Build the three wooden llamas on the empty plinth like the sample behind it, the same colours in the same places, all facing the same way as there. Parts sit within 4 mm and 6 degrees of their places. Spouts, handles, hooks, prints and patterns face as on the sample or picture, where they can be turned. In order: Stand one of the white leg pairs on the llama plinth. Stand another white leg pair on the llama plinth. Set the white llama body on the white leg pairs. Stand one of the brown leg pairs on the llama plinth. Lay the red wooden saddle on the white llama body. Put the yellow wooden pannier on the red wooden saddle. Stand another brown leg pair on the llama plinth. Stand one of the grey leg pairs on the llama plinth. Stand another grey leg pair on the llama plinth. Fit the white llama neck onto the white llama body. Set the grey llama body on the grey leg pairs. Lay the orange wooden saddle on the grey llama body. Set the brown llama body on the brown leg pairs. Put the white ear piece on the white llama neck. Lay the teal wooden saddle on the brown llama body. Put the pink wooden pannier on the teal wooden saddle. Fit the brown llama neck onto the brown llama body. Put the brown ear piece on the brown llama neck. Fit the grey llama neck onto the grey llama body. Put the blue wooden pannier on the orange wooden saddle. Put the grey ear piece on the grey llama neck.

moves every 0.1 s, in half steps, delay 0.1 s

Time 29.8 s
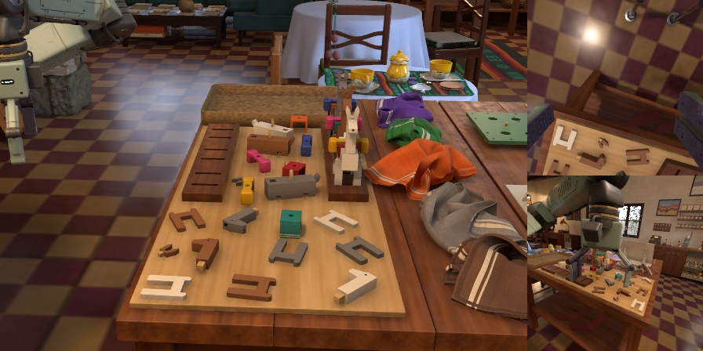C525 R409601476500600500470500595120e427563562

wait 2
B502501500
B509504500
B519509500
B531515500
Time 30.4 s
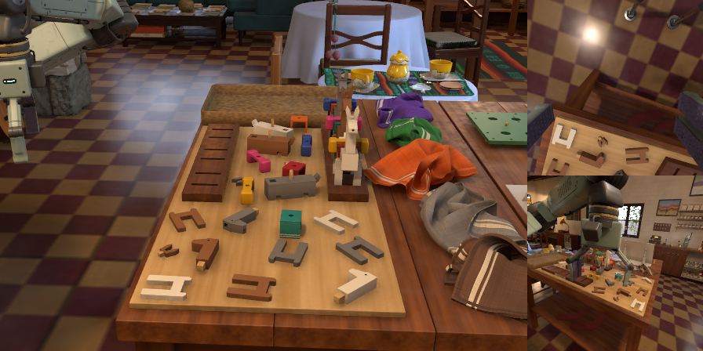C525 R411601478500600500470500595120e428563563

B542520500
B550523501
B555526501
B559528500
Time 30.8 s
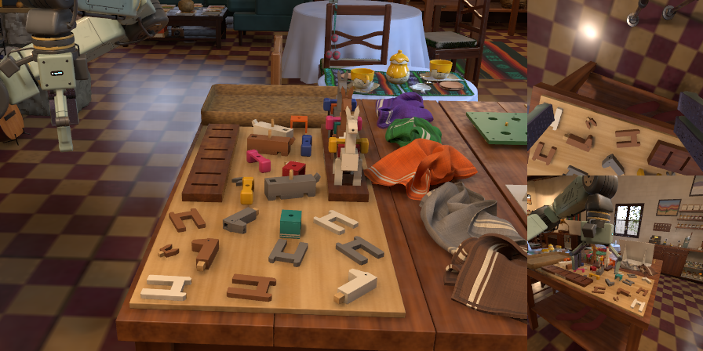C525 R429601494500600500470500595120e446563579

B561528500
B559527500
B552524500
B547522500
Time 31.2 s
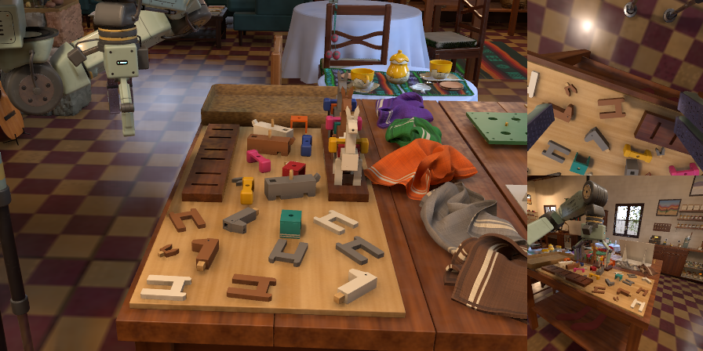C525 R449601512500600500470500595120e466563598

B538518501
B527513501
B516508500
hold
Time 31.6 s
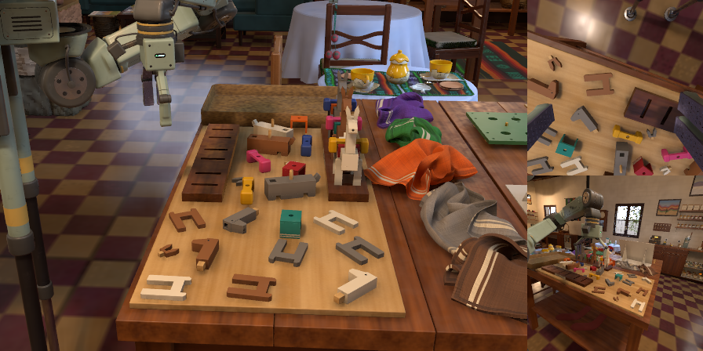C525 R459601522500600500470500595120e475563607

hold
hold
hold
hold
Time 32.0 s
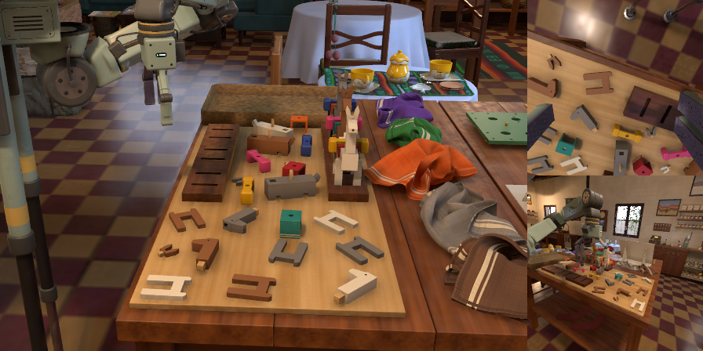C525 R459601522500600500470500595120e476563607

hold
hold
R506496500497506497500
R518494500494512495500
R544514502491522492500
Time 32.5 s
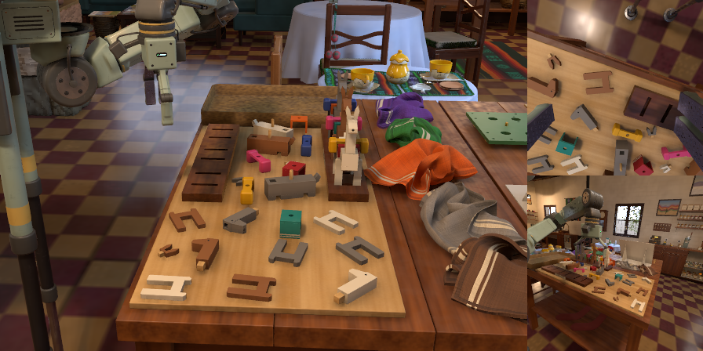C525 R460600522501600499473502596120e476565608

R568538502491530492460e496532534
R585554504492534491460e494534537
R591556503494534489460e500548530
R592556502494536489460
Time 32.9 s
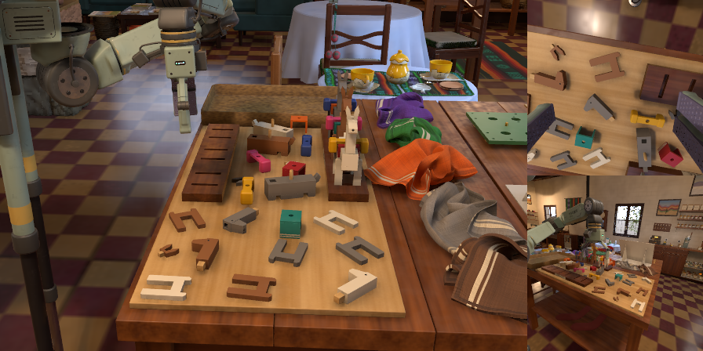C525 R472607522505600493491508599116e476570613

R594554500494536489460
R598550499495536488500
R599548497498536487500
R602546494501536487500
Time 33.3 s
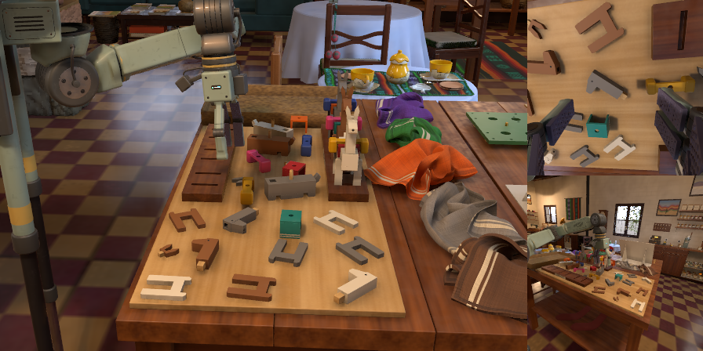C525 R492618522509599486518512598082e478583617

R600542493499536489500
R603540490501536490500
R604540491502536489500
R601538489502536489500
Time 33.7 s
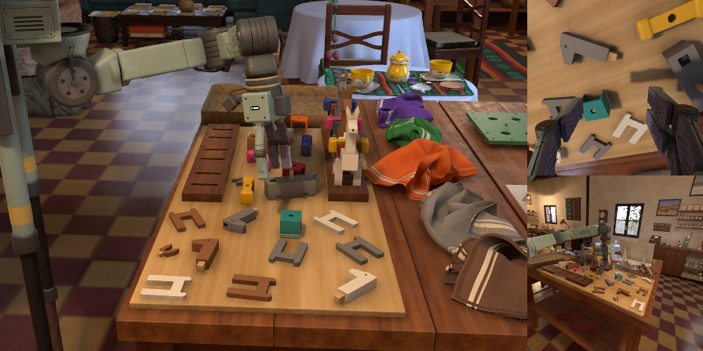C525 R513627521512598484544510589069e480591614

R599536492504536490500
R583532491504532490500
R567528490504528490500
R541526496504522493500
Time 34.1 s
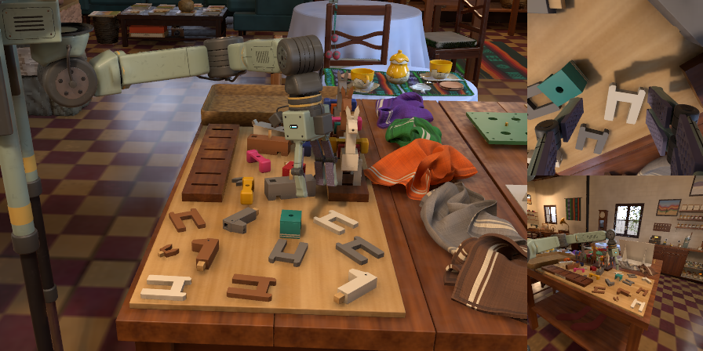C525 R533635518514598483565504576069e483594607

R515522498504516496500
R503512500503508497500
hold
R500500500
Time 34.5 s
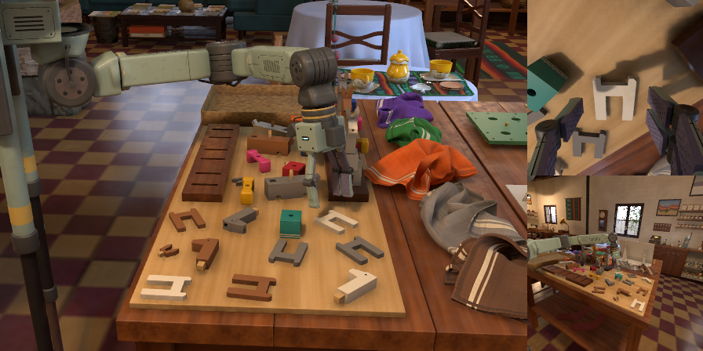C525 R538639518515597484574500567069e484595605

hold
R500502500
R501510499
R500520497
R500526497
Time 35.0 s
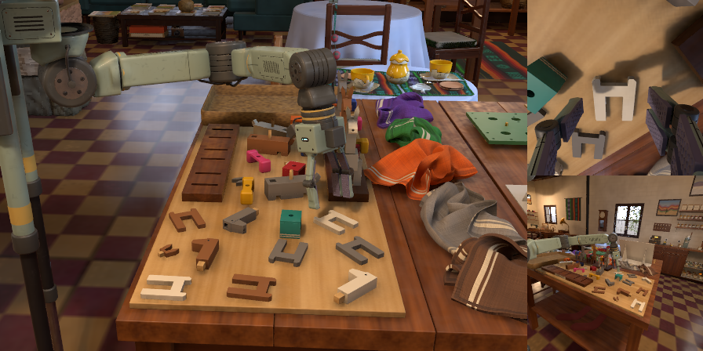C525 R538640518515597484574500567069e484596605

R500528497
R500526500
R500520500
R500514500
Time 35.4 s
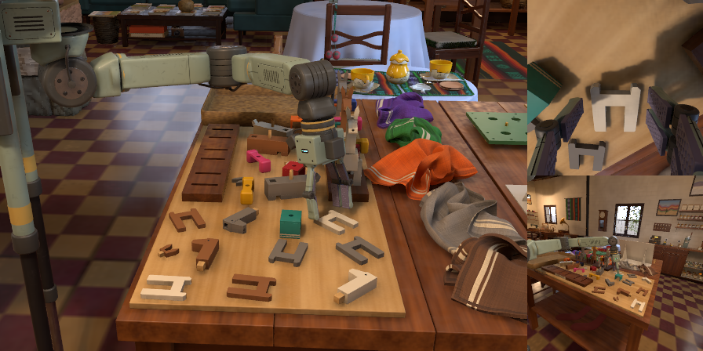C525 R538646517515597484574500567069e484598605

R500508500
R500504500
hold
R500500500500500500460
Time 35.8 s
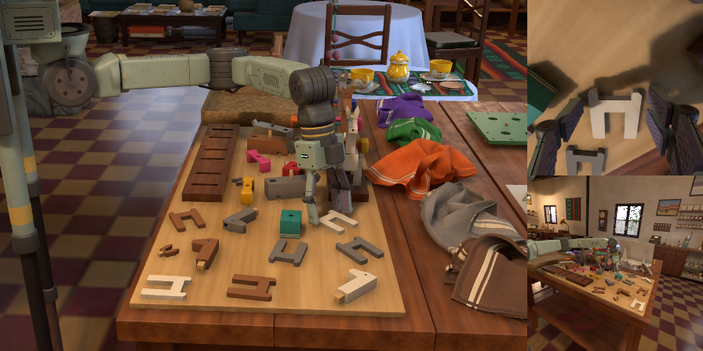C525 R538648517515597484574500567069e484599605

R500500500500500500460
R500500500500500500460
R500500500500500500460
R500500500500500500460
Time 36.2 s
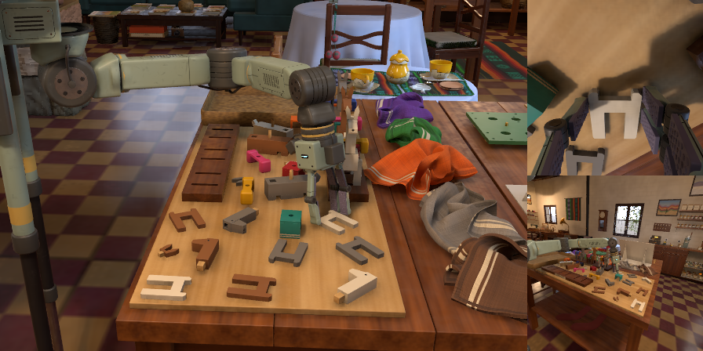C525 R538648517515597484574500567056e484599605

R500500500500500500490
R500500500500500500490
R500500500500500500490
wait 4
R500488500495494503500
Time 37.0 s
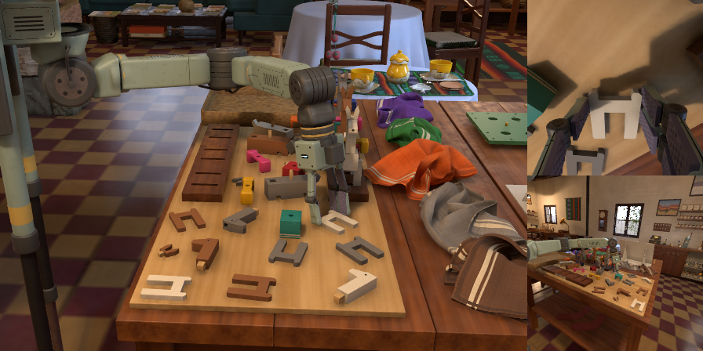C525 R538648517515597484574500567055e484599605

R499476499491484508500
R500470500487476512500
R499474499485472516500e497510503
R493476502484470518500
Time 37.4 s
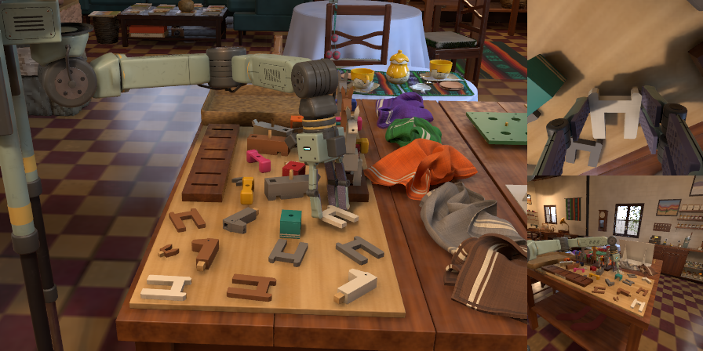C525 R538644517512597479567507574055e484599606

R483478504484470518500
R474478509485470516500
R467476513487470518500
R458476517487470521500
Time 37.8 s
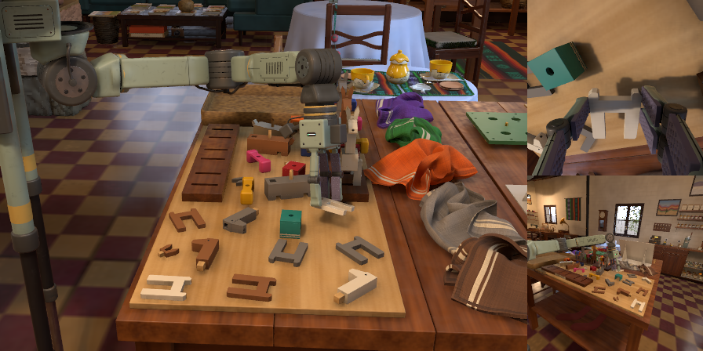C525 R534638519505595469544525586055e481602611

R454476518486470522500
R451476518488472522500
R449476519488472522500
R444476520488470522500
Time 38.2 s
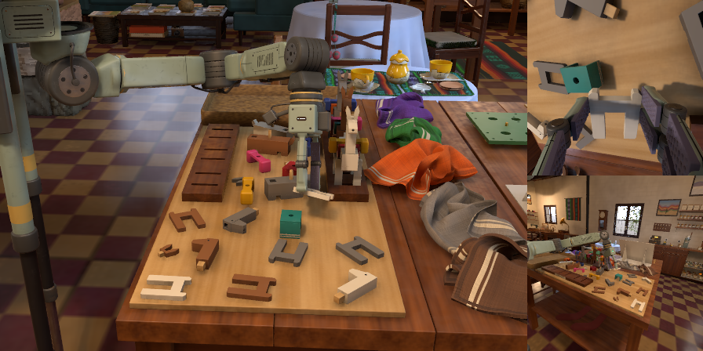C525 R524633522498592461520538590055e477604619

R442478523489470525500
R442476523489472525500
R445478523490472523500
R443480524491472525500
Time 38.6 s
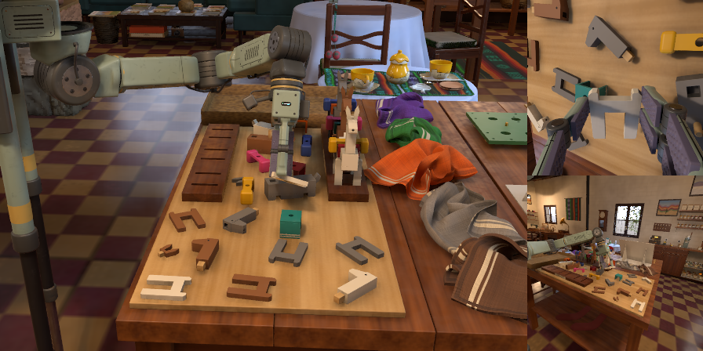C525 R513629527494588454496546589055e472607626

R440480525491472525500
R445482523490472523500
R445486523490470523500
R446488524490472523500
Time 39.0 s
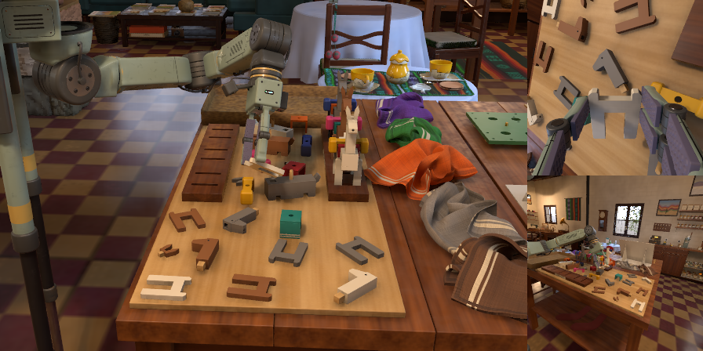C525 R501625532490584446470549582055e464610635

R448490526489472525500
R450494525489472525500
R452500527490472523500
R456506528488472522500
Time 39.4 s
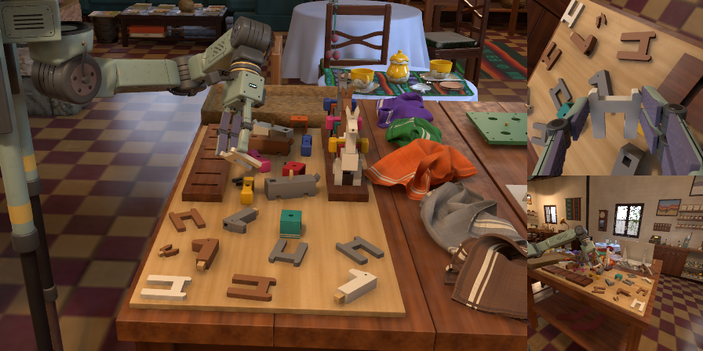C525 R489623538489577437442547567055e450616646

R458512529487472521500
R462516528487472521500
R466518526487472521500
R472518523487472523500
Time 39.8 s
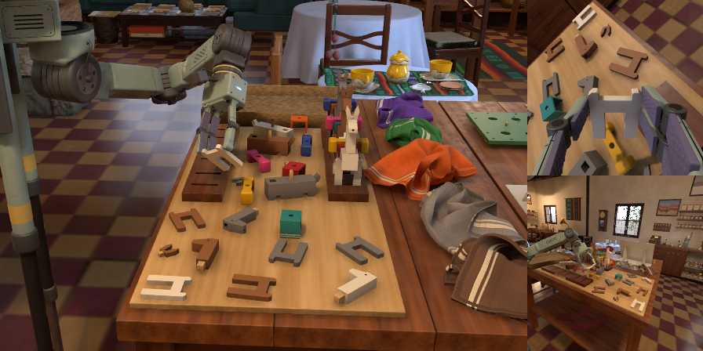C525 R480625544492569428423542548055e434626652

R477516520486474525500
R481514515486476525500
R485512511487476526500
R491508508487476529500
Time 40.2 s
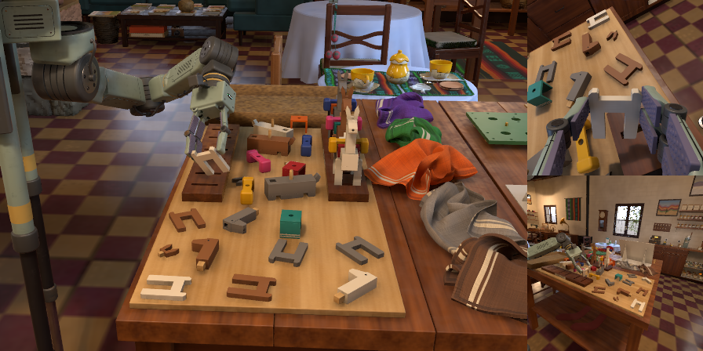C525 R476628547495561421410532531055e423633653

R496504504487478529500
R499504501487480529500
R500506500487482529500
R501510499490484526500
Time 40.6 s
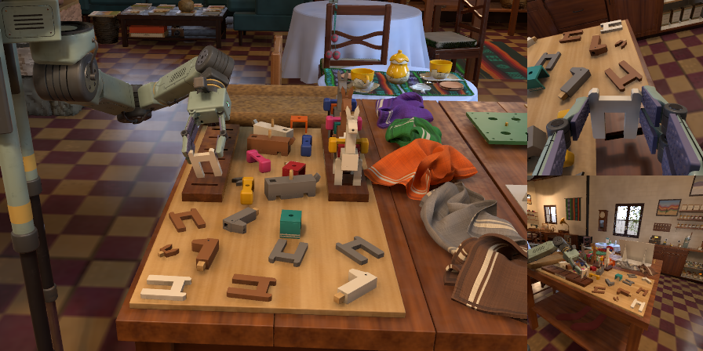C525 R475629549496553415402514513055e415638653

R500510500493488520500
R500506500
R500502500
R500502500500500500500
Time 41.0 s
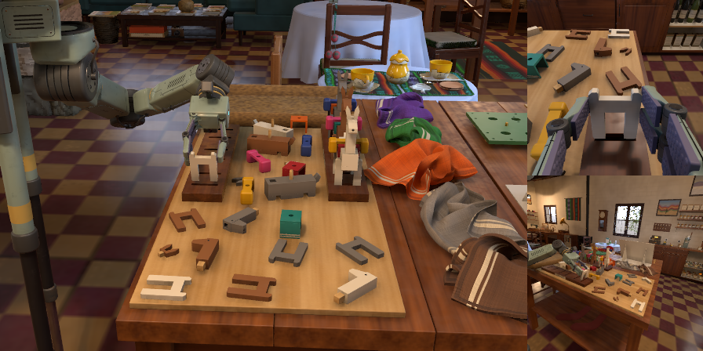C525 R475631548497547412400500504055e412640652

hold
hold
R500504500
R499508499
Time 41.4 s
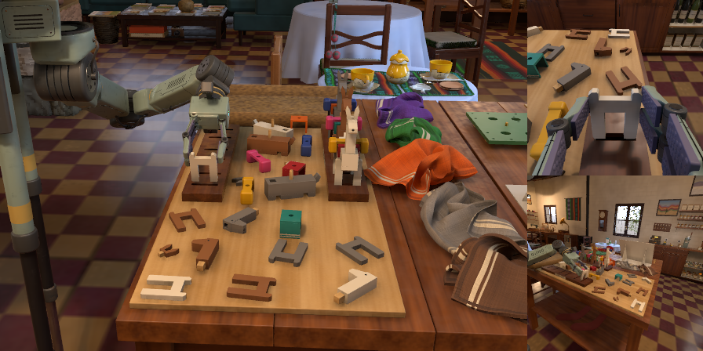C525 R475631548497547412400500504055e411641652

R499510499
R499508499
R501506499
R501504496
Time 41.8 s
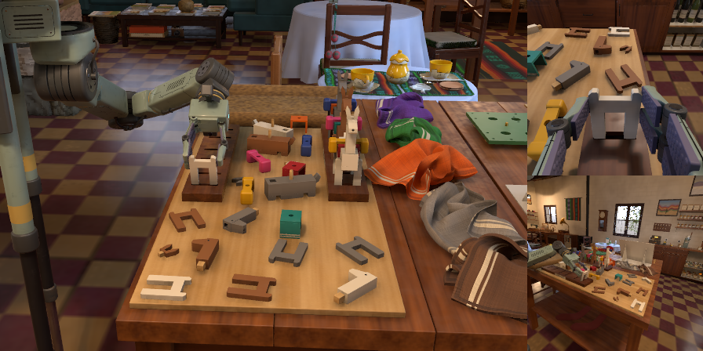C525 R475633548497547412400500504055e410641651

R501502496499500501500
R500502500493500502500
R499504504486500501500
R499504507482500500500
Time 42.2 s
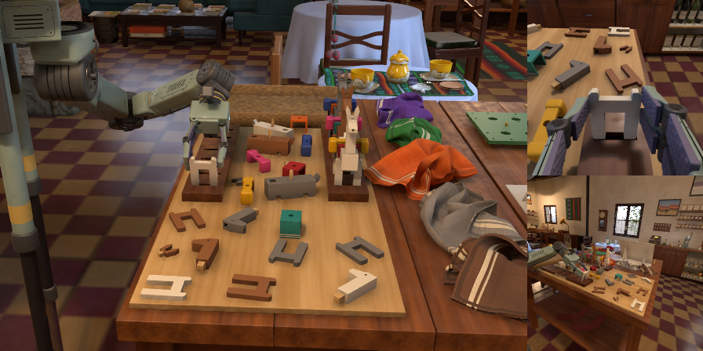C525 R475634548496544410400499504055e409645650

R500504508482500500500
R500506508483500501500
R500506508483500501500
R500508508484500499500
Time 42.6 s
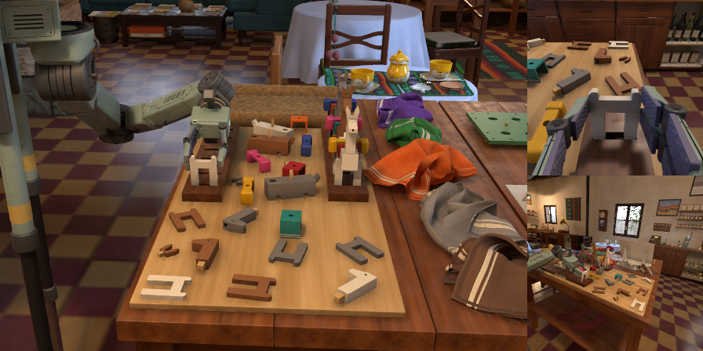C525 R475634550496533406400500504055e404651646

R500510508486500501500
R500512506490500502500
R500512506493500502500
R500514503
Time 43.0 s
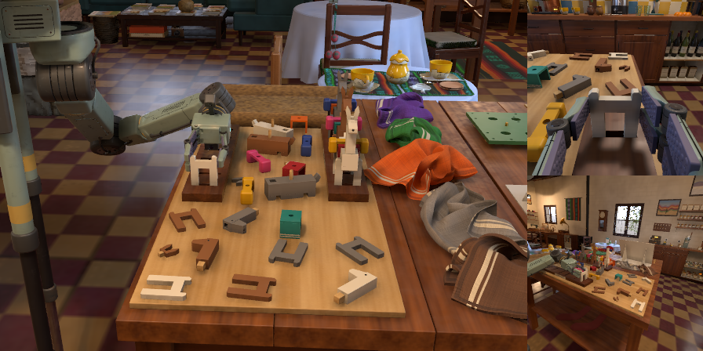C525 R475636552496522402400499504055e399657641

R500516503
R500518500
R500518500
R500500500501500501500
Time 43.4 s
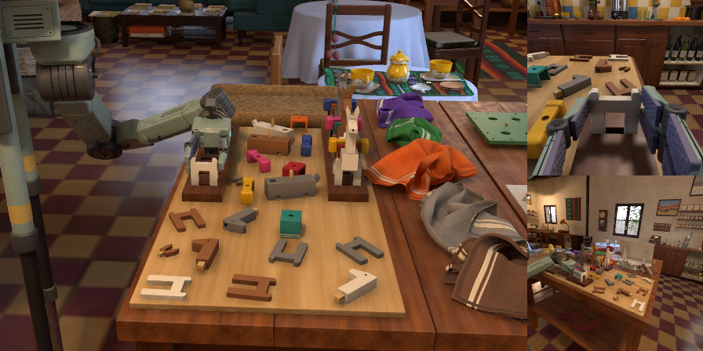C525 R475637552496519402400499504055e398658640

R500498500504500501500
hold
hold
hold
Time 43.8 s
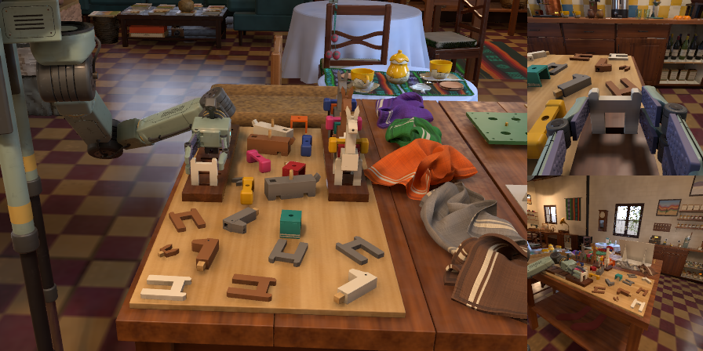C525 R475637552496521402400499504055e398658640

hold
R500496500500500500511
hold
hold
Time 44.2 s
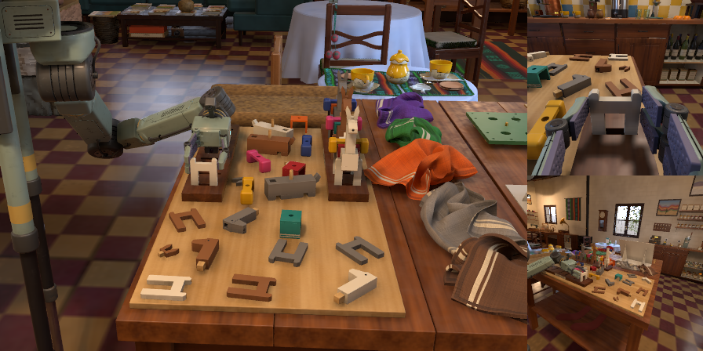C525 R475637552496521402400499504059e398658640

hold
R499498501501500501500
R500482503507500507500
R501466501513498512500
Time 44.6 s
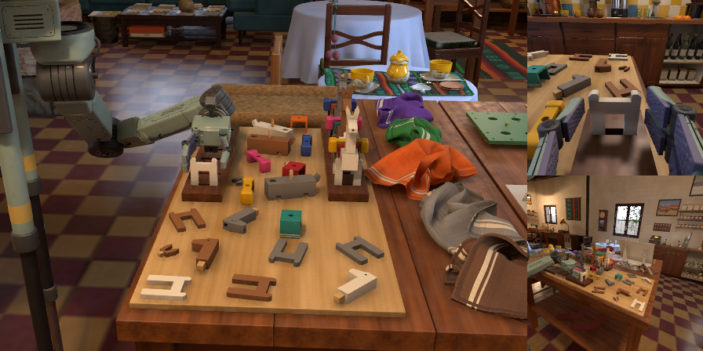C525 R475635552496523403400497504066e400656642

R500458497519498517500
R500456497524496524500
R502460489527492527500
R507468474527490524500
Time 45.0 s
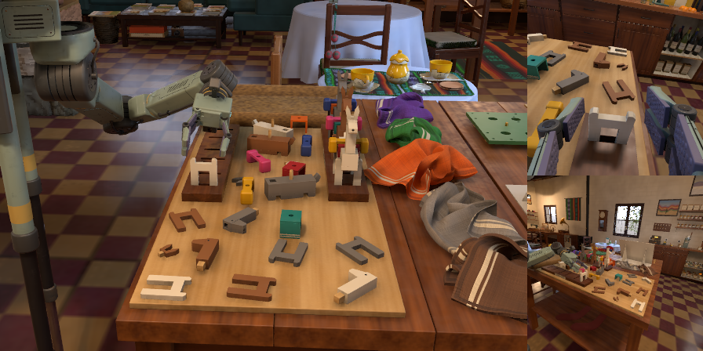C525 R475626551494539408402481499066e410639653

R512478457527488521500
R519484442527486521500
R524494428527484521500
R525498415527482521503
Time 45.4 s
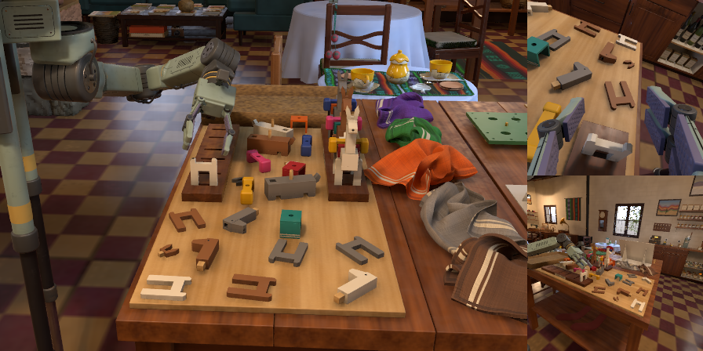C525 R478623542494554416406469487066e422624657

R527504406527480518500
R527506401525478517500
R521510401525476517500
R516512401525476517500
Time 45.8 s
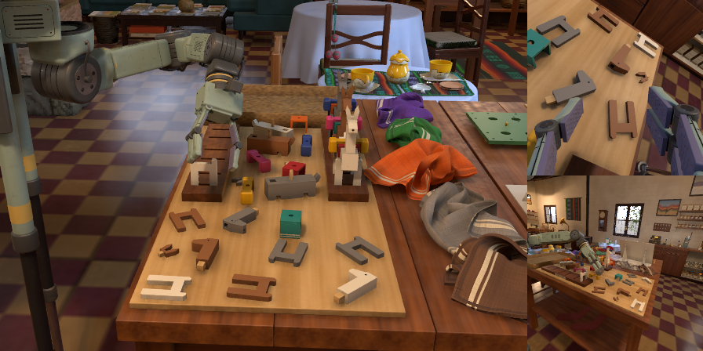C525 R483624519497571430416461464069e453592646

R509514403524476516500
R505514405522476517500
R498516407522476520500
R492518407522476520500
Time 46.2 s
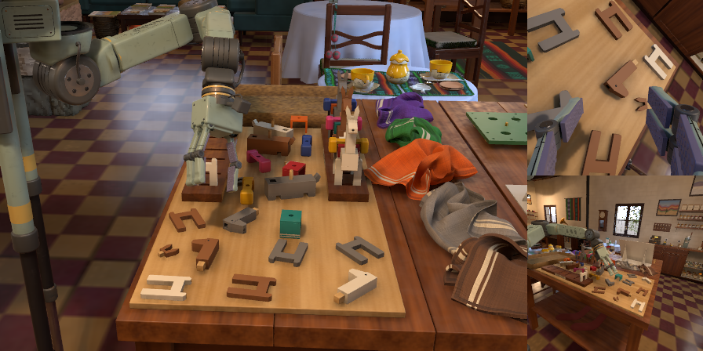C525 R484626501498581441426459446069e468576629

R488520406525476520500e562464368
R485518409525478520500e556494368
R481520408524478521500e545496366
R478520413524476518500e529492371
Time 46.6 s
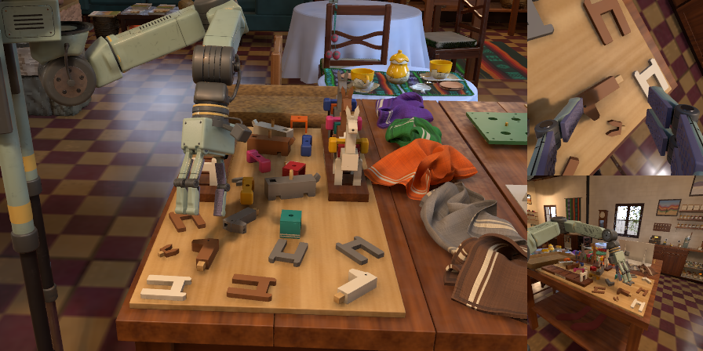C525 R481630481494590456443461428069e480568601

R478518416524476518500e525510372
R480518423525478517500e519524380
R484518434525478517500e506514388
R483514442526478515500
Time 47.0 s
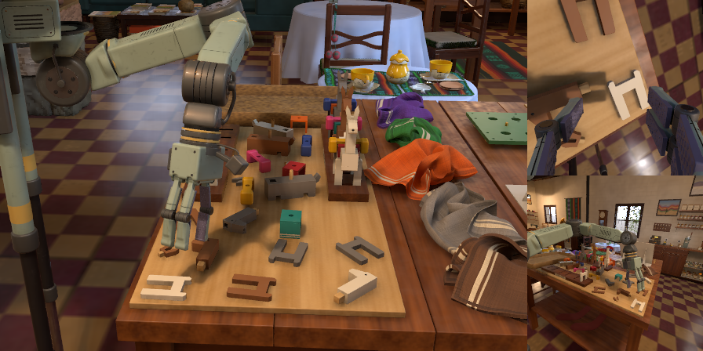C525 R476634462486595474463470412069e485570569

R487512454528476514500
R491510471528478511500
R496508486526478510500
R498508496527478508500
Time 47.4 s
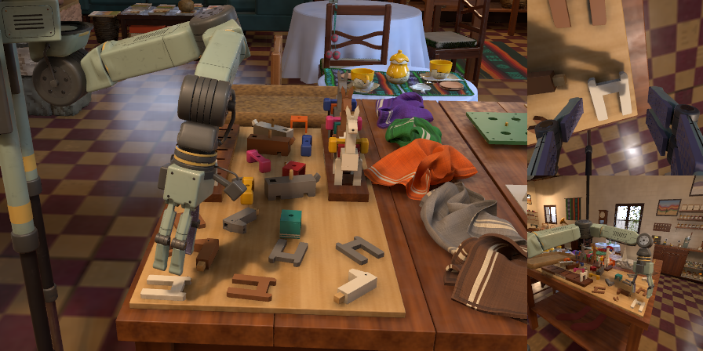C525 R474636455480598491481487403069e483570551

R500512500523480507500
R499514501517486505500
R500510503509492502500
hold
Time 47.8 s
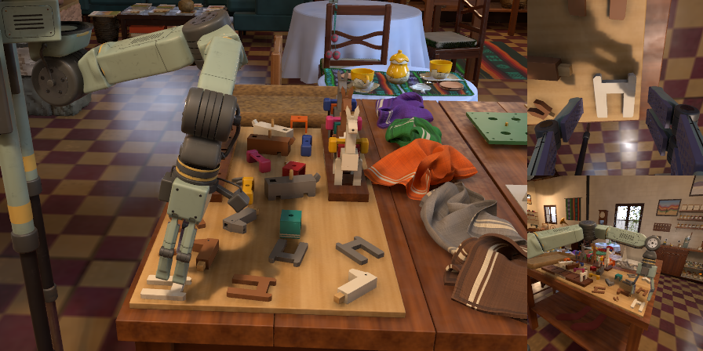C525 R473639456477597501492500400069e481571545

hold
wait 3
R501504499
hold
hold
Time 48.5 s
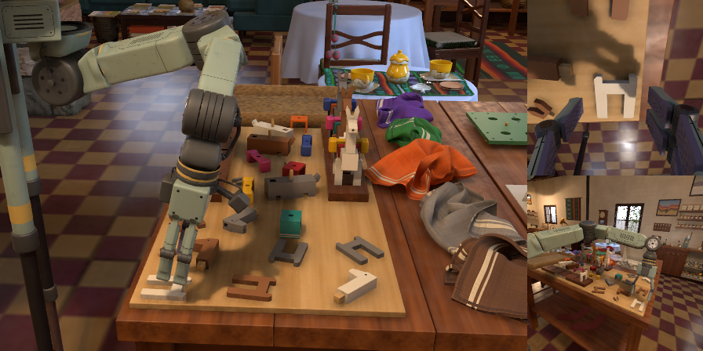C525 R474639456477597501492500400069e481571544

hold
R500510500
R500522500503500500500
R499528499
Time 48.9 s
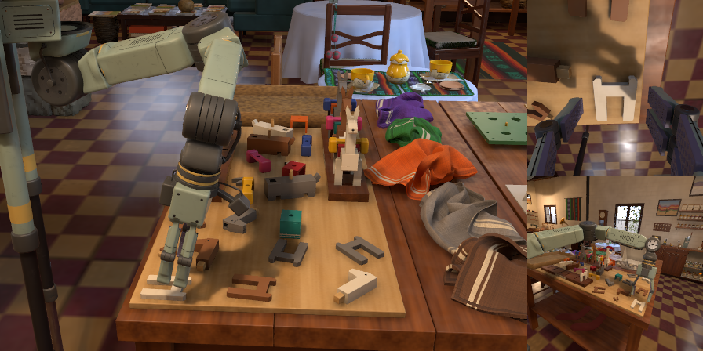C525 R474641456477597501492500400069e481572544

R499528499
R499526501
R499522501
R500514500
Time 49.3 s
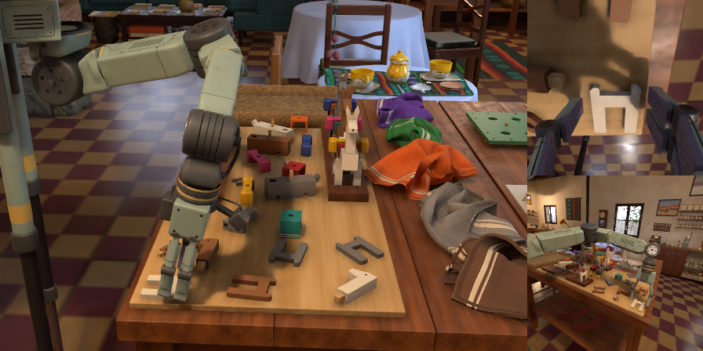C525 R473647456477597503492501400069e482575543

R500508500
hold
hold
R501500499500500500460
R501500499500500500460
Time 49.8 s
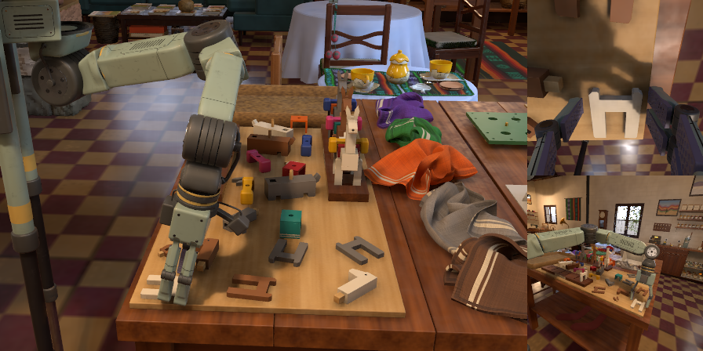C525 R473648456477597502492501400069e482575543

R500500500500500500460
R500500500500500500460
R500500500500500500460
R500500500500500500490
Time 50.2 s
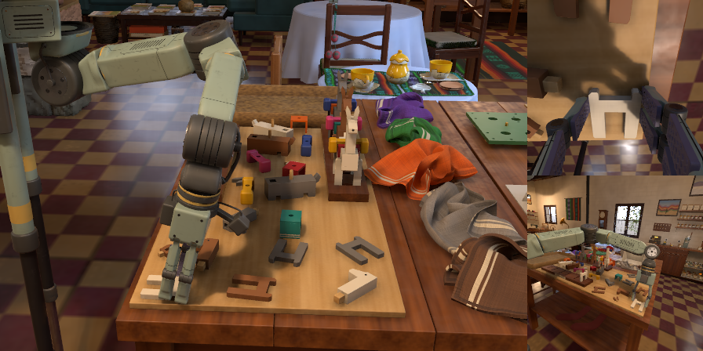C525 R474648455477597502492501400056e482575543

R500500500500500500490
R500500500500500500490
hold
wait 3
R500488500493506496500
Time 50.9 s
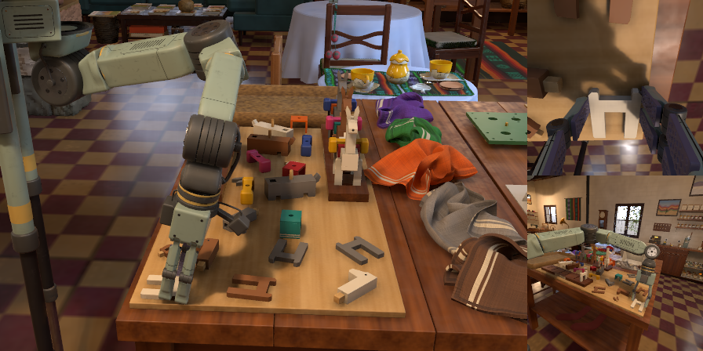C525 R474648455477597502492501400055e482575543

R500478500483510492500
R500472500475514489500
R501474501471518487500
R506476508469520486500
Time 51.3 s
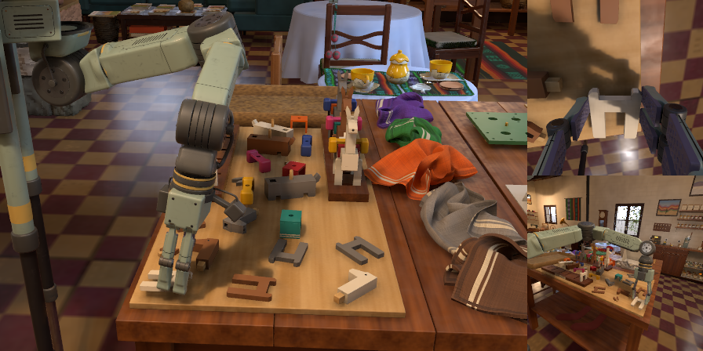C525 R474643455484598489482486403055e483571552

R510474519469520483500
R512470532472520483500
R515468540472520483500
R520466547471520482500
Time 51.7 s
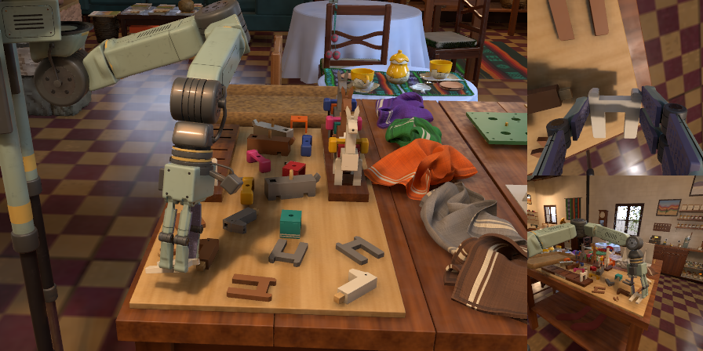C525 R476637461493595469465469412055e485568570

R521464551472518480500
R522464557473518479500
R522464560475518477500
R523464561475518477500
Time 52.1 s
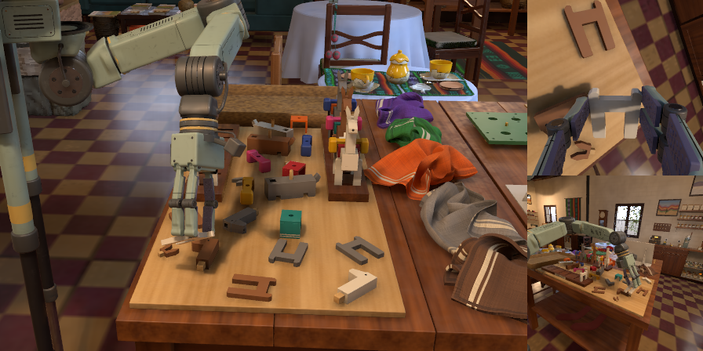C525 R480630471501588453450459423055e483567587

R522462565474518475500
R520462571476520476500
R517462577477520474500
R515464588477520474500
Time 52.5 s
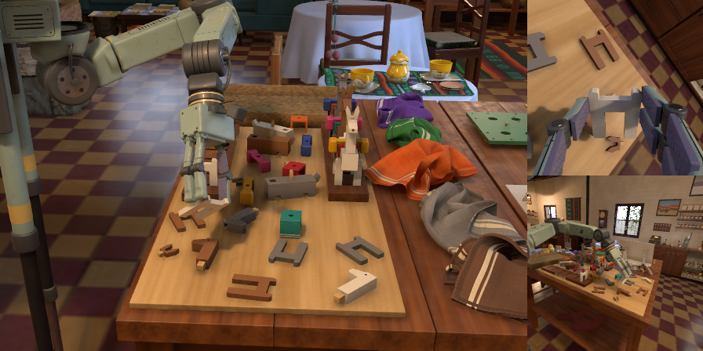C525 R485622485508577437433457439055e477570611

R510466597480522474500
R502468603483522477500
R496474606486522480500
R489478611489520482500
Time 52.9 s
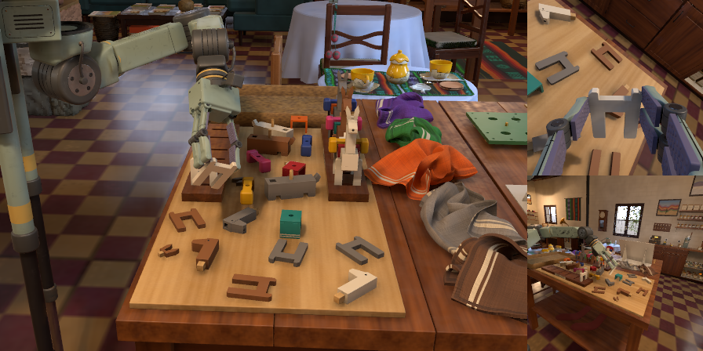C525 R486614510511564424416465459055e457588643

R484484609492520485500
R479488610495520488500
R477492610495520490500e409590539
R475496609497520492500e411582528
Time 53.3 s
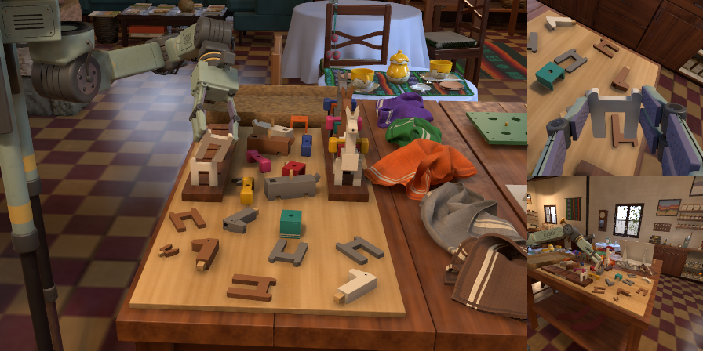C525 R483611530508559420409472471055e441602654

R472502609498520490500e412574518
R472510606497520489500
R475522603494522486500
R479536583493522483500
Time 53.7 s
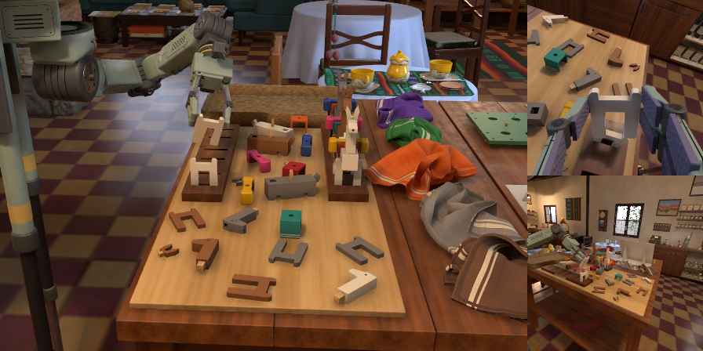C525 R477612556502555416403482486055e417624658

R485550556492520482500
R493568526492518482500
R499580507490518481500
R500570500495512485500
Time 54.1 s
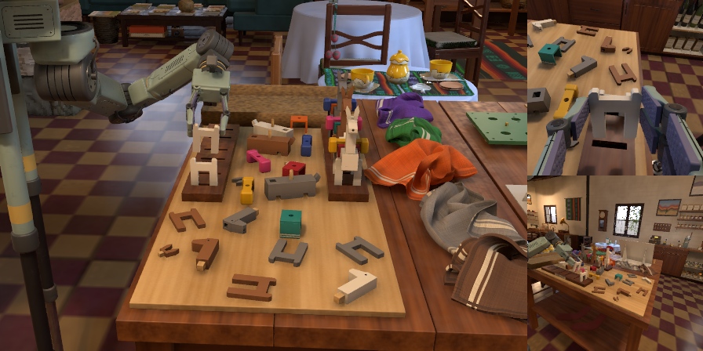C525 R475626564498548412400496500055e407642652

R499548499498506490500
R499524499
hold
hold
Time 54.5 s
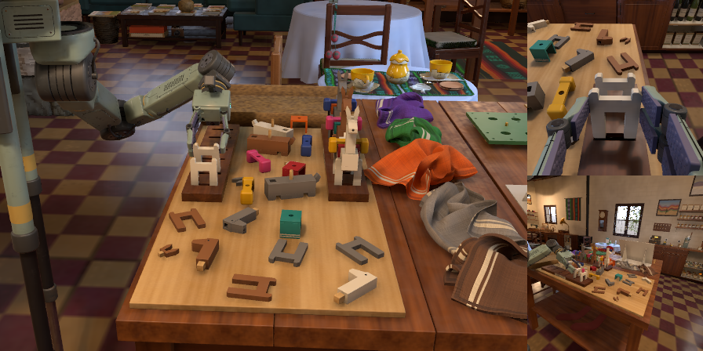C525 R475632563497547412400500503055e404647648

hold
R501502501
R501506501
R501508501
R500506500
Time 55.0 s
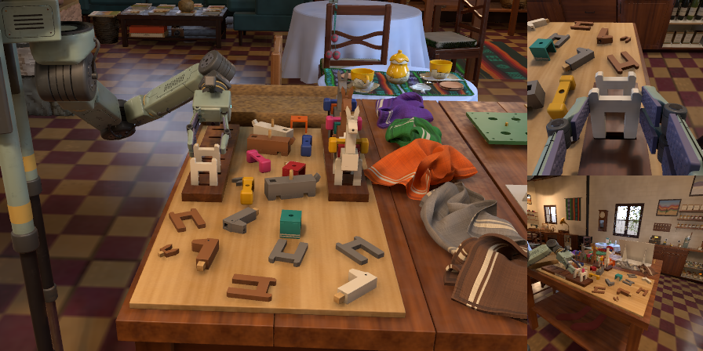C525 R475632563497547412400500503055e404647648

R499504499
R498502496
R500502497496502502500
R500502503490502502500
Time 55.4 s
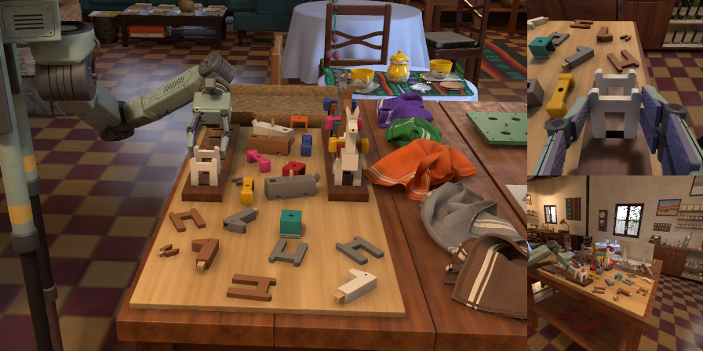C525 R475633563498547412400500503055e404648648

R500504508485500502500
R500504508482500500500
R500504508482500500500
R500506508484500499500
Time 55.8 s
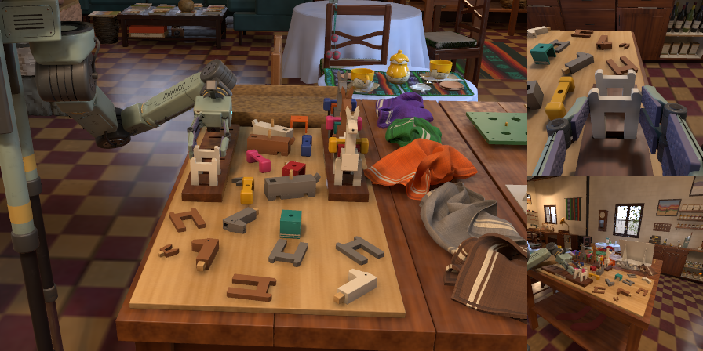C525 R475634564496538408400499504055e401653644

R500508508483500501500
R500508508486500501500
R502510507489500501500
R500512506492500500500
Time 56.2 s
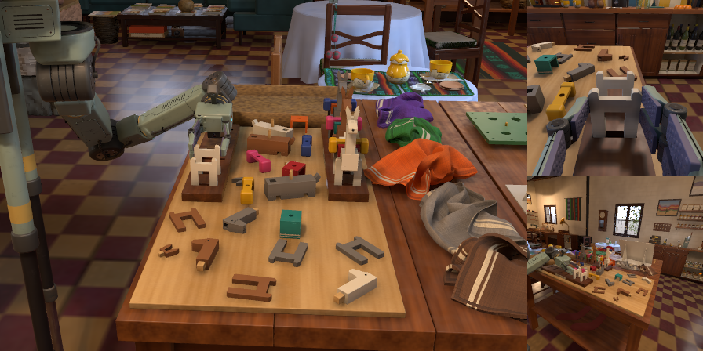C525 R475635566496525403400500504055e397660638

R500514506494500500500
R500516503
R501518501
R500518500
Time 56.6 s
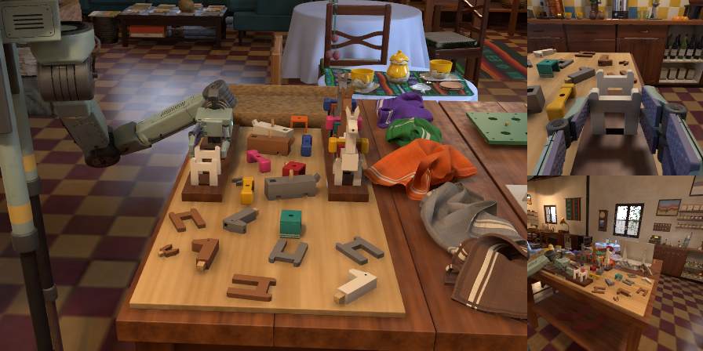C525 R475637567497520402400500503055e396662636

R500500500500500500500
R500496500503500500500
hold
hold
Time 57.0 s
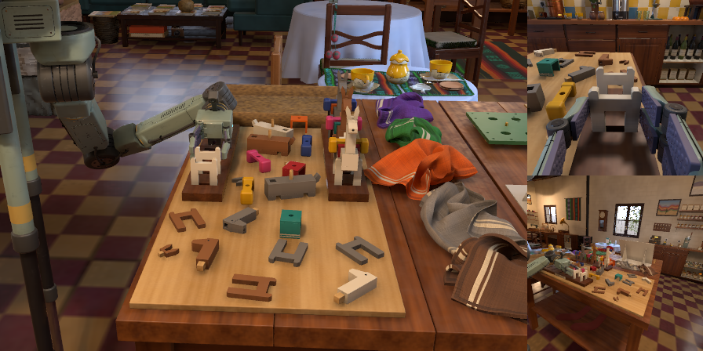C525 R475637567497521402400500503055e396662636

hold
hold
hold
R500500500503500500500
R500504500506500500500
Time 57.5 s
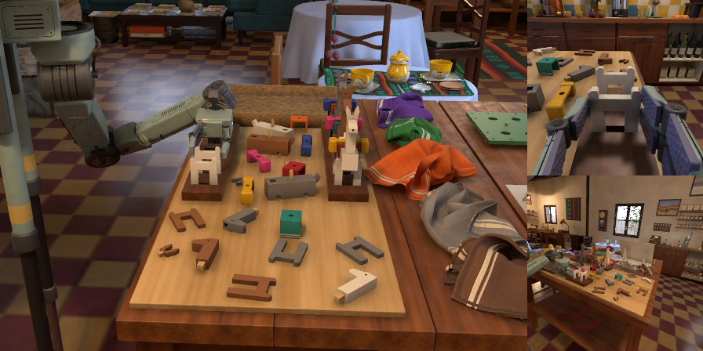C525 R475637567497521402400500503055e396662636

R500506500
R500510500
R500514500
R500518500
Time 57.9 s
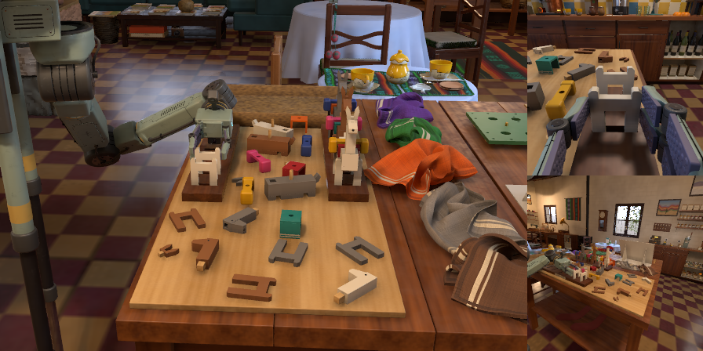C525 R475638567497522402400500503055e396662636

hold
hold
hold
R500504500
R500498500501500501511
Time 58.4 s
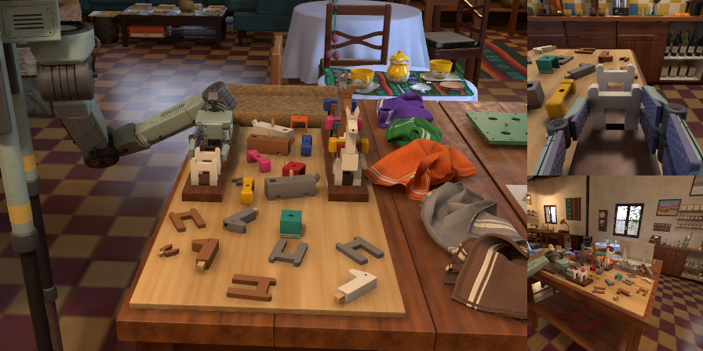C525 R475638567497521402400500503055e395662636

R500496500
hold
hold
R500498500501500501500
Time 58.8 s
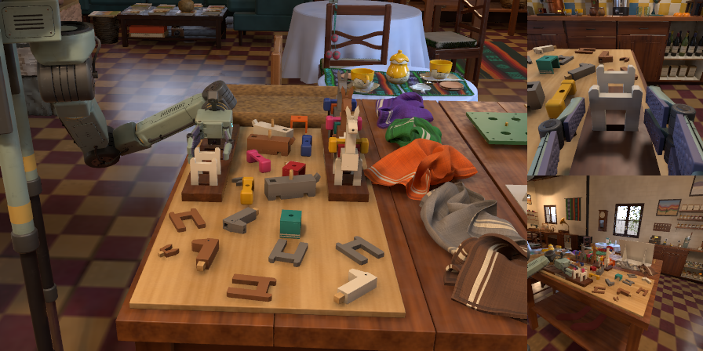C525 R475638567497522402400500503066e396662636

R500488500507500504500
R501476501515498508500
R502472504522494514500
R505472510528490517500
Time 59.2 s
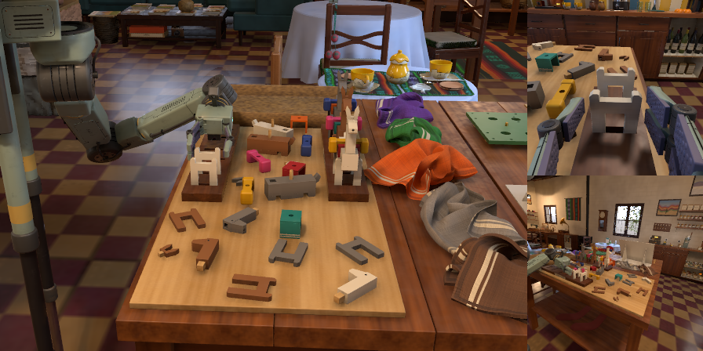C525 R475635567497527404400497503066e397658640

R511474526531488519500
R521476543531488517500
R530476562531486517500
R537474576529484515481
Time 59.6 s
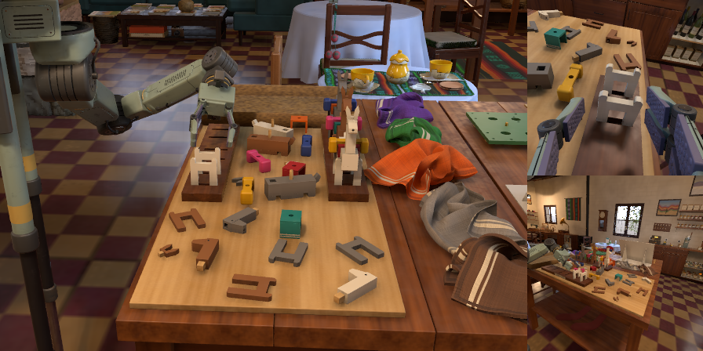C525 R479629574500550413402484491066e403637654

R542474585529482513500
R546474592529482513500
R546478592529482513500
R548484591529480513500
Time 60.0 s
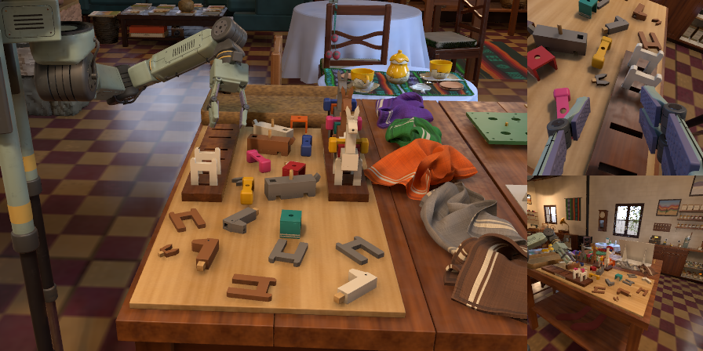C525 R487624590503565424405478477050e407623660

R544492582529478513500
R544498577530478511500
R542508570532478512500
R542516561529478513500
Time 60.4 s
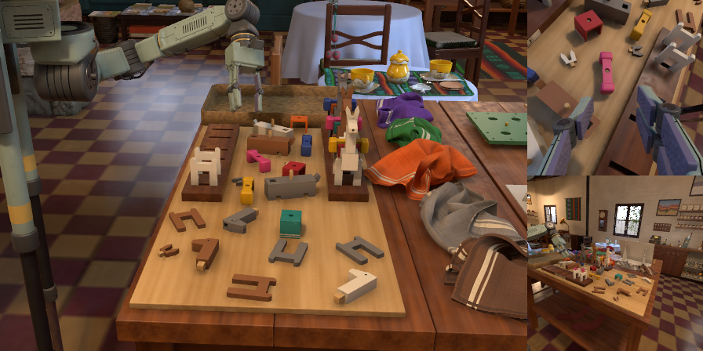C525 R498622609507582443413477456047e412604663

R540522557528478514500
R540526552529480515500
R535528545531480514500
R532528539530480511500
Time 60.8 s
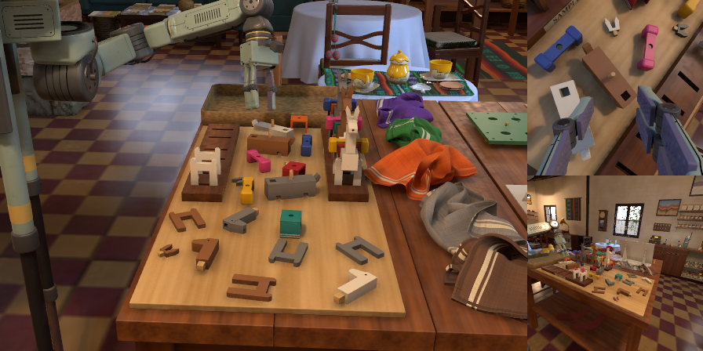C525 R505625620506591460422479441047e417596662

R526526534532478510500
R521522527532478510500
R514518518532480510500
R506518511530482508500
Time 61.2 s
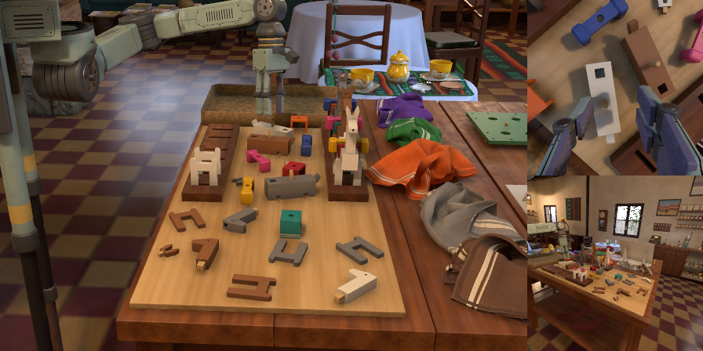C525 R511631627502598481434488426047e424588660

R502520504523486504500
R499520501517490502500
R500514500
R500504500503498500500
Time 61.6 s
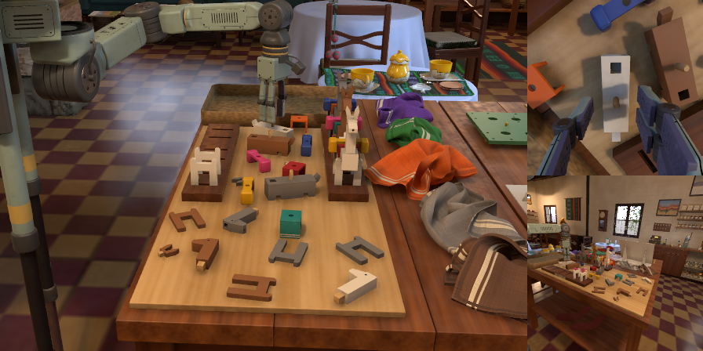C525 R512635629499600500443500418047e428583658

hold
hold
R499514499
R497528497
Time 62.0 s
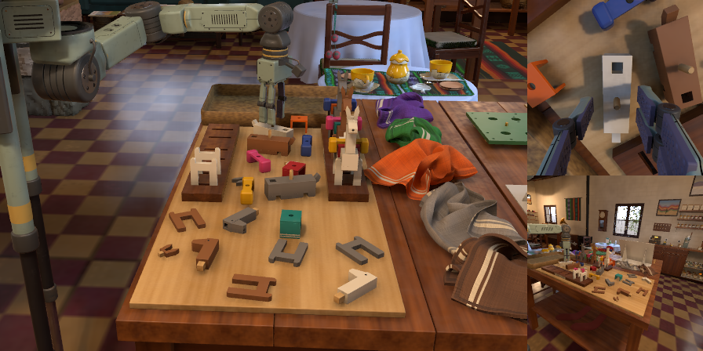C525 R512635629500600500444500417047e427583658

R497536497
R499530499
R500522500
R500514500
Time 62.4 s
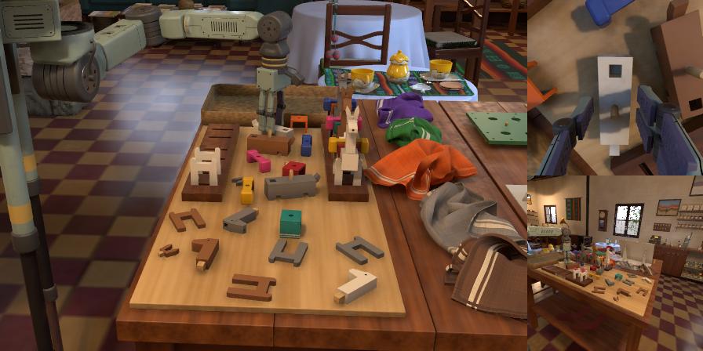C525 R512642628500600500444500417047e427587659

hold
hold
R500500500500502500460
R500500500500502500460
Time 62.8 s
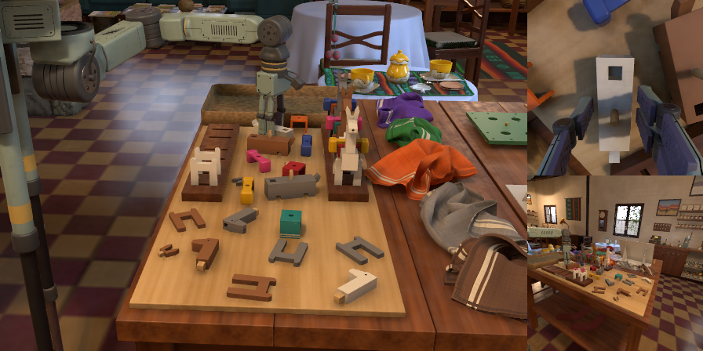C525 R512643628500600500443500418047e427587659

R500500500500500500460
R500500500500500500460
R500500500500500500463
hold
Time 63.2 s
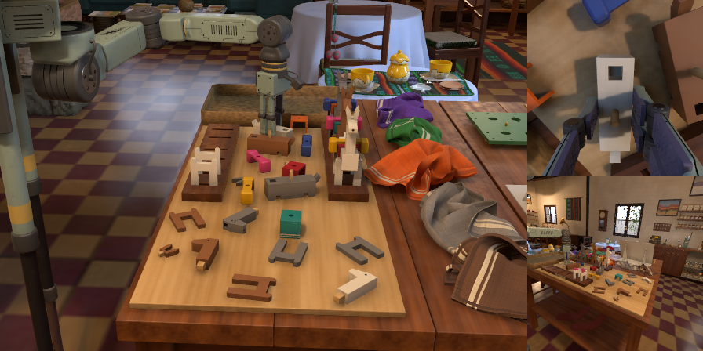C525 R512643628500600500443500418034e427587659

hold
hold
R500472500500504500500
R499444499501510499500
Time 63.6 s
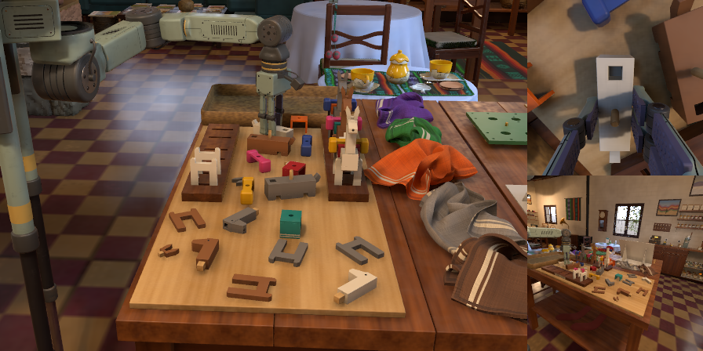C525 R511643628499600500443500418033e427586659

R495428490500516497500
R490428478500520497500
R476434452501526496500
R463448424501530496500
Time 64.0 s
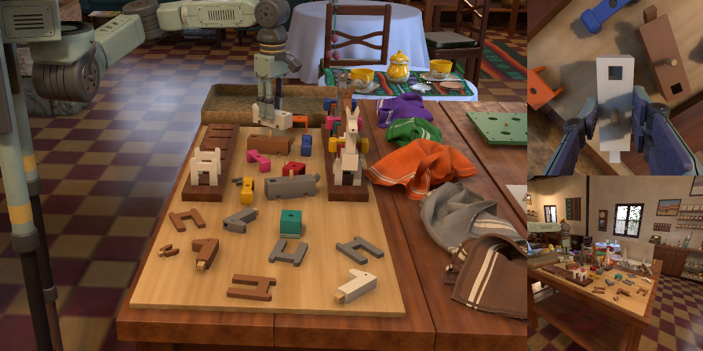C525 R511630626501600500435501424033e426581658

R455460406501532496500
R453472402503532497500
R452480401501532499500
R452486401500532500500
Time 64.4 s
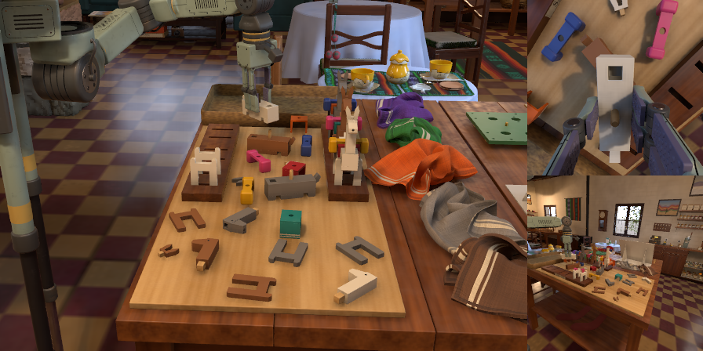C525 R502621608506600502419506441033e425575658

R452490401500534500500
R452494398500536503500
R450496397502536504500
R450498397502538504500
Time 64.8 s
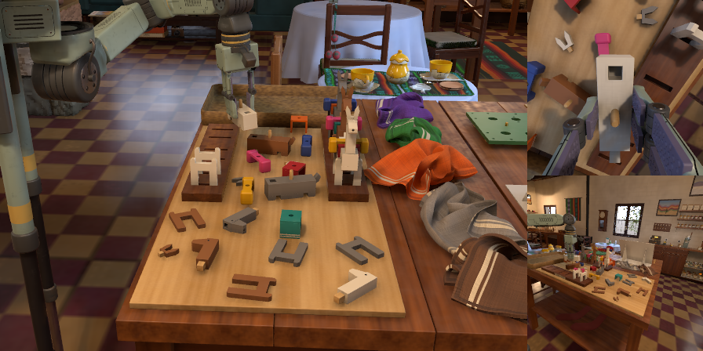C525 R490618585506600502406506466033e433571653

R453502399499536504500
R455502401499536504500
R456502408499534504500
R462506423499530504500
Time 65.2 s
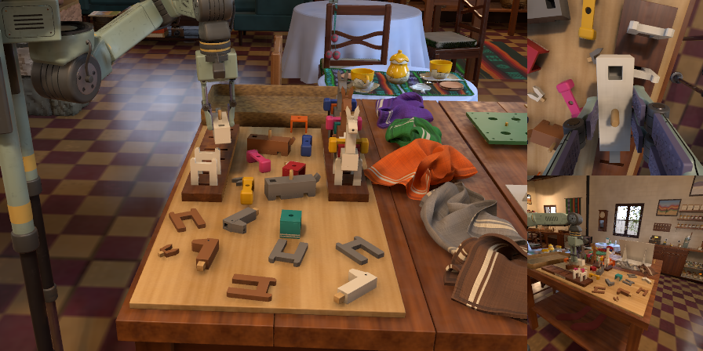C525 R481619567504600502401504488033e443569648

R476514452497518506500
R489518477497508506500
R498512493
hold
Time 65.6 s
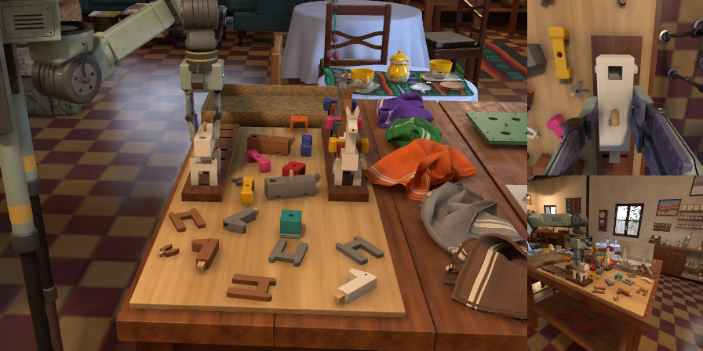C525 R475621555500600501400500504033e452569642

hold
R500500500
hold
R499504501
R500510503501502501500
R500512503
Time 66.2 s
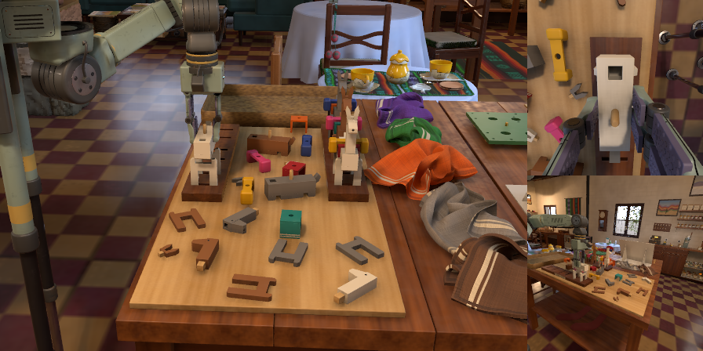C525 R475622555500600500400500503033e452569642

R500510500
R500510500
R500512500
R500514500
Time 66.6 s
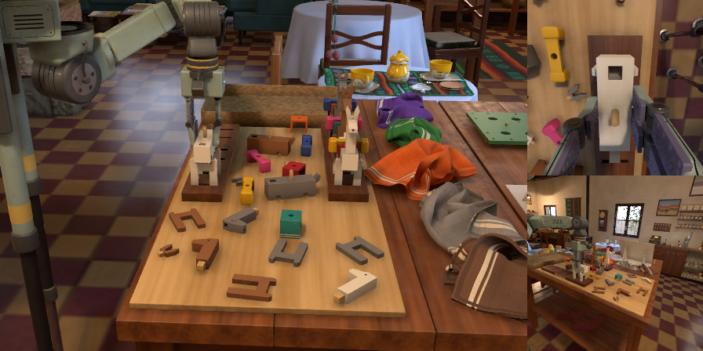C525 R475624555500600501400500504033e452570642

R500516500
R500516500
R500516500
R500516500
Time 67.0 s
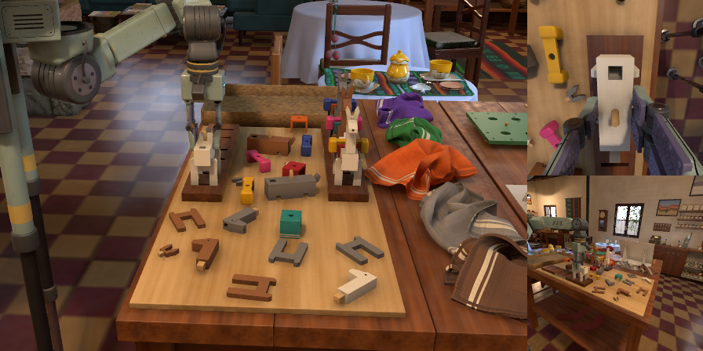C525 R475626555500600501400500504033e452571642

R500518500500500500500
R500518500
R500518500
R500518500
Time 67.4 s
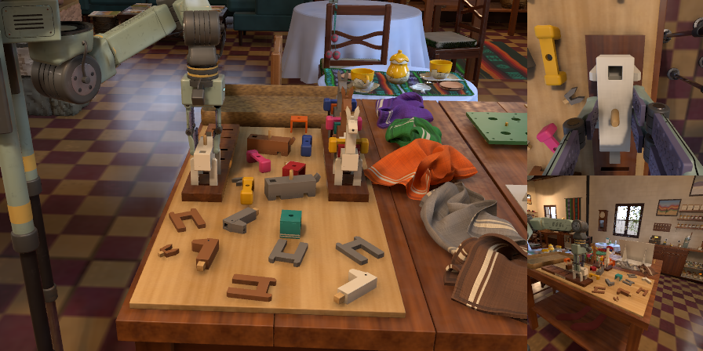C525 R475628555500600500400500504033e453572642

R500522500
hold
hold
R500510500
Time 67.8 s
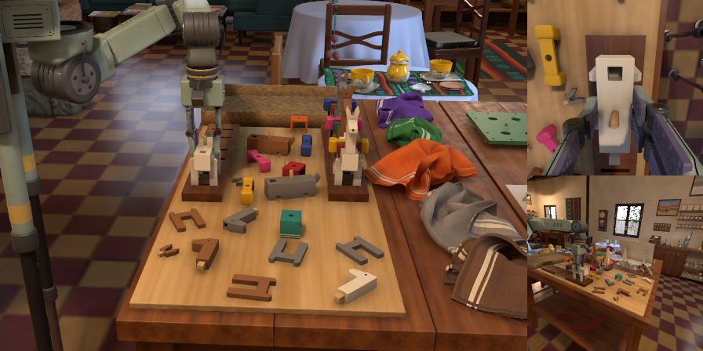C525 R475629555501600500400501504033e453572642

R500502500500500500511
hold
R500500500
R500500500
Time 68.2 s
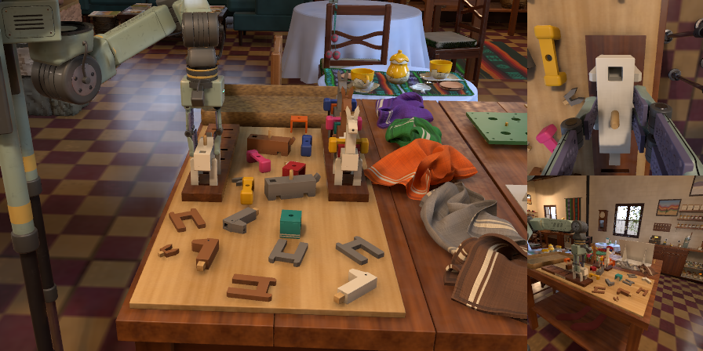C525 R475629555501600500400501504044e452572642

R500496500
R500476500500494500500
R500456497500488503500
R505458480500480503500
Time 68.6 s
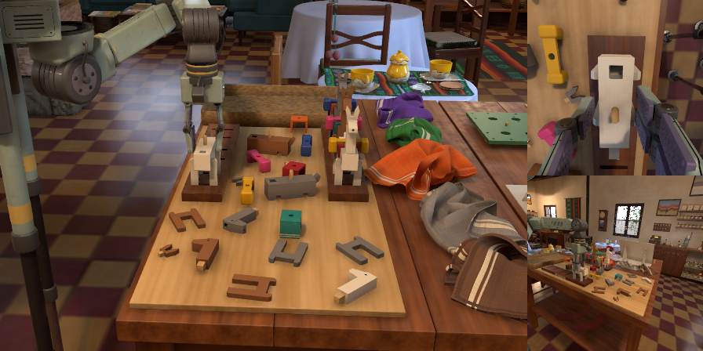C525 R475624555500600500400500500045e452569642

R512472457502474504500
R522486431502468504500e556470437
R526494411502462504524e579496420
R528500399502462504500e581500409
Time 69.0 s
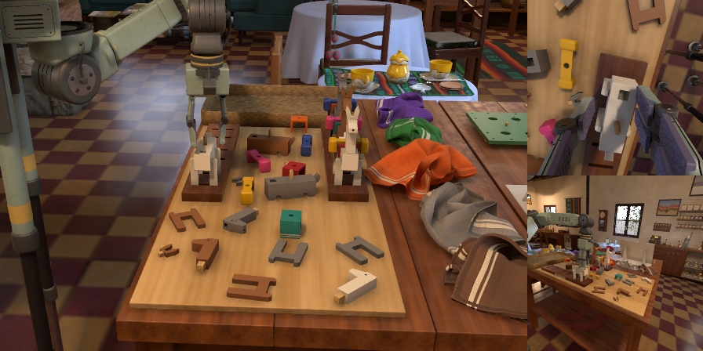C525 R479620542497600501403497477045e463564629

R528504394502462504500e578508401
R531506391502462504500e572516398
R531510393502462504500e558510399
R534512393503462503500e545498395
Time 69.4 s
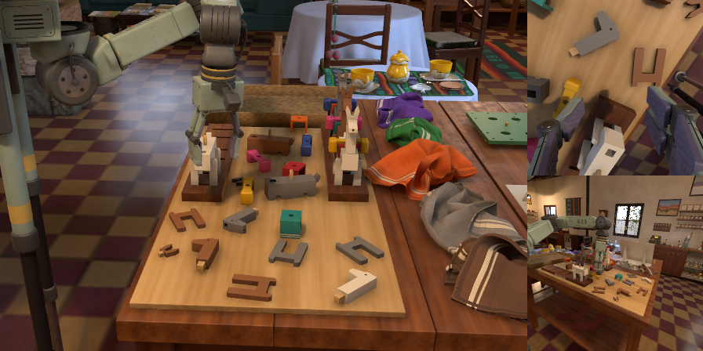C525 R485621519492600502413494451069e477566607

R534514396503464503500
R534516396502464504500
R538520394502462504500
R539522396504460504500
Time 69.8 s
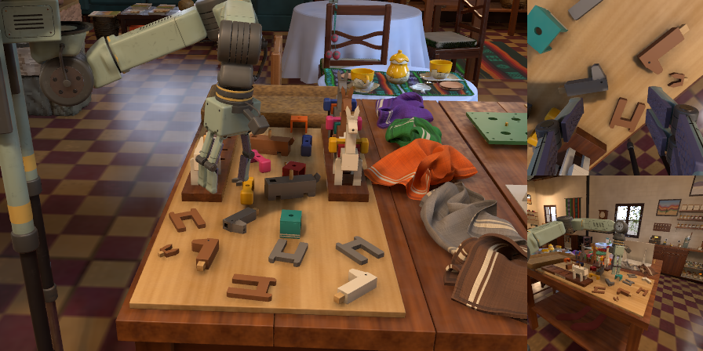C525 R492625497488599503430493429069e484566584

R540524401504462504500
R540526401504462504500
R541530403504462504500
R543532404506462503500
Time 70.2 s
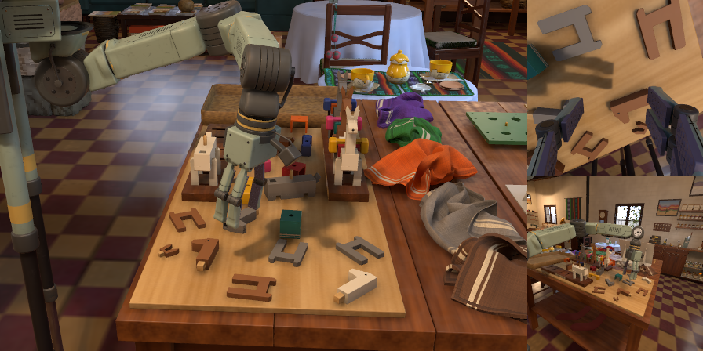C525 R499630476483598503452495412069e485571560

R542532408507464504500
R537528420507466504500e475528390
R532526432506470503500
R520526459503478500500
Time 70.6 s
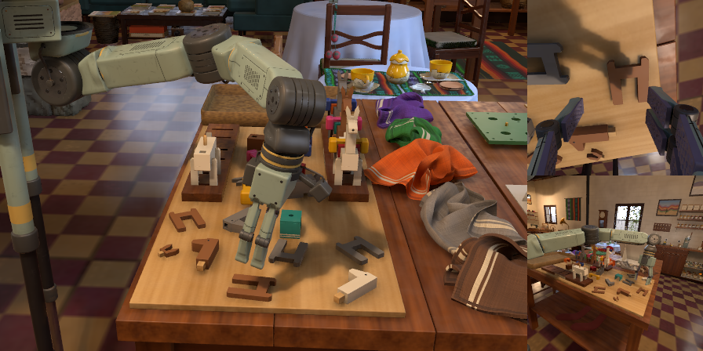C525 R507636458478598504476499403069e479578536

R510526482501486501500
R507516498500492500500
hold
hold
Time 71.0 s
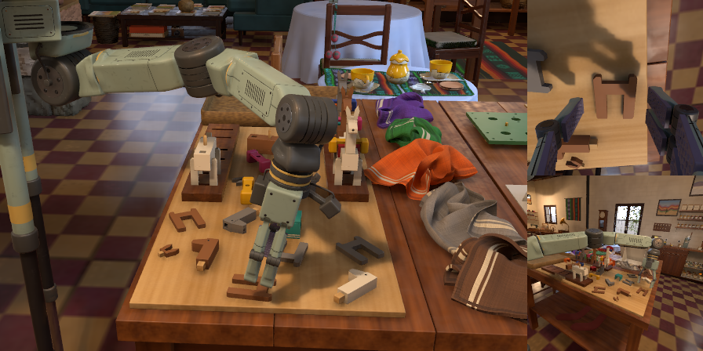C525 R508639456478597504483500401069e478581533

R500500500
R500502500
R500510500
R500520500
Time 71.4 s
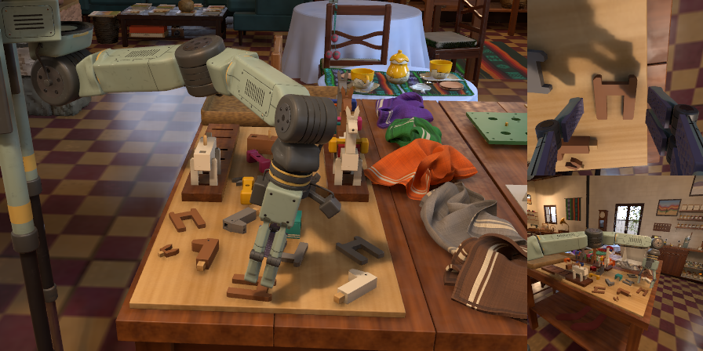C525 R508640456478597504483500401069e478581533

R500528500
R500530500
R500526500
R500522500
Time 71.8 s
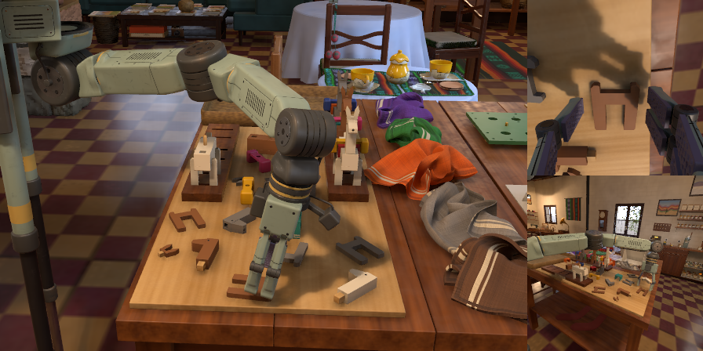C525 R508645456478597504483500401069e479583533

R500514500
R500508500
hold
R500502500500500500460
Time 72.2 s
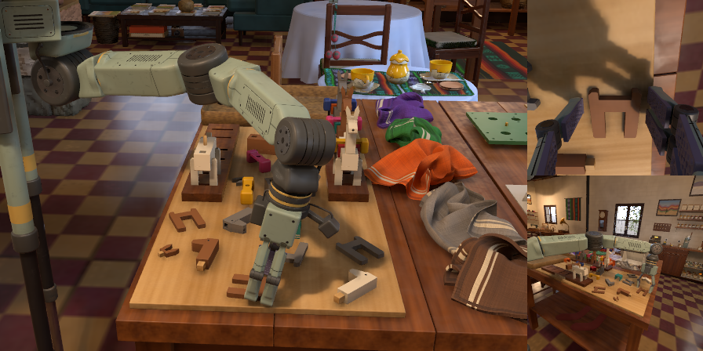C525 R508648456478597504483500401069e479584533

R500500500500500500460
R500500500500500500460
R500500500500500500460
R500500500500500500460
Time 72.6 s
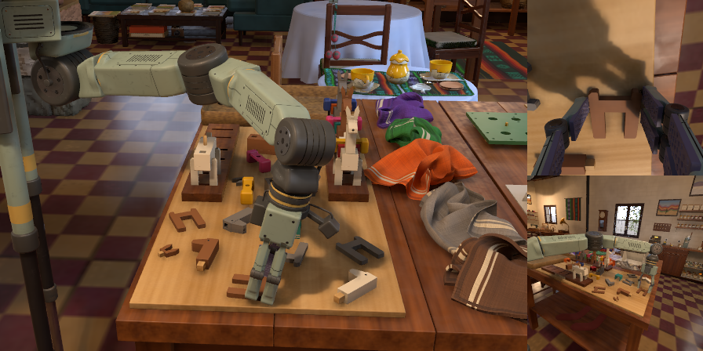C525 R508648456478597504483500401056e479585533

R500500500500500500490
R500500500500500500490
R500500500500500500490
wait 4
R500472500497504497500
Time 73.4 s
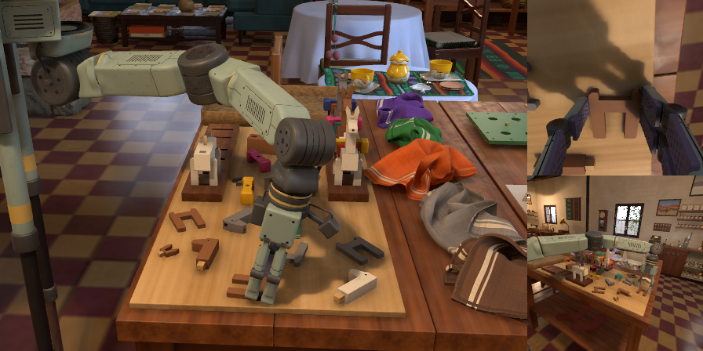C525 R508648456478597504483500401055e479585533

R501444501493508493500
R502424504487512488500
R504424514485514487500
R507434541482518484500
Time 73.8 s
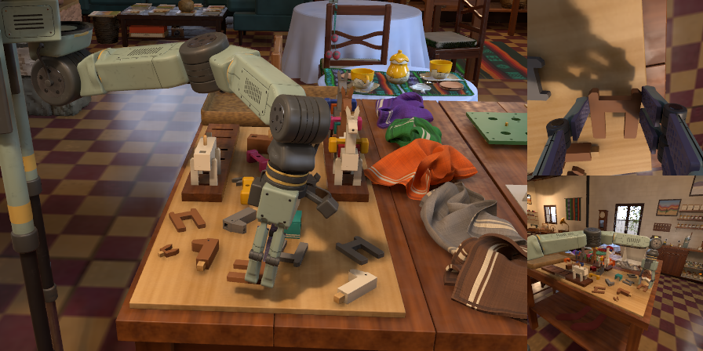C525 R508636456484599498476494403055e481575541

R508450569479522484500
R511464596478526486500
R512474607481526486500
R512482607484526485500
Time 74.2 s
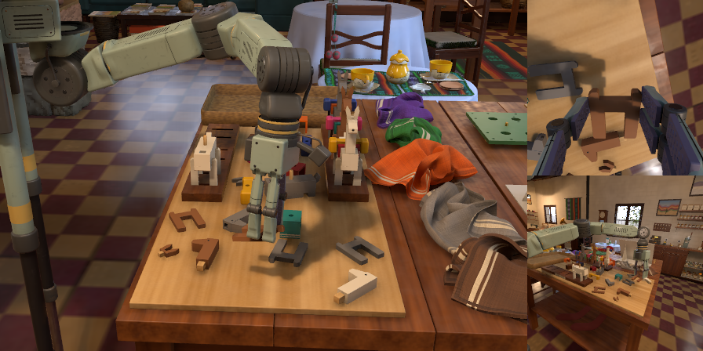C525 R510627469494599487462486409055e484568563

R510486608484526485500
R513490611484526485500
R513492611485524484500
R511494611486524482500
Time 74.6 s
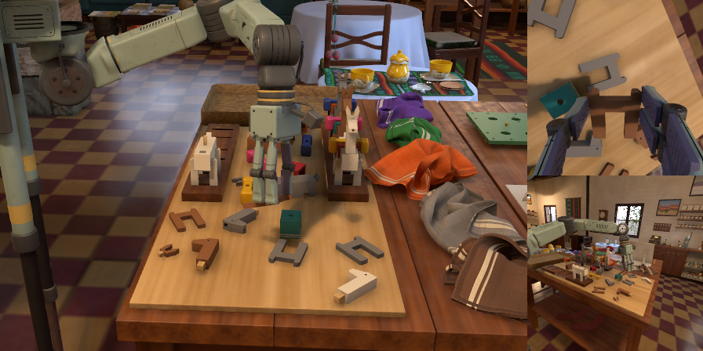C525 R513623495503596473441480422055e480567600

R508494609486524482500
R506494607486524485500
R503494610488524484500
R498494608486526482500
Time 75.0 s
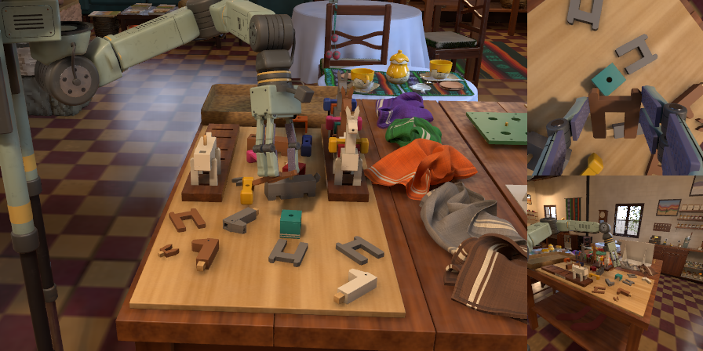C525 R515622515509593463428481434055e472572620

R492494611485526481500
R485492610485526484500
R476492608485528484500
R466490604484528485500
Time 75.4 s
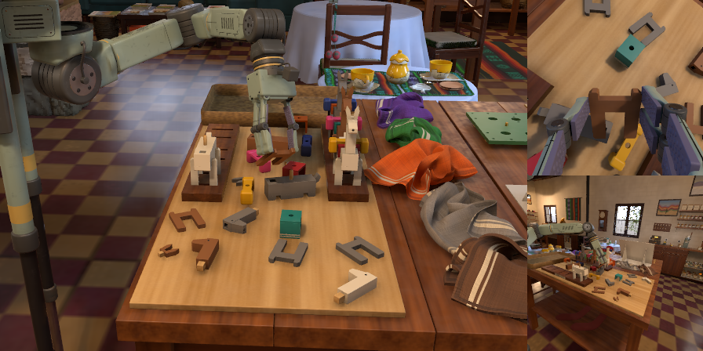C525 R513620541513585450413486453055e451587647

R456490597482528487500
R446488591482528490500
R433488587481528491500
R424488577481526494500
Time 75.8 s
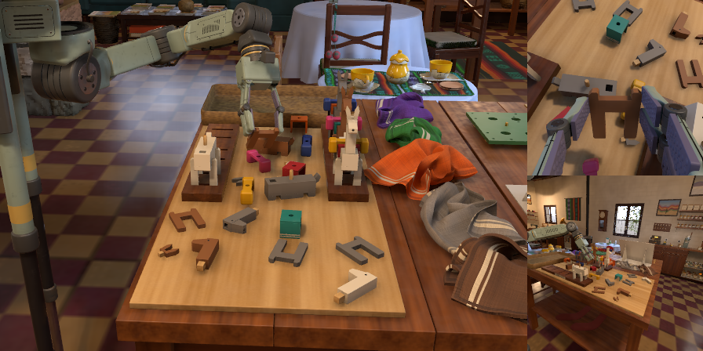C525 R503618562511576436404490473055e430604658

R415490571478524494500
R412496569477524496500
R416502564476524494500
R431518554476520494500
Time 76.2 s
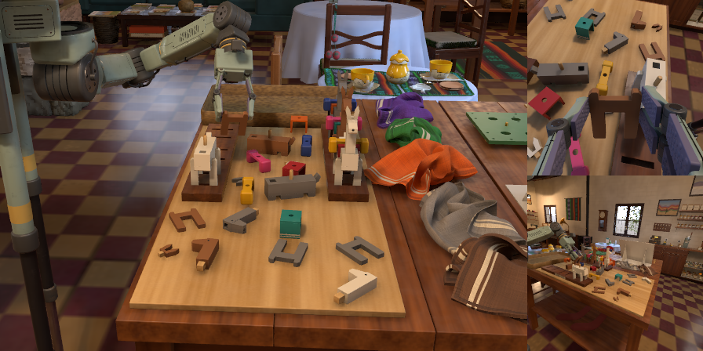C525 R485616578503565424401494490055e410621660

R448534540477518493500
R471554520478514494500
R490566505481510497500
R499562499489508498500
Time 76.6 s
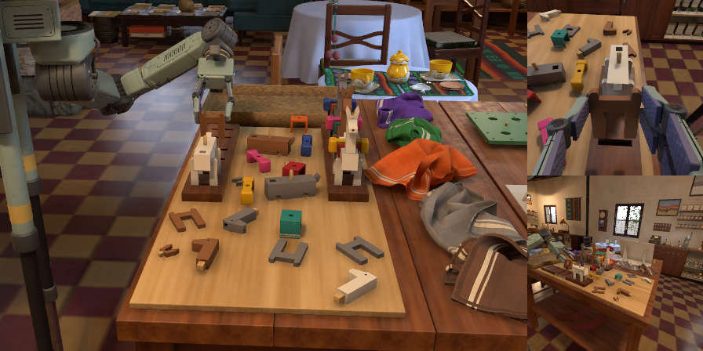C525 R476622585499552415400499501055e401634656

R501544499496504499500
R500524500
R500508500500500500500
hold
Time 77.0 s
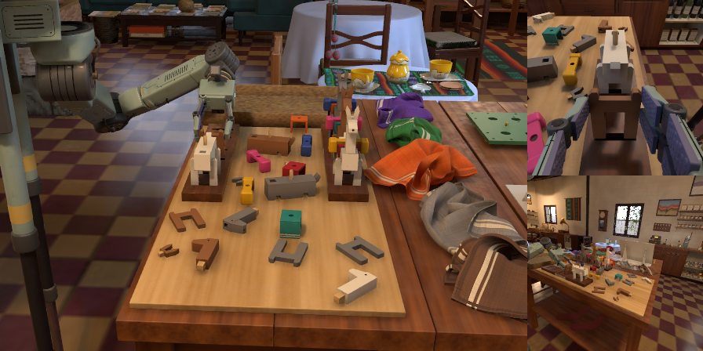C525 R476632585496547412400500504055e398643651

R500500500
hold
R500504500
R500506500
R500508500
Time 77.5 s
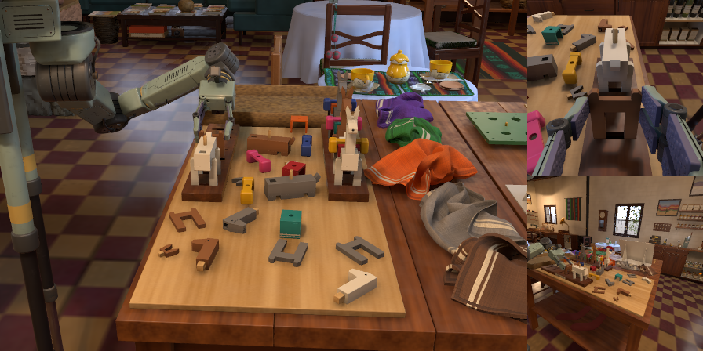C525 R476632585496547412400500504055e398643651

hold
R500502497
R500502494499500501500
R500502500492500500500
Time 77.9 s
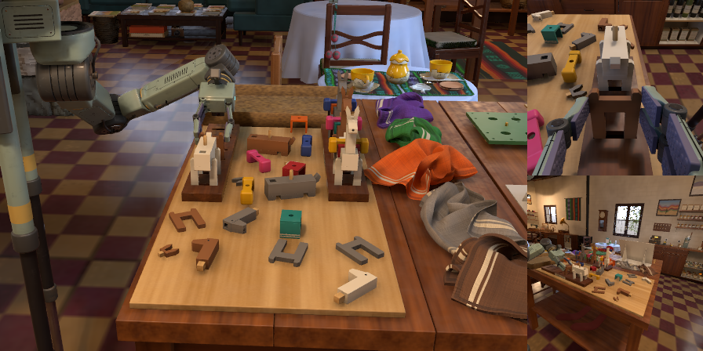C525 R476633584496547412400500504055e398644651

R500504506486500501500
R500504508483500501500
R500504508484500499500
R499506510483500501500
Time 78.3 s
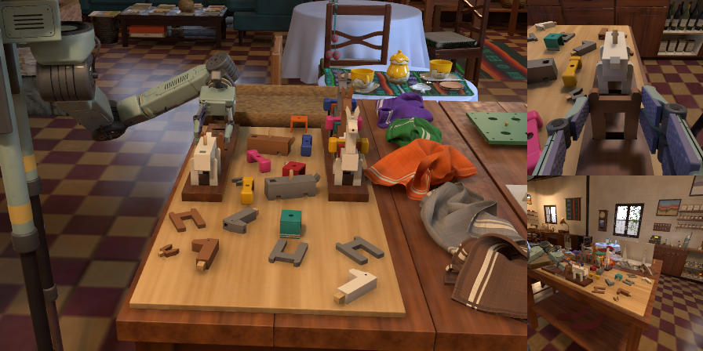C525 R476634586496538408400500504055e397648648

R499506510483500501500
R502508510483500501500
R500508508486500501500
R500510508490500499500
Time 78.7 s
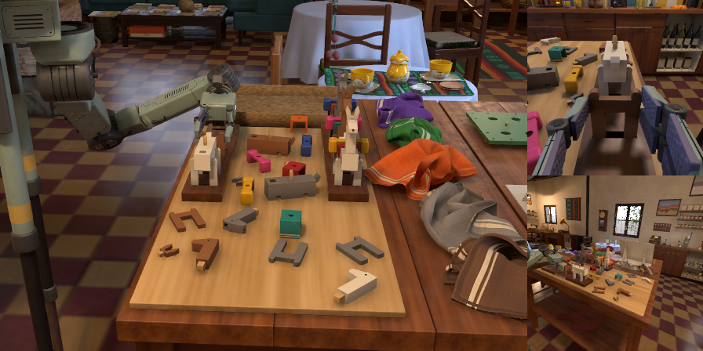C525 R476635588496524403400500504055e395654643

R500512506494500500500
R500514503497500500500
R501516501
R501516501
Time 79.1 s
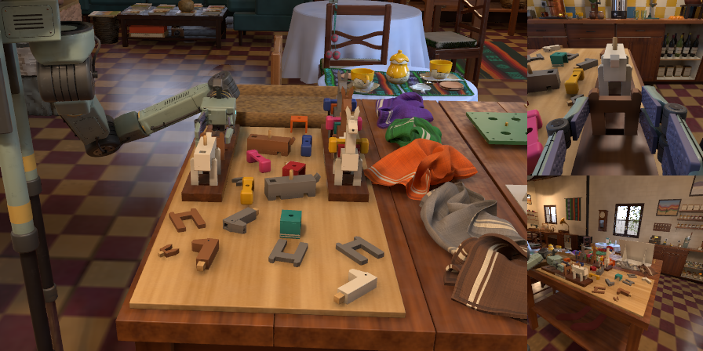C525 R476637588496520402400500504055e394657641

R500516500
R500518500
R500520500
R500514500
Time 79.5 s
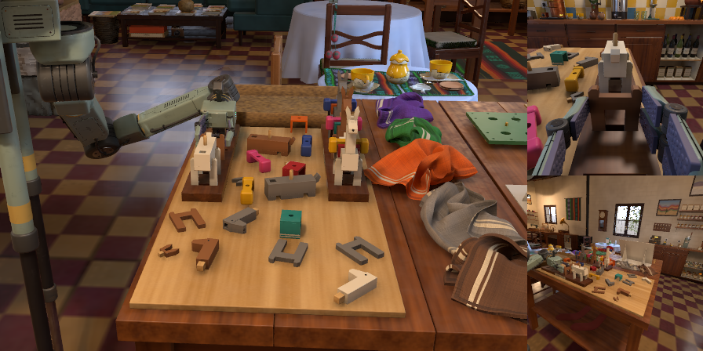C525 R476638589496519402400500504056e394657640

hold
hold
R500504500
R500500497507500501511
hold
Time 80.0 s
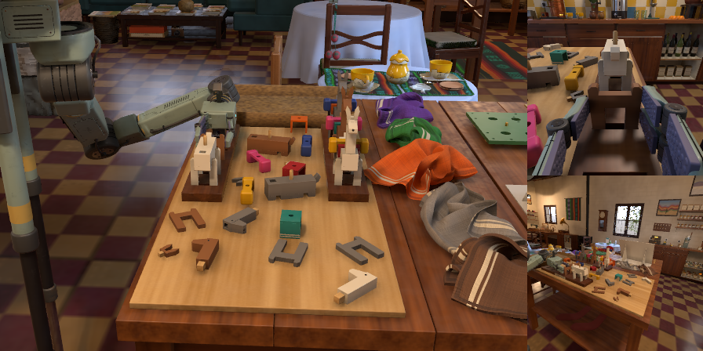C525 R476639588496521402400500504056e394657641

hold
hold
R500496500
R500482500506498505500
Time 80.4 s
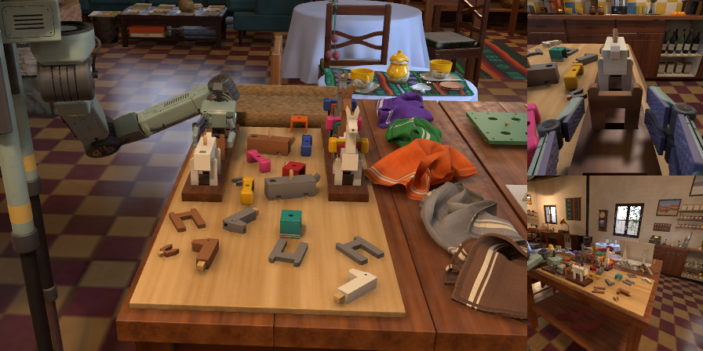C525 R476638588496522403400500504066e394657641

R500468500513496512500
R501460501521492519500
R503462500525490523500
R507466498527488524500
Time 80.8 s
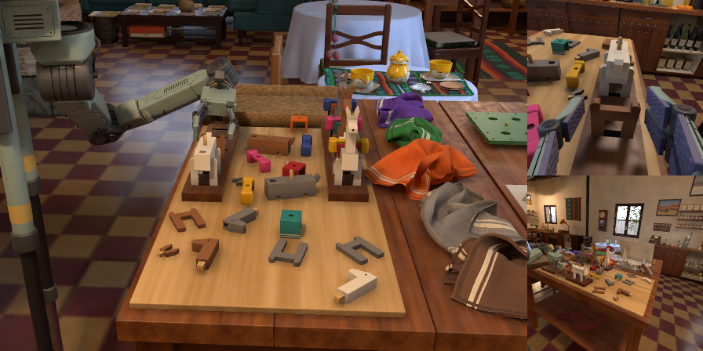C525 R476631588497536407401488498066e396646649

R512470495528484522500
R522474490528482520500e519418541
R532476485529482518492
R541480481528480517500
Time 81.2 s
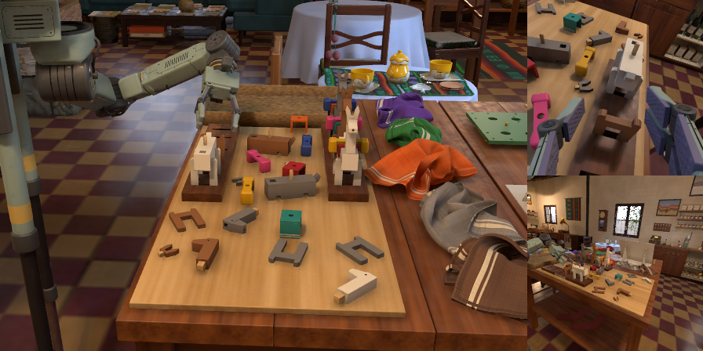C525 R481625586501555416405475482066e400629658

R550484477528478514500
R555492474528476514500
R561498471528476514500
R565504469528476514500
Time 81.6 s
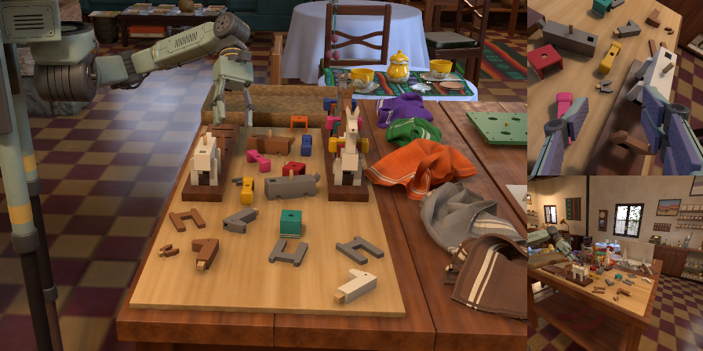C525 R491623582506570428411471464058e409616662

R566510468526476513500
R569516465528476514500
R571522462528476517500
R570526461528476517500
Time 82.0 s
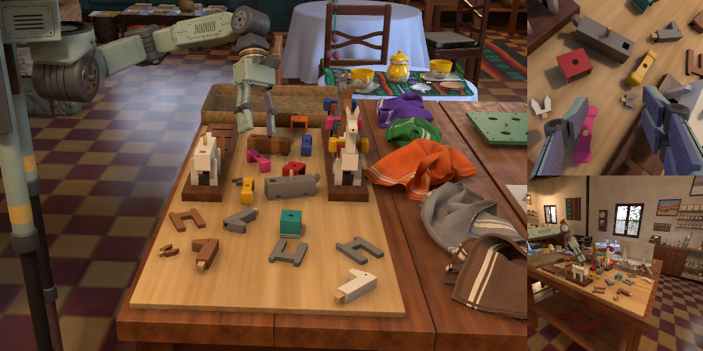C525 R507626573508585448424471442058e431594658

R566526465526478515500
R559524470528478514500
R551524473531478514500
R540520479532478512500
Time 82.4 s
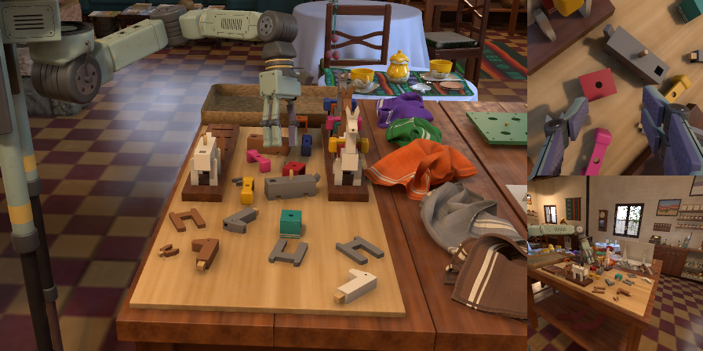C525 R519631566505594467438477425058e450580647

R528516487530478511500
R515512495532478510500
R506510500532480507500
R501510501527484506500
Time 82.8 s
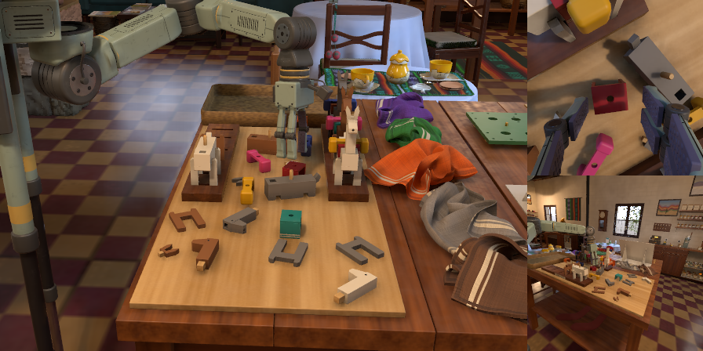C525 R523634564501599487450490414058e458573638

R500512503521488503500
R499510501
hold
R500500500500500500500
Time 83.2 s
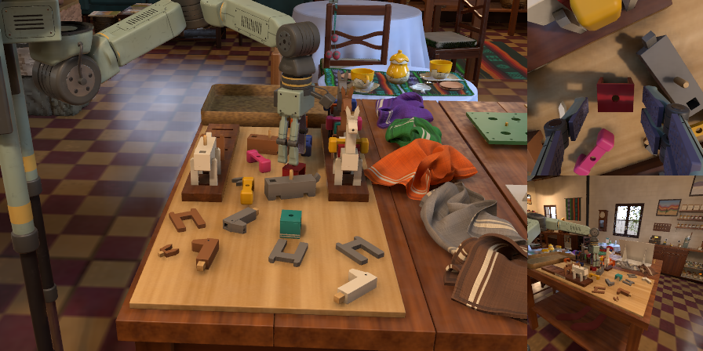C525 R523636564500600500457500410058e462567631

R500500500
R500502500
R497514500
R497528500500498500500
R500532500
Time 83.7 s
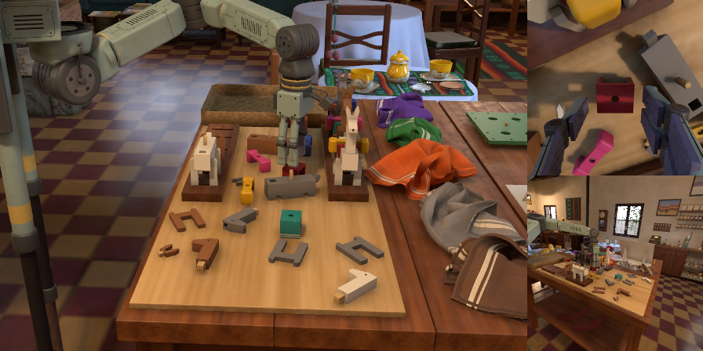C525 R523638565500600500457500410058e463568632

R501528499
R500520500
R500514500
hold
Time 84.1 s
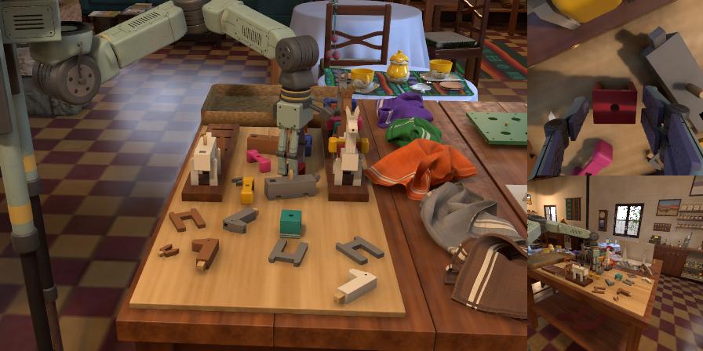C525 R523643564500600500458500409058e463571632

hold
R500500500500500500460
R500500500500500500460
R500500500500500500460
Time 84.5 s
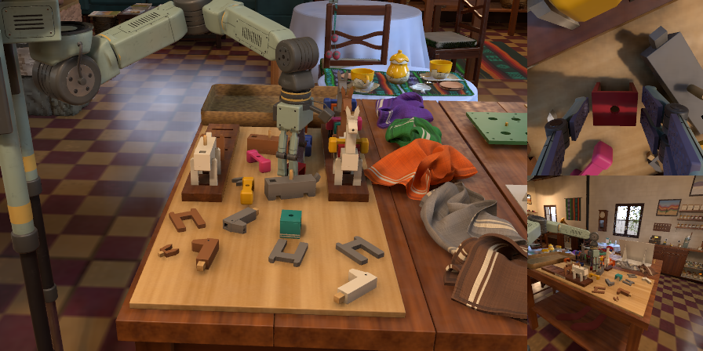C525 R523643564500600500457500409055e463571632

R500500500500500500460
R500500500500500500460
R500500500500500500490
R500500500500500500490
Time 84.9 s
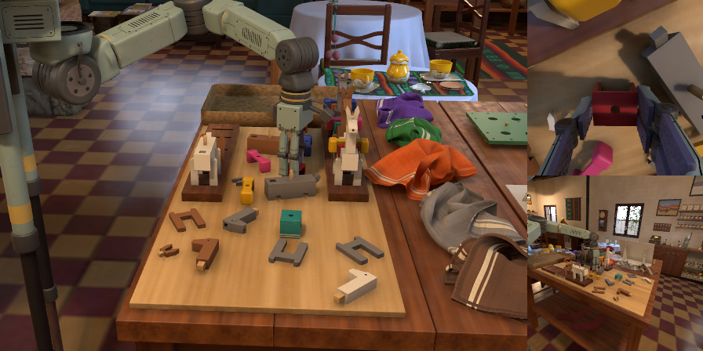C525 R523643564500600500457500409045e464571632

R500500500500500500490
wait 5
R500492500500508500500
R496482502501516501500
R479468500501526501500
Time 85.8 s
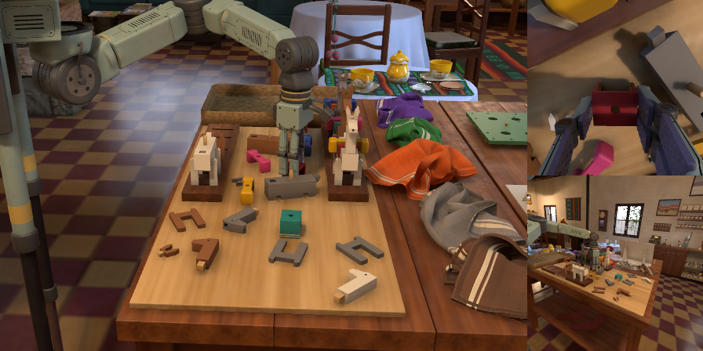C525 R523642564500600500454500411044e463571632

R457458500501532501500
R438444498501536501500e469480523
R429438498500536503500e471502530
R423434496500536503500e471506530
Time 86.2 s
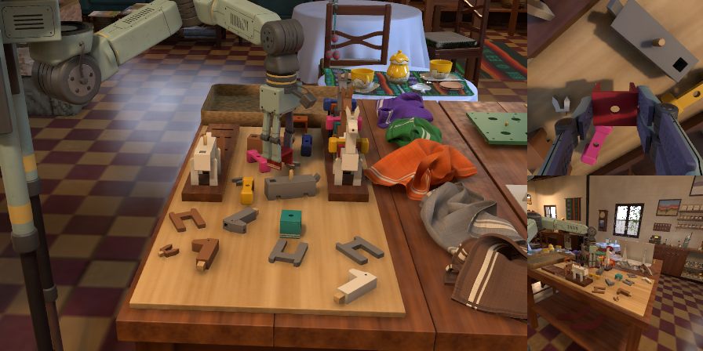C525 R513632564500600501435501424044e459567634

R422434495500536503500
R419432489500538503500
R417436485500536503500
R418444478499536501500
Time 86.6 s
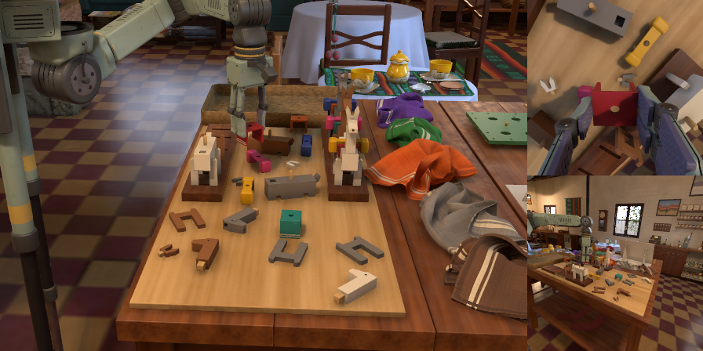C525 R496618563500600501417501444044e452565640

R418450472499536501500
R423462472499536501500
R435474474499536501500
R456494480499536501500
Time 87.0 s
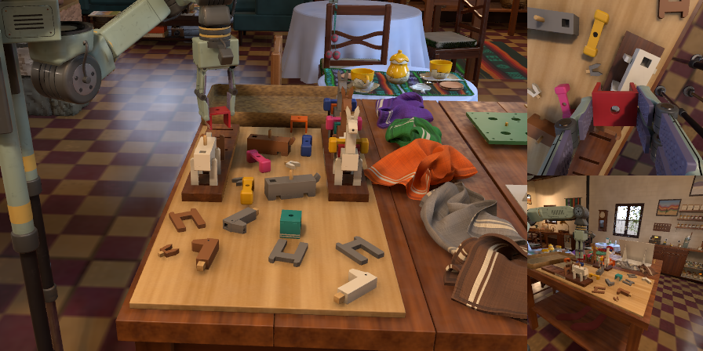C525 R479608557501600501404501471044e448562641

R472510486499538501500
R487526494499536501500e509518502
R497536497499534501500e506518505
R500538500500526500500e506522505
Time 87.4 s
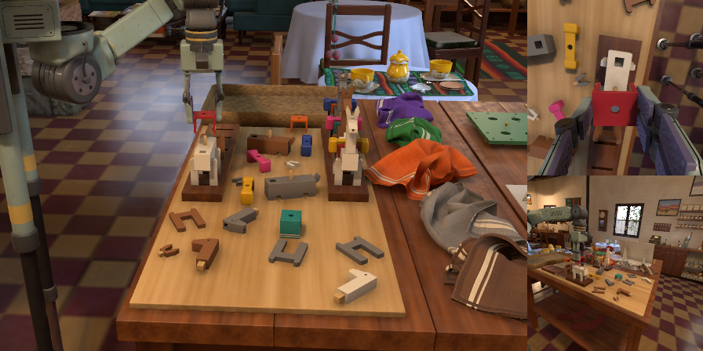C525 R475613556500600500400500497044e450566641

R500532500500514500500
R500518500500506500500
hold
hold
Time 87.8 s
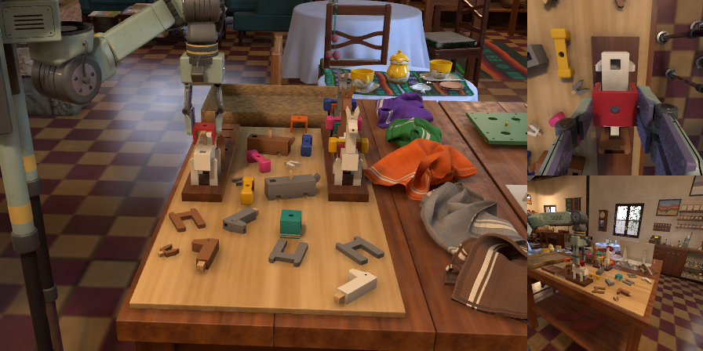C525 R475617556500600500400500504044e451569642

R500500500
R500504500
R500508500
R500510500
R500510500
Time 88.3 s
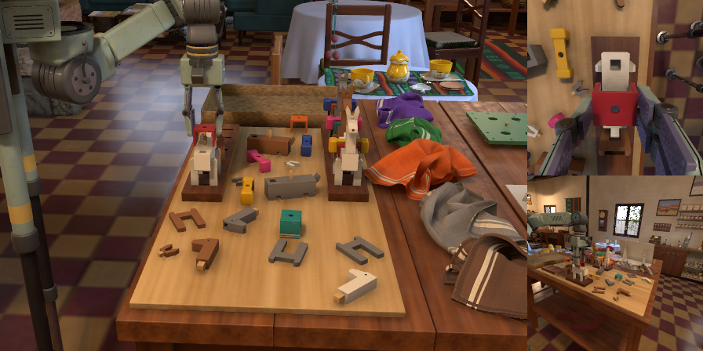C525 R475619555500600500400500504044e452569642

R500510500
R500512500
R500512500
R500512500
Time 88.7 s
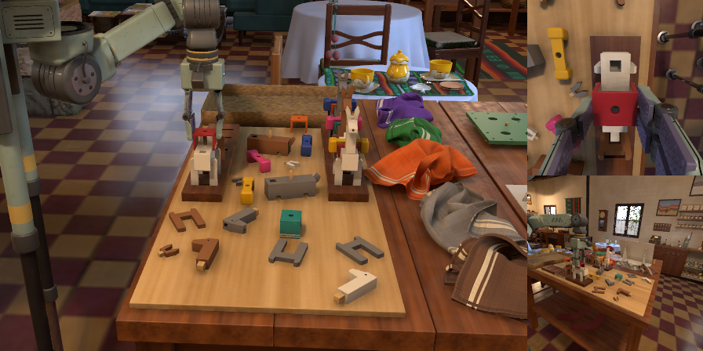C525 R475621556500600500400500504044e452570642

R500510500
R500510500
R500510500
R500512500
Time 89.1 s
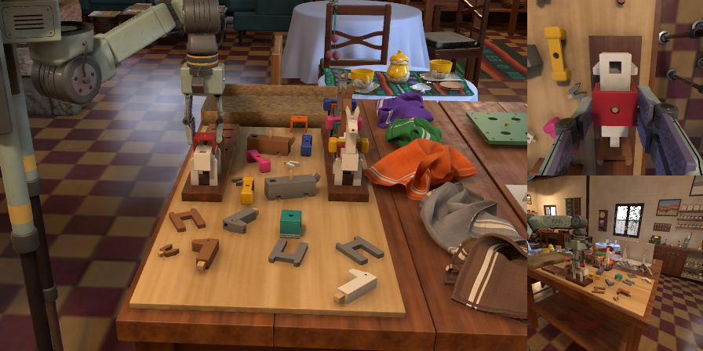C525 R475623555500600500400500504044e452571643

R500512500
R500510500
R500510500
R500512500
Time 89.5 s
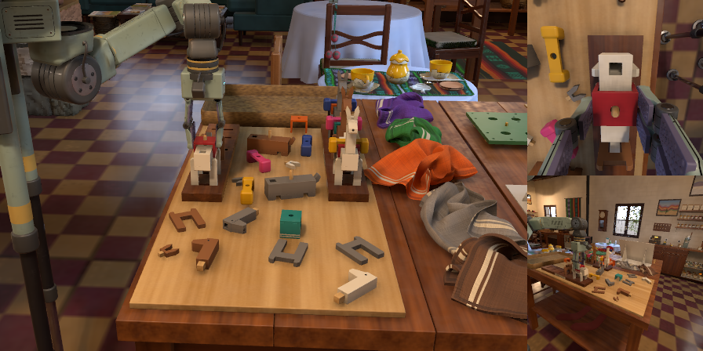C525 R475626555500600500400500504044e452572643

R500512500
R500510500
R500506500
R500498500
hold
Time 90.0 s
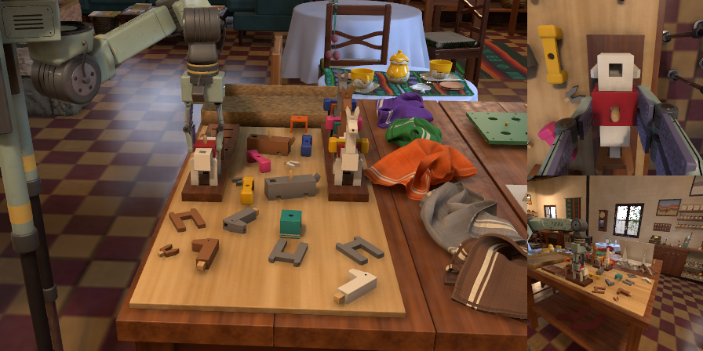C525 R475627556500600500400500504044e452573643

hold
hold
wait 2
R500498500500500500511
hold
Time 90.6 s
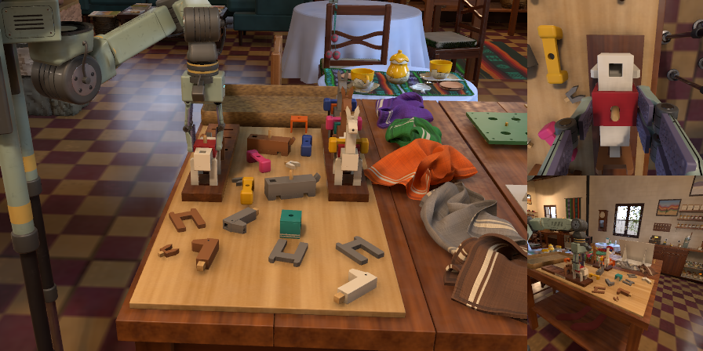C525 R475627556500600500400500504044e452573643

hold
hold
hold
hold
R500486500
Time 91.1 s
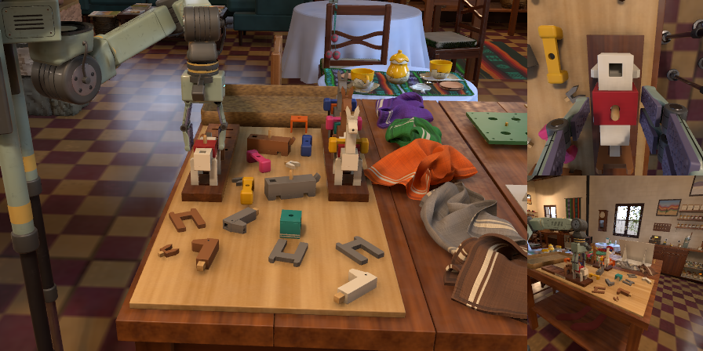C525 R475626556500600500400500504056e452573643

R500460500
R511446494
R527448481499500501500
R551466467499498501475
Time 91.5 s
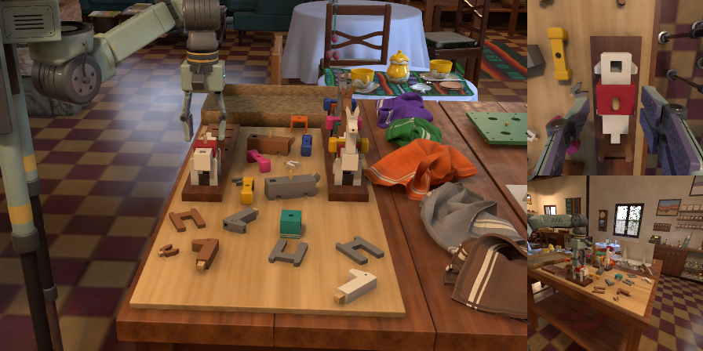C525 R476620555500600500400500504056e452570642

R573486458499498501500
R578518457
R574550462501498499500
R558574474
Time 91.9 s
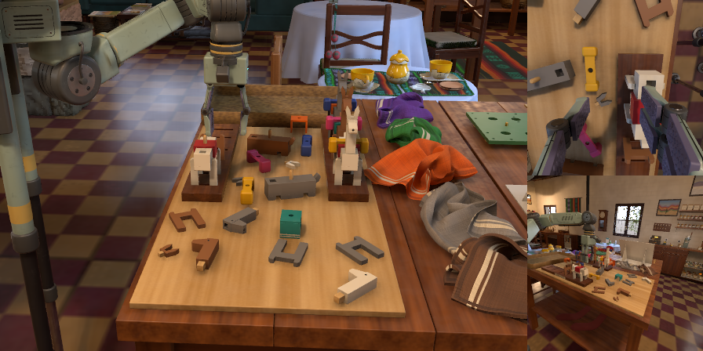C525 R489616547498600499400498503056e461568632

R537582485
R519574493500500497500
R505556497
R500534500
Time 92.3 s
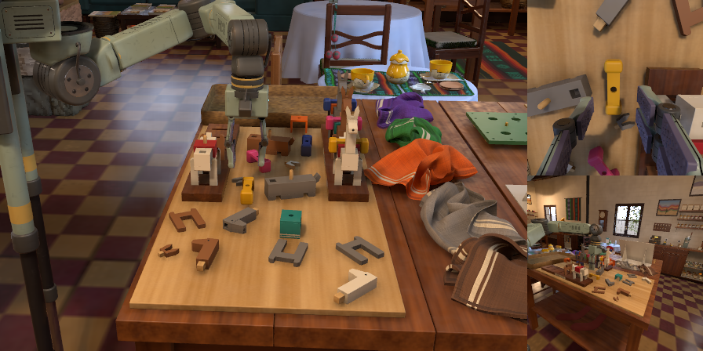C525 R498633543499600500400499502039e468575628

R499516501
hold
R500500500
hold
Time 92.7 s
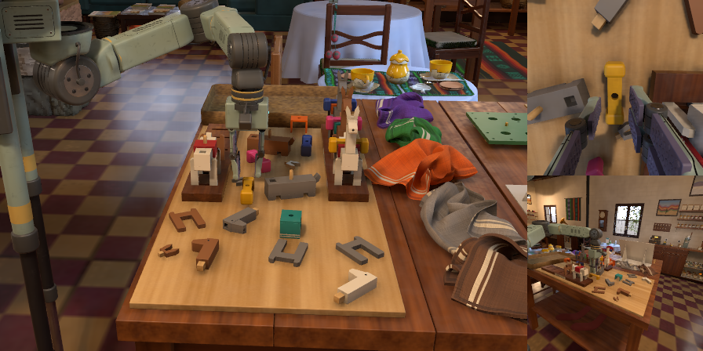C525 R498637543500600500400500502031e468576628

hold
R500510500
R500522500
R501528499
R500524500
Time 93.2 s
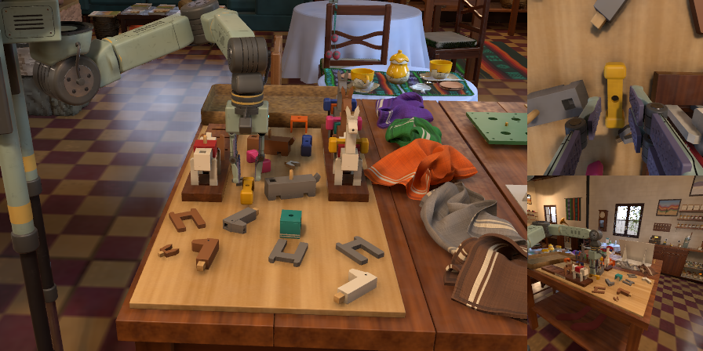C525 R498640543500600500400500502031e468577628

R500516500
R500510500
hold
hold
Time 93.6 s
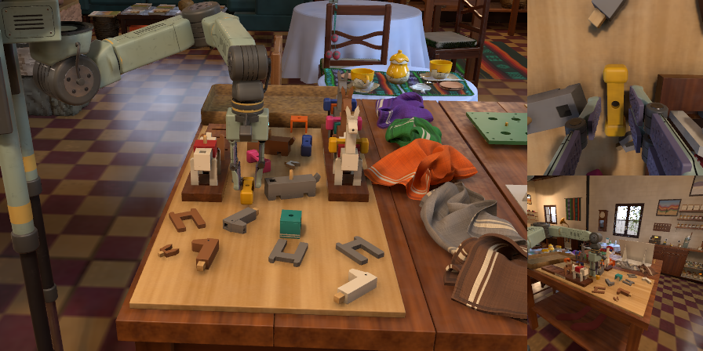C525 R498643543500600500400500502031e469579628

R500500500500500500469
hold
hold
hold
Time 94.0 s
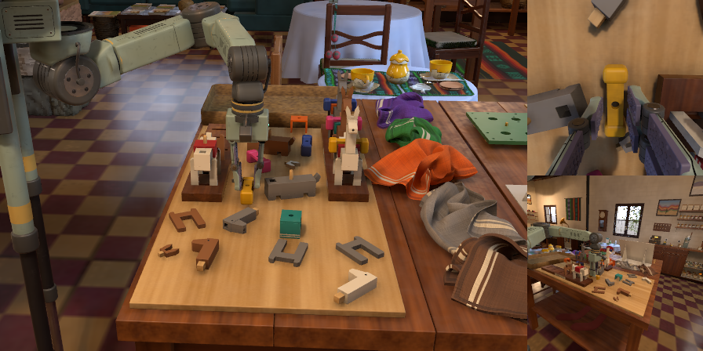C525 R498643543500600500400500502019e469579628

hold
hold
hold
hold
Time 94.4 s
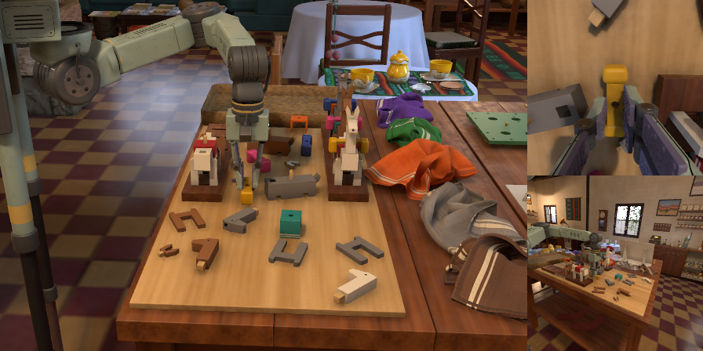C525 R498643543500600500400500502017e469579628

R500492500500510497500
R500484500498520496500
R500484500498530496500
R500488500497536497500
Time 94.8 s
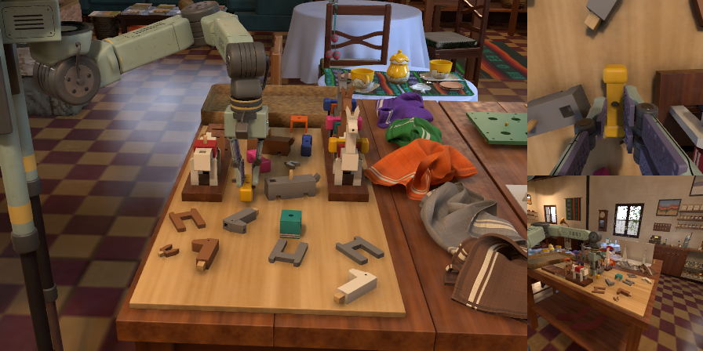C525 R498640543502600499401502515017e468578629

R499484504497538497500
R498472509498540496500
R496456513498540493500
R495442517497538492500
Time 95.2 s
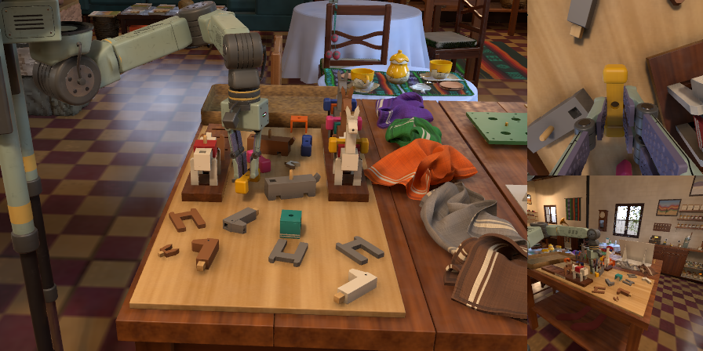C525 R498636544504600497408505539017e467579631

R493428523497538492500
R487420526498538493500
R476424527500538494500
R463430526503540497500
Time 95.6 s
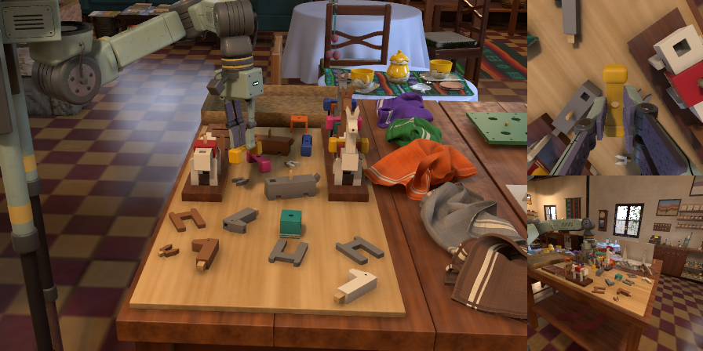C525 R495621549509599492423511563017e461576637

R447444523506540500500
R435456519507538504500
R436472515509538505500e475476513
R443486510507538507500e478474507
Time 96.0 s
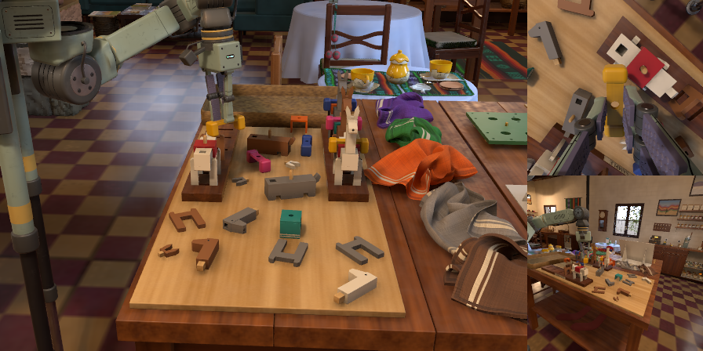C525 R484609554507600494444509582017e455573641

R455496508507538507500e492490503
R469502505506540505500e501504501
R485510502504540504500e497494500
R492514500504538504500e497492500
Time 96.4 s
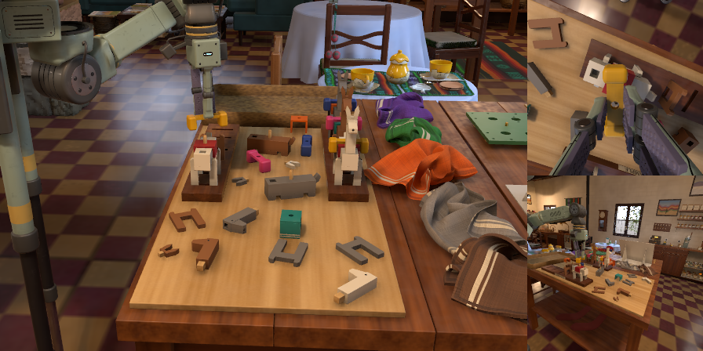C525 R476609555503600497470503595017e452570642

R497518500503538503500e506508500
R500522500503538503500e514522499
R500526500500530503500e508518500
R500524500501520501500e500506503
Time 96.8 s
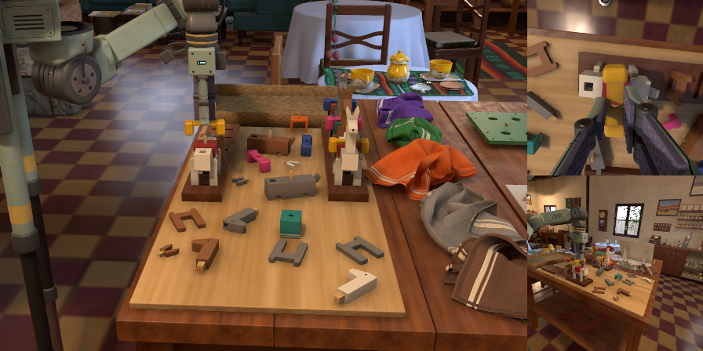C525 R475614555499600499499501600017e454572642

R500516500500510500500e497500503
R500506500500504500500
hold
hold
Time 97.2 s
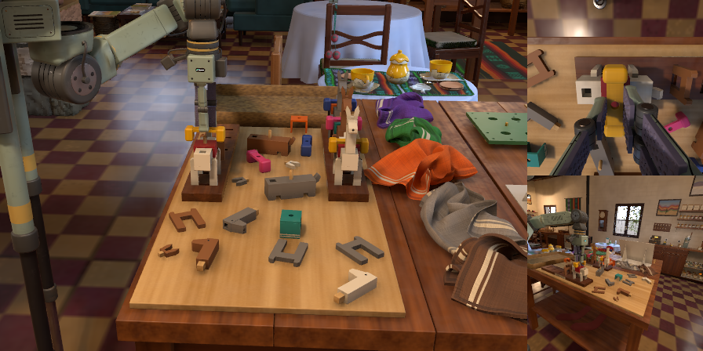C525 R475616555499600499504501600017e453572642

hold
hold
hold
R499498501
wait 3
R503502500
R503506500501500501500
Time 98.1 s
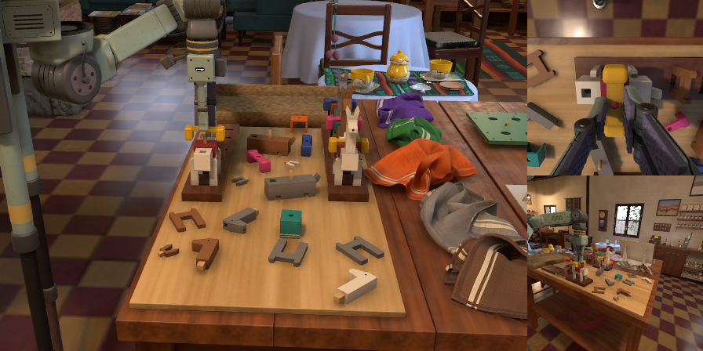C525 R475616556499600499504501600017e453572642

R500510500
R500512500
R500512500
R500510500
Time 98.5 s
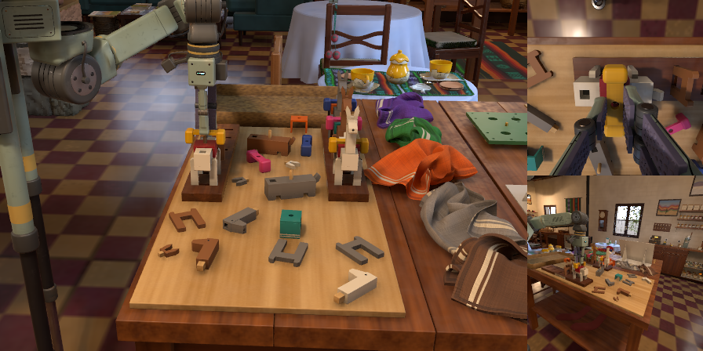C525 R475618556499600500504500600017e454573642

R500510500
R500510500
R500510500
R500512500
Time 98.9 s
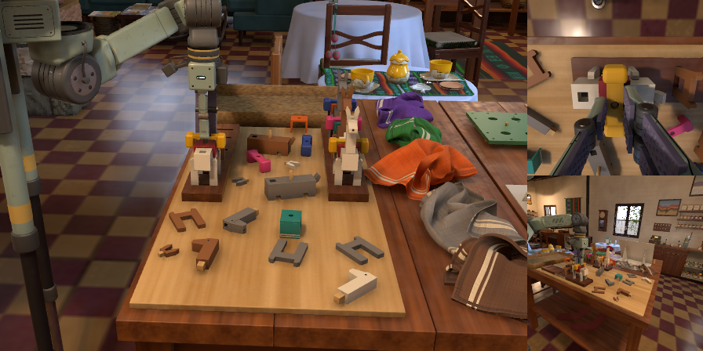C525 R475620556499600500504500600017e454574642

R500512500
R500510500
R500510500
R500510500
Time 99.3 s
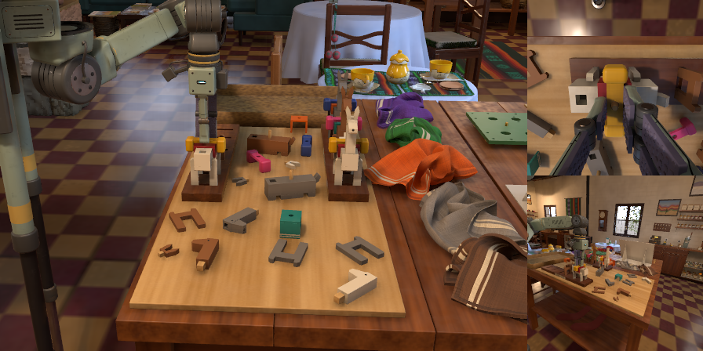C525 R475622556499600500504500600017e454575642

R500508500
R500498500
hold
R500498500
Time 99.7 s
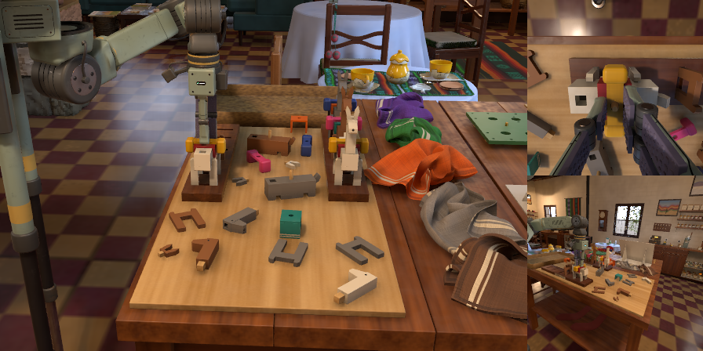C525 R475622556499600500504500600017e454575642

hold
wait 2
R500498500500500500511
hold
hold
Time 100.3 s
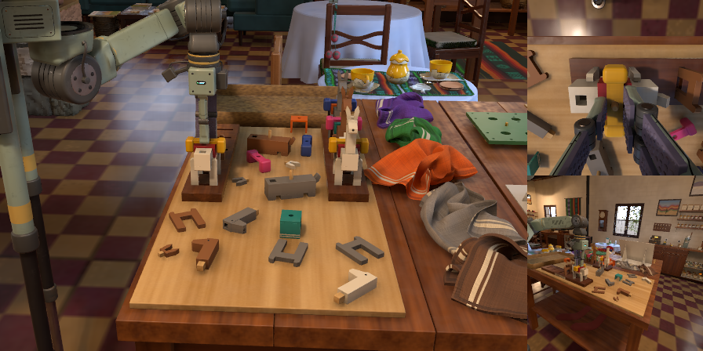C525 R475622556499600500504500600019e454575642

hold
R500492500500504500500
R500478500499512499500
R500470497498522496500
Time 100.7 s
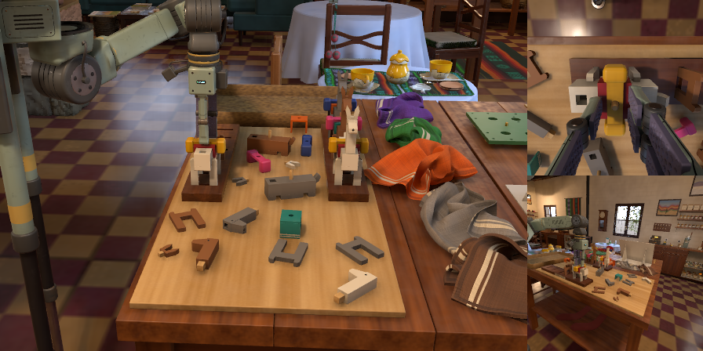C525 R475621556499600500506500600028e454575642

R498472496497532495500e501496499
R498478485498538496500e497474495
R495484469498540496500e508470485
R493490448497540495540
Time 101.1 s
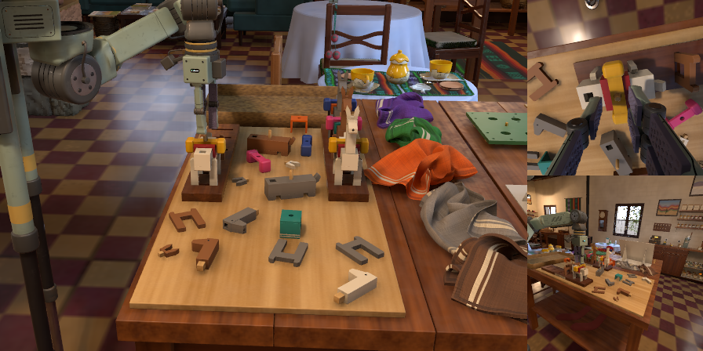C525 R475615553502600498529501596028e454571640

R488496430497538495500
R487504419497538495500
R485510414497538495500
R484524419497538495500
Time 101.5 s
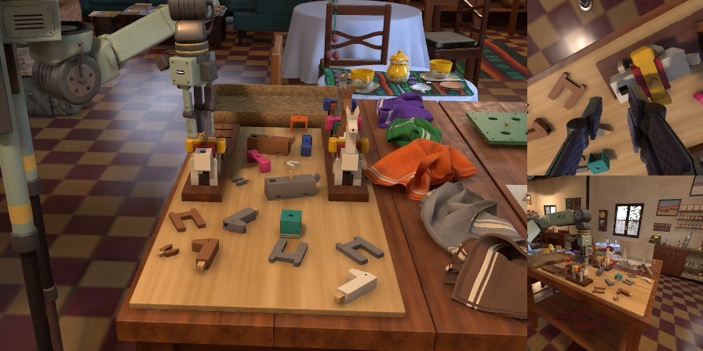C525 R472615541505600495552501585028e463570632

R486538426495538493500
R485558439494538495500
R486576453493538496500
R489578464493538496500
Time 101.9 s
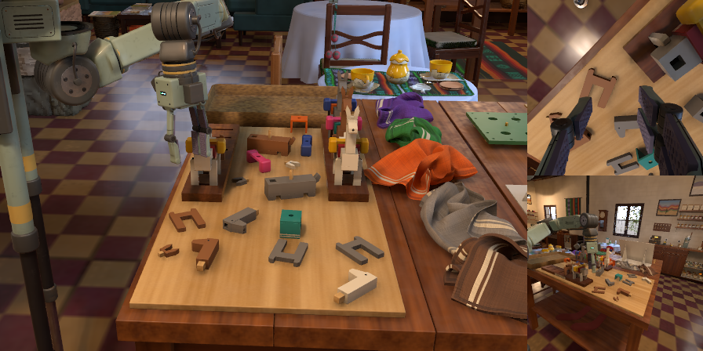C525 R469625524507599491576501565059e475576618

R491566474494538495500
R495548485494532495500
R495534493496526496500
R500518500497516497500
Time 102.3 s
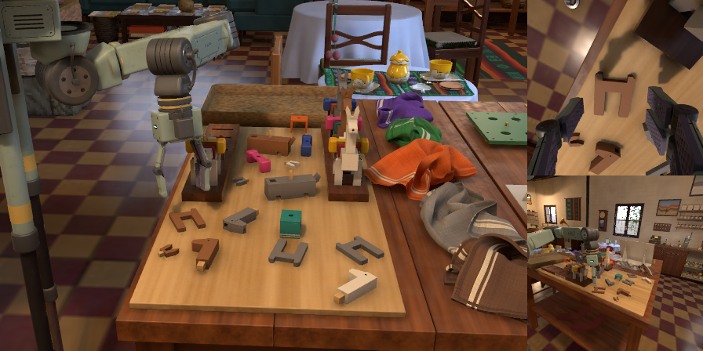C525 R467637519507599485590500543068e477584617

hold
hold
hold
R500512500
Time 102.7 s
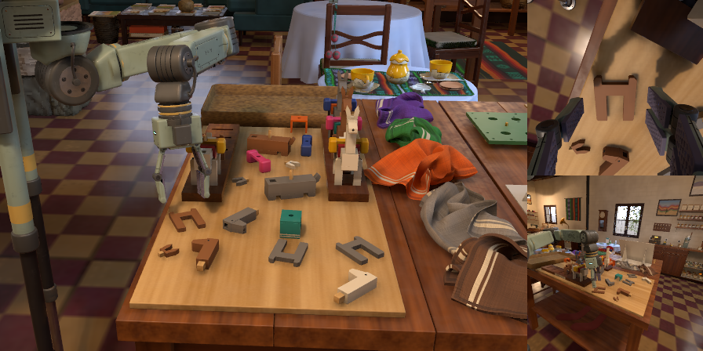C525 R467639519507598484592500539068e477585618

R500522500
R500528500
R500530500
R500528500
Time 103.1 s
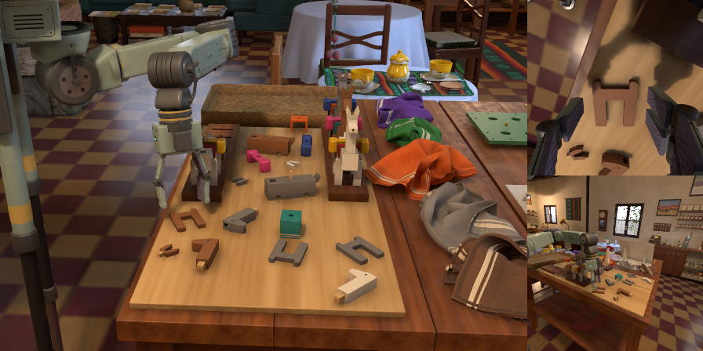C525 R467643519507598484592500539068e477587618

R500522500
R500514500
R500508500
R500504500
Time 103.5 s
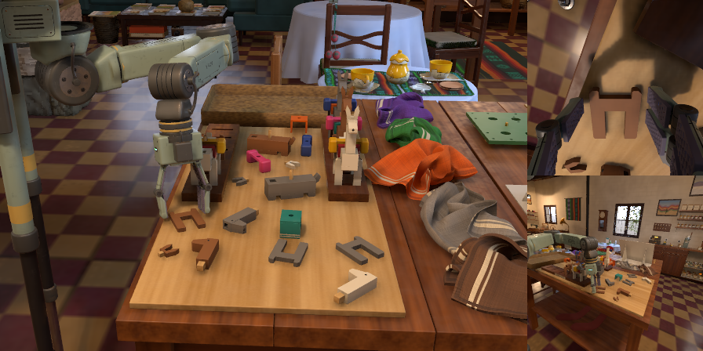C525 R467648519507598484592500539068e478589618

hold
hold
R500500500500500500460
R500500500500500500460
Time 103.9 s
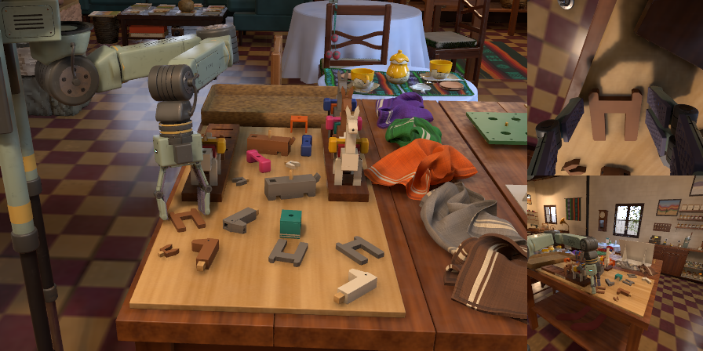C525 R467648519507598484592500539068e478589618

R500500500500500500460
R500500500500500500460
R500498500500500500460
R500500500500500500490
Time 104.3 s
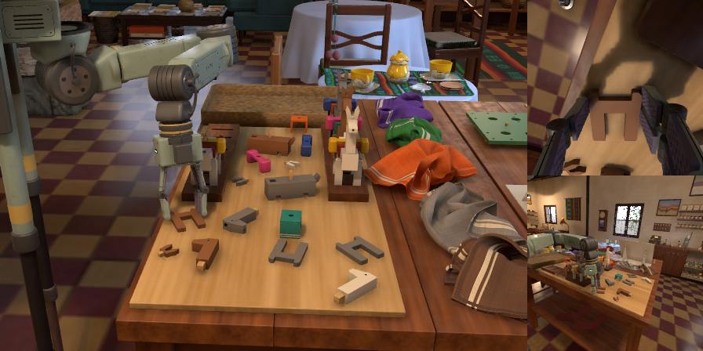C525 R467648519507598484592500539056e478589618

R500500500500500500490
R500500500500500500490
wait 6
R500502500
hold
hold
R500474500497492503500
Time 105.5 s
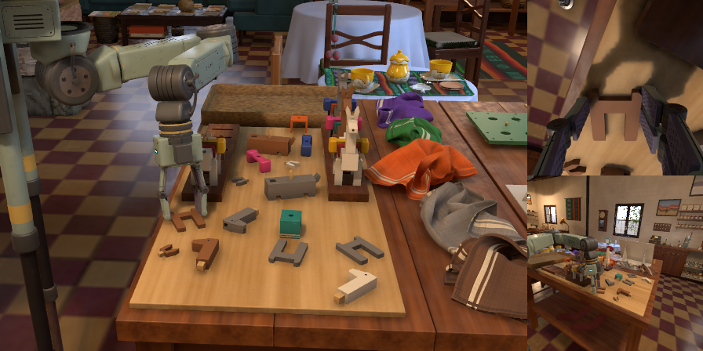C525 R467648519507598484592500539055e478589618

R499446499493484507500
R500422500489476512500
R499414501485472516500
R500414506484470518500
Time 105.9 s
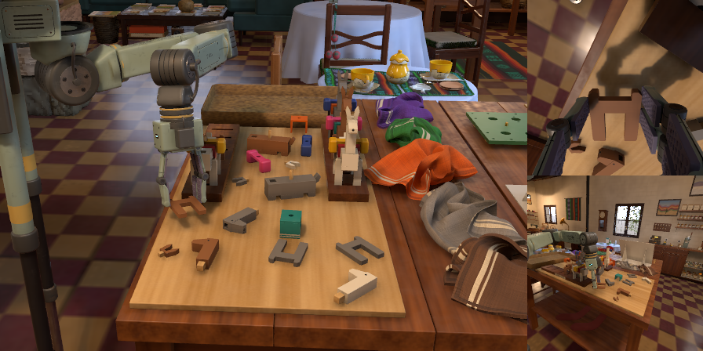C525 R467636519503598479586508550055e475586622

R501426511486470519500
R501436523487470521500
R502448534488470522500
R505456545488470522500
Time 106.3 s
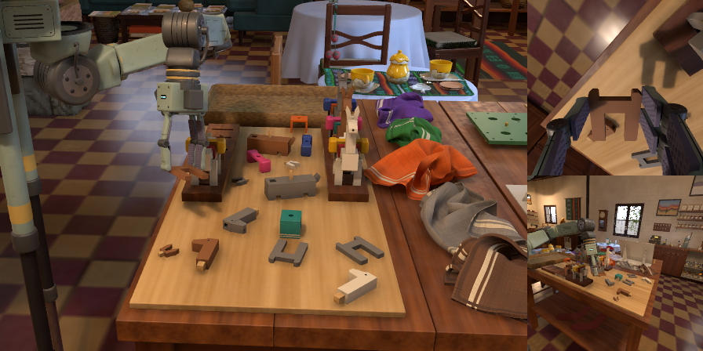C525 R467621522496595469571525566055e469586630

R506464551490470520500
R505470555491470522500
R506474559493470523500
R507478565491470525500
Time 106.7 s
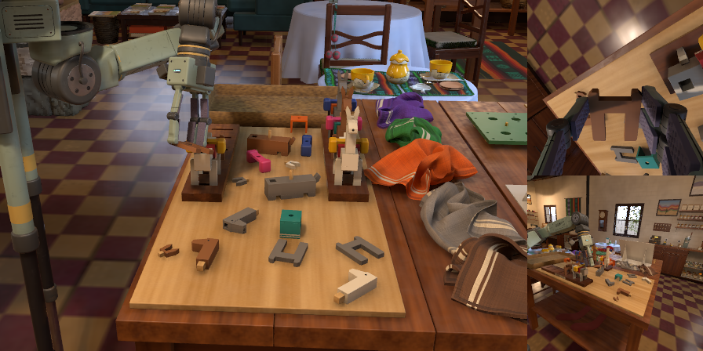C525 R468613533489591460549540578055e458591642

R507480565493470523500
R507482568493470523500e435520546
R507486568494472524500e433516542
R507490568494472524500
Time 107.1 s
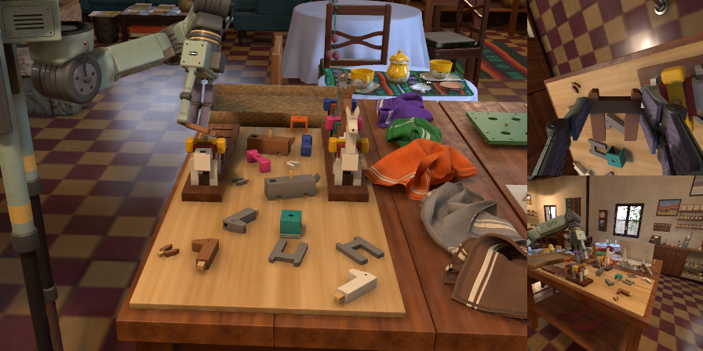C525 R470609546484587453527550583055e448595650

R507492568494470524500
R507494568494470524500
R505500566494470524500
R506504562494470522500
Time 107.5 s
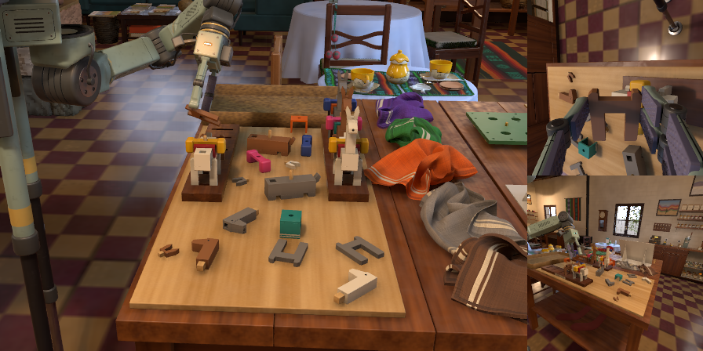C525 R471608560480581445499556583055e434600657

R508508563496470523500e439514518
R508510560496470523500
R508516558495470520500
R506522556495468520500
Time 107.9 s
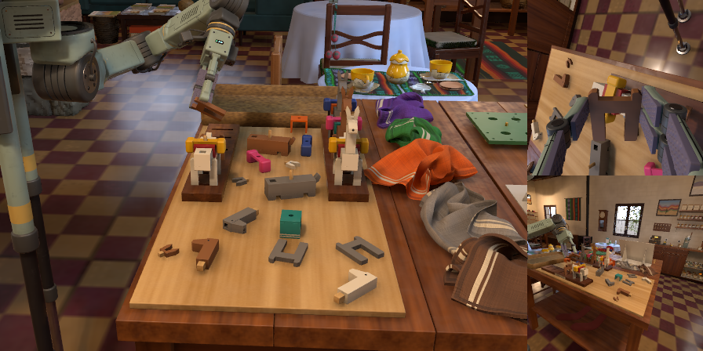C525 R473609575480574436468557576055e418605662

R506526556494468522500
R506532553493470520500
R507538549493470520500e445524502
R507538546493470523500
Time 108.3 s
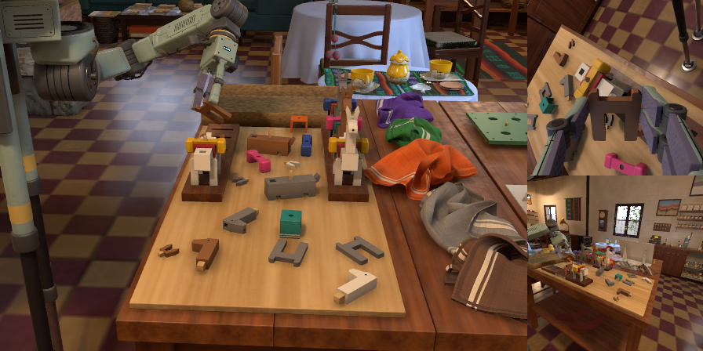C525 R475615587485568428444554563055e406611663

R505534542493470523500
R505532537491472522500
R505530531491472525500
R503526527490474526500
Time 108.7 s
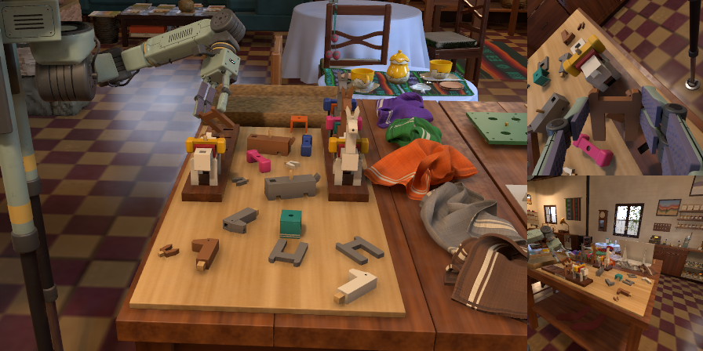C525 R476622594489562422425547547055e400615662

R503520521490474526500
R504516517492476527500
R502514510490476529500
R502512504490478529500e482494500
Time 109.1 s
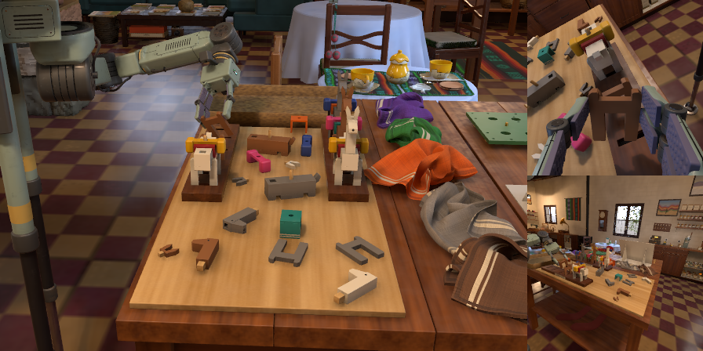C525 R476627599493554416409530527055e393617661

R500510503492478530500
R500510500490480532500
R499512499489482530500
R500516500491486525500
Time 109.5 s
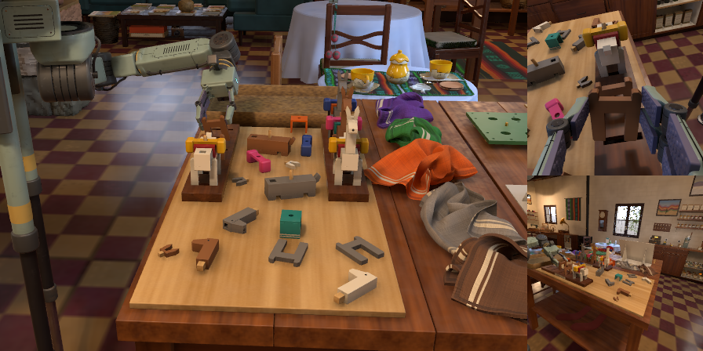C525 R476629600495548412402513512055e391616662

R500520500495490517500
R500514500
R500506500500498503500
hold
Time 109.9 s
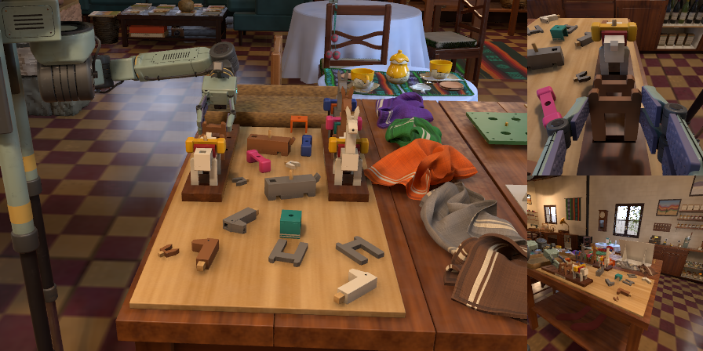C525 R476632599496543410400500504055e389618661

hold
hold
R500504500499500499500
R501506499
R503506500
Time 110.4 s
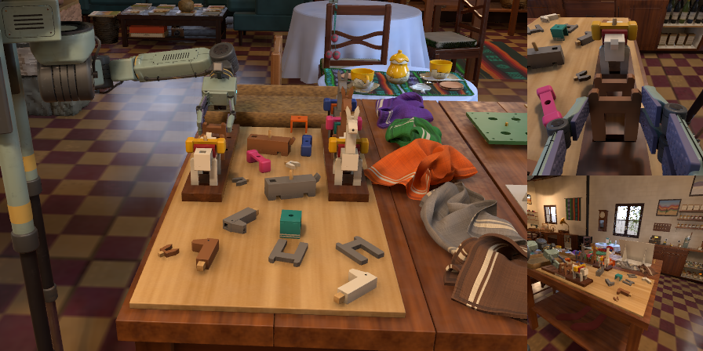C525 R476633599496543410400500504055e389618661

R501504499
R500502497
R500502497496500502500
R500504503489500501500
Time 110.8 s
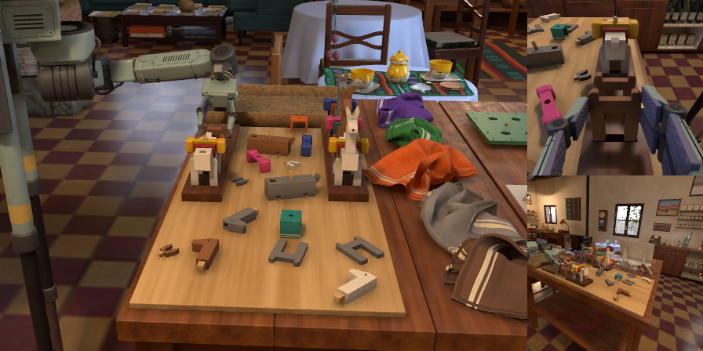C525 R477634599496542409400500504055e389619661

R499504507483500501500
R499504510482500500500
R499504510482500500500
R500506508483500501500
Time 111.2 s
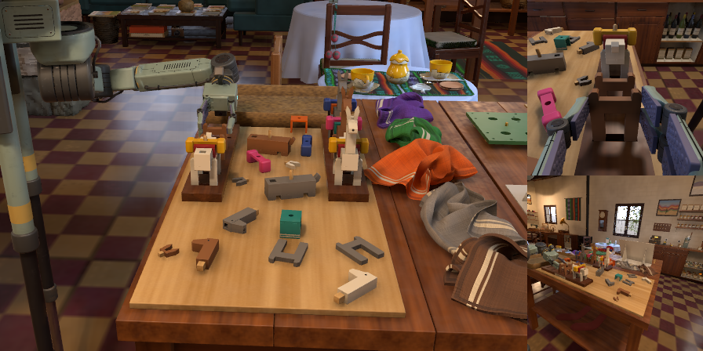C525 R477634601496530405400500504055e389625659

R500508508483500501500
R500508508486500501500
R502510507489500501500
R500512506492500500500
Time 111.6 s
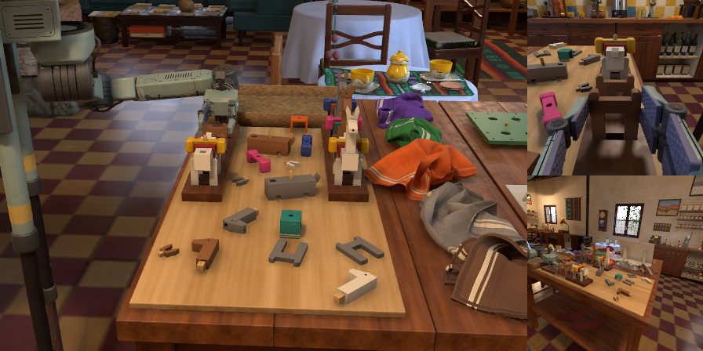C525 R477635602496520402400500504055e389630657

R500514503
R500516503500500500500
R500516500
R500516500e501496501
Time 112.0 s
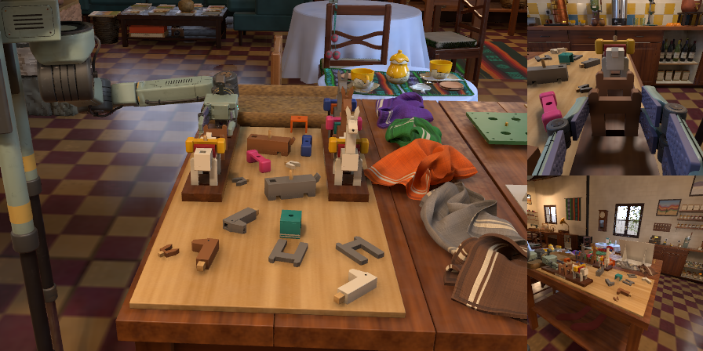C525 R477637603496515401400500504055e389633656

R500518500
R500520500
R501500501500500500500
R500492500501500501500
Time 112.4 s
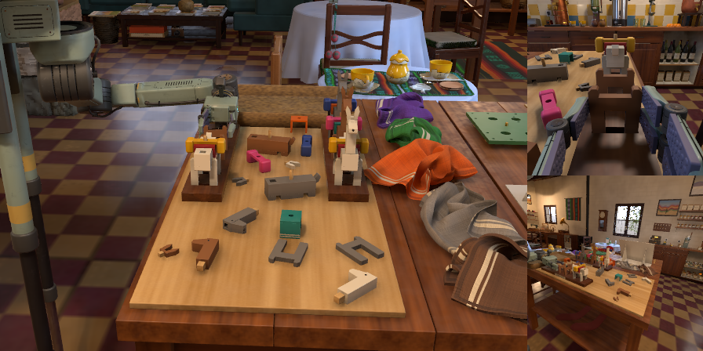C525 R477638603497514401400500504055e389633656

hold
hold
hold
hold
R500496500500502500500
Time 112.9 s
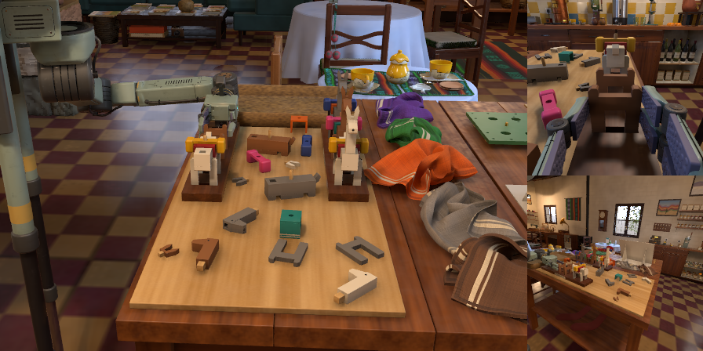C525 R477638603497516401400500503055e389632656

R500498500501502499500
R500504500503502500500
R500506500
R499508501
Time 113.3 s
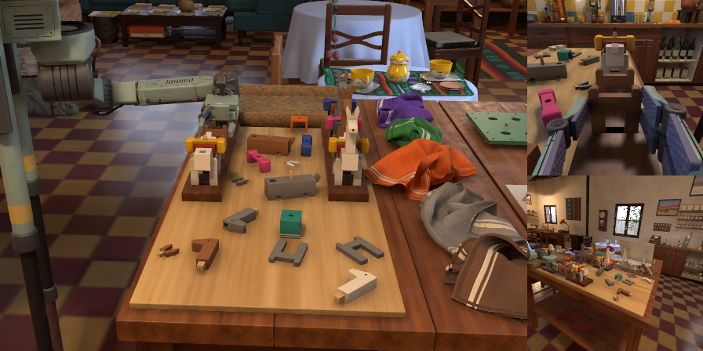C525 R477638603496517402400500505055e389632656

R499508501
R500512500
R500516500
R500518500503500500500
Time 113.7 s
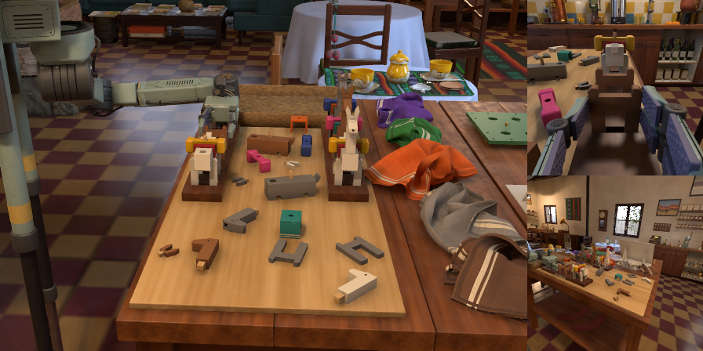C525 R477638603496516401400500504055e390633656

hold
hold
hold
R500504500503502500500
R500498500503502500511
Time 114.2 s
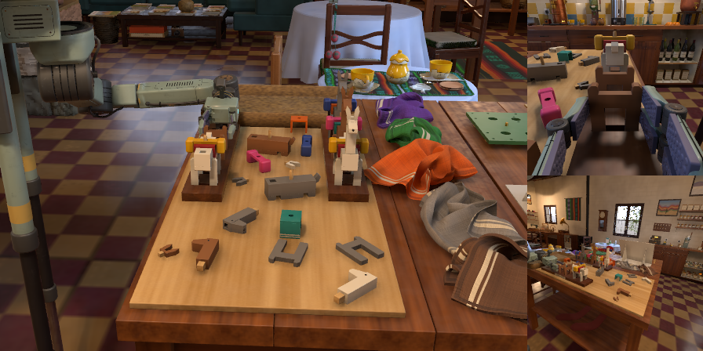C525 R477639603496515401400501504055e390633656

R500496500
R500496500500500500500
hold
R500496500500500500500
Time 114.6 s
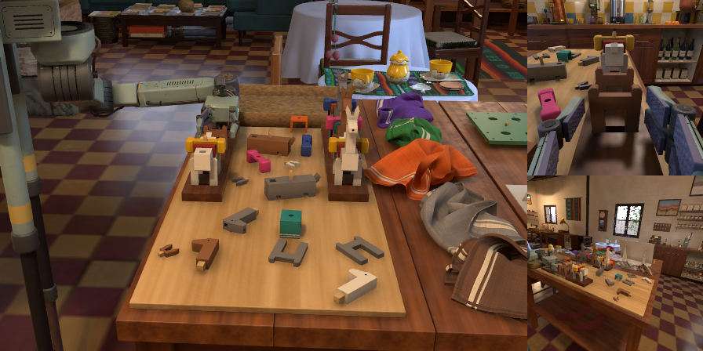C525 R477638603495516401400501505066e390633656

R500474500506500500500
R500450500511500499500
R503434494515500498500e507442522
R510434485521502497500
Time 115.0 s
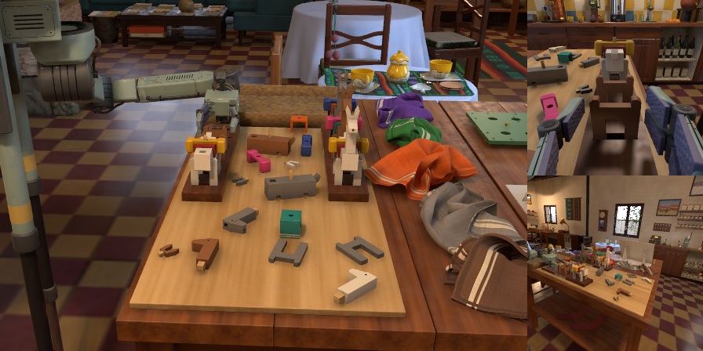C525 R477633603495520402400501505066e390630657

R525446460527502497500
R542460435531500495500
R552472418531502495500
R557482412529502494503e580428510
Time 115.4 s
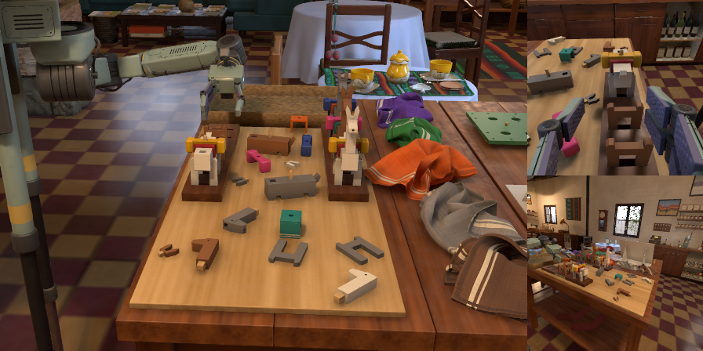C525 R483621593495541409400503507066e401611663

R557490409528502496500
R558492407528502496500
R556496408527502494500
R553500408528502493500
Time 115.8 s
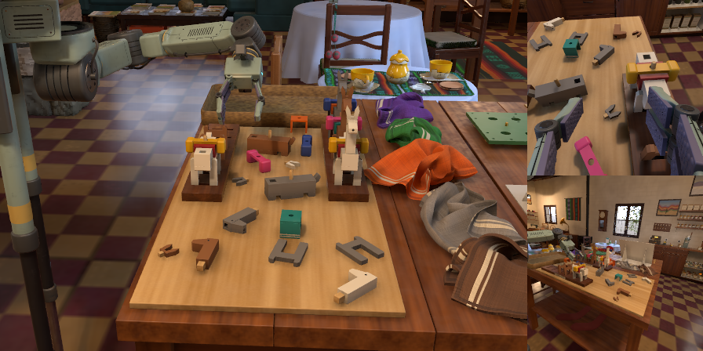C525 R494618576494557418401504510069e416599662

R550504402529502494500e601414462
R545508401531502495500
R541512400534502495500
R538514397534504495500
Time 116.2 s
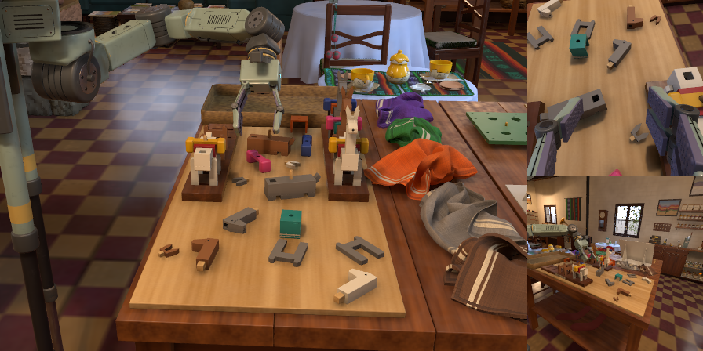C525 R504619556495574432401505513069e438583654

R534516396534504495500
R530518398534504492500e595442400
R524520398535504494500e594464391
R521524395535504494500e595488381
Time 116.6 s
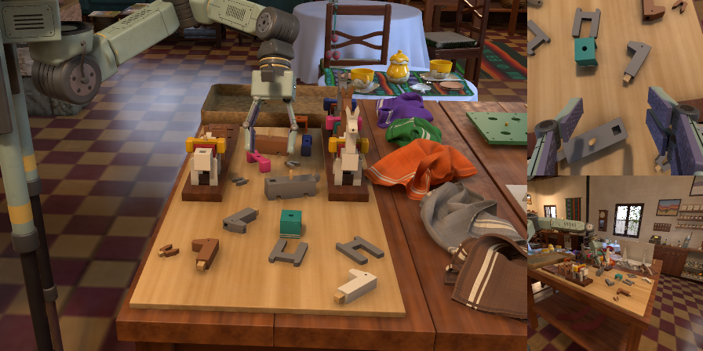C525 R511622531496589455402505519069e464566629

R518526396535502494500e591504374
R514530397535502494500e579506364
R513530399537504495500e564498353
R511528397537504495500e555512345
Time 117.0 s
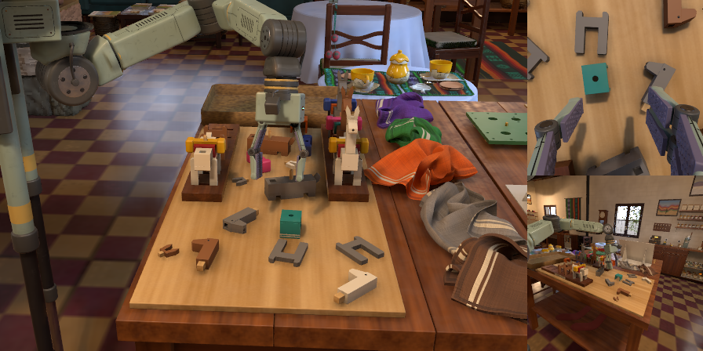C525 R514628509498598480403503523069e480566600

R510528399535504494500e541518340
R510532399534504495500e523514333
R509528409532504494500e505510341
R508526424528502496500
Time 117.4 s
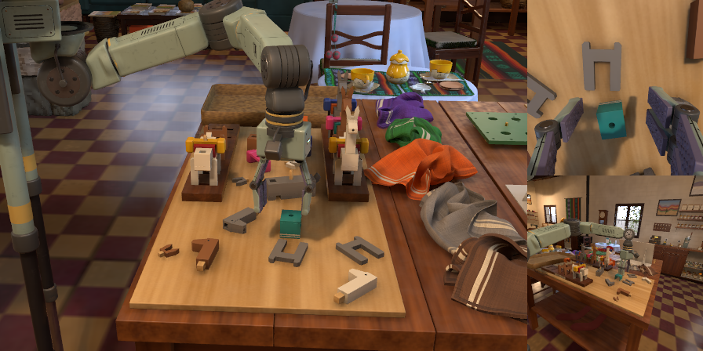C525 R516633488501600505404500527069e485570566

R506526454520502496500
R503526479511502497500
R503516497504500496500
hold
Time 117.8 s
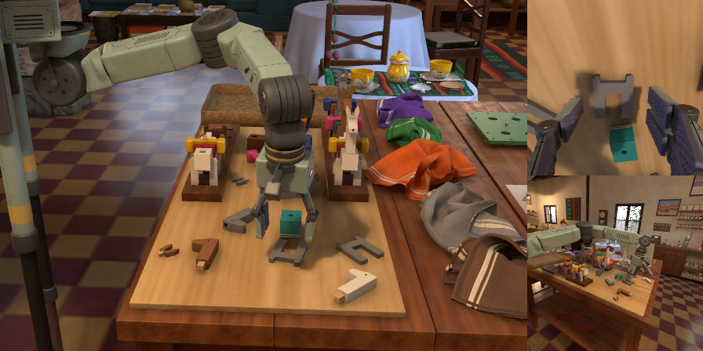C525 R516638479503598517404498528069e484572554

hold
hold
R500512500
R501524499
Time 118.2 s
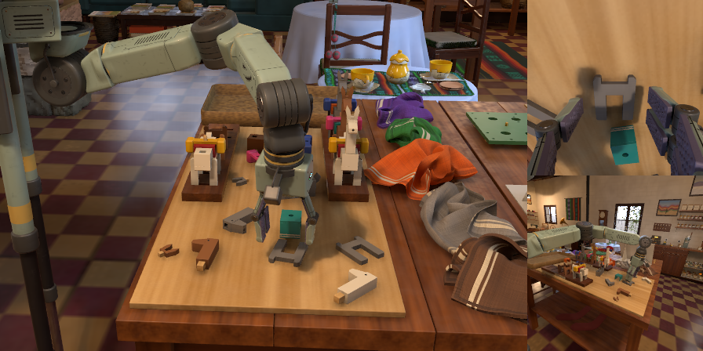C525 R517639479505598517404500527069e484572554

R501530499
R500530500
R501528501
R501522501
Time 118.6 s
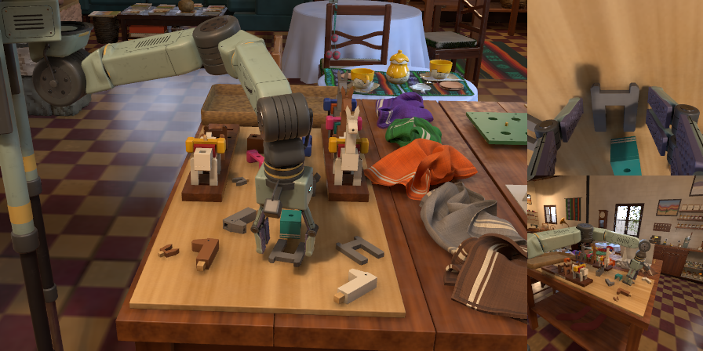C525 R517645479504598517404500528069e485575553

R500516500
R499510499
hold
hold
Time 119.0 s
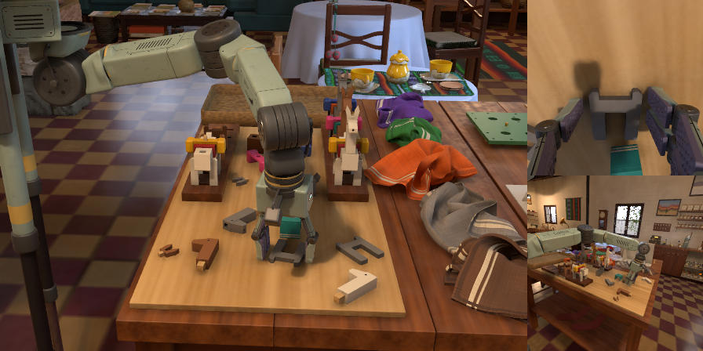C525 R517648479505598517404500527069e485577553

R500500500497500500460
R500500500497500500460
R501500501500500500460
R500500500500500500460
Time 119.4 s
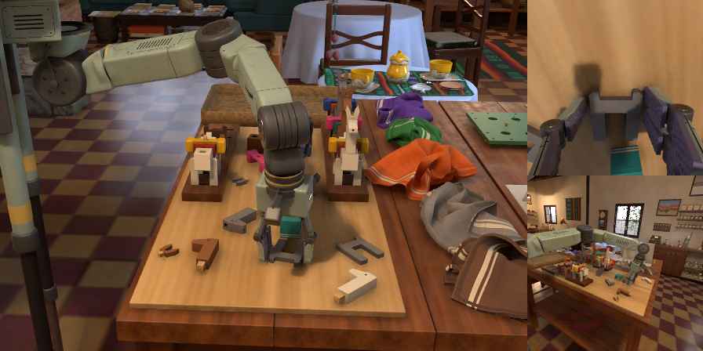C525 R517648479504599516404500527056e485577554

R500500500500500500460
R500500500500500500490
R500500500500500500490
R500500500500500500490
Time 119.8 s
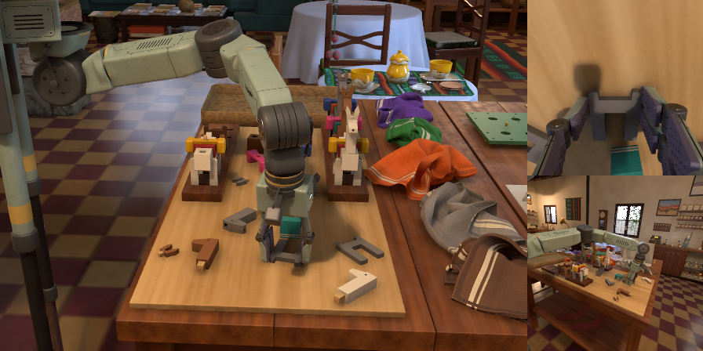C525 R517648479505599516404500527055e485577554

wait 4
R499472499496498499500
R499444501491496498500
R501432517487494496500
R503442535487494496500
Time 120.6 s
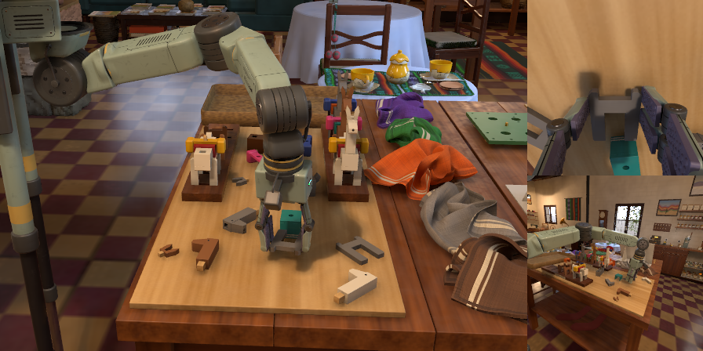C525 R517639480506599511403503525055e485572559

R508454566484492497500
R508462593483492498500
R509468610484494499500e492500638
R508476611487496499500e488514631
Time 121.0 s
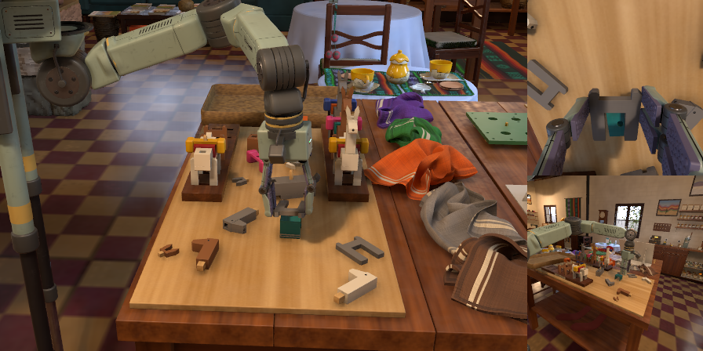C525 R518630498508600499402508520055e484567583

R508482614487494499500
R508482614487494499500
R508484611487496499500
R508486611489496501500
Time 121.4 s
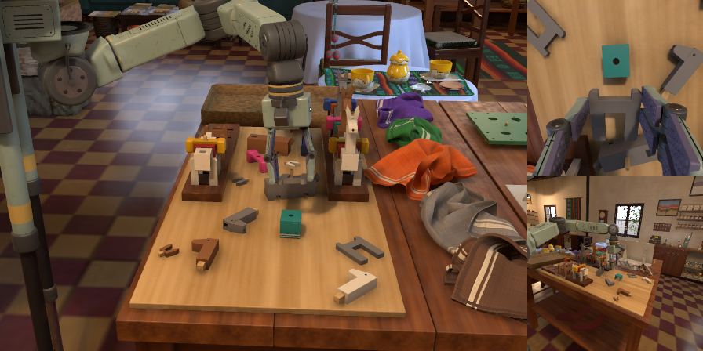C525 R520626522510599490402511515055e477569610

R502486612489496501500
R498486613486496501500
R492488614486496501500
R487492614485498502500
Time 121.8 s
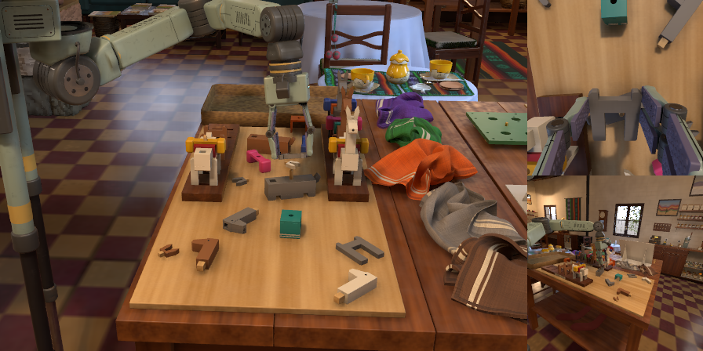C525 R520623545510597480401512511055e464573632

R479492610482498502500e413528589
R474492611482498502500e406528582
R465494608480498504500
R458498604479500505500
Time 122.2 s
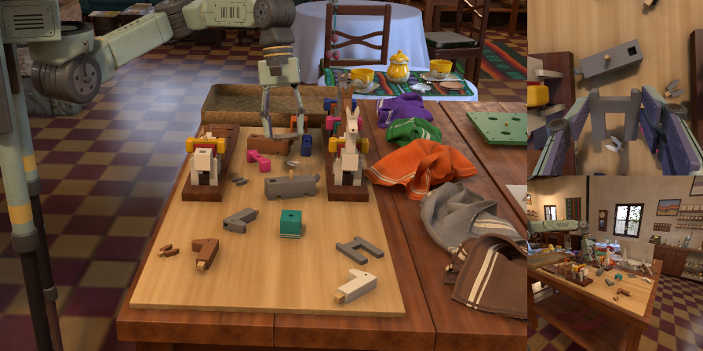C525 R516622566509595469401513508055e450578646

R449500602478500504500
R445500595478500504500
R437502594476500506500
R433504590475502507500
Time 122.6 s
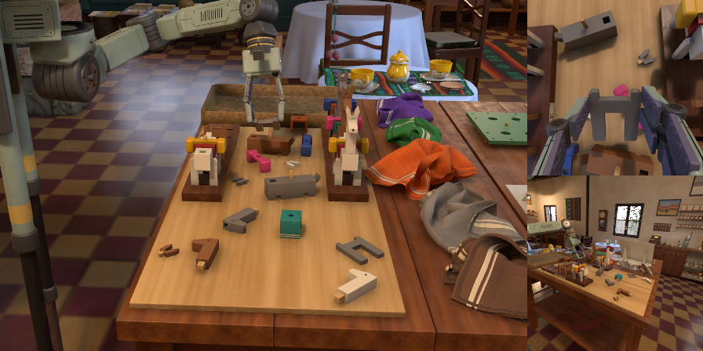C525 R503621590507587451401511506055e423593661

R428506586474502509500
R424508588472502507500
R426508586469502507500
R428510583466502508500
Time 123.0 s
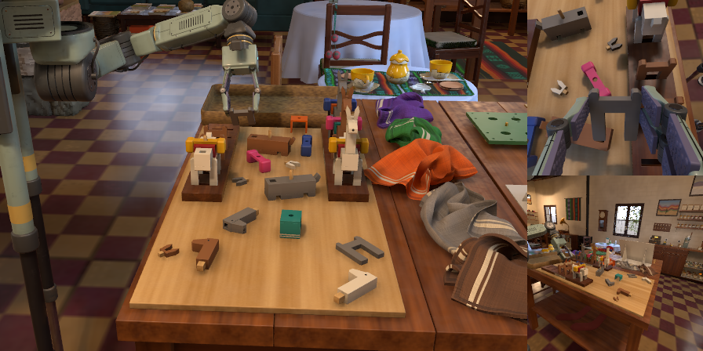C525 R488623608503575434400508504055e402607663

R438514573465502509500
R451520558462502509500e460550488
R471526533462502509500
R489530512465502509500
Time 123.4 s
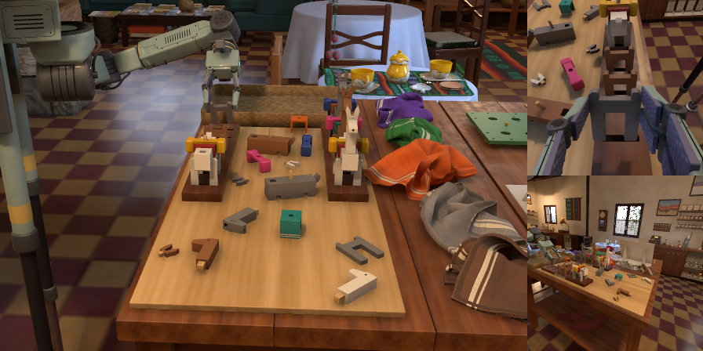C525 R478625620499558418400504504055e393616662

R499532501473502506500
R501530499483502504500
R500520497
hold
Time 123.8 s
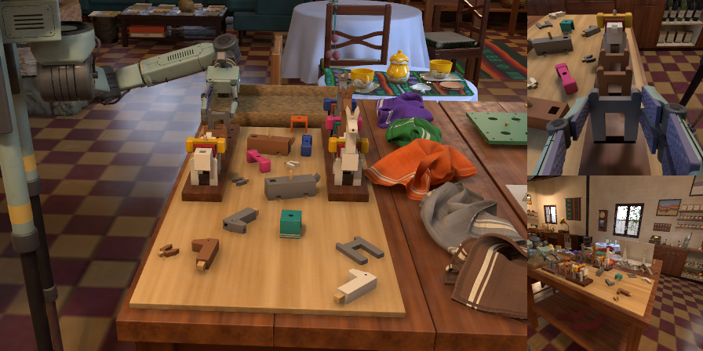C525 R477632621496542409400501504055e393627659

hold
hold
R501502501499500501500
R501506501
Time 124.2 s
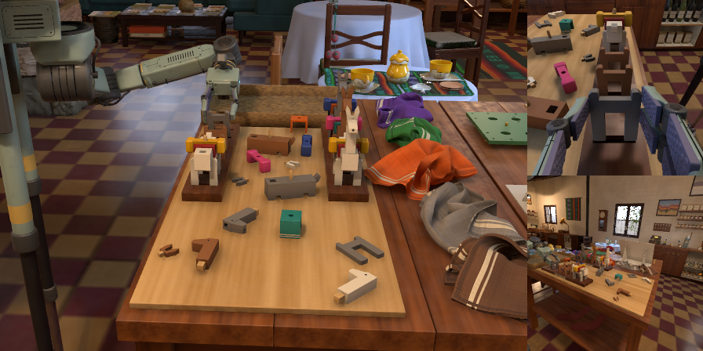C525 R477632621496542409400500504055e393627659

R501508501
R501506501
R501504499
R500502494
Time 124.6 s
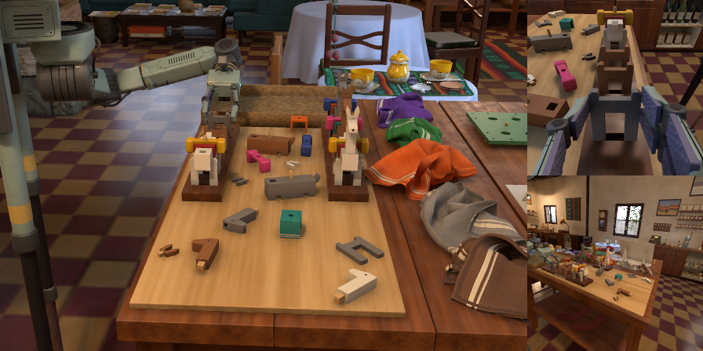C525 R478634621496542409400500504055e394627659

R500502497496500499500
R499504504489500501500
R500504508483500501500
R500506508482500502500
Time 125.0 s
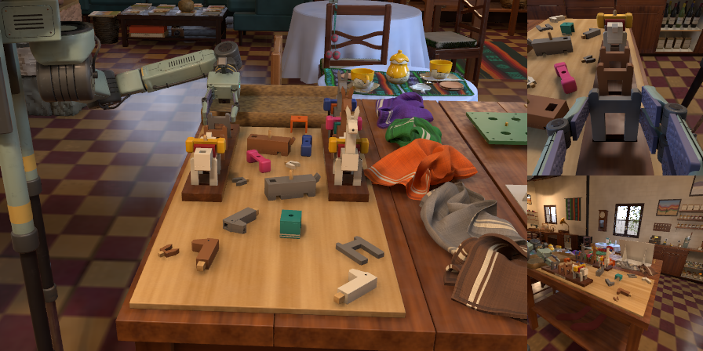C525 R478634622496535407400500504055e394630658

R500504508483500501500
R500506508483500501500
R500506508483500501500
R500508508484500499500
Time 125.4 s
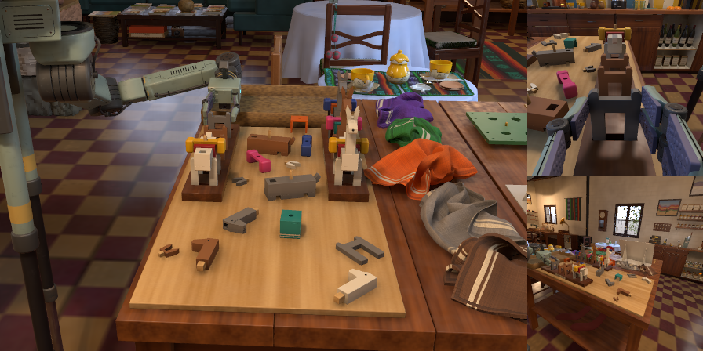C525 R478635623496523403400500504055e395634656

R502510507487500499500
R500512506492500500500
R500514503
R501514501500500500500
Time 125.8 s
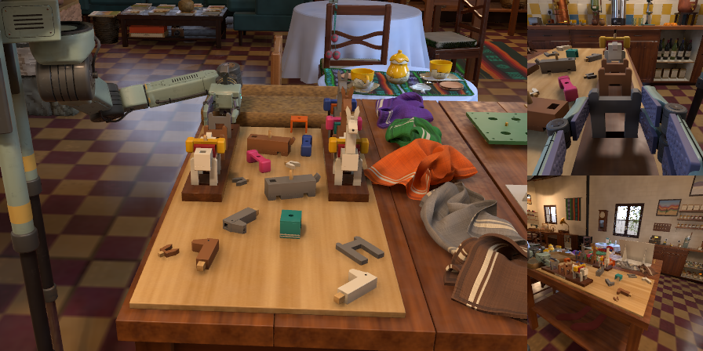C525 R478636625496515401400500504055e396637655

R501514501
R500516500
R500518500e496494502
R500522500e495488506
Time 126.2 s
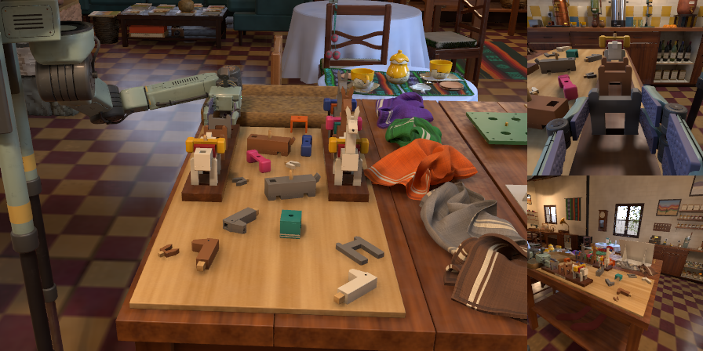C525 R478638625496514401400500504056e396638654

Re496490504
hold
hold
R500504500
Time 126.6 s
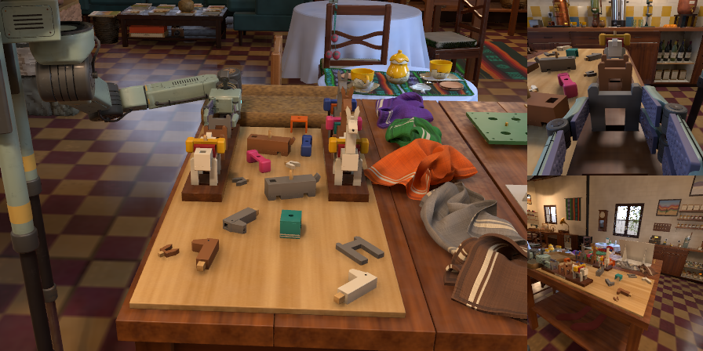C525 R478639625496514401400501504055e396637655

R501500499504500501511
hold
hold
R500498500
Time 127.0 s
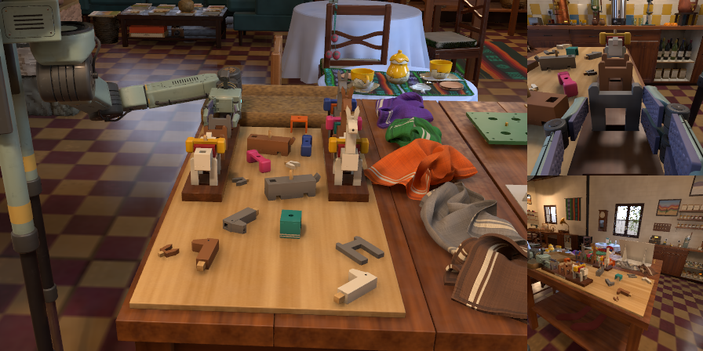C525 R478639625496515401400500504065e395636655

R500494500
R500474500
R500450500
R499432499
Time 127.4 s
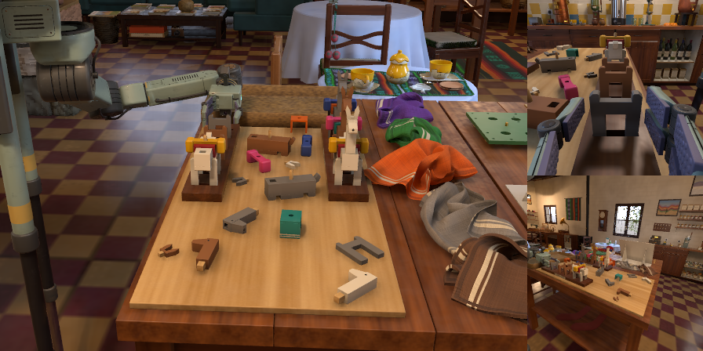C525 R478635625496516401400500504066e395635655

R499426499e499462516
R500442500
R500462500500500500500
R500484500
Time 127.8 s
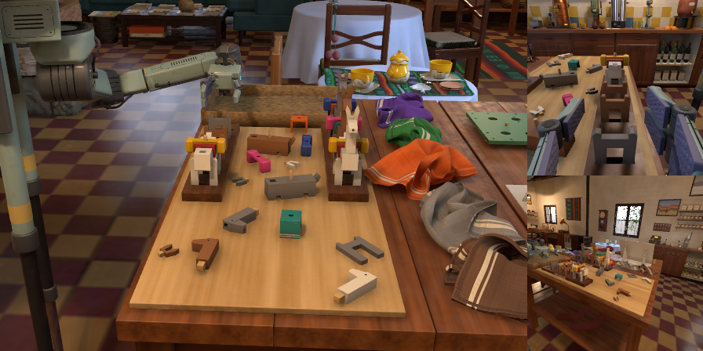C525 R478622624496516401400500504066e395628658

hold
hold
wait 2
B501500500
B509497500
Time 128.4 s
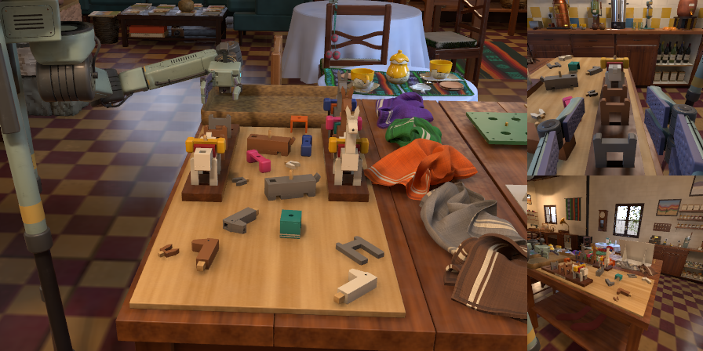C525 R478621624496516401400500504066e396628659

B523491500
B537487500
B542485500
B537487500
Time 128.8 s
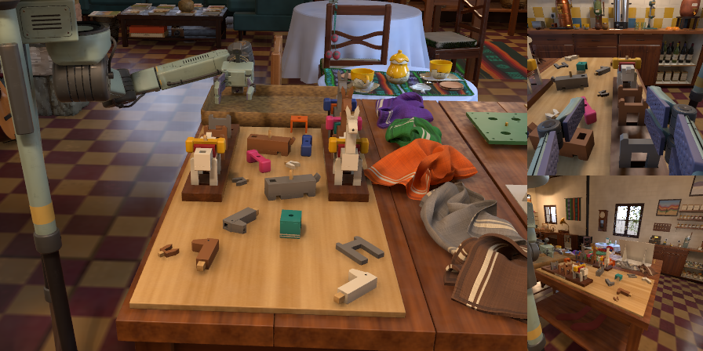C525 R492621624496516401400500504066e409628658

B523491500
hold
hold
hold
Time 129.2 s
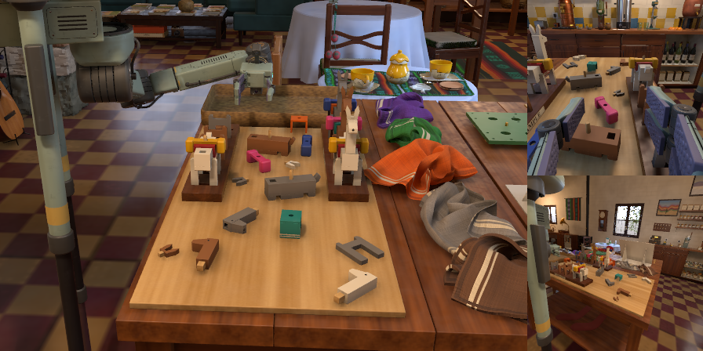C525 R498621623496516401400500504066e416628658

hold
hold
hold
R503488484504500498500
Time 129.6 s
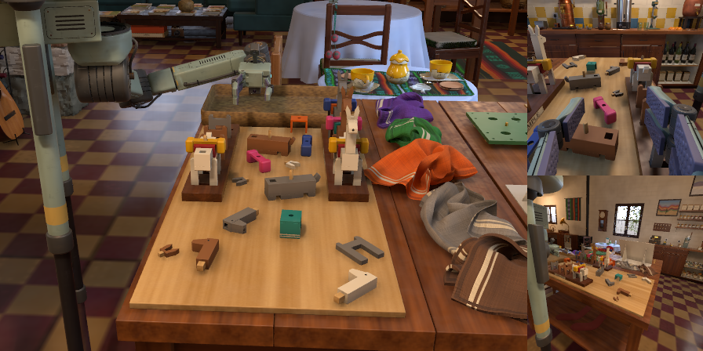C525 R498621623496516401400500504066e415628658

R511482464510502498500
R517490432519504493500
R524502407525504490500e513482506
R527506395526504489500
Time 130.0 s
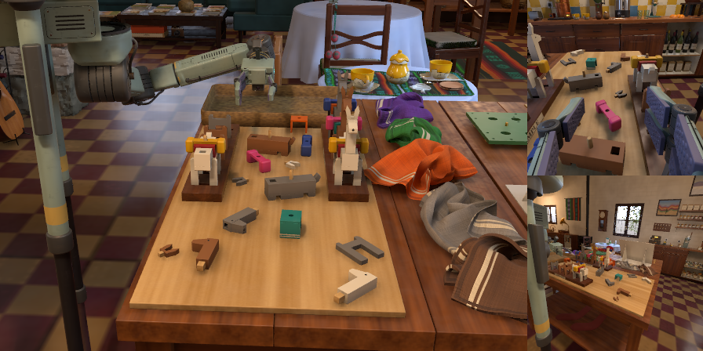C525 R501619610495529404400504507066e418625659

R527506395528506487468
R528508394528506487500
R528508394528506487500e550466507
R528506394526508486500e560456505
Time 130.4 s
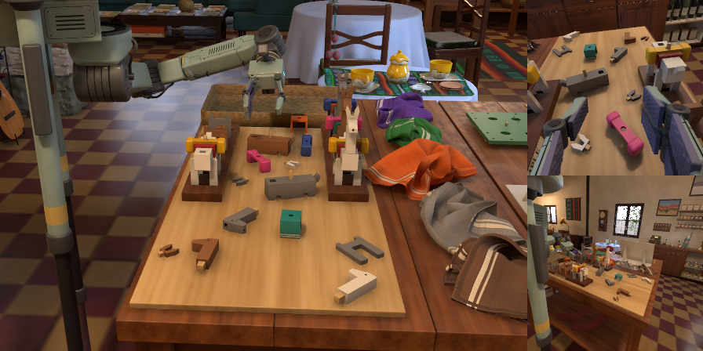C525 R507621588494548412401511513051e427619660

R528506394525508487500
R529508392526508489500
R529510392526508489500
R529508392525510487500
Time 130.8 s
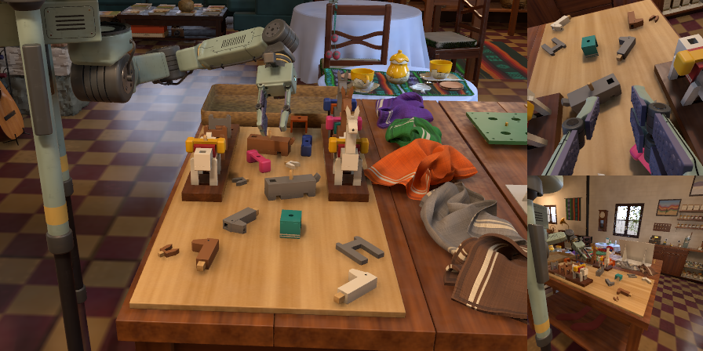C525 R512622565493564424404516522034e444608659

R529508392525510487500
R529510395523510489500
R529510392525512490500e607426446
R531510391524512492500e609426431
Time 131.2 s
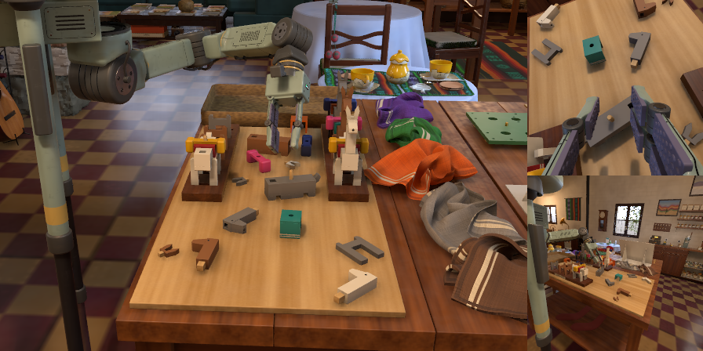C525 R518624543492577437408519534034e466595650

R531510393522510490500e604436419
R531510393522510490500
R529512395522512490500
R531510393522512490500
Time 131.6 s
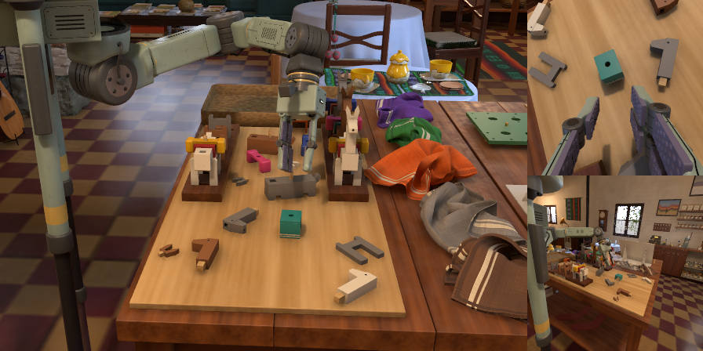C525 R523626523492586449412518544034e483585636

R532512392522512490500
R531512393521512492500
R532512395521512492500
R531512393521512492500
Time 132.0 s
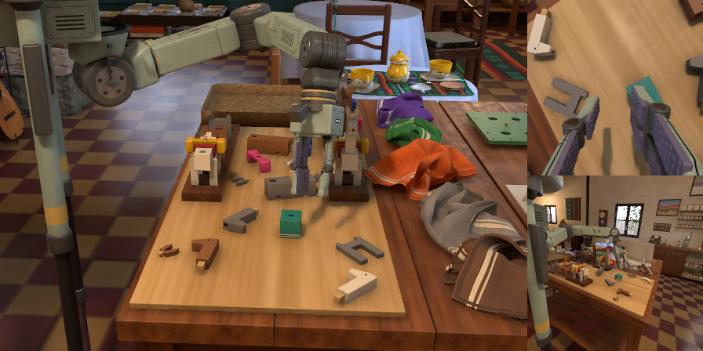C525 R530629498493594466418514556034e502575603

R532512392521512492500
R531512393521512492500
R531514393521514492500
R531514393519514493500
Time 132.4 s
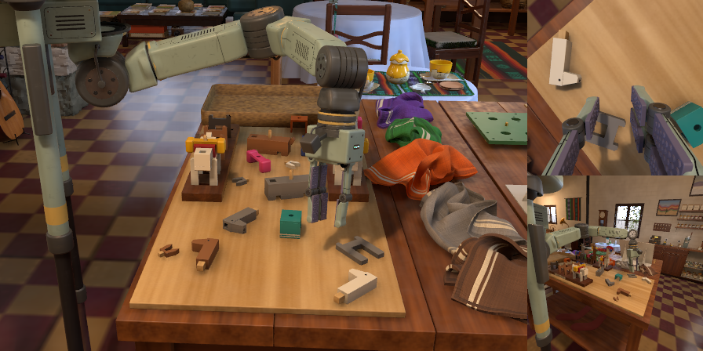C525 R536632475496598482425509565034e507574571

R531514399521512495500
R529514408519512493500
R522514421517510493500
R514518454514506494500
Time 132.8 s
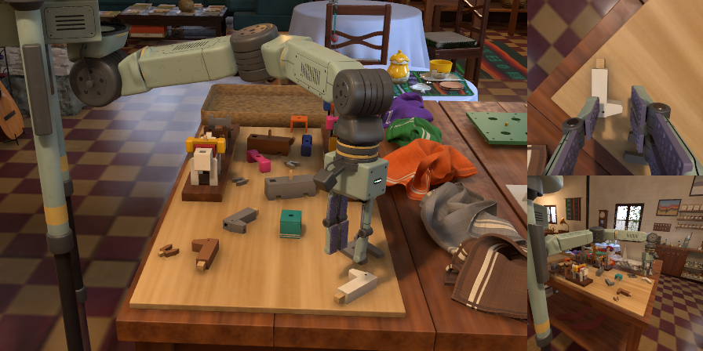C525 R541634456498600496431502572034e501578539

R509520478510504495500
R504516496504502496500
hold
hold
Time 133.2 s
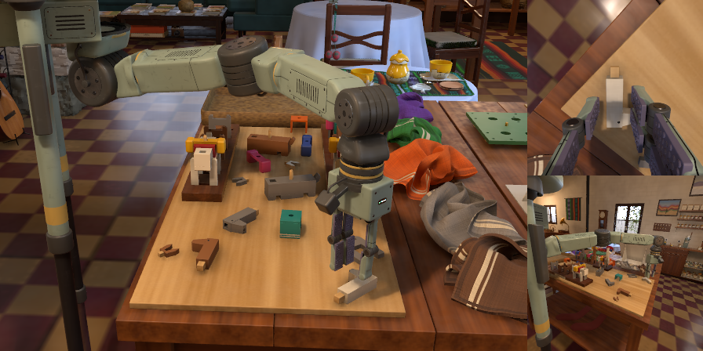C525 R542637453500600500433500574034e498580532

hold
R501510499
R501522499
R501532499
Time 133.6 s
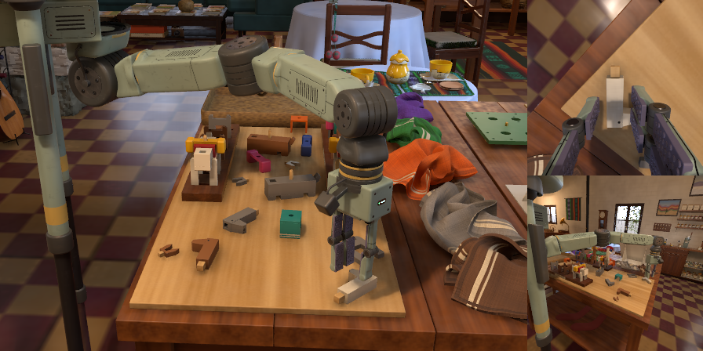C525 R542639453500600500433500574034e499581532

R501532499
R500528500
R500522500
R500514500
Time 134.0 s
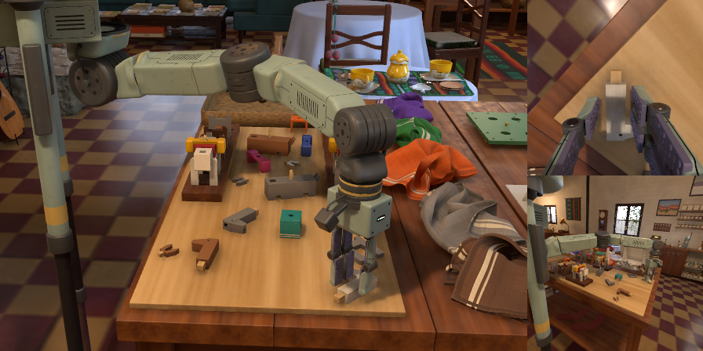C525 R543645453500600500433500574034e499584532

R500508500
R500504500
hold
R500500500500500500465
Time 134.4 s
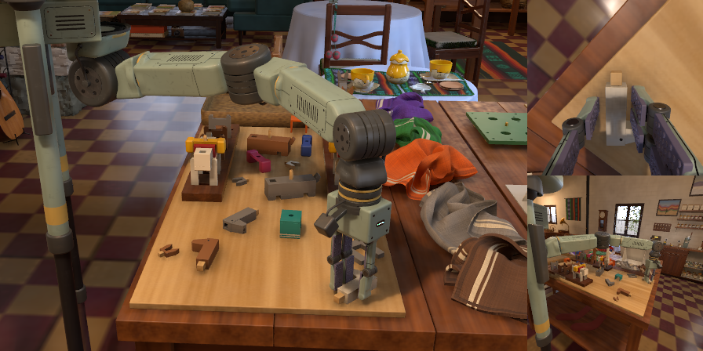C525 R543646453500600500433500574034e499584532

hold
hold
hold
hold
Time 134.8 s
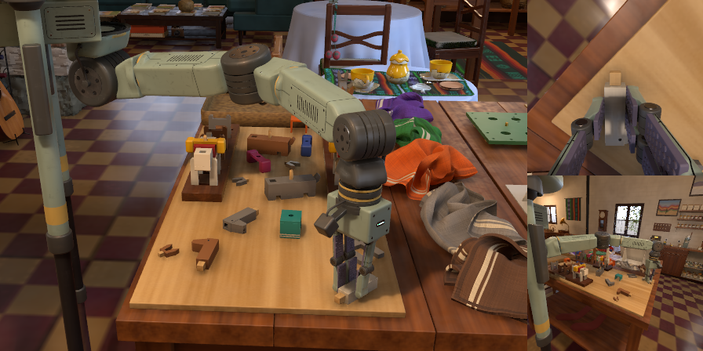C525 R543646453500600500433500574022e499584532

hold
hold
hold
R495492503500500503500
R489484509502500504500
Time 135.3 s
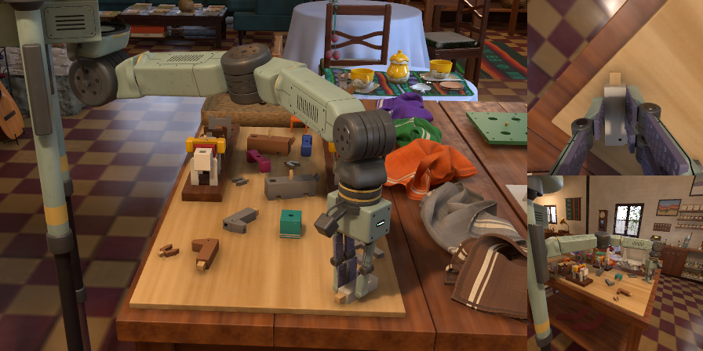C525 R542646453500600500433500574021e499584533

R482484511
R479492511500500500500
R486506506
R495516503
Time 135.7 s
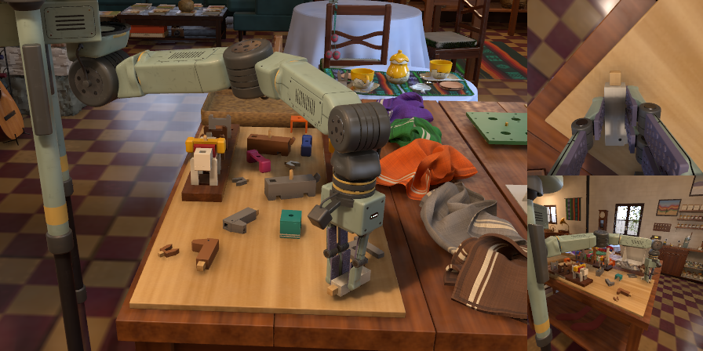C525 R539644455499600500433499574021e501582537

R497514500500500500500
R500506500
hold
hold
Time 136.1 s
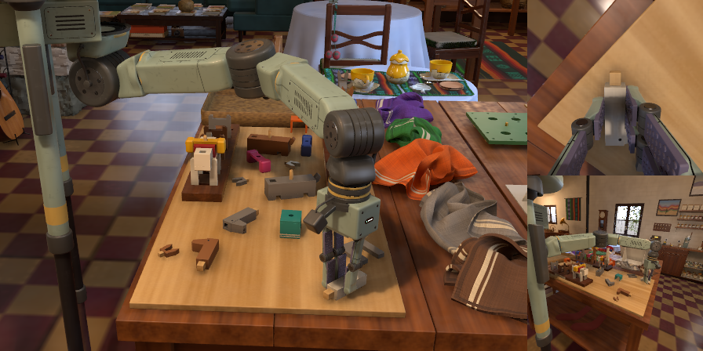C525 R539646455499600500433499574021e501583537

R499500499500500500511
hold
hold
hold
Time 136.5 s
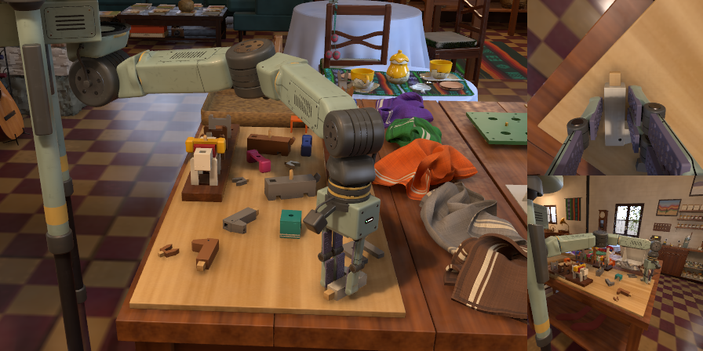C525 R538646455499600500433499574032e501583537

R500498500500502500500
R501490501499510499500
R501482501497518497500
R501482499496528496500
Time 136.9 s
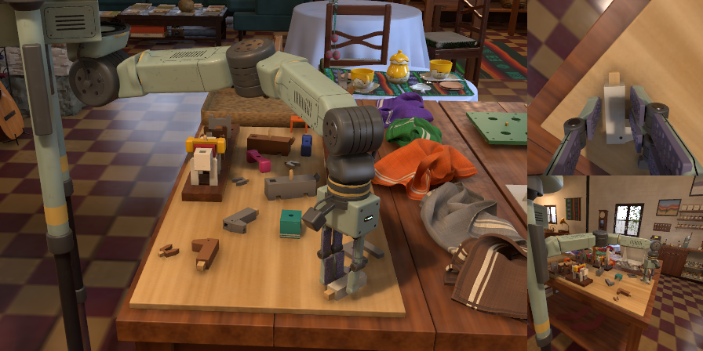C525 R539645455500600500436500577032e501582538

R501486499497534495500
R501490501497538495500
R500492503497538495500
R500492506497538495500
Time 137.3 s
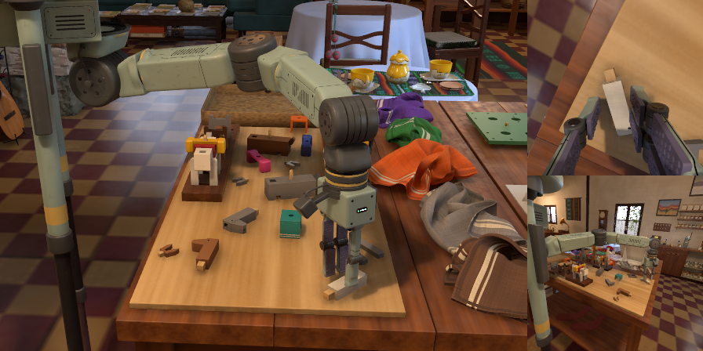C525 R539642455503600496457505590032e502580541

R503492511497538495500
R504490522498538493500
R506488535498538493537
R510486555498538493500
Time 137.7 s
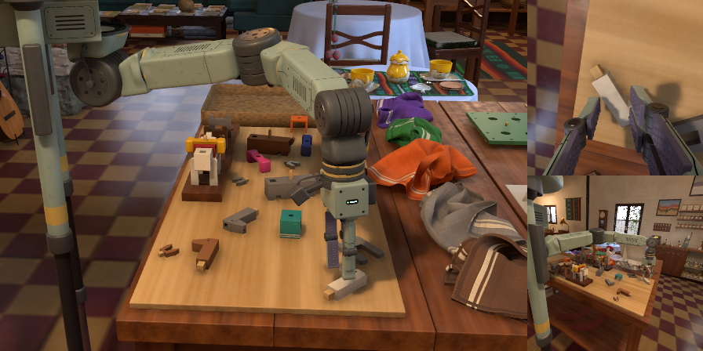C525 R539640459507600493484508598032e504579546

R513486573500538492500
R515488583501536493500
R517490583500536494500e505484588
R517492580500538497500
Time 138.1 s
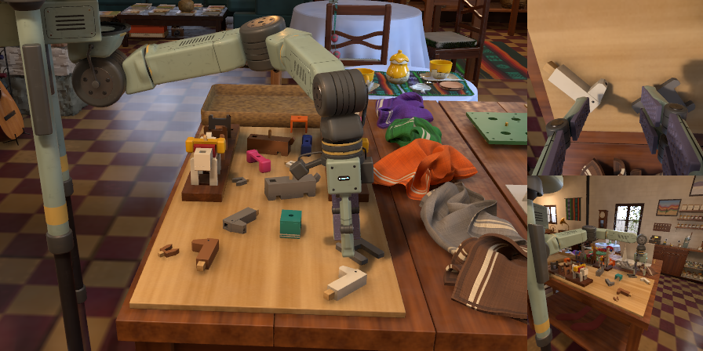C525 R543637476511599490516509598065e507575568

R517494577500538497500
R513496560501538496500
R511500542500538494500
R507500528500538494500
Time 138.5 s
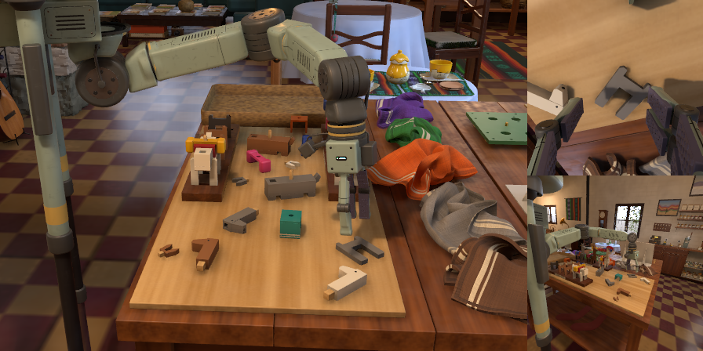C525 R546636488511599487540508592069e507575579

R505502521501538493500
R502504510501538493500
R500504503501538493500
R500506500501538493500
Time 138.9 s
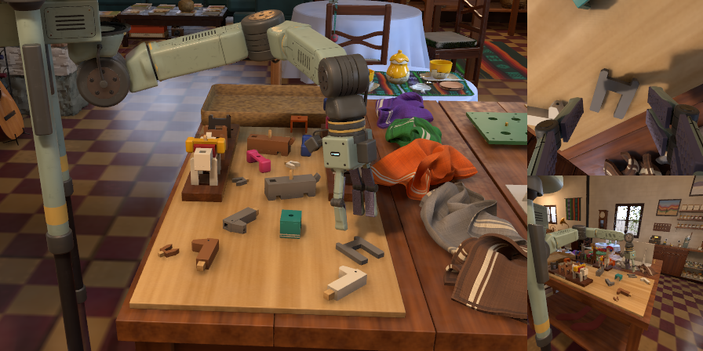C525 R547637492512598483566505575069e507577586

R501508499501536493500
R501510499501530493500
R500512500500522494500
R499508501500512497500
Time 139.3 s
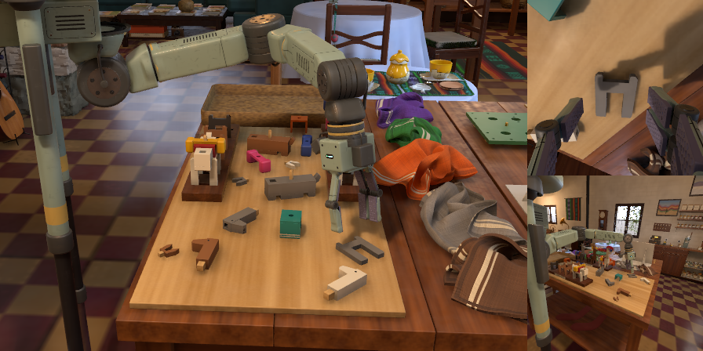C525 R547639491513597481581501558069e507579587

hold
hold
R501510499
R501522499501500499500
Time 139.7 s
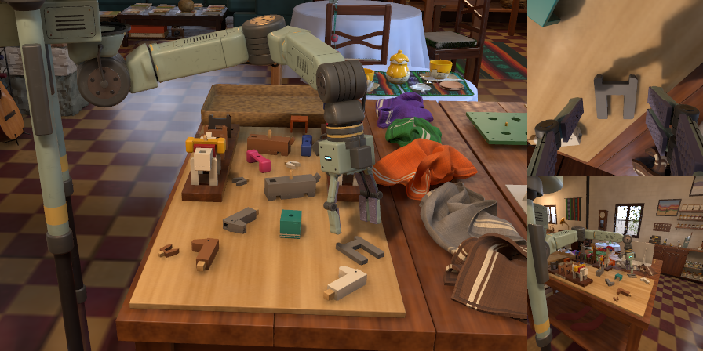C525 R547640492513597481583500556069e507580588

R500530500
R499530499
R500526500
R500520500
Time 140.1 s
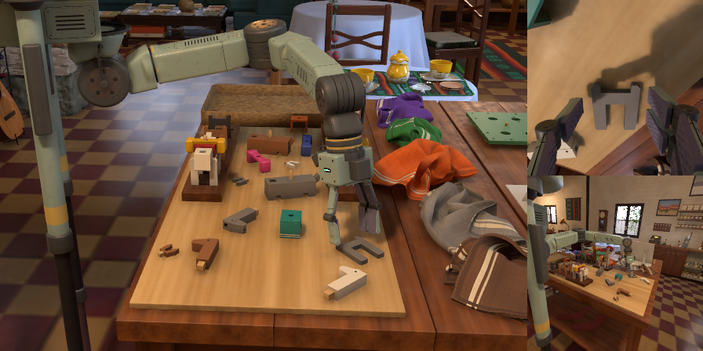C525 R547646491513597482583500556069e507582587

R500514500
R500508500
hold
hold
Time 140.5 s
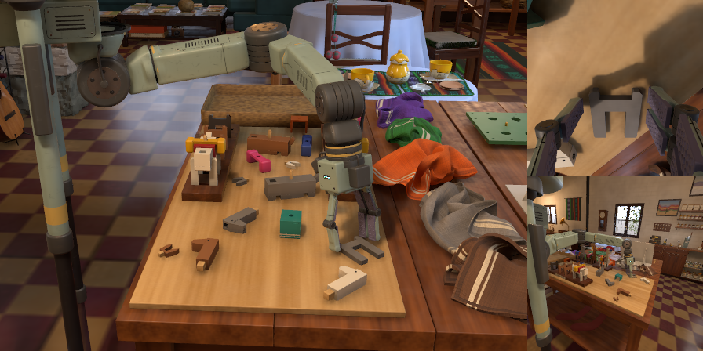C525 R547648491513597481583500556069e508583587

R500500500500500500460
R500500500500500500460
R500500500500500500460
R500500500500500500460
R500500500500500500460
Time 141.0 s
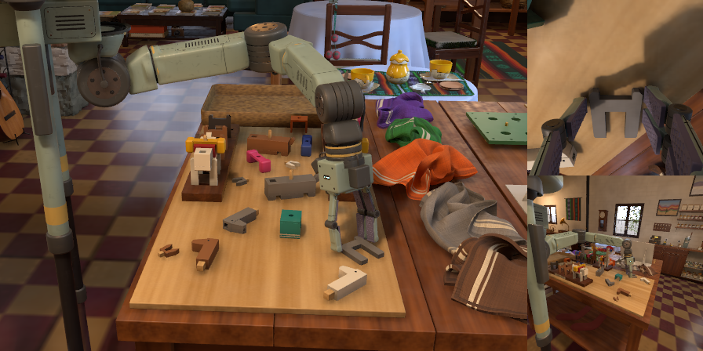C525 R547648491513597481583500556057e508583587

R500500500500500500490
R500500500500500500490
R500500500500500500490
hold
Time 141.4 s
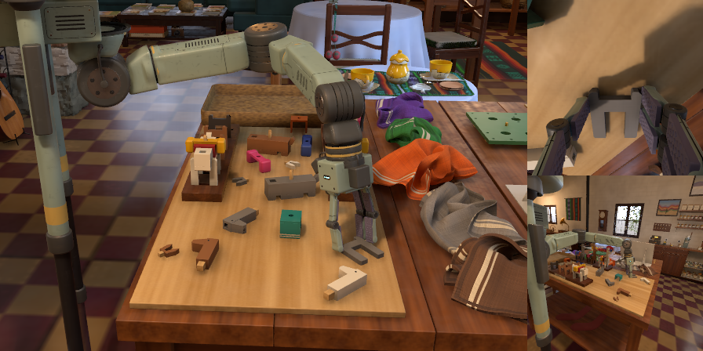C525 R547648491513597481583500556055e508583587

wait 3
R500482500497492503500
R500464500493484507500
R499454501489474512500
R499454504490470515500
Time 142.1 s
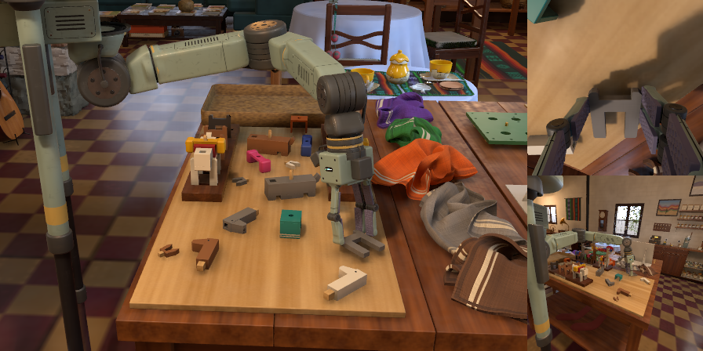C525 R546642491511597479576506565055e507581589

R492458517490468515500
R483462534488466516500
R476464551488466516500
R471468565490468518500
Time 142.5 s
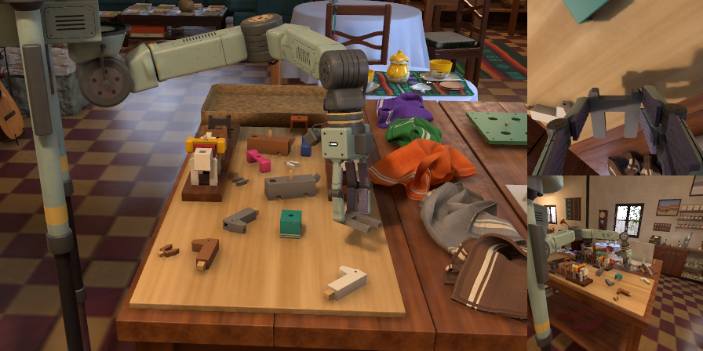C525 R544633498506596473556520580055e504579598

R467472576491468519500
R462472584490466520500
R457474593490466520500
R456476597493468520500
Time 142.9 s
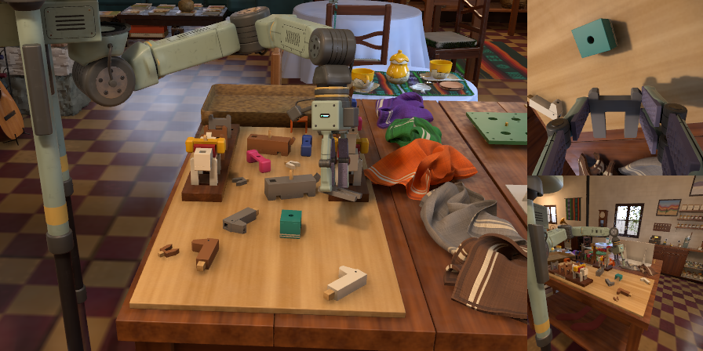C525 R536627515501594466532532589055e496578617

R453478600493468520500
R453478600493470520500e427498588
R453480600493470520500
R453482603491468522500
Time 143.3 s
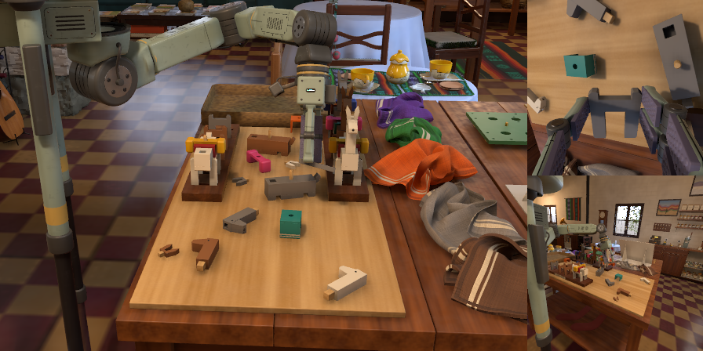C525 R526622537496592461505539592055e481579637

R453484600490468520500
R452486602490468520500
R452486599491470519500e397516564
R452488599488470519500e393516554
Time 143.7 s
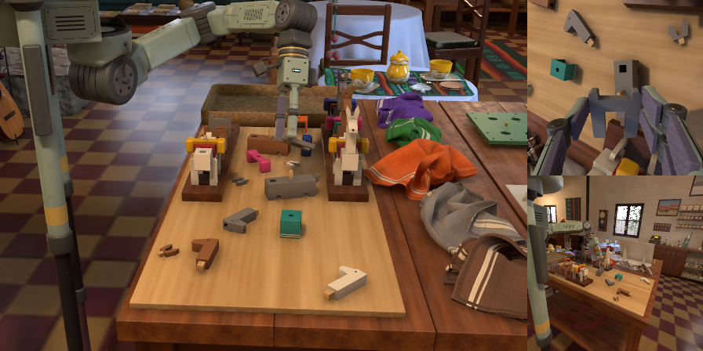C525 R517619558494588453478545586055e460583652

R450490601488470519500
R450490601488470519500
R450490601488470522500
R450492601488472522500e393522520
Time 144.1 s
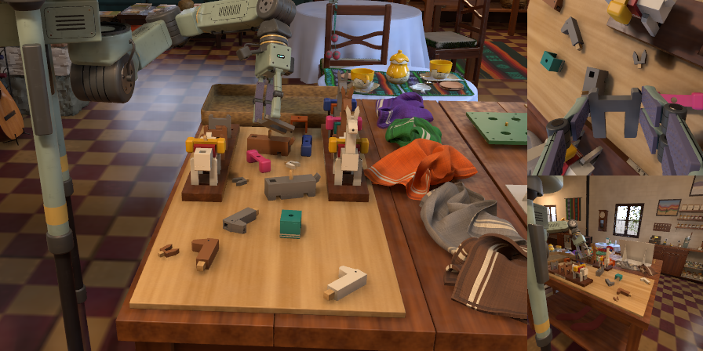C525 R506617580494582444452547574055e436588661

R452494599487472521500e397518513
R450496601486472522500e401520506
R450496601486472522500e409518499
R449498602484472524500e416516495
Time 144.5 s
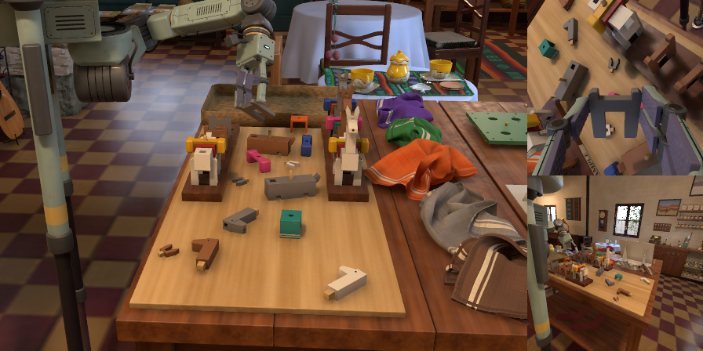C525 R496615601495575434431545557055e414592663

R452498596486474525500e430508491
R453502592486476525500e441504491
R455504589485476526500
R458506586485476526500
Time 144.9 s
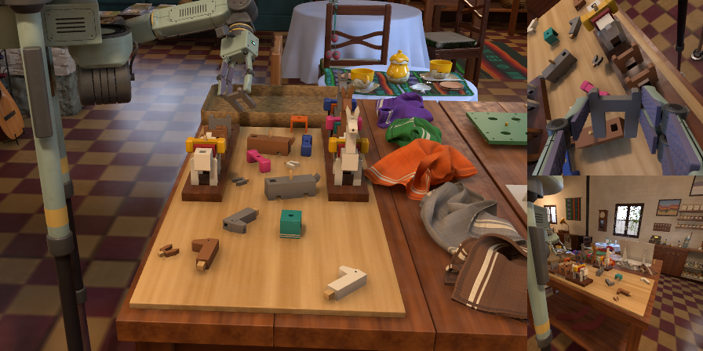C525 R486615620496567425415536537055e400594661

R463514574486478528500
R467518567486478528500
R474526550485478529500e487502496
R483534534485480529500
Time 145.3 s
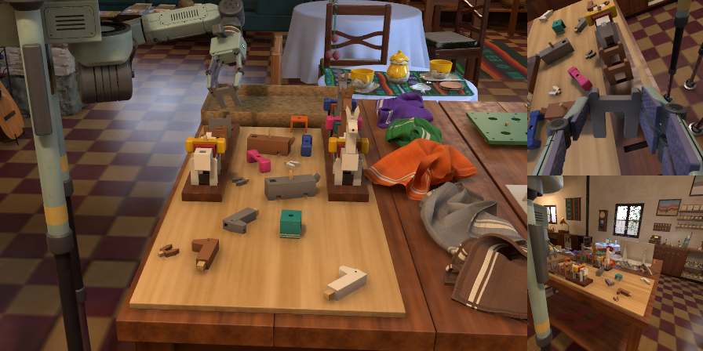C525 R480618633497558419405523521055e396596660

R492546517486482528500
R497556506486484528500
R501552499490488520500
R501540499494492513500
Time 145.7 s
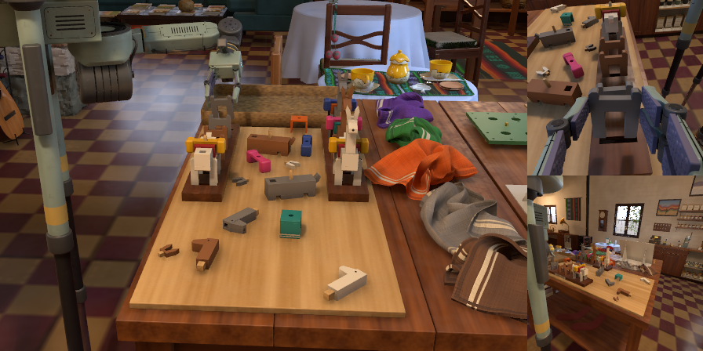C525 R478628636496548413400504507055e395599660

R500522500
hold
R500500500
hold
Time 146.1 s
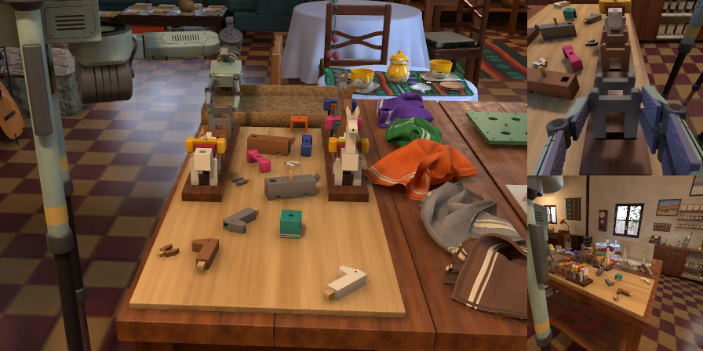C525 R478632636497547412400501504055e395602660

R500502500
R500504500e500494500
R499508499
R500508500501500501500
R500506500
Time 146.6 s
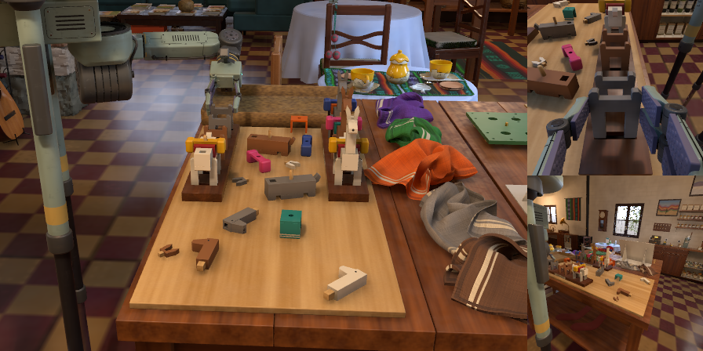C525 R478633636497547412400501504055e395602660

R500502497
R500502494499500499500
R500502500493500499500
R500504506486500501500
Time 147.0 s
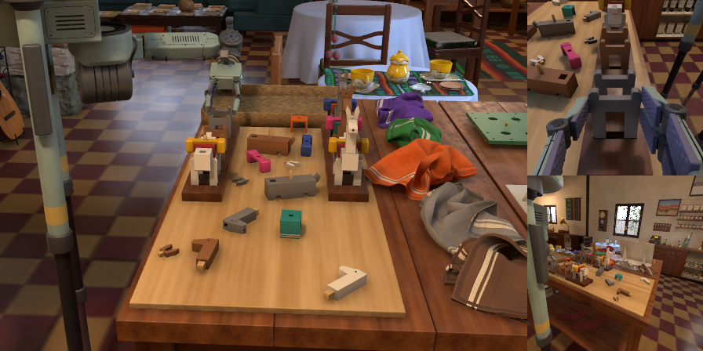C525 R478634636496547412400501504055e395602660

R500506508483500501500
R500506508483500501500
R500506508483500501500
R501506511482500500500
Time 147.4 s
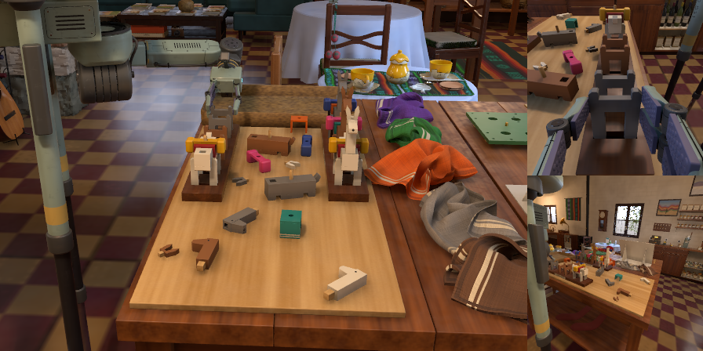C525 R478634637496537407400500504055e397606660

R500508508483500501500
R500510508486500501500
R500512506489500501500
R500512506492500500500
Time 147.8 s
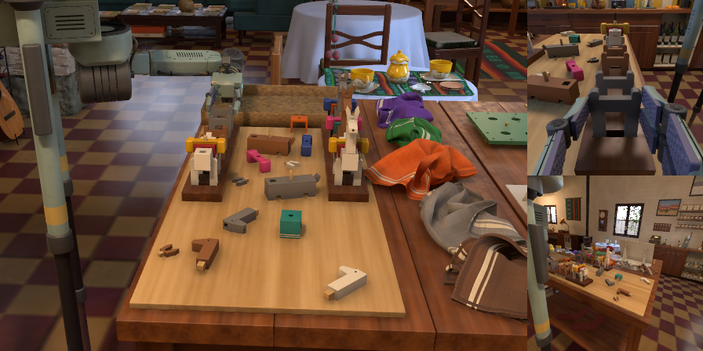C525 R478635639496525403400501504055e400612660

R500514503
R501516501
R500516500
R500516500
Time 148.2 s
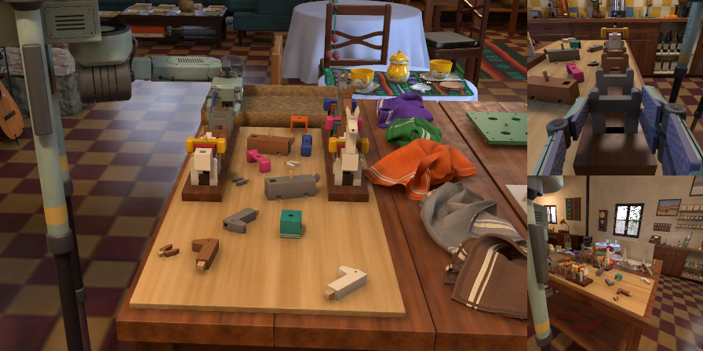C525 R478637640496520402400501504055e401615659

R500520500e501498501
R500520500
hold
hold
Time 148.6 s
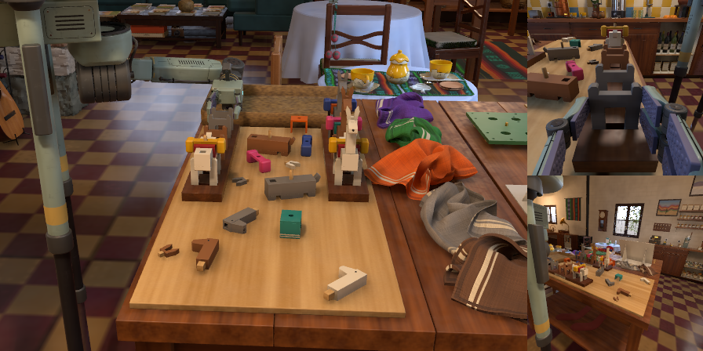C525 R478639640496520402400501504056e401615659

hold
R500504500
R500502500500500500511
R500500500
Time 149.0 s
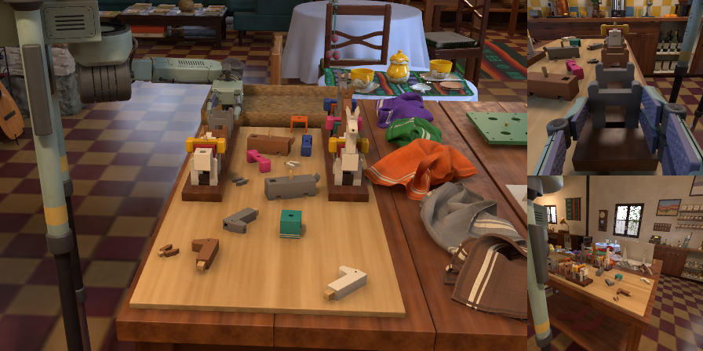C525 R478639640496520402400501504055e401615659

hold
hold
R500496500501500501500
R500476500503500508500
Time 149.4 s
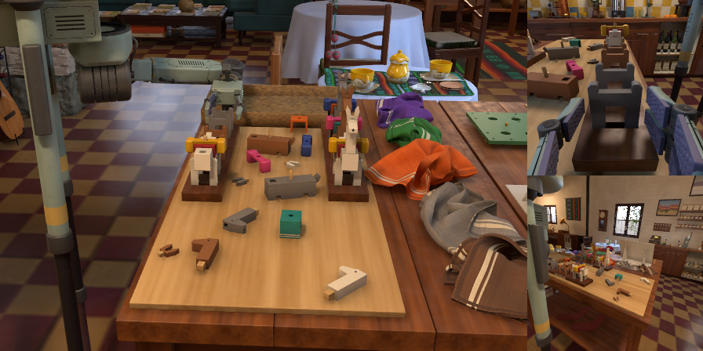C525 R478639640496520402400501504066e401615659

R500452500507500517500
R500436497511500523500
R502432491513498528500e502424507
R508442470515498532500e503422505
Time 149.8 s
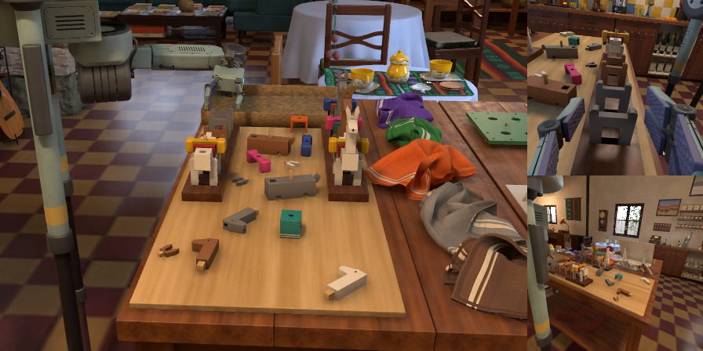C525 R478629639493525403401487504066e401607661

R518456444515498535500e506430503
R527470419516496536500e513432501
R531480405518494534500e517436499
R534484393516494533500e525438499
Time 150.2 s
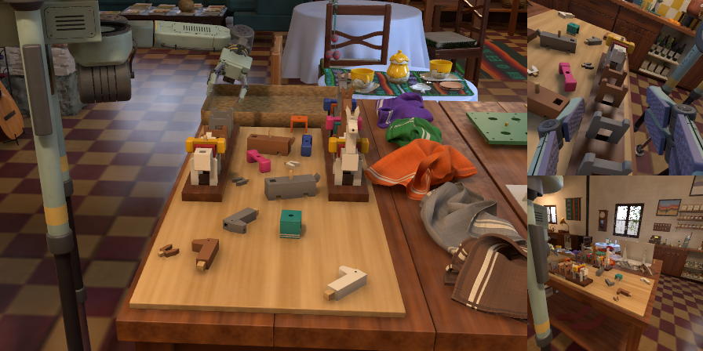C525 R482620626488535407407463498066e402591661

R535490395516494530500e537442498
R536494393516494530500e545444497
R538496389517494529469e555444495
R536498390516492527500e559446491
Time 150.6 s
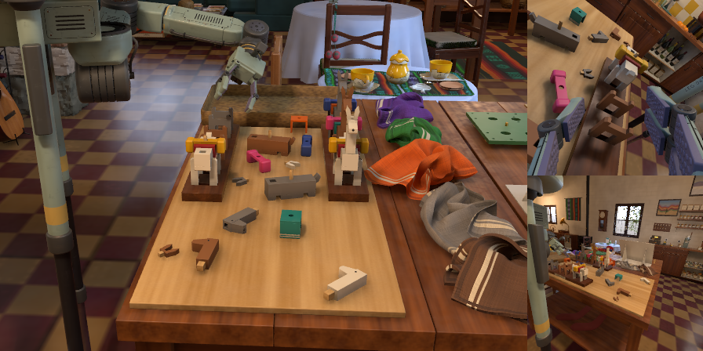C525 R490618600482544412420442488065e413575660

R535498392516492525500e566454489
R536500390516492525500e570478493
R538500392516492525500e579488493
R538502392516490525500e584496490
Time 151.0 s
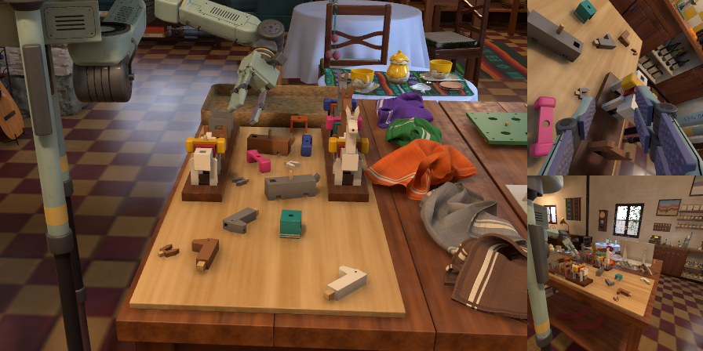C525 R498618577477550417433430476036e428569658

R538502392517490523500e590500486
R538502392517490523500e595496478
R538504392518488524500e600492469
R540506389520486526500e607494459
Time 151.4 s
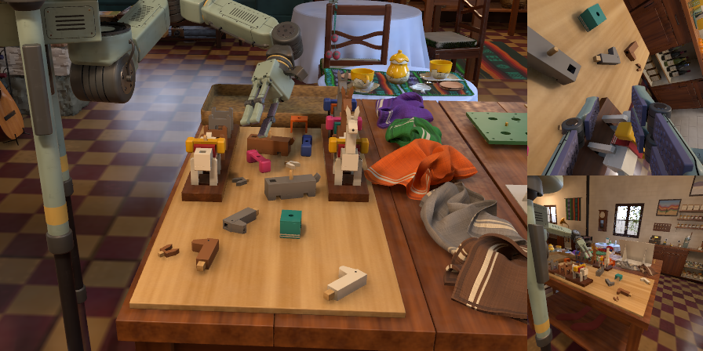C525 R505619554472557422449423462035e449567653

R541506391520486523500e605500452
R541506391520486523500e606504444
R539506390521484524500e605502433
R542508390521482524500e602504425
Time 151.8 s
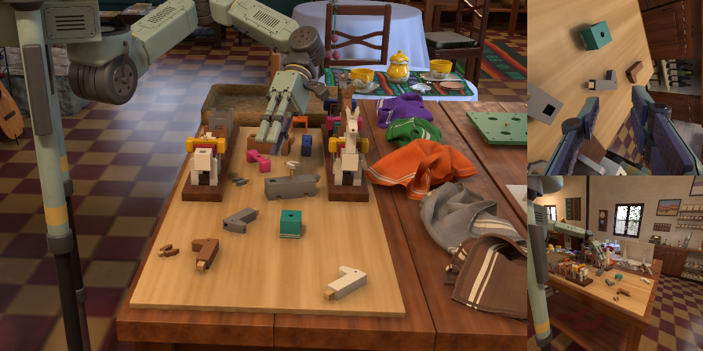C525 R512620532469563429468423446035e471567641

R542512390523482526500e597498412
R542514393524480524500e590502406
R541514397524480521500e577494402
R540514401524478521500e569500398
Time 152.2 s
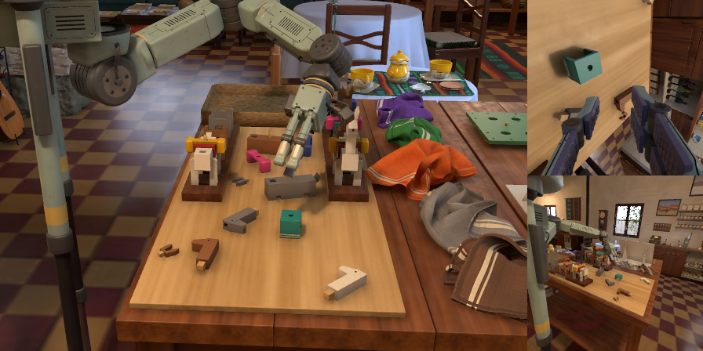C525 R519622512466568435486428431035e486567626

R540516401525478523500e563504396
R539520409524476521500
R539522411524476521500
R536520417525474520500
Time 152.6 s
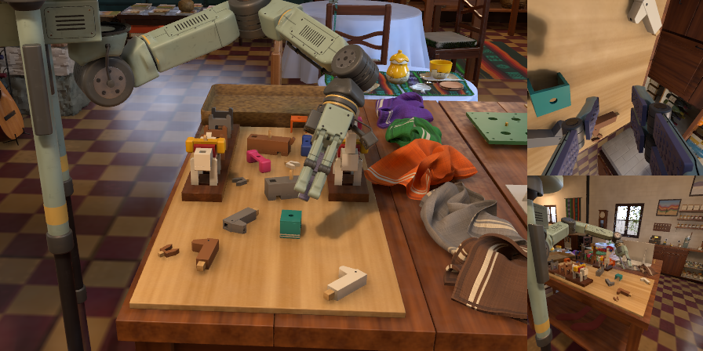C525 R528626490463574444512444418035e501567598

R535520419525474517500
R534520423524474516500
R534522423525474517500
R533522427526474515500
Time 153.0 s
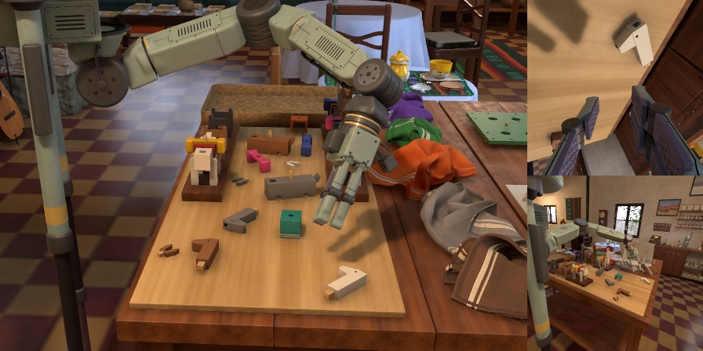C525 R535630473462579451534463414035e505568575

R529520432525474514500
R525518439525472514500
R523518448525472514500
R516518464526472513500
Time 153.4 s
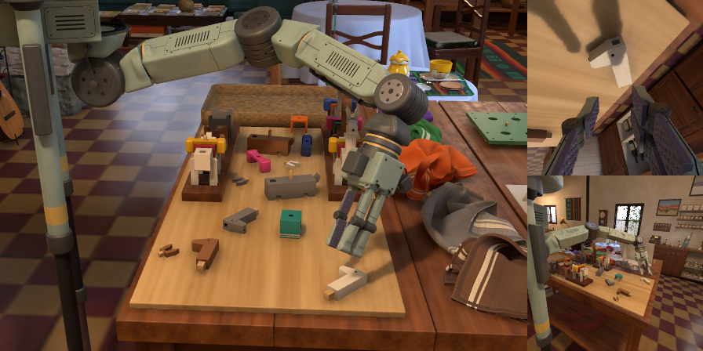C525 R540634460462583459554484417035e504574553

R509520484526474510500
R504522496519478506500
R501524499513484504500
R501516501
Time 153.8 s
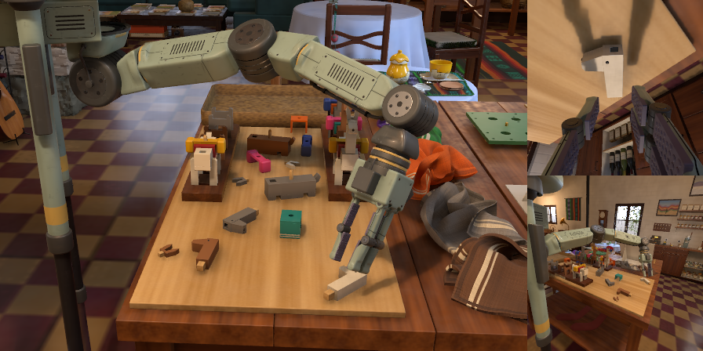C525 R541638458463586465566498425035e503576545

R500506500501498501500
hold
hold
R500512500
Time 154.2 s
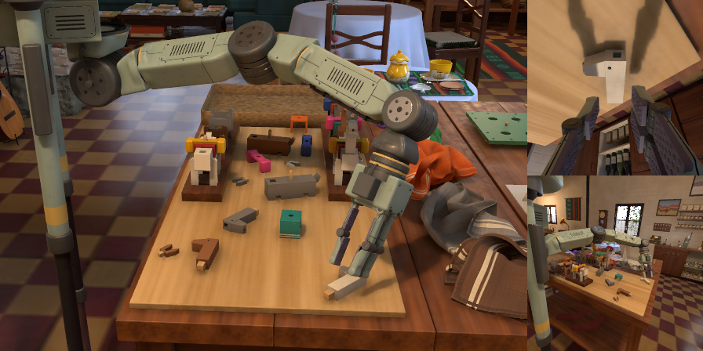C525 R541639458463587466567500426035e503577544

R500524500
R500530500
R500526500
R500520500
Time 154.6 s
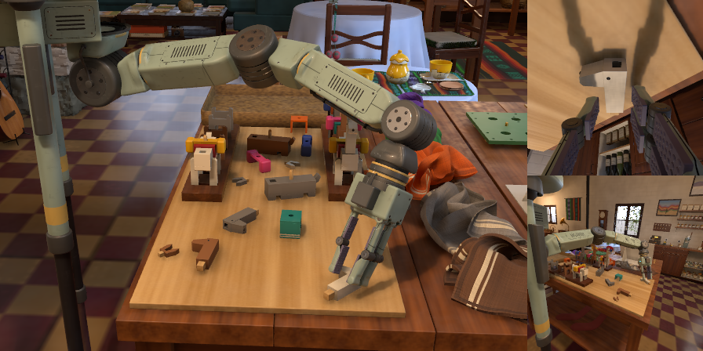C525 R541644457463586466567500426035e503579544

R501514501
hold
hold
R500498500500500500465
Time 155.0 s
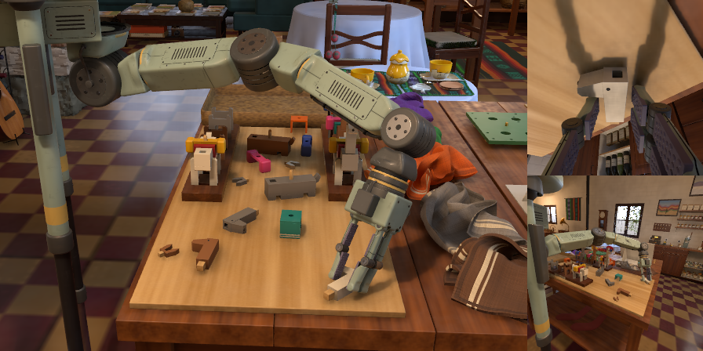C525 R541646458463586466567500426035e504580544

hold
hold
hold
hold
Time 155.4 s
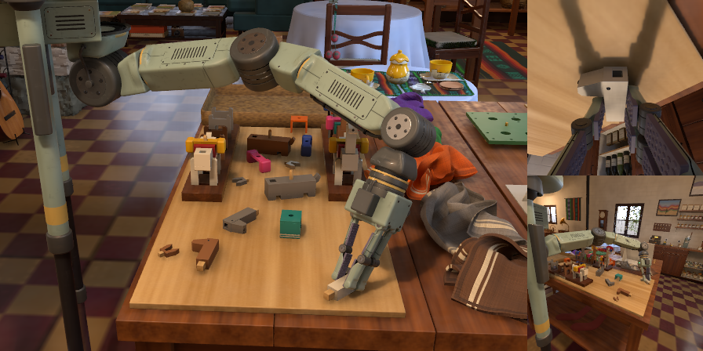C525 R541646458463586466567500426021e504580544

hold
hold
hold
R500486500497510497500
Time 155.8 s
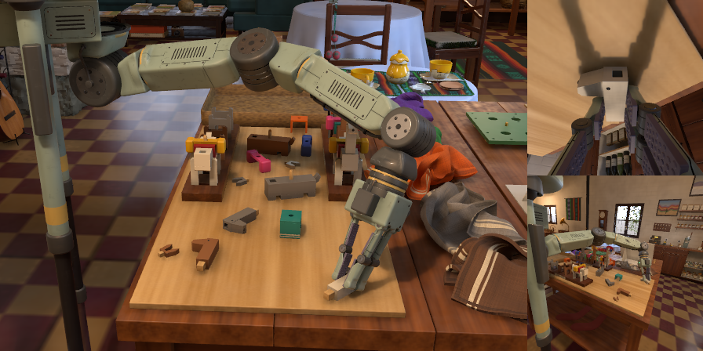C525 R541646458463586466567500426021e504580544

R500470500496518496500
R497462500491528495500
R497464500490534494500
R499472504488536492500
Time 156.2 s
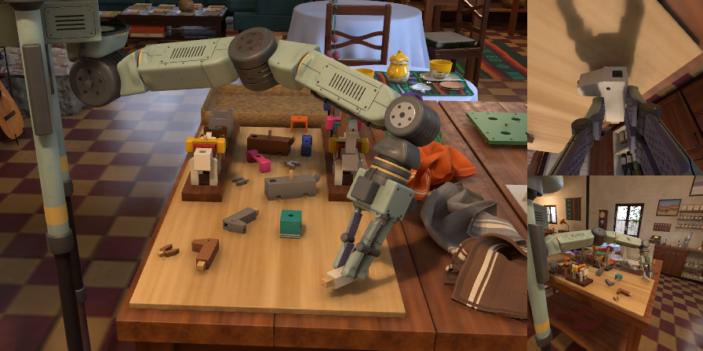C525 R541640458461586468555494417021e503580543

R499476510487536494500
R498482514486536495500
R498484514486534495500
R497486516486536495500
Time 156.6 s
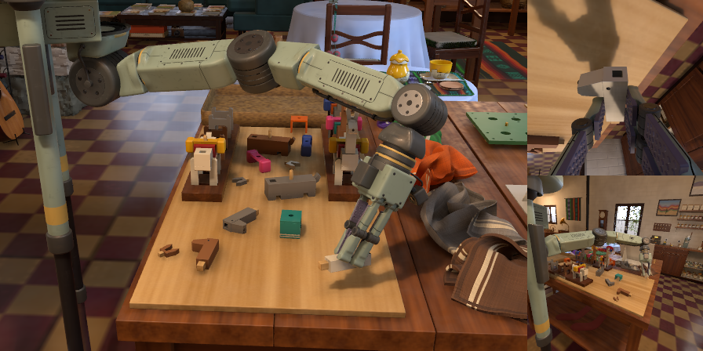C525 R541635460457585470531483407021e502580541

R498486517486536495500
R497488519486536495500
R498488520484534494500
R498488520484534494500
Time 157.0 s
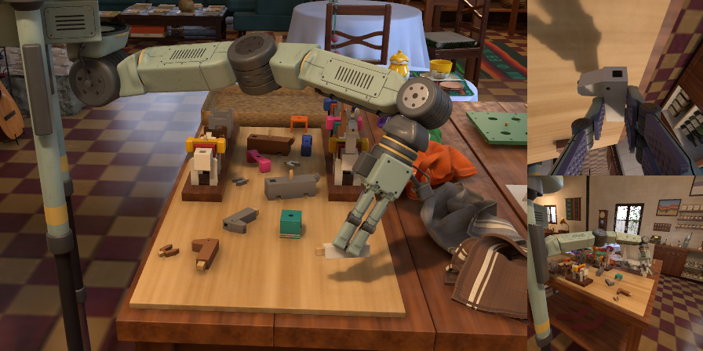C525 R540632464452584473503471404021e503581541

R497488519483536495500
R497490519484536497500
R498490520484534497500
R498488520483534495500
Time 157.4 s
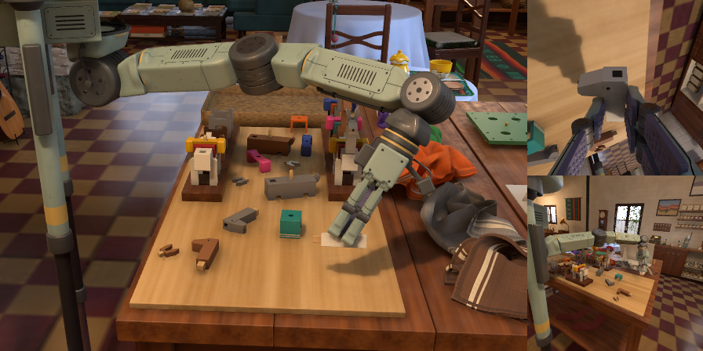C525 R540630468448582476477459411021e503582542

R498488520481534497500
R497490519483534498500
R497490519483534498500
R497490519481534497500
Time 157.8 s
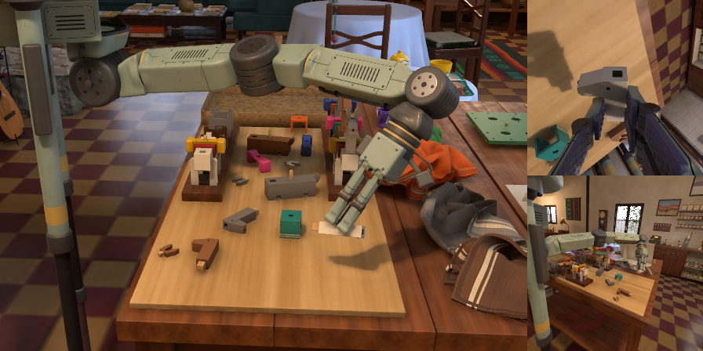C525 R540628472445580478458450424021e503582542

R497490521480532498500
R497490521480532498500
R498492520480532498500
R497490521480534498500
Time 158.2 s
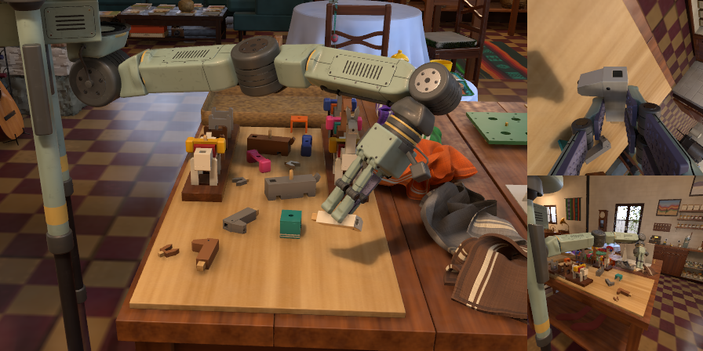C525 R539626476441578480441441444021e504583543

R495490520480534498500
R494490522480532498500
R494490522479532500500e504492514
R494490524479532500500
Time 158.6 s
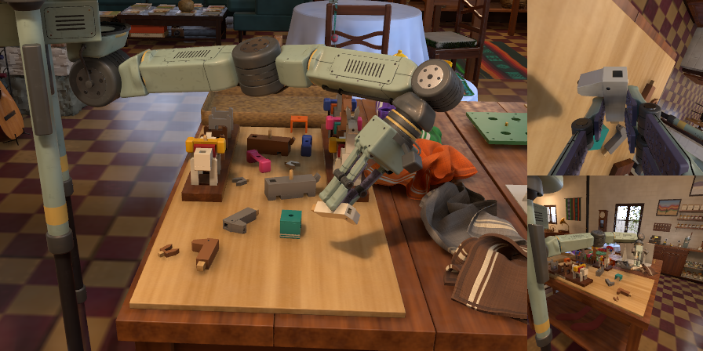C525 R538623481437576483429435473021e504583545

R491490525477532501500
R491492525477530501500
R490492526477530501500
R489490528477530501500
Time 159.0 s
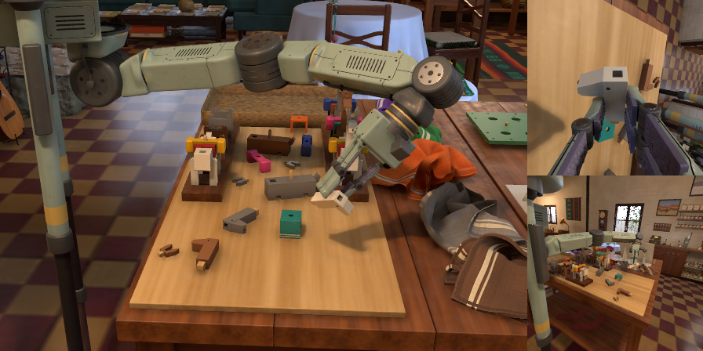C525 R537622487433573486426432500021e505582549

R486490528476532500500
R485490529475532501500e506486538
R482490529476530503500e504484538
R481490531476528503500
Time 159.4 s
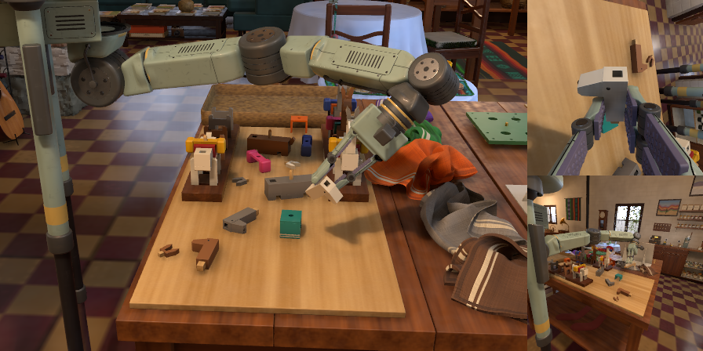C525 R533620493430570489430434529021e507580557

R478490534476530503500
R475490537476530503500
R471490538475530504500
R468490539475528504500
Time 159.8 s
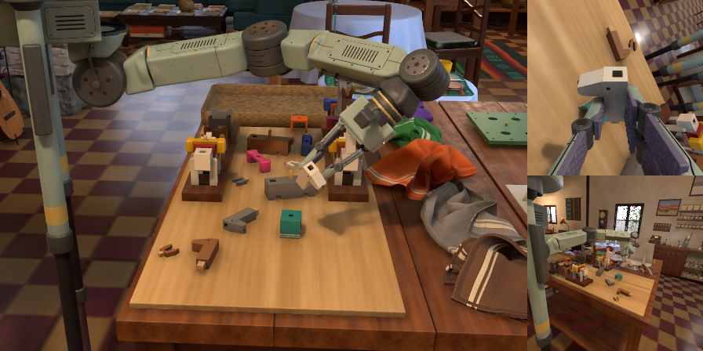C525 R529618499427568492439440552021e508579565

R464490543475528504500
R459490546473528506500e498498565
R453490549473528506500
R445490556473526506500
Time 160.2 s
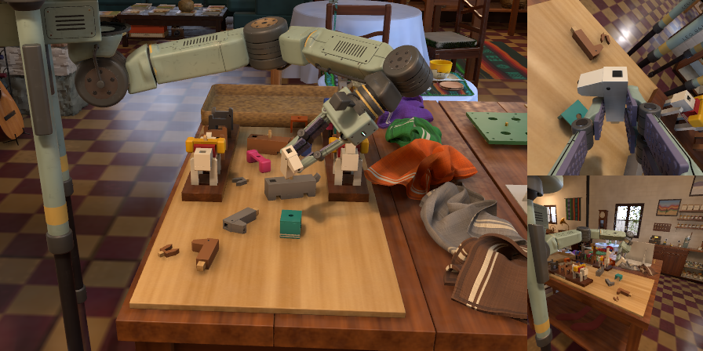C525 R521616509423564495454450574021e508579578

R434490562473526506500
R425490569472526507500
R416490573474526509500e474512595
R415492571475524510500e470514591
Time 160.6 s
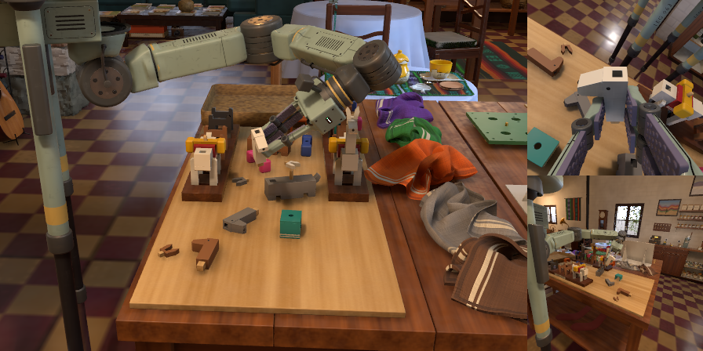C525 R504614524420559498473467591021e504581601

R415492571475524507500e467520588
R418492571474524509500e465530581
R418492571472524510500e462536579
R431496559475522510500e465526563
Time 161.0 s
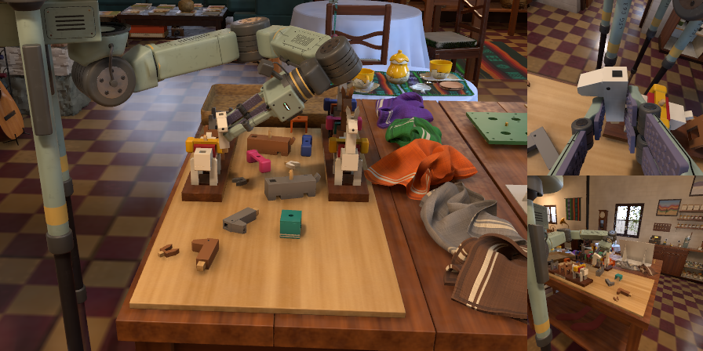C525 R486612539416555501491485599021e496587619

R450500544476520508500e471504544
R472510523482516508500e486506522
R489518509486510506500e497518506
R500516500
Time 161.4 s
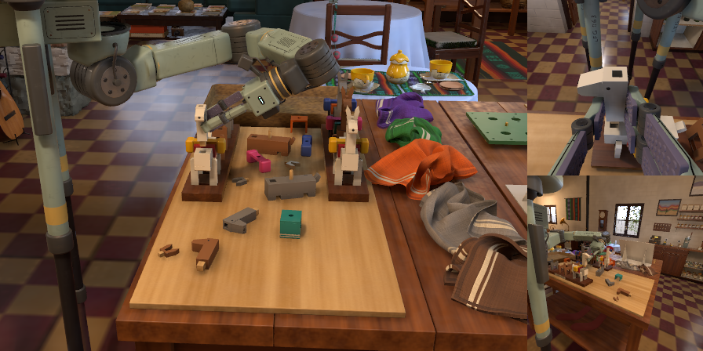C525 R479614546414551503503499600021e493589625

R501506499499502501500
hold
hold
hold
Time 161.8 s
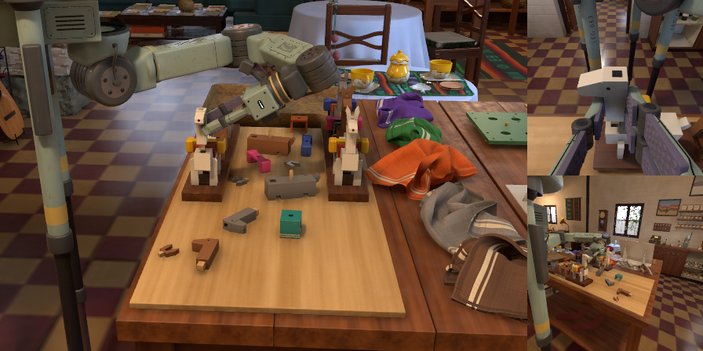C525 R479614545413550503504500600021e493590625

R501504501500500497500e499490501
R501508501498500496500e497482500
R500510500e497480500
R500510500e497482500
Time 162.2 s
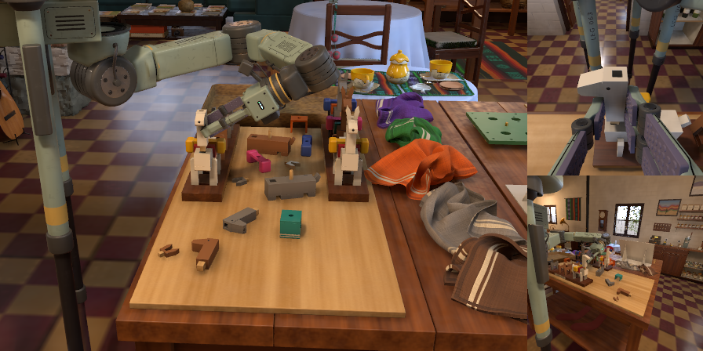C525 R479616545414551503504501600021e493587625

R500510500e500490500
R500510500
R500512500
R500514500
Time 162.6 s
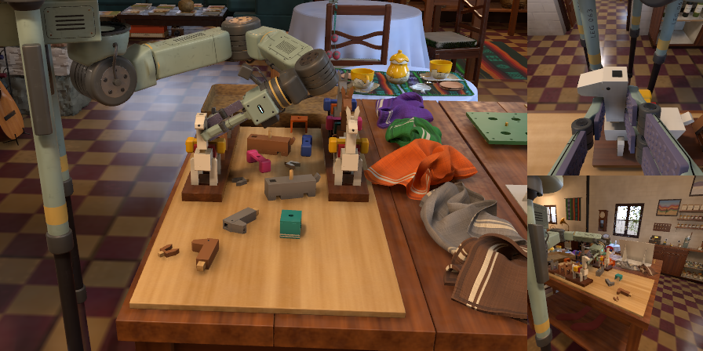C525 R479618546414551503504501600021e492586625

R501514499
R501514499
R500516500
R500516500
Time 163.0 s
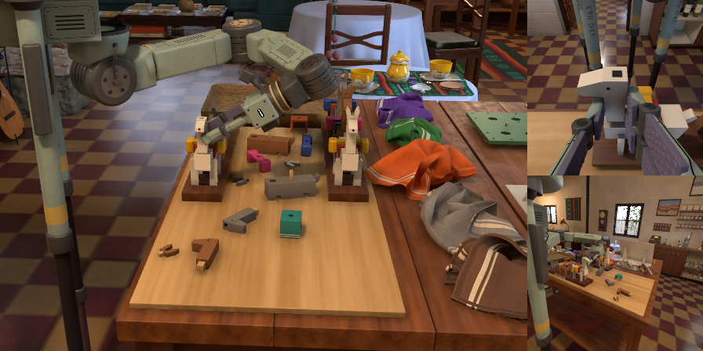C525 R479619545414551503504501600021e493588625

R500518500
R500520500
R500518500
hold
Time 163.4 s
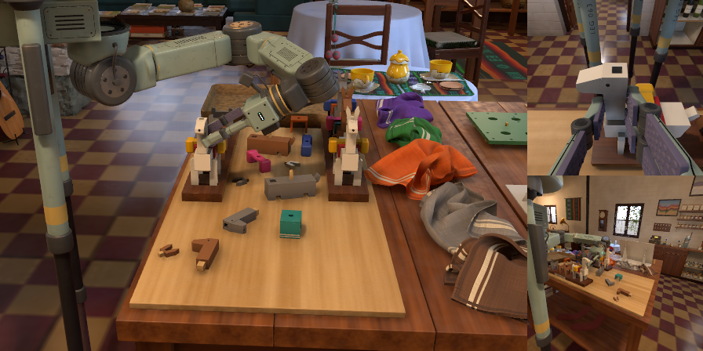C525 R479621545414550503504501600022e493589625

hold
R500506500
R500502500500500500511
R500500500
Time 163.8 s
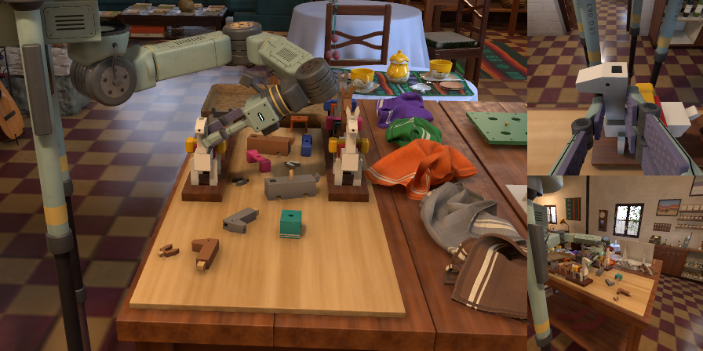C525 R479621545413550503504501600021e493589625

hold
hold
R504500501500498497500
R521488500501498496500
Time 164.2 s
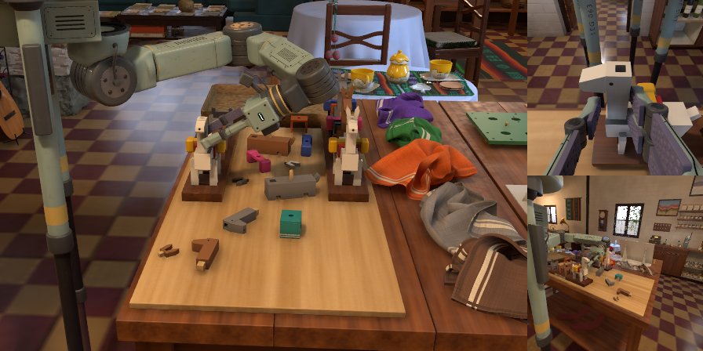C525 R479621545414550502503501600031e493589625

R537478501504498490500e505468488
R537480498507494480500e497434489
R525488499510492471500e484418499
R517494499509490465500e476428506
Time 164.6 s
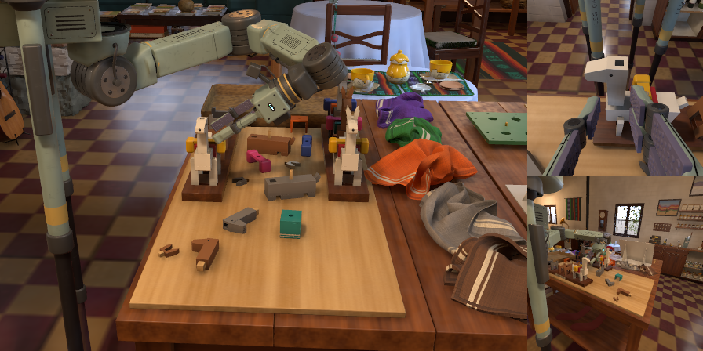C525 R486617545421561502499496600032e492578624

R517502499508488464500e475442510
R528508496508488464500
R544514496505488464515e489482506
R566520492502486464500e497496503
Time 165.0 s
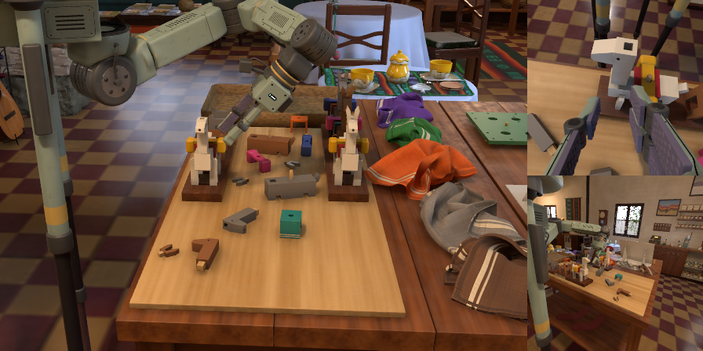C525 R492618544440580500489492599032e488569625

R583528491501488463500
R583534497502490462500
R578538503501492460500
R567540509502494462500
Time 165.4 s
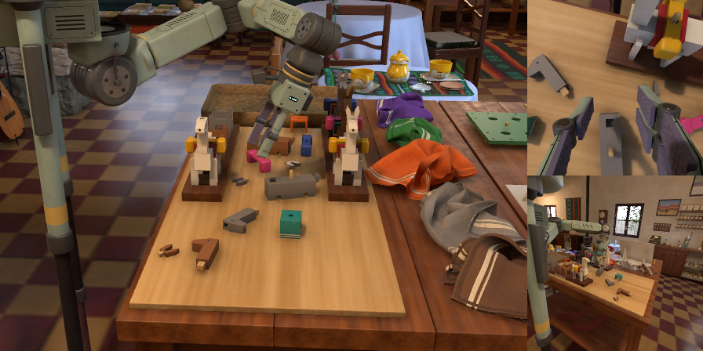C525 R509625543463593496480496598047e488568625

R559542512505496461500
R544538510506498460500e491506513
R533532508506498460500e492514517
R519526503504498469500
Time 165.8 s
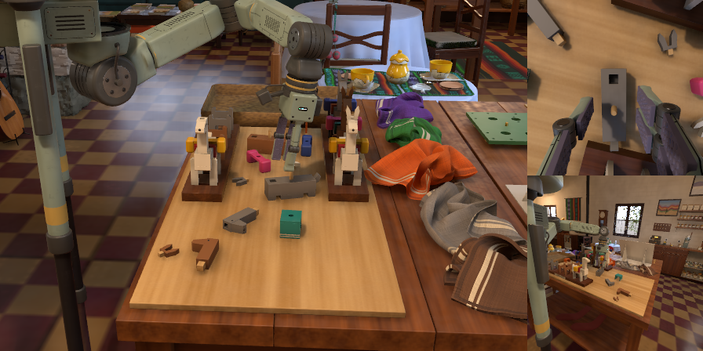C525 R519633545491600499477499597047e486569627

R507522501502498480500
R501514501501500490500
hold
hold
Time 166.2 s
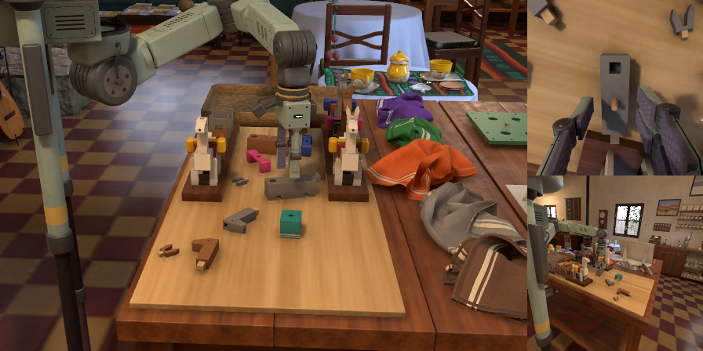C525 R520636546500600500477500597047e485569629

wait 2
R499514499
R499526499
R499532499
R500528500
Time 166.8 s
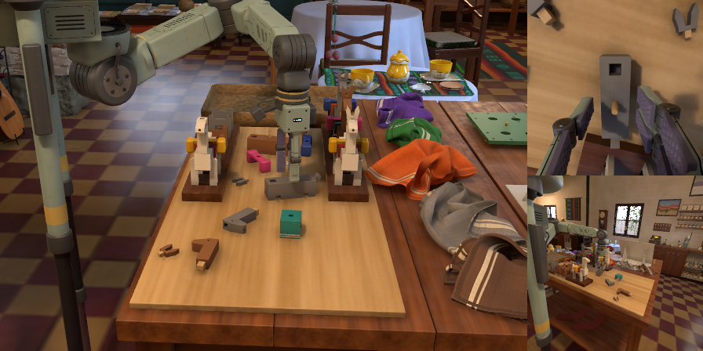C525 R520639545500600500477500597047e486571629

R500520500
R500512500
R500506500
hold
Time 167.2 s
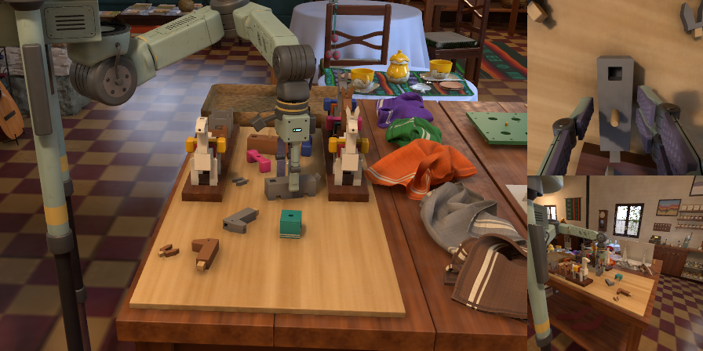C525 R520643545500600500477500597047e486573629

hold
R500500500501500499460
R500500500501500499460
R500500500500500500460
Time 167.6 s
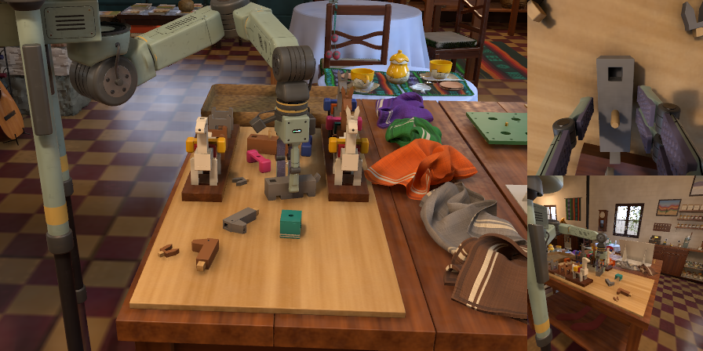C525 R520643545500600500477500597046e486572629

R500500500500500500460
R500500500500500500464
hold
hold
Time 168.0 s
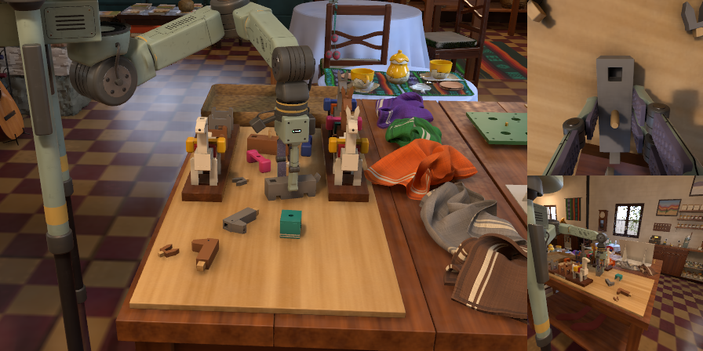C525 R520643545500600500477500597033e486572629

hold
R500482500
R500460500
R501432501
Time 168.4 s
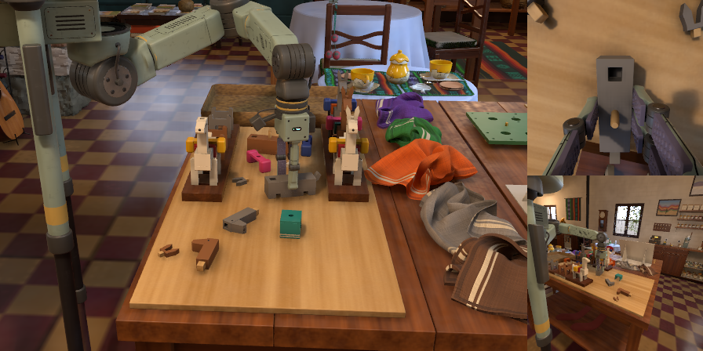C525 R520641545500600500477500597033e486572629

R500412500
R500402500e497486497
R500406500e501494496
R501418499
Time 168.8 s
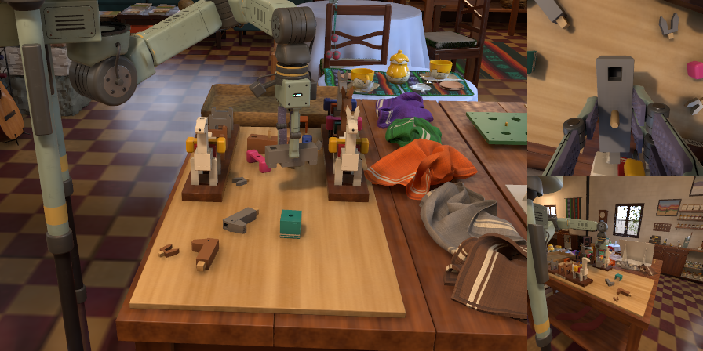C525 R520623545501600500477500597033e484567628

R501430499
R499452499
R500472500
R501486501
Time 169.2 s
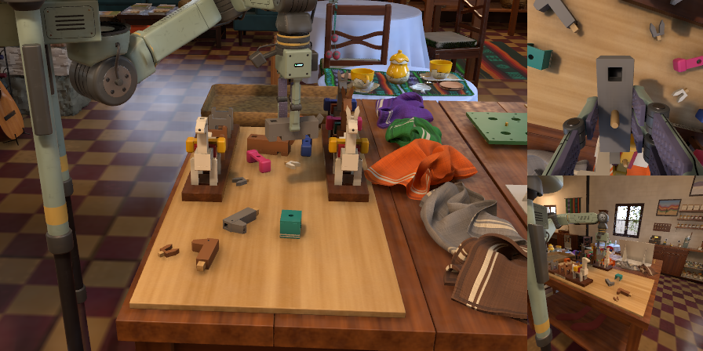C525 R520609545500600500477500597033e483562627

R500494500
hold
hold
B499501500
B494505500
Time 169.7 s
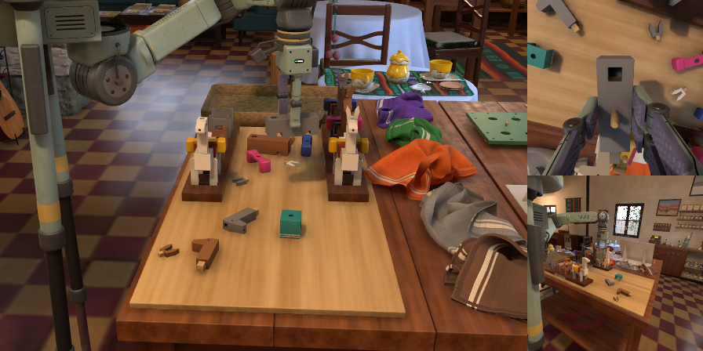C525 R520608545500600500477500597033e483562626

B486513500
B476523500
B468531499
B463536499
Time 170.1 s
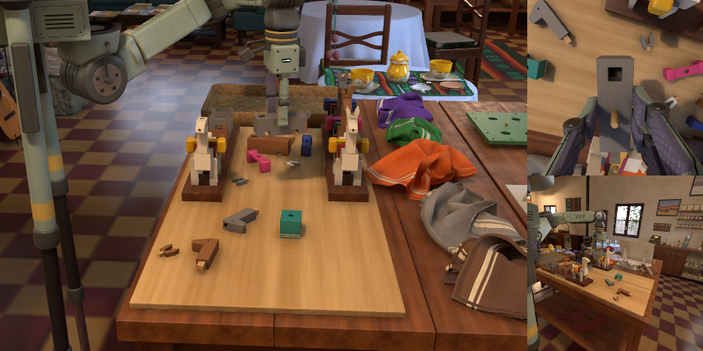C525 R512609549500600500477500597033e477562629

B462536499
B465533500
B470528500
B478520500
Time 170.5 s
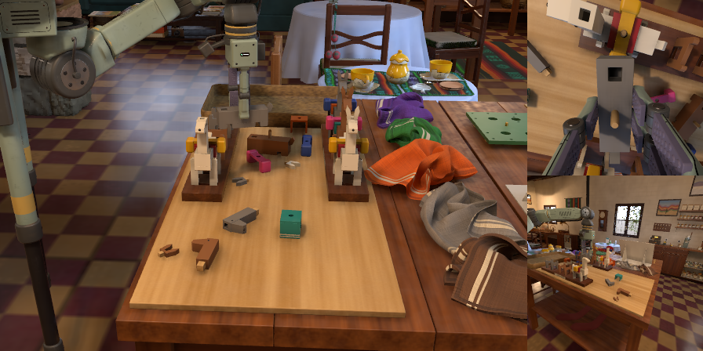C525 R491608559501600500477500597033e454562641

B489510500
hold
hold
hold
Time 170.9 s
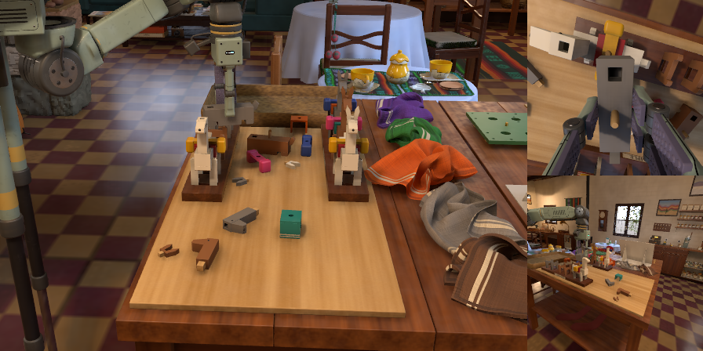C525 R488609561500600500477500597033e450562642

hold
hold
hold
R499488501499492501500
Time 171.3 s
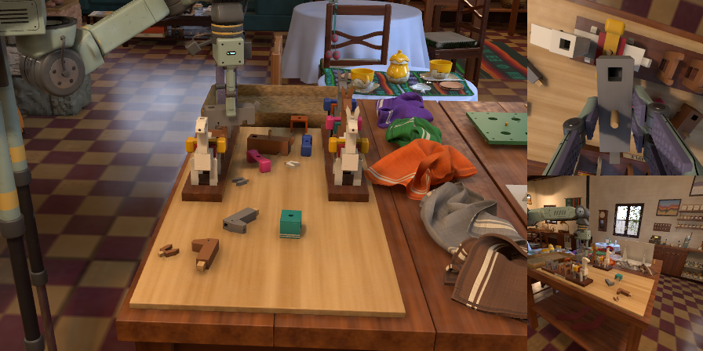C525 R487608561500600500477500597033e450562642

R500482508499482501500
R503492532499472501500
R505510561497466503500
R505520582497462503500
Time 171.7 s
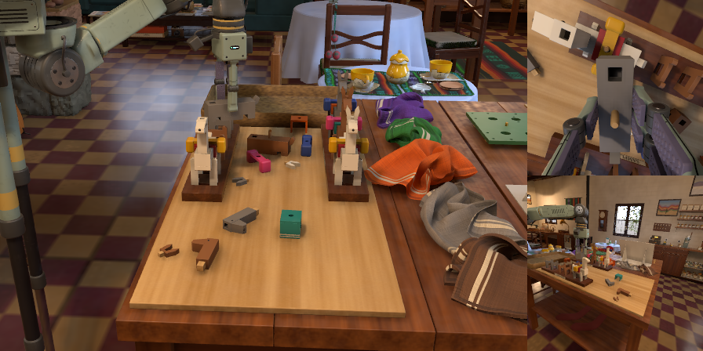C525 R488607567499600499460501592033e446561647

R507524592497460503500
R502524593500460503500
R497522596500460503500
R490518595501462501500
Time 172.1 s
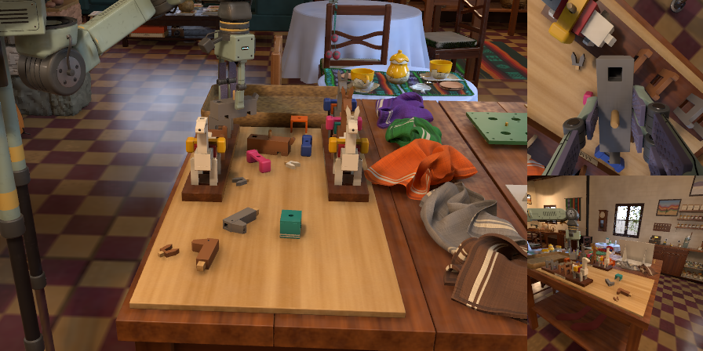C525 R489612587498600497435501576033e434565659

R484516596501462501500
R478514593501462501500e423500538
R474514592503462500500
R471512592504460501500
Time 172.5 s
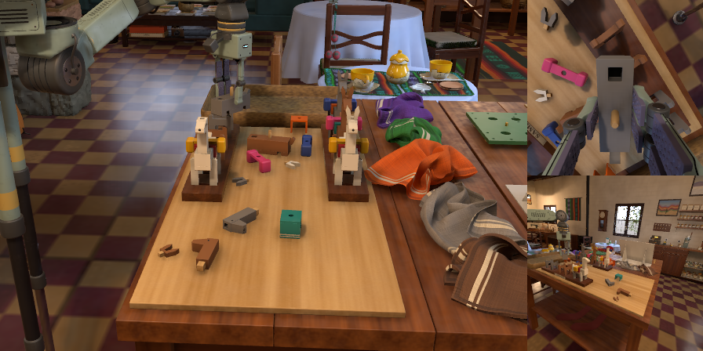C525 R485615605498600497418500558033e422566666

R471510587503462500500
R473512578503462500500
R477512565503462500500
R484510545503460500500
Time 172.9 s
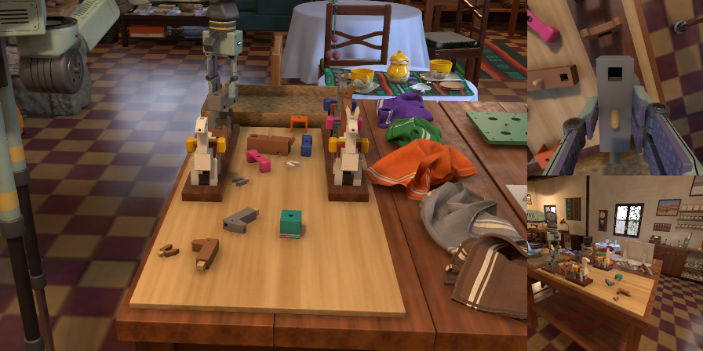C525 R480618622499600498405500533033e406567672

R492508527504462498500
R495512512504470498500
R497514503501478499500
R500510500500488500500
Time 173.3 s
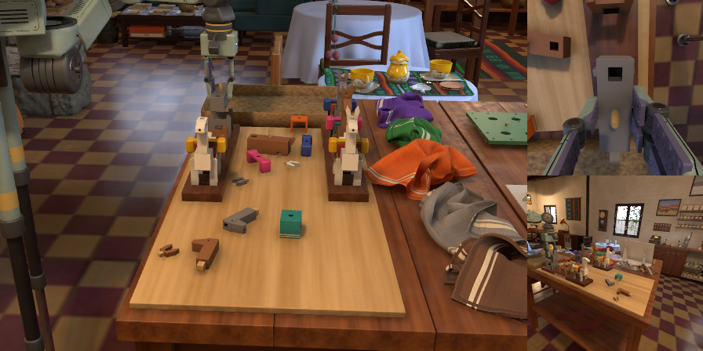C525 R478620627500600500400500508033e400565672

hold
hold
hold
R500502500
R500506500500498500500
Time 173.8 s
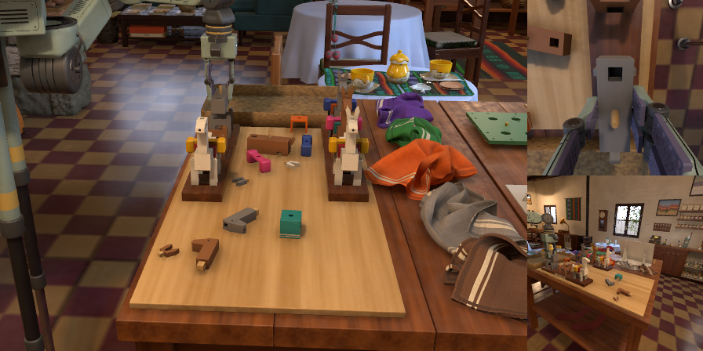C525 R478621627500600500400500505033e399565672

R501510499
R501512499
R500512500
R500512500
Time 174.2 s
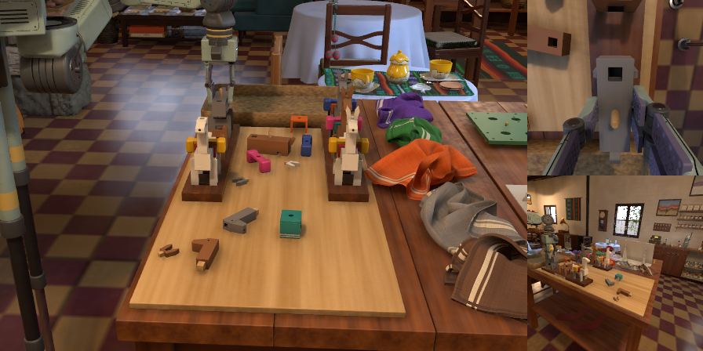C525 R478624627500600500400500504033e400566673

R500510500
R500512500
R500518500
R500520500
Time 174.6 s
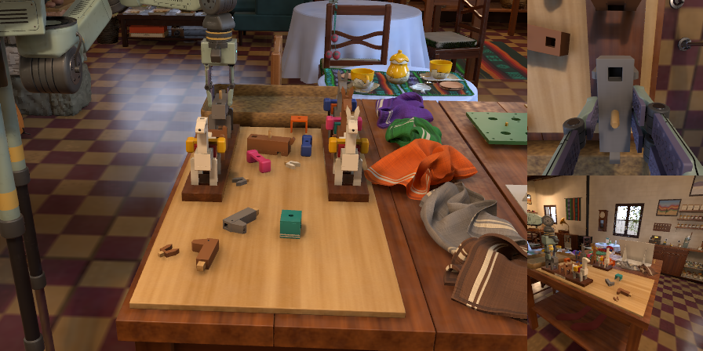C525 R478625627500600500400500504033e400567673

R500518500
R500518500
R500520500
R500524500
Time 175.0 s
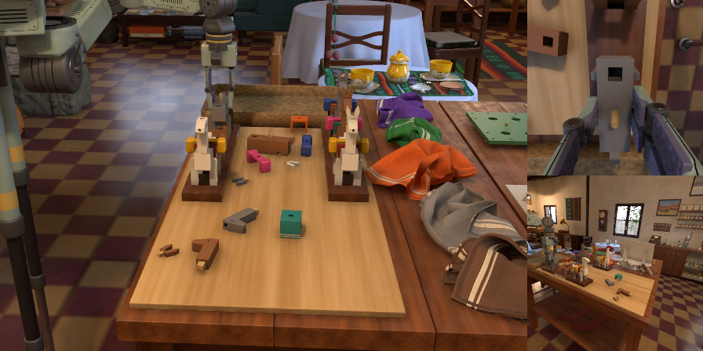C525 R478626627500600500400500504033e400567673

R500528500
R500524500
R500518497
hold
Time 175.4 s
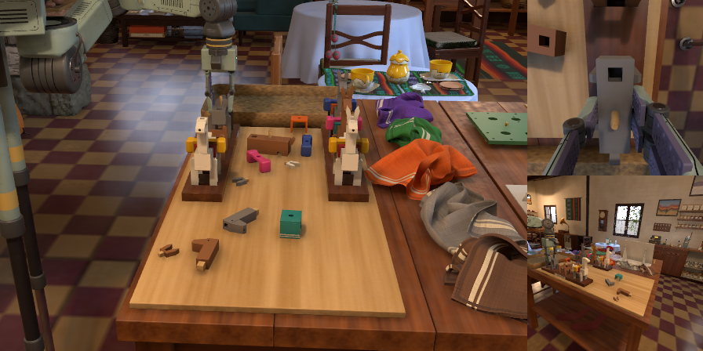C525 R478629627501600501400501504033e400569673

hold
R500508500
R500500500500500500511
R500498500
hold
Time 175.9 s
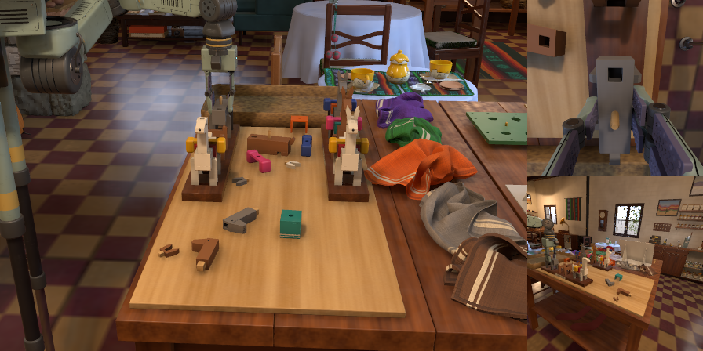C525 R478629627501600501400501504037e400568673

hold
R500496500
R500474500
R501450501
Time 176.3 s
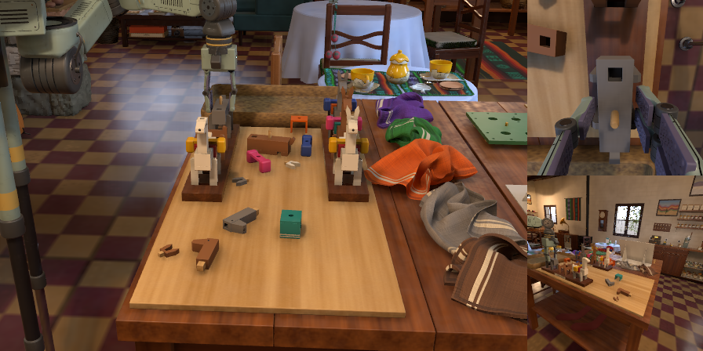C525 R478626627501600501400501504044e400567673

R513442506497500500500
R529450515497500500514
R558468528496502502500
R581486538
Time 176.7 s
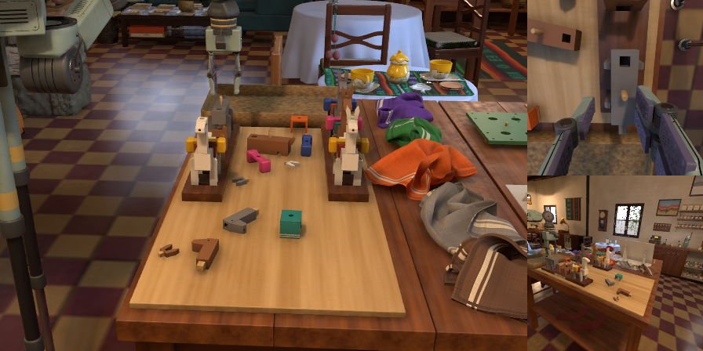C525 R484616631500600498400500504048e403565671

R596506543
R599524540
R598536537501502499500
R596544537
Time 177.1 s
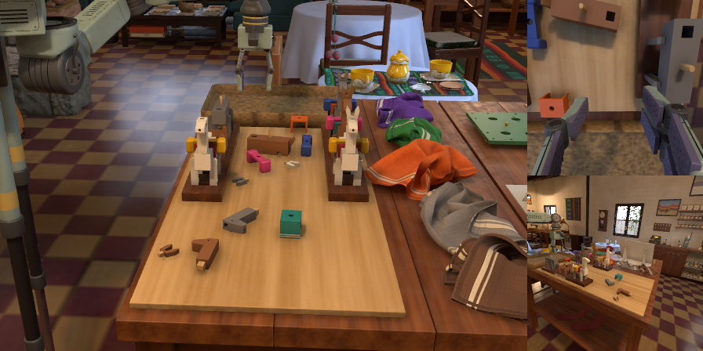C525 R502618638499600497400499505058e415567669

R594548536
R591550533
R584548529504500498500
R568542523
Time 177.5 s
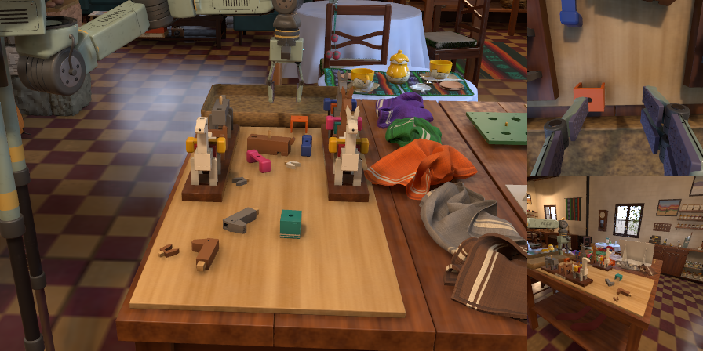C525 R524629646499600498400499506058e435576662

R542536513
R520530507503500497500
R507518504
R501506501
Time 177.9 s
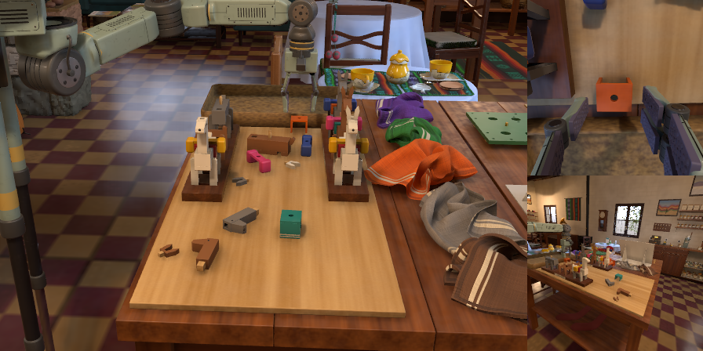C525 R529635647499600499400499506058e440579659

hold
hold
R500514500
R499528501
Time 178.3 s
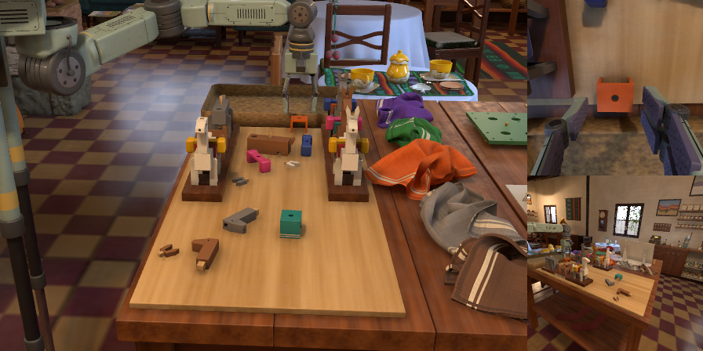C525 R529636647500600500400500506058e440579660

R499534501501500501500
R500528500
R501520499
R500514500
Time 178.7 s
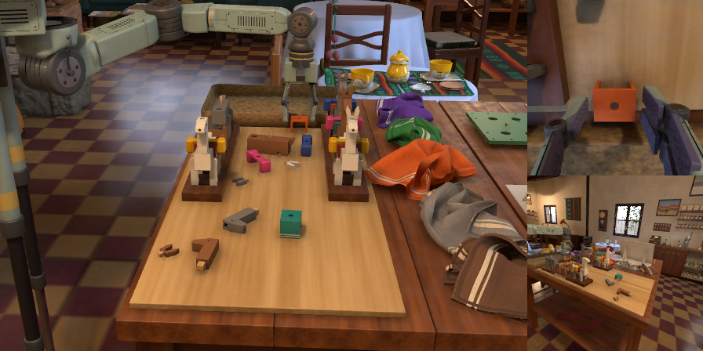C525 R529642648500600500400500506058e440582660

hold
hold
hold
R500500500500500500460
R500500500500500500460
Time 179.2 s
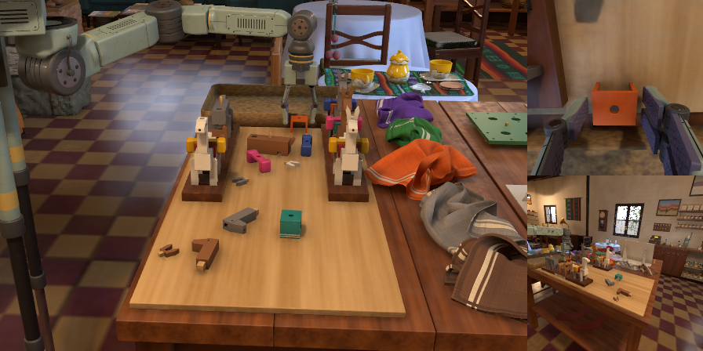C525 R529643648500600500400500506058e440582660

R500500500500500500460
R500500500500500500460
R500500500500500500460
R500500500500500500490
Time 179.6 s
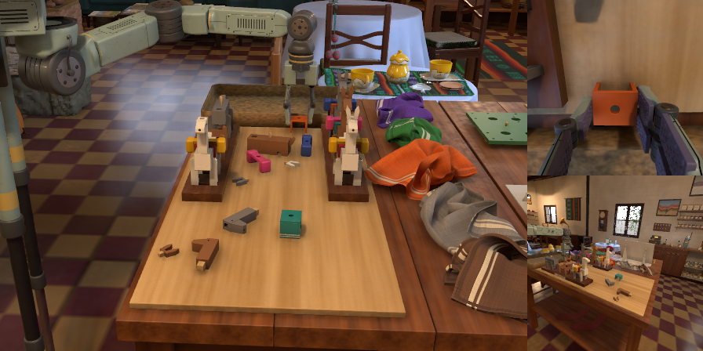C525 R529643648500600500400500506045e440582660

R500500500500500500490
R500500500500500500490
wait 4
R500478500
R494452497
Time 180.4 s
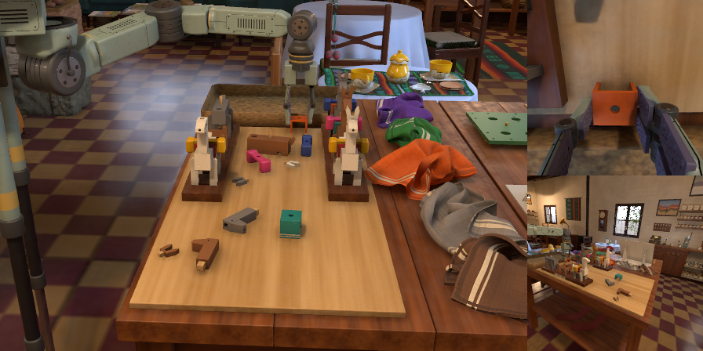C525 R529643648500600500400500506044e440582660

R471430487
R446422476499500501500
R430420470497500503500
R423422466
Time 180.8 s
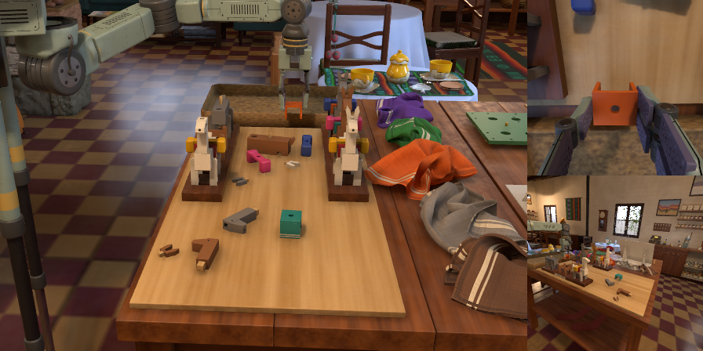C525 R524630645500600500400500506044e435575662

R417430464
R410438463
R400450462497498503500e423460517
R397464462
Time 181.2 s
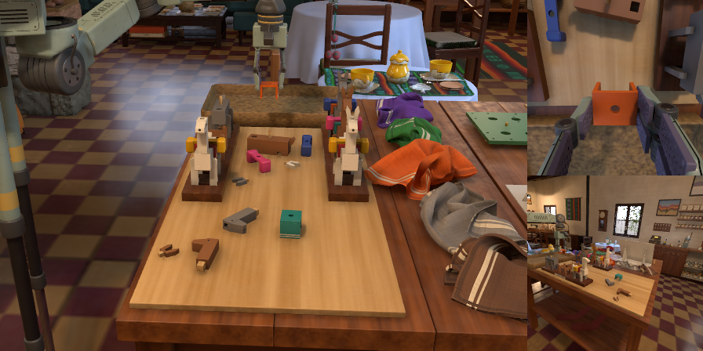C525 R506615638500600500400500506044e422566666

R394480462499498501500
R396492463
R422508473
R451522483499500501500
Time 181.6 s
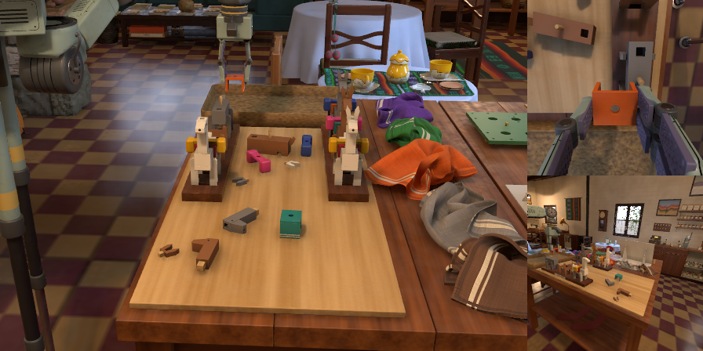C525 R482610630500600500400500504044e401561670

R480534493
R494536497500500500500
R500524500
hold
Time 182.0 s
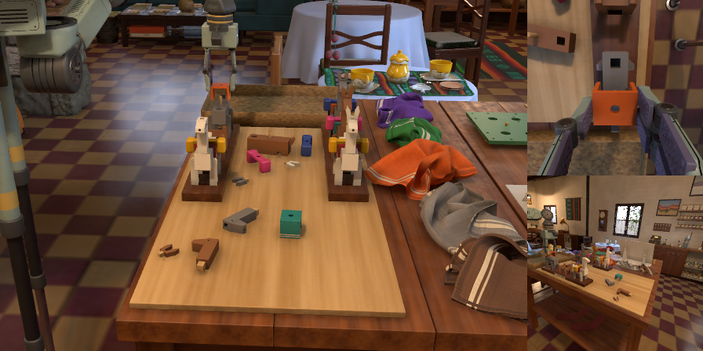C525 R478616628499600499400499504044e399563672

hold
hold
R500502500
R497506500
R497510500500498500500
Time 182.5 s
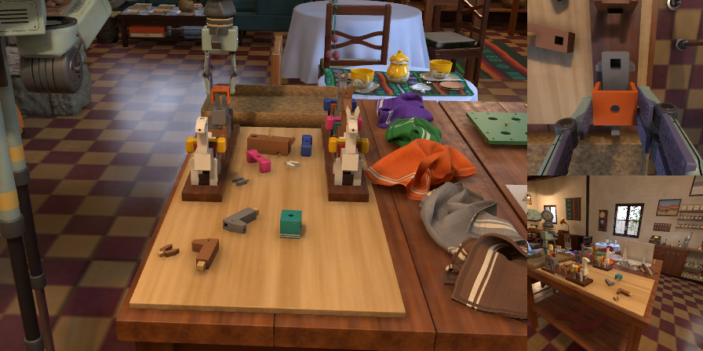C525 R478617628499600500400500504044e399564672

R500510500
R500510500
R500512500
R500512500
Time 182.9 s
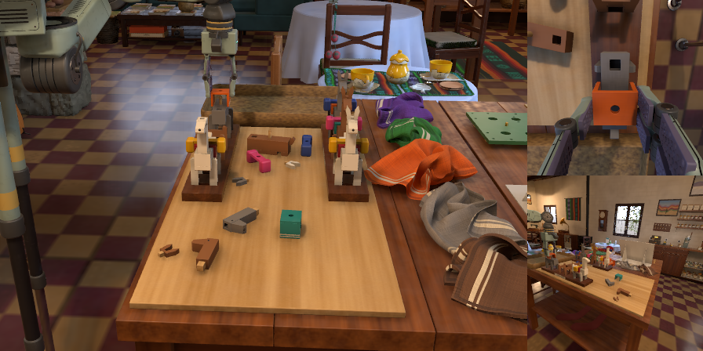C525 R478620628499600500400499504044e399565672

R500512500
R500510500
R500510500
R500510500
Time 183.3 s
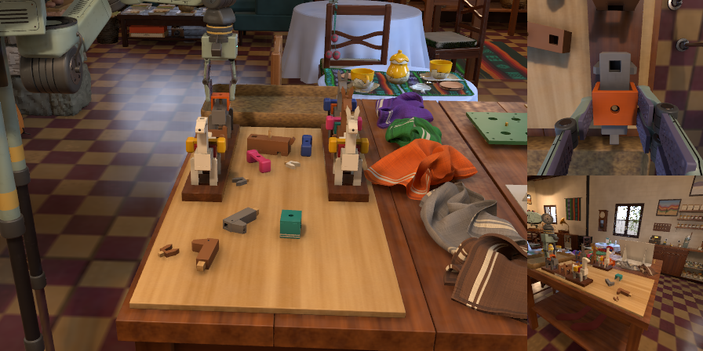C525 R478622628500600500400500503044e399566673

R500512500
R500512500
R500512500
R500510500
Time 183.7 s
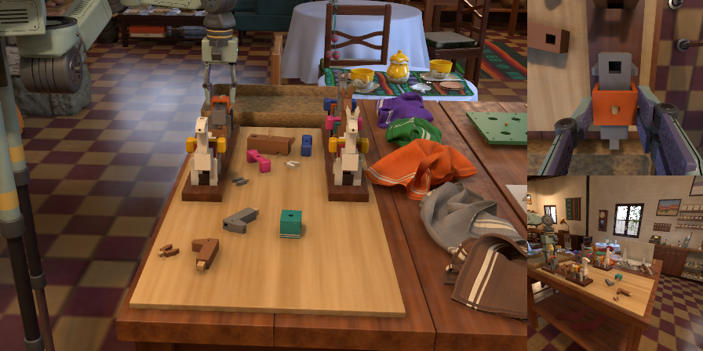C525 R478624628499600500400499503044e400567673

R500510500
R500510500
R500512500
R500510500
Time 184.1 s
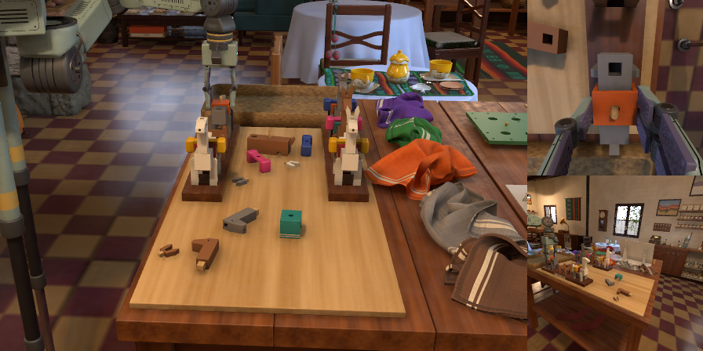C525 R478627628500600500400500503045e400568673

R500500500
R500498500
hold
R500498500
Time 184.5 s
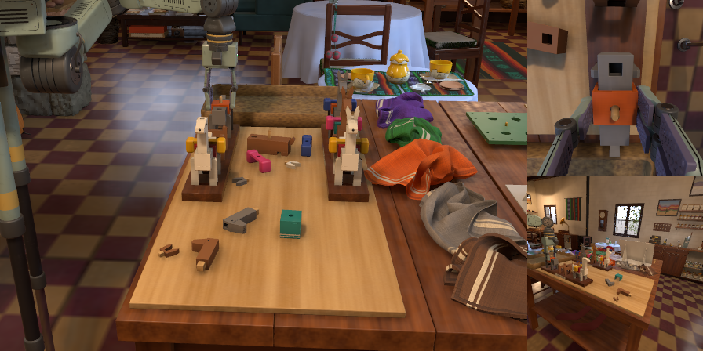C525 R478627628500600500400500503044e400568673

hold
hold
R500498500500500500511
hold
hold
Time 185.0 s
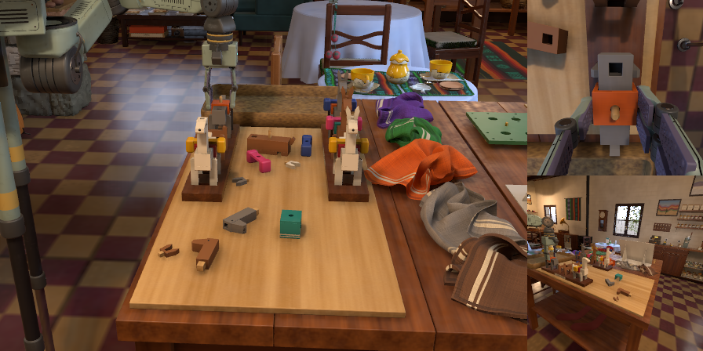C525 R478626628500600500400500503047e400568673

hold
R500498500500502500500
R500484500500510500500
R500470500500520500500
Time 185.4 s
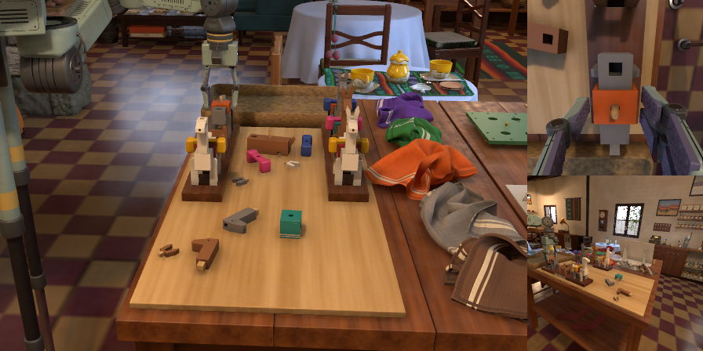C525 R478626628500600500400500504056e400568673

R501466499500528500500
R501470499501536501500
R505474497501540501500
R514476494500540503500
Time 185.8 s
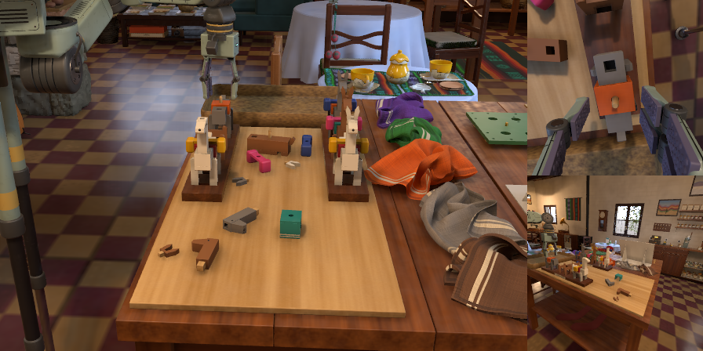C525 R478620628499600500403499523056e400567673

R526480489500540503500
R536486484500538503491
R548492476500540503500
R559498470500540503500
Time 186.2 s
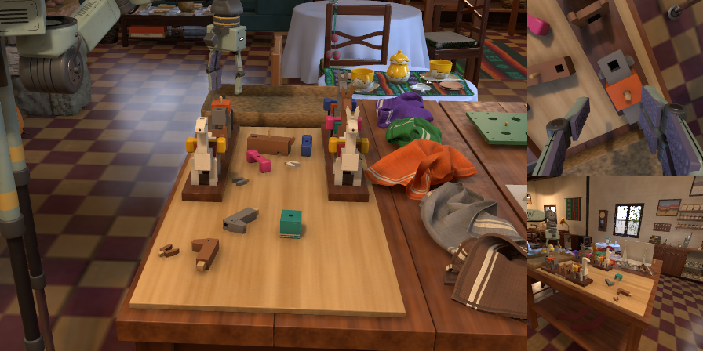C525 R483615626498600501414498550055e408568672

R565512464501540501500
R563528460500540500500
R560546457499538499500
R558558456497540497500
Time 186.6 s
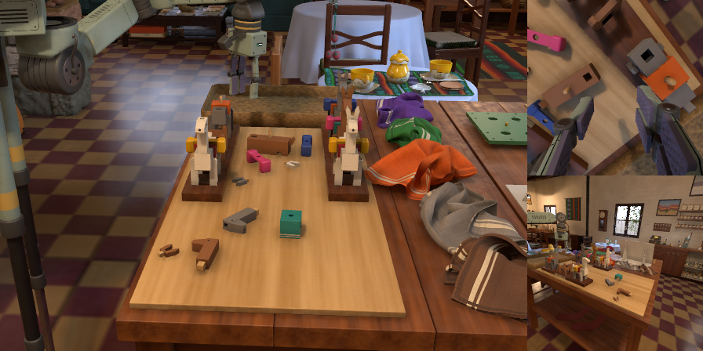C525 R497619617496600502435496576047e427572665

R549556463498540496500
R538548470498538496500
R526534477497538497500
R517526483499538499500
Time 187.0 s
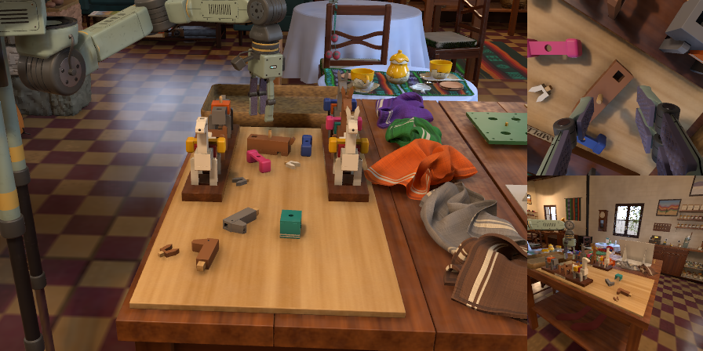C525 R507630610498600501459498591047e436579662

R514518491500540497500
R508512494500540497500
R503506497499540499500
R500504500499540499500
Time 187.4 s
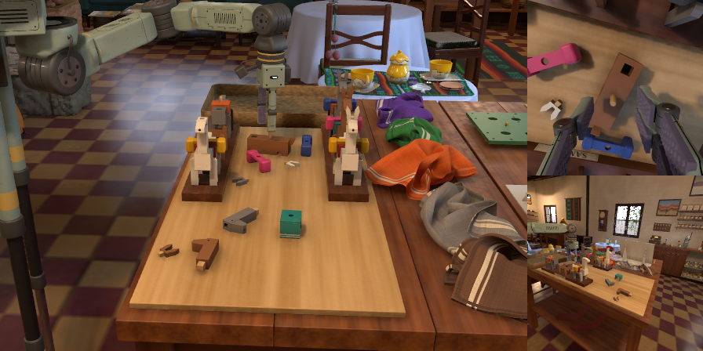C525 R509633608499600501487499599047e438582661

R500504500499540499500
R500506500499538499500
R500508500500532500500
R500510500500524500500
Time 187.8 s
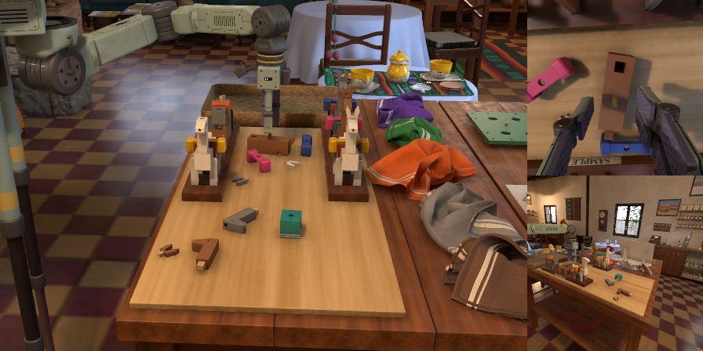C525 R509634608500600500516500599047e438584662

R500508500500514500500
hold
hold
hold
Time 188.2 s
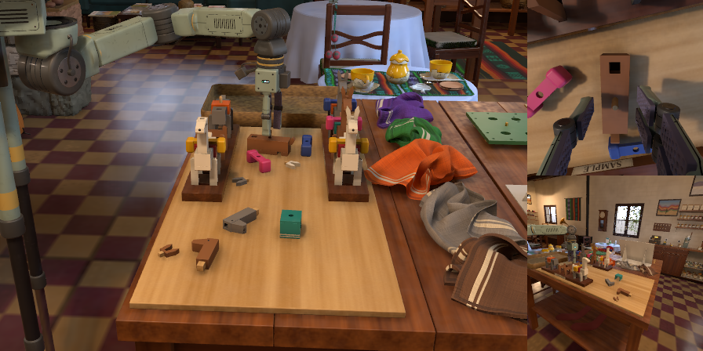C525 R509636608500600500525500597047e438584662

R500514500
R500528500
R500532500
R500528500
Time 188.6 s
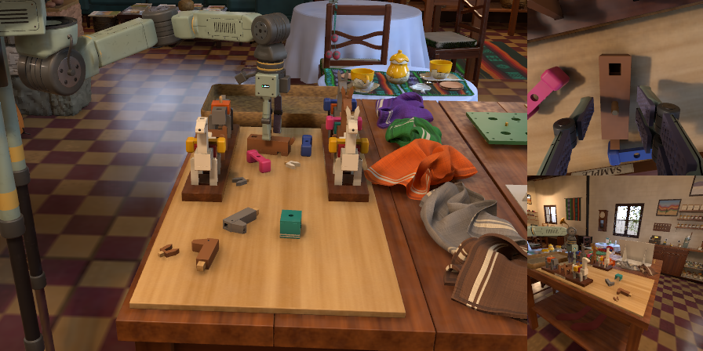C525 R509640608500600500524500597047e438587662

R500520500
R500514500
hold
hold
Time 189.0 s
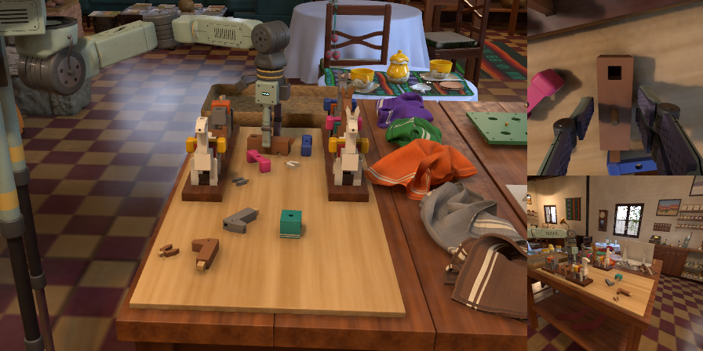C525 R509643608500600500524500597047e438588663

R500500500500500500460
R500500500500500500460
R500500500500500500460
R500500500500500500460
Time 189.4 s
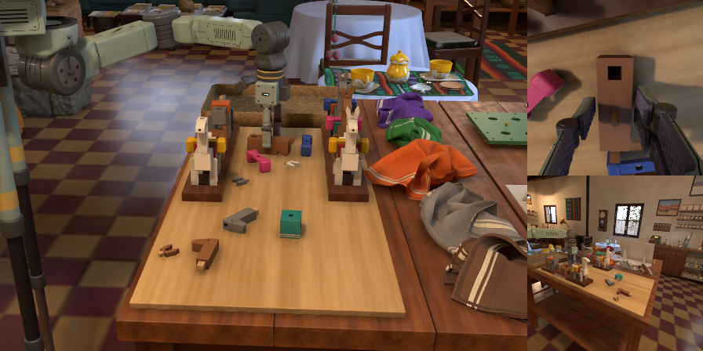C525 R509643608500600500524500597039e438588663

R500500500500500500464
hold
hold
hold
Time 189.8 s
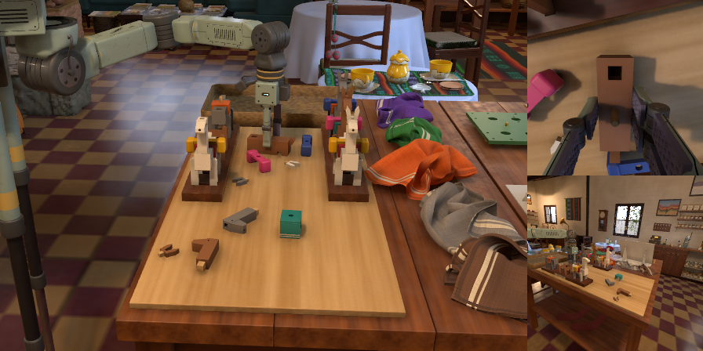C525 R509643608500600500524500597033e438588663

R500488500500490500500
R500478500500478500500
R500472500500470500500
R500474500501464499500
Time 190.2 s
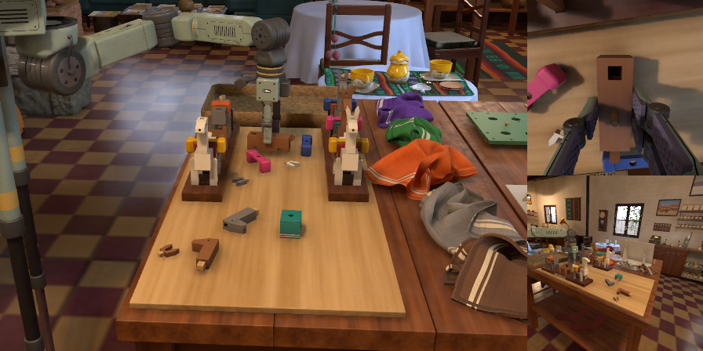C525 R509640608500600500514500599033e438587663

R501476499501460499500
R500476497499460499500
R498474496499460499500
R498468496500460500500
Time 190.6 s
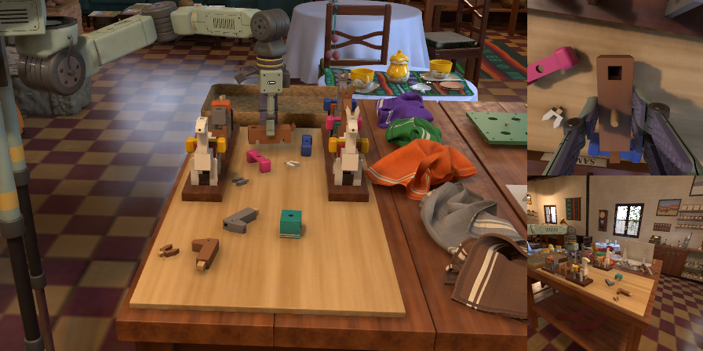C525 R509635607501600500482500598033e437582662

R497462492500460500500
R494456486500462500500
R485452481500462500500
R473452476500460500500
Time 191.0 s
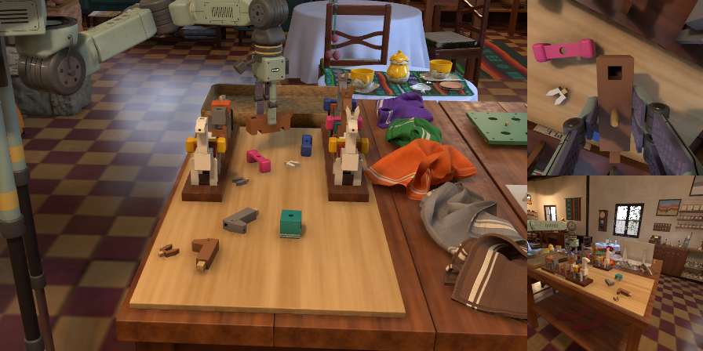C525 R508627605501600500458500591033e437578661

R456460471497460500500
R437472468499460501500
R419484465499460501500
R412492464499462501500
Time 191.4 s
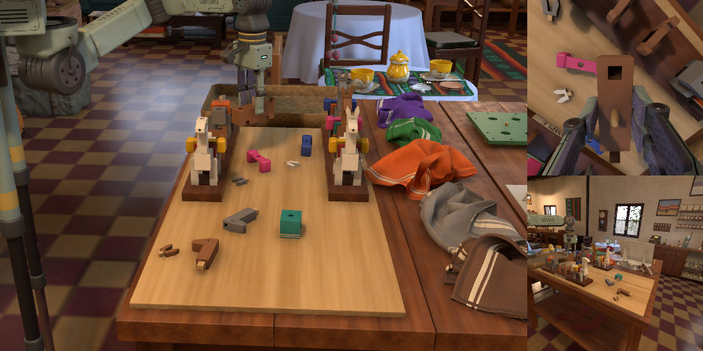C525 R495619598501600500431501572033e432570662

R416496468499462501500
R428498473500460503500
R448500480500460503500
R464502486499460501500
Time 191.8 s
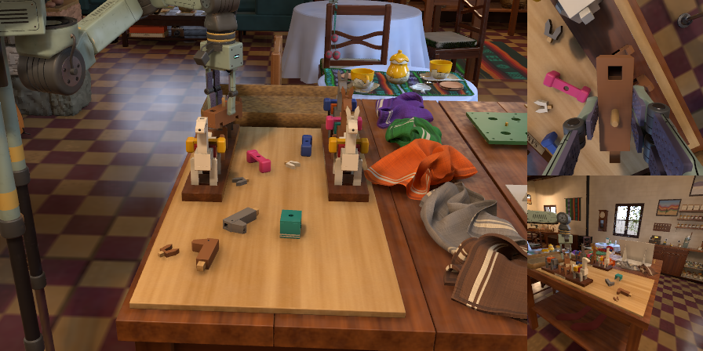C525 R481619593501600501415500553033e426566664

R478504491499460501500e495506506
R488504495499460501500e503516505
R497504497500462500500e501504501
R500506500500462500500
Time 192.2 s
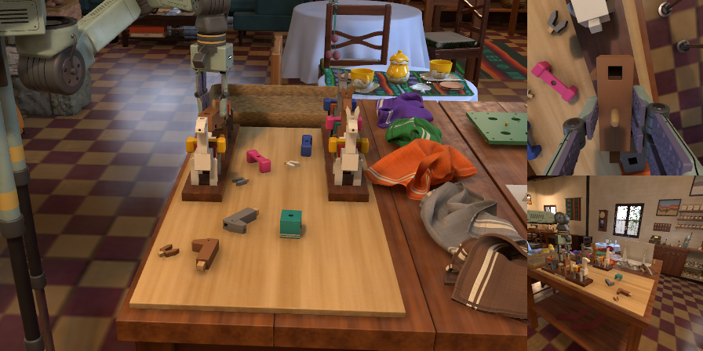C525 R476620591500600500403500523033e424565665

R499510501500468500500
R499512501500474500500
R500508500500486500500
hold
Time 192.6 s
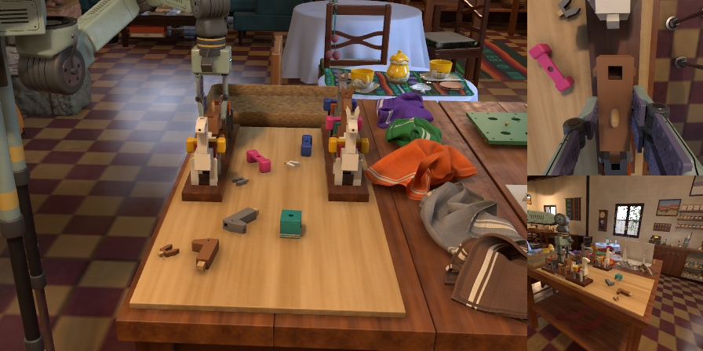C525 R476622591500600500400500504033e423564664

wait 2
R500502500
R500506500
R500510500
R500510500
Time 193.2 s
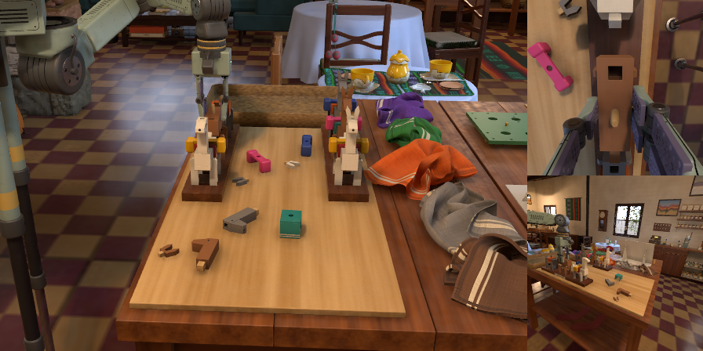C525 R476623591500600500400500504033e423564664

R500510500
R500512500
R500512500
R500516500
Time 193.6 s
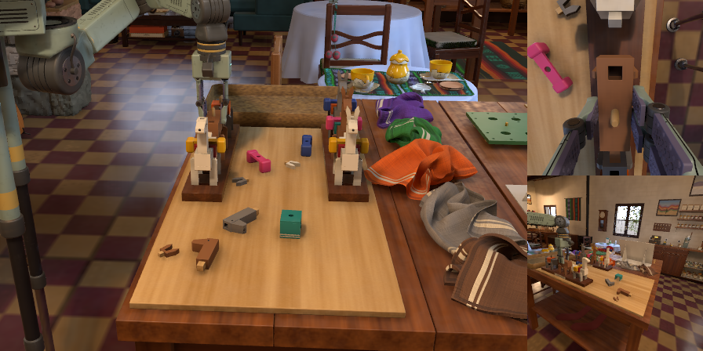C525 R476624591500600500400500504033e423565665

R500518500500500500500
R500518500
R500518500
R500520500
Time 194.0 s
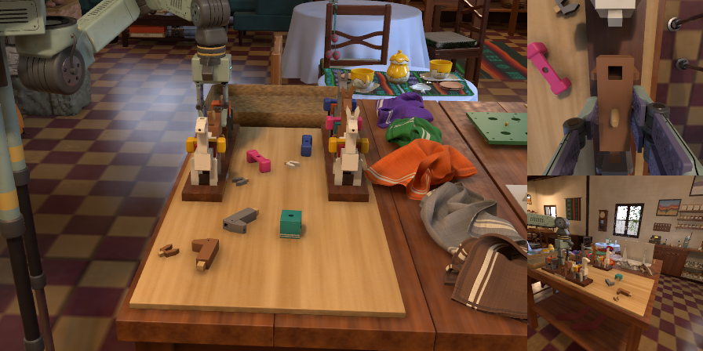C525 R476626591501600500400501504033e424566665

R500524500
R500526500
R500528500
R500522500
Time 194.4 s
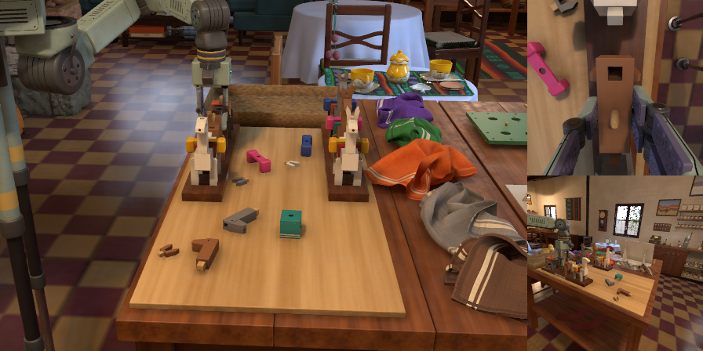C525 R476629591500600500400500504033e424567665

R500518500
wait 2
R500508500
R500502500500500500511
R500500500
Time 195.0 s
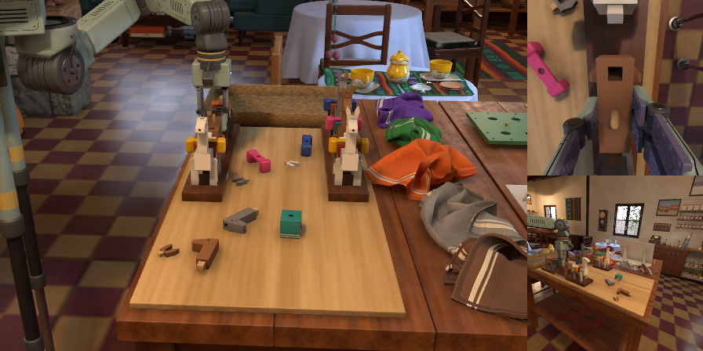C525 R476629591500600500400500504033e424567665

hold
hold
R500496500
R500478500500494500500
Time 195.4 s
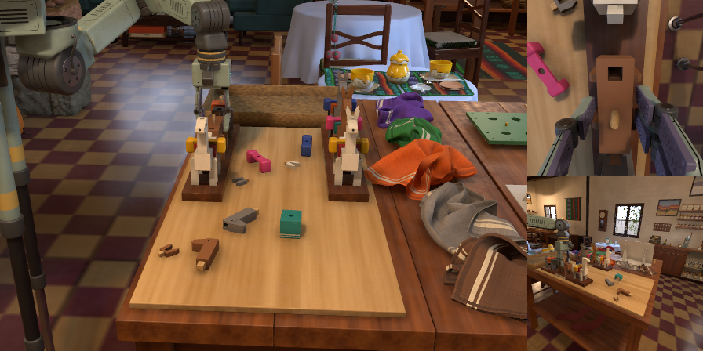C525 R476629591501600500400501504044e424567665

R501456499500486500500e503494497
R506444500503478500500e510498495
R514446499503470500500e512488489
R534456498501466501500e519472479
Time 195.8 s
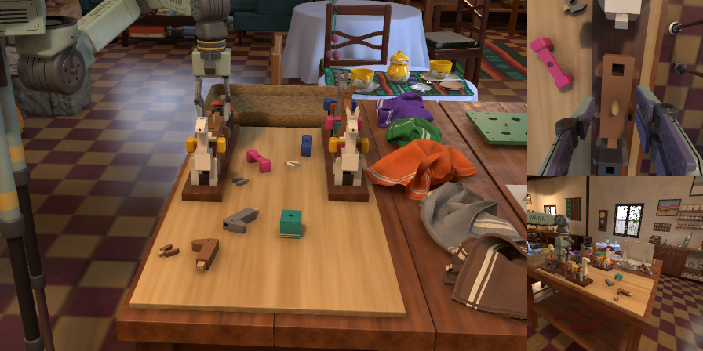C525 R477621591501600501400501495044e424566665

R556472494501464501497e534476471
R577490491501464499500e559508470
R590504489503464497500e567520466
R594520488503464500500
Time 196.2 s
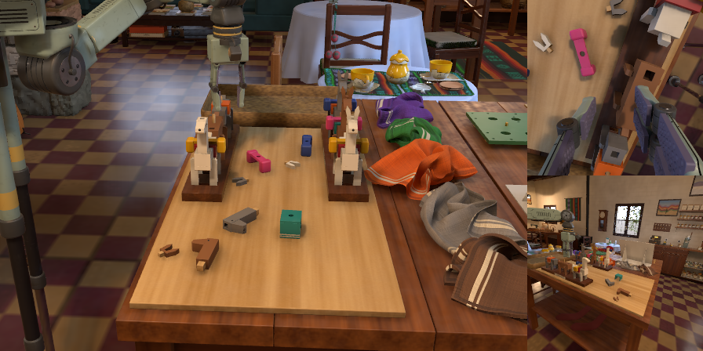C525 R488614590500600502405501470041e432563659

R594532488503466500500
R590546486504466501500
R584558487504464504500
R578566484504466504500
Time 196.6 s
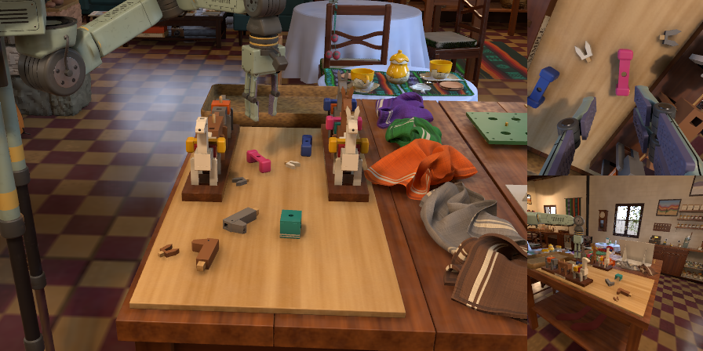C525 R507620587498600504416500446041e446566650

R571566486504466504500
R556558488506468505500
R542548492507470504500
R522534496506478503500
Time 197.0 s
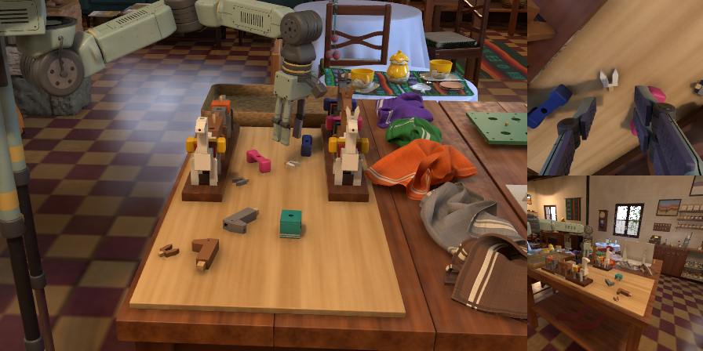C525 R523635584490599507434499425041e460573636

R507526498503484503500
hold
hold
R500500500
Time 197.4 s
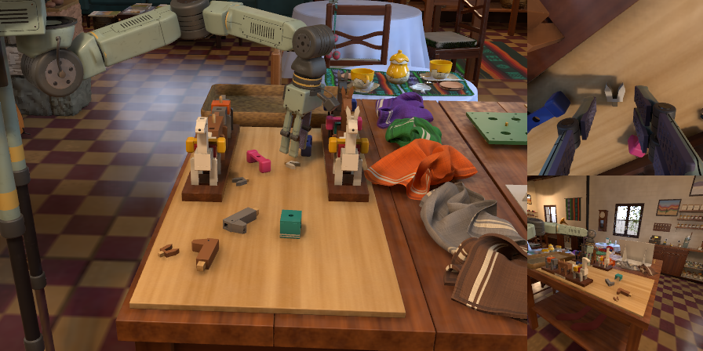C525 R525639584488599508442500419041e461574635

hold
R500502500
R500512500
R500522500
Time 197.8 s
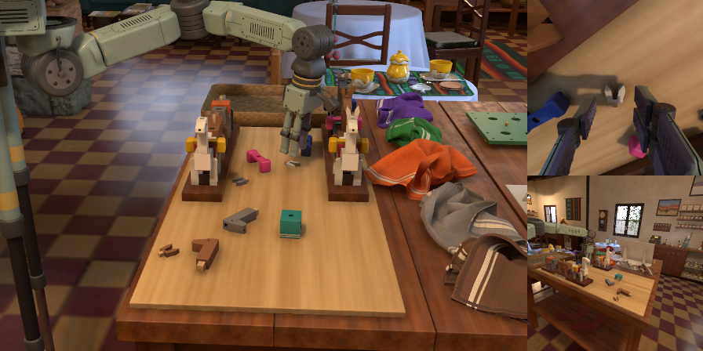C525 R525639584488599508441500419041e461574635

R500528500501500499500
R500530500
R500526500
R500520500
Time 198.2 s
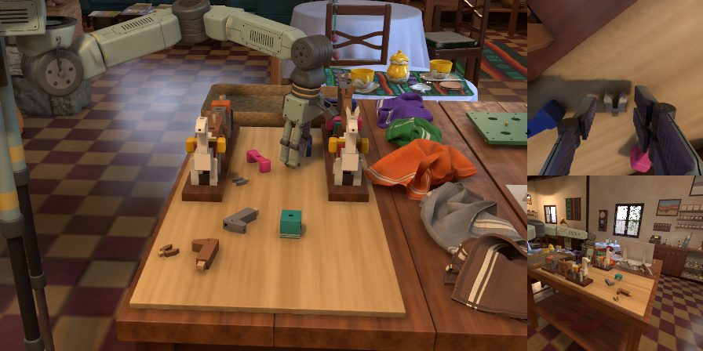C525 R525646584489599509441501419041e462577635

R500514500
R500510500
hold
hold
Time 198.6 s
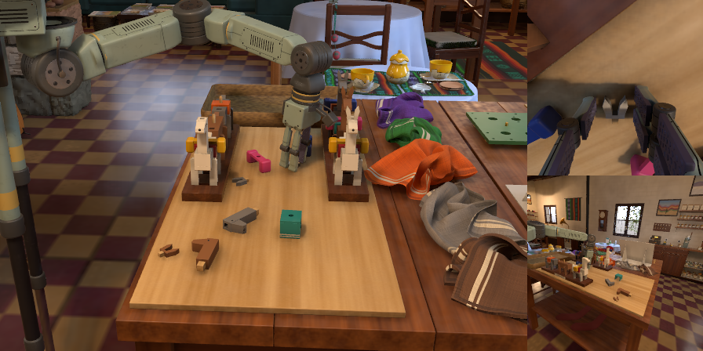C525 R525648584489599509441501419041e462578635

R500500500500500500460
hold
hold
hold
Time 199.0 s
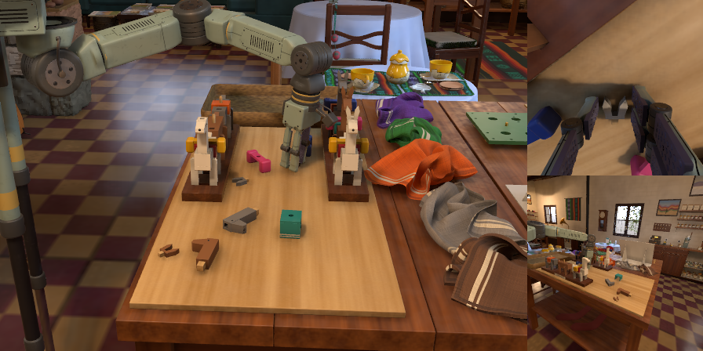C525 R525648584489599509441501419033e462578635

hold
hold
hold
hold
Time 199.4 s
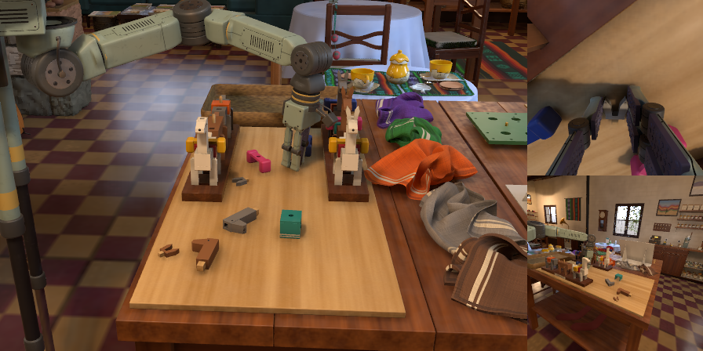C525 R525648584489599509441501419026e462578635

R501488499490504499500
R501478499481508497500
R500478500474512496500
R497480497468514493500
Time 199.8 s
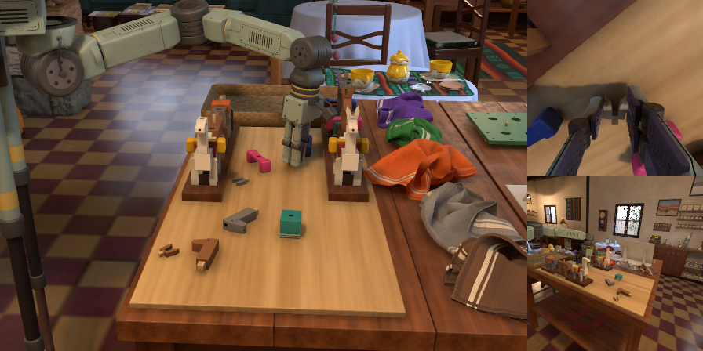C525 R525644583491600498437493422026e459579640

R490476494467516492500
R481468488465514491500
R471458485465514491500
R461452481467516489500
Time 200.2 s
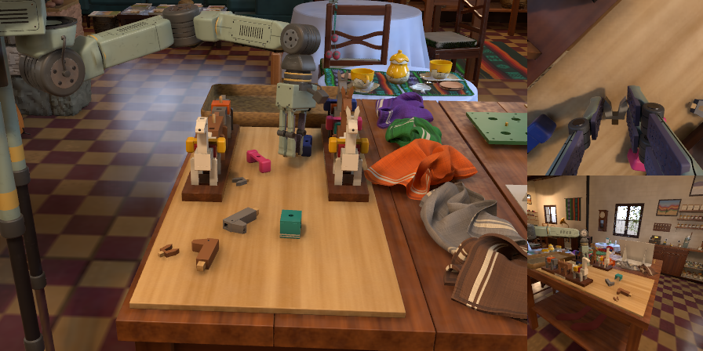C525 R521638581496597474428479433026e451584651

R453444477467516486500
R448438475467514486500
R442434472467514486500
R439434469468516488500
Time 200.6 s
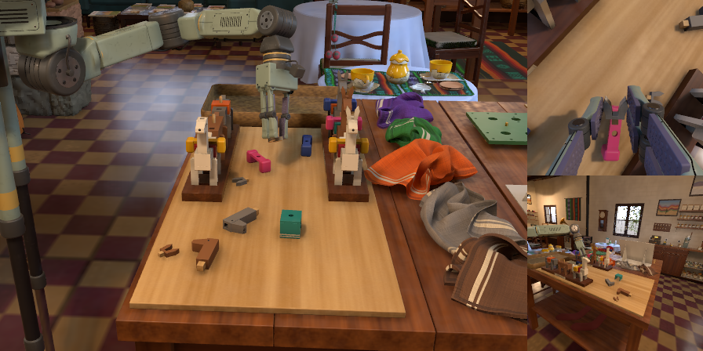C525 R510625576502588452419473447026e440589661

R437436468469516486500
R436438467468516485500
R440442465468518485500
R444446464468518485500
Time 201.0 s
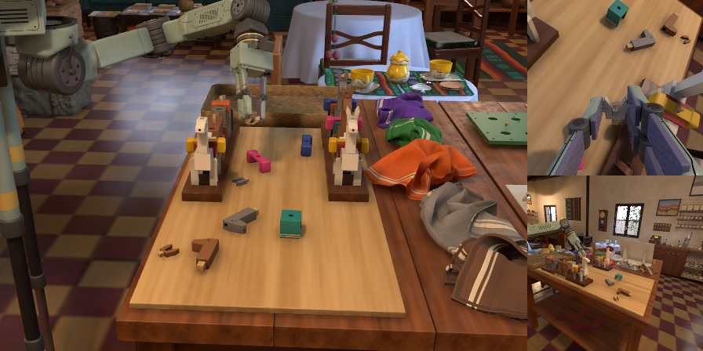C525 R498613570505576436412473461026e433594666

R448454462469518486500
R448458462469520486500
R451464459469520486500
R454470456467518486500
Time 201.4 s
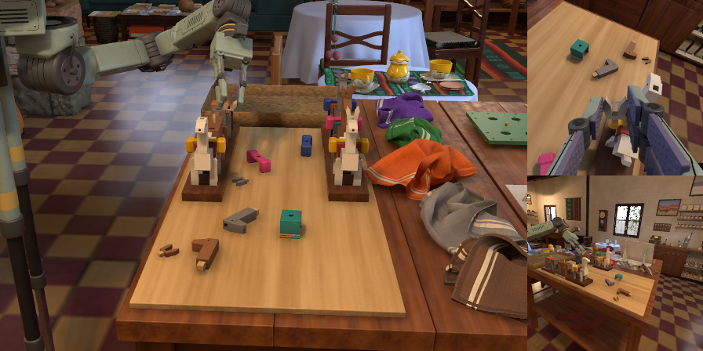C525 R487603562502560420405476480026e428605668

R458478457467516486500
R461480460468516485500
R467484465468514485500
R473490473466510483500
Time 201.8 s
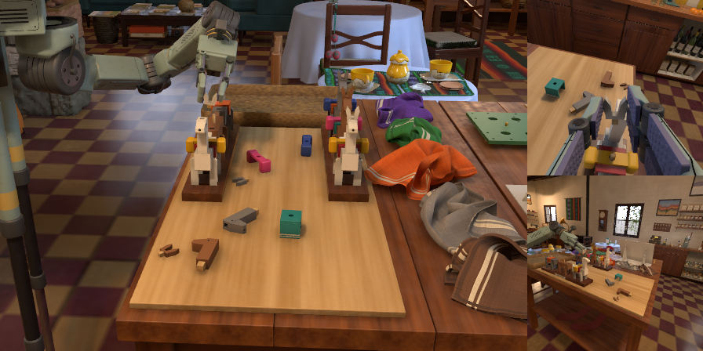C525 R477598553497537407401485497026e427624665

R483502483468508482500
R492512491469506483500
R498522496477504487500
R500524500484500491500
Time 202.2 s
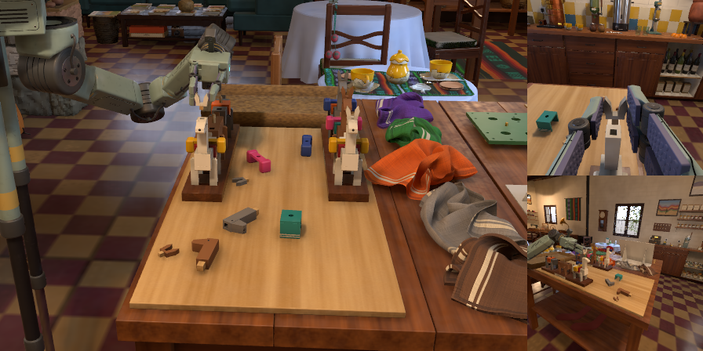C525 R475600550496516401400497504026e422643658

R500516500
R500506500
hold
hold
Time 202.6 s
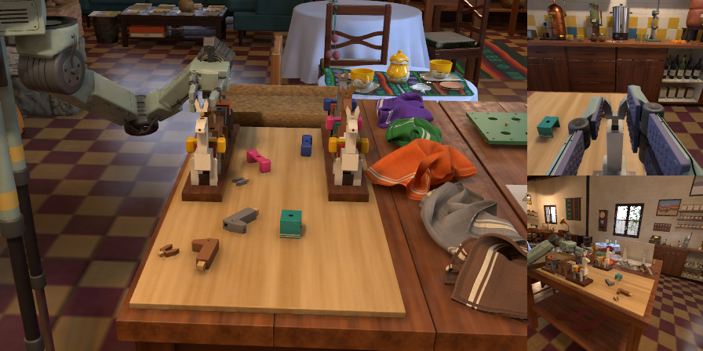C525 R475602550497514401400498503026e419647657

hold
R500504500
R500508503
R500510503
R500512500
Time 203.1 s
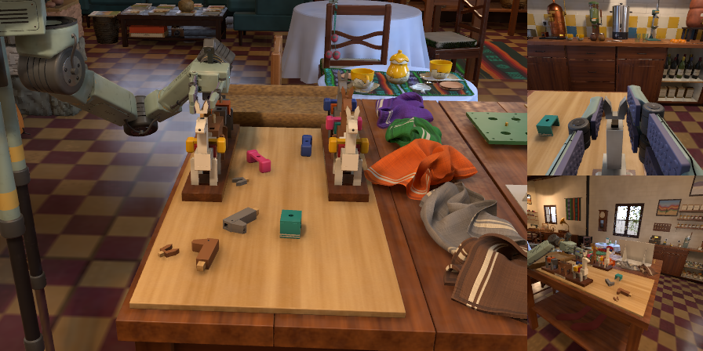C525 R475603551497514401400498503026e419648656

R500512500
R500510500
R500512500
R500514500
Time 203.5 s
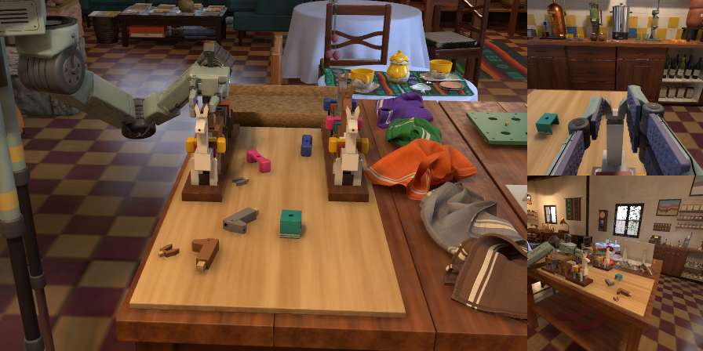C525 R475605551497513401400498503026e417649655

R500514500
R500514500
hold
R501512499
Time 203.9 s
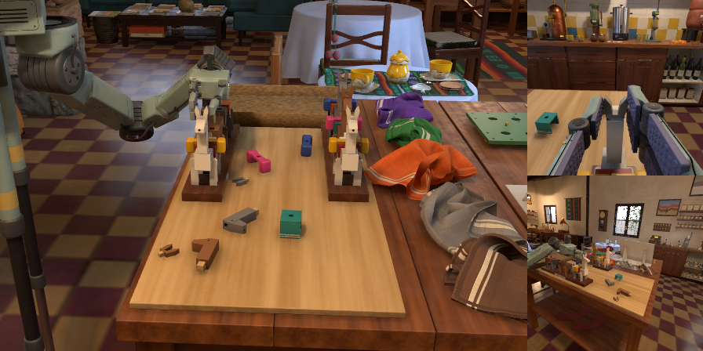C525 R475606551497512401400498503026e416651655

hold
hold
R501504499506500500500
R500500500507500501513
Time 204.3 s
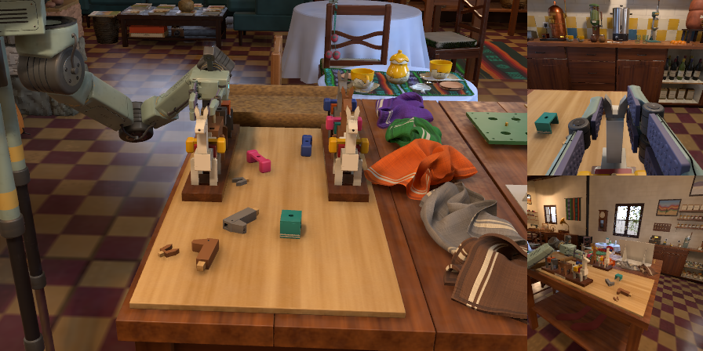C525 R475607551497513401400498503026e417650655

R500500500
hold
hold
R500496500503500500500
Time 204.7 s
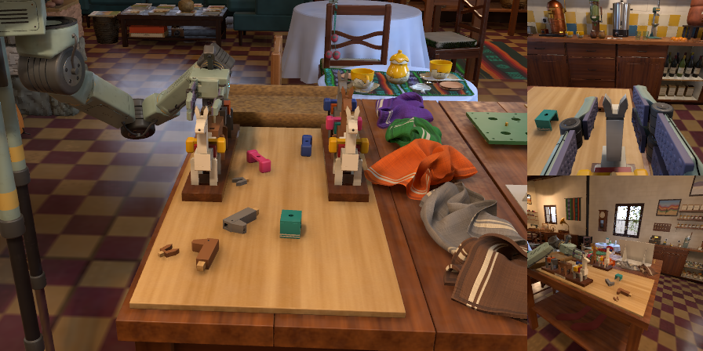C525 R475607551497515401400498503039e417649656

R500482500506500505500
R500466500512496513500
R501458499518492519500
R503458497523490523500
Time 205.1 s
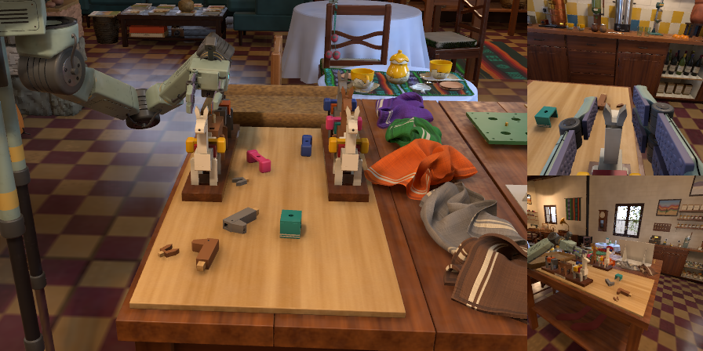C525 R475600551498523403401489500039e422638661

R509466492524486524500
R520474483524482524500
R532486470521480521500
R542496459521476519519
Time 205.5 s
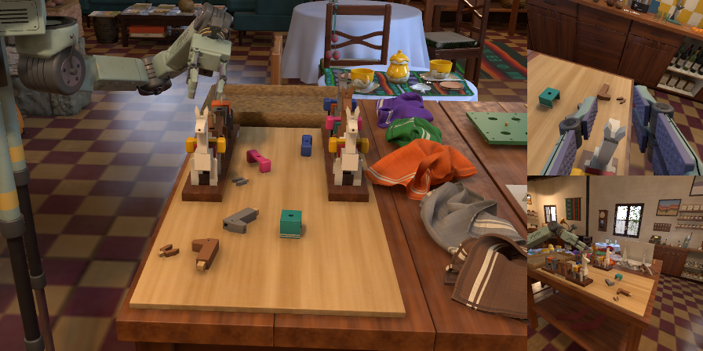C525 R478595548503538408404475487039e427621666

R550506453519474517500
R552514450519472517500
R552524450519472517500
R551530452521472519500
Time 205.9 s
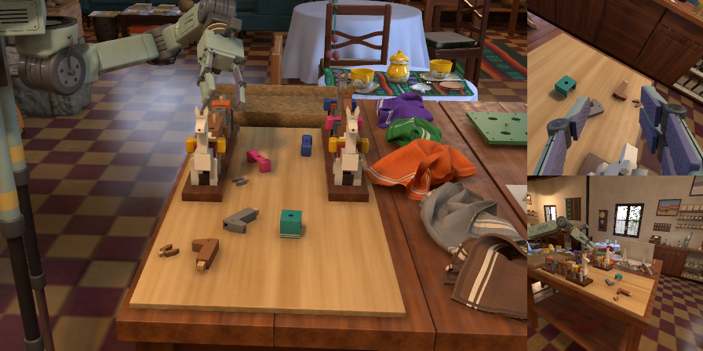C525 R490598536514555418414466463058e439593662

R546536455521474519500
R543540458521476519500
R543542458521476519500
R540544458522476520500
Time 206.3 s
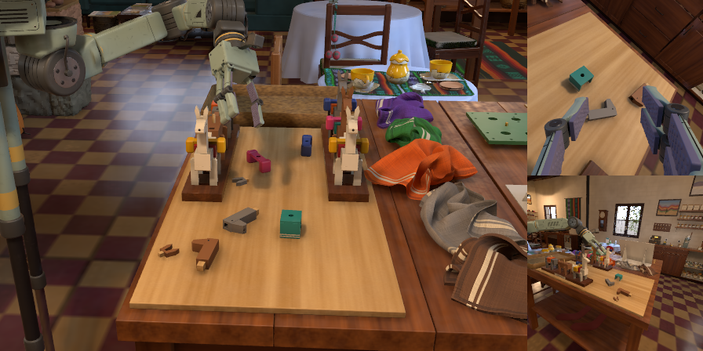C525 R499605527519569430427462443058e449576651

R539546460524476521500
R539548460524476521500
R537548461524476518500e548474417
R536548463524478518500e552500415
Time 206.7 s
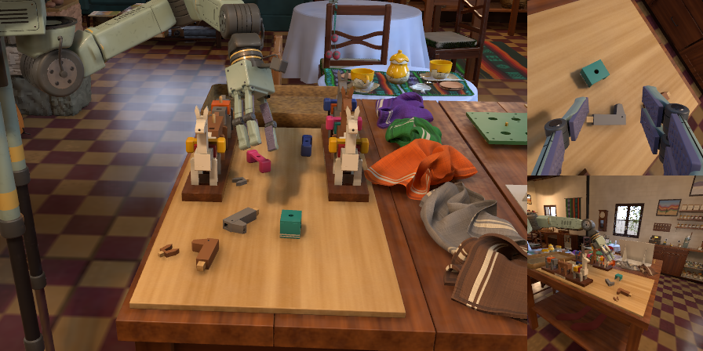C525 R506614519518581444442463427058e456567638

R536550463525478520500e550504408
R535550464527476518500e543498404
R532544464526476515500e534494402
R531544466526478515500e531498399
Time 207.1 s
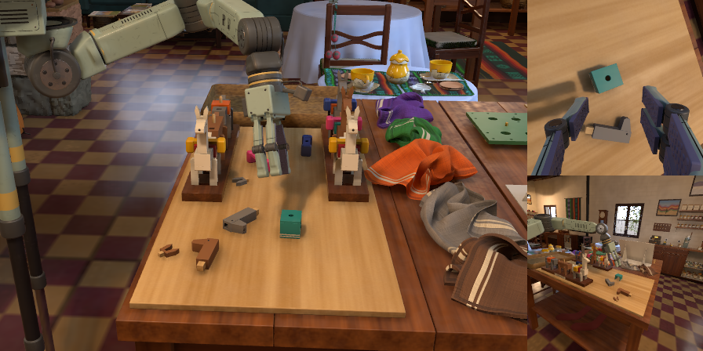C525 R513624511514592463460471413058e466567619

R528542471526478515500
R524536476526478515500
R516528482528478514500
R508520491528480514500
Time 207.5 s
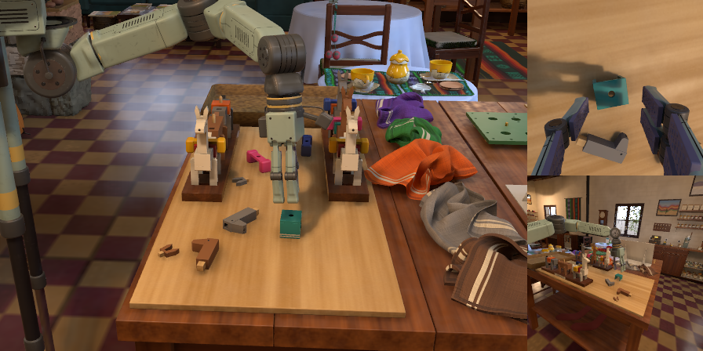C525 R519632505506599486480488403058e472568592

R503518497523484513500
R500516500517488508500
R500512500
R500504500503498500500
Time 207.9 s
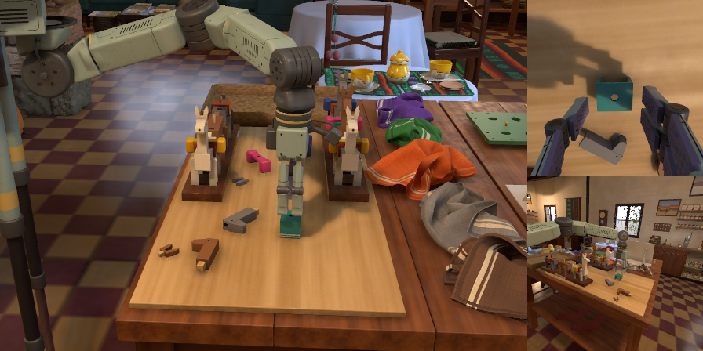C525 R520635504500600499489499401058e472570583

hold
hold
R500512500
R500526500500498500500
R500532500
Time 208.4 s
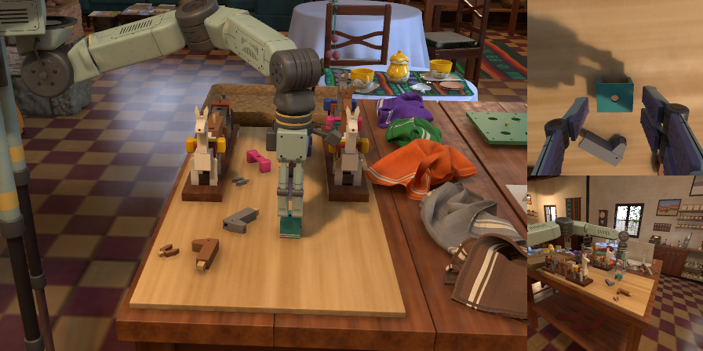C525 R520637504500600500490500401058e473571582

R500528500
R500522500
R500514500
hold
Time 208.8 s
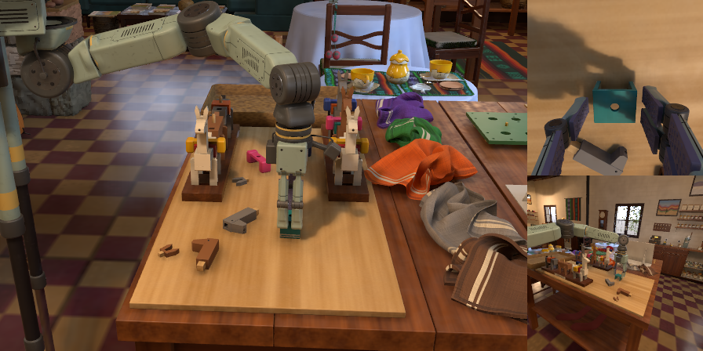C525 R520642504500600500490500400058e473573582

hold
R501500501500500500460
R501500501500500500460
R500500500500500500460
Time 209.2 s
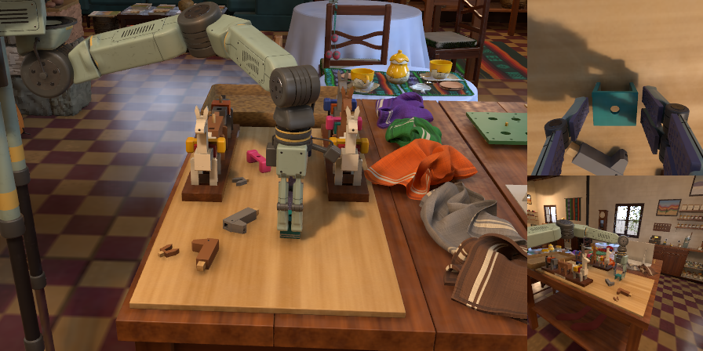C525 R520643504500600500490500400054e473573582

R500500500500500500460
R500500500500500500460
R500500500500500500490
R500500500500500500490
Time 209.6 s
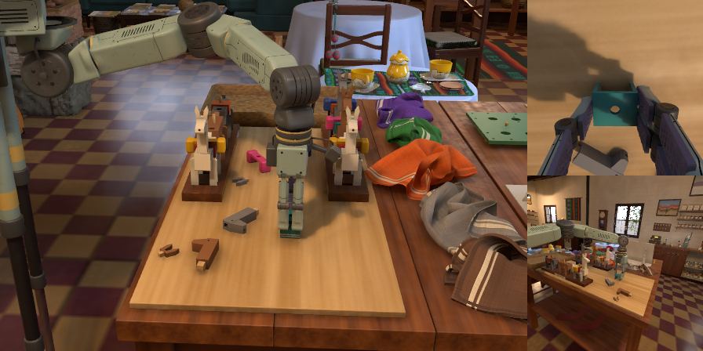C525 R520643504500600500490500400045e473573582

R500500500500500500490
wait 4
R497488506499508501500
R494474516499518501500
R487460545497528500500
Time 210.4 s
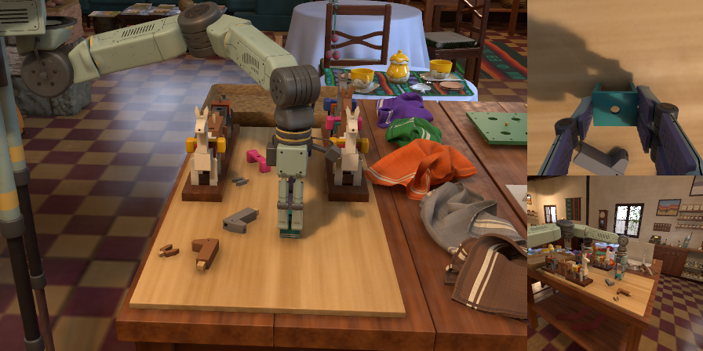C525 R519642505500600499486499401044e473572584

R480452573497534500500
R476448593497538503500
R472448598497538503500e482488604
R467448600499540501500e478496606
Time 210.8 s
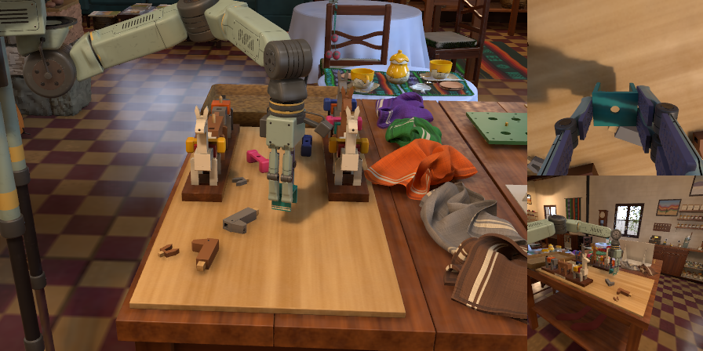C525 R515632521499600497463497407044e470566604

R465452600499540501500e470496602
R460454599500540500500e469508598
R456458597500538500500e466514595
R452464596501540501500
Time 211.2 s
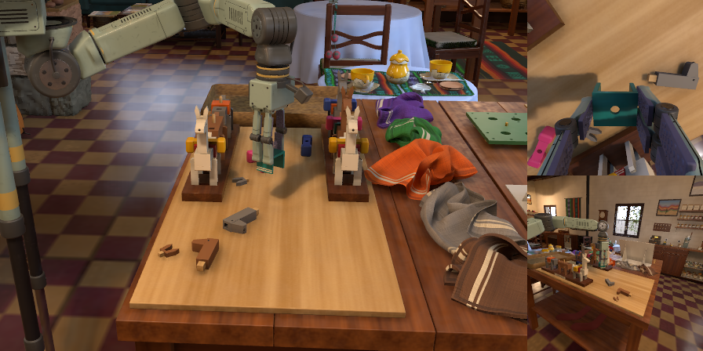C525 R508622541500600496438497422044e464567625

R449466596501540501500
R444470592500540500500
R443472591500540500500
R440474591503540500500e432496576
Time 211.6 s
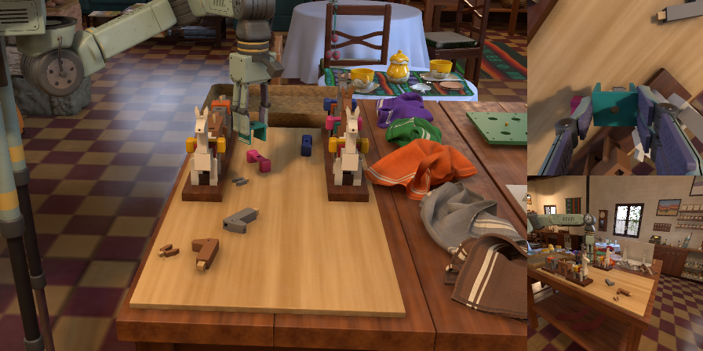C525 R497615561500600496418498443044e452567644

R440478588503540500500e430496569
R441480584501540501500
R442484583501540501500
R448490574501540501500e435514552
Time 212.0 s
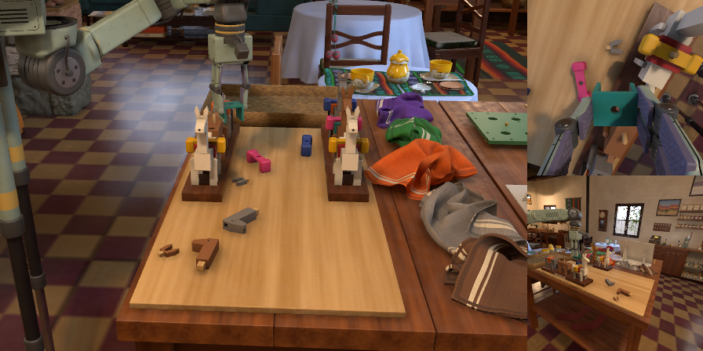C525 R486611577500600498406499465044e441567655

R453498568503540500500e429498544
R467514546503536500500e451502528
R484528524503532500500e478516518
R496538507501522501500
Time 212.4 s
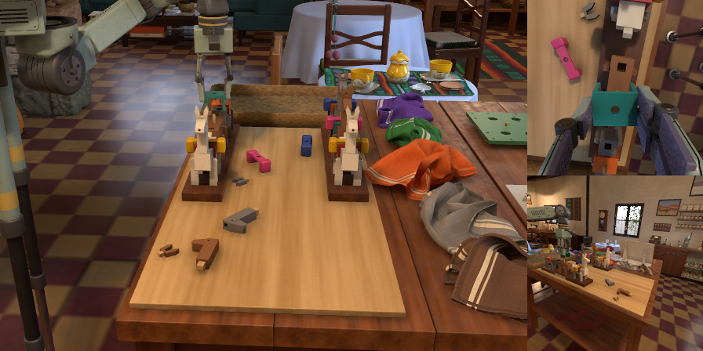C525 R477611591500600499400500495044e427570665

R499536501501514501500
R500522500
hold
hold
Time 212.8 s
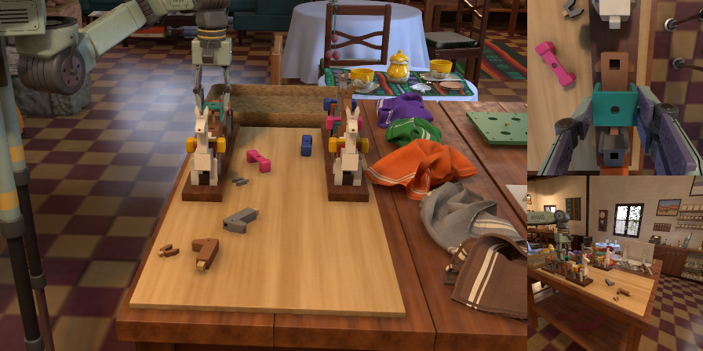C525 R476617592500600500400500504044e428573666

hold
R500502500
R500506500499500499500
R500510500
R499510501
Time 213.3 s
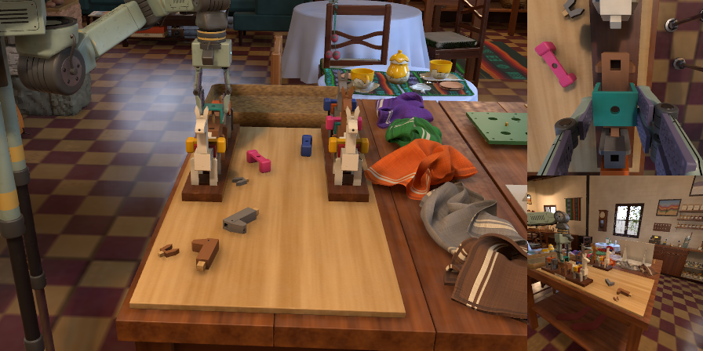C525 R476618592500600499400500504044e427574666

R500510500
R500510500
R500512500
R500512500
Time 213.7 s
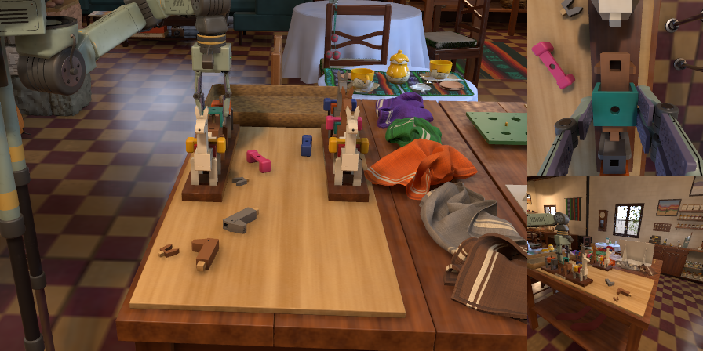C525 R476620592500600499400500504044e427575666

R500510500
R500510500
R500512500
R500512500
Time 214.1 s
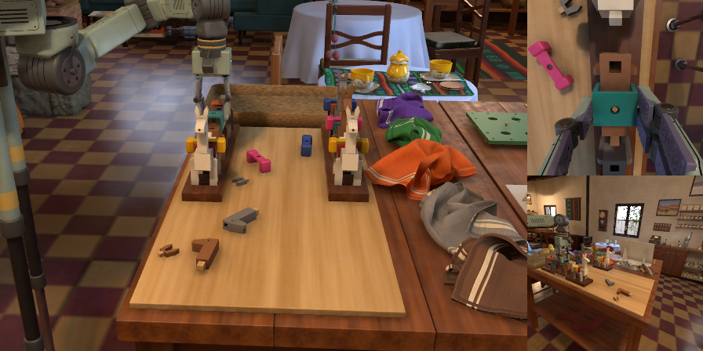C525 R476623592500600499400500504044e427576667

R500510500
R500510500
R500512500
R500512500
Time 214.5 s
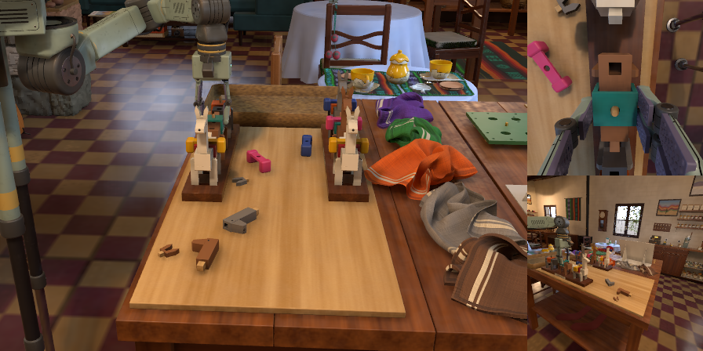C525 R476625592500600499400500504044e427577667

R500512500
R500510500
R500508500
R500498500
hold
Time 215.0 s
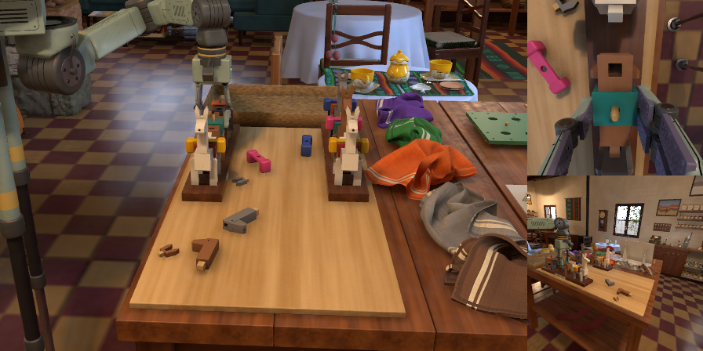C525 R476627592500600500400500504044e427578667

R500498500
hold
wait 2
R500498500500500500511
hold
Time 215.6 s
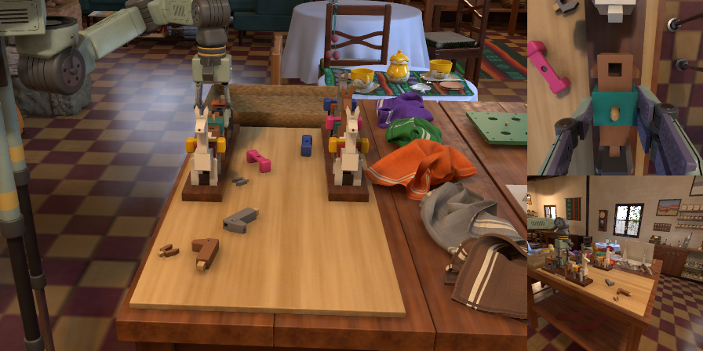C525 R476626592500600499400500504044e427578667

hold
hold
R500490500500498500500
R500466500501492501500
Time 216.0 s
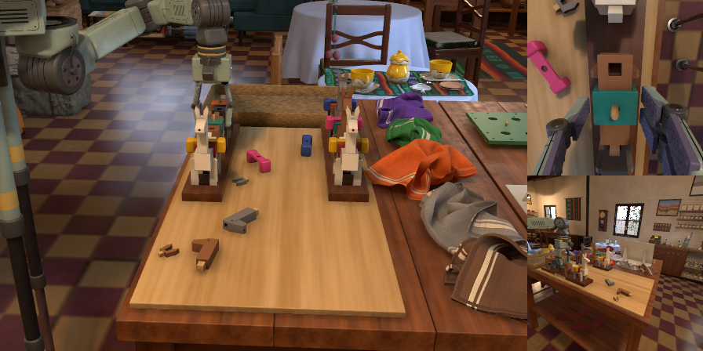C525 R476626592500600499400500504056e427578667

R507448498502486504500
R525448493502480507500
R550464486503474508475
R575488479503468508500
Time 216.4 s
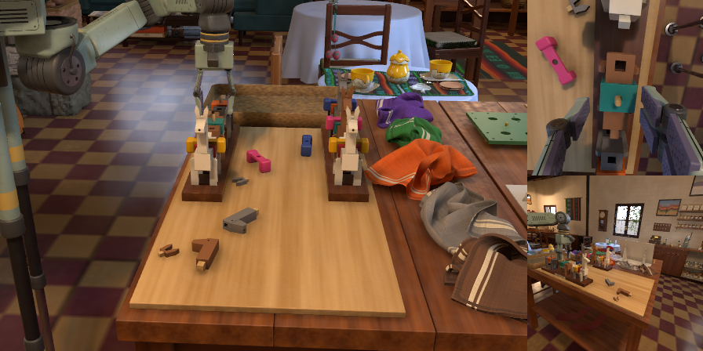C525 R480616591497600500400497492056e432570662

R588516474502466504500
R586548475503466497500
R574570477502468491500
R553578483501470490500
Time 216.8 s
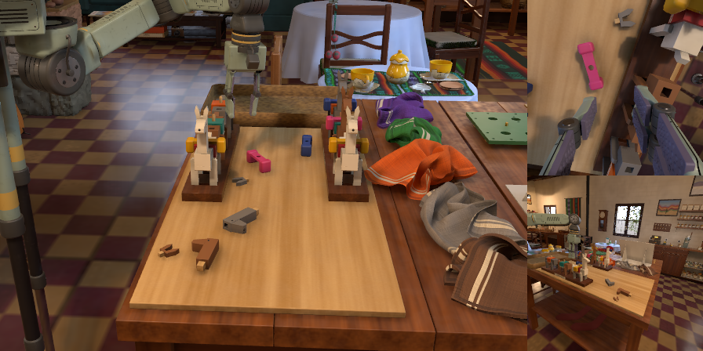C525 R497622586494600501405495468032e444570653

R531570490498474490500
R514556496498484493500
R503538500500492494500
R500520500
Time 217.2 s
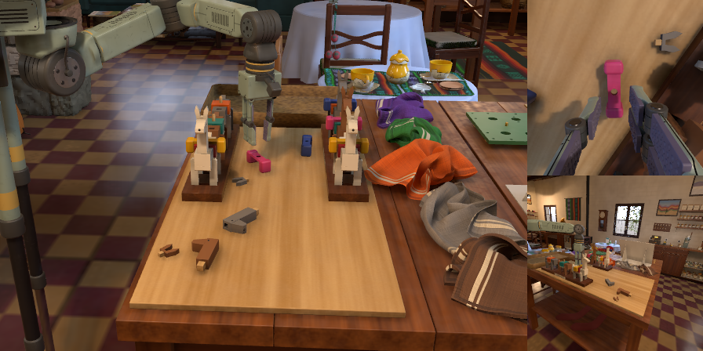C525 R503634584499600500411499454031e446574653

hold
hold
R499512499
R499524499
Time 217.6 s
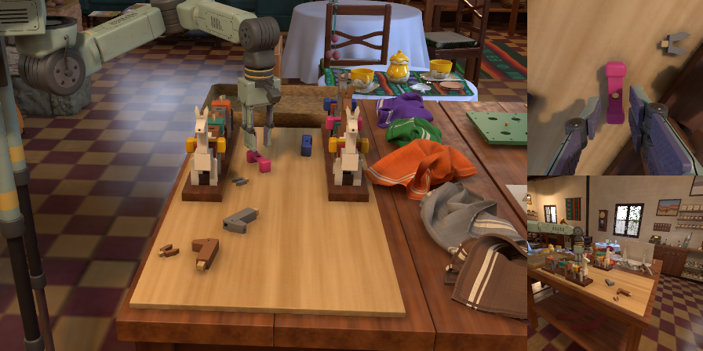C525 R503636584500600500412500453031e446575653

R500528500
R500524500
R500516500
R500510500
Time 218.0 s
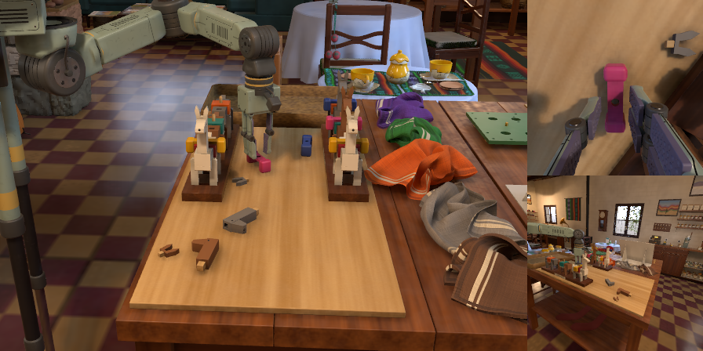C525 R503642584500600500412500453031e446578654

hold
R500502500
R500500500500500500469
hold
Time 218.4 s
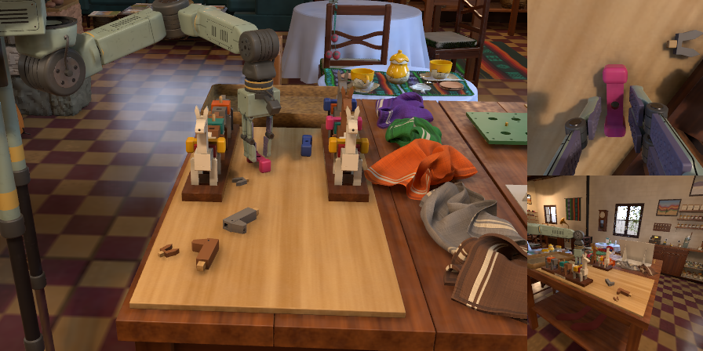C525 R503643584500600500412500453031e446578654

hold
hold
hold
hold
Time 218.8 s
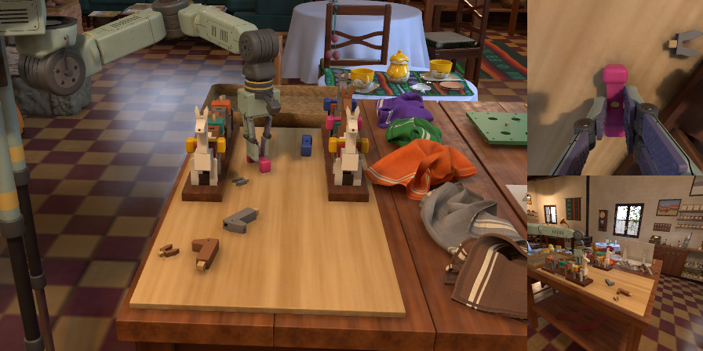C525 R503643584500600500412500453018e446578654

hold
hold
R500476500500494500500
R500450500500486500500
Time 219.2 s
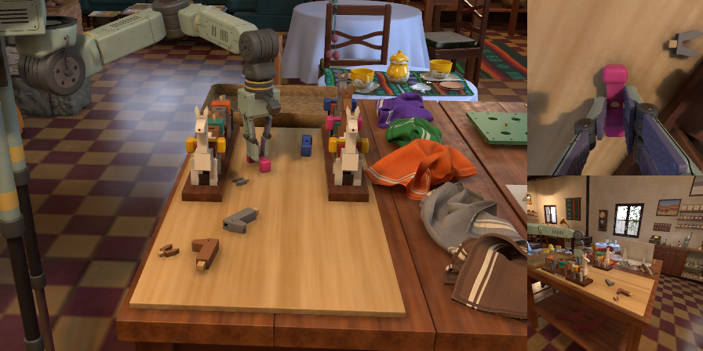C525 R503643584500600500412500453017e446577654

R497426500500476500500
R492414500500468500500
R487412499500464500500
R480414498500464500500
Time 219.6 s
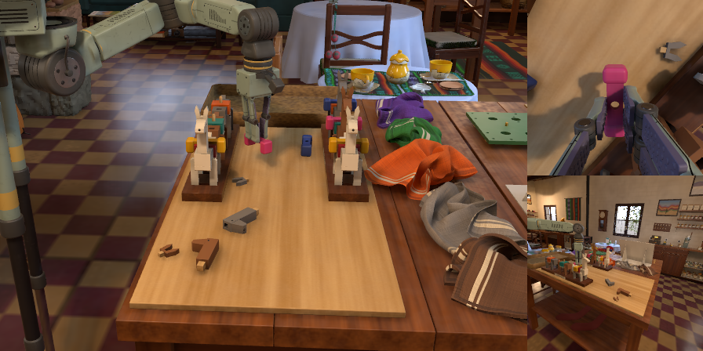C525 R502626584500600500422501437017e443568653

R469426502500464500500
R458436508500462500500e464464511
R443456516499464501500e463496526
R431472524499464501500e457508536
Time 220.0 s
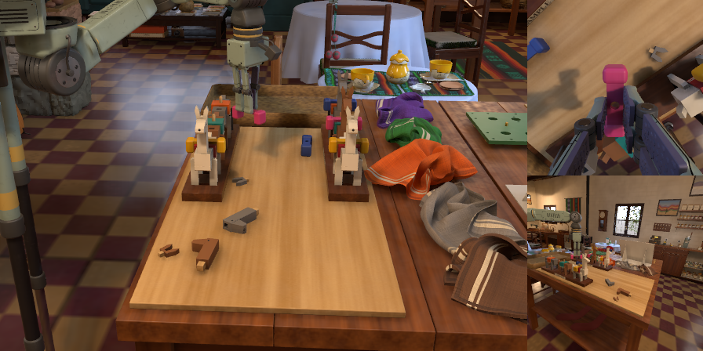C525 R496613584501600500439501421017e438561654

R429490528499462501500e445502537
R431500527500462503500e439492532
R446508521500464503500
R463512515499464501500
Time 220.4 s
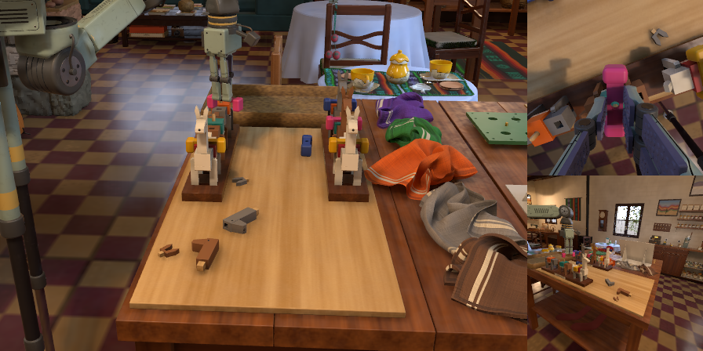C525 R482609590501600500463500407017e427561661

R482514508500464500500e487508512
R495518503500466500500e505524510
R500524500500476500500e507522507
R500526500500484500500e503512503
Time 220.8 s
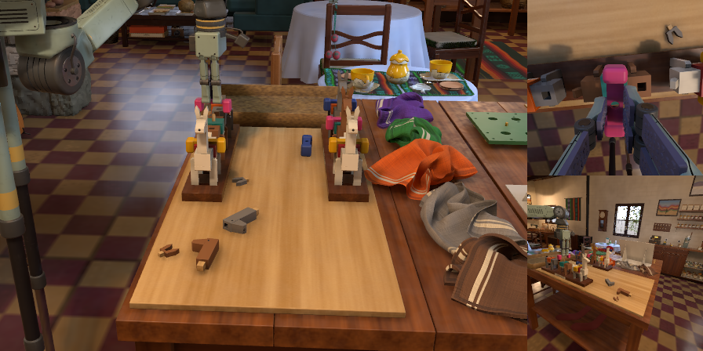C525 R476613592501600500491500400017e423563664

R499516499500492500500
hold
hold
hold
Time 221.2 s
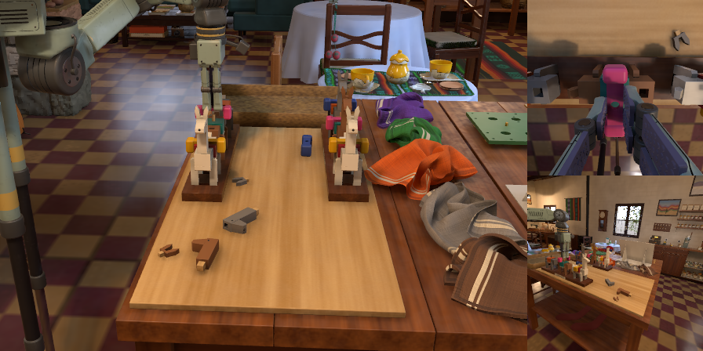C525 R476616592501600500496500400017e423564665

R500502500
R499506501
R499510501500502500500
R501512501
R500512500
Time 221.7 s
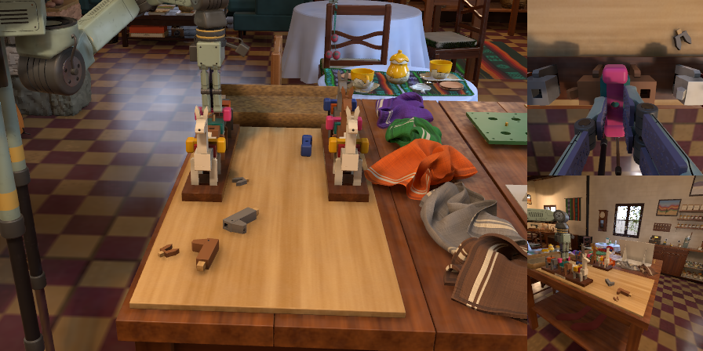C525 R476618592501600500495500400017e423565665

R500510500
R500510500
R500510500
R500510500
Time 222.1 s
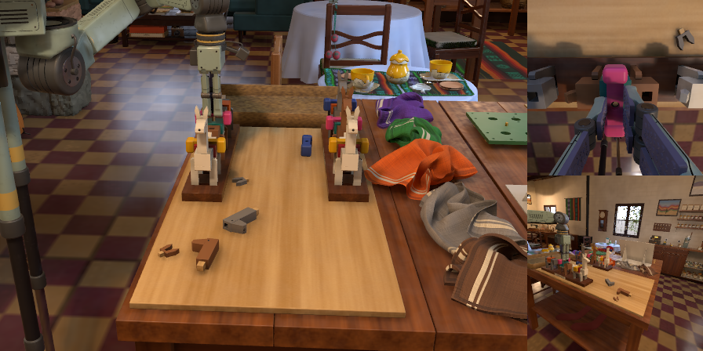C525 R476620592501600500495500400017e423566665

R500510500
R500512500
R500512500
R500510500
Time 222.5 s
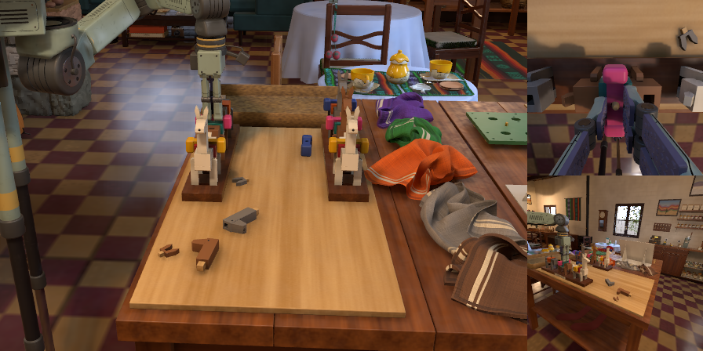C525 R476622592501600500495500400017e423567665

R500510500
R500500500
R500498500
hold
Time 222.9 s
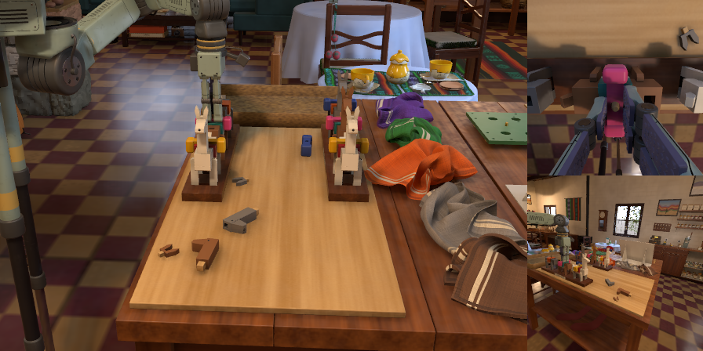C525 R476622592501600500495500400017e423567665

hold
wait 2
R500498500500500500511
hold
hold
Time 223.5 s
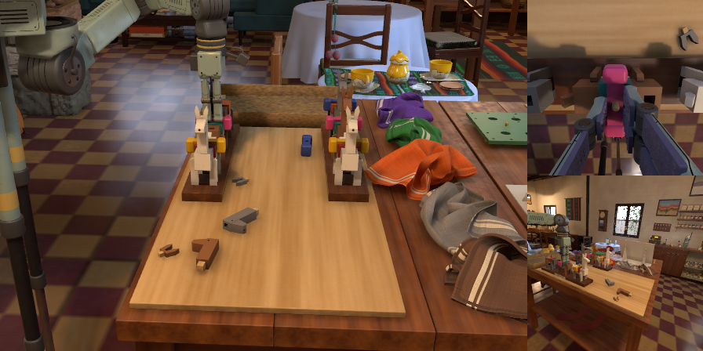C525 R476622592501600500495500400022e423567665

hold
R500498500
R501484499499496501500
R503468494496490502509
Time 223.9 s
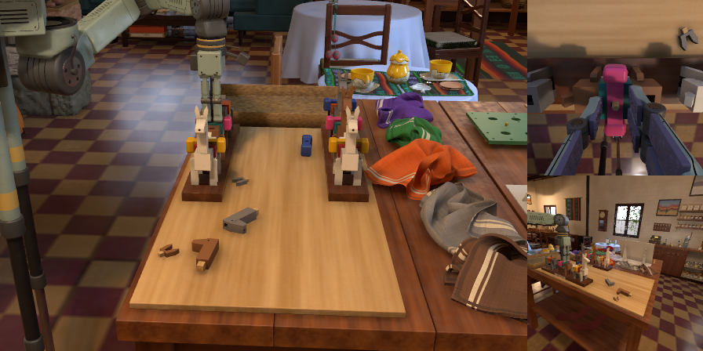C525 R476621592500600499496500400028e423566665

R513458471492480503500
R527458443489472506500
R541470418491470510500e581500454
R549488409494470513500e597512442
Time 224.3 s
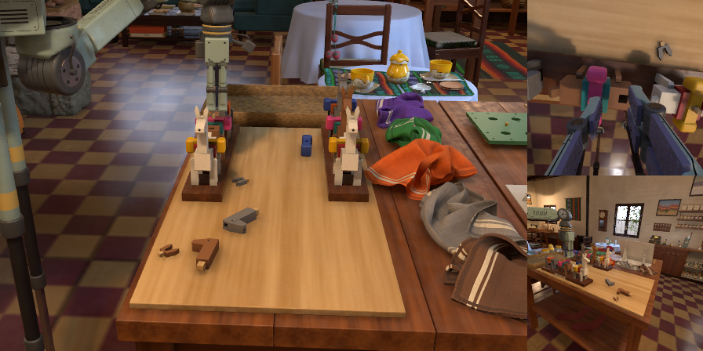C525 R481612581496600493514493401028e432563659

R551516406497470516500e595508432
R549536412499472516500e582504429
R541558427501474514500e570514439
R531572450502476513500e551526457
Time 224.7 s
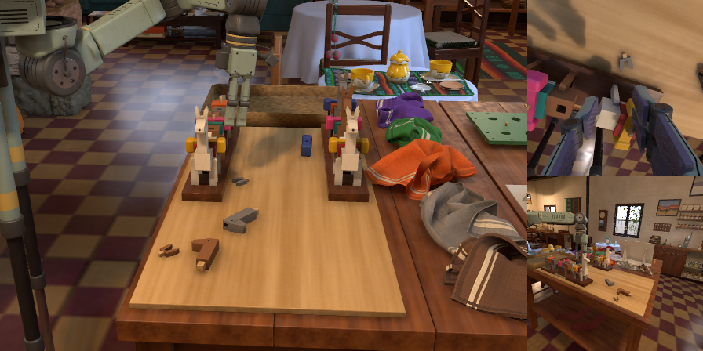C525 R491619563486599491535496406037e450565644

R515580474501478511500
R505582491500482508500
R500568500500488506500
R499550501500494503500
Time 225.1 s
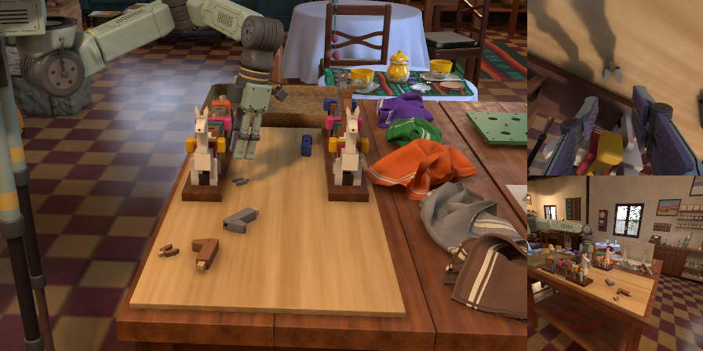C525 R493634560480598490546500411037e455570641

R500526500
hold
hold
hold
hold
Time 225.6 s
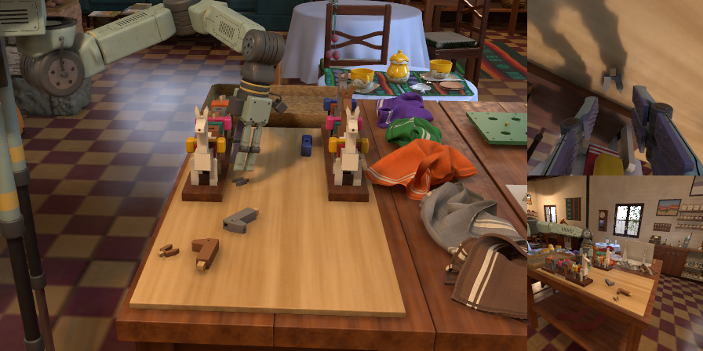C525 R493638559480597489548500412037e456573642

hold
R500498500
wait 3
R501502501
R501506501
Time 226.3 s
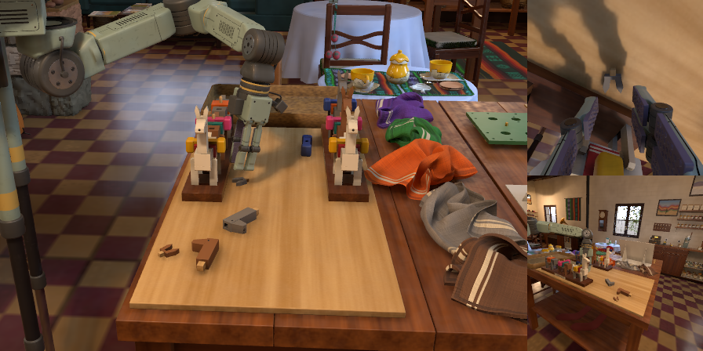C525 R493638559480597489548500412037e456573642

R500510500
R499512499
R500512500
R500512500
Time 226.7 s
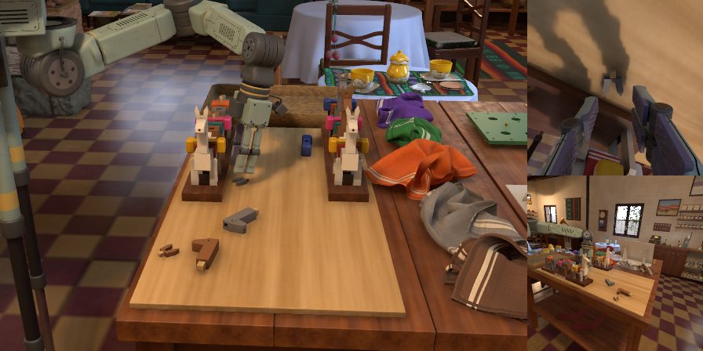C525 R493640560480597489548500412037e456574642

R500512500
R499512501
R499512501
R500512500
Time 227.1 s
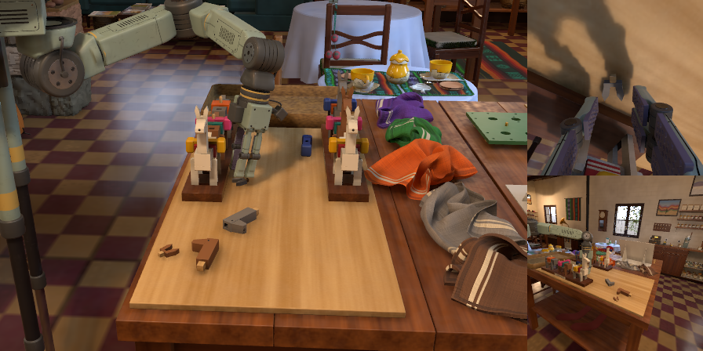C525 R493643560480597489547500412037e456575642

R500512500
R500512500
R500510500
R500510500
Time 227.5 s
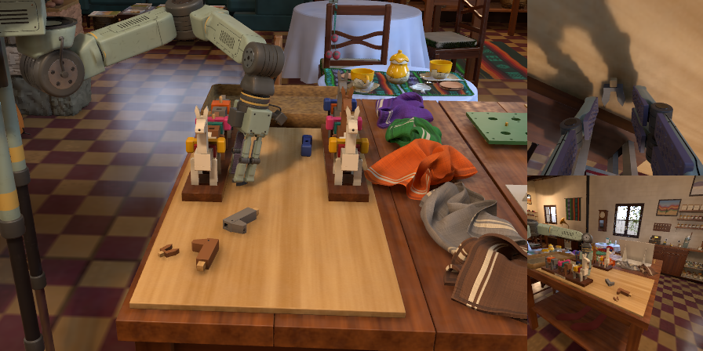C525 R493646560480597489548500412037e457577642

R500510500
R500508500
hold
hold
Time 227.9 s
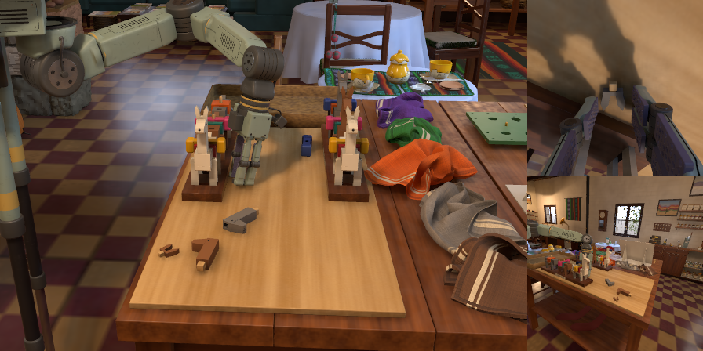C525 R493647560480597489547500412037e457577642

R500500500500500500463
hold
hold
hold
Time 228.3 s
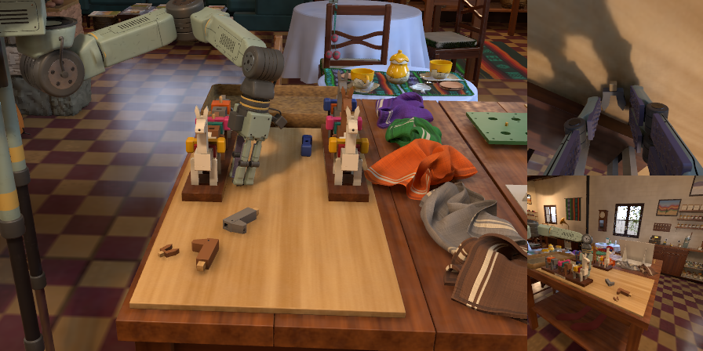C525 R493647560480597489547500412026e457577642

hold
hold
hold
hold
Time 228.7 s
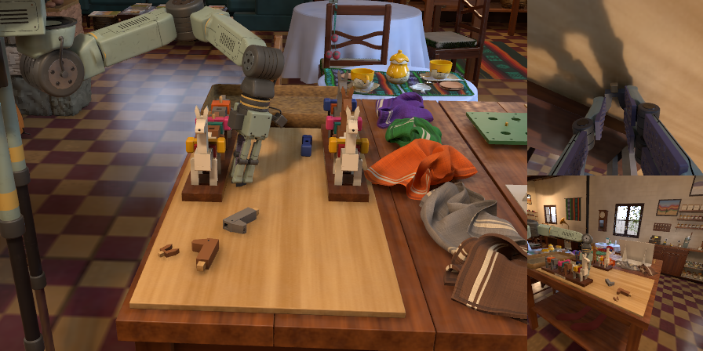C525 R493647560480597489547500412019e457577642

hold
R500500500
hold
hold
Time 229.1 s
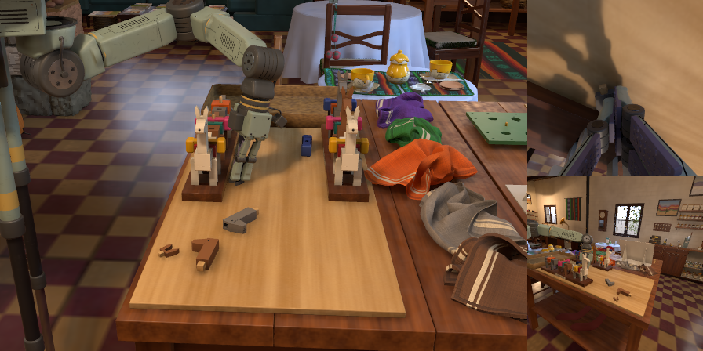C525 R493647560480597489547500412000e457577642

hold
hold
R500500500500500500537
hold
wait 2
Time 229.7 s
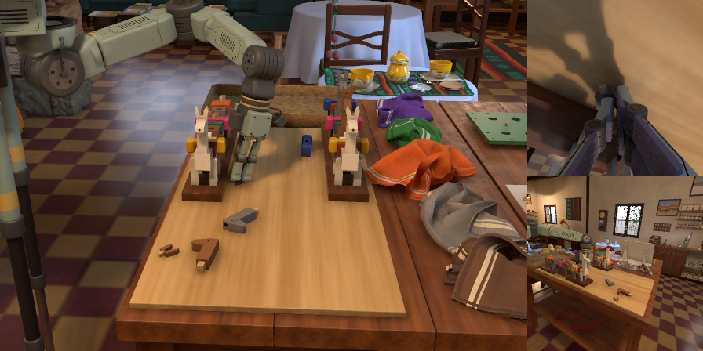C525 R493647560480597489547500412006e457577642

hold
hold
hold
hold
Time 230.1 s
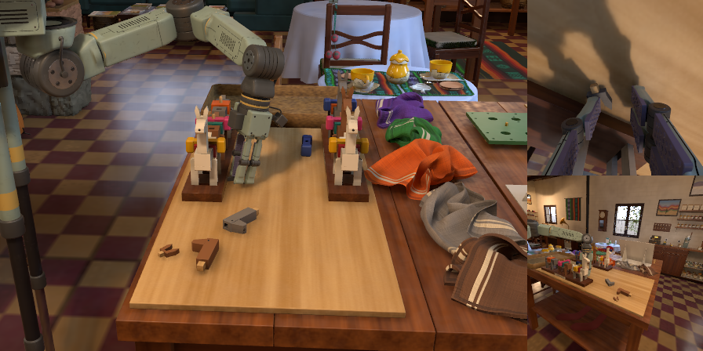C525 R493646559480597489547500412036e457577642

hold
R500482500
R500458500
R500446500
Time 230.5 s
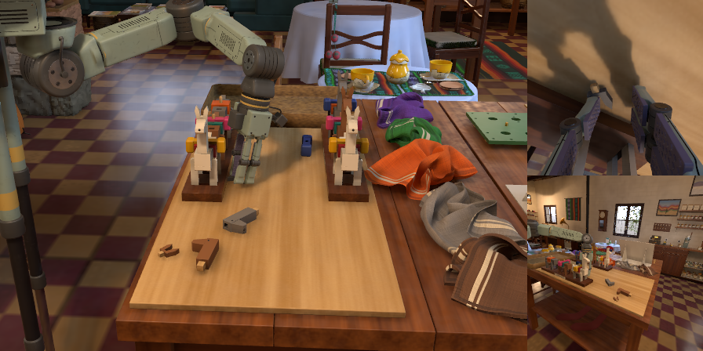C525 R493645560480597489547500412037e457576642

R500450500
R500466500
R500486500
hold
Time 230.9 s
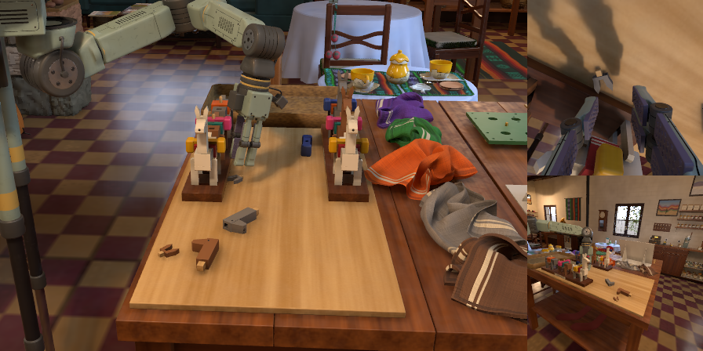C525 R493635560480597489547500412037e455571641

hold
R500492500499508499500
R500482500496518496500
R500482500493528493500
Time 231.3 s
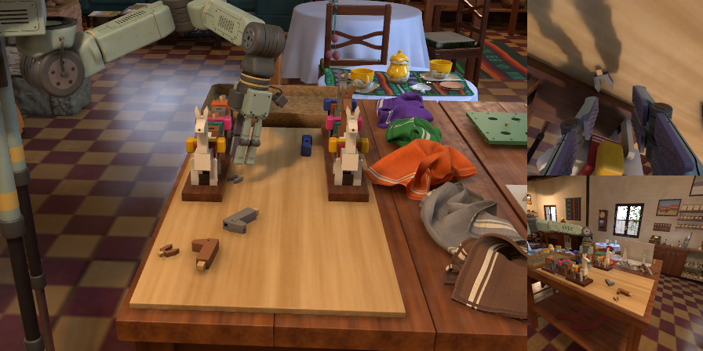C525 R493634560480597489544499410037e455571642

R501488501493534493500
R504492504493538493500
R509494508491538492500
R511494512491536492500
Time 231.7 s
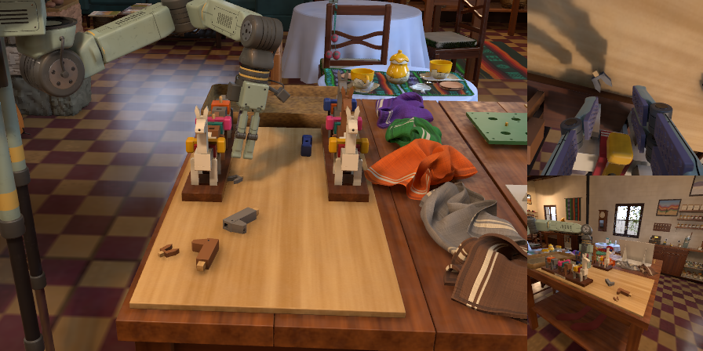C525 R494631560483598488520492402037e455574643

R511496515493536493500
R514498518493536493500
R515496519494538492500
R515496519494536492500
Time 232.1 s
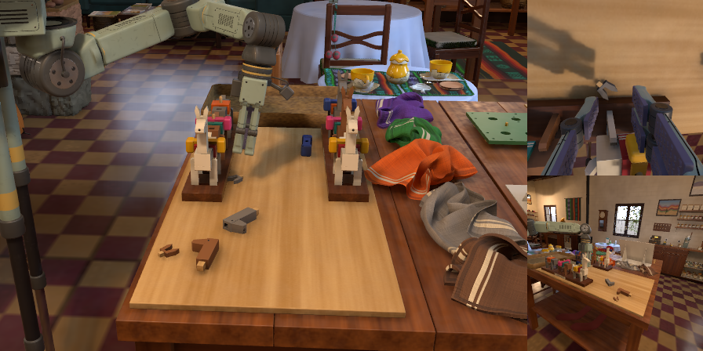C525 R497630563484598487493485401037e454577645

R515498519494538492463
R517498520494538492500
R518498522494538492500
R517498520494536492500
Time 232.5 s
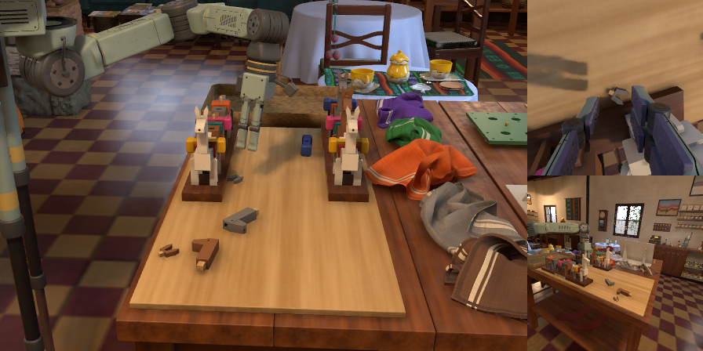C525 R500630568487598486465482408028e453580647

R514498518494536492500
R511498515495538490500
R509500514497536492500
R508500509497536492500
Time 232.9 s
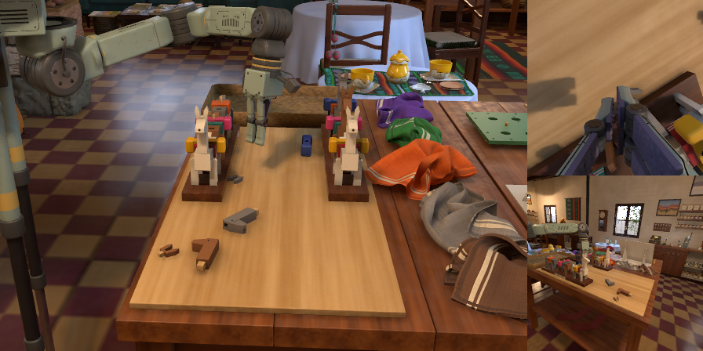C525 R503629571489598485441482422000e452583649

R506500508497538492500
R503500505497538492500
R502500504498538493500
R500500503498538493500
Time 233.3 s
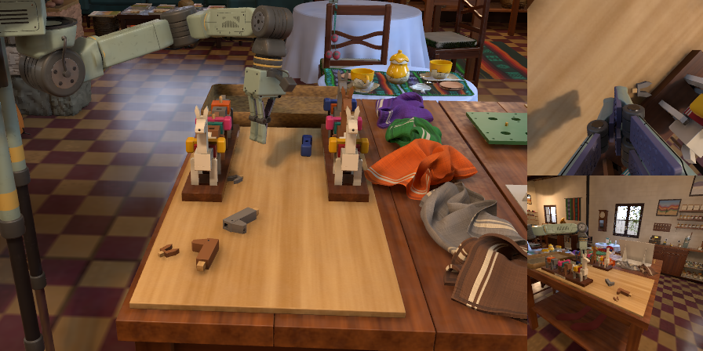C525 R504629573490599486423484438000e452584649

R499500501498538493500
R496500499498538493500
R494502497498538493500
R494502497498536493500
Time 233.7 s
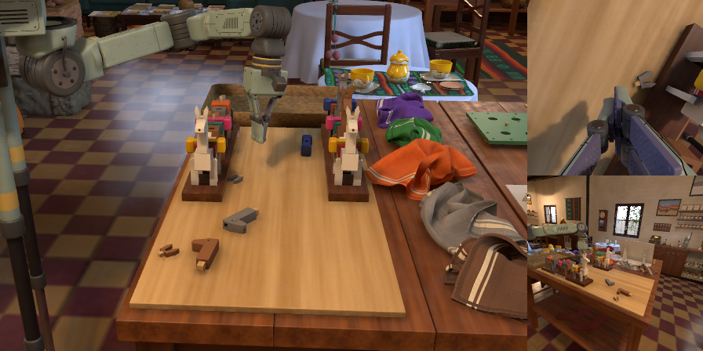C525 R503629573492599487407488466000e452586650

R494502497498536493500
R493500496500538494500e504514498
R493502493500538494500
R491502492500538494500
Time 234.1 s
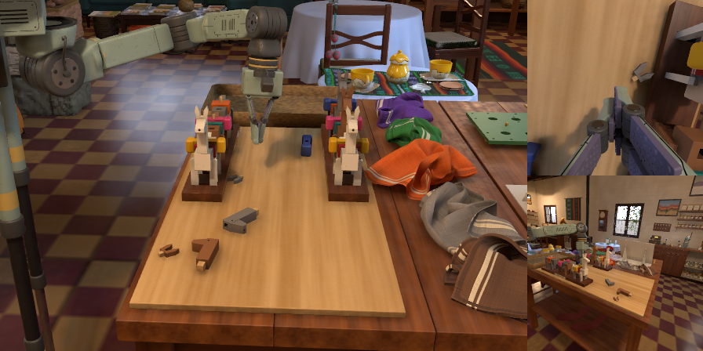C525 R502629572493599488401492493000e453589650

R491502492500538494500
R490502491500538494500
R487502491500538494500
R487502491501538496500
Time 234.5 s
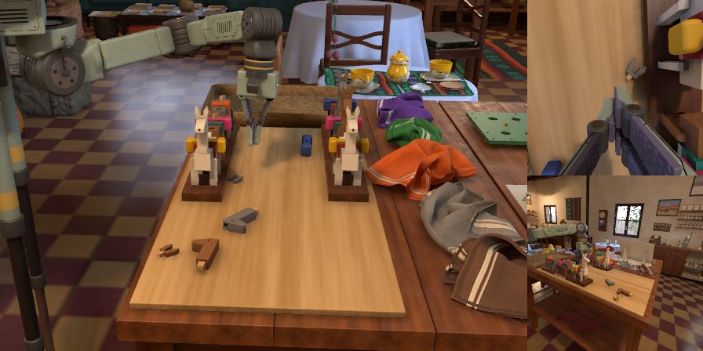C525 R500630570494599490402497520000e453590649

R490502491501538496500e501484496
R490502491501538496500e497470500
R490502491501538496500
R490500491500536494500
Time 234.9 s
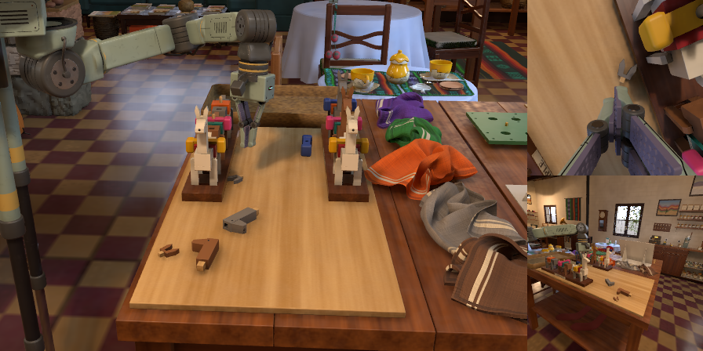C525 R497630569495600492412499547000e453586649

R490504491501538496500
R488502492501538496500
R490504491501538496500
R491504492501538496500
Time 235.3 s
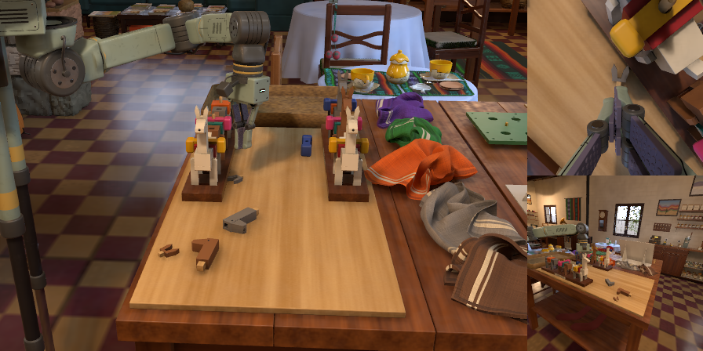C525 R495631567497600494428502569000e454587648

R491504492501538496500
R491504492503538497500
R491504492503538497500
R493506493503540497500
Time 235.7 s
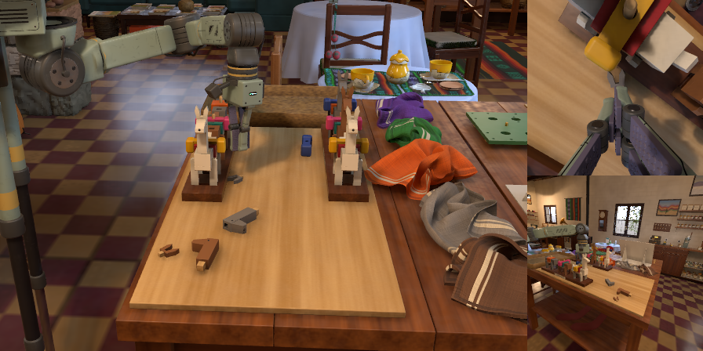C525 R493632565498600495447503585000e455588647

R496508496503538497500e501488496
R497510497501536499500e497472497
R499510499501538499500
R499514501503538497500
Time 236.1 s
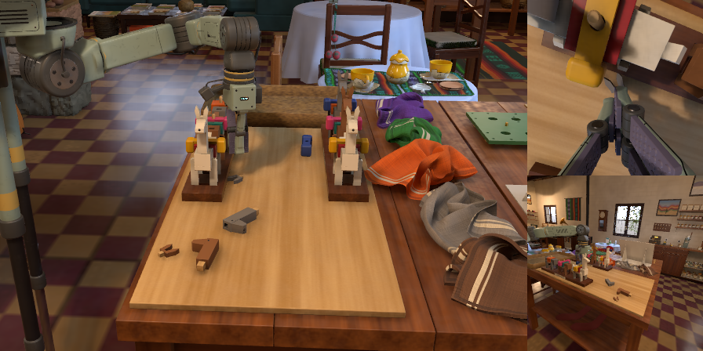C525 R492634564499600498476502597000e455585646

R500518500504536498500
R500522500503528500500
R499524499500520500500
R499516501500510500500
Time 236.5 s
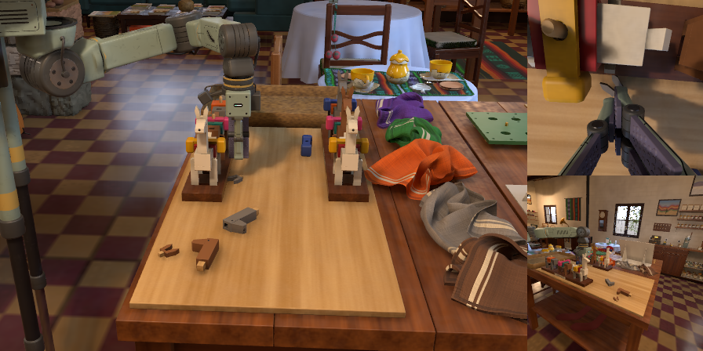C525 R492638564499600500500500600000e456588646

R500504500
hold
hold
R501508501
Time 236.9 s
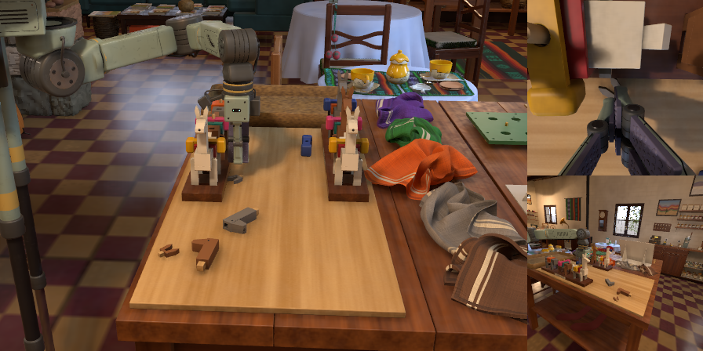C525 R492639564500600500503500600000e456588646

R503516500500500503500
R503526500500500508500
R506532500500500508500
R506526500500500506500
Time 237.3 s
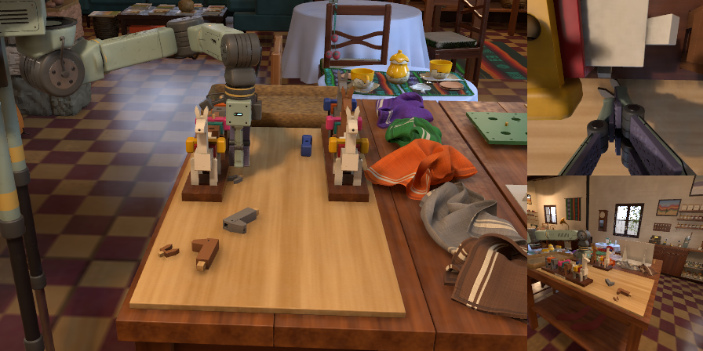C525 R492642564497600500503500600000e456590645

R503516500499500504500
R500508500500500503500
hold
hold
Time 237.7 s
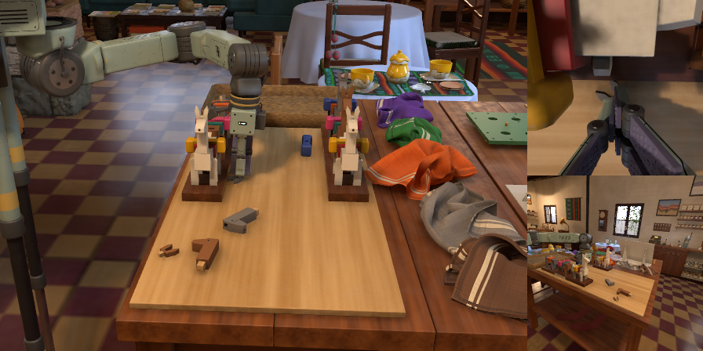C525 R493646564493600500503500600000e457592645

hold
R500500500
R500506500
R500510500
R500512500
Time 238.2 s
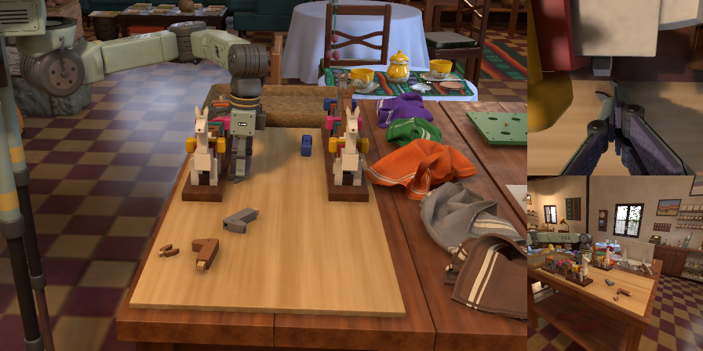C525 R493647564493600501503500600000e457593645

R499512501
R500498500
hold
hold
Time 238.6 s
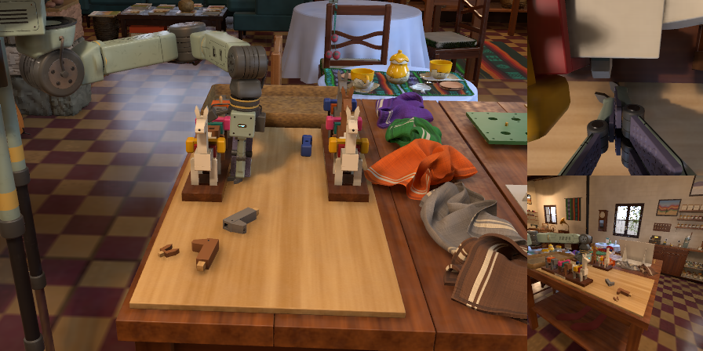C525 R493647564493600500503500600000e457592645

hold
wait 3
R501502501
R513502501
R525502499
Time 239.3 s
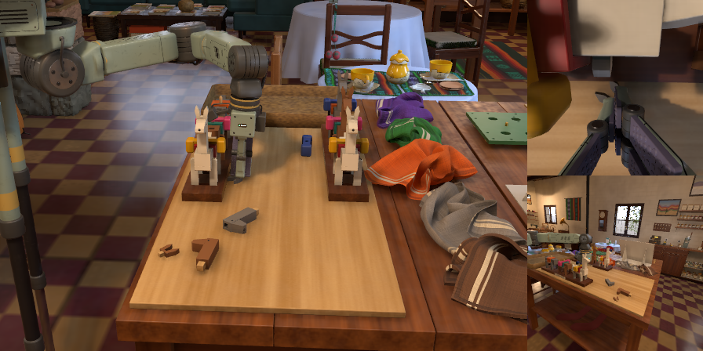C525 R493647564493600501503500600000e458592644

R533500500
R533500500
R533500500
R534500498
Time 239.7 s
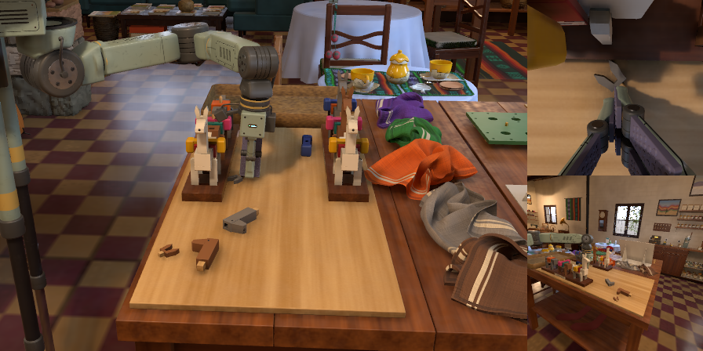C525 R500647564493600501503500600000e460592641

R534500498
R533500500
R533500500
R531500498
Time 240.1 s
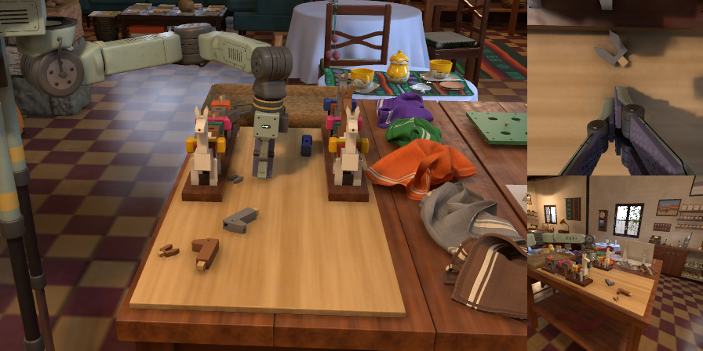C525 R506647564493600501502500600000e461592639

R520498499
R506494500
R500484500
R500476500
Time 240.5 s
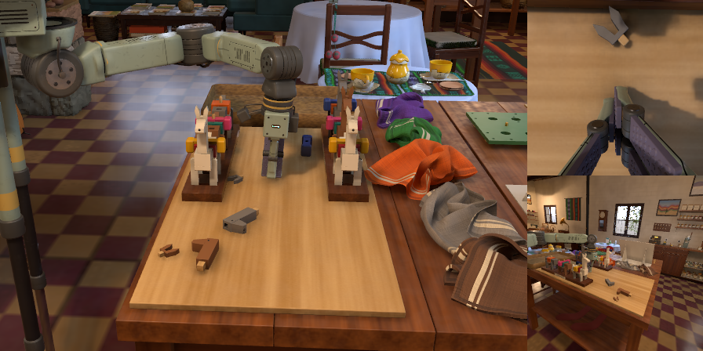C525 R510646563493600501503500600000e463591637

R500468500
R500464500
R500474500
hold
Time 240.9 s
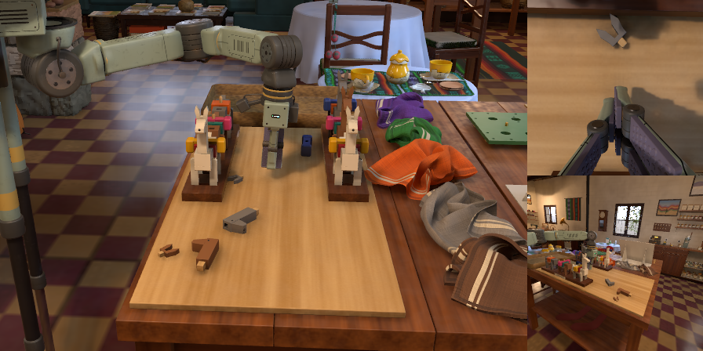C525 R510641563493600501503500600000e463589637

hold
hold
R500496500500490500500
R500490500500478500500
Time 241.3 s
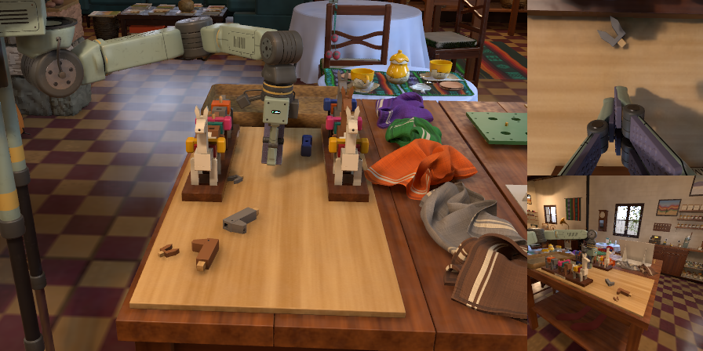C525 R511639563493600501502500600000e463588636

R500490500500468500500
R500494500501464499500
R500498500501462499500
R500498500501460499500
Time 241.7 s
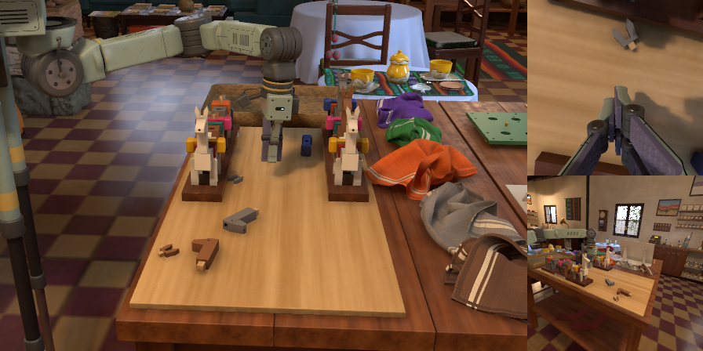C525 R511638563494600500479499598000e462587637

R500498500501460501500
R500498500501462501500
R500500500503462500500
R500500500501462499500
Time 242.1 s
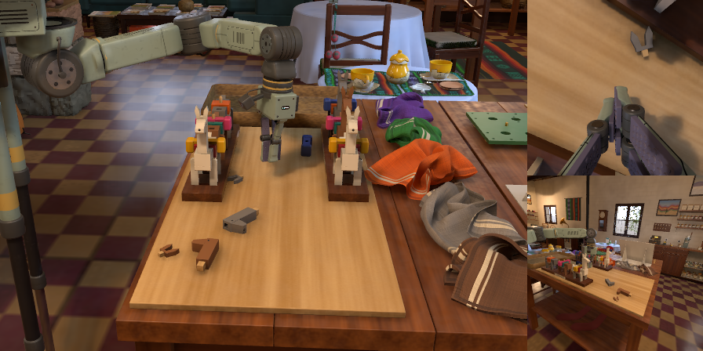C525 R511637563494600499449498586000e462585637

R500500500500462500500
R500500500500460500500
R497500500500460500500
R497500500500460500500
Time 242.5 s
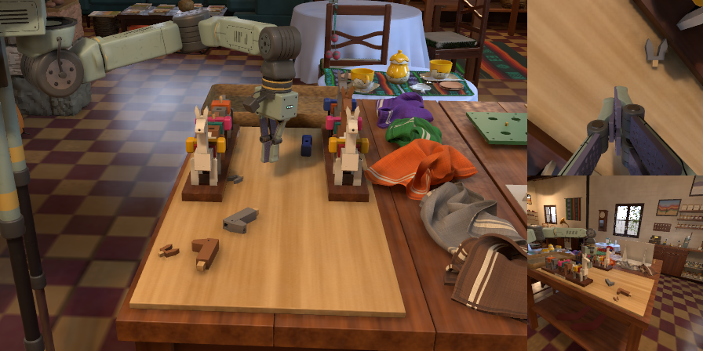C525 R510637563495600498426498568000e461584638

R497500500501460501500
R499500499503462500500
R497500500501462499500
R497500500500462500500
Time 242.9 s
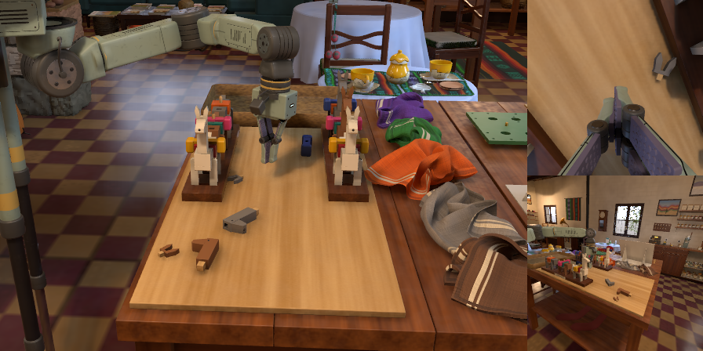C525 R510637563496600497410497544000e460582639

R496500502500460500500
R497500500500462500540
R496500502500462500500
R496500502500462500500
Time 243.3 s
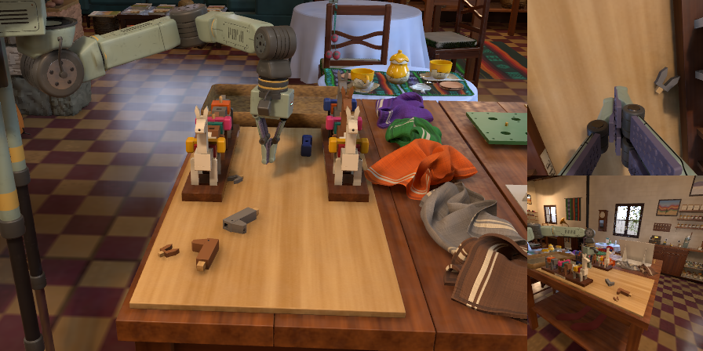C525 R509637563497600496401497517003e459581640

R494500500500460500500e497502506
R493500499499460501500
R493500499500462503500
R492500500500462503500
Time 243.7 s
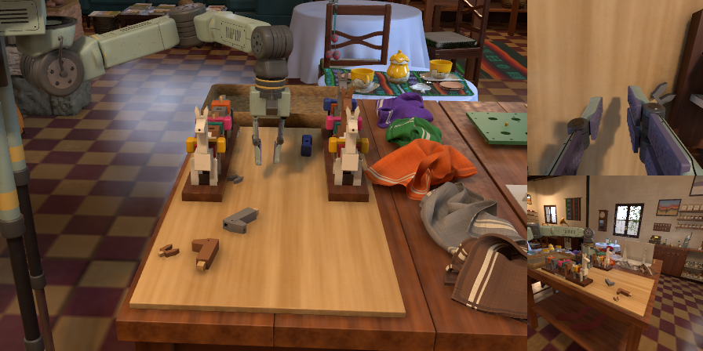C525 R508637564497600495401496487036e459581641

R492500500500462500500
R490500502500460500500
R490500502500462503500
R492500500500460503500
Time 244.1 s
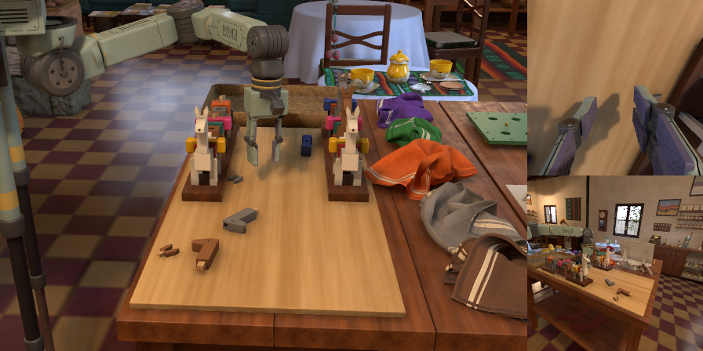C525 R506637564497600495408495460040e457579642

R492502500500460503500
R489502501500462503500
R487500502500462503500
R487500502501462501500
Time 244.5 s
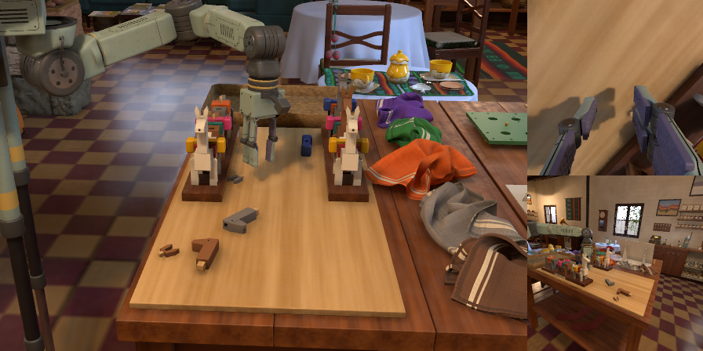C525 R504638564497600494424494436040e456577643

R487500502501460501500
R487500499500462503500
R489500501500462503500
R487500502500462503500
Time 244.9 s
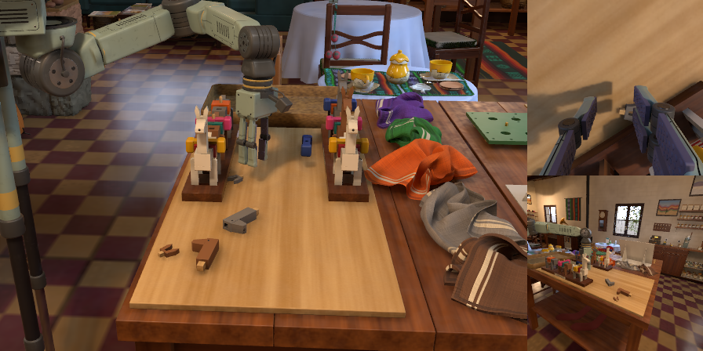C525 R501638564497600494445494417040e454575644

R487500502500462503500
R489500501500462503500
R489502501500460503500
R489502501500462503500
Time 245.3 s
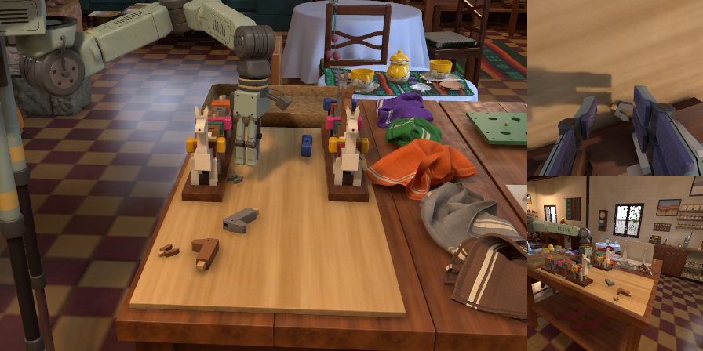C525 R499638564497600494468493406040e453573645

R487500502502462504500
R489500501502460504500
R489500501500460503500
R492502500500462503500
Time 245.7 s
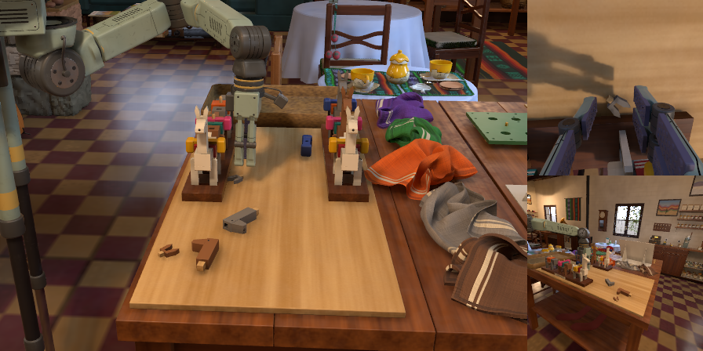C525 R496638565497600493500493400040e451569646

R493502502500462503500
R493502502500462503500
R493502502500462503500e495502506
R494502500502462504500e502520507
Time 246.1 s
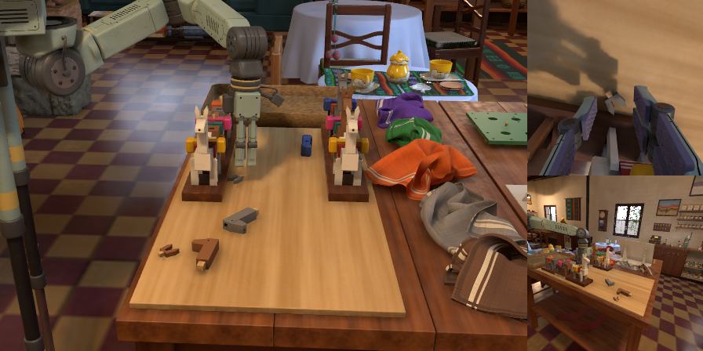C525 R494638565497600493528494404040e450567646

R497504500500460506500
R500504497500462503500
R500504500500462503500
R499506499500462503500e500498500
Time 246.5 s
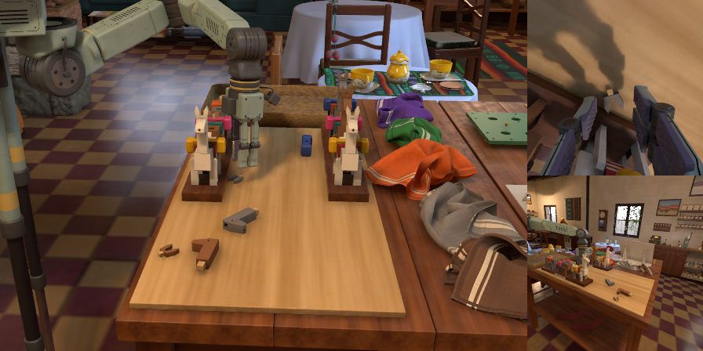C525 R494639565496600492554495416040e450568647

R500510500500468503500
R500512500500476503500
R500508500501488501500
R500502500500496500500
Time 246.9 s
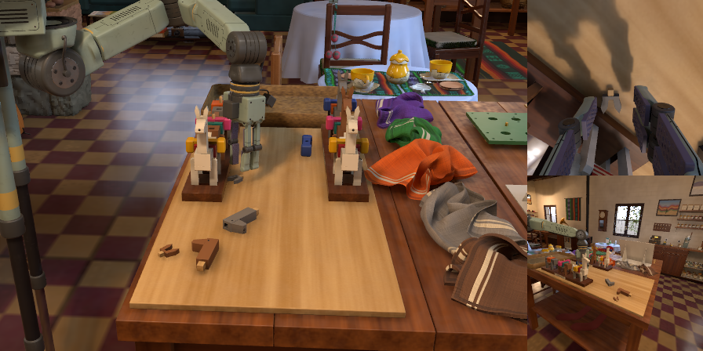C525 R494641565496600492568497427040e450568647

hold
hold
R500514500
R500526500
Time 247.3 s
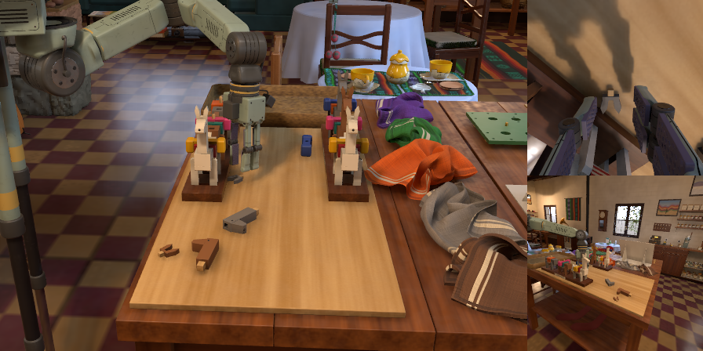C525 R494641565496600491569496427040e450568647

R500528500
R500524500
R500518500
R500514500
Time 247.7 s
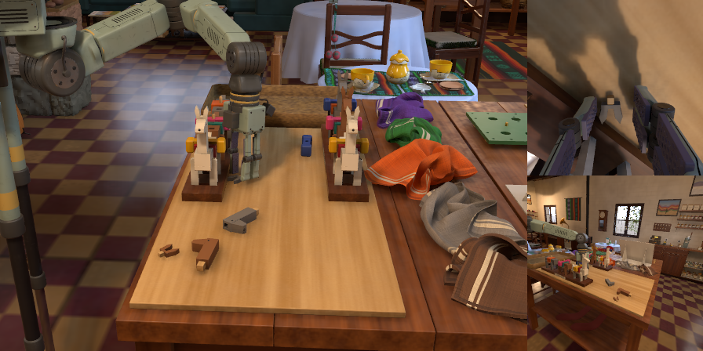C525 R494647565496600491569496427040e451571647

R501506496
R501502490
R505500486
R510500482
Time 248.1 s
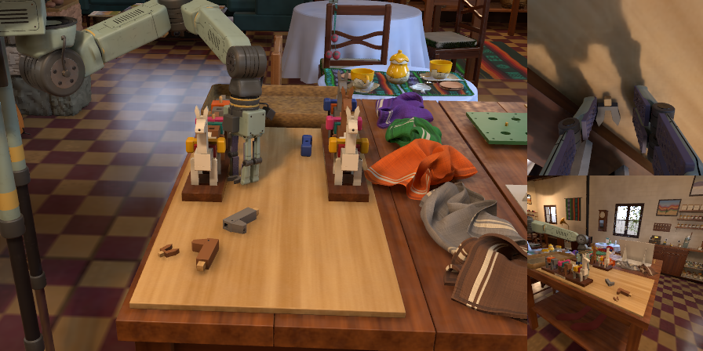C525 R494648564496600492569496427040e452572646

R517500475
R521500470
R525500466
R529500464
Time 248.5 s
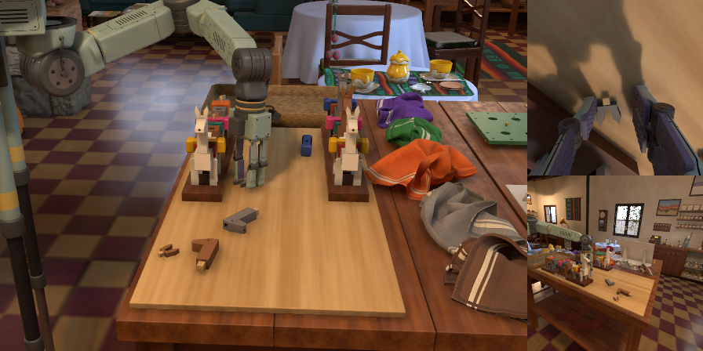C525 R499648557496600492569497427040e457572640

R530500463
R530500460
R530500460
R530500460
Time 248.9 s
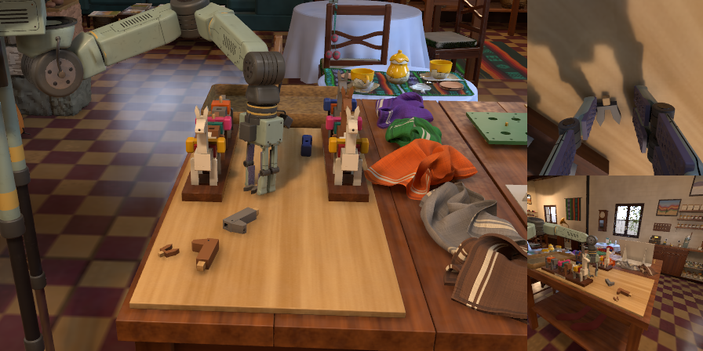C525 R505648549496600492569497427040e463574631

R524500470
R516500479
R508498491
R500494500
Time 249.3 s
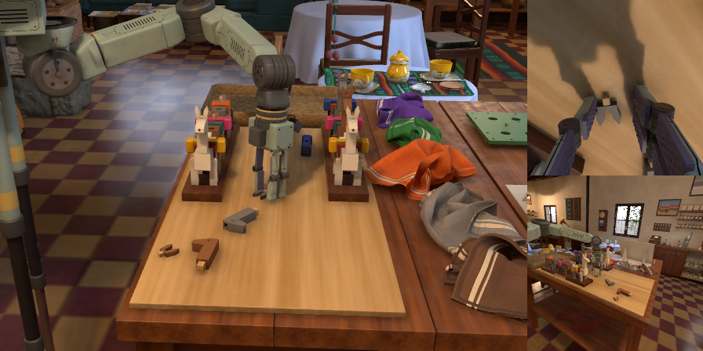C525 R509648544496600492569497427040e466575626

R499484504
R497474503
R500468500
R500468500
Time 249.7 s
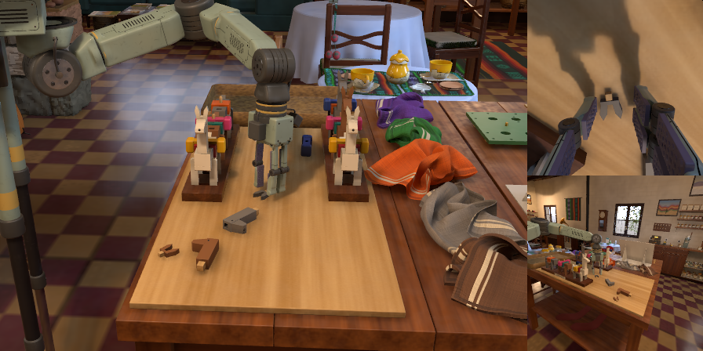C525 R508644545496600492569496427040e465573627

R500478500
hold
hold
hold
R497490495499498507500
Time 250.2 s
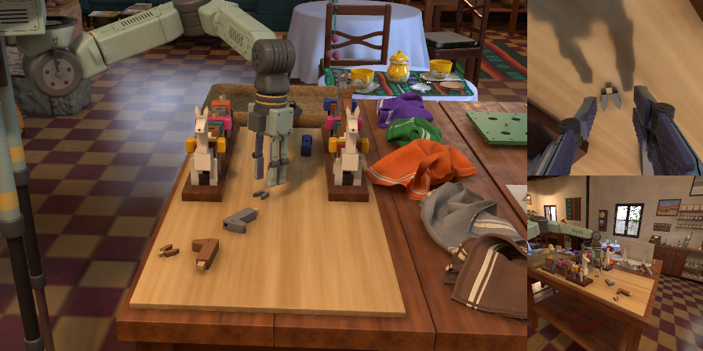C525 R508641545496600492569496427040e464571627

R491480484495496514500
R478472456487492521500
R462470429480488522495
R454470411477482523500
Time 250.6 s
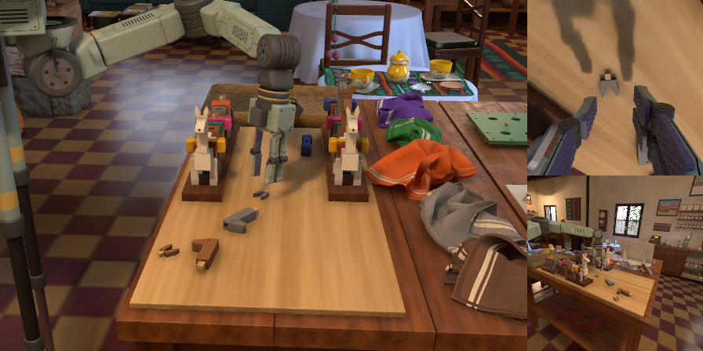C525 R505636538485598485572500431040e466573624

R454474405476478521500
R456482399478474518500
R457492395480470514500
R460502395482470511500
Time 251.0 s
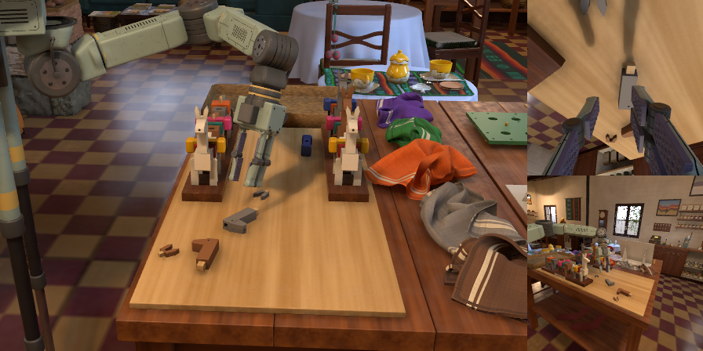C525 R495631517476591466583501444035e469576618

R463508394482468508500e514516469
R466514394483468507500
R469518397483468507500
R472518408483470507500
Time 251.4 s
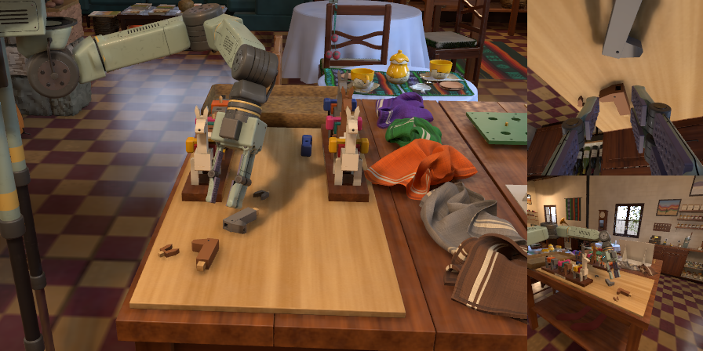C525 R488633498479586453592501461035e471578613

R477518423485472505500
R487520454489478501500
R496522480491486498500
R503516497
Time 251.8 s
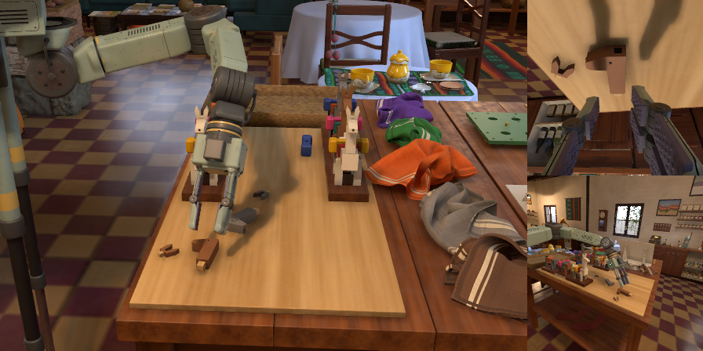C525 R482637482487580441598501481035e473577606

hold
hold
hold
R500512503
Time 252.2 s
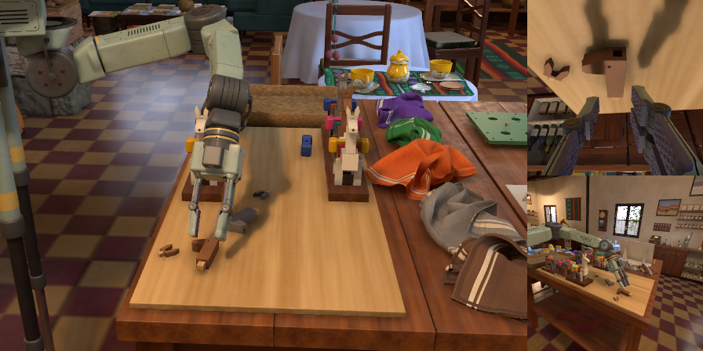C525 R483639482489579439598501482035e473577607

R500526503500500497500
R500532500
R499528499
R500520500
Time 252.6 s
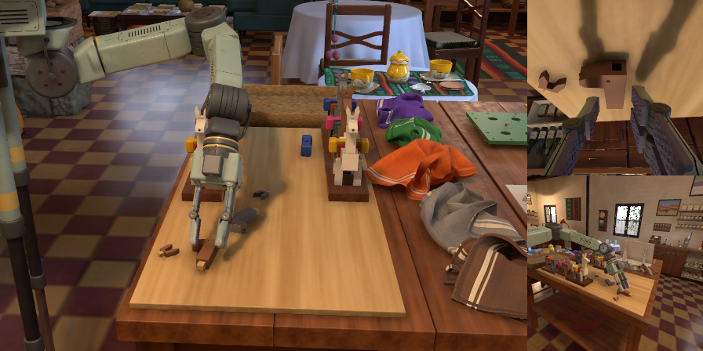C525 R483644482489579439598499482035e473579607

R500512500
hold
R500502500
R500500500500498500465
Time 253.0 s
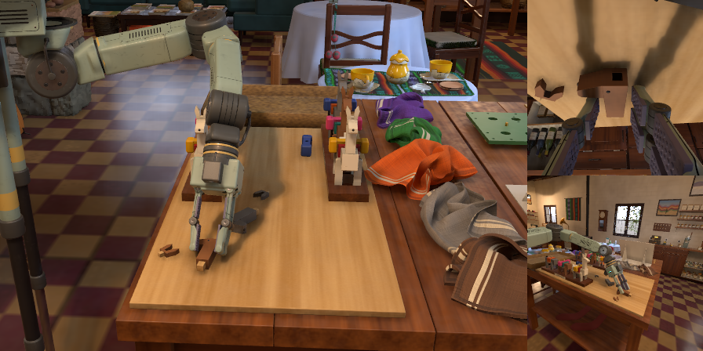C525 R483646482490579439598499482035e474580606

hold
hold
hold
hold
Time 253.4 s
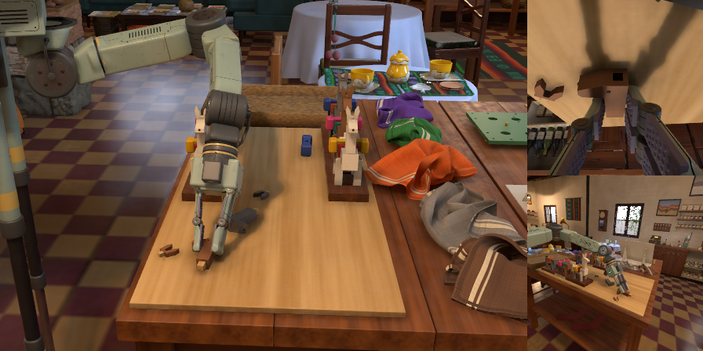C525 R483646482490579439599499483021e473579606

hold
hold
hold
R500482500
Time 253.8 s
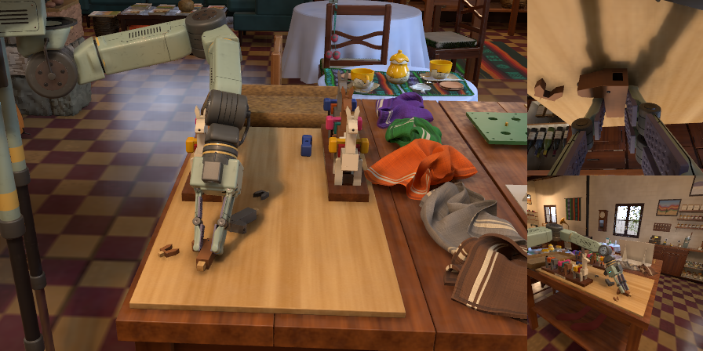C525 R483646482490579439599499483021e473579606

R500460500
R501434501
R500414500e492472506
R500406500
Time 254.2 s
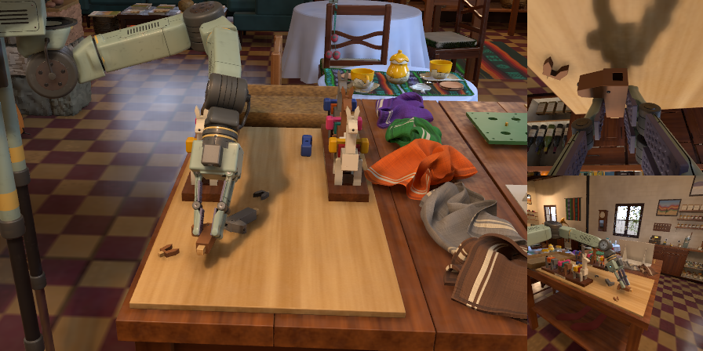C525 R483636482490579439599499483021e472576607

R500406500
R500416500
R500428500
R500450500
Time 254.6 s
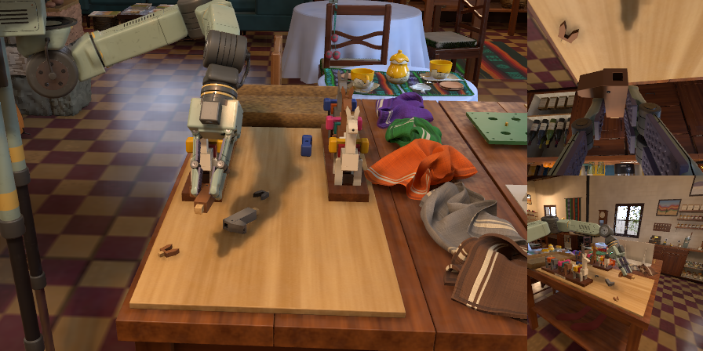C525 R483617482490579439599499483021e470569608

R501470499
R501488499
R500496500
hold
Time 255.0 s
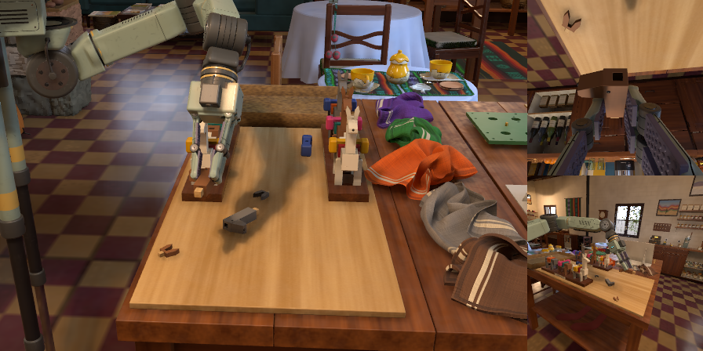C525 R483611482490579439599499483021e469566607

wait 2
B502504500
B504511500
B508519500
B511526500
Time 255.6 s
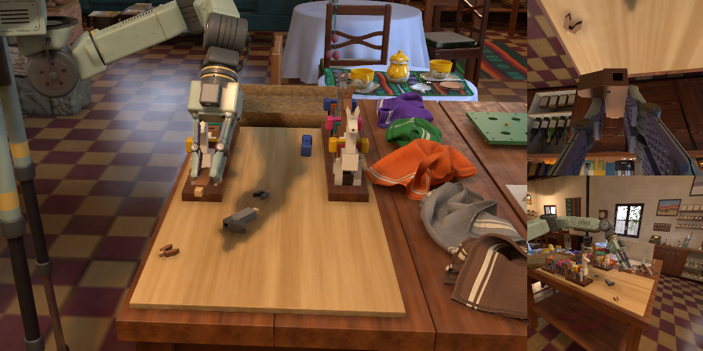C525 R483612485490579439599499483021e469566612

R500500500 B513532500
B514536500
B516539500
B517540500
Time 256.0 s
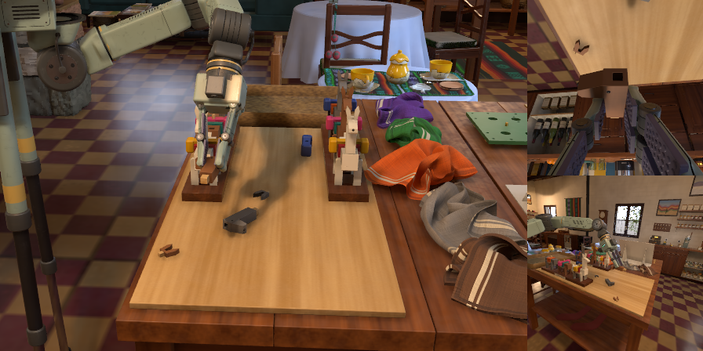C525 R484612497490579439599499483021e470566623

B516539500
B515537500
B513533500
B511527500
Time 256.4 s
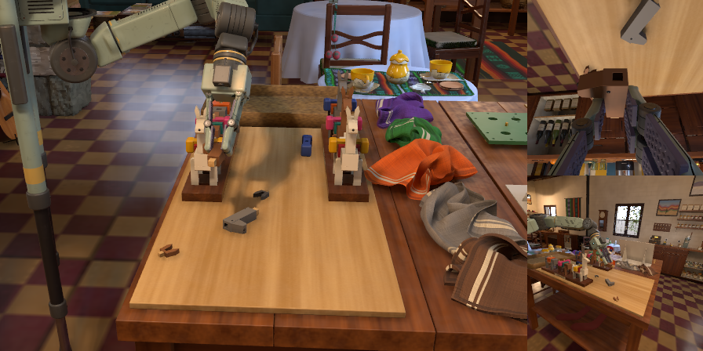C525 R486611517490579439599499483021e472566645

B508520500
B505513500
hold
hold
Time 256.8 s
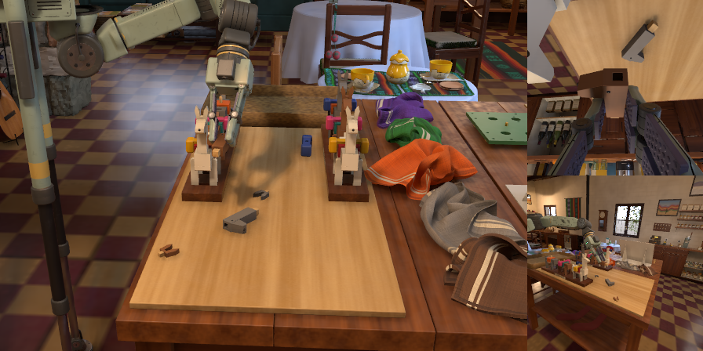C525 R486612525490579439599499483021e473566651

hold
hold
hold
hold
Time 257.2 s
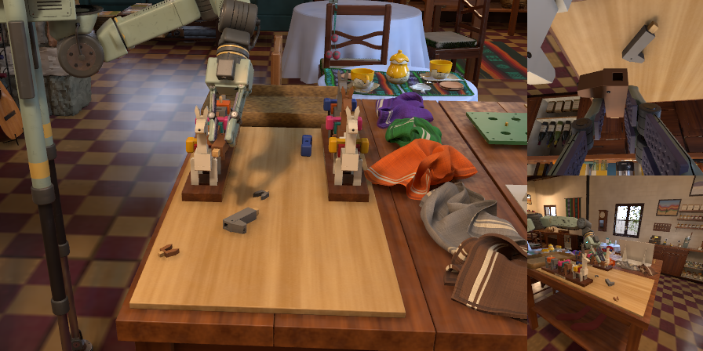C525 R486612525490579439599499483021e473566651

hold
R500488500498510496500
R500478500498520493500
R500476500497528489500
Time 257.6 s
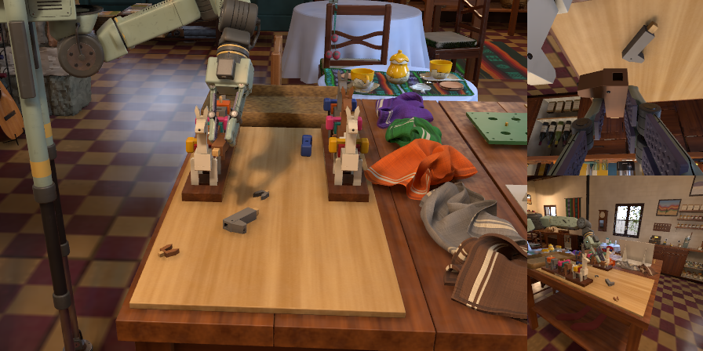C525 R486610526489578439598497479021e473567651

R500480500496532486500
R499482499495536485500
R497484500496536486500
R500484500494536486500
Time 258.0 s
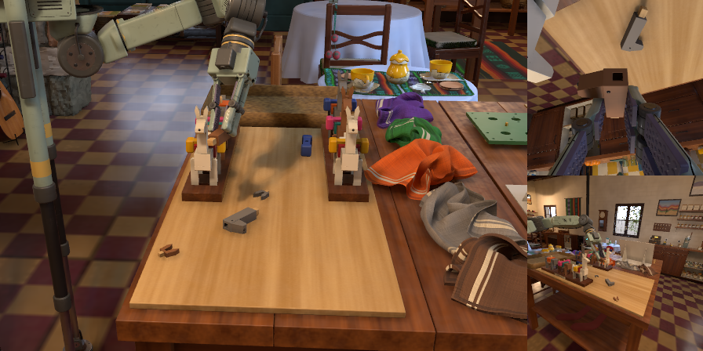C525 R486606526483578440591489459021e475570649

R500486500494536486500
R500486500492536485500
R504486501491534486500
R509486502489534488500
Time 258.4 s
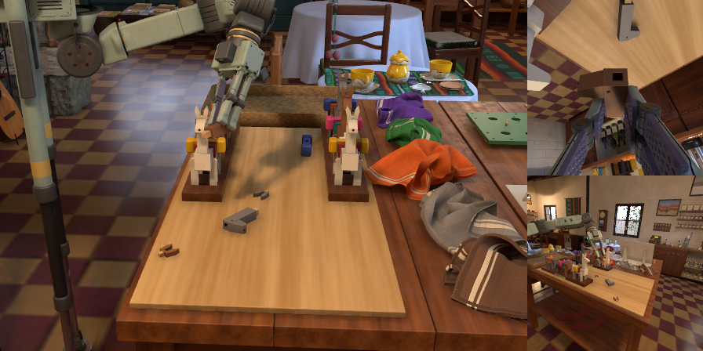C525 R486603526475577442573476436021e477575646

R513488504489534488500
R517488505488534487500
R523490507488534487500
R530492508485534487500
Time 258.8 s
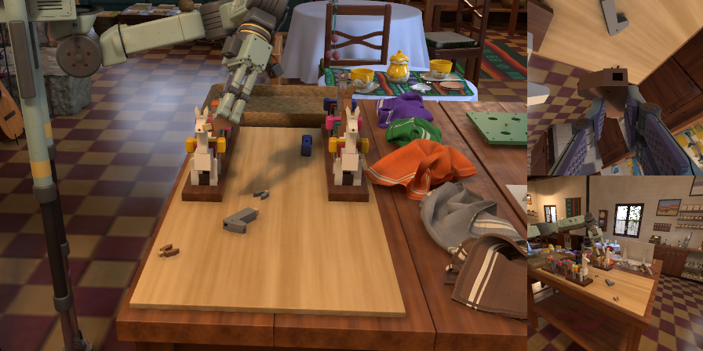C525 R489600527467575443552464423021e478580642

R537492509484534488500
R543496512484532488500
R549496514481532488500
R556498515479530487500
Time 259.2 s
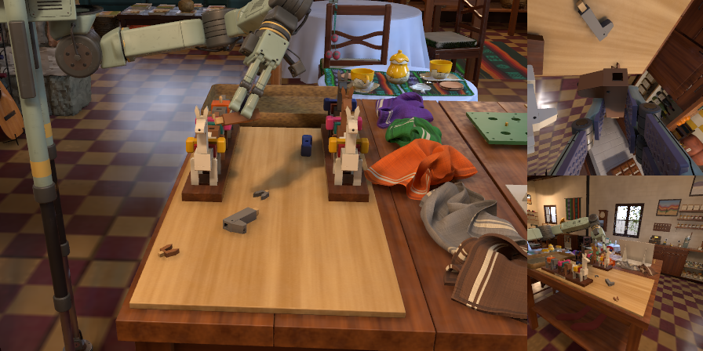C525 R496599528460572443532453418021e479584638

R563498516479530487500
R566500519479530487500
R566502522478530488500
R555504522479530487500
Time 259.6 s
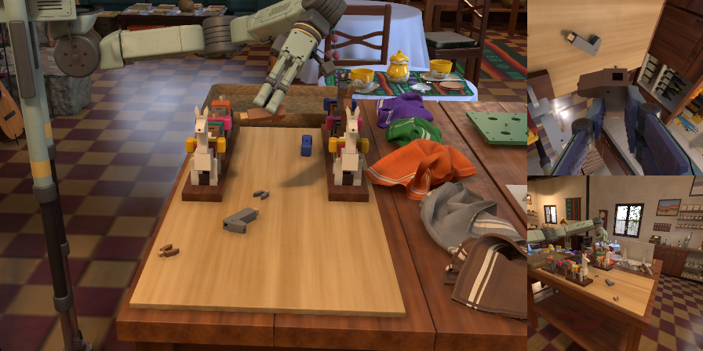C525 R509598532453567442509438422021e480587630

R541504523481530486500
R528502522481528483500
R520502523481528483500
R513504525483530483500
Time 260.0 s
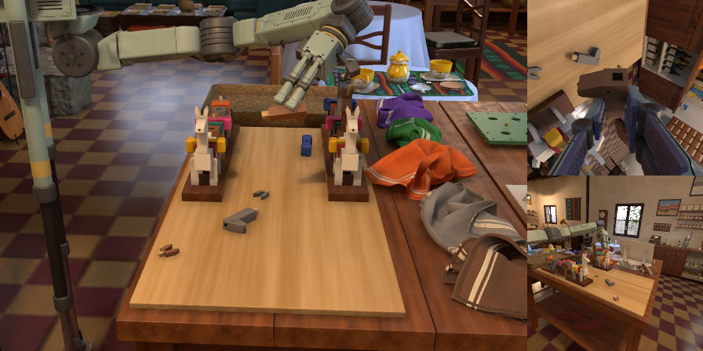C525 R519599537446562443483426435021e479585618

R506504524483530483500
R500504524483530483500
R497504524482530484500
R494504524482530484500
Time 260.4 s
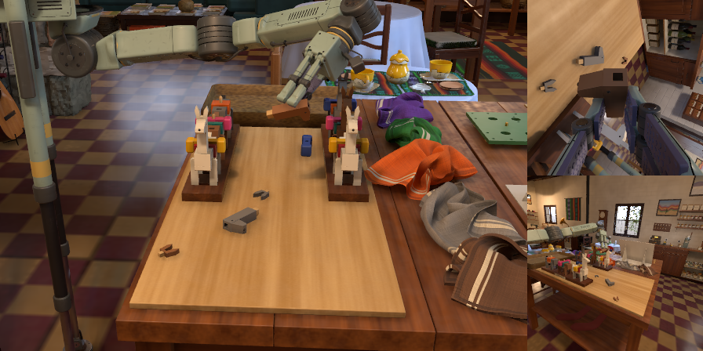C525 R520600543442562447461422451021e478584614

R491504525482530484500
R487504526482530484500
R485504526482532484500e503502527
R480504525482532484500e505500534
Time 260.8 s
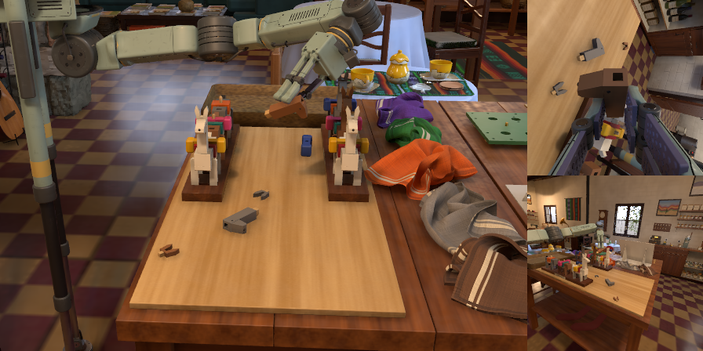C525 R518601548438562452443423472021e479585618

R480504525482530487500e505502537
R477504525482530487500e504504538
R476504527482532487500e504506538
R475504526482532487500e503506535
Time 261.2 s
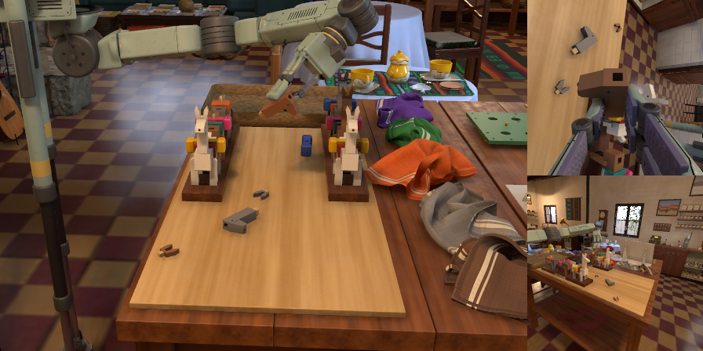C525 R515602553435563458432427494021e479585624

R473506524481532488500e502506537
R470506524481532488500e498506538
R470504527480530490500e501506538
R470504527480532490500e498504536
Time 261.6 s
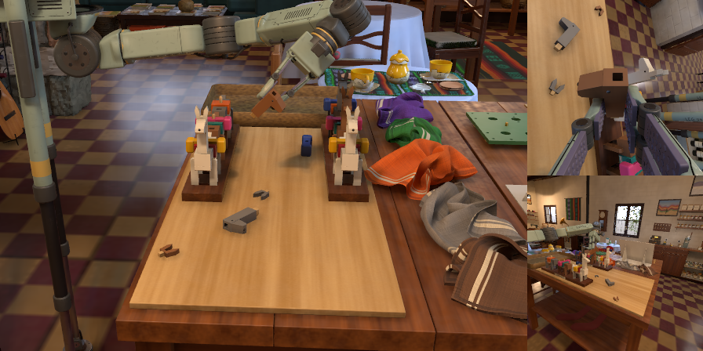C525 R508603559432564465427436523021e480587634

R469504526481532491500e499502531
R467504525481532491500e497500530
R469504526481532491500e496500531
R470504527480532493500e496498529
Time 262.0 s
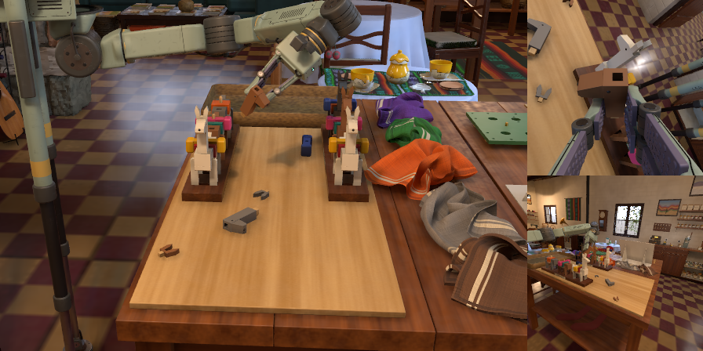C525 R501604564429564471431446548021e480587641

R469504526480532493500e495496530
R470504524480532493500e493496529
R470504524478532494500e496494526
R470504524479532497500e494494524
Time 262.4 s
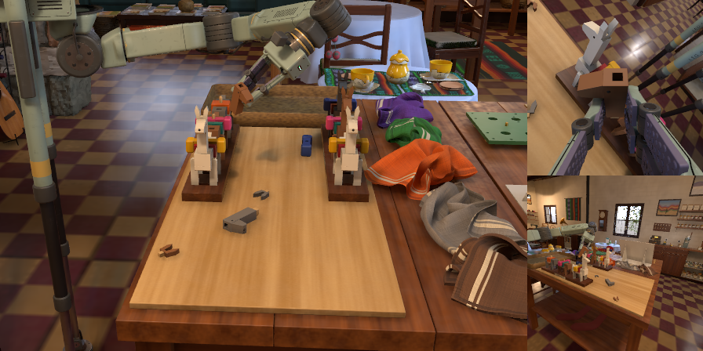C525 R495605570427565478443459571021e479586647

R470506524479532497500e494494524
R470504524479532497500e493492523
R470506524479532497500e494488522
R472506523479532497500e491486522
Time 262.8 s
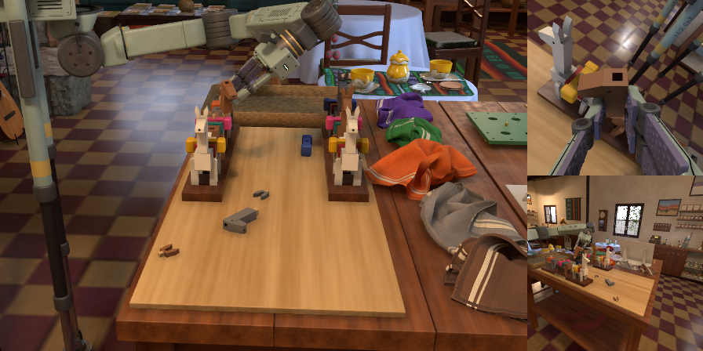C525 R488606575424564486461473588021e477584652

R473506521480532498500e494486516
R474506523479532500500e494484513
R477508520479532500500e494480510
R484514515480532501500e494468497
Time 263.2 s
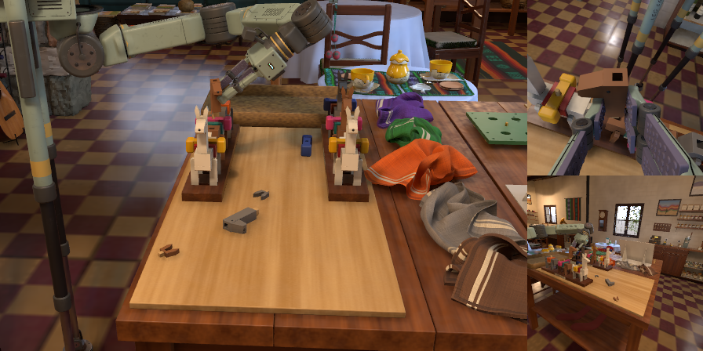C525 R483607579423563493479486597021e476582655

R492518509483532501500e495466488
R496526504489526501500e500480482
R499528501494516500500e504498487
R500518500497508500500e503504494
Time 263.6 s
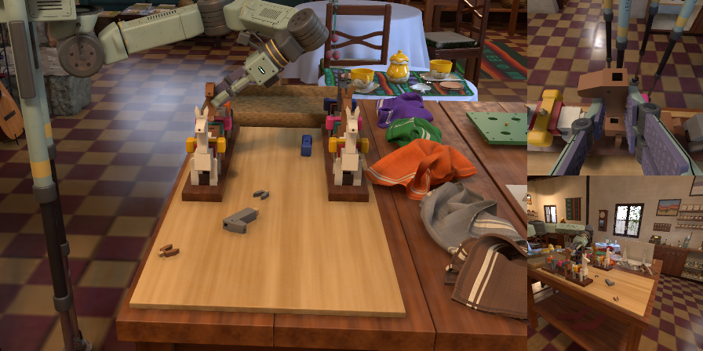C525 R481612582421562503503499600021e476576653

hold
hold
hold
R500502500
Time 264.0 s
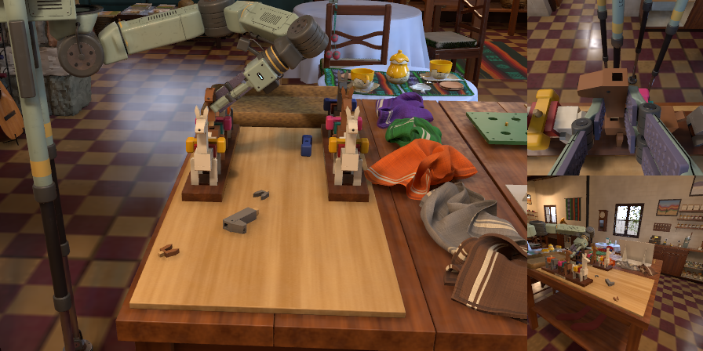C525 R481614582422562504505500600021e476577652

R500506500
R501510499499498499500
R501512499
R500510500
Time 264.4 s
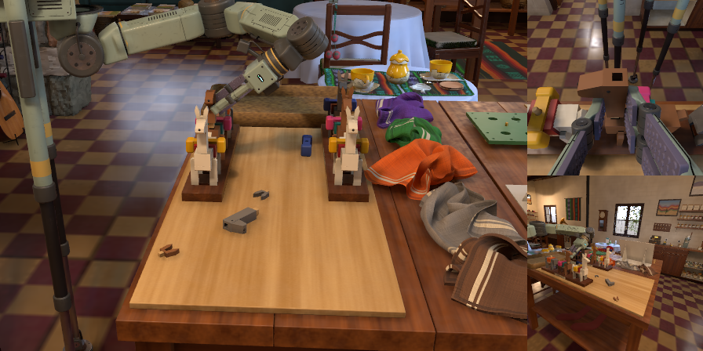C525 R481615582422562503504500600021e476577653

R500510500
R500512500
R500514500
R500514500
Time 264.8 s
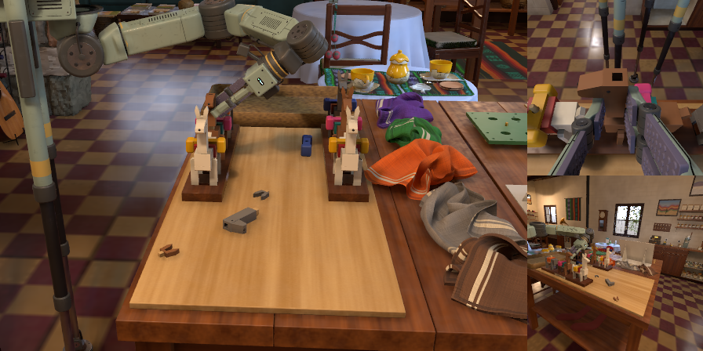C525 R481617582422562503504500600021e476579653

R500514500
R499514499
R499514499e499492499
R500516500e497484497
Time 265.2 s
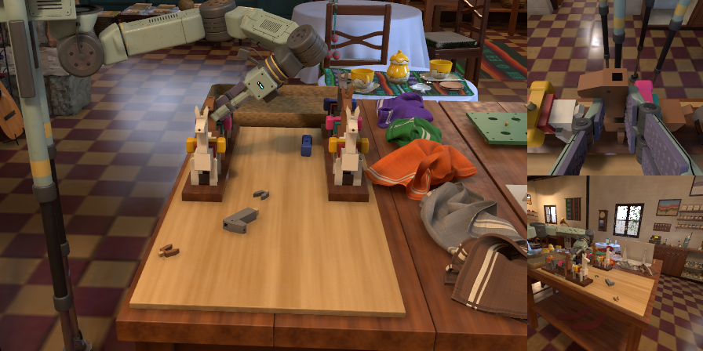C525 R481619582421562503504500600021e476579653

R500518500e498486496
R500520500e499490499
Re499494501
R500496500e500500503
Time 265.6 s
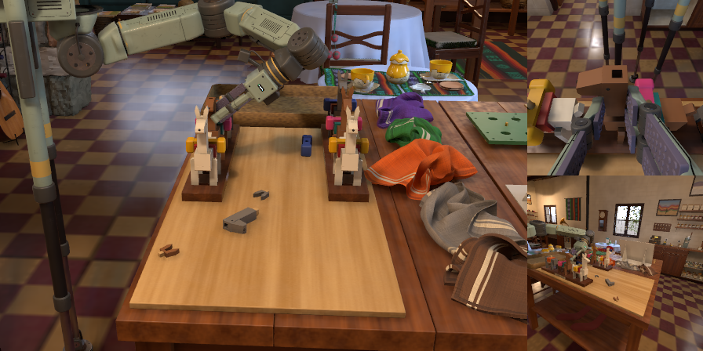C525 R481620581421561503504500600021e476577652

R500492500
R500494500500500500500
hold
hold
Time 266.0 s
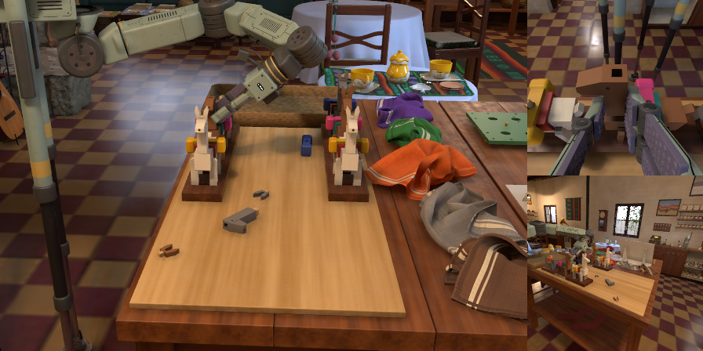C525 R481620582422562503504500600021e476577653

hold
R500500500500500500500
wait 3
R500500500500500500511
hold
hold
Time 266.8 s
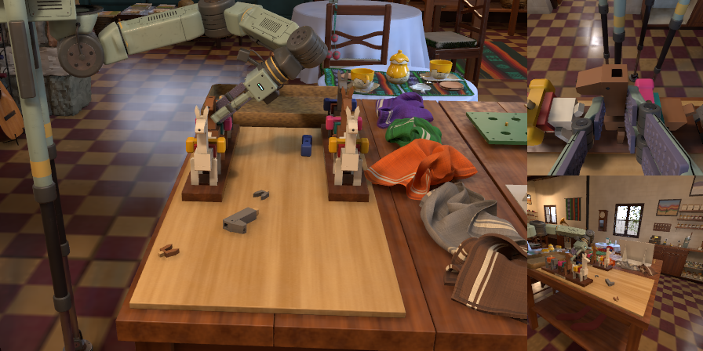C525 R481619581422562503504500600025e476577653

hold
R506494500503498500500
R517480499507494498500
R523470499512488495500
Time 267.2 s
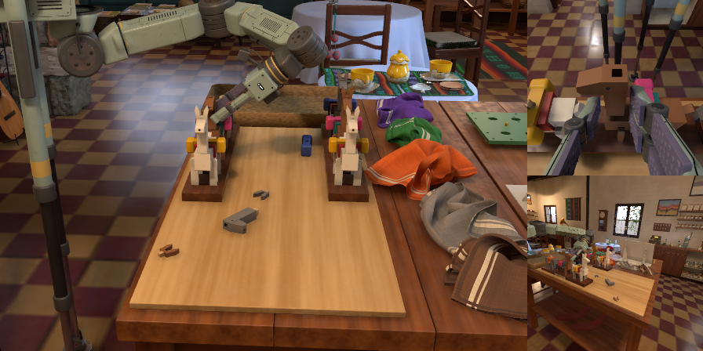C525 R481619582422562503504499600032e476577652

R523470499521480492500
R517474499525474490500
R514478499528472490500
R510482501526474491500
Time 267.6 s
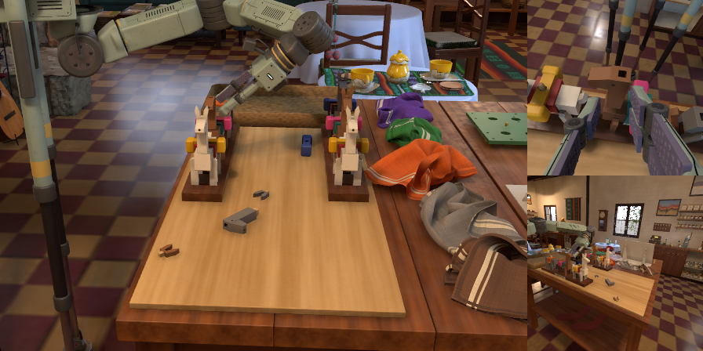C525 R486612581426567501487484598032e474569650

R506482500526472491500e486460498
R504482498526470491500e483460501
R503484500524470492500e485464502
R503486500524472492500e491482508
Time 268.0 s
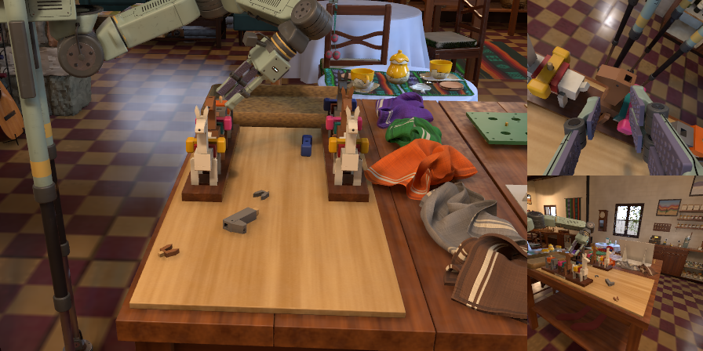C525 R487609581430571499466467588032e471561650

R503486500524470492500e494490510
R503486500522470493500e496498513
R503486500522470493500e494496513
R501488499522468493500e495498514
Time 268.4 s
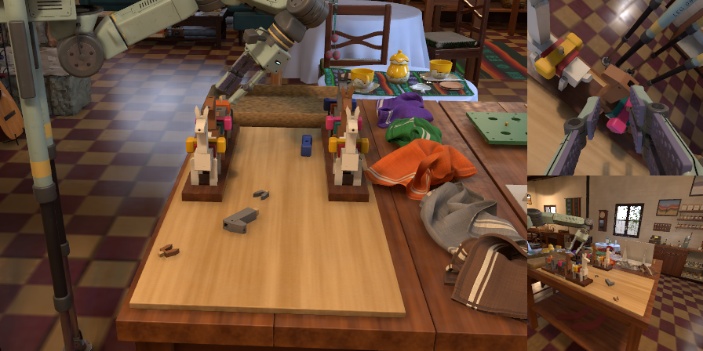C525 R488606581434575497448457574032e470560652

R500488497522468493500e494496513
R501488499521468492500e496500513
R503488494519468493500e495500512
R502488491518466495500e499502507
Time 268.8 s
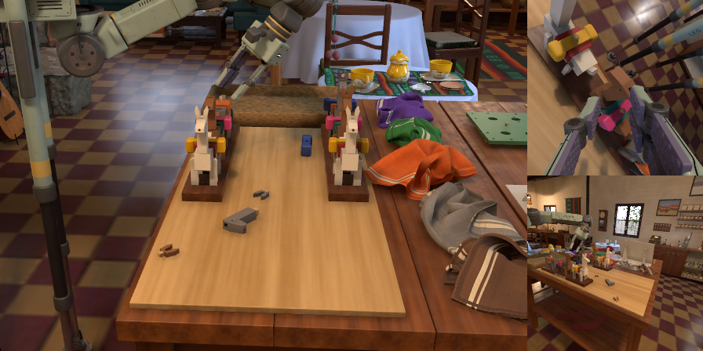C525 R488603581440580495431451552032e469559654

R504488490518466495500e499500504
R505490488518466495500e500502503
R505490486518466495500e500498500
R506492481517464496500e500496497
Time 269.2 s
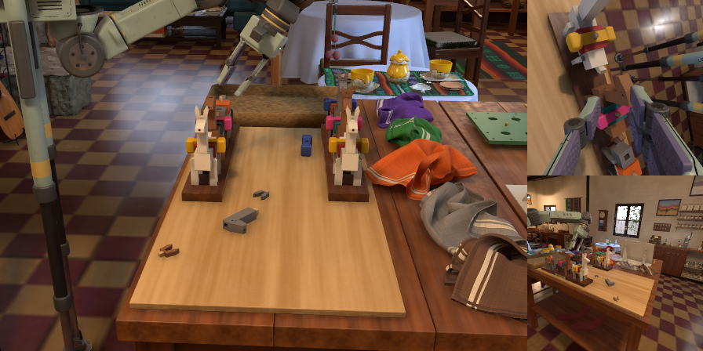C525 R489601579445583492419448527032e469559656

R507490477517464496500e502500491
R508492473514464496500e501498490
R507494468514464496500e502500489
R509494463513462498500e505504486
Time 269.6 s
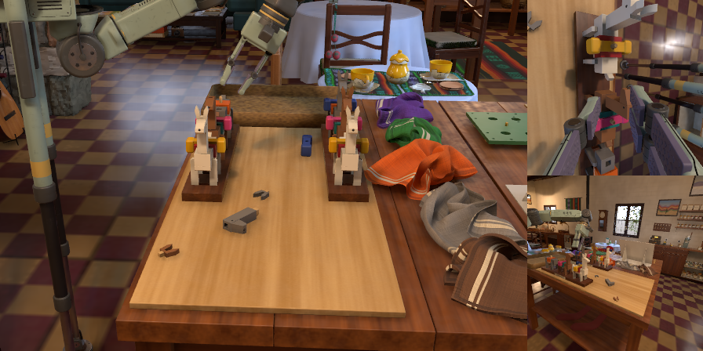C525 R491599573451586487414450494032e469559653

R512494457513462498500e506502478
R516496450510462498509e508500473
R518498438508462500500e514510464
R519502428507462501500e516518455
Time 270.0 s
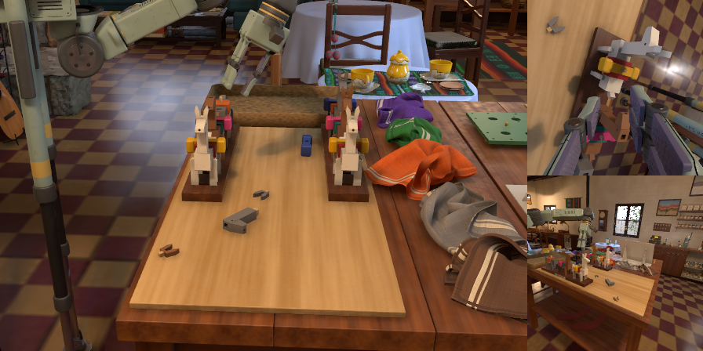C525 R493598565456588483417452470033e470559649

R519506418507462501500e512512444
R516510413507462501500
R509514412507462501500e509514441
R502520413509462502500e510520444
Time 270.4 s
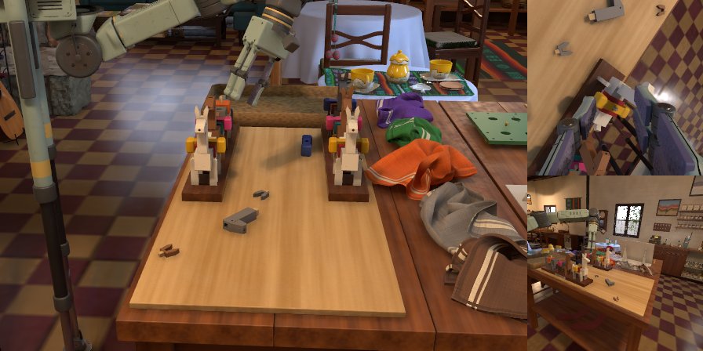C525 R496599548460589476430454446041e473562638

R494526417510462504500
R485530414510462504500
R477536418511462502500
R470540420514462502500
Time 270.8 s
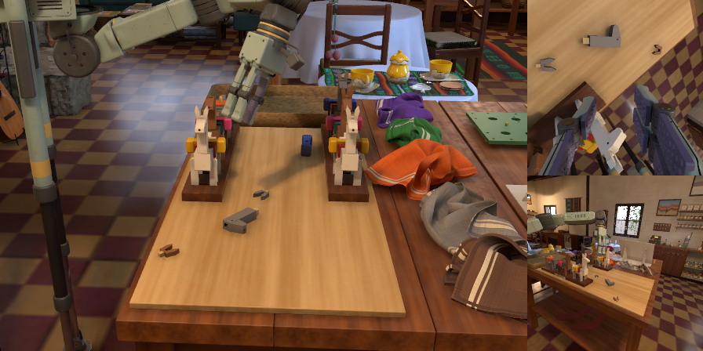C525 R495604530465590473449457425041e474564625

R464544423514462502500
R457546425514464502500e497516446
R453548429514466502500e495520445
R448552429517464502500
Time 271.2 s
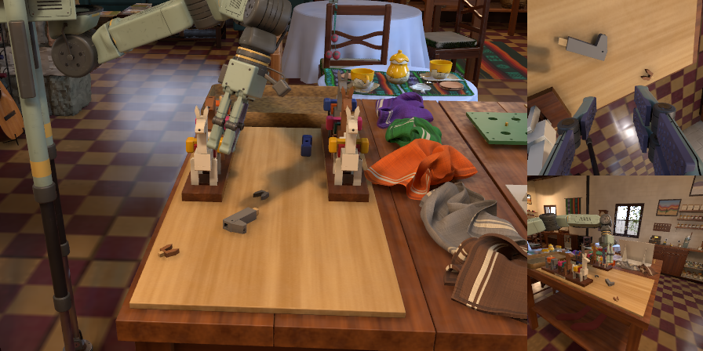C525 R486614512471592474475467409041e472567610

R446554431517462502500
R451548435516464501500
R457546443516464501500
R459542447514464499500
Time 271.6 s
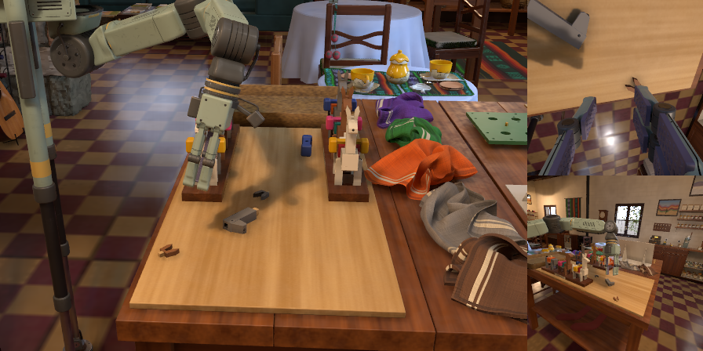C525 R476625498476595479500479402041e468568596

R463538454514464499500
R468532461514464499500
R475528467513464498500
R482522476511462499500
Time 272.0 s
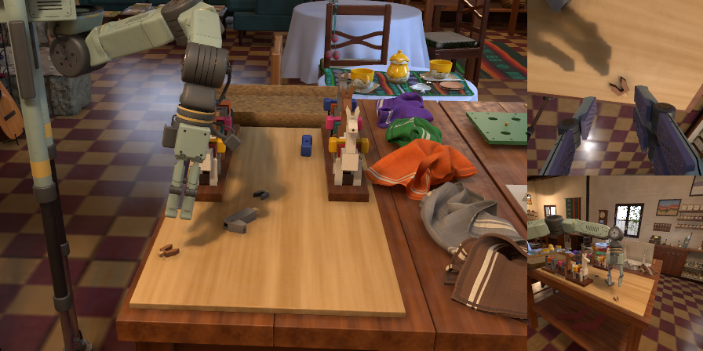C525 R468633488481597484526489404041e462569586

R489514485511462499500
R497510495510462498500
R499508499510462498500
R500508500510464498500
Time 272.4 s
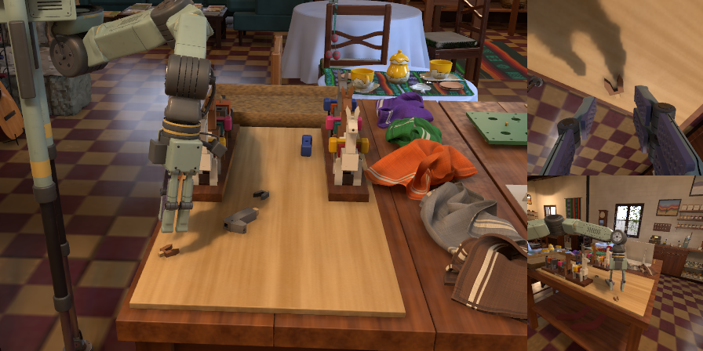C525 R466636486486598487549496413041e460568582

R500512500507472498500
R500512500504480498500
R501508501503490500500
hold
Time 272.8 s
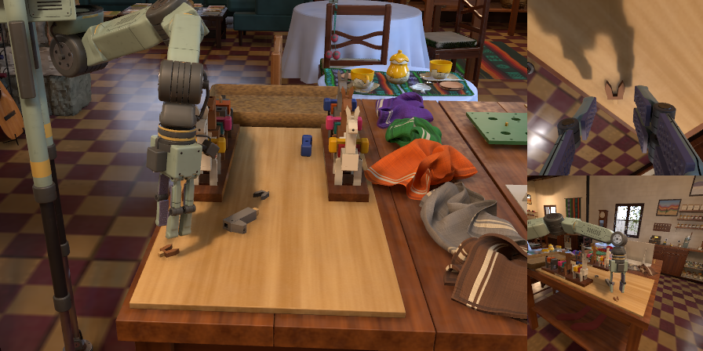C525 R466638486490599490567499426041e458567581

hold
hold
R500512500
R500522500501500499500
R500530500
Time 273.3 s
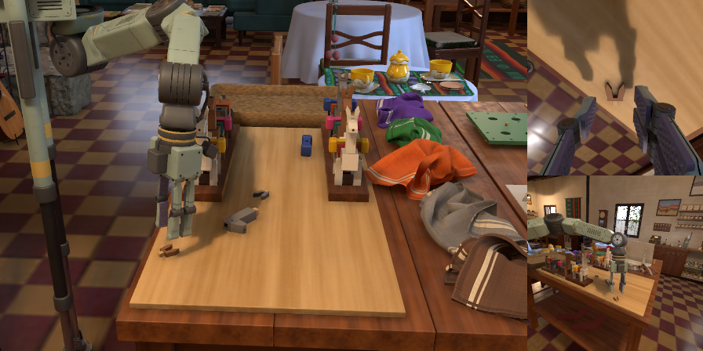C525 R466640486490599490567500426041e458569580

R500530500
R500528500
R500522500
R500514500
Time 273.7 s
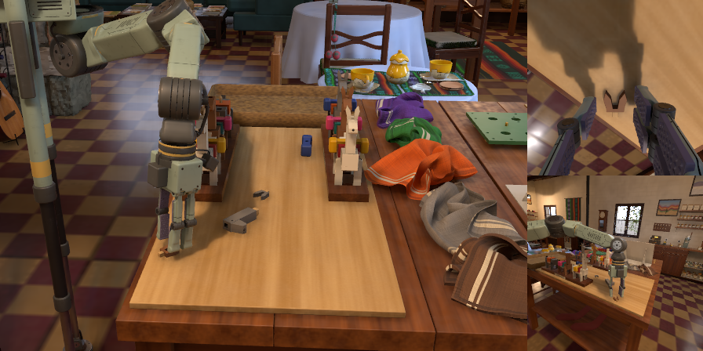C525 R466645486490599491567500426041e459571580

R500510500
hold
hold
R500498500500500500460
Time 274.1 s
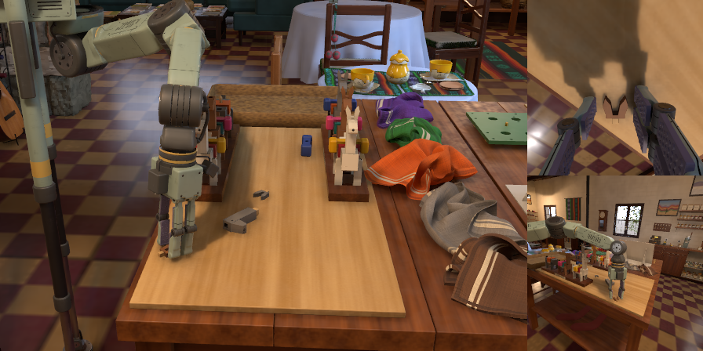C525 R466648486490599491567500426041e459572580

hold
hold
hold
hold
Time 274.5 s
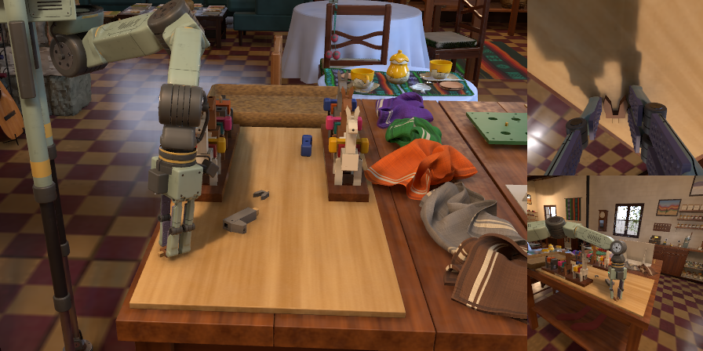C525 R466648486490599491567500426027e459572580

hold
hold
hold
R500492500496510499500
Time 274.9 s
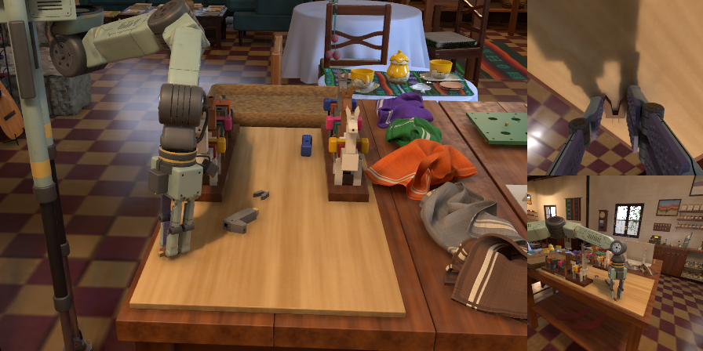C525 R466647486490599491567500426026e459572580

R500486500493520496500
R501480499488528495500
R500482500487532494500
R501482499485536492500
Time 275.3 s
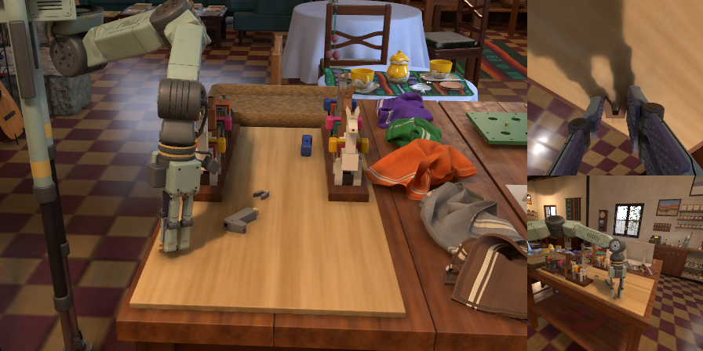C525 R466644486491599486555493417026e461569583

R500484500485536492500
R499484499485536492500
R500486500487534491500
R501486499488534489500
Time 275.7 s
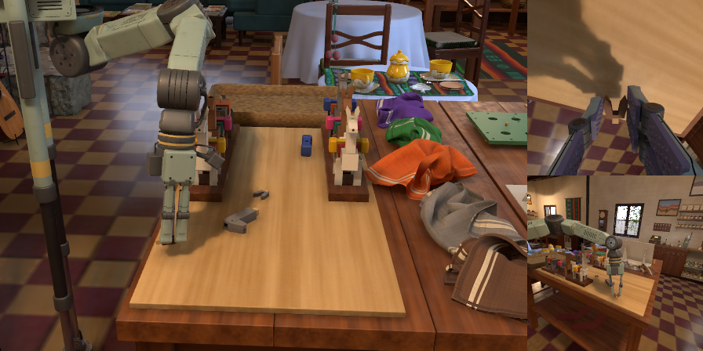C525 R466641485492597478531481407026e464568589

R501486499488534489500
R501486499488534489500
R500486500487534488500
R499486499487534488500
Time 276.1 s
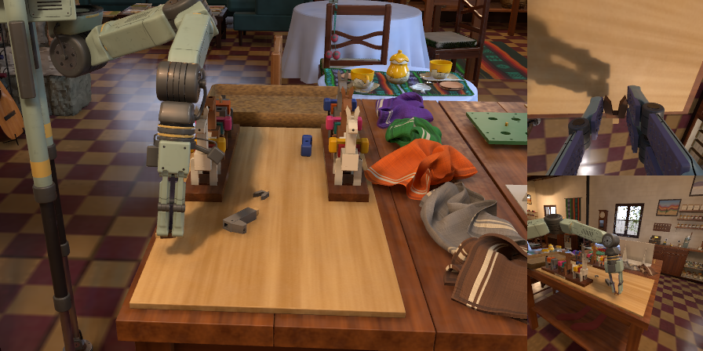C525 R466638485494596472508472404026e465567592

R500486500488534487500
R500486500488532487500
R499484501486532485500
R496484502488534484500e514508529
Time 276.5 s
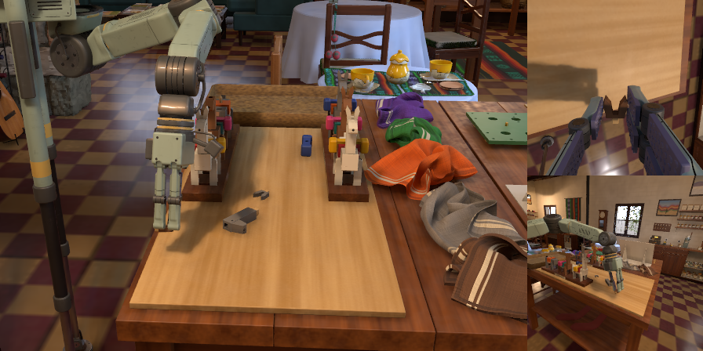C525 R466635485495593463478463410026e468566598

R495482503488532484500e516514527
R495482503486532482500
R493480505486530482500
R492480506488530481500
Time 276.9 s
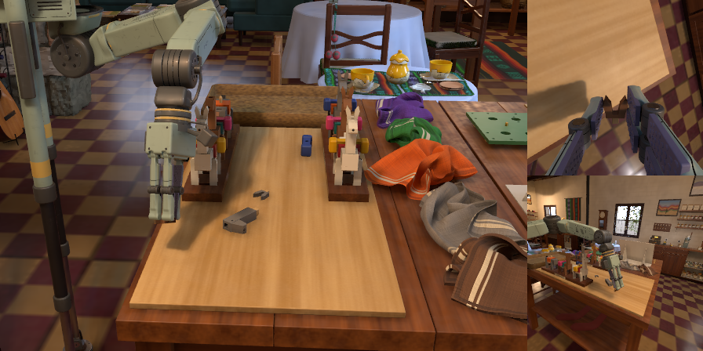C525 R465632486497590456456459420026e470568602

R490480505486530480500
R489478506486530480500e510500531
R488476511487530478500e515514532
R485474511486528477500e513512533
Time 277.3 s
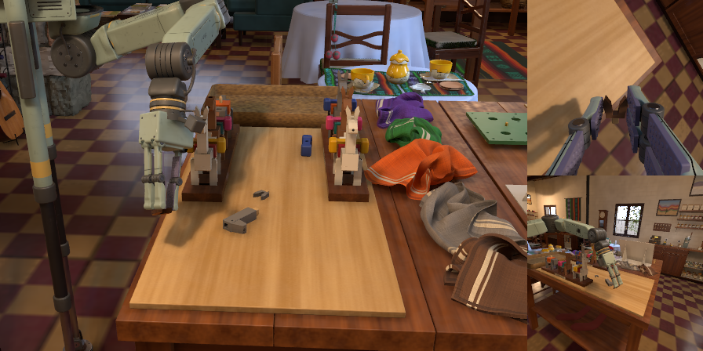C525 R463627487499585448434460436026e472567609

R484474512486526477500
R481470512486526477500
R480470514487526475500e506502532
R477470517486524474500e510516533
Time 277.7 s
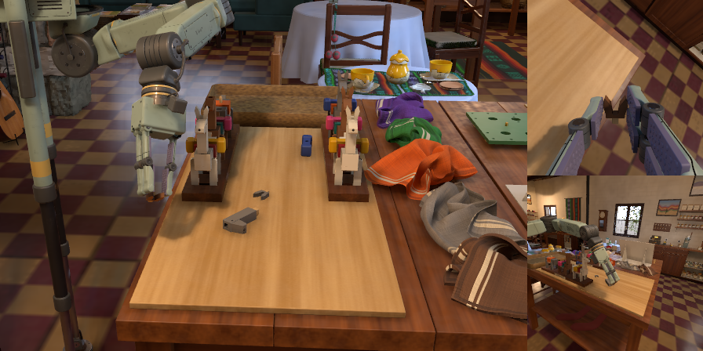C525 R460621490502579439417468455026e474567616

R474468520486522474500
R470462522484522473500e504496538
R469460526484522473500e507510541
R474460535484520473500e507514549
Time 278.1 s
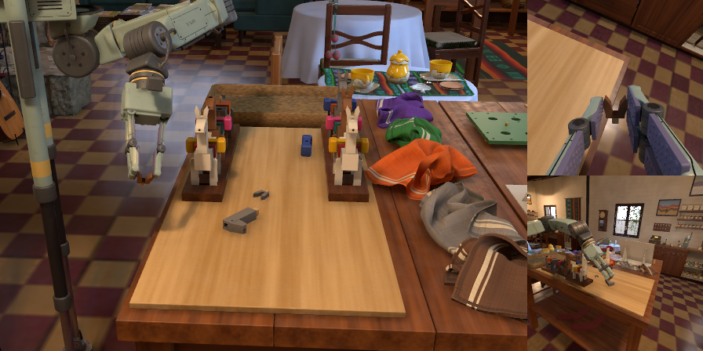C525 R453613495507570429404484475026e476569626

R480462546483518474500e502504564
R487458563479520473500
R493458577480520474500
R504462592479518479500
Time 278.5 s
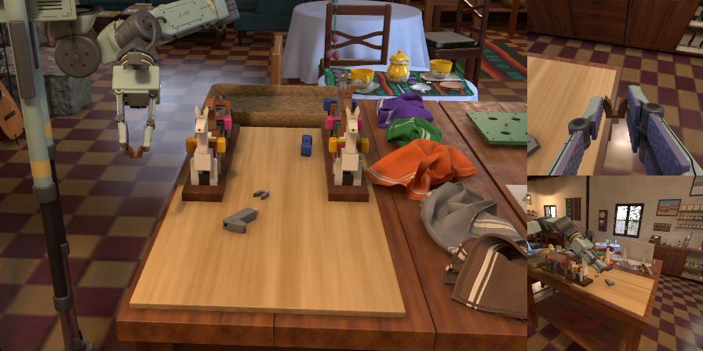C525 R450604506509558419400501490026e476570643

R511466601481514483500
R522472605481512488500e460534647
R529476606483510492500e445534646
R534482603484510499500e434542637
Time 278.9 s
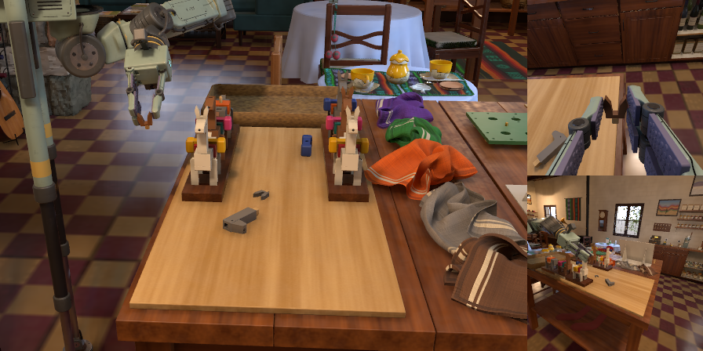C525 R453597527506545411401513499026e468576674

R537484603486508504500e431564623
R541486604486506504500
R543488605486504504500
R543490602486504506500
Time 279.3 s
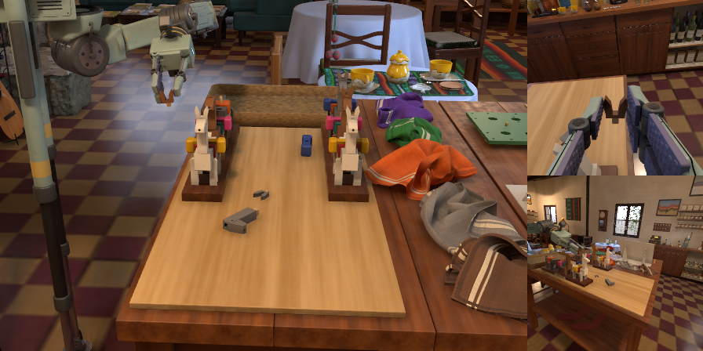C525 R460594546502536407401512502026e457588693

R541492604486506506500
R541494604486506506500
R541496601485504508500
R541500601484502509500
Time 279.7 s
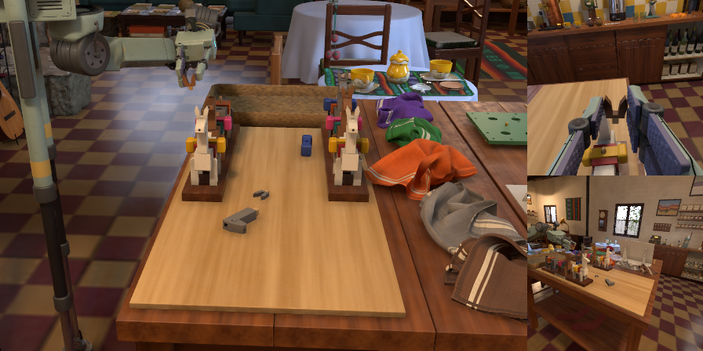C525 R468592568498526404401509504026e442616704

R536510589486502509500
R525526560488502511500
R513540528491502510500
R505546507495500509500
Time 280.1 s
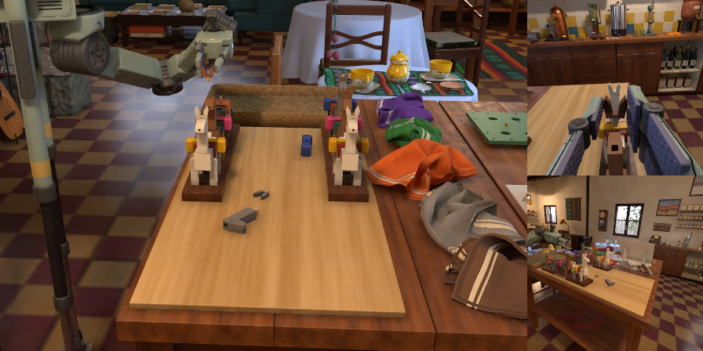C525 R476596587496515401400503504026e428637704

R501538501499500504500
R499524499
hold
hold
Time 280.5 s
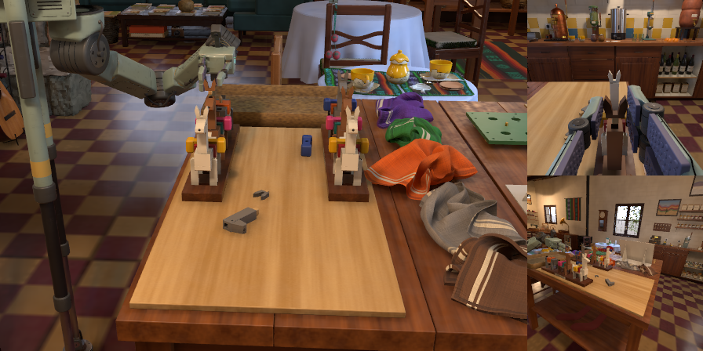C525 R476602587496513401400500504026e425642703

hold
R501502501499500501500
R501506501
R501508501
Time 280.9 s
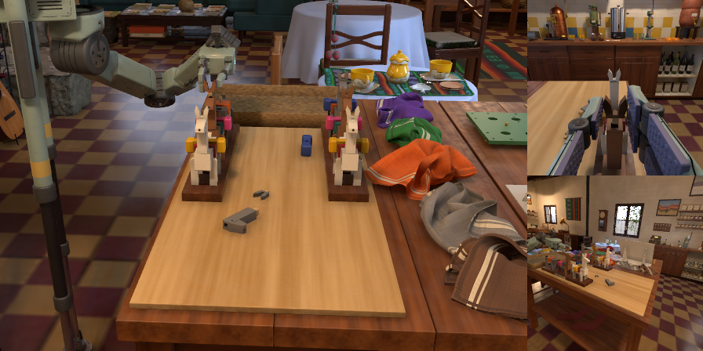C525 R476602587496513401400500504026e425642703

R500510500
R500510500
R501510501
R500512503
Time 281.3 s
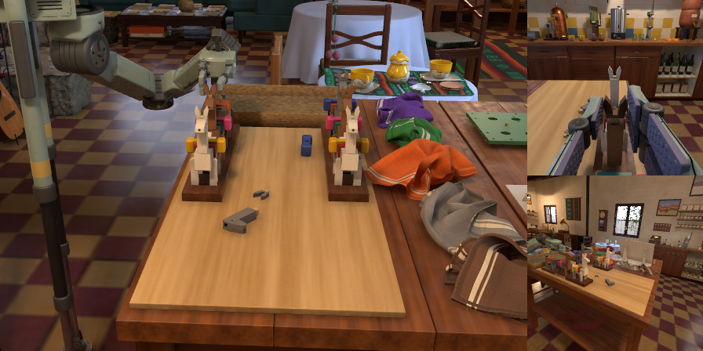C525 R476604587496513401400500504026e424644702

R500514503
R500514500
R500514500
R501512499
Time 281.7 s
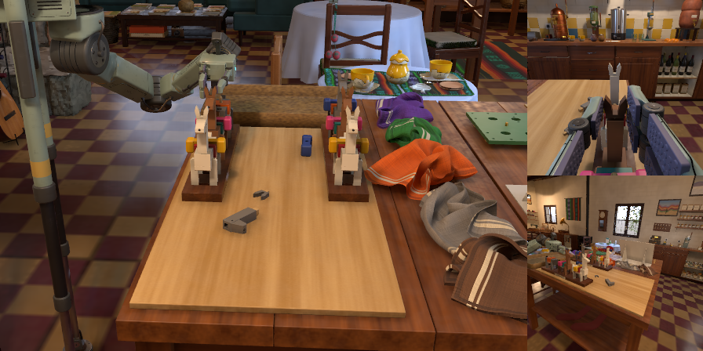C525 R476606587496512401400500504026e423645702

hold
R501510499
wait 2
R500504500501500501500
R500500500500500500513
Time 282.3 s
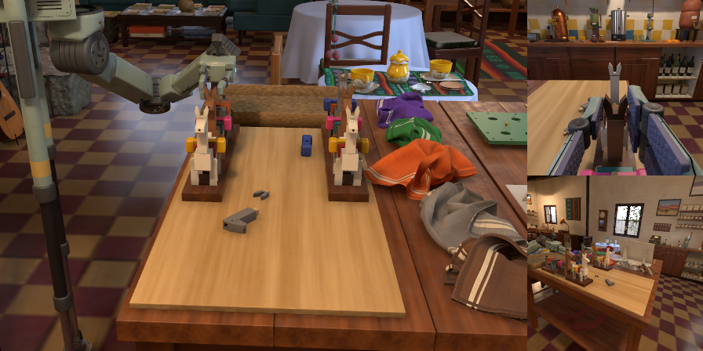C525 R476607587496511401400500504026e422646701

hold
hold
hold
hold
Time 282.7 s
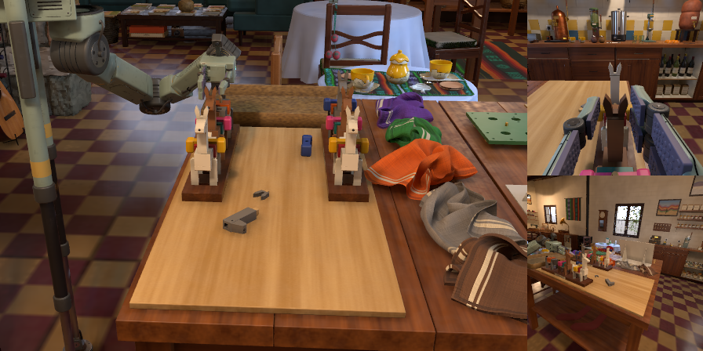C525 R476607587496511401400500504037e422646701

hold
R500496500
R500476500507498498500
R501452501515494492500
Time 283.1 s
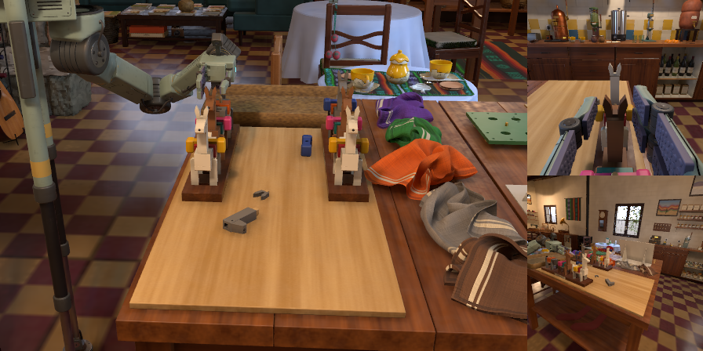C525 R476605587496513401400500504039e423644702

R503438500525492487500
R504438493530492484500
R512452478535494485500
R522472461536496487500
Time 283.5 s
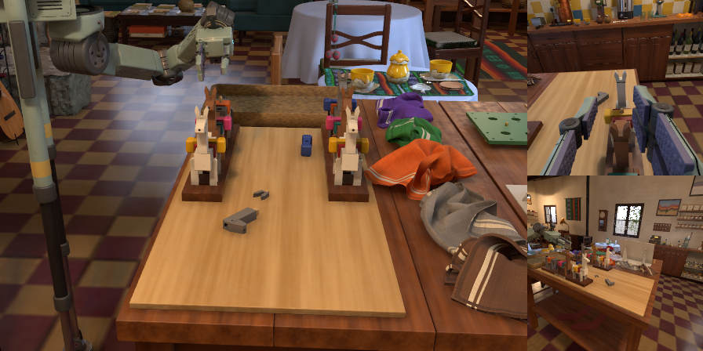C525 R477594587503530405400509500039e430626708

R529494443536500487500
R536508433536502487496
R541520424536502489500
R545530417538504491500
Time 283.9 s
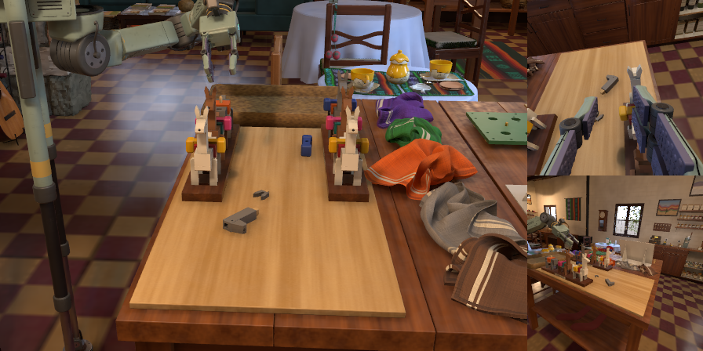C525 R484593572507557418402519505035e450592700

R542536414538506491500
R538538419538508491500
R533540424538510488500
R530542427538510488500
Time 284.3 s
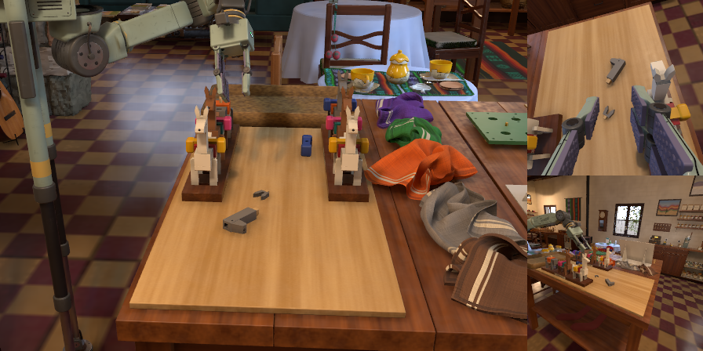C525 R492600556507575434404522515035e462577684

R522542434536510487500
R516542440535512485500
R512542444535512485500e532484392
R511544446536512484500e530498388
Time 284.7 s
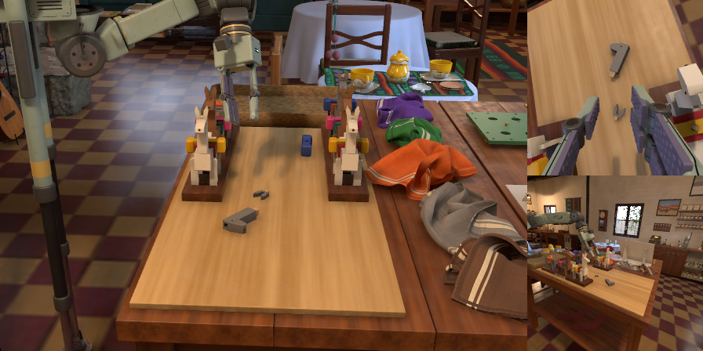C525 R496608542510588455408526530035e470566661

R506544449536510484500e526512389
R502542453536510484500e516508391
R497542455536510484500
R497542455536510484500
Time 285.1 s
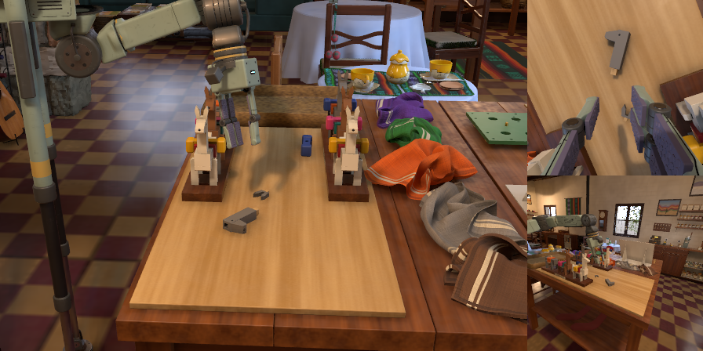C525 R497617532518596478414527544035e475567637

R495540458536510484500e484480392
R495540458536508484500e478484392
R495538461536506484500
R494538462536506484500
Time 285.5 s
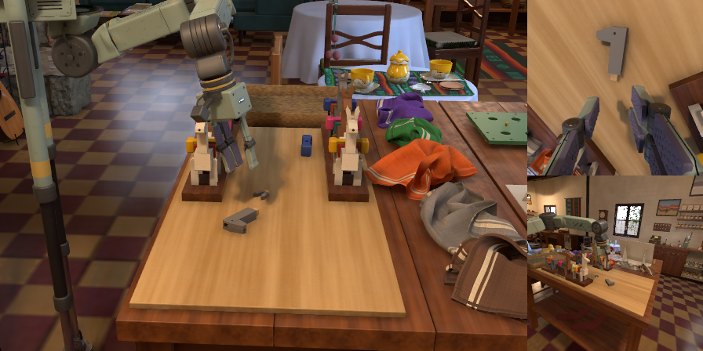C525 R496626521530595505421522557035e471564609

R495538463537506485500
R497536465538504488500
R495534466538504488500
R494530471538502488500
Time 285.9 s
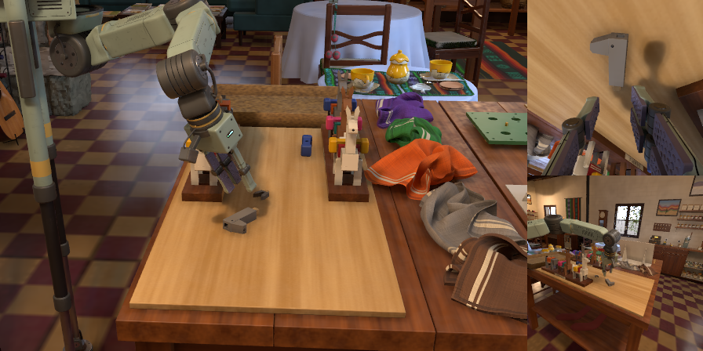C525 R495633514539587529425513565035e463570586

R498522482538500488500
R498516490538498488500
R500514497532498488500
R499514501522498490500
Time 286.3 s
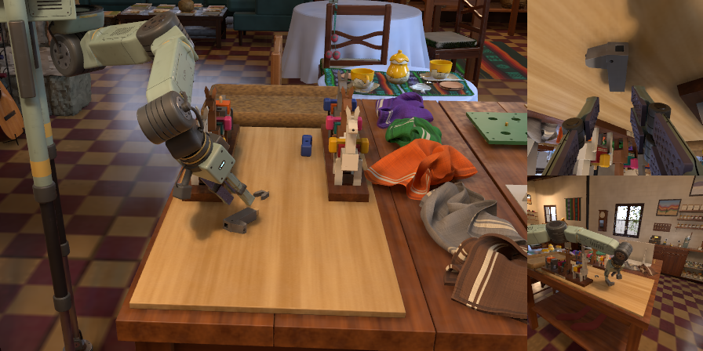C525 R494637511546573550425502566035e452579569

R500510503512498495500
hold
R500500500
hold
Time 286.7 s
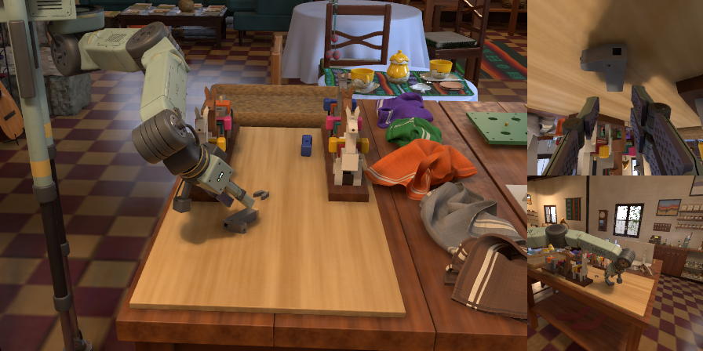C525 R494638512547569555424500565035e449581566

R500502500
R500514500
R501526499
R501532499
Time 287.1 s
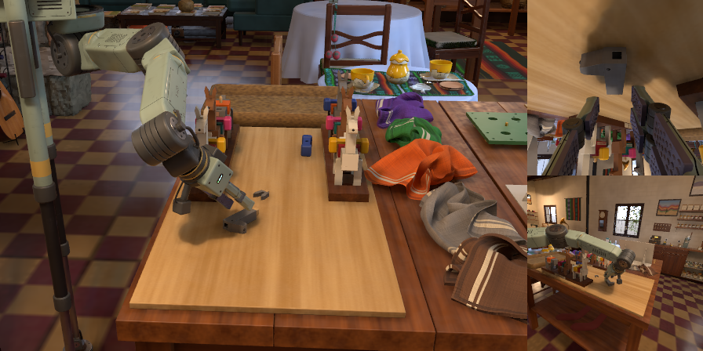C525 R494641511547570554424500565035e450583566

R500528500
R499520501
R500514500
hold
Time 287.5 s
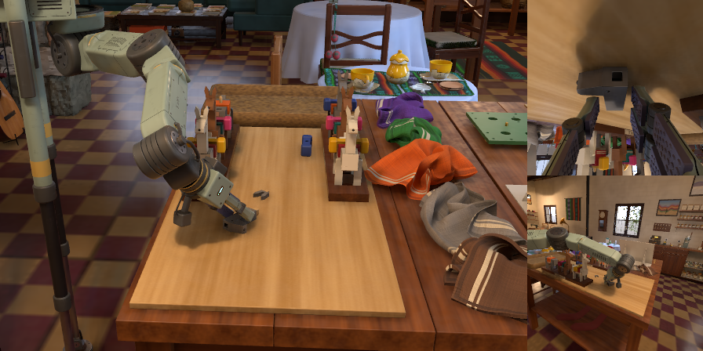C525 R494646512547570554424500565035e450585565

hold
hold
R500500500500500500465
hold
hold
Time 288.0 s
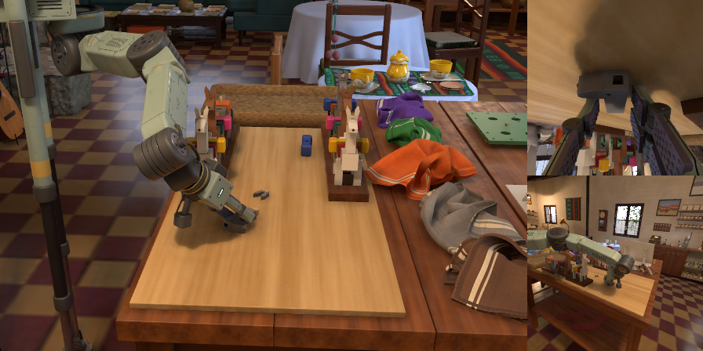C525 R494646511547570554424500565031e450585565

hold
hold
hold
hold
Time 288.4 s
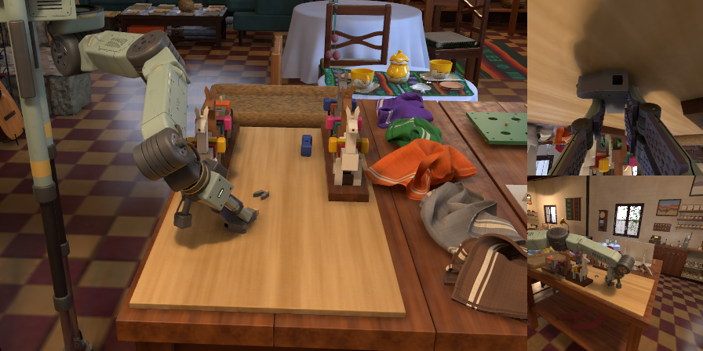C525 R494646511547570554424500565021e450585565

hold
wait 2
R500474500499502507500
R500448500498506514500
R499424501497510524500
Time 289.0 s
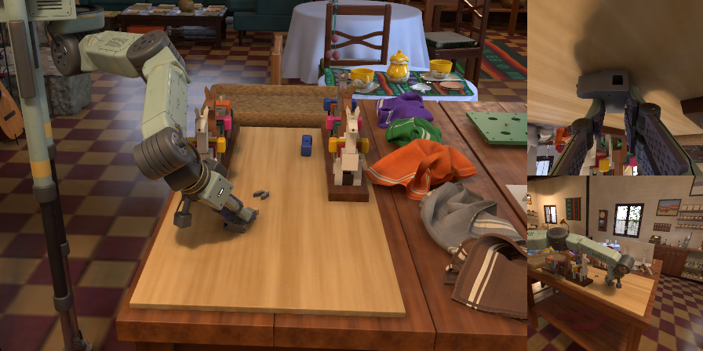C525 R494643511545571554425498566021e450582567

R500420506496514531500
R510424519495516536500
R518438537493516534500
R526450555493518532500
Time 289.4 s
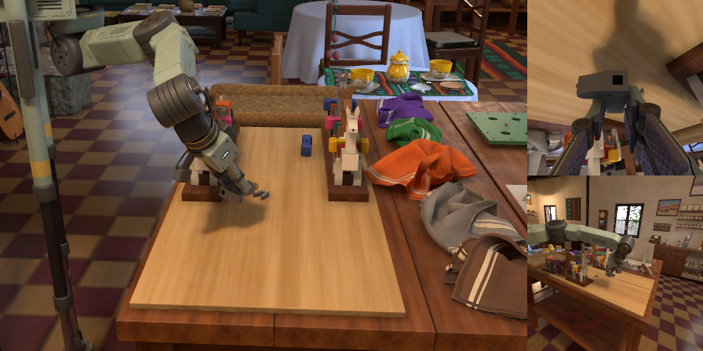C525 R495629513535580548433486573021e453575572

R531460568490520532500
R537470579489520530500
R540476587487520529500
R538480593487520529500
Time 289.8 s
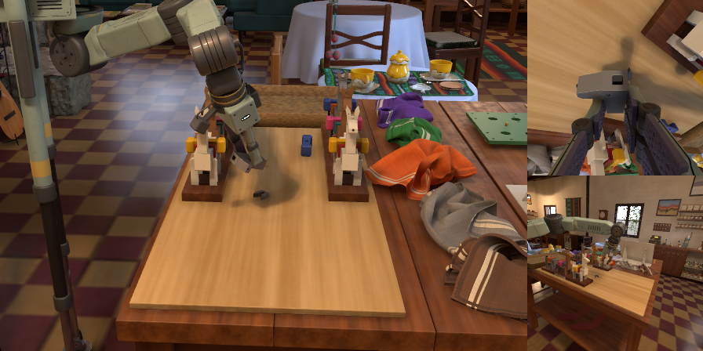C525 R501620527522590538449478583021e464566591

R532482596487520529500
R521482602487520529500
R509484604489520530500
R498484608489518530500
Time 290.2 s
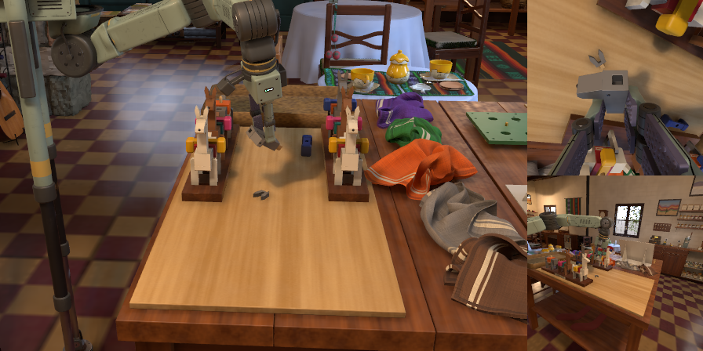C525 R508615550506596526469477592021e473562621

R488488607489516530500
R476488605490512529500
R468490602492510530500
R459490603493510532500
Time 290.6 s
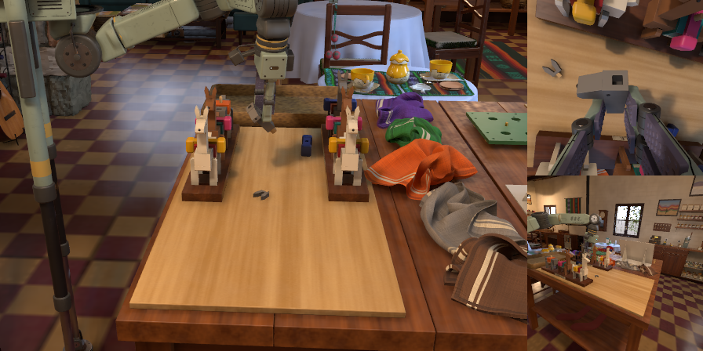C525 R506613569490598519483480596021e474563639

R453492600495508530500e483510592
R449492599493506529500e477508589
R449492599493506529500
R449492596493506532500e466508583
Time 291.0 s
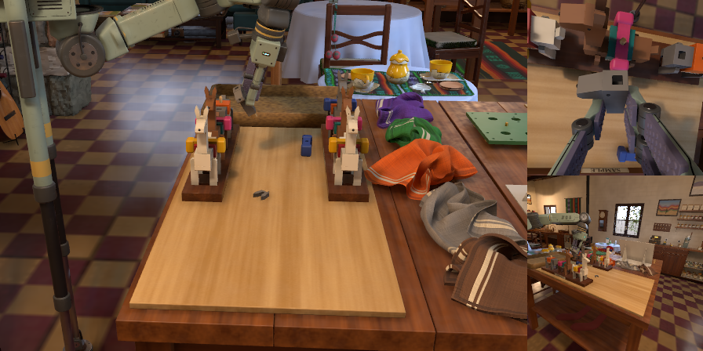C525 R495610593470594513494484599021e469566665

R449494596492506533500e462498576
R450496589489506536500e464504567
R458500577488504538500e466500553
R472508553488504538500e479496527
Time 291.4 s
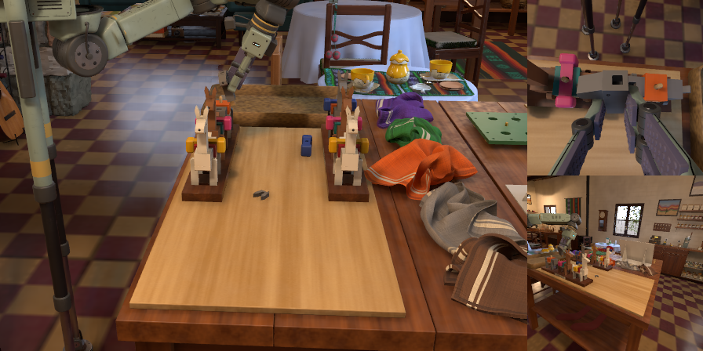C525 R486609611452587509501490599021e462566677

R487512523488502535500e496494502
R495522506491502525500e508506494
R499526501494500516500e511518497
R500518500e507514498
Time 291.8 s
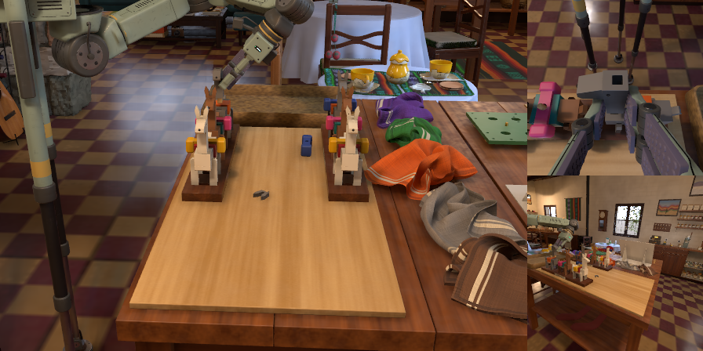C525 R482611618433574503504499600021e460566680

hold
hold
hold
hold
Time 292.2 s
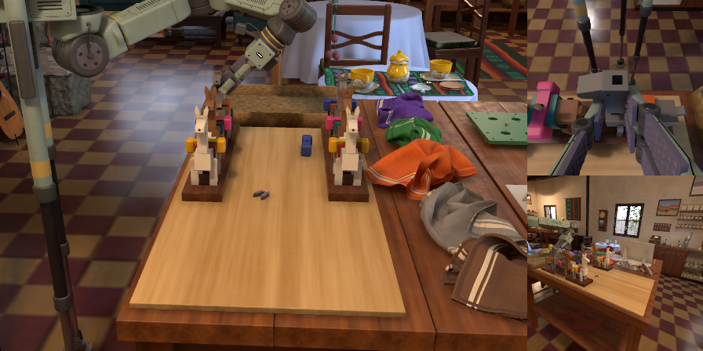C525 R482614618431572502504500600021e461568680

R500504500
R500506500
R500510500
R500510500
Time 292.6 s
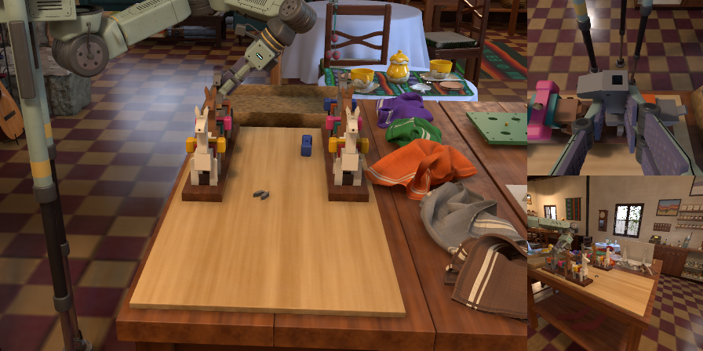C525 R482615618431572502504500600021e461568680

R500510500
R500510500
R500512500
R500514500
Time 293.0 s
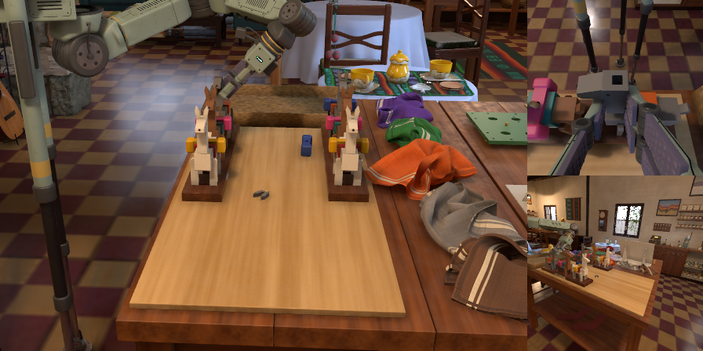C525 R482617618430572502504500600021e461569681

R500514500
R499516499
R499516499
R500516500
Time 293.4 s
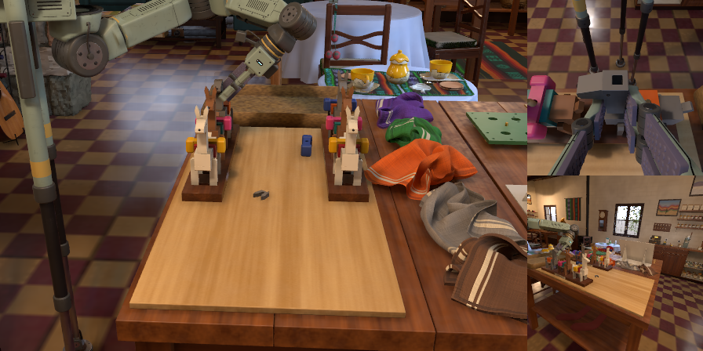C525 R482619618430572502504500600021e462571681

R500518500
R500520500
R500520500
hold
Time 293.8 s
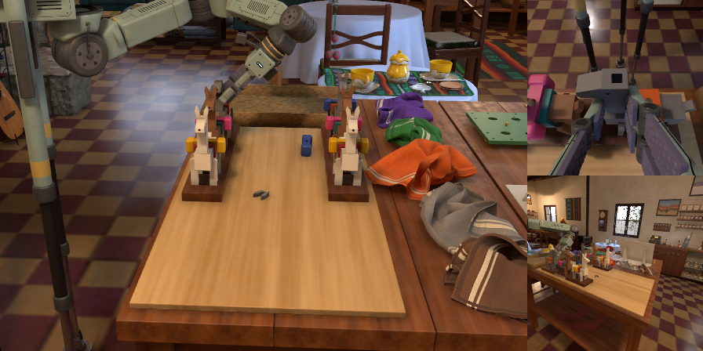C525 R482619618430571502504501600021e462572681

hold
hold
R500508500501500499500
R500502500500500500511
R500500500
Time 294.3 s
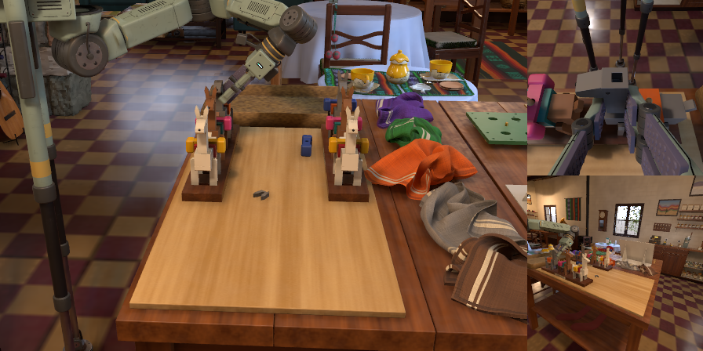C525 R482620618429571503504501600022e462572681

hold
hold
R503496500
R517482499500500497500e502484489
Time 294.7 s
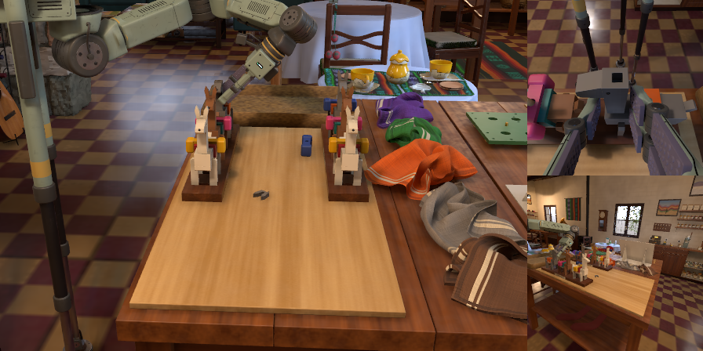C525 R482620618430571502504501600032e462572681

R531468498500502492500e502468480
R533470500500502482500e492460488
R527484500501502472500e483462501
R532506494502502464500e483472504
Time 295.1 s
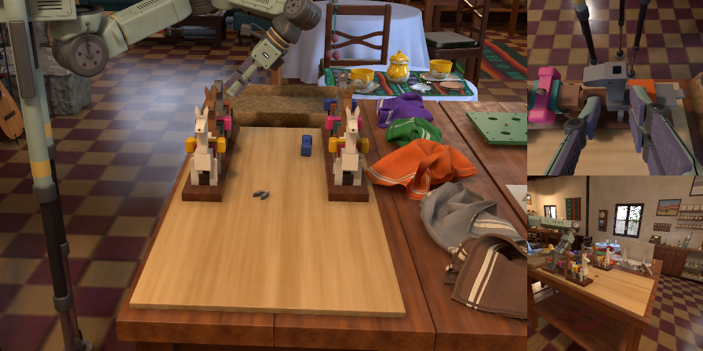C525 R489614617439579503505500600032e461565678

R545524486501502463540e494486497
R567542476501502466540e512502484
R585550471501502469540e525512469
R592554472503502470540
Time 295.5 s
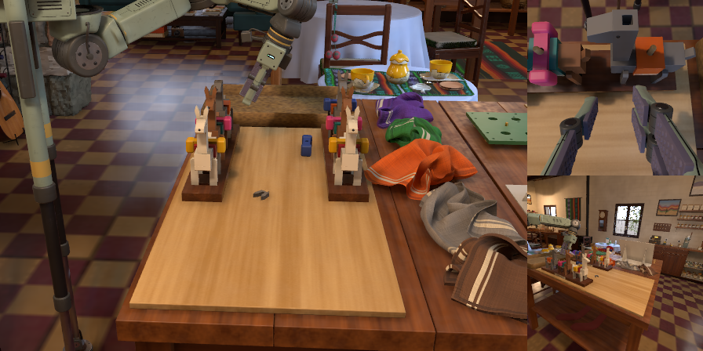C525 R502622613460592505507498600045e463564675

R595554478500502470540
R598550486497502468540
R599544494497502465534
R588536501495502466500
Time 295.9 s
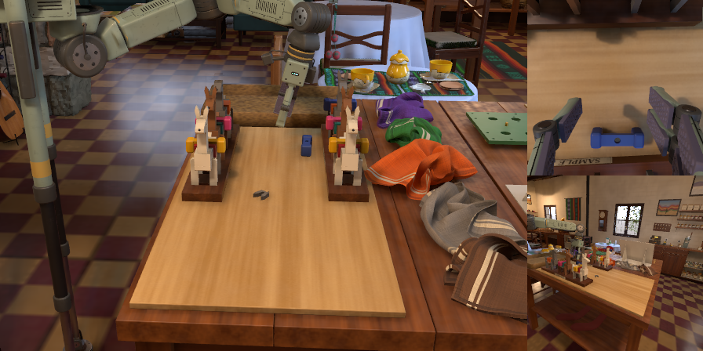C525 R522632610481598504508497600080e468569669

R575532506494502468500
R547528504496500475500
R520526502496500483500e492502517
R504516501497500492500e494498513
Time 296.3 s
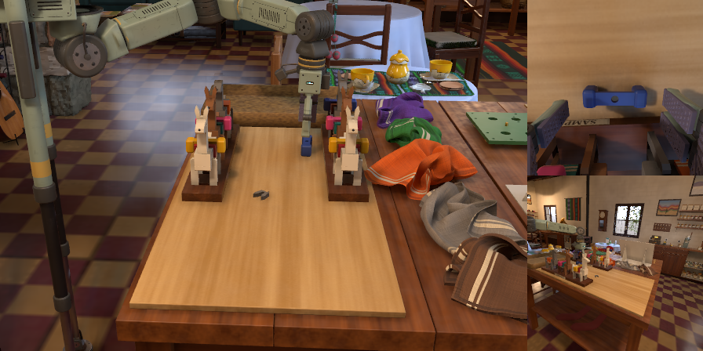C525 R532637610497600501508499600097e468571670

hold
hold
hold
R500510500
R500522500
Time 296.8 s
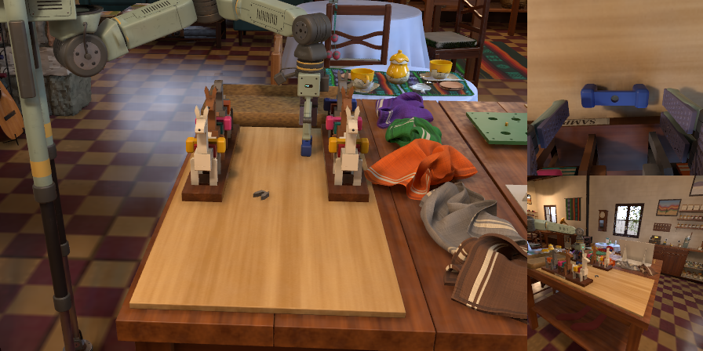C525 R533639610500600500508500600097e467571672

R499530499
R499530499
R500526500
R500520500
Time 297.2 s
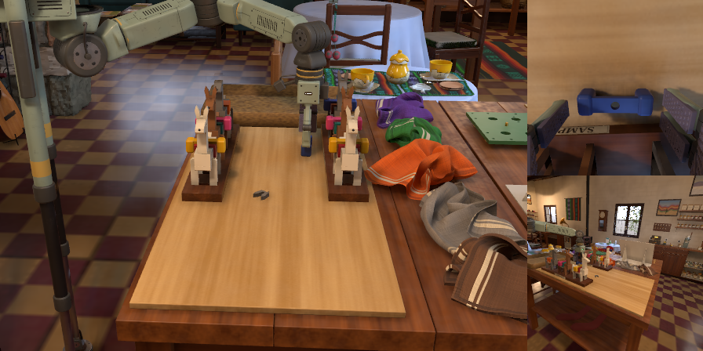C525 R532644610500600500508500600097e468574672

R500514500
R500508500
R500504500
hold
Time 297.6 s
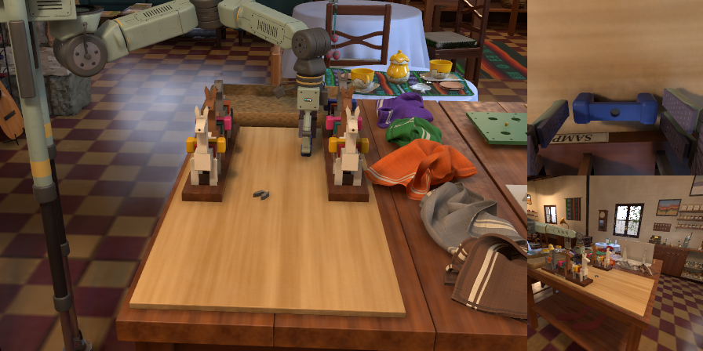C525 R532647610499600500508500600097e468575672

R500500500501500499460
R500500500501500499460
R500500500500500500460
R500500500500500500460
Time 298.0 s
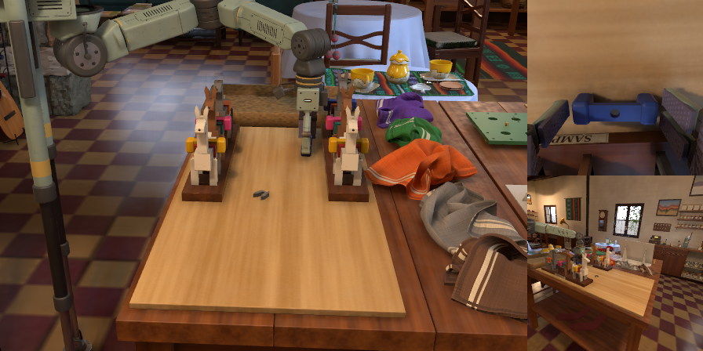C525 R532647610500600501508499600091e468575672

R500500500500500500460
R500500500500500500490
R500500500500500500490
R500500500500500500490
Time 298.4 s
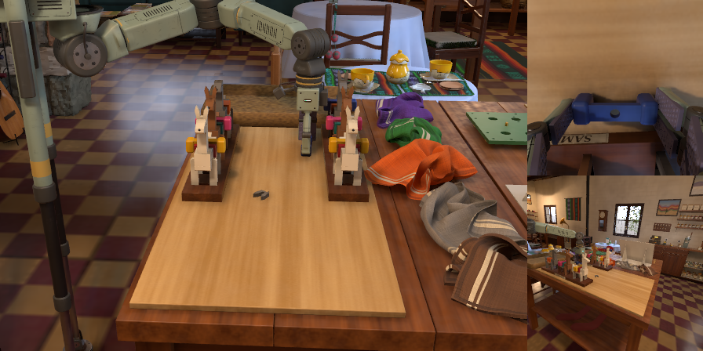C525 R532647610500600500508500600083e468575672

hold
hold
R500488500500490500500
R500476500500480500500
R490468502500470500500
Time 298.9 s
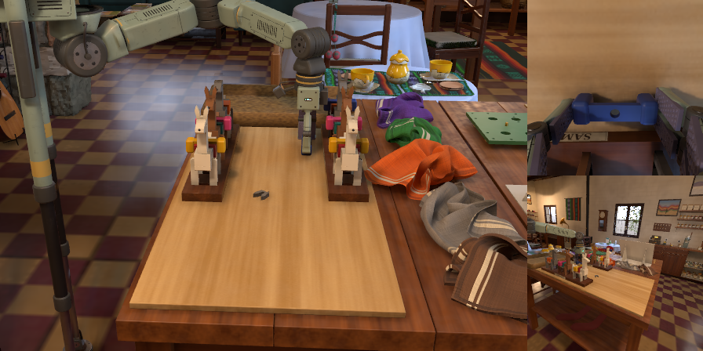C525 R533645610500600500502500600083e468574672

R478464507499464501500
R458452514499462501500
R442436520499460501500e461470543
R429430522500460500500e458486553
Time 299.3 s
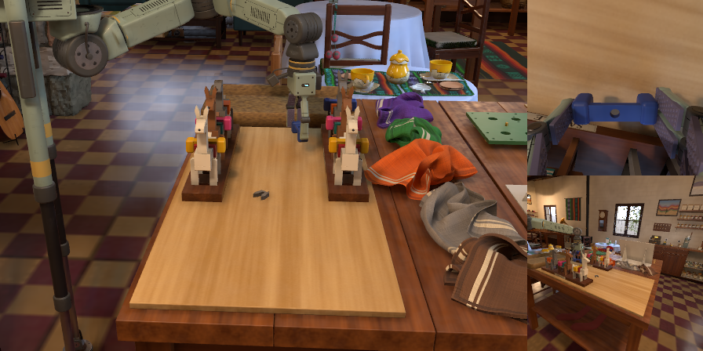C525 R525635613500600500474500597083e462567678

R424428526499460501500e457496558
R419434527500460503500e458504556
R418442529500460503500e453494549
R417454527500460503500
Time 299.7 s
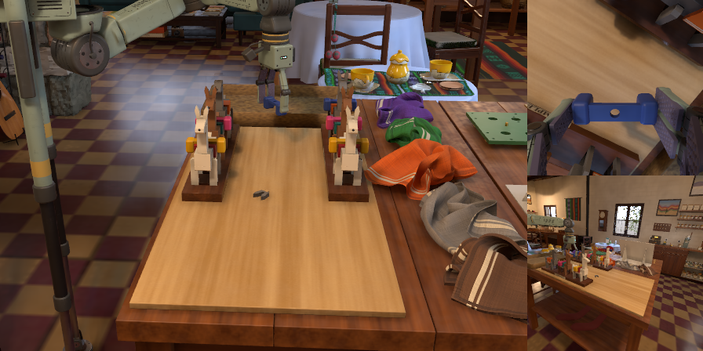C525 R508621618501600499447501585083e452566690

R415460526500460503500e446484543
R415466526500460503500e450500544
R419472524500460500500e448496540
R429480522501460501500
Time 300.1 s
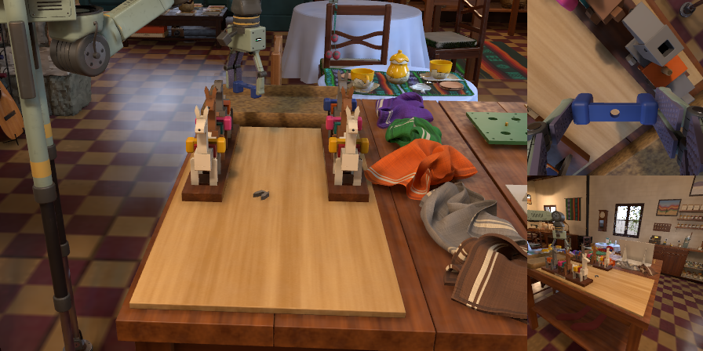C525 R493614623501600499427501569083e444564697

R437486519500460503500
R448494516500460503500e469506523
R462500512499460501500e481520521
R478508507499460501500e485508514
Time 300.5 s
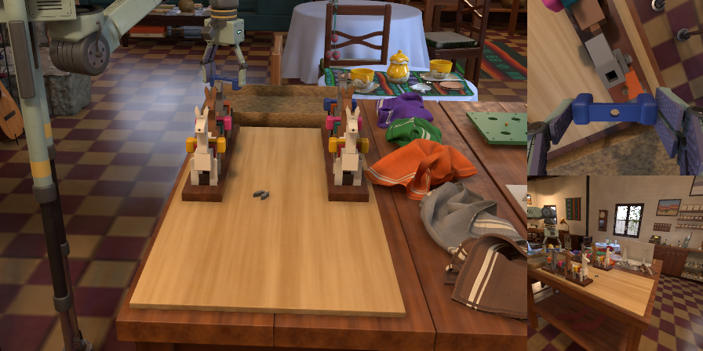C525 R480612627501600500411501545083e434562703

R486514504500460500500
R493522502500462500500e495502503
R499526501500462500500e507526507
R500530500500470500500e512528505
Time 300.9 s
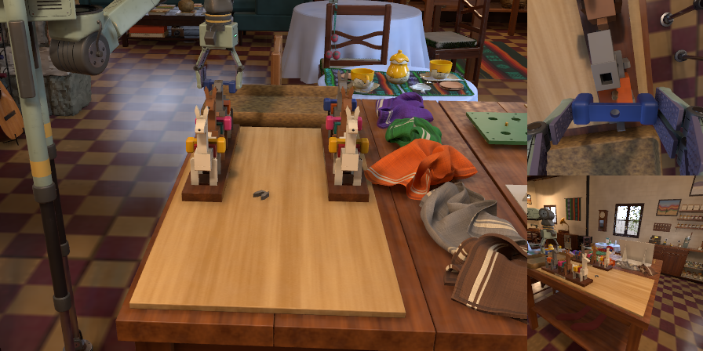C525 R478615628500600500401500517083e431562705

R500528500500480500500
R500518500500490500500
hold
hold
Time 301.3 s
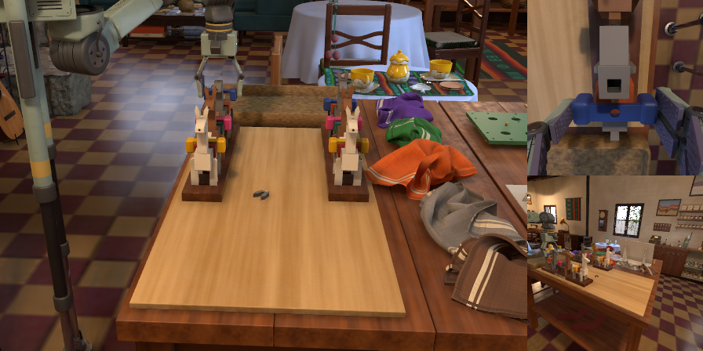C525 R478620628500600500400500504083e433566706

hold
R500502500
R500506500497500500500
R500508500496500502500
R500510500
R500510500
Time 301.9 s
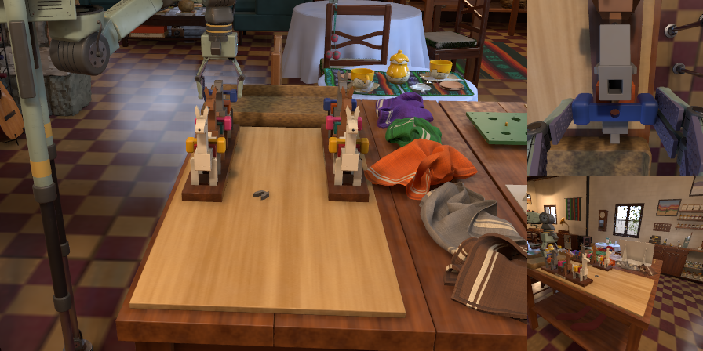C525 R478621628500600498400500504083e432568707

R500510500
R500510500
R499510499
R499510499
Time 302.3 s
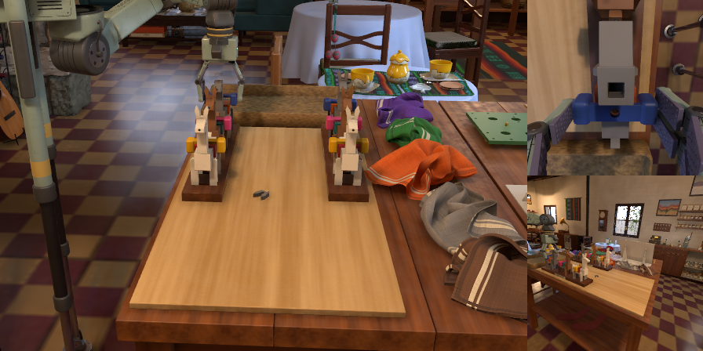C525 R478624628500600498400500504083e433569707

R500512500
R501512501
R500510500
R500510500
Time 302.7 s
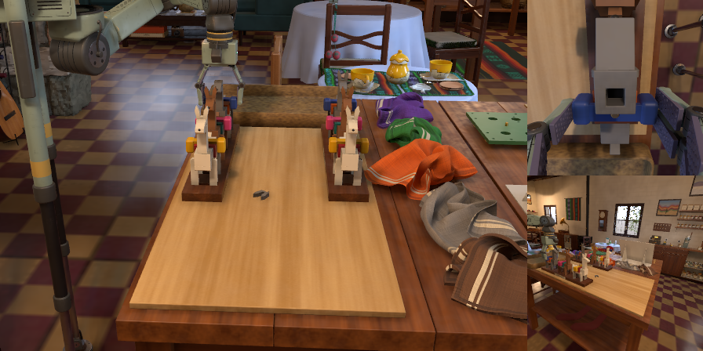C525 R478626628500600498400500504083e433570707

R500510500
R500508500
R500498500
hold
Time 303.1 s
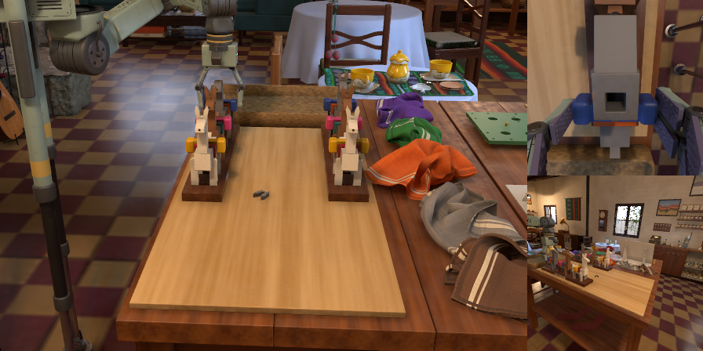C525 R478627628500600498400500504083e433570707

hold
hold
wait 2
R500498500500500500511
hold
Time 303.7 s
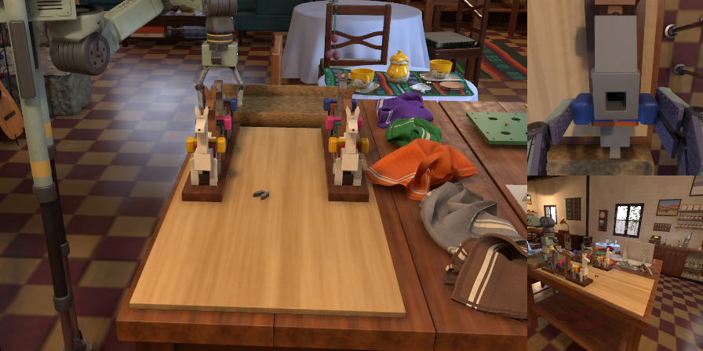C525 R478627628500600498400500504083e433570707

hold
hold
hold
hold
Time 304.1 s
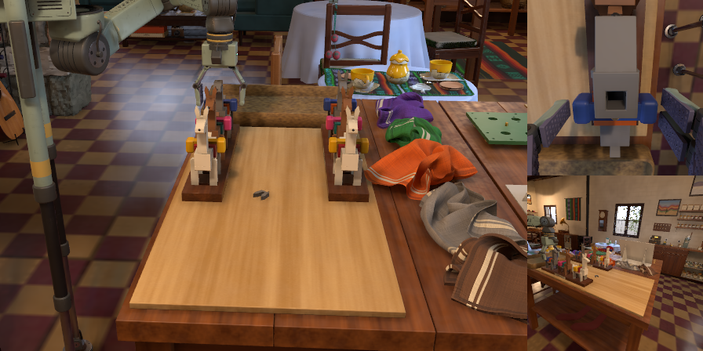C525 R478626628500600498400500504094e433570707

R500486500500502500500
R500460500500504500500
R501434499499506501500
R501416499499508501500
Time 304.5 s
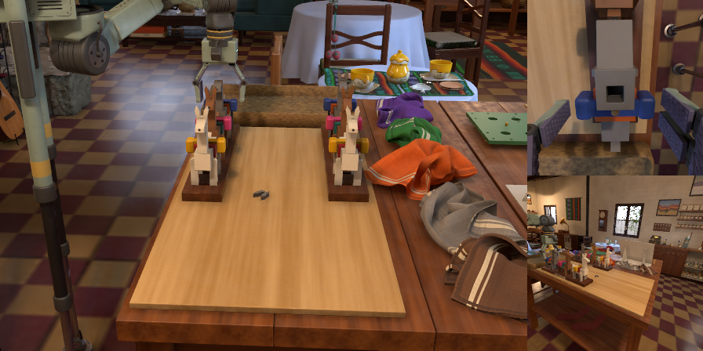C525 R478623628500600498400500506094e433569707

R508416485497512500500
R519430466497514500500
R533452441499516501500
R546470421497520500500
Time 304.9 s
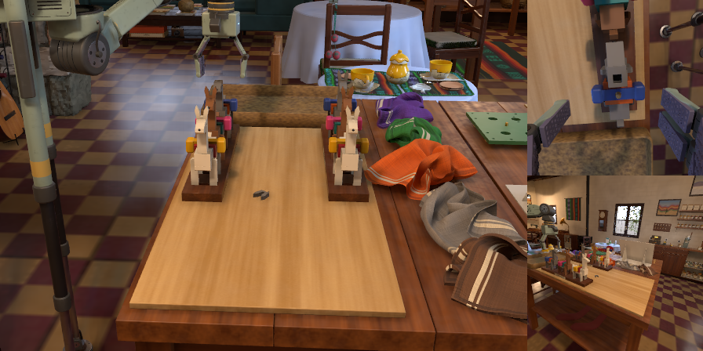C525 R480606625499600496401500513094e435563703

R551486409497520500460
R554496406497520500460
R554504406497518500460
R555510405497518497460
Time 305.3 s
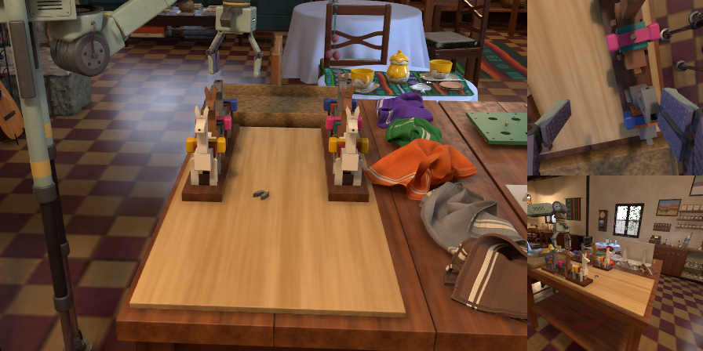C525 R490602607497600495404499527091e451560688

R553516405497518497460
R548520404498518496466
R543528404500516497500
R538534403501516496500
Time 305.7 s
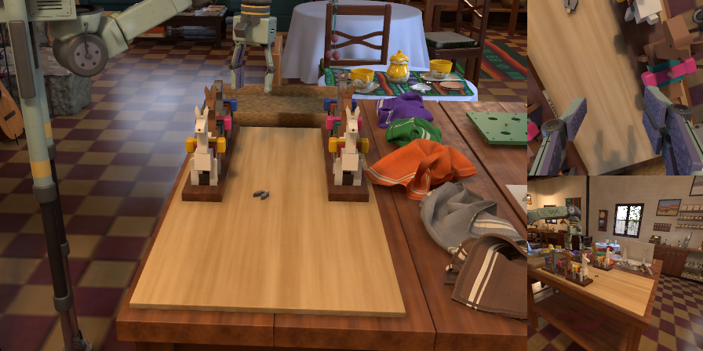C525 R502605584497600494409500541053e467562665

R529544405501514496500
R519552407503514494500
R510562410504512493500
R499570416507510493500
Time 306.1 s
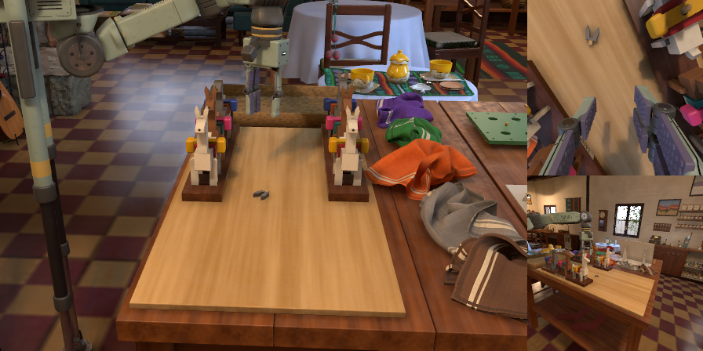C525 R506613566498600496413500550041e473565651

R493574421508508494500
R489576423509510492500
R490570433509510492500
R491556449509512492500
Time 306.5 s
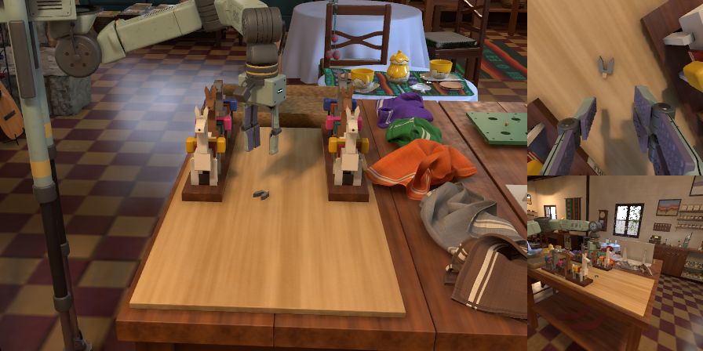C525 R505628549502600502417501556041e477571634

R494544465509514492500
R496532483509514492500
R500518497507508495500
hold
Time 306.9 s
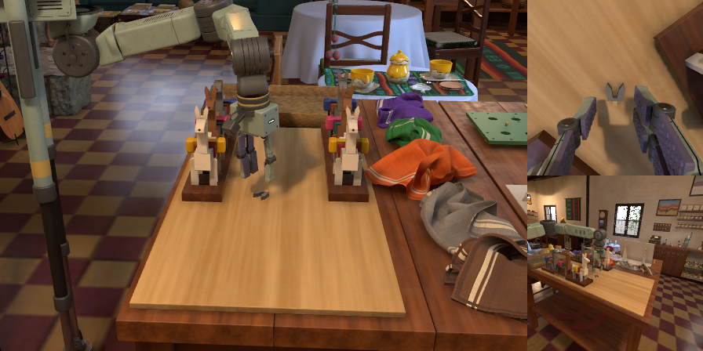C525 R504638541508599509423500563041e477574623

R501502501
R501500501500500500500
hold
R500506500
R499516501
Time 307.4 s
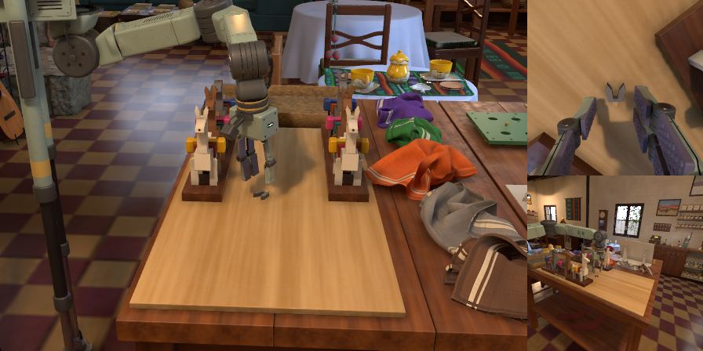C525 R504639542509599511424500565041e477574623

R499526501
R500530500
R500528500
R500524500
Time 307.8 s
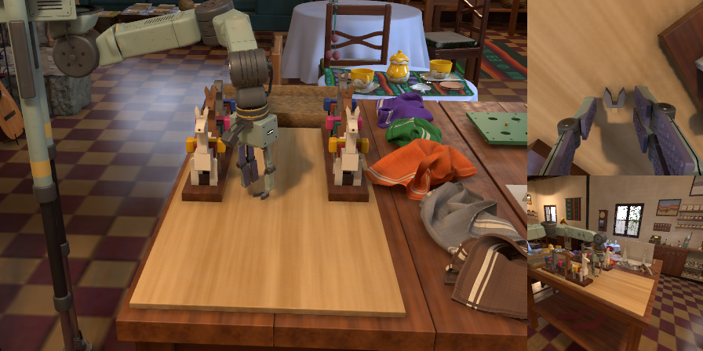C525 R504644542509599511424500564041e478577623

R500518500
R500512500
R500506500
hold
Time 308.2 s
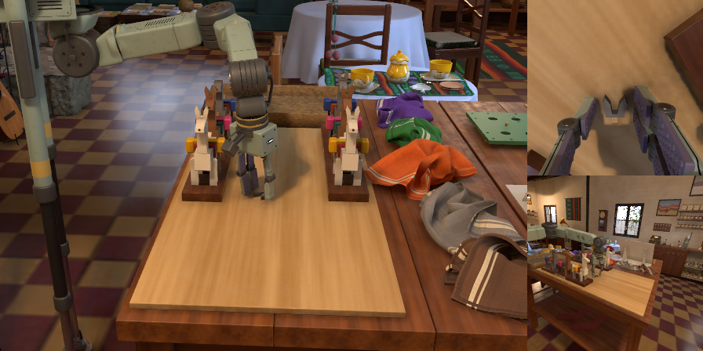C525 R504648542509599511424500565041e478578623

R500500500500500500460
hold
hold
hold
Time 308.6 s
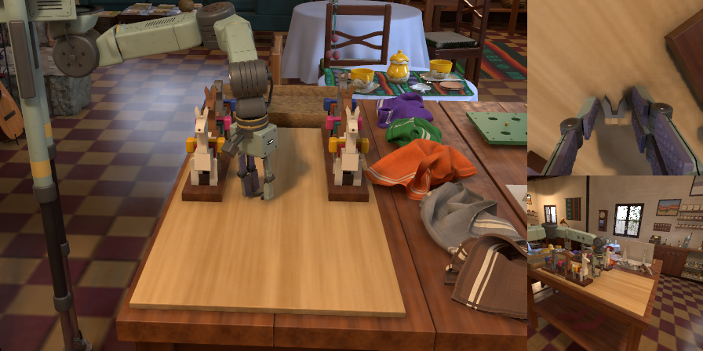C525 R504648542509599511424500565030e478578623

hold
hold
hold
hold
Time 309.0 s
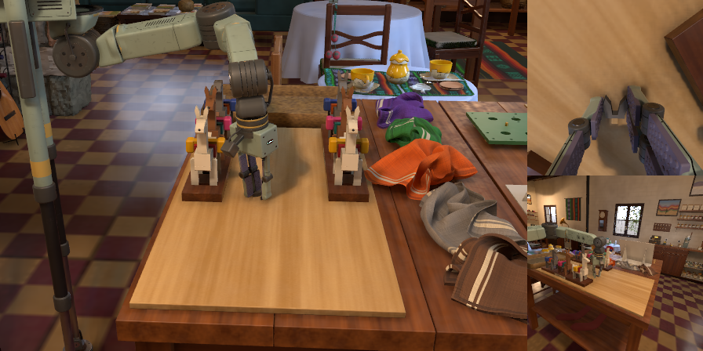C525 R504648542509599511424500565026e478578623

R500478500493498502500
R500456500483496504500
R498440509475492507500
R495438520469490510500
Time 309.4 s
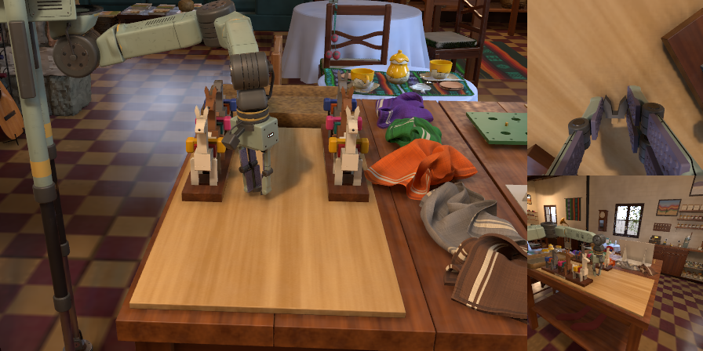C525 R504642542507600503422504563026e478576630

R491434537467488510500
R488434556465486512500
R485434567465486512500
R485432577464486513500
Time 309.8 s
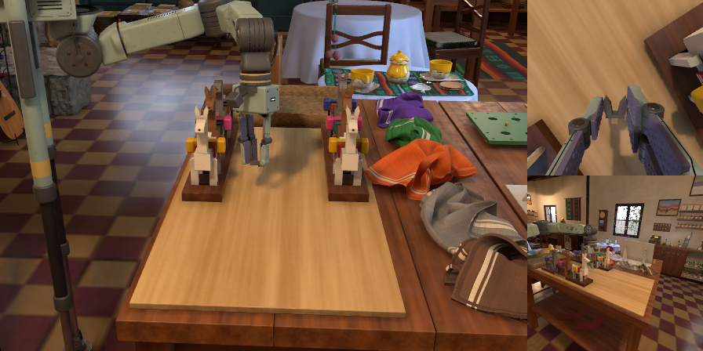C525 R502629549501598482417511555026e477575647

R483434579465488515500
R482436580465488515500
R481436585465486515500
R480440589467486516500
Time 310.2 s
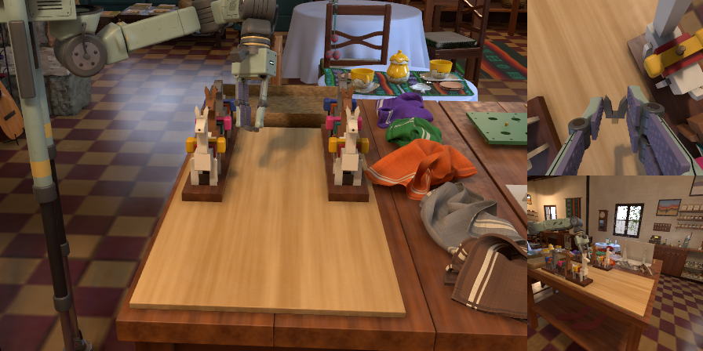C525 R498613568495589455410516541026e466582679

R477446589467486516500
R474454589468488515500
R470460594467486513500
R466468595467486513500
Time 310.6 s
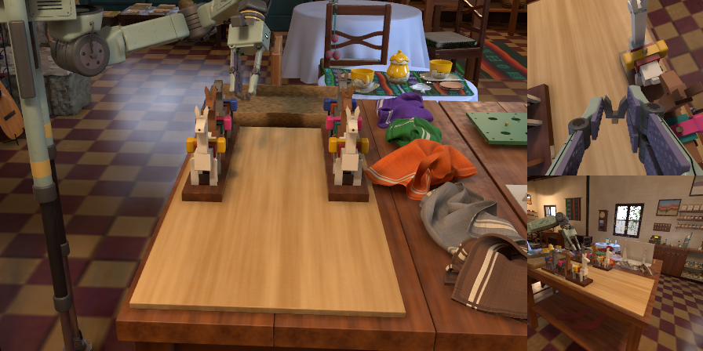C525 R494603584493577436406515529026e455590695

R459478600467486513500
R456488600465488512500
R456496597465488512500
R458502592465490512500
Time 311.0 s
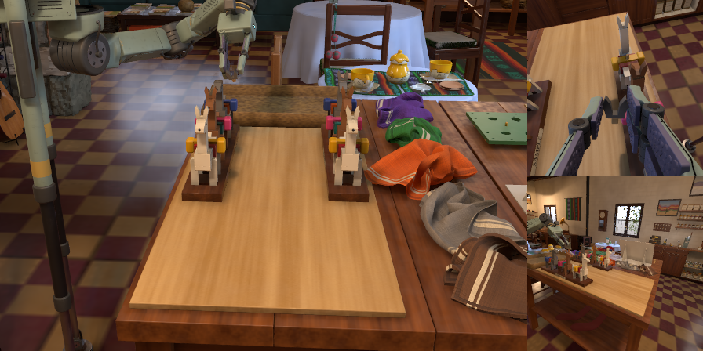C525 R486598605495558419402513515026e435608710

R465506576464492513500
R471508557464494513500
R483512531464498513500
R494514513465498515500e467574474
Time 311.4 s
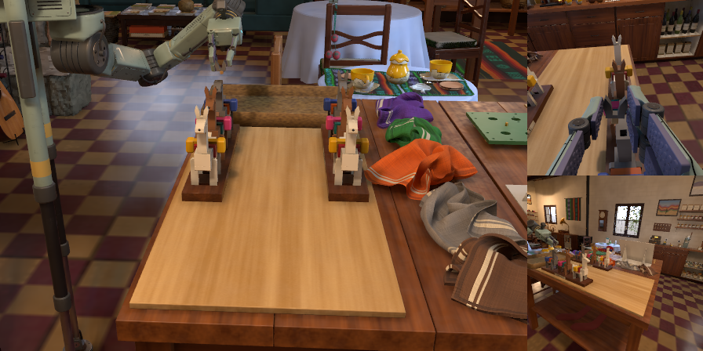C525 R478598622498532405400506504026e413634712

R500518503472500513500e476558476
R500520500482500508500
R501516499
hold
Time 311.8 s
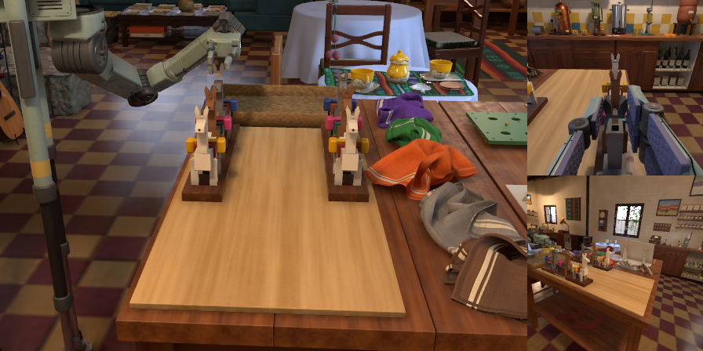C525 R478602623496515401400499504026e409643708

R500500500500500500500
hold
hold
R500504500
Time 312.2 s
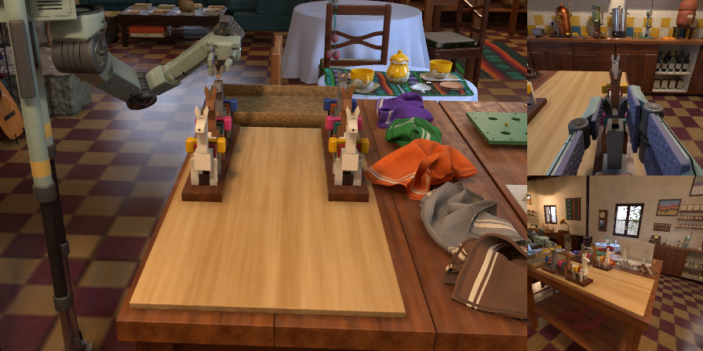C525 R478602623496514401400498504026e409644707

R499506501499500501500
R499510501
R499510501
R500512500
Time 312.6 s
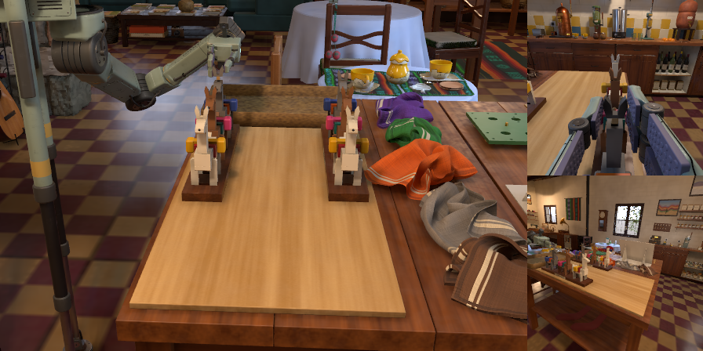C525 R478604623496513401400498504026e408645707

R500510500
R500512500
R500512500
R500514500
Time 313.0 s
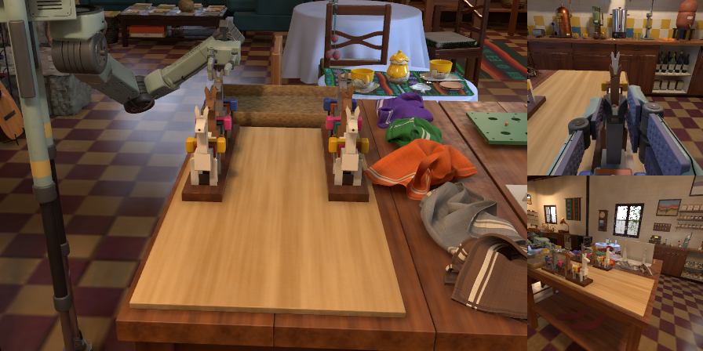C525 R478606623496513401400498504026e407647706

R500514500
hold
hold
R501500499501500501500
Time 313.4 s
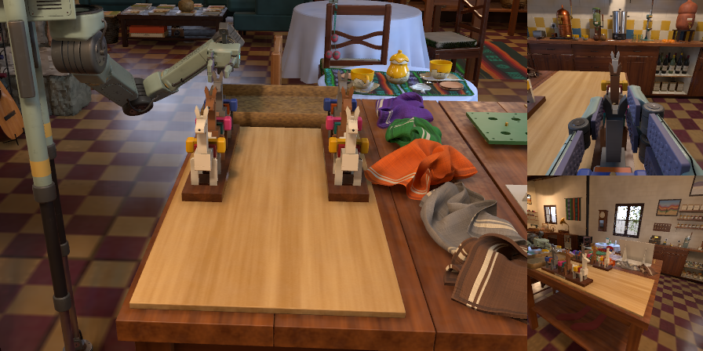C525 R477607623496511401400498504026e406648705

R501498499503500500500
hold
hold
hold
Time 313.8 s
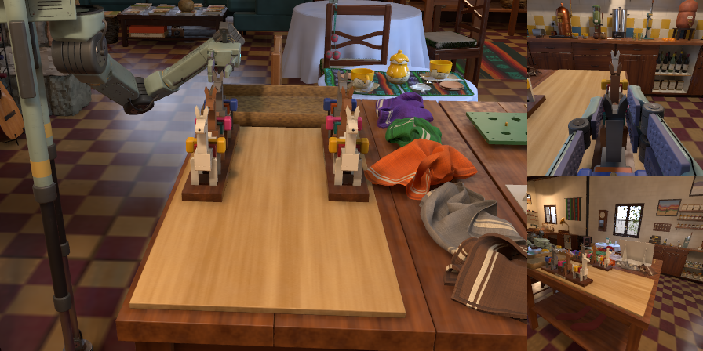C525 R478606623496513401400498504026e407647706

hold
R500498500500500500513
hold
hold
hold
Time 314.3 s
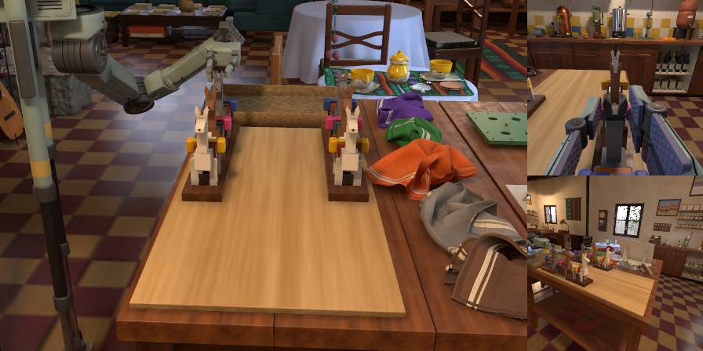C525 R478606623496513401400498504034e407647706

hold
hold
R500488500
R500462500
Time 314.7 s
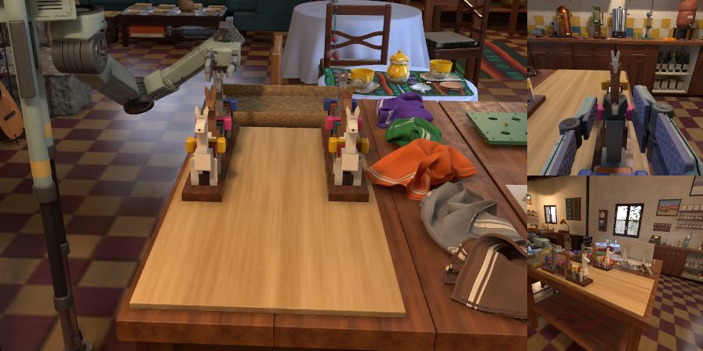C525 R478606623496513401400498504039e407647706

R500434500
R500416503
R499414510
R500426524500500500500
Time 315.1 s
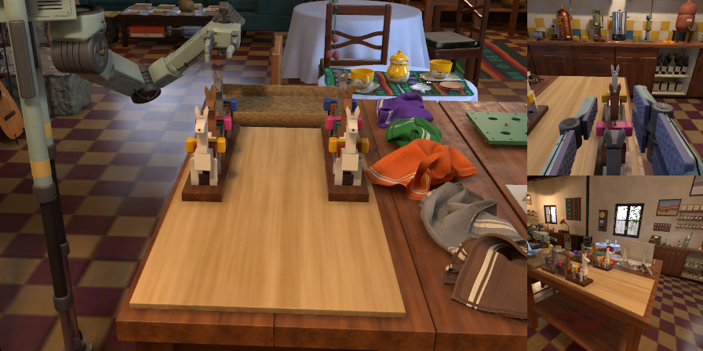C525 R478590624496513401400498504039e413637710

R503442545500500500540
R503468569499500501540e491474513
R502484582499500501540e482484511
R502494582499500499540e482492508
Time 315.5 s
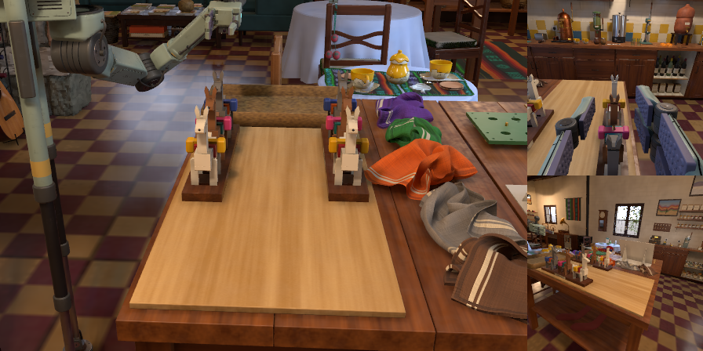C525 R478581637496514401400497503051e412630714

R501500565499500499540
R501502547500500500540
R500500527
hold
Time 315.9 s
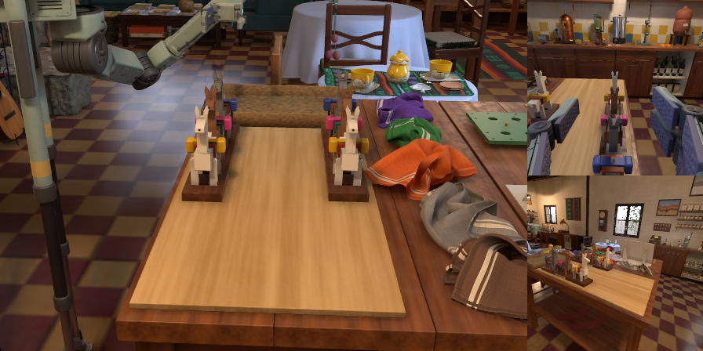C525 R478581648496513401400498504086e410629714

hold
R501502499
hold
hold
hold
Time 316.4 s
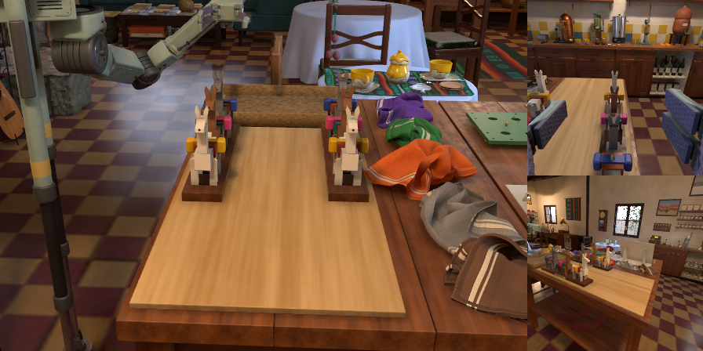C525 R479581648496513401400498504100e410629714

hold
R500502500
hold
hold
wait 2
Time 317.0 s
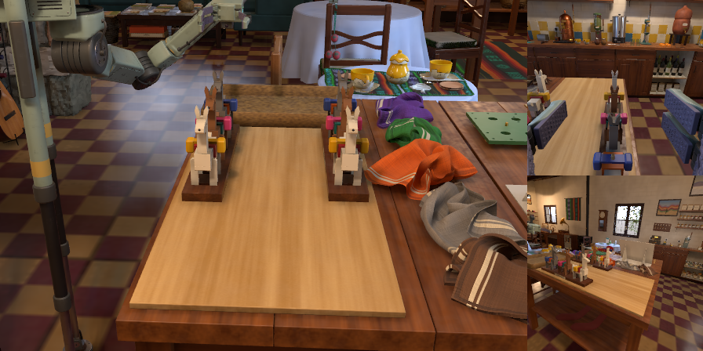C525 R479581648496513401400498504100e410629714

hold
hold
hold
hold
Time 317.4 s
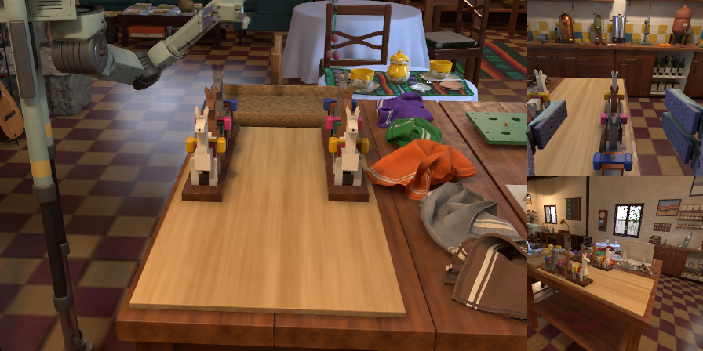C525 R479581648496513401400498504100e410629714

hold
hold
hold
hold
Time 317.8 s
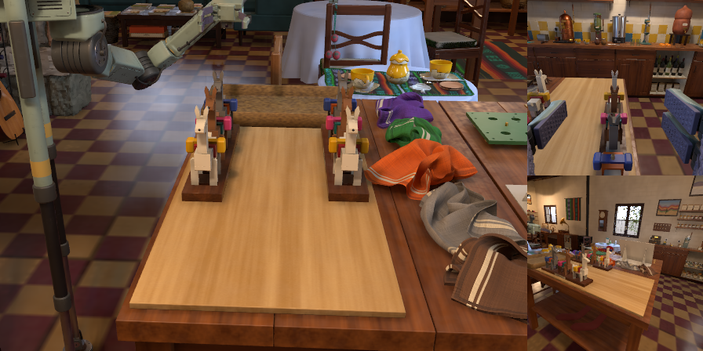C525 R479581648496513401400498504100e410629714

done
